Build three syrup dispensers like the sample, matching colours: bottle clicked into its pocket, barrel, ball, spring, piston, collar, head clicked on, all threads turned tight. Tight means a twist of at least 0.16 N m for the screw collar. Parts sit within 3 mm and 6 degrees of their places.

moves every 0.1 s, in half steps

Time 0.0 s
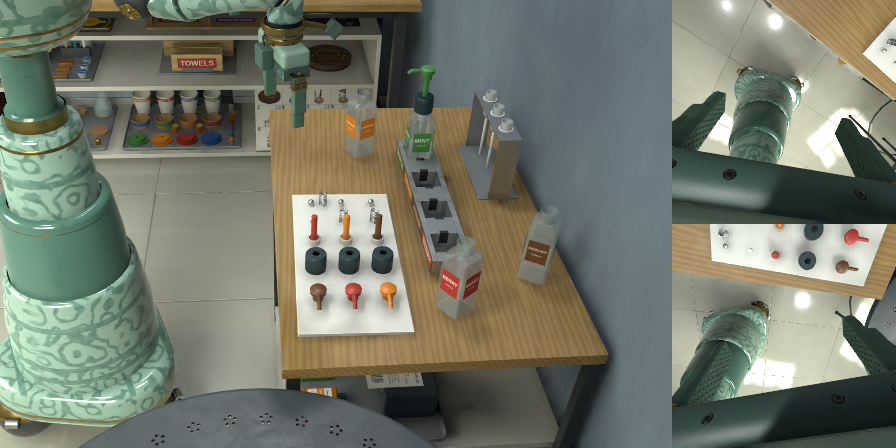C538 R483664537500600500543500410110e419626567 L448656631501600501544500410110e381622651

hold
Le503498508
Le504496518
R500498500
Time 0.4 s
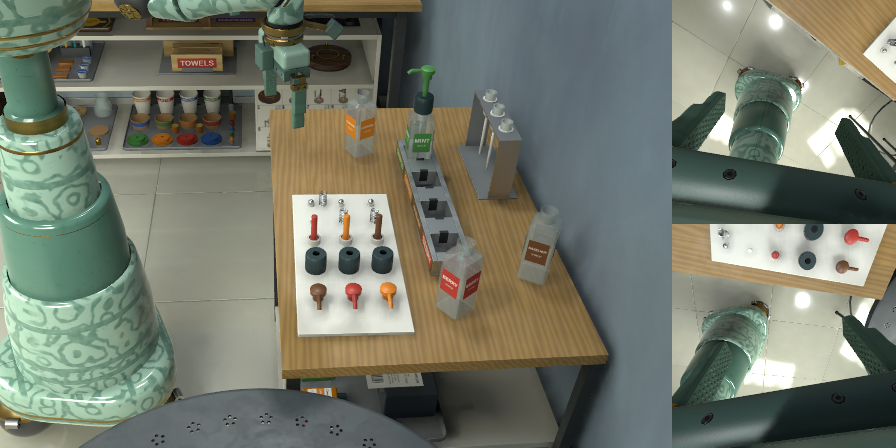C538 R483664537500600500543500410110e419626567 L448656631501600501544500410110e382621653

hold
L497498499
hold
hold
hold
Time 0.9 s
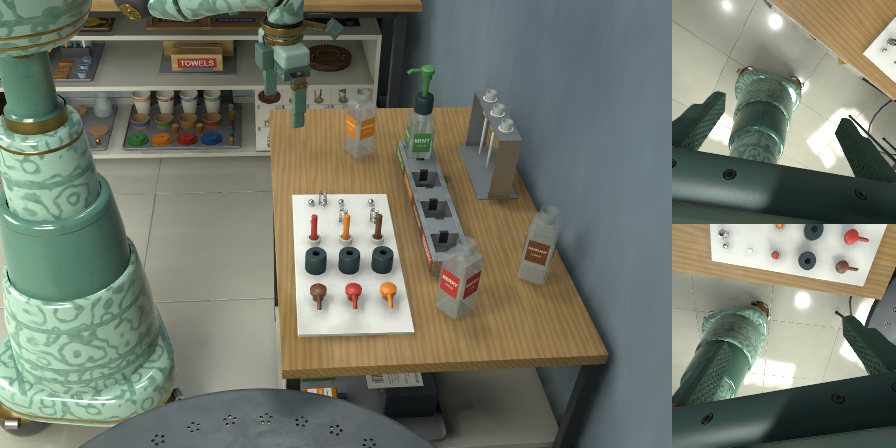C538 R483664536500600500543500410110e419626567 L448656631501600501544500410110e382621653

B502497495
B506490484
B511479468
B516469453
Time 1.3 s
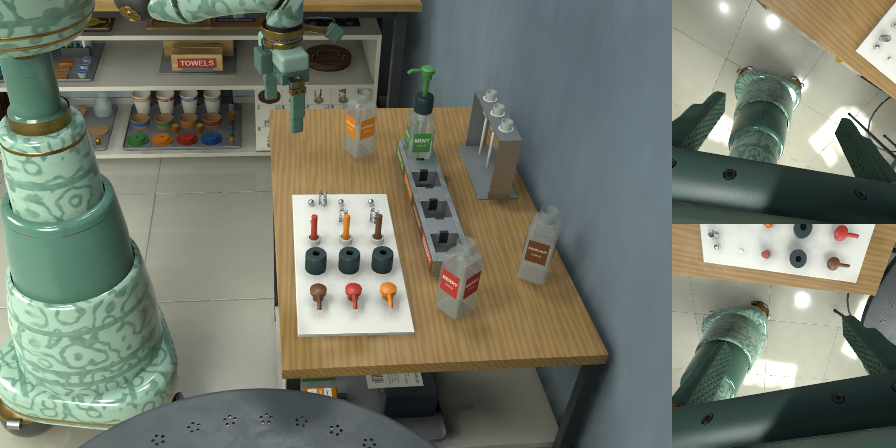C538 R484663529501600499539499408110e422626561 L453656624501600500539500408110e389621649

B519462441
B521457433
B522454430
B523454431
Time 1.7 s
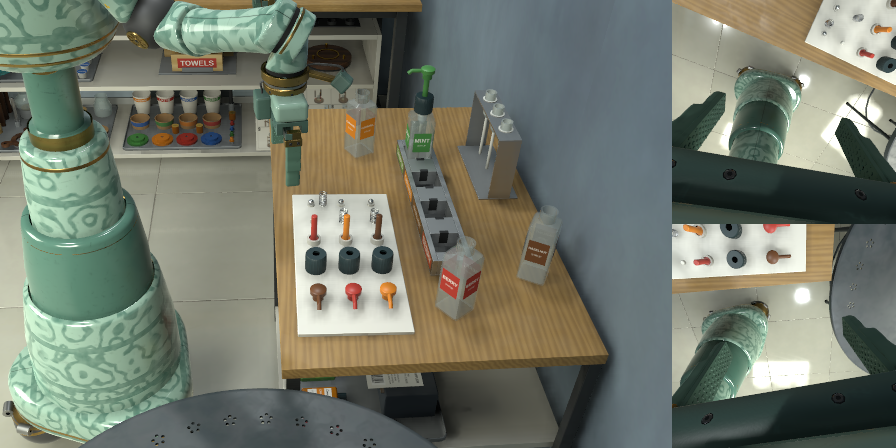C538 R485664491500600500521500402110e430626535 L473656590501600500521500402110e414621628

B521458435
B518464443
B514472456
B510481471
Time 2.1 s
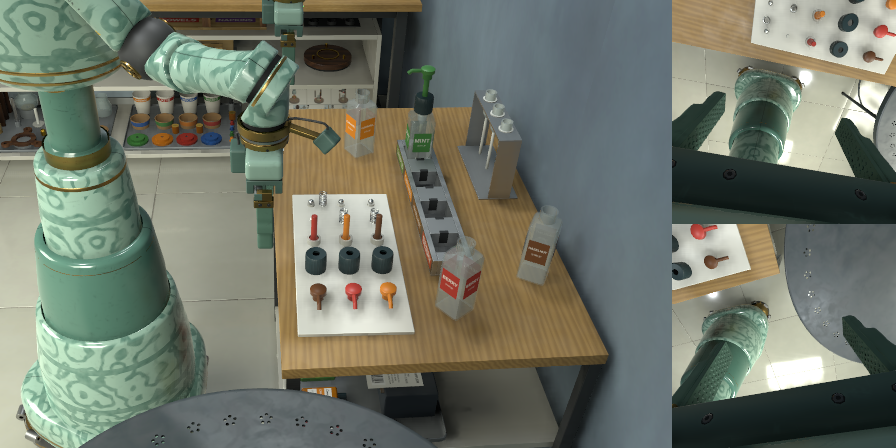C538 R480665457500600500504500400110e433626512 L485656558500600501504501400110e433621605

B505491487
B503497494
B506497491
B510493483
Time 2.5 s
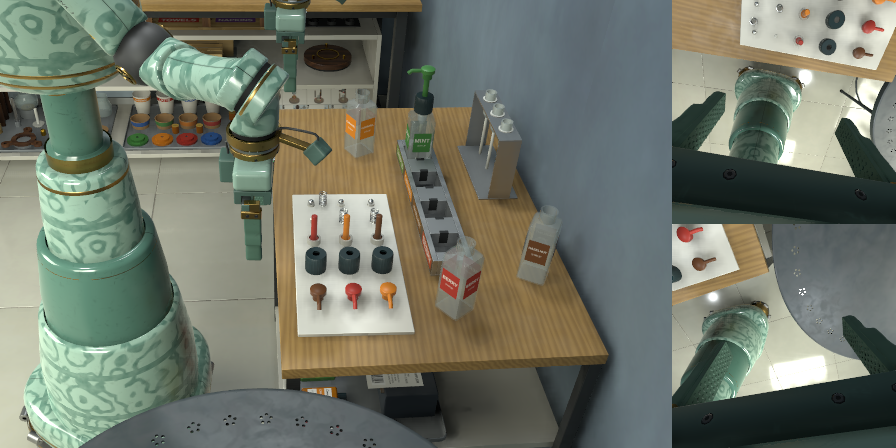C538 R478664453500600500500500400110e433626507 L486656553501600500501500400110e437621601

B515489475
B519486469
B522483463
B524481459
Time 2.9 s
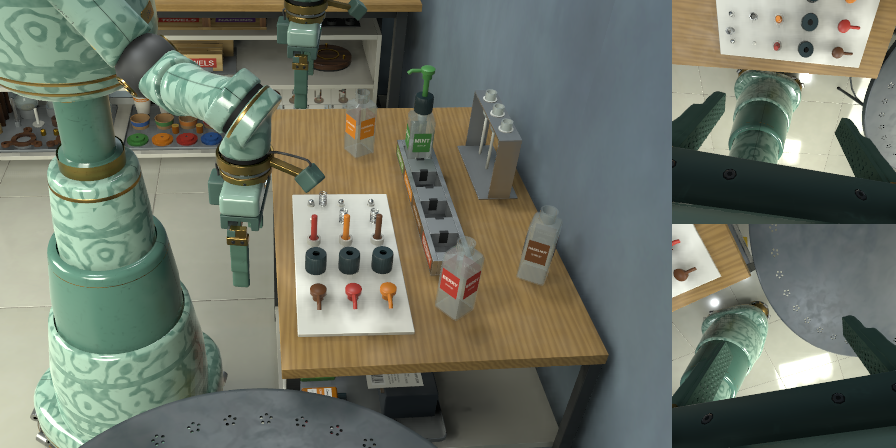C538 R476664438500600500491500400110e436626497 L493656537501600500492500400110e448621590

B526480455
B527479453
B528479453
B528479453
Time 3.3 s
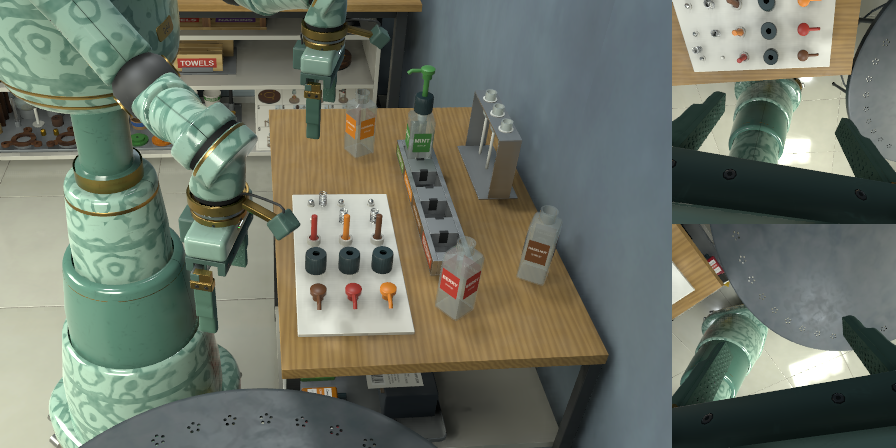C538 R469664417500600500478500403110e438626481 L500656513501600500478500402110e463621572

B527479454
B524481458
B522483463
R496498503 B519485467
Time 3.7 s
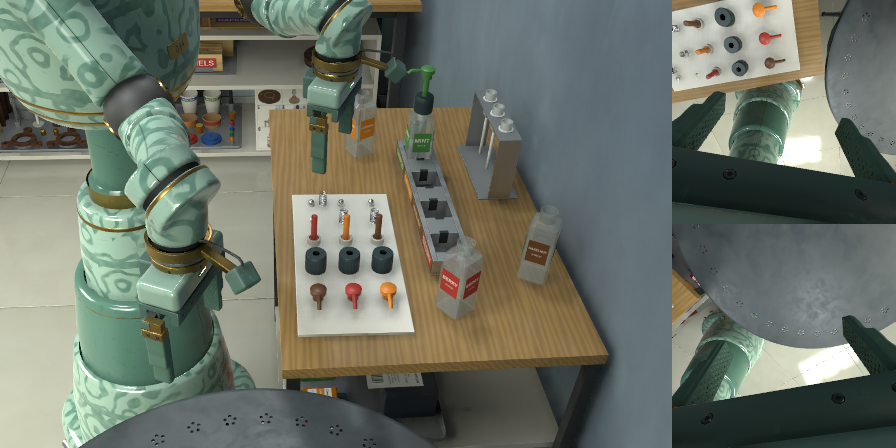C538 R461664399500600500465500406110e439626466 L504656490501600500466500406110e474621553

B516488473
B512492480
B507495489
hold
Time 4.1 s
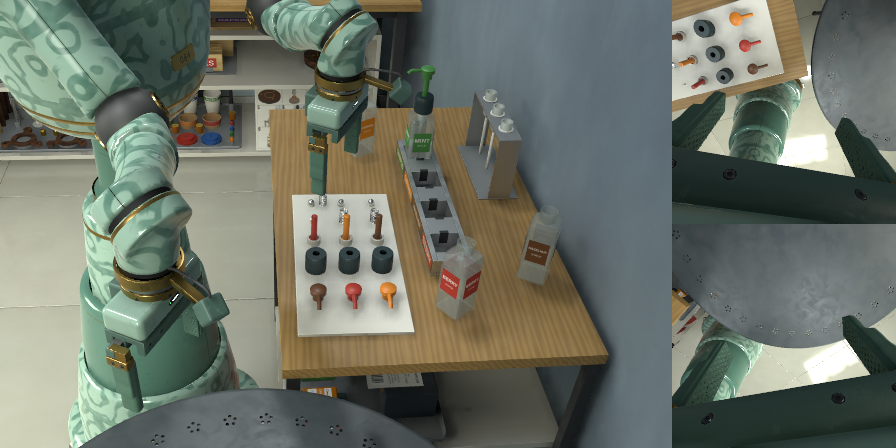C538 R456664390500600500460500409110e438626459 L505656478501600500460500408110e479621543

hold
hold
hold
hold
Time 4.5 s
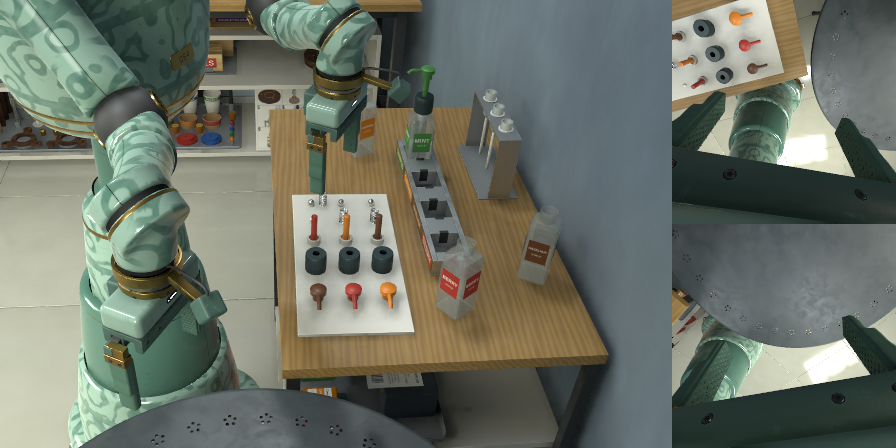C538 R456664391500600500460500409110e438626459 L505656479501600500460500408110e479621543

hold
hold
hold
E507499
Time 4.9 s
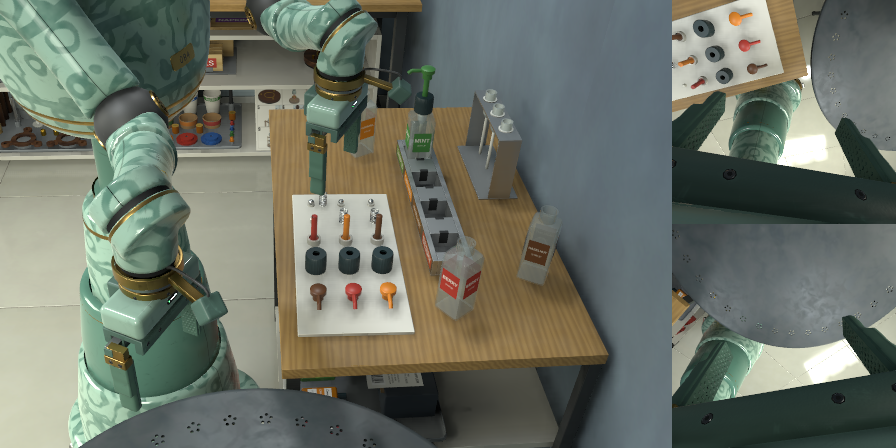C538 R456664391500600500460500409110e438626459 L505656479501600500460500408110e479621543

E526498
E554496
E584494
E613492
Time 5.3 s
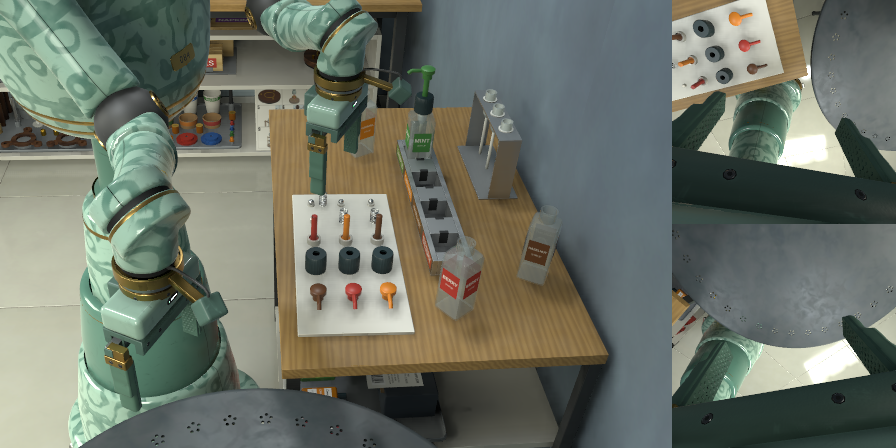C538 R456664391500600500460500409110e438626459 L505656479501600500460500408110e479621543

E636490
E654489
E663489
E663489
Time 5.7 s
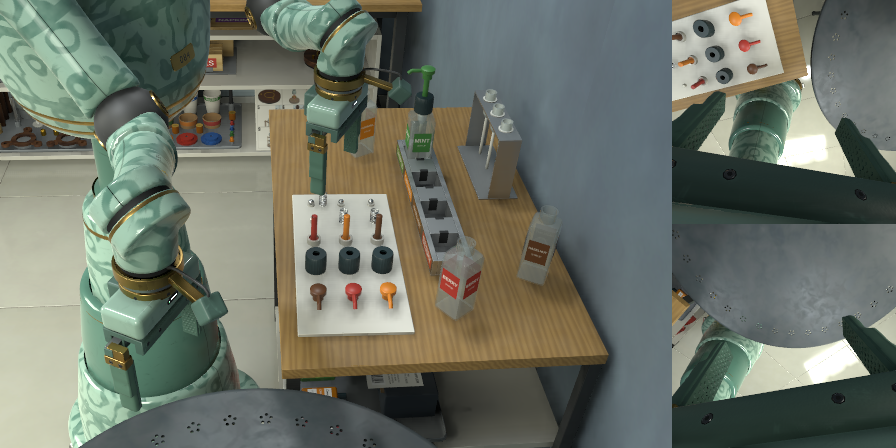C538 R456664391500600500460500409110e438626459 L505656479501600500460500408110e479621543

E655489
E640490
E618491
E590493
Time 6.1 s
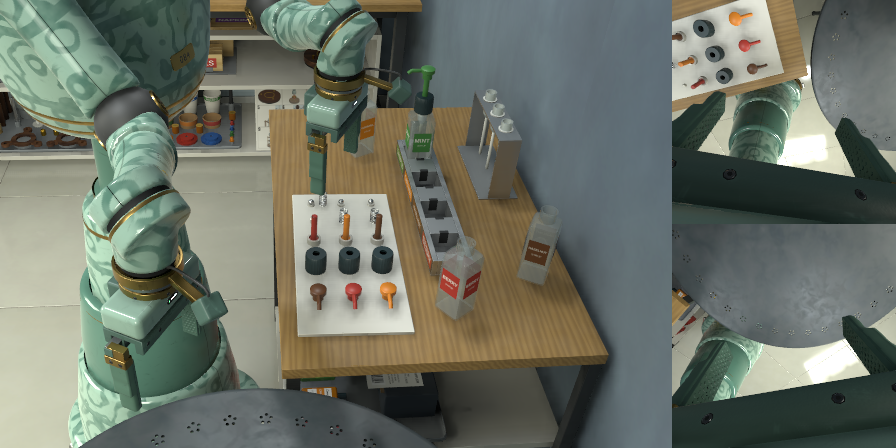C538 R456664391500600500460500409110e438626459 L505656479501600500460500408110e479621543

E557496
hold
hold
hold
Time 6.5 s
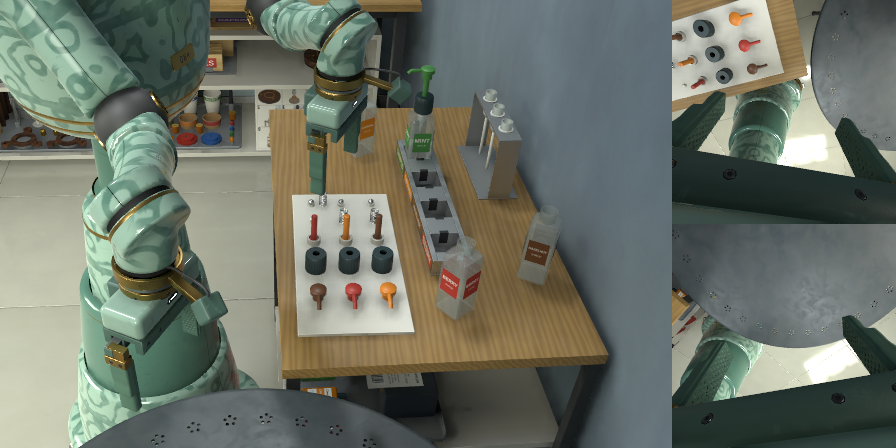C538 R456664391500600500460500409110e438626459 L505656479501600500460500408110e479621543

hold
hold
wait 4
Re504504500 Le499506497
hold
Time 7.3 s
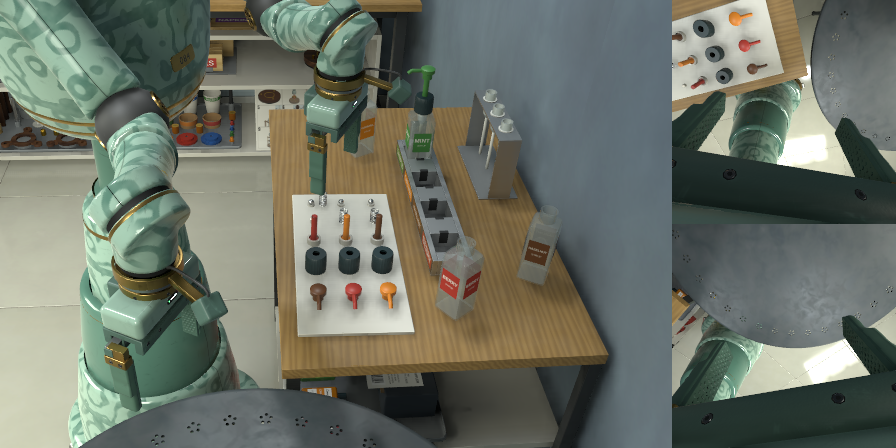C538 R456664391500600500460500408110e438627459 L505656479501600500460500408110e479622543

R500498500e507510499 L500498500e498512495
Re510512498 Le499514493
Re512512499 Le499518493
Re513510500 Le497518492
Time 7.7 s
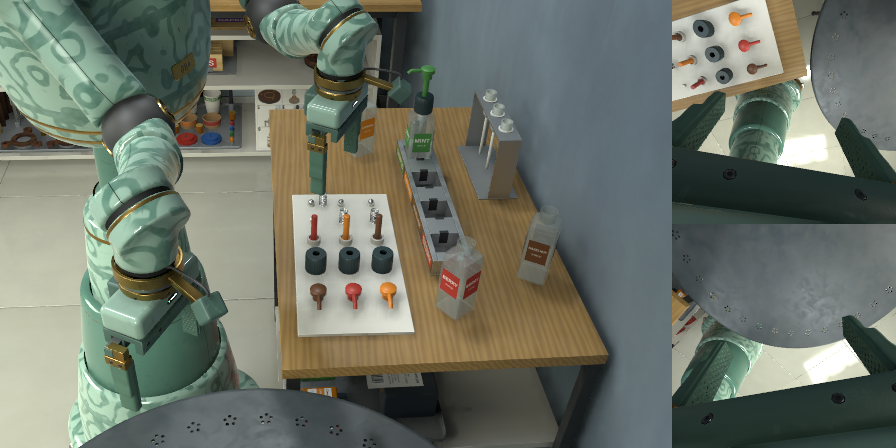C538 R456664390500600500460500409110e440629459 L505656479501600500460500408110e478625542

R499498502e515512500 L499498502e498520490
Re520512500 L500498500e512518497
Re524512500 Le535512505
Re527510499 L500498500e550508512
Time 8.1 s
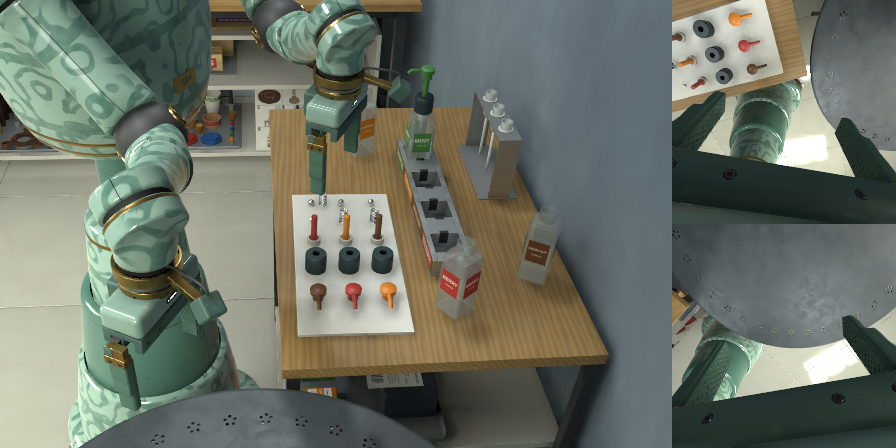C538 R456664391500600500460500409110e444632459 L505656478501600500460500408110e481628542

Re529510500 Le553504514
R500498500e533508500 Le552502511
Re535506501 Le550502510
Re536506499 Le548502507
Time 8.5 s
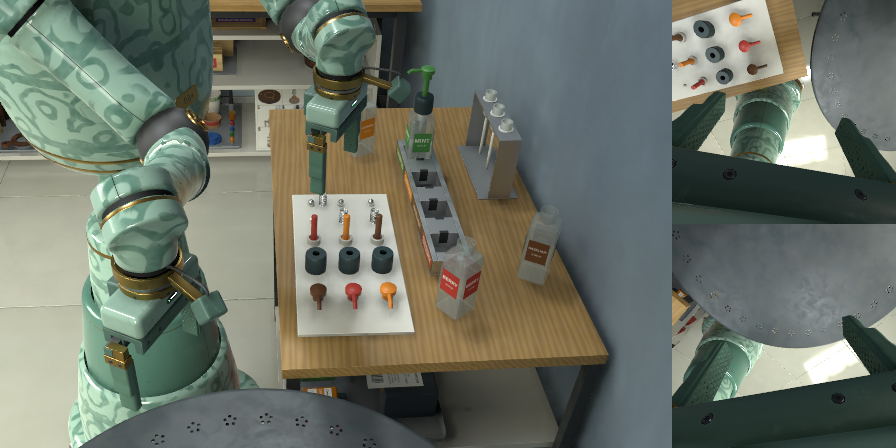C538 R456664391500600500460500409110e451634459 L505656478501600500460500408110e492629544

Re536504499 Le546500506
Re536502499 Le542500504
Re534502498 Le539500502
R500498500e532502497 Le537500502
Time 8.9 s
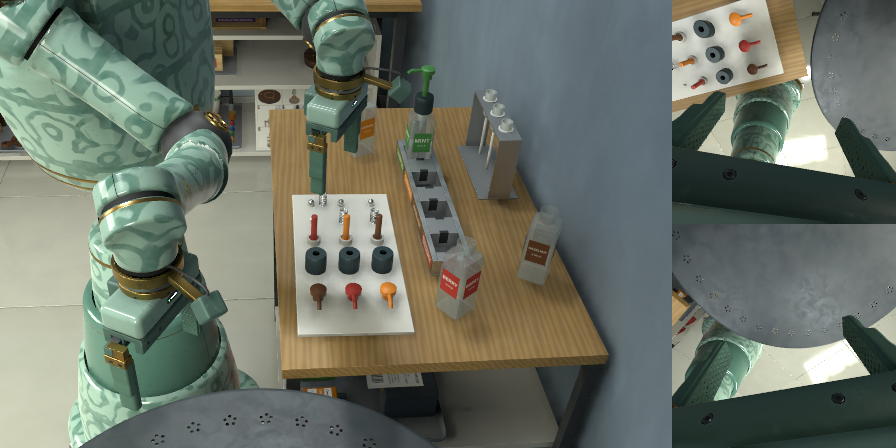C538 R456664391500600500460500409110e458634459 L505656479501600500460500408110e501630545

Re532502497 Le533498500
Re530500496 L500498500e531500499
Re529500496 Le529500498
Re529502496 Le528500497
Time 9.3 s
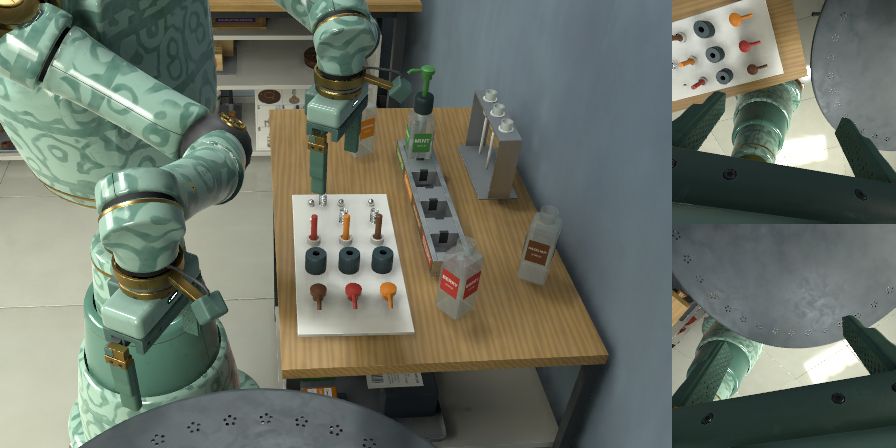C538 R456664391500600500460500409110e465635458 L505656479501600500460500408110e508630545

Re527502495 L499498502e526500497
Re526500497 Le525500498
Re524500496 Le523498498
Re522500495 Le520500496
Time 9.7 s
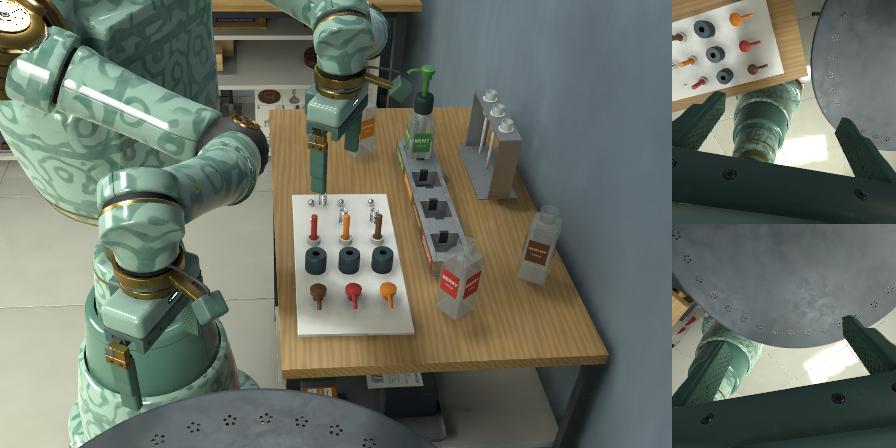C538 R456664391500600500460500409110e470635457 L505655479501600500460500408110e513630545

Re520502494 Le518500495
Re520502494 Le518500495
Re520502494 Le518500495
Re520500496 Le518500495
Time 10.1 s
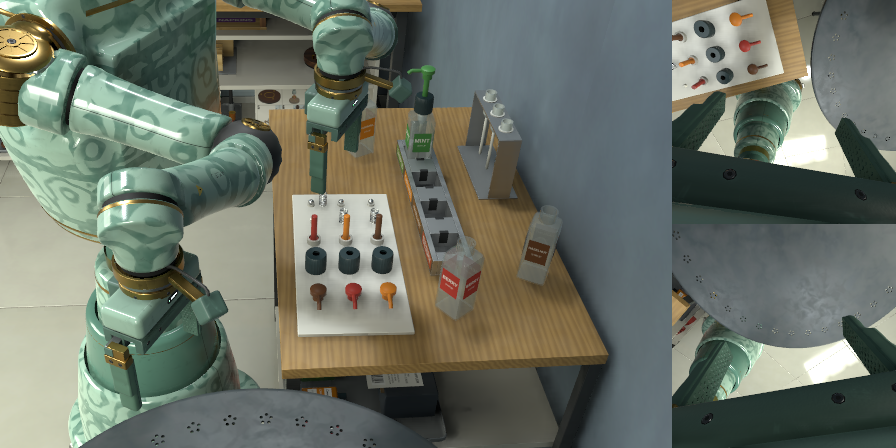C538 R456664391500600500459500409110e475635456 L505655479501600500460500408110e517630544

Re518500495 Le515500496
Re516502494 Le513500495
Re516502494 Le513502495
R500500500e516502494 Le513502495
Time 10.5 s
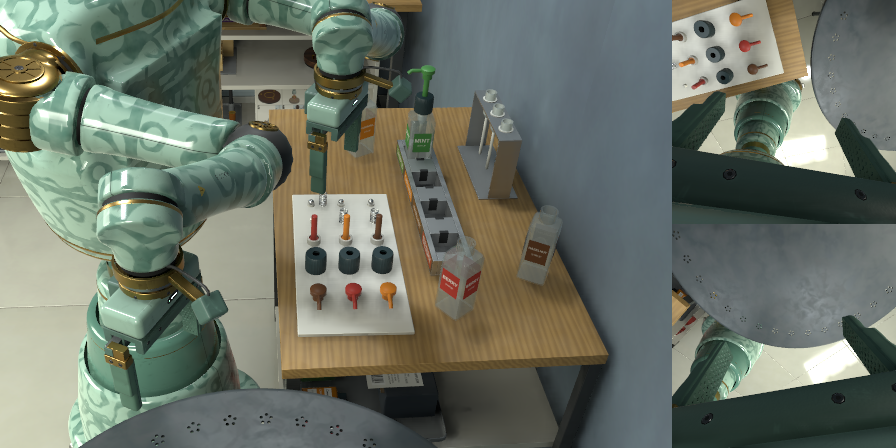C538 R456664391500600500459500409110e478635455 L505655479501600500460500408110e521630543

Re515502496 L500500500e511502494
Re513502495 Le511502496
Re511502496 Le509502495
Re509502495 Le508502497
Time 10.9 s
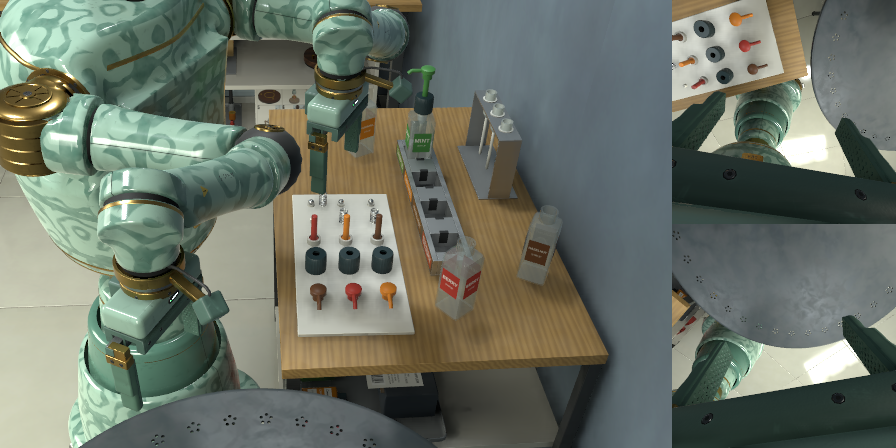C538 R456664391500600500459500409110e481636453 L505655479501600500460500408110e523630542

Re508502497 Le506502496
Re508502497 Le505502498
R500502500e505502498 Le503502497
Re505504498 Le503502497
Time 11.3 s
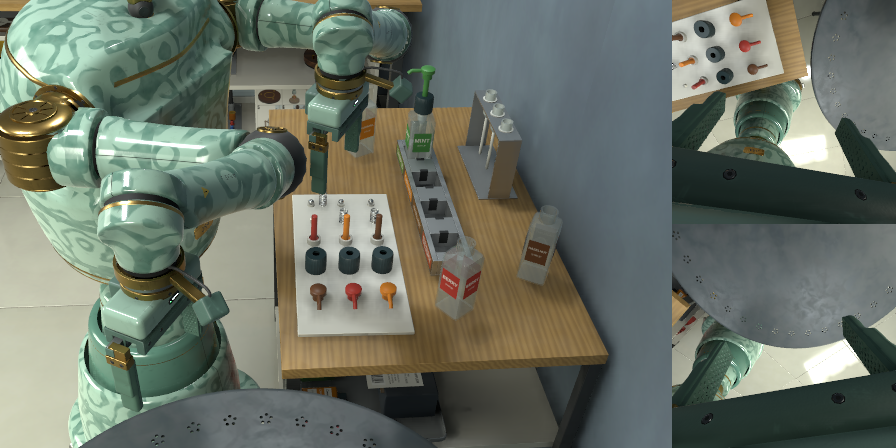C538 R456664391500600500459500409110e482636453 L505655479501600500460500408110e524631542

hold
Re503502499 L500502500e503502499
Re503502499 Le503502499
hold
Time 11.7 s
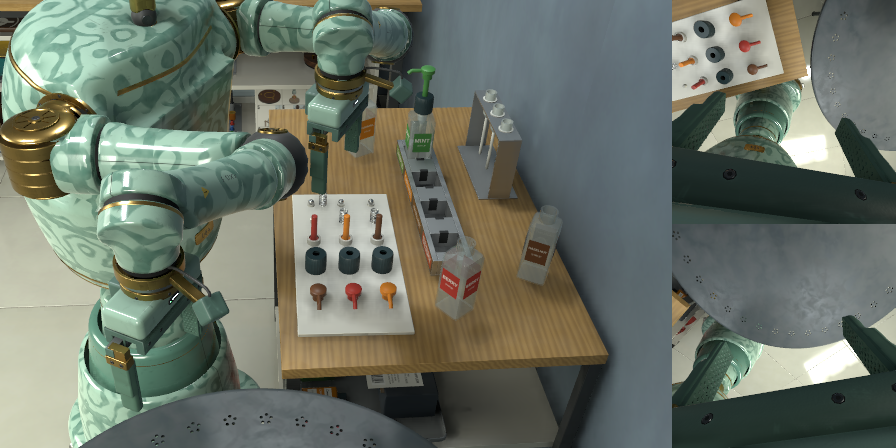C538 R456664391500600500459500409110e483636452 L505656479501600500460500408110e525631541

hold
hold
hold
hold
hold
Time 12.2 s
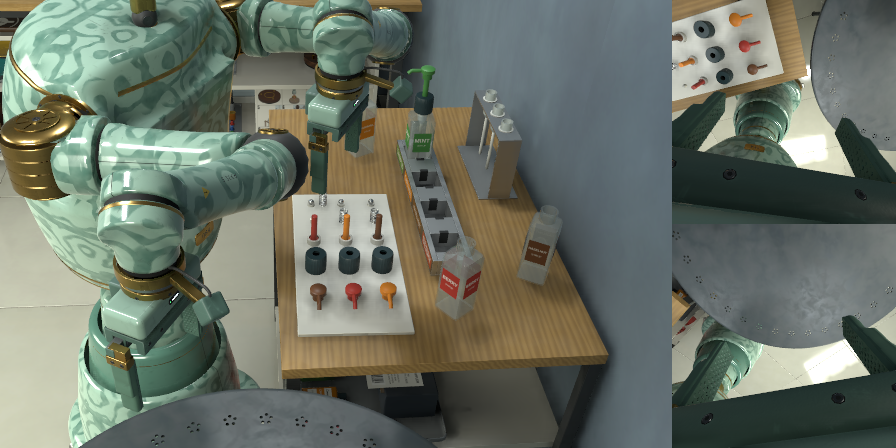C538 R456664391500600500459500409110e483636452 L505656479501600500460500408110e525631541

L500502500
L508504502499500502500
L527510504497498503500e510510516
L551518508496496505500e516512532
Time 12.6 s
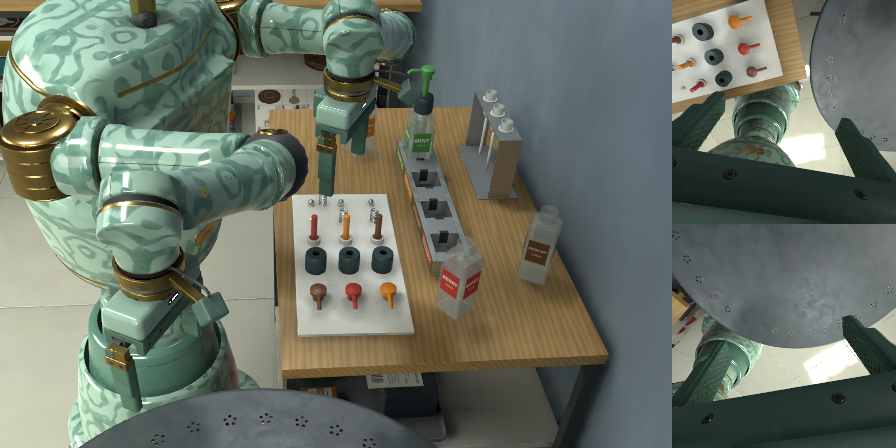C538 R456664391500600500459500409110e483636452 L509657479499600498461498408110e526632543

L574526512493494506500e520516542
L595534518489494506500e523524555
L614544526485494504500e525530571
L634552538481494498500e524534582
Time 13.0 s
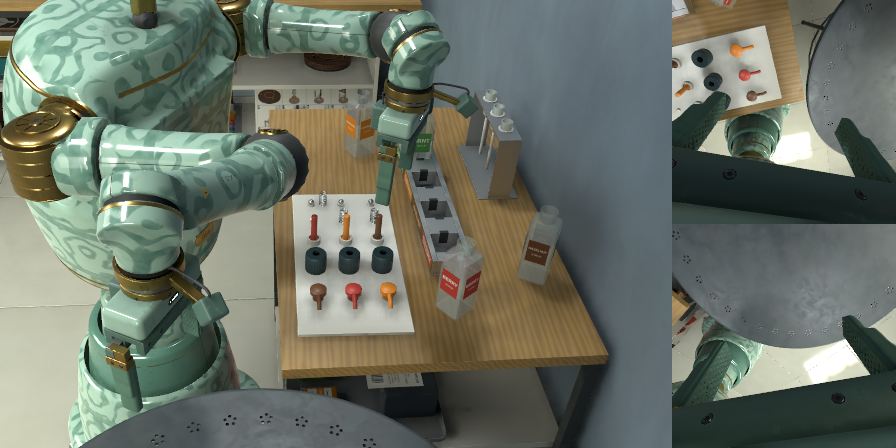C538 R456664390500600500459500409110e483636452 L531665483496599490465489407110e530637554

L647560553482496492500e520536586
L660566569483498484500e513536590
L665568587487500476500e506534591
L659568604491502472500e501532589
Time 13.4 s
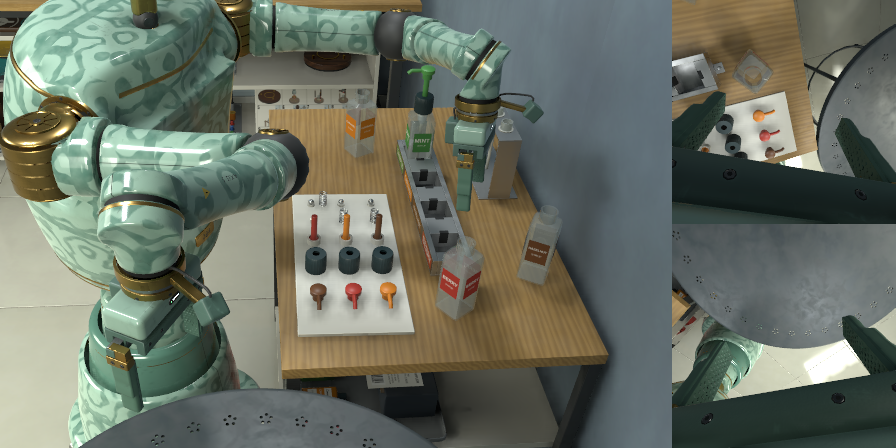C538 R456664391500600500459500409110e483636452 L565680499508597479464483408110e533644573

L645564616498504471500e496526584
L630556620504504469500e491522577
L606546613507504470500e489518566
L582534600510506474500e488514554
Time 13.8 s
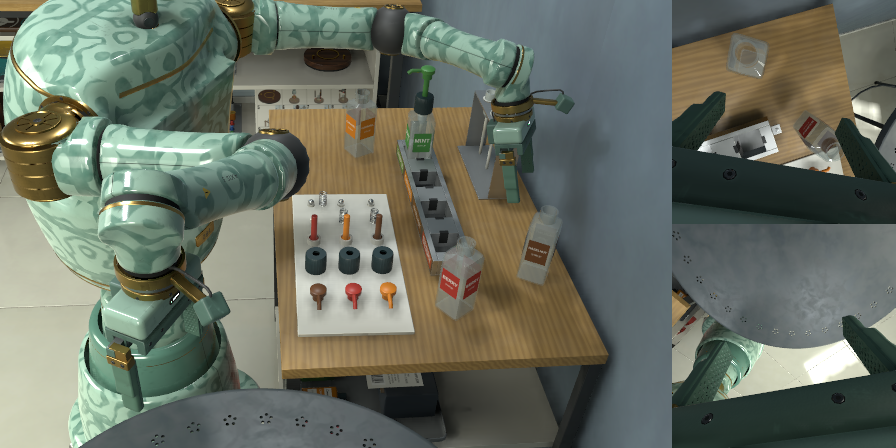C538 R456664391500600500459500409110e483636452 L591691524527594481458494409110e532649589

L553524575508506482500e491510538
L532512546505502489500
L513504519503500495500
hold
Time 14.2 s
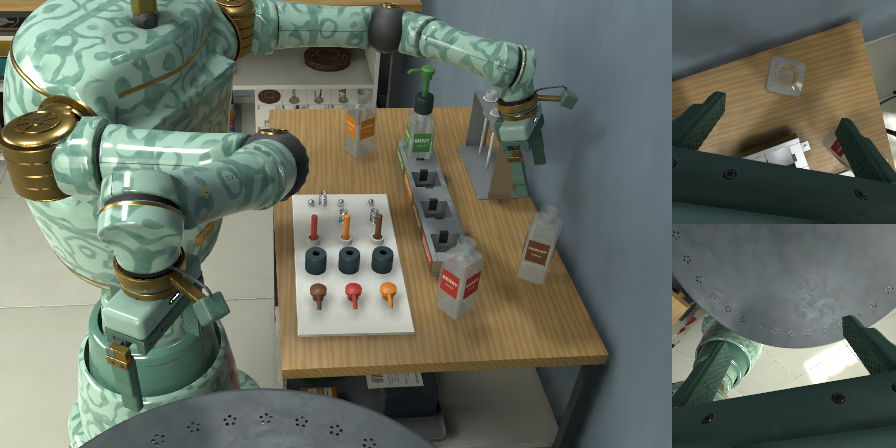C538 R456664391500600500459500409110e483636452 L597694532533593484456500410110e530651595

hold
hold
L498500499
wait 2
L496498498
hold
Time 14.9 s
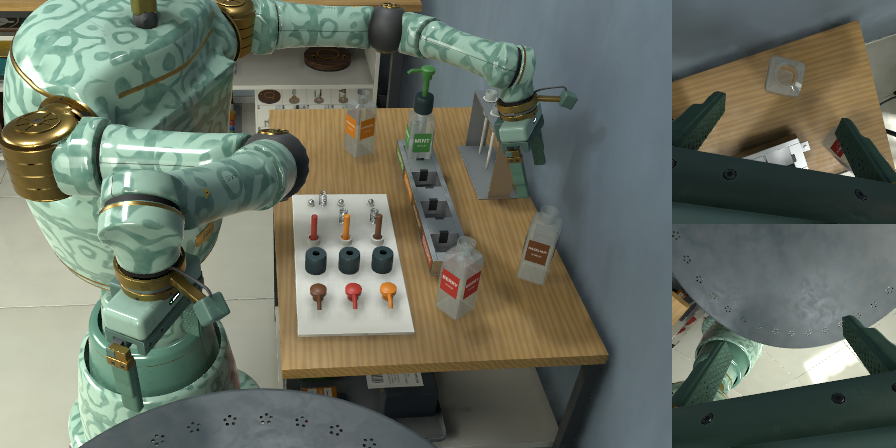C538 R456664391500600500459500409110e483636452 L597694532533593484456500410110e530651595

hold
hold
L507518499500500500475
L516540494
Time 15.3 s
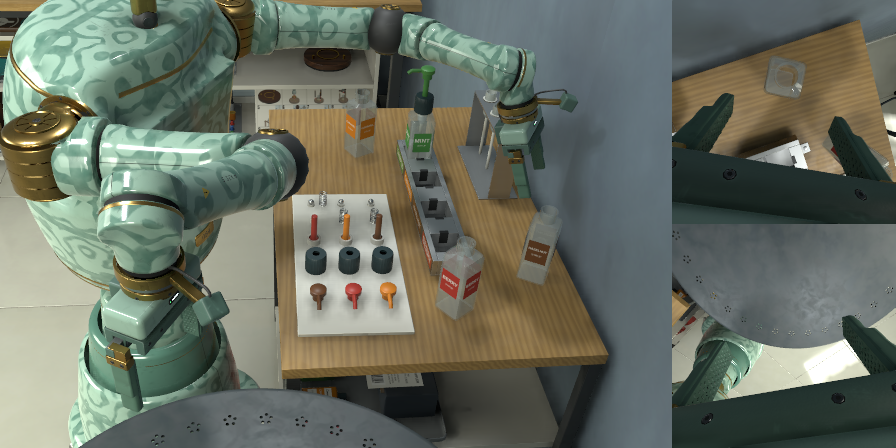C538 R456664391500600500459500409110e483636452 L598696531533593484456500410085e530651594

L525562489
L530576487
L531584486
L529586485
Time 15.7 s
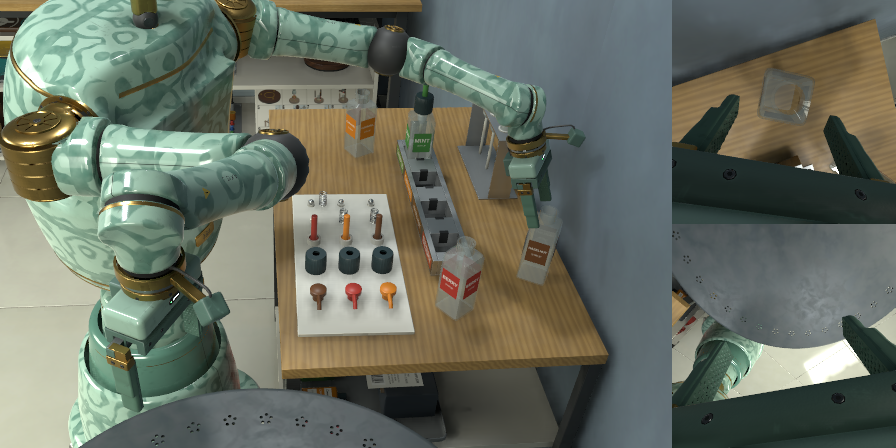C538 R456664391500600500459500409110e483636452 L604713528532593484456500410085e531658586

L528580487
L523568489
L514546493
L508526497
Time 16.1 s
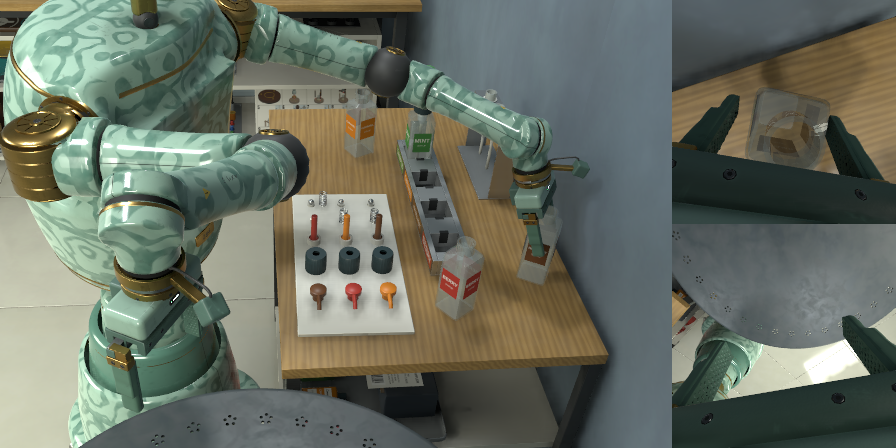C538 R456664391500600500459500409110e483636452 L608726526533593484456500410085e530665575

hold
L502502501
L500498500501500498500
L498498499501500498468
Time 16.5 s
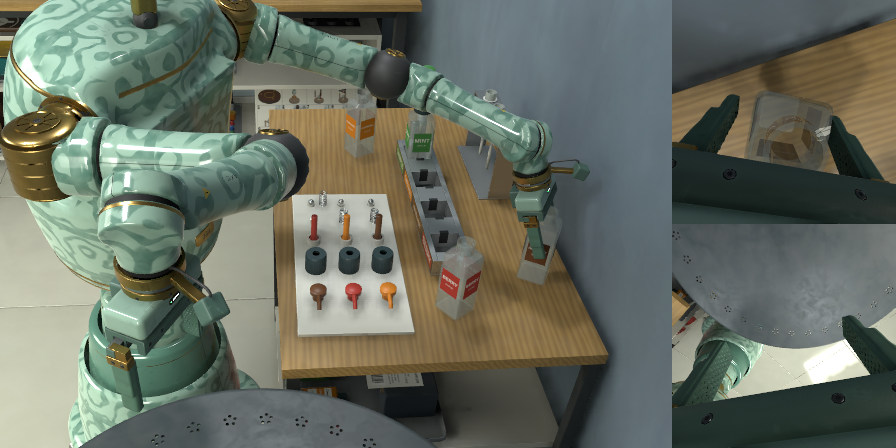C538 R456664391500600500459500409110e483636452 L609726526533593484456500410084e530665574

hold
L500500500
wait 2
L500500500500500500497
L500500500500500500506
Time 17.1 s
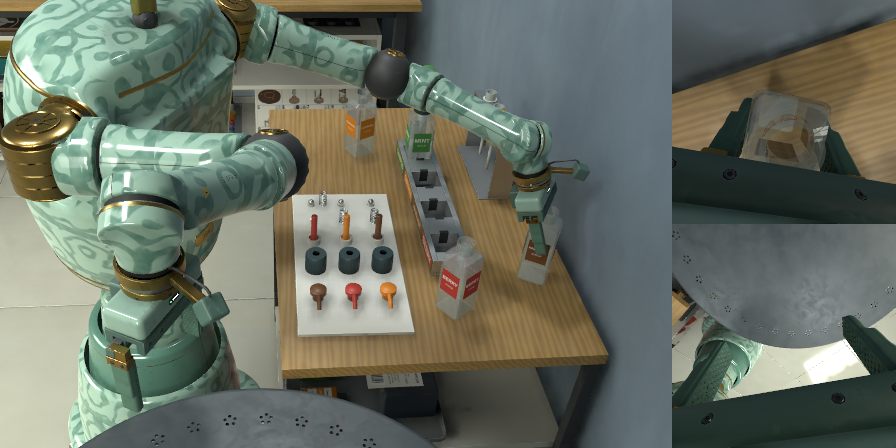C538 R456664391500600500459500409110e483636452 L609726526533593484456501410056e530665574

hold
hold
L497476503
L489450510498496499500
L469434530498488499500e504470577
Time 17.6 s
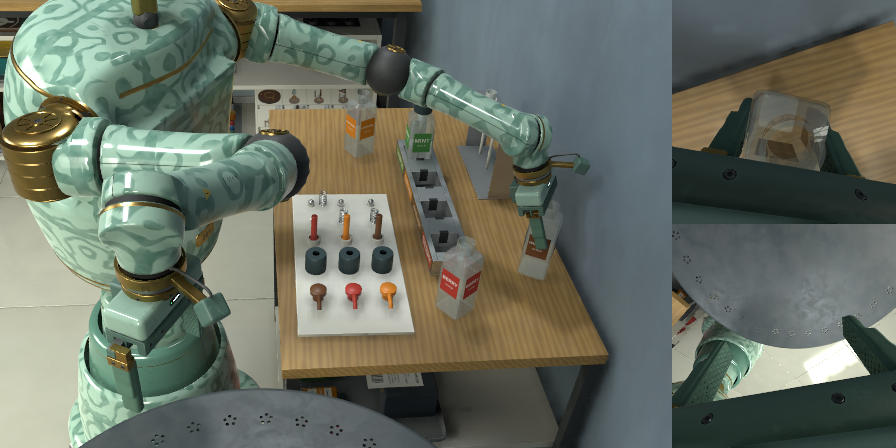C538 R457664390500600500459500409110e483636452 L608722527534593484457501410056e531663578

L447432548500480500500
L431440563501476503500
L424450569501474503500
L421464571499472502500
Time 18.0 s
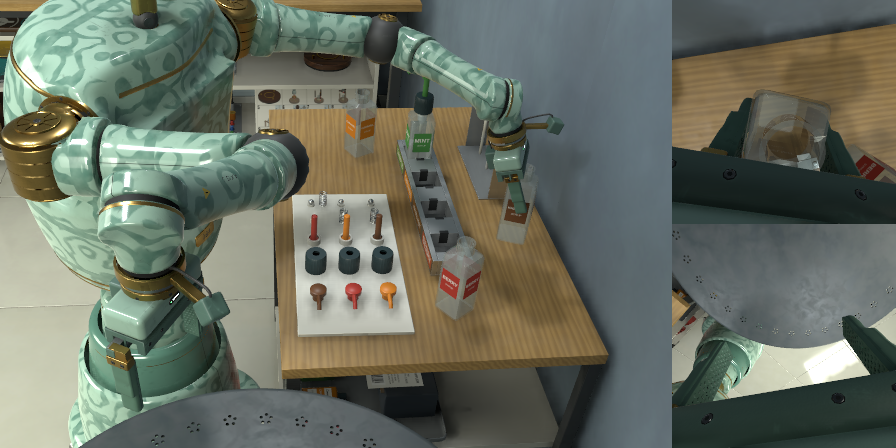C538 R456664391500600500459500409110e483636452 L595709539537593490472501404056e528657600

L418474572499472502500
L417488574501472503500
L417502574501472503500
L417514574501472503500
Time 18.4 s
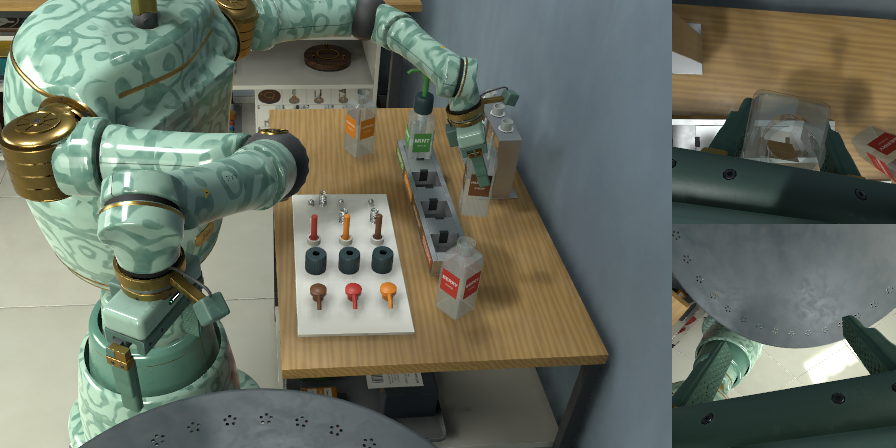C538 R456664391500600500459500409110e483636452 L578707554538593497493500400056e519654618

L423522570501474503500
L443530553500480500500
L463532533500486500500
L482520516
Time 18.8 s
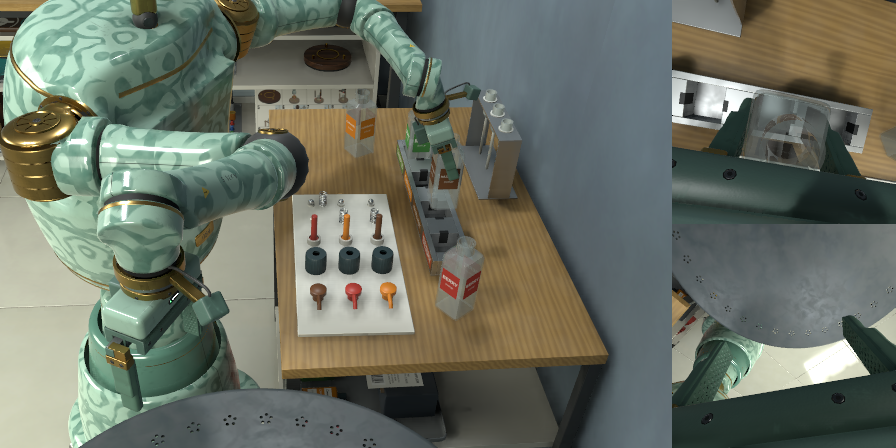C538 R456664391500600500459500409110e483636452 L565712566538593503508500400056e512653628

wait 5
L500498500
hold
hold
hold
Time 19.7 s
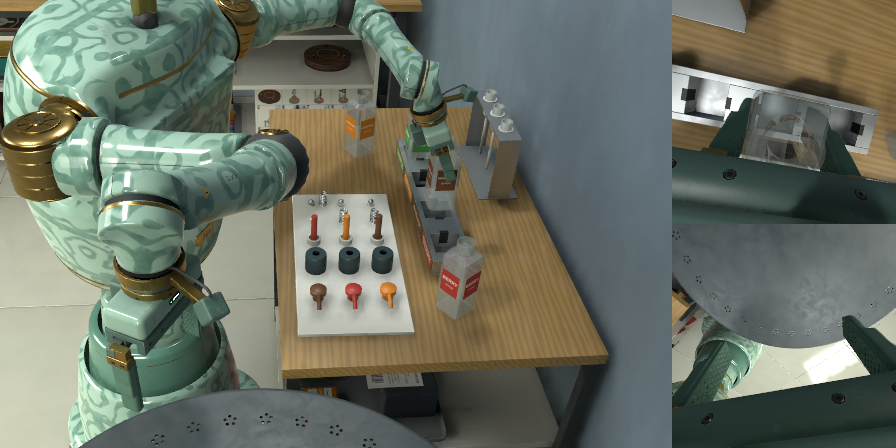C538 R456664391500600500459500409110e483636452 L565713566537593503508500400056e511653628

L497504501
L497512501
L497514501
L498514499
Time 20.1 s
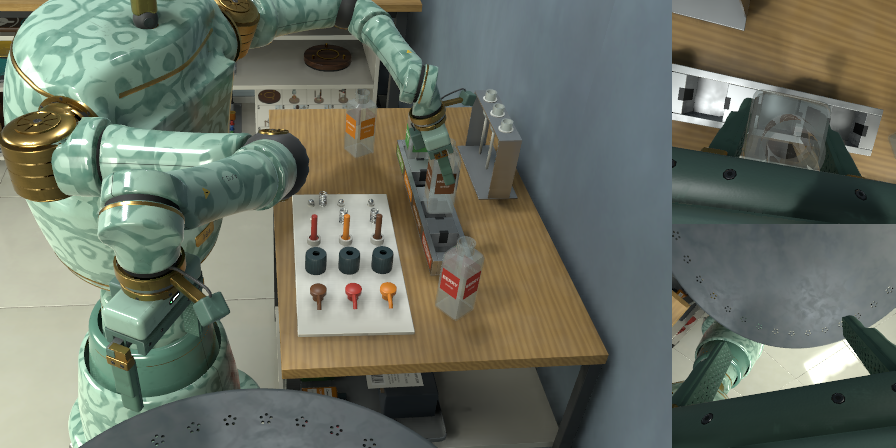C538 R456664391500600500459500409110e483636452 L565716566537593503508500400056e511654628

L498520499
L498526499
L499518502
hold
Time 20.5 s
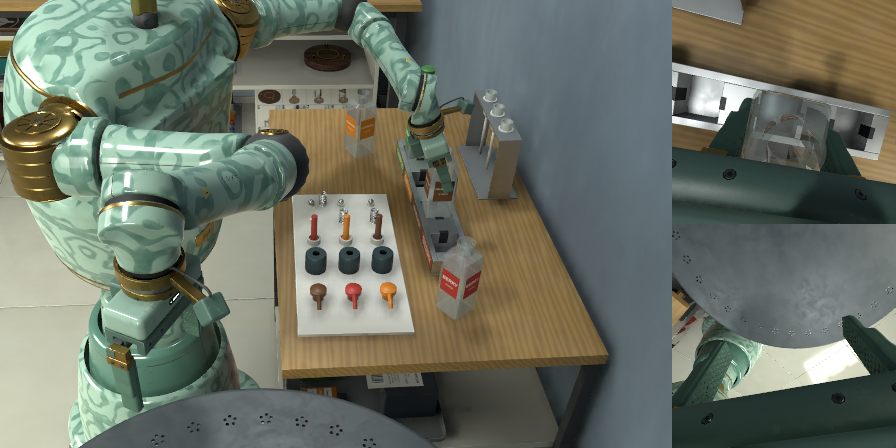C538 R456664391500600500459500409110e483636452 L565720566537593503508500400056e511656628

L499498502
hold
L499500502
L499512502502500501500
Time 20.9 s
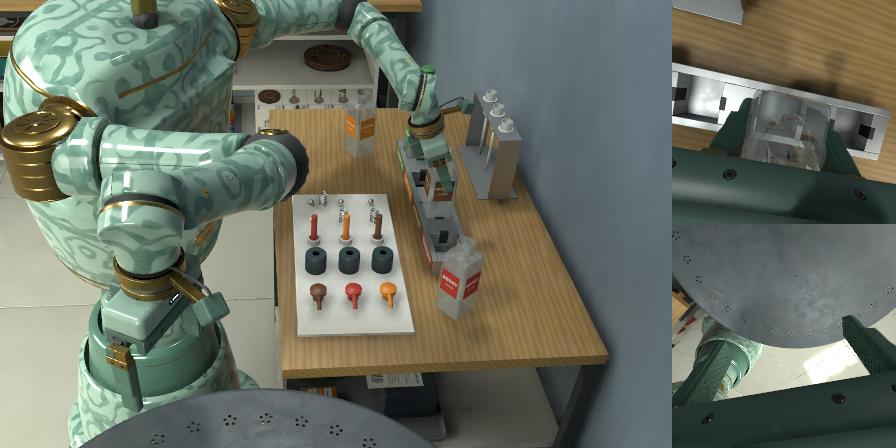C538 R456664391500600500459500409110e483636452 L565720566537593503508500400056e511656628

L499524502
L499530502
L499530502
L499530502
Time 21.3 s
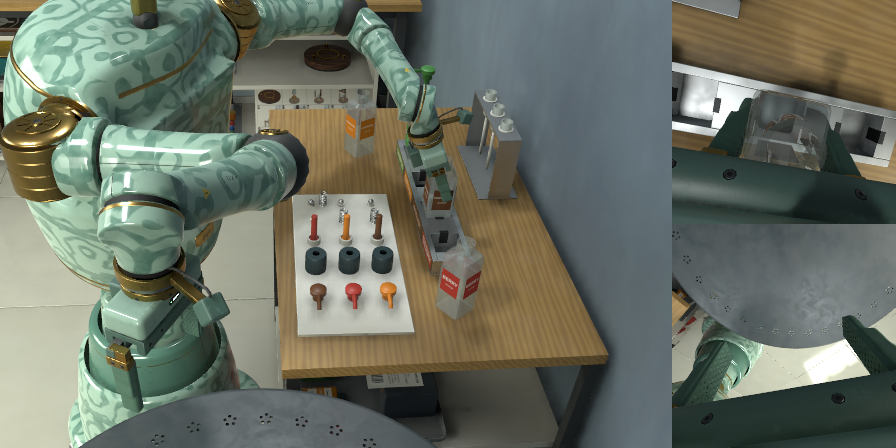C538 R456664391500600500459500409110e483636452 L565726566537593503508500400056e512658627

L499530502
L498532504
hold
L500524504
hold
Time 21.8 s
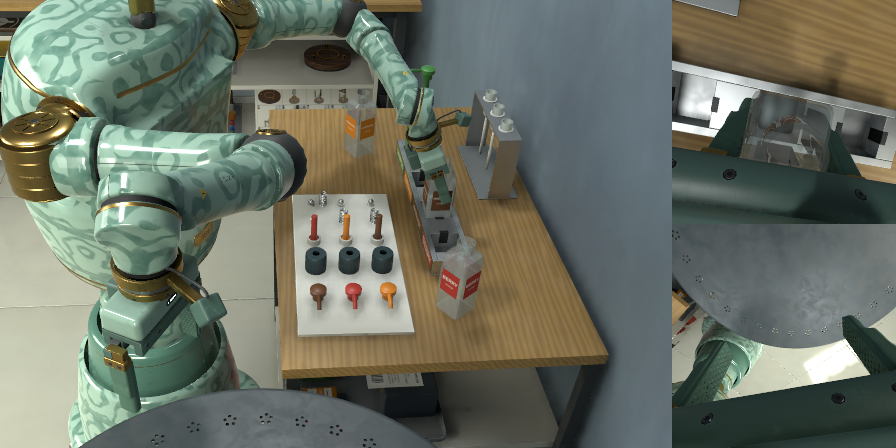C538 R456664390500600500459500409110e483637452 L564727566538592503509500400056e512658627

L500520504
L500508504
L500494504
L500490504
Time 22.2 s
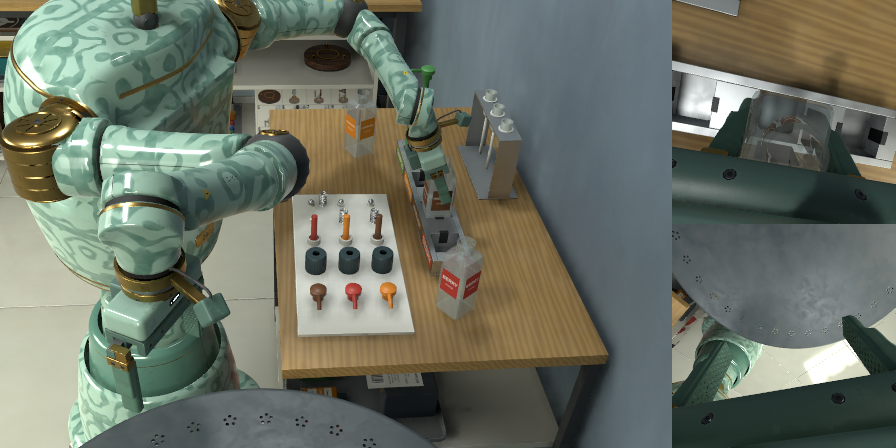C538 R456664391500600500459500409110e483637452 L564727566538592503509500400056e512658627

hold
hold
L501490503
L501490503499500502516
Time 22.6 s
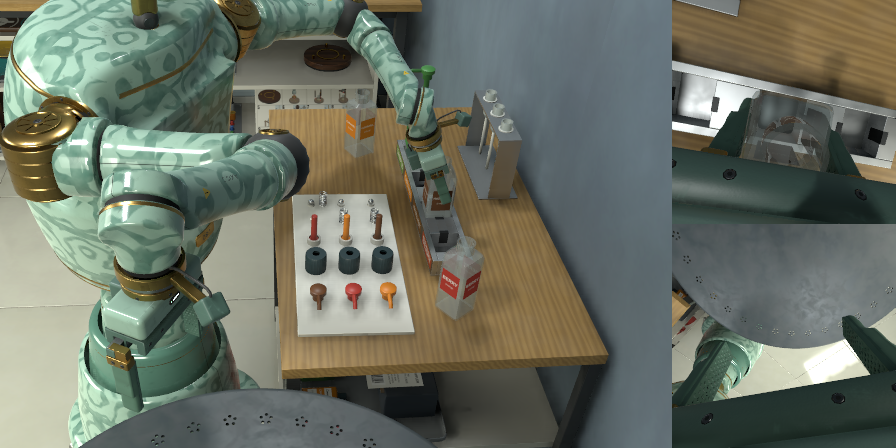C538 R456664391500600500459500409110e483636452 L564727566538592503509500400056e512658627

hold
hold
hold
hold
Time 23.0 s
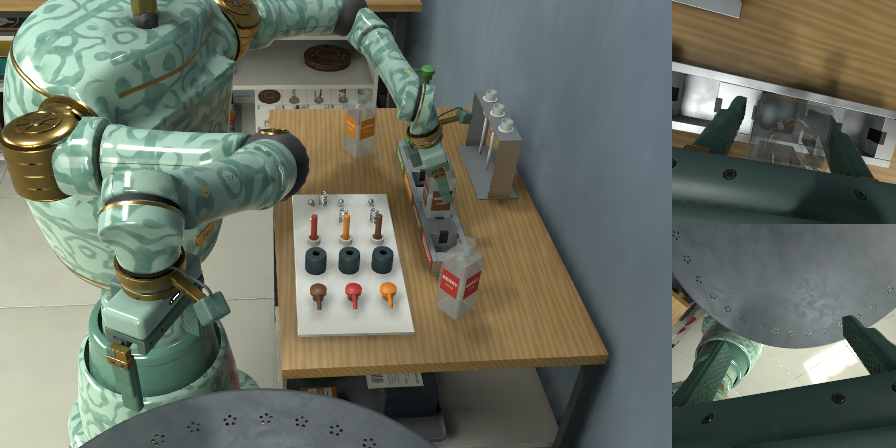C538 R456664391500600500459500409110e483636452 L565726566537593503509500400072e511658627

hold
hold
hold
L500476500e501486503
L500450500e499478506
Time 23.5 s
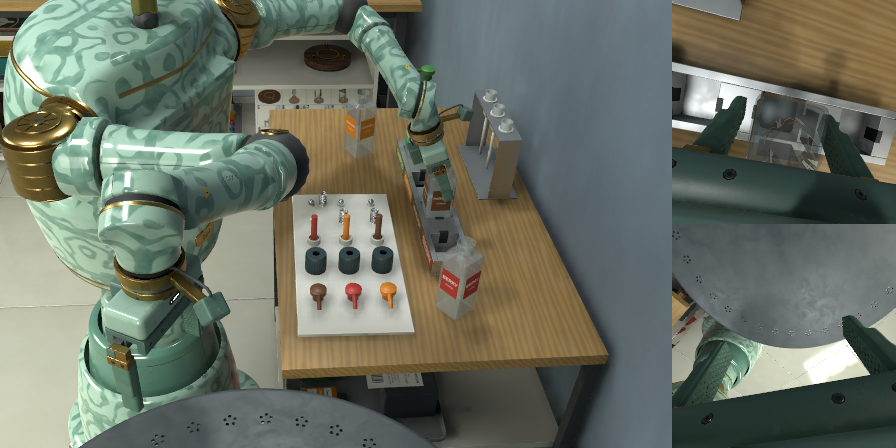C538 R456664391500600500459500409110e483636452 L565722566537593503509500400072e512657627

L498422499e498470508
L497408497
L499404484501496503500
L501416465501490507513
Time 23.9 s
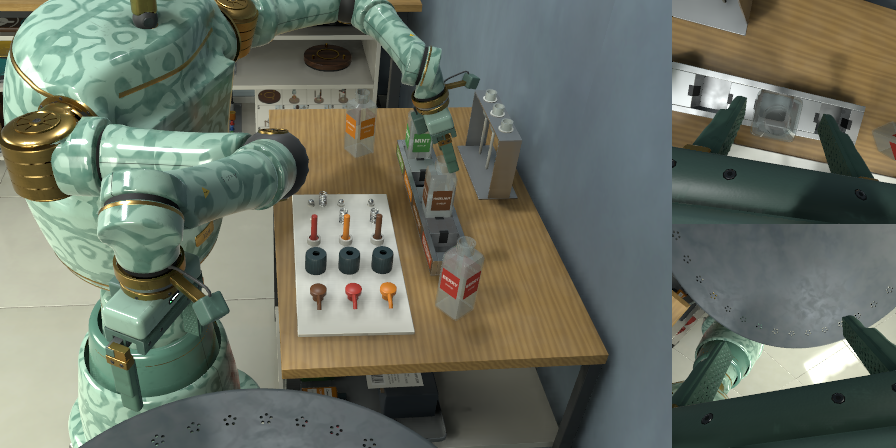C538 R456664391500600500459500409110e483636452 L564703564536593504511500401072e512651628

L501446436499482513500
L502474410497474516500
L500492396497470516500
L498498395497470516500
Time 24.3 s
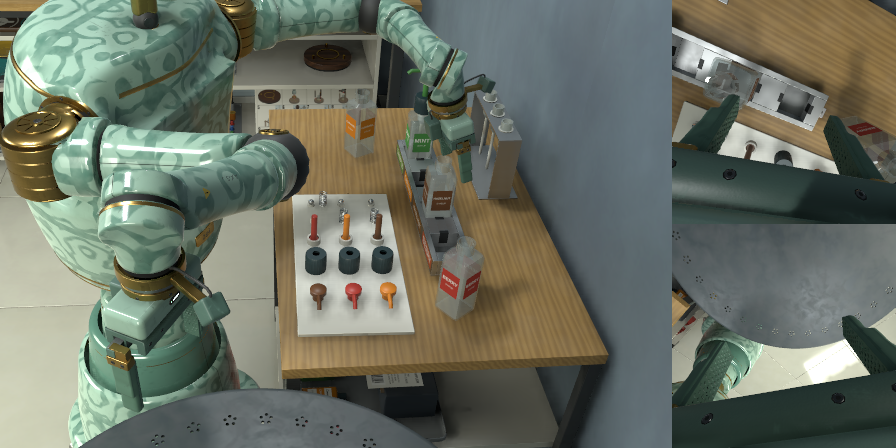C538 R456664391500600500459500409110e483636452 L565698545524597508530500404085e524649611

L498498395494470517500
L500498396492470516500
L500498396491470515500
L500498396491472515500
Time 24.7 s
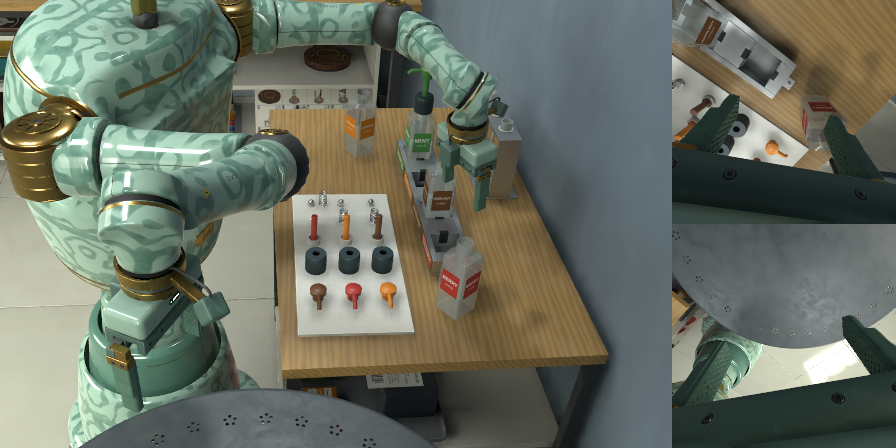C538 R456664391500600500459500409110e483636452 L565698522510599506550501414085e532646589

L500502396490472513500
L500506401490474513500
L500514425491480509500
L500520452494486504500
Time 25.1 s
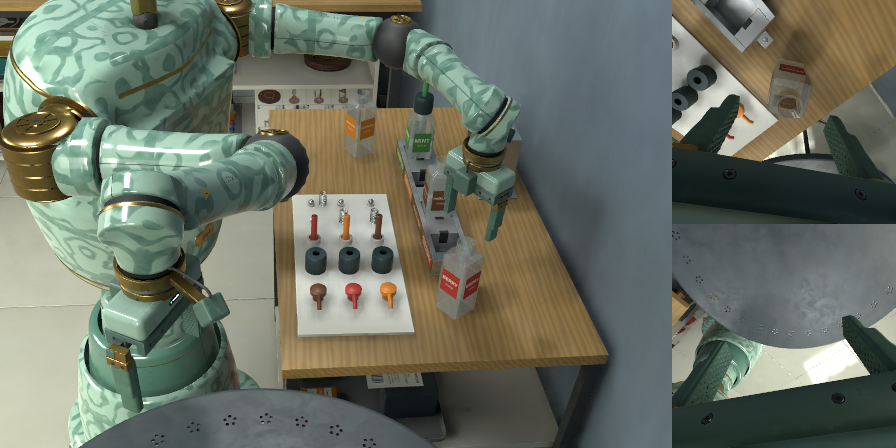C538 R456664390500600500459500409110e483636452 L565700504500600502564501424085e533646569

L500516480
L500506496
L500500500497500501500
hold
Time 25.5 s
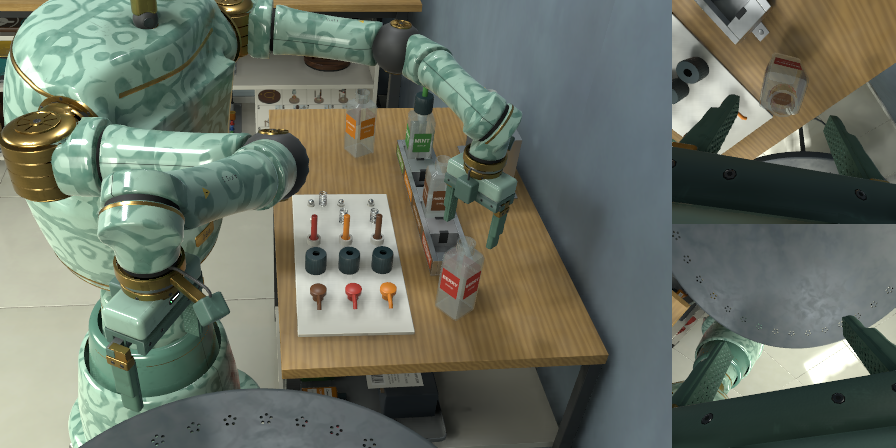C538 R456664391500600500459500409110e483636452 L565702502500600500566500425085e533648567

hold
L497520501
L497544503501498498500
L498570504
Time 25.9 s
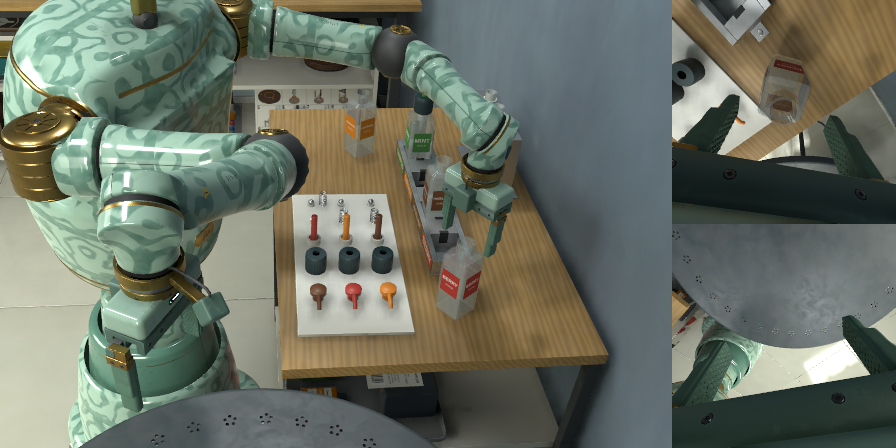C538 R456664391500600500459500409110e483636452 L565708502500600501567500425085e533650567

L499584502
L498586499
L500576500
L499554502
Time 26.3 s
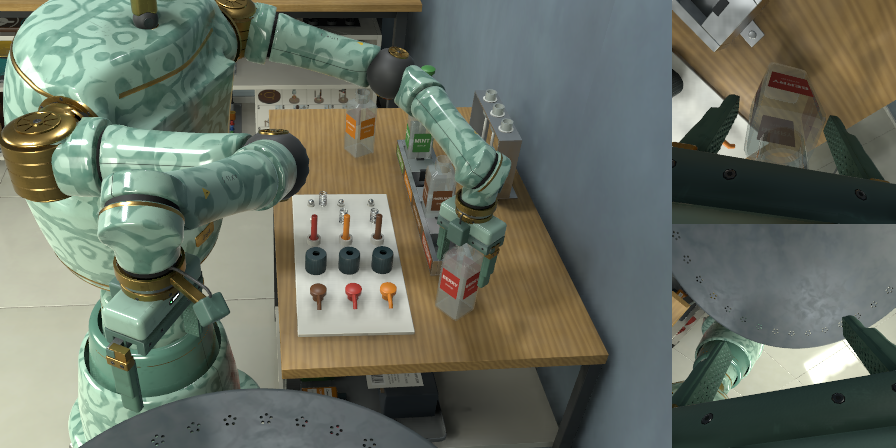C538 R456664391500600500459500409110e483636452 L565726502500600501567501425085e531660566

L499530502
L497512501
hold
hold
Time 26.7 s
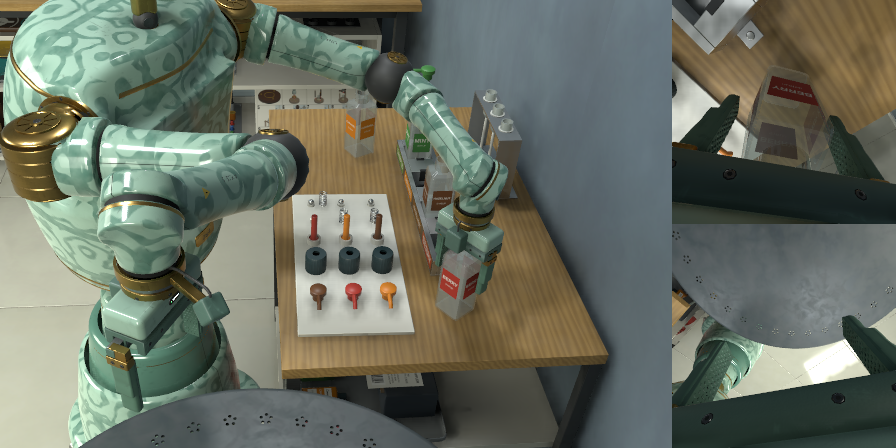C538 R456664391500600500459500409110e483636452 L565728502500600501566500425085e530662565

L500498500500500500468
hold
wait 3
L500498500500500500496
hold
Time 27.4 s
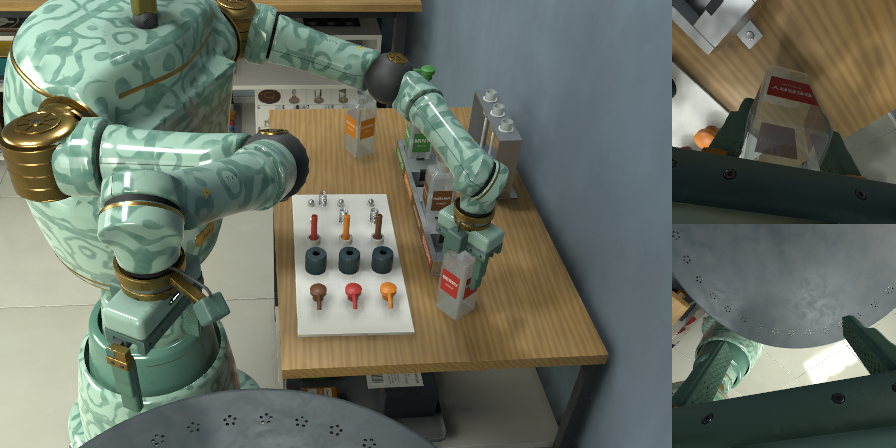C538 R456664391500600500459500409110e483636452 L565728502500600501566500425056e530662565

hold
L499476502
L497452505498502499500
L499434522500510500500
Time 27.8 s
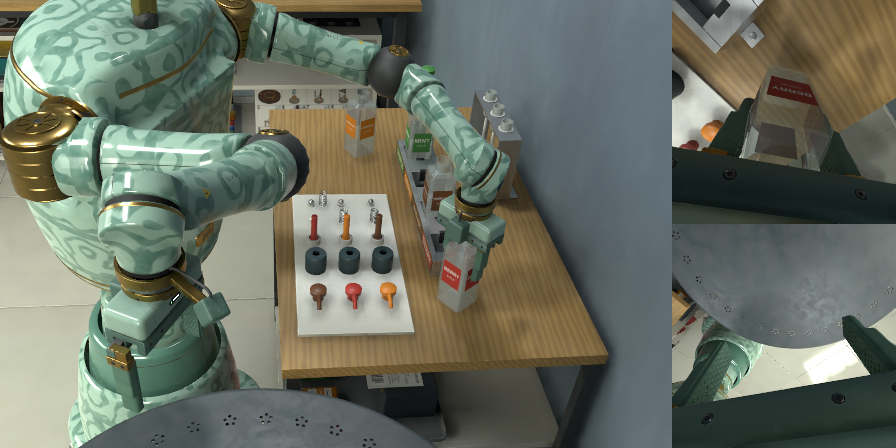C538 R456664391500600500459500409110e483636452 L564722503501600500565500424056e531660567

L499430539500520500500
L500446553499528502500
L499466564499532502500
L498484567502534501500
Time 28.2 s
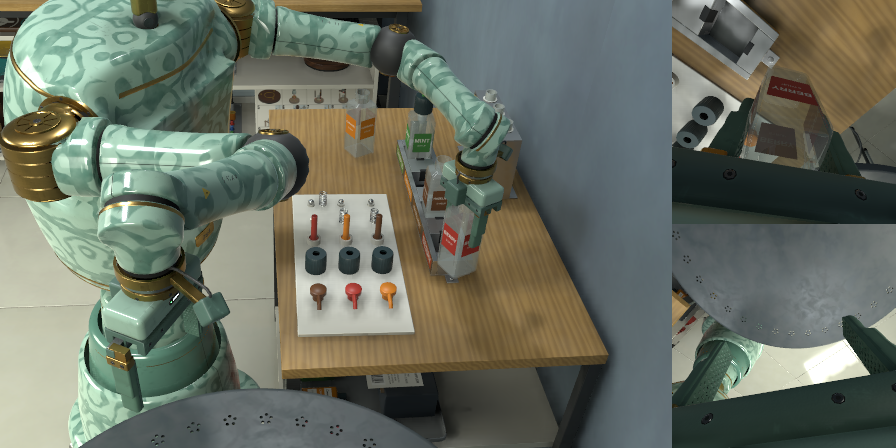C538 R456664391500600500459500409110e483636452 L565712515501600500548499412056e532655579

L498492567502534501500
L499498568500534500500
L500500566500534500500
L499502564500532500500
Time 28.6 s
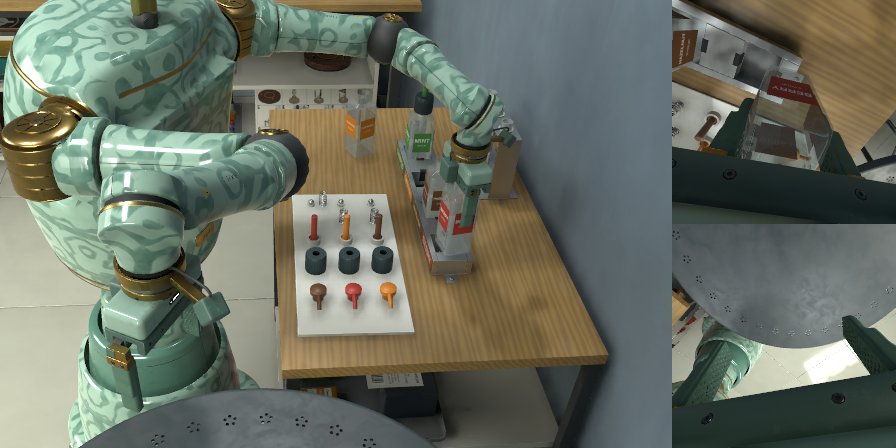C538 R456664391500600500459500409110e483636452 L565712529501600500524500403056e531655592

L500506562502530501500
L500514548502524501500
L499516530500516500500
L498512514
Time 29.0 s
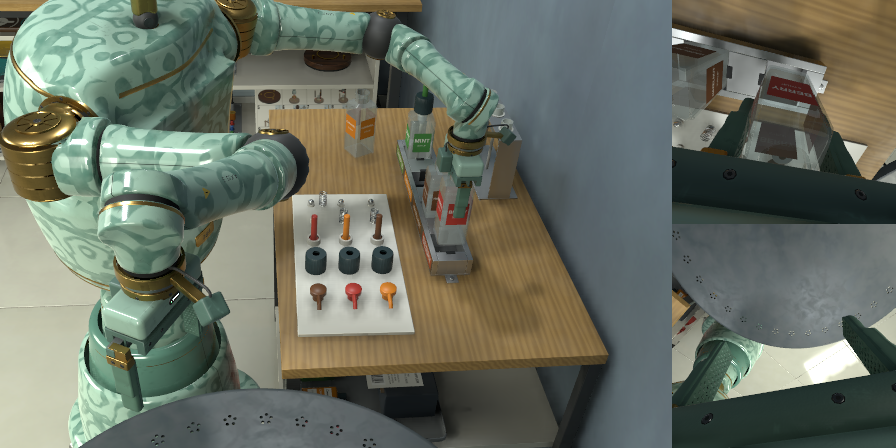C538 R456664391500600500459500409110e483636452 L565715538500600500509500400056e528657600

hold
hold
hold
L499504502
L499512502
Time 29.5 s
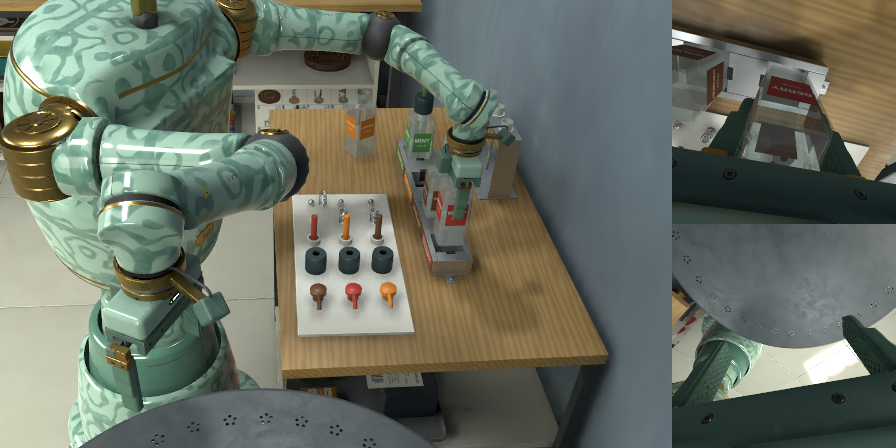C538 R456664391500600500459500409110e483636452 L565716538501600500509500400056e527658601

L499514502
L499514502
L500518500
L500524500
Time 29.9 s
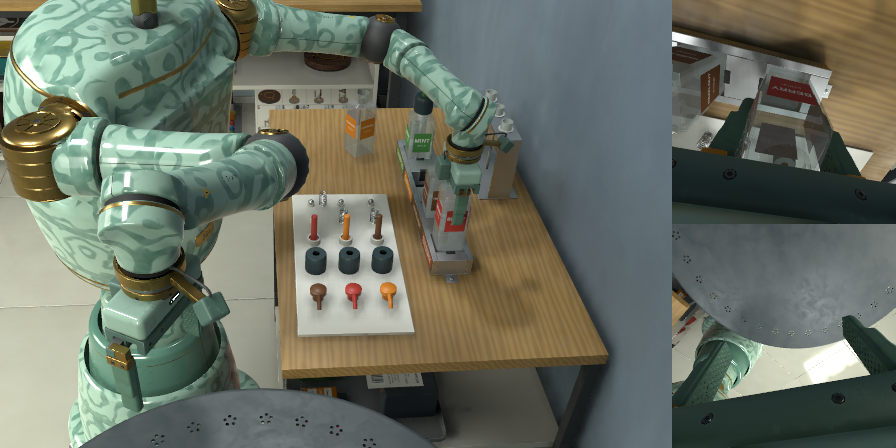C538 R456664391500600500459500409110e483636452 L565720539500600500509500400056e527659601

L499518502
hold
hold
L498498499
L498500499
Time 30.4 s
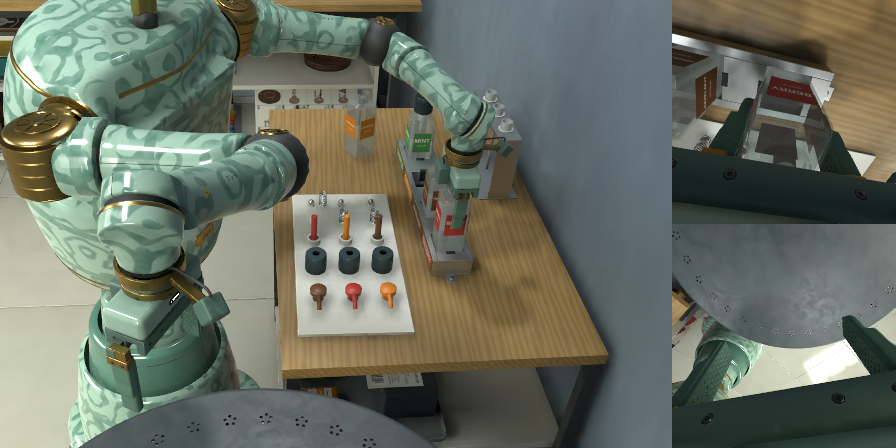C538 R456664391500600500459500409110e483636452 L565722539501600500509500400056e527661600

L498512499
L499522502
L499528502
L500530500
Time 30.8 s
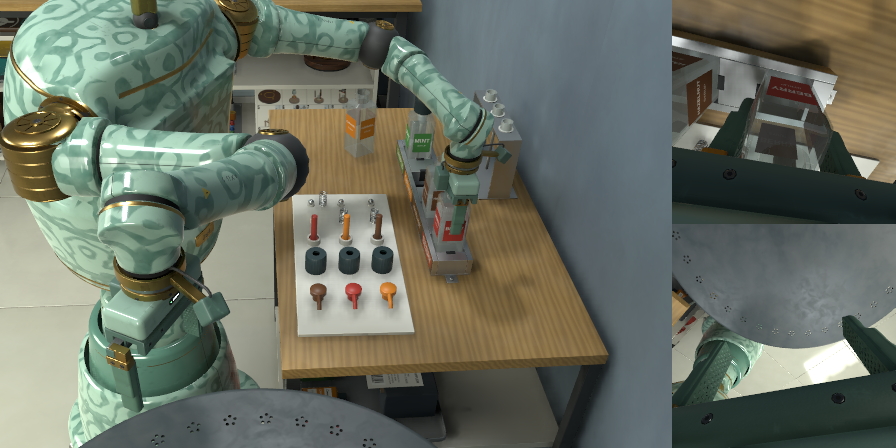C538 R456664391500600500459500409110e483636452 L565726539500600500509500400056e527663600

L498530499
L499532502
L500532504
hold
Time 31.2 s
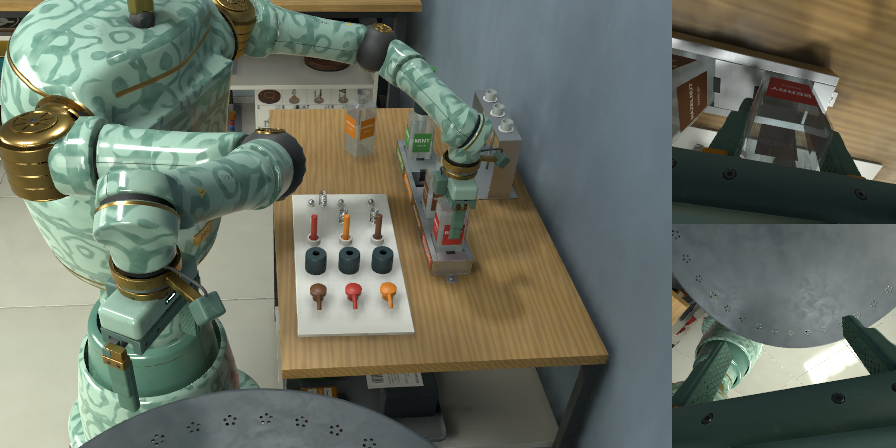C538 R456664391500600500459500409110e483636452 L565728538501600500509500400056e526664599

hold
hold
L500512504
L500494504
L501490503
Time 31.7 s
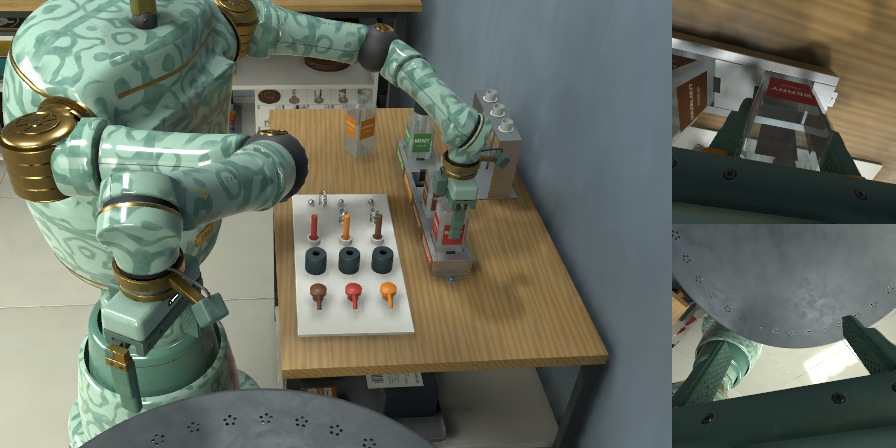C538 R456664390500600500459500409110e483637452 L565728538501600500509500400056e527664600

hold
L501490503
hold
L501490503499498502516
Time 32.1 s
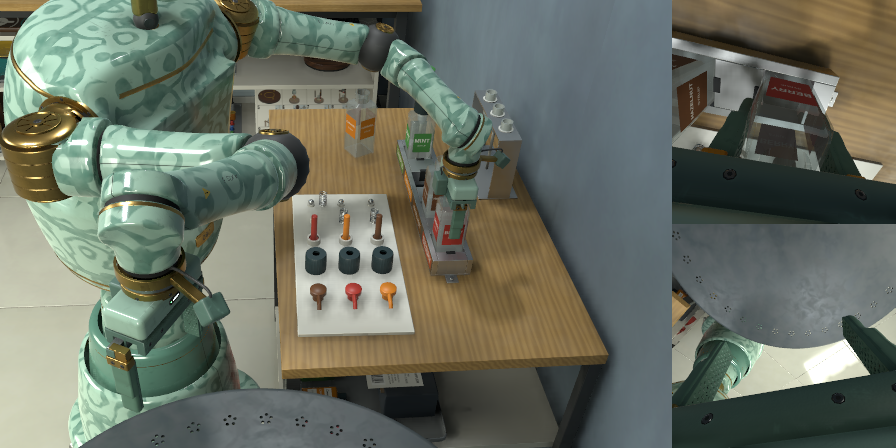C538 R456664390500600500459500409110e483636452 L565728538501600500509500400056e527664600

hold
hold
hold
hold
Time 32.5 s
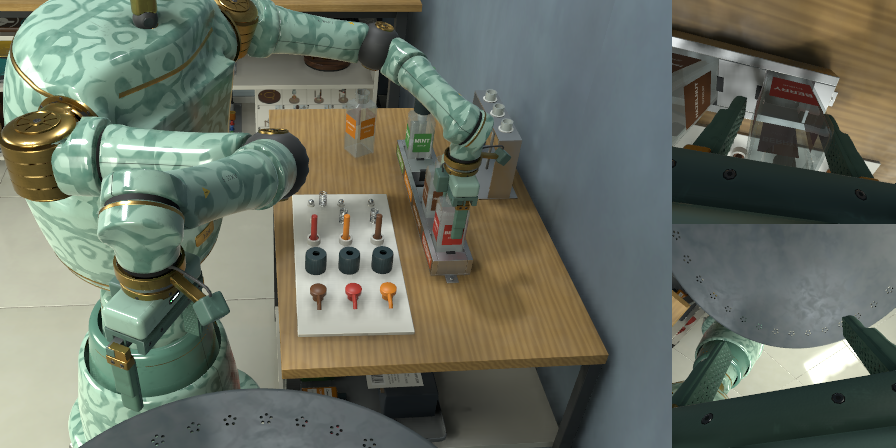C538 R456664391500600500459500409110e483636452 L565726539500600500510500400072e527663600

hold
hold
R497494501 L497494501
R497482501e495486502 L498480499e496486498
R497464501e490470502 L500464500e493468497
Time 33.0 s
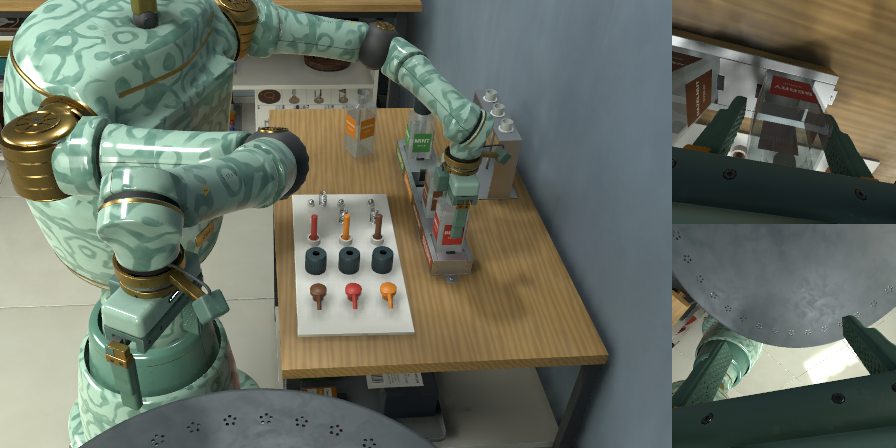C538 R456662391500600500459500409110e483635452 L565725539500600500510500400072e526662600

R496450500e488458503 L497450501e491456496
R496448500e488454503 L497448501e491454496
R499450502e488456503 L500450500e491454496
R500456500e489462504 L500456500e492458494
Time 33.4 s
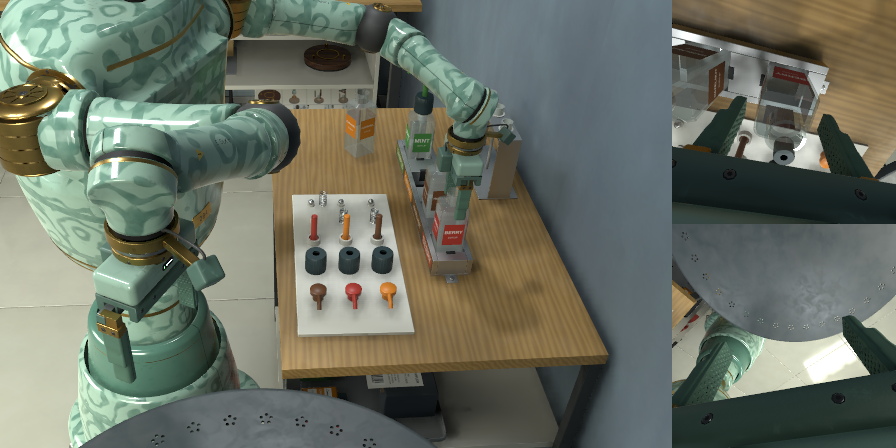C538 R456651391500600500459500409110e480625453 L565714539500600500510500400072e525652599

R500460500e489464504 L500458500e492460494
R500464500e489466504 L498464499e492462494
R500476500e492478503 L499478502e492470494
hold
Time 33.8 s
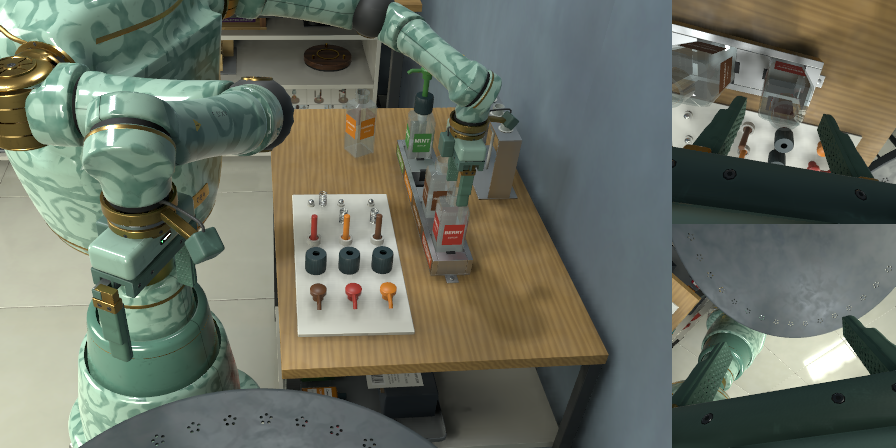C538 R456644391500600500459500409110e478618453 L565707539500600500510500400072e523644597

R501500498
hold
hold
hold
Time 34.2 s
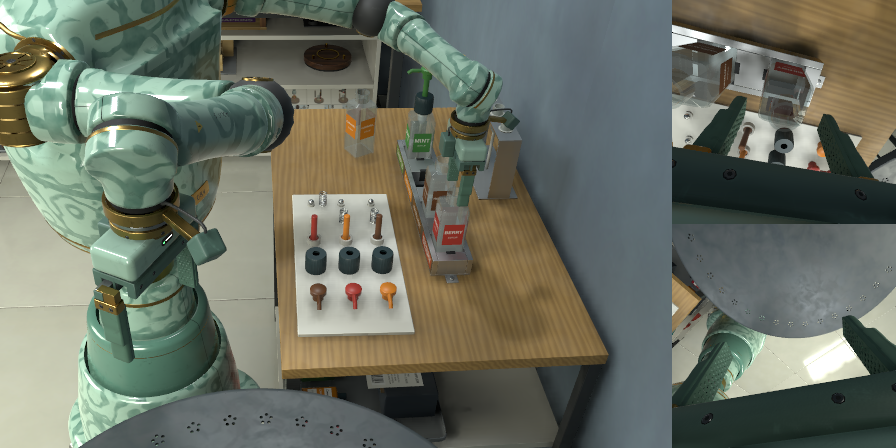C538 R456644390500600500459500409110e478618453 L565707539500600500510500400072e523644597

L493476510
L488456525500496500513
R499498502 L476458557500492500500
L462474586500488500500
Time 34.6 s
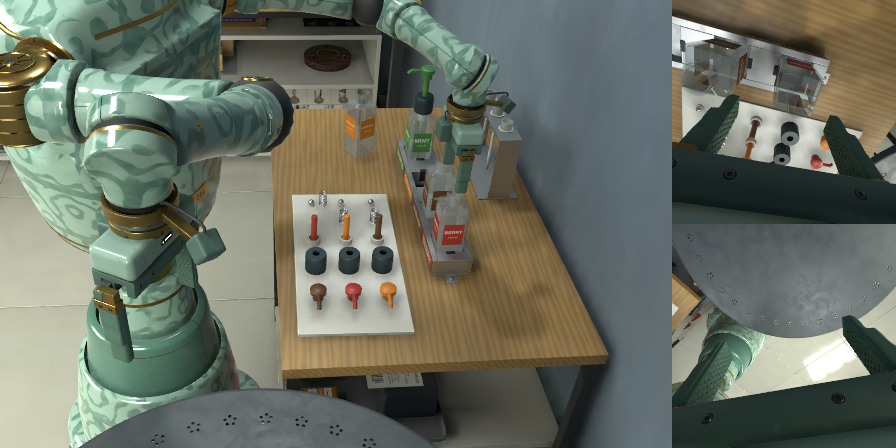C538 R456644390500600500459500409110e478618453 L562700545500600500512500401085e521640605

L455488602500486500500
L453496606501484503500
L455498607501484503500
L455498607502484501500
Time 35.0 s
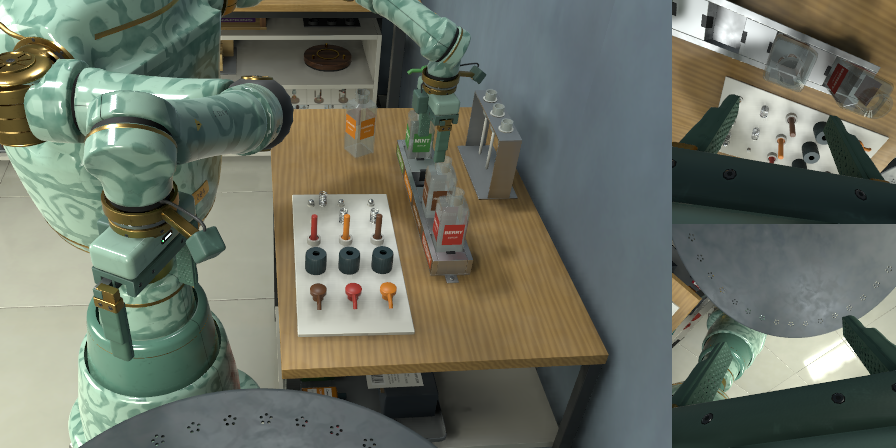C538 R456644391500600500459500409110e478618453 L553699567501600500523500403085e510636625

L453498606500484500500
L453498606499484502500
L455498607501484503500
L456498605502486501500
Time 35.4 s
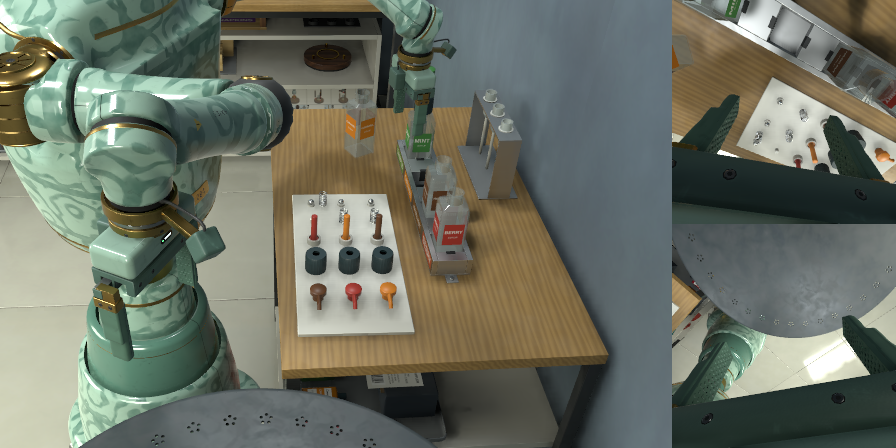C538 R456644391500600500459500409110e478618453 L543698589500600500535500406085e494629641

L456498605500486500500
L454498604500484500500
L454498604502484501500
L456498605502486501500
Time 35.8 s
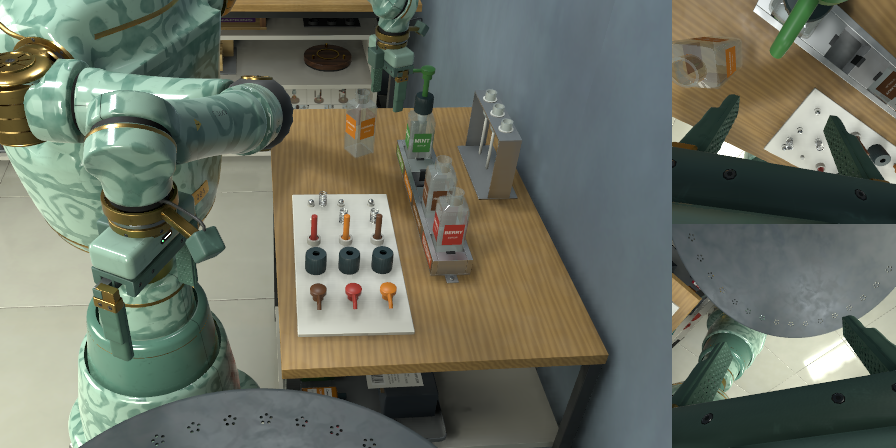C538 R456644391500600500459500409110e478618453 L534698612501600500545500411085e477619650

L456500605500486500500
L457504597500486500500e434472514
L467514577500488500500e455486508
L479520550500492500500e479496503
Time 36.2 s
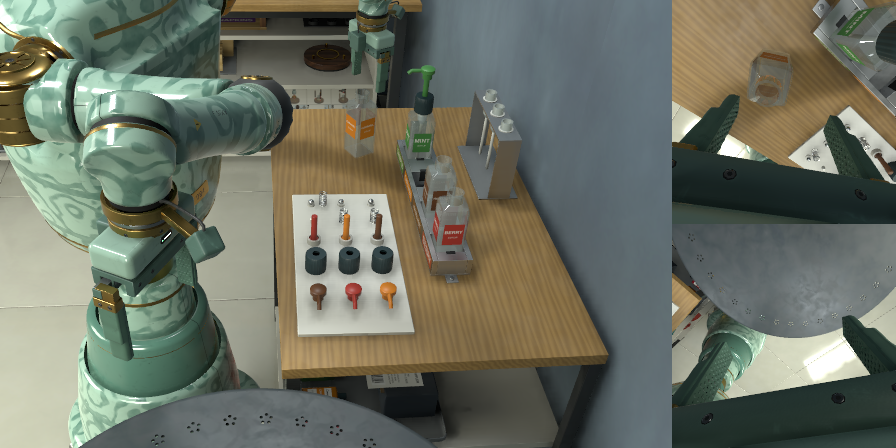C538 R456644391500600500459500409110e478618453 L525700632501600500553499415085e464613653

L490516526
hold
hold
hold
hold
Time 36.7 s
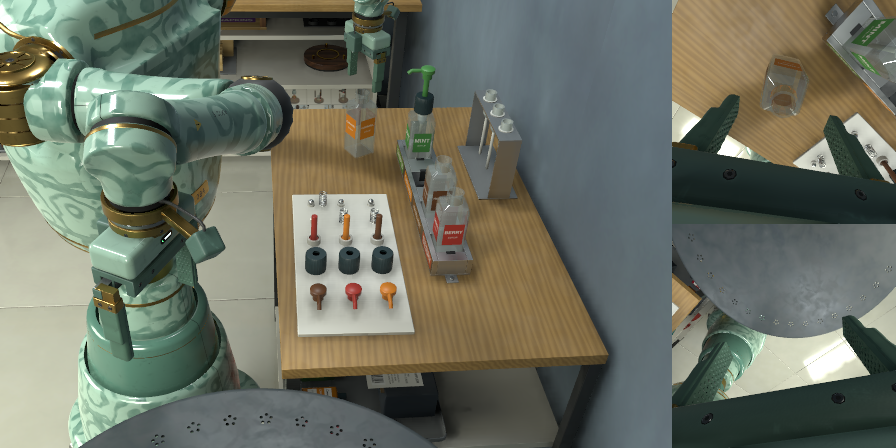C538 R456644391500600500459500409110e478618453 L524702635501600500555500416085e463612654

L499520497
L496546498
L496570498
L498584499
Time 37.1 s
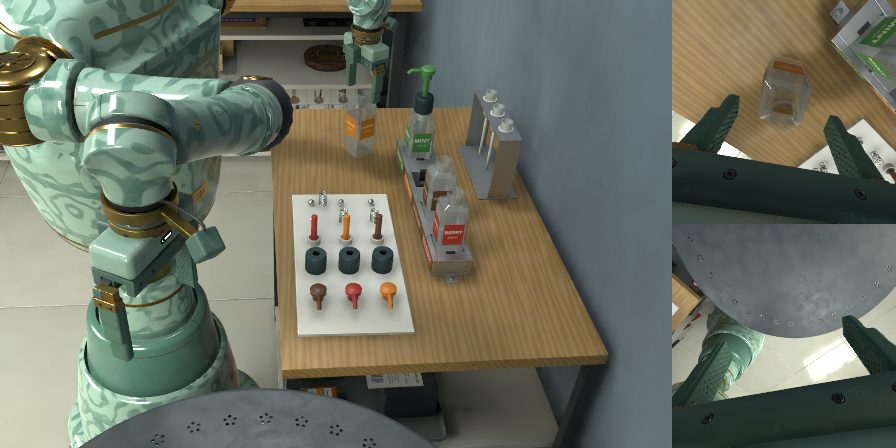C538 R456644391500600500459500409110e478618453 L524711634500600500555500416085e467615653

L500584500
L497574501
L497552501
L500528500
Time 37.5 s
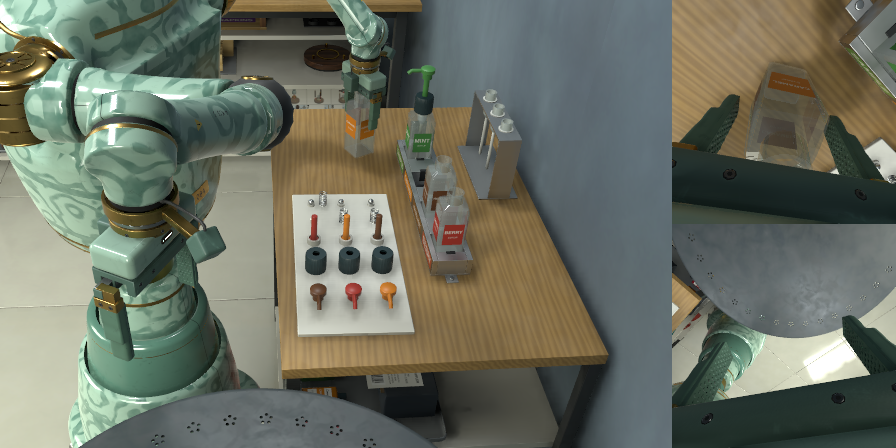C538 R456644391500600500459500409110e478618453 L523727635500600500555500416085e475620651

L500510500
L500502500
hold
L500498500500500500468
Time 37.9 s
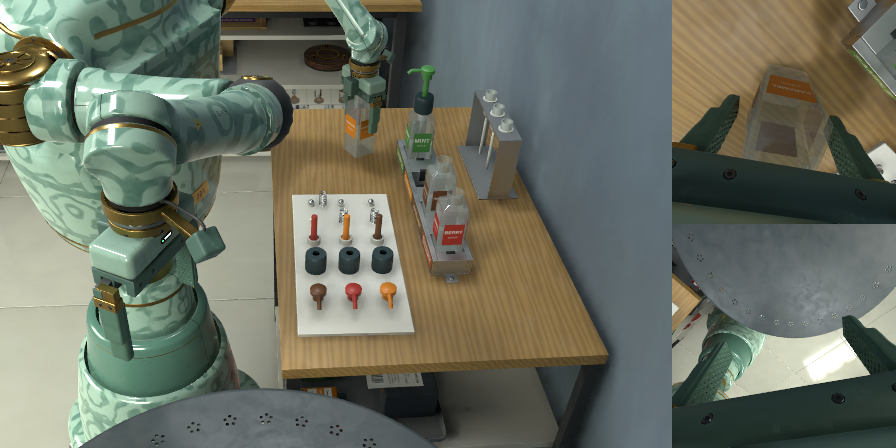C538 R456644391500600500459500409110e478618453 L524728635500600500555500416085e476621651

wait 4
L498500499500500500497
hold
hold
L500472496
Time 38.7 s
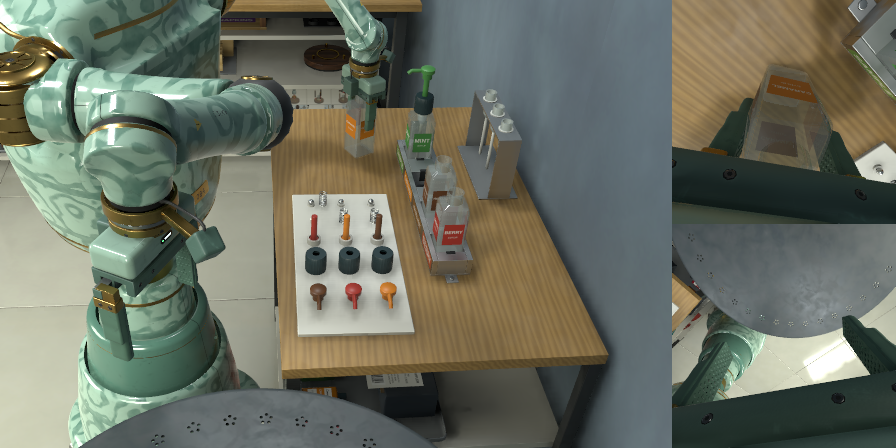C538 R456644391500600500459500409110e478618453 L524728635500600500555500416056e476621651

L499444488500502500500
L494424464500510500500e465480510
L495416440500516500500e471486506
L500418423500520500500e488492501
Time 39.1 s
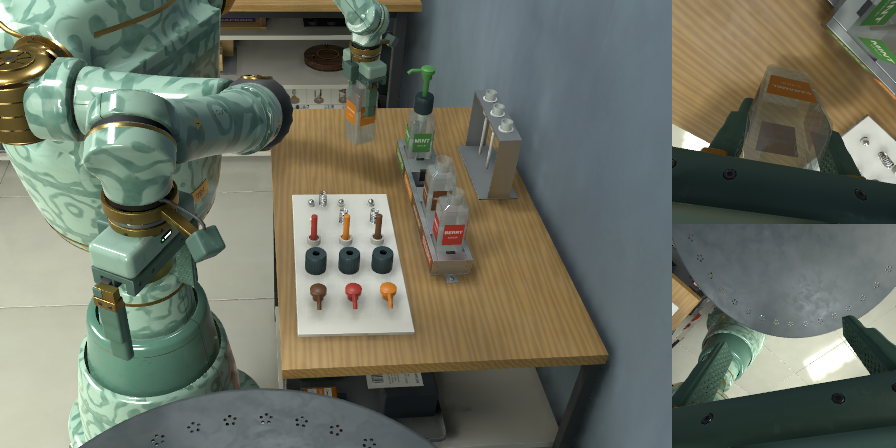C538 R456644391500600500459500409110e478618454 L523714627501600500549500413056e469617653

L508428416499524502500e508502497
L533440414499526502500
L557456420499526502500
L579472429500526500500
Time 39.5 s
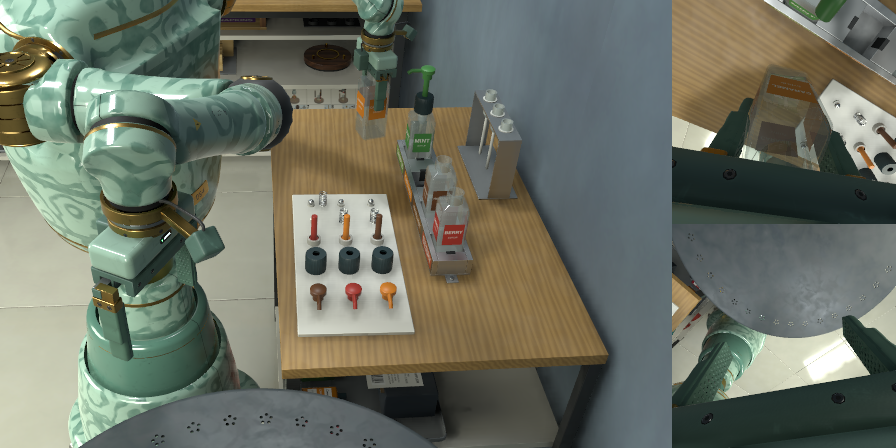C538 R456644391500600500459500409110e478618453 L530701610500600500533500405056e476619651

L593488437500524500500
L598500446500522500500
L598512451499522497500
L586540456499518497500
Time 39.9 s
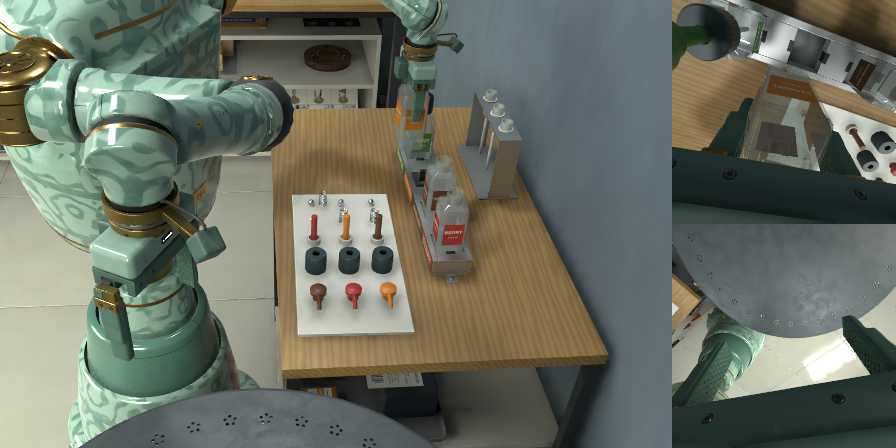C538 R456644391500600500459500409110e478618453 L550700598499600500516500401056e495629641

L566564467501514498500
L537568482501508498500e537530462
L516558494e516518481
L502532501e505508494
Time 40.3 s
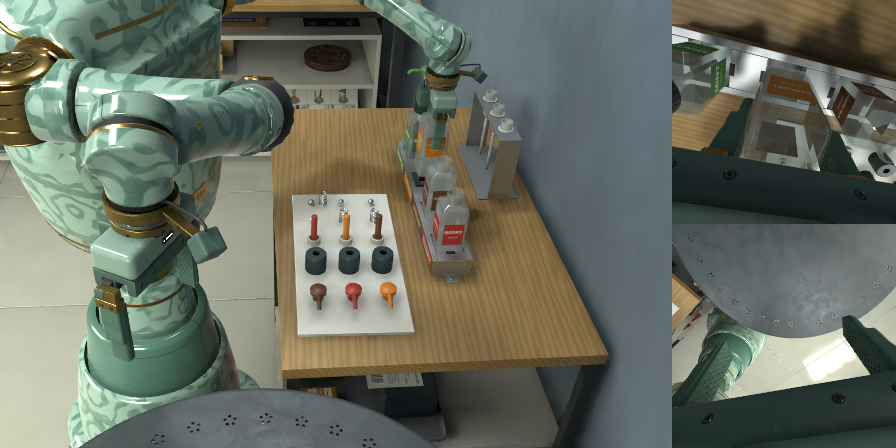C538 R456644391500600500459500409110e478618454 L560713593499600500509500400056e504636632

L497512503
L499500502
hold
L499500502500502500500
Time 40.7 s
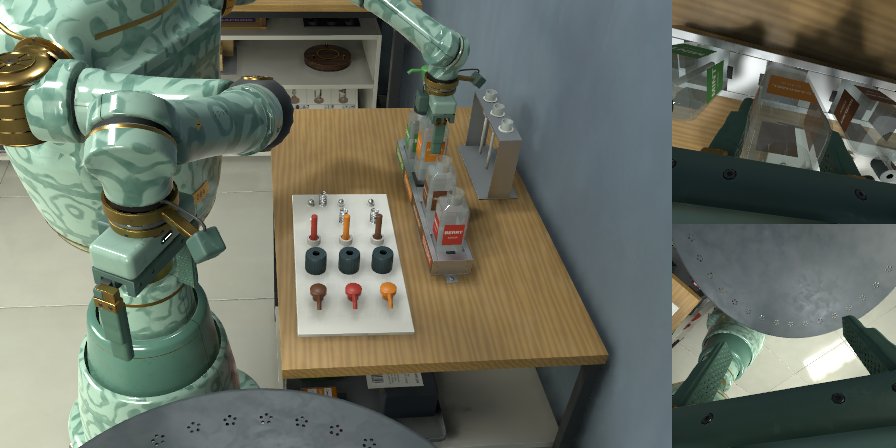C538 R456644391500600500459500409110e478618453 L560715593500600500509500400056e504637632

L499506502
L498510504
L499512502
L500512500
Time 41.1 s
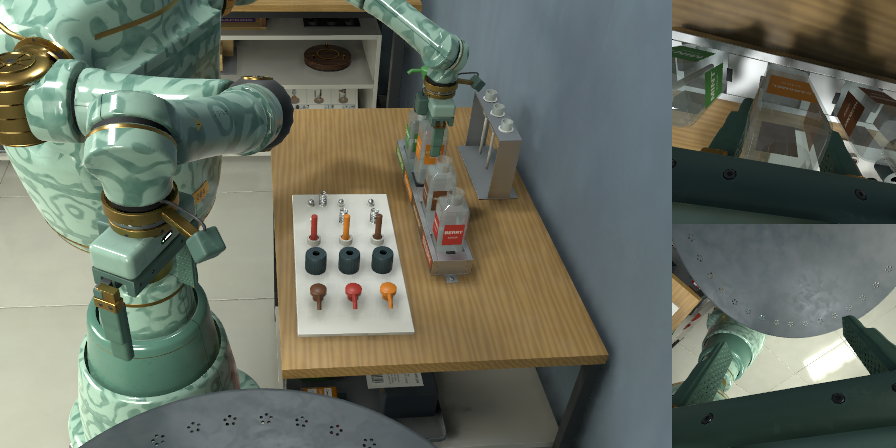C538 R456644391500600500459500409110e478618453 L560717593500600500508500400056e504637632

L498520499
L497526501
L499518502
hold
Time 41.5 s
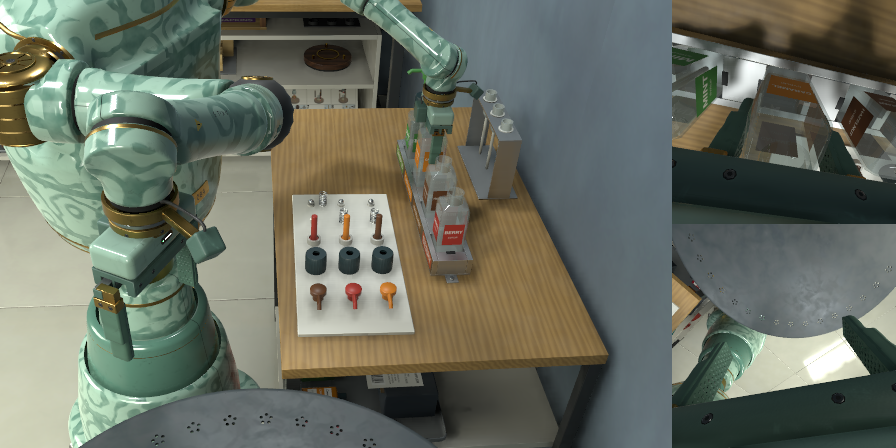C538 R456644391500600500459500409110e478618453 L560722593500600500508500400056e504639631

L500498500
hold
L500500500
L500512500
L498524499
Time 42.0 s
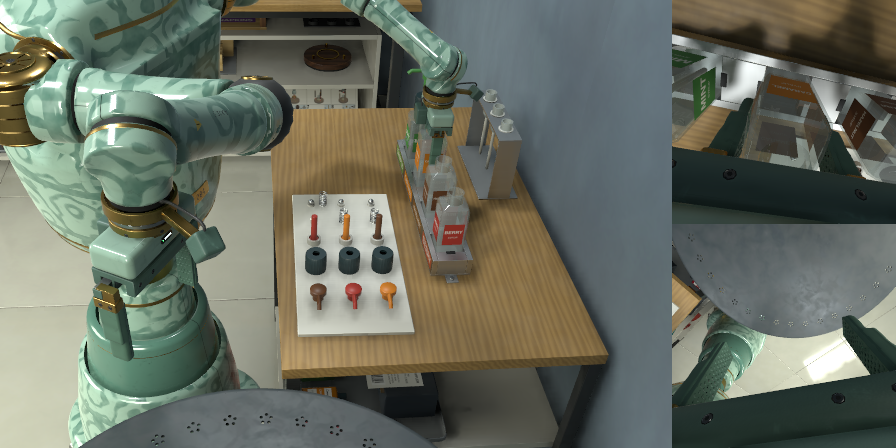C538 R456644391500600500459500409110e478618453 L560724593500600500508500400056e505640631

L497528501
L499528502
L500528500
L497532501
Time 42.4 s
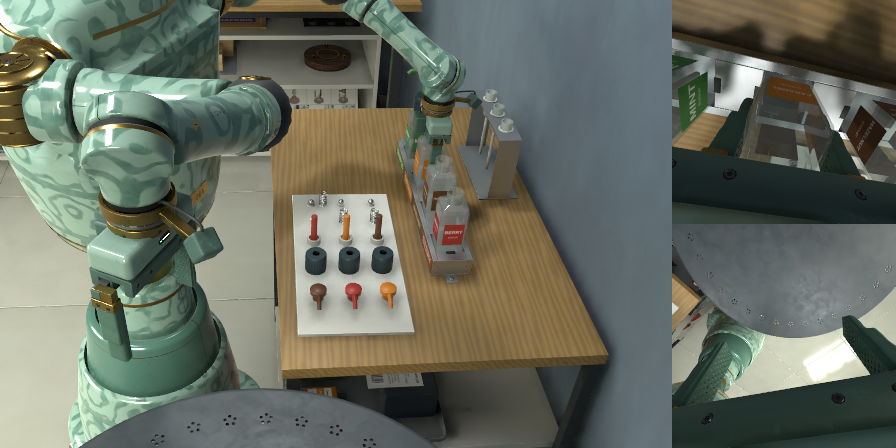C538 R456644390500600500459500409110e478618453 L560728593500600500508500400056e505642629

L497530501
L500530504499500502506
hold
hold
hold
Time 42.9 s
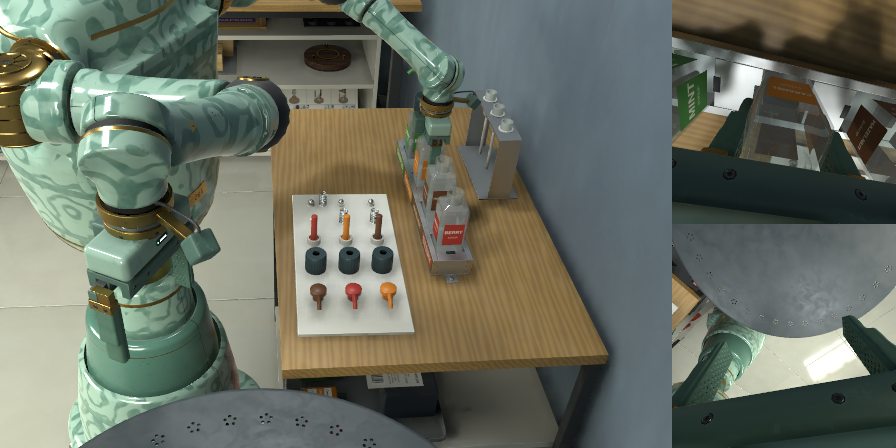C538 R455644390500600500459500409110e478618453 L560728593501600500508500400056e505642629

hold
L501510503
L501496503
L501492503
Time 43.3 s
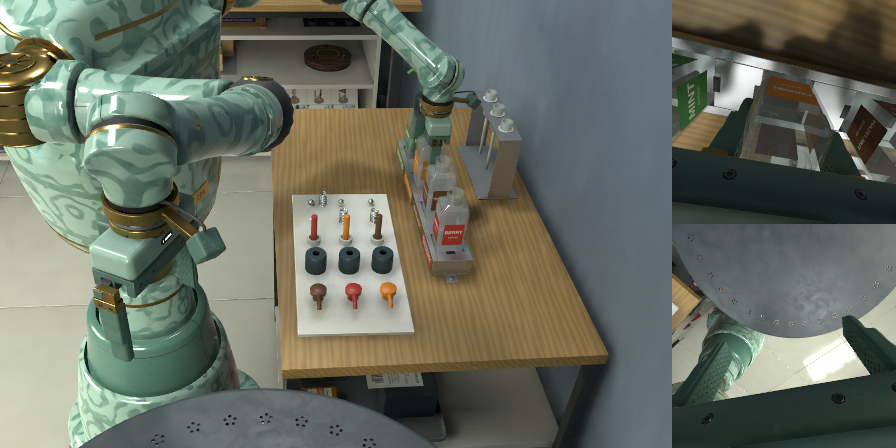C538 R456644391500600500459500409110e478618453 L560728593501600500508500400056e505642630

hold
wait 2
L501492503499500502516
hold
hold
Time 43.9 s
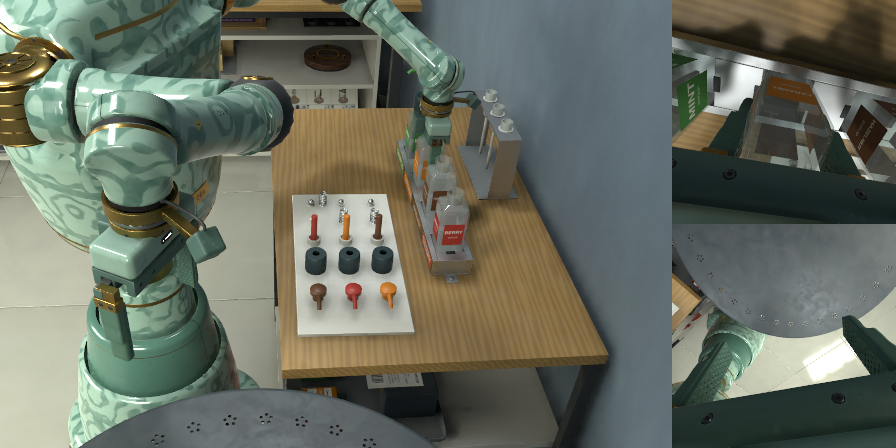C538 R456644391500600500459500409110e478618453 L560728593501600500508500400056e505642630

hold
hold
hold
hold
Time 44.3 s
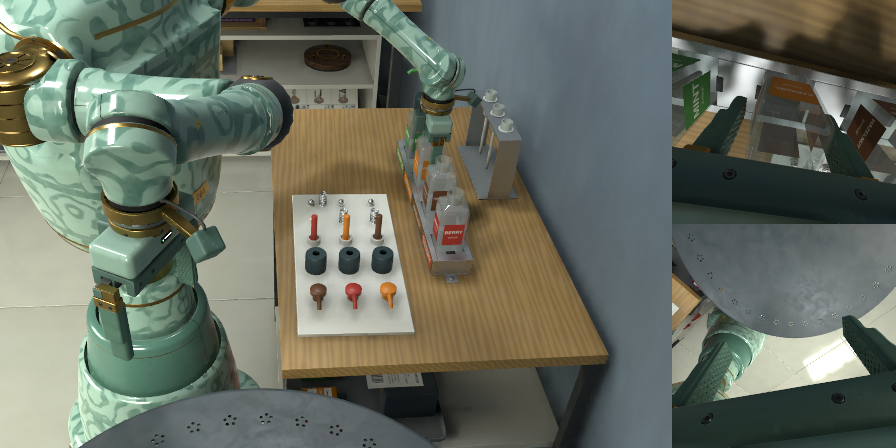C538 R456644391500600500459500409110e478618453 L560727593500600500508500400072e505641630

hold
L498474499
L498444499
L498414499
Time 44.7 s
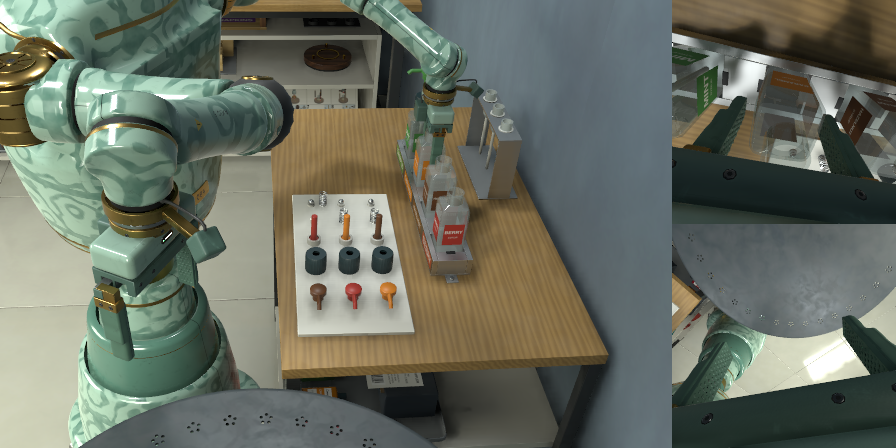C538 R456644391500600500459500409110e478618453 L560719593500600500509500400072e504639631

L501400503
L514396513502504496500
L527404528501508494470
L545424550501512489500
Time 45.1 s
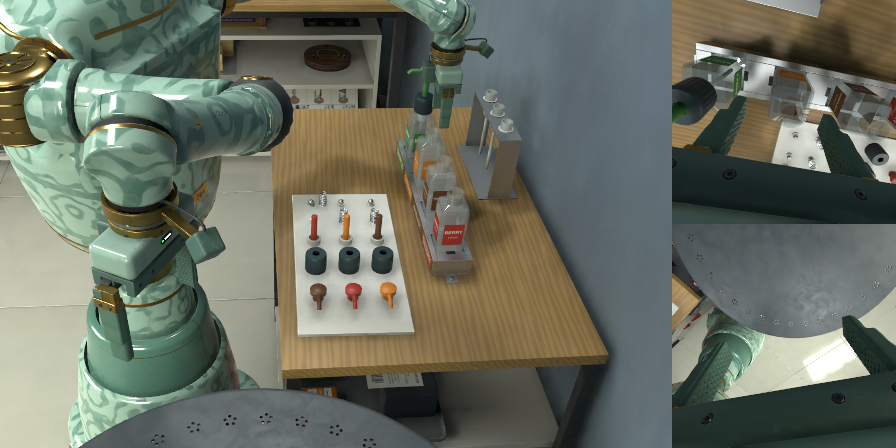C538 R456644391500600500459500409110e478618453 L564698597504600500504500400057e501632635

L562444566501514483500
L573460576500516480500
L577472577498516479500
L578490580499518478500
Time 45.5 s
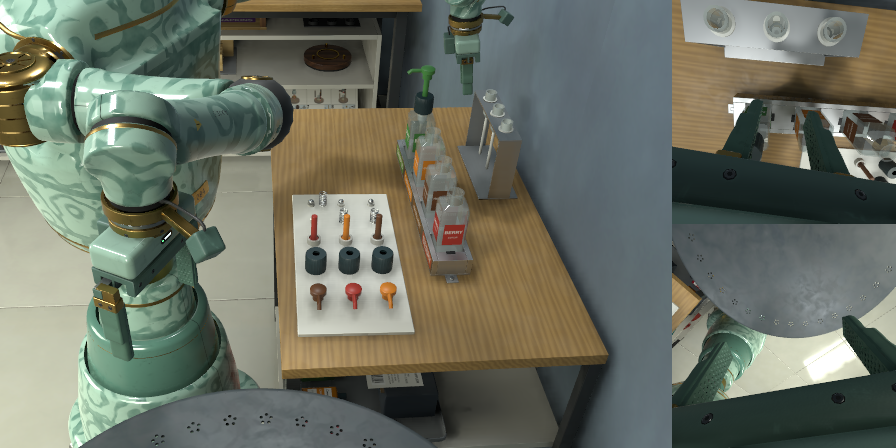C538 R456644391500600500459500409110e478618453 L579690614518598498493499400042e501630636

L578506580499518478500
L576522579499516478500e518512480
L570532572498514479500e530516470
L552536555499512484500
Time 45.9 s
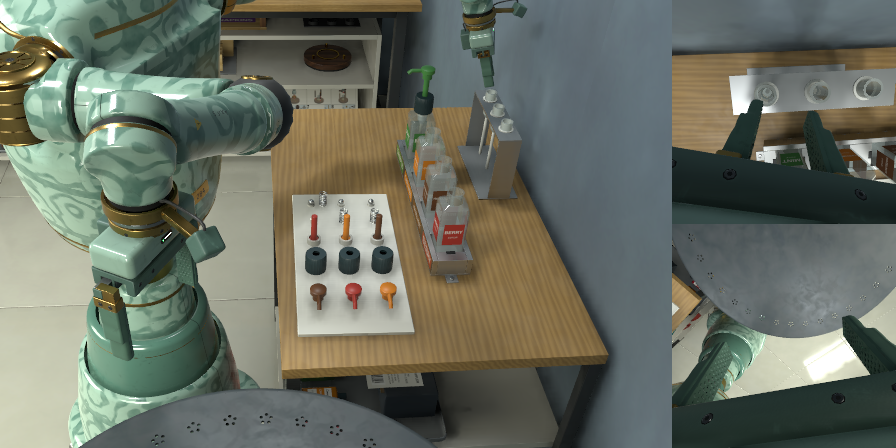C538 R456644391500600500459500409110e478618453 L595695629530595493481499402042e505633631

L533534533501508489500
L515522516
hold
hold
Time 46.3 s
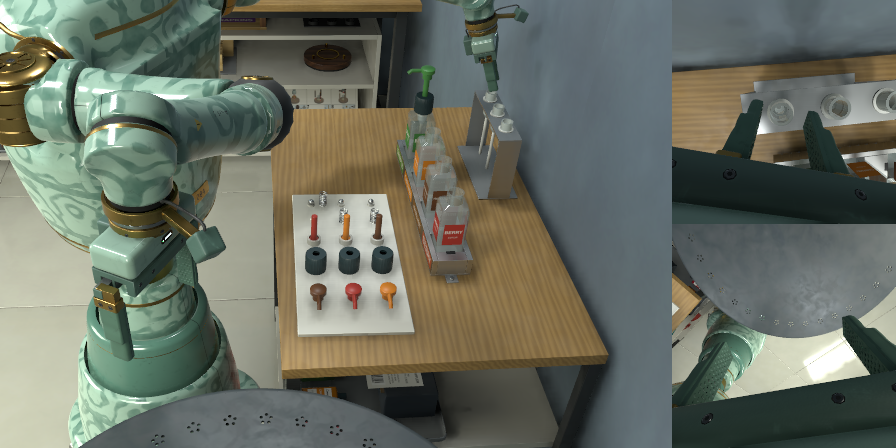C538 R456644391500600500459500409110e478618453 L598699632533594493478500402042e508636628

L500500500
hold
hold
L497522501
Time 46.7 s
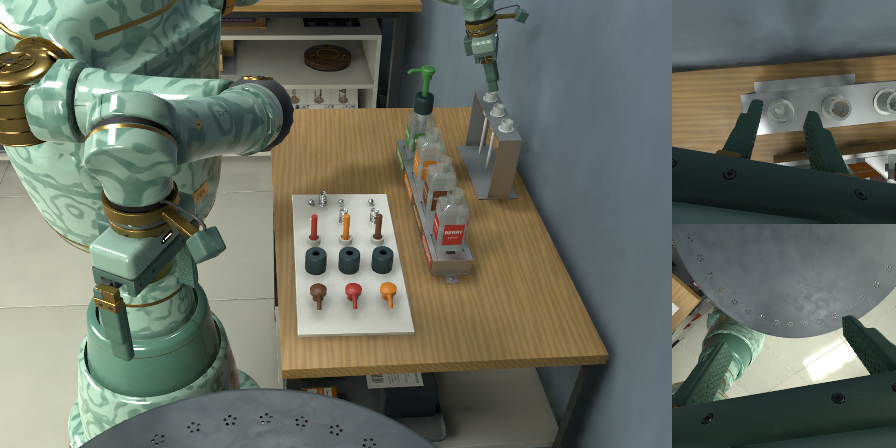C538 R456644391500600500459500409110e478618453 L598700632534594493478501402042e508636628

L495544502
L496538500
L498518499
hold
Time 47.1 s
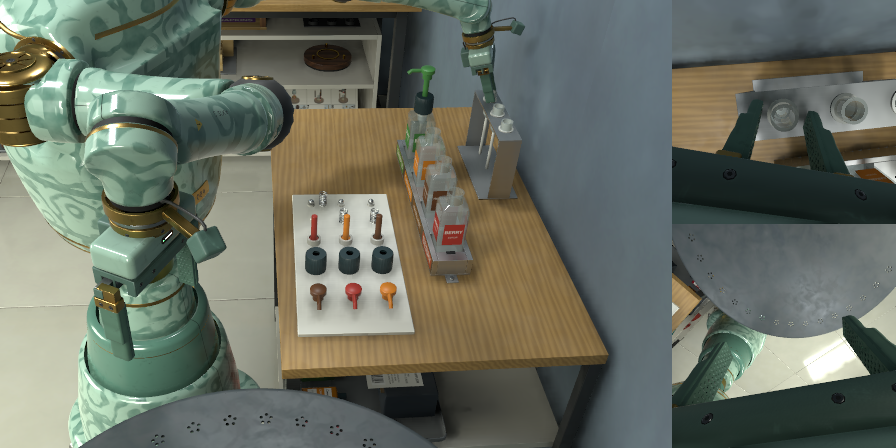C538 R456644391500600500459500409110e478618453 L597707633533594493478501402042e509639626

hold
L500498500498500499478
hold
L500500500500500500500
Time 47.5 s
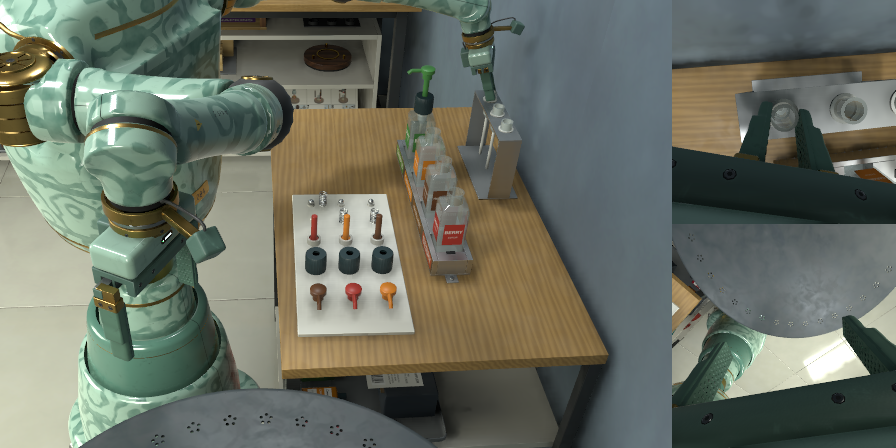C538 R456644391500600500459500409110e478618453 L597706633534594492478500402024e509639626

hold
L500500500500500500495
hold
hold
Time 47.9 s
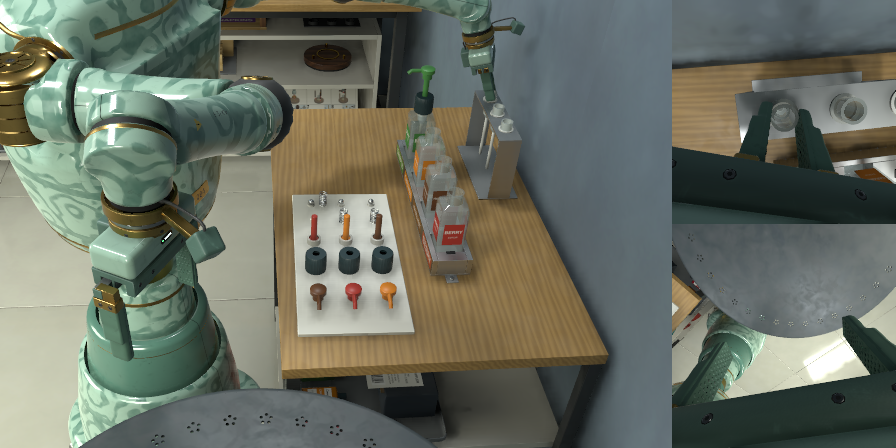C538 R456644391500600500459500409110e478618453 L597706632534594492478500402024e509639626

L500474500
L498448499
L497426501
L497416501
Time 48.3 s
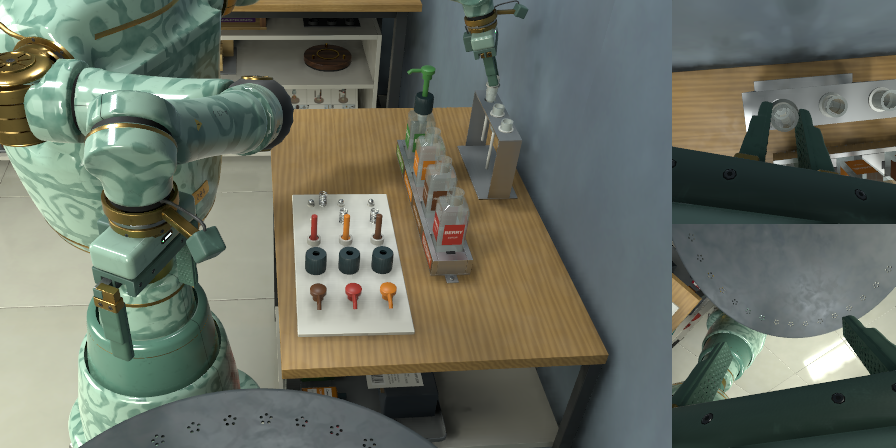C538 R456644391500600500459500409110e478618453 L597695633534594493479500402024e507635629

L498412499
L500412500
L500412500
L499412497
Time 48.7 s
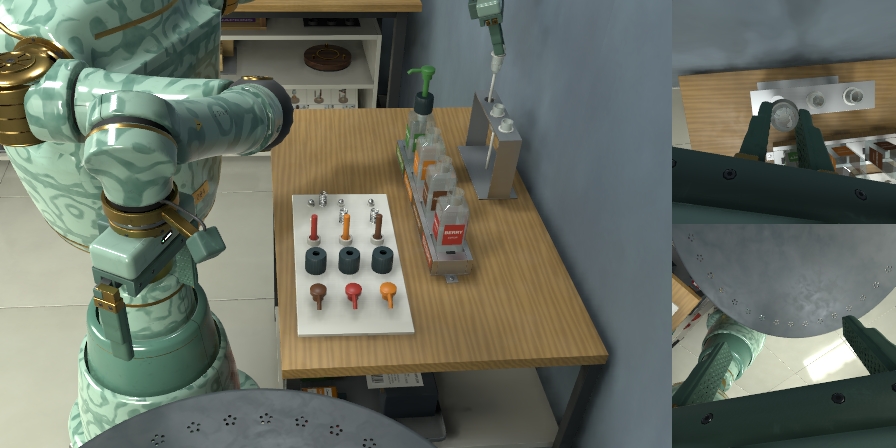C538 R456644391500600500459500409110e478618453 L597676633534594493479500402024e506629631

L490416489500498500500
L478428477500496500500
L458452457500490500500
L439478437499486502500
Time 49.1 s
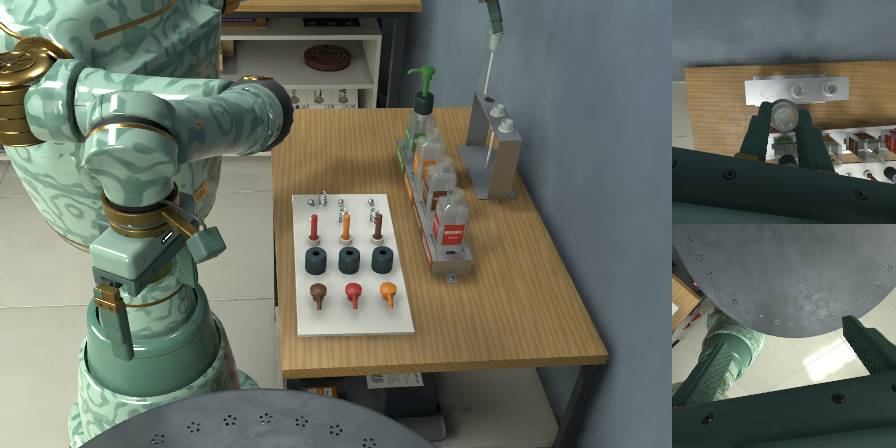C538 R456644391500600500459500409110e478618453 L591663626535594495484501401024e502625635

L429498425499484502500
L426506422499484502500
L425508419499484502500
L424508421498484504500
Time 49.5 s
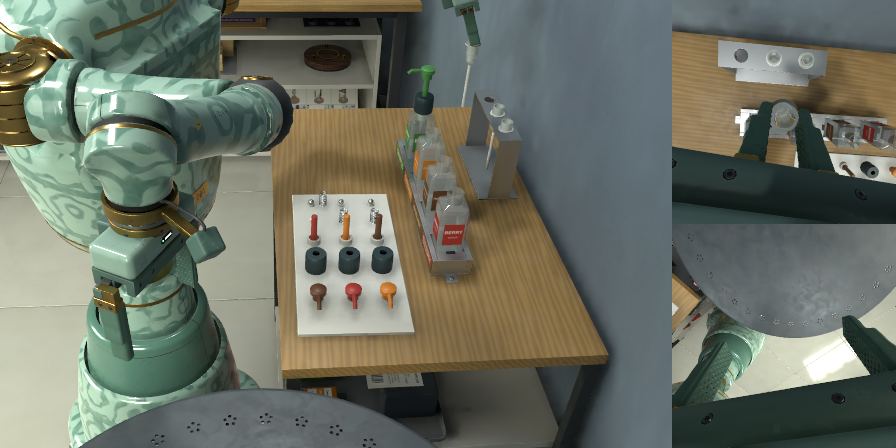C538 R456644391500600500459500409110e478618453 L575663609535594500496501400024e493624642

L424508421498484504500
L429508425497484501500
L443506438497486501500
L457506456499490502500
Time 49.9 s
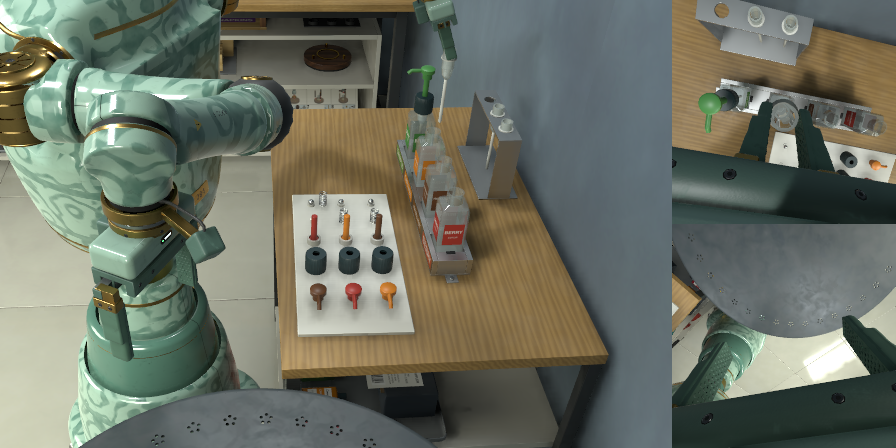C538 R456644391500600500459500409110e478618453 L562664595535594503507500400024e491623644

L476504476
L491502491
hold
hold
L498522499
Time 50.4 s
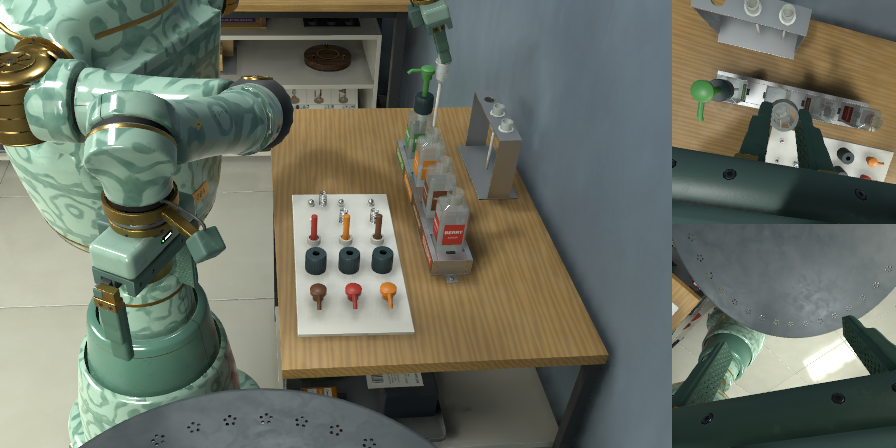C538 R456644391500600500459500409110e478618453 L560665593535594503508500400024e491623643

L498546499
L500570500
L500586500
L497592501
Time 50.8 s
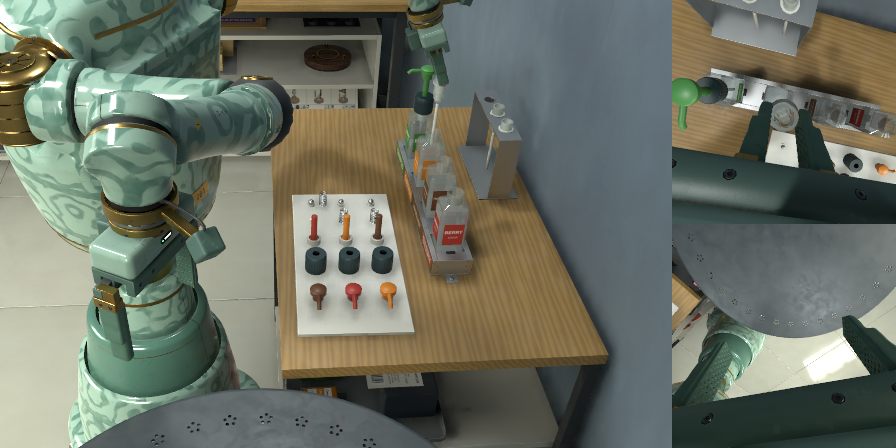C538 R456644391500600500459500409110e478618453 L560679593534594503508500400024e491625643

L497586501
L500566500
L500546500
L497522501
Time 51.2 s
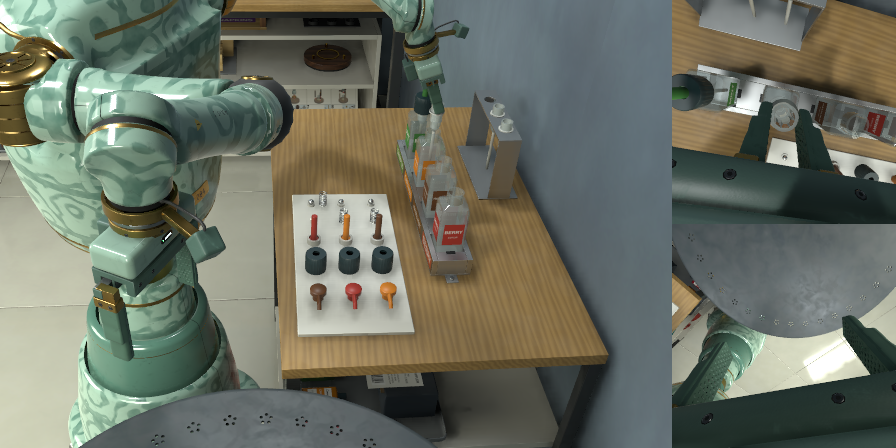C538 R456644391500600500459500409110e478618453 L560694593534594503508500400024e492628643

L497506501
hold
hold
L500510500
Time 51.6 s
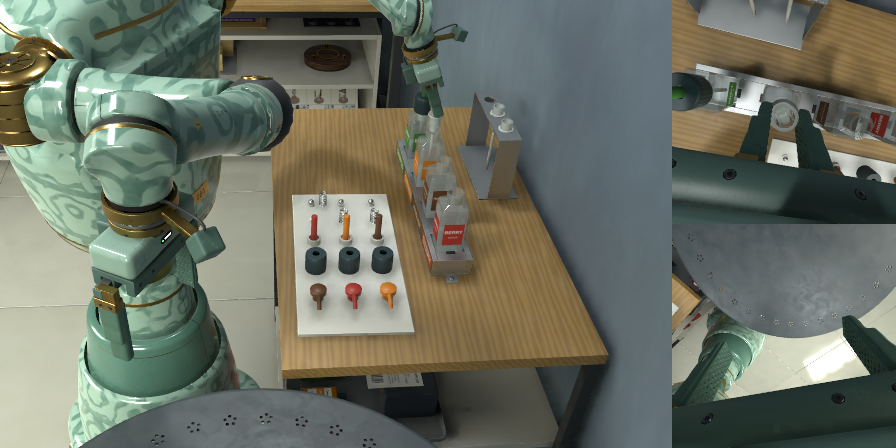C538 R456644391500600500459500409110e478618453 L560695593535594503508500400024e492628643

L500520500
L500522500
L498520499
L498520499
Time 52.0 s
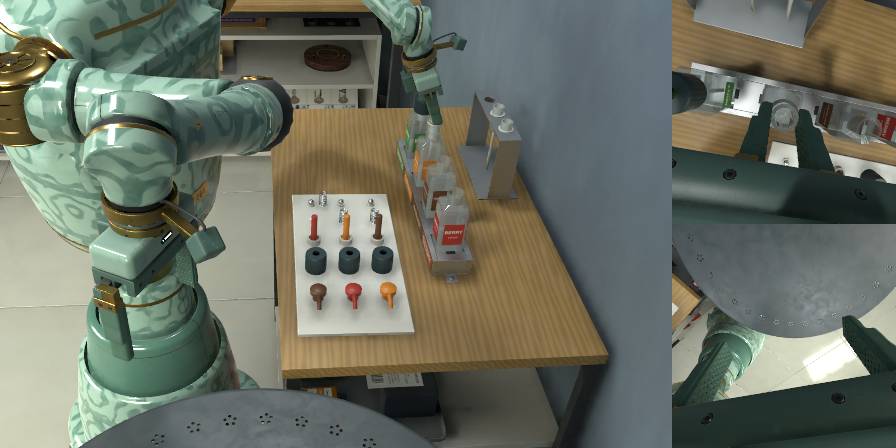C538 R456644391500600500459500409110e478618453 L560700593534594503508500400024e493629642

L498518499
L500512500
hold
hold
hold
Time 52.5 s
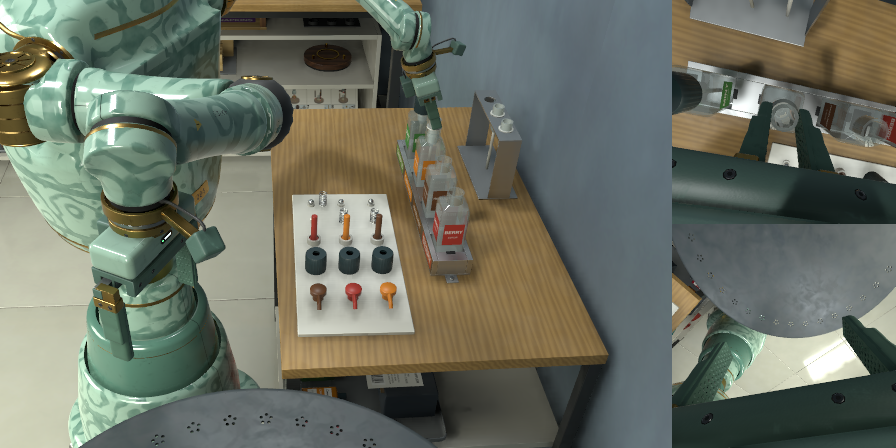C538 R456644391500600500459500409110e478618453 L560702593534594503508500400024e493630642

L500506500
L500514500
L500514500
L500506500500500500514
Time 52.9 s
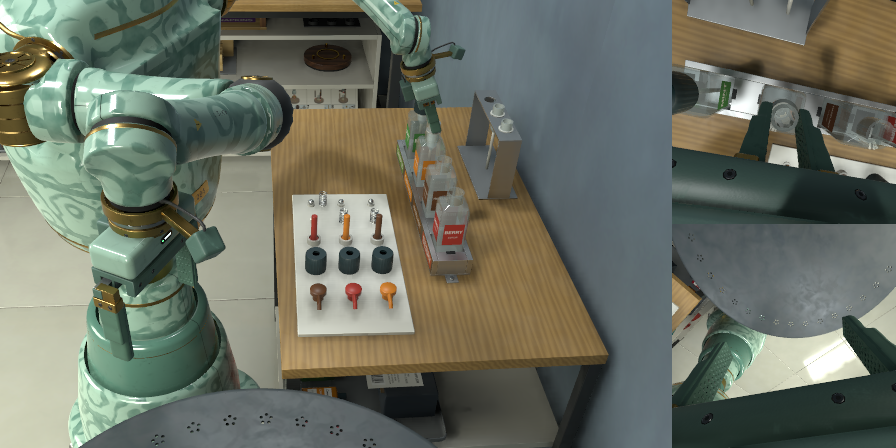C538 R456644391500600500459500409110e478618453 L560704593534594503508500400025e494631641

L500502500
hold
hold
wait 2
L500476500
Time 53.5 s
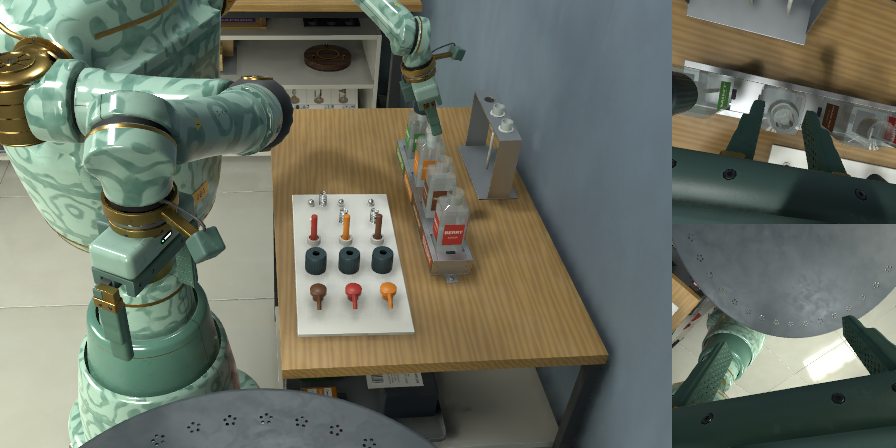C538 R456644391500600500459500409110e478618453 L560705593534594503508500400038e494631641

L505456504500500500504
L530452521500500504500
L559462538499500506500
L579478548498500508500
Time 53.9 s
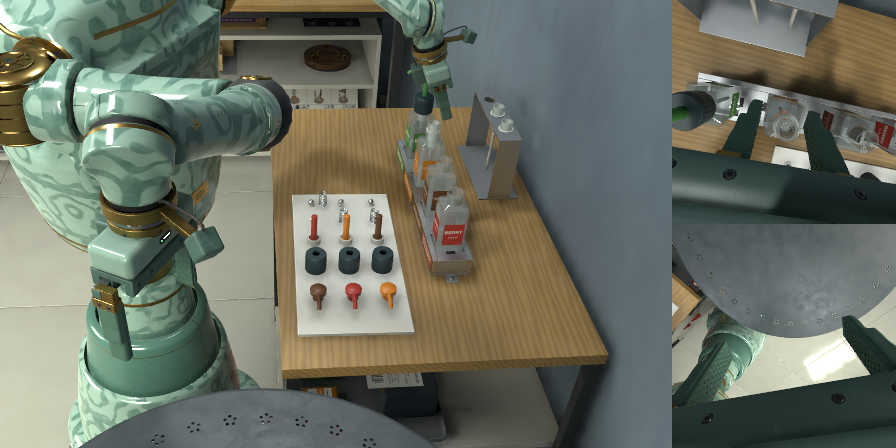C538 R456644391500600500459500409110e478618453 L567696597532595503508500400042e495629641

L585492550500500509500
L582500551500500509500
L584500552500500509500
L584504552498500508500
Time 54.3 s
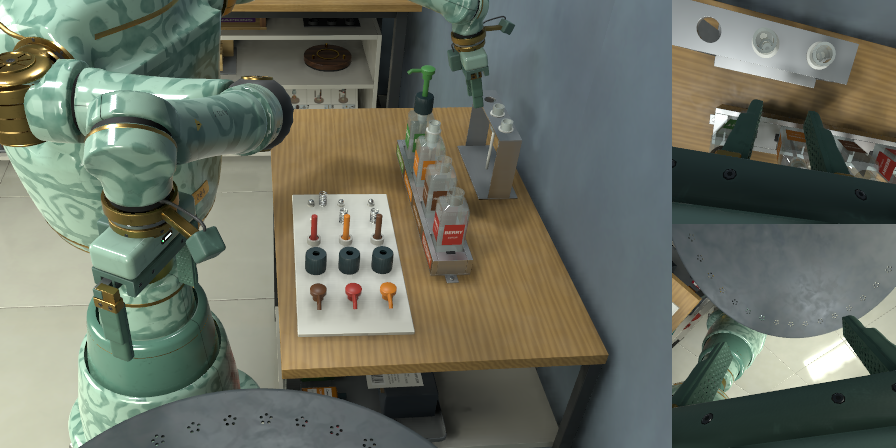C538 R456644391500600500459500409110e478618453 L585695608524597502508500400042e504634633

L581510549499500506500
L560518537500498504500
L536520523
L514514513503500499500
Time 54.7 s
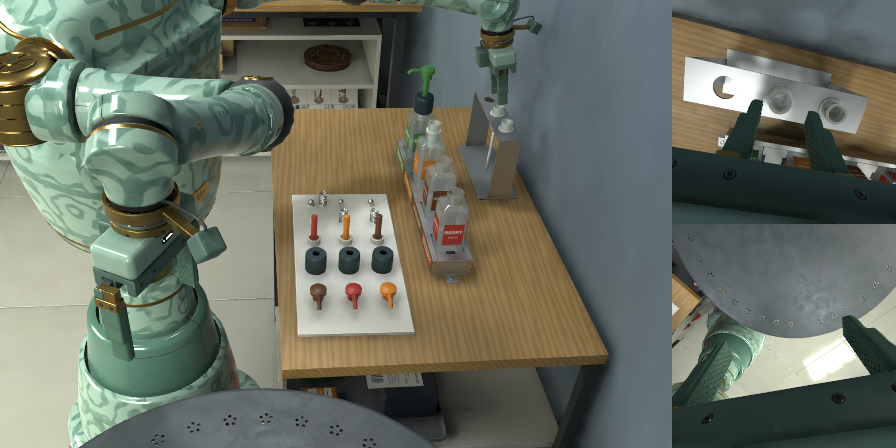C538 R456644391500600500459500409110e478618453 L598698616520598500509499400042e515637619

L504504506503500499500
hold
hold
L500524500
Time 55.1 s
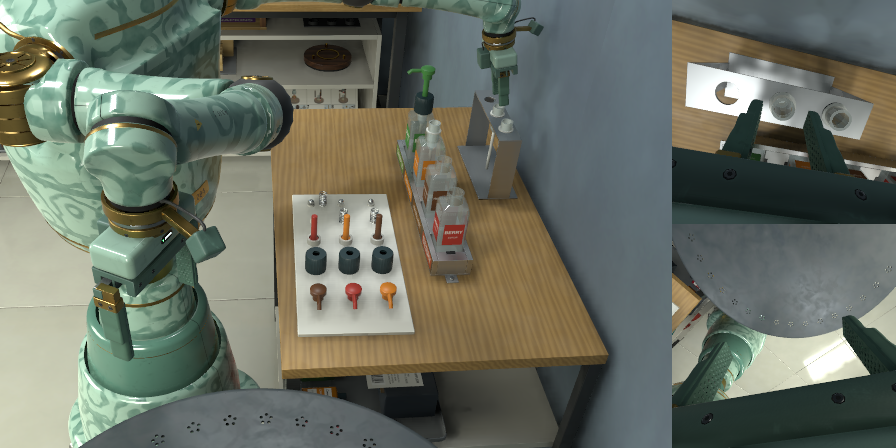C538 R456644391500600500459500409110e478618453 L598699617520598501508500400042e515638618

L500544500
L500538500
L500518500
L497506501
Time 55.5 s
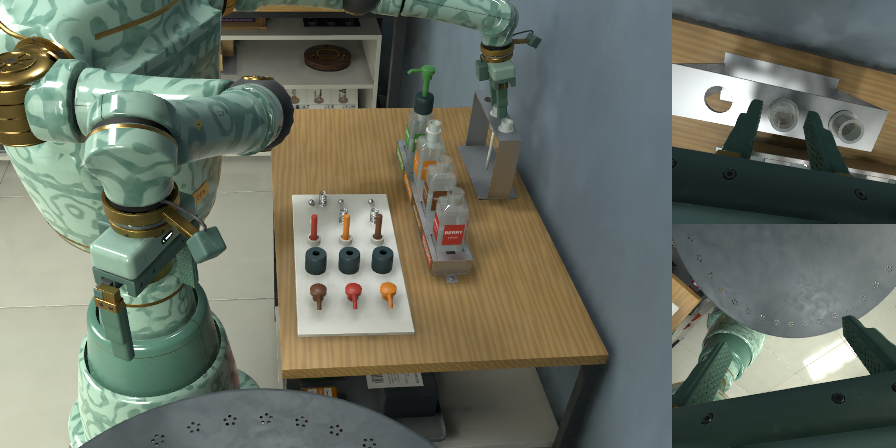C538 R456644391500600500459500409110e478618453 L599706617520598502509500400042e516641615

hold
hold
L500498500500500500478
hold
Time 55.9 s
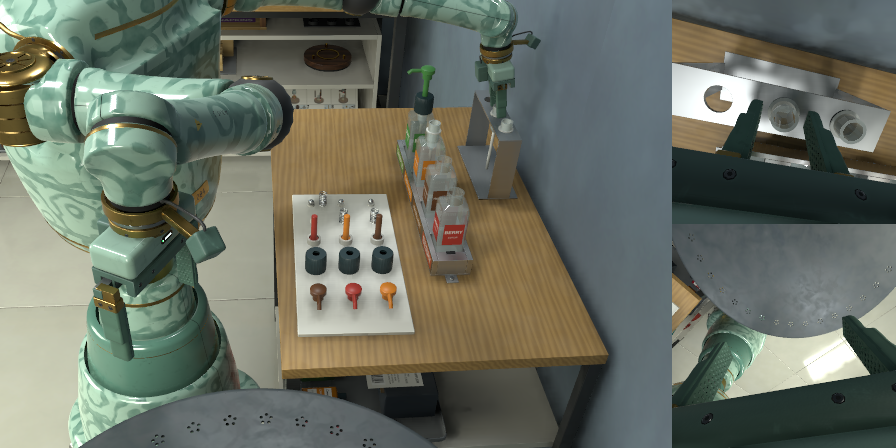C538 R456644391500600500459500409110e478618453 L598707617520598502509500400033e516641615

hold
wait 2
L500498500500500500494
hold
hold
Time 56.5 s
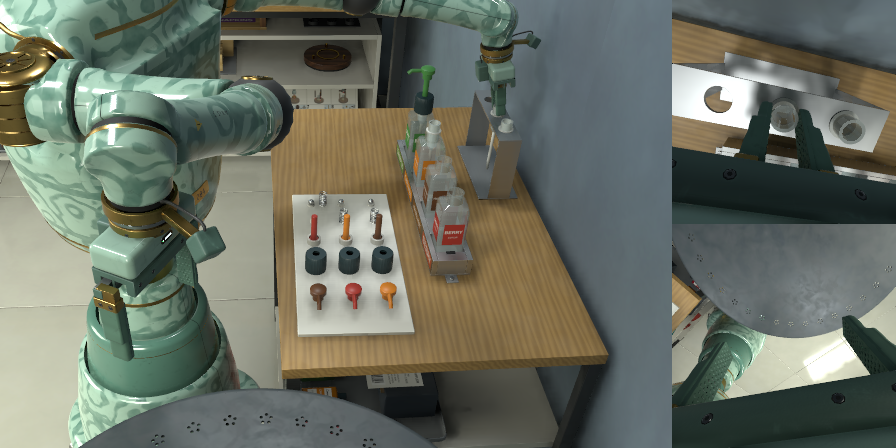C538 R456644391500600500459500409110e478618453 L599706617520598502508500400024e516641615

hold
L498472499
L498444499
L497422501e497462521
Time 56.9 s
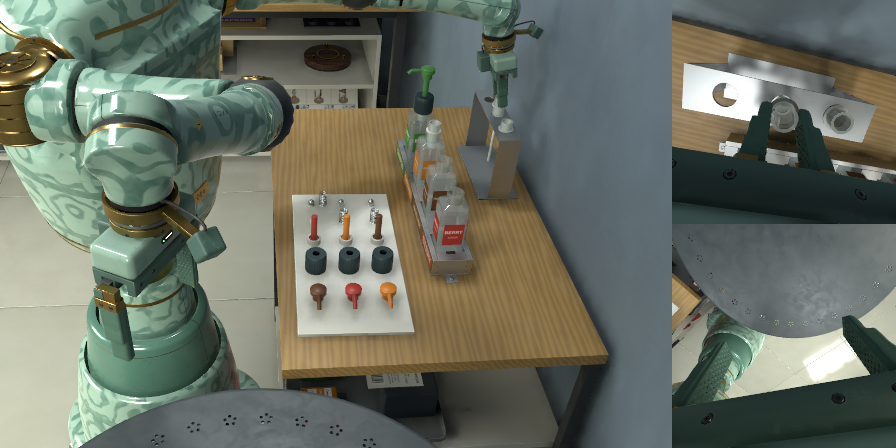C538 R456644391500600500459500409110e478618453 L599699616520598502508500400024e515639617

L498410499
L498406499
L500404500
L500406500
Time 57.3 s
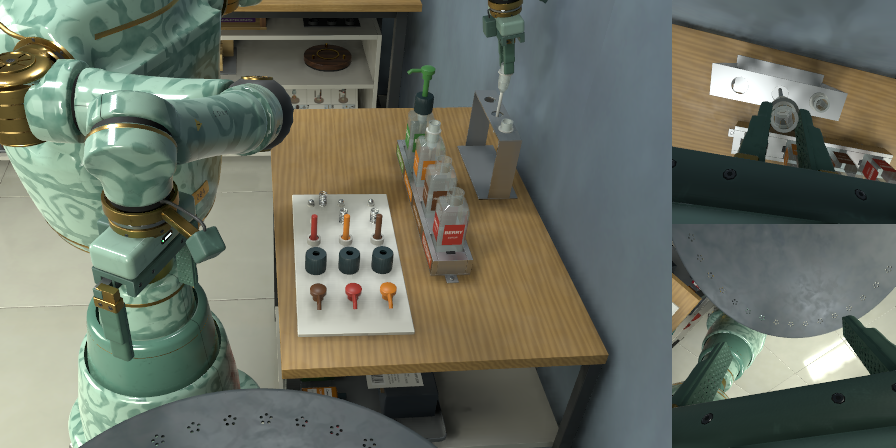C538 R456644391500600500459500409110e478618453 L598678616520598502509500400024e515630620

L497408497
L483422479
L468438454
L451464433
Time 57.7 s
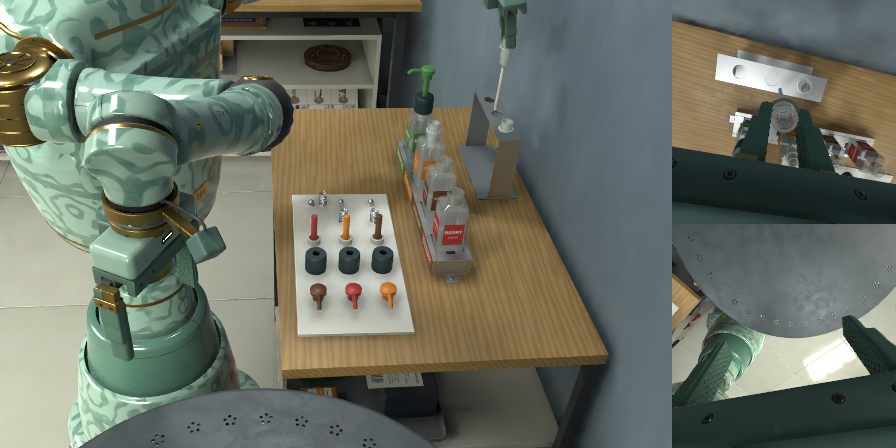C538 R456644391500600500459500409110e478618453 L594663610521598502509500400024e514625622

L438488414
L431502406
L430506404
L430508404
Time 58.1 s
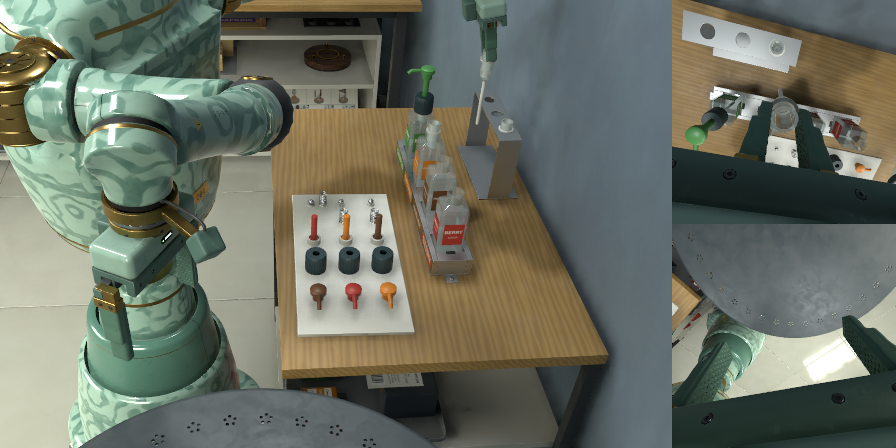C538 R456644391500600500459500409110e478618453 L580663590521598502509500400024e509625628

L430508404
L432508405
L435506408
L445506424
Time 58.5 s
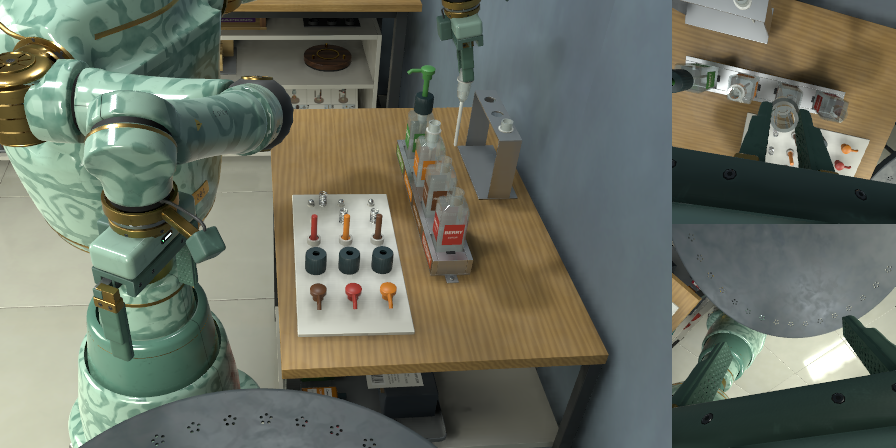C538 R456644391500600500459500409110e478618453 L566664571521598502509500400024e511625626

L459504446e511492485
L479502470
L492502490
hold
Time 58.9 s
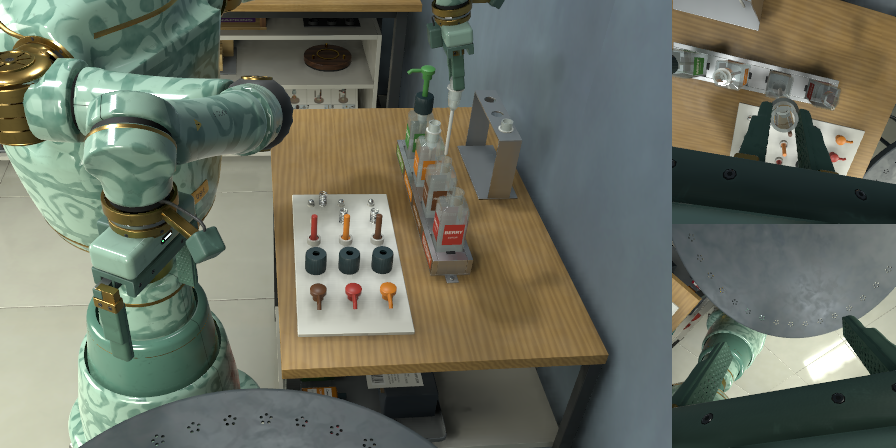C538 R456644391500600500459500409110e478618454 L562665566520598502509500400024e512624624

hold
L498520499
L496546498
L497572501
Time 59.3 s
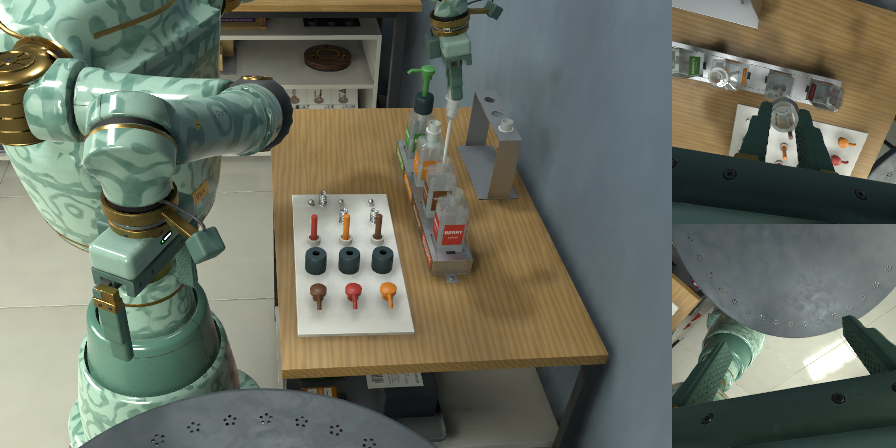C538 R456644391500600500459500409110e478618453 L562671565520598502509500400024e512626625

L499586502
L500590500
L500586500500500500500
L498568499
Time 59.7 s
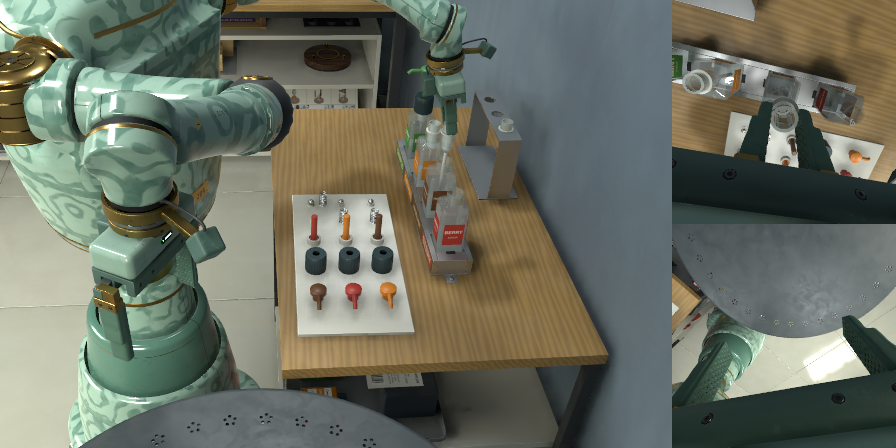C538 R456644391500600500459500409110e478618453 L562690566520598502509500400024e511633625

L497546501
L497522501
hold
hold
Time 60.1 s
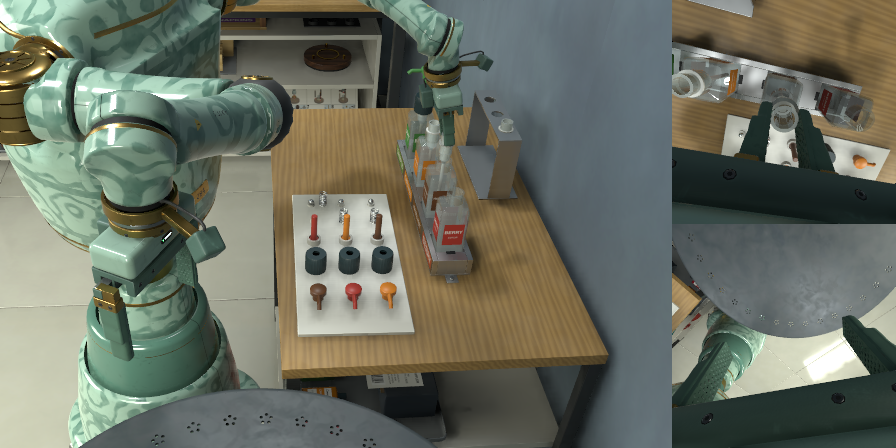C538 R456644391500600500459500409110e478618453 L562695566520598502509500400024e511635625

L500510500
L500520500
L500522500
L500518500
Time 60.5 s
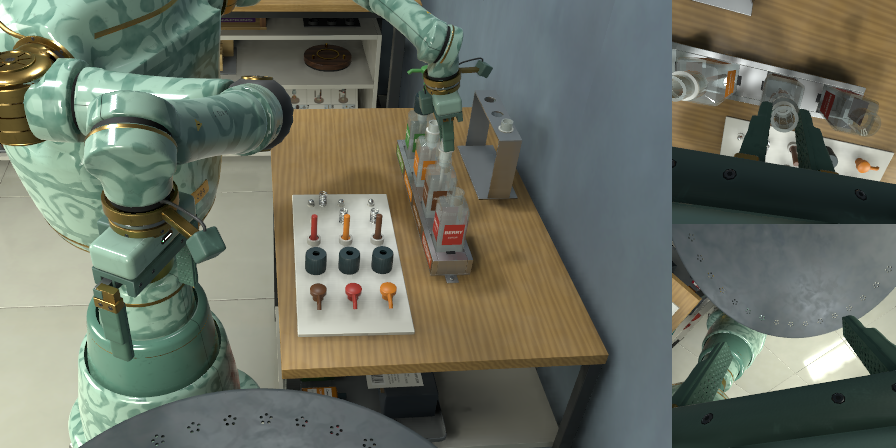C538 R456644391500600500459500409110e478618453 L563699566520598502509500400024e511636624

L497520501
L498520499
L500512500
hold
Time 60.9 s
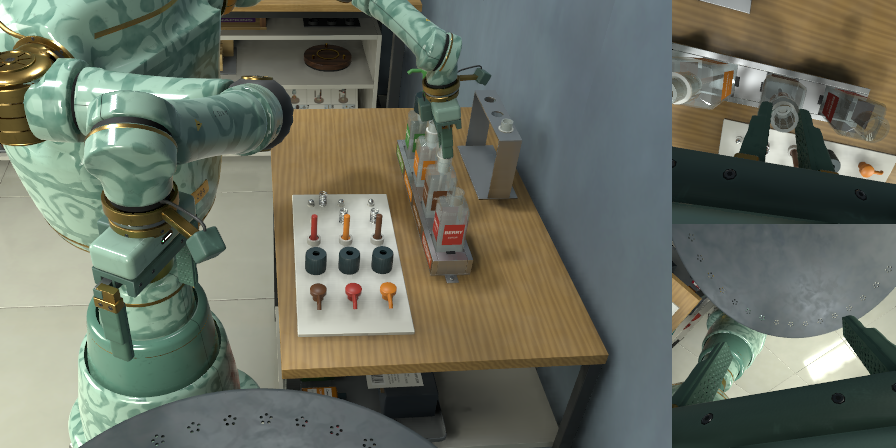C538 R456644391500600500459500409110e478618453 L562702566520598502509500400024e511638624

hold
hold
L500508500
L500514500
L500514500
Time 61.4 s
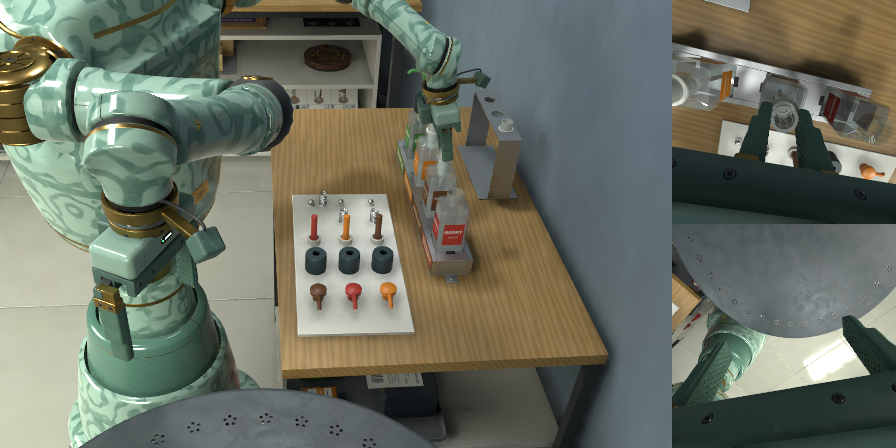C538 R456644391500600500459500409110e478618453 L563704566520598502509500400024e511638624

L500506500500500500514
L500502500
hold
hold
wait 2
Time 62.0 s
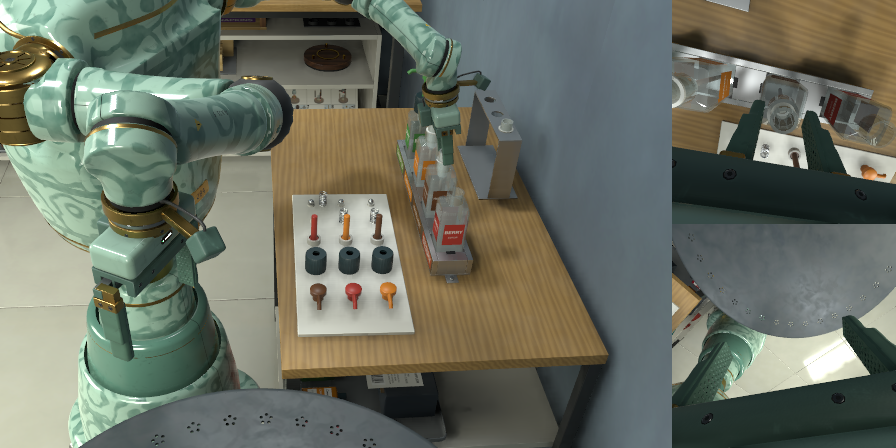C538 R456644391500600500459500409110e478618453 L563705566520598502509500400038e511639623

L501472503
L507450508500500500504
L531452532
L560466556
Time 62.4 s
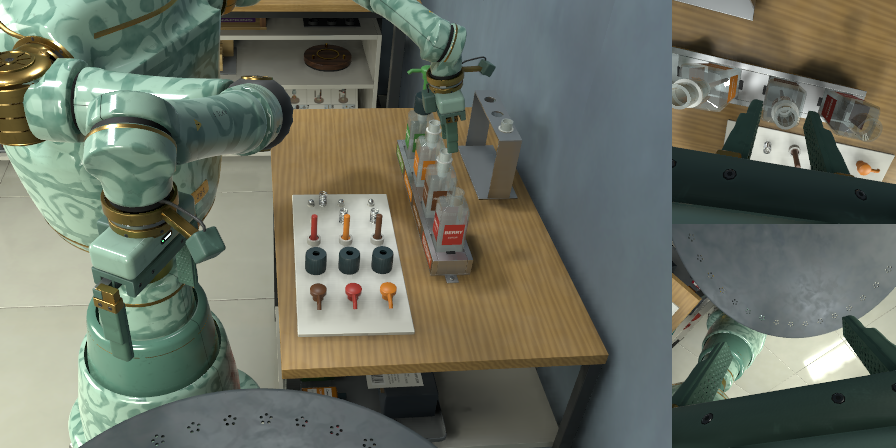C538 R456644391500600500459500409110e478618453 L566697568520598502509500400042e511636625

L576482570
L580492575
L580498575
L580500575
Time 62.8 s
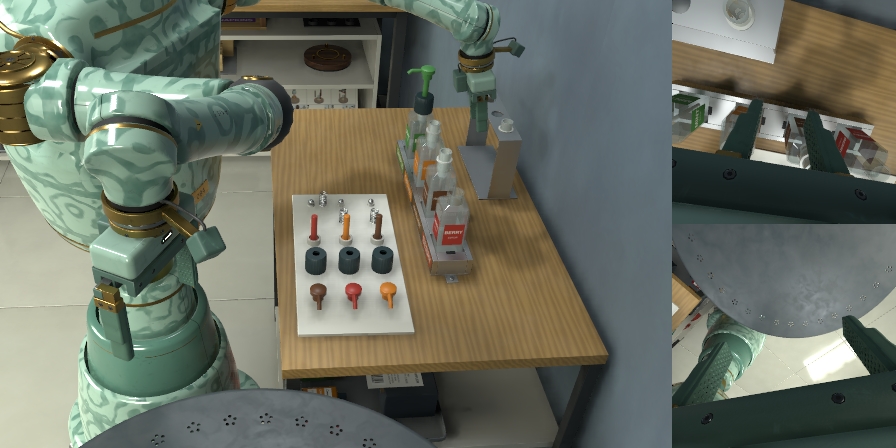C538 R456644391500600500459500409110e478618453 L582695584519598501509500400042e512636623

L580504575
L577508571
L558516556
L535522534502500496500
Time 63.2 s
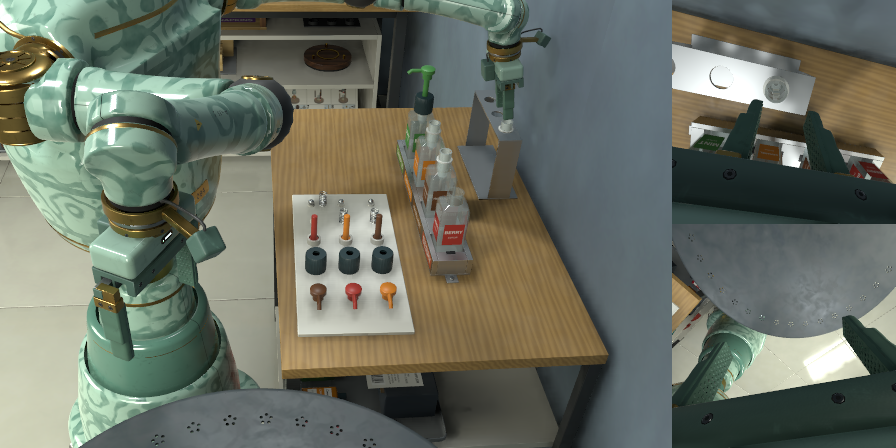C538 R456644391500600500459500409110e478618453 L598697598518598501509499400042e517637615

L517516516
hold
hold
hold
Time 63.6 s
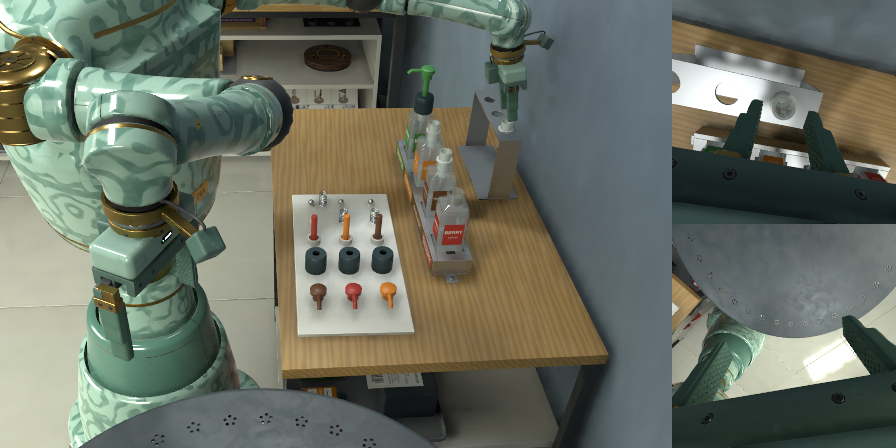C538 R456644391500600500459500409110e478618454 L600699600520598502509500400042e518638613

L500524500
L500544500
L501538498
L501518498
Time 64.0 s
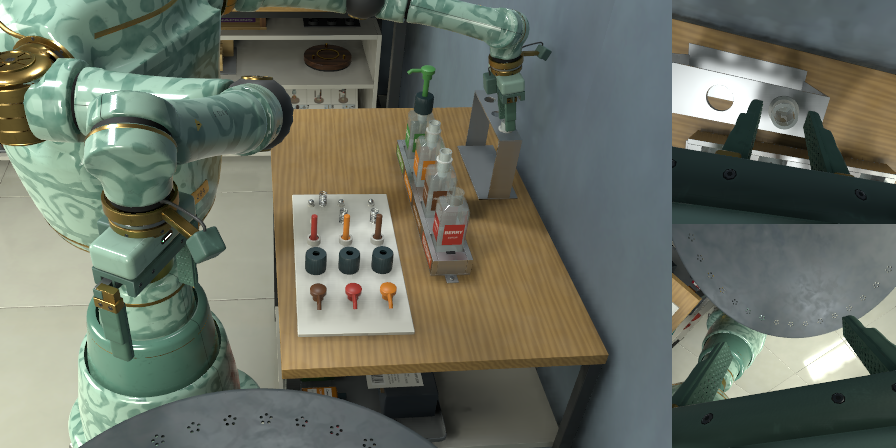C538 R456644391500600500459500409110e478618453 L600706600520598502509500400042e518641611

hold
L498500499
L498498499500500500478
hold
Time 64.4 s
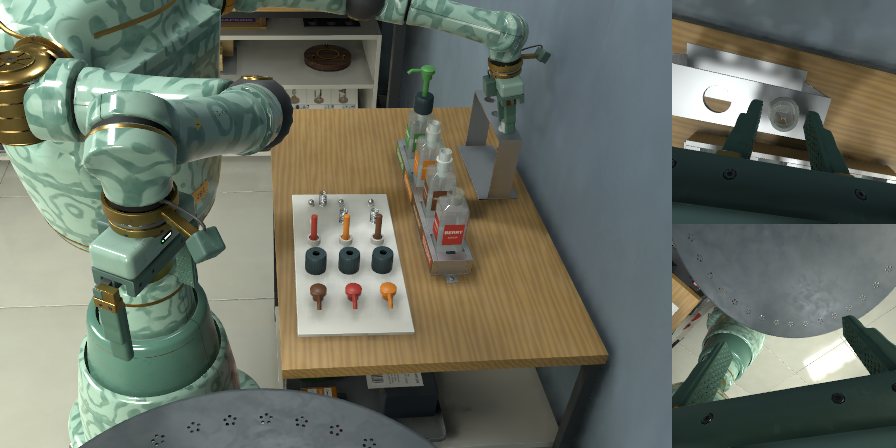C538 R456644391500600500459500409110e478618453 L600706600520598502509500400030e518642610

L500498500
hold
hold
L500498500500500500494
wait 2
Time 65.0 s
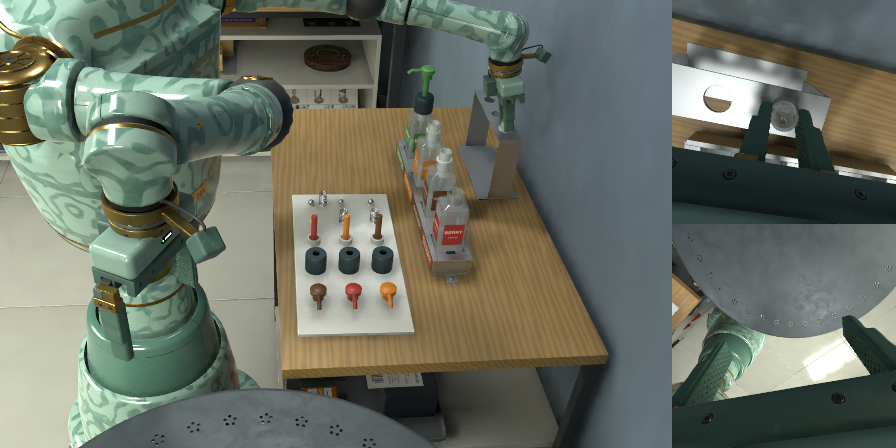C538 R456644391500600500459500409110e478618453 L600706600520598502508500400024e518641610

L500474500
L500446500e498472519
L498422499e499462522
L498412499
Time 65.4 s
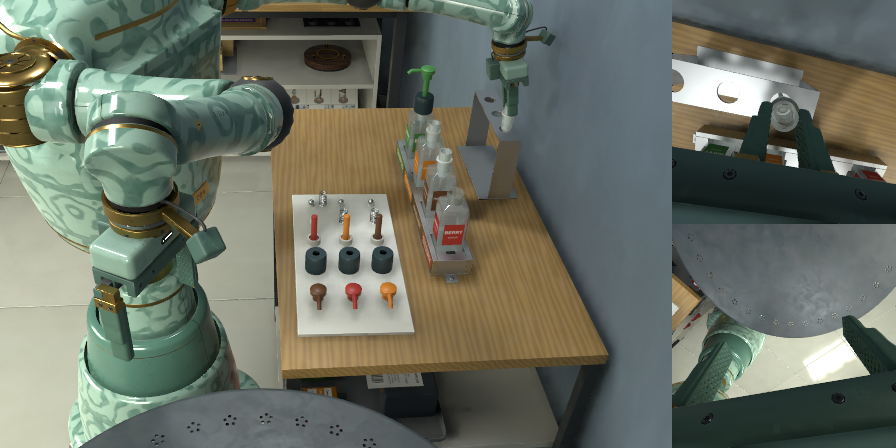C538 R456644391500600500459500409110e478618453 L600694600520598502509500400024e518637613

L499408502
L500406500
L500406500
L497410497
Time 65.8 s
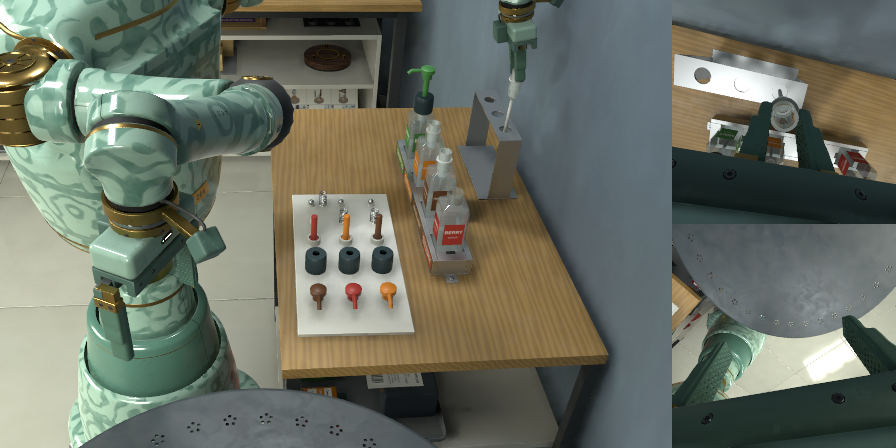C538 R456644391500600500459500409110e478618453 L600674600520598502509500400024e518629614

L487420481
L476432460
L461460436
L450484413
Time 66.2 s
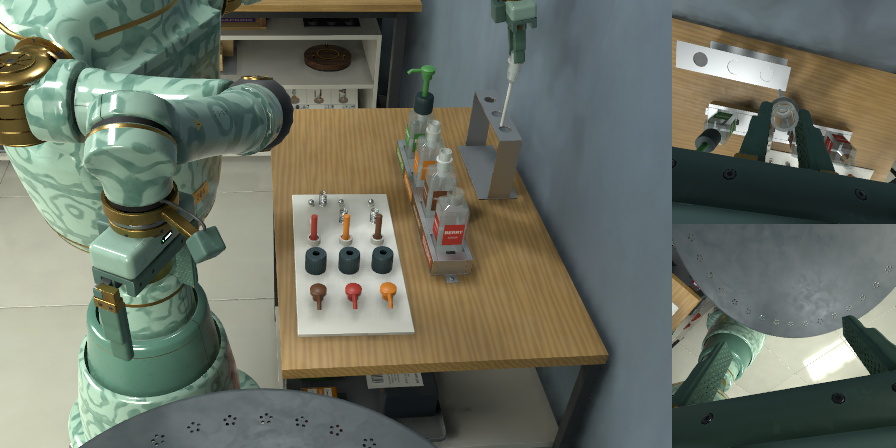C538 R456644391500600500459500409110e478618453 L594662590521598502509500400024e518624616

L445500404
L442504402
L442506402e503494493
L442506401
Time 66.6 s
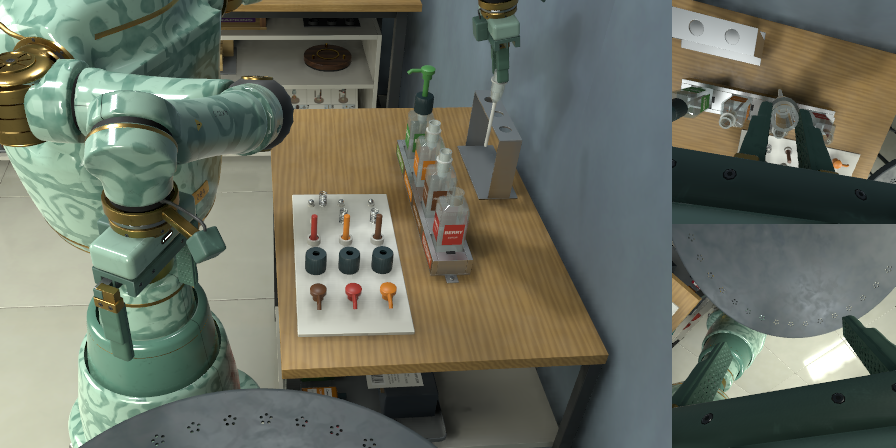C538 R456644391500600500459500409110e478618453 L582663569521598502509501400024e518624616

L443504399
L442506401
L442506402
L444504406
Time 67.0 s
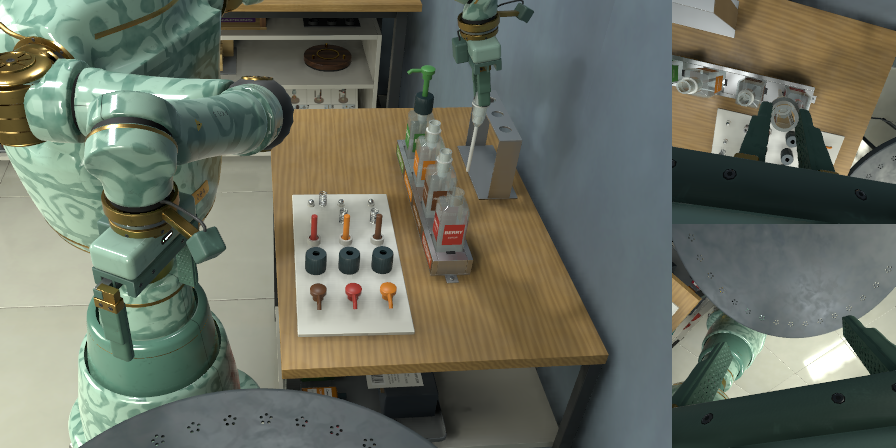C538 R456644391500600500459500409110e478618453 L570664548521598502509500400024e521623609

L454502424
L467502447
L484502473
L495500491
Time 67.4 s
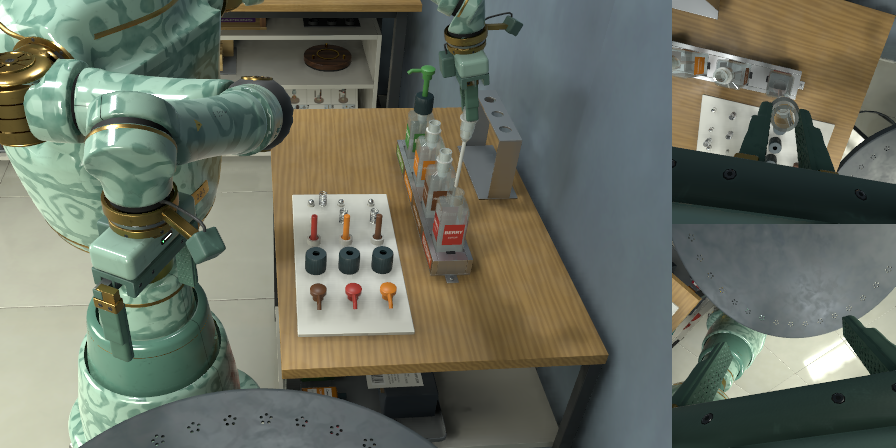C538 R456644391500600500459500409110e478618453 L565665538520598502509500400024e524622602

hold
hold
L499520502
L499546502
L500572500
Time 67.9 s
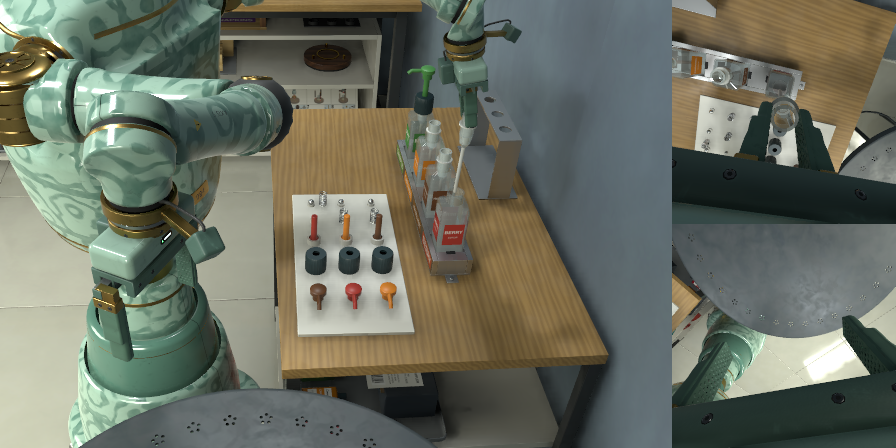C538 R456644391500600500459500409110e478618453 L565669538520598502509500400024e524624603

L500586500
L500590500
L497584501
L497568501
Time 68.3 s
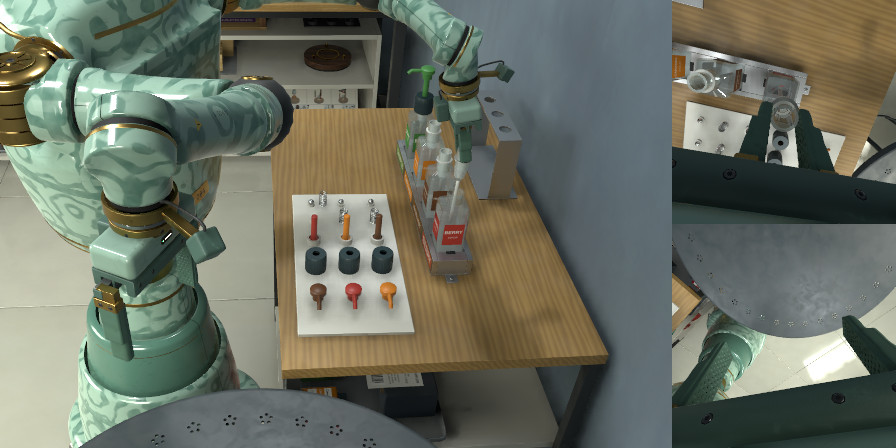C538 R456644391500600500459500409110e478618453 L565688538520598502509500400024e523634603

L499546502
L500522500
L498506499
hold
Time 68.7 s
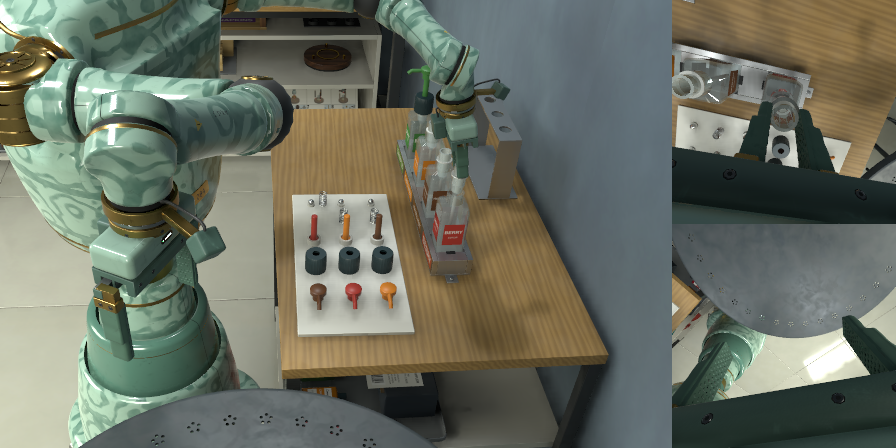C538 R456644391500600500459500409110e478618453 L565695538520598502509500400024e523637603

hold
L499508502
L499520502
L497522501
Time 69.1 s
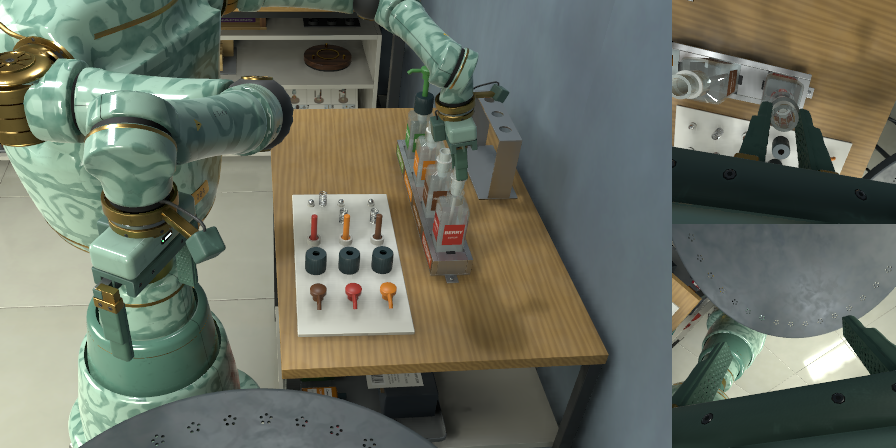C538 R456644391500600500459500409110e478618453 L565697538520598502509500400024e522638603

L498520499
L498518499
L500518500
L499512502
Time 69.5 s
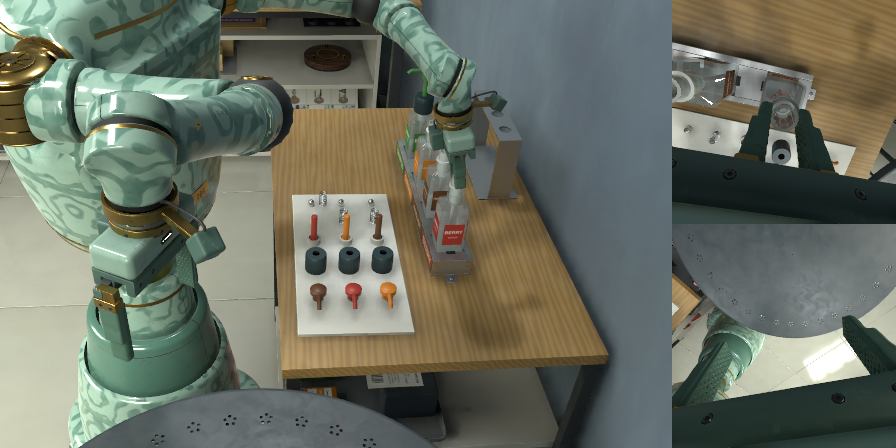C538 R456644391500600500459500409110e478618453 L565701538520598502508500400024e522640602

hold
hold
hold
L500508500
L500516500
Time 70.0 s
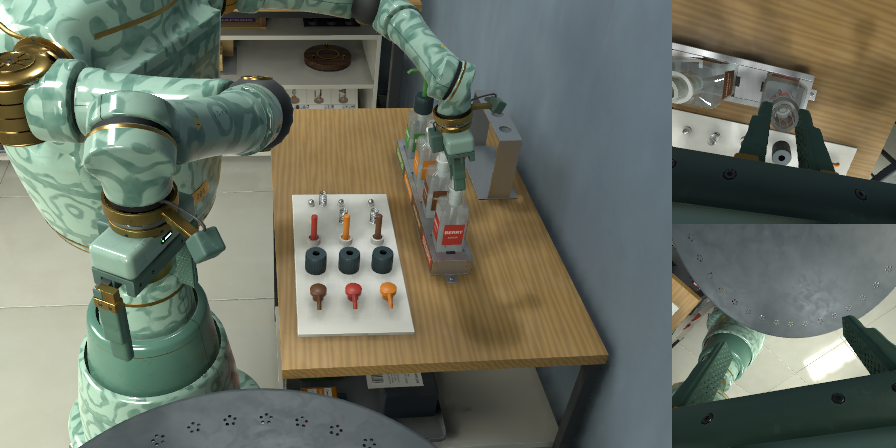C538 R456644391500600500459500409110e478618453 L565702538520598502509500400024e522641602

L498514499
L497506501500500500514
hold
hold
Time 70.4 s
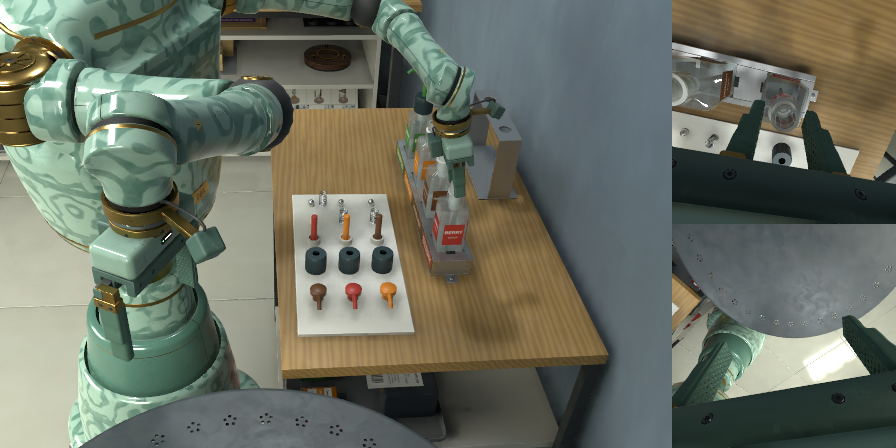C538 R456644391500600500459500409110e478618453 L565704538520598502509500400038e522642602

hold
hold
hold
L497474501
L489456506500500500488
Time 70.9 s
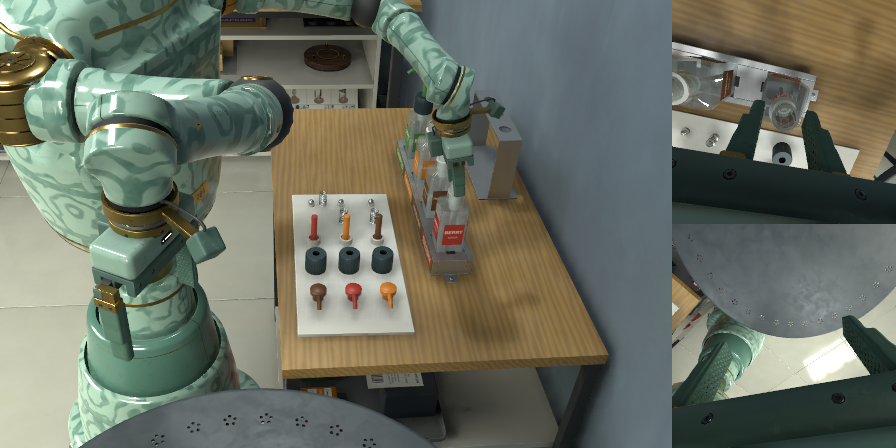C538 R456644391500600500459500409110e478618453 L564703538520598502509500400038e522641602

L459472523500500504500
L426506541499500506500
L411530549498500508500
L410544551500500509500
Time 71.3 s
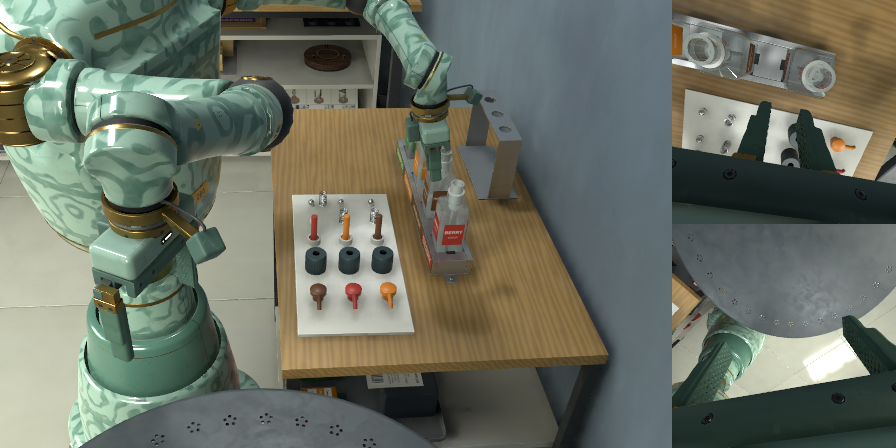C538 R456644391500600500459500409110e478618453 L552702545517599501509499400026e518639613

L411550549500500509500
L411550549500500509500
L411548549500500509500
L411548549500500509500
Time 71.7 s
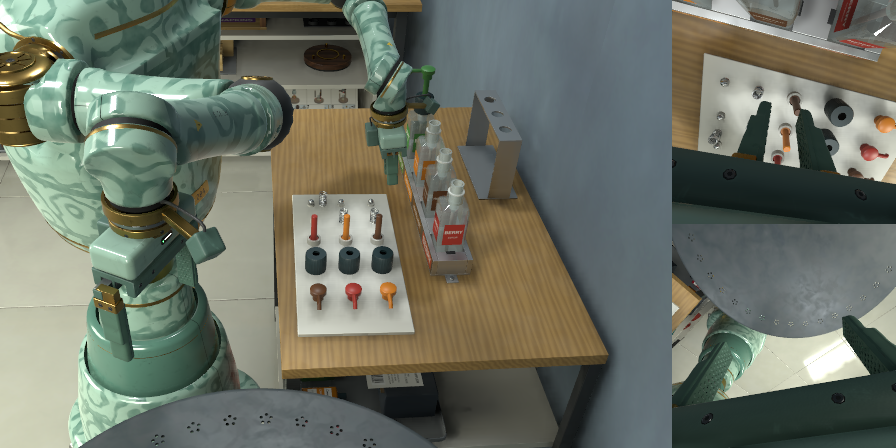C538 R456644391500600500459500409110e478618453 L533713556511599501508500400026e510641624

L412548547498500508500
L412548547499500506500
L412548547501500507500
L414548548500500509500
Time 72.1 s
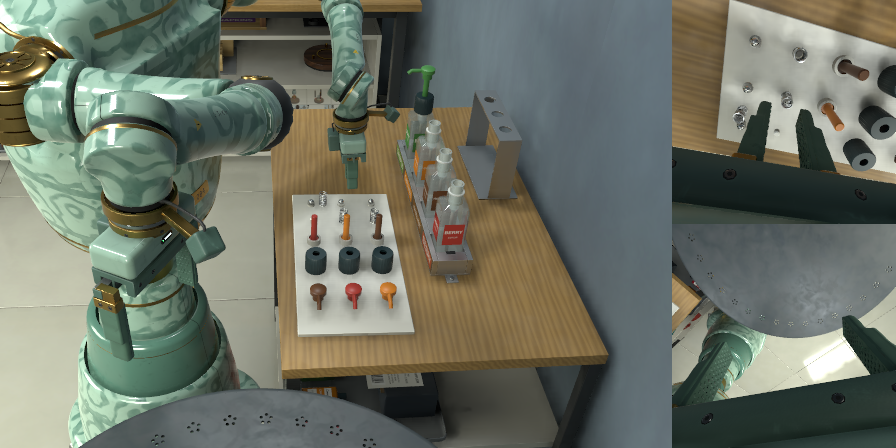C538 R456644391500600500459500409110e478618453 L514723566506600501508500400026e502642633

L416550547498500508500
L420552544499500506500
L438548533499500506500
L464538521
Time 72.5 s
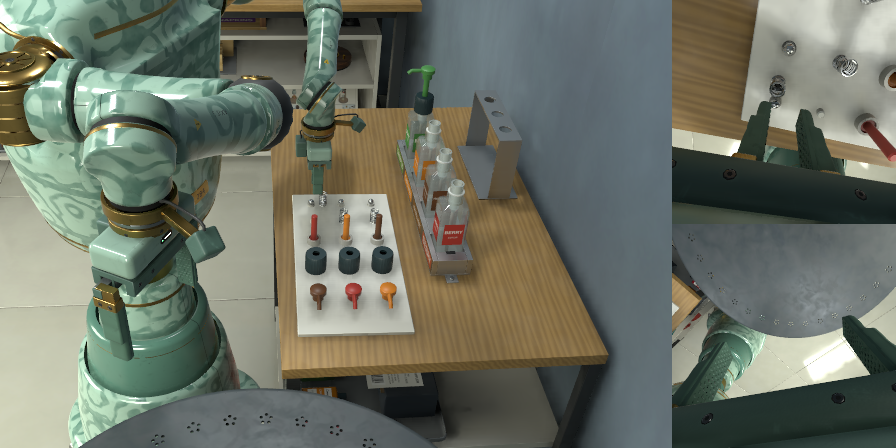C538 R456644391500600500459500409110e478618453 L498734575501600500508500400026e495643638

L482522509
hold
L500500500
hold
L500502500
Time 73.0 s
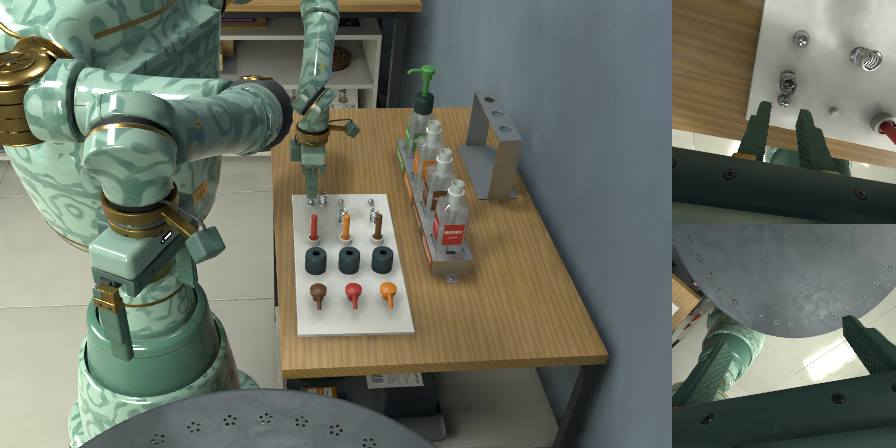C538 R456644391500600500459500409110e478618453 L496737576500600500508500400026e495644638

L500522500
L498540499
L500532500
L500516500
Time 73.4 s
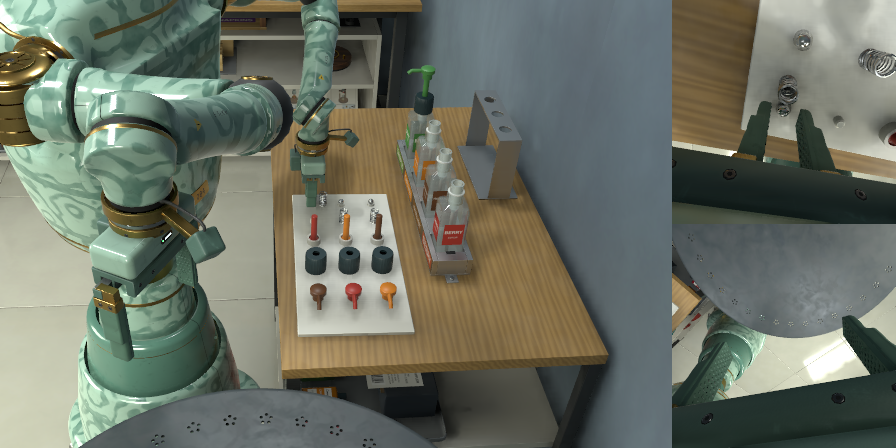C538 R456644391500600500459500409110e478618453 L496743576500600500508500400026e495647636

hold
hold
L498500499500500500483
hold
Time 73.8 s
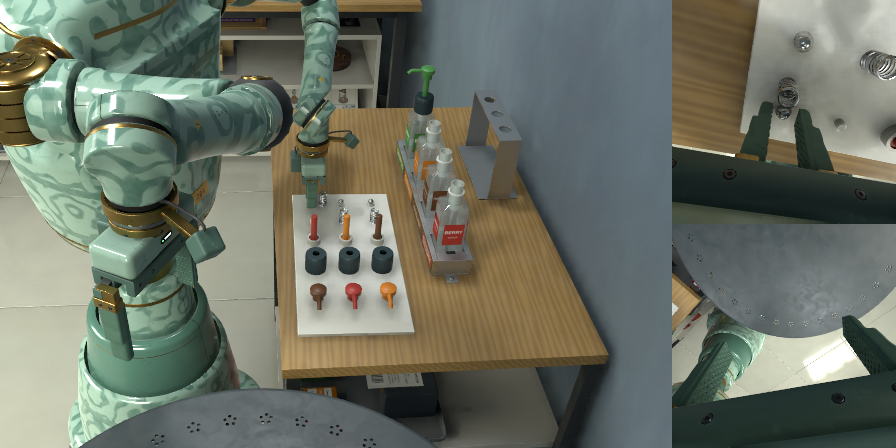C538 R456644391500600500459500409110e478618453 L496744576500600500508500400011e495648636

hold
L500500500500500500497
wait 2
L503472499
L509442500
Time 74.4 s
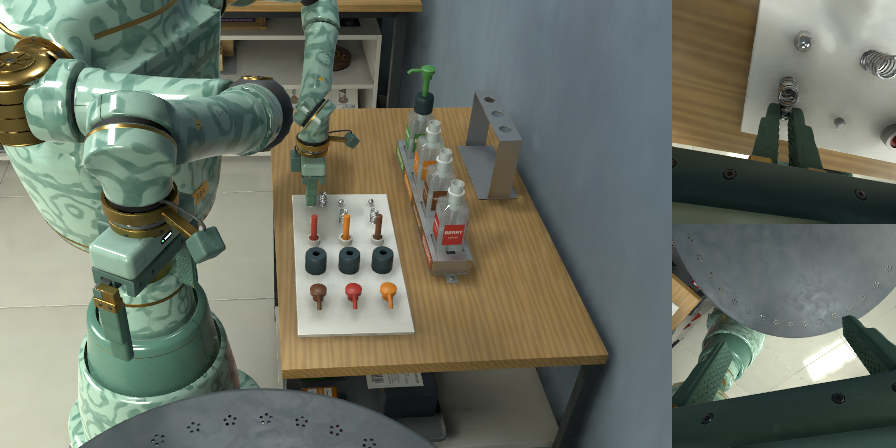C538 R456644391500600500459500409110e478618453 L496742576500600500508500400010e495647636

L529420496
L550412492
L574418488
L591432485
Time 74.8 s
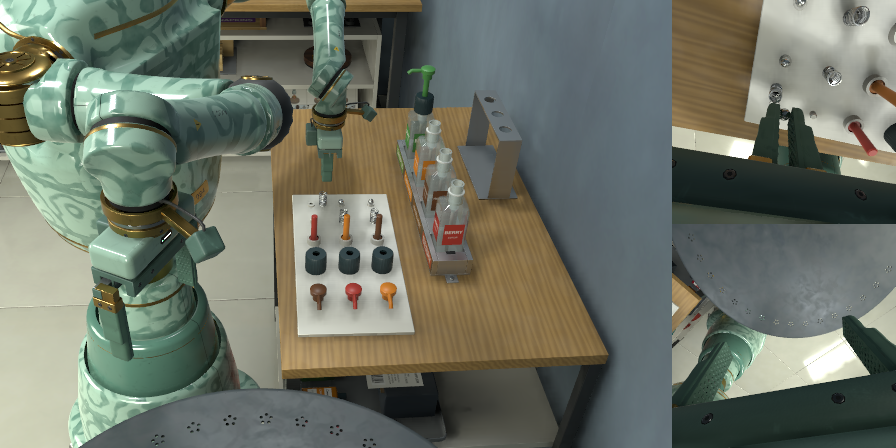C538 R456644391500600500459500409110e478618453 L506724575500600500508500400010e495638639

L600440484
L601444483e530490479
L601444483e534490474
L601444483e536492470
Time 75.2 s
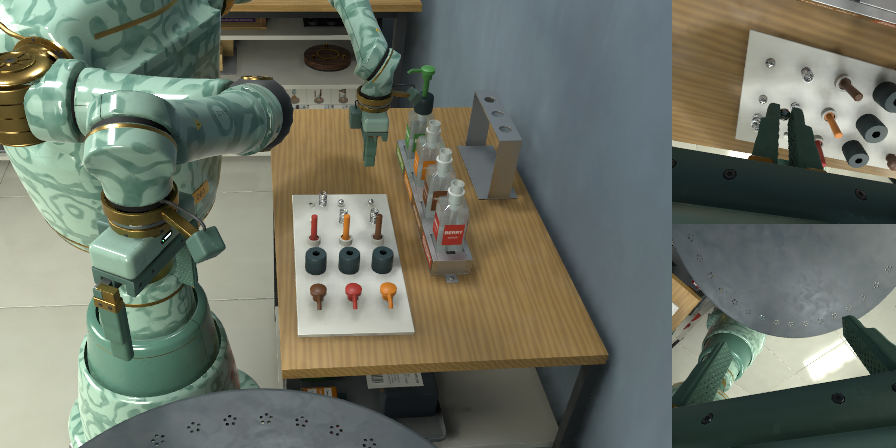C538 R456644391500600500459500409110e478618453 L528712571500600500508500400010e501636635

L601446483
L601446483
L600448484
L597452485
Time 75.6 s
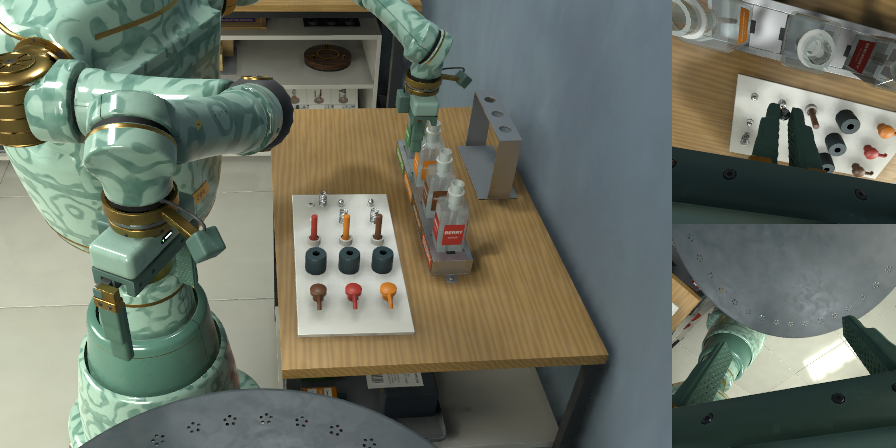C538 R456644391500600500459500409110e478618453 L549700568500600500508500400010e509635627

L577472487
L555492490
L528502497
L508502502
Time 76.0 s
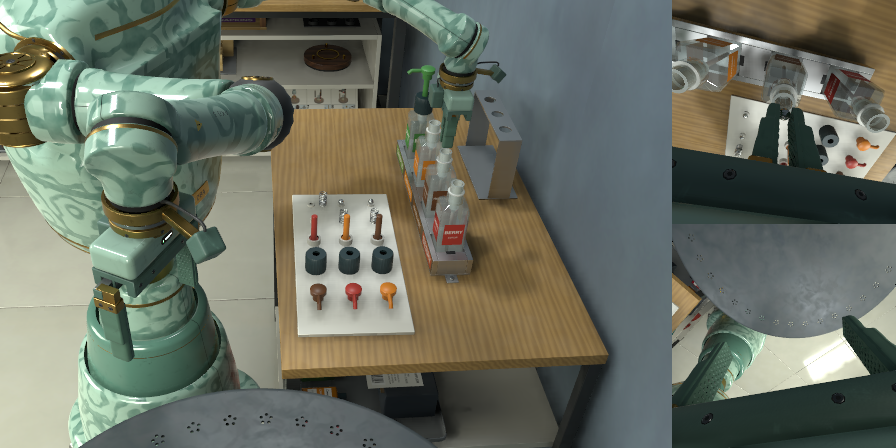C538 R456644391500600500459500409110e478618453 L562697565500600500508500400010e514635620

hold
hold
L498500499
hold
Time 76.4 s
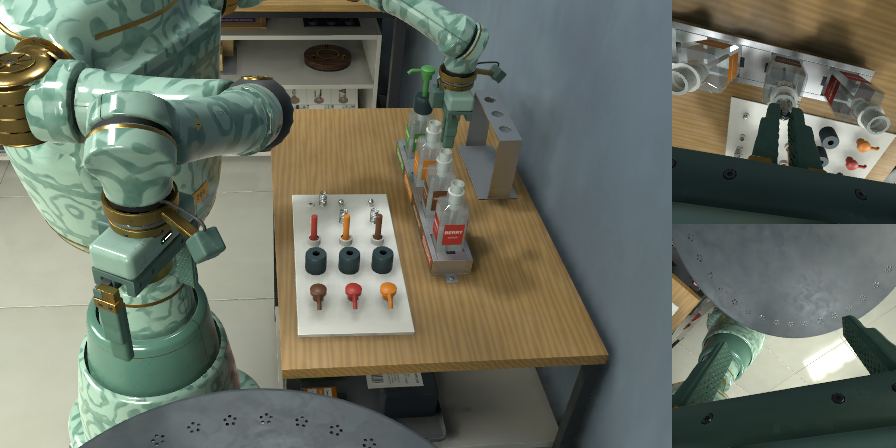C538 R456644391500600500459500409110e478618453 L562697565500600500508500400010e514635620

L500506500
L499516502
L499518502
L502512501
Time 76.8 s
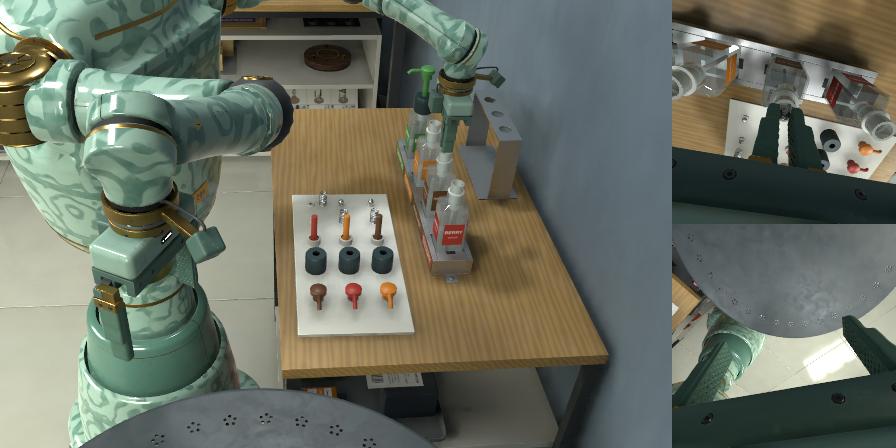C538 R456644391500600500459500409110e478618453 L562700566500600500508500400010e514636619

L500506500500500500509
hold
hold
hold
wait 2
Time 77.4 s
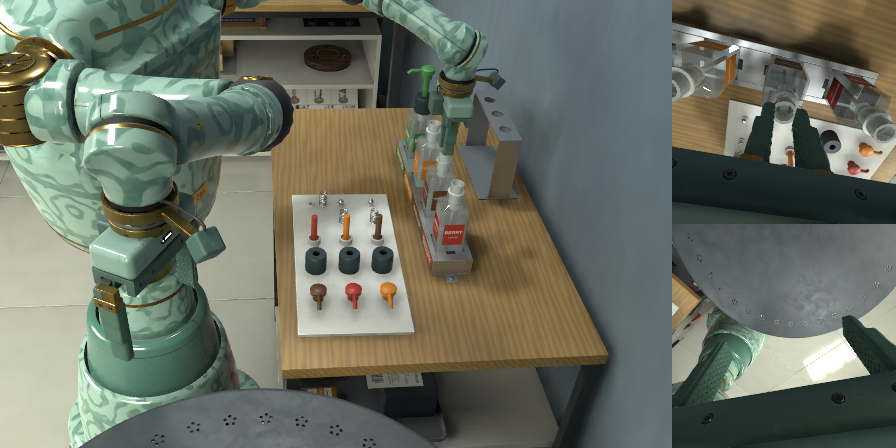C538 R456644391500600500459500409110e478618453 L562701566500600500508500400019e514637619

L487484505
L468476512500500500507
L441498523
L421534532
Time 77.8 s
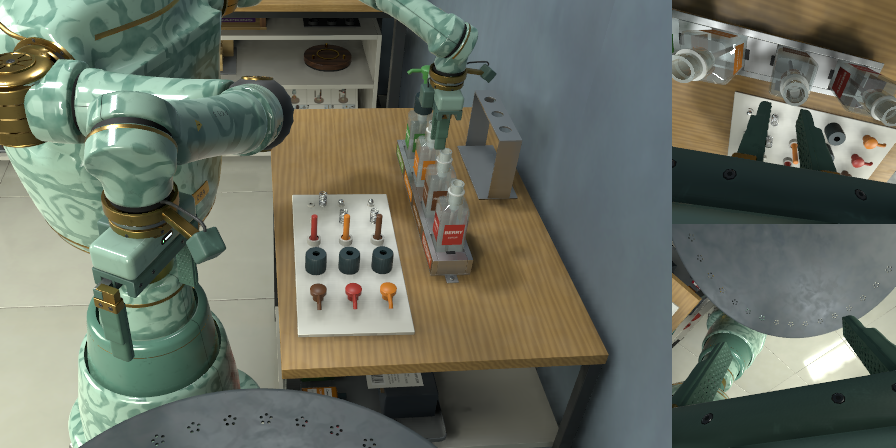C538 R456644391500600500459500409110e478618453 L556699568500600500508500400026e511635625

L419562533
L426574527
L434584524
L441588523
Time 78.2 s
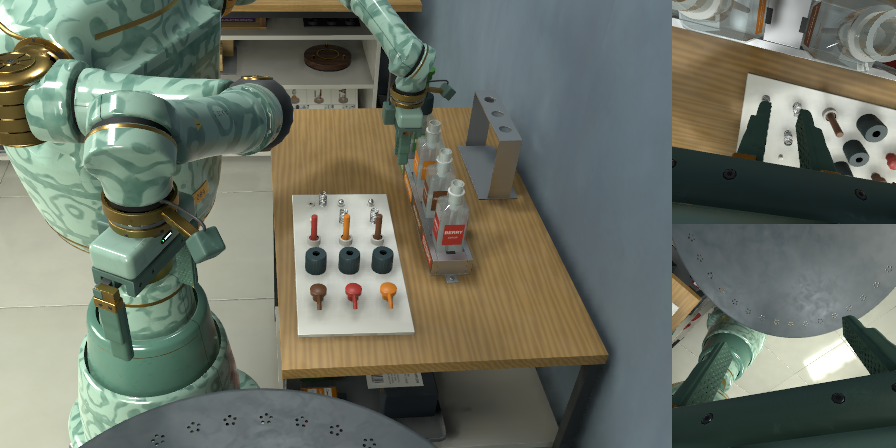C538 R456644391500600500459500409110e478618453 L540714574500600500508500400026e503637633

L446592521
L450590519
L463574514
L479554508
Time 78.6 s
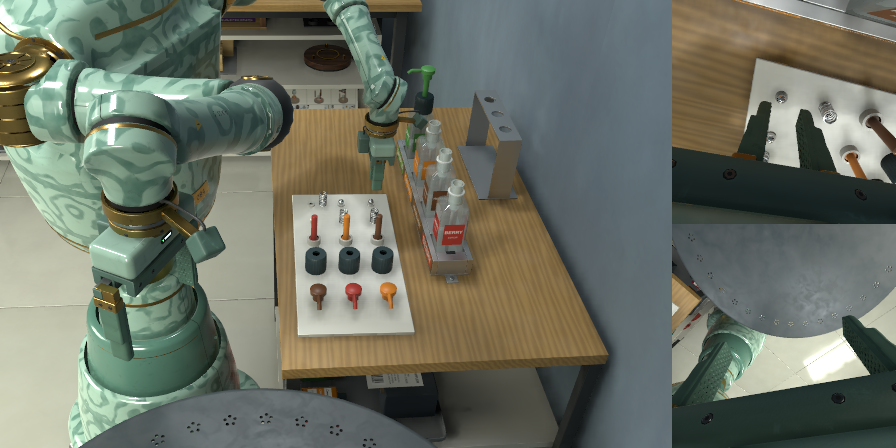C538 R456644391500600500459500409110e478618453 L529733578500600500508500400026e500643634

L491528505
hold
hold
hold
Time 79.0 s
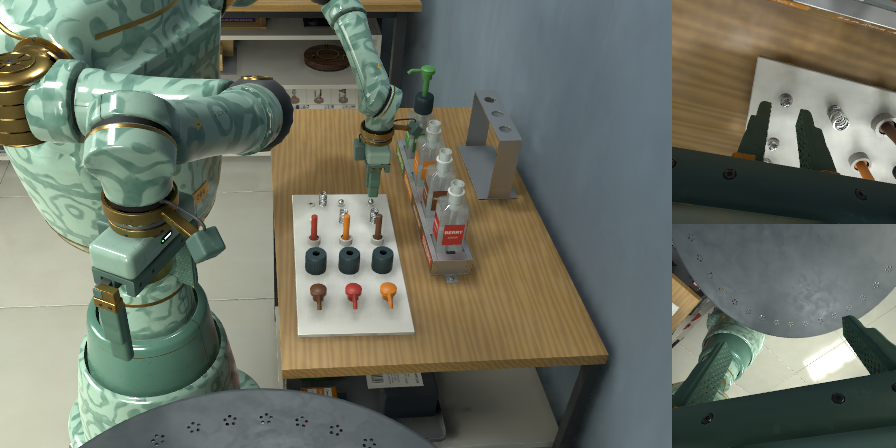C538 R456644391500600500459500409110e478618453 L528737579500600500508500400026e500644634

L499522497
L497542497
L498536499
L500516500
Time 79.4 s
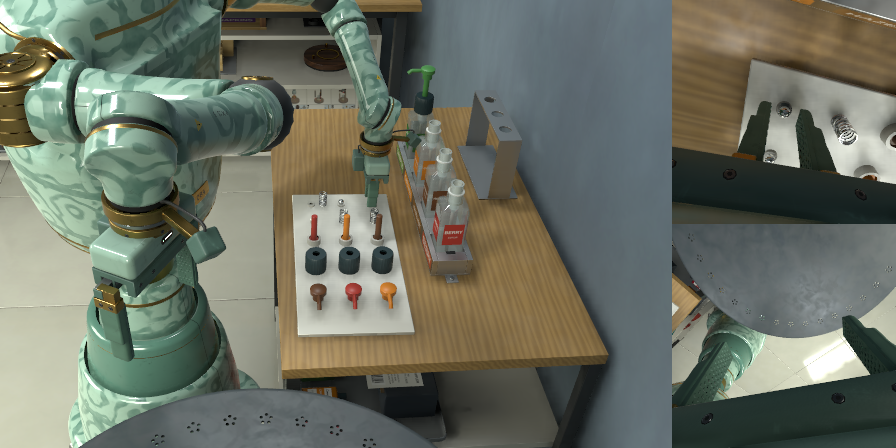C538 R456644391500600500459500409110e478618453 L528743578500600500508500400026e501647631

L500504500
hold
L500500500
L500500500500500500483
hold
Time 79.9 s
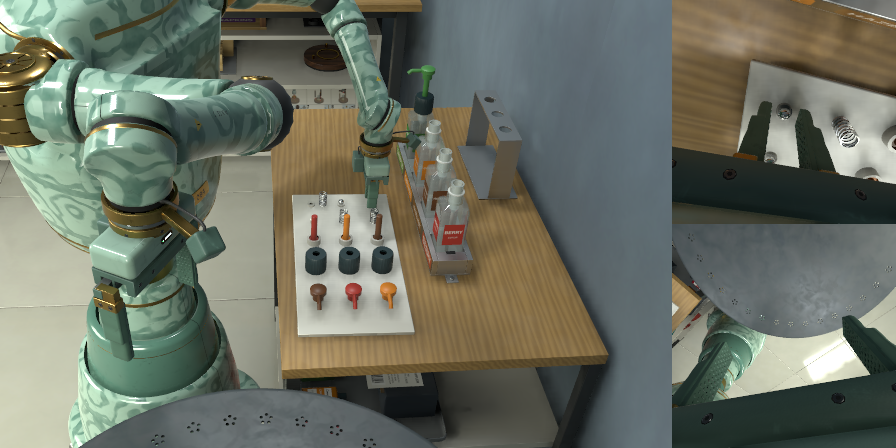C538 R456644391500600500459500409110e478618453 L528744578500600500508500400012e501648631

hold
L500498500500500500497
hold
hold
L502476501
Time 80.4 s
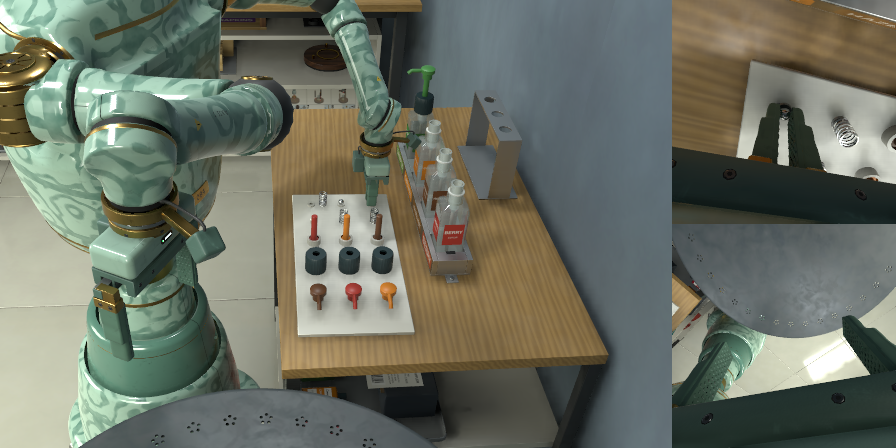C538 R456644391500600500459500409110e478618453 L528743578500600500508500400010e501648631

L507452503
L519430511
L531416514
L540410518500500500500
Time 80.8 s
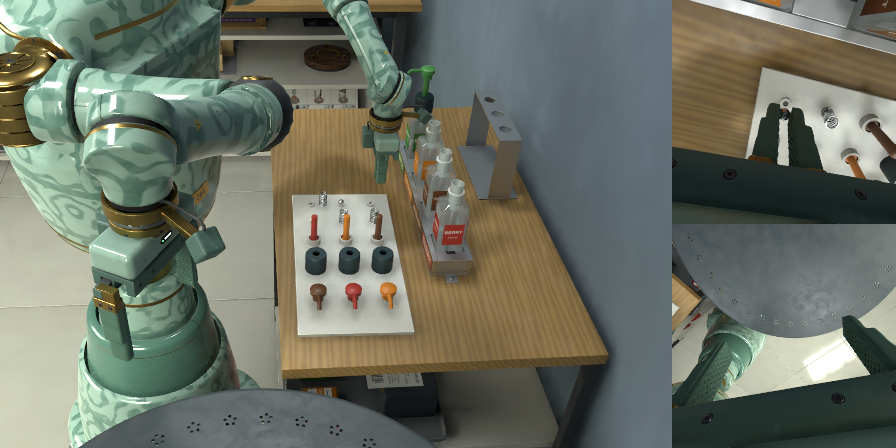C538 R456644391500600500459500409110e478618453 L533728580500600500508500400010e500641635

L545412521
L547412522
L547412522
L549414523
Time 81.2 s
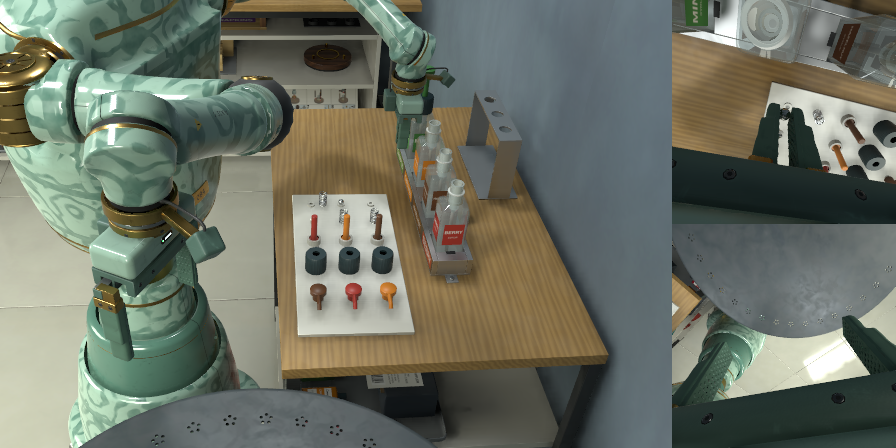C538 R456644391500600500459500409110e478618453 L544708585500600500508500400010e498634638

L552420526500500500500
L561430530e509482495
L565446530e517488488
L553480524
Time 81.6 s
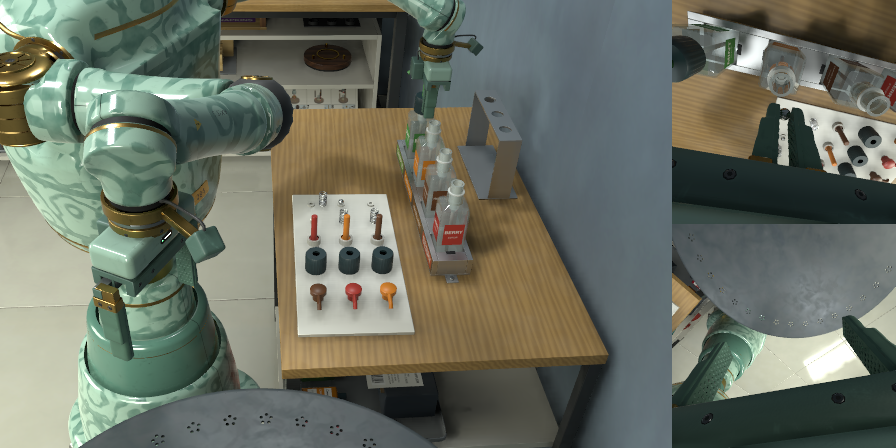C538 R456644391500600500459500409110e478618453 L556695591500600500508500400010e500630637

L534508516
L516514508
hold
hold
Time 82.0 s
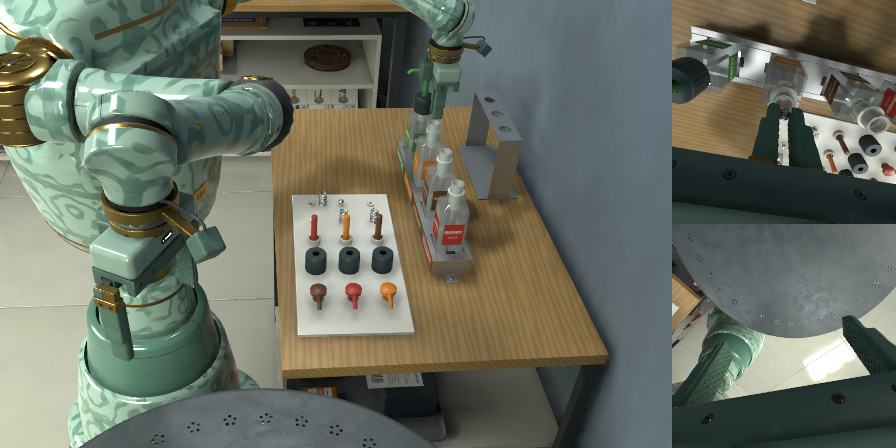C538 R456644391500600500459500409110e478618453 L560697593500600500508500400010e502631635

hold
L499510502
L499520502
L497518501
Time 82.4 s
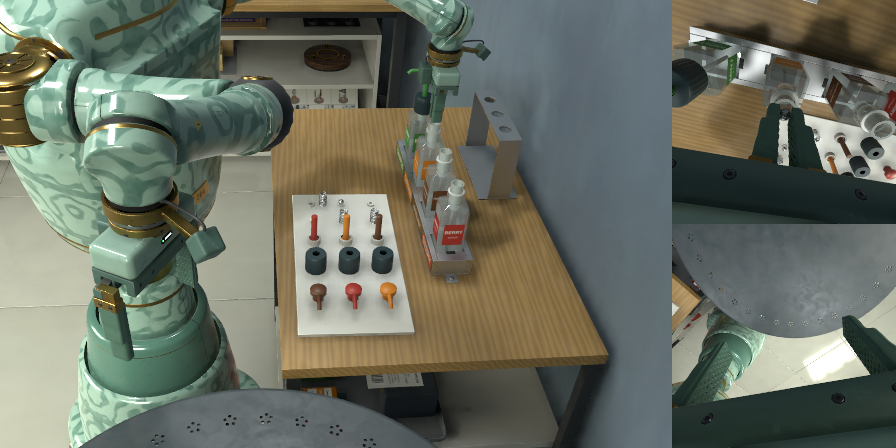C538 R456644391500600500459500409110e478618453 L560700593500600500509500400010e502632635

L498510499500500500509
L498504499
hold
hold
hold
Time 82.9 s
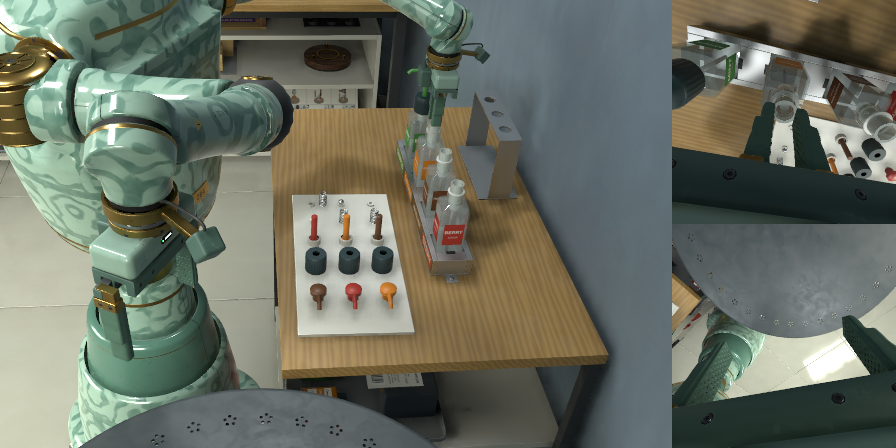C538 R456644391500600500459500409110e478618453 L559701593500600500508500400019e502632635

L486488496
L469484490500500500507
L446508484
L427540477
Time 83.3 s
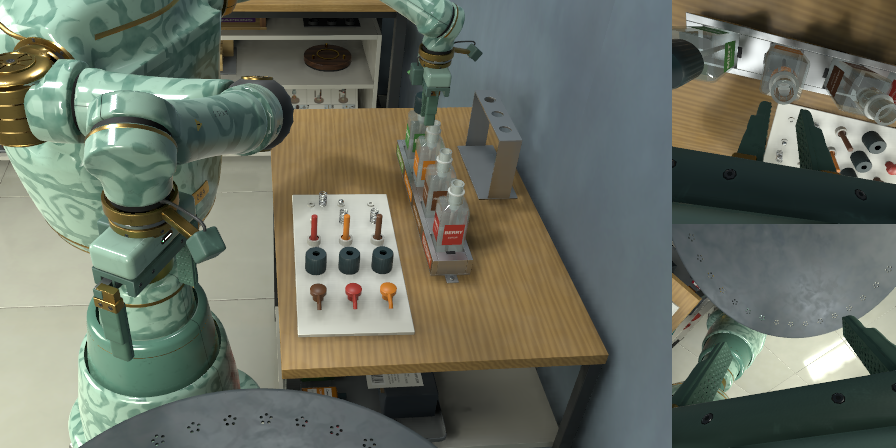C538 R456644391500600500459500409110e478618453 L553700591500600501508501400026e499631637

L420556474
L420560474
L420562474
L420562474
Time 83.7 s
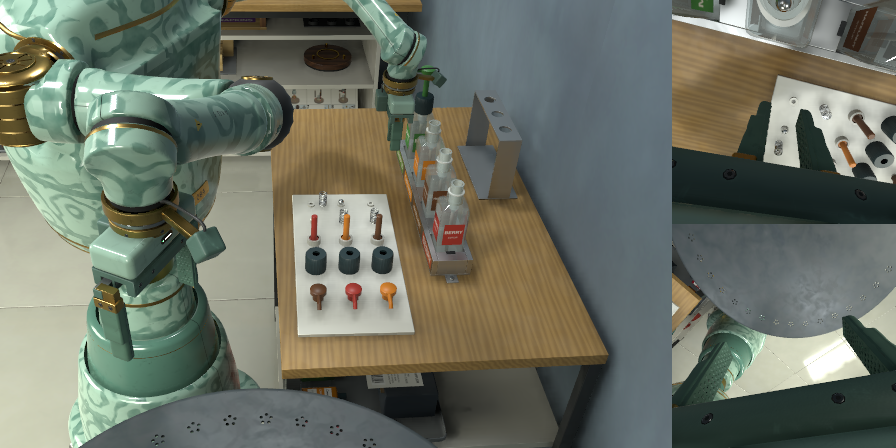C538 R456644391500600500459500409110e478618453 L536713585500600501509501400026e496633640

L421562475
L421564475
L424564474
L429564476
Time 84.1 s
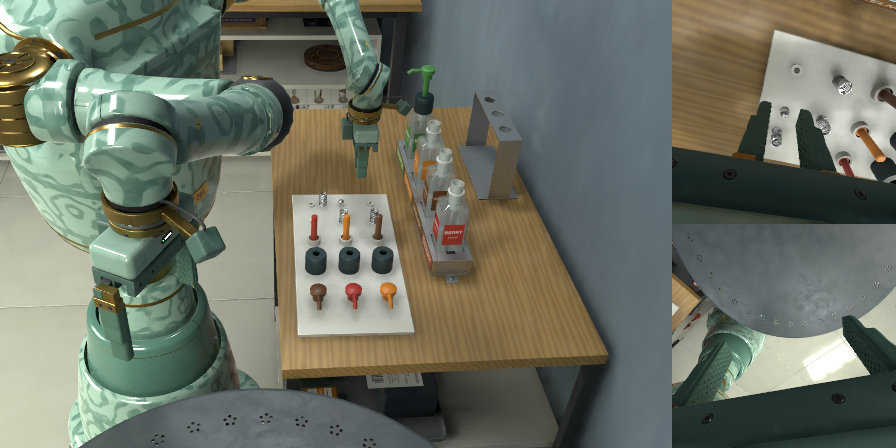C538 R456644391500600500459500409110e478618453 L520727580500600500508500400026e496638639

L448556485
L469542490
L486522496
hold
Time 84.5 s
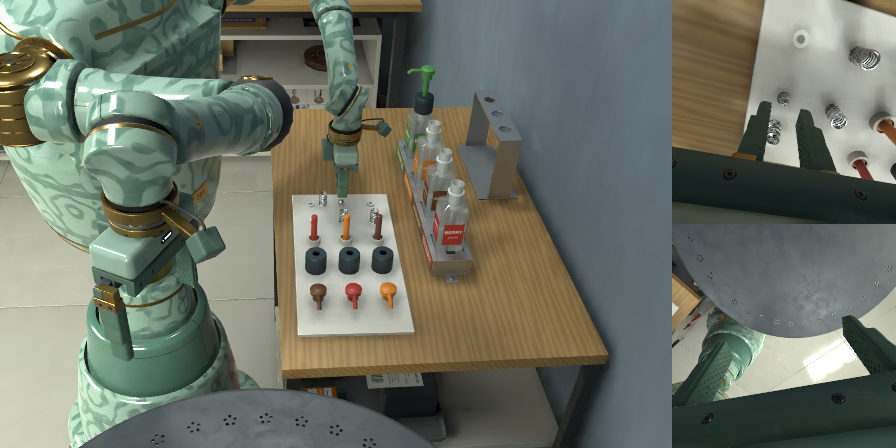C538 R456644391500600500459500409110e478618453 L512737577500600500508500400026e497643636

L499500502
hold
hold
hold
L500522500
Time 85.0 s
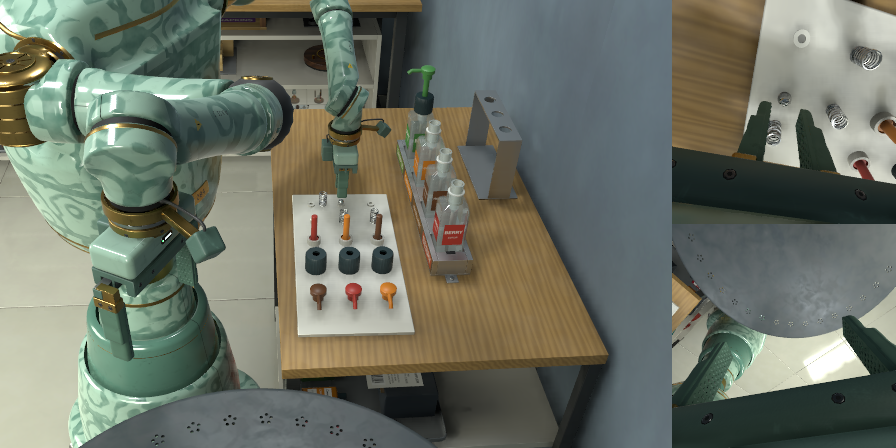C538 R456644391500600500459500409110e478618453 L512737577500600500508500400026e497643637

L500542500
L500536500
L500518500
hold
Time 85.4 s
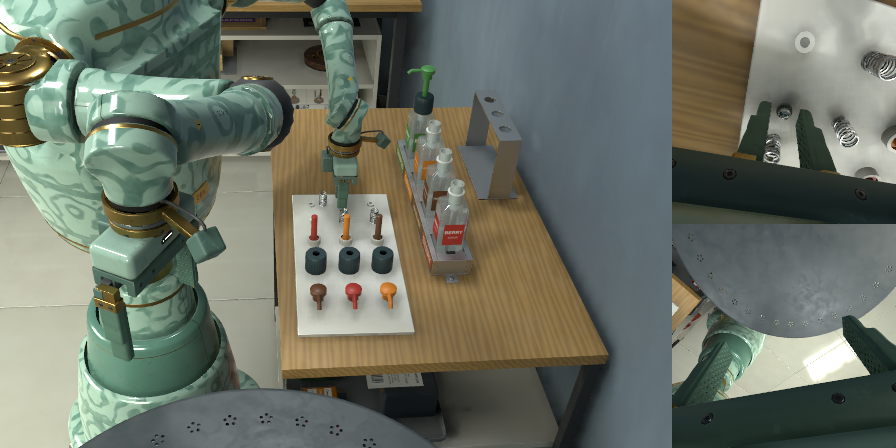C538 R456644391500600500459500409110e478618453 L512744577500600500508500400026e498647635

hold
L500498500500500500483
hold
hold
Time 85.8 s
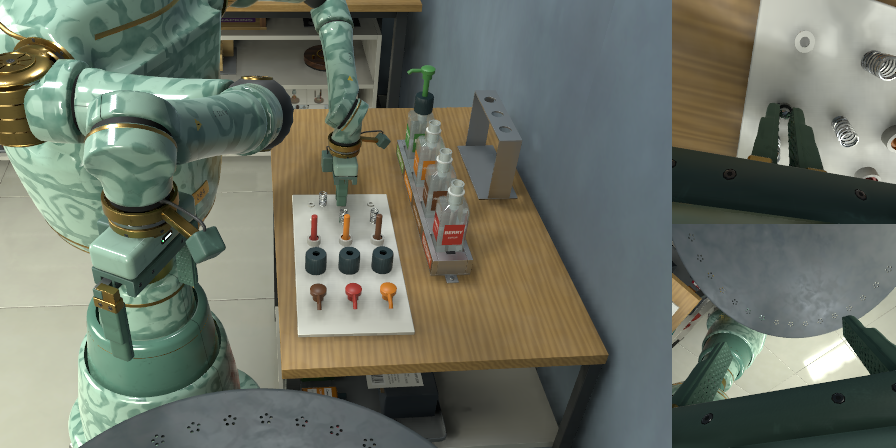C538 R456644391500600500459500409110e478618453 L512744577500600500508500400010e498647635

L500500500500500500497
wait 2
L503474495e505482503
L511448485
L527430466
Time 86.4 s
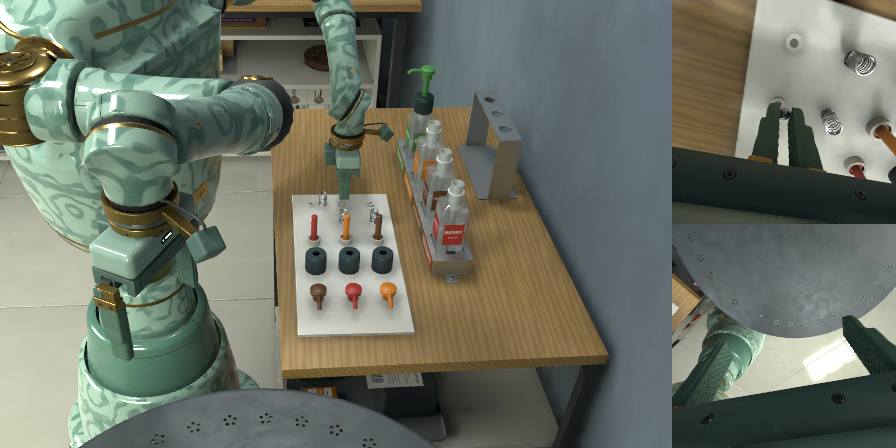C538 R456644391500600500459500409110e478618453 L514737575500600500508500400010e498644635

L539422450
L551422438
L557428434
L562432436
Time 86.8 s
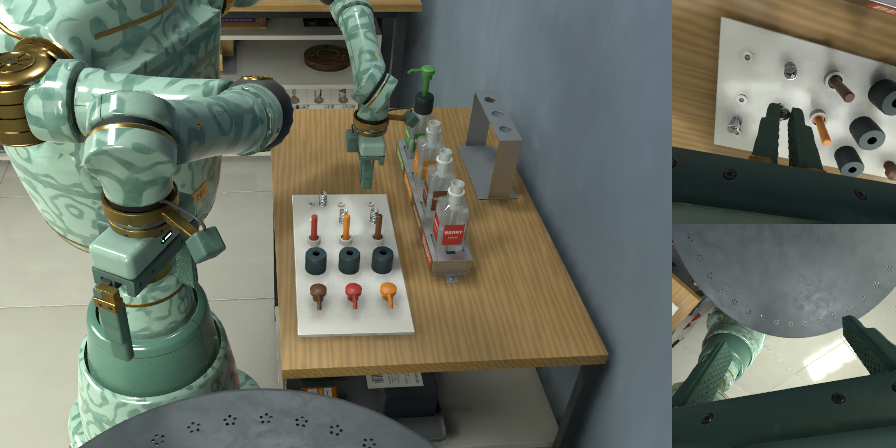C538 R456644391500600500459500409110e478618453 L525720562500600500508500400010e505642629

L568434439
L574438444
L580440447
L584444451
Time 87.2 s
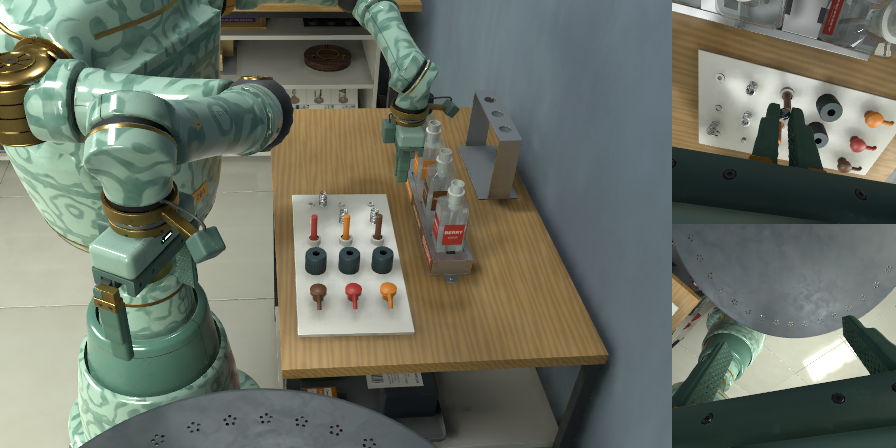C538 R456644391500600500459500409110e478618453 L542707550499600500508500400010e514641618

L585446454
L587448454
L585454455
L567474465
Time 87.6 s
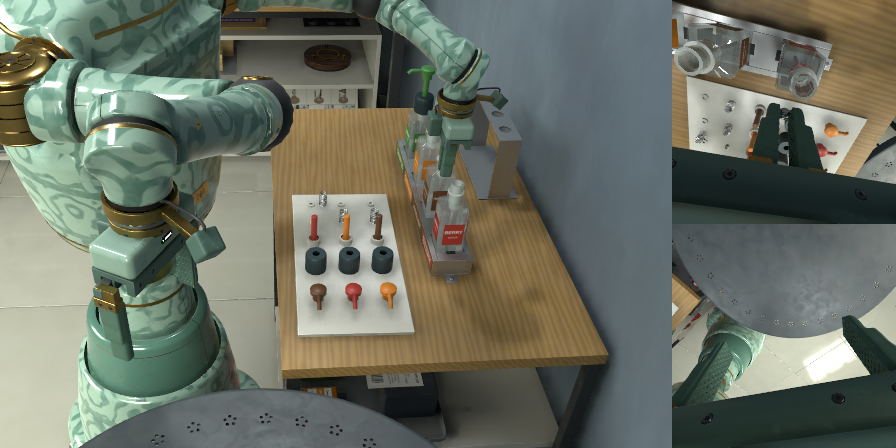C538 R456644391500600500459500409110e478618453 L560697540499600500509500400010e522638604

L546494477499500497500
L525502489
hold
hold
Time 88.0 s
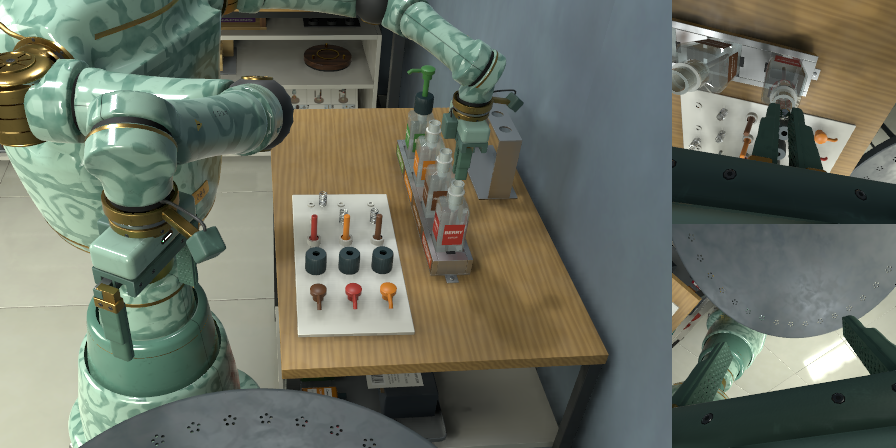C538 R456644391500600500459500409110e478618453 L564697538500600500508500400010e524638598

hold
hold
L499512502
L499522502
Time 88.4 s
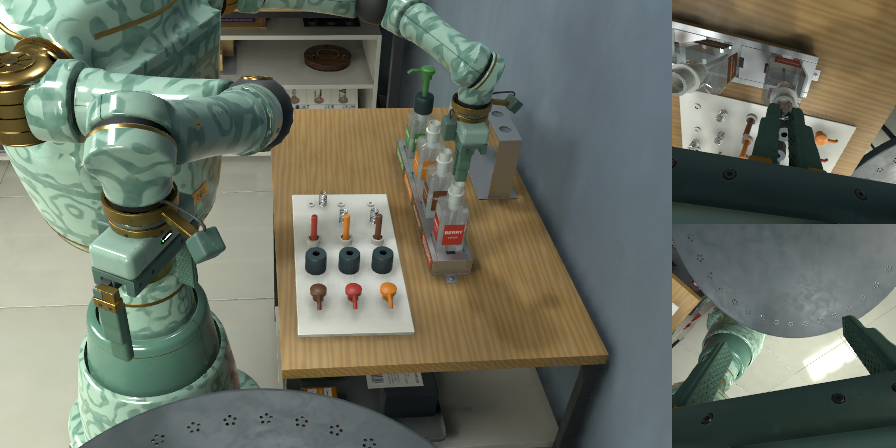C538 R456644391500600500459500409110e478618453 L564699538500600500509500400010e524638598

L499520502
L500510500500500500509
hold
hold
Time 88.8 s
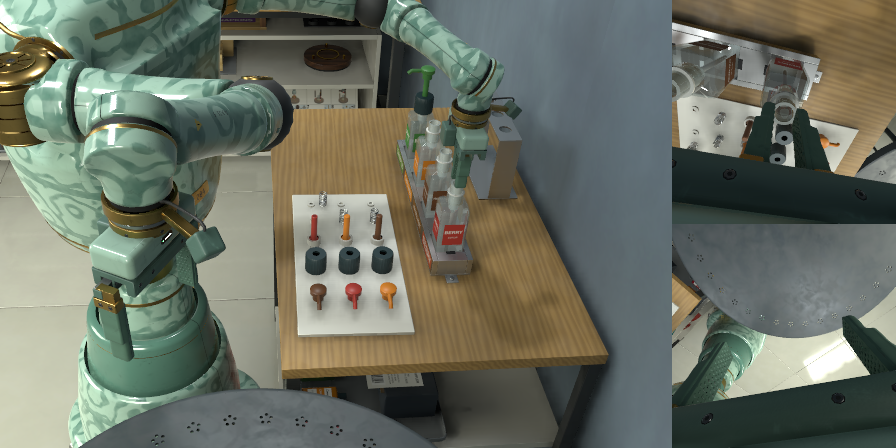C538 R456644391500600500459500409110e478618453 L565701538500600500509500400019e524640598

hold
hold
L490484507
L477472516500500500511
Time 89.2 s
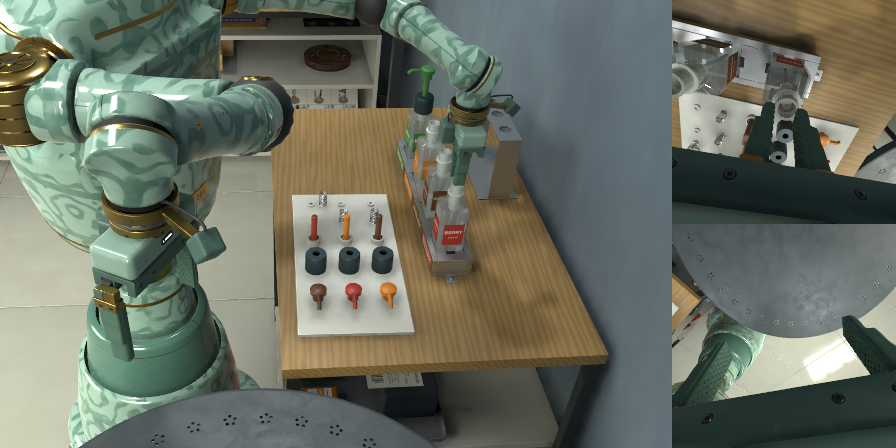C538 R456644391500600500459500409110e478618453 L563699539500600500509500400019e523639599

L454486532
L434512547
L427534552
L430548551
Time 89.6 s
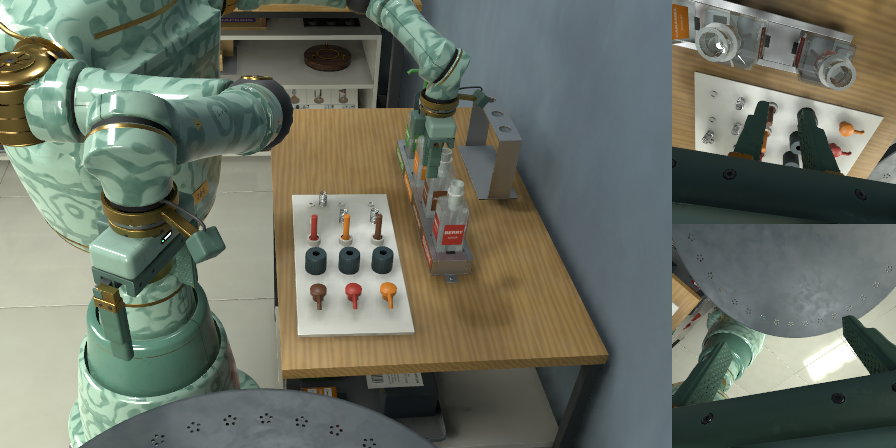C538 R456644391500600500459500409110e478618453 L550702549501600500508500400030e519638611

L434560547
L439566540
L445572538
L447576537
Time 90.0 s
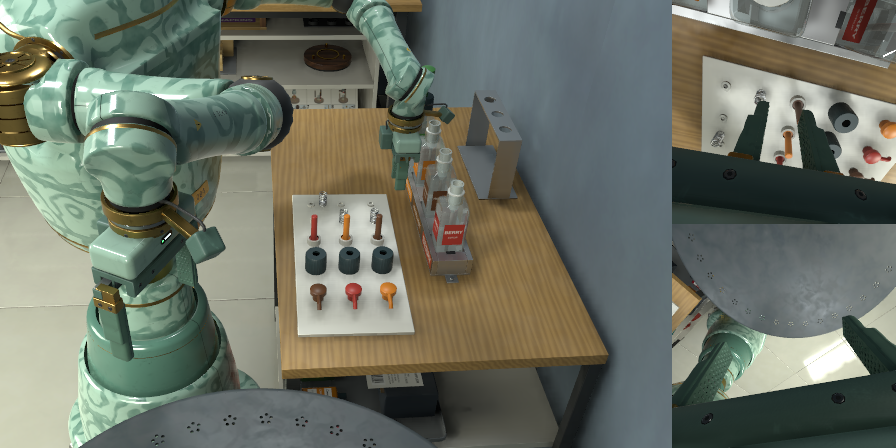C538 R456644391500600500459500409110e478618453 L538717557500600500509500400030e512643621

L451580535
L457576531
L470562521
L483544514
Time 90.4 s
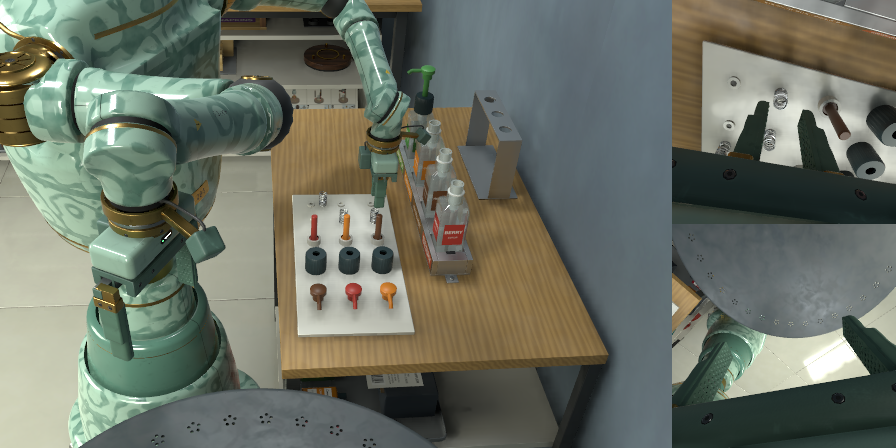C538 R456644391500600500459500409110e478618453 L530732563500600500508500400030e507648625

L493524506
hold
hold
hold
L498516499
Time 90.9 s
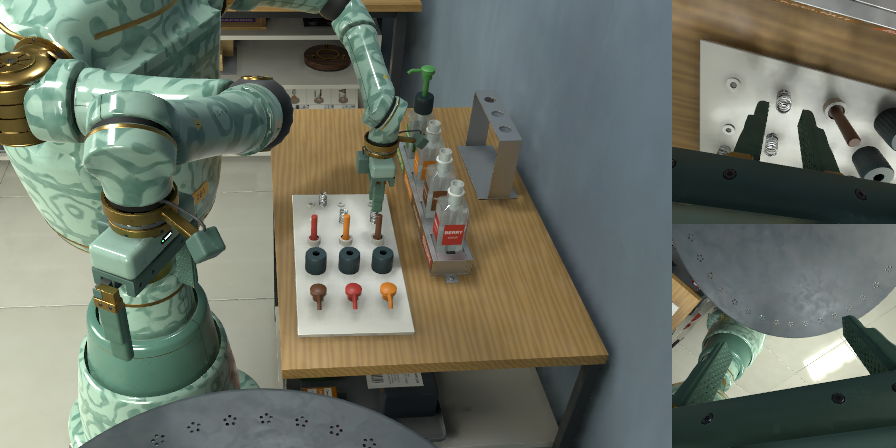C538 R456644391500600500459500409110e478618453 L529734563500600500508500400030e506649625

L497532501
L497528501
L500514500
hold
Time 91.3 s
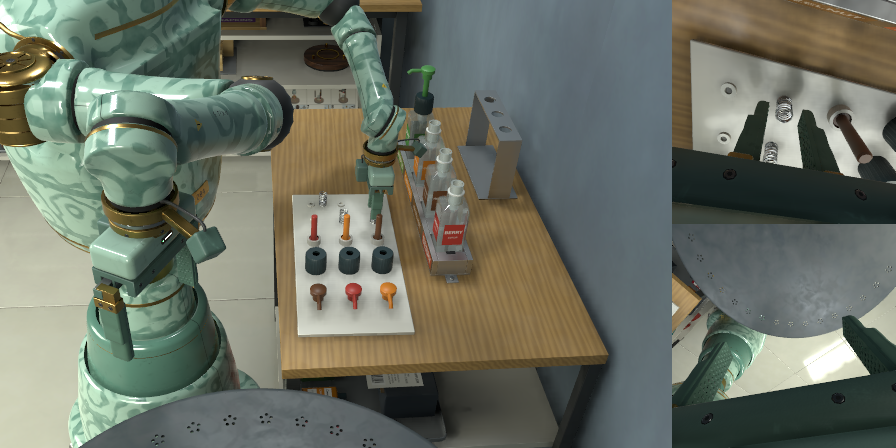C538 R456644391500600500459500409110e478618453 L529740563500600500508500400030e506651624

hold
L498500499500500500477
hold
hold
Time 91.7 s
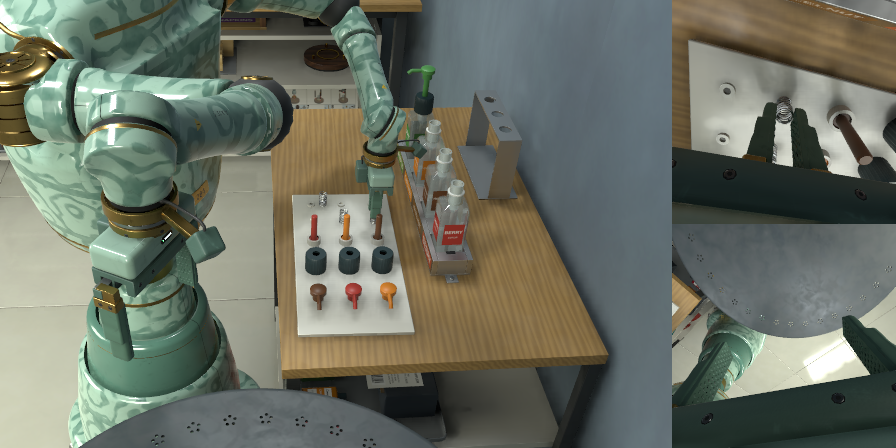C538 R456644391500600500459500409110e478618453 L529740563500600500509500400016e506652623

L499498502
hold
hold
L500500500
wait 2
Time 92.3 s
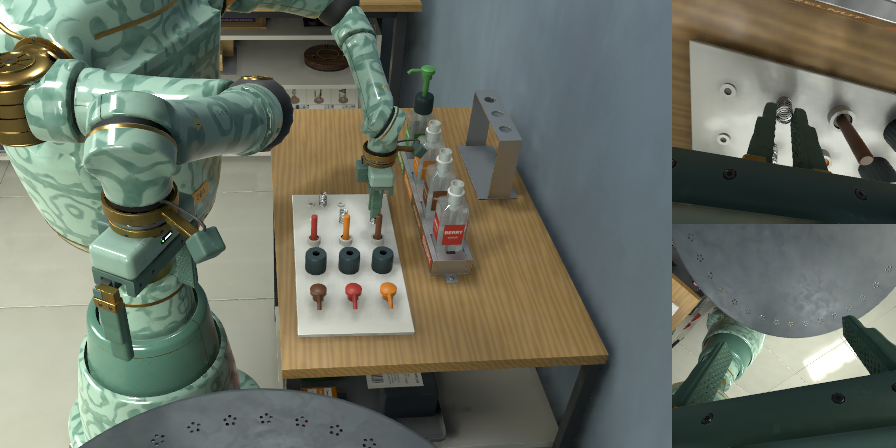C538 R456644391500600500459500409110e478618453 L529740563500600500508500400016e506651624

L500476500
L502450501
L513428501
L526414501
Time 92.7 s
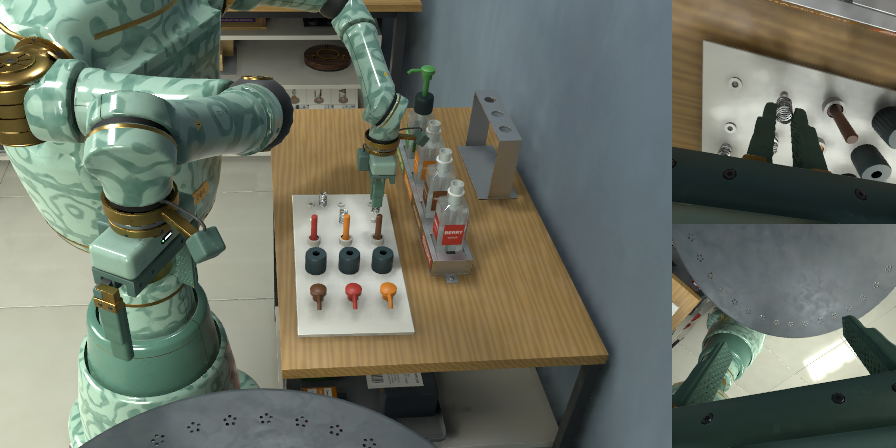C538 R456644391500600500459500409110e478618453 L530731563500600500508500400016e506647626

L539408502
L547410502
L553412505
L554414503
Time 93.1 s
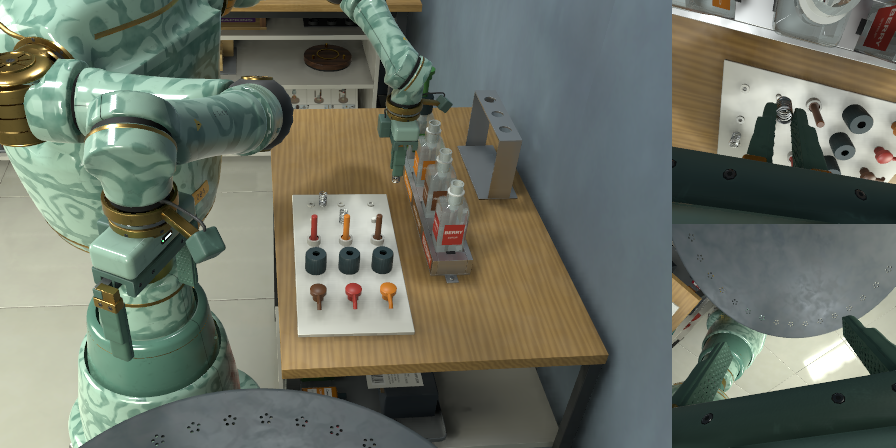C538 R456644391500600500459500409110e478618453 L540711564500600500509500400016e508640627

L556416504e515468491
L560418504e517470488
L568432505e521476479
L571452504
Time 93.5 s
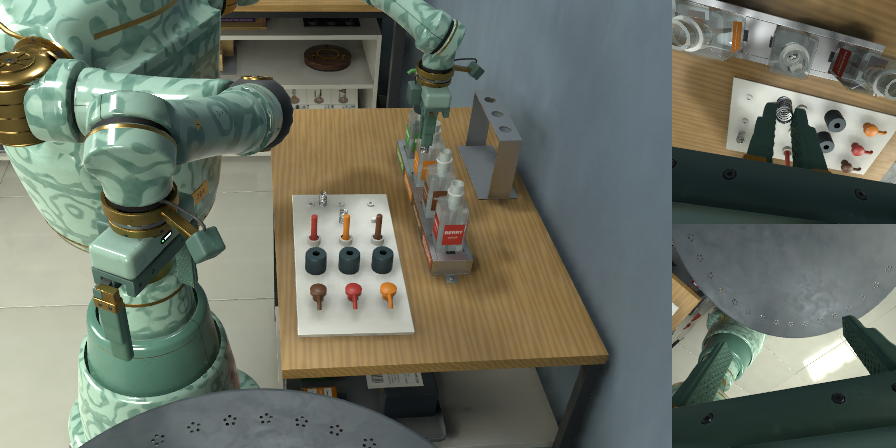C538 R456644391500600500459500409110e478618453 L553694565500600500509500400016e511634624

L559482505
L536512503
L514516502
L504506502
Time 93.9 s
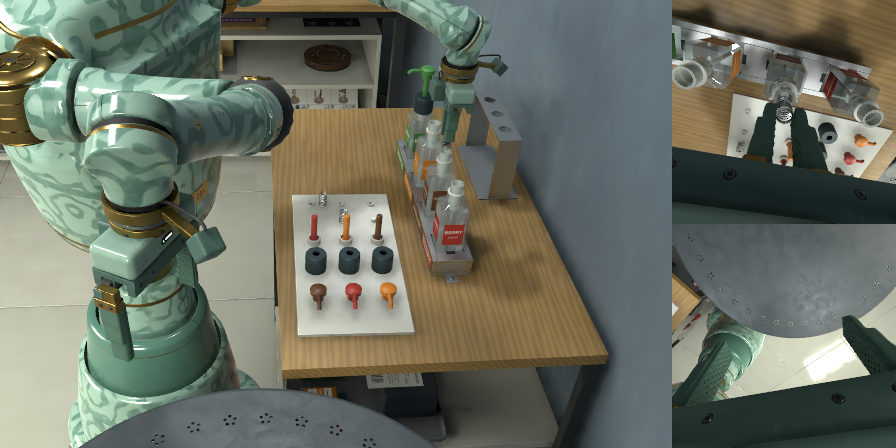C538 R456644391500600500459500409110e478618453 L562694566499600500509500400016e514634620

hold
hold
L498504499
L498508499
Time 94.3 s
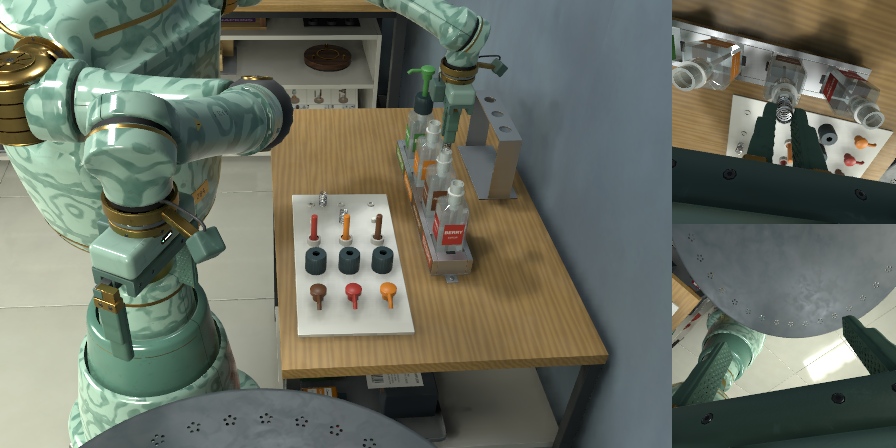C538 R456644391500600500459500409110e478618453 L562694566500600500509500400016e514634620

L500508500
L500506500
L498506499
L498508499
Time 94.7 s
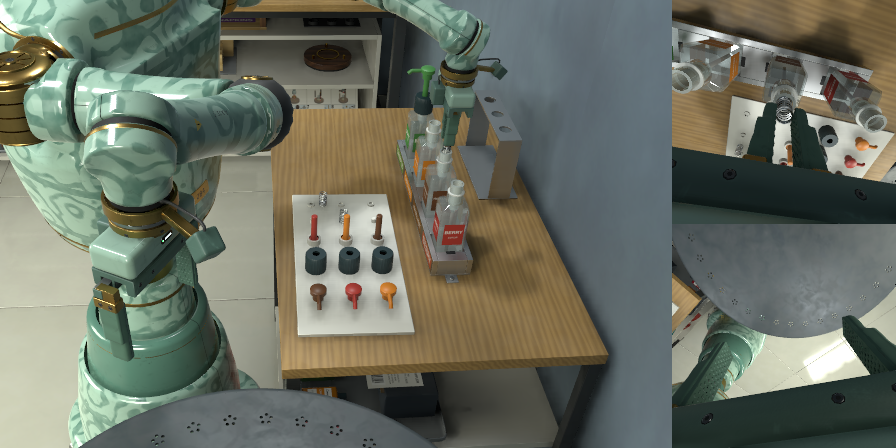C538 R456644391500600500459500409110e478618453 L562696566500600500509500400016e514635620

hold
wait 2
L500498500
L498490499
L500488500
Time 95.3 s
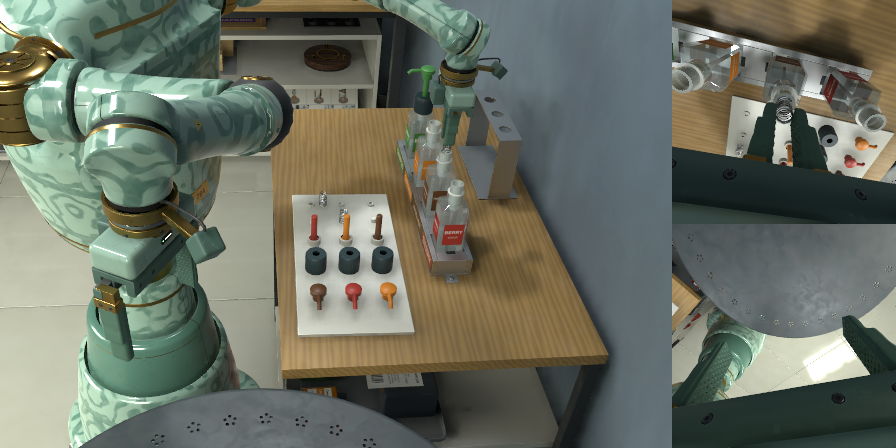C538 R456644391500600500459500409110e478618453 L562695566500600500509500400016e514635620

hold
hold
hold
L497502501
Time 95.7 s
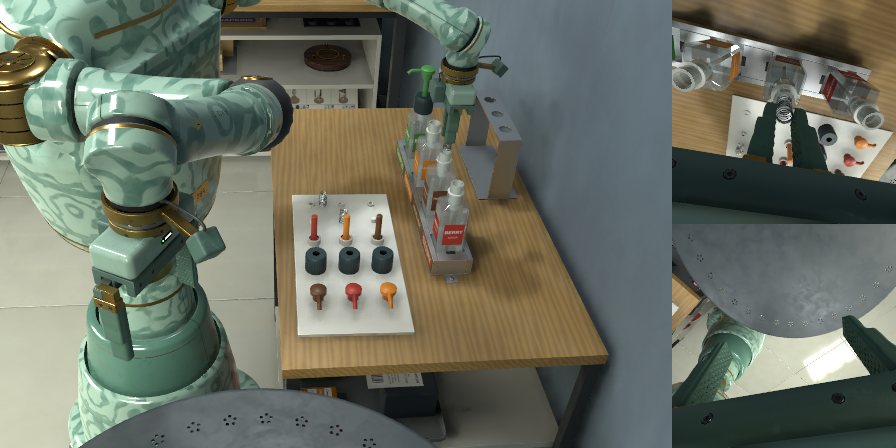C538 R456644391500600500459500409110e478618453 L562694566500600500509500400016e514634620

L497504501
L498506499
L500506500
L500506500
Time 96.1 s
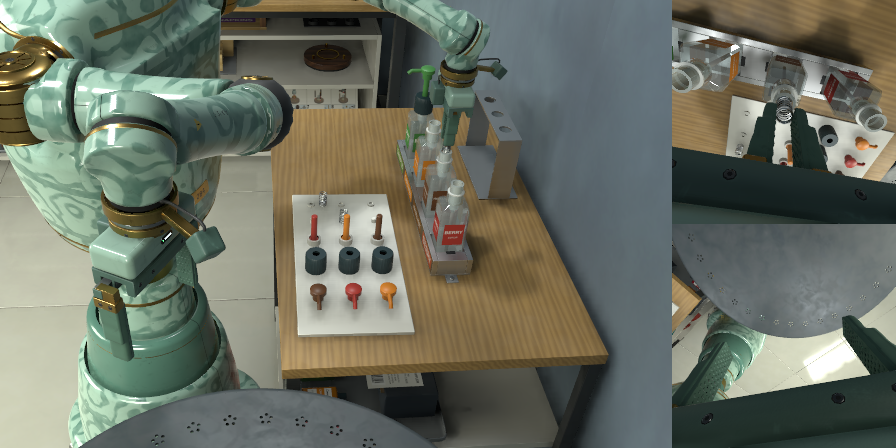C538 R456644391500600500459500409110e478618453 L562696566500600500509500400016e514635620

L500506500
hold
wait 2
L498496499
L498488499
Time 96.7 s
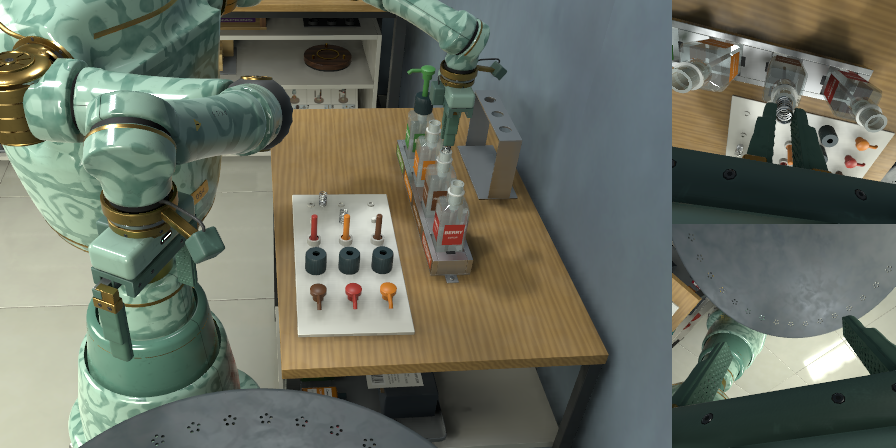C538 R456644391500600500459500409110e478618453 L562696566500600500509500400016e514635620

L500488500
hold
hold
hold
L499502502
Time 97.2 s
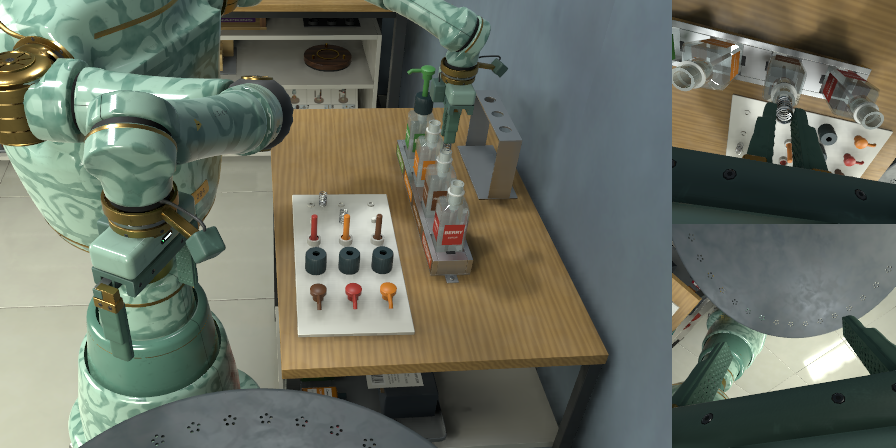C538 R456644391500600500459500409110e478618453 L562694566500600500509500400016e514634620

L497504501
L497506501
L500506500
L500506500
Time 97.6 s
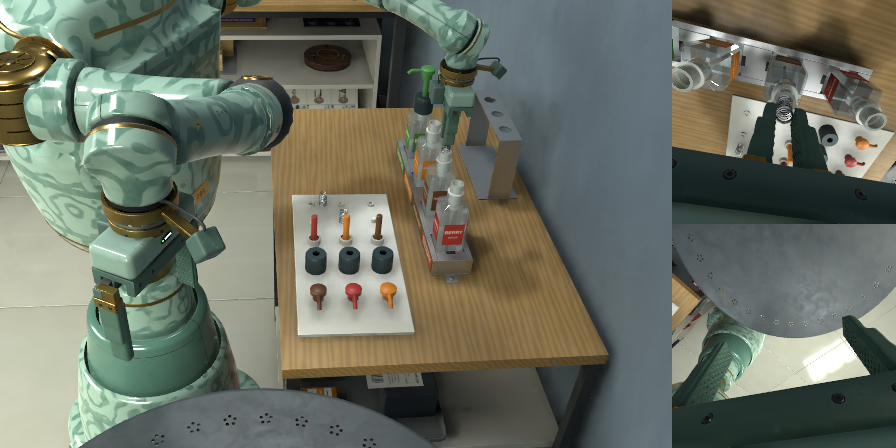C538 R456644391500600500459500409110e478618453 L562696566500600500509500400016e514635620

L500506500
hold
hold
hold
L498496499
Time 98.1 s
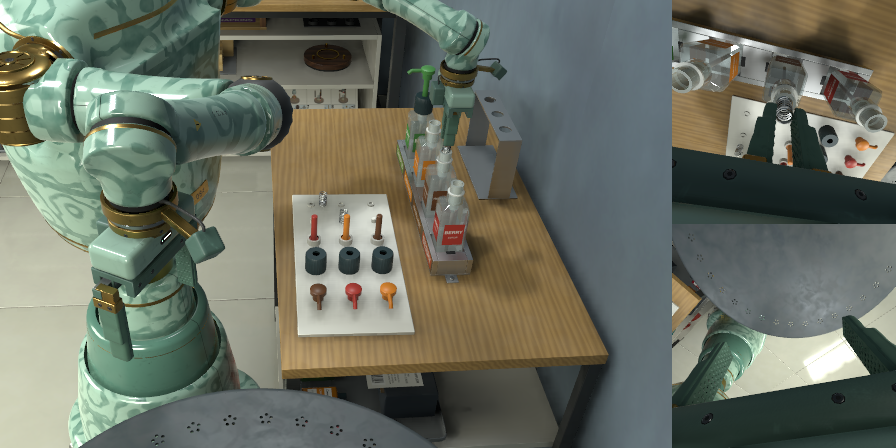C538 R456644391500600500459500409110e478618453 L562696566500600500509500400016e514635620

L498490499
L500488500
hold
hold
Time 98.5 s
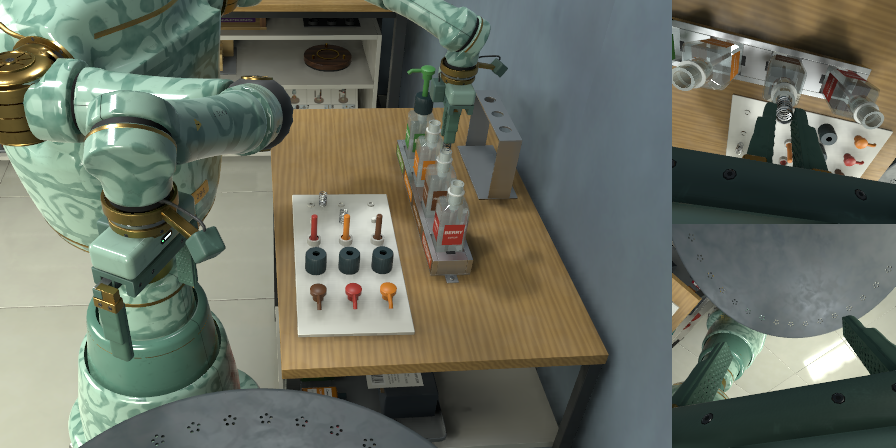C538 R456644391500600500459500409110e478618453 L562694566500600500509500400016e514634620

hold
L499502502
L497504501
L497506501
L498506499
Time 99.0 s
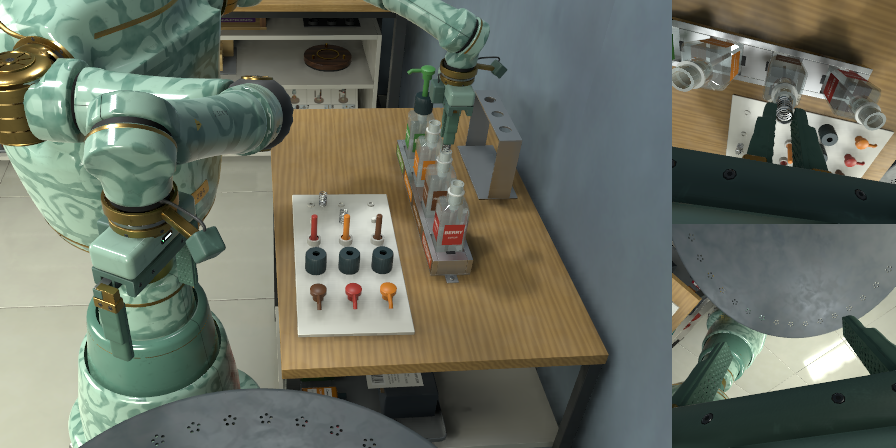C538 R456644391500600500459500409110e478618453 L562695566500600500509500400016e514635620

L500506500
L500506500
hold
hold
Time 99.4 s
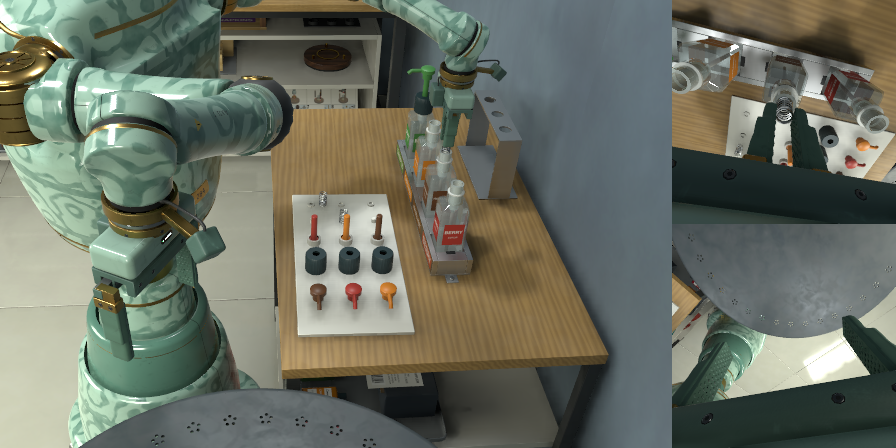C538 R456644391500600500459500409110e478618453 L562696566500600500509500400016e514635620

hold
L500514500
L500526500
L497522501
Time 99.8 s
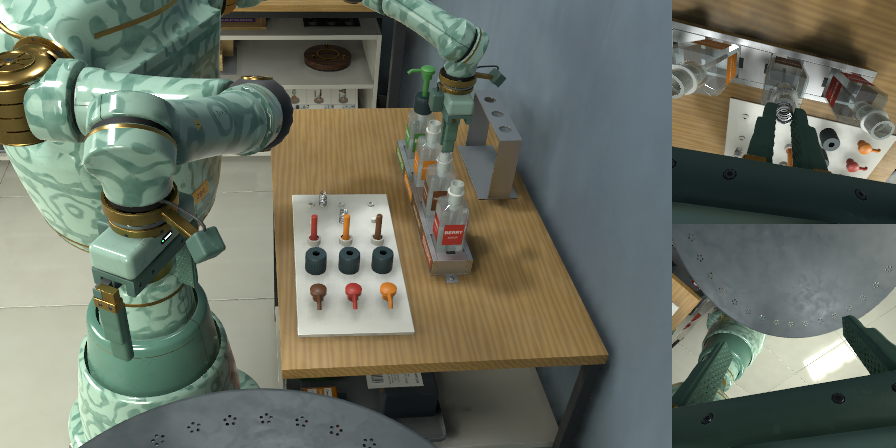C538 R456644391500600500459500409110e478618453 L562700566500600500509500400016e514636619

L497510501500500500510
L499502502500500500508
L500500500
hold
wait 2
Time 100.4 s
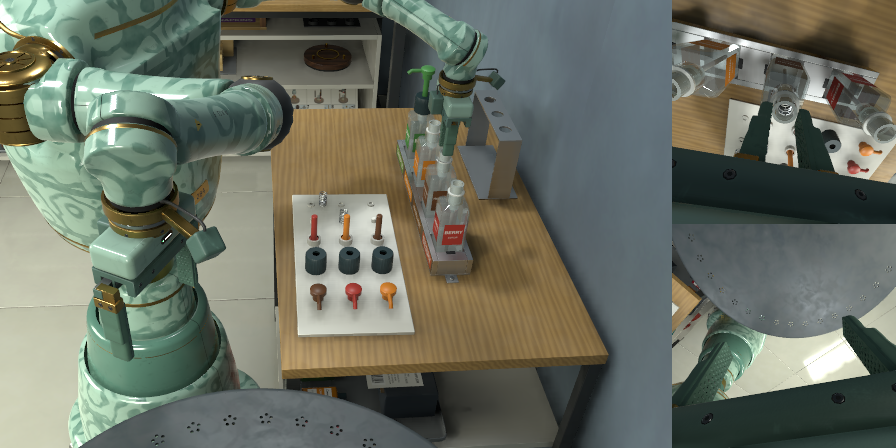C538 R456644391500600500459500409110e478618453 L562701566500600500509500400024e514637619

L480488504
L459482508501500498506
L432504513
L412536519
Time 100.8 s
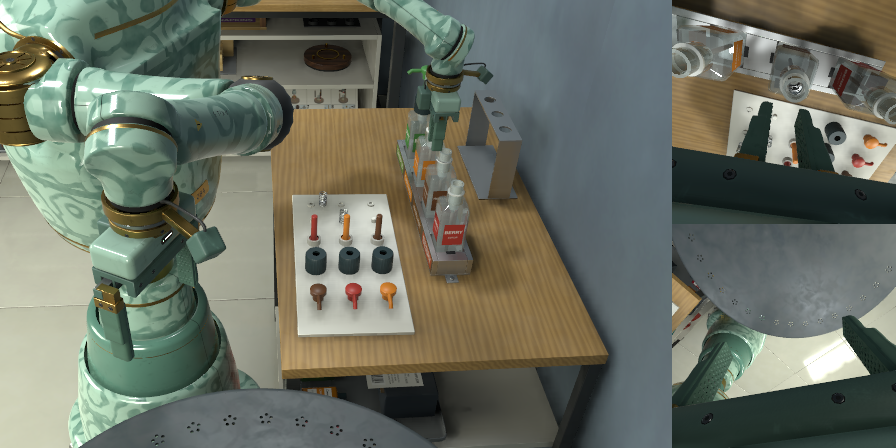C538 R456644391500600500459500409110e478618453 L554700567501600501509501400024e511635625

L400554520499500502500
L400556520
L403556519
L403558519
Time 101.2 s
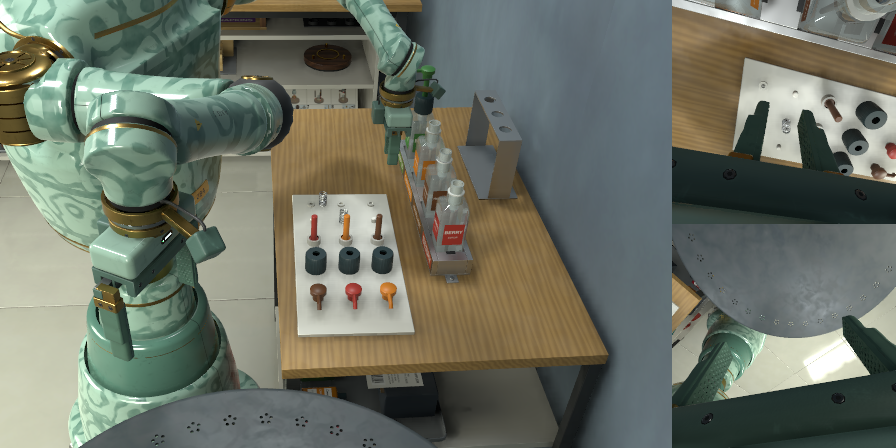C538 R456644391500600500459500409110e478618453 L533712571500600500508500400030e502637634

L403558519
L402558521
L405558520
L410558518
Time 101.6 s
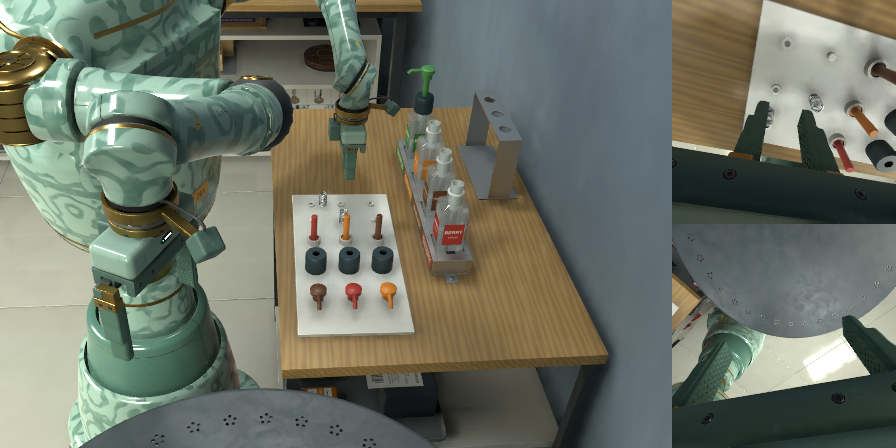C538 R456644391500600500459500409110e478618453 L513725576500600500508500400030e496638639

L432554513
L456544508
L479526503
L493508501
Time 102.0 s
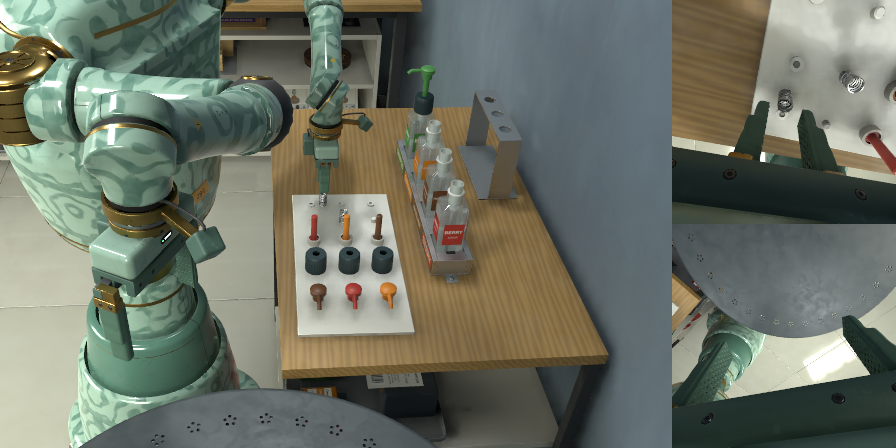C538 R456644391500600500459500409110e478618453 L502734577500600500508500400030e494641639

hold
hold
L501516498
L501532498
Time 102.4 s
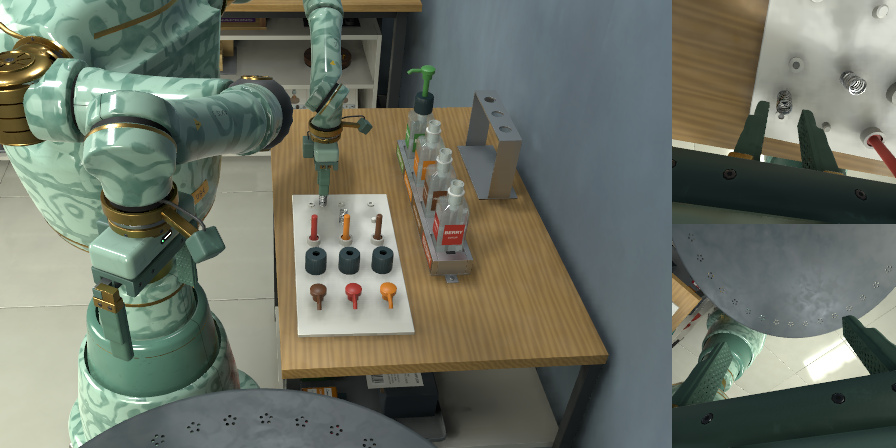C538 R456644391500600500459500409110e478618453 L502737577500600500508500400030e494642638

L500528500
L500514500
hold
hold
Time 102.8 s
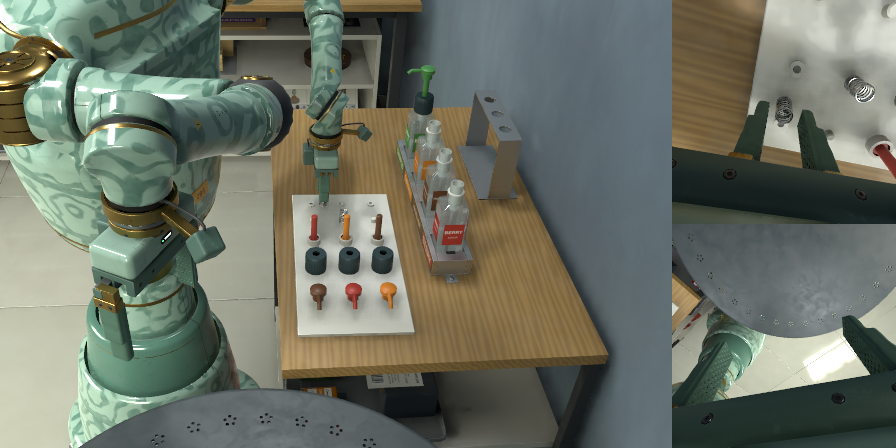C538 R456644391500600500459500409110e478618453 L502740577500600500508500400030e495644637

L500500500500500500477
hold
hold
hold
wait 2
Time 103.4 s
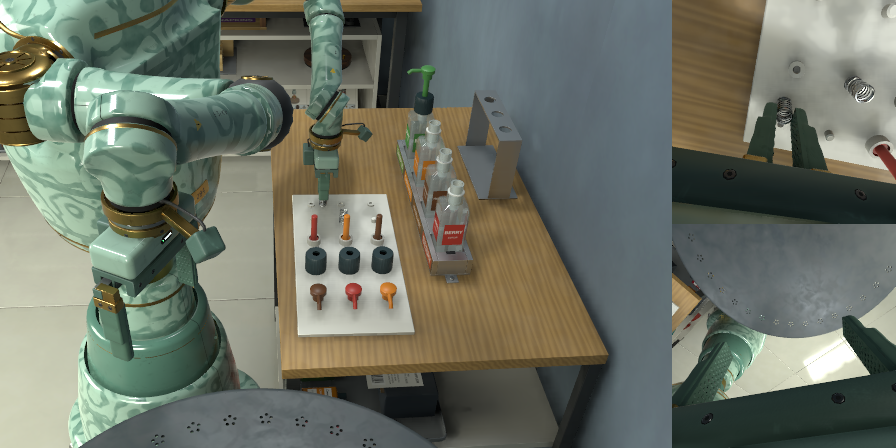C538 R456644391500600500459500409110e478618453 L502740577500600500508500400016e495645637

L497474501
L504448502
L525432507
L551424515
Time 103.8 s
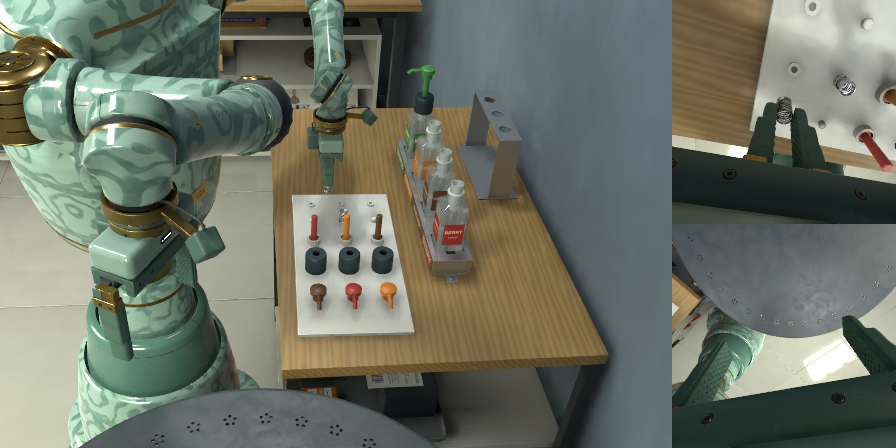C538 R456644391500600500459500409110e478618453 L506728578500600500508500400016e494639640

L570428519
L582436523
L587440522
L587440522
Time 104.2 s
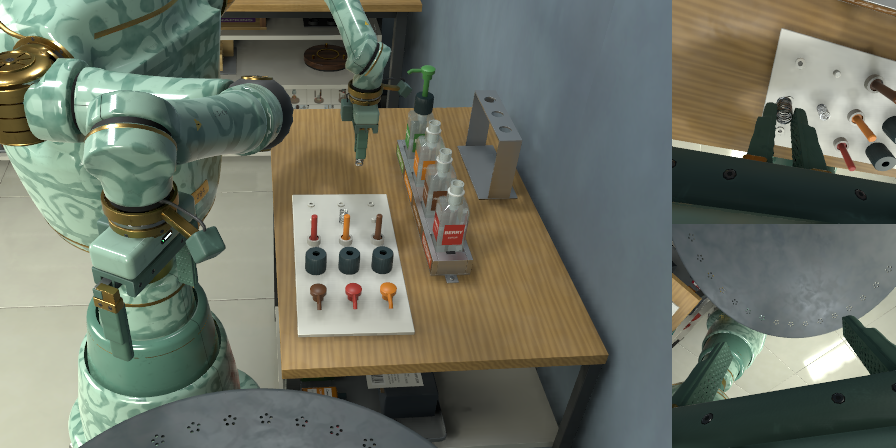C538 R456644391500600500459500409110e478618453 L523714583500600500508500400016e492632642

L588442525
L588442525
L587442522
L587442522
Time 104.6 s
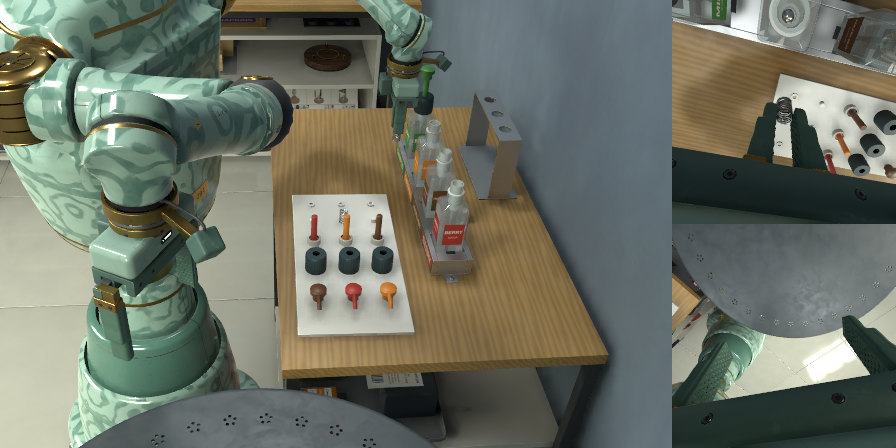C538 R456644391500600500459500409110e478618453 L542702588499600500508500400016e494630641

L587444522
L584450523e530494479
L566472519e528500478
L545490512e518504484
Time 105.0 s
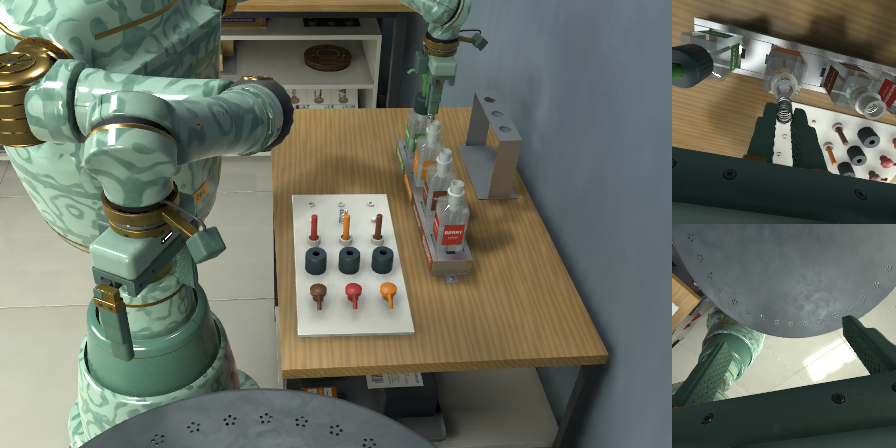C538 R456644391500600500459500409110e478618453 L558694593499600500509500400016e500630637

L521502507501500498500
hold
hold
hold
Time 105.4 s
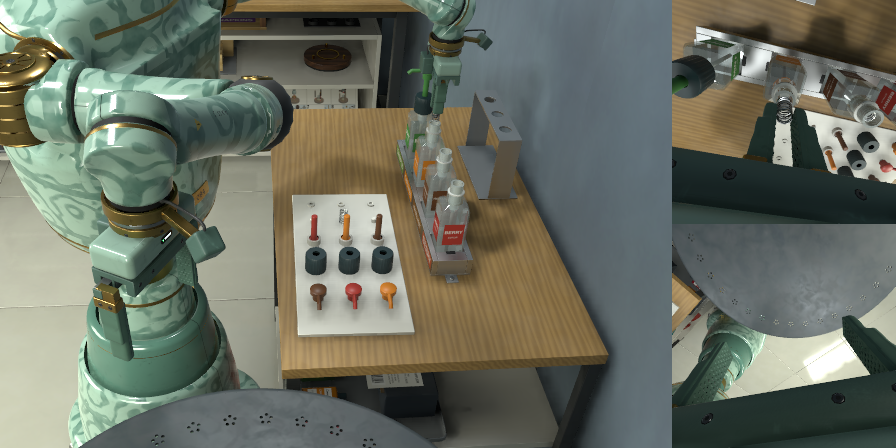C538 R456644391500600500459500409110e478618453 L560694593500600500508500400016e501631635

hold
L500504500
L500506500
L500508500
L500508500
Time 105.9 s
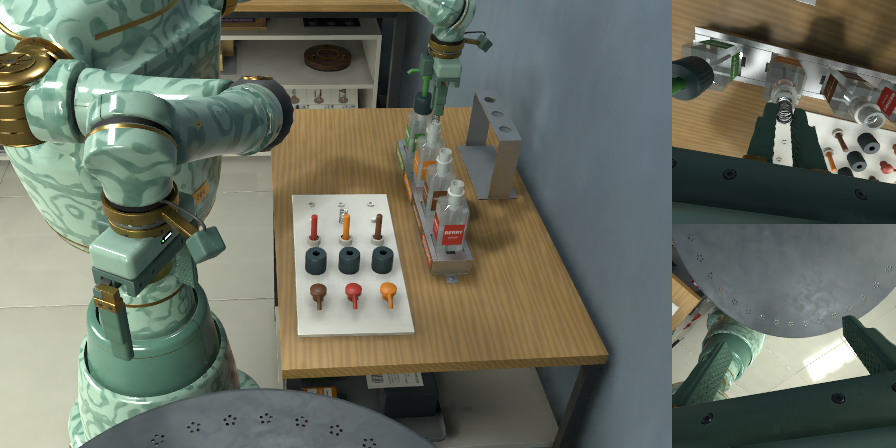C538 R456644391500600500459500409110e478618453 L560695593500600500508500400016e502631635

L498506499
L498506499
hold
L500508500
hold
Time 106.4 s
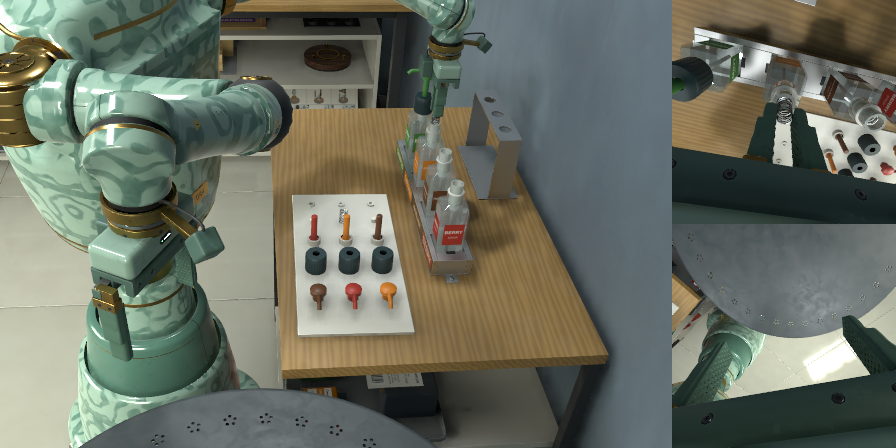C538 R456644391500600500459500409110e478618453 L560696593500600500508500400016e502631635

hold
L498498499
L497490501
L499488502
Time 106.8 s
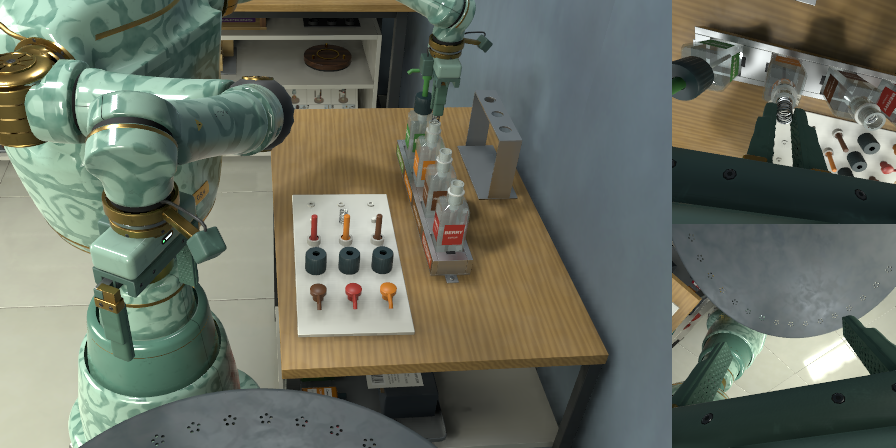C538 R456644391500600500459500409110e478618453 L560695593500600500508500400016e501631635

hold
hold
L500498500
hold
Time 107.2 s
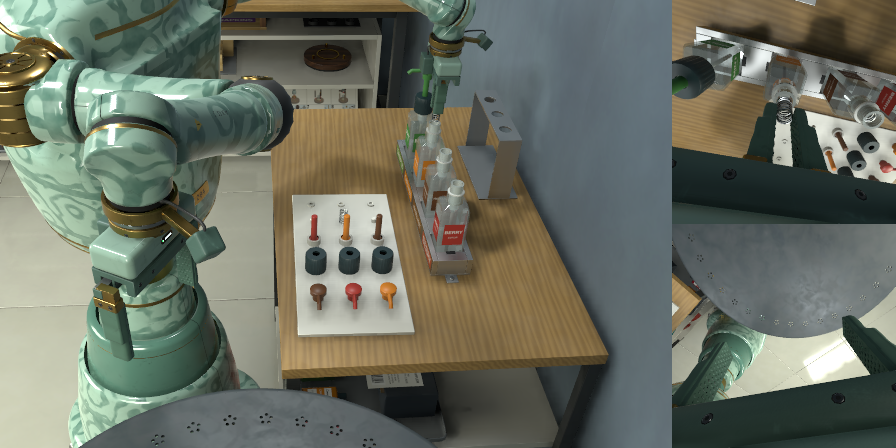C538 R456644391500600500459500409110e478618453 L560694593500600500508500400016e501631635

L498502499
L498506499
L498506499
L500504500
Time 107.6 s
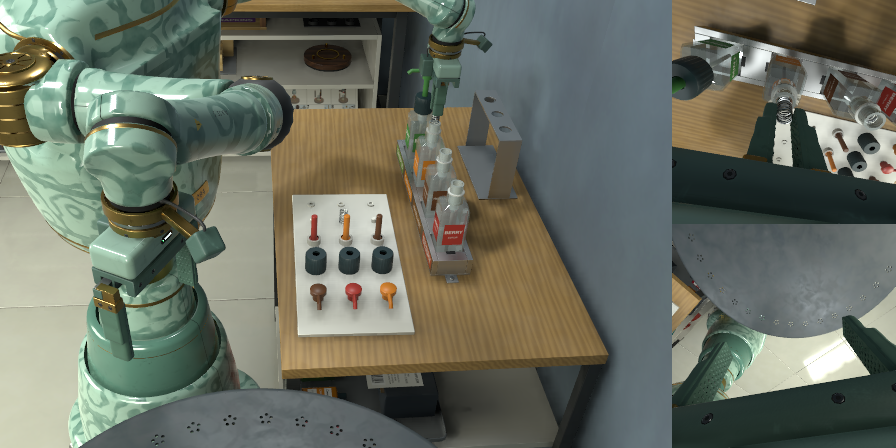C538 R456644391500600500459500409110e478618453 L560695593500600500508500400016e501631635

L498506499
L498506499
hold
L499500502
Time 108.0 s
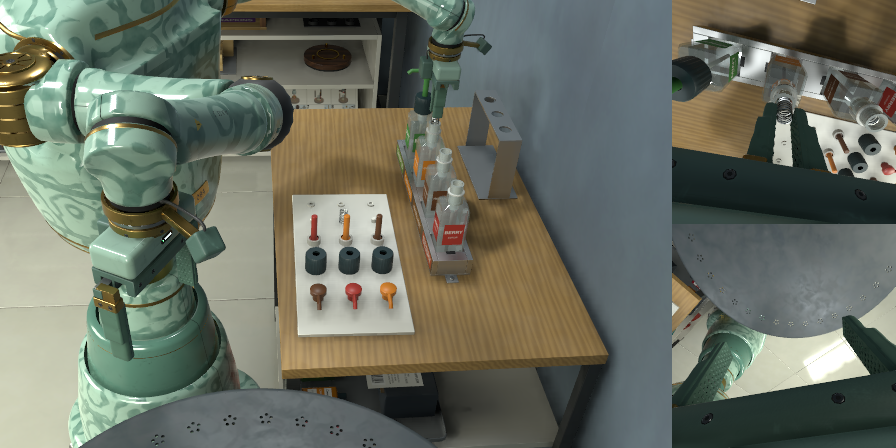C538 R456644391500600500459500409110e478618453 L560696593500600500508500400016e502631635

hold
hold
L500514500
L500528500
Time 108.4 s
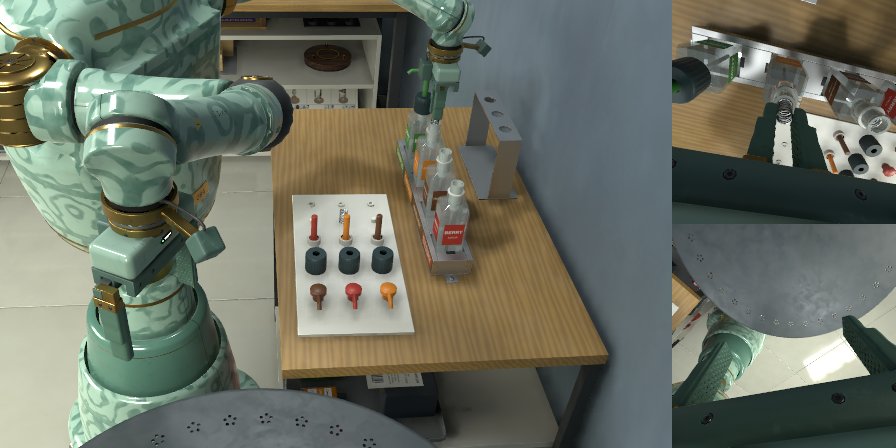C538 R456644391500600500459500409110e478618453 L560698593500600500509500400016e502632635

L500524500
L498512499500500500510
L498502499500500500508
L498500499
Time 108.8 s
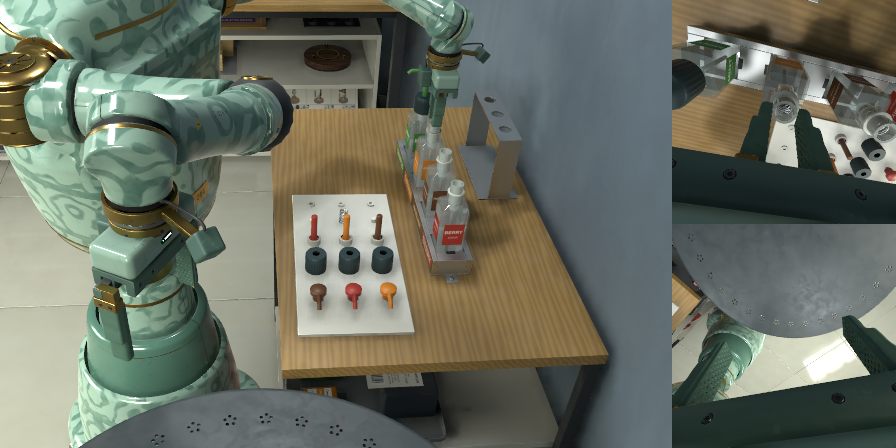C538 R456644391500600500459500409110e478618453 L560701593500600500509500400024e502633635

hold
hold
hold
L485486491
L467478480500500500506
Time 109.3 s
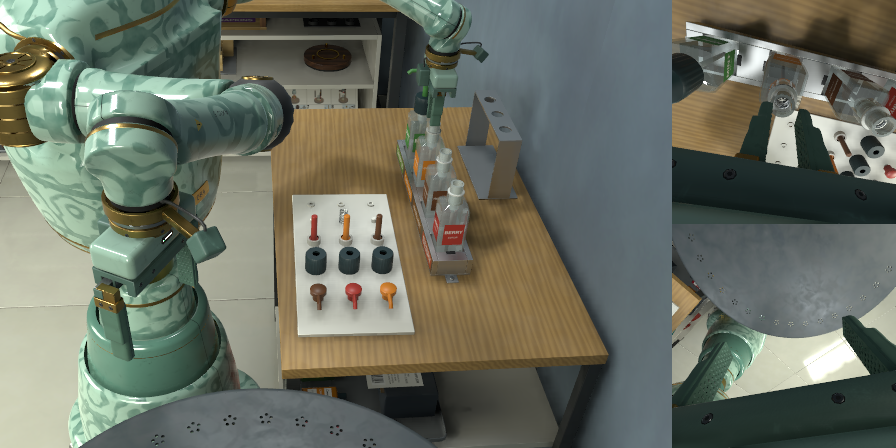C538 R456644391500600500459500409110e478618453 L558699592500600500508500400024e502632635

L443498465
L426528450
L417546446
L415552445
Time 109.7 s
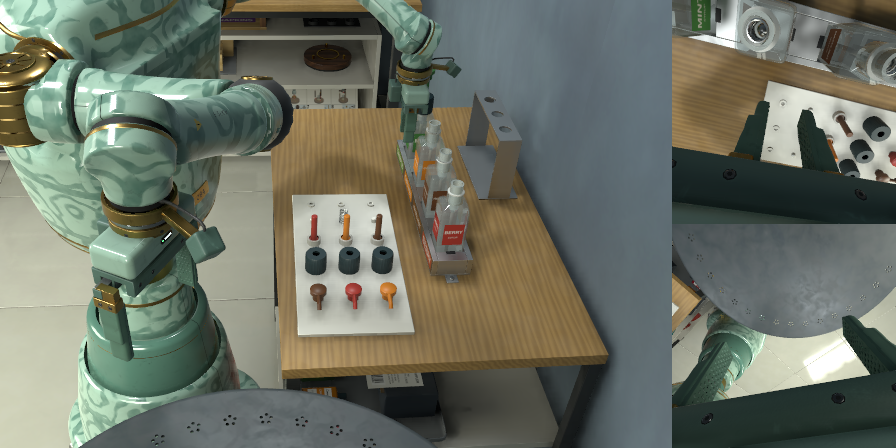C538 R456644391500600500459500409110e478618453 L542706581500600501509501400030e499633637

L417552446
L415552445
L417552446
L419556447
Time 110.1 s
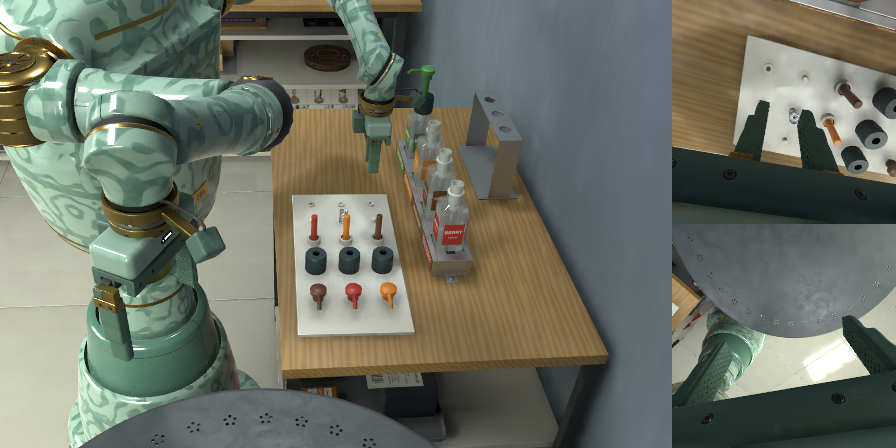C538 R456644391500600500459500409110e478618453 L524717570500600500509500400030e501638635

L425564452
L437572460
L459566474
L481554489
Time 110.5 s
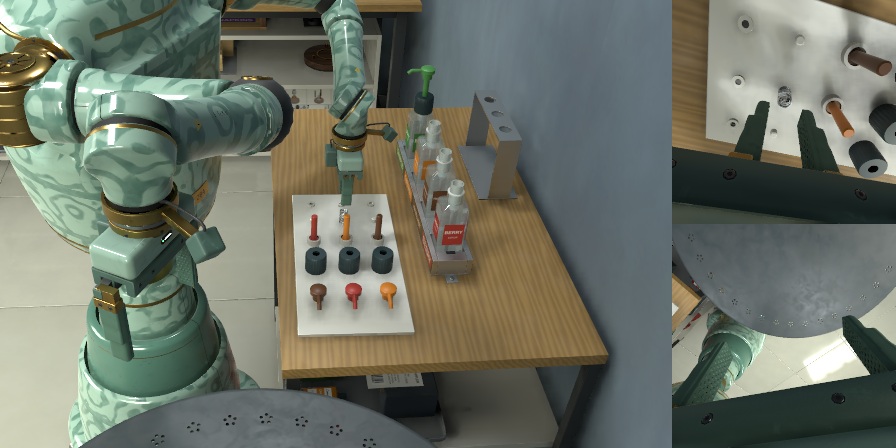C538 R456644391500600500459500409110e478618453 L513732562500600500509500400030e503648629

L495530497
L498510499
hold
hold
L500516500
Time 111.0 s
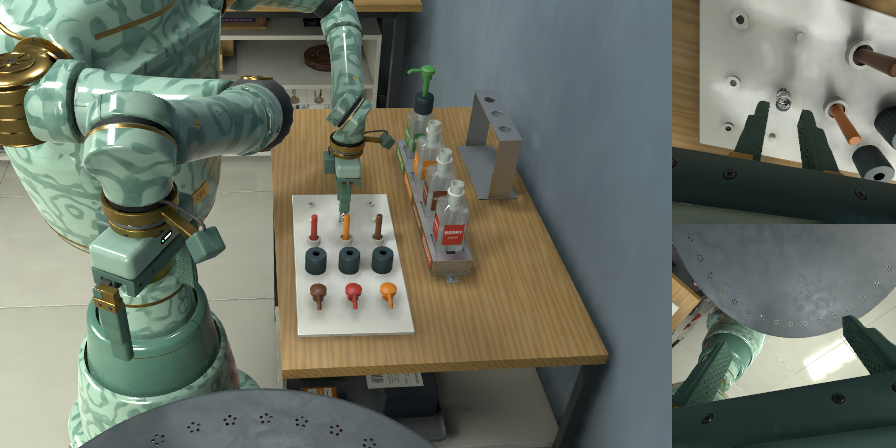C538 R456644391500600500459500409110e478618453 L513734562500600500508500400030e503650628

L501532503
L499528502
L499514502
L500504500
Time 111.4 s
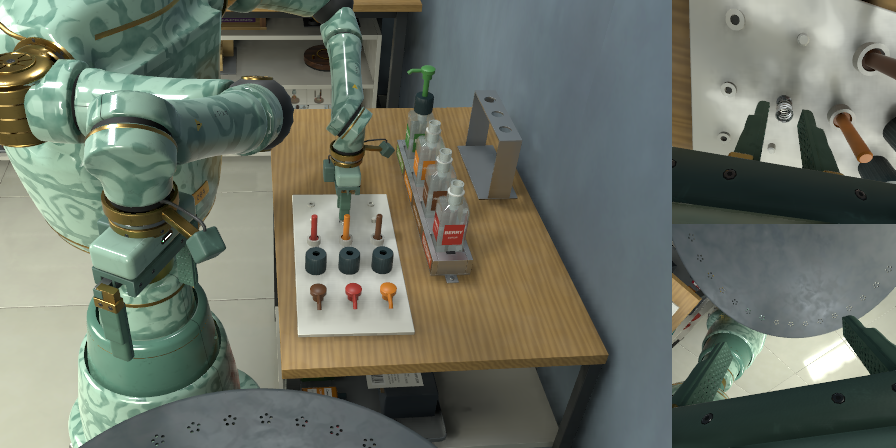C538 R456644391500600500459500409110e478618453 L513740562500600500508500400030e503652627

hold
hold
L500498500500500500478
hold
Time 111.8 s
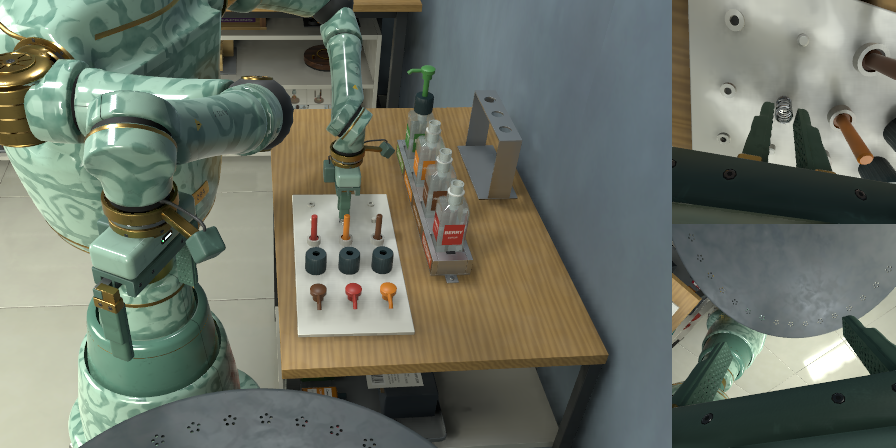C538 R456644391500600500459500409110e478618453 L513740562500600500508500400016e503652626

hold
hold
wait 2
L497476501
L500448500e505470509
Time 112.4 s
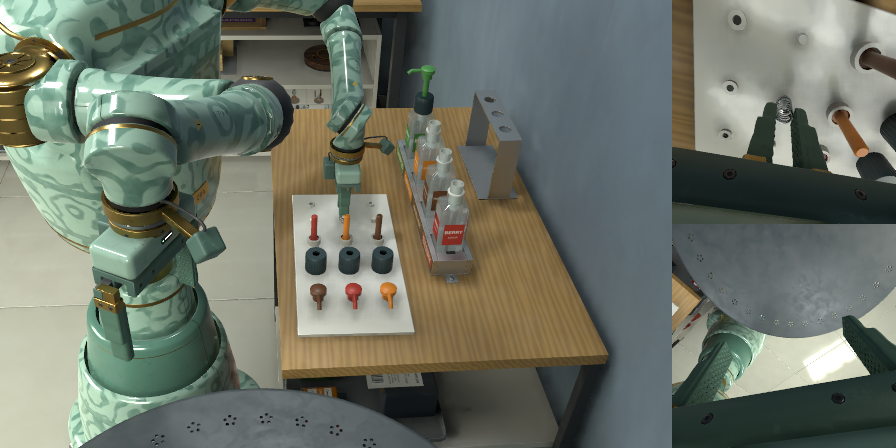C538 R456644391500600500459500409110e478618453 L513736562500600500508500400016e503652627

L511422494
L526410488
L545412479
L563422469
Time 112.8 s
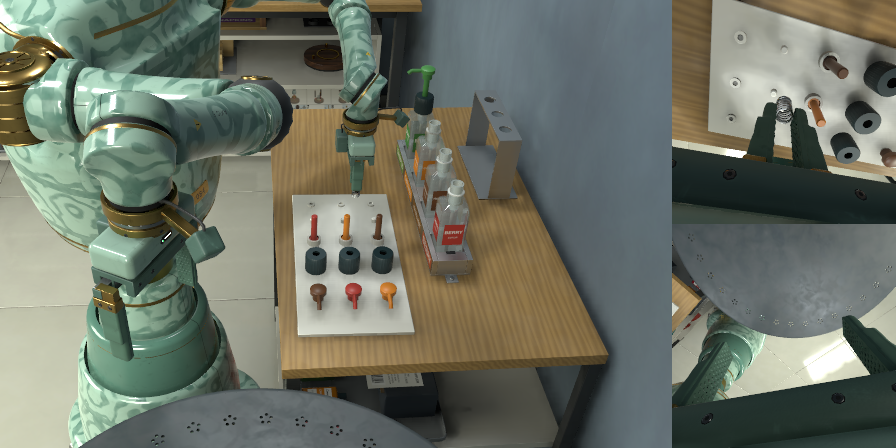C538 R456644391500600500459500409110e478618453 L520718559500600500509500400016e506644628

L577436463
L583444459
L585446460
L585448460
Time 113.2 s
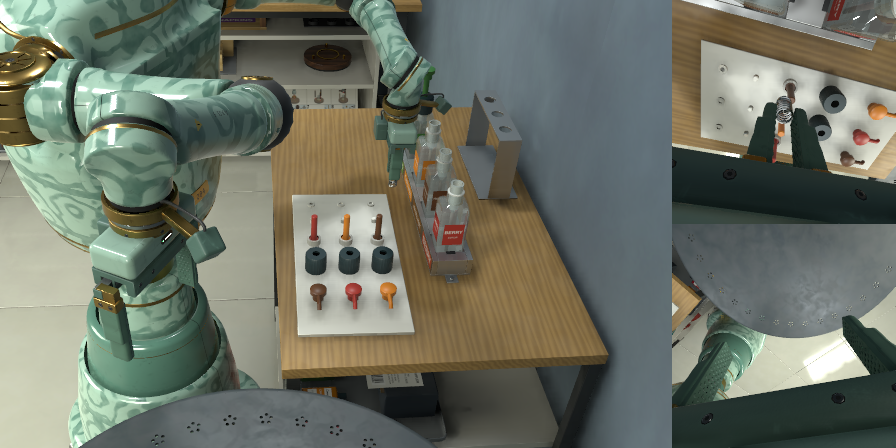C538 R456644391500600500459500409110e478618454 L538706551499600500509500400016e513641620

L585448460
L585448460
L585450460
L582456461
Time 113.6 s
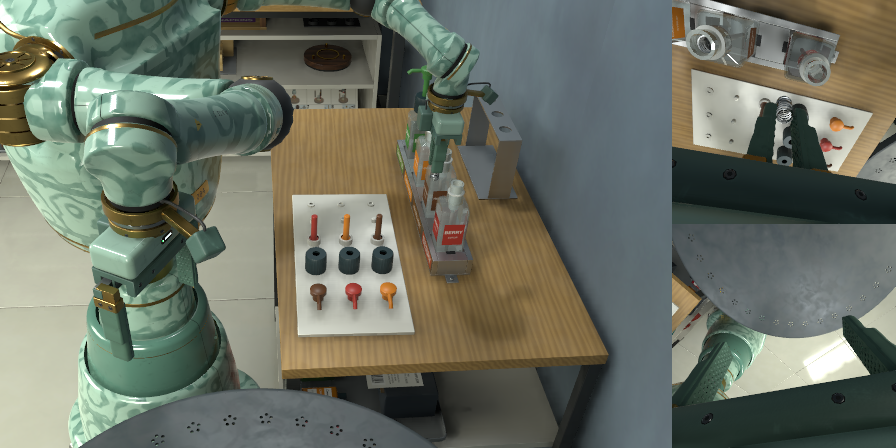C538 R456644391500600500459500409110e478618454 L556695542499600500509500400016e521638607

L565474468
L544494481
L521502492
L505502498
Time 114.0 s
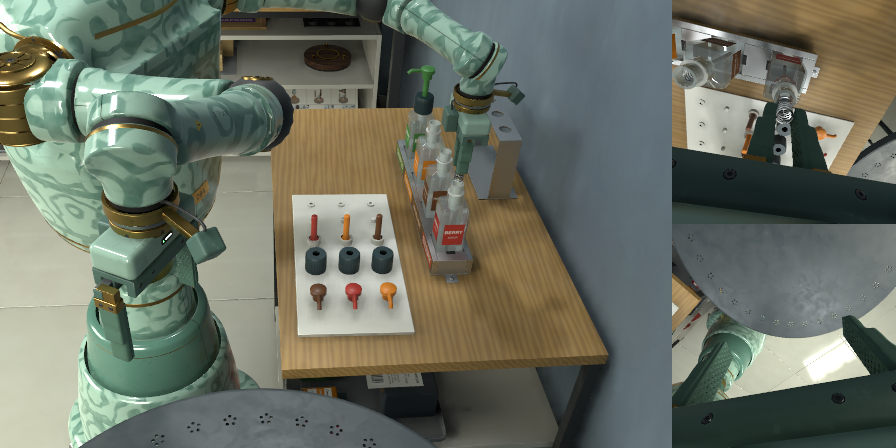C538 R456644391500600500459500409110e478618454 L564693538500600500509500400016e524637598

hold
hold
L498504499
L498508499
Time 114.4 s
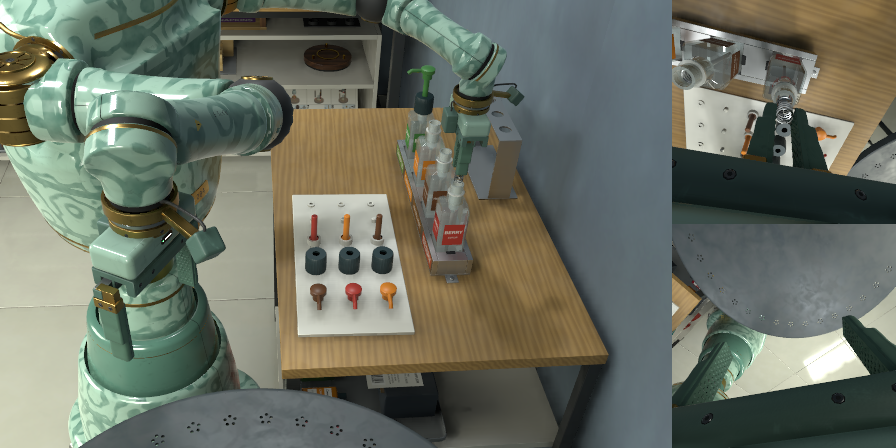C538 R456644391500600500459500409110e478618453 L564694538500600500509500400016e524637598

L498508499
L497506501
L499506502
L500506500
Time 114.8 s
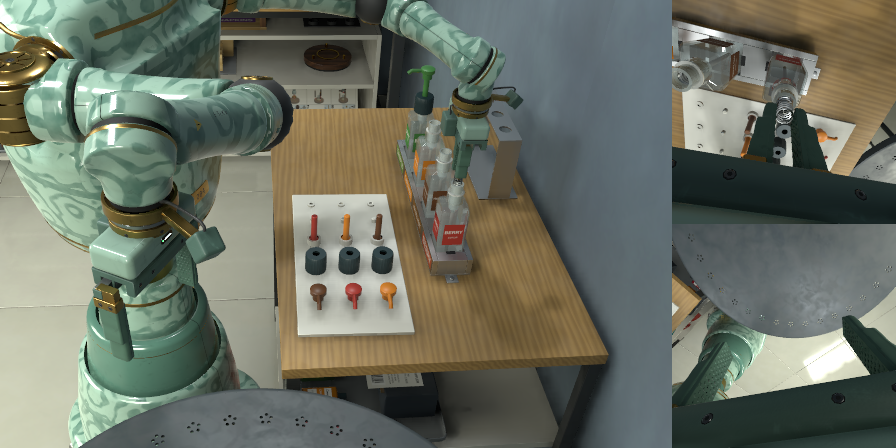C538 R456644391500600500459500409110e478618453 L564696538500600500509500400016e524638598

L498504499
hold
hold
hold
L500514500
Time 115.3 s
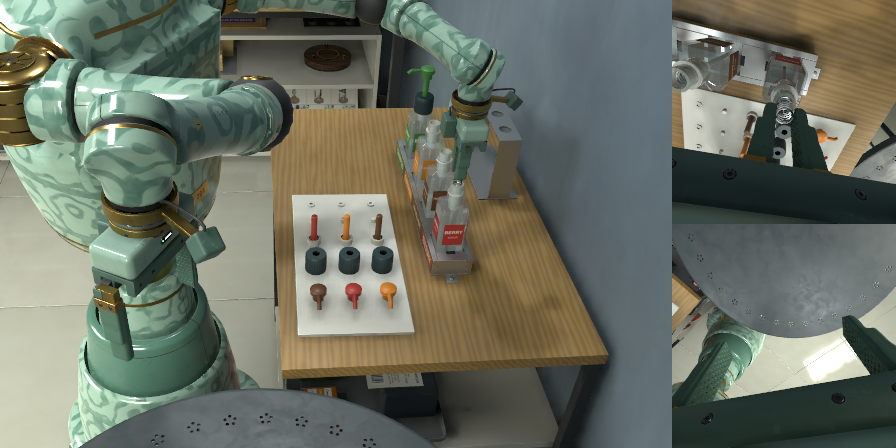C538 R456644391500600500459500409110e478618453 L564696538500600500509500400016e524638598

L500526500
L499524502
L500512500500500500510
L498504499500500500508
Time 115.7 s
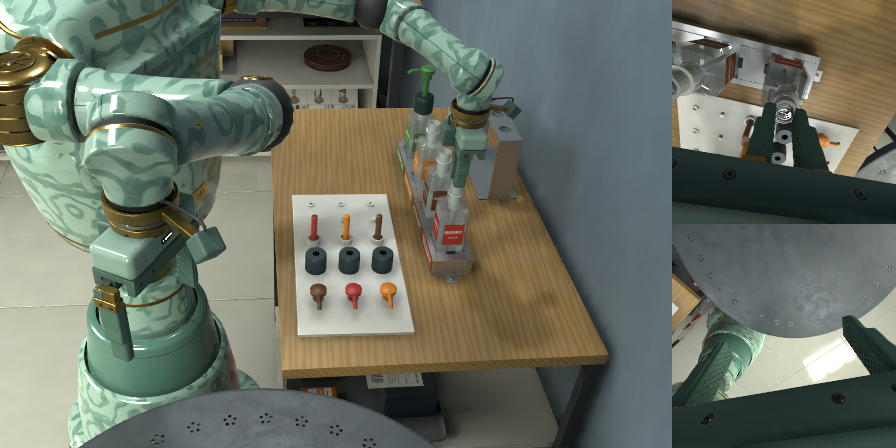C538 R456644391500600500459500409110e478618453 L564701538500600500509500400026e523640598

hold
hold
L499498502
hold
hold
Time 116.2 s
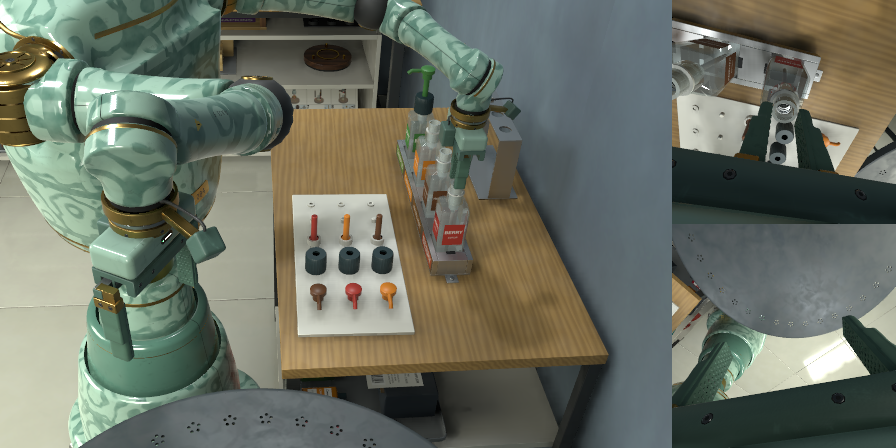C538 R456644391500600500459500409110e478618453 L564701538500600500509500400024e523641598

hold
L482488505
L460482510500500500503
L434504518
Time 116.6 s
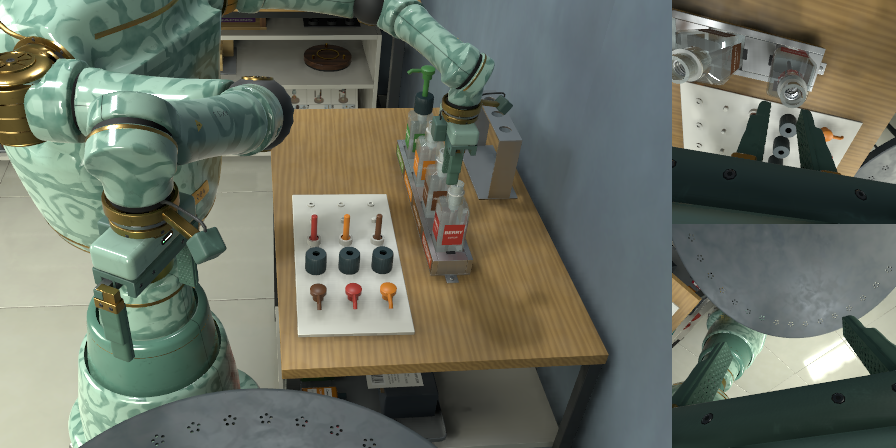C538 R456644391500600500459500409110e478618453 L559699539500600500508500400027e523639601

L412534523500500500500
L402554525
L404562526
L412572523
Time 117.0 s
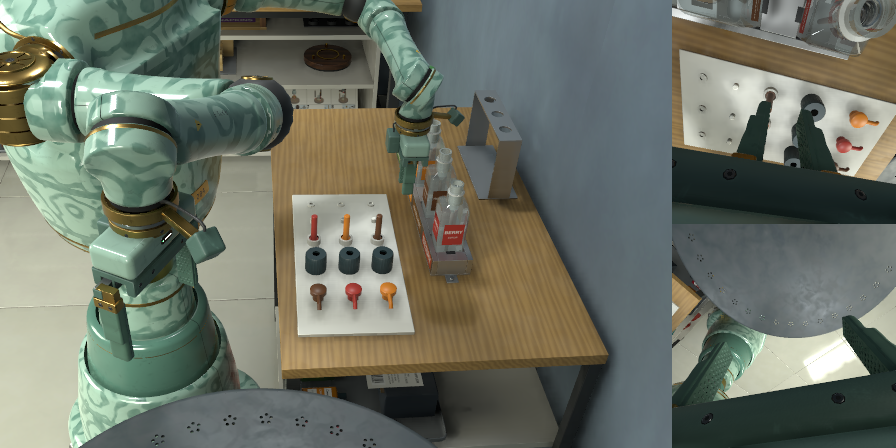C538 R456644391500600500459500409110e478618453 L539711545501600500508500400027e517643612

L425576518
L452570513
L477556507
L493532501
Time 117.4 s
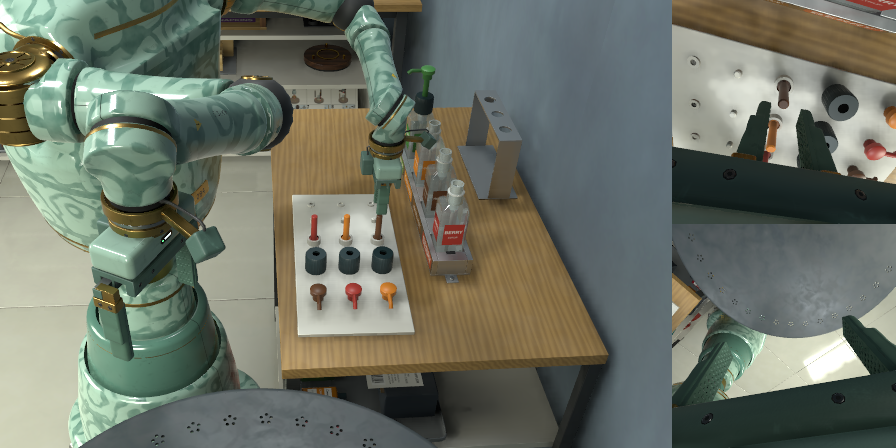C538 R456644391500600500459500409110e478618453 L530725547500600500508500400027e513650615

L497510501
hold
hold
L500526500
L502550501
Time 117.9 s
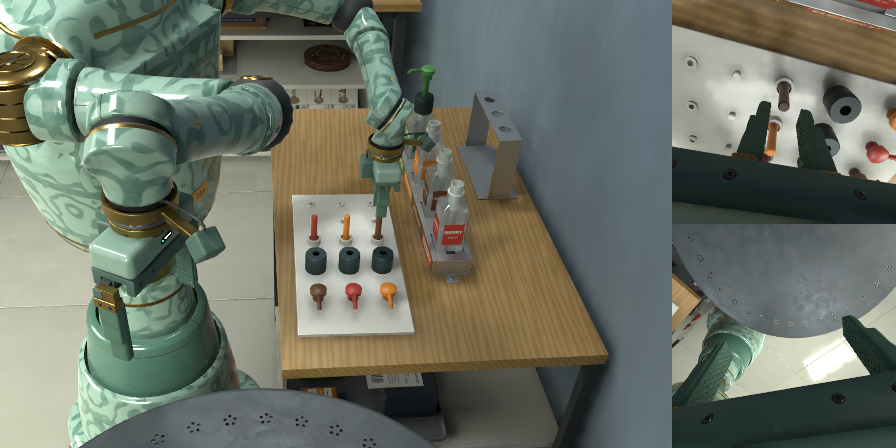C538 R456644391500600500459500409110e478618453 L530727547500600500508500400027e513651614

L499542502
L500520500
hold
hold
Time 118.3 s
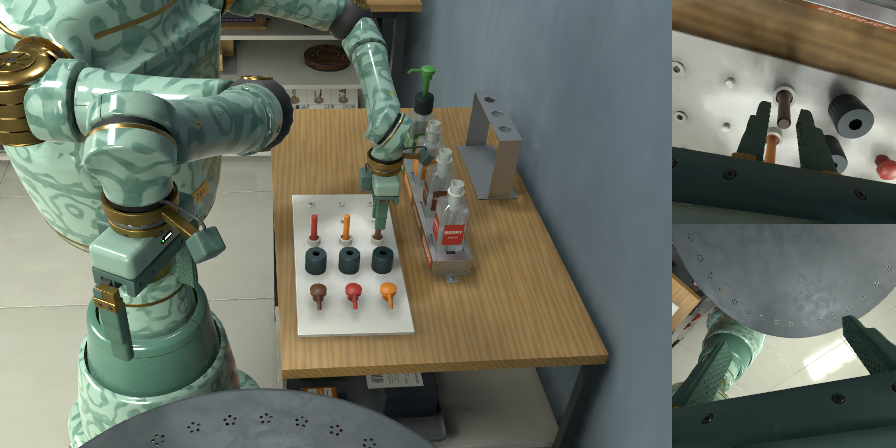C538 R456644391500600500459500409110e478618453 L530733547500600500508500400027e512654613

L499498502500500500480
hold
hold
hold
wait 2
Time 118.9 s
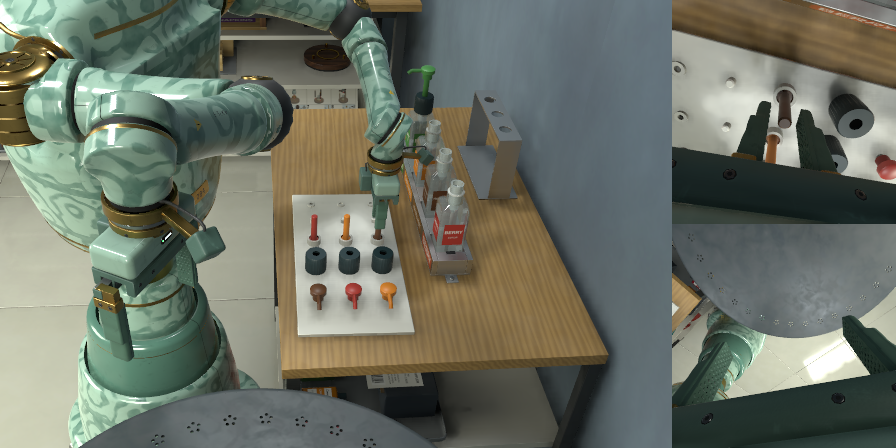C538 R456644391500600500459500409110e478618453 L530733547500600500508500400021e512654613

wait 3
L500500500500500500496
hold
hold
L500476500
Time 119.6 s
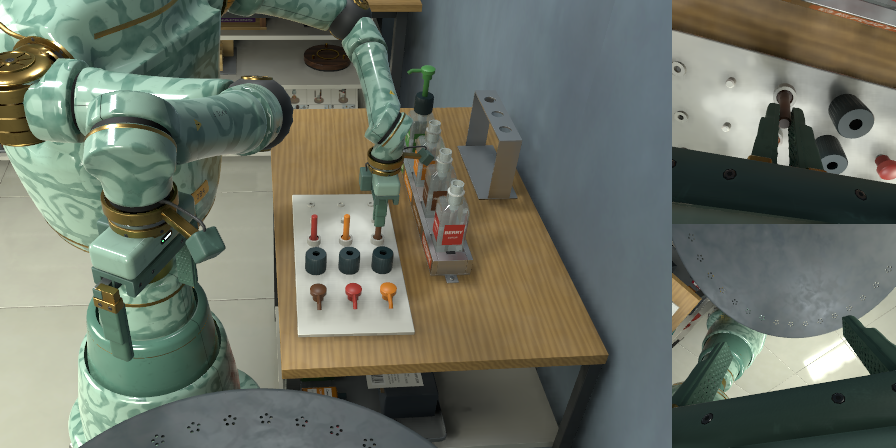C538 R456644391500600500459500409110e478618453 L530733547500600500508500400011e512654613

L502452501
L514428509
L526414516
L536408521
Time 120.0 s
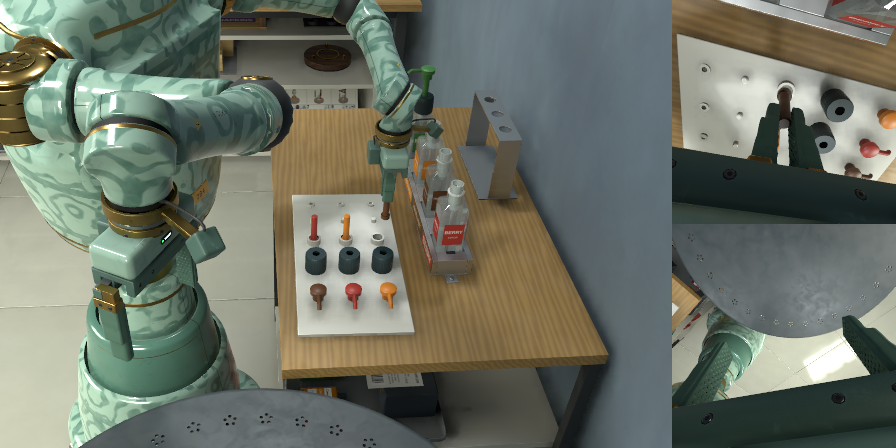C538 R456644391500600500459500409110e478618453 L534717550500600500508500400011e513647617

L542412524
L547414526
L550416530
L555420534
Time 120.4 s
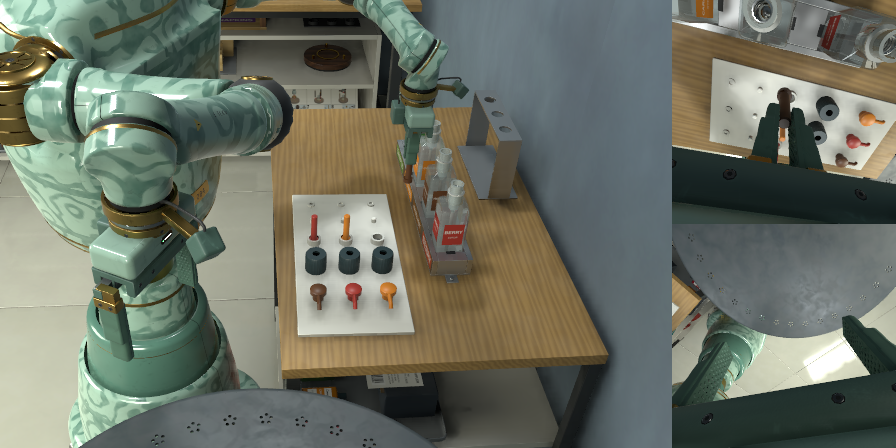C538 R456644391500600500459500409110e478618453 L545698556500600500508500400011e513638620

L559428534
L566440539
L569452541
L556476532
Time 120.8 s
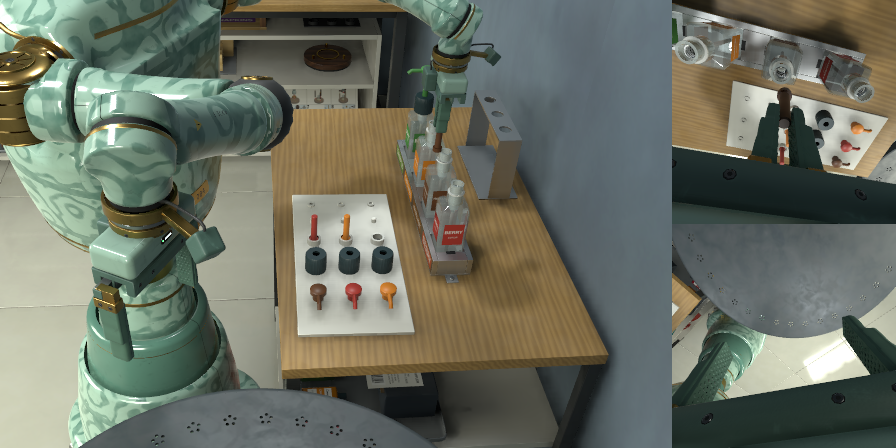C538 R456644391500600500459500409110e478618453 L559686564499600500509500400011e514632621

L536498521
L517506510
hold
hold
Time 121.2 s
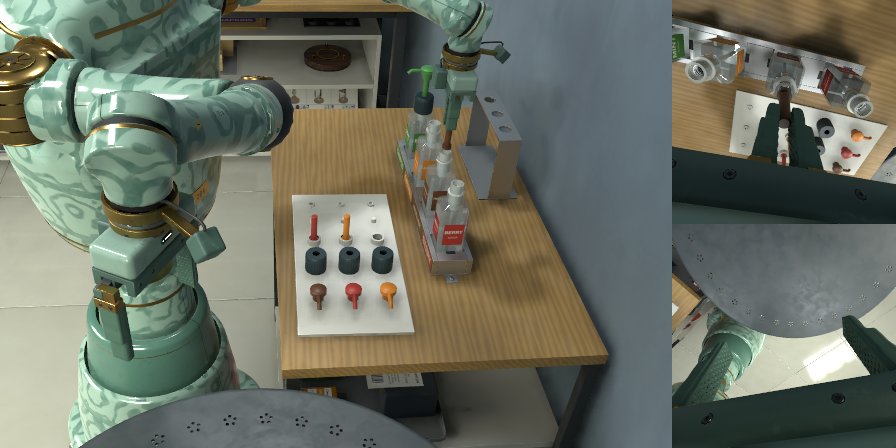C538 R456644391500600500459500409110e478618453 L562687566500600500508500400011e514632620

hold
hold
L498502499
L498506499
L498508499
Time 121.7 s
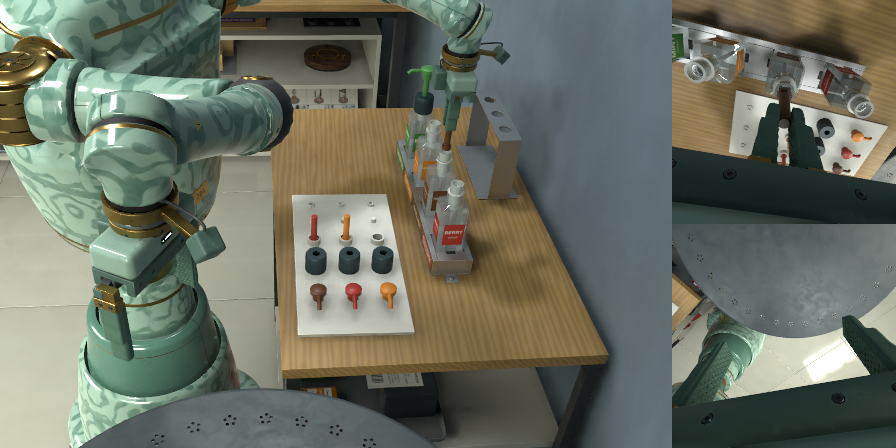C538 R456644391500600500459500409110e478618453 L562688566500600500508500400011e514633620

L498508499
L500510500
L500510500
L499506502
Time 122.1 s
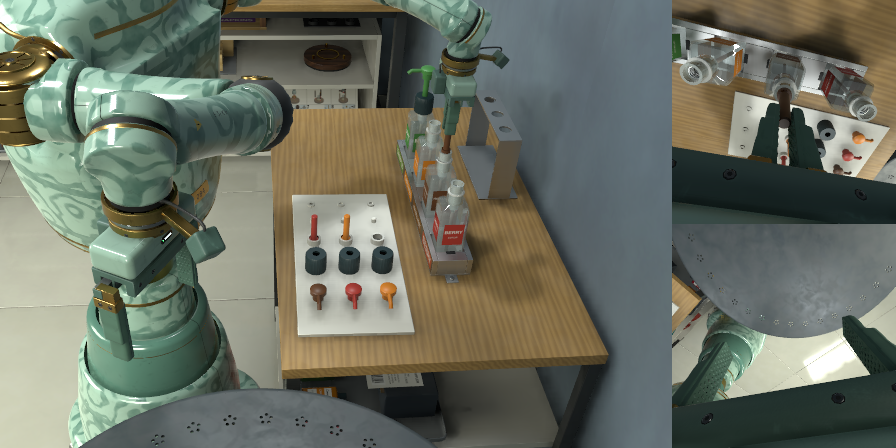C538 R456644391500600500459500409110e478618453 L562690566500600500509500400011e514634620

hold
hold
L500510500
L500516500
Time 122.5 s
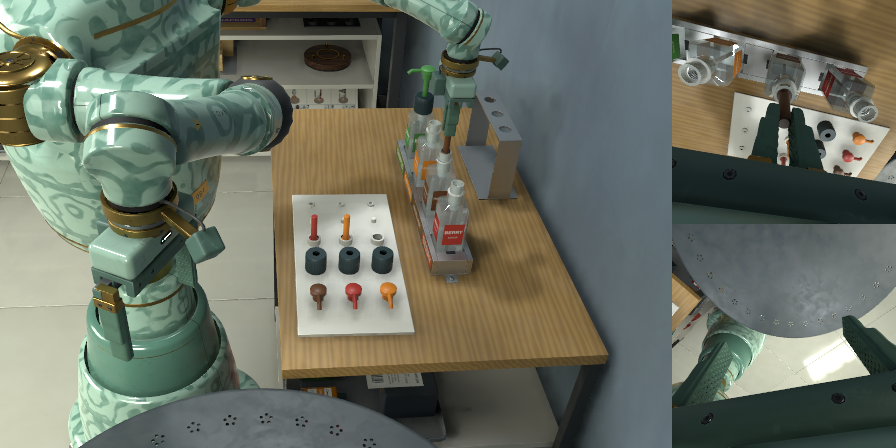C538 R456644391500600500459500409110e478618453 L562691566500600500509500400011e514634620

L500516500
L500512500498500499511
hold
hold
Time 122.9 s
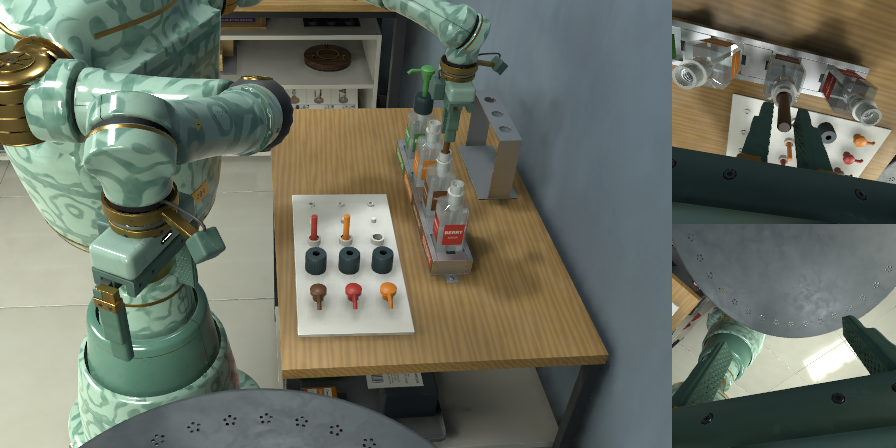C538 R456644391500600500459500409110e478618453 L562693566500600500508500400022e514635620

hold
hold
hold
hold
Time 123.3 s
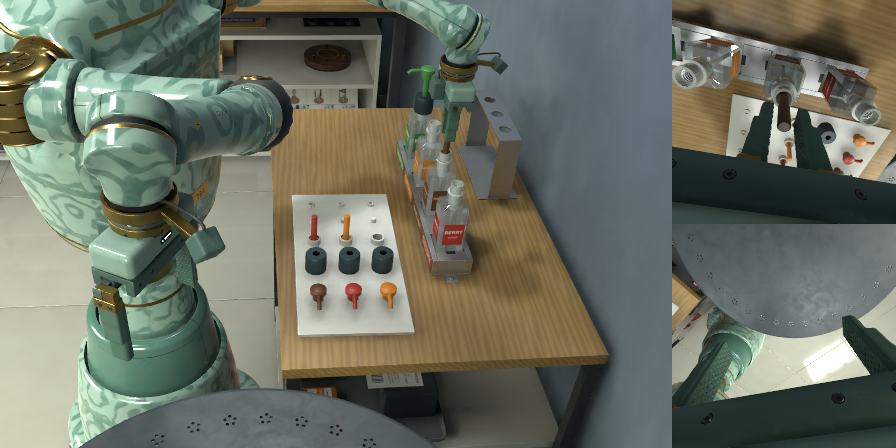C538 R456644391500600500459500409110e478618453 L562693566500600500508500400022e514635620

L497472501
L490450498500500500504
L456470486
L419508476
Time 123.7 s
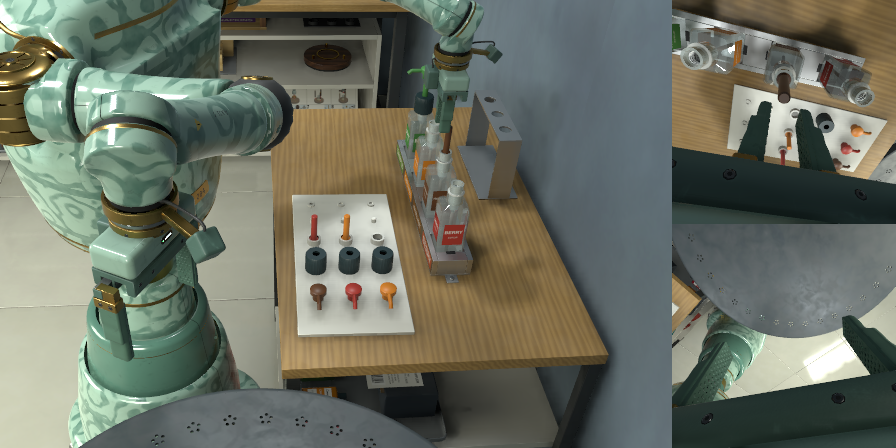C538 R456644391500600500459500409110e478618453 L556687564501600500509500400026e513632622

L403538471502500501500
L402552470
L402558468
L403558471
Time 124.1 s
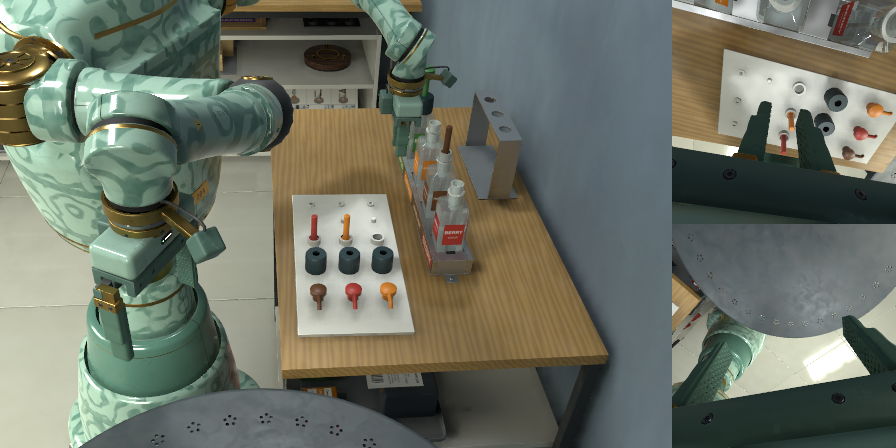C538 R456644391500600500459500409110e478618453 L535698557501600501509501400026e511635625

L405556472
L405556472
L406556470
L406558470
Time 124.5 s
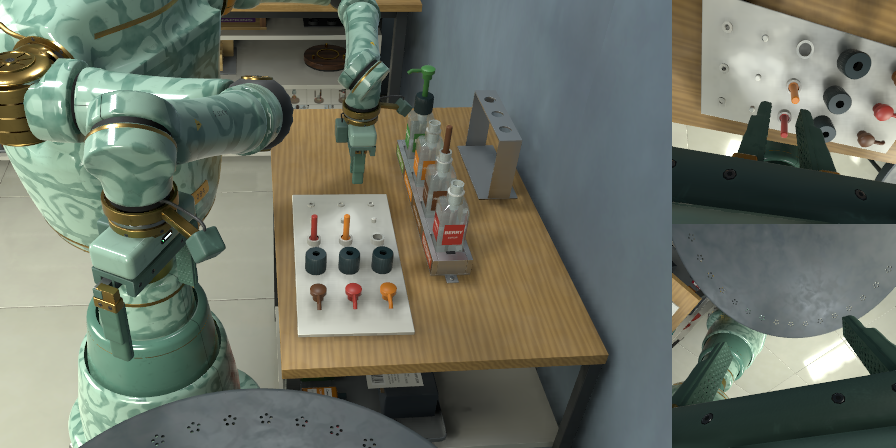C538 R456644391500600500459500409110e478618453 L515711551501600500509500400026e511642623

L406560470
L413558473
L434552481
L459544488
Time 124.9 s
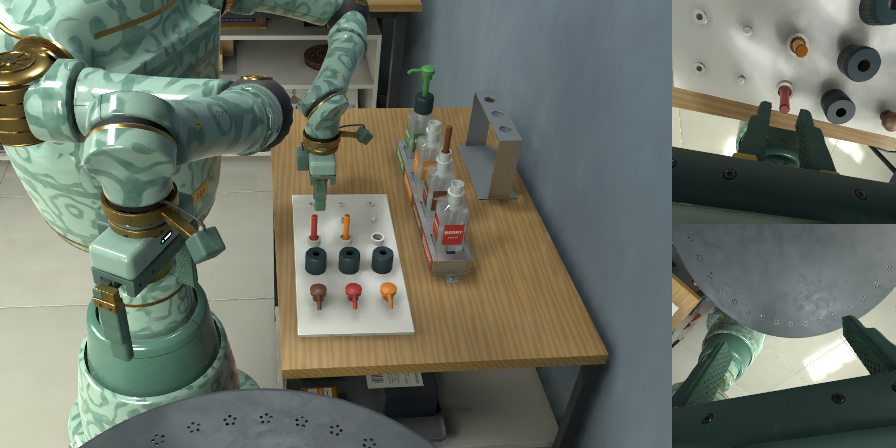C538 R456644391500600500459500409110e478618453 L499723546500600500509500400026e511653616

L481526493
hold
hold
L499498502
L499504502
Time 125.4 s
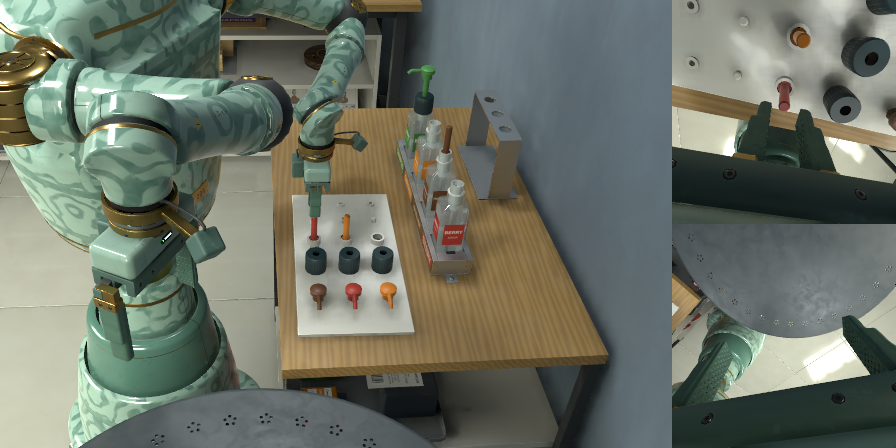C538 R456644391500600500459500409110e478618453 L498725545500600500509500400026e510655615

L500528500
L500548500
L500540500
L500518500
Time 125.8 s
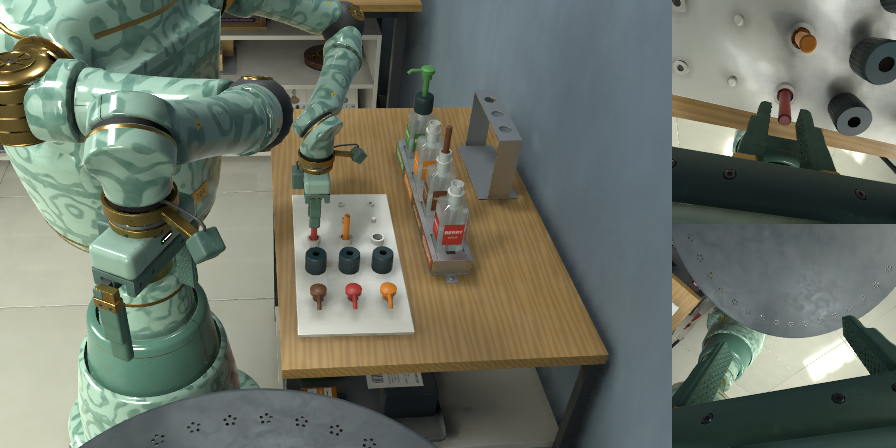C538 R456644391500600500459500409110e478618453 L498733545500600500509500400026e509659614

L500504500
hold
hold
L498500499500500500482
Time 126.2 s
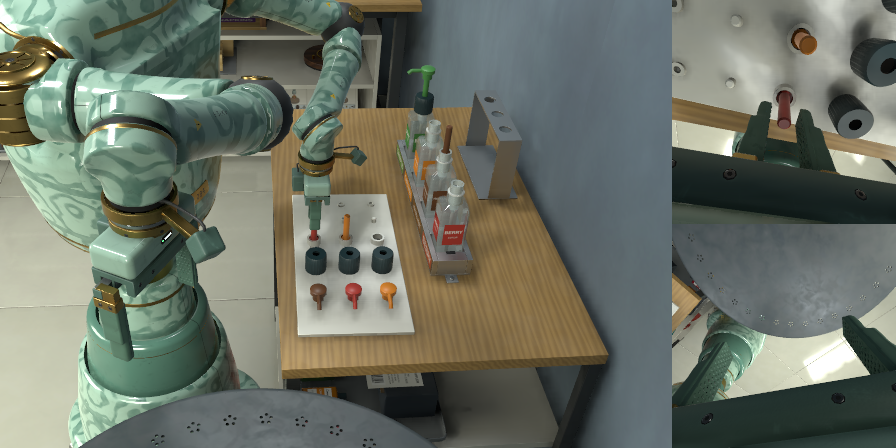C538 R456644391500600500459500409110e478618453 L498733545500600500509500400025e509659614

hold
L499500502
hold
L500500500500500500496
hold
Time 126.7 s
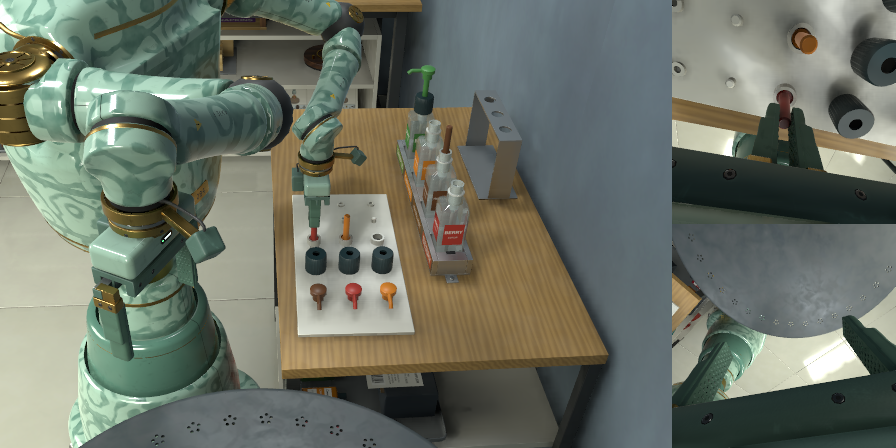C538 R456644391500600500459500409110e478618453 L498733545500600500508500400011e509659614

hold
L500476500
L502450501
L516426499
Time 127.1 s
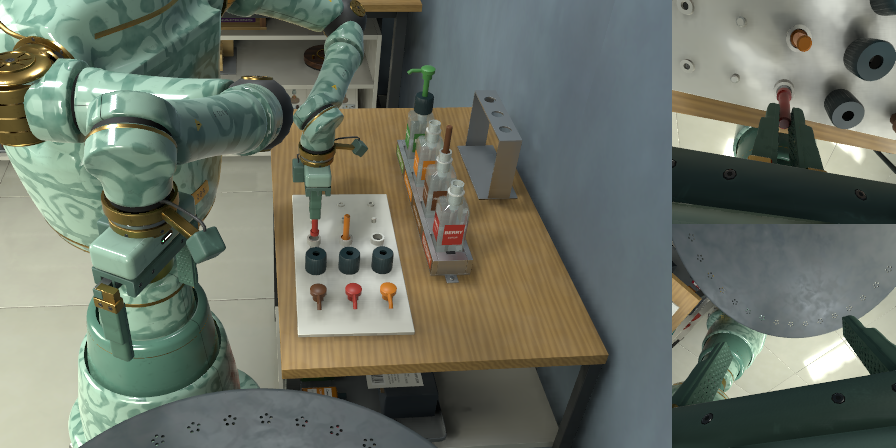C538 R456644391500600500459500409110e478618453 L498726545500600500508500400011e510657615

L530416496
L552418493
L571430493
L586442491
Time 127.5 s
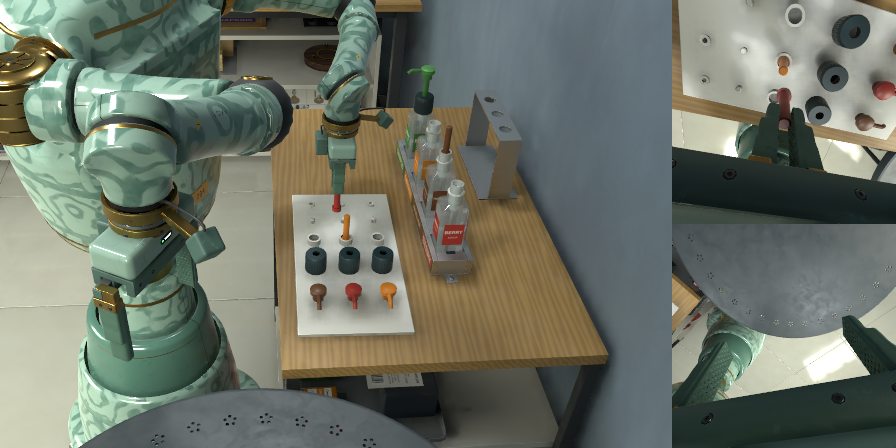C538 R456644391500600500459500409110e478618453 L511710544500600500508500400011e514647616

L590450491
L593454490
L593454490
L593452490
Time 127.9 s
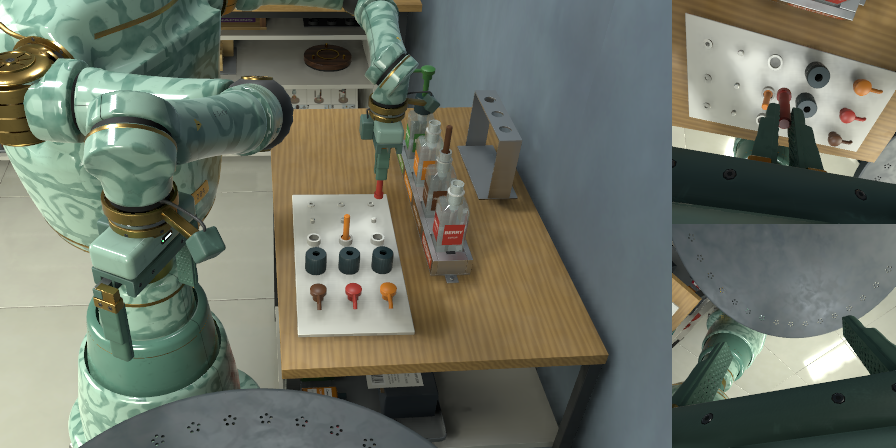C538 R456644391500600500459500409110e478618453 L531700542500600500508500400011e517640613

L593452490
L591454489
L591456489
L591458489
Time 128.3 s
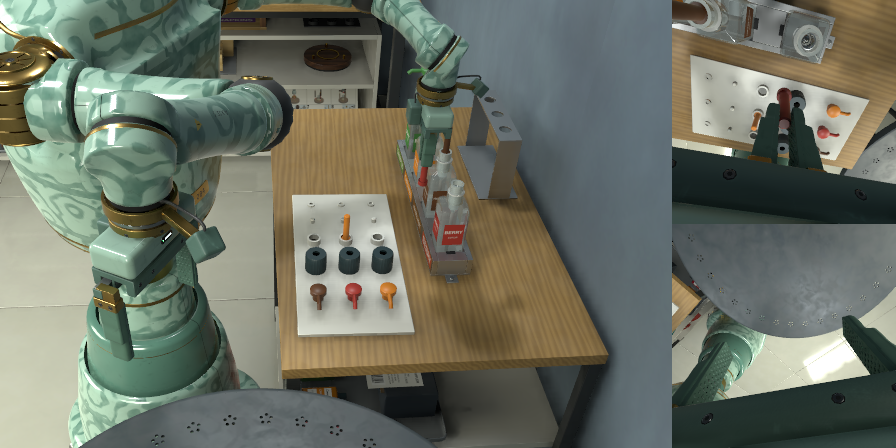C538 R456644391500600500459500409110e478618454 L551690540499600500508500400011e521636607

L587462492
L569480494
L546498497
L522506499
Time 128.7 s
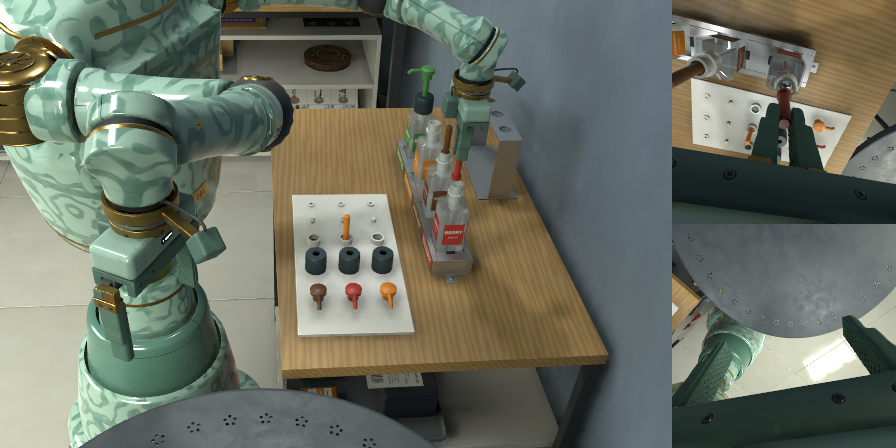C538 R456644391500600500459500409110e478618454 L564687538500600501509501400011e524634599

hold
L500500500
hold
L498500499
L498504499
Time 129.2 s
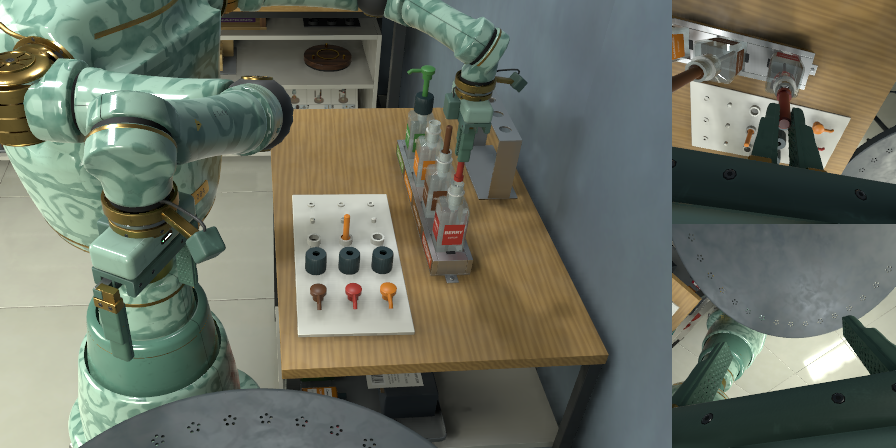C538 R456644391500600500459500409110e478618453 L564687538500600500509500400011e524634599

L498508499
L500508500
L500506500
L500508500
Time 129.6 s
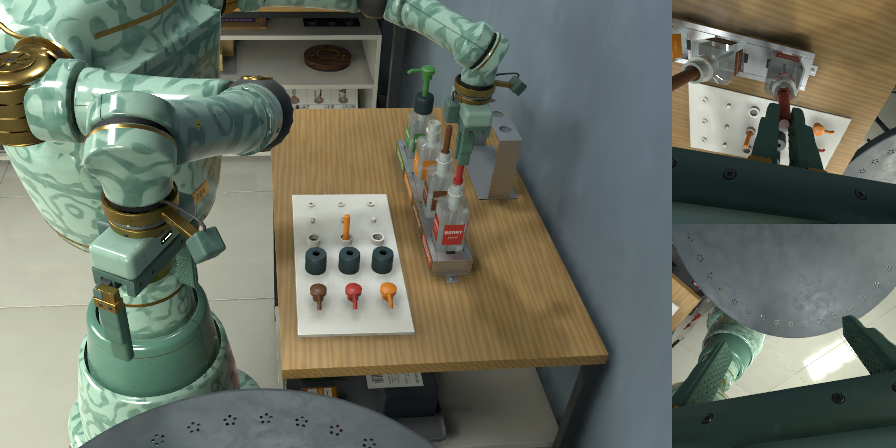C538 R456644391500600500459500409110e478618453 L564689538500600500509500400011e524635598

L497510501
L497506501
hold
hold
L500510500
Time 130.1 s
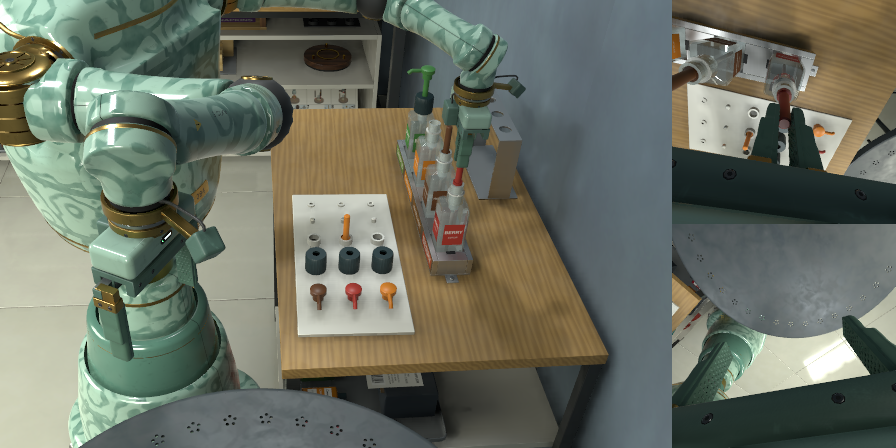C538 R456644391500600500459500409110e478618453 L564690538500600500509500400011e524636598

L499516502
L499516502
L499512502500500500511
hold
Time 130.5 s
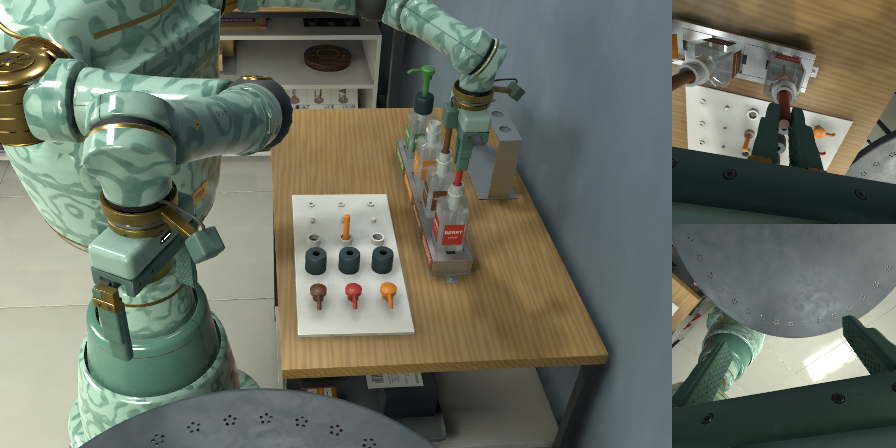C538 R456644391500600500459500409110e478618453 L564692538500600500509500400016e524637598

hold
L500500500
hold
hold
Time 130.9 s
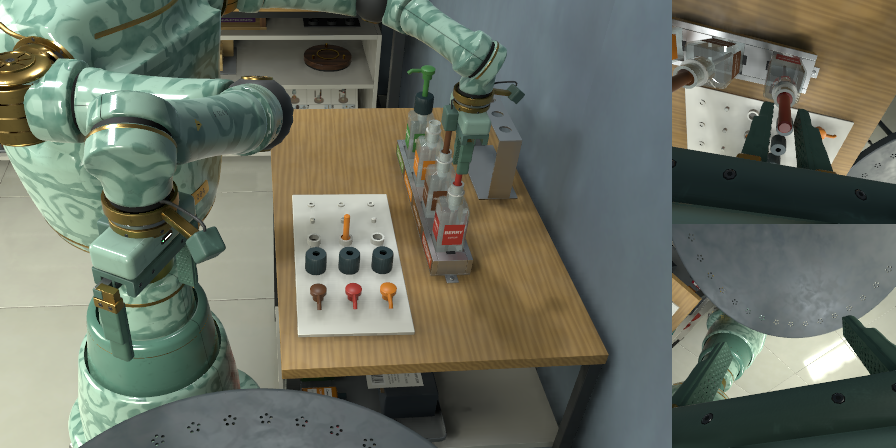C538 R456644391500600500459500409110e478618453 L564693538500600500509500400022e524637598

hold
L498472499
L491452500500500500504
L459476508
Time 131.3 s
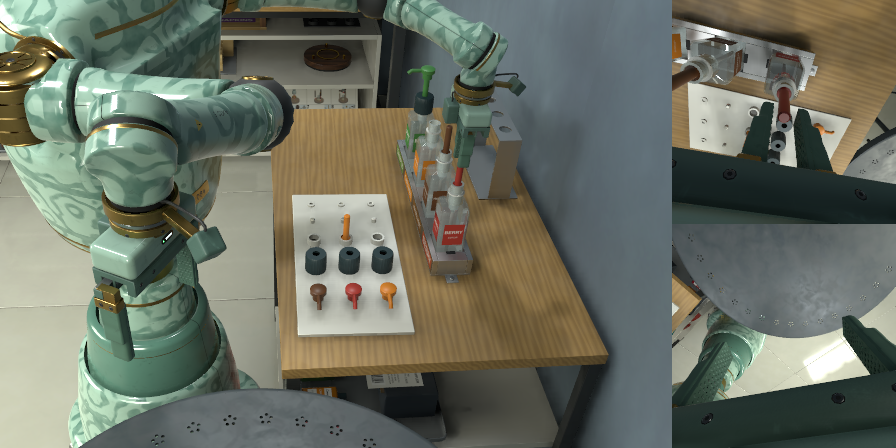C538 R456644391500600500459500409110e478618453 L564688538500600500509500400026e524634599

L423518513
L408550517
L409564515
L410568513
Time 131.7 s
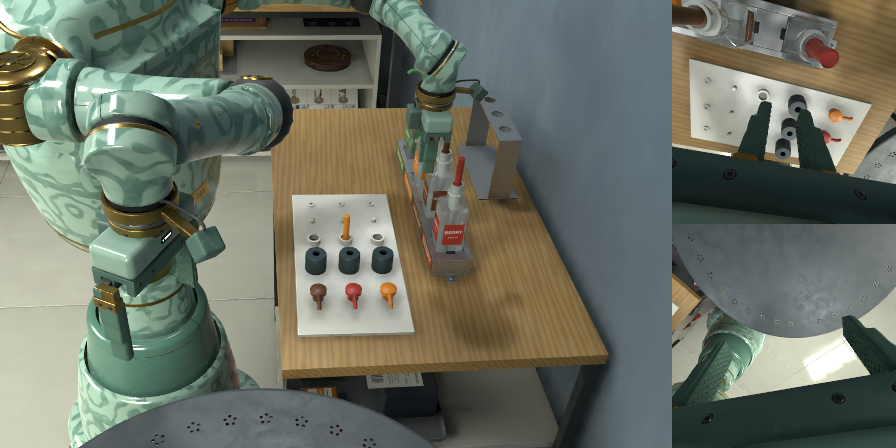C538 R456644391500600500459500409110e478618453 L547696541501600500509500400026e520638608

L409570515
L412568514
L412568514
L414570515
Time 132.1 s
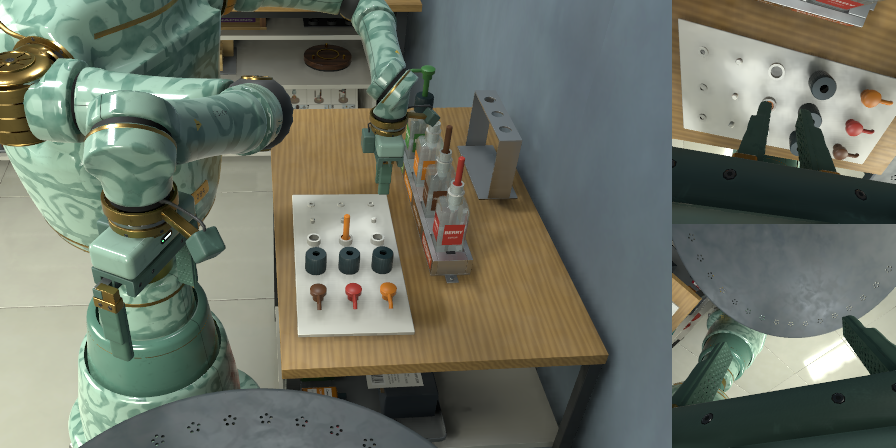C538 R456644391500600500459500409110e478618453 L527711544501600500509500400026e515644614

L422568512
L440560510
L462548507
L483526503
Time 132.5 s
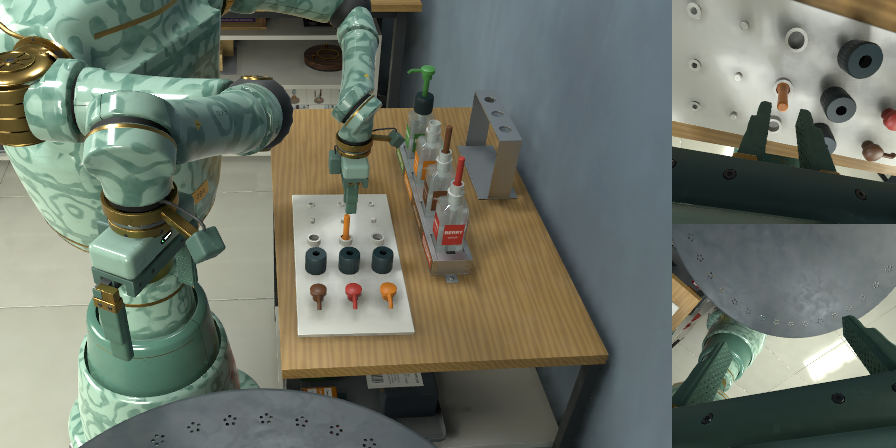C538 R456644391500600500459500409110e478618453 L514724546500600500509500400026e512651616

hold
hold
hold
L500526500
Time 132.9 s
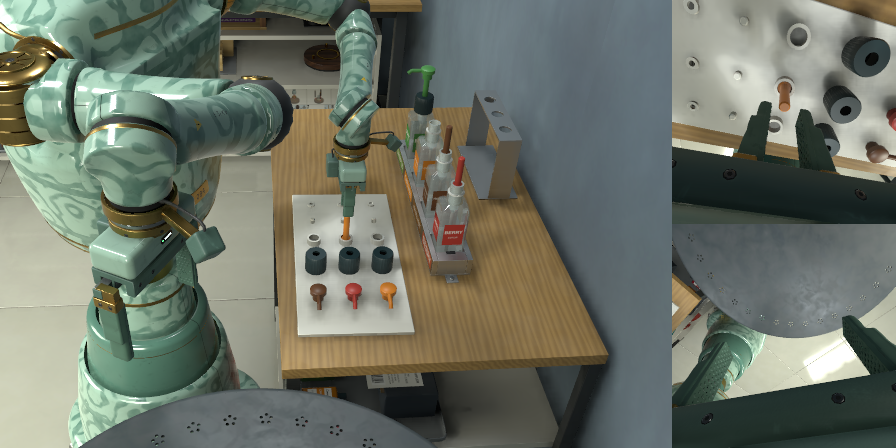C538 R456644391500600500459500409110e478618453 L514726546500600500509500400026e511652616

L498550499
L498542499
L499518502
hold
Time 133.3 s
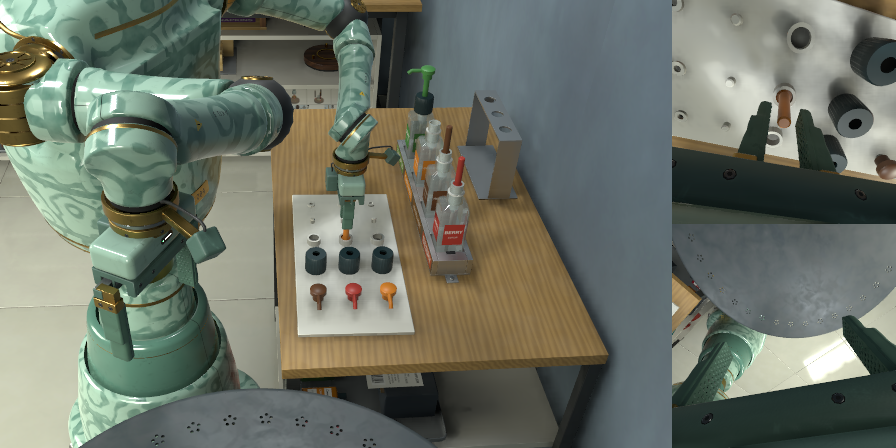C538 R456644391500600500459500409110e478618453 L514733546500600500509500400026e510655615

L500500500
L500500500
L500500500500500500482
hold
hold
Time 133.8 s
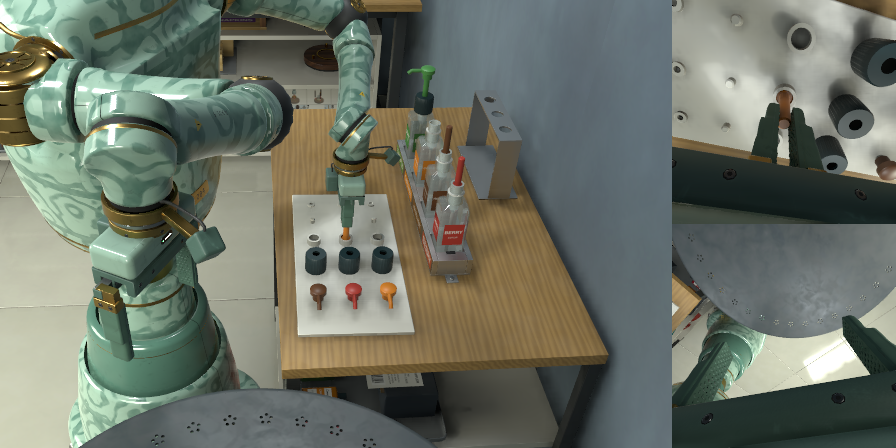C538 R456644391500600500459500409110e478618453 L514733546500600500509500400011e510655615

hold
L498498499500500500496
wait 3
L503474503
L507446508
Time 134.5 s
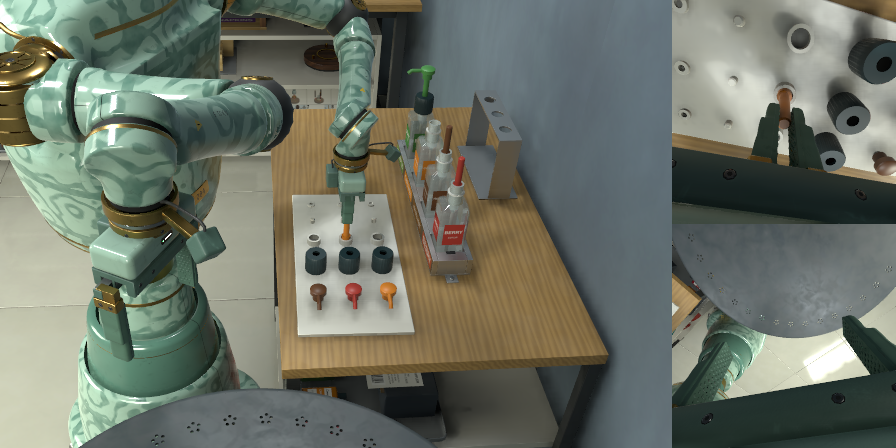C538 R456644391500600500459500409110e478618453 L514729546500600500508500400011e510654615

L525430527
L544426547
L558430560
L562438566
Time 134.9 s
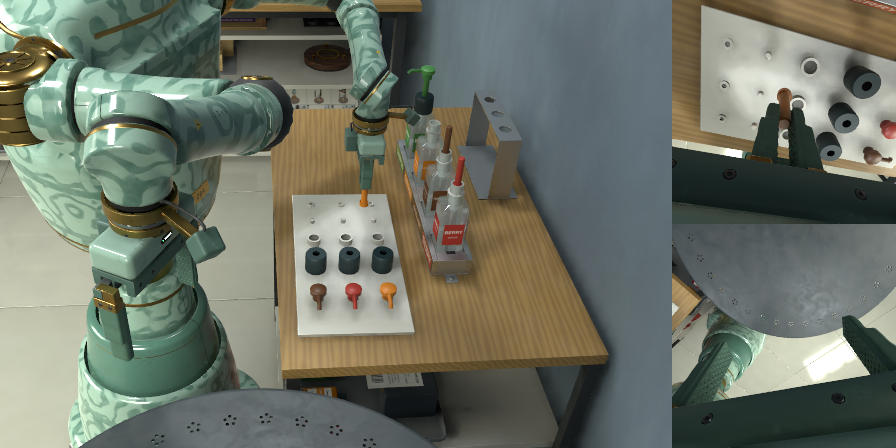C538 R456644391500600500459500409110e478618453 L524714557500600500508500400011e509644624

L566440568
L567442569
L567442569
L567442570
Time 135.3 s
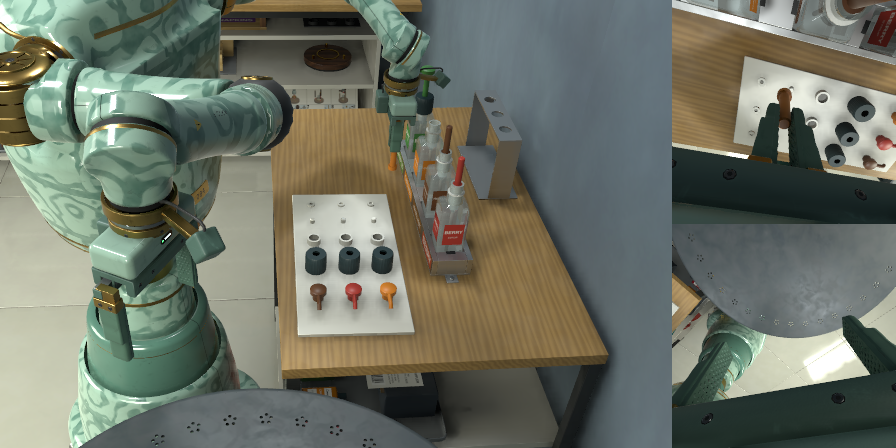C538 R456644391500600500459500409110e478618453 L539702572500600500508500400011e504635633

L566442568
L566440568
L566444568
L564450567
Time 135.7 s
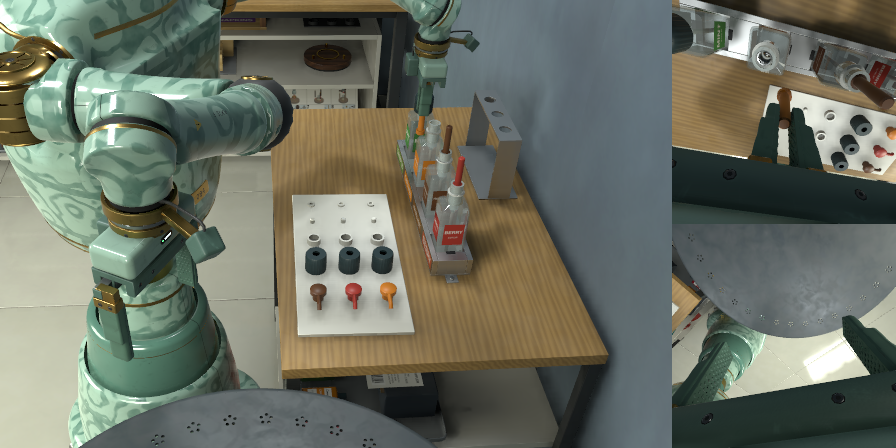C538 R456644391500600500459500409110e478618453 L553690586500600500509500400011e501630636

L551470552
L534490536501500498500
L518500519
hold
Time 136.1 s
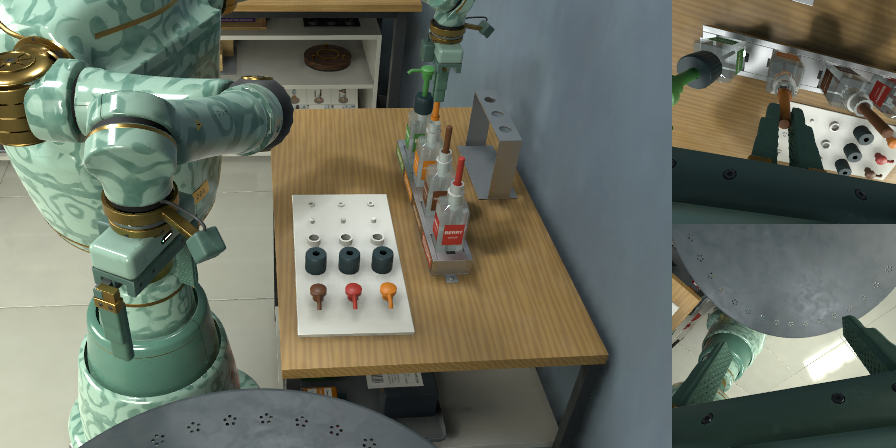C538 R456644391500600500459500409110e478618453 L559687593500600500508500400011e501629636

hold
hold
hold
L500504500
L500506500
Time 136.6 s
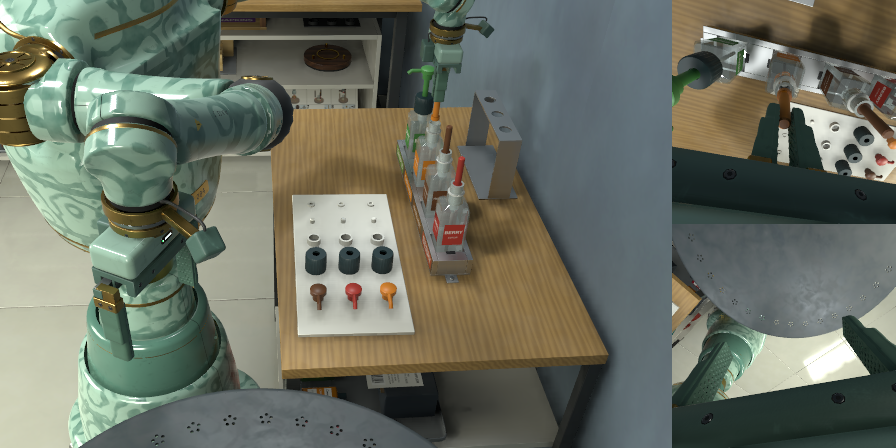C538 R456644391500600500459500409110e478618453 L559688593500600500509500400011e501629636

L498508499
L498508499
L498510499
L500510500
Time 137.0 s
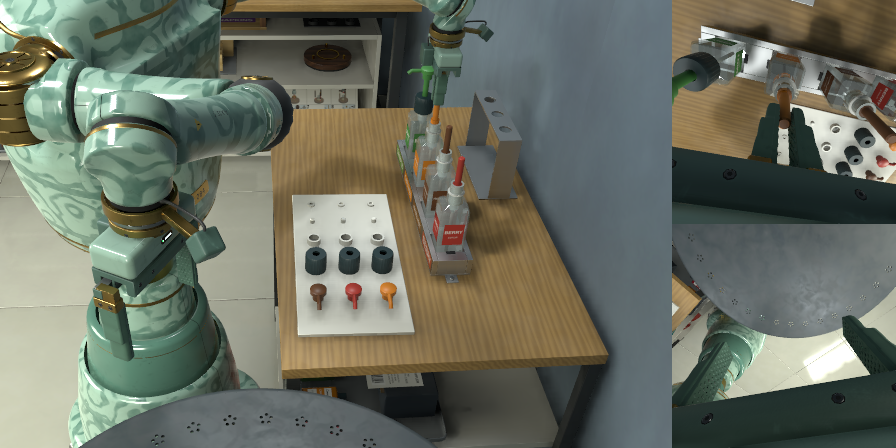C538 R456644391500600500459500409110e478618453 L559690593500600500509500400011e501630636

L500506500
hold
hold
L500510500
L500516500
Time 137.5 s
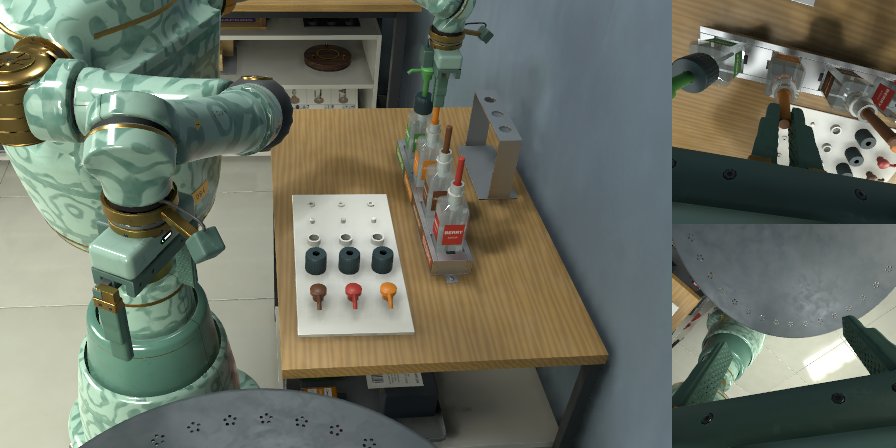C538 R456644391500600500459500409110e478618453 L560691593500600500509500400011e501630636

L500516500
L500512500500500500511
hold
hold
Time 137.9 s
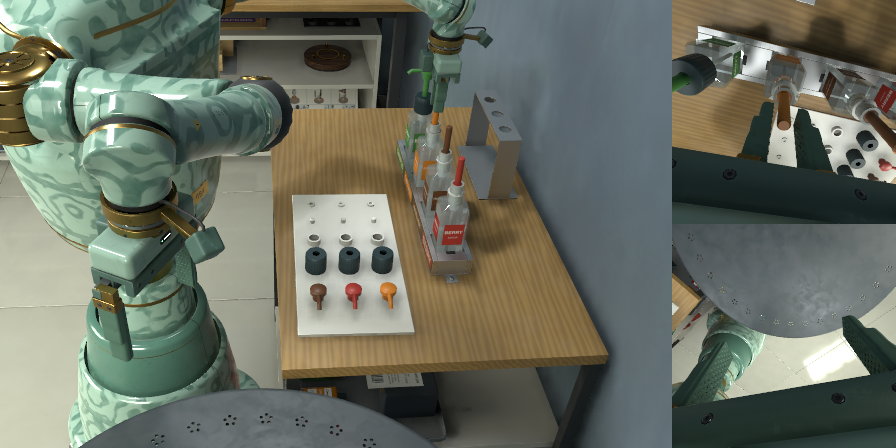C538 R456644391500600500459500409110e478618453 L560693593500600501508501400022e501631635

hold
hold
hold
hold
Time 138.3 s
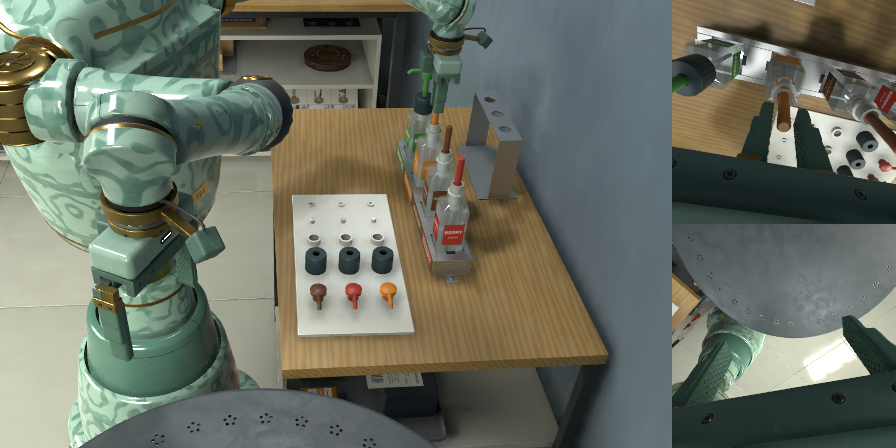C538 R456644391500600500459500409110e478618453 L560693593500600501509500400022e501631635

L500472500
L495444496500500500533
L481432474
L464440448
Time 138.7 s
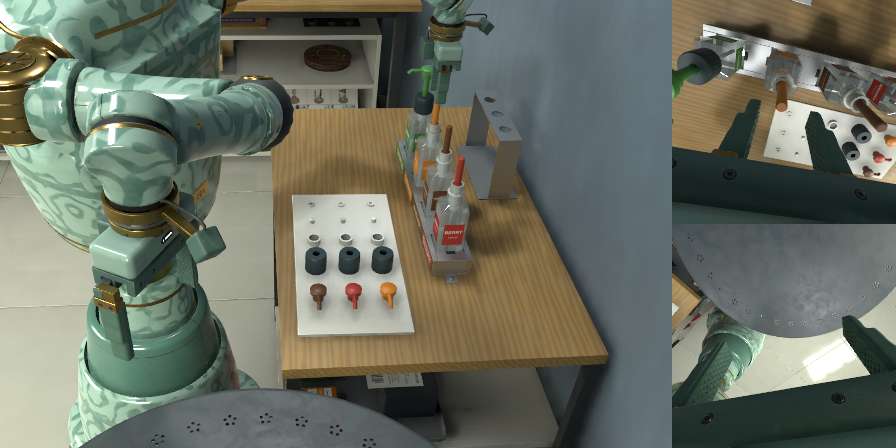C538 R456644391500600500459500409110e478618453 L558684591501600500509500400055e501629636

L451478429
L446520418
L443546414499500502500
L442554416
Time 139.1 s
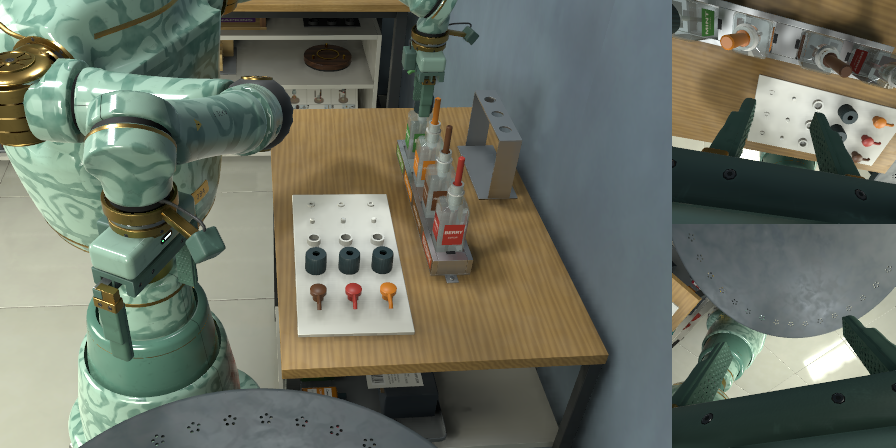C538 R456644391500600500459500409110e478618453 L547685574501600501509501400055e504630633

L443556419
L445558419
L447562420e532530455
L447564420
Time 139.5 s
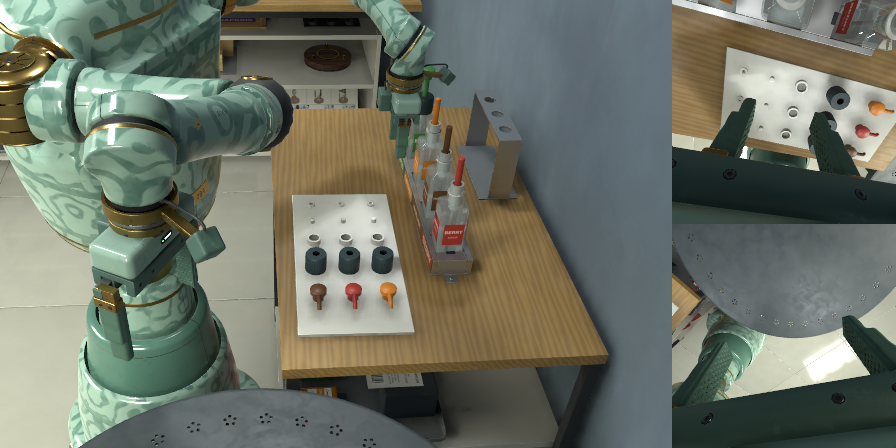C538 R456644391500600500459500409110e478618453 L536698557500600501509501400055e511636624

L448566423
L450568428
L451572429
L453574430
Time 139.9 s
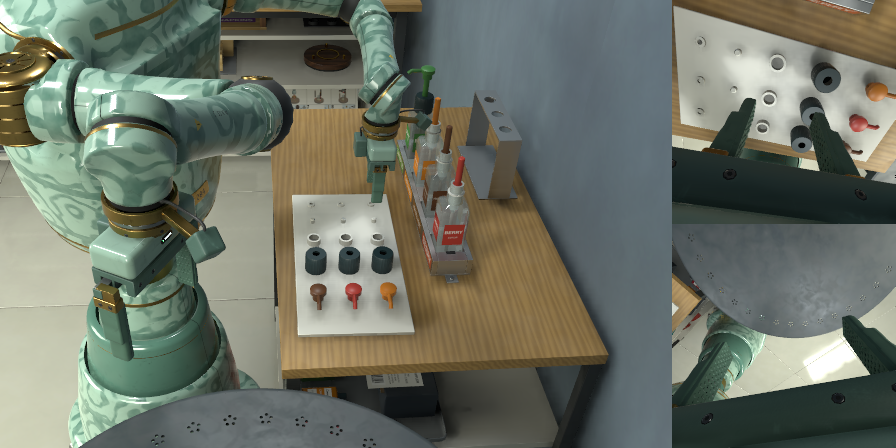C538 R456644391500600500459500409110e478618453 L525713541500600500509500400055e516646612

L452576432
L456574438
L466564454
L480550471
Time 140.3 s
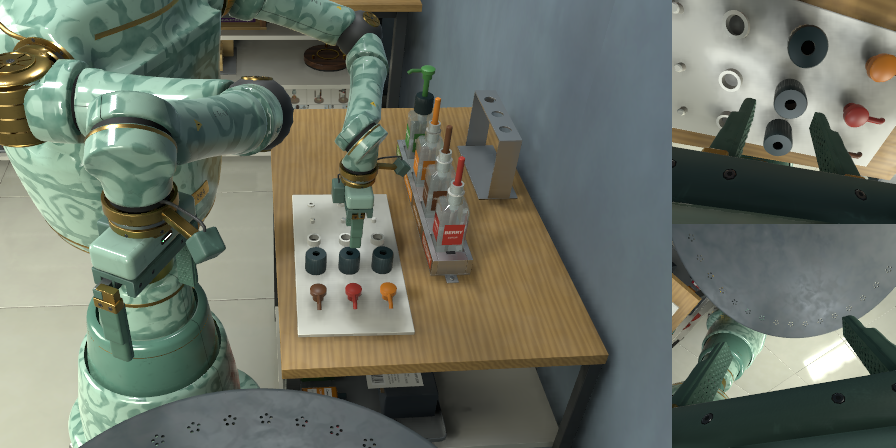C538 R456644391500600500459500409110e478618453 L516729528500600500509500400055e517658598

L492528490
hold
hold
hold
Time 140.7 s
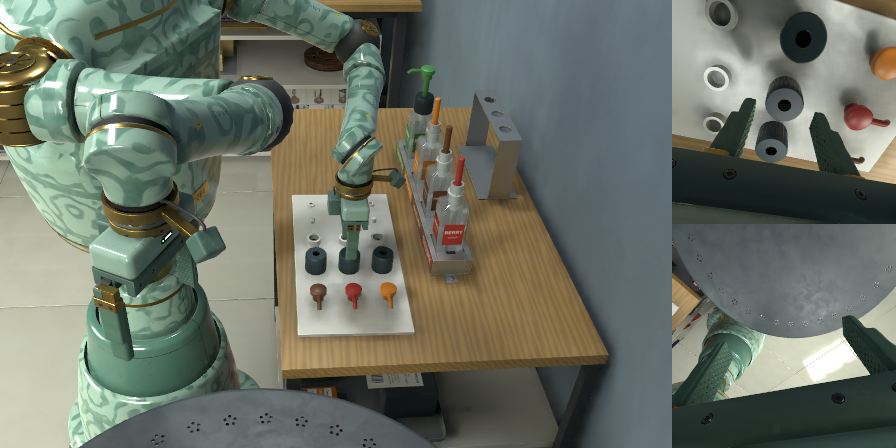C538 R456644391500600500459500409110e478618453 L515732526500600500509500400055e516660597

L500530500
L502556501
L500546500
L500520500
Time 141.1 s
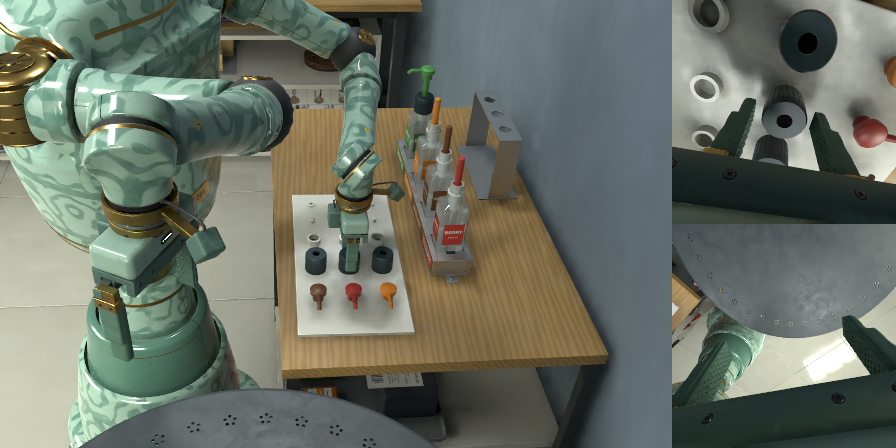C538 R456644391500600500459500409110e478618453 L515740526500600500509500400055e514664595

L500506500
hold
hold
L499498502500500500482
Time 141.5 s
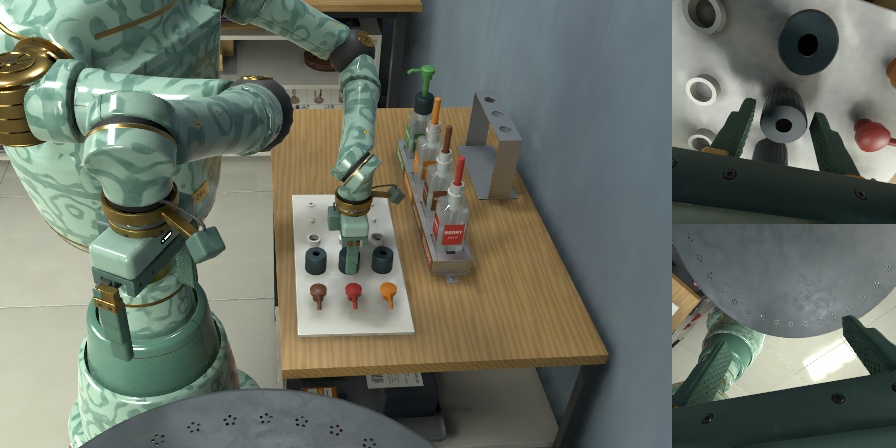C538 R456644391500600500459500409110e478618453 L515741526500600500508500400055e514665595

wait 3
L498500499500500500495
hold
hold
L500498500
hold
L500494500
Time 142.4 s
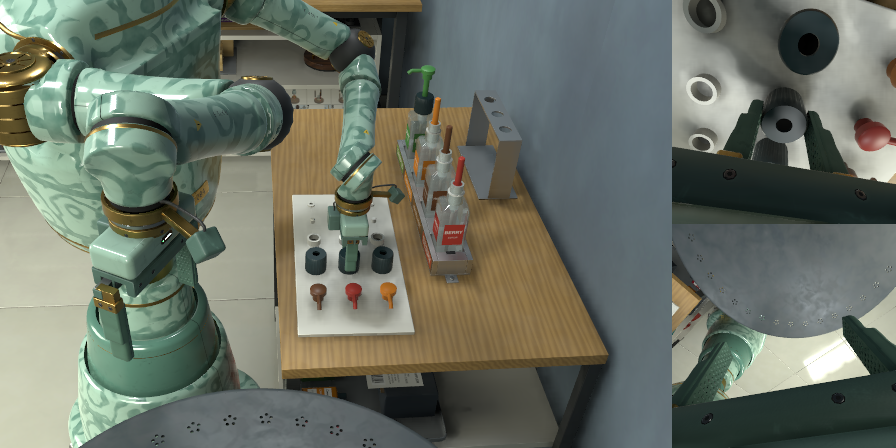C538 R456644391500600500459500409110e478618453 L515741526500600500508500400041e514665595

L504474502500498500500
L512448503500496500500
L530424507500490500500
L545410512502482501500
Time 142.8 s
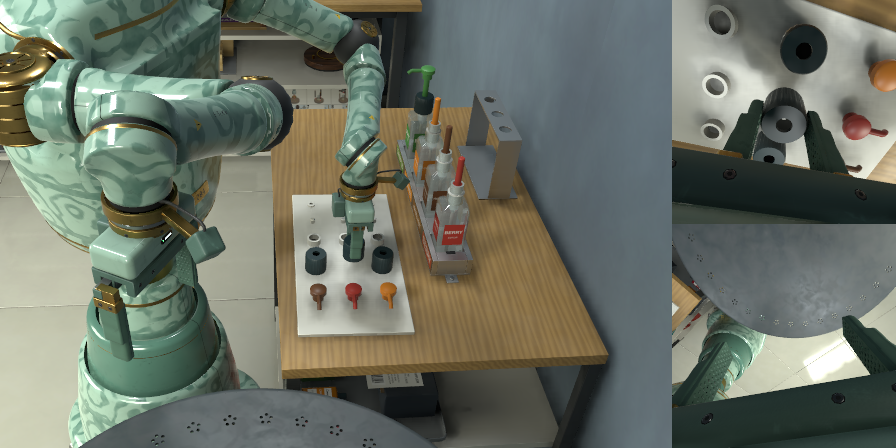C538 R456644391500600500459500409110e478618453 L518731527500600500512500401041e516659598

L555404514502476501500
L561404515500476500500
L564406514500476500500
L563408516500476500500
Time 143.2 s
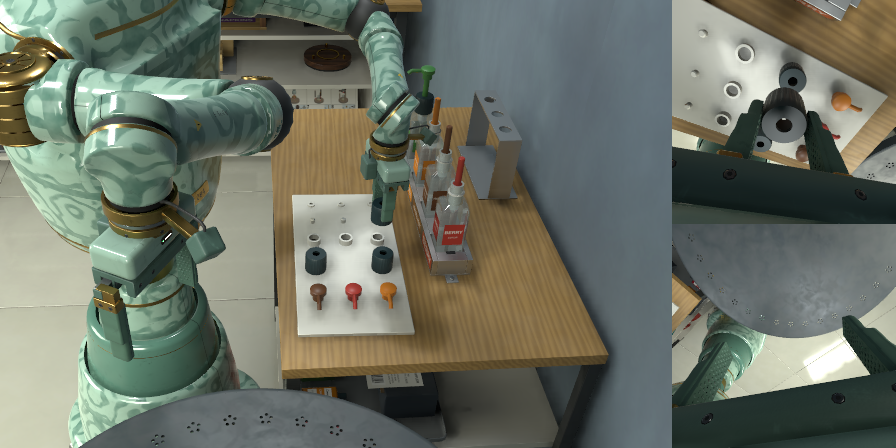C538 R456644391500600500459500409110e478618453 L531711530500600500529500404041e520647601

L561408515500474500500
L563410516502474501500
L568412516502476501500
L572414516501476498500
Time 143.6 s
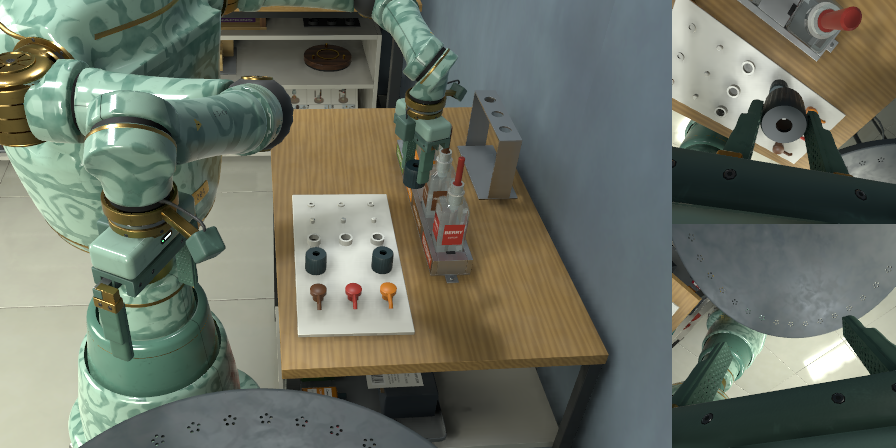C538 R456644391500600500459500409110e478618453 L545691533499600500547500412041e523635602

L578426518501476498500
L581442520500476500500
L569470519500480500500
L547496513501488498500
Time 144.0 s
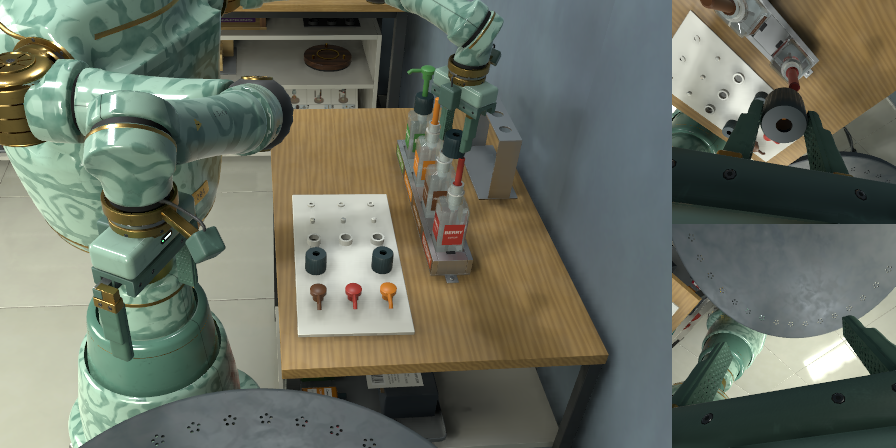C538 R456644391500600500459500409110e478618453 L561679537499600500561500421041e525628600

L523506506501494498500
hold
hold
hold
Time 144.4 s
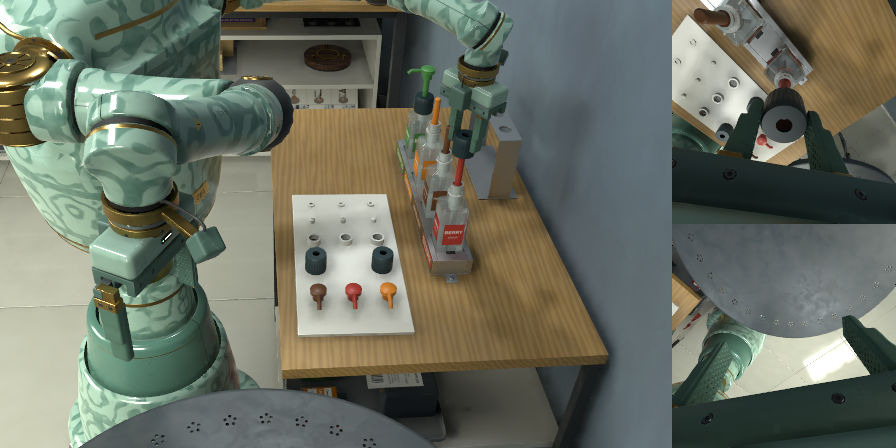C538 R456644391500600500459500409110e478618453 L564680538500600500563500423041e525629599

L500520500
L500538500
L499546502
L499542502
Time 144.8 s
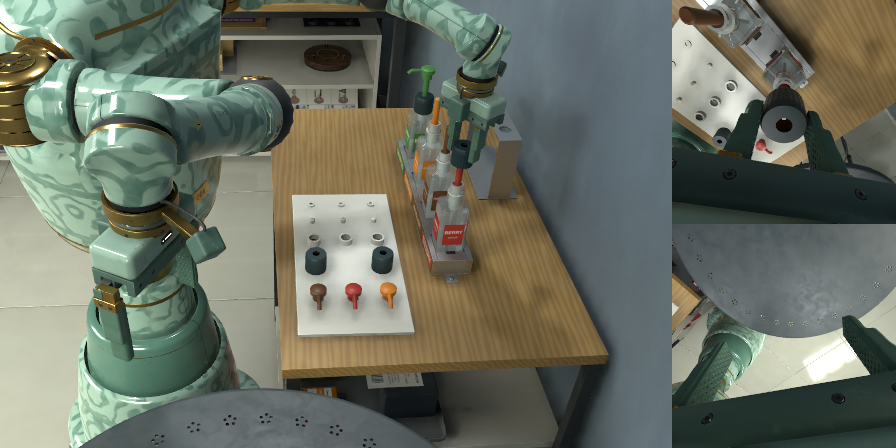C538 R456644391500600500459500409110e478618453 L564687538500600500563501423041e525632599

L499534502
L498528499
L500536500
L499550502
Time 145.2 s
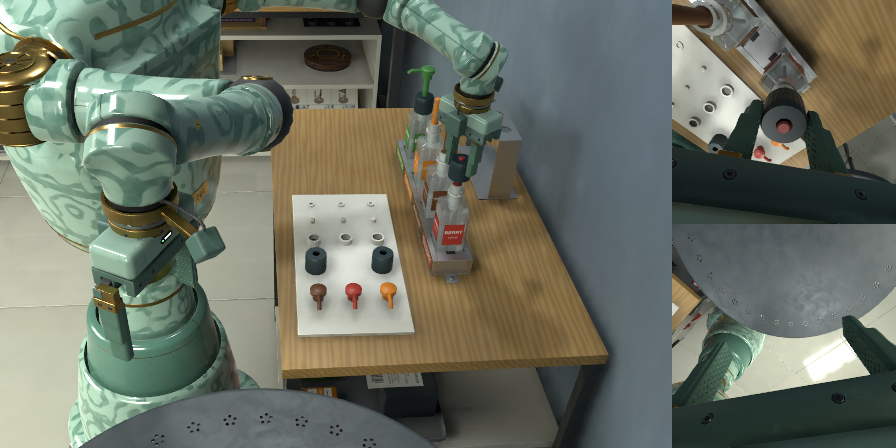C538 R456644391500600500459500409110e478618453 L564695538500600500563500423041e524636598

L499540502
L499522502
L500508500
hold
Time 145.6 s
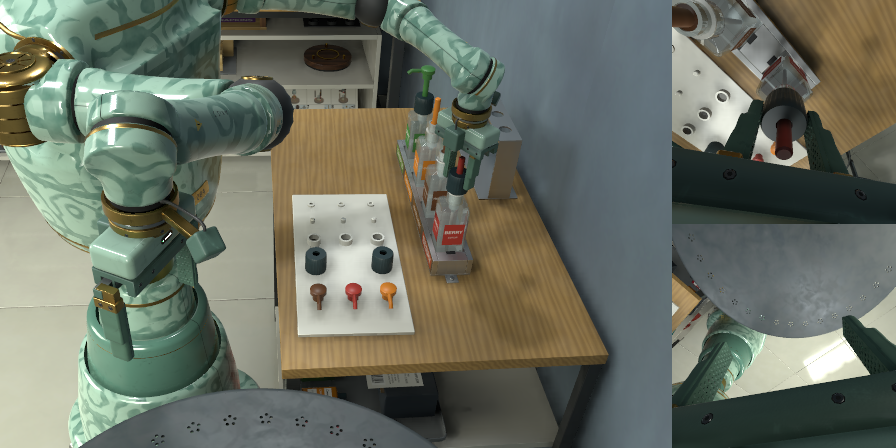C538 R456644391500600500459500409110e478618453 L565701538500600500563500423041e524639598

hold
hold
L498502499
L496504498
L496506498
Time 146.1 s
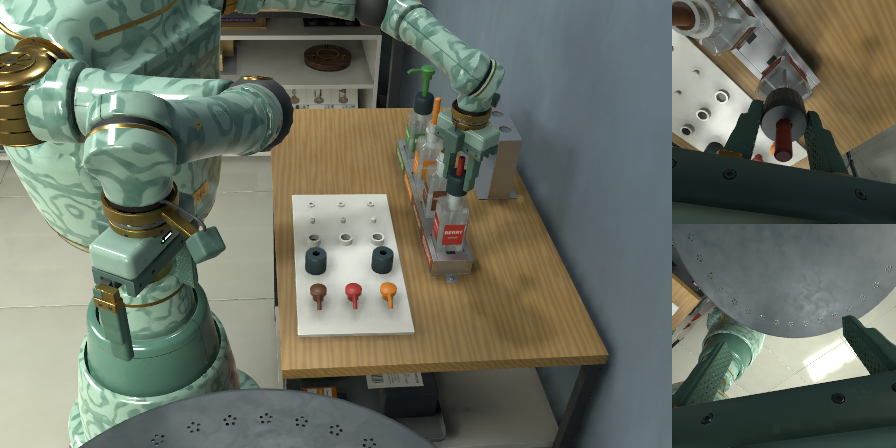C538 R456644391500600500459500409110e478618453 L564701538500600500563500423041e524639598

L498506499
L500506500
L500506500
hold
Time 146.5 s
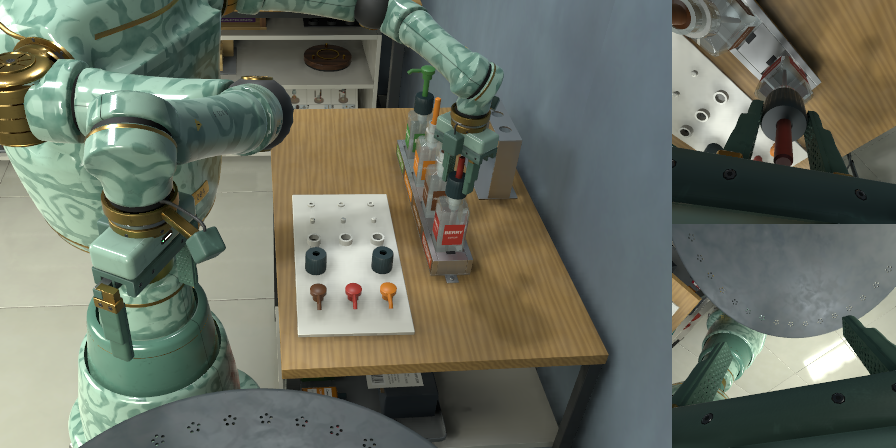C538 R456644391500600500459500409110e478618453 L564703538500600500563500423041e524640597

hold
hold
L499504502
L499510502500508500500
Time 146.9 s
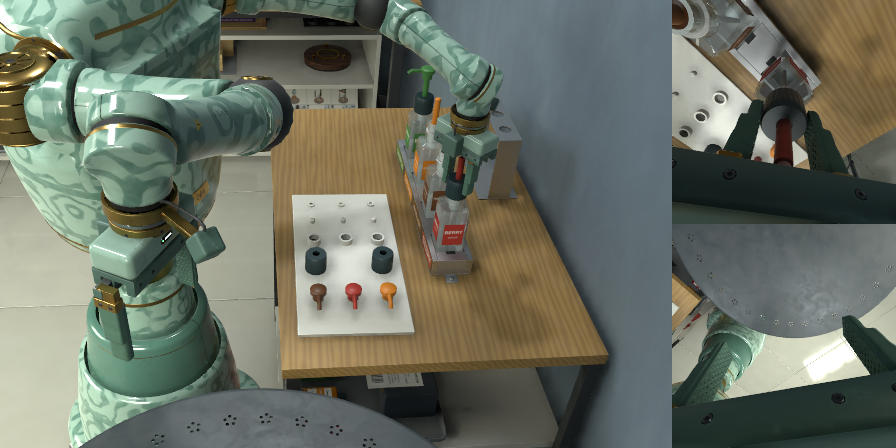C538 R456644391500600500459500409110e478618453 L564704538500600500563500422041e524640597

L497508501500546500500
L500504500498586499500
L500504500500606500500
L500504500498610499500
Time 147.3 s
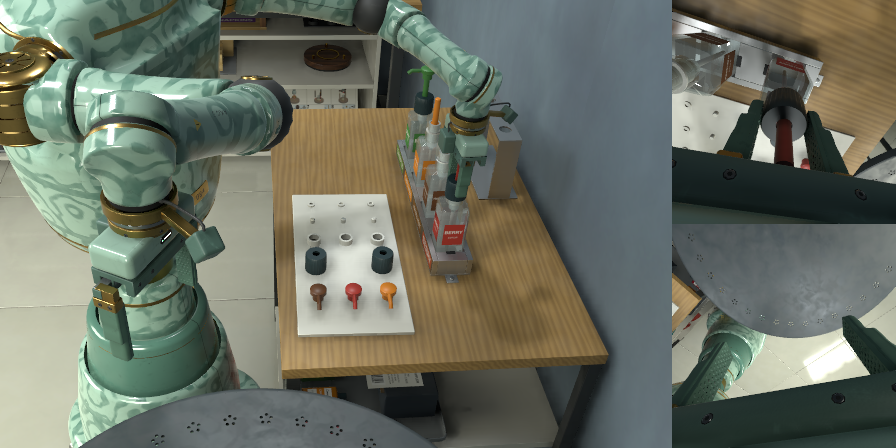C538 R456644391500600500459500409110e478618453 L564704538500600500506500400041e523642597

L500504500498612499500
L500504500498612499500
L500504500498610499500
L498504499498610499500
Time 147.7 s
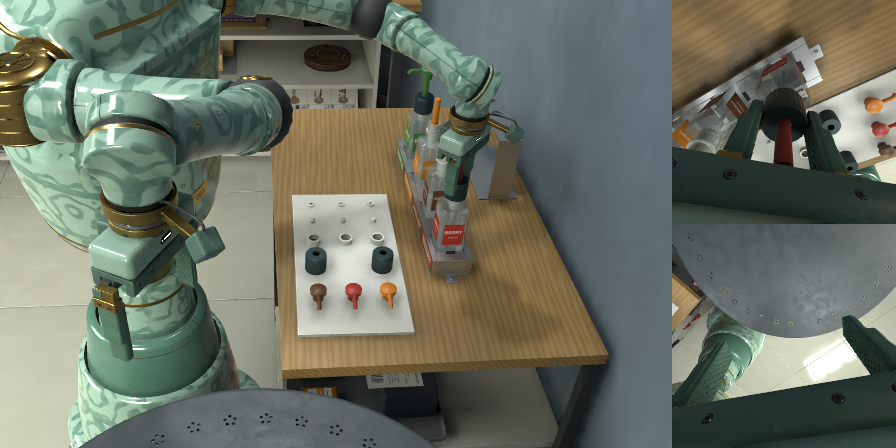C538 R456644391500600500459500409110e478618453 L564704538500600500432500427041e522645597

L499504497500612500500
L499504497500612500500
L498504499497612501500
L498504499499612502500
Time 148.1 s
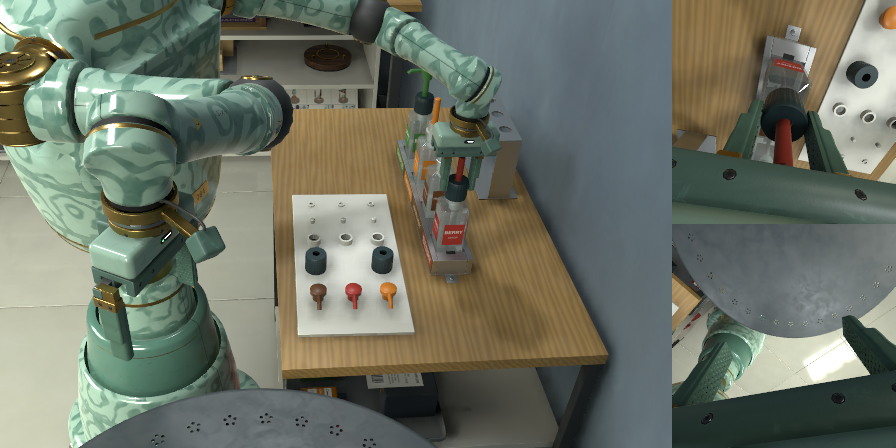C538 R456644391500600500459500409110e478618453 L564704538500600500400500500041e522647597

L498504499500610500500
L498504499500612500500
L498504499499612502500
L498504499499612502500
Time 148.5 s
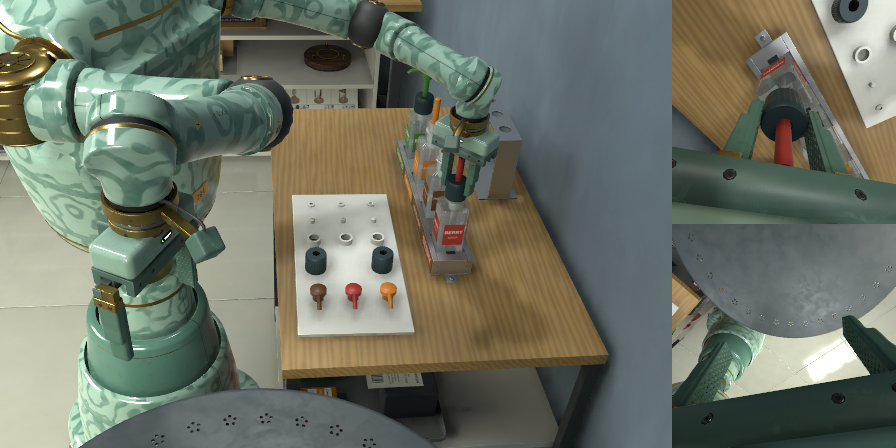C538 R456644391500600500459500409110e478618453 L564704538500600500431500573041e521650596

L498504499500612500500
L498504499500612500500
L498504499499612502500
L498504499499612502500
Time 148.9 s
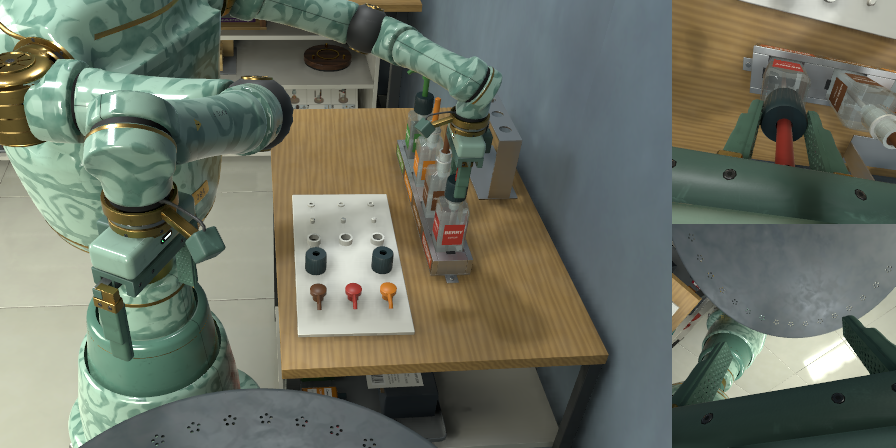C538 R456644391500600500459500409110e478618453 L565705538500600501506499600041e520652596

L496504498497612501500
L498504499497610501500
L498504499499610502500
L498502499500610500500
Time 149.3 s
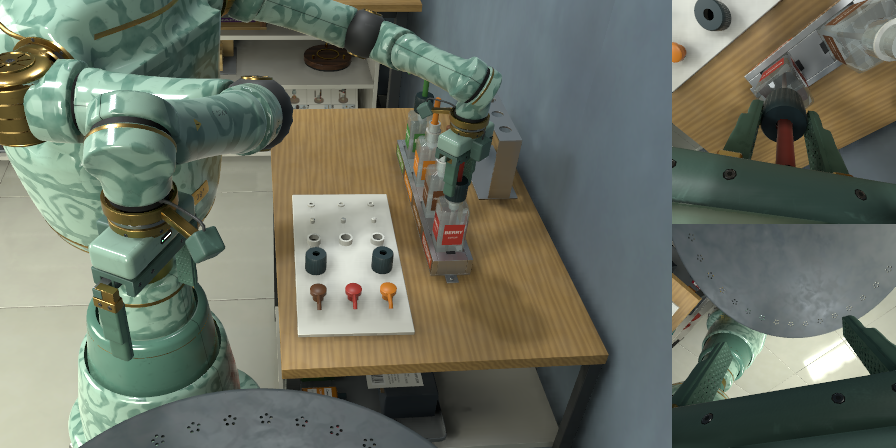C538 R456644391500600500459500409110e478618453 L564705538501600501577499564041e520654595

L497504501499612502500
L497504501499604502500
L497502501499566502500
L498502499499526502500
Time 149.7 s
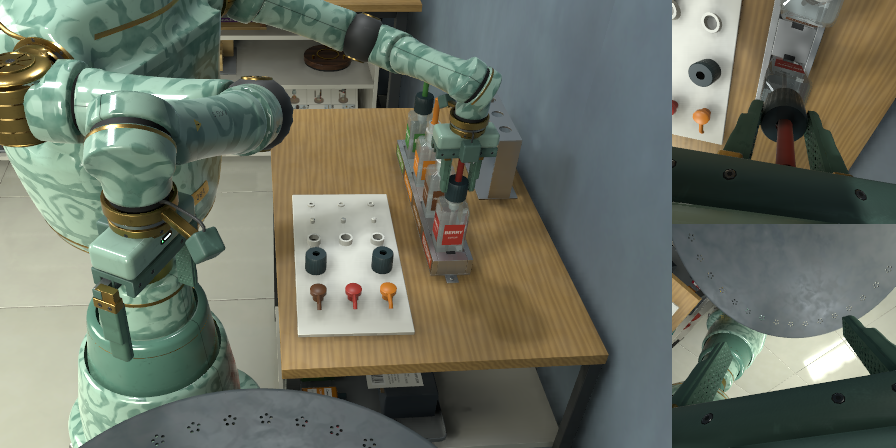C538 R456644391500600500459500409110e478618453 L564705538500600500599499510041e519656594

hold
hold
L497502501499500502510
L497502501499500502509
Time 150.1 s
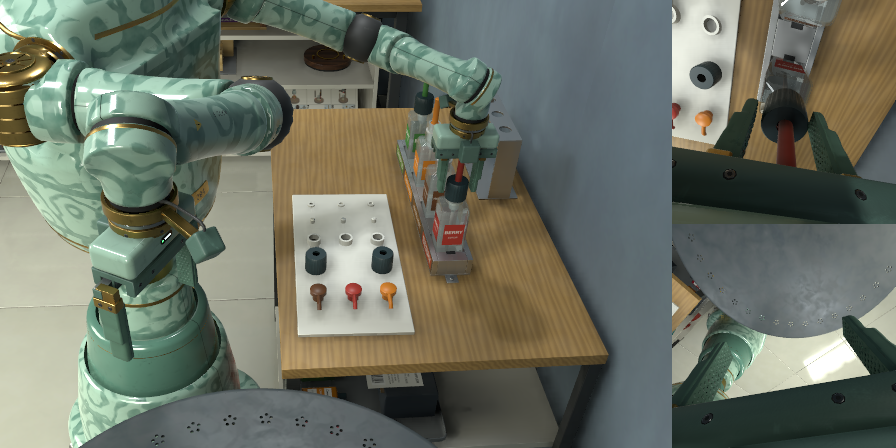C538 R456644391500600500459500409110e478618453 L564705538500600500600500509051e519656594

L500500500500492500500
L500498500500456500500
L498498499500416500500
L500500500500398500500
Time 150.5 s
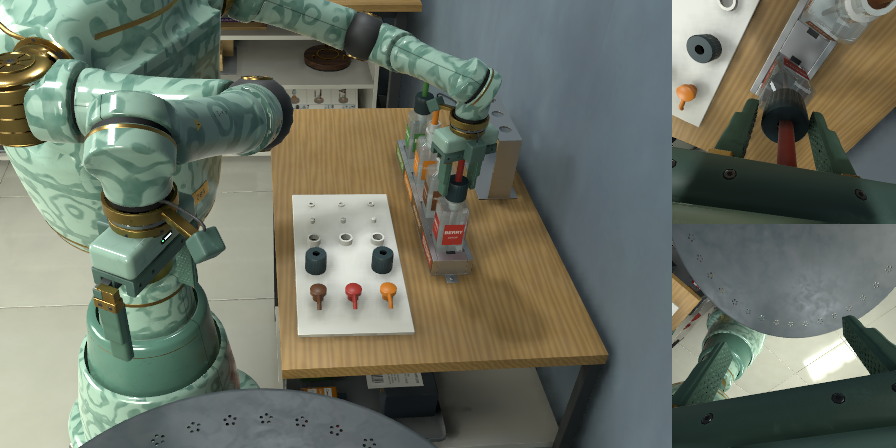C538 R456644391500600500459500409110e478618453 L564705538500600500587500549050e519655594

L499500502500396500500
L499498502500394500500
L500498500502394501500e500496500
L498498499502394501500
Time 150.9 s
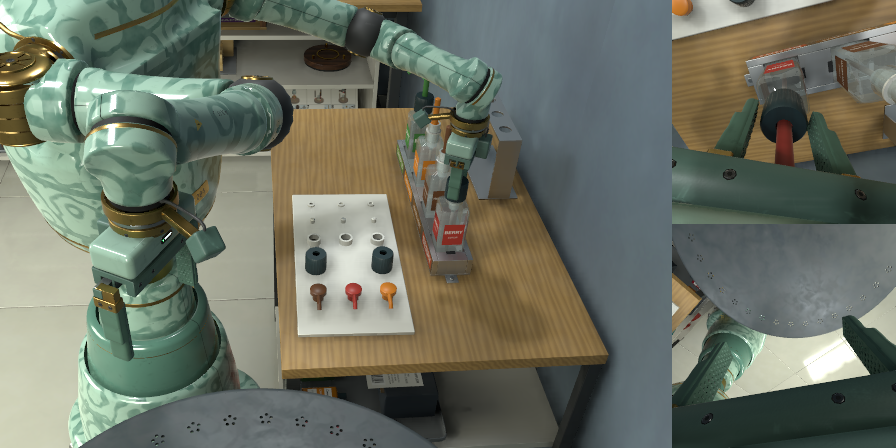C538 R456644391500600500459500409110e478618453 L564705538500600500527500596050e520654595

L498498499500394500500
L500498500501394498500
L499500502500394500500
L498498499500394500500
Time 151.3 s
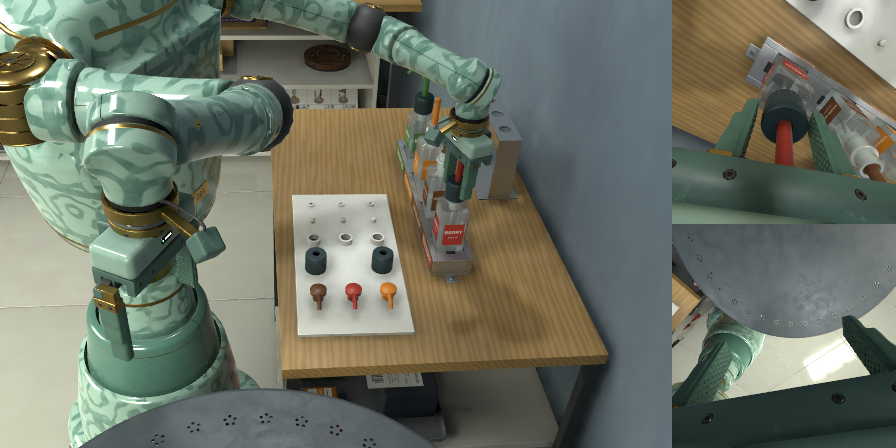C538 R456644391500600500459500409110e478618453 L564705538500600500451500587050e520652596

L497498501502394501500
L500498500502394501500
L500498500500394500500
L499500502500394500500
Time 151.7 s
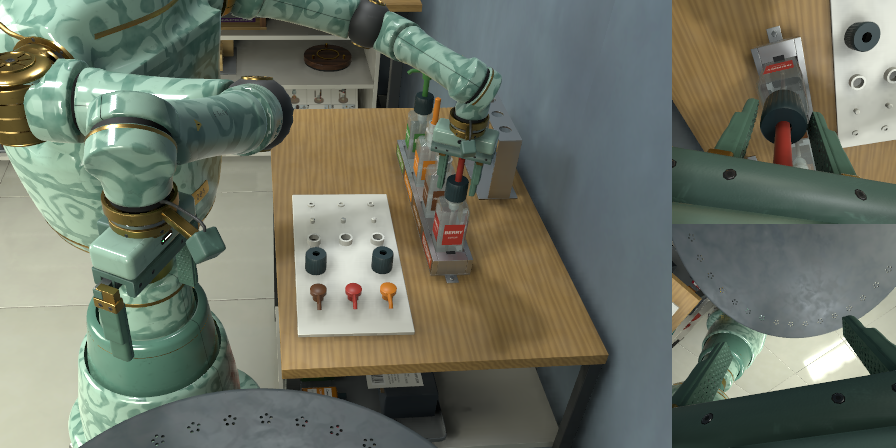C538 R456644391500600500459500409110e478618453 L564705538500600500404500527050e521649596

L499498502500392500500
L500498500500394500500
L498498499500394500500
L498498499502394501500
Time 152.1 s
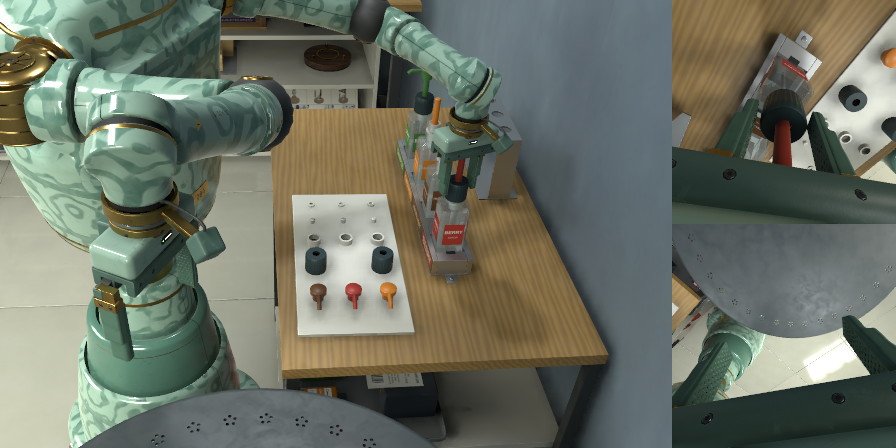C538 R456644391500600500459500409110e478618453 L564705538500600500413500450050e522647597

L497500501502394501500
L500500500500394500500
L500498500500394500500
L499498502500394500500
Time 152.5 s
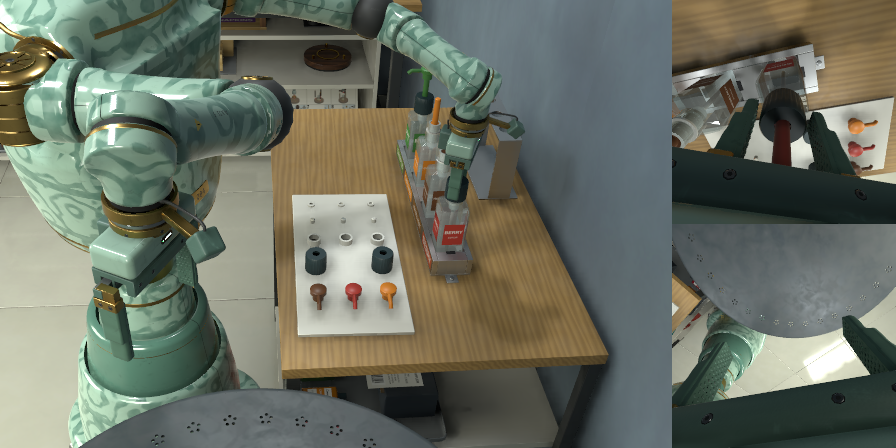C538 R456644391500600500459500409110e478618453 L564705538500600500474500403050e522645597

L499498502500394500500
L500498500500394500500
L498498499500394500500
L498498499500394500500
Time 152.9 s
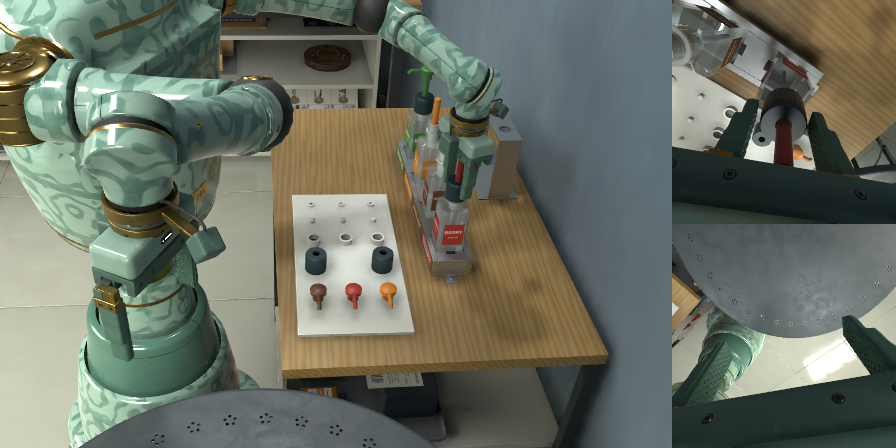C538 R456644391500600500459500409110e478618453 L564705538500600500550500414050e523642597

L500498500500394500500
L500498500500394500500
L499500502500402500500
L497500501500438500500
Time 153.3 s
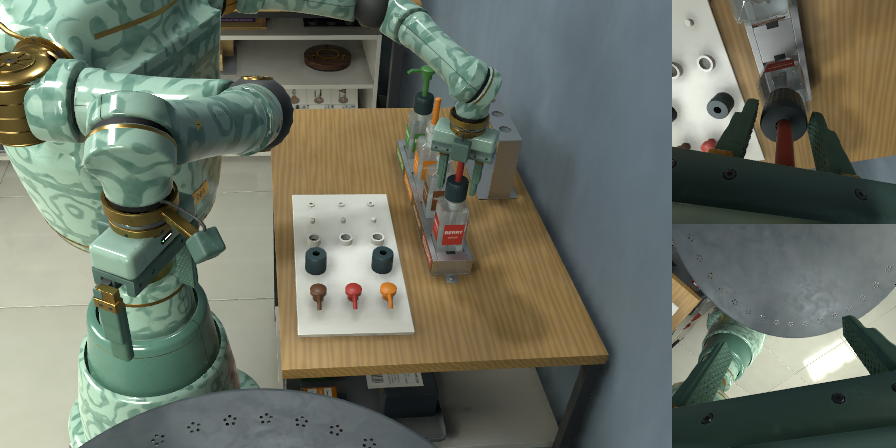C538 R456644391500600500459500409110e478618453 L564705538500600500595500469050e524640597

hold
L498498499500496500500
L500498500500500500487
hold
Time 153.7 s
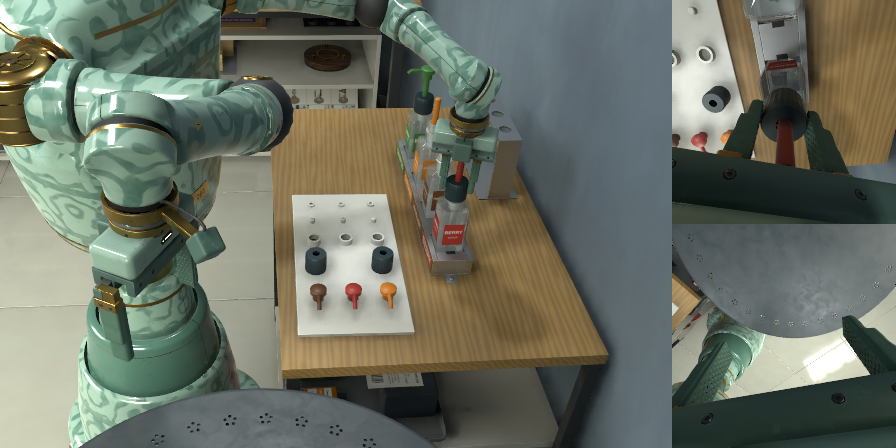C538 R456644391500600500459500409110e478618453 L564705538500600500596500474041e524640597

hold
hold
L498498499500500500495
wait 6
L498498499500544500500
L498498499500588500500
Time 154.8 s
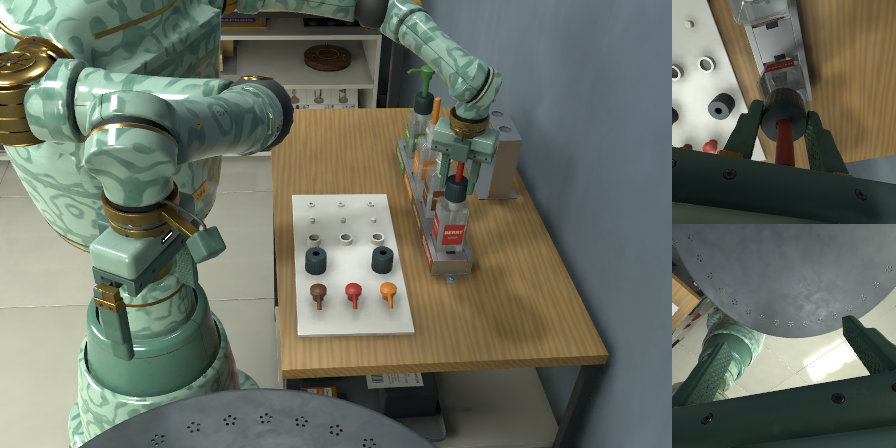C538 R456644391500600500459500409110e478618453 L564705538500600500588500453041e524640597

L498498499500606500500
L498498499498606499500
L498498499498606499500
L498498499498606499500
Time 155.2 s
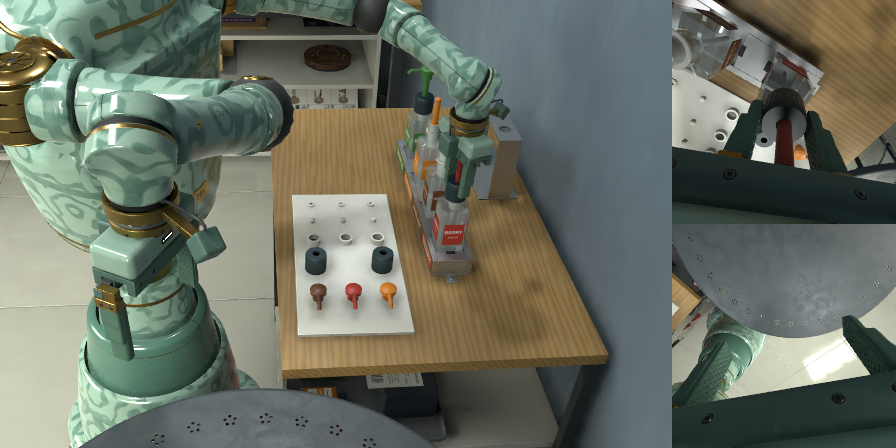C538 R456644391500600500459500409110e478618453 L564705538500600500530500404041e523642597

L498498499498608499500
L498498499500606500500
L498498499499604502500
L498498499497606501500
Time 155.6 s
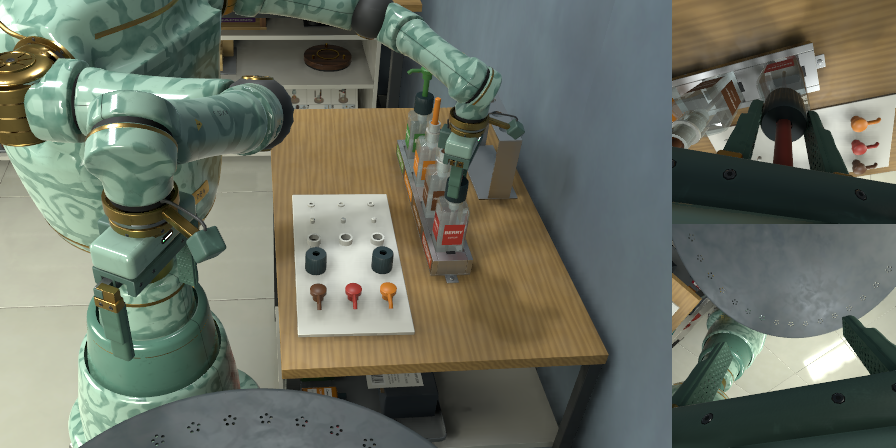C538 R456644391500600500459500409110e478618453 L564705538500600501453501412041e522645597

L496498498497606501500
L496498498498606499500
L496498498497606501500
L497498497499606502500
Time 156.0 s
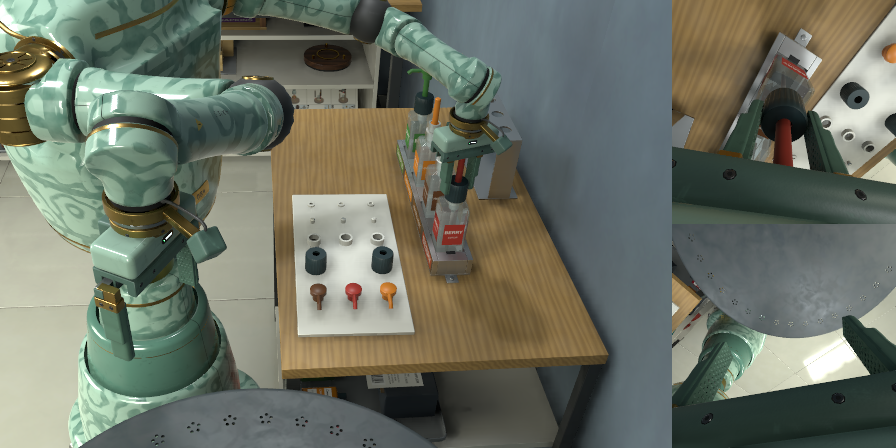C538 R456644391500600500459500409110e478618453 L564705538500600500404500471041e522647597

L496498498500606500500
L496498498499608502500
L496498498499606502500
L496498498497606501500
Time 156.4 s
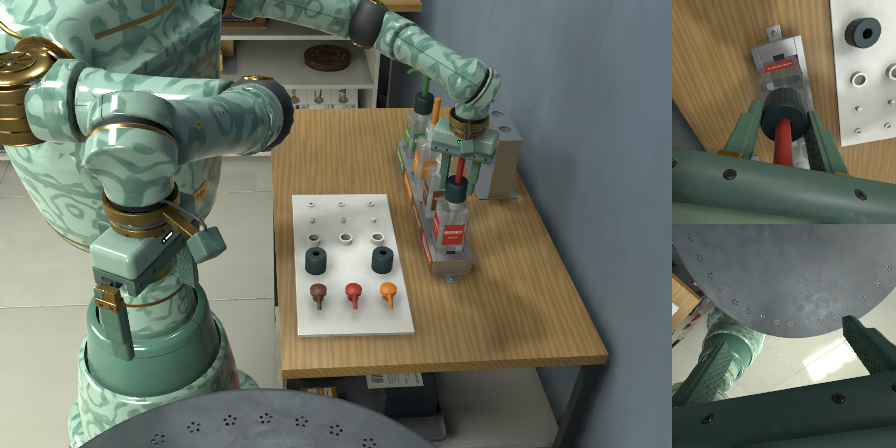C538 R456644391500600500459500409110e478618453 L564705538501600500412500548041e521650596

L496498498499608502500
L496498498500606500500
L496498498500606500500
L496500498499606502500
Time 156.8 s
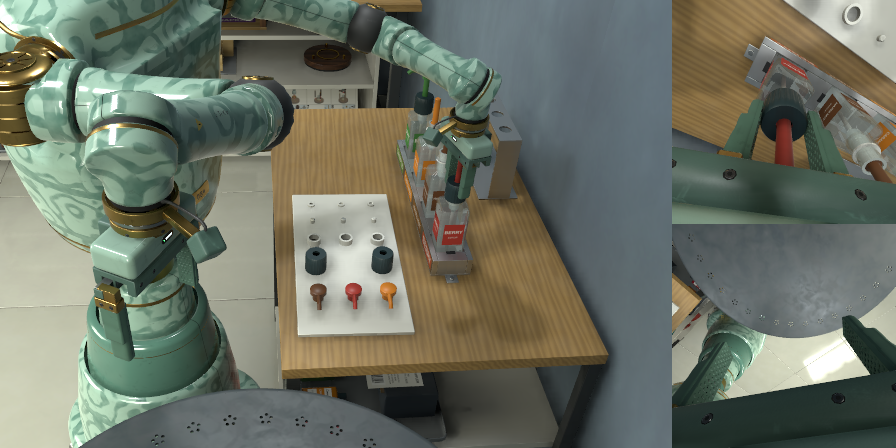C538 R456644391500600500459500409110e478618453 L564705538500600501472500596041e520652596

L496500498499606502500
L496500498500608500500
L496498498497606501500
L496498498497604501500
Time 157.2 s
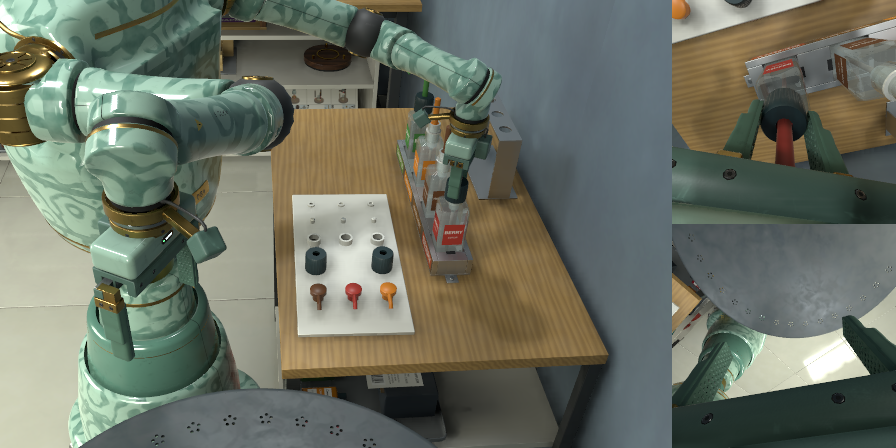C538 R456644391500600500459500409110e478618453 L564705538500600500548500588041e520654595

L496498498500606500500
L496500498499608502500
L496500498497606501500
L496500498497600501500
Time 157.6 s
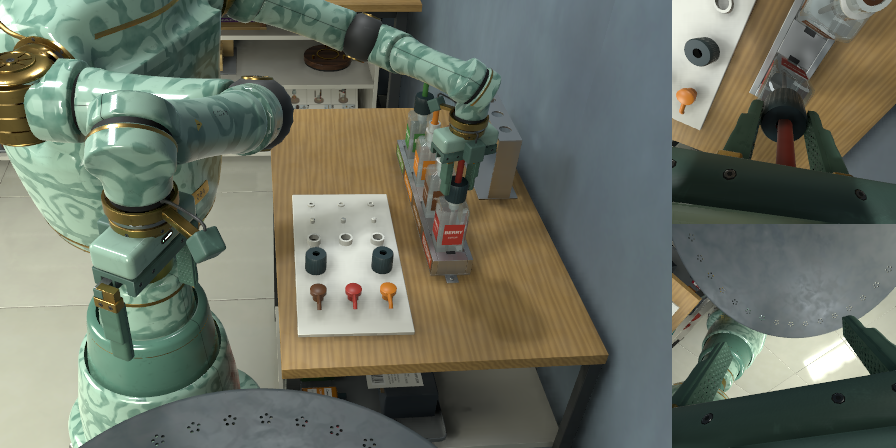C538 R456644391500600500459500409110e478618453 L564705538501600500596499528041e519656594

L496498498499564502500
hold
hold
hold
L496498498499500502510
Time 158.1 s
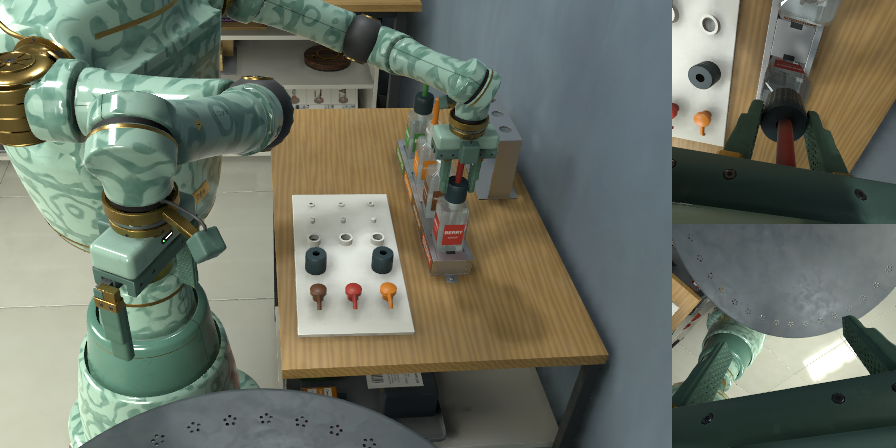C538 R456644391500600500459500409110e478618453 L564705538501600500600499509041e518657594

L496498498499500502509
hold
L499500502
L499500502500476500500
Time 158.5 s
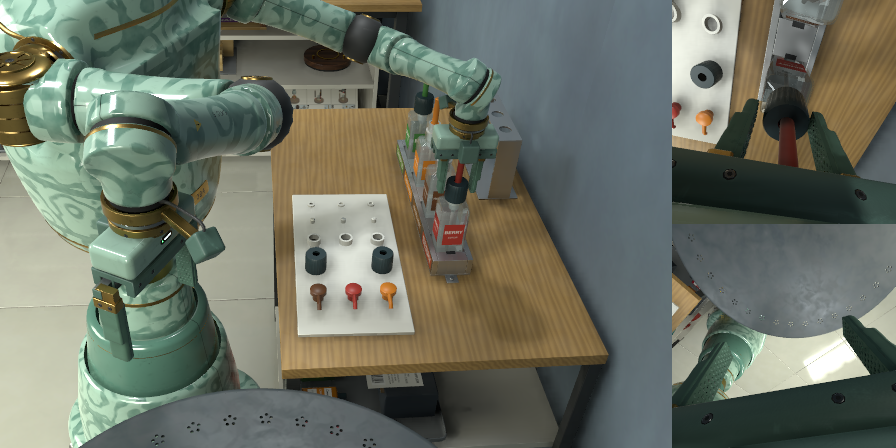C538 R456644391500600500459500409110e478618453 L564705538500600500600500509050e518657594

L499500502500434500500
L500498500500406500500
L500498500502396501500
L499498502502396501500
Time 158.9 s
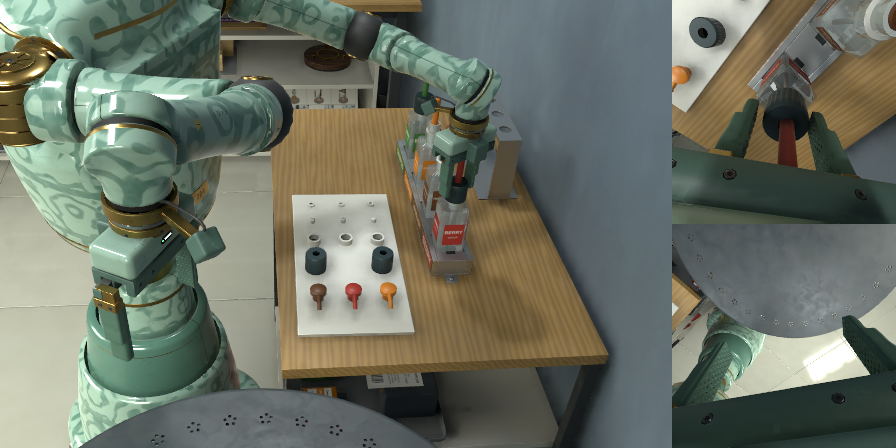C538 R456644391500600500459500409110e478618453 L564705538500600500577500564050e519655595

L499500502501396498500
L499498502501396498500
L498498499500394500500
L498500499500396500500
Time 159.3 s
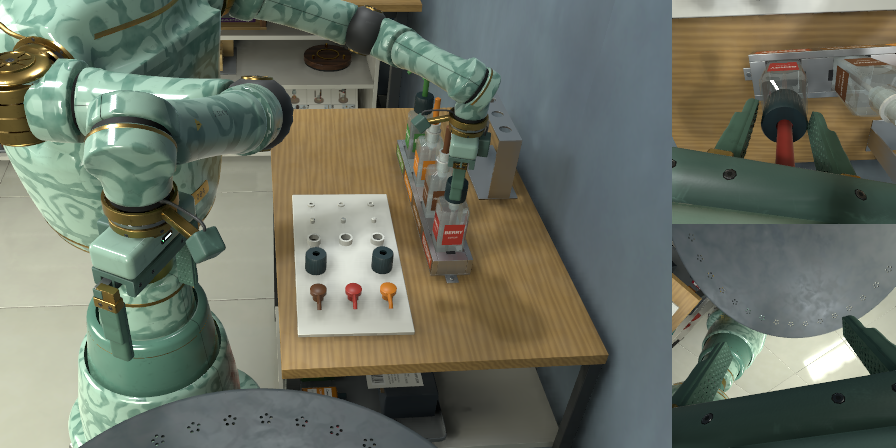C538 R456644391500600500459500409110e478618453 L564705538500600500510500599050e520653596

L500500500500396500500
L499498502500396500500
L499498502500396500500
L498498499502394501500
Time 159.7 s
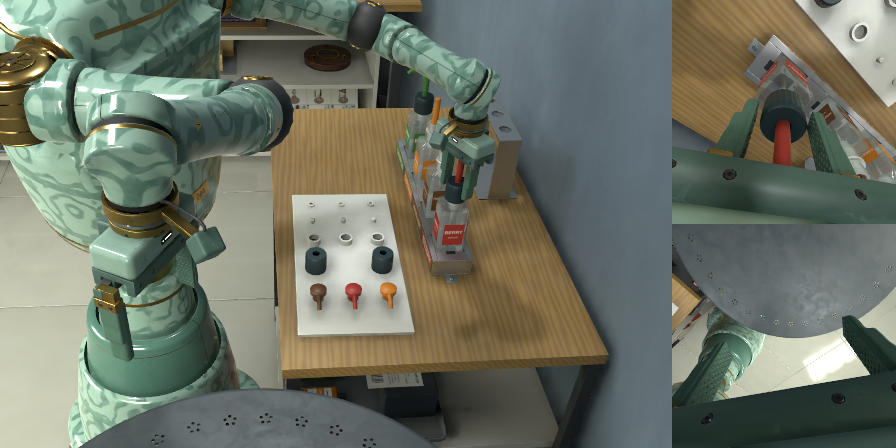C538 R456644391500600500459500409110e478618453 L564705538501600500438500578050e521651597

L498498499502396501500
L498500499500396500500
L500498500500394500500
L500498500500396500500
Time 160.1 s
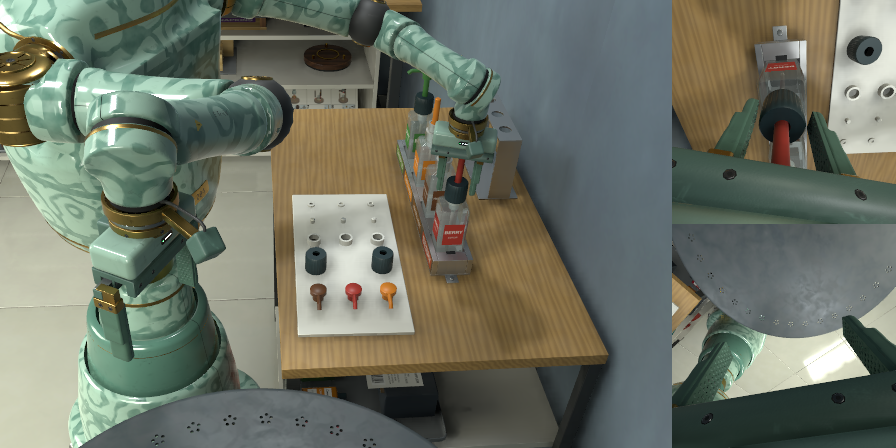C538 R456644391500600500459500409110e478618453 L564705538500600500401500512050e521648597

L500500500500396500500
L500498500500396500500
L499498502500394500500e501496503
L497498501500396500500
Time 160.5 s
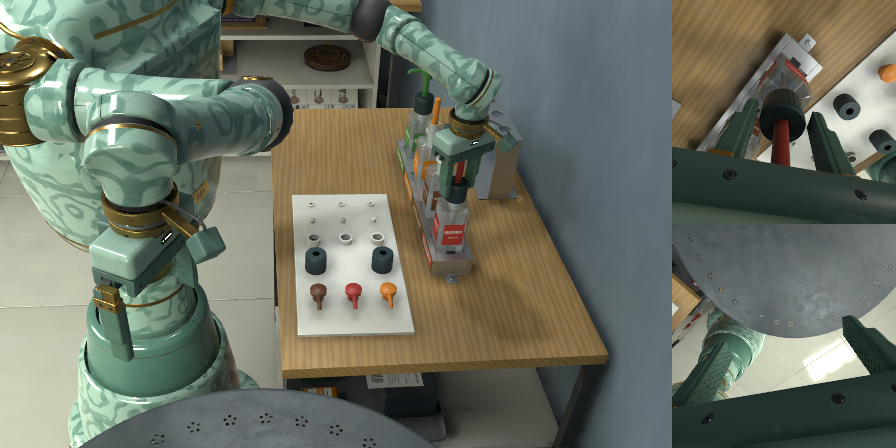C538 R456644391500600500459500409110e478618453 L564705538500600500421500439050e522646597

L497500501500396500500
L500498500500396500500
L500498500500396500500
L499500502500396500500
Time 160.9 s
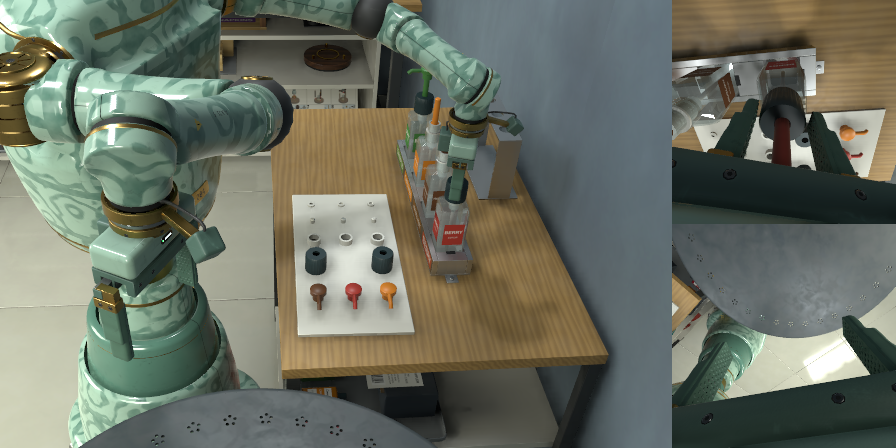C538 R456644391500600500459500409110e478618453 L564705538500600500486500401050e522645597

L499498502500396500500
L498498499500418500500
L498500499500458500500
hold
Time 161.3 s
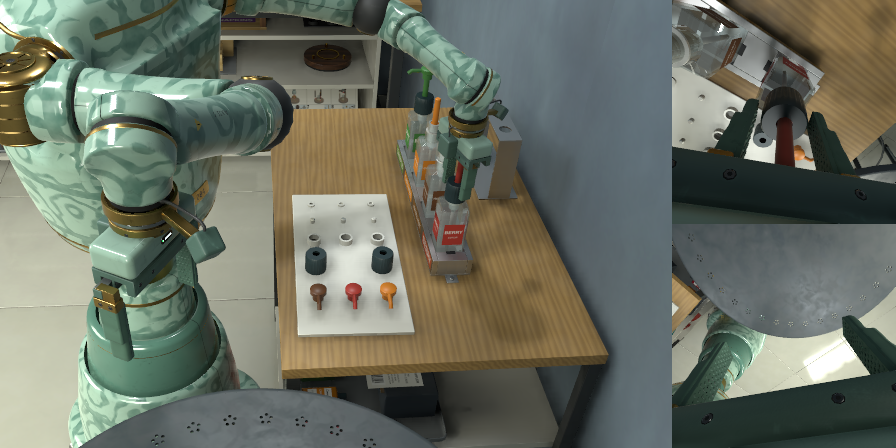C538 R456644391500600500459500409110e478618453 L564705538500600500542500409050e523643597

L500498500
L500498500500502500484
hold
hold
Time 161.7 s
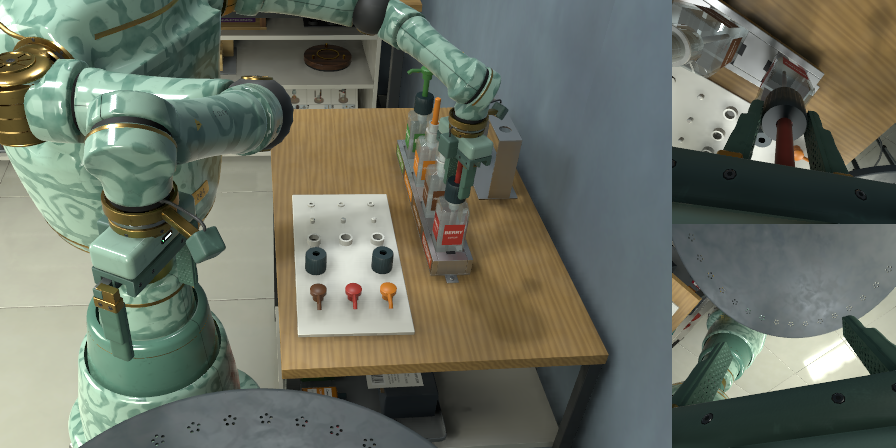C538 R456644391500600500459500409110e478618453 L564705538501600500542500409041e523643597

hold
hold
L498498499500500500490
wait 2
L498498499500542500500
L498498499500586500500
L498500499499604502500
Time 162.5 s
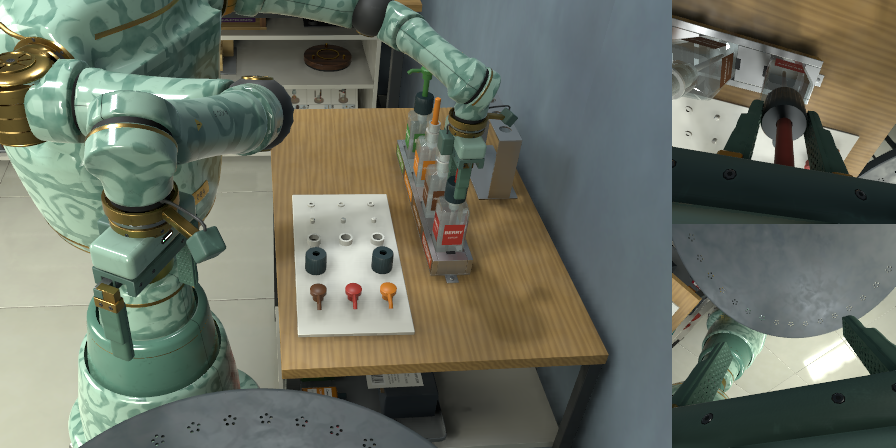C538 R456644391500600500459500409110e478618453 L564705538500600500503500400041e523644597

L498500499499606502500
L498498499500606500500
L499498497500604500500
L499498497499606502500
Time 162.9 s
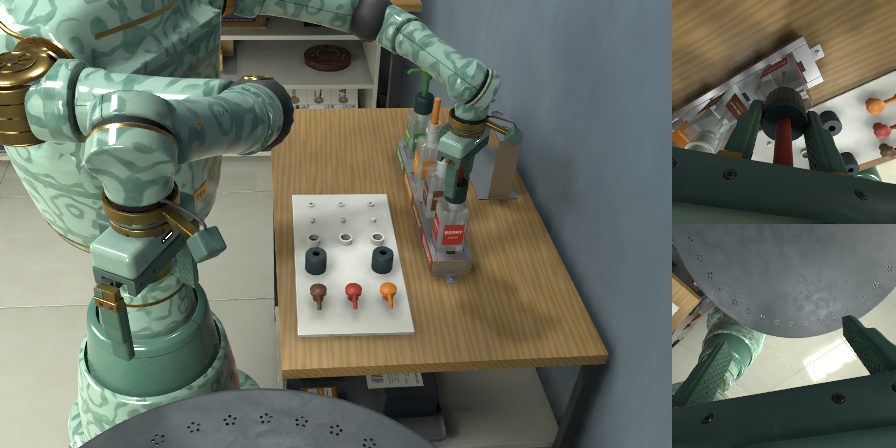C538 R456644391500600500459500409110e478618453 L564705538500600501432501427041e522646597

L499498497497606501500
L499498497497606501500
L496500498500602500500
L496500500500568500500
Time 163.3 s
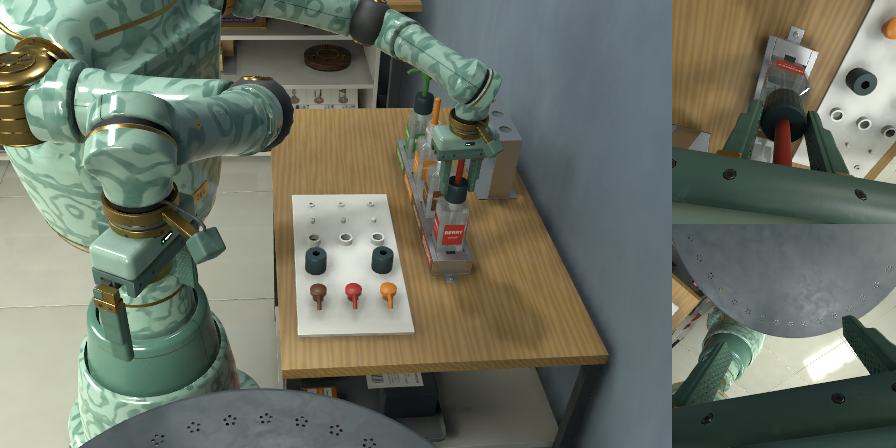C538 R456644391500600500459500409110e478618453 L564705538501600500401501489041e521648597

hold
hold
hold
L496500500500504500512
hold
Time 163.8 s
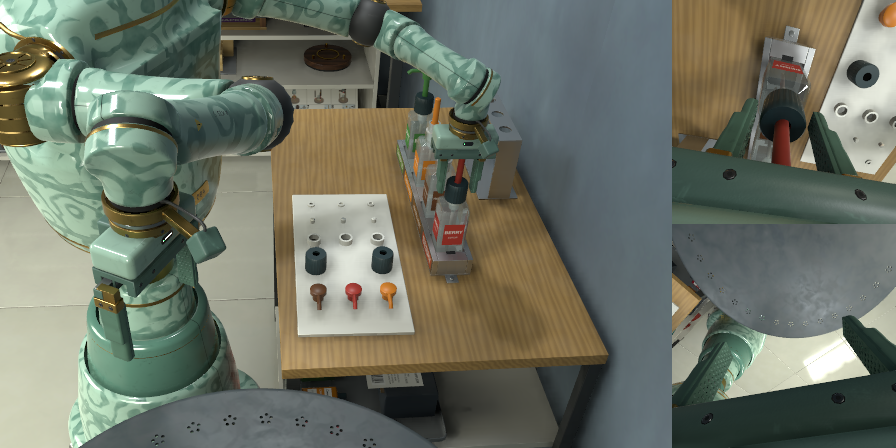C538 R456644391500600500459500409110e478618453 L564705538501600500400501493052e521649597

hold
L500498500
hold
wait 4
L501500503
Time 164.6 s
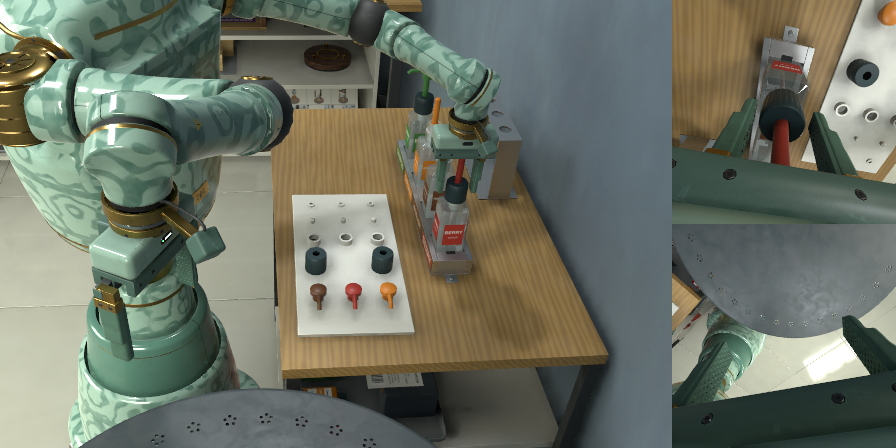C538 R456644391500600500459500409110e478618453 L564705538501600500400501494052e521649597

hold
hold
hold
L498472499
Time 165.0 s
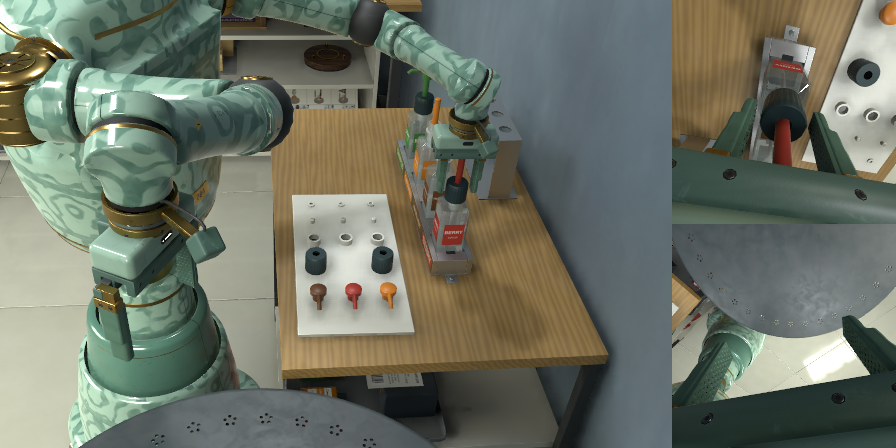C538 R456644391500600500459500409110e478618453 L564705538500600500400500494052e521649597

L498442499
L500414500
L497400501500498500503
L483412494499488502500
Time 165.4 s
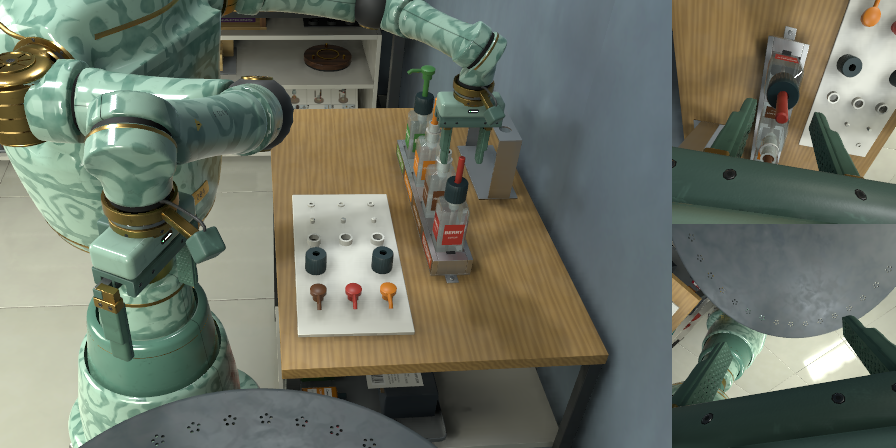C538 R456644391500600500459500409110e478618453 L564686538501600500400501492055e523640598

L466438489501476503500
L456468486502466501500
L452490484502462501500
L454506485499460502500
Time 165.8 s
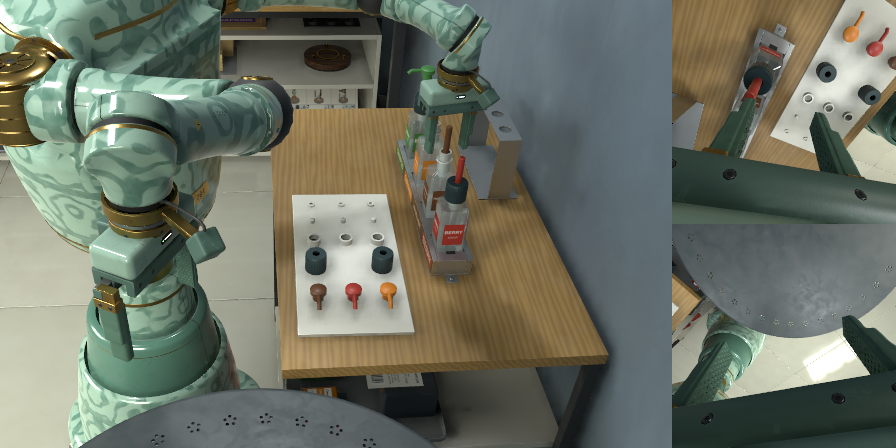C538 R456644391500600500459500409110e478618453 L554681535501600500405501468055e524634600

L459516488499462502500
L463524489500462500500
L467530489500460500500
L471534491500460500500
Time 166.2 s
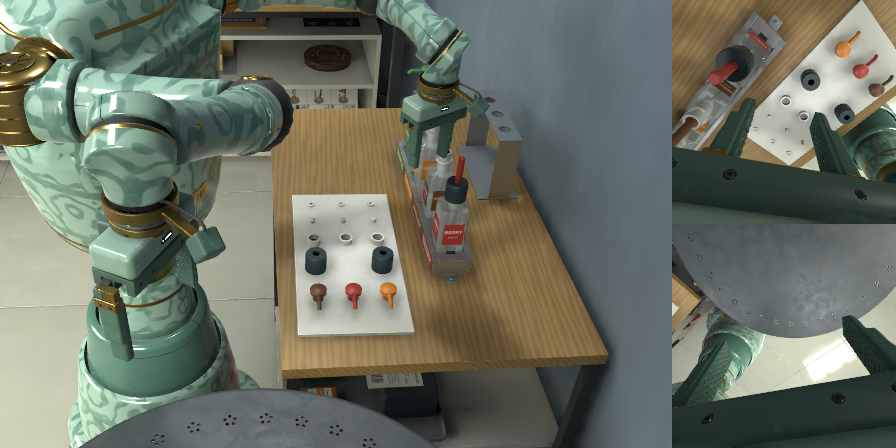C538 R456644391500600500459500409110e478618453 L547687532501600500419501442055e524635601

L473536492499462502500
L475540493499462502500
L477544494500462500500
L478546494500462500500
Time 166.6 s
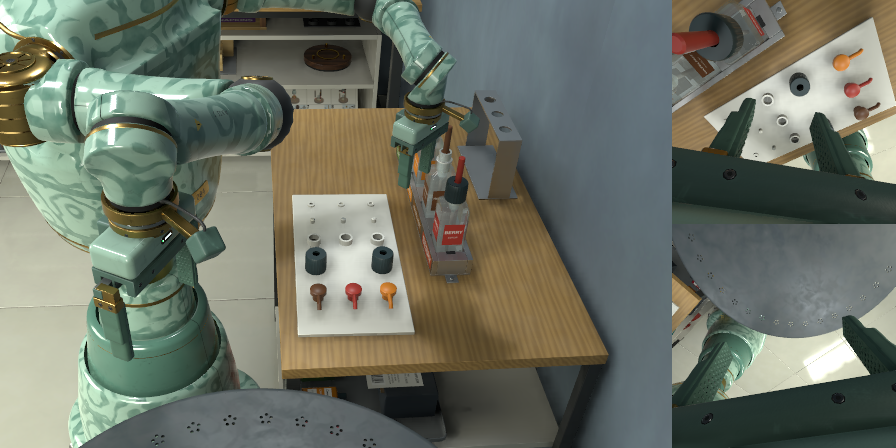C538 R456644391500600500459500409110e478618453 L542696531500600500439500421055e523638601

L481546493500462500500
L481546493500460500500
L478546494500460500500
L478548494500462500500
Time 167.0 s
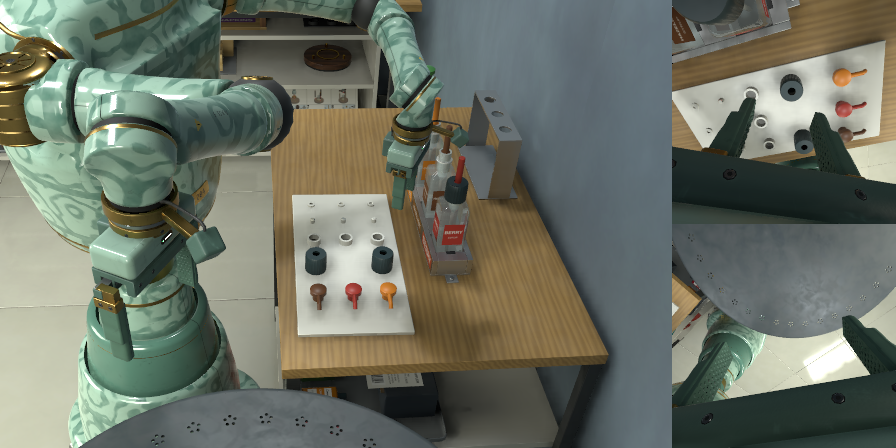C538 R456644391500600500459500409110e478618453 L538706529500600500464500407055e522642600

L479550493500462500500
L481552493500462500500
L480556495500462500500
L480566495500462500500
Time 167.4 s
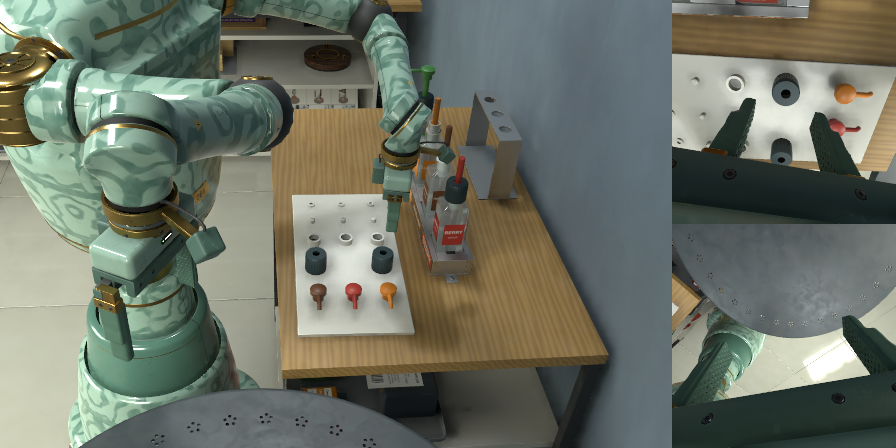C538 R456644391500600500459500409110e478618453 L534718528500600500492500400055e521648598

L480572495500464500500e485546489
L486568496501476498500
L492556498499488497500
L497532501
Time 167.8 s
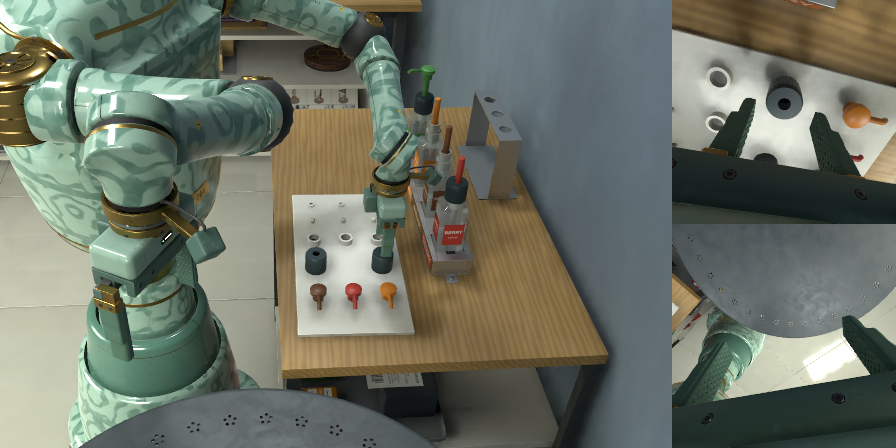C538 R456644391500600500459500409110e478618453 L531732527500600500508500400055e518656595

hold
L498498499500500500500
L498498499
L500504500
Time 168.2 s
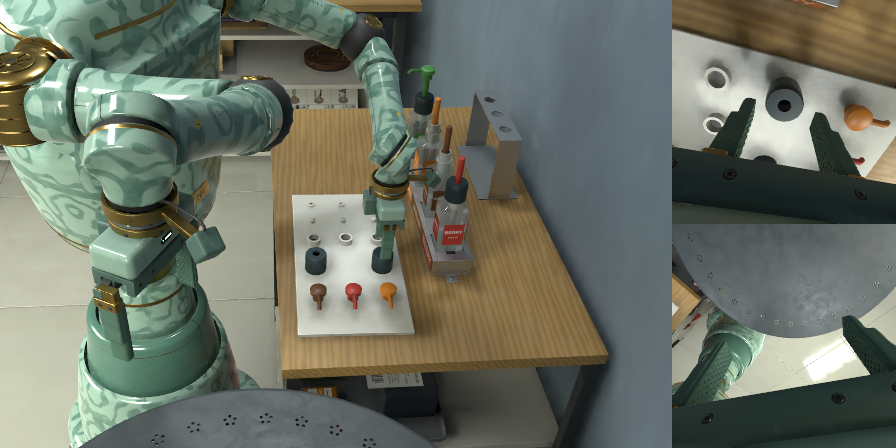C538 R456644391500600500459500409110e478618453 L531732527500600500508500400055e518657595

L500530500
L498552499
L500544500
L499520502
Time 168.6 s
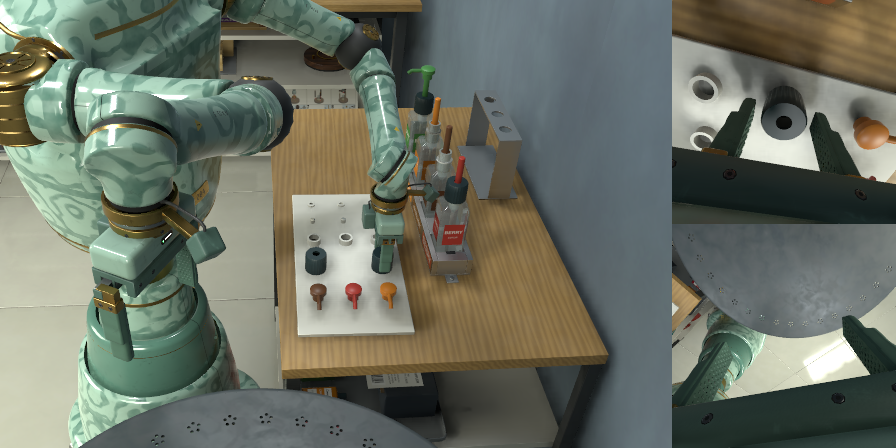C538 R456644391500600500459500409110e478618453 L531741527500600501508500400055e516661594

L499506502
hold
hold
L500498500500500500482
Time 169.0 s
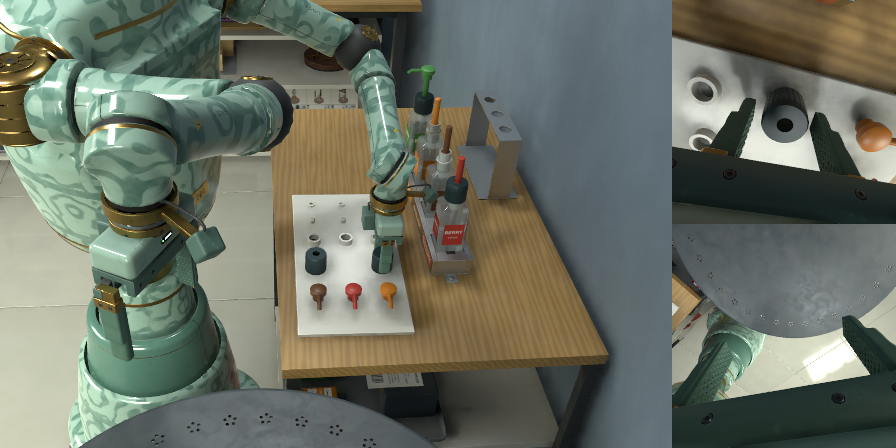C538 R456644391500600500459500409110e478618453 L531741527500600500508500400054e516661594

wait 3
L498498499500500500495
hold
hold
L500500500
hold
L500496500
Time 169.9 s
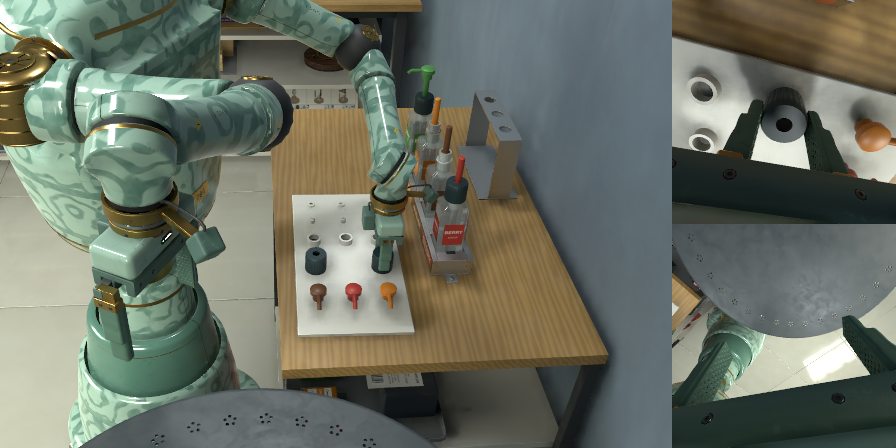C538 R456644391500600500459500409110e478618453 L531741527500600500508500400041e516661593

L503474503500498500500
L507446510500494500500
L516424523500488500500
L527410537500482500500
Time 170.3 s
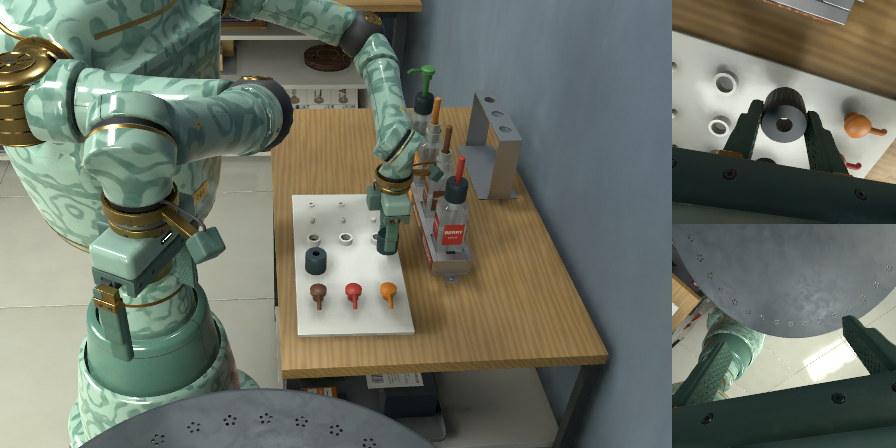C538 R456644391500600500459500409110e478618453 L534729530501600500515500401041e518656598

L534406545499480502500
L537406548501478503500
L539406549502474501500
L539408549502474501500
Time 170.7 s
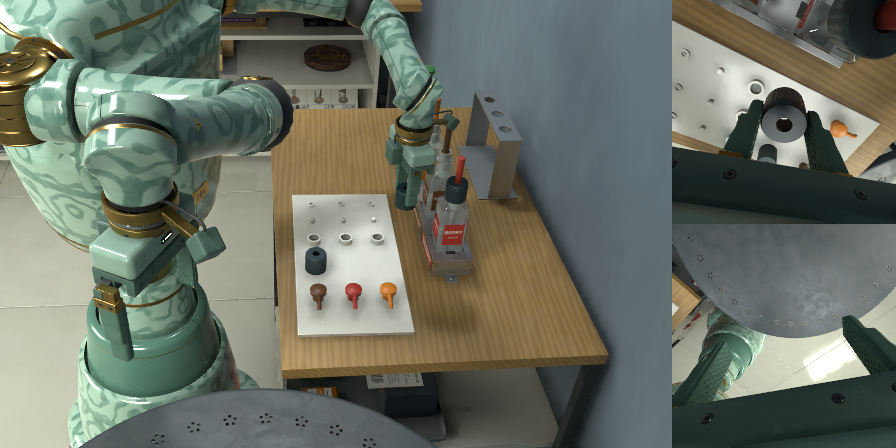C538 R456644391500600500459500409110e478618453 L542709541500600500532500405041e519644607

L540406552500474500500
L538408551500476500500
L540410552502476501500
L545416556502474501500
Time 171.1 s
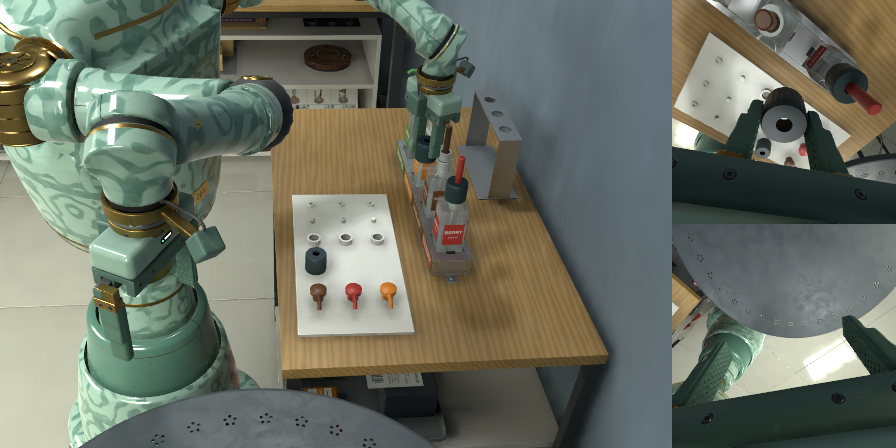C538 R456644391500600500459500409110e478618453 L551689552500600500549500413041e517633615

L550426563500474500500
L551440566500476500500
L543470555500482500500
L529498538500488500500
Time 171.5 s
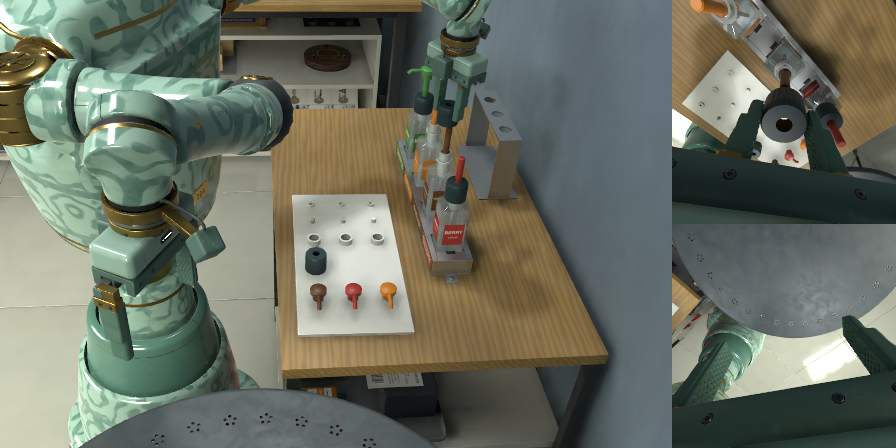C538 R456644391500600500459500409110e478618453 L561679564500600499562500422041e515627620

L514506517
L504502506
L500500500503500499500
hold
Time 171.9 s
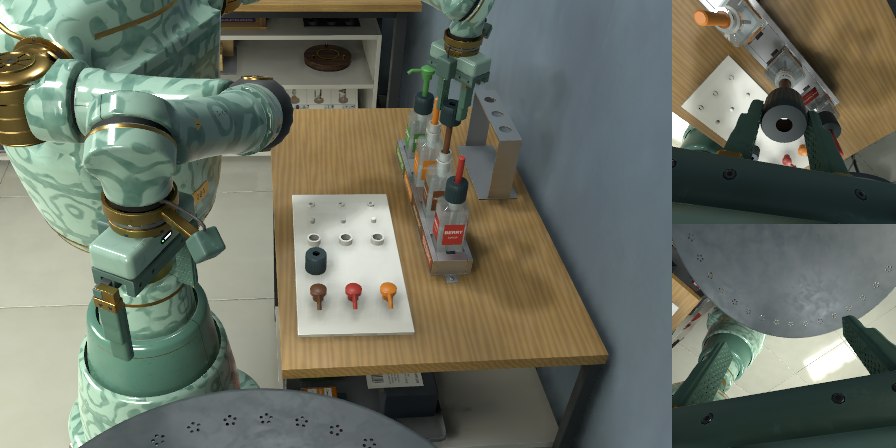C538 R456644391500600500459500409110e478618453 L562680566500600500563500423041e515628621

hold
L500518500
L500536500
L500544500
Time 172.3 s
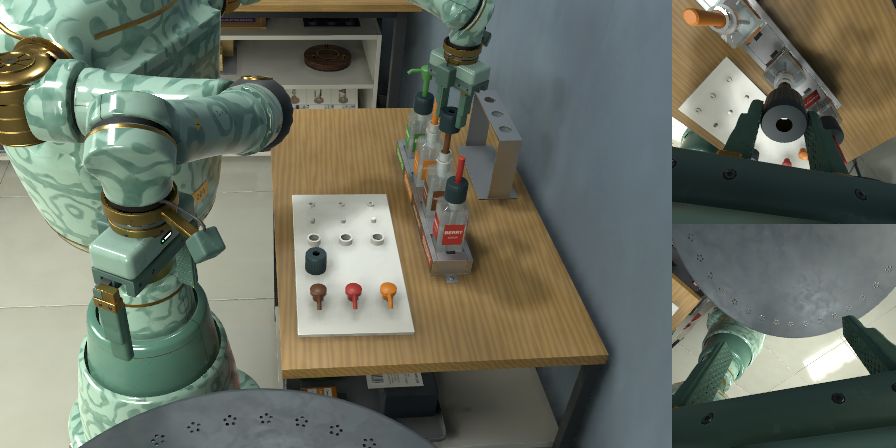C538 R456644391500600500459500409110e478618453 L562685566500600501563501422041e515629620

L498542499
L497536501
L497530501498500499500
L499538502
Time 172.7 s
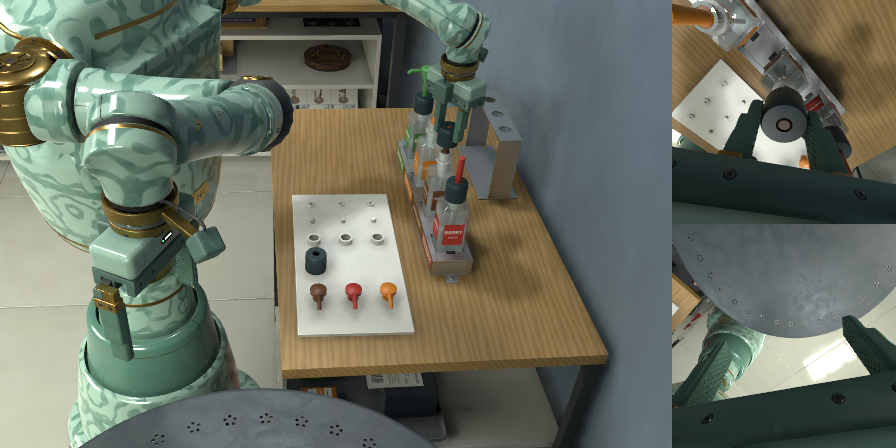C538 R456644391500600500459500409110e478618453 L562693566500600500563500422041e515632620

L499548502
L497540501
L498522499
L498508499
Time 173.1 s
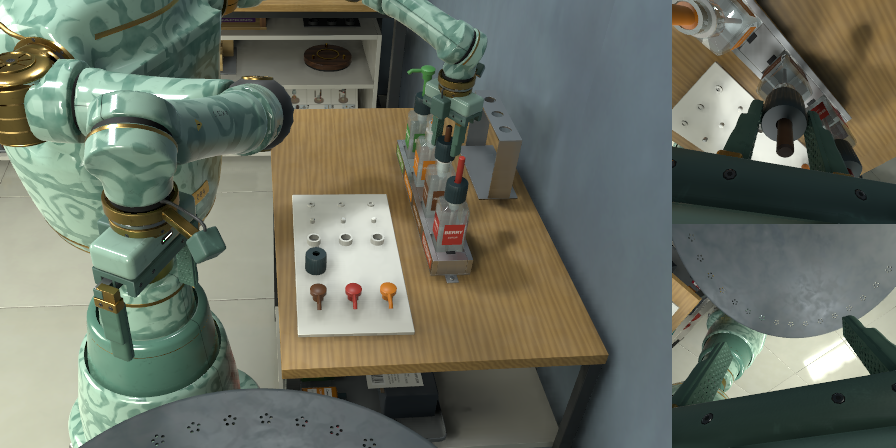C538 R456644391500600500459500409110e478618453 L562701566500600500563500422041e514636620

hold
hold
L498502499
L498506499
L498506499
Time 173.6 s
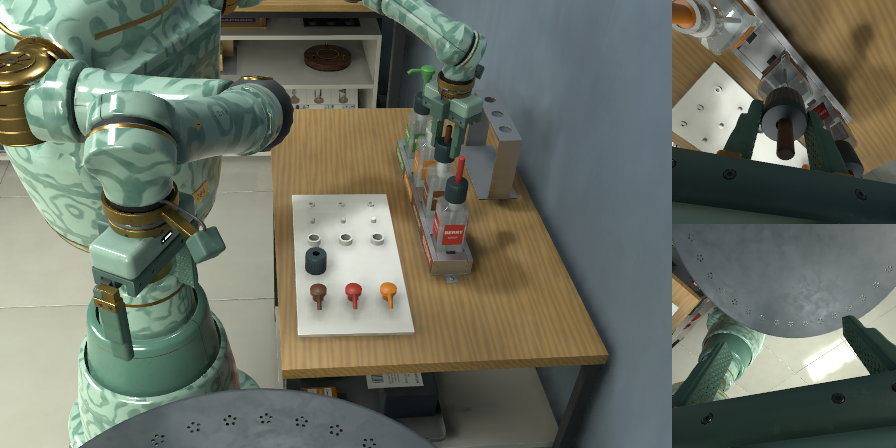C538 R456644391500600500459500409110e478618453 L562701566500600500563500422041e514636620

L498504499
L498506499
L498508499
hold
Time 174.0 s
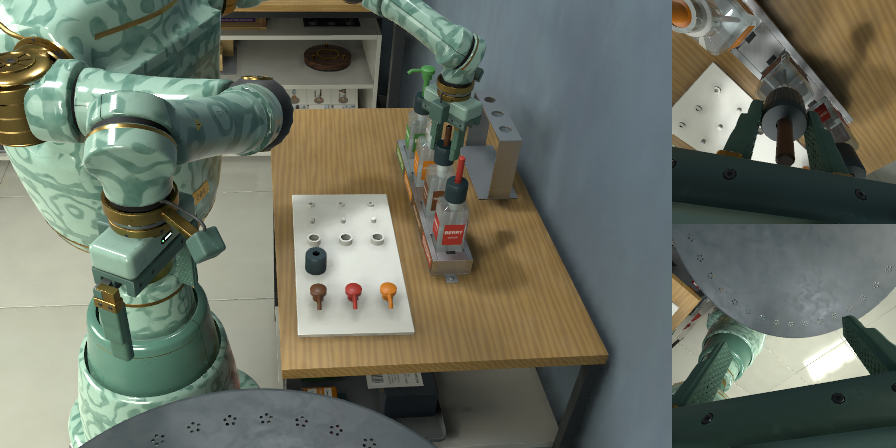C538 R456644391500600500459500409110e478618453 L562703565500600500563500422041e514637619

hold
hold
L499504502
L499508502500506500500
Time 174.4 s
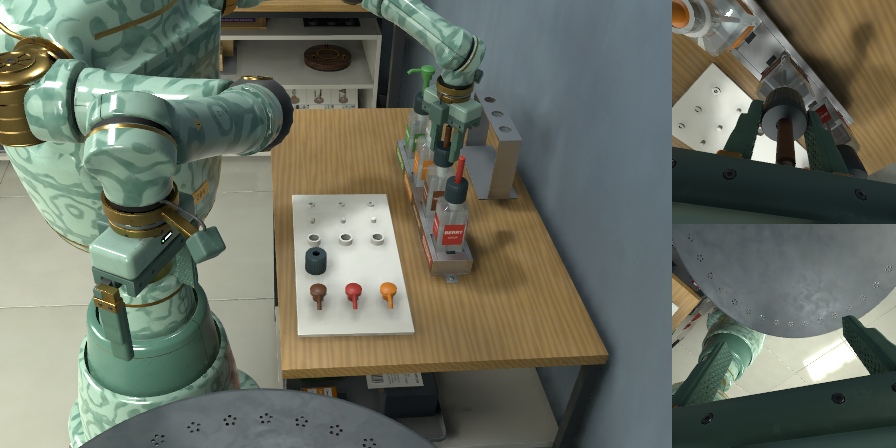C538 R456644391500600500459500409110e478618453 L562704566500600500563500422041e514637619

L500506500500544500500
L498502499500584500500
L497502501500604500500
L498502499500608500500
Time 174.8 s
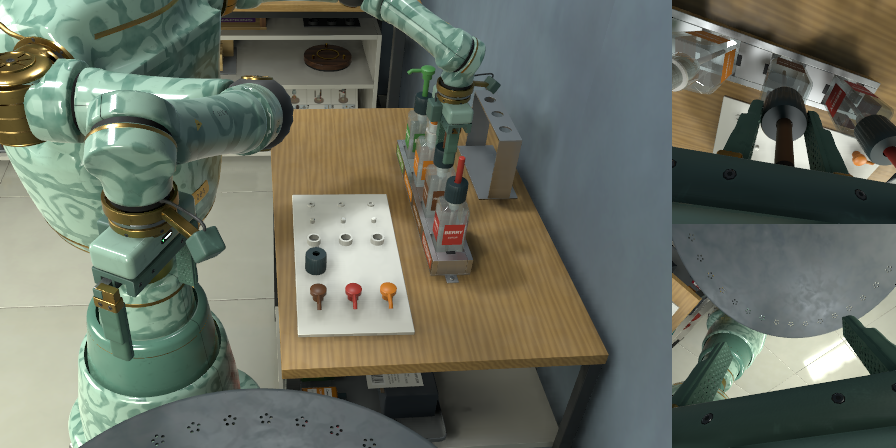C538 R456644391500600500459500409110e478618453 L562704566500600500508500400041e514638619

L498502499500608500500
L498502499498608499500
L498502499498608499500
L498502499499608502500
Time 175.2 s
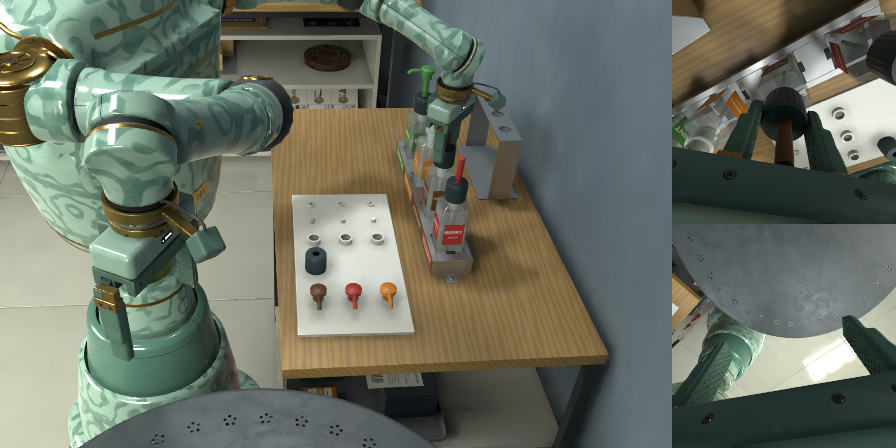C538 R456644391500600500459500409110e478618453 L562704566501600500435501424041e513640619

L497502497499608502500
L497502497497608501500
L497502497497608501500
L497502497499608502500
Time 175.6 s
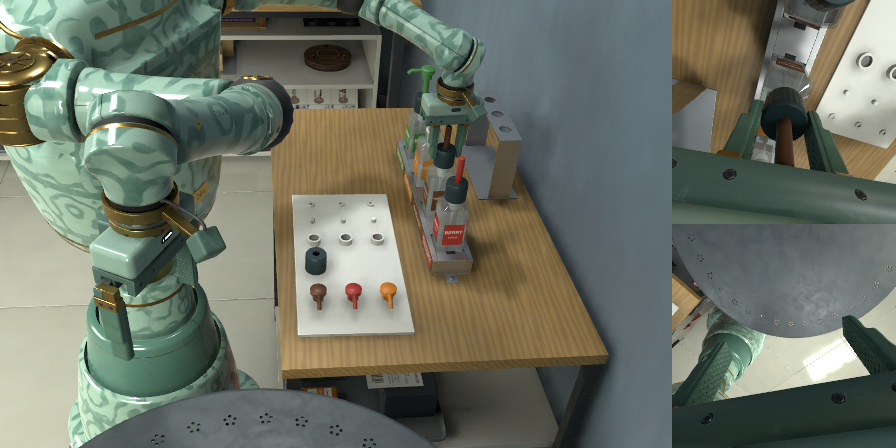C538 R456644391500600500459500409110e478618453 L562704566501600500400501493041e513642619

L497502497499608502500e501502498
L495502496497610501500
L495502497499608502500
L495502497499608502500
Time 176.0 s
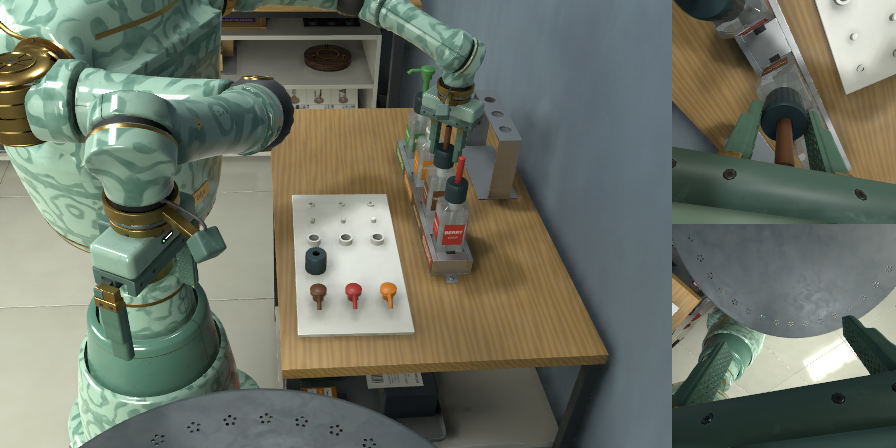C538 R456644391500600500459500409110e478618453 L562704566501600500425500566041e513643619

L495502497499608502500
L495502497499608502500
L495502497499608502500
L495502497499608502500
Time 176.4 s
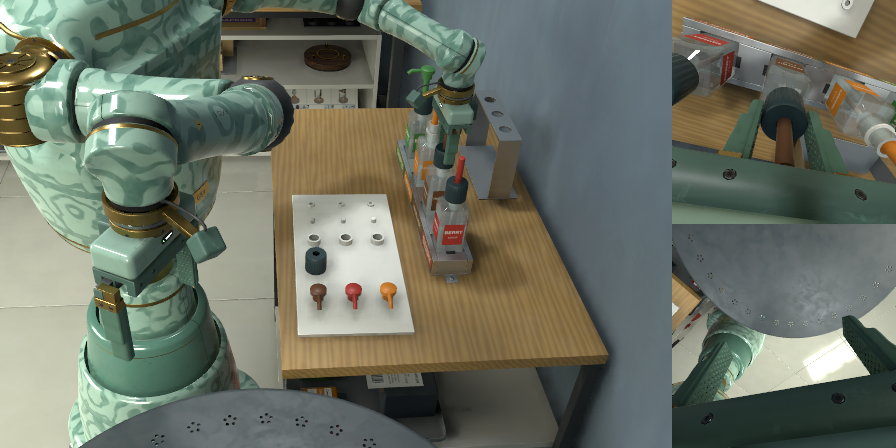C538 R456644391500600500459500409110e478618453 L562705566501600500495500600041e513645619

L494502499499608502500
L494502499499608502500
L494502499499608502500
L494502499499608502500
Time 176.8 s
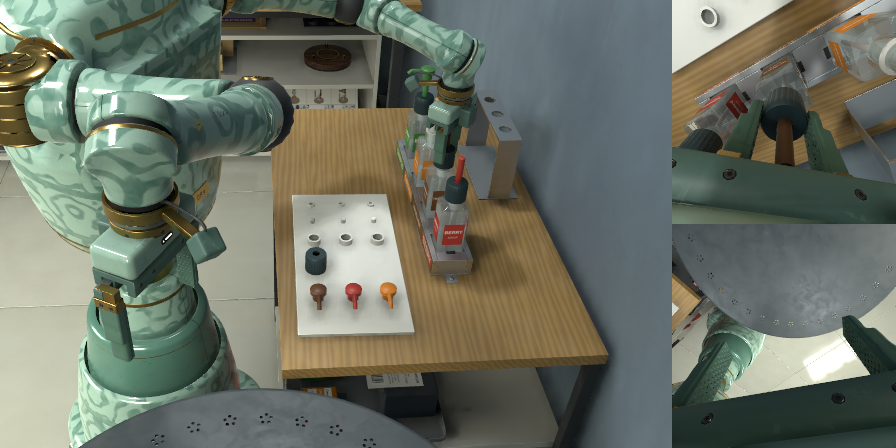C538 R456644391500600500459500409110e478618453 L562705565501600500567499574041e512647618

L494502499499610502500
L494502499499602502500
L496502500499566502500
hold
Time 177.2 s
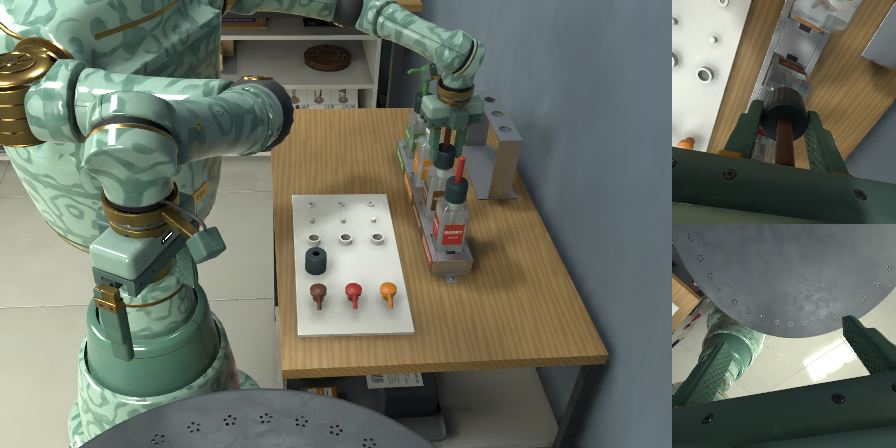C538 R456644391500600500459500409110e478618453 L562705565501600500597499525041e512649618

hold
hold
L495502502499500502510
L495502502499500502509
hold
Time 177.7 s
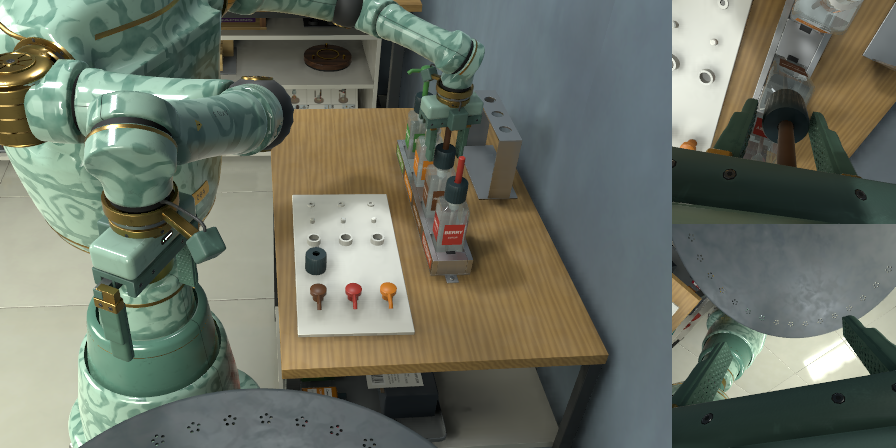C538 R456644391500600500459500409110e478618453 L561705566500600500597500525050e511649618

hold
L500498500500476500500
L500498500500436500500
L500500500500406500500
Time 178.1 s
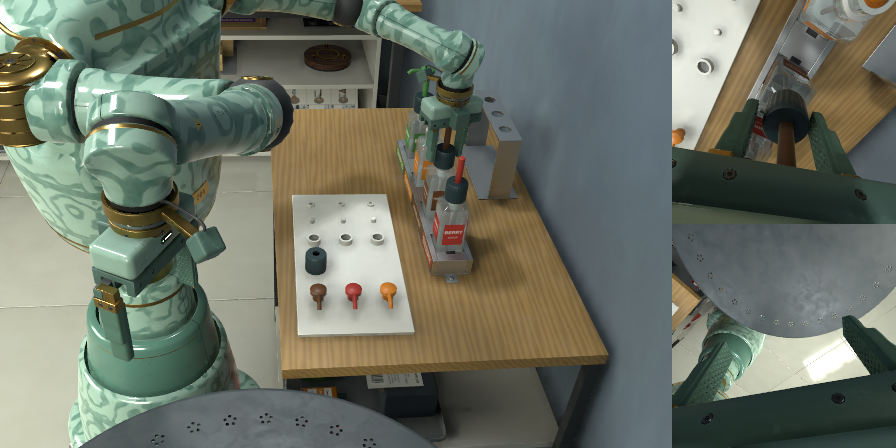C538 R456644391500600500459500409110e478618453 L562705566500600500589500545050e511648618

L498500499502396501500
L498498499502394501500
L500498500500392500500
L500498500501392498500
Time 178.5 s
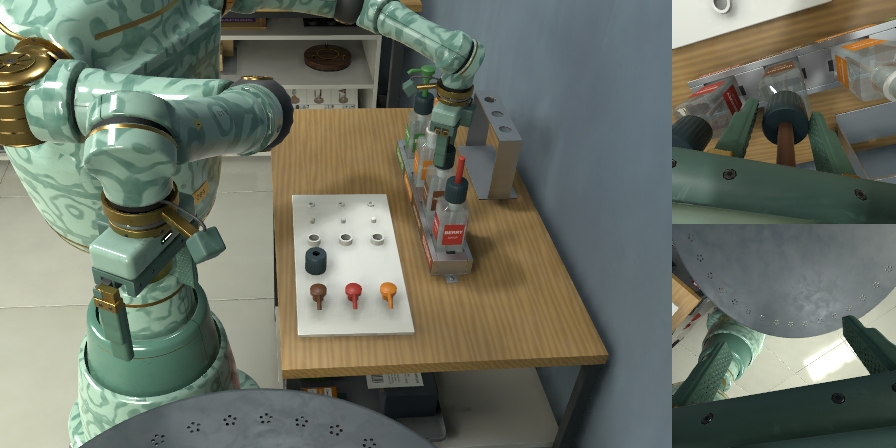C538 R456644391500600500459500409110e478618453 L562705565500600500531500595050e512647618

L499498502500394500500
L499498502500394500500
L499500502502392501500
L498498499502392501500
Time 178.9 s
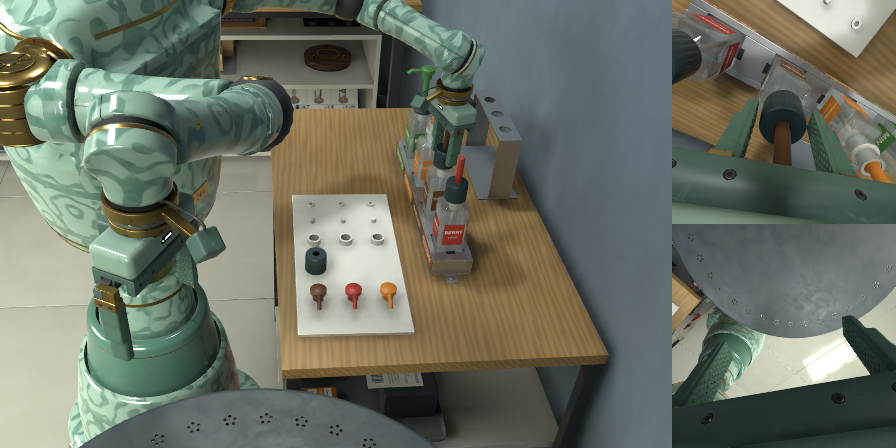C538 R456644391500600500459500409110e478618453 L562705566500600500454500589050e512645619

L498498499500394500500
L498498499500394500500
L500500500500394500500e504486500
L500500500500394500500
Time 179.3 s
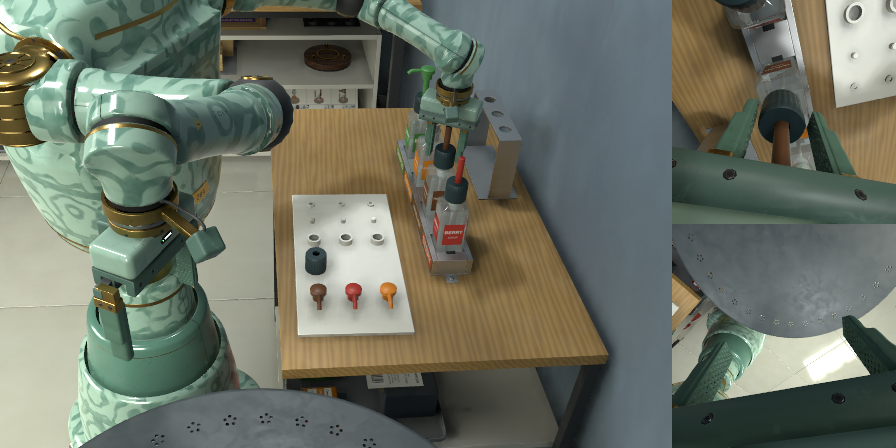C538 R456644391500600500459500409110e478618453 L561705565500600500405500530050e513643619

L500498500500394500500
L498498499500394500500
L499498502502394501500
L499498502502394501500
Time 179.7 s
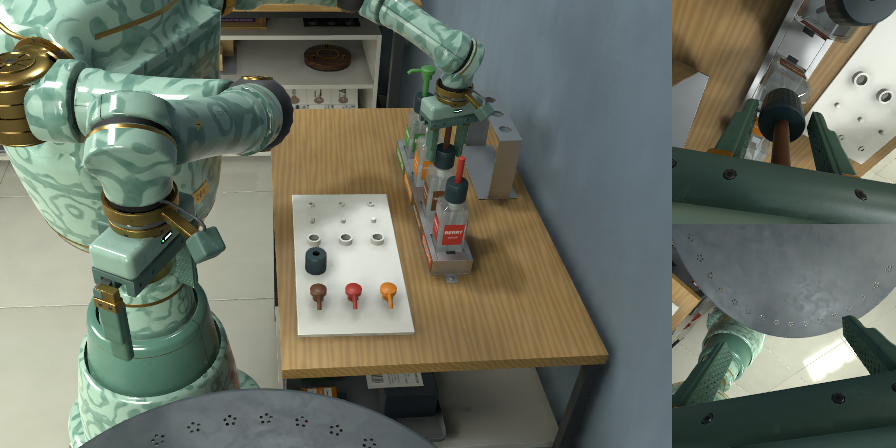C538 R456644391500600500459500409110e478618453 L562705566500600500411500454050e513641619

L498498499500392500500
L498498499500394500500
L500500500500394500500
L500500500500394500500
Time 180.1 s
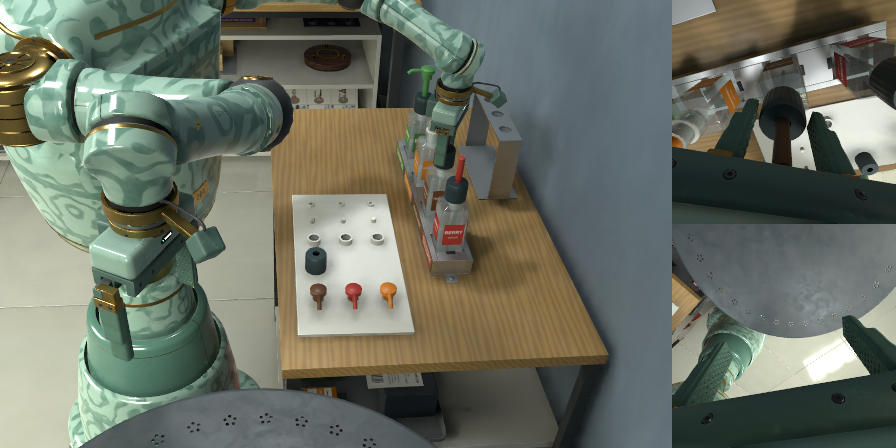C538 R456644391500600500459500409110e478618453 L561705565500600500471500404050e514640619

L500498500500394500500
L499498502500394500500
L499498502500392500500
L498498499500394500500
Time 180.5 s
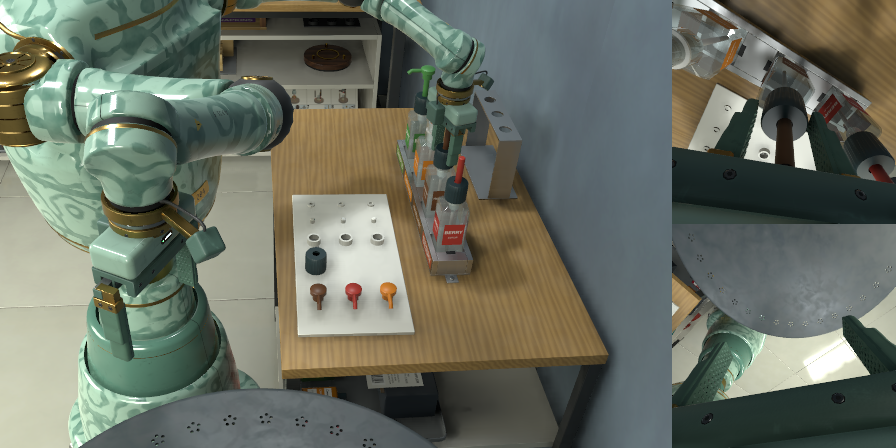C538 R456644391500600500459500409110e478618453 L562705566500600500548500412050e514638619

L498498499500394500500
L498500499500394500500
L500498500500392500500
L500498500500416500500
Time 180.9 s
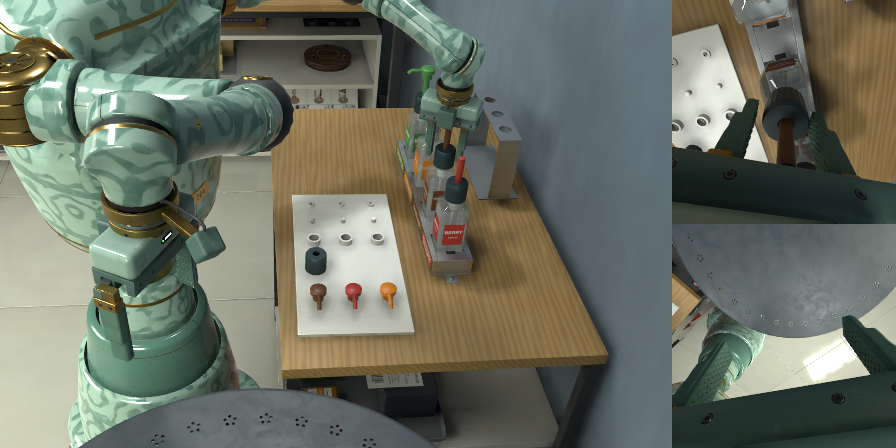C538 R456644391500600500459500409110e478618453 L562705565500600500596500472050e514637619

L499500502500458500500
hold
hold
L498498499500502500487
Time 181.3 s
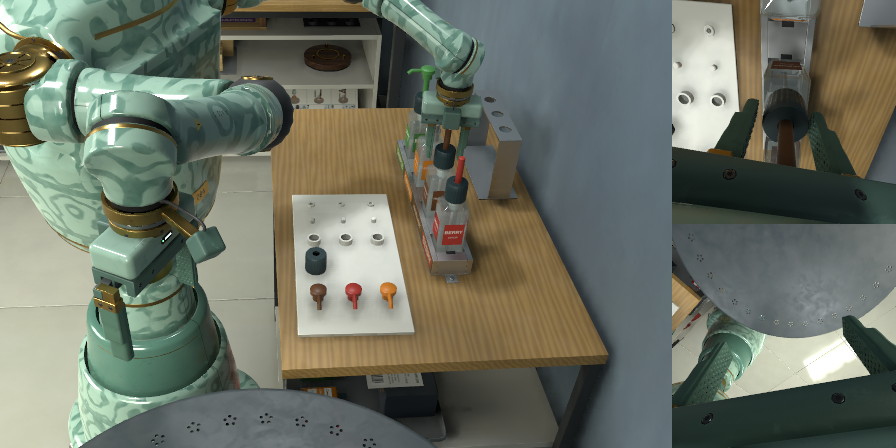C538 R456644391500600500459500409110e478618453 L562705566500600500600500490050e514636619

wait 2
L496498500500500500500
hold
L496498498500500500495
hold
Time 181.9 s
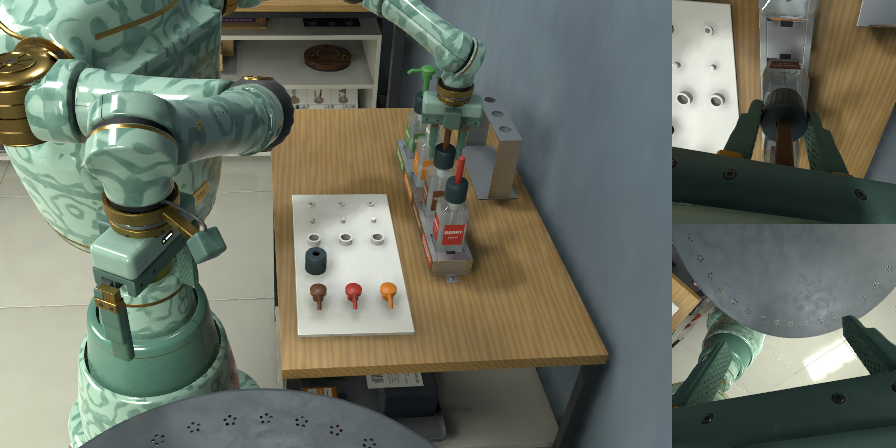C538 R456644391500600500459500409110e478618453 L562705566500600500600500490041e514636619

hold
L496500500500544500500
L496500500500588500500
L496500500500606500500
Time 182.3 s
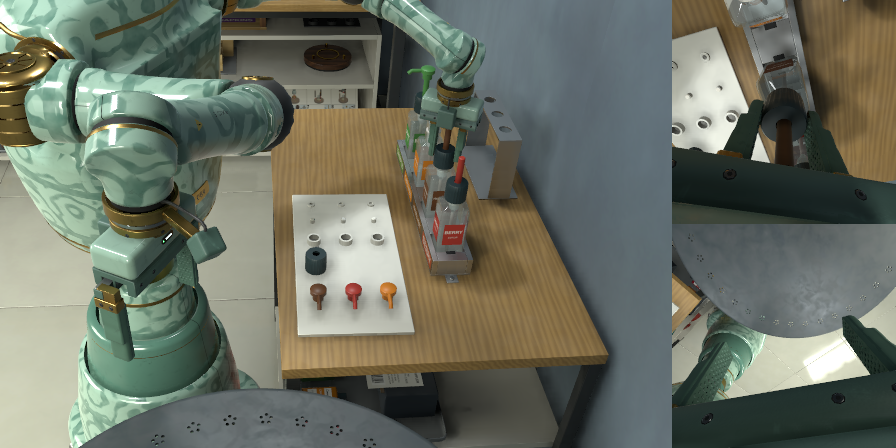C538 R456644391500600500459500409110e478618453 L562705566500600500587500452041e514637619

L496500498500608500500e500500500
L496500498500608500500
L496500498500610500500
L496500498500610500500
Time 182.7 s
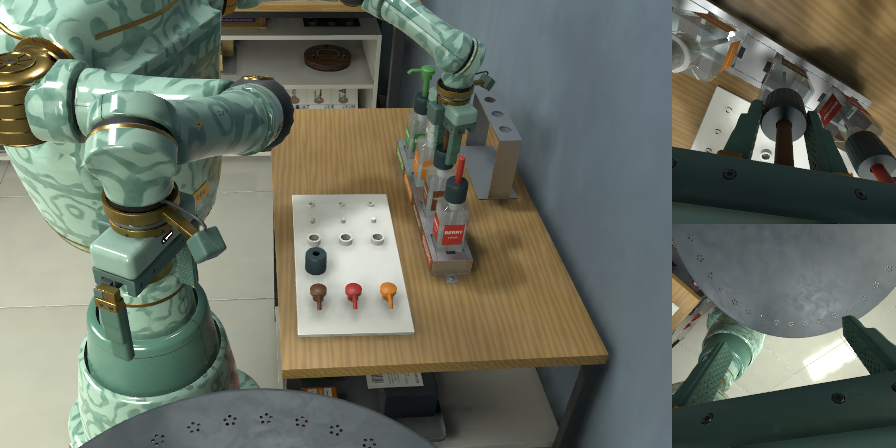C538 R456644391500600500459500409110e478618453 L562705566500600500527500404041e514638619

L496500498499610502500
L496500498499608502500
L496500498498608499500
L496500498498608499500
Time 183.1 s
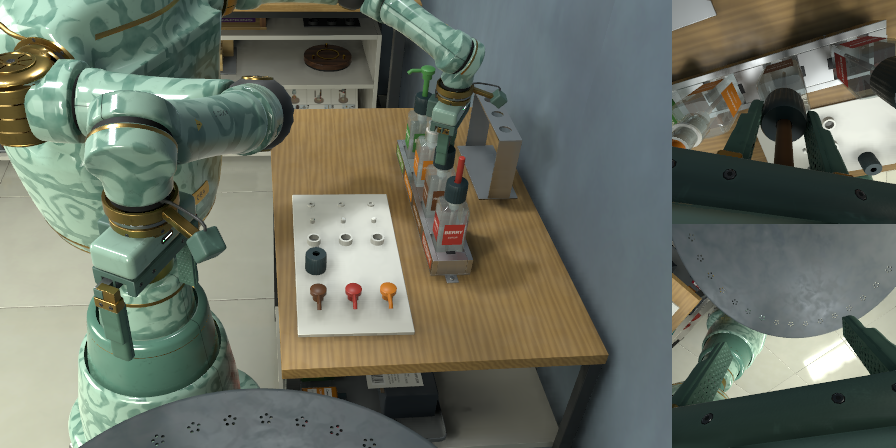C538 R456644391500600500459500409110e478618453 L562705566501600500450501413041e514640619

L496500498499608502500
L496500498499610502500
L496500498499610502500
L496500498499608502500
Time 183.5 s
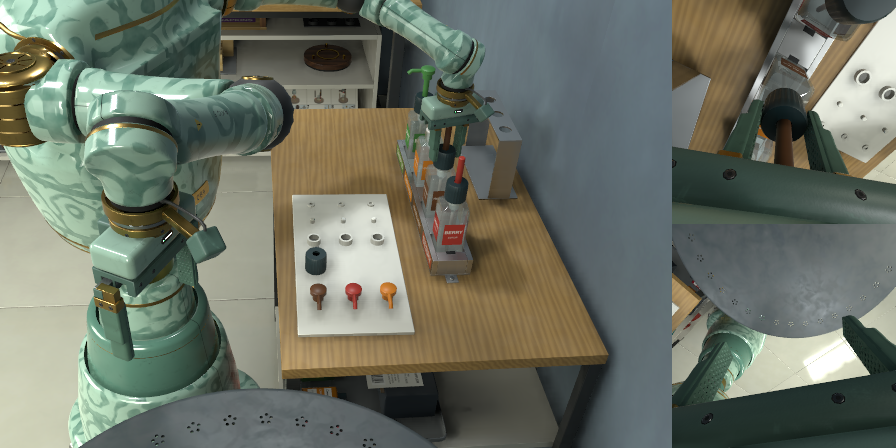C538 R456644391500600500459500409110e478618453 L562705566501600500403501475041e513642619

L496500498499608502500
L496500498499608502500
L496500498499608502500
L496500498499608502500
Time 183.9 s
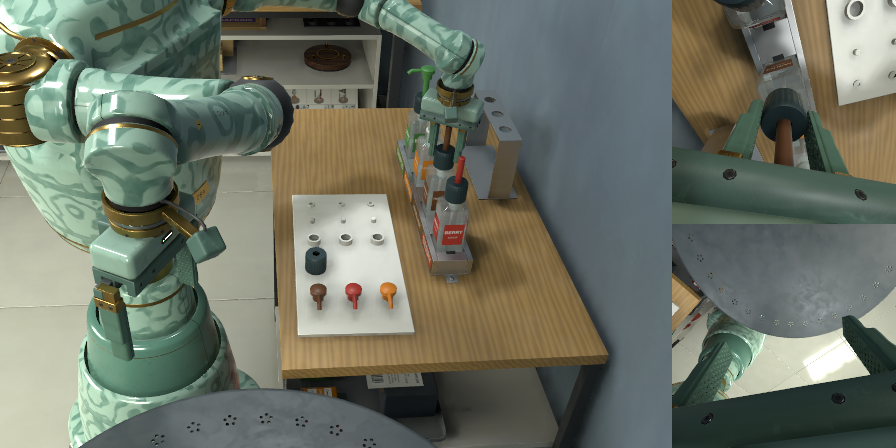C538 R456644391500600500459500409110e478618453 L562705566501600500414500551041e513643619

L496500498499608502500
L495500497499610502500
L496500498500610500500
L496500498500610500500e501500498
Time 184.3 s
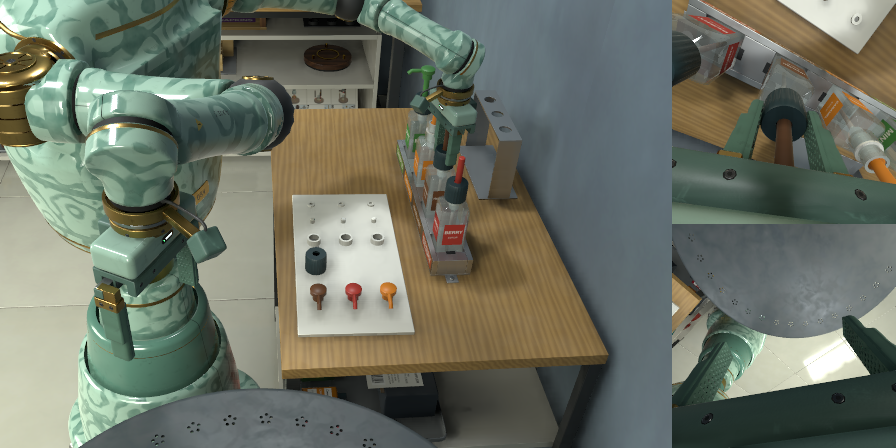C538 R456644391500600500459500409110e478618453 L562705566501600500476500597041e512645619

L496500498499608502500
L496500500499608502500
L496500500500610500500
L496500498500610500500
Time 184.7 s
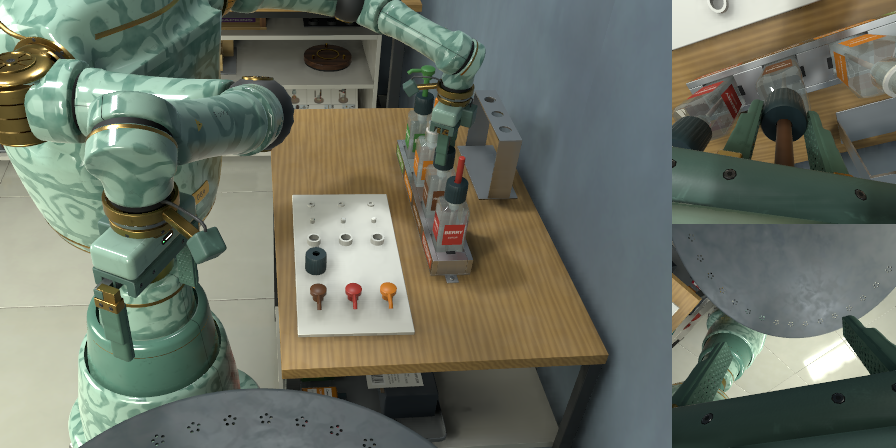C538 R456644391500600500459500409110e478618453 L562705566500600500552499585041e512646618

L496500498499610502500
L496500500499608502500
L496500500498602499500
L496500500499564502500
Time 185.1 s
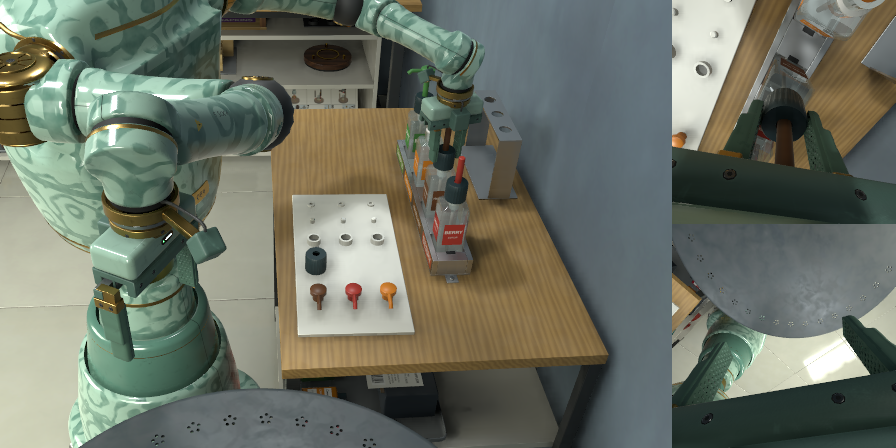C538 R456644391500600500459500409110e478618453 L562705566501600500596499528041e512648618

L496500500499524502500
hold
hold
L496498500500500500510
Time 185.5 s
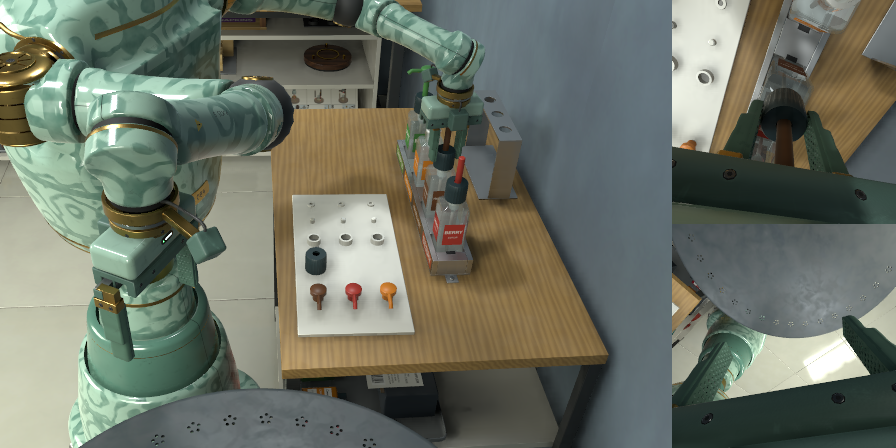C538 R456644391500600500459500409110e478618453 L562705566501600500597499524042e512648618

L496498500500500500509
hold
L498500499
L500500500499494502500
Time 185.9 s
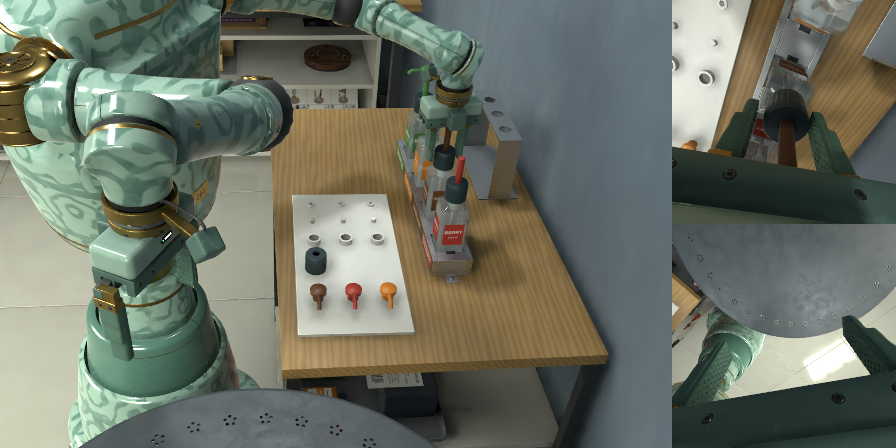C538 R456644391500600500459500409110e478618453 L561705566501600500597499524050e511648618

L500500500499458502500
L498500499500418500500
L498498499502398501500
L500498500502396501500
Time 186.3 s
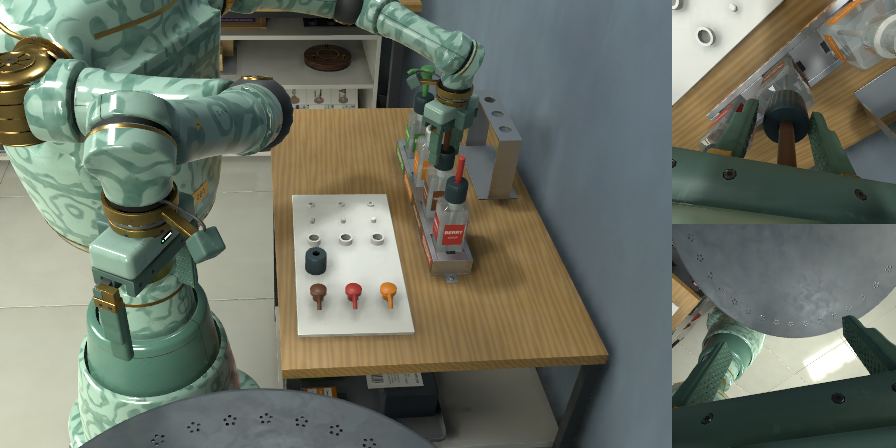C538 R456644391500600500459500409110e478618453 L561705565500600500567500575050e512647618

L500500500500396500500
L500498500501396498500
L499498502501394498500
L499498502500394500500
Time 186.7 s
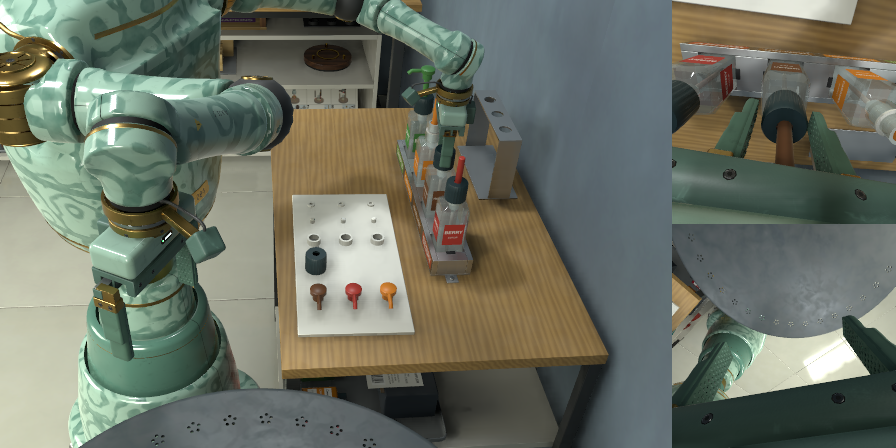C538 R456644391500600500459500409110e478618453 L561705566501600500495500600050e512646619

L500500500500396500500
L500498500502396501500
L497500501502394501500
L498498499500396500500
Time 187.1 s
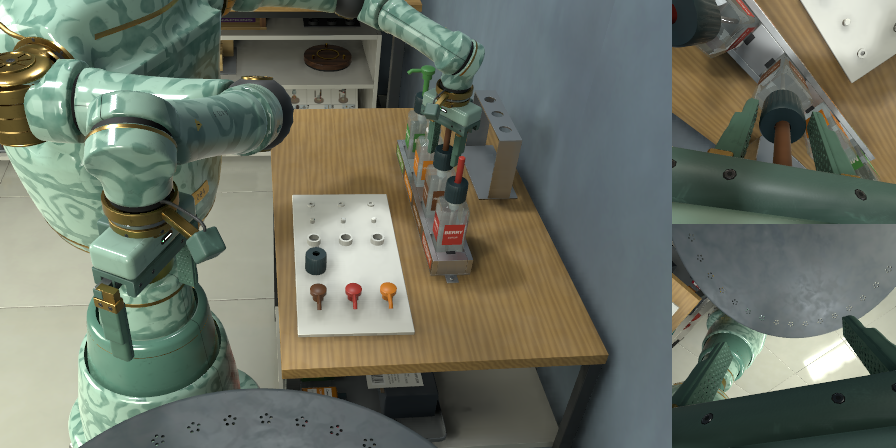C538 R456644391500600500459500409110e478618453 L561706566500600501426500568050e513644619

L500498500500396500500
L500498500500396500500
L497500501500394500500
L498500499500396500500
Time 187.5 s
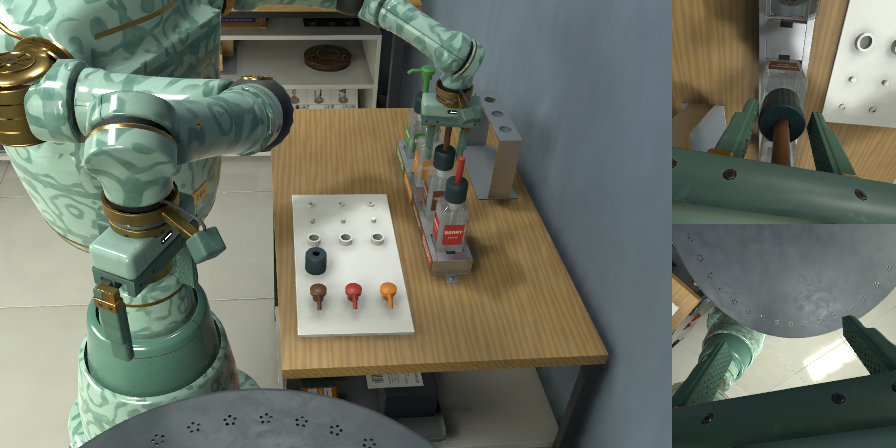C538 R456644391500600500459500409110e478618453 L561705566500600500400500497050e513643619

L500500500500396500500
L500498500500394500500
L500498500500394500500
L498498499500396500500
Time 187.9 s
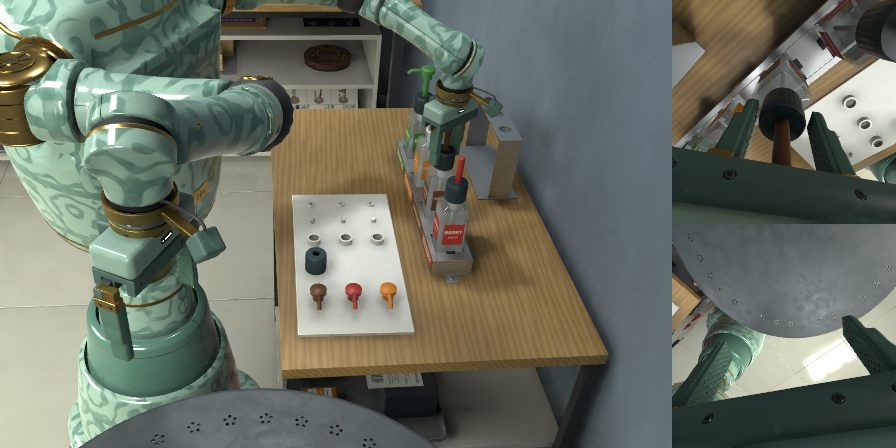C538 R456644391500600500459500409110e478618453 L562705565501600500431500427050e513641619

L497500501500396500500
L499500502500396500500
L500498500500396500500
L500498500499396502500
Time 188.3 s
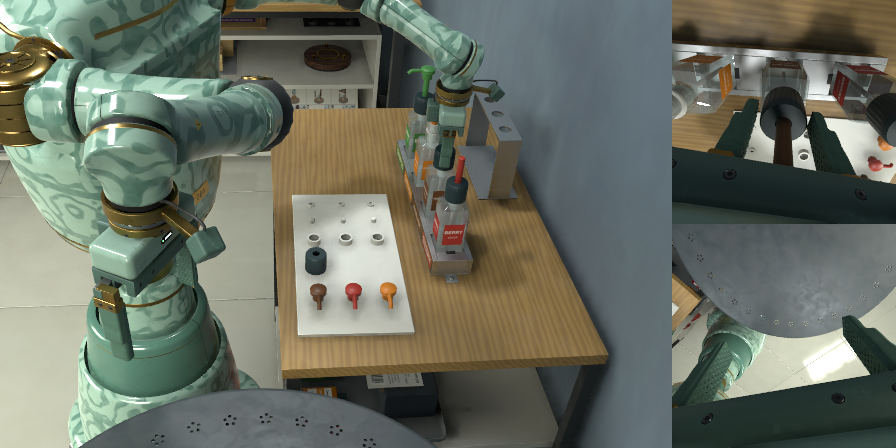C538 R456644391500600500459500409110e478618453 L561705565500600500501500400050e514640619

L500498500500396500500e505486498
L499498502500402500500
L497498501500438500500
hold
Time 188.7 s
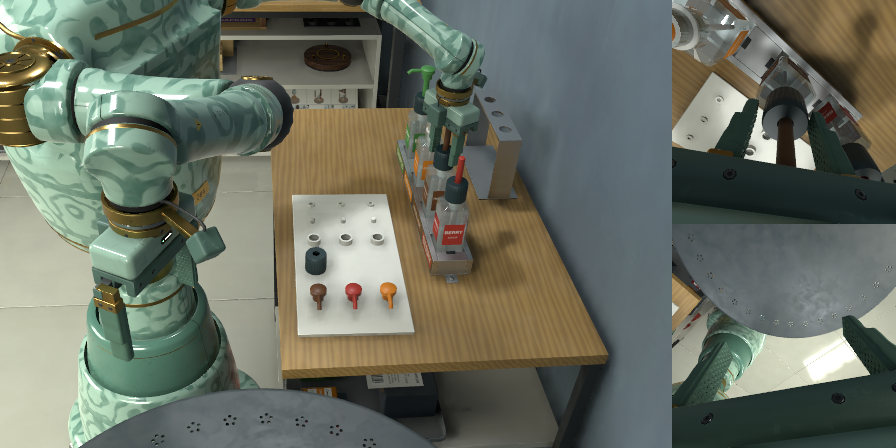C538 R456644391500600500459500409110e478618453 L561705566500600500555500417050e514638619

hold
L500500500500500500485
hold
hold
hold
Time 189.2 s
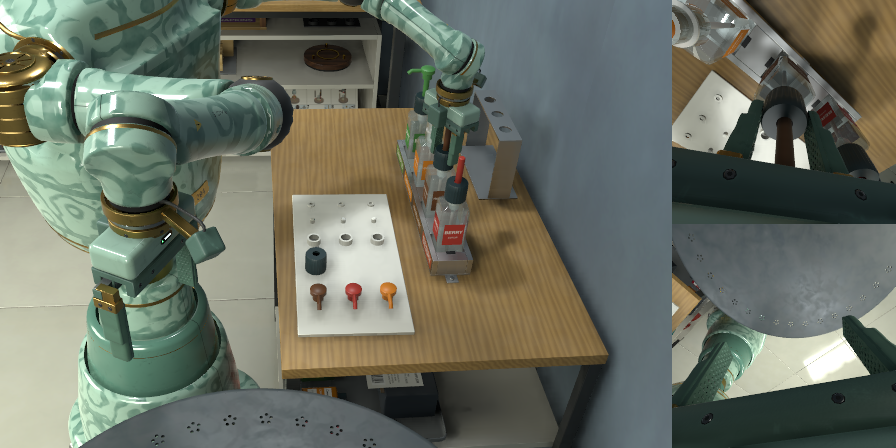C538 R456644391500600500459500409110e478618453 L562705565500600500555500417041e514638619

L499500502500502500492
hold
hold
L499500502500538500500
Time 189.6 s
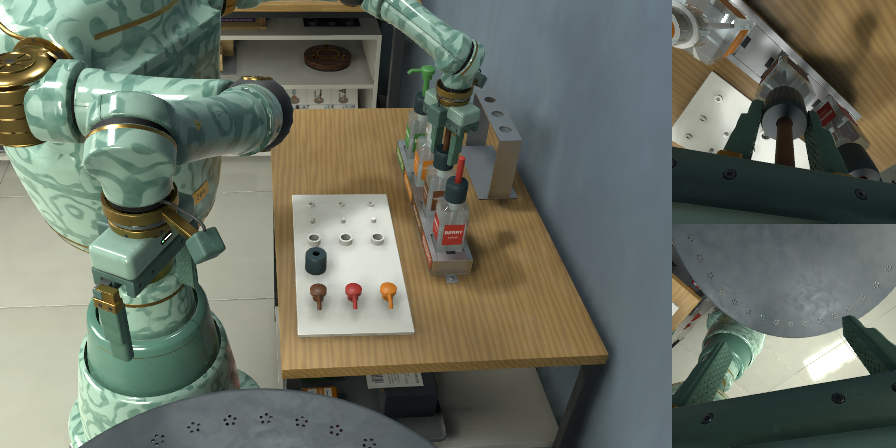C538 R456644391500600500459500409110e478618453 L562705565500600500552500415041e514638619

L499500502500576500500
L500500500500592500500
L500500500500592500500
L500500500500594500500
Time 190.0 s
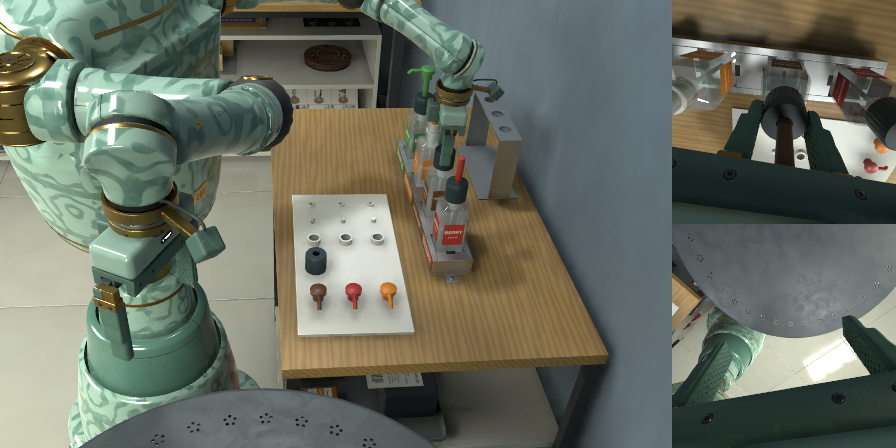C538 R456644391500600500459500409110e478618453 L561705566500600500488500401041e514639619

L498500499500594500500
L498500499498592499500
L499500497497594501500
L499500497500594500500
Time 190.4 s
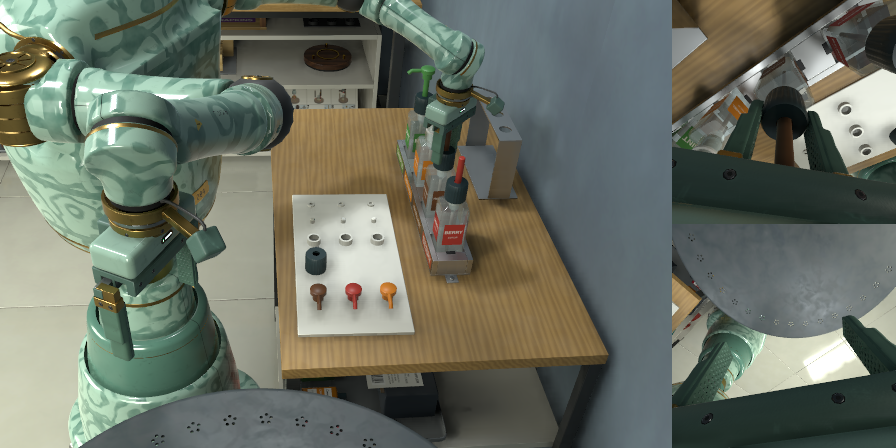C538 R456644391500600500459500409110e478618453 L562705566500600501428501431041e513641619

L499500497498594499500
L497500497497594501500
L497500497499588502500
L496500498500560500500
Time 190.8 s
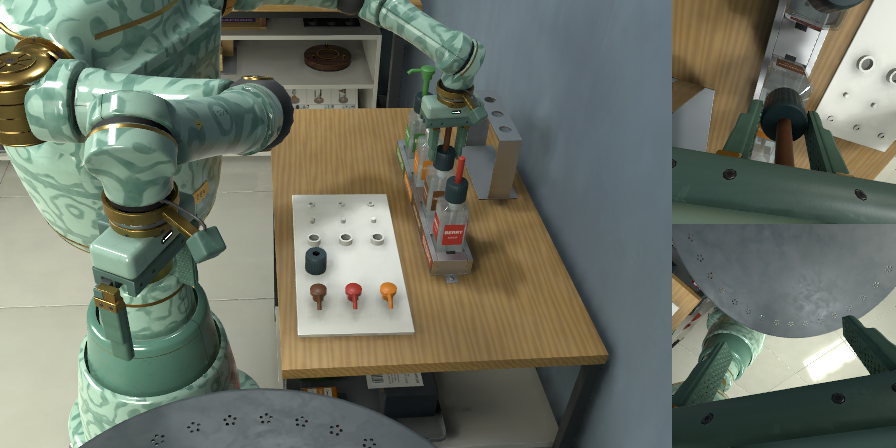C538 R456644391500600500459500409110e478618453 L562706566500600500401500487041e513642619

hold
hold
hold
L496500498499502502511
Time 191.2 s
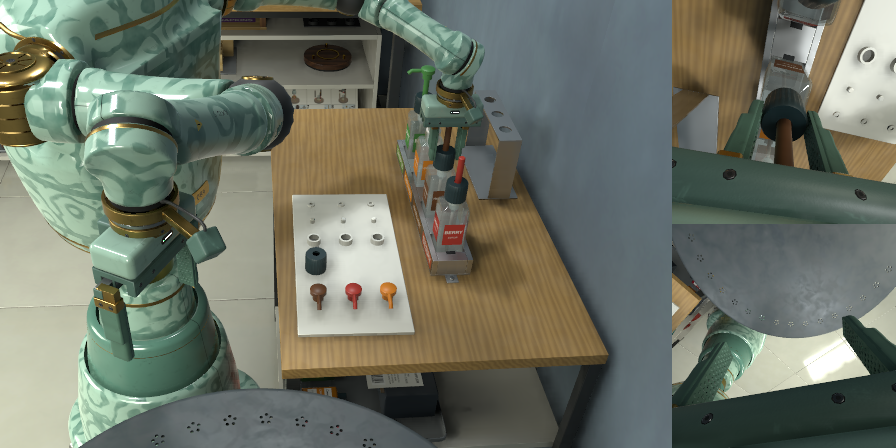C538 R456644391500600500459500409110e478618453 L562706566501600500400501491041e513643619

hold
hold
L498498499
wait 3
L500472500
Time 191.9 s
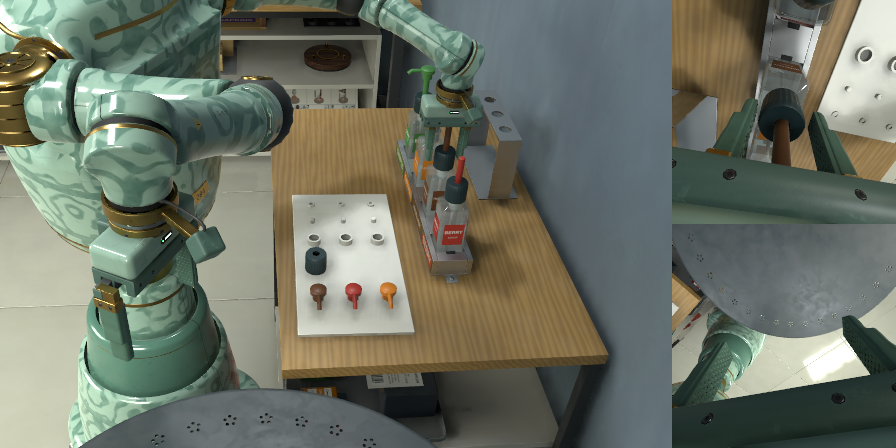C538 R456644391500600500459500409110e478618453 L561705565500600500400500492051e513643619

L500444500
L500414500
L496400498
L486400491500492500500
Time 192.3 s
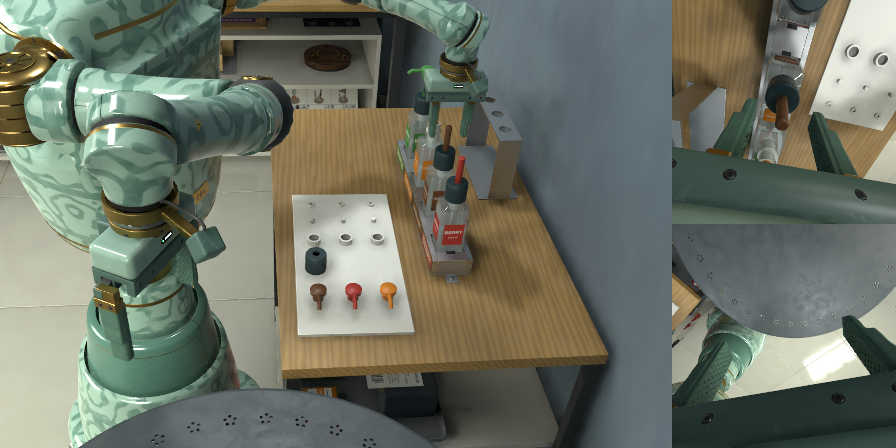C538 R456644391500600500459500409110e478618453 L561689565500600500400500492051e514636620

L473420483502482501503
L460462477502472501500
L450504470500464500500
L445532466499460502500
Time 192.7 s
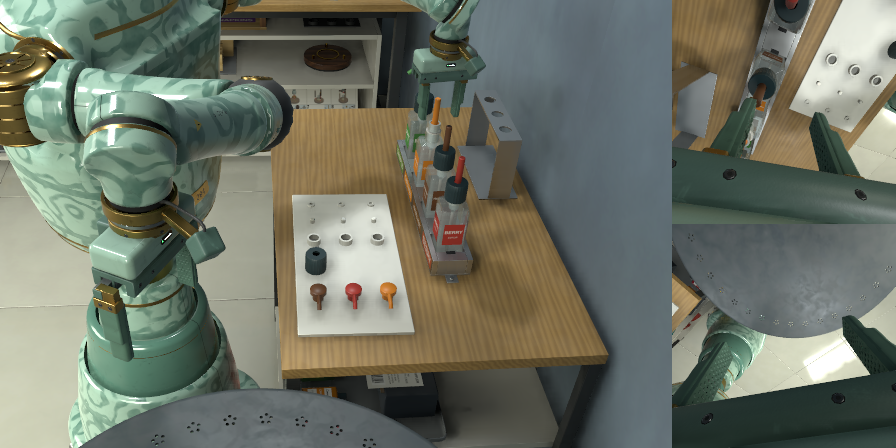C538 R456644391500600500459500409110e478618453 L554680560501600500404501473054e514631621

L445542466499462502500
L446546464500462500500
L445546466500462500500
L447546467499462502500
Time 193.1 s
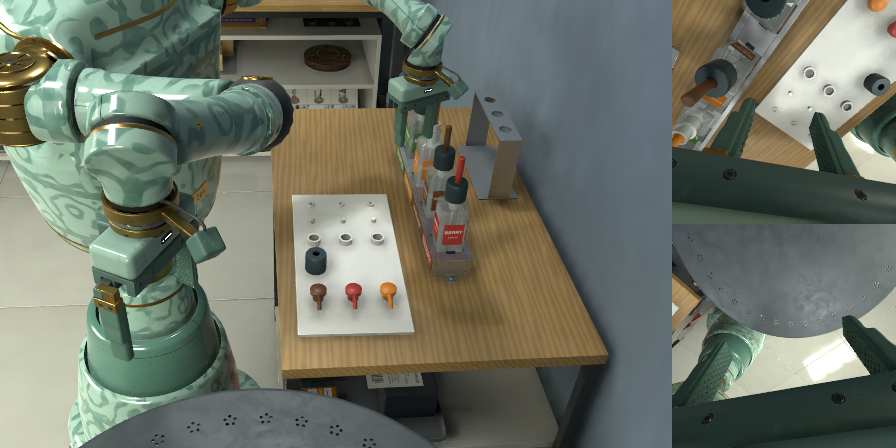C538 R456644391500600500459500409110e478618453 L542690553501600500416501447054e514634620

L447546467499462502500
L445546466500462500500
L445546466500462500500
L445546466500460500500
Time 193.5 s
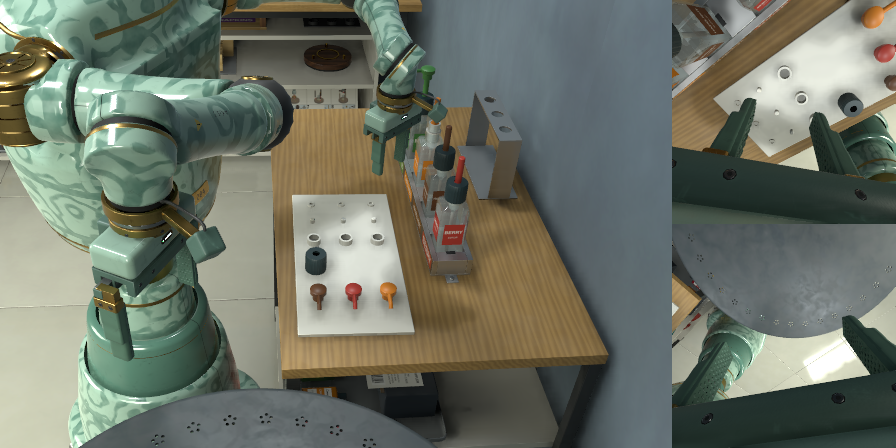C538 R456644391500600500459500409110e478618453 L531700546500600500434500425054e516639616

L447546467500460500500
L445546466500462500500
L447546467500462500500
L445546466500462500500
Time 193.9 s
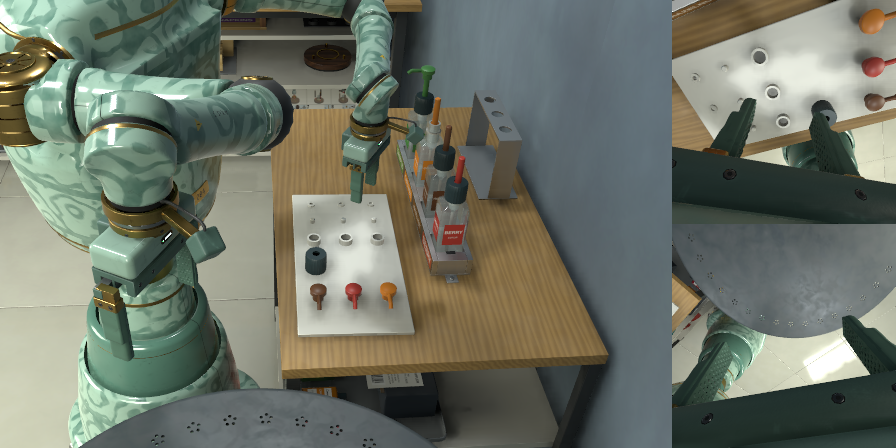C538 R456644391500600500459500409110e478618453 L519710538500600501458501409054e518645610

L445546466500462500500
L445546466500462500500
L447546467498462499500
L447548467498462499500
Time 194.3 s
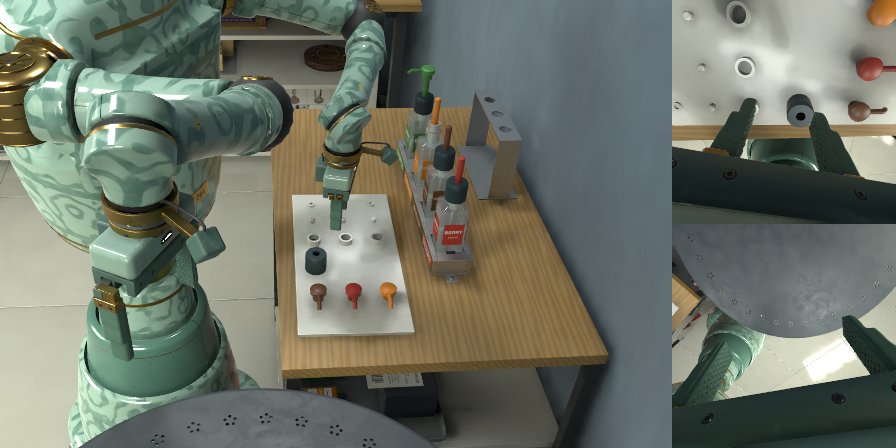C538 R456644391500600500459500409110e478618453 L508720531501600501486501401054e518653601

L448552469500462500500
L461550475500470500500
L473542483500482500500
L486524491498492499500
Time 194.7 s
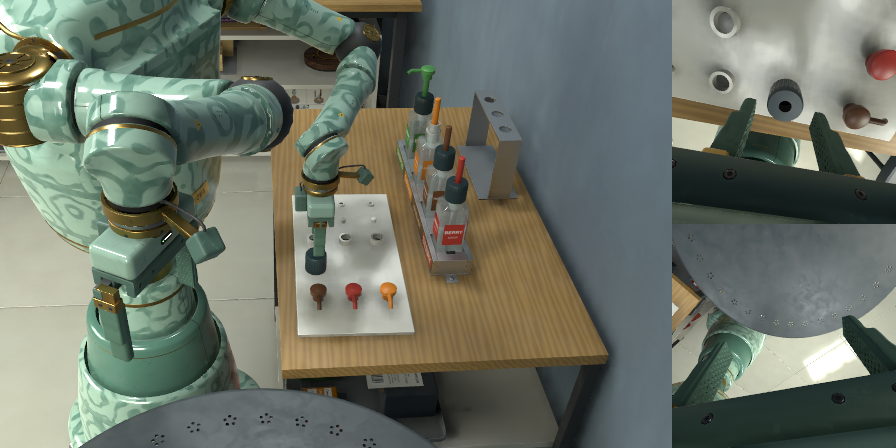C538 R456644391500600500459500409110e478618453 L499731525500600501507501400054e516661594

hold
hold
hold
L501530503
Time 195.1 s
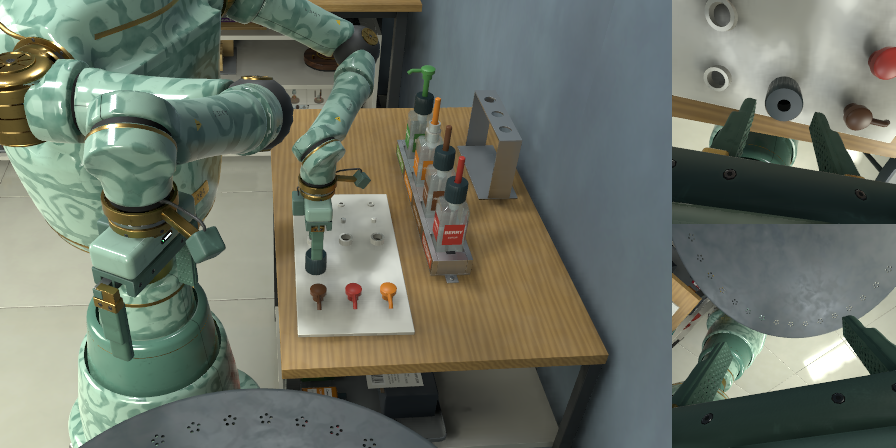C538 R456644391500600500459500409110e478618453 L499732525501600500508500400054e516662594

L501556503
L499546502
L498522499
L498506499
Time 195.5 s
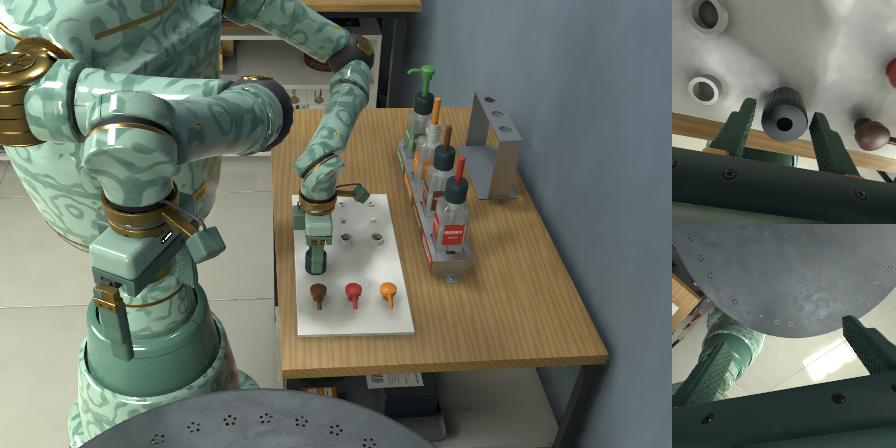C538 R456644391500600500459500409110e478618453 L499741525500600500508500400054e513666593

hold
hold
L500498500500500500483
hold
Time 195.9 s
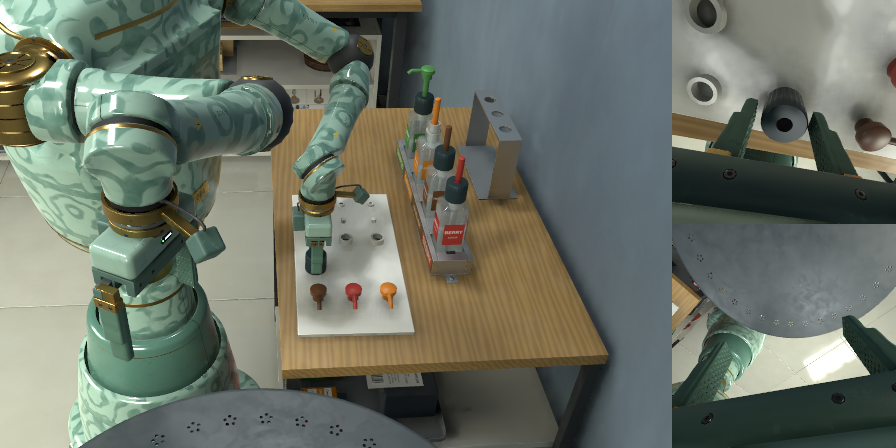C538 R456644391500600500459500409110e478618453 L499741525500600500508500400041e513666593

hold
hold
L500500500500500500495
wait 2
L499474502
L504448506500498500500
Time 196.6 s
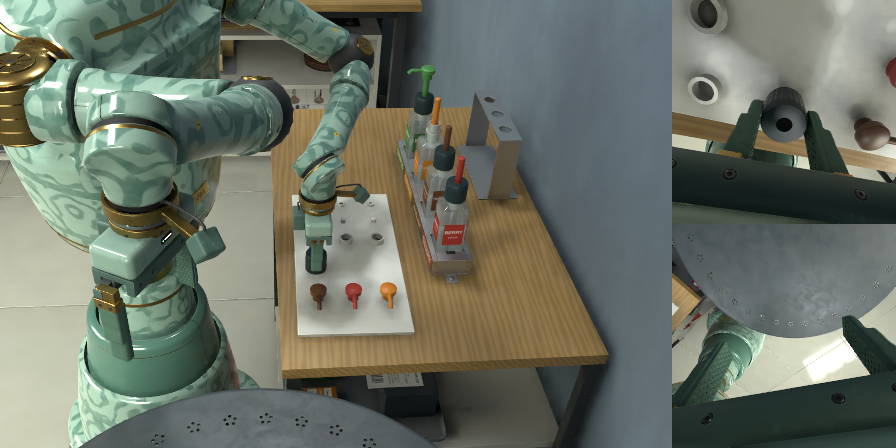C538 R456644391500600500459500409110e478618453 L499739525501600500508500400041e514665593

L516426518500494500500
L529416533499492502500
L544420549501488503500
L553432562502484501500
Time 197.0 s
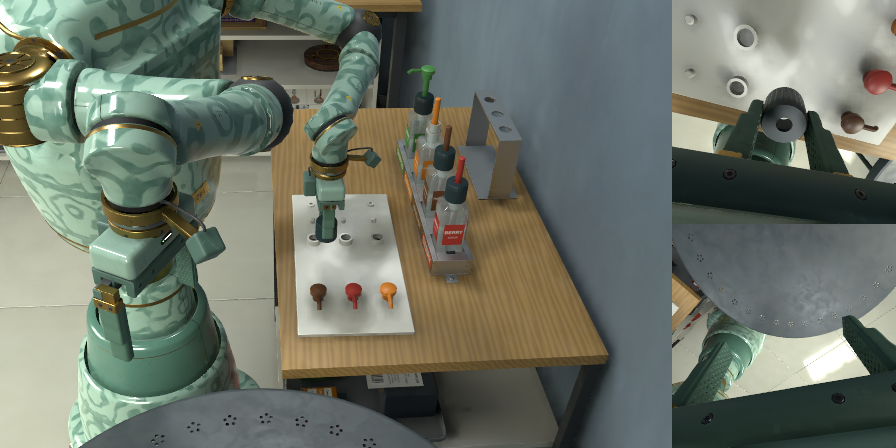C538 R456644391500600500459500409110e478618453 L505723532500600500514500401041e517655602

L559440567502482501500
L560446570500482500500
L564448571500482500500
L564448571501482498500
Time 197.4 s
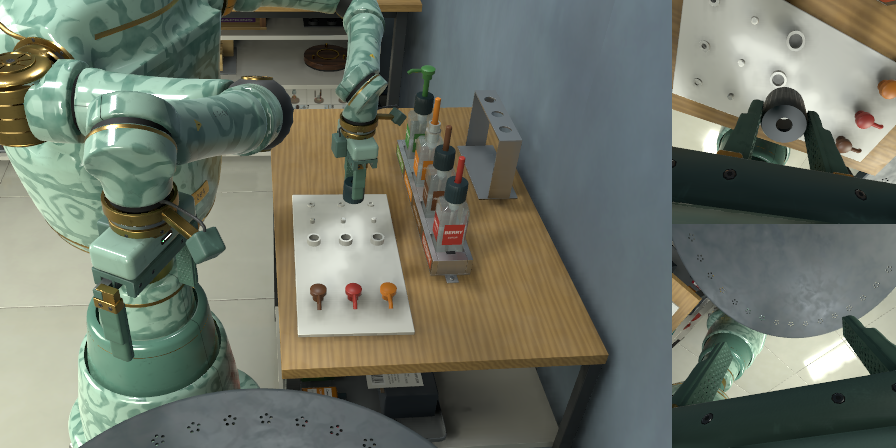C538 R456644391500600500459500409110e478618453 L518711547500600499527499404041e514643618

L564448571503482499500
L564448571502482501500
L562448571500482500500
L562448571500482500500
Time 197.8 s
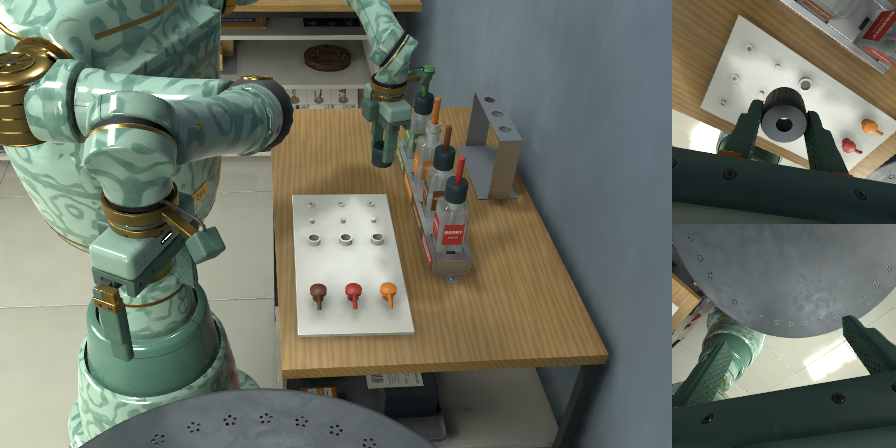C538 R456644391500600500459500409110e478618453 L532700562500600500540500408041e507634629

L562448571500482500500
L562446571501482498500
L562448571501482498500
L562448571502482501500
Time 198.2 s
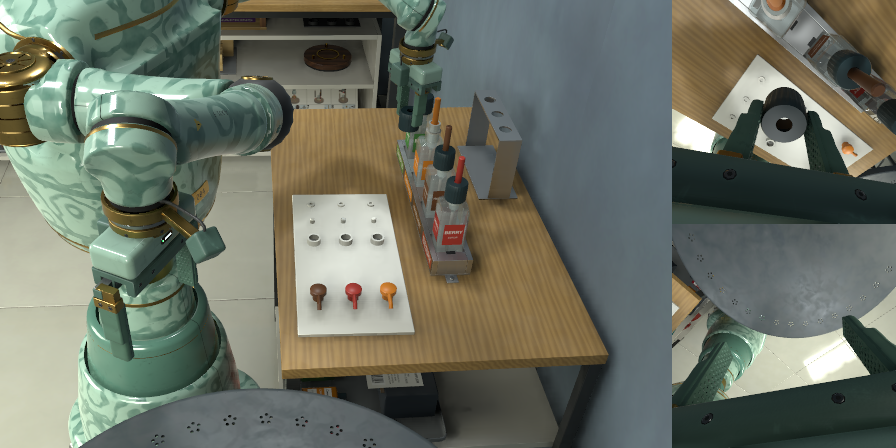C538 R456644391500600500459500409110e478618453 L545688577500600499552499414041e502629635

L562450571502482501500
L560456565501484498500
L548476553501488498500
L532496537501490498500
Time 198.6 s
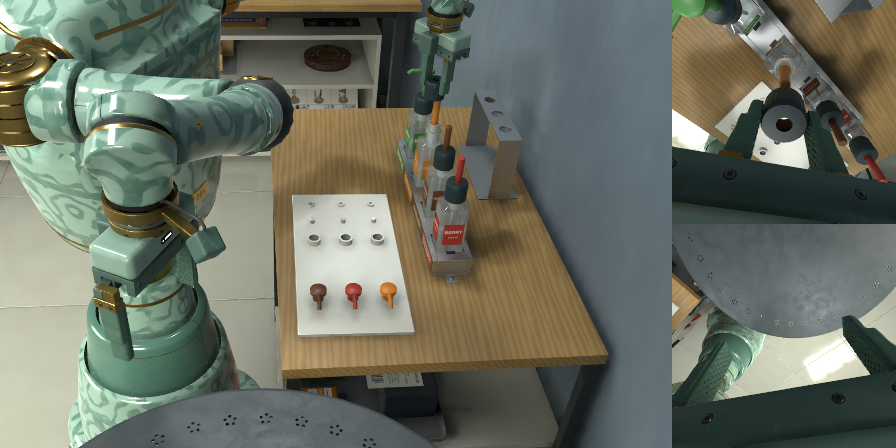C538 R456644391500600500459500409110e478618453 L557680591500600500561500421041e501627636

L516502518
hold
hold
hold
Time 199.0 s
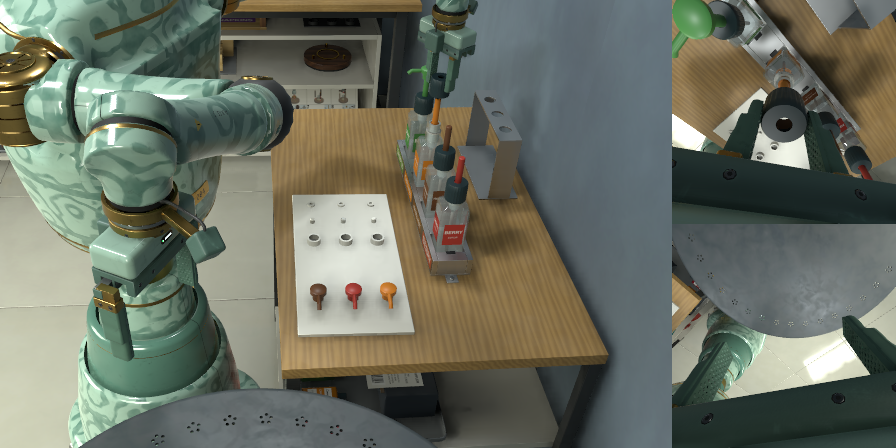C538 R456644391500600500459500409110e478618453 L560680593501600500563500423041e501627636

L500500500
L500504500
L500518500
L498534499
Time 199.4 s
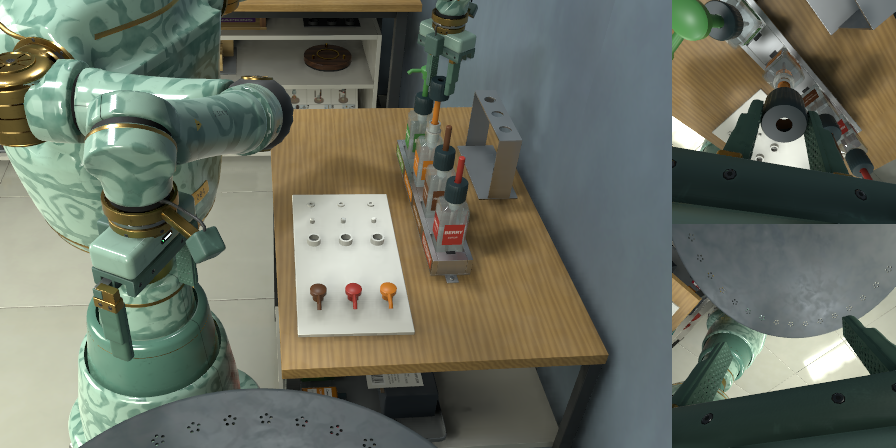C538 R456644391500600500459500409110e478618453 L560683593500600500563500423041e501627636

L498544499
L498544499
L498534499
L498528499500500500500
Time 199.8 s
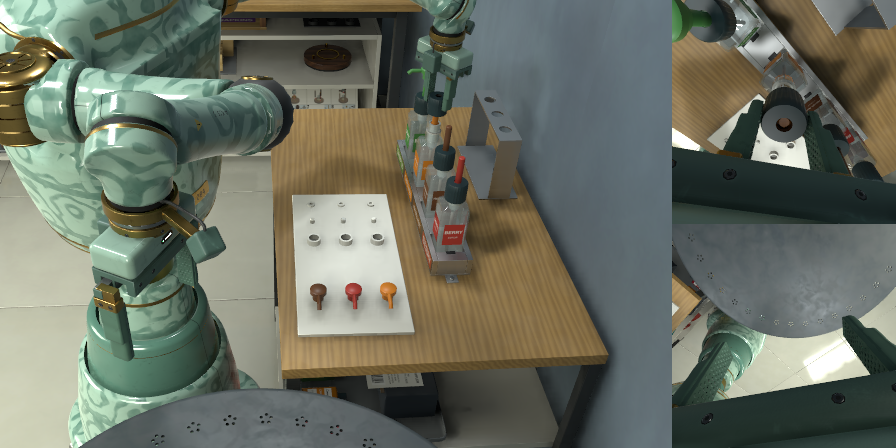C538 R456644391500600500459500409110e478618453 L560691593500600500563500422041e501629636

L499538502
L499548502
L499540502
L497522501
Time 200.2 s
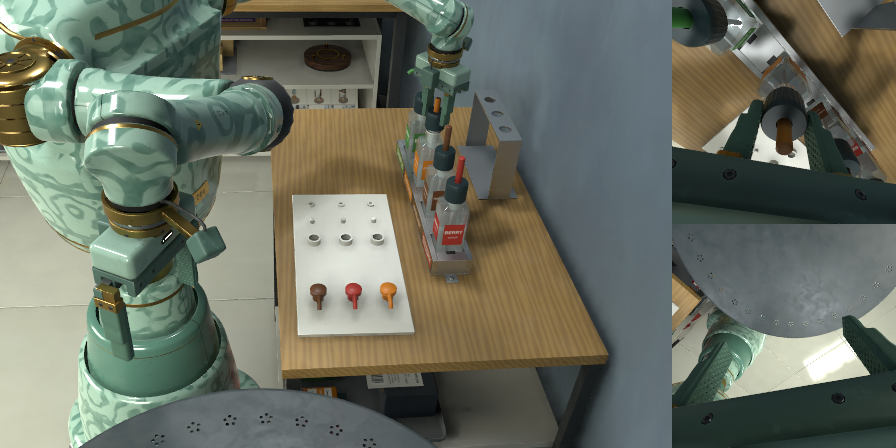C538 R456644391500600500459500409110e478618453 L560700593500600500563500423041e502632635

L498508499
hold
hold
hold
L498502499
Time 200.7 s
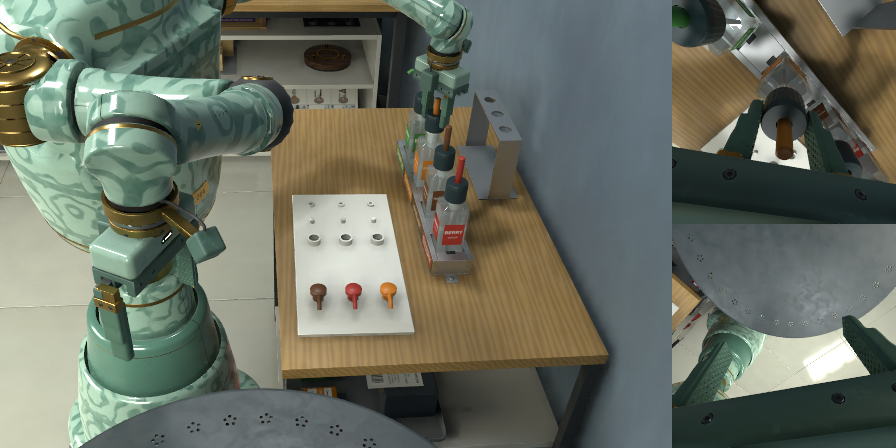C538 R456644391500600500459500409110e478618453 L560701593500600500563500423041e502632635

L496504498
L496506498
L498504499
L500506500
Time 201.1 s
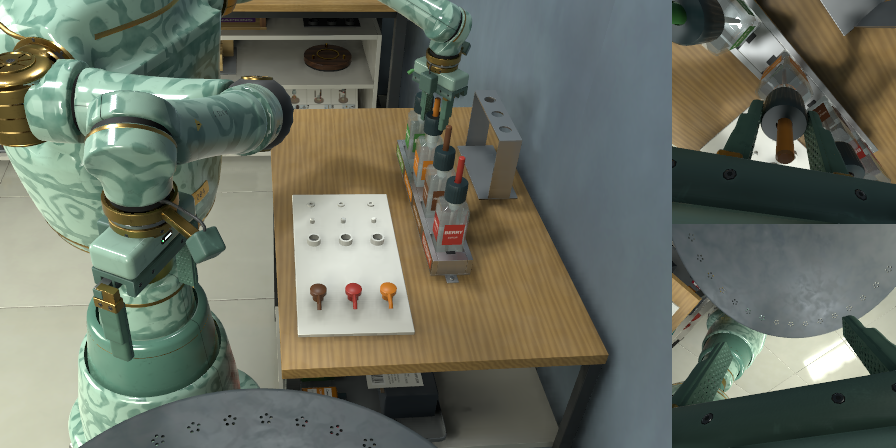C538 R456644391500600500459500409110e478618453 L559702593500600500563500422041e502632635

L500506500
L500504500
hold
L497500501
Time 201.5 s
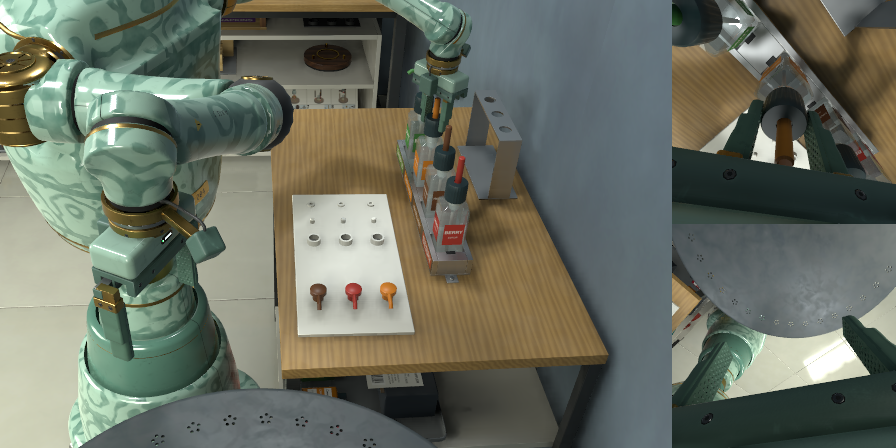C538 R456644391500600500459500409110e478618453 L559703593500600500563500422041e502633635

hold
hold
L500504500
L500508500500508500500
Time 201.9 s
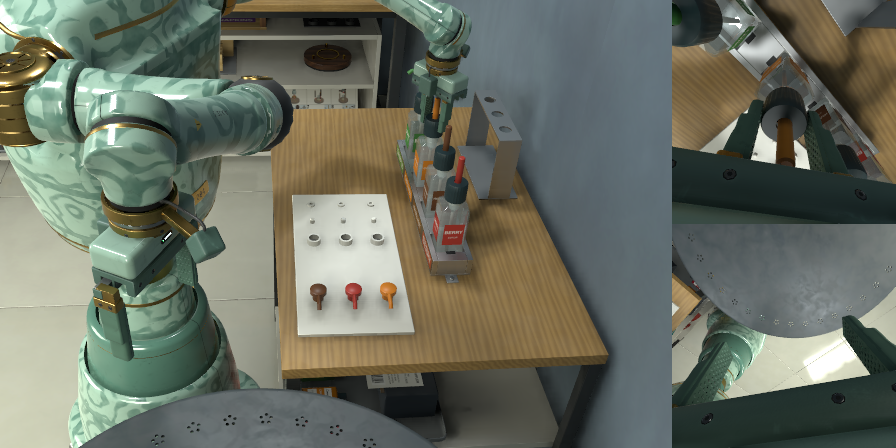C538 R456644391500600500459500409110e478618453 L559704593500600500563500422041e502633635

L500506500500546500500e503496497
L497504501500586500500
L500504500500606500500
L500504500500610500500
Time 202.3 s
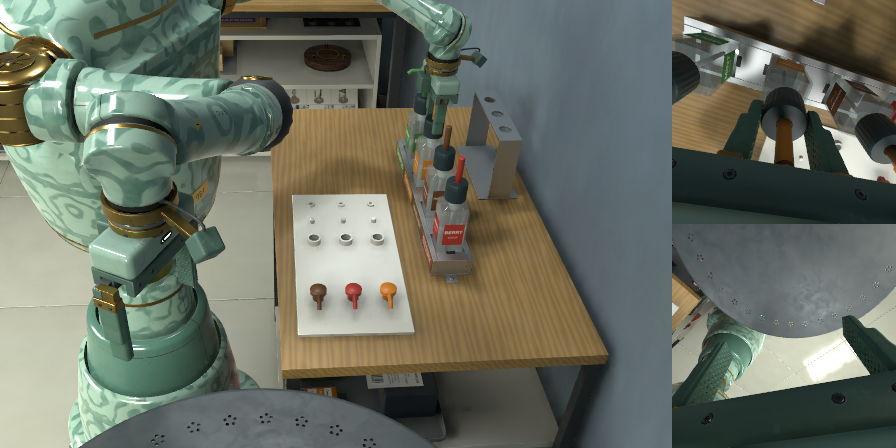C538 R456644391500600500459500409110e478618453 L559704593500600500506500400041e502633634

L498504499500610500500
L498504499500610500500
L498504499500610500500
L498504499498610499500
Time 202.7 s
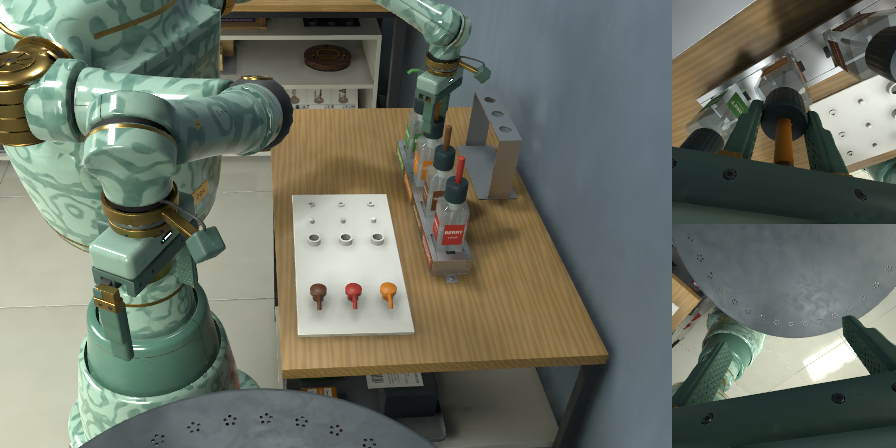C538 R456644391500600500459500409110e478618453 L559704593500600501432501427041e502633635

L498504499497612501500
L499504497499612502500
L499504497500610500500
L497504497500610500500
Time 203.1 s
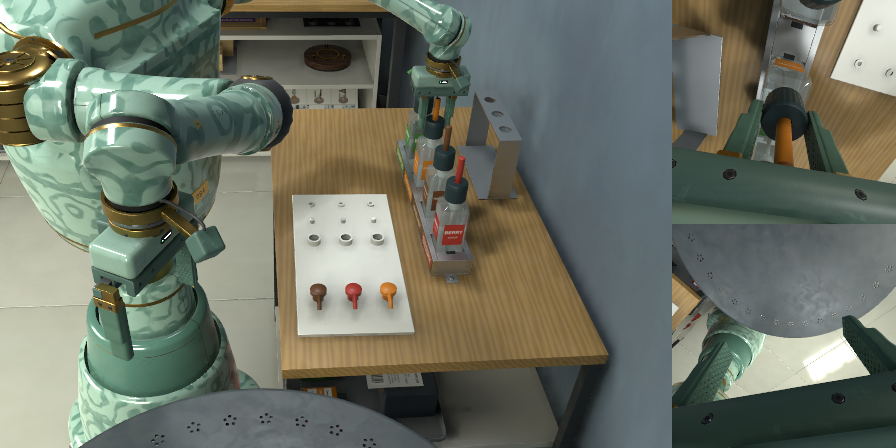C538 R456644391500600500459500409110e478618453 L560704593501600500400501500041e502634635

L496504498499610502500e500498500
L496504498499610502500
L496504498500612500500
L496504498499610502500
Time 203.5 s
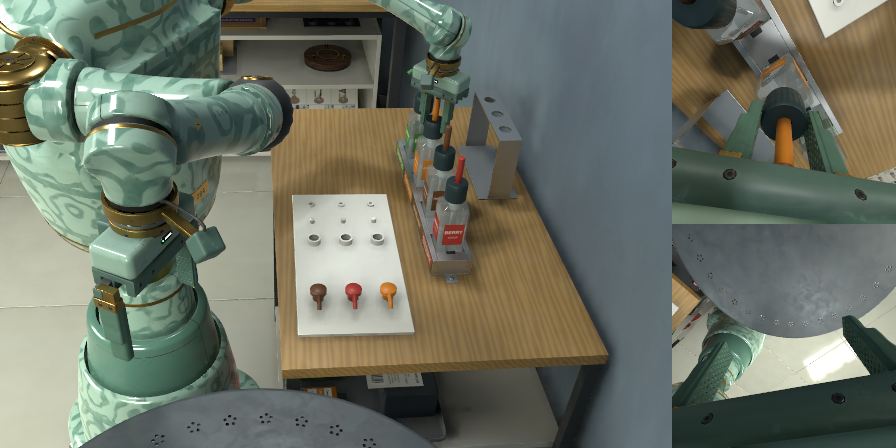C538 R456644391500600500459500409110e478618453 L560704593501600500431500573041e502634635

L496504498499612502500
L495504497499610502500
L496504498500610500500
L496504498499610502500
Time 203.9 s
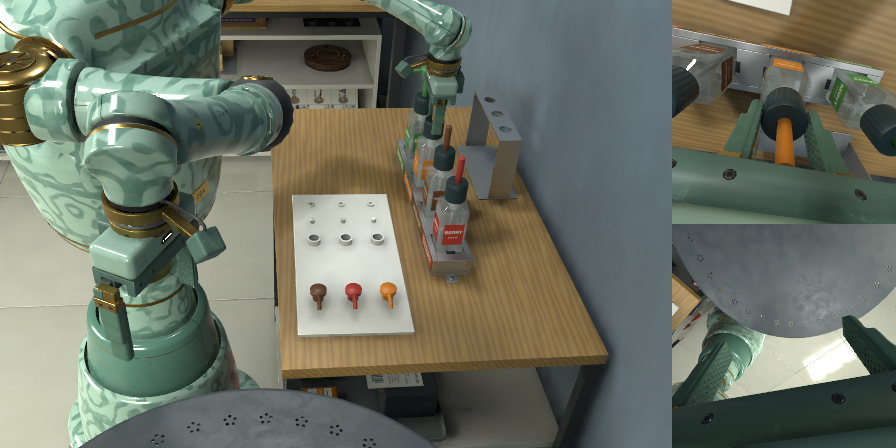C538 R456644391500600500459500409110e478618453 L560705593501600500506500600041e502636634

L496504500499612502500
L496504500500612500500
L496504500500610500500e499498502
L496504500499604502500
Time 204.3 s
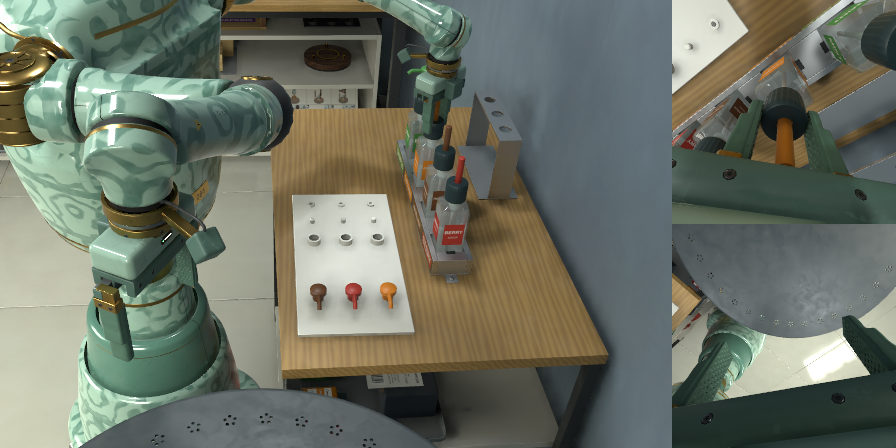C538 R456644391500600500459500409110e478618453 L560705593501600500576499565041e501636634

L496504500499566502500
L496504500500524500500
hold
hold
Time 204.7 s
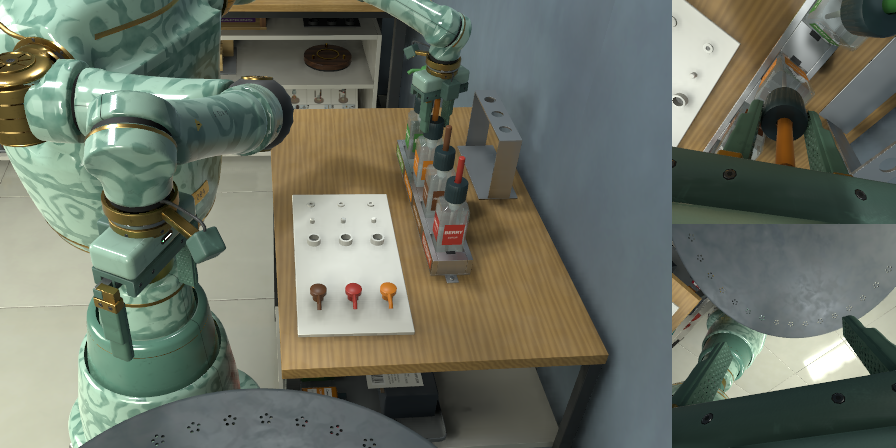C538 R456644391500600500459500409110e478618453 L560705593501600500587499549041e501636634

L496502500499500502510
L496502500499500502509
hold
hold
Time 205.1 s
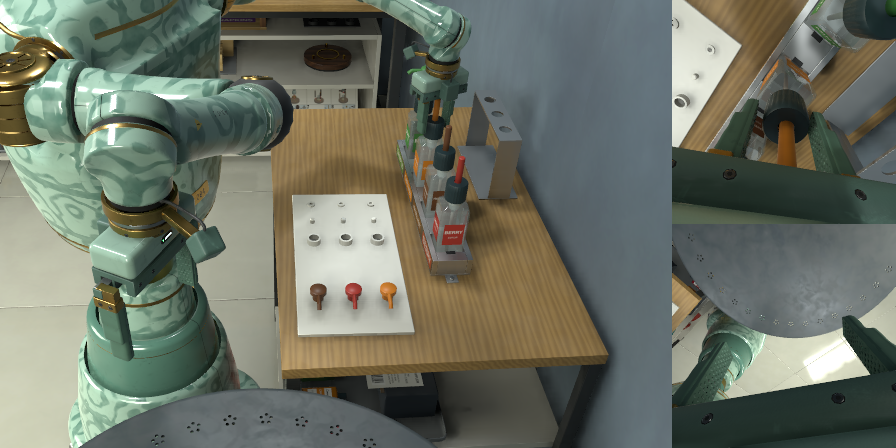C538 R456644391500600500459500409110e478618453 L559705593500600500587500549050e501636634

L500500500500492500500
L500500500500456500500
L500498500500416500500
L499498502500396500500
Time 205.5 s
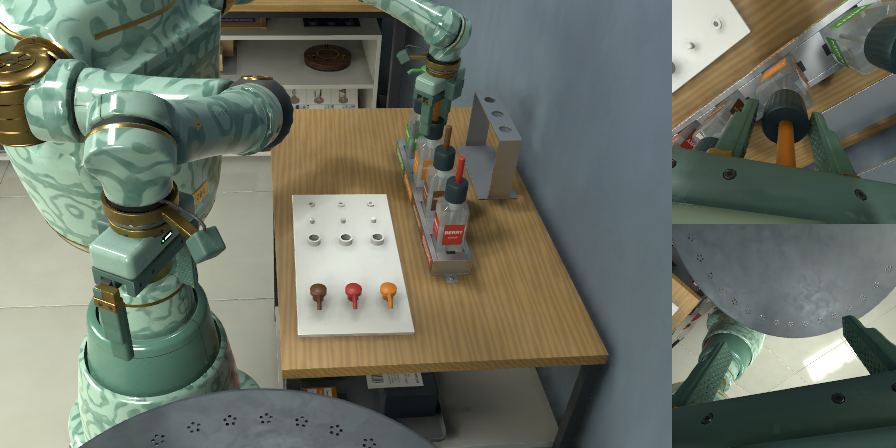C538 R456644391500600500459500409110e478618453 L559705593500600500560500580050e501636634

L499498502502392501500
L500500500502392501500
L498500499500394500500
L498498499501394498500
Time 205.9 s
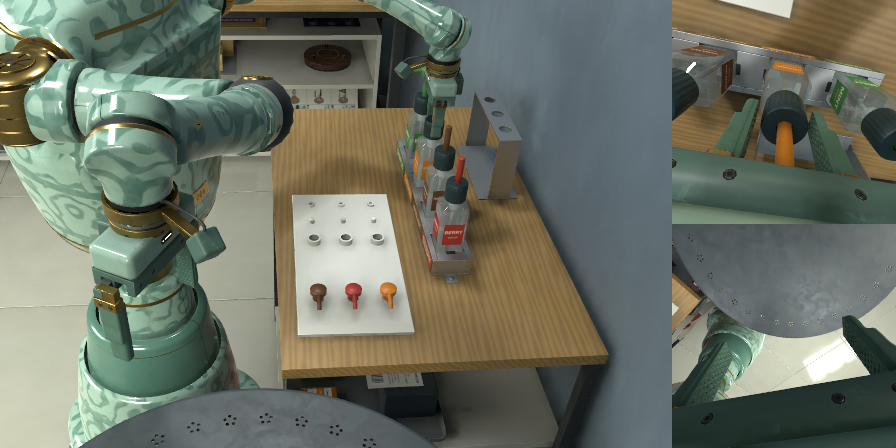C538 R456644391500600500459500409110e478618453 L559705593500600500485500599050e502636634

L499498502500392500500
L500498500500392500500
L500498500502394501500
L498498499502394501500e503492499
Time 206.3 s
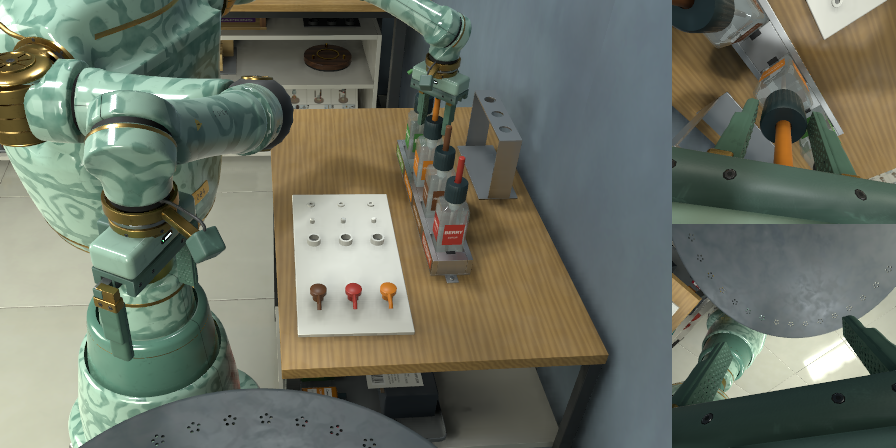C538 R456644391500600500459500409110e478618453 L559705593500600500419500559050e502635634

L497500501500392500500
L499498502500392500500
L500500500500394500500
L501500498500392500500
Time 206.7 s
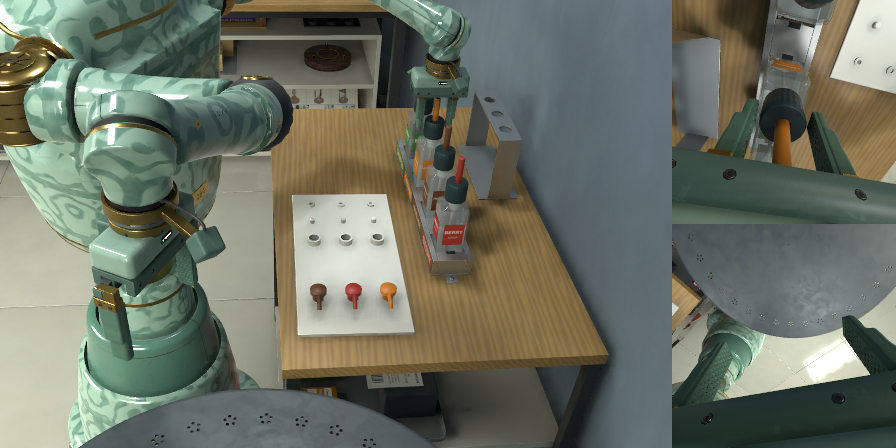C538 R456644391500600500459500409110e478618453 L559705593500600500402500482050e502634635

L498498499500392500500
L497498501500394500500
L499498502500394500500
L500500500500394500500
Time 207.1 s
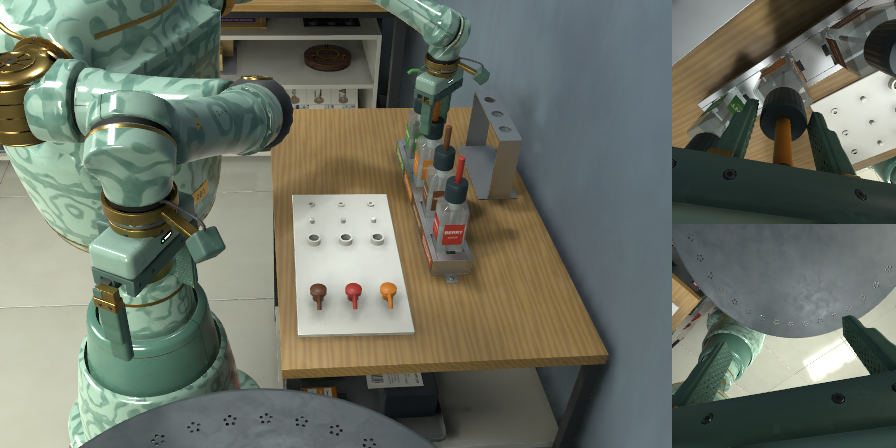C538 R456644391500600500459500409110e478618453 L559705593501600500444500417050e502634635

L500500500499392502500
L498498499500392500500
L498498499500392500500e503490499
L500498500500394500500
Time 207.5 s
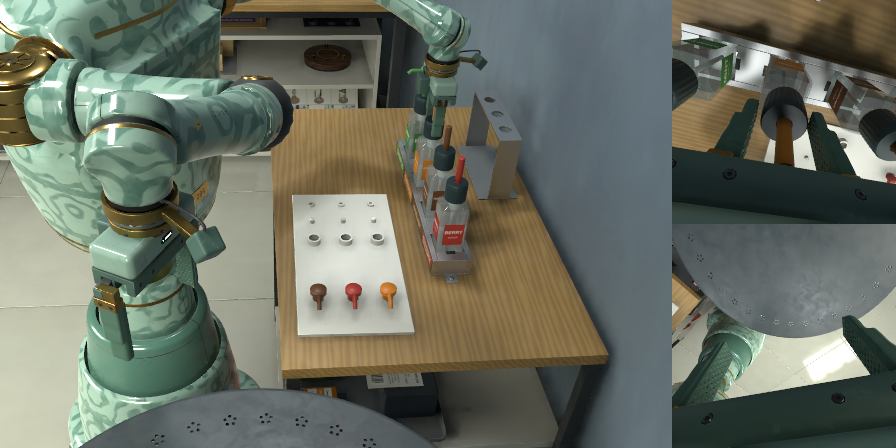C538 R456644391500600500459500409110e478618453 L559705593500600500520500402050e502633635

L500498500500394500500
L500500500500394500500
L500498500500394500500
L498498499500392500500
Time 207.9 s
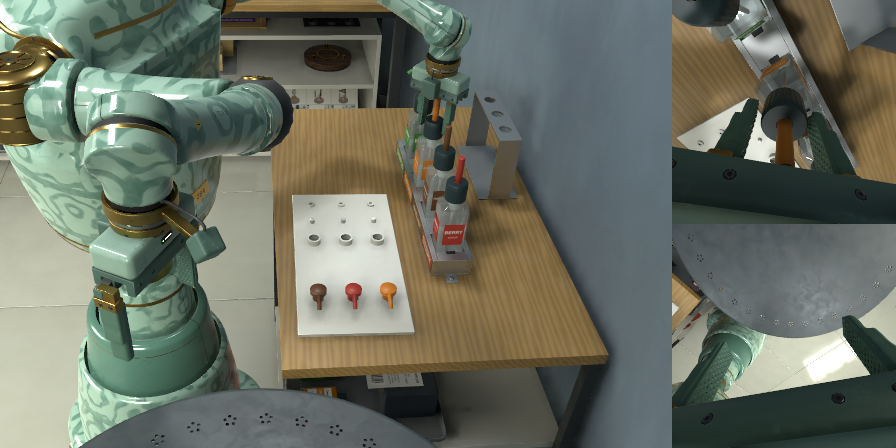C538 R456644391500600500459500409110e478618453 L559705593500600500584500445050e502632634

L498498499500392500500
L499500502500392500500
L499500502500400500500
L500498500500436500500
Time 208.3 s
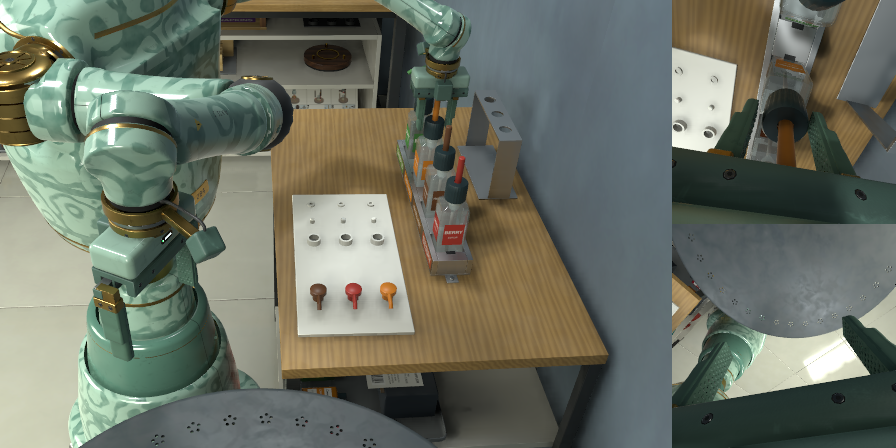C538 R456644391500600500459500409110e478618453 L559705593500600500599500516050e502632634

L500498500500476500500
hold
L498500499500500500487
hold
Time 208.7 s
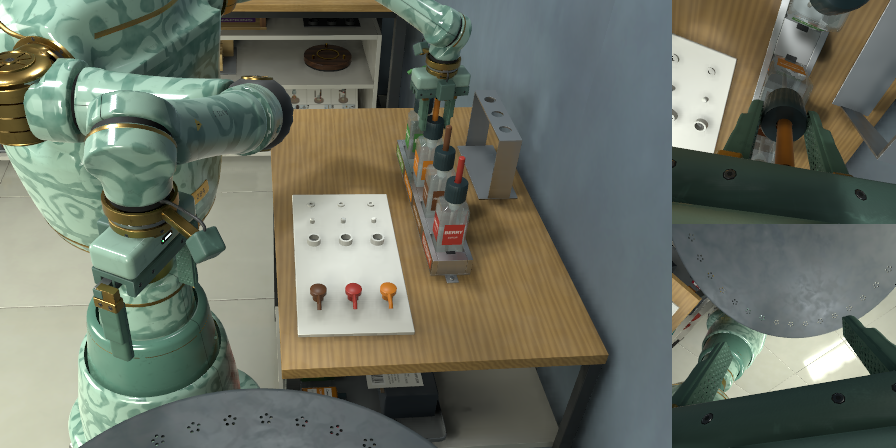C538 R456644391500600500459500409110e478618453 L560705593500600500598500521041e502632634

hold
hold
L497498501500502500496
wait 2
L498500499500544500500
L498500499500588500500
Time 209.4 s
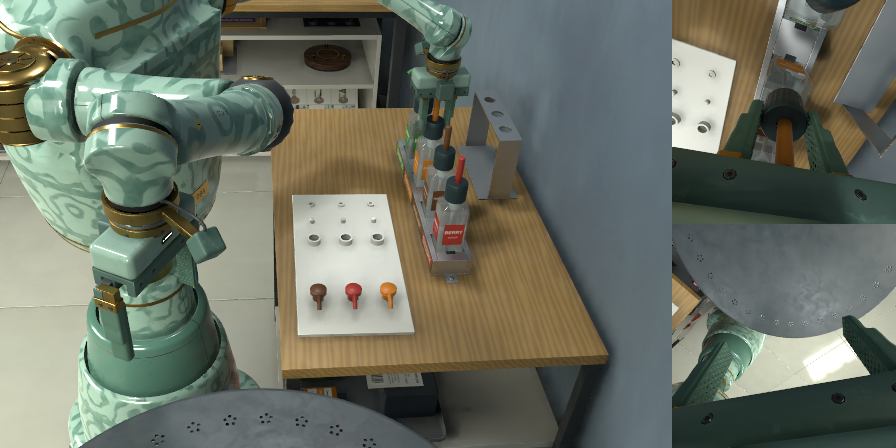C538 R456644391500600500459500409110e478618453 L560705593500600500600500509041e502632634

L498500499500608500500
L498500499500608500500
L497500501500608500500e499496502
L498500499500608500500
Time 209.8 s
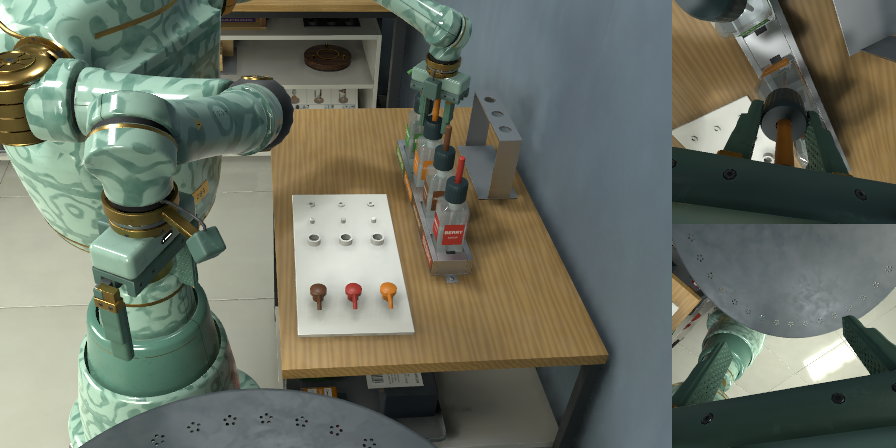C538 R456644391500600500459500409110e478618453 L559705593500600500576500435041e502632634

L498500499500608500500
L498500499498608499500
L498500499500606500500
L498500499500608500500
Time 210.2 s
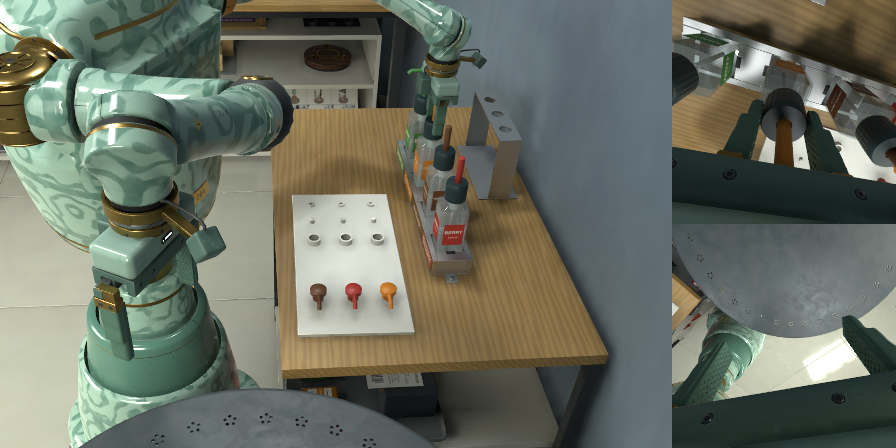C538 R456644391500600500459500409110e478618453 L559705593500600501507501400041e502633634

L498500499499608502500
L498500499499606502500
L498500499500608500500
L498500499498610499500
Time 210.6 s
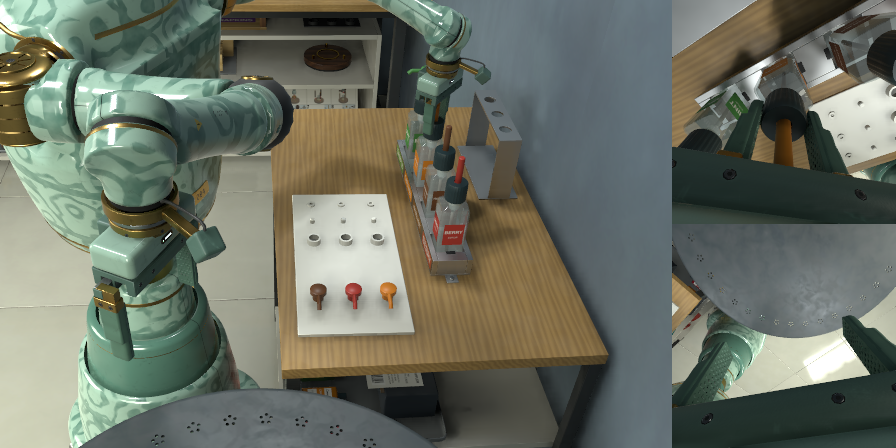C538 R456644391500600500459500409110e478618453 L559705593500600501433501426041e502634634

L498500499497608501500
L496500498500606500500
L496500498500606500500e500496500
L498500499499608502500
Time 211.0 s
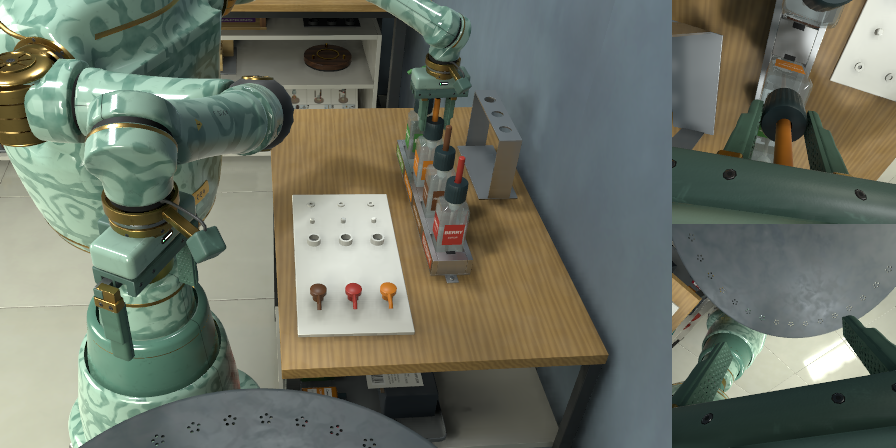C538 R456644391500600500459500409110e478618453 L560705593501600500400501496041e502634635

L496500498499608502500
L496500498500608500500
L496500498500610500500
L496500498500608500500
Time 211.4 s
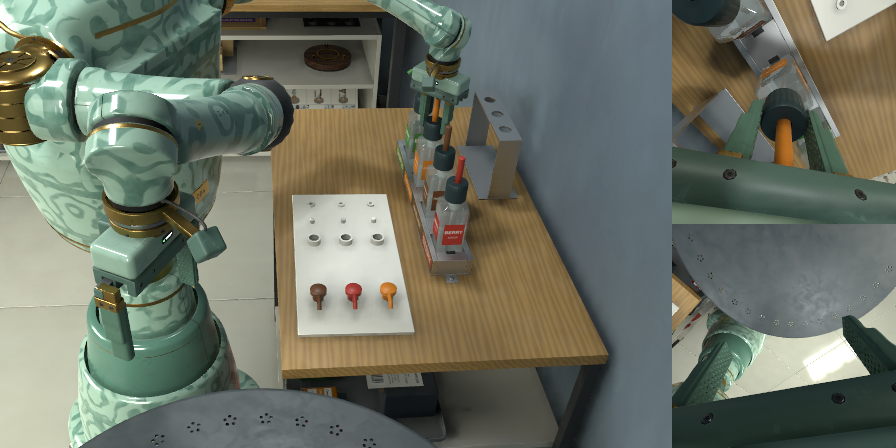C538 R456644391500600500459500409110e478618453 L560705593501600500428500569041e502635634

L496500498499606502500
L496500498499606502500
L496500498500608500500
L496500498500608500500
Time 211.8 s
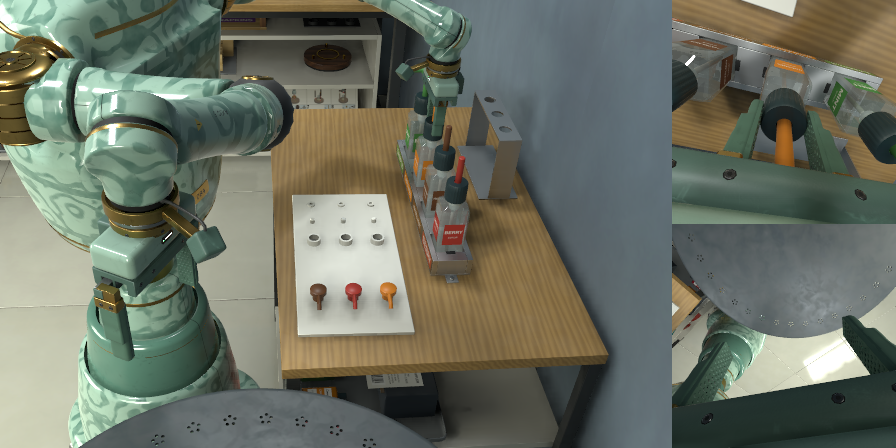C538 R456644391500600500459500409110e478618453 L560705593500600500499500600041e502636634

L496500498500608500500
L496500498500608500500e499496502
L496500498499608502500
L496500498499600502500
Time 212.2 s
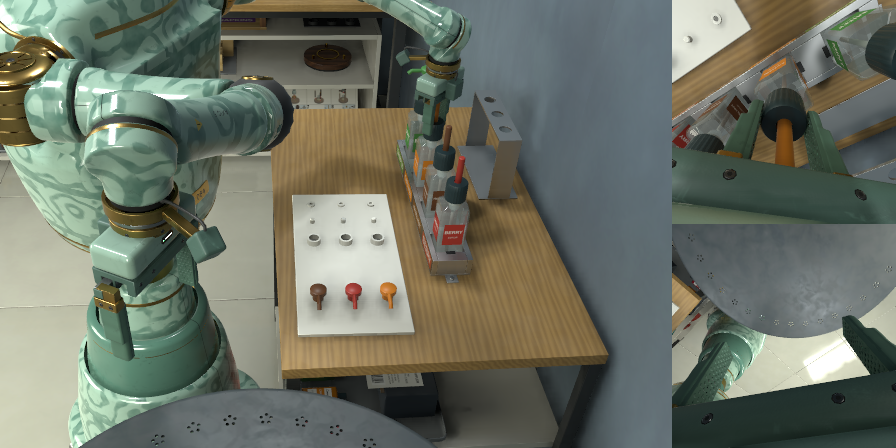C538 R456644391500600500459500409110e478618453 L560705593500600501571499571041e502636634

L496500500500564500500
L496498500500524500500
L498498499499504502500
hold
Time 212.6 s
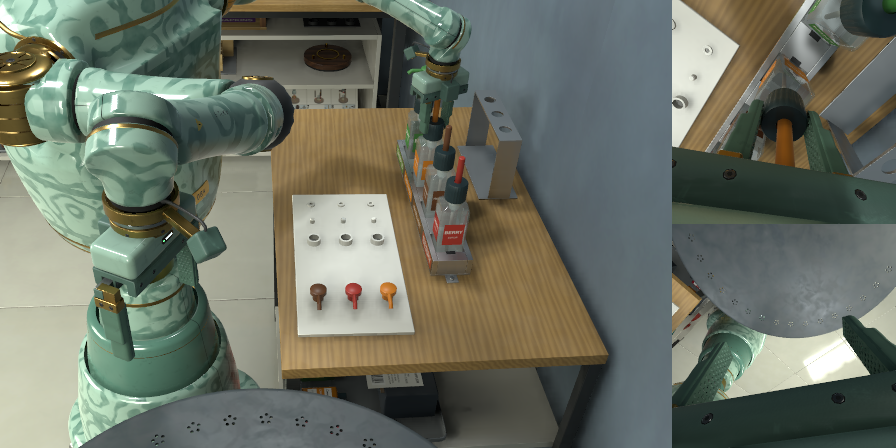C538 R456644391500600500459500409110e478618453 L560705593500600500588499547041e501636634

hold
L496498498500500500510
L496498500500500500509
L497498501
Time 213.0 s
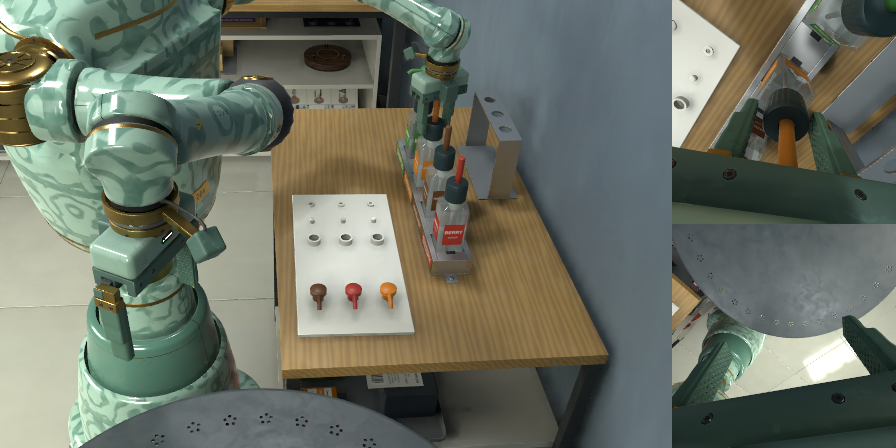C538 R456644391500600500459500409110e478618453 L559705593501600501588499547050e501636635

hold
L500500500500492500500
L500500500500456500500
L500498500500420500500
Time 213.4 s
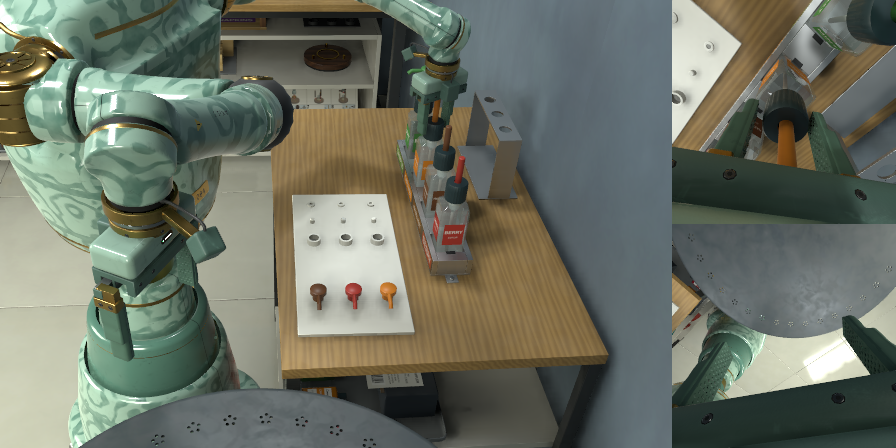C538 R456644391500600500459500409110e478618453 L559706593500600501581499559050e501636634

L500498500500402500500
L500500500500398500500
L498500499500398500500
L497500501500398500500
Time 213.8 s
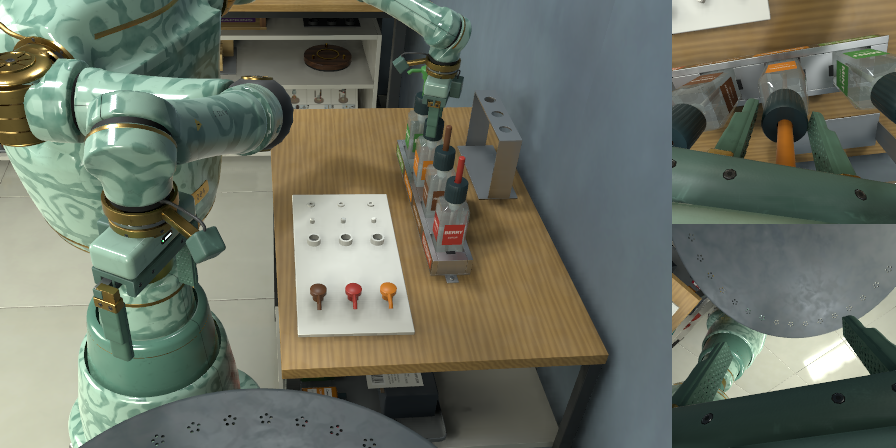C538 R456644391500600500459500409110e478618453 L559705593500600500520500598050e502636634

L499498502500398500500
L500498500500398500500
L500498500500398500500
L500500500500400500500
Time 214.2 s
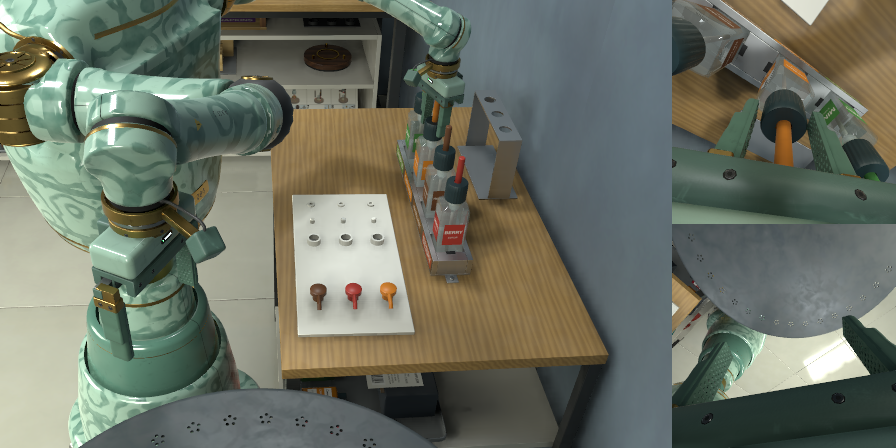C538 R456644391500600500459500409110e478618453 L559705593500600500447500585050e501636635

L497500501502398501500
L497500501502398501500e503492499
L500498500500398500500
L500498500500398500500
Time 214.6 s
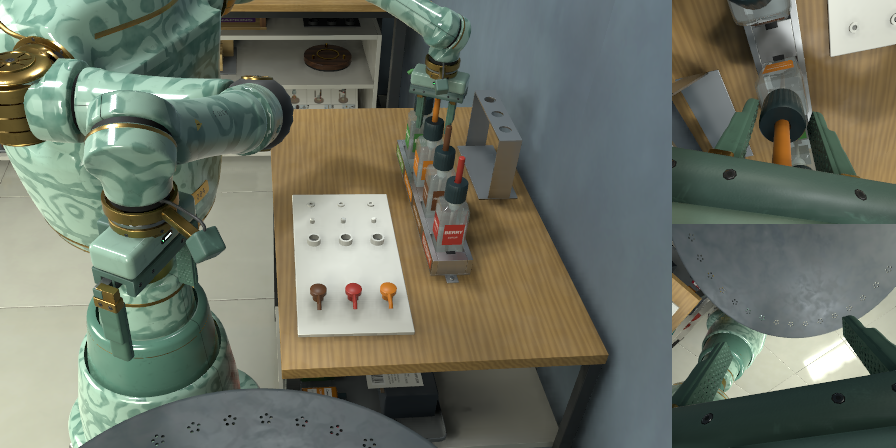C538 R456644391500600500459500409110e478618453 L559705593500600500403500526050e502634634

L498500499500398500500
L500498500500400500500
L500498500500398500500
L500500500500404500500
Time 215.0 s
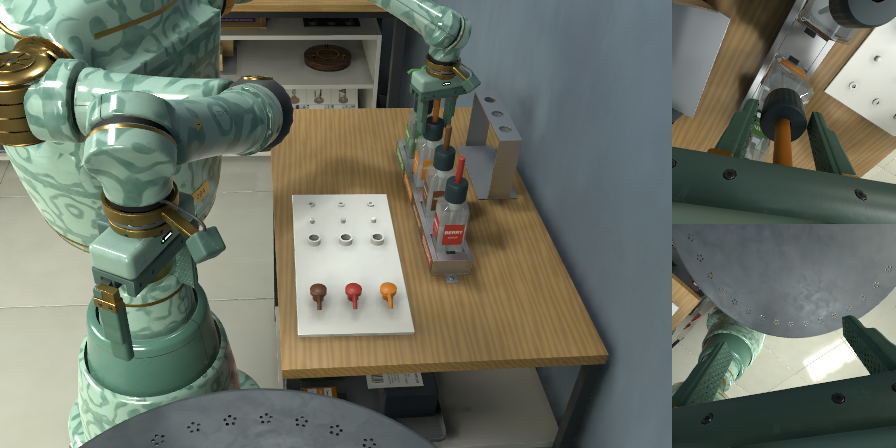C538 R456644391500600500459500409110e478618453 L559705593500600500412500453050e502634634

L498500499500438500500
hold
hold
L499498502500500500485
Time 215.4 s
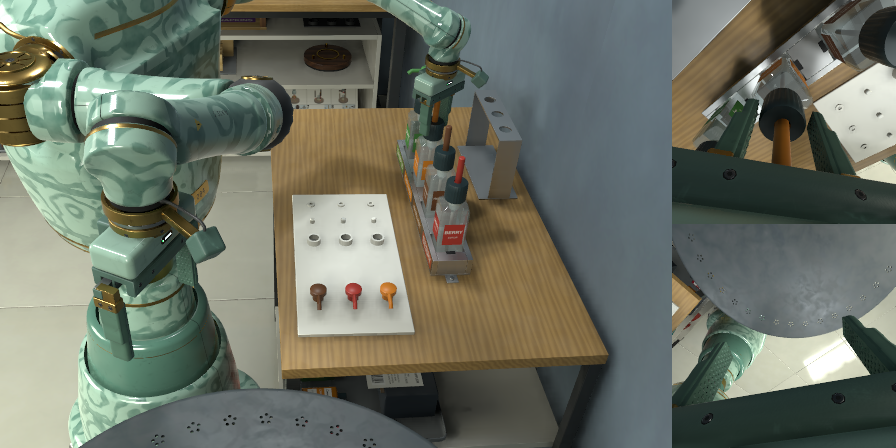C538 R456644391500600500459500409110e478618453 L559705593500600500428500431050e502634634

hold
hold
hold
hold
L498500499500502500492
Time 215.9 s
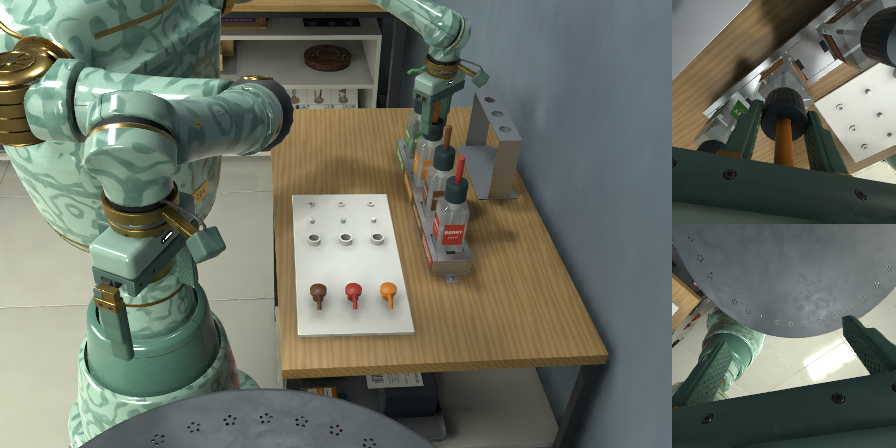C538 R456644391500600500459500409110e478618453 L559705593500600500428500430041e502634634

hold
hold
L498500499500542500500
L498500499500584500500
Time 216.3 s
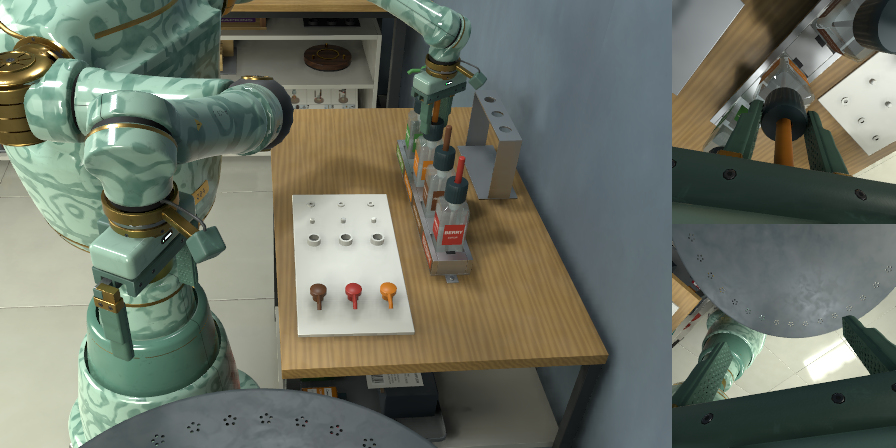C538 R456644391500600500459500409110e478618453 L559705593500600500415500447041e502634634

L498500499500602500500
L498500499500604500500
L496500498500604500500e503496499
L496500498500602500500
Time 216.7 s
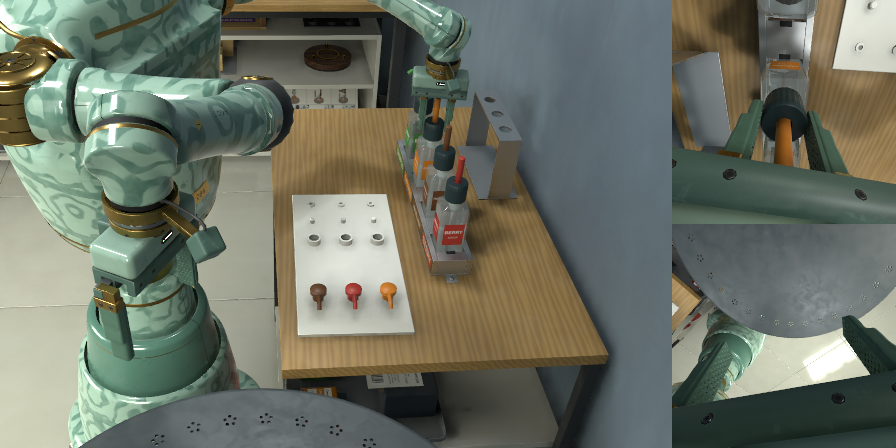C538 R456644391500600500459500409110e478618453 L560705593500600500402500519041e502634634

L496500498500604500500
L496500498500606500500
L496500498499604502500
L496500498499604502500
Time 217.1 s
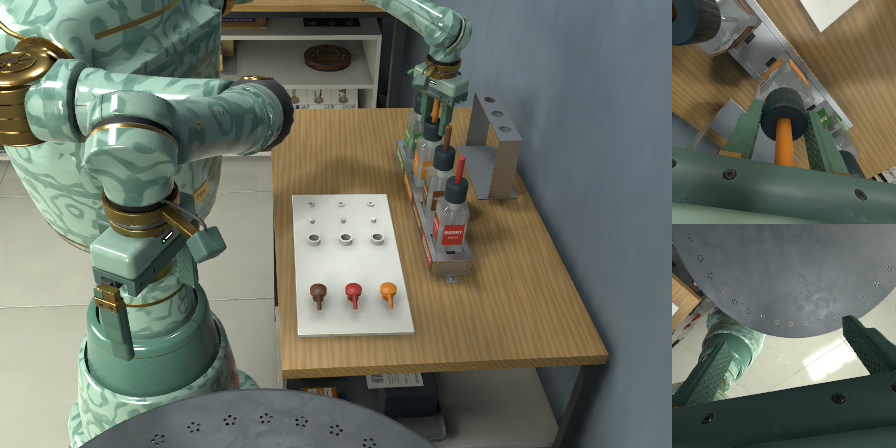C538 R456644391500600500459500409110e478618453 L560706593500600500442500581041e502635634

L496500498500606500500
L497500501500600500500
L500500500500564500500
L500500500500524500500
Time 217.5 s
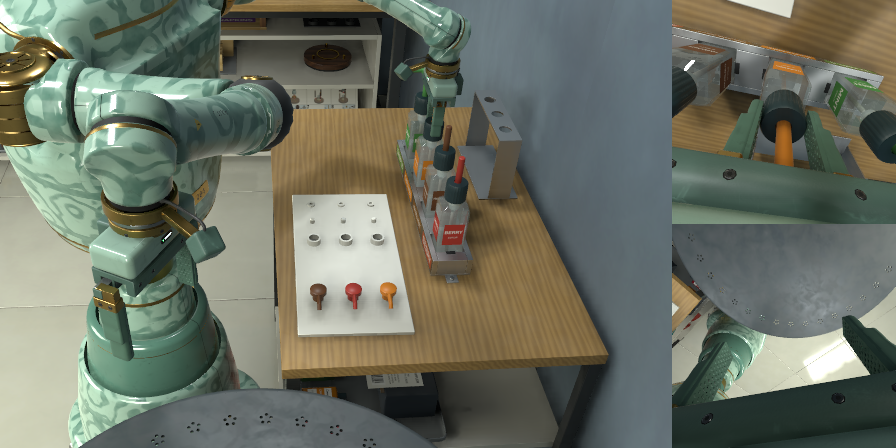C538 R456644391500600500459500409110e478618453 L559706593500600500493500600041e502636634

hold
hold
L500500500500506500512
hold
hold
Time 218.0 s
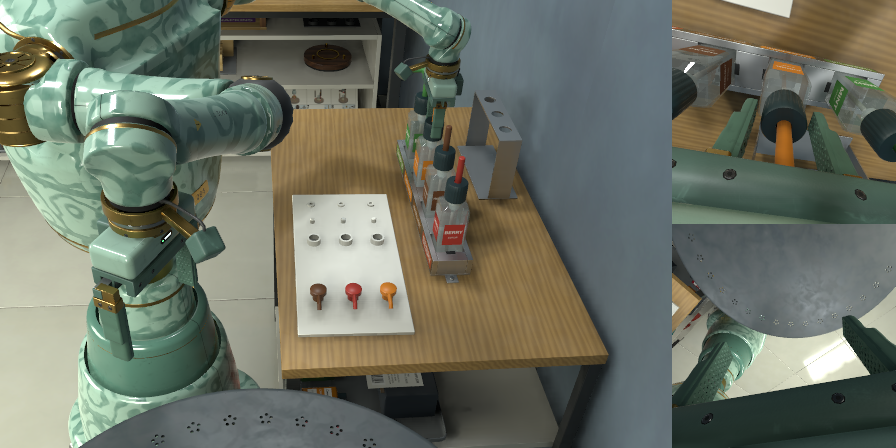C538 R456644391500600500459500409110e478618453 L559706593500600500495500600052e502636634

hold
hold
hold
L498472499
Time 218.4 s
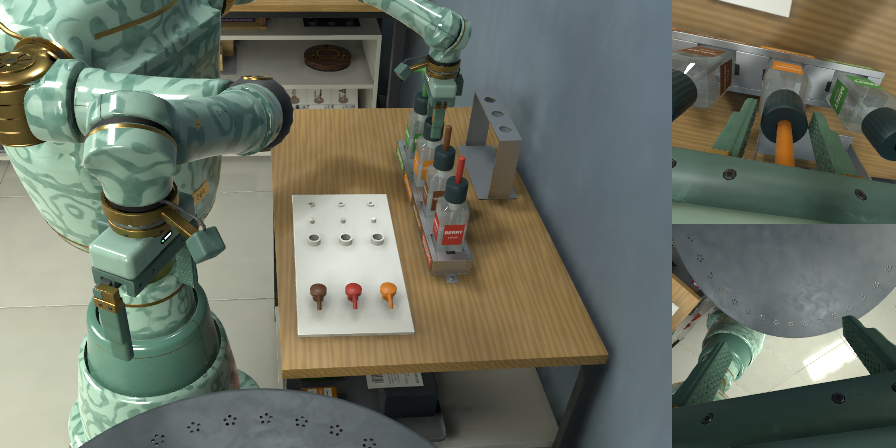C538 R456644391500600500459500409110e478618453 L559705593500600500496500600052e502636634

L498442499
L500414500
L495402497500498500492
L474418484500488500500
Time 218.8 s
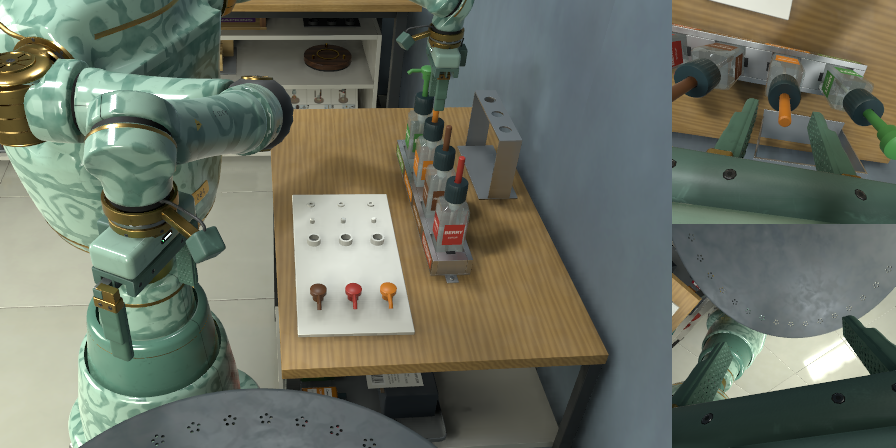C538 R456644391500600500459500409110e478618453 L558687592501600500494500600044e501631636

L451448468499476502500
L433486454499468502500
L427516444500464500500
L430532437502462501500
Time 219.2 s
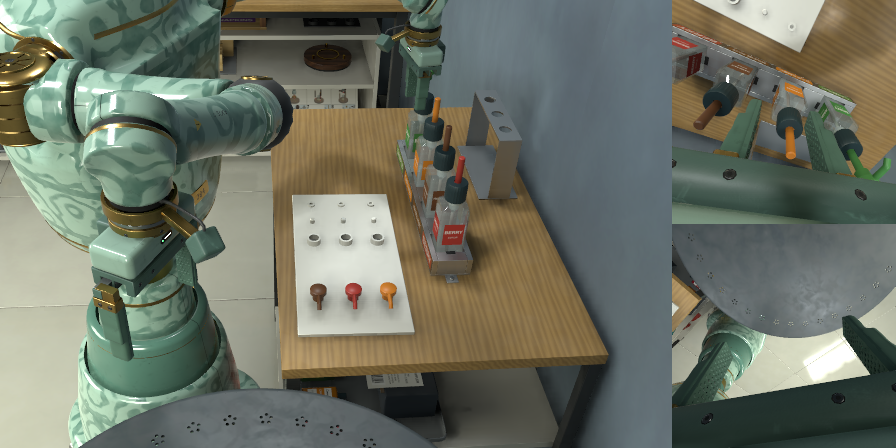C538 R456644391500600500459500409110e478618453 L545686582501600500471500596044e498629638

L435538430501462503500
L440542426499462502500
L445542424499462502500e532518469
L448542423499462502500
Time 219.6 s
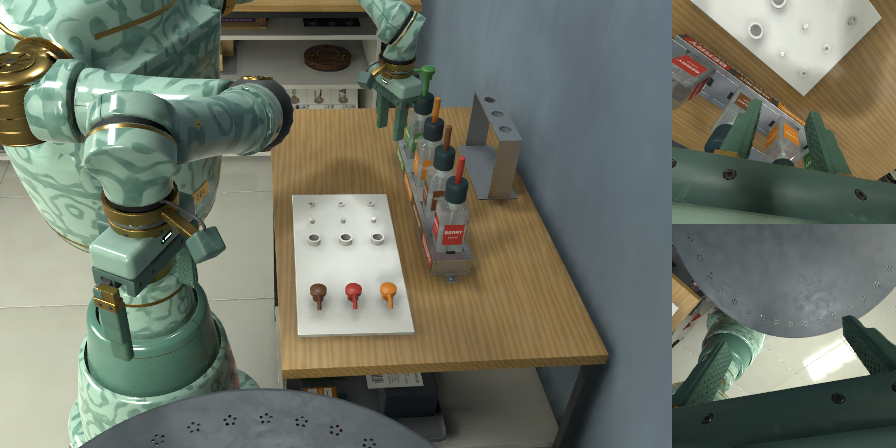C538 R456644391500600500459500409110e478618453 L532695566500600501445500583044e503633633

L448542421500460500500
L448542423500460500500
L449540424498462499500
L450542422498462499500
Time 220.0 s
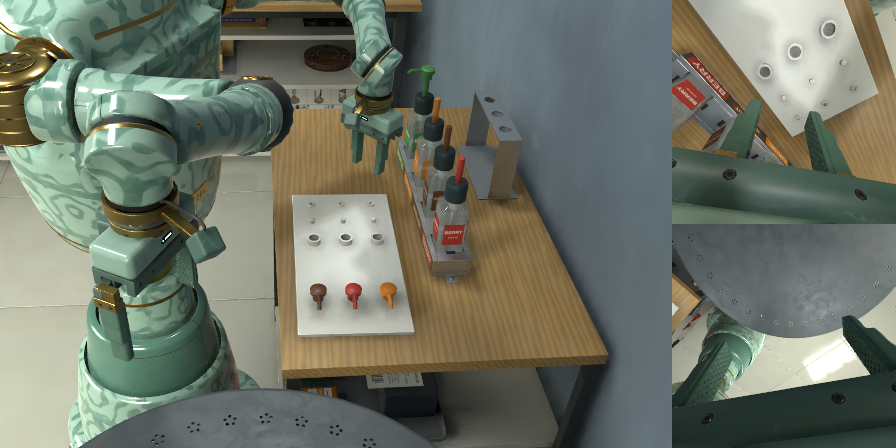C538 R456644391500600500459500409110e478618453 L522704549501600500424500564044e511640622

L452542423500462500500
L455544422500462500500
L458544419500460500500
L461544418500460500500
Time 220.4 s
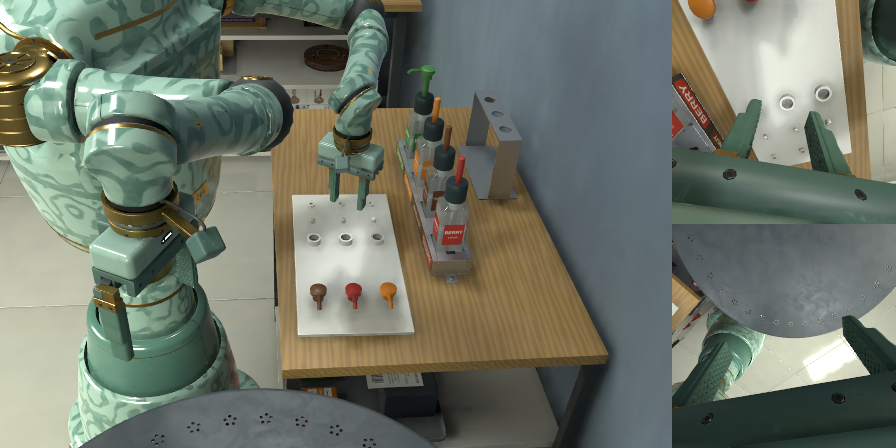C538 R456644391500600500459500409110e478618453 L512714532500600501408500540044e518649606

L462544416498462499500
L463546417498462499500
L465548418500462500500
L468550417500462500500
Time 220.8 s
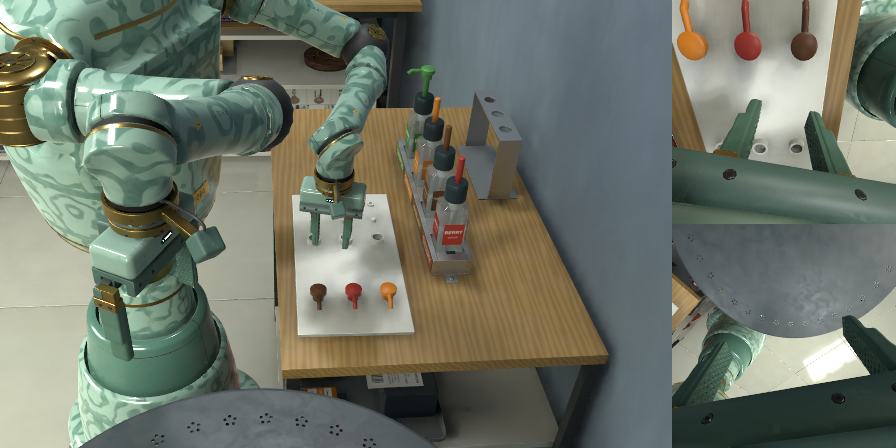C538 R456644391500600500459500409110e478618453 L505724514500600501401500513044e520658586

L471552420498464499500
L477548441498472499500
L484540464497482501500
L494522484
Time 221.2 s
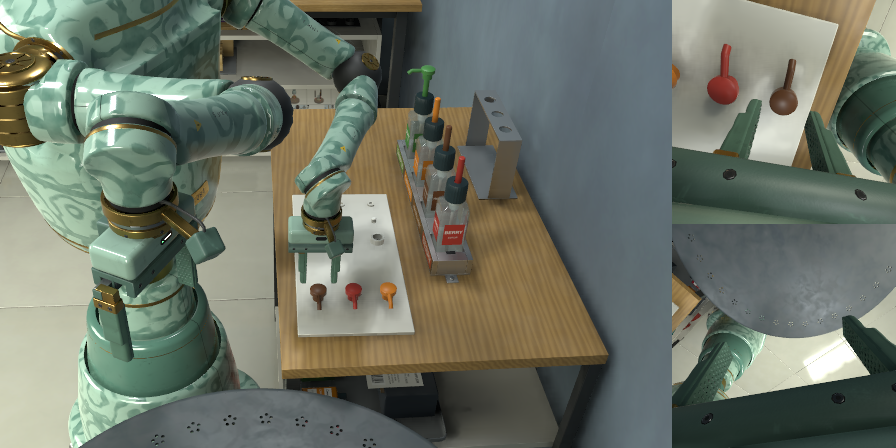C538 R456644391500600500459500409110e478618453 L500734503500600500400500495044e516665572

L499508497498498499500
hold
hold
L501522503
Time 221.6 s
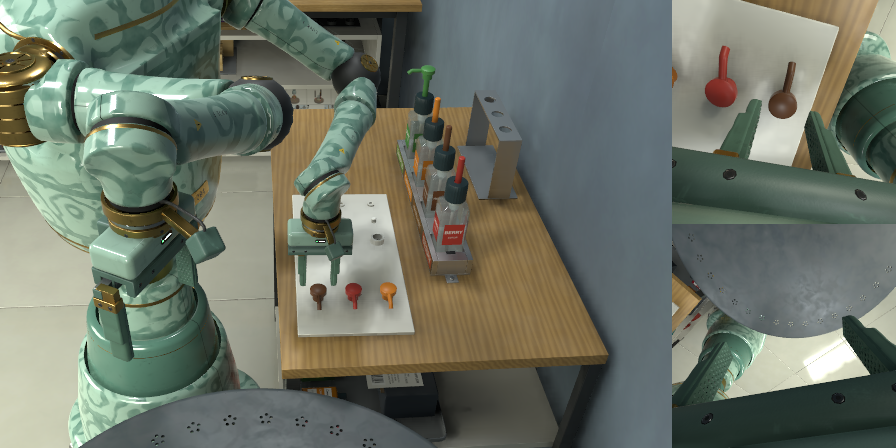C538 R456644391500600500459500409110e478618453 L500734503500600500400500495044e515666572

L501544503500498500500
L499536502
L500516500
L500506500
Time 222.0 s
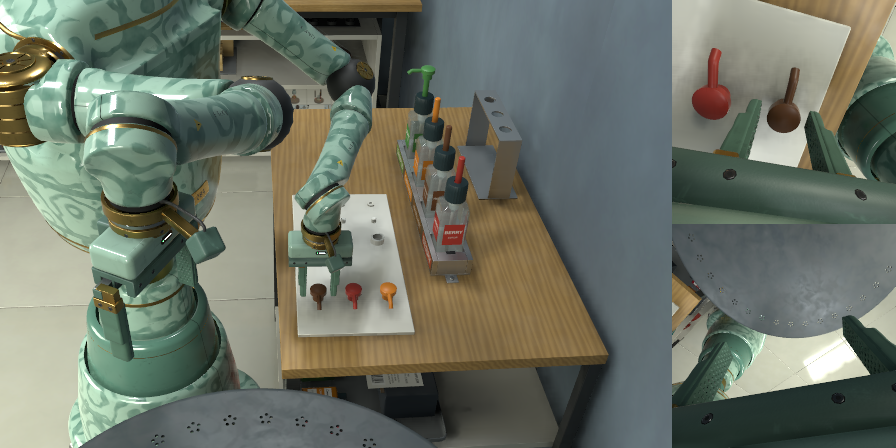C538 R456644391500600500459500409110e478618453 L501741503500600500400500494044e513669572

hold
hold
L500498500500500500460
L500498500500500500460
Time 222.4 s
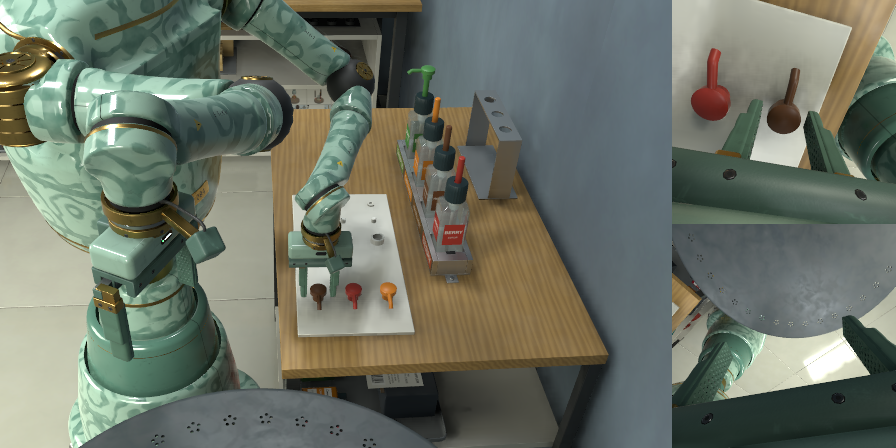C538 R456644391500600500459500409110e478618453 L501741503500600500400500494030e513670572

L500498500500500500460
L499498502500500500490
L499500502500500500490
L500500500500500500490
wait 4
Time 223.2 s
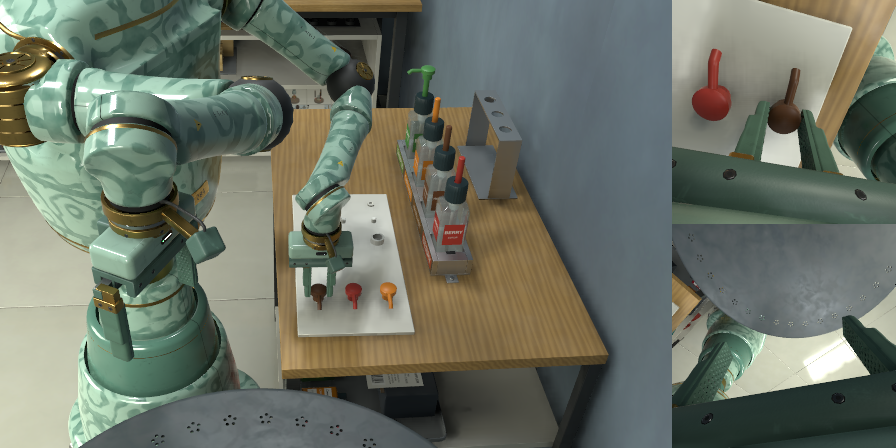C538 R456644391500600500459500409110e478618453 L501741503500600500400500494029e513669572

L501472503500502500500
L507444510500506500500
L525430527500518500500
L542428543500530500500
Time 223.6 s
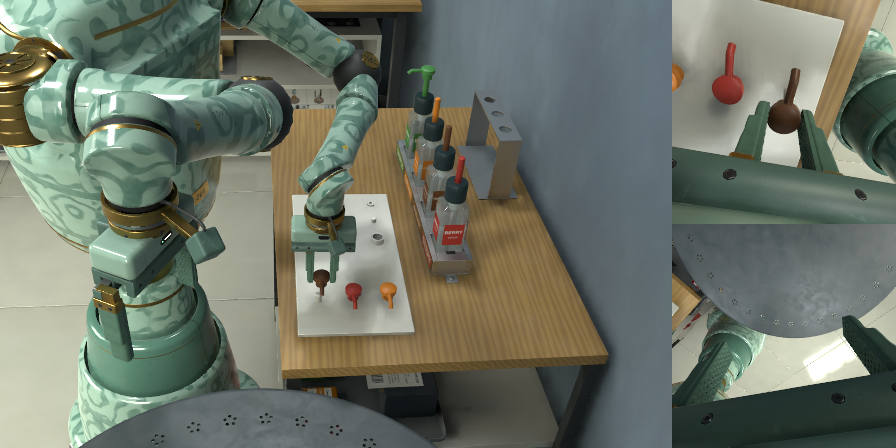C538 R456644391500600500459500409110e478618453 L503732505500600500400500500029e517664576

L553434553502538501500
L554444556502540501500
L554448556500540500500
L555450556500540500500
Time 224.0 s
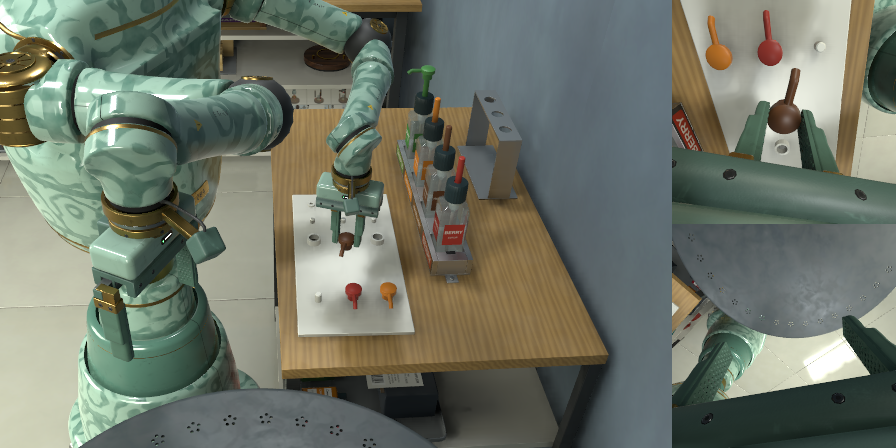C538 R456644391500600500459500409110e478618453 L514719517500600500404501528029e521654589

L555450556502540501500e500470557
L554450556500540500500e496470556
L554450556500538500500e495468555
L554450556500538500500
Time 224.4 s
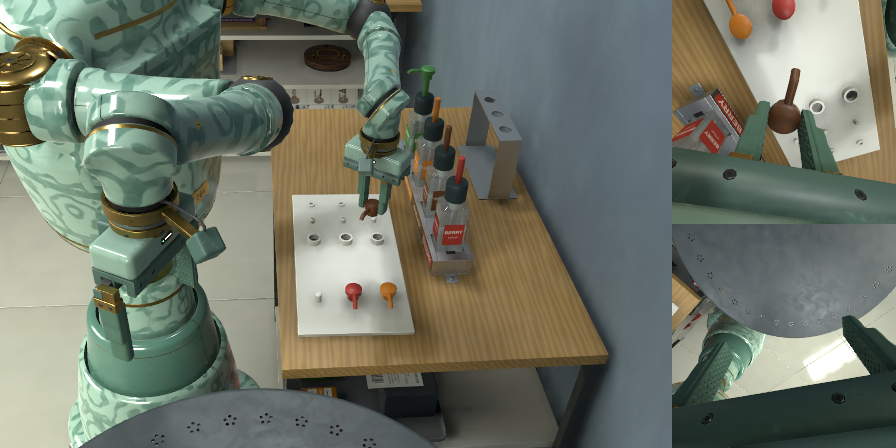C538 R456644391500600500459500409110e478618453 L526708529500600500416500555029e520647601

L555450556500540500500
L554452556500540500500
L554450556501540498500
L552450555501540498500
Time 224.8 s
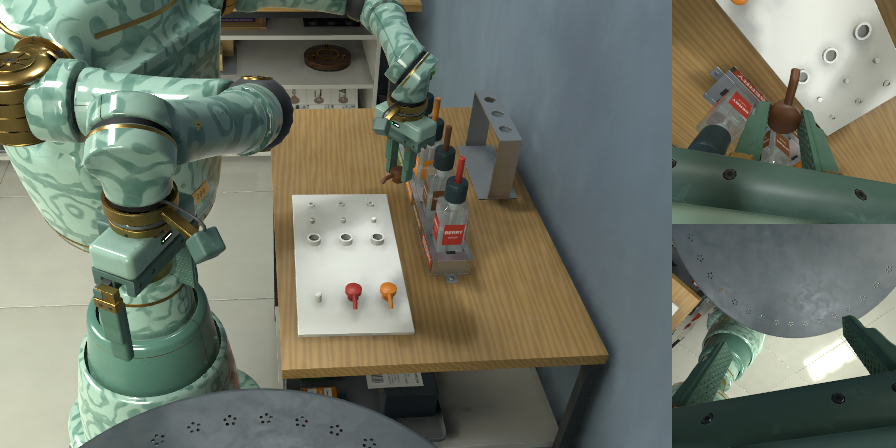C538 R456644391500600500459500409110e478618453 L538697541500600500436500577029e518641611

L554450556500540500500
L554450556500540500500
L554450556500538500500
L554450556500538500500
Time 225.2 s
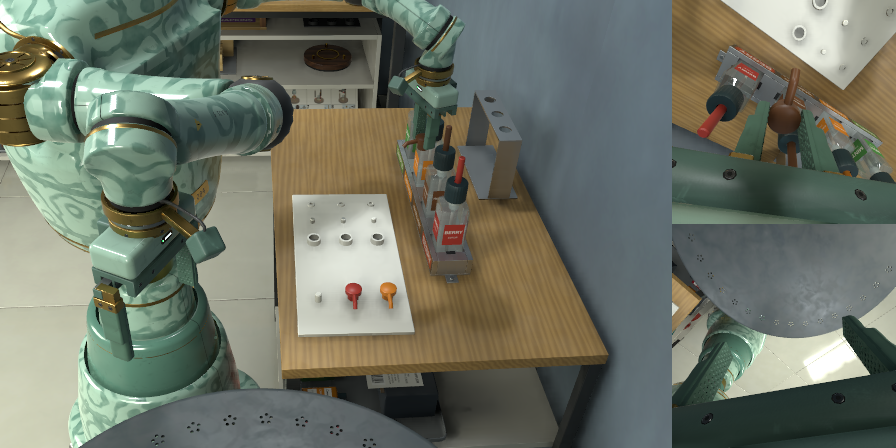C538 R456644391500600500459500409110e478618453 L550687553500600500461500592029e516636617

L554454556501540498500
L551460552501538498500
L541478541500530500500
L529494529500520500500
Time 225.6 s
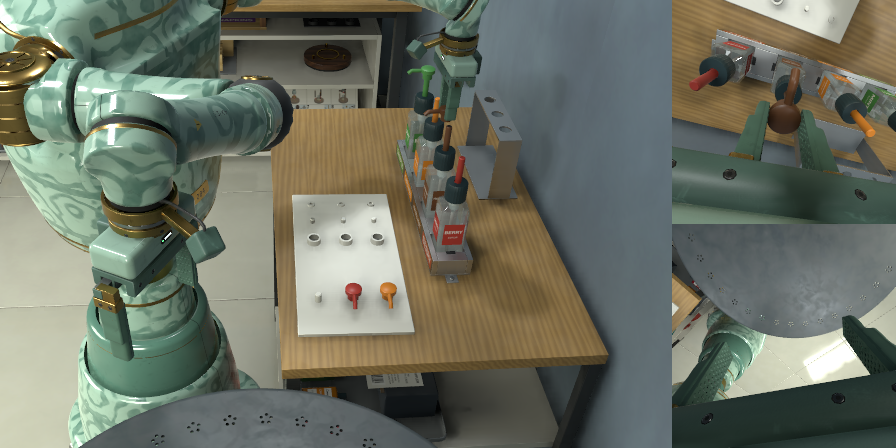C538 R456644391500600500459500409110e478618453 L560679564500600500487500599029e515633620

L513502515501510498500
hold
L498500499
hold
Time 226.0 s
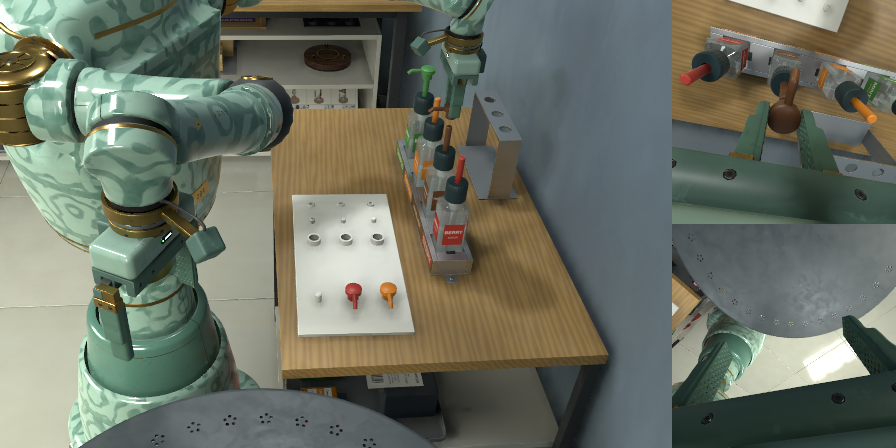C538 R456644391500600500459500409110e478618453 L562679566500600500491500600029e515634620

hold
hold
L499510502500502500500
L499520502
L499522502
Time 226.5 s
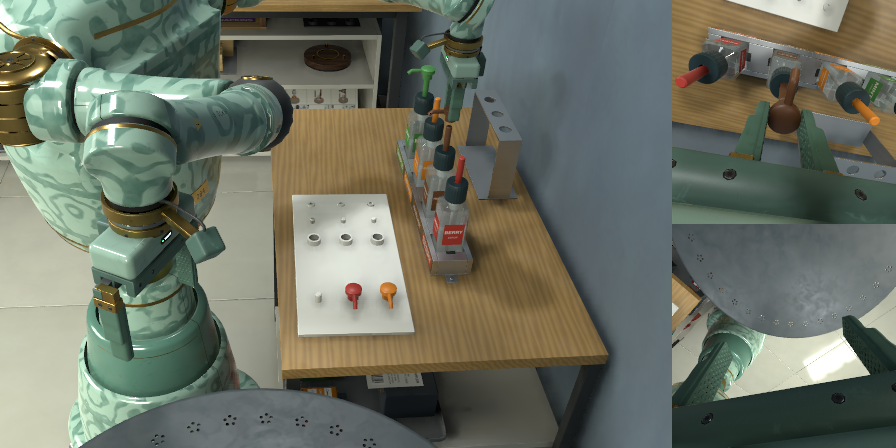C538 R456644391500600500459500409110e478618453 L562681566500600500492500600029e514635620

L498518499
L500518500
L500518500
L497512501
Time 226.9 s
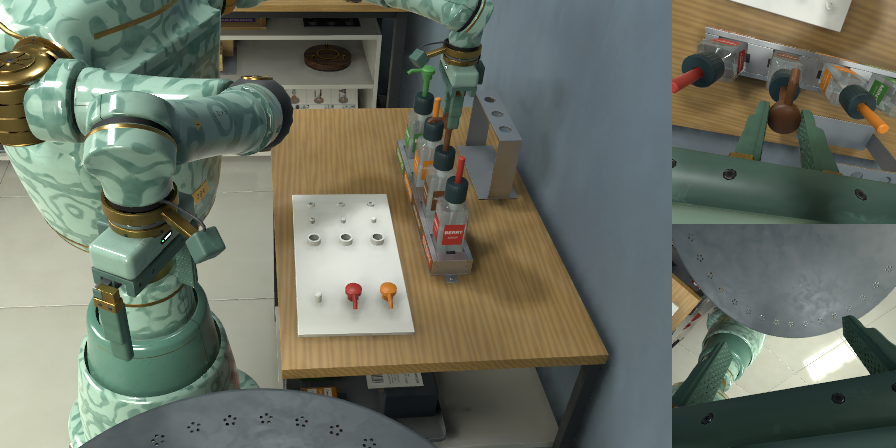C538 R456644391500600500459500409110e478618453 L562685566500600500492500600029e514636620

hold
hold
L500508500
hold
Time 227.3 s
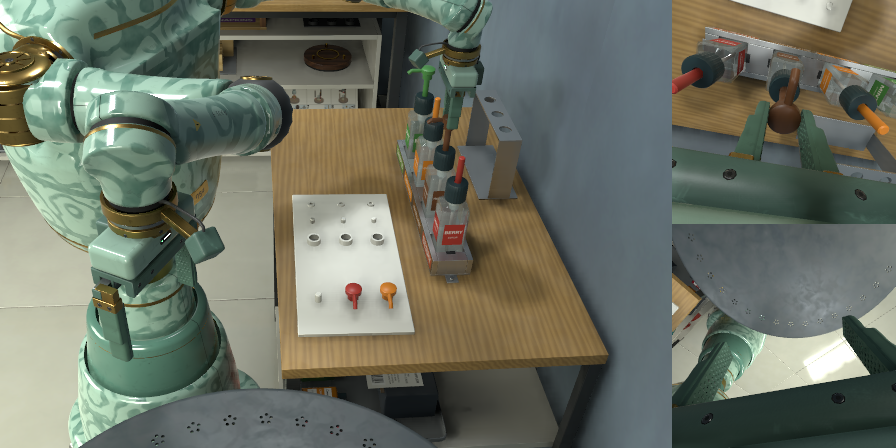C538 R456644391500600500459500409110e478618453 L562685566501600500492500600029e514636620

L499516502
L499524502
L499530502
L499538502
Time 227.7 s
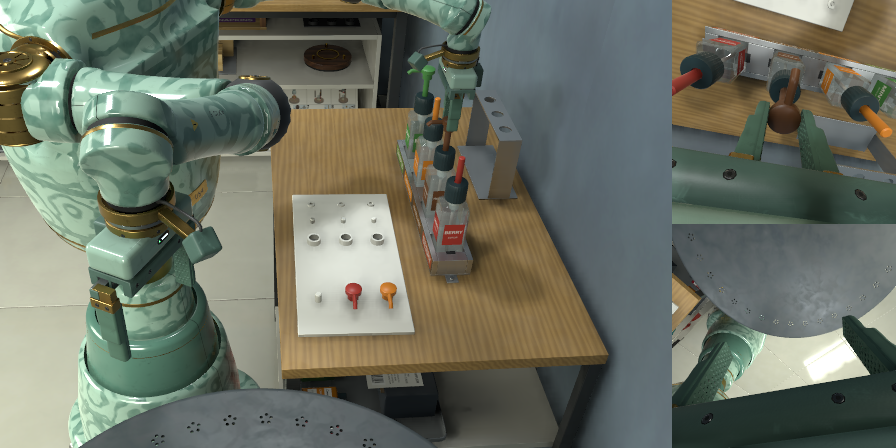C538 R456644390500600500459500409110e478618453 L562687566501600500492501600029e514637620

L499538502
hold
hold
L499510502
L499494502
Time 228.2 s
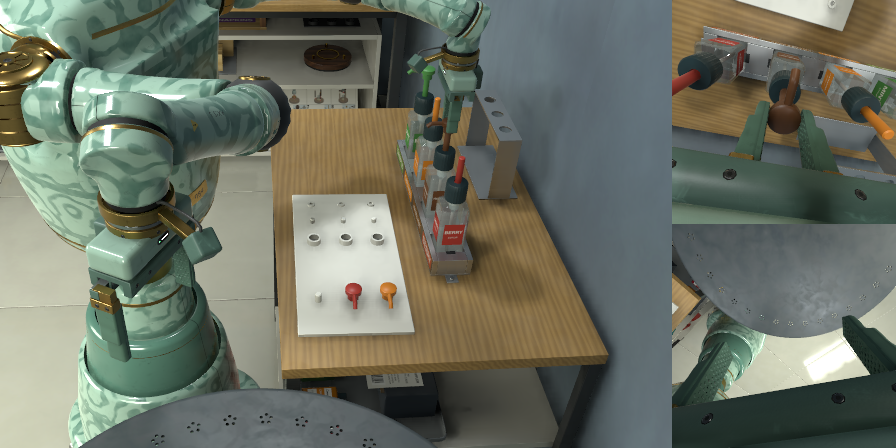C538 R456644391500600500459500409110e478618453 L562687566501600500492500600029e514637620

L499490502
L497490501
hold
hold
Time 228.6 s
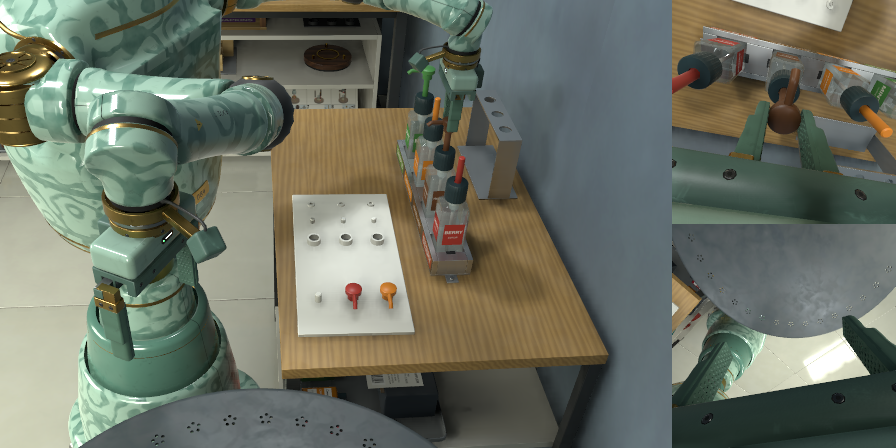C538 R456644391500600500459500409110e478618453 L562687566501600500492500600029e514637620

L498492499500500500513
hold
hold
hold
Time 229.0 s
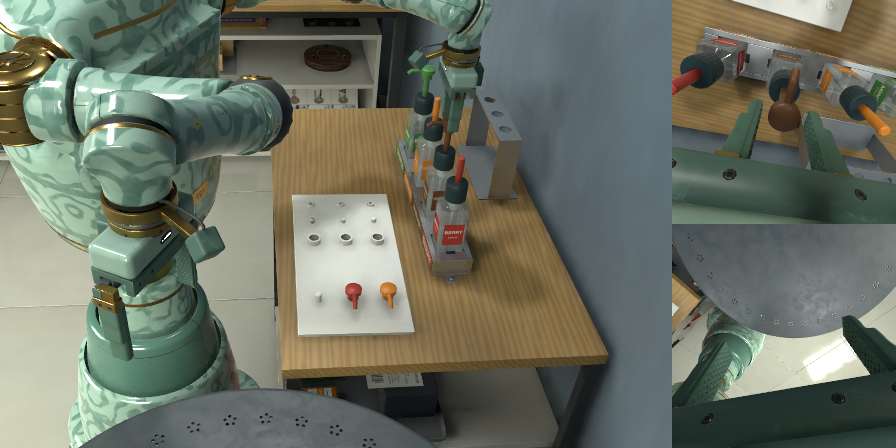C538 R456644391500600500459500409110e478618453 L562686566501600500492500600042e514637620

hold
hold
hold
L495474497500498500500
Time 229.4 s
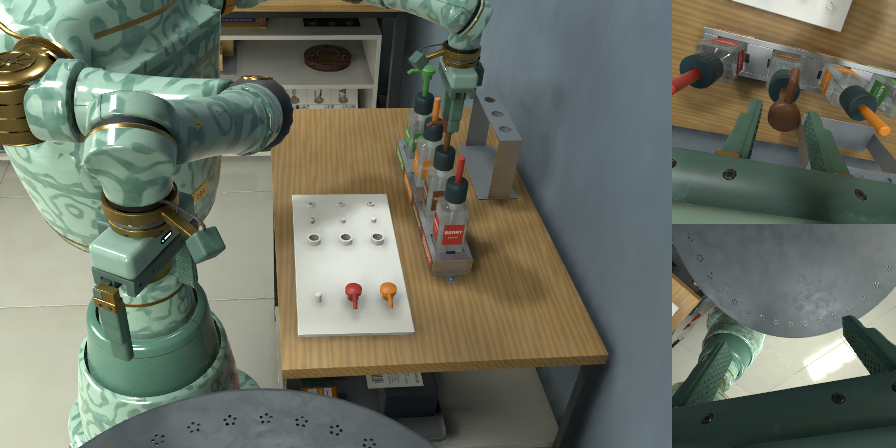C538 R456644391500600500459500409110e478618453 L562686566500600500492500600042e514637620

L488450492500494500503
L468458474500482500500
L446482455502468501500
L435500446501462503500
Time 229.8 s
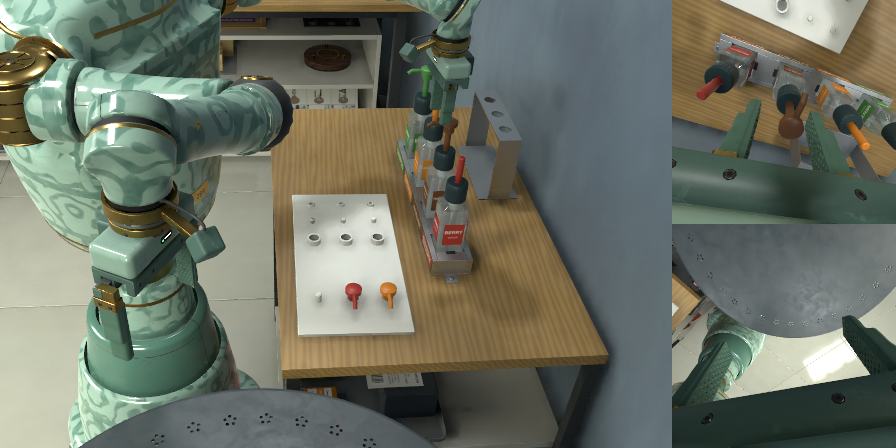C538 R456644391500600500459500409110e478618453 L554679559501600500475500597045e515633620

L435512446499460502500
L438524447500460500500
L443530447500460500500
L448536445499460502500
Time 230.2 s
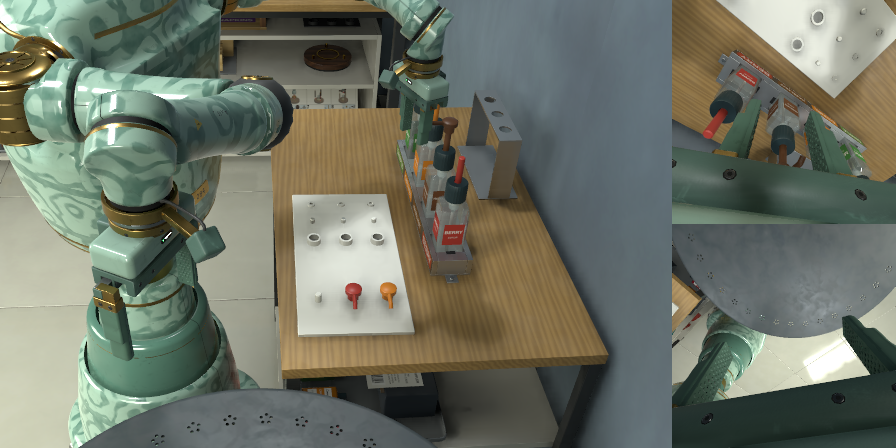C538 R456644391500600500459500409110e478618453 L541684547501600500448500585045e517633616

L453542445499460502500
L459548446500462500500
L465552446500462500500
L468556445500460500500
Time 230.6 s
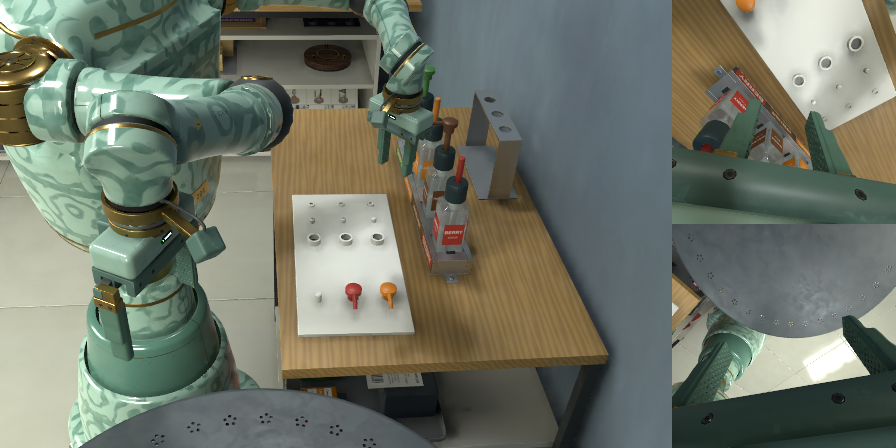C538 R456644391500600500459500409110e478618454 L533695535500600500426500567045e520638608

L471560445500460500500
L471560445500460500500
L472560447500462500500
L472560447498462499500
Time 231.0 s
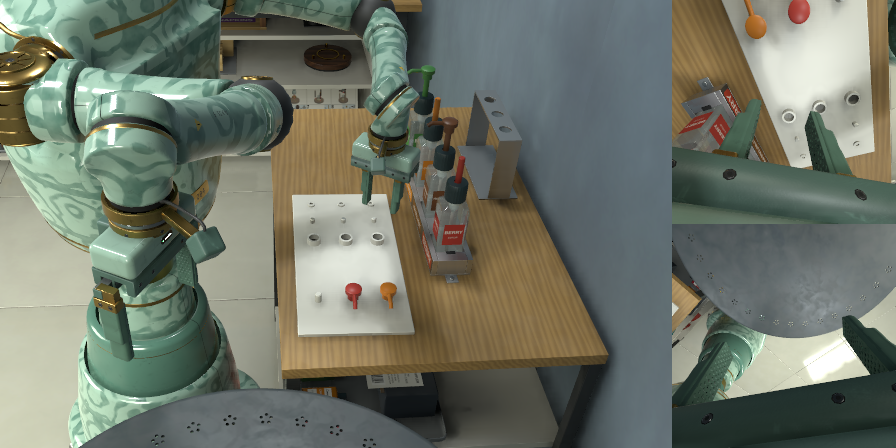C538 R456644391500600500459500409110e478618454 L527708523500600501409500542045e522645596

L470562446498460499500
L472560445500460500500
L472562445500460500500
L471564445498460499500
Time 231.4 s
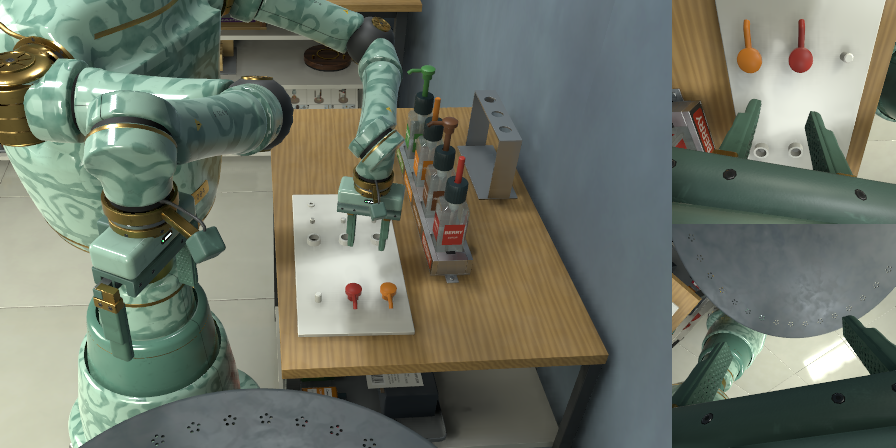C538 R456644391500600500459500409110e478618454 L521722512500600501401500514045e522654584

L471564449498464499500
L478558461498472499500
L488550474500480500500
L494528489
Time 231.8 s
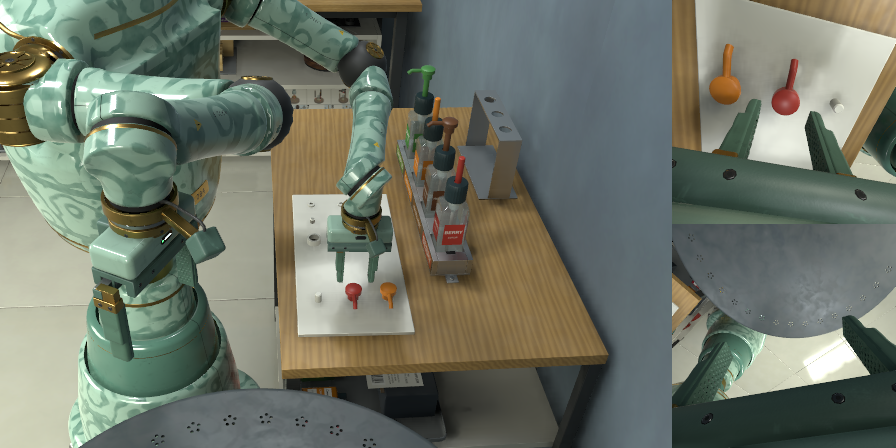C538 R456644391500600500459500409110e478618454 L517734504499600501400500495045e518661575

L497508497
L497500501498500499500
hold
hold
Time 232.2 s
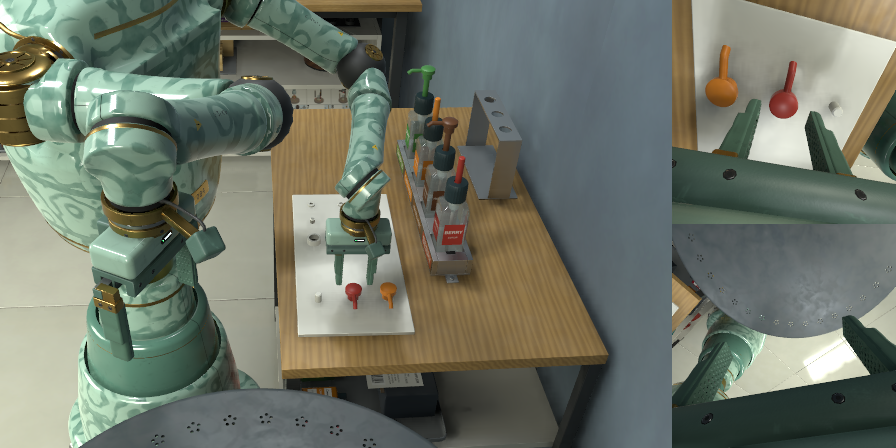C538 R456644391500600500459500409110e478618453 L517734504500600500400500494045e518662574

L500522500
L500542500500498500500
L498536499
L500518500
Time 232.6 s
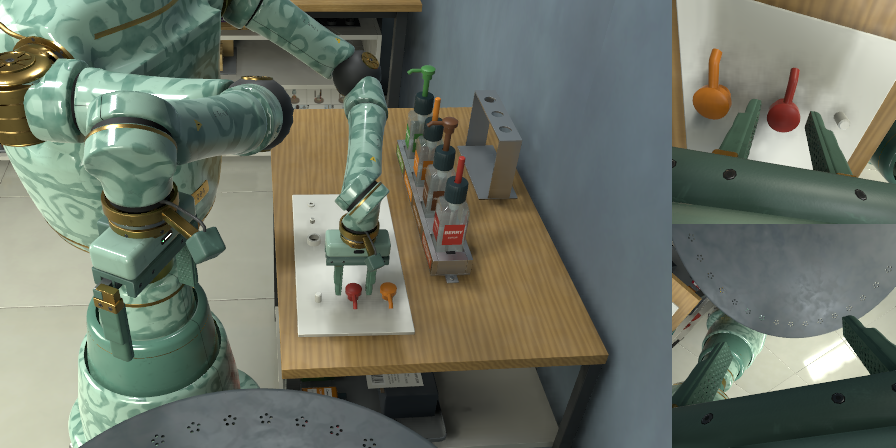C538 R456644391500600500459500409110e478618453 L517741504500600500400500493045e516665573

hold
hold
L499498502501500498460
L499498502501500498460
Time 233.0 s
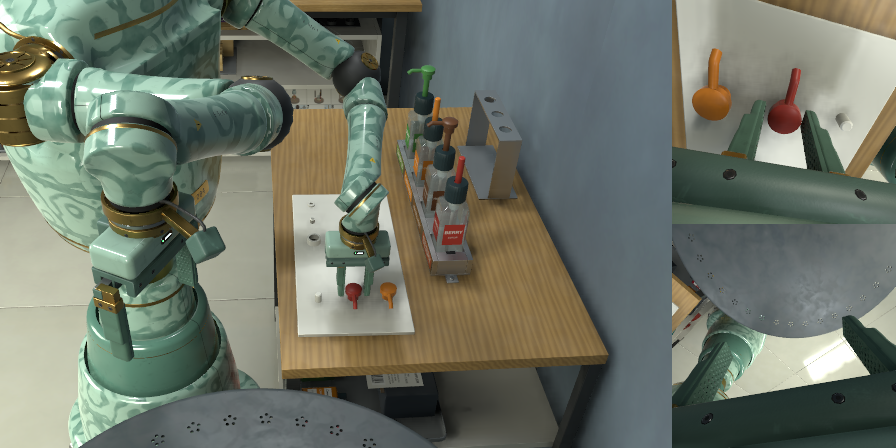C538 R456644391500600500459500409110e478618453 L517741504500600500400500493030e515666573

L500500500500500500463
L500500500
hold
hold
L500472500500502500500
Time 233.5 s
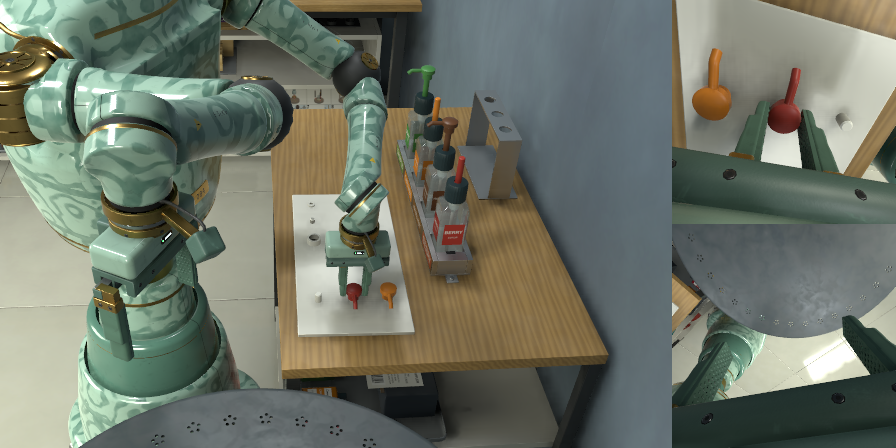C538 R456644391500600500459500409110e478618453 L517741504500600500400500493029e515666573

L505444504500506500500
L518426513500518500500
L527420522500532500500
L535424525500538500500
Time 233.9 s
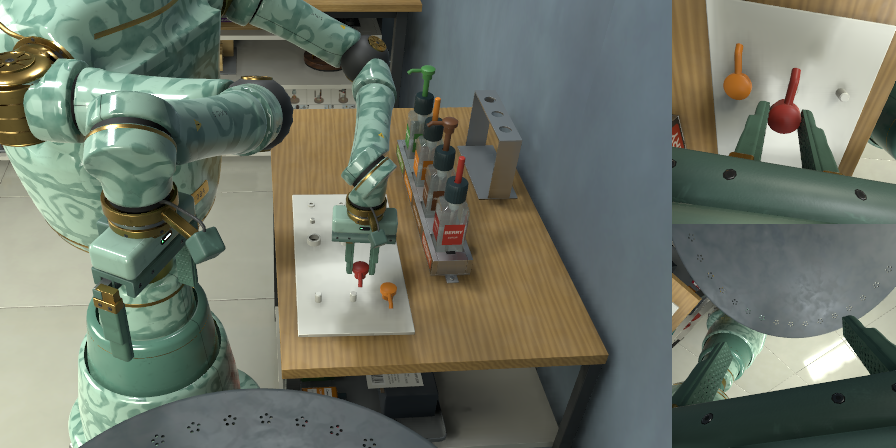C538 R456644391500600500459500409110e478618453 L520727506501600500400501507029e520658578

L537436526500540500500
L537440526502540501500
L534442527502540501500
L534442527500538500500
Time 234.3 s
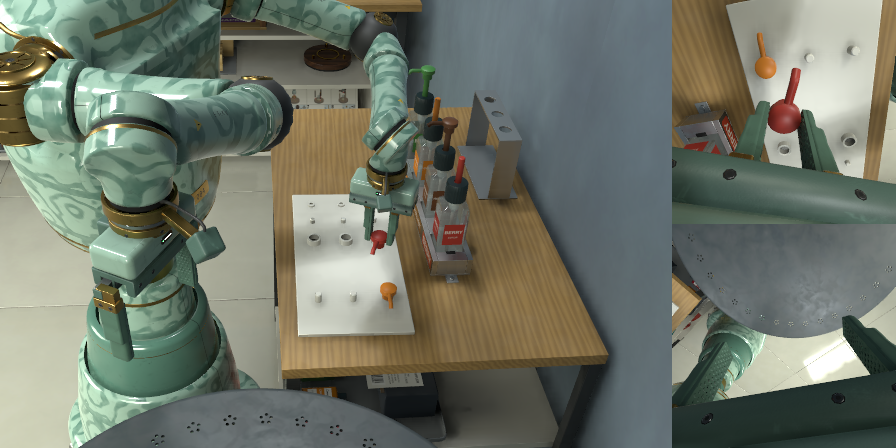C538 R456644391500600500459500409110e478618453 L528713512500600500407500536029e523650584

L537442526500538500500
L537442526500540500500
L536446528500540500500
L539448529500538500500
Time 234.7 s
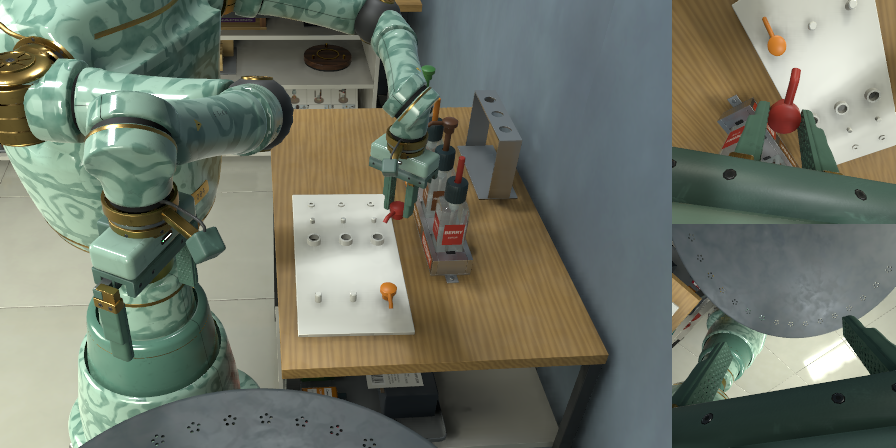C538 R456644391500600500459500409110e478618453 L536701518500600500421500562029e524643589

L541450530500538500500
L543450531500540500500
L543454531500540500500
L545454532500538500500
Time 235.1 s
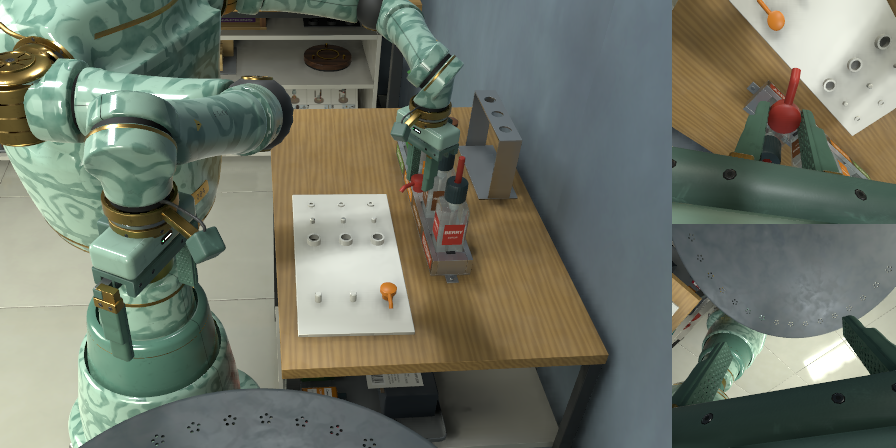C538 R456644391500600500459500409110e478618453 L545691524500600500443500582029e525638594

L546458534500538500500
L549460536500540500500
L549462536501540498500
L549466536501538498500
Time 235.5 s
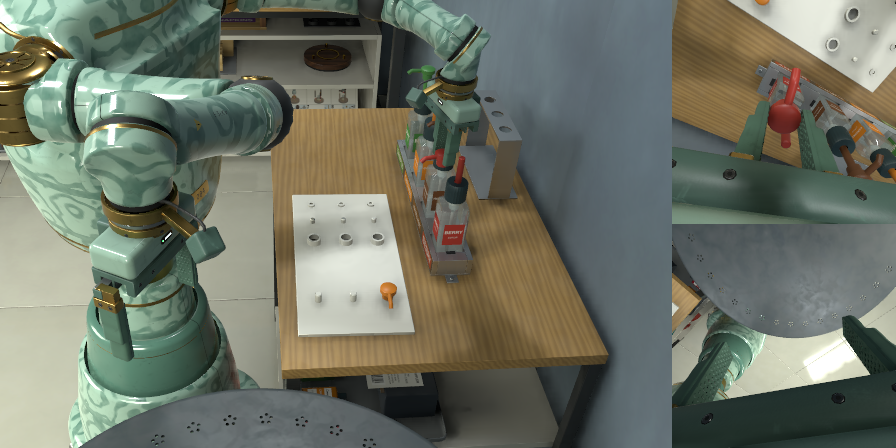C538 R456644391500600500459500409110e478618453 L556682532500600500468500595029e525635597

L546470534500536500500
L536484528500530500500
L527500519501522498500
L513504510
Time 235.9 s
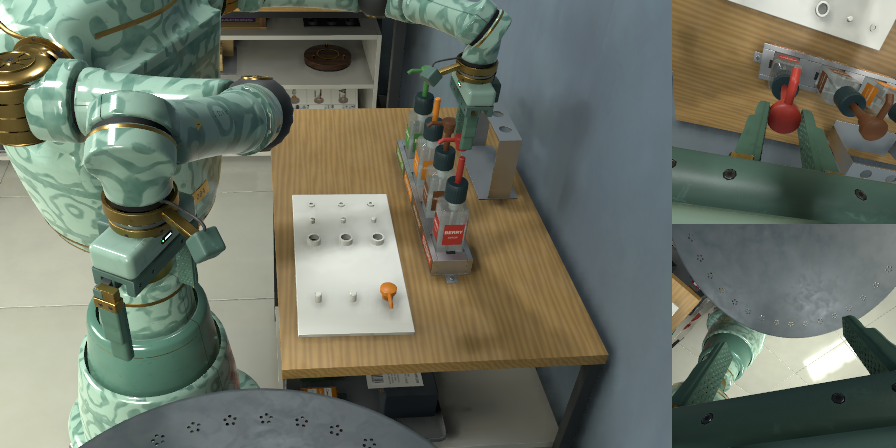C538 R456644391500600500459500409110e478618453 L564679538500600500490500600029e524635597

hold
L498500499
hold
hold
hold
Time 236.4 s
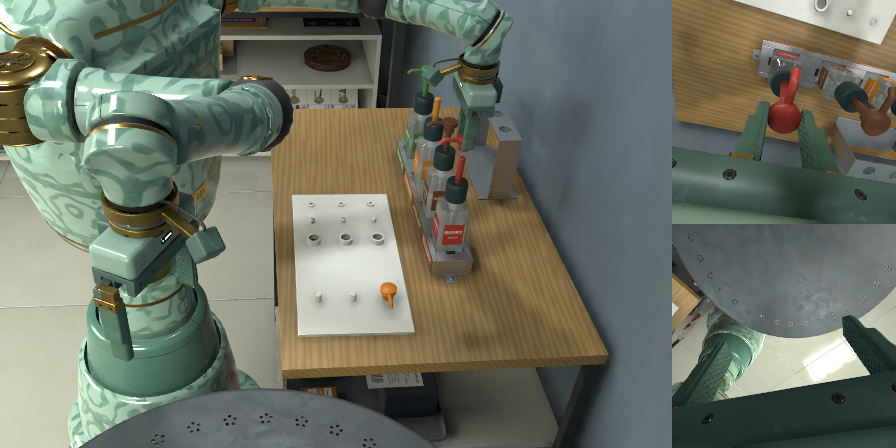C538 R456644391500600500459500409110e478618453 L564679538500600501491499600029e524635597

L499510502
L501520503
L501522503
L501518503
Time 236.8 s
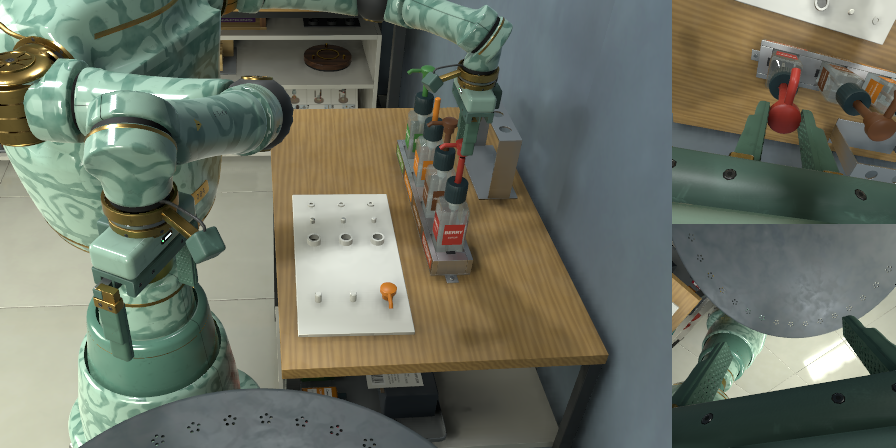C538 R456644391500600500459500409110e478618453 L565683538500600501491499600029e524637598

L500518500
L500518500
L498512499
hold
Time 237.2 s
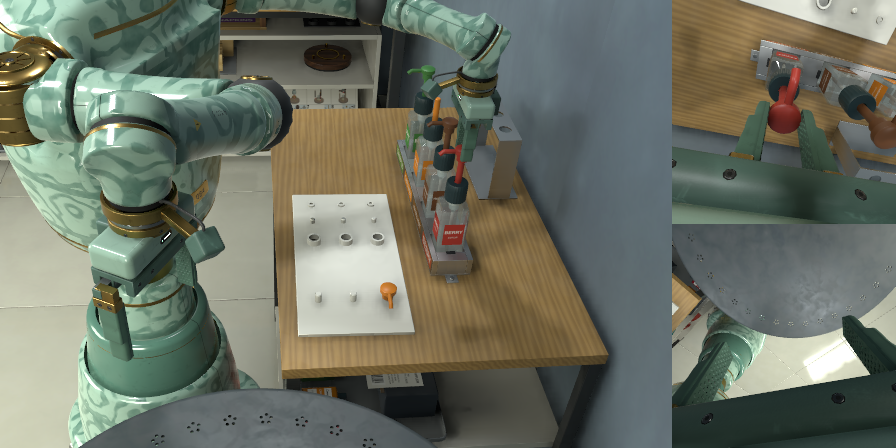C538 R456644391500600500459500409110e478618453 L565686538500600500491500600029e524638598

hold
L499514502
L499524502
L499530502
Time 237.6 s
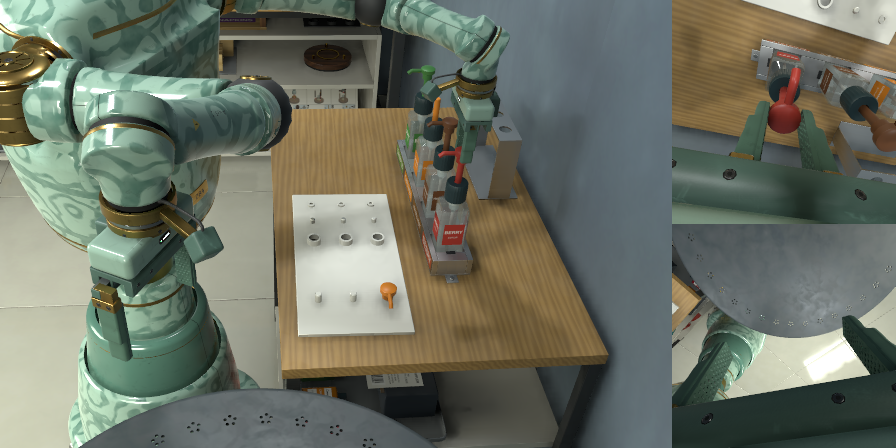C538 R456644391500600500459500409110e478618453 L565687538501600500491500600029e524639598

L499536502
L499530502
hold
hold
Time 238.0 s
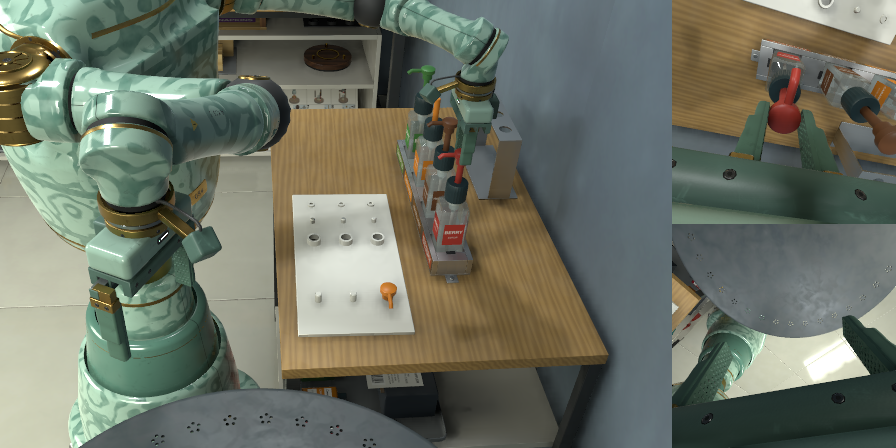C538 R456644391500600500459500409110e478618453 L565687538501600500491500600029e523640597

L499510502
L499494502
L499490502
hold
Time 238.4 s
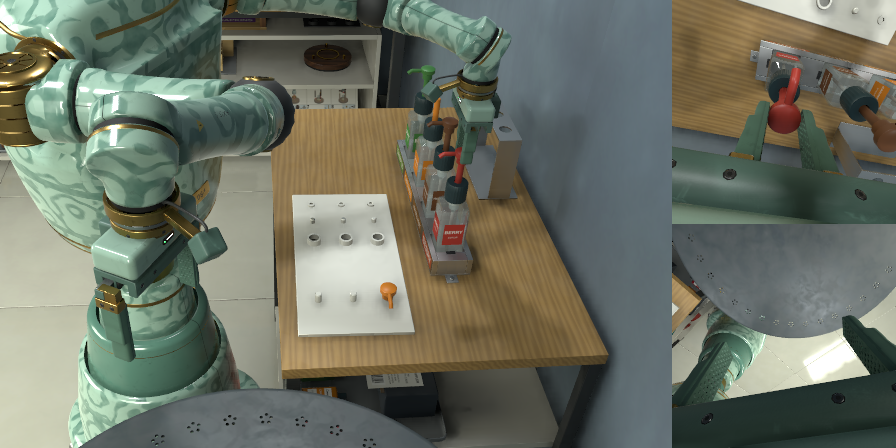C538 R457644391500600500459500409110e478618453 L565687538500600500491500600029e524639598

L497492501
hold
L498492499500500500513
hold
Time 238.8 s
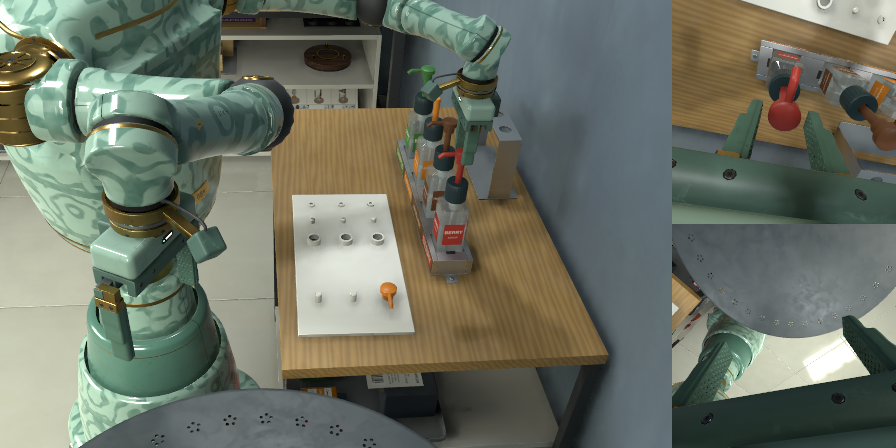C538 R456644391500600500459500409110e478618453 L565686538500600500491500600042e524639598

L497498501
hold
hold
hold
hold
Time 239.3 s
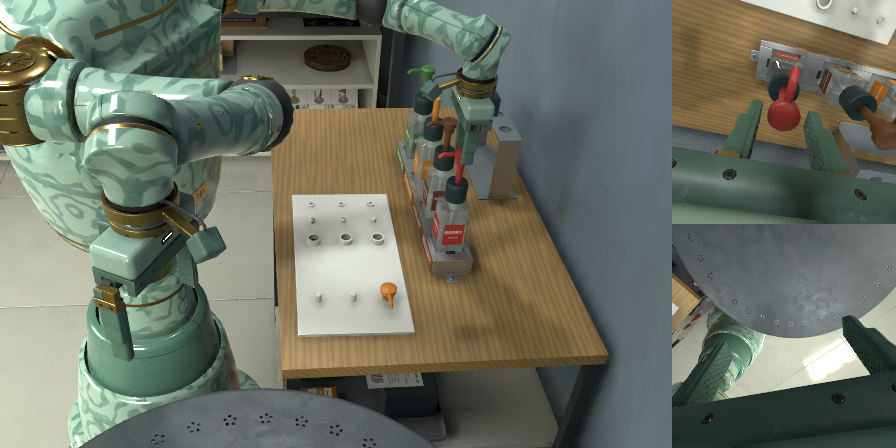C538 R456644391500600500459500409110e478618453 L565686538500600500491500600042e524639598

L498474499
L494452495500496500503
L481454480500482500500
L466472464500470500500
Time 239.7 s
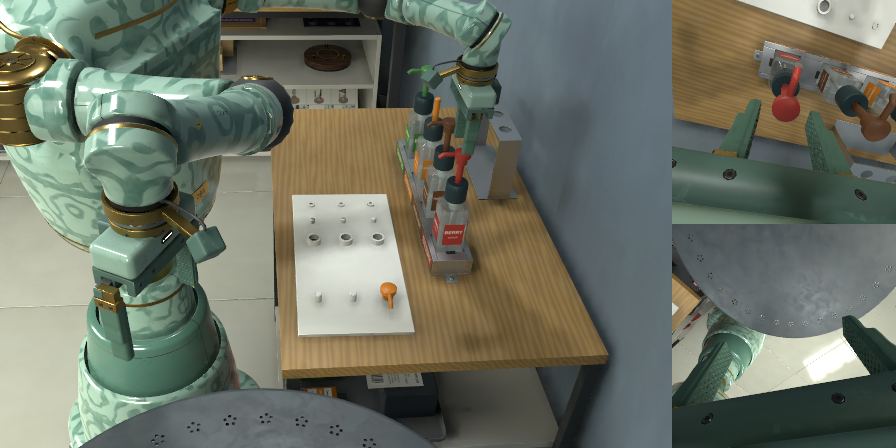C538 R456644391500600500459500409110e478618453 L563679537501600500485500599045e525634597

L458492457500464500500
L458504457499462502500
L461512460499462502500
L462520463500464500500
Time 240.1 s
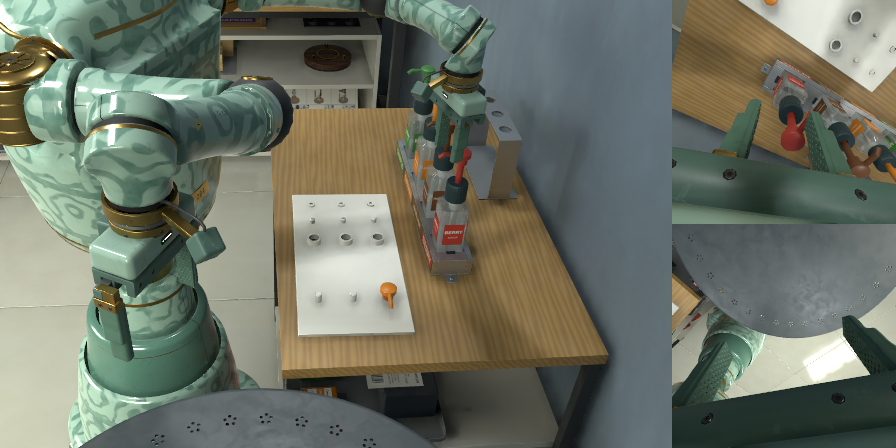C538 R456644391500600500459500409110e478618453 L555679527500600500459500591045e526632594

L465528466500464500500
L468532470500462500500
L471536471500462500500
L474540475500464500500
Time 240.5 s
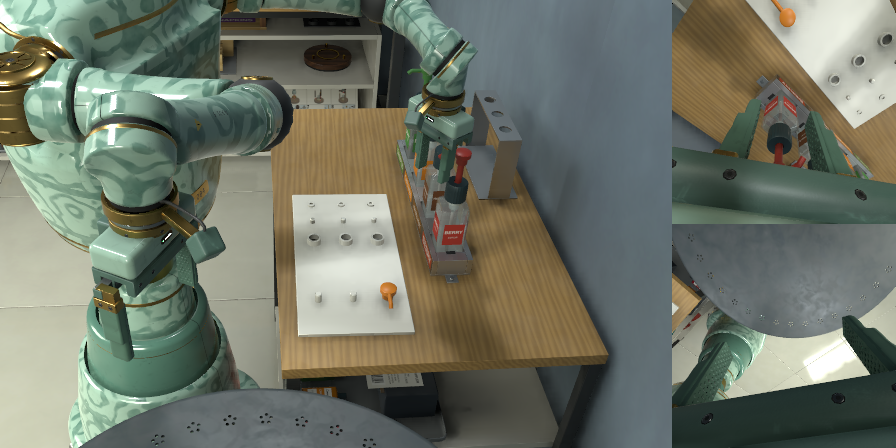C538 R456644391500600500459500409110e478618453 L548686520500600500435500576045e526634590

L476544476500464500500
L478548477500462500500
L479550479500462500500e497532483
L479552479500464500500
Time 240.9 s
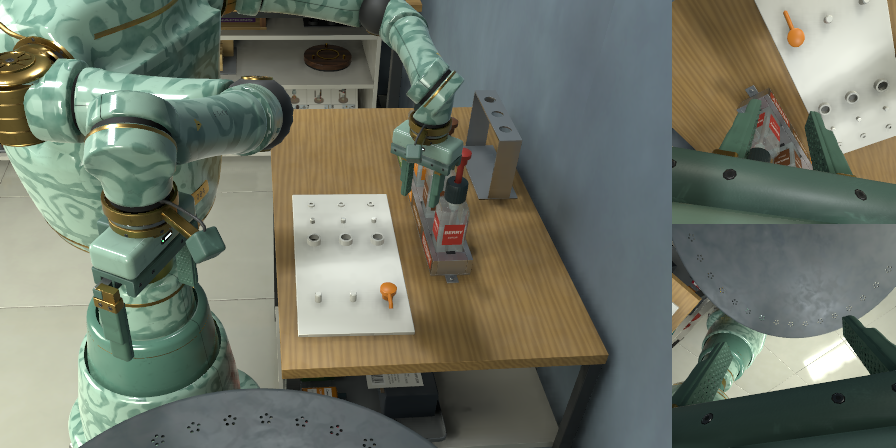C538 R456644391500600500459500409110e478618453 L543696515500600501417500556045e526639586

L479554479500464500500
L481552480500464500500
L480552482500462500500
L480554482498462499500
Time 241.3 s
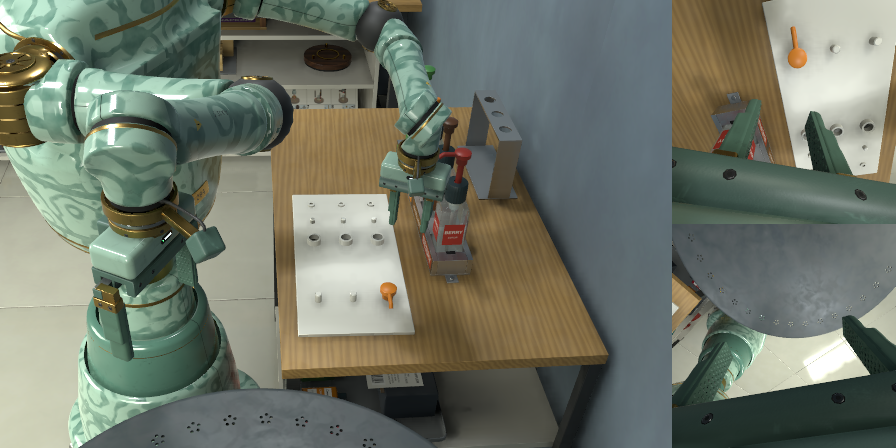C538 R456644391500600500459500409110e478618453 L539708511500600501405500531045e525645581

L481558480498462499500
L479562479500464500500
L481572480500466500500
L482580483500468500500
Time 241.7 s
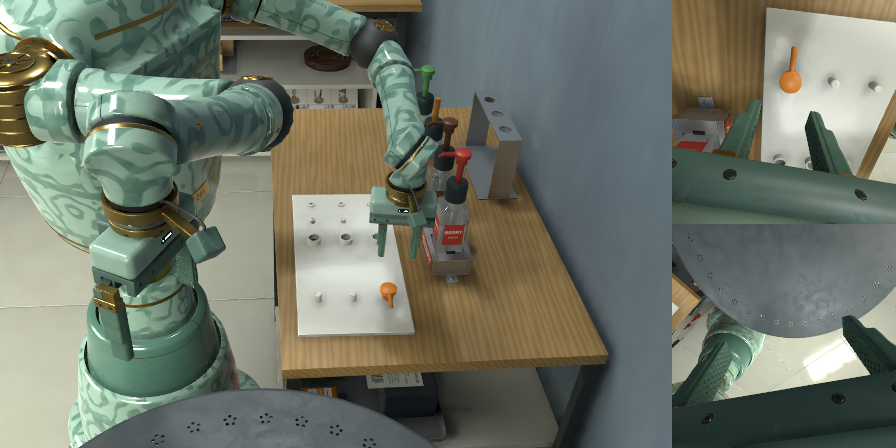C538 R456644391500600500459500409110e478618453 L535722506500600501400500504045e522653576

L487570490500478500500
L494554495498488499500
L496530498
hold
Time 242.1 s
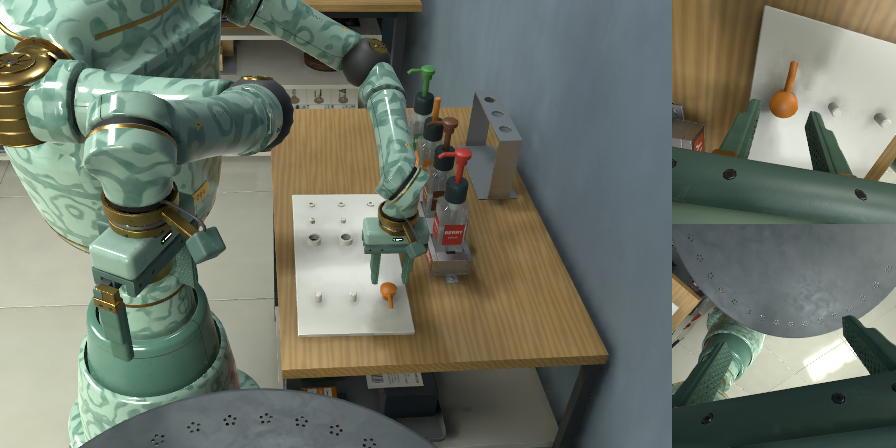C538 R456644391500600500459500409110e478618453 L533734505500600500400500492045e519659573

L500498500
hold
hold
hold
L500522500
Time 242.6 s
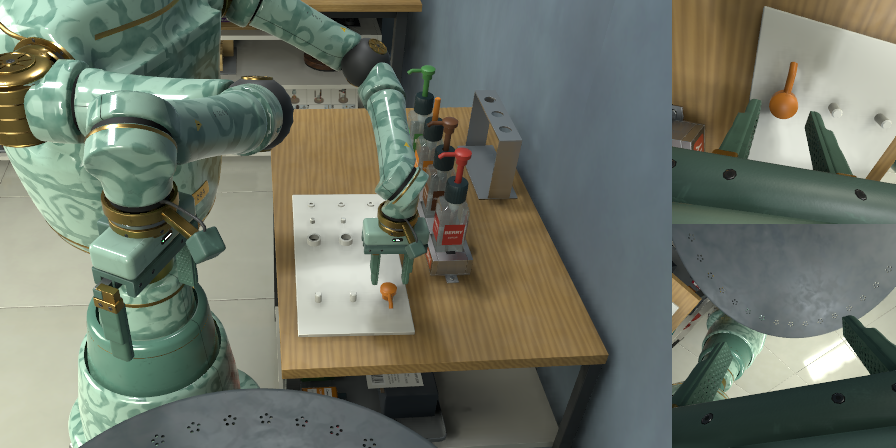C538 R456644391500600500459500409110e478618453 L533734505500600500400500493045e519659573

L500542500500502500500
L497536501
L499518502
hold
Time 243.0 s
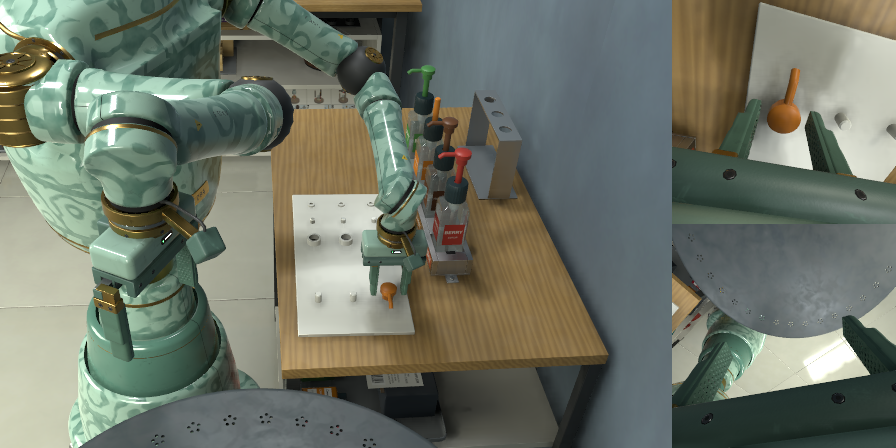C538 R456644391500600500459500409110e478618453 L533741505500600500400500493045e517663572

hold
L500500500501500498460
L500500500501500498460
L500498500500500500469
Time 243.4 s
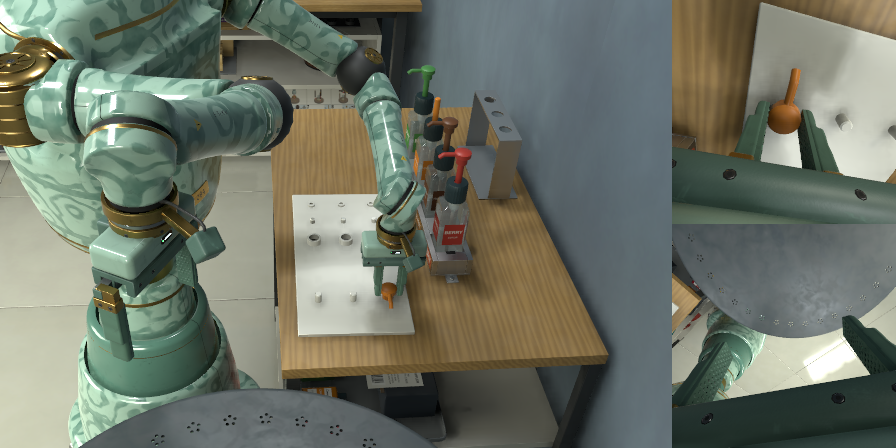C538 R456644391500600500459500409110e478618453 L533741505501600500400501494029e517663572

hold
hold
hold
L499474502
L499448506500504500500
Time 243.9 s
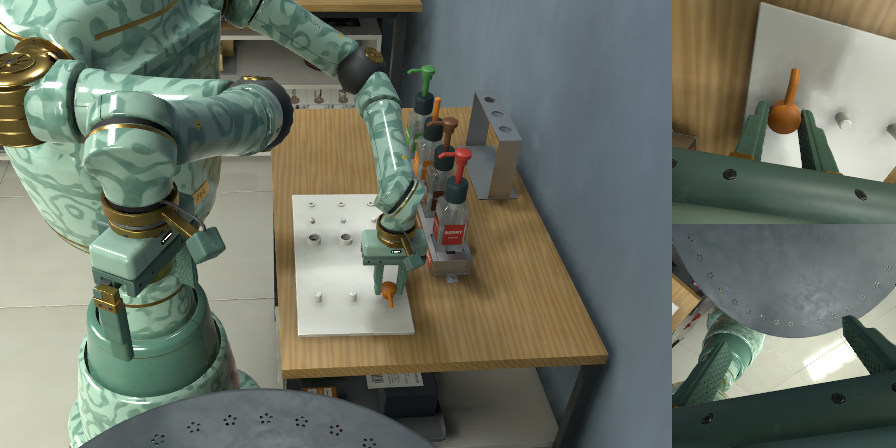C538 R456644391500600500459500409110e478618453 L533739505500600500400500493029e518662572

L503428528500514500500
L506420549500526500500
L508420563499534502500
L508426568501536503500
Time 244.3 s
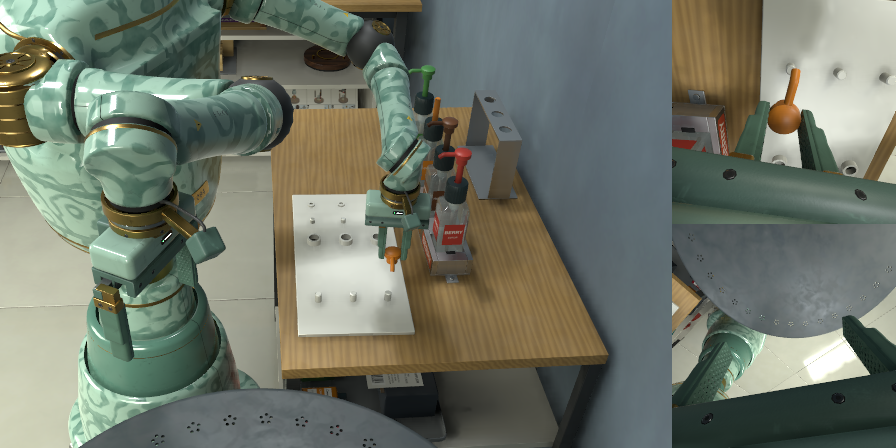C538 R456644391500600500459500409110e478618453 L534723514501600499401501510029e522653584

L509428570502536501500
L509432570502536501500
L511430571502538501500
L509432570502538501500
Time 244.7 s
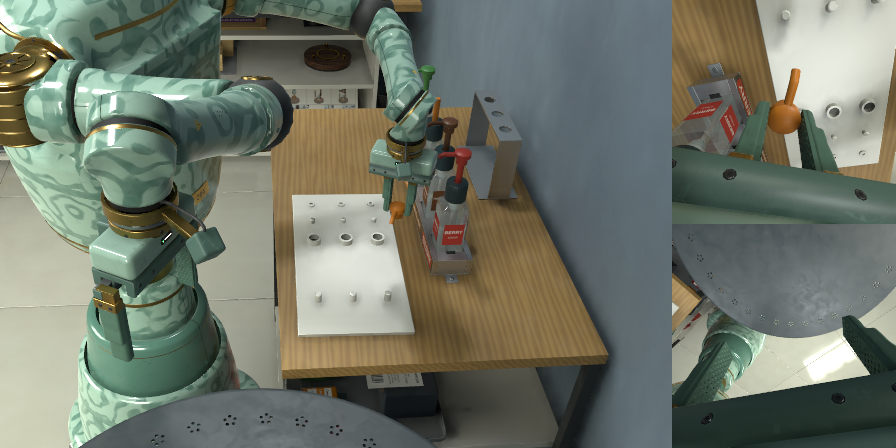C538 R456644391500600500459500409110e478618453 L537708529501600500407501536029e522644599

L509432570500538500500
L509432570499538502500
L509430570501538503500
L509432570502538501500
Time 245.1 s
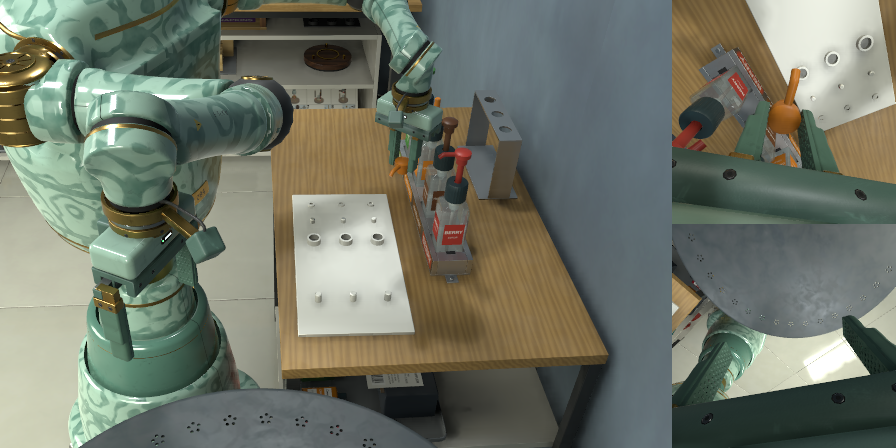C538 R456644391500600500459500409110e478618453 L539693544500600500421500561029e518636613

L511432571500536500500
L511434571500536500500
L515440573502538501500
L521450574502538501500
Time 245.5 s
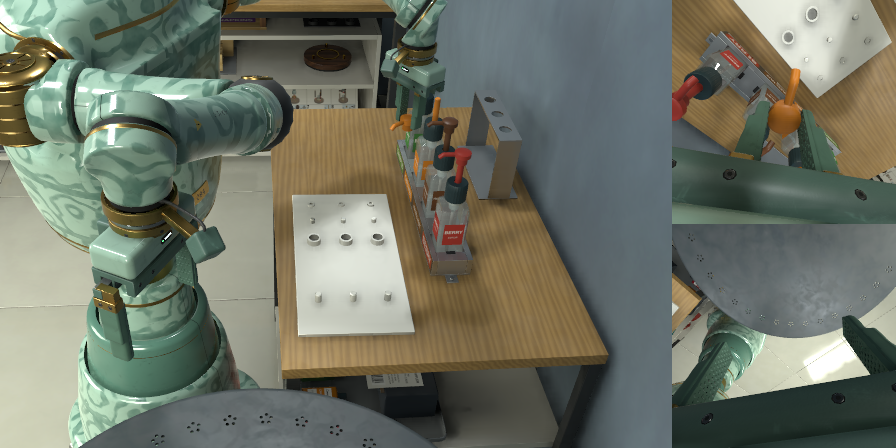C538 R456644391500600500459500409110e478618453 L541680559501600500440501580029e511629625

L527464574500538500500
L533474577500536500500
L541486578500536500500
L547498579500536500500
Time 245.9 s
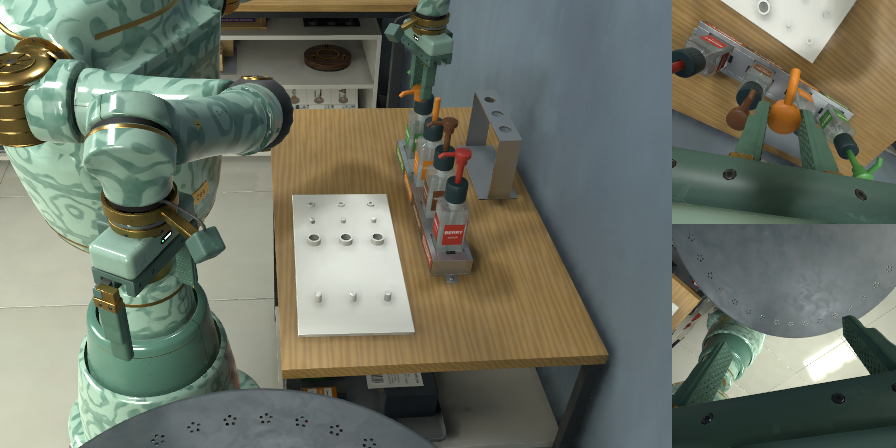C538 R456644391500600500459500409110e478618453 L548674575500600500464500593029e505627633

L549508580501536498500
L549514575501534498500
L537522559501528498500
L524524538501518498500
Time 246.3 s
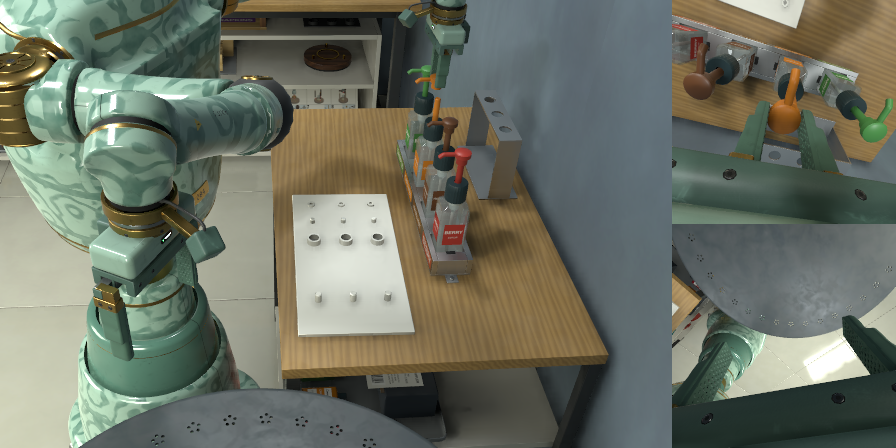C538 R456644391500600500459500409110e478618453 L558677591500600500488500599029e502628636

L511516518501508498500
hold
L498500499
hold
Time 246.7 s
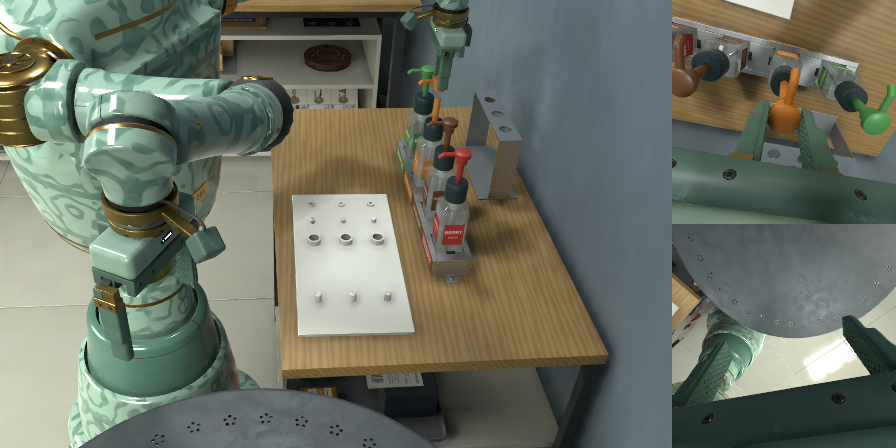C538 R456644391500600500459500409110e478618453 L560679593500600500491500600029e501629636

L500500500
hold
L498504499
L497514501
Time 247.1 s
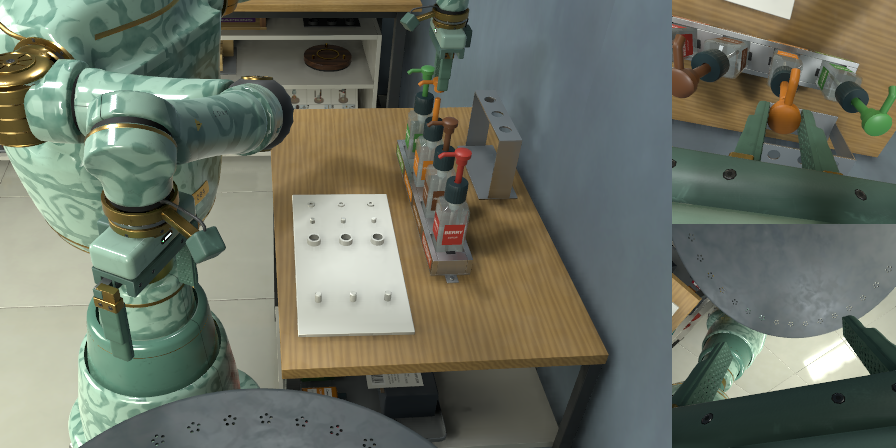C538 R456644391500600500459500409110e478618453 L560680593500600500491500600029e501629636

L499520502
L499520502
L500520500
L500520500
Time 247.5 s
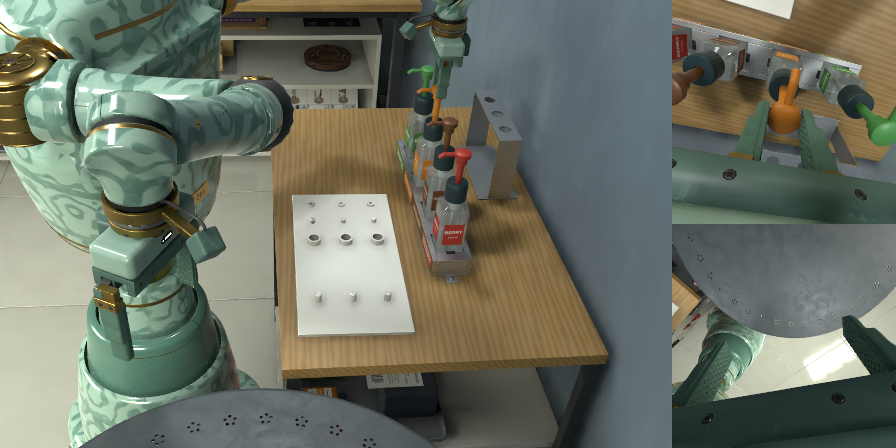C538 R456644391500600500459500409110e478618453 L560685593500600500491500600029e501630636

L500516500
hold
L497508501
hold
hold
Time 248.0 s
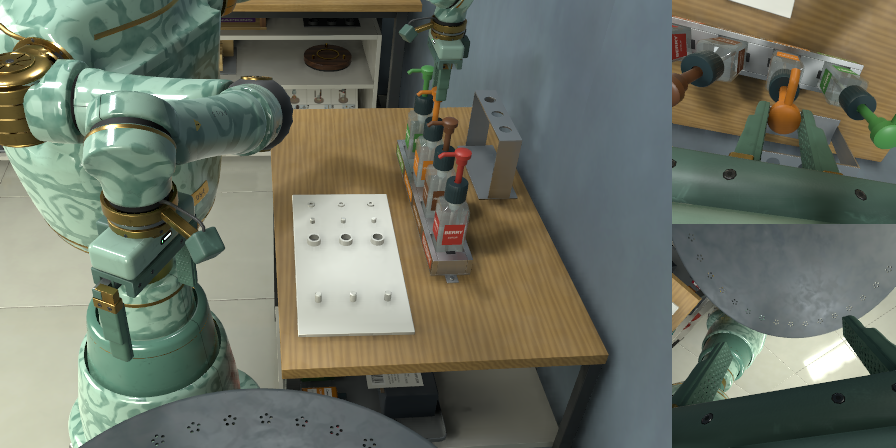C538 R456644391500600500459500409110e478618453 L560685593501600500491500600029e501630636

L497516501
L499526502
L499532502
L499538502
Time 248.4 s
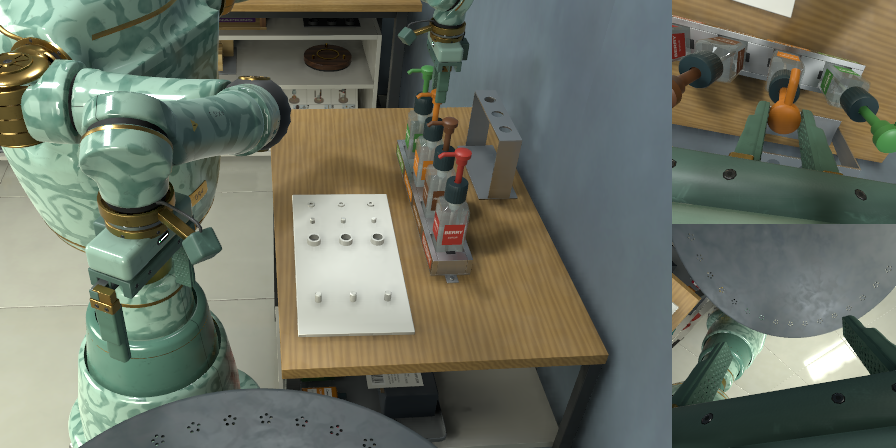C538 R456644390500600500459500409110e478618453 L560687593501600500491500600029e501630636

L499536502
hold
hold
L499510502
L499494502
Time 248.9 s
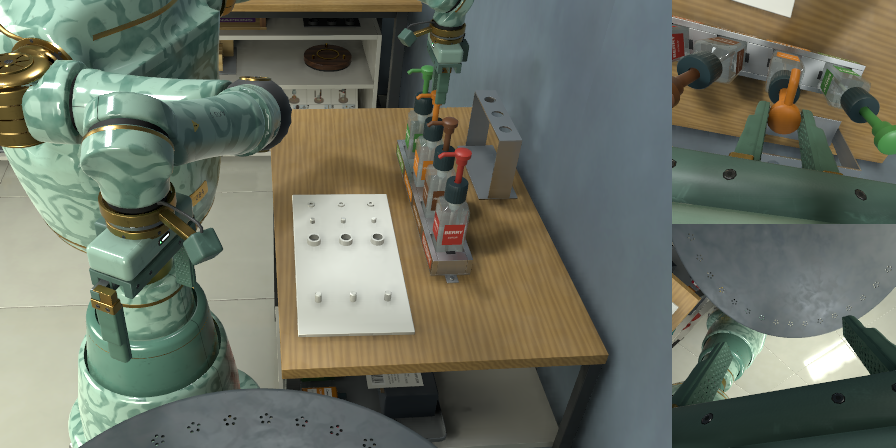C538 R456644391500600500459500409110e478618453 L560687593501600500491500600029e501631636

L499490502
hold
hold
hold
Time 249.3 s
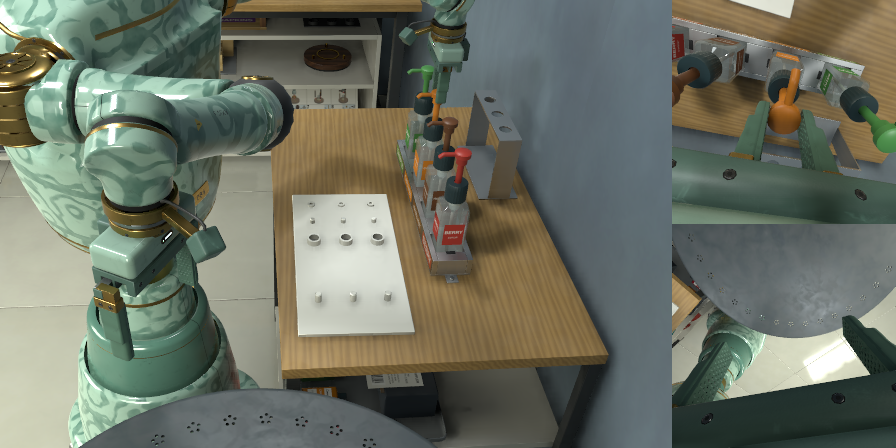C538 R456644391500600500459500409110e478618453 L560687593500600500491500600029e501631636

L498492499500500500513
hold
hold
hold
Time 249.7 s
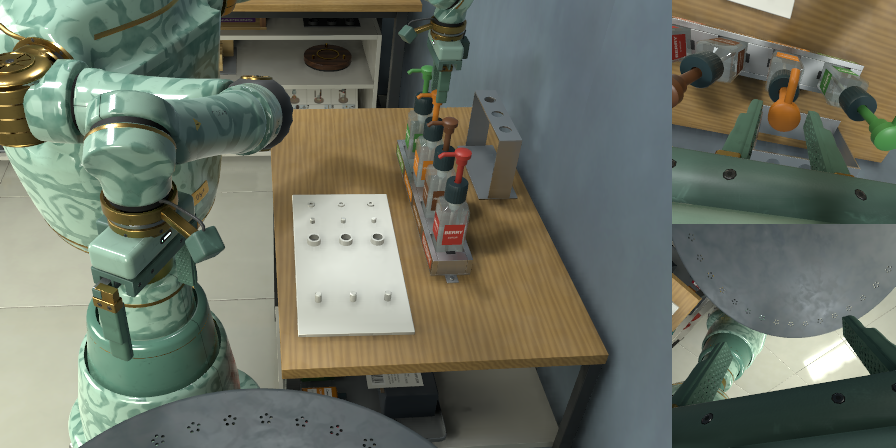C538 R456644391500600500459500409110e478618453 L559686593501600500491500600042e501630636

hold
hold
hold
L496474500
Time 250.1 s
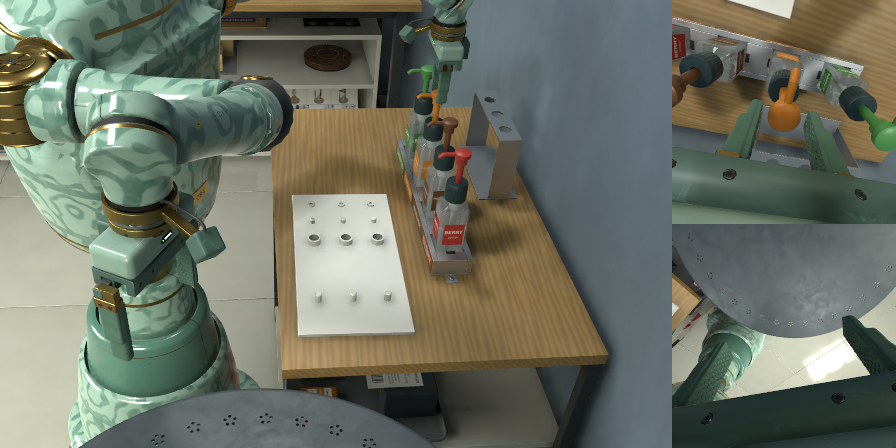C538 R456644391500600500459500409110e478618453 L559686593500600500491500600042e501630636

L489448504500500500528
L459440516
L425446529
L404456537
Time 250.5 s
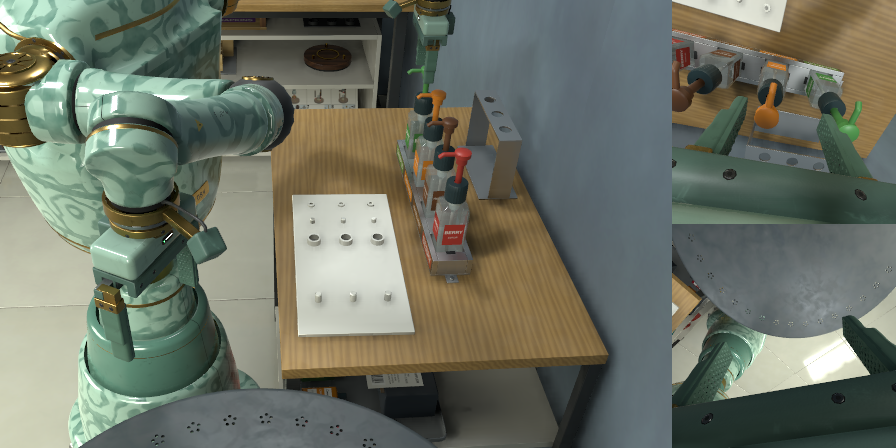C538 R456644391500600500459500409110e478618453 L549674597501600500491500600070e494626642

L403468539
L420478531
L442486521
L468494512
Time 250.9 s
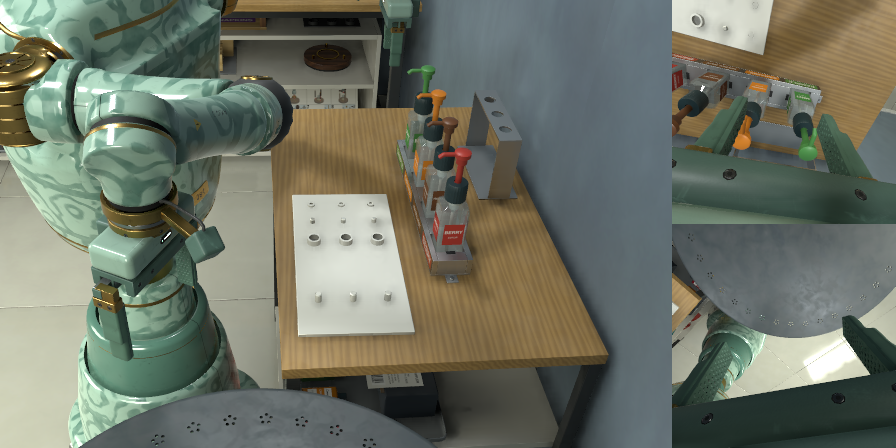C538 R456644391500600500459500409110e478618453 L534669603501600500491500600070e479619650

hold
hold
hold
hold
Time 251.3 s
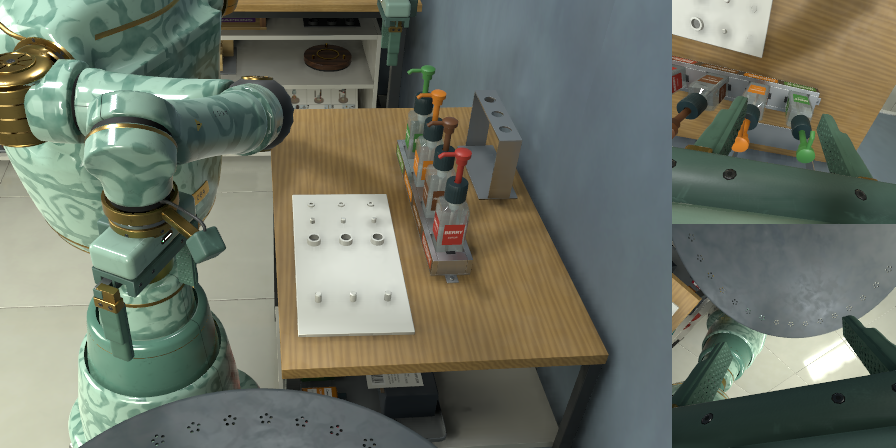C538 R456644391500600500459500409110e478618453 L533670603501600500491500600070e478619650

hold
hold
hold
hold
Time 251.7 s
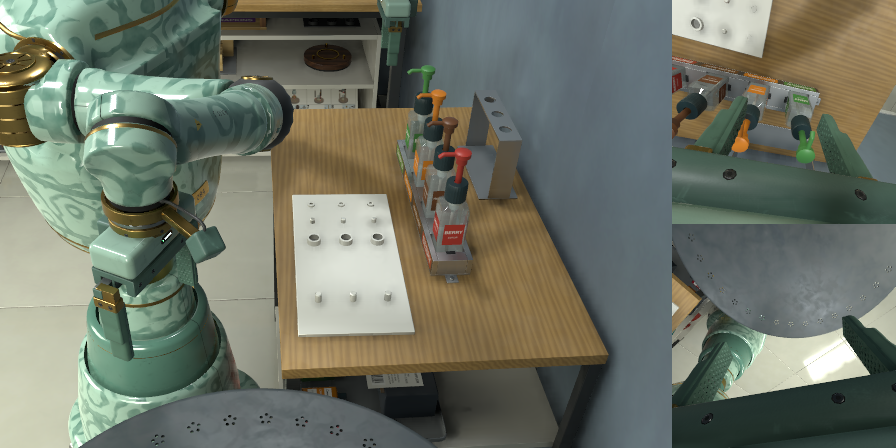C538 R456644391500600500459500409110e478618453 L533670603500600500491500600070e478619650

hold
hold
hold
hold
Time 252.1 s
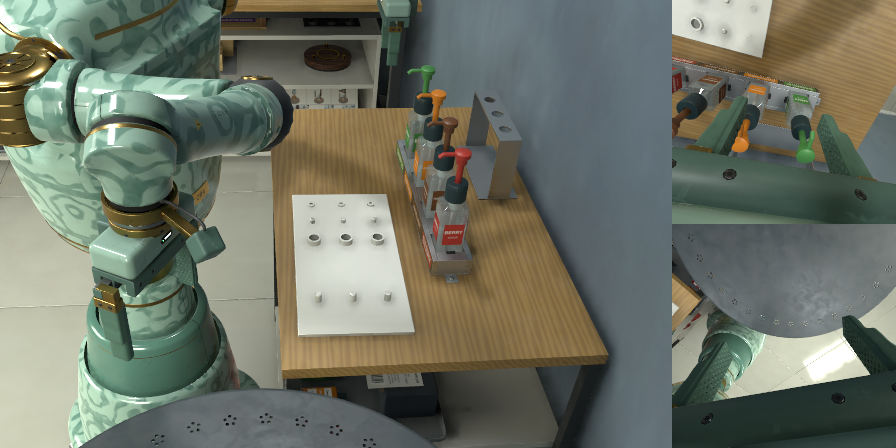C538 R456644391500600500459500409110e478618453 L533670603500600500491500600070e478619650

done
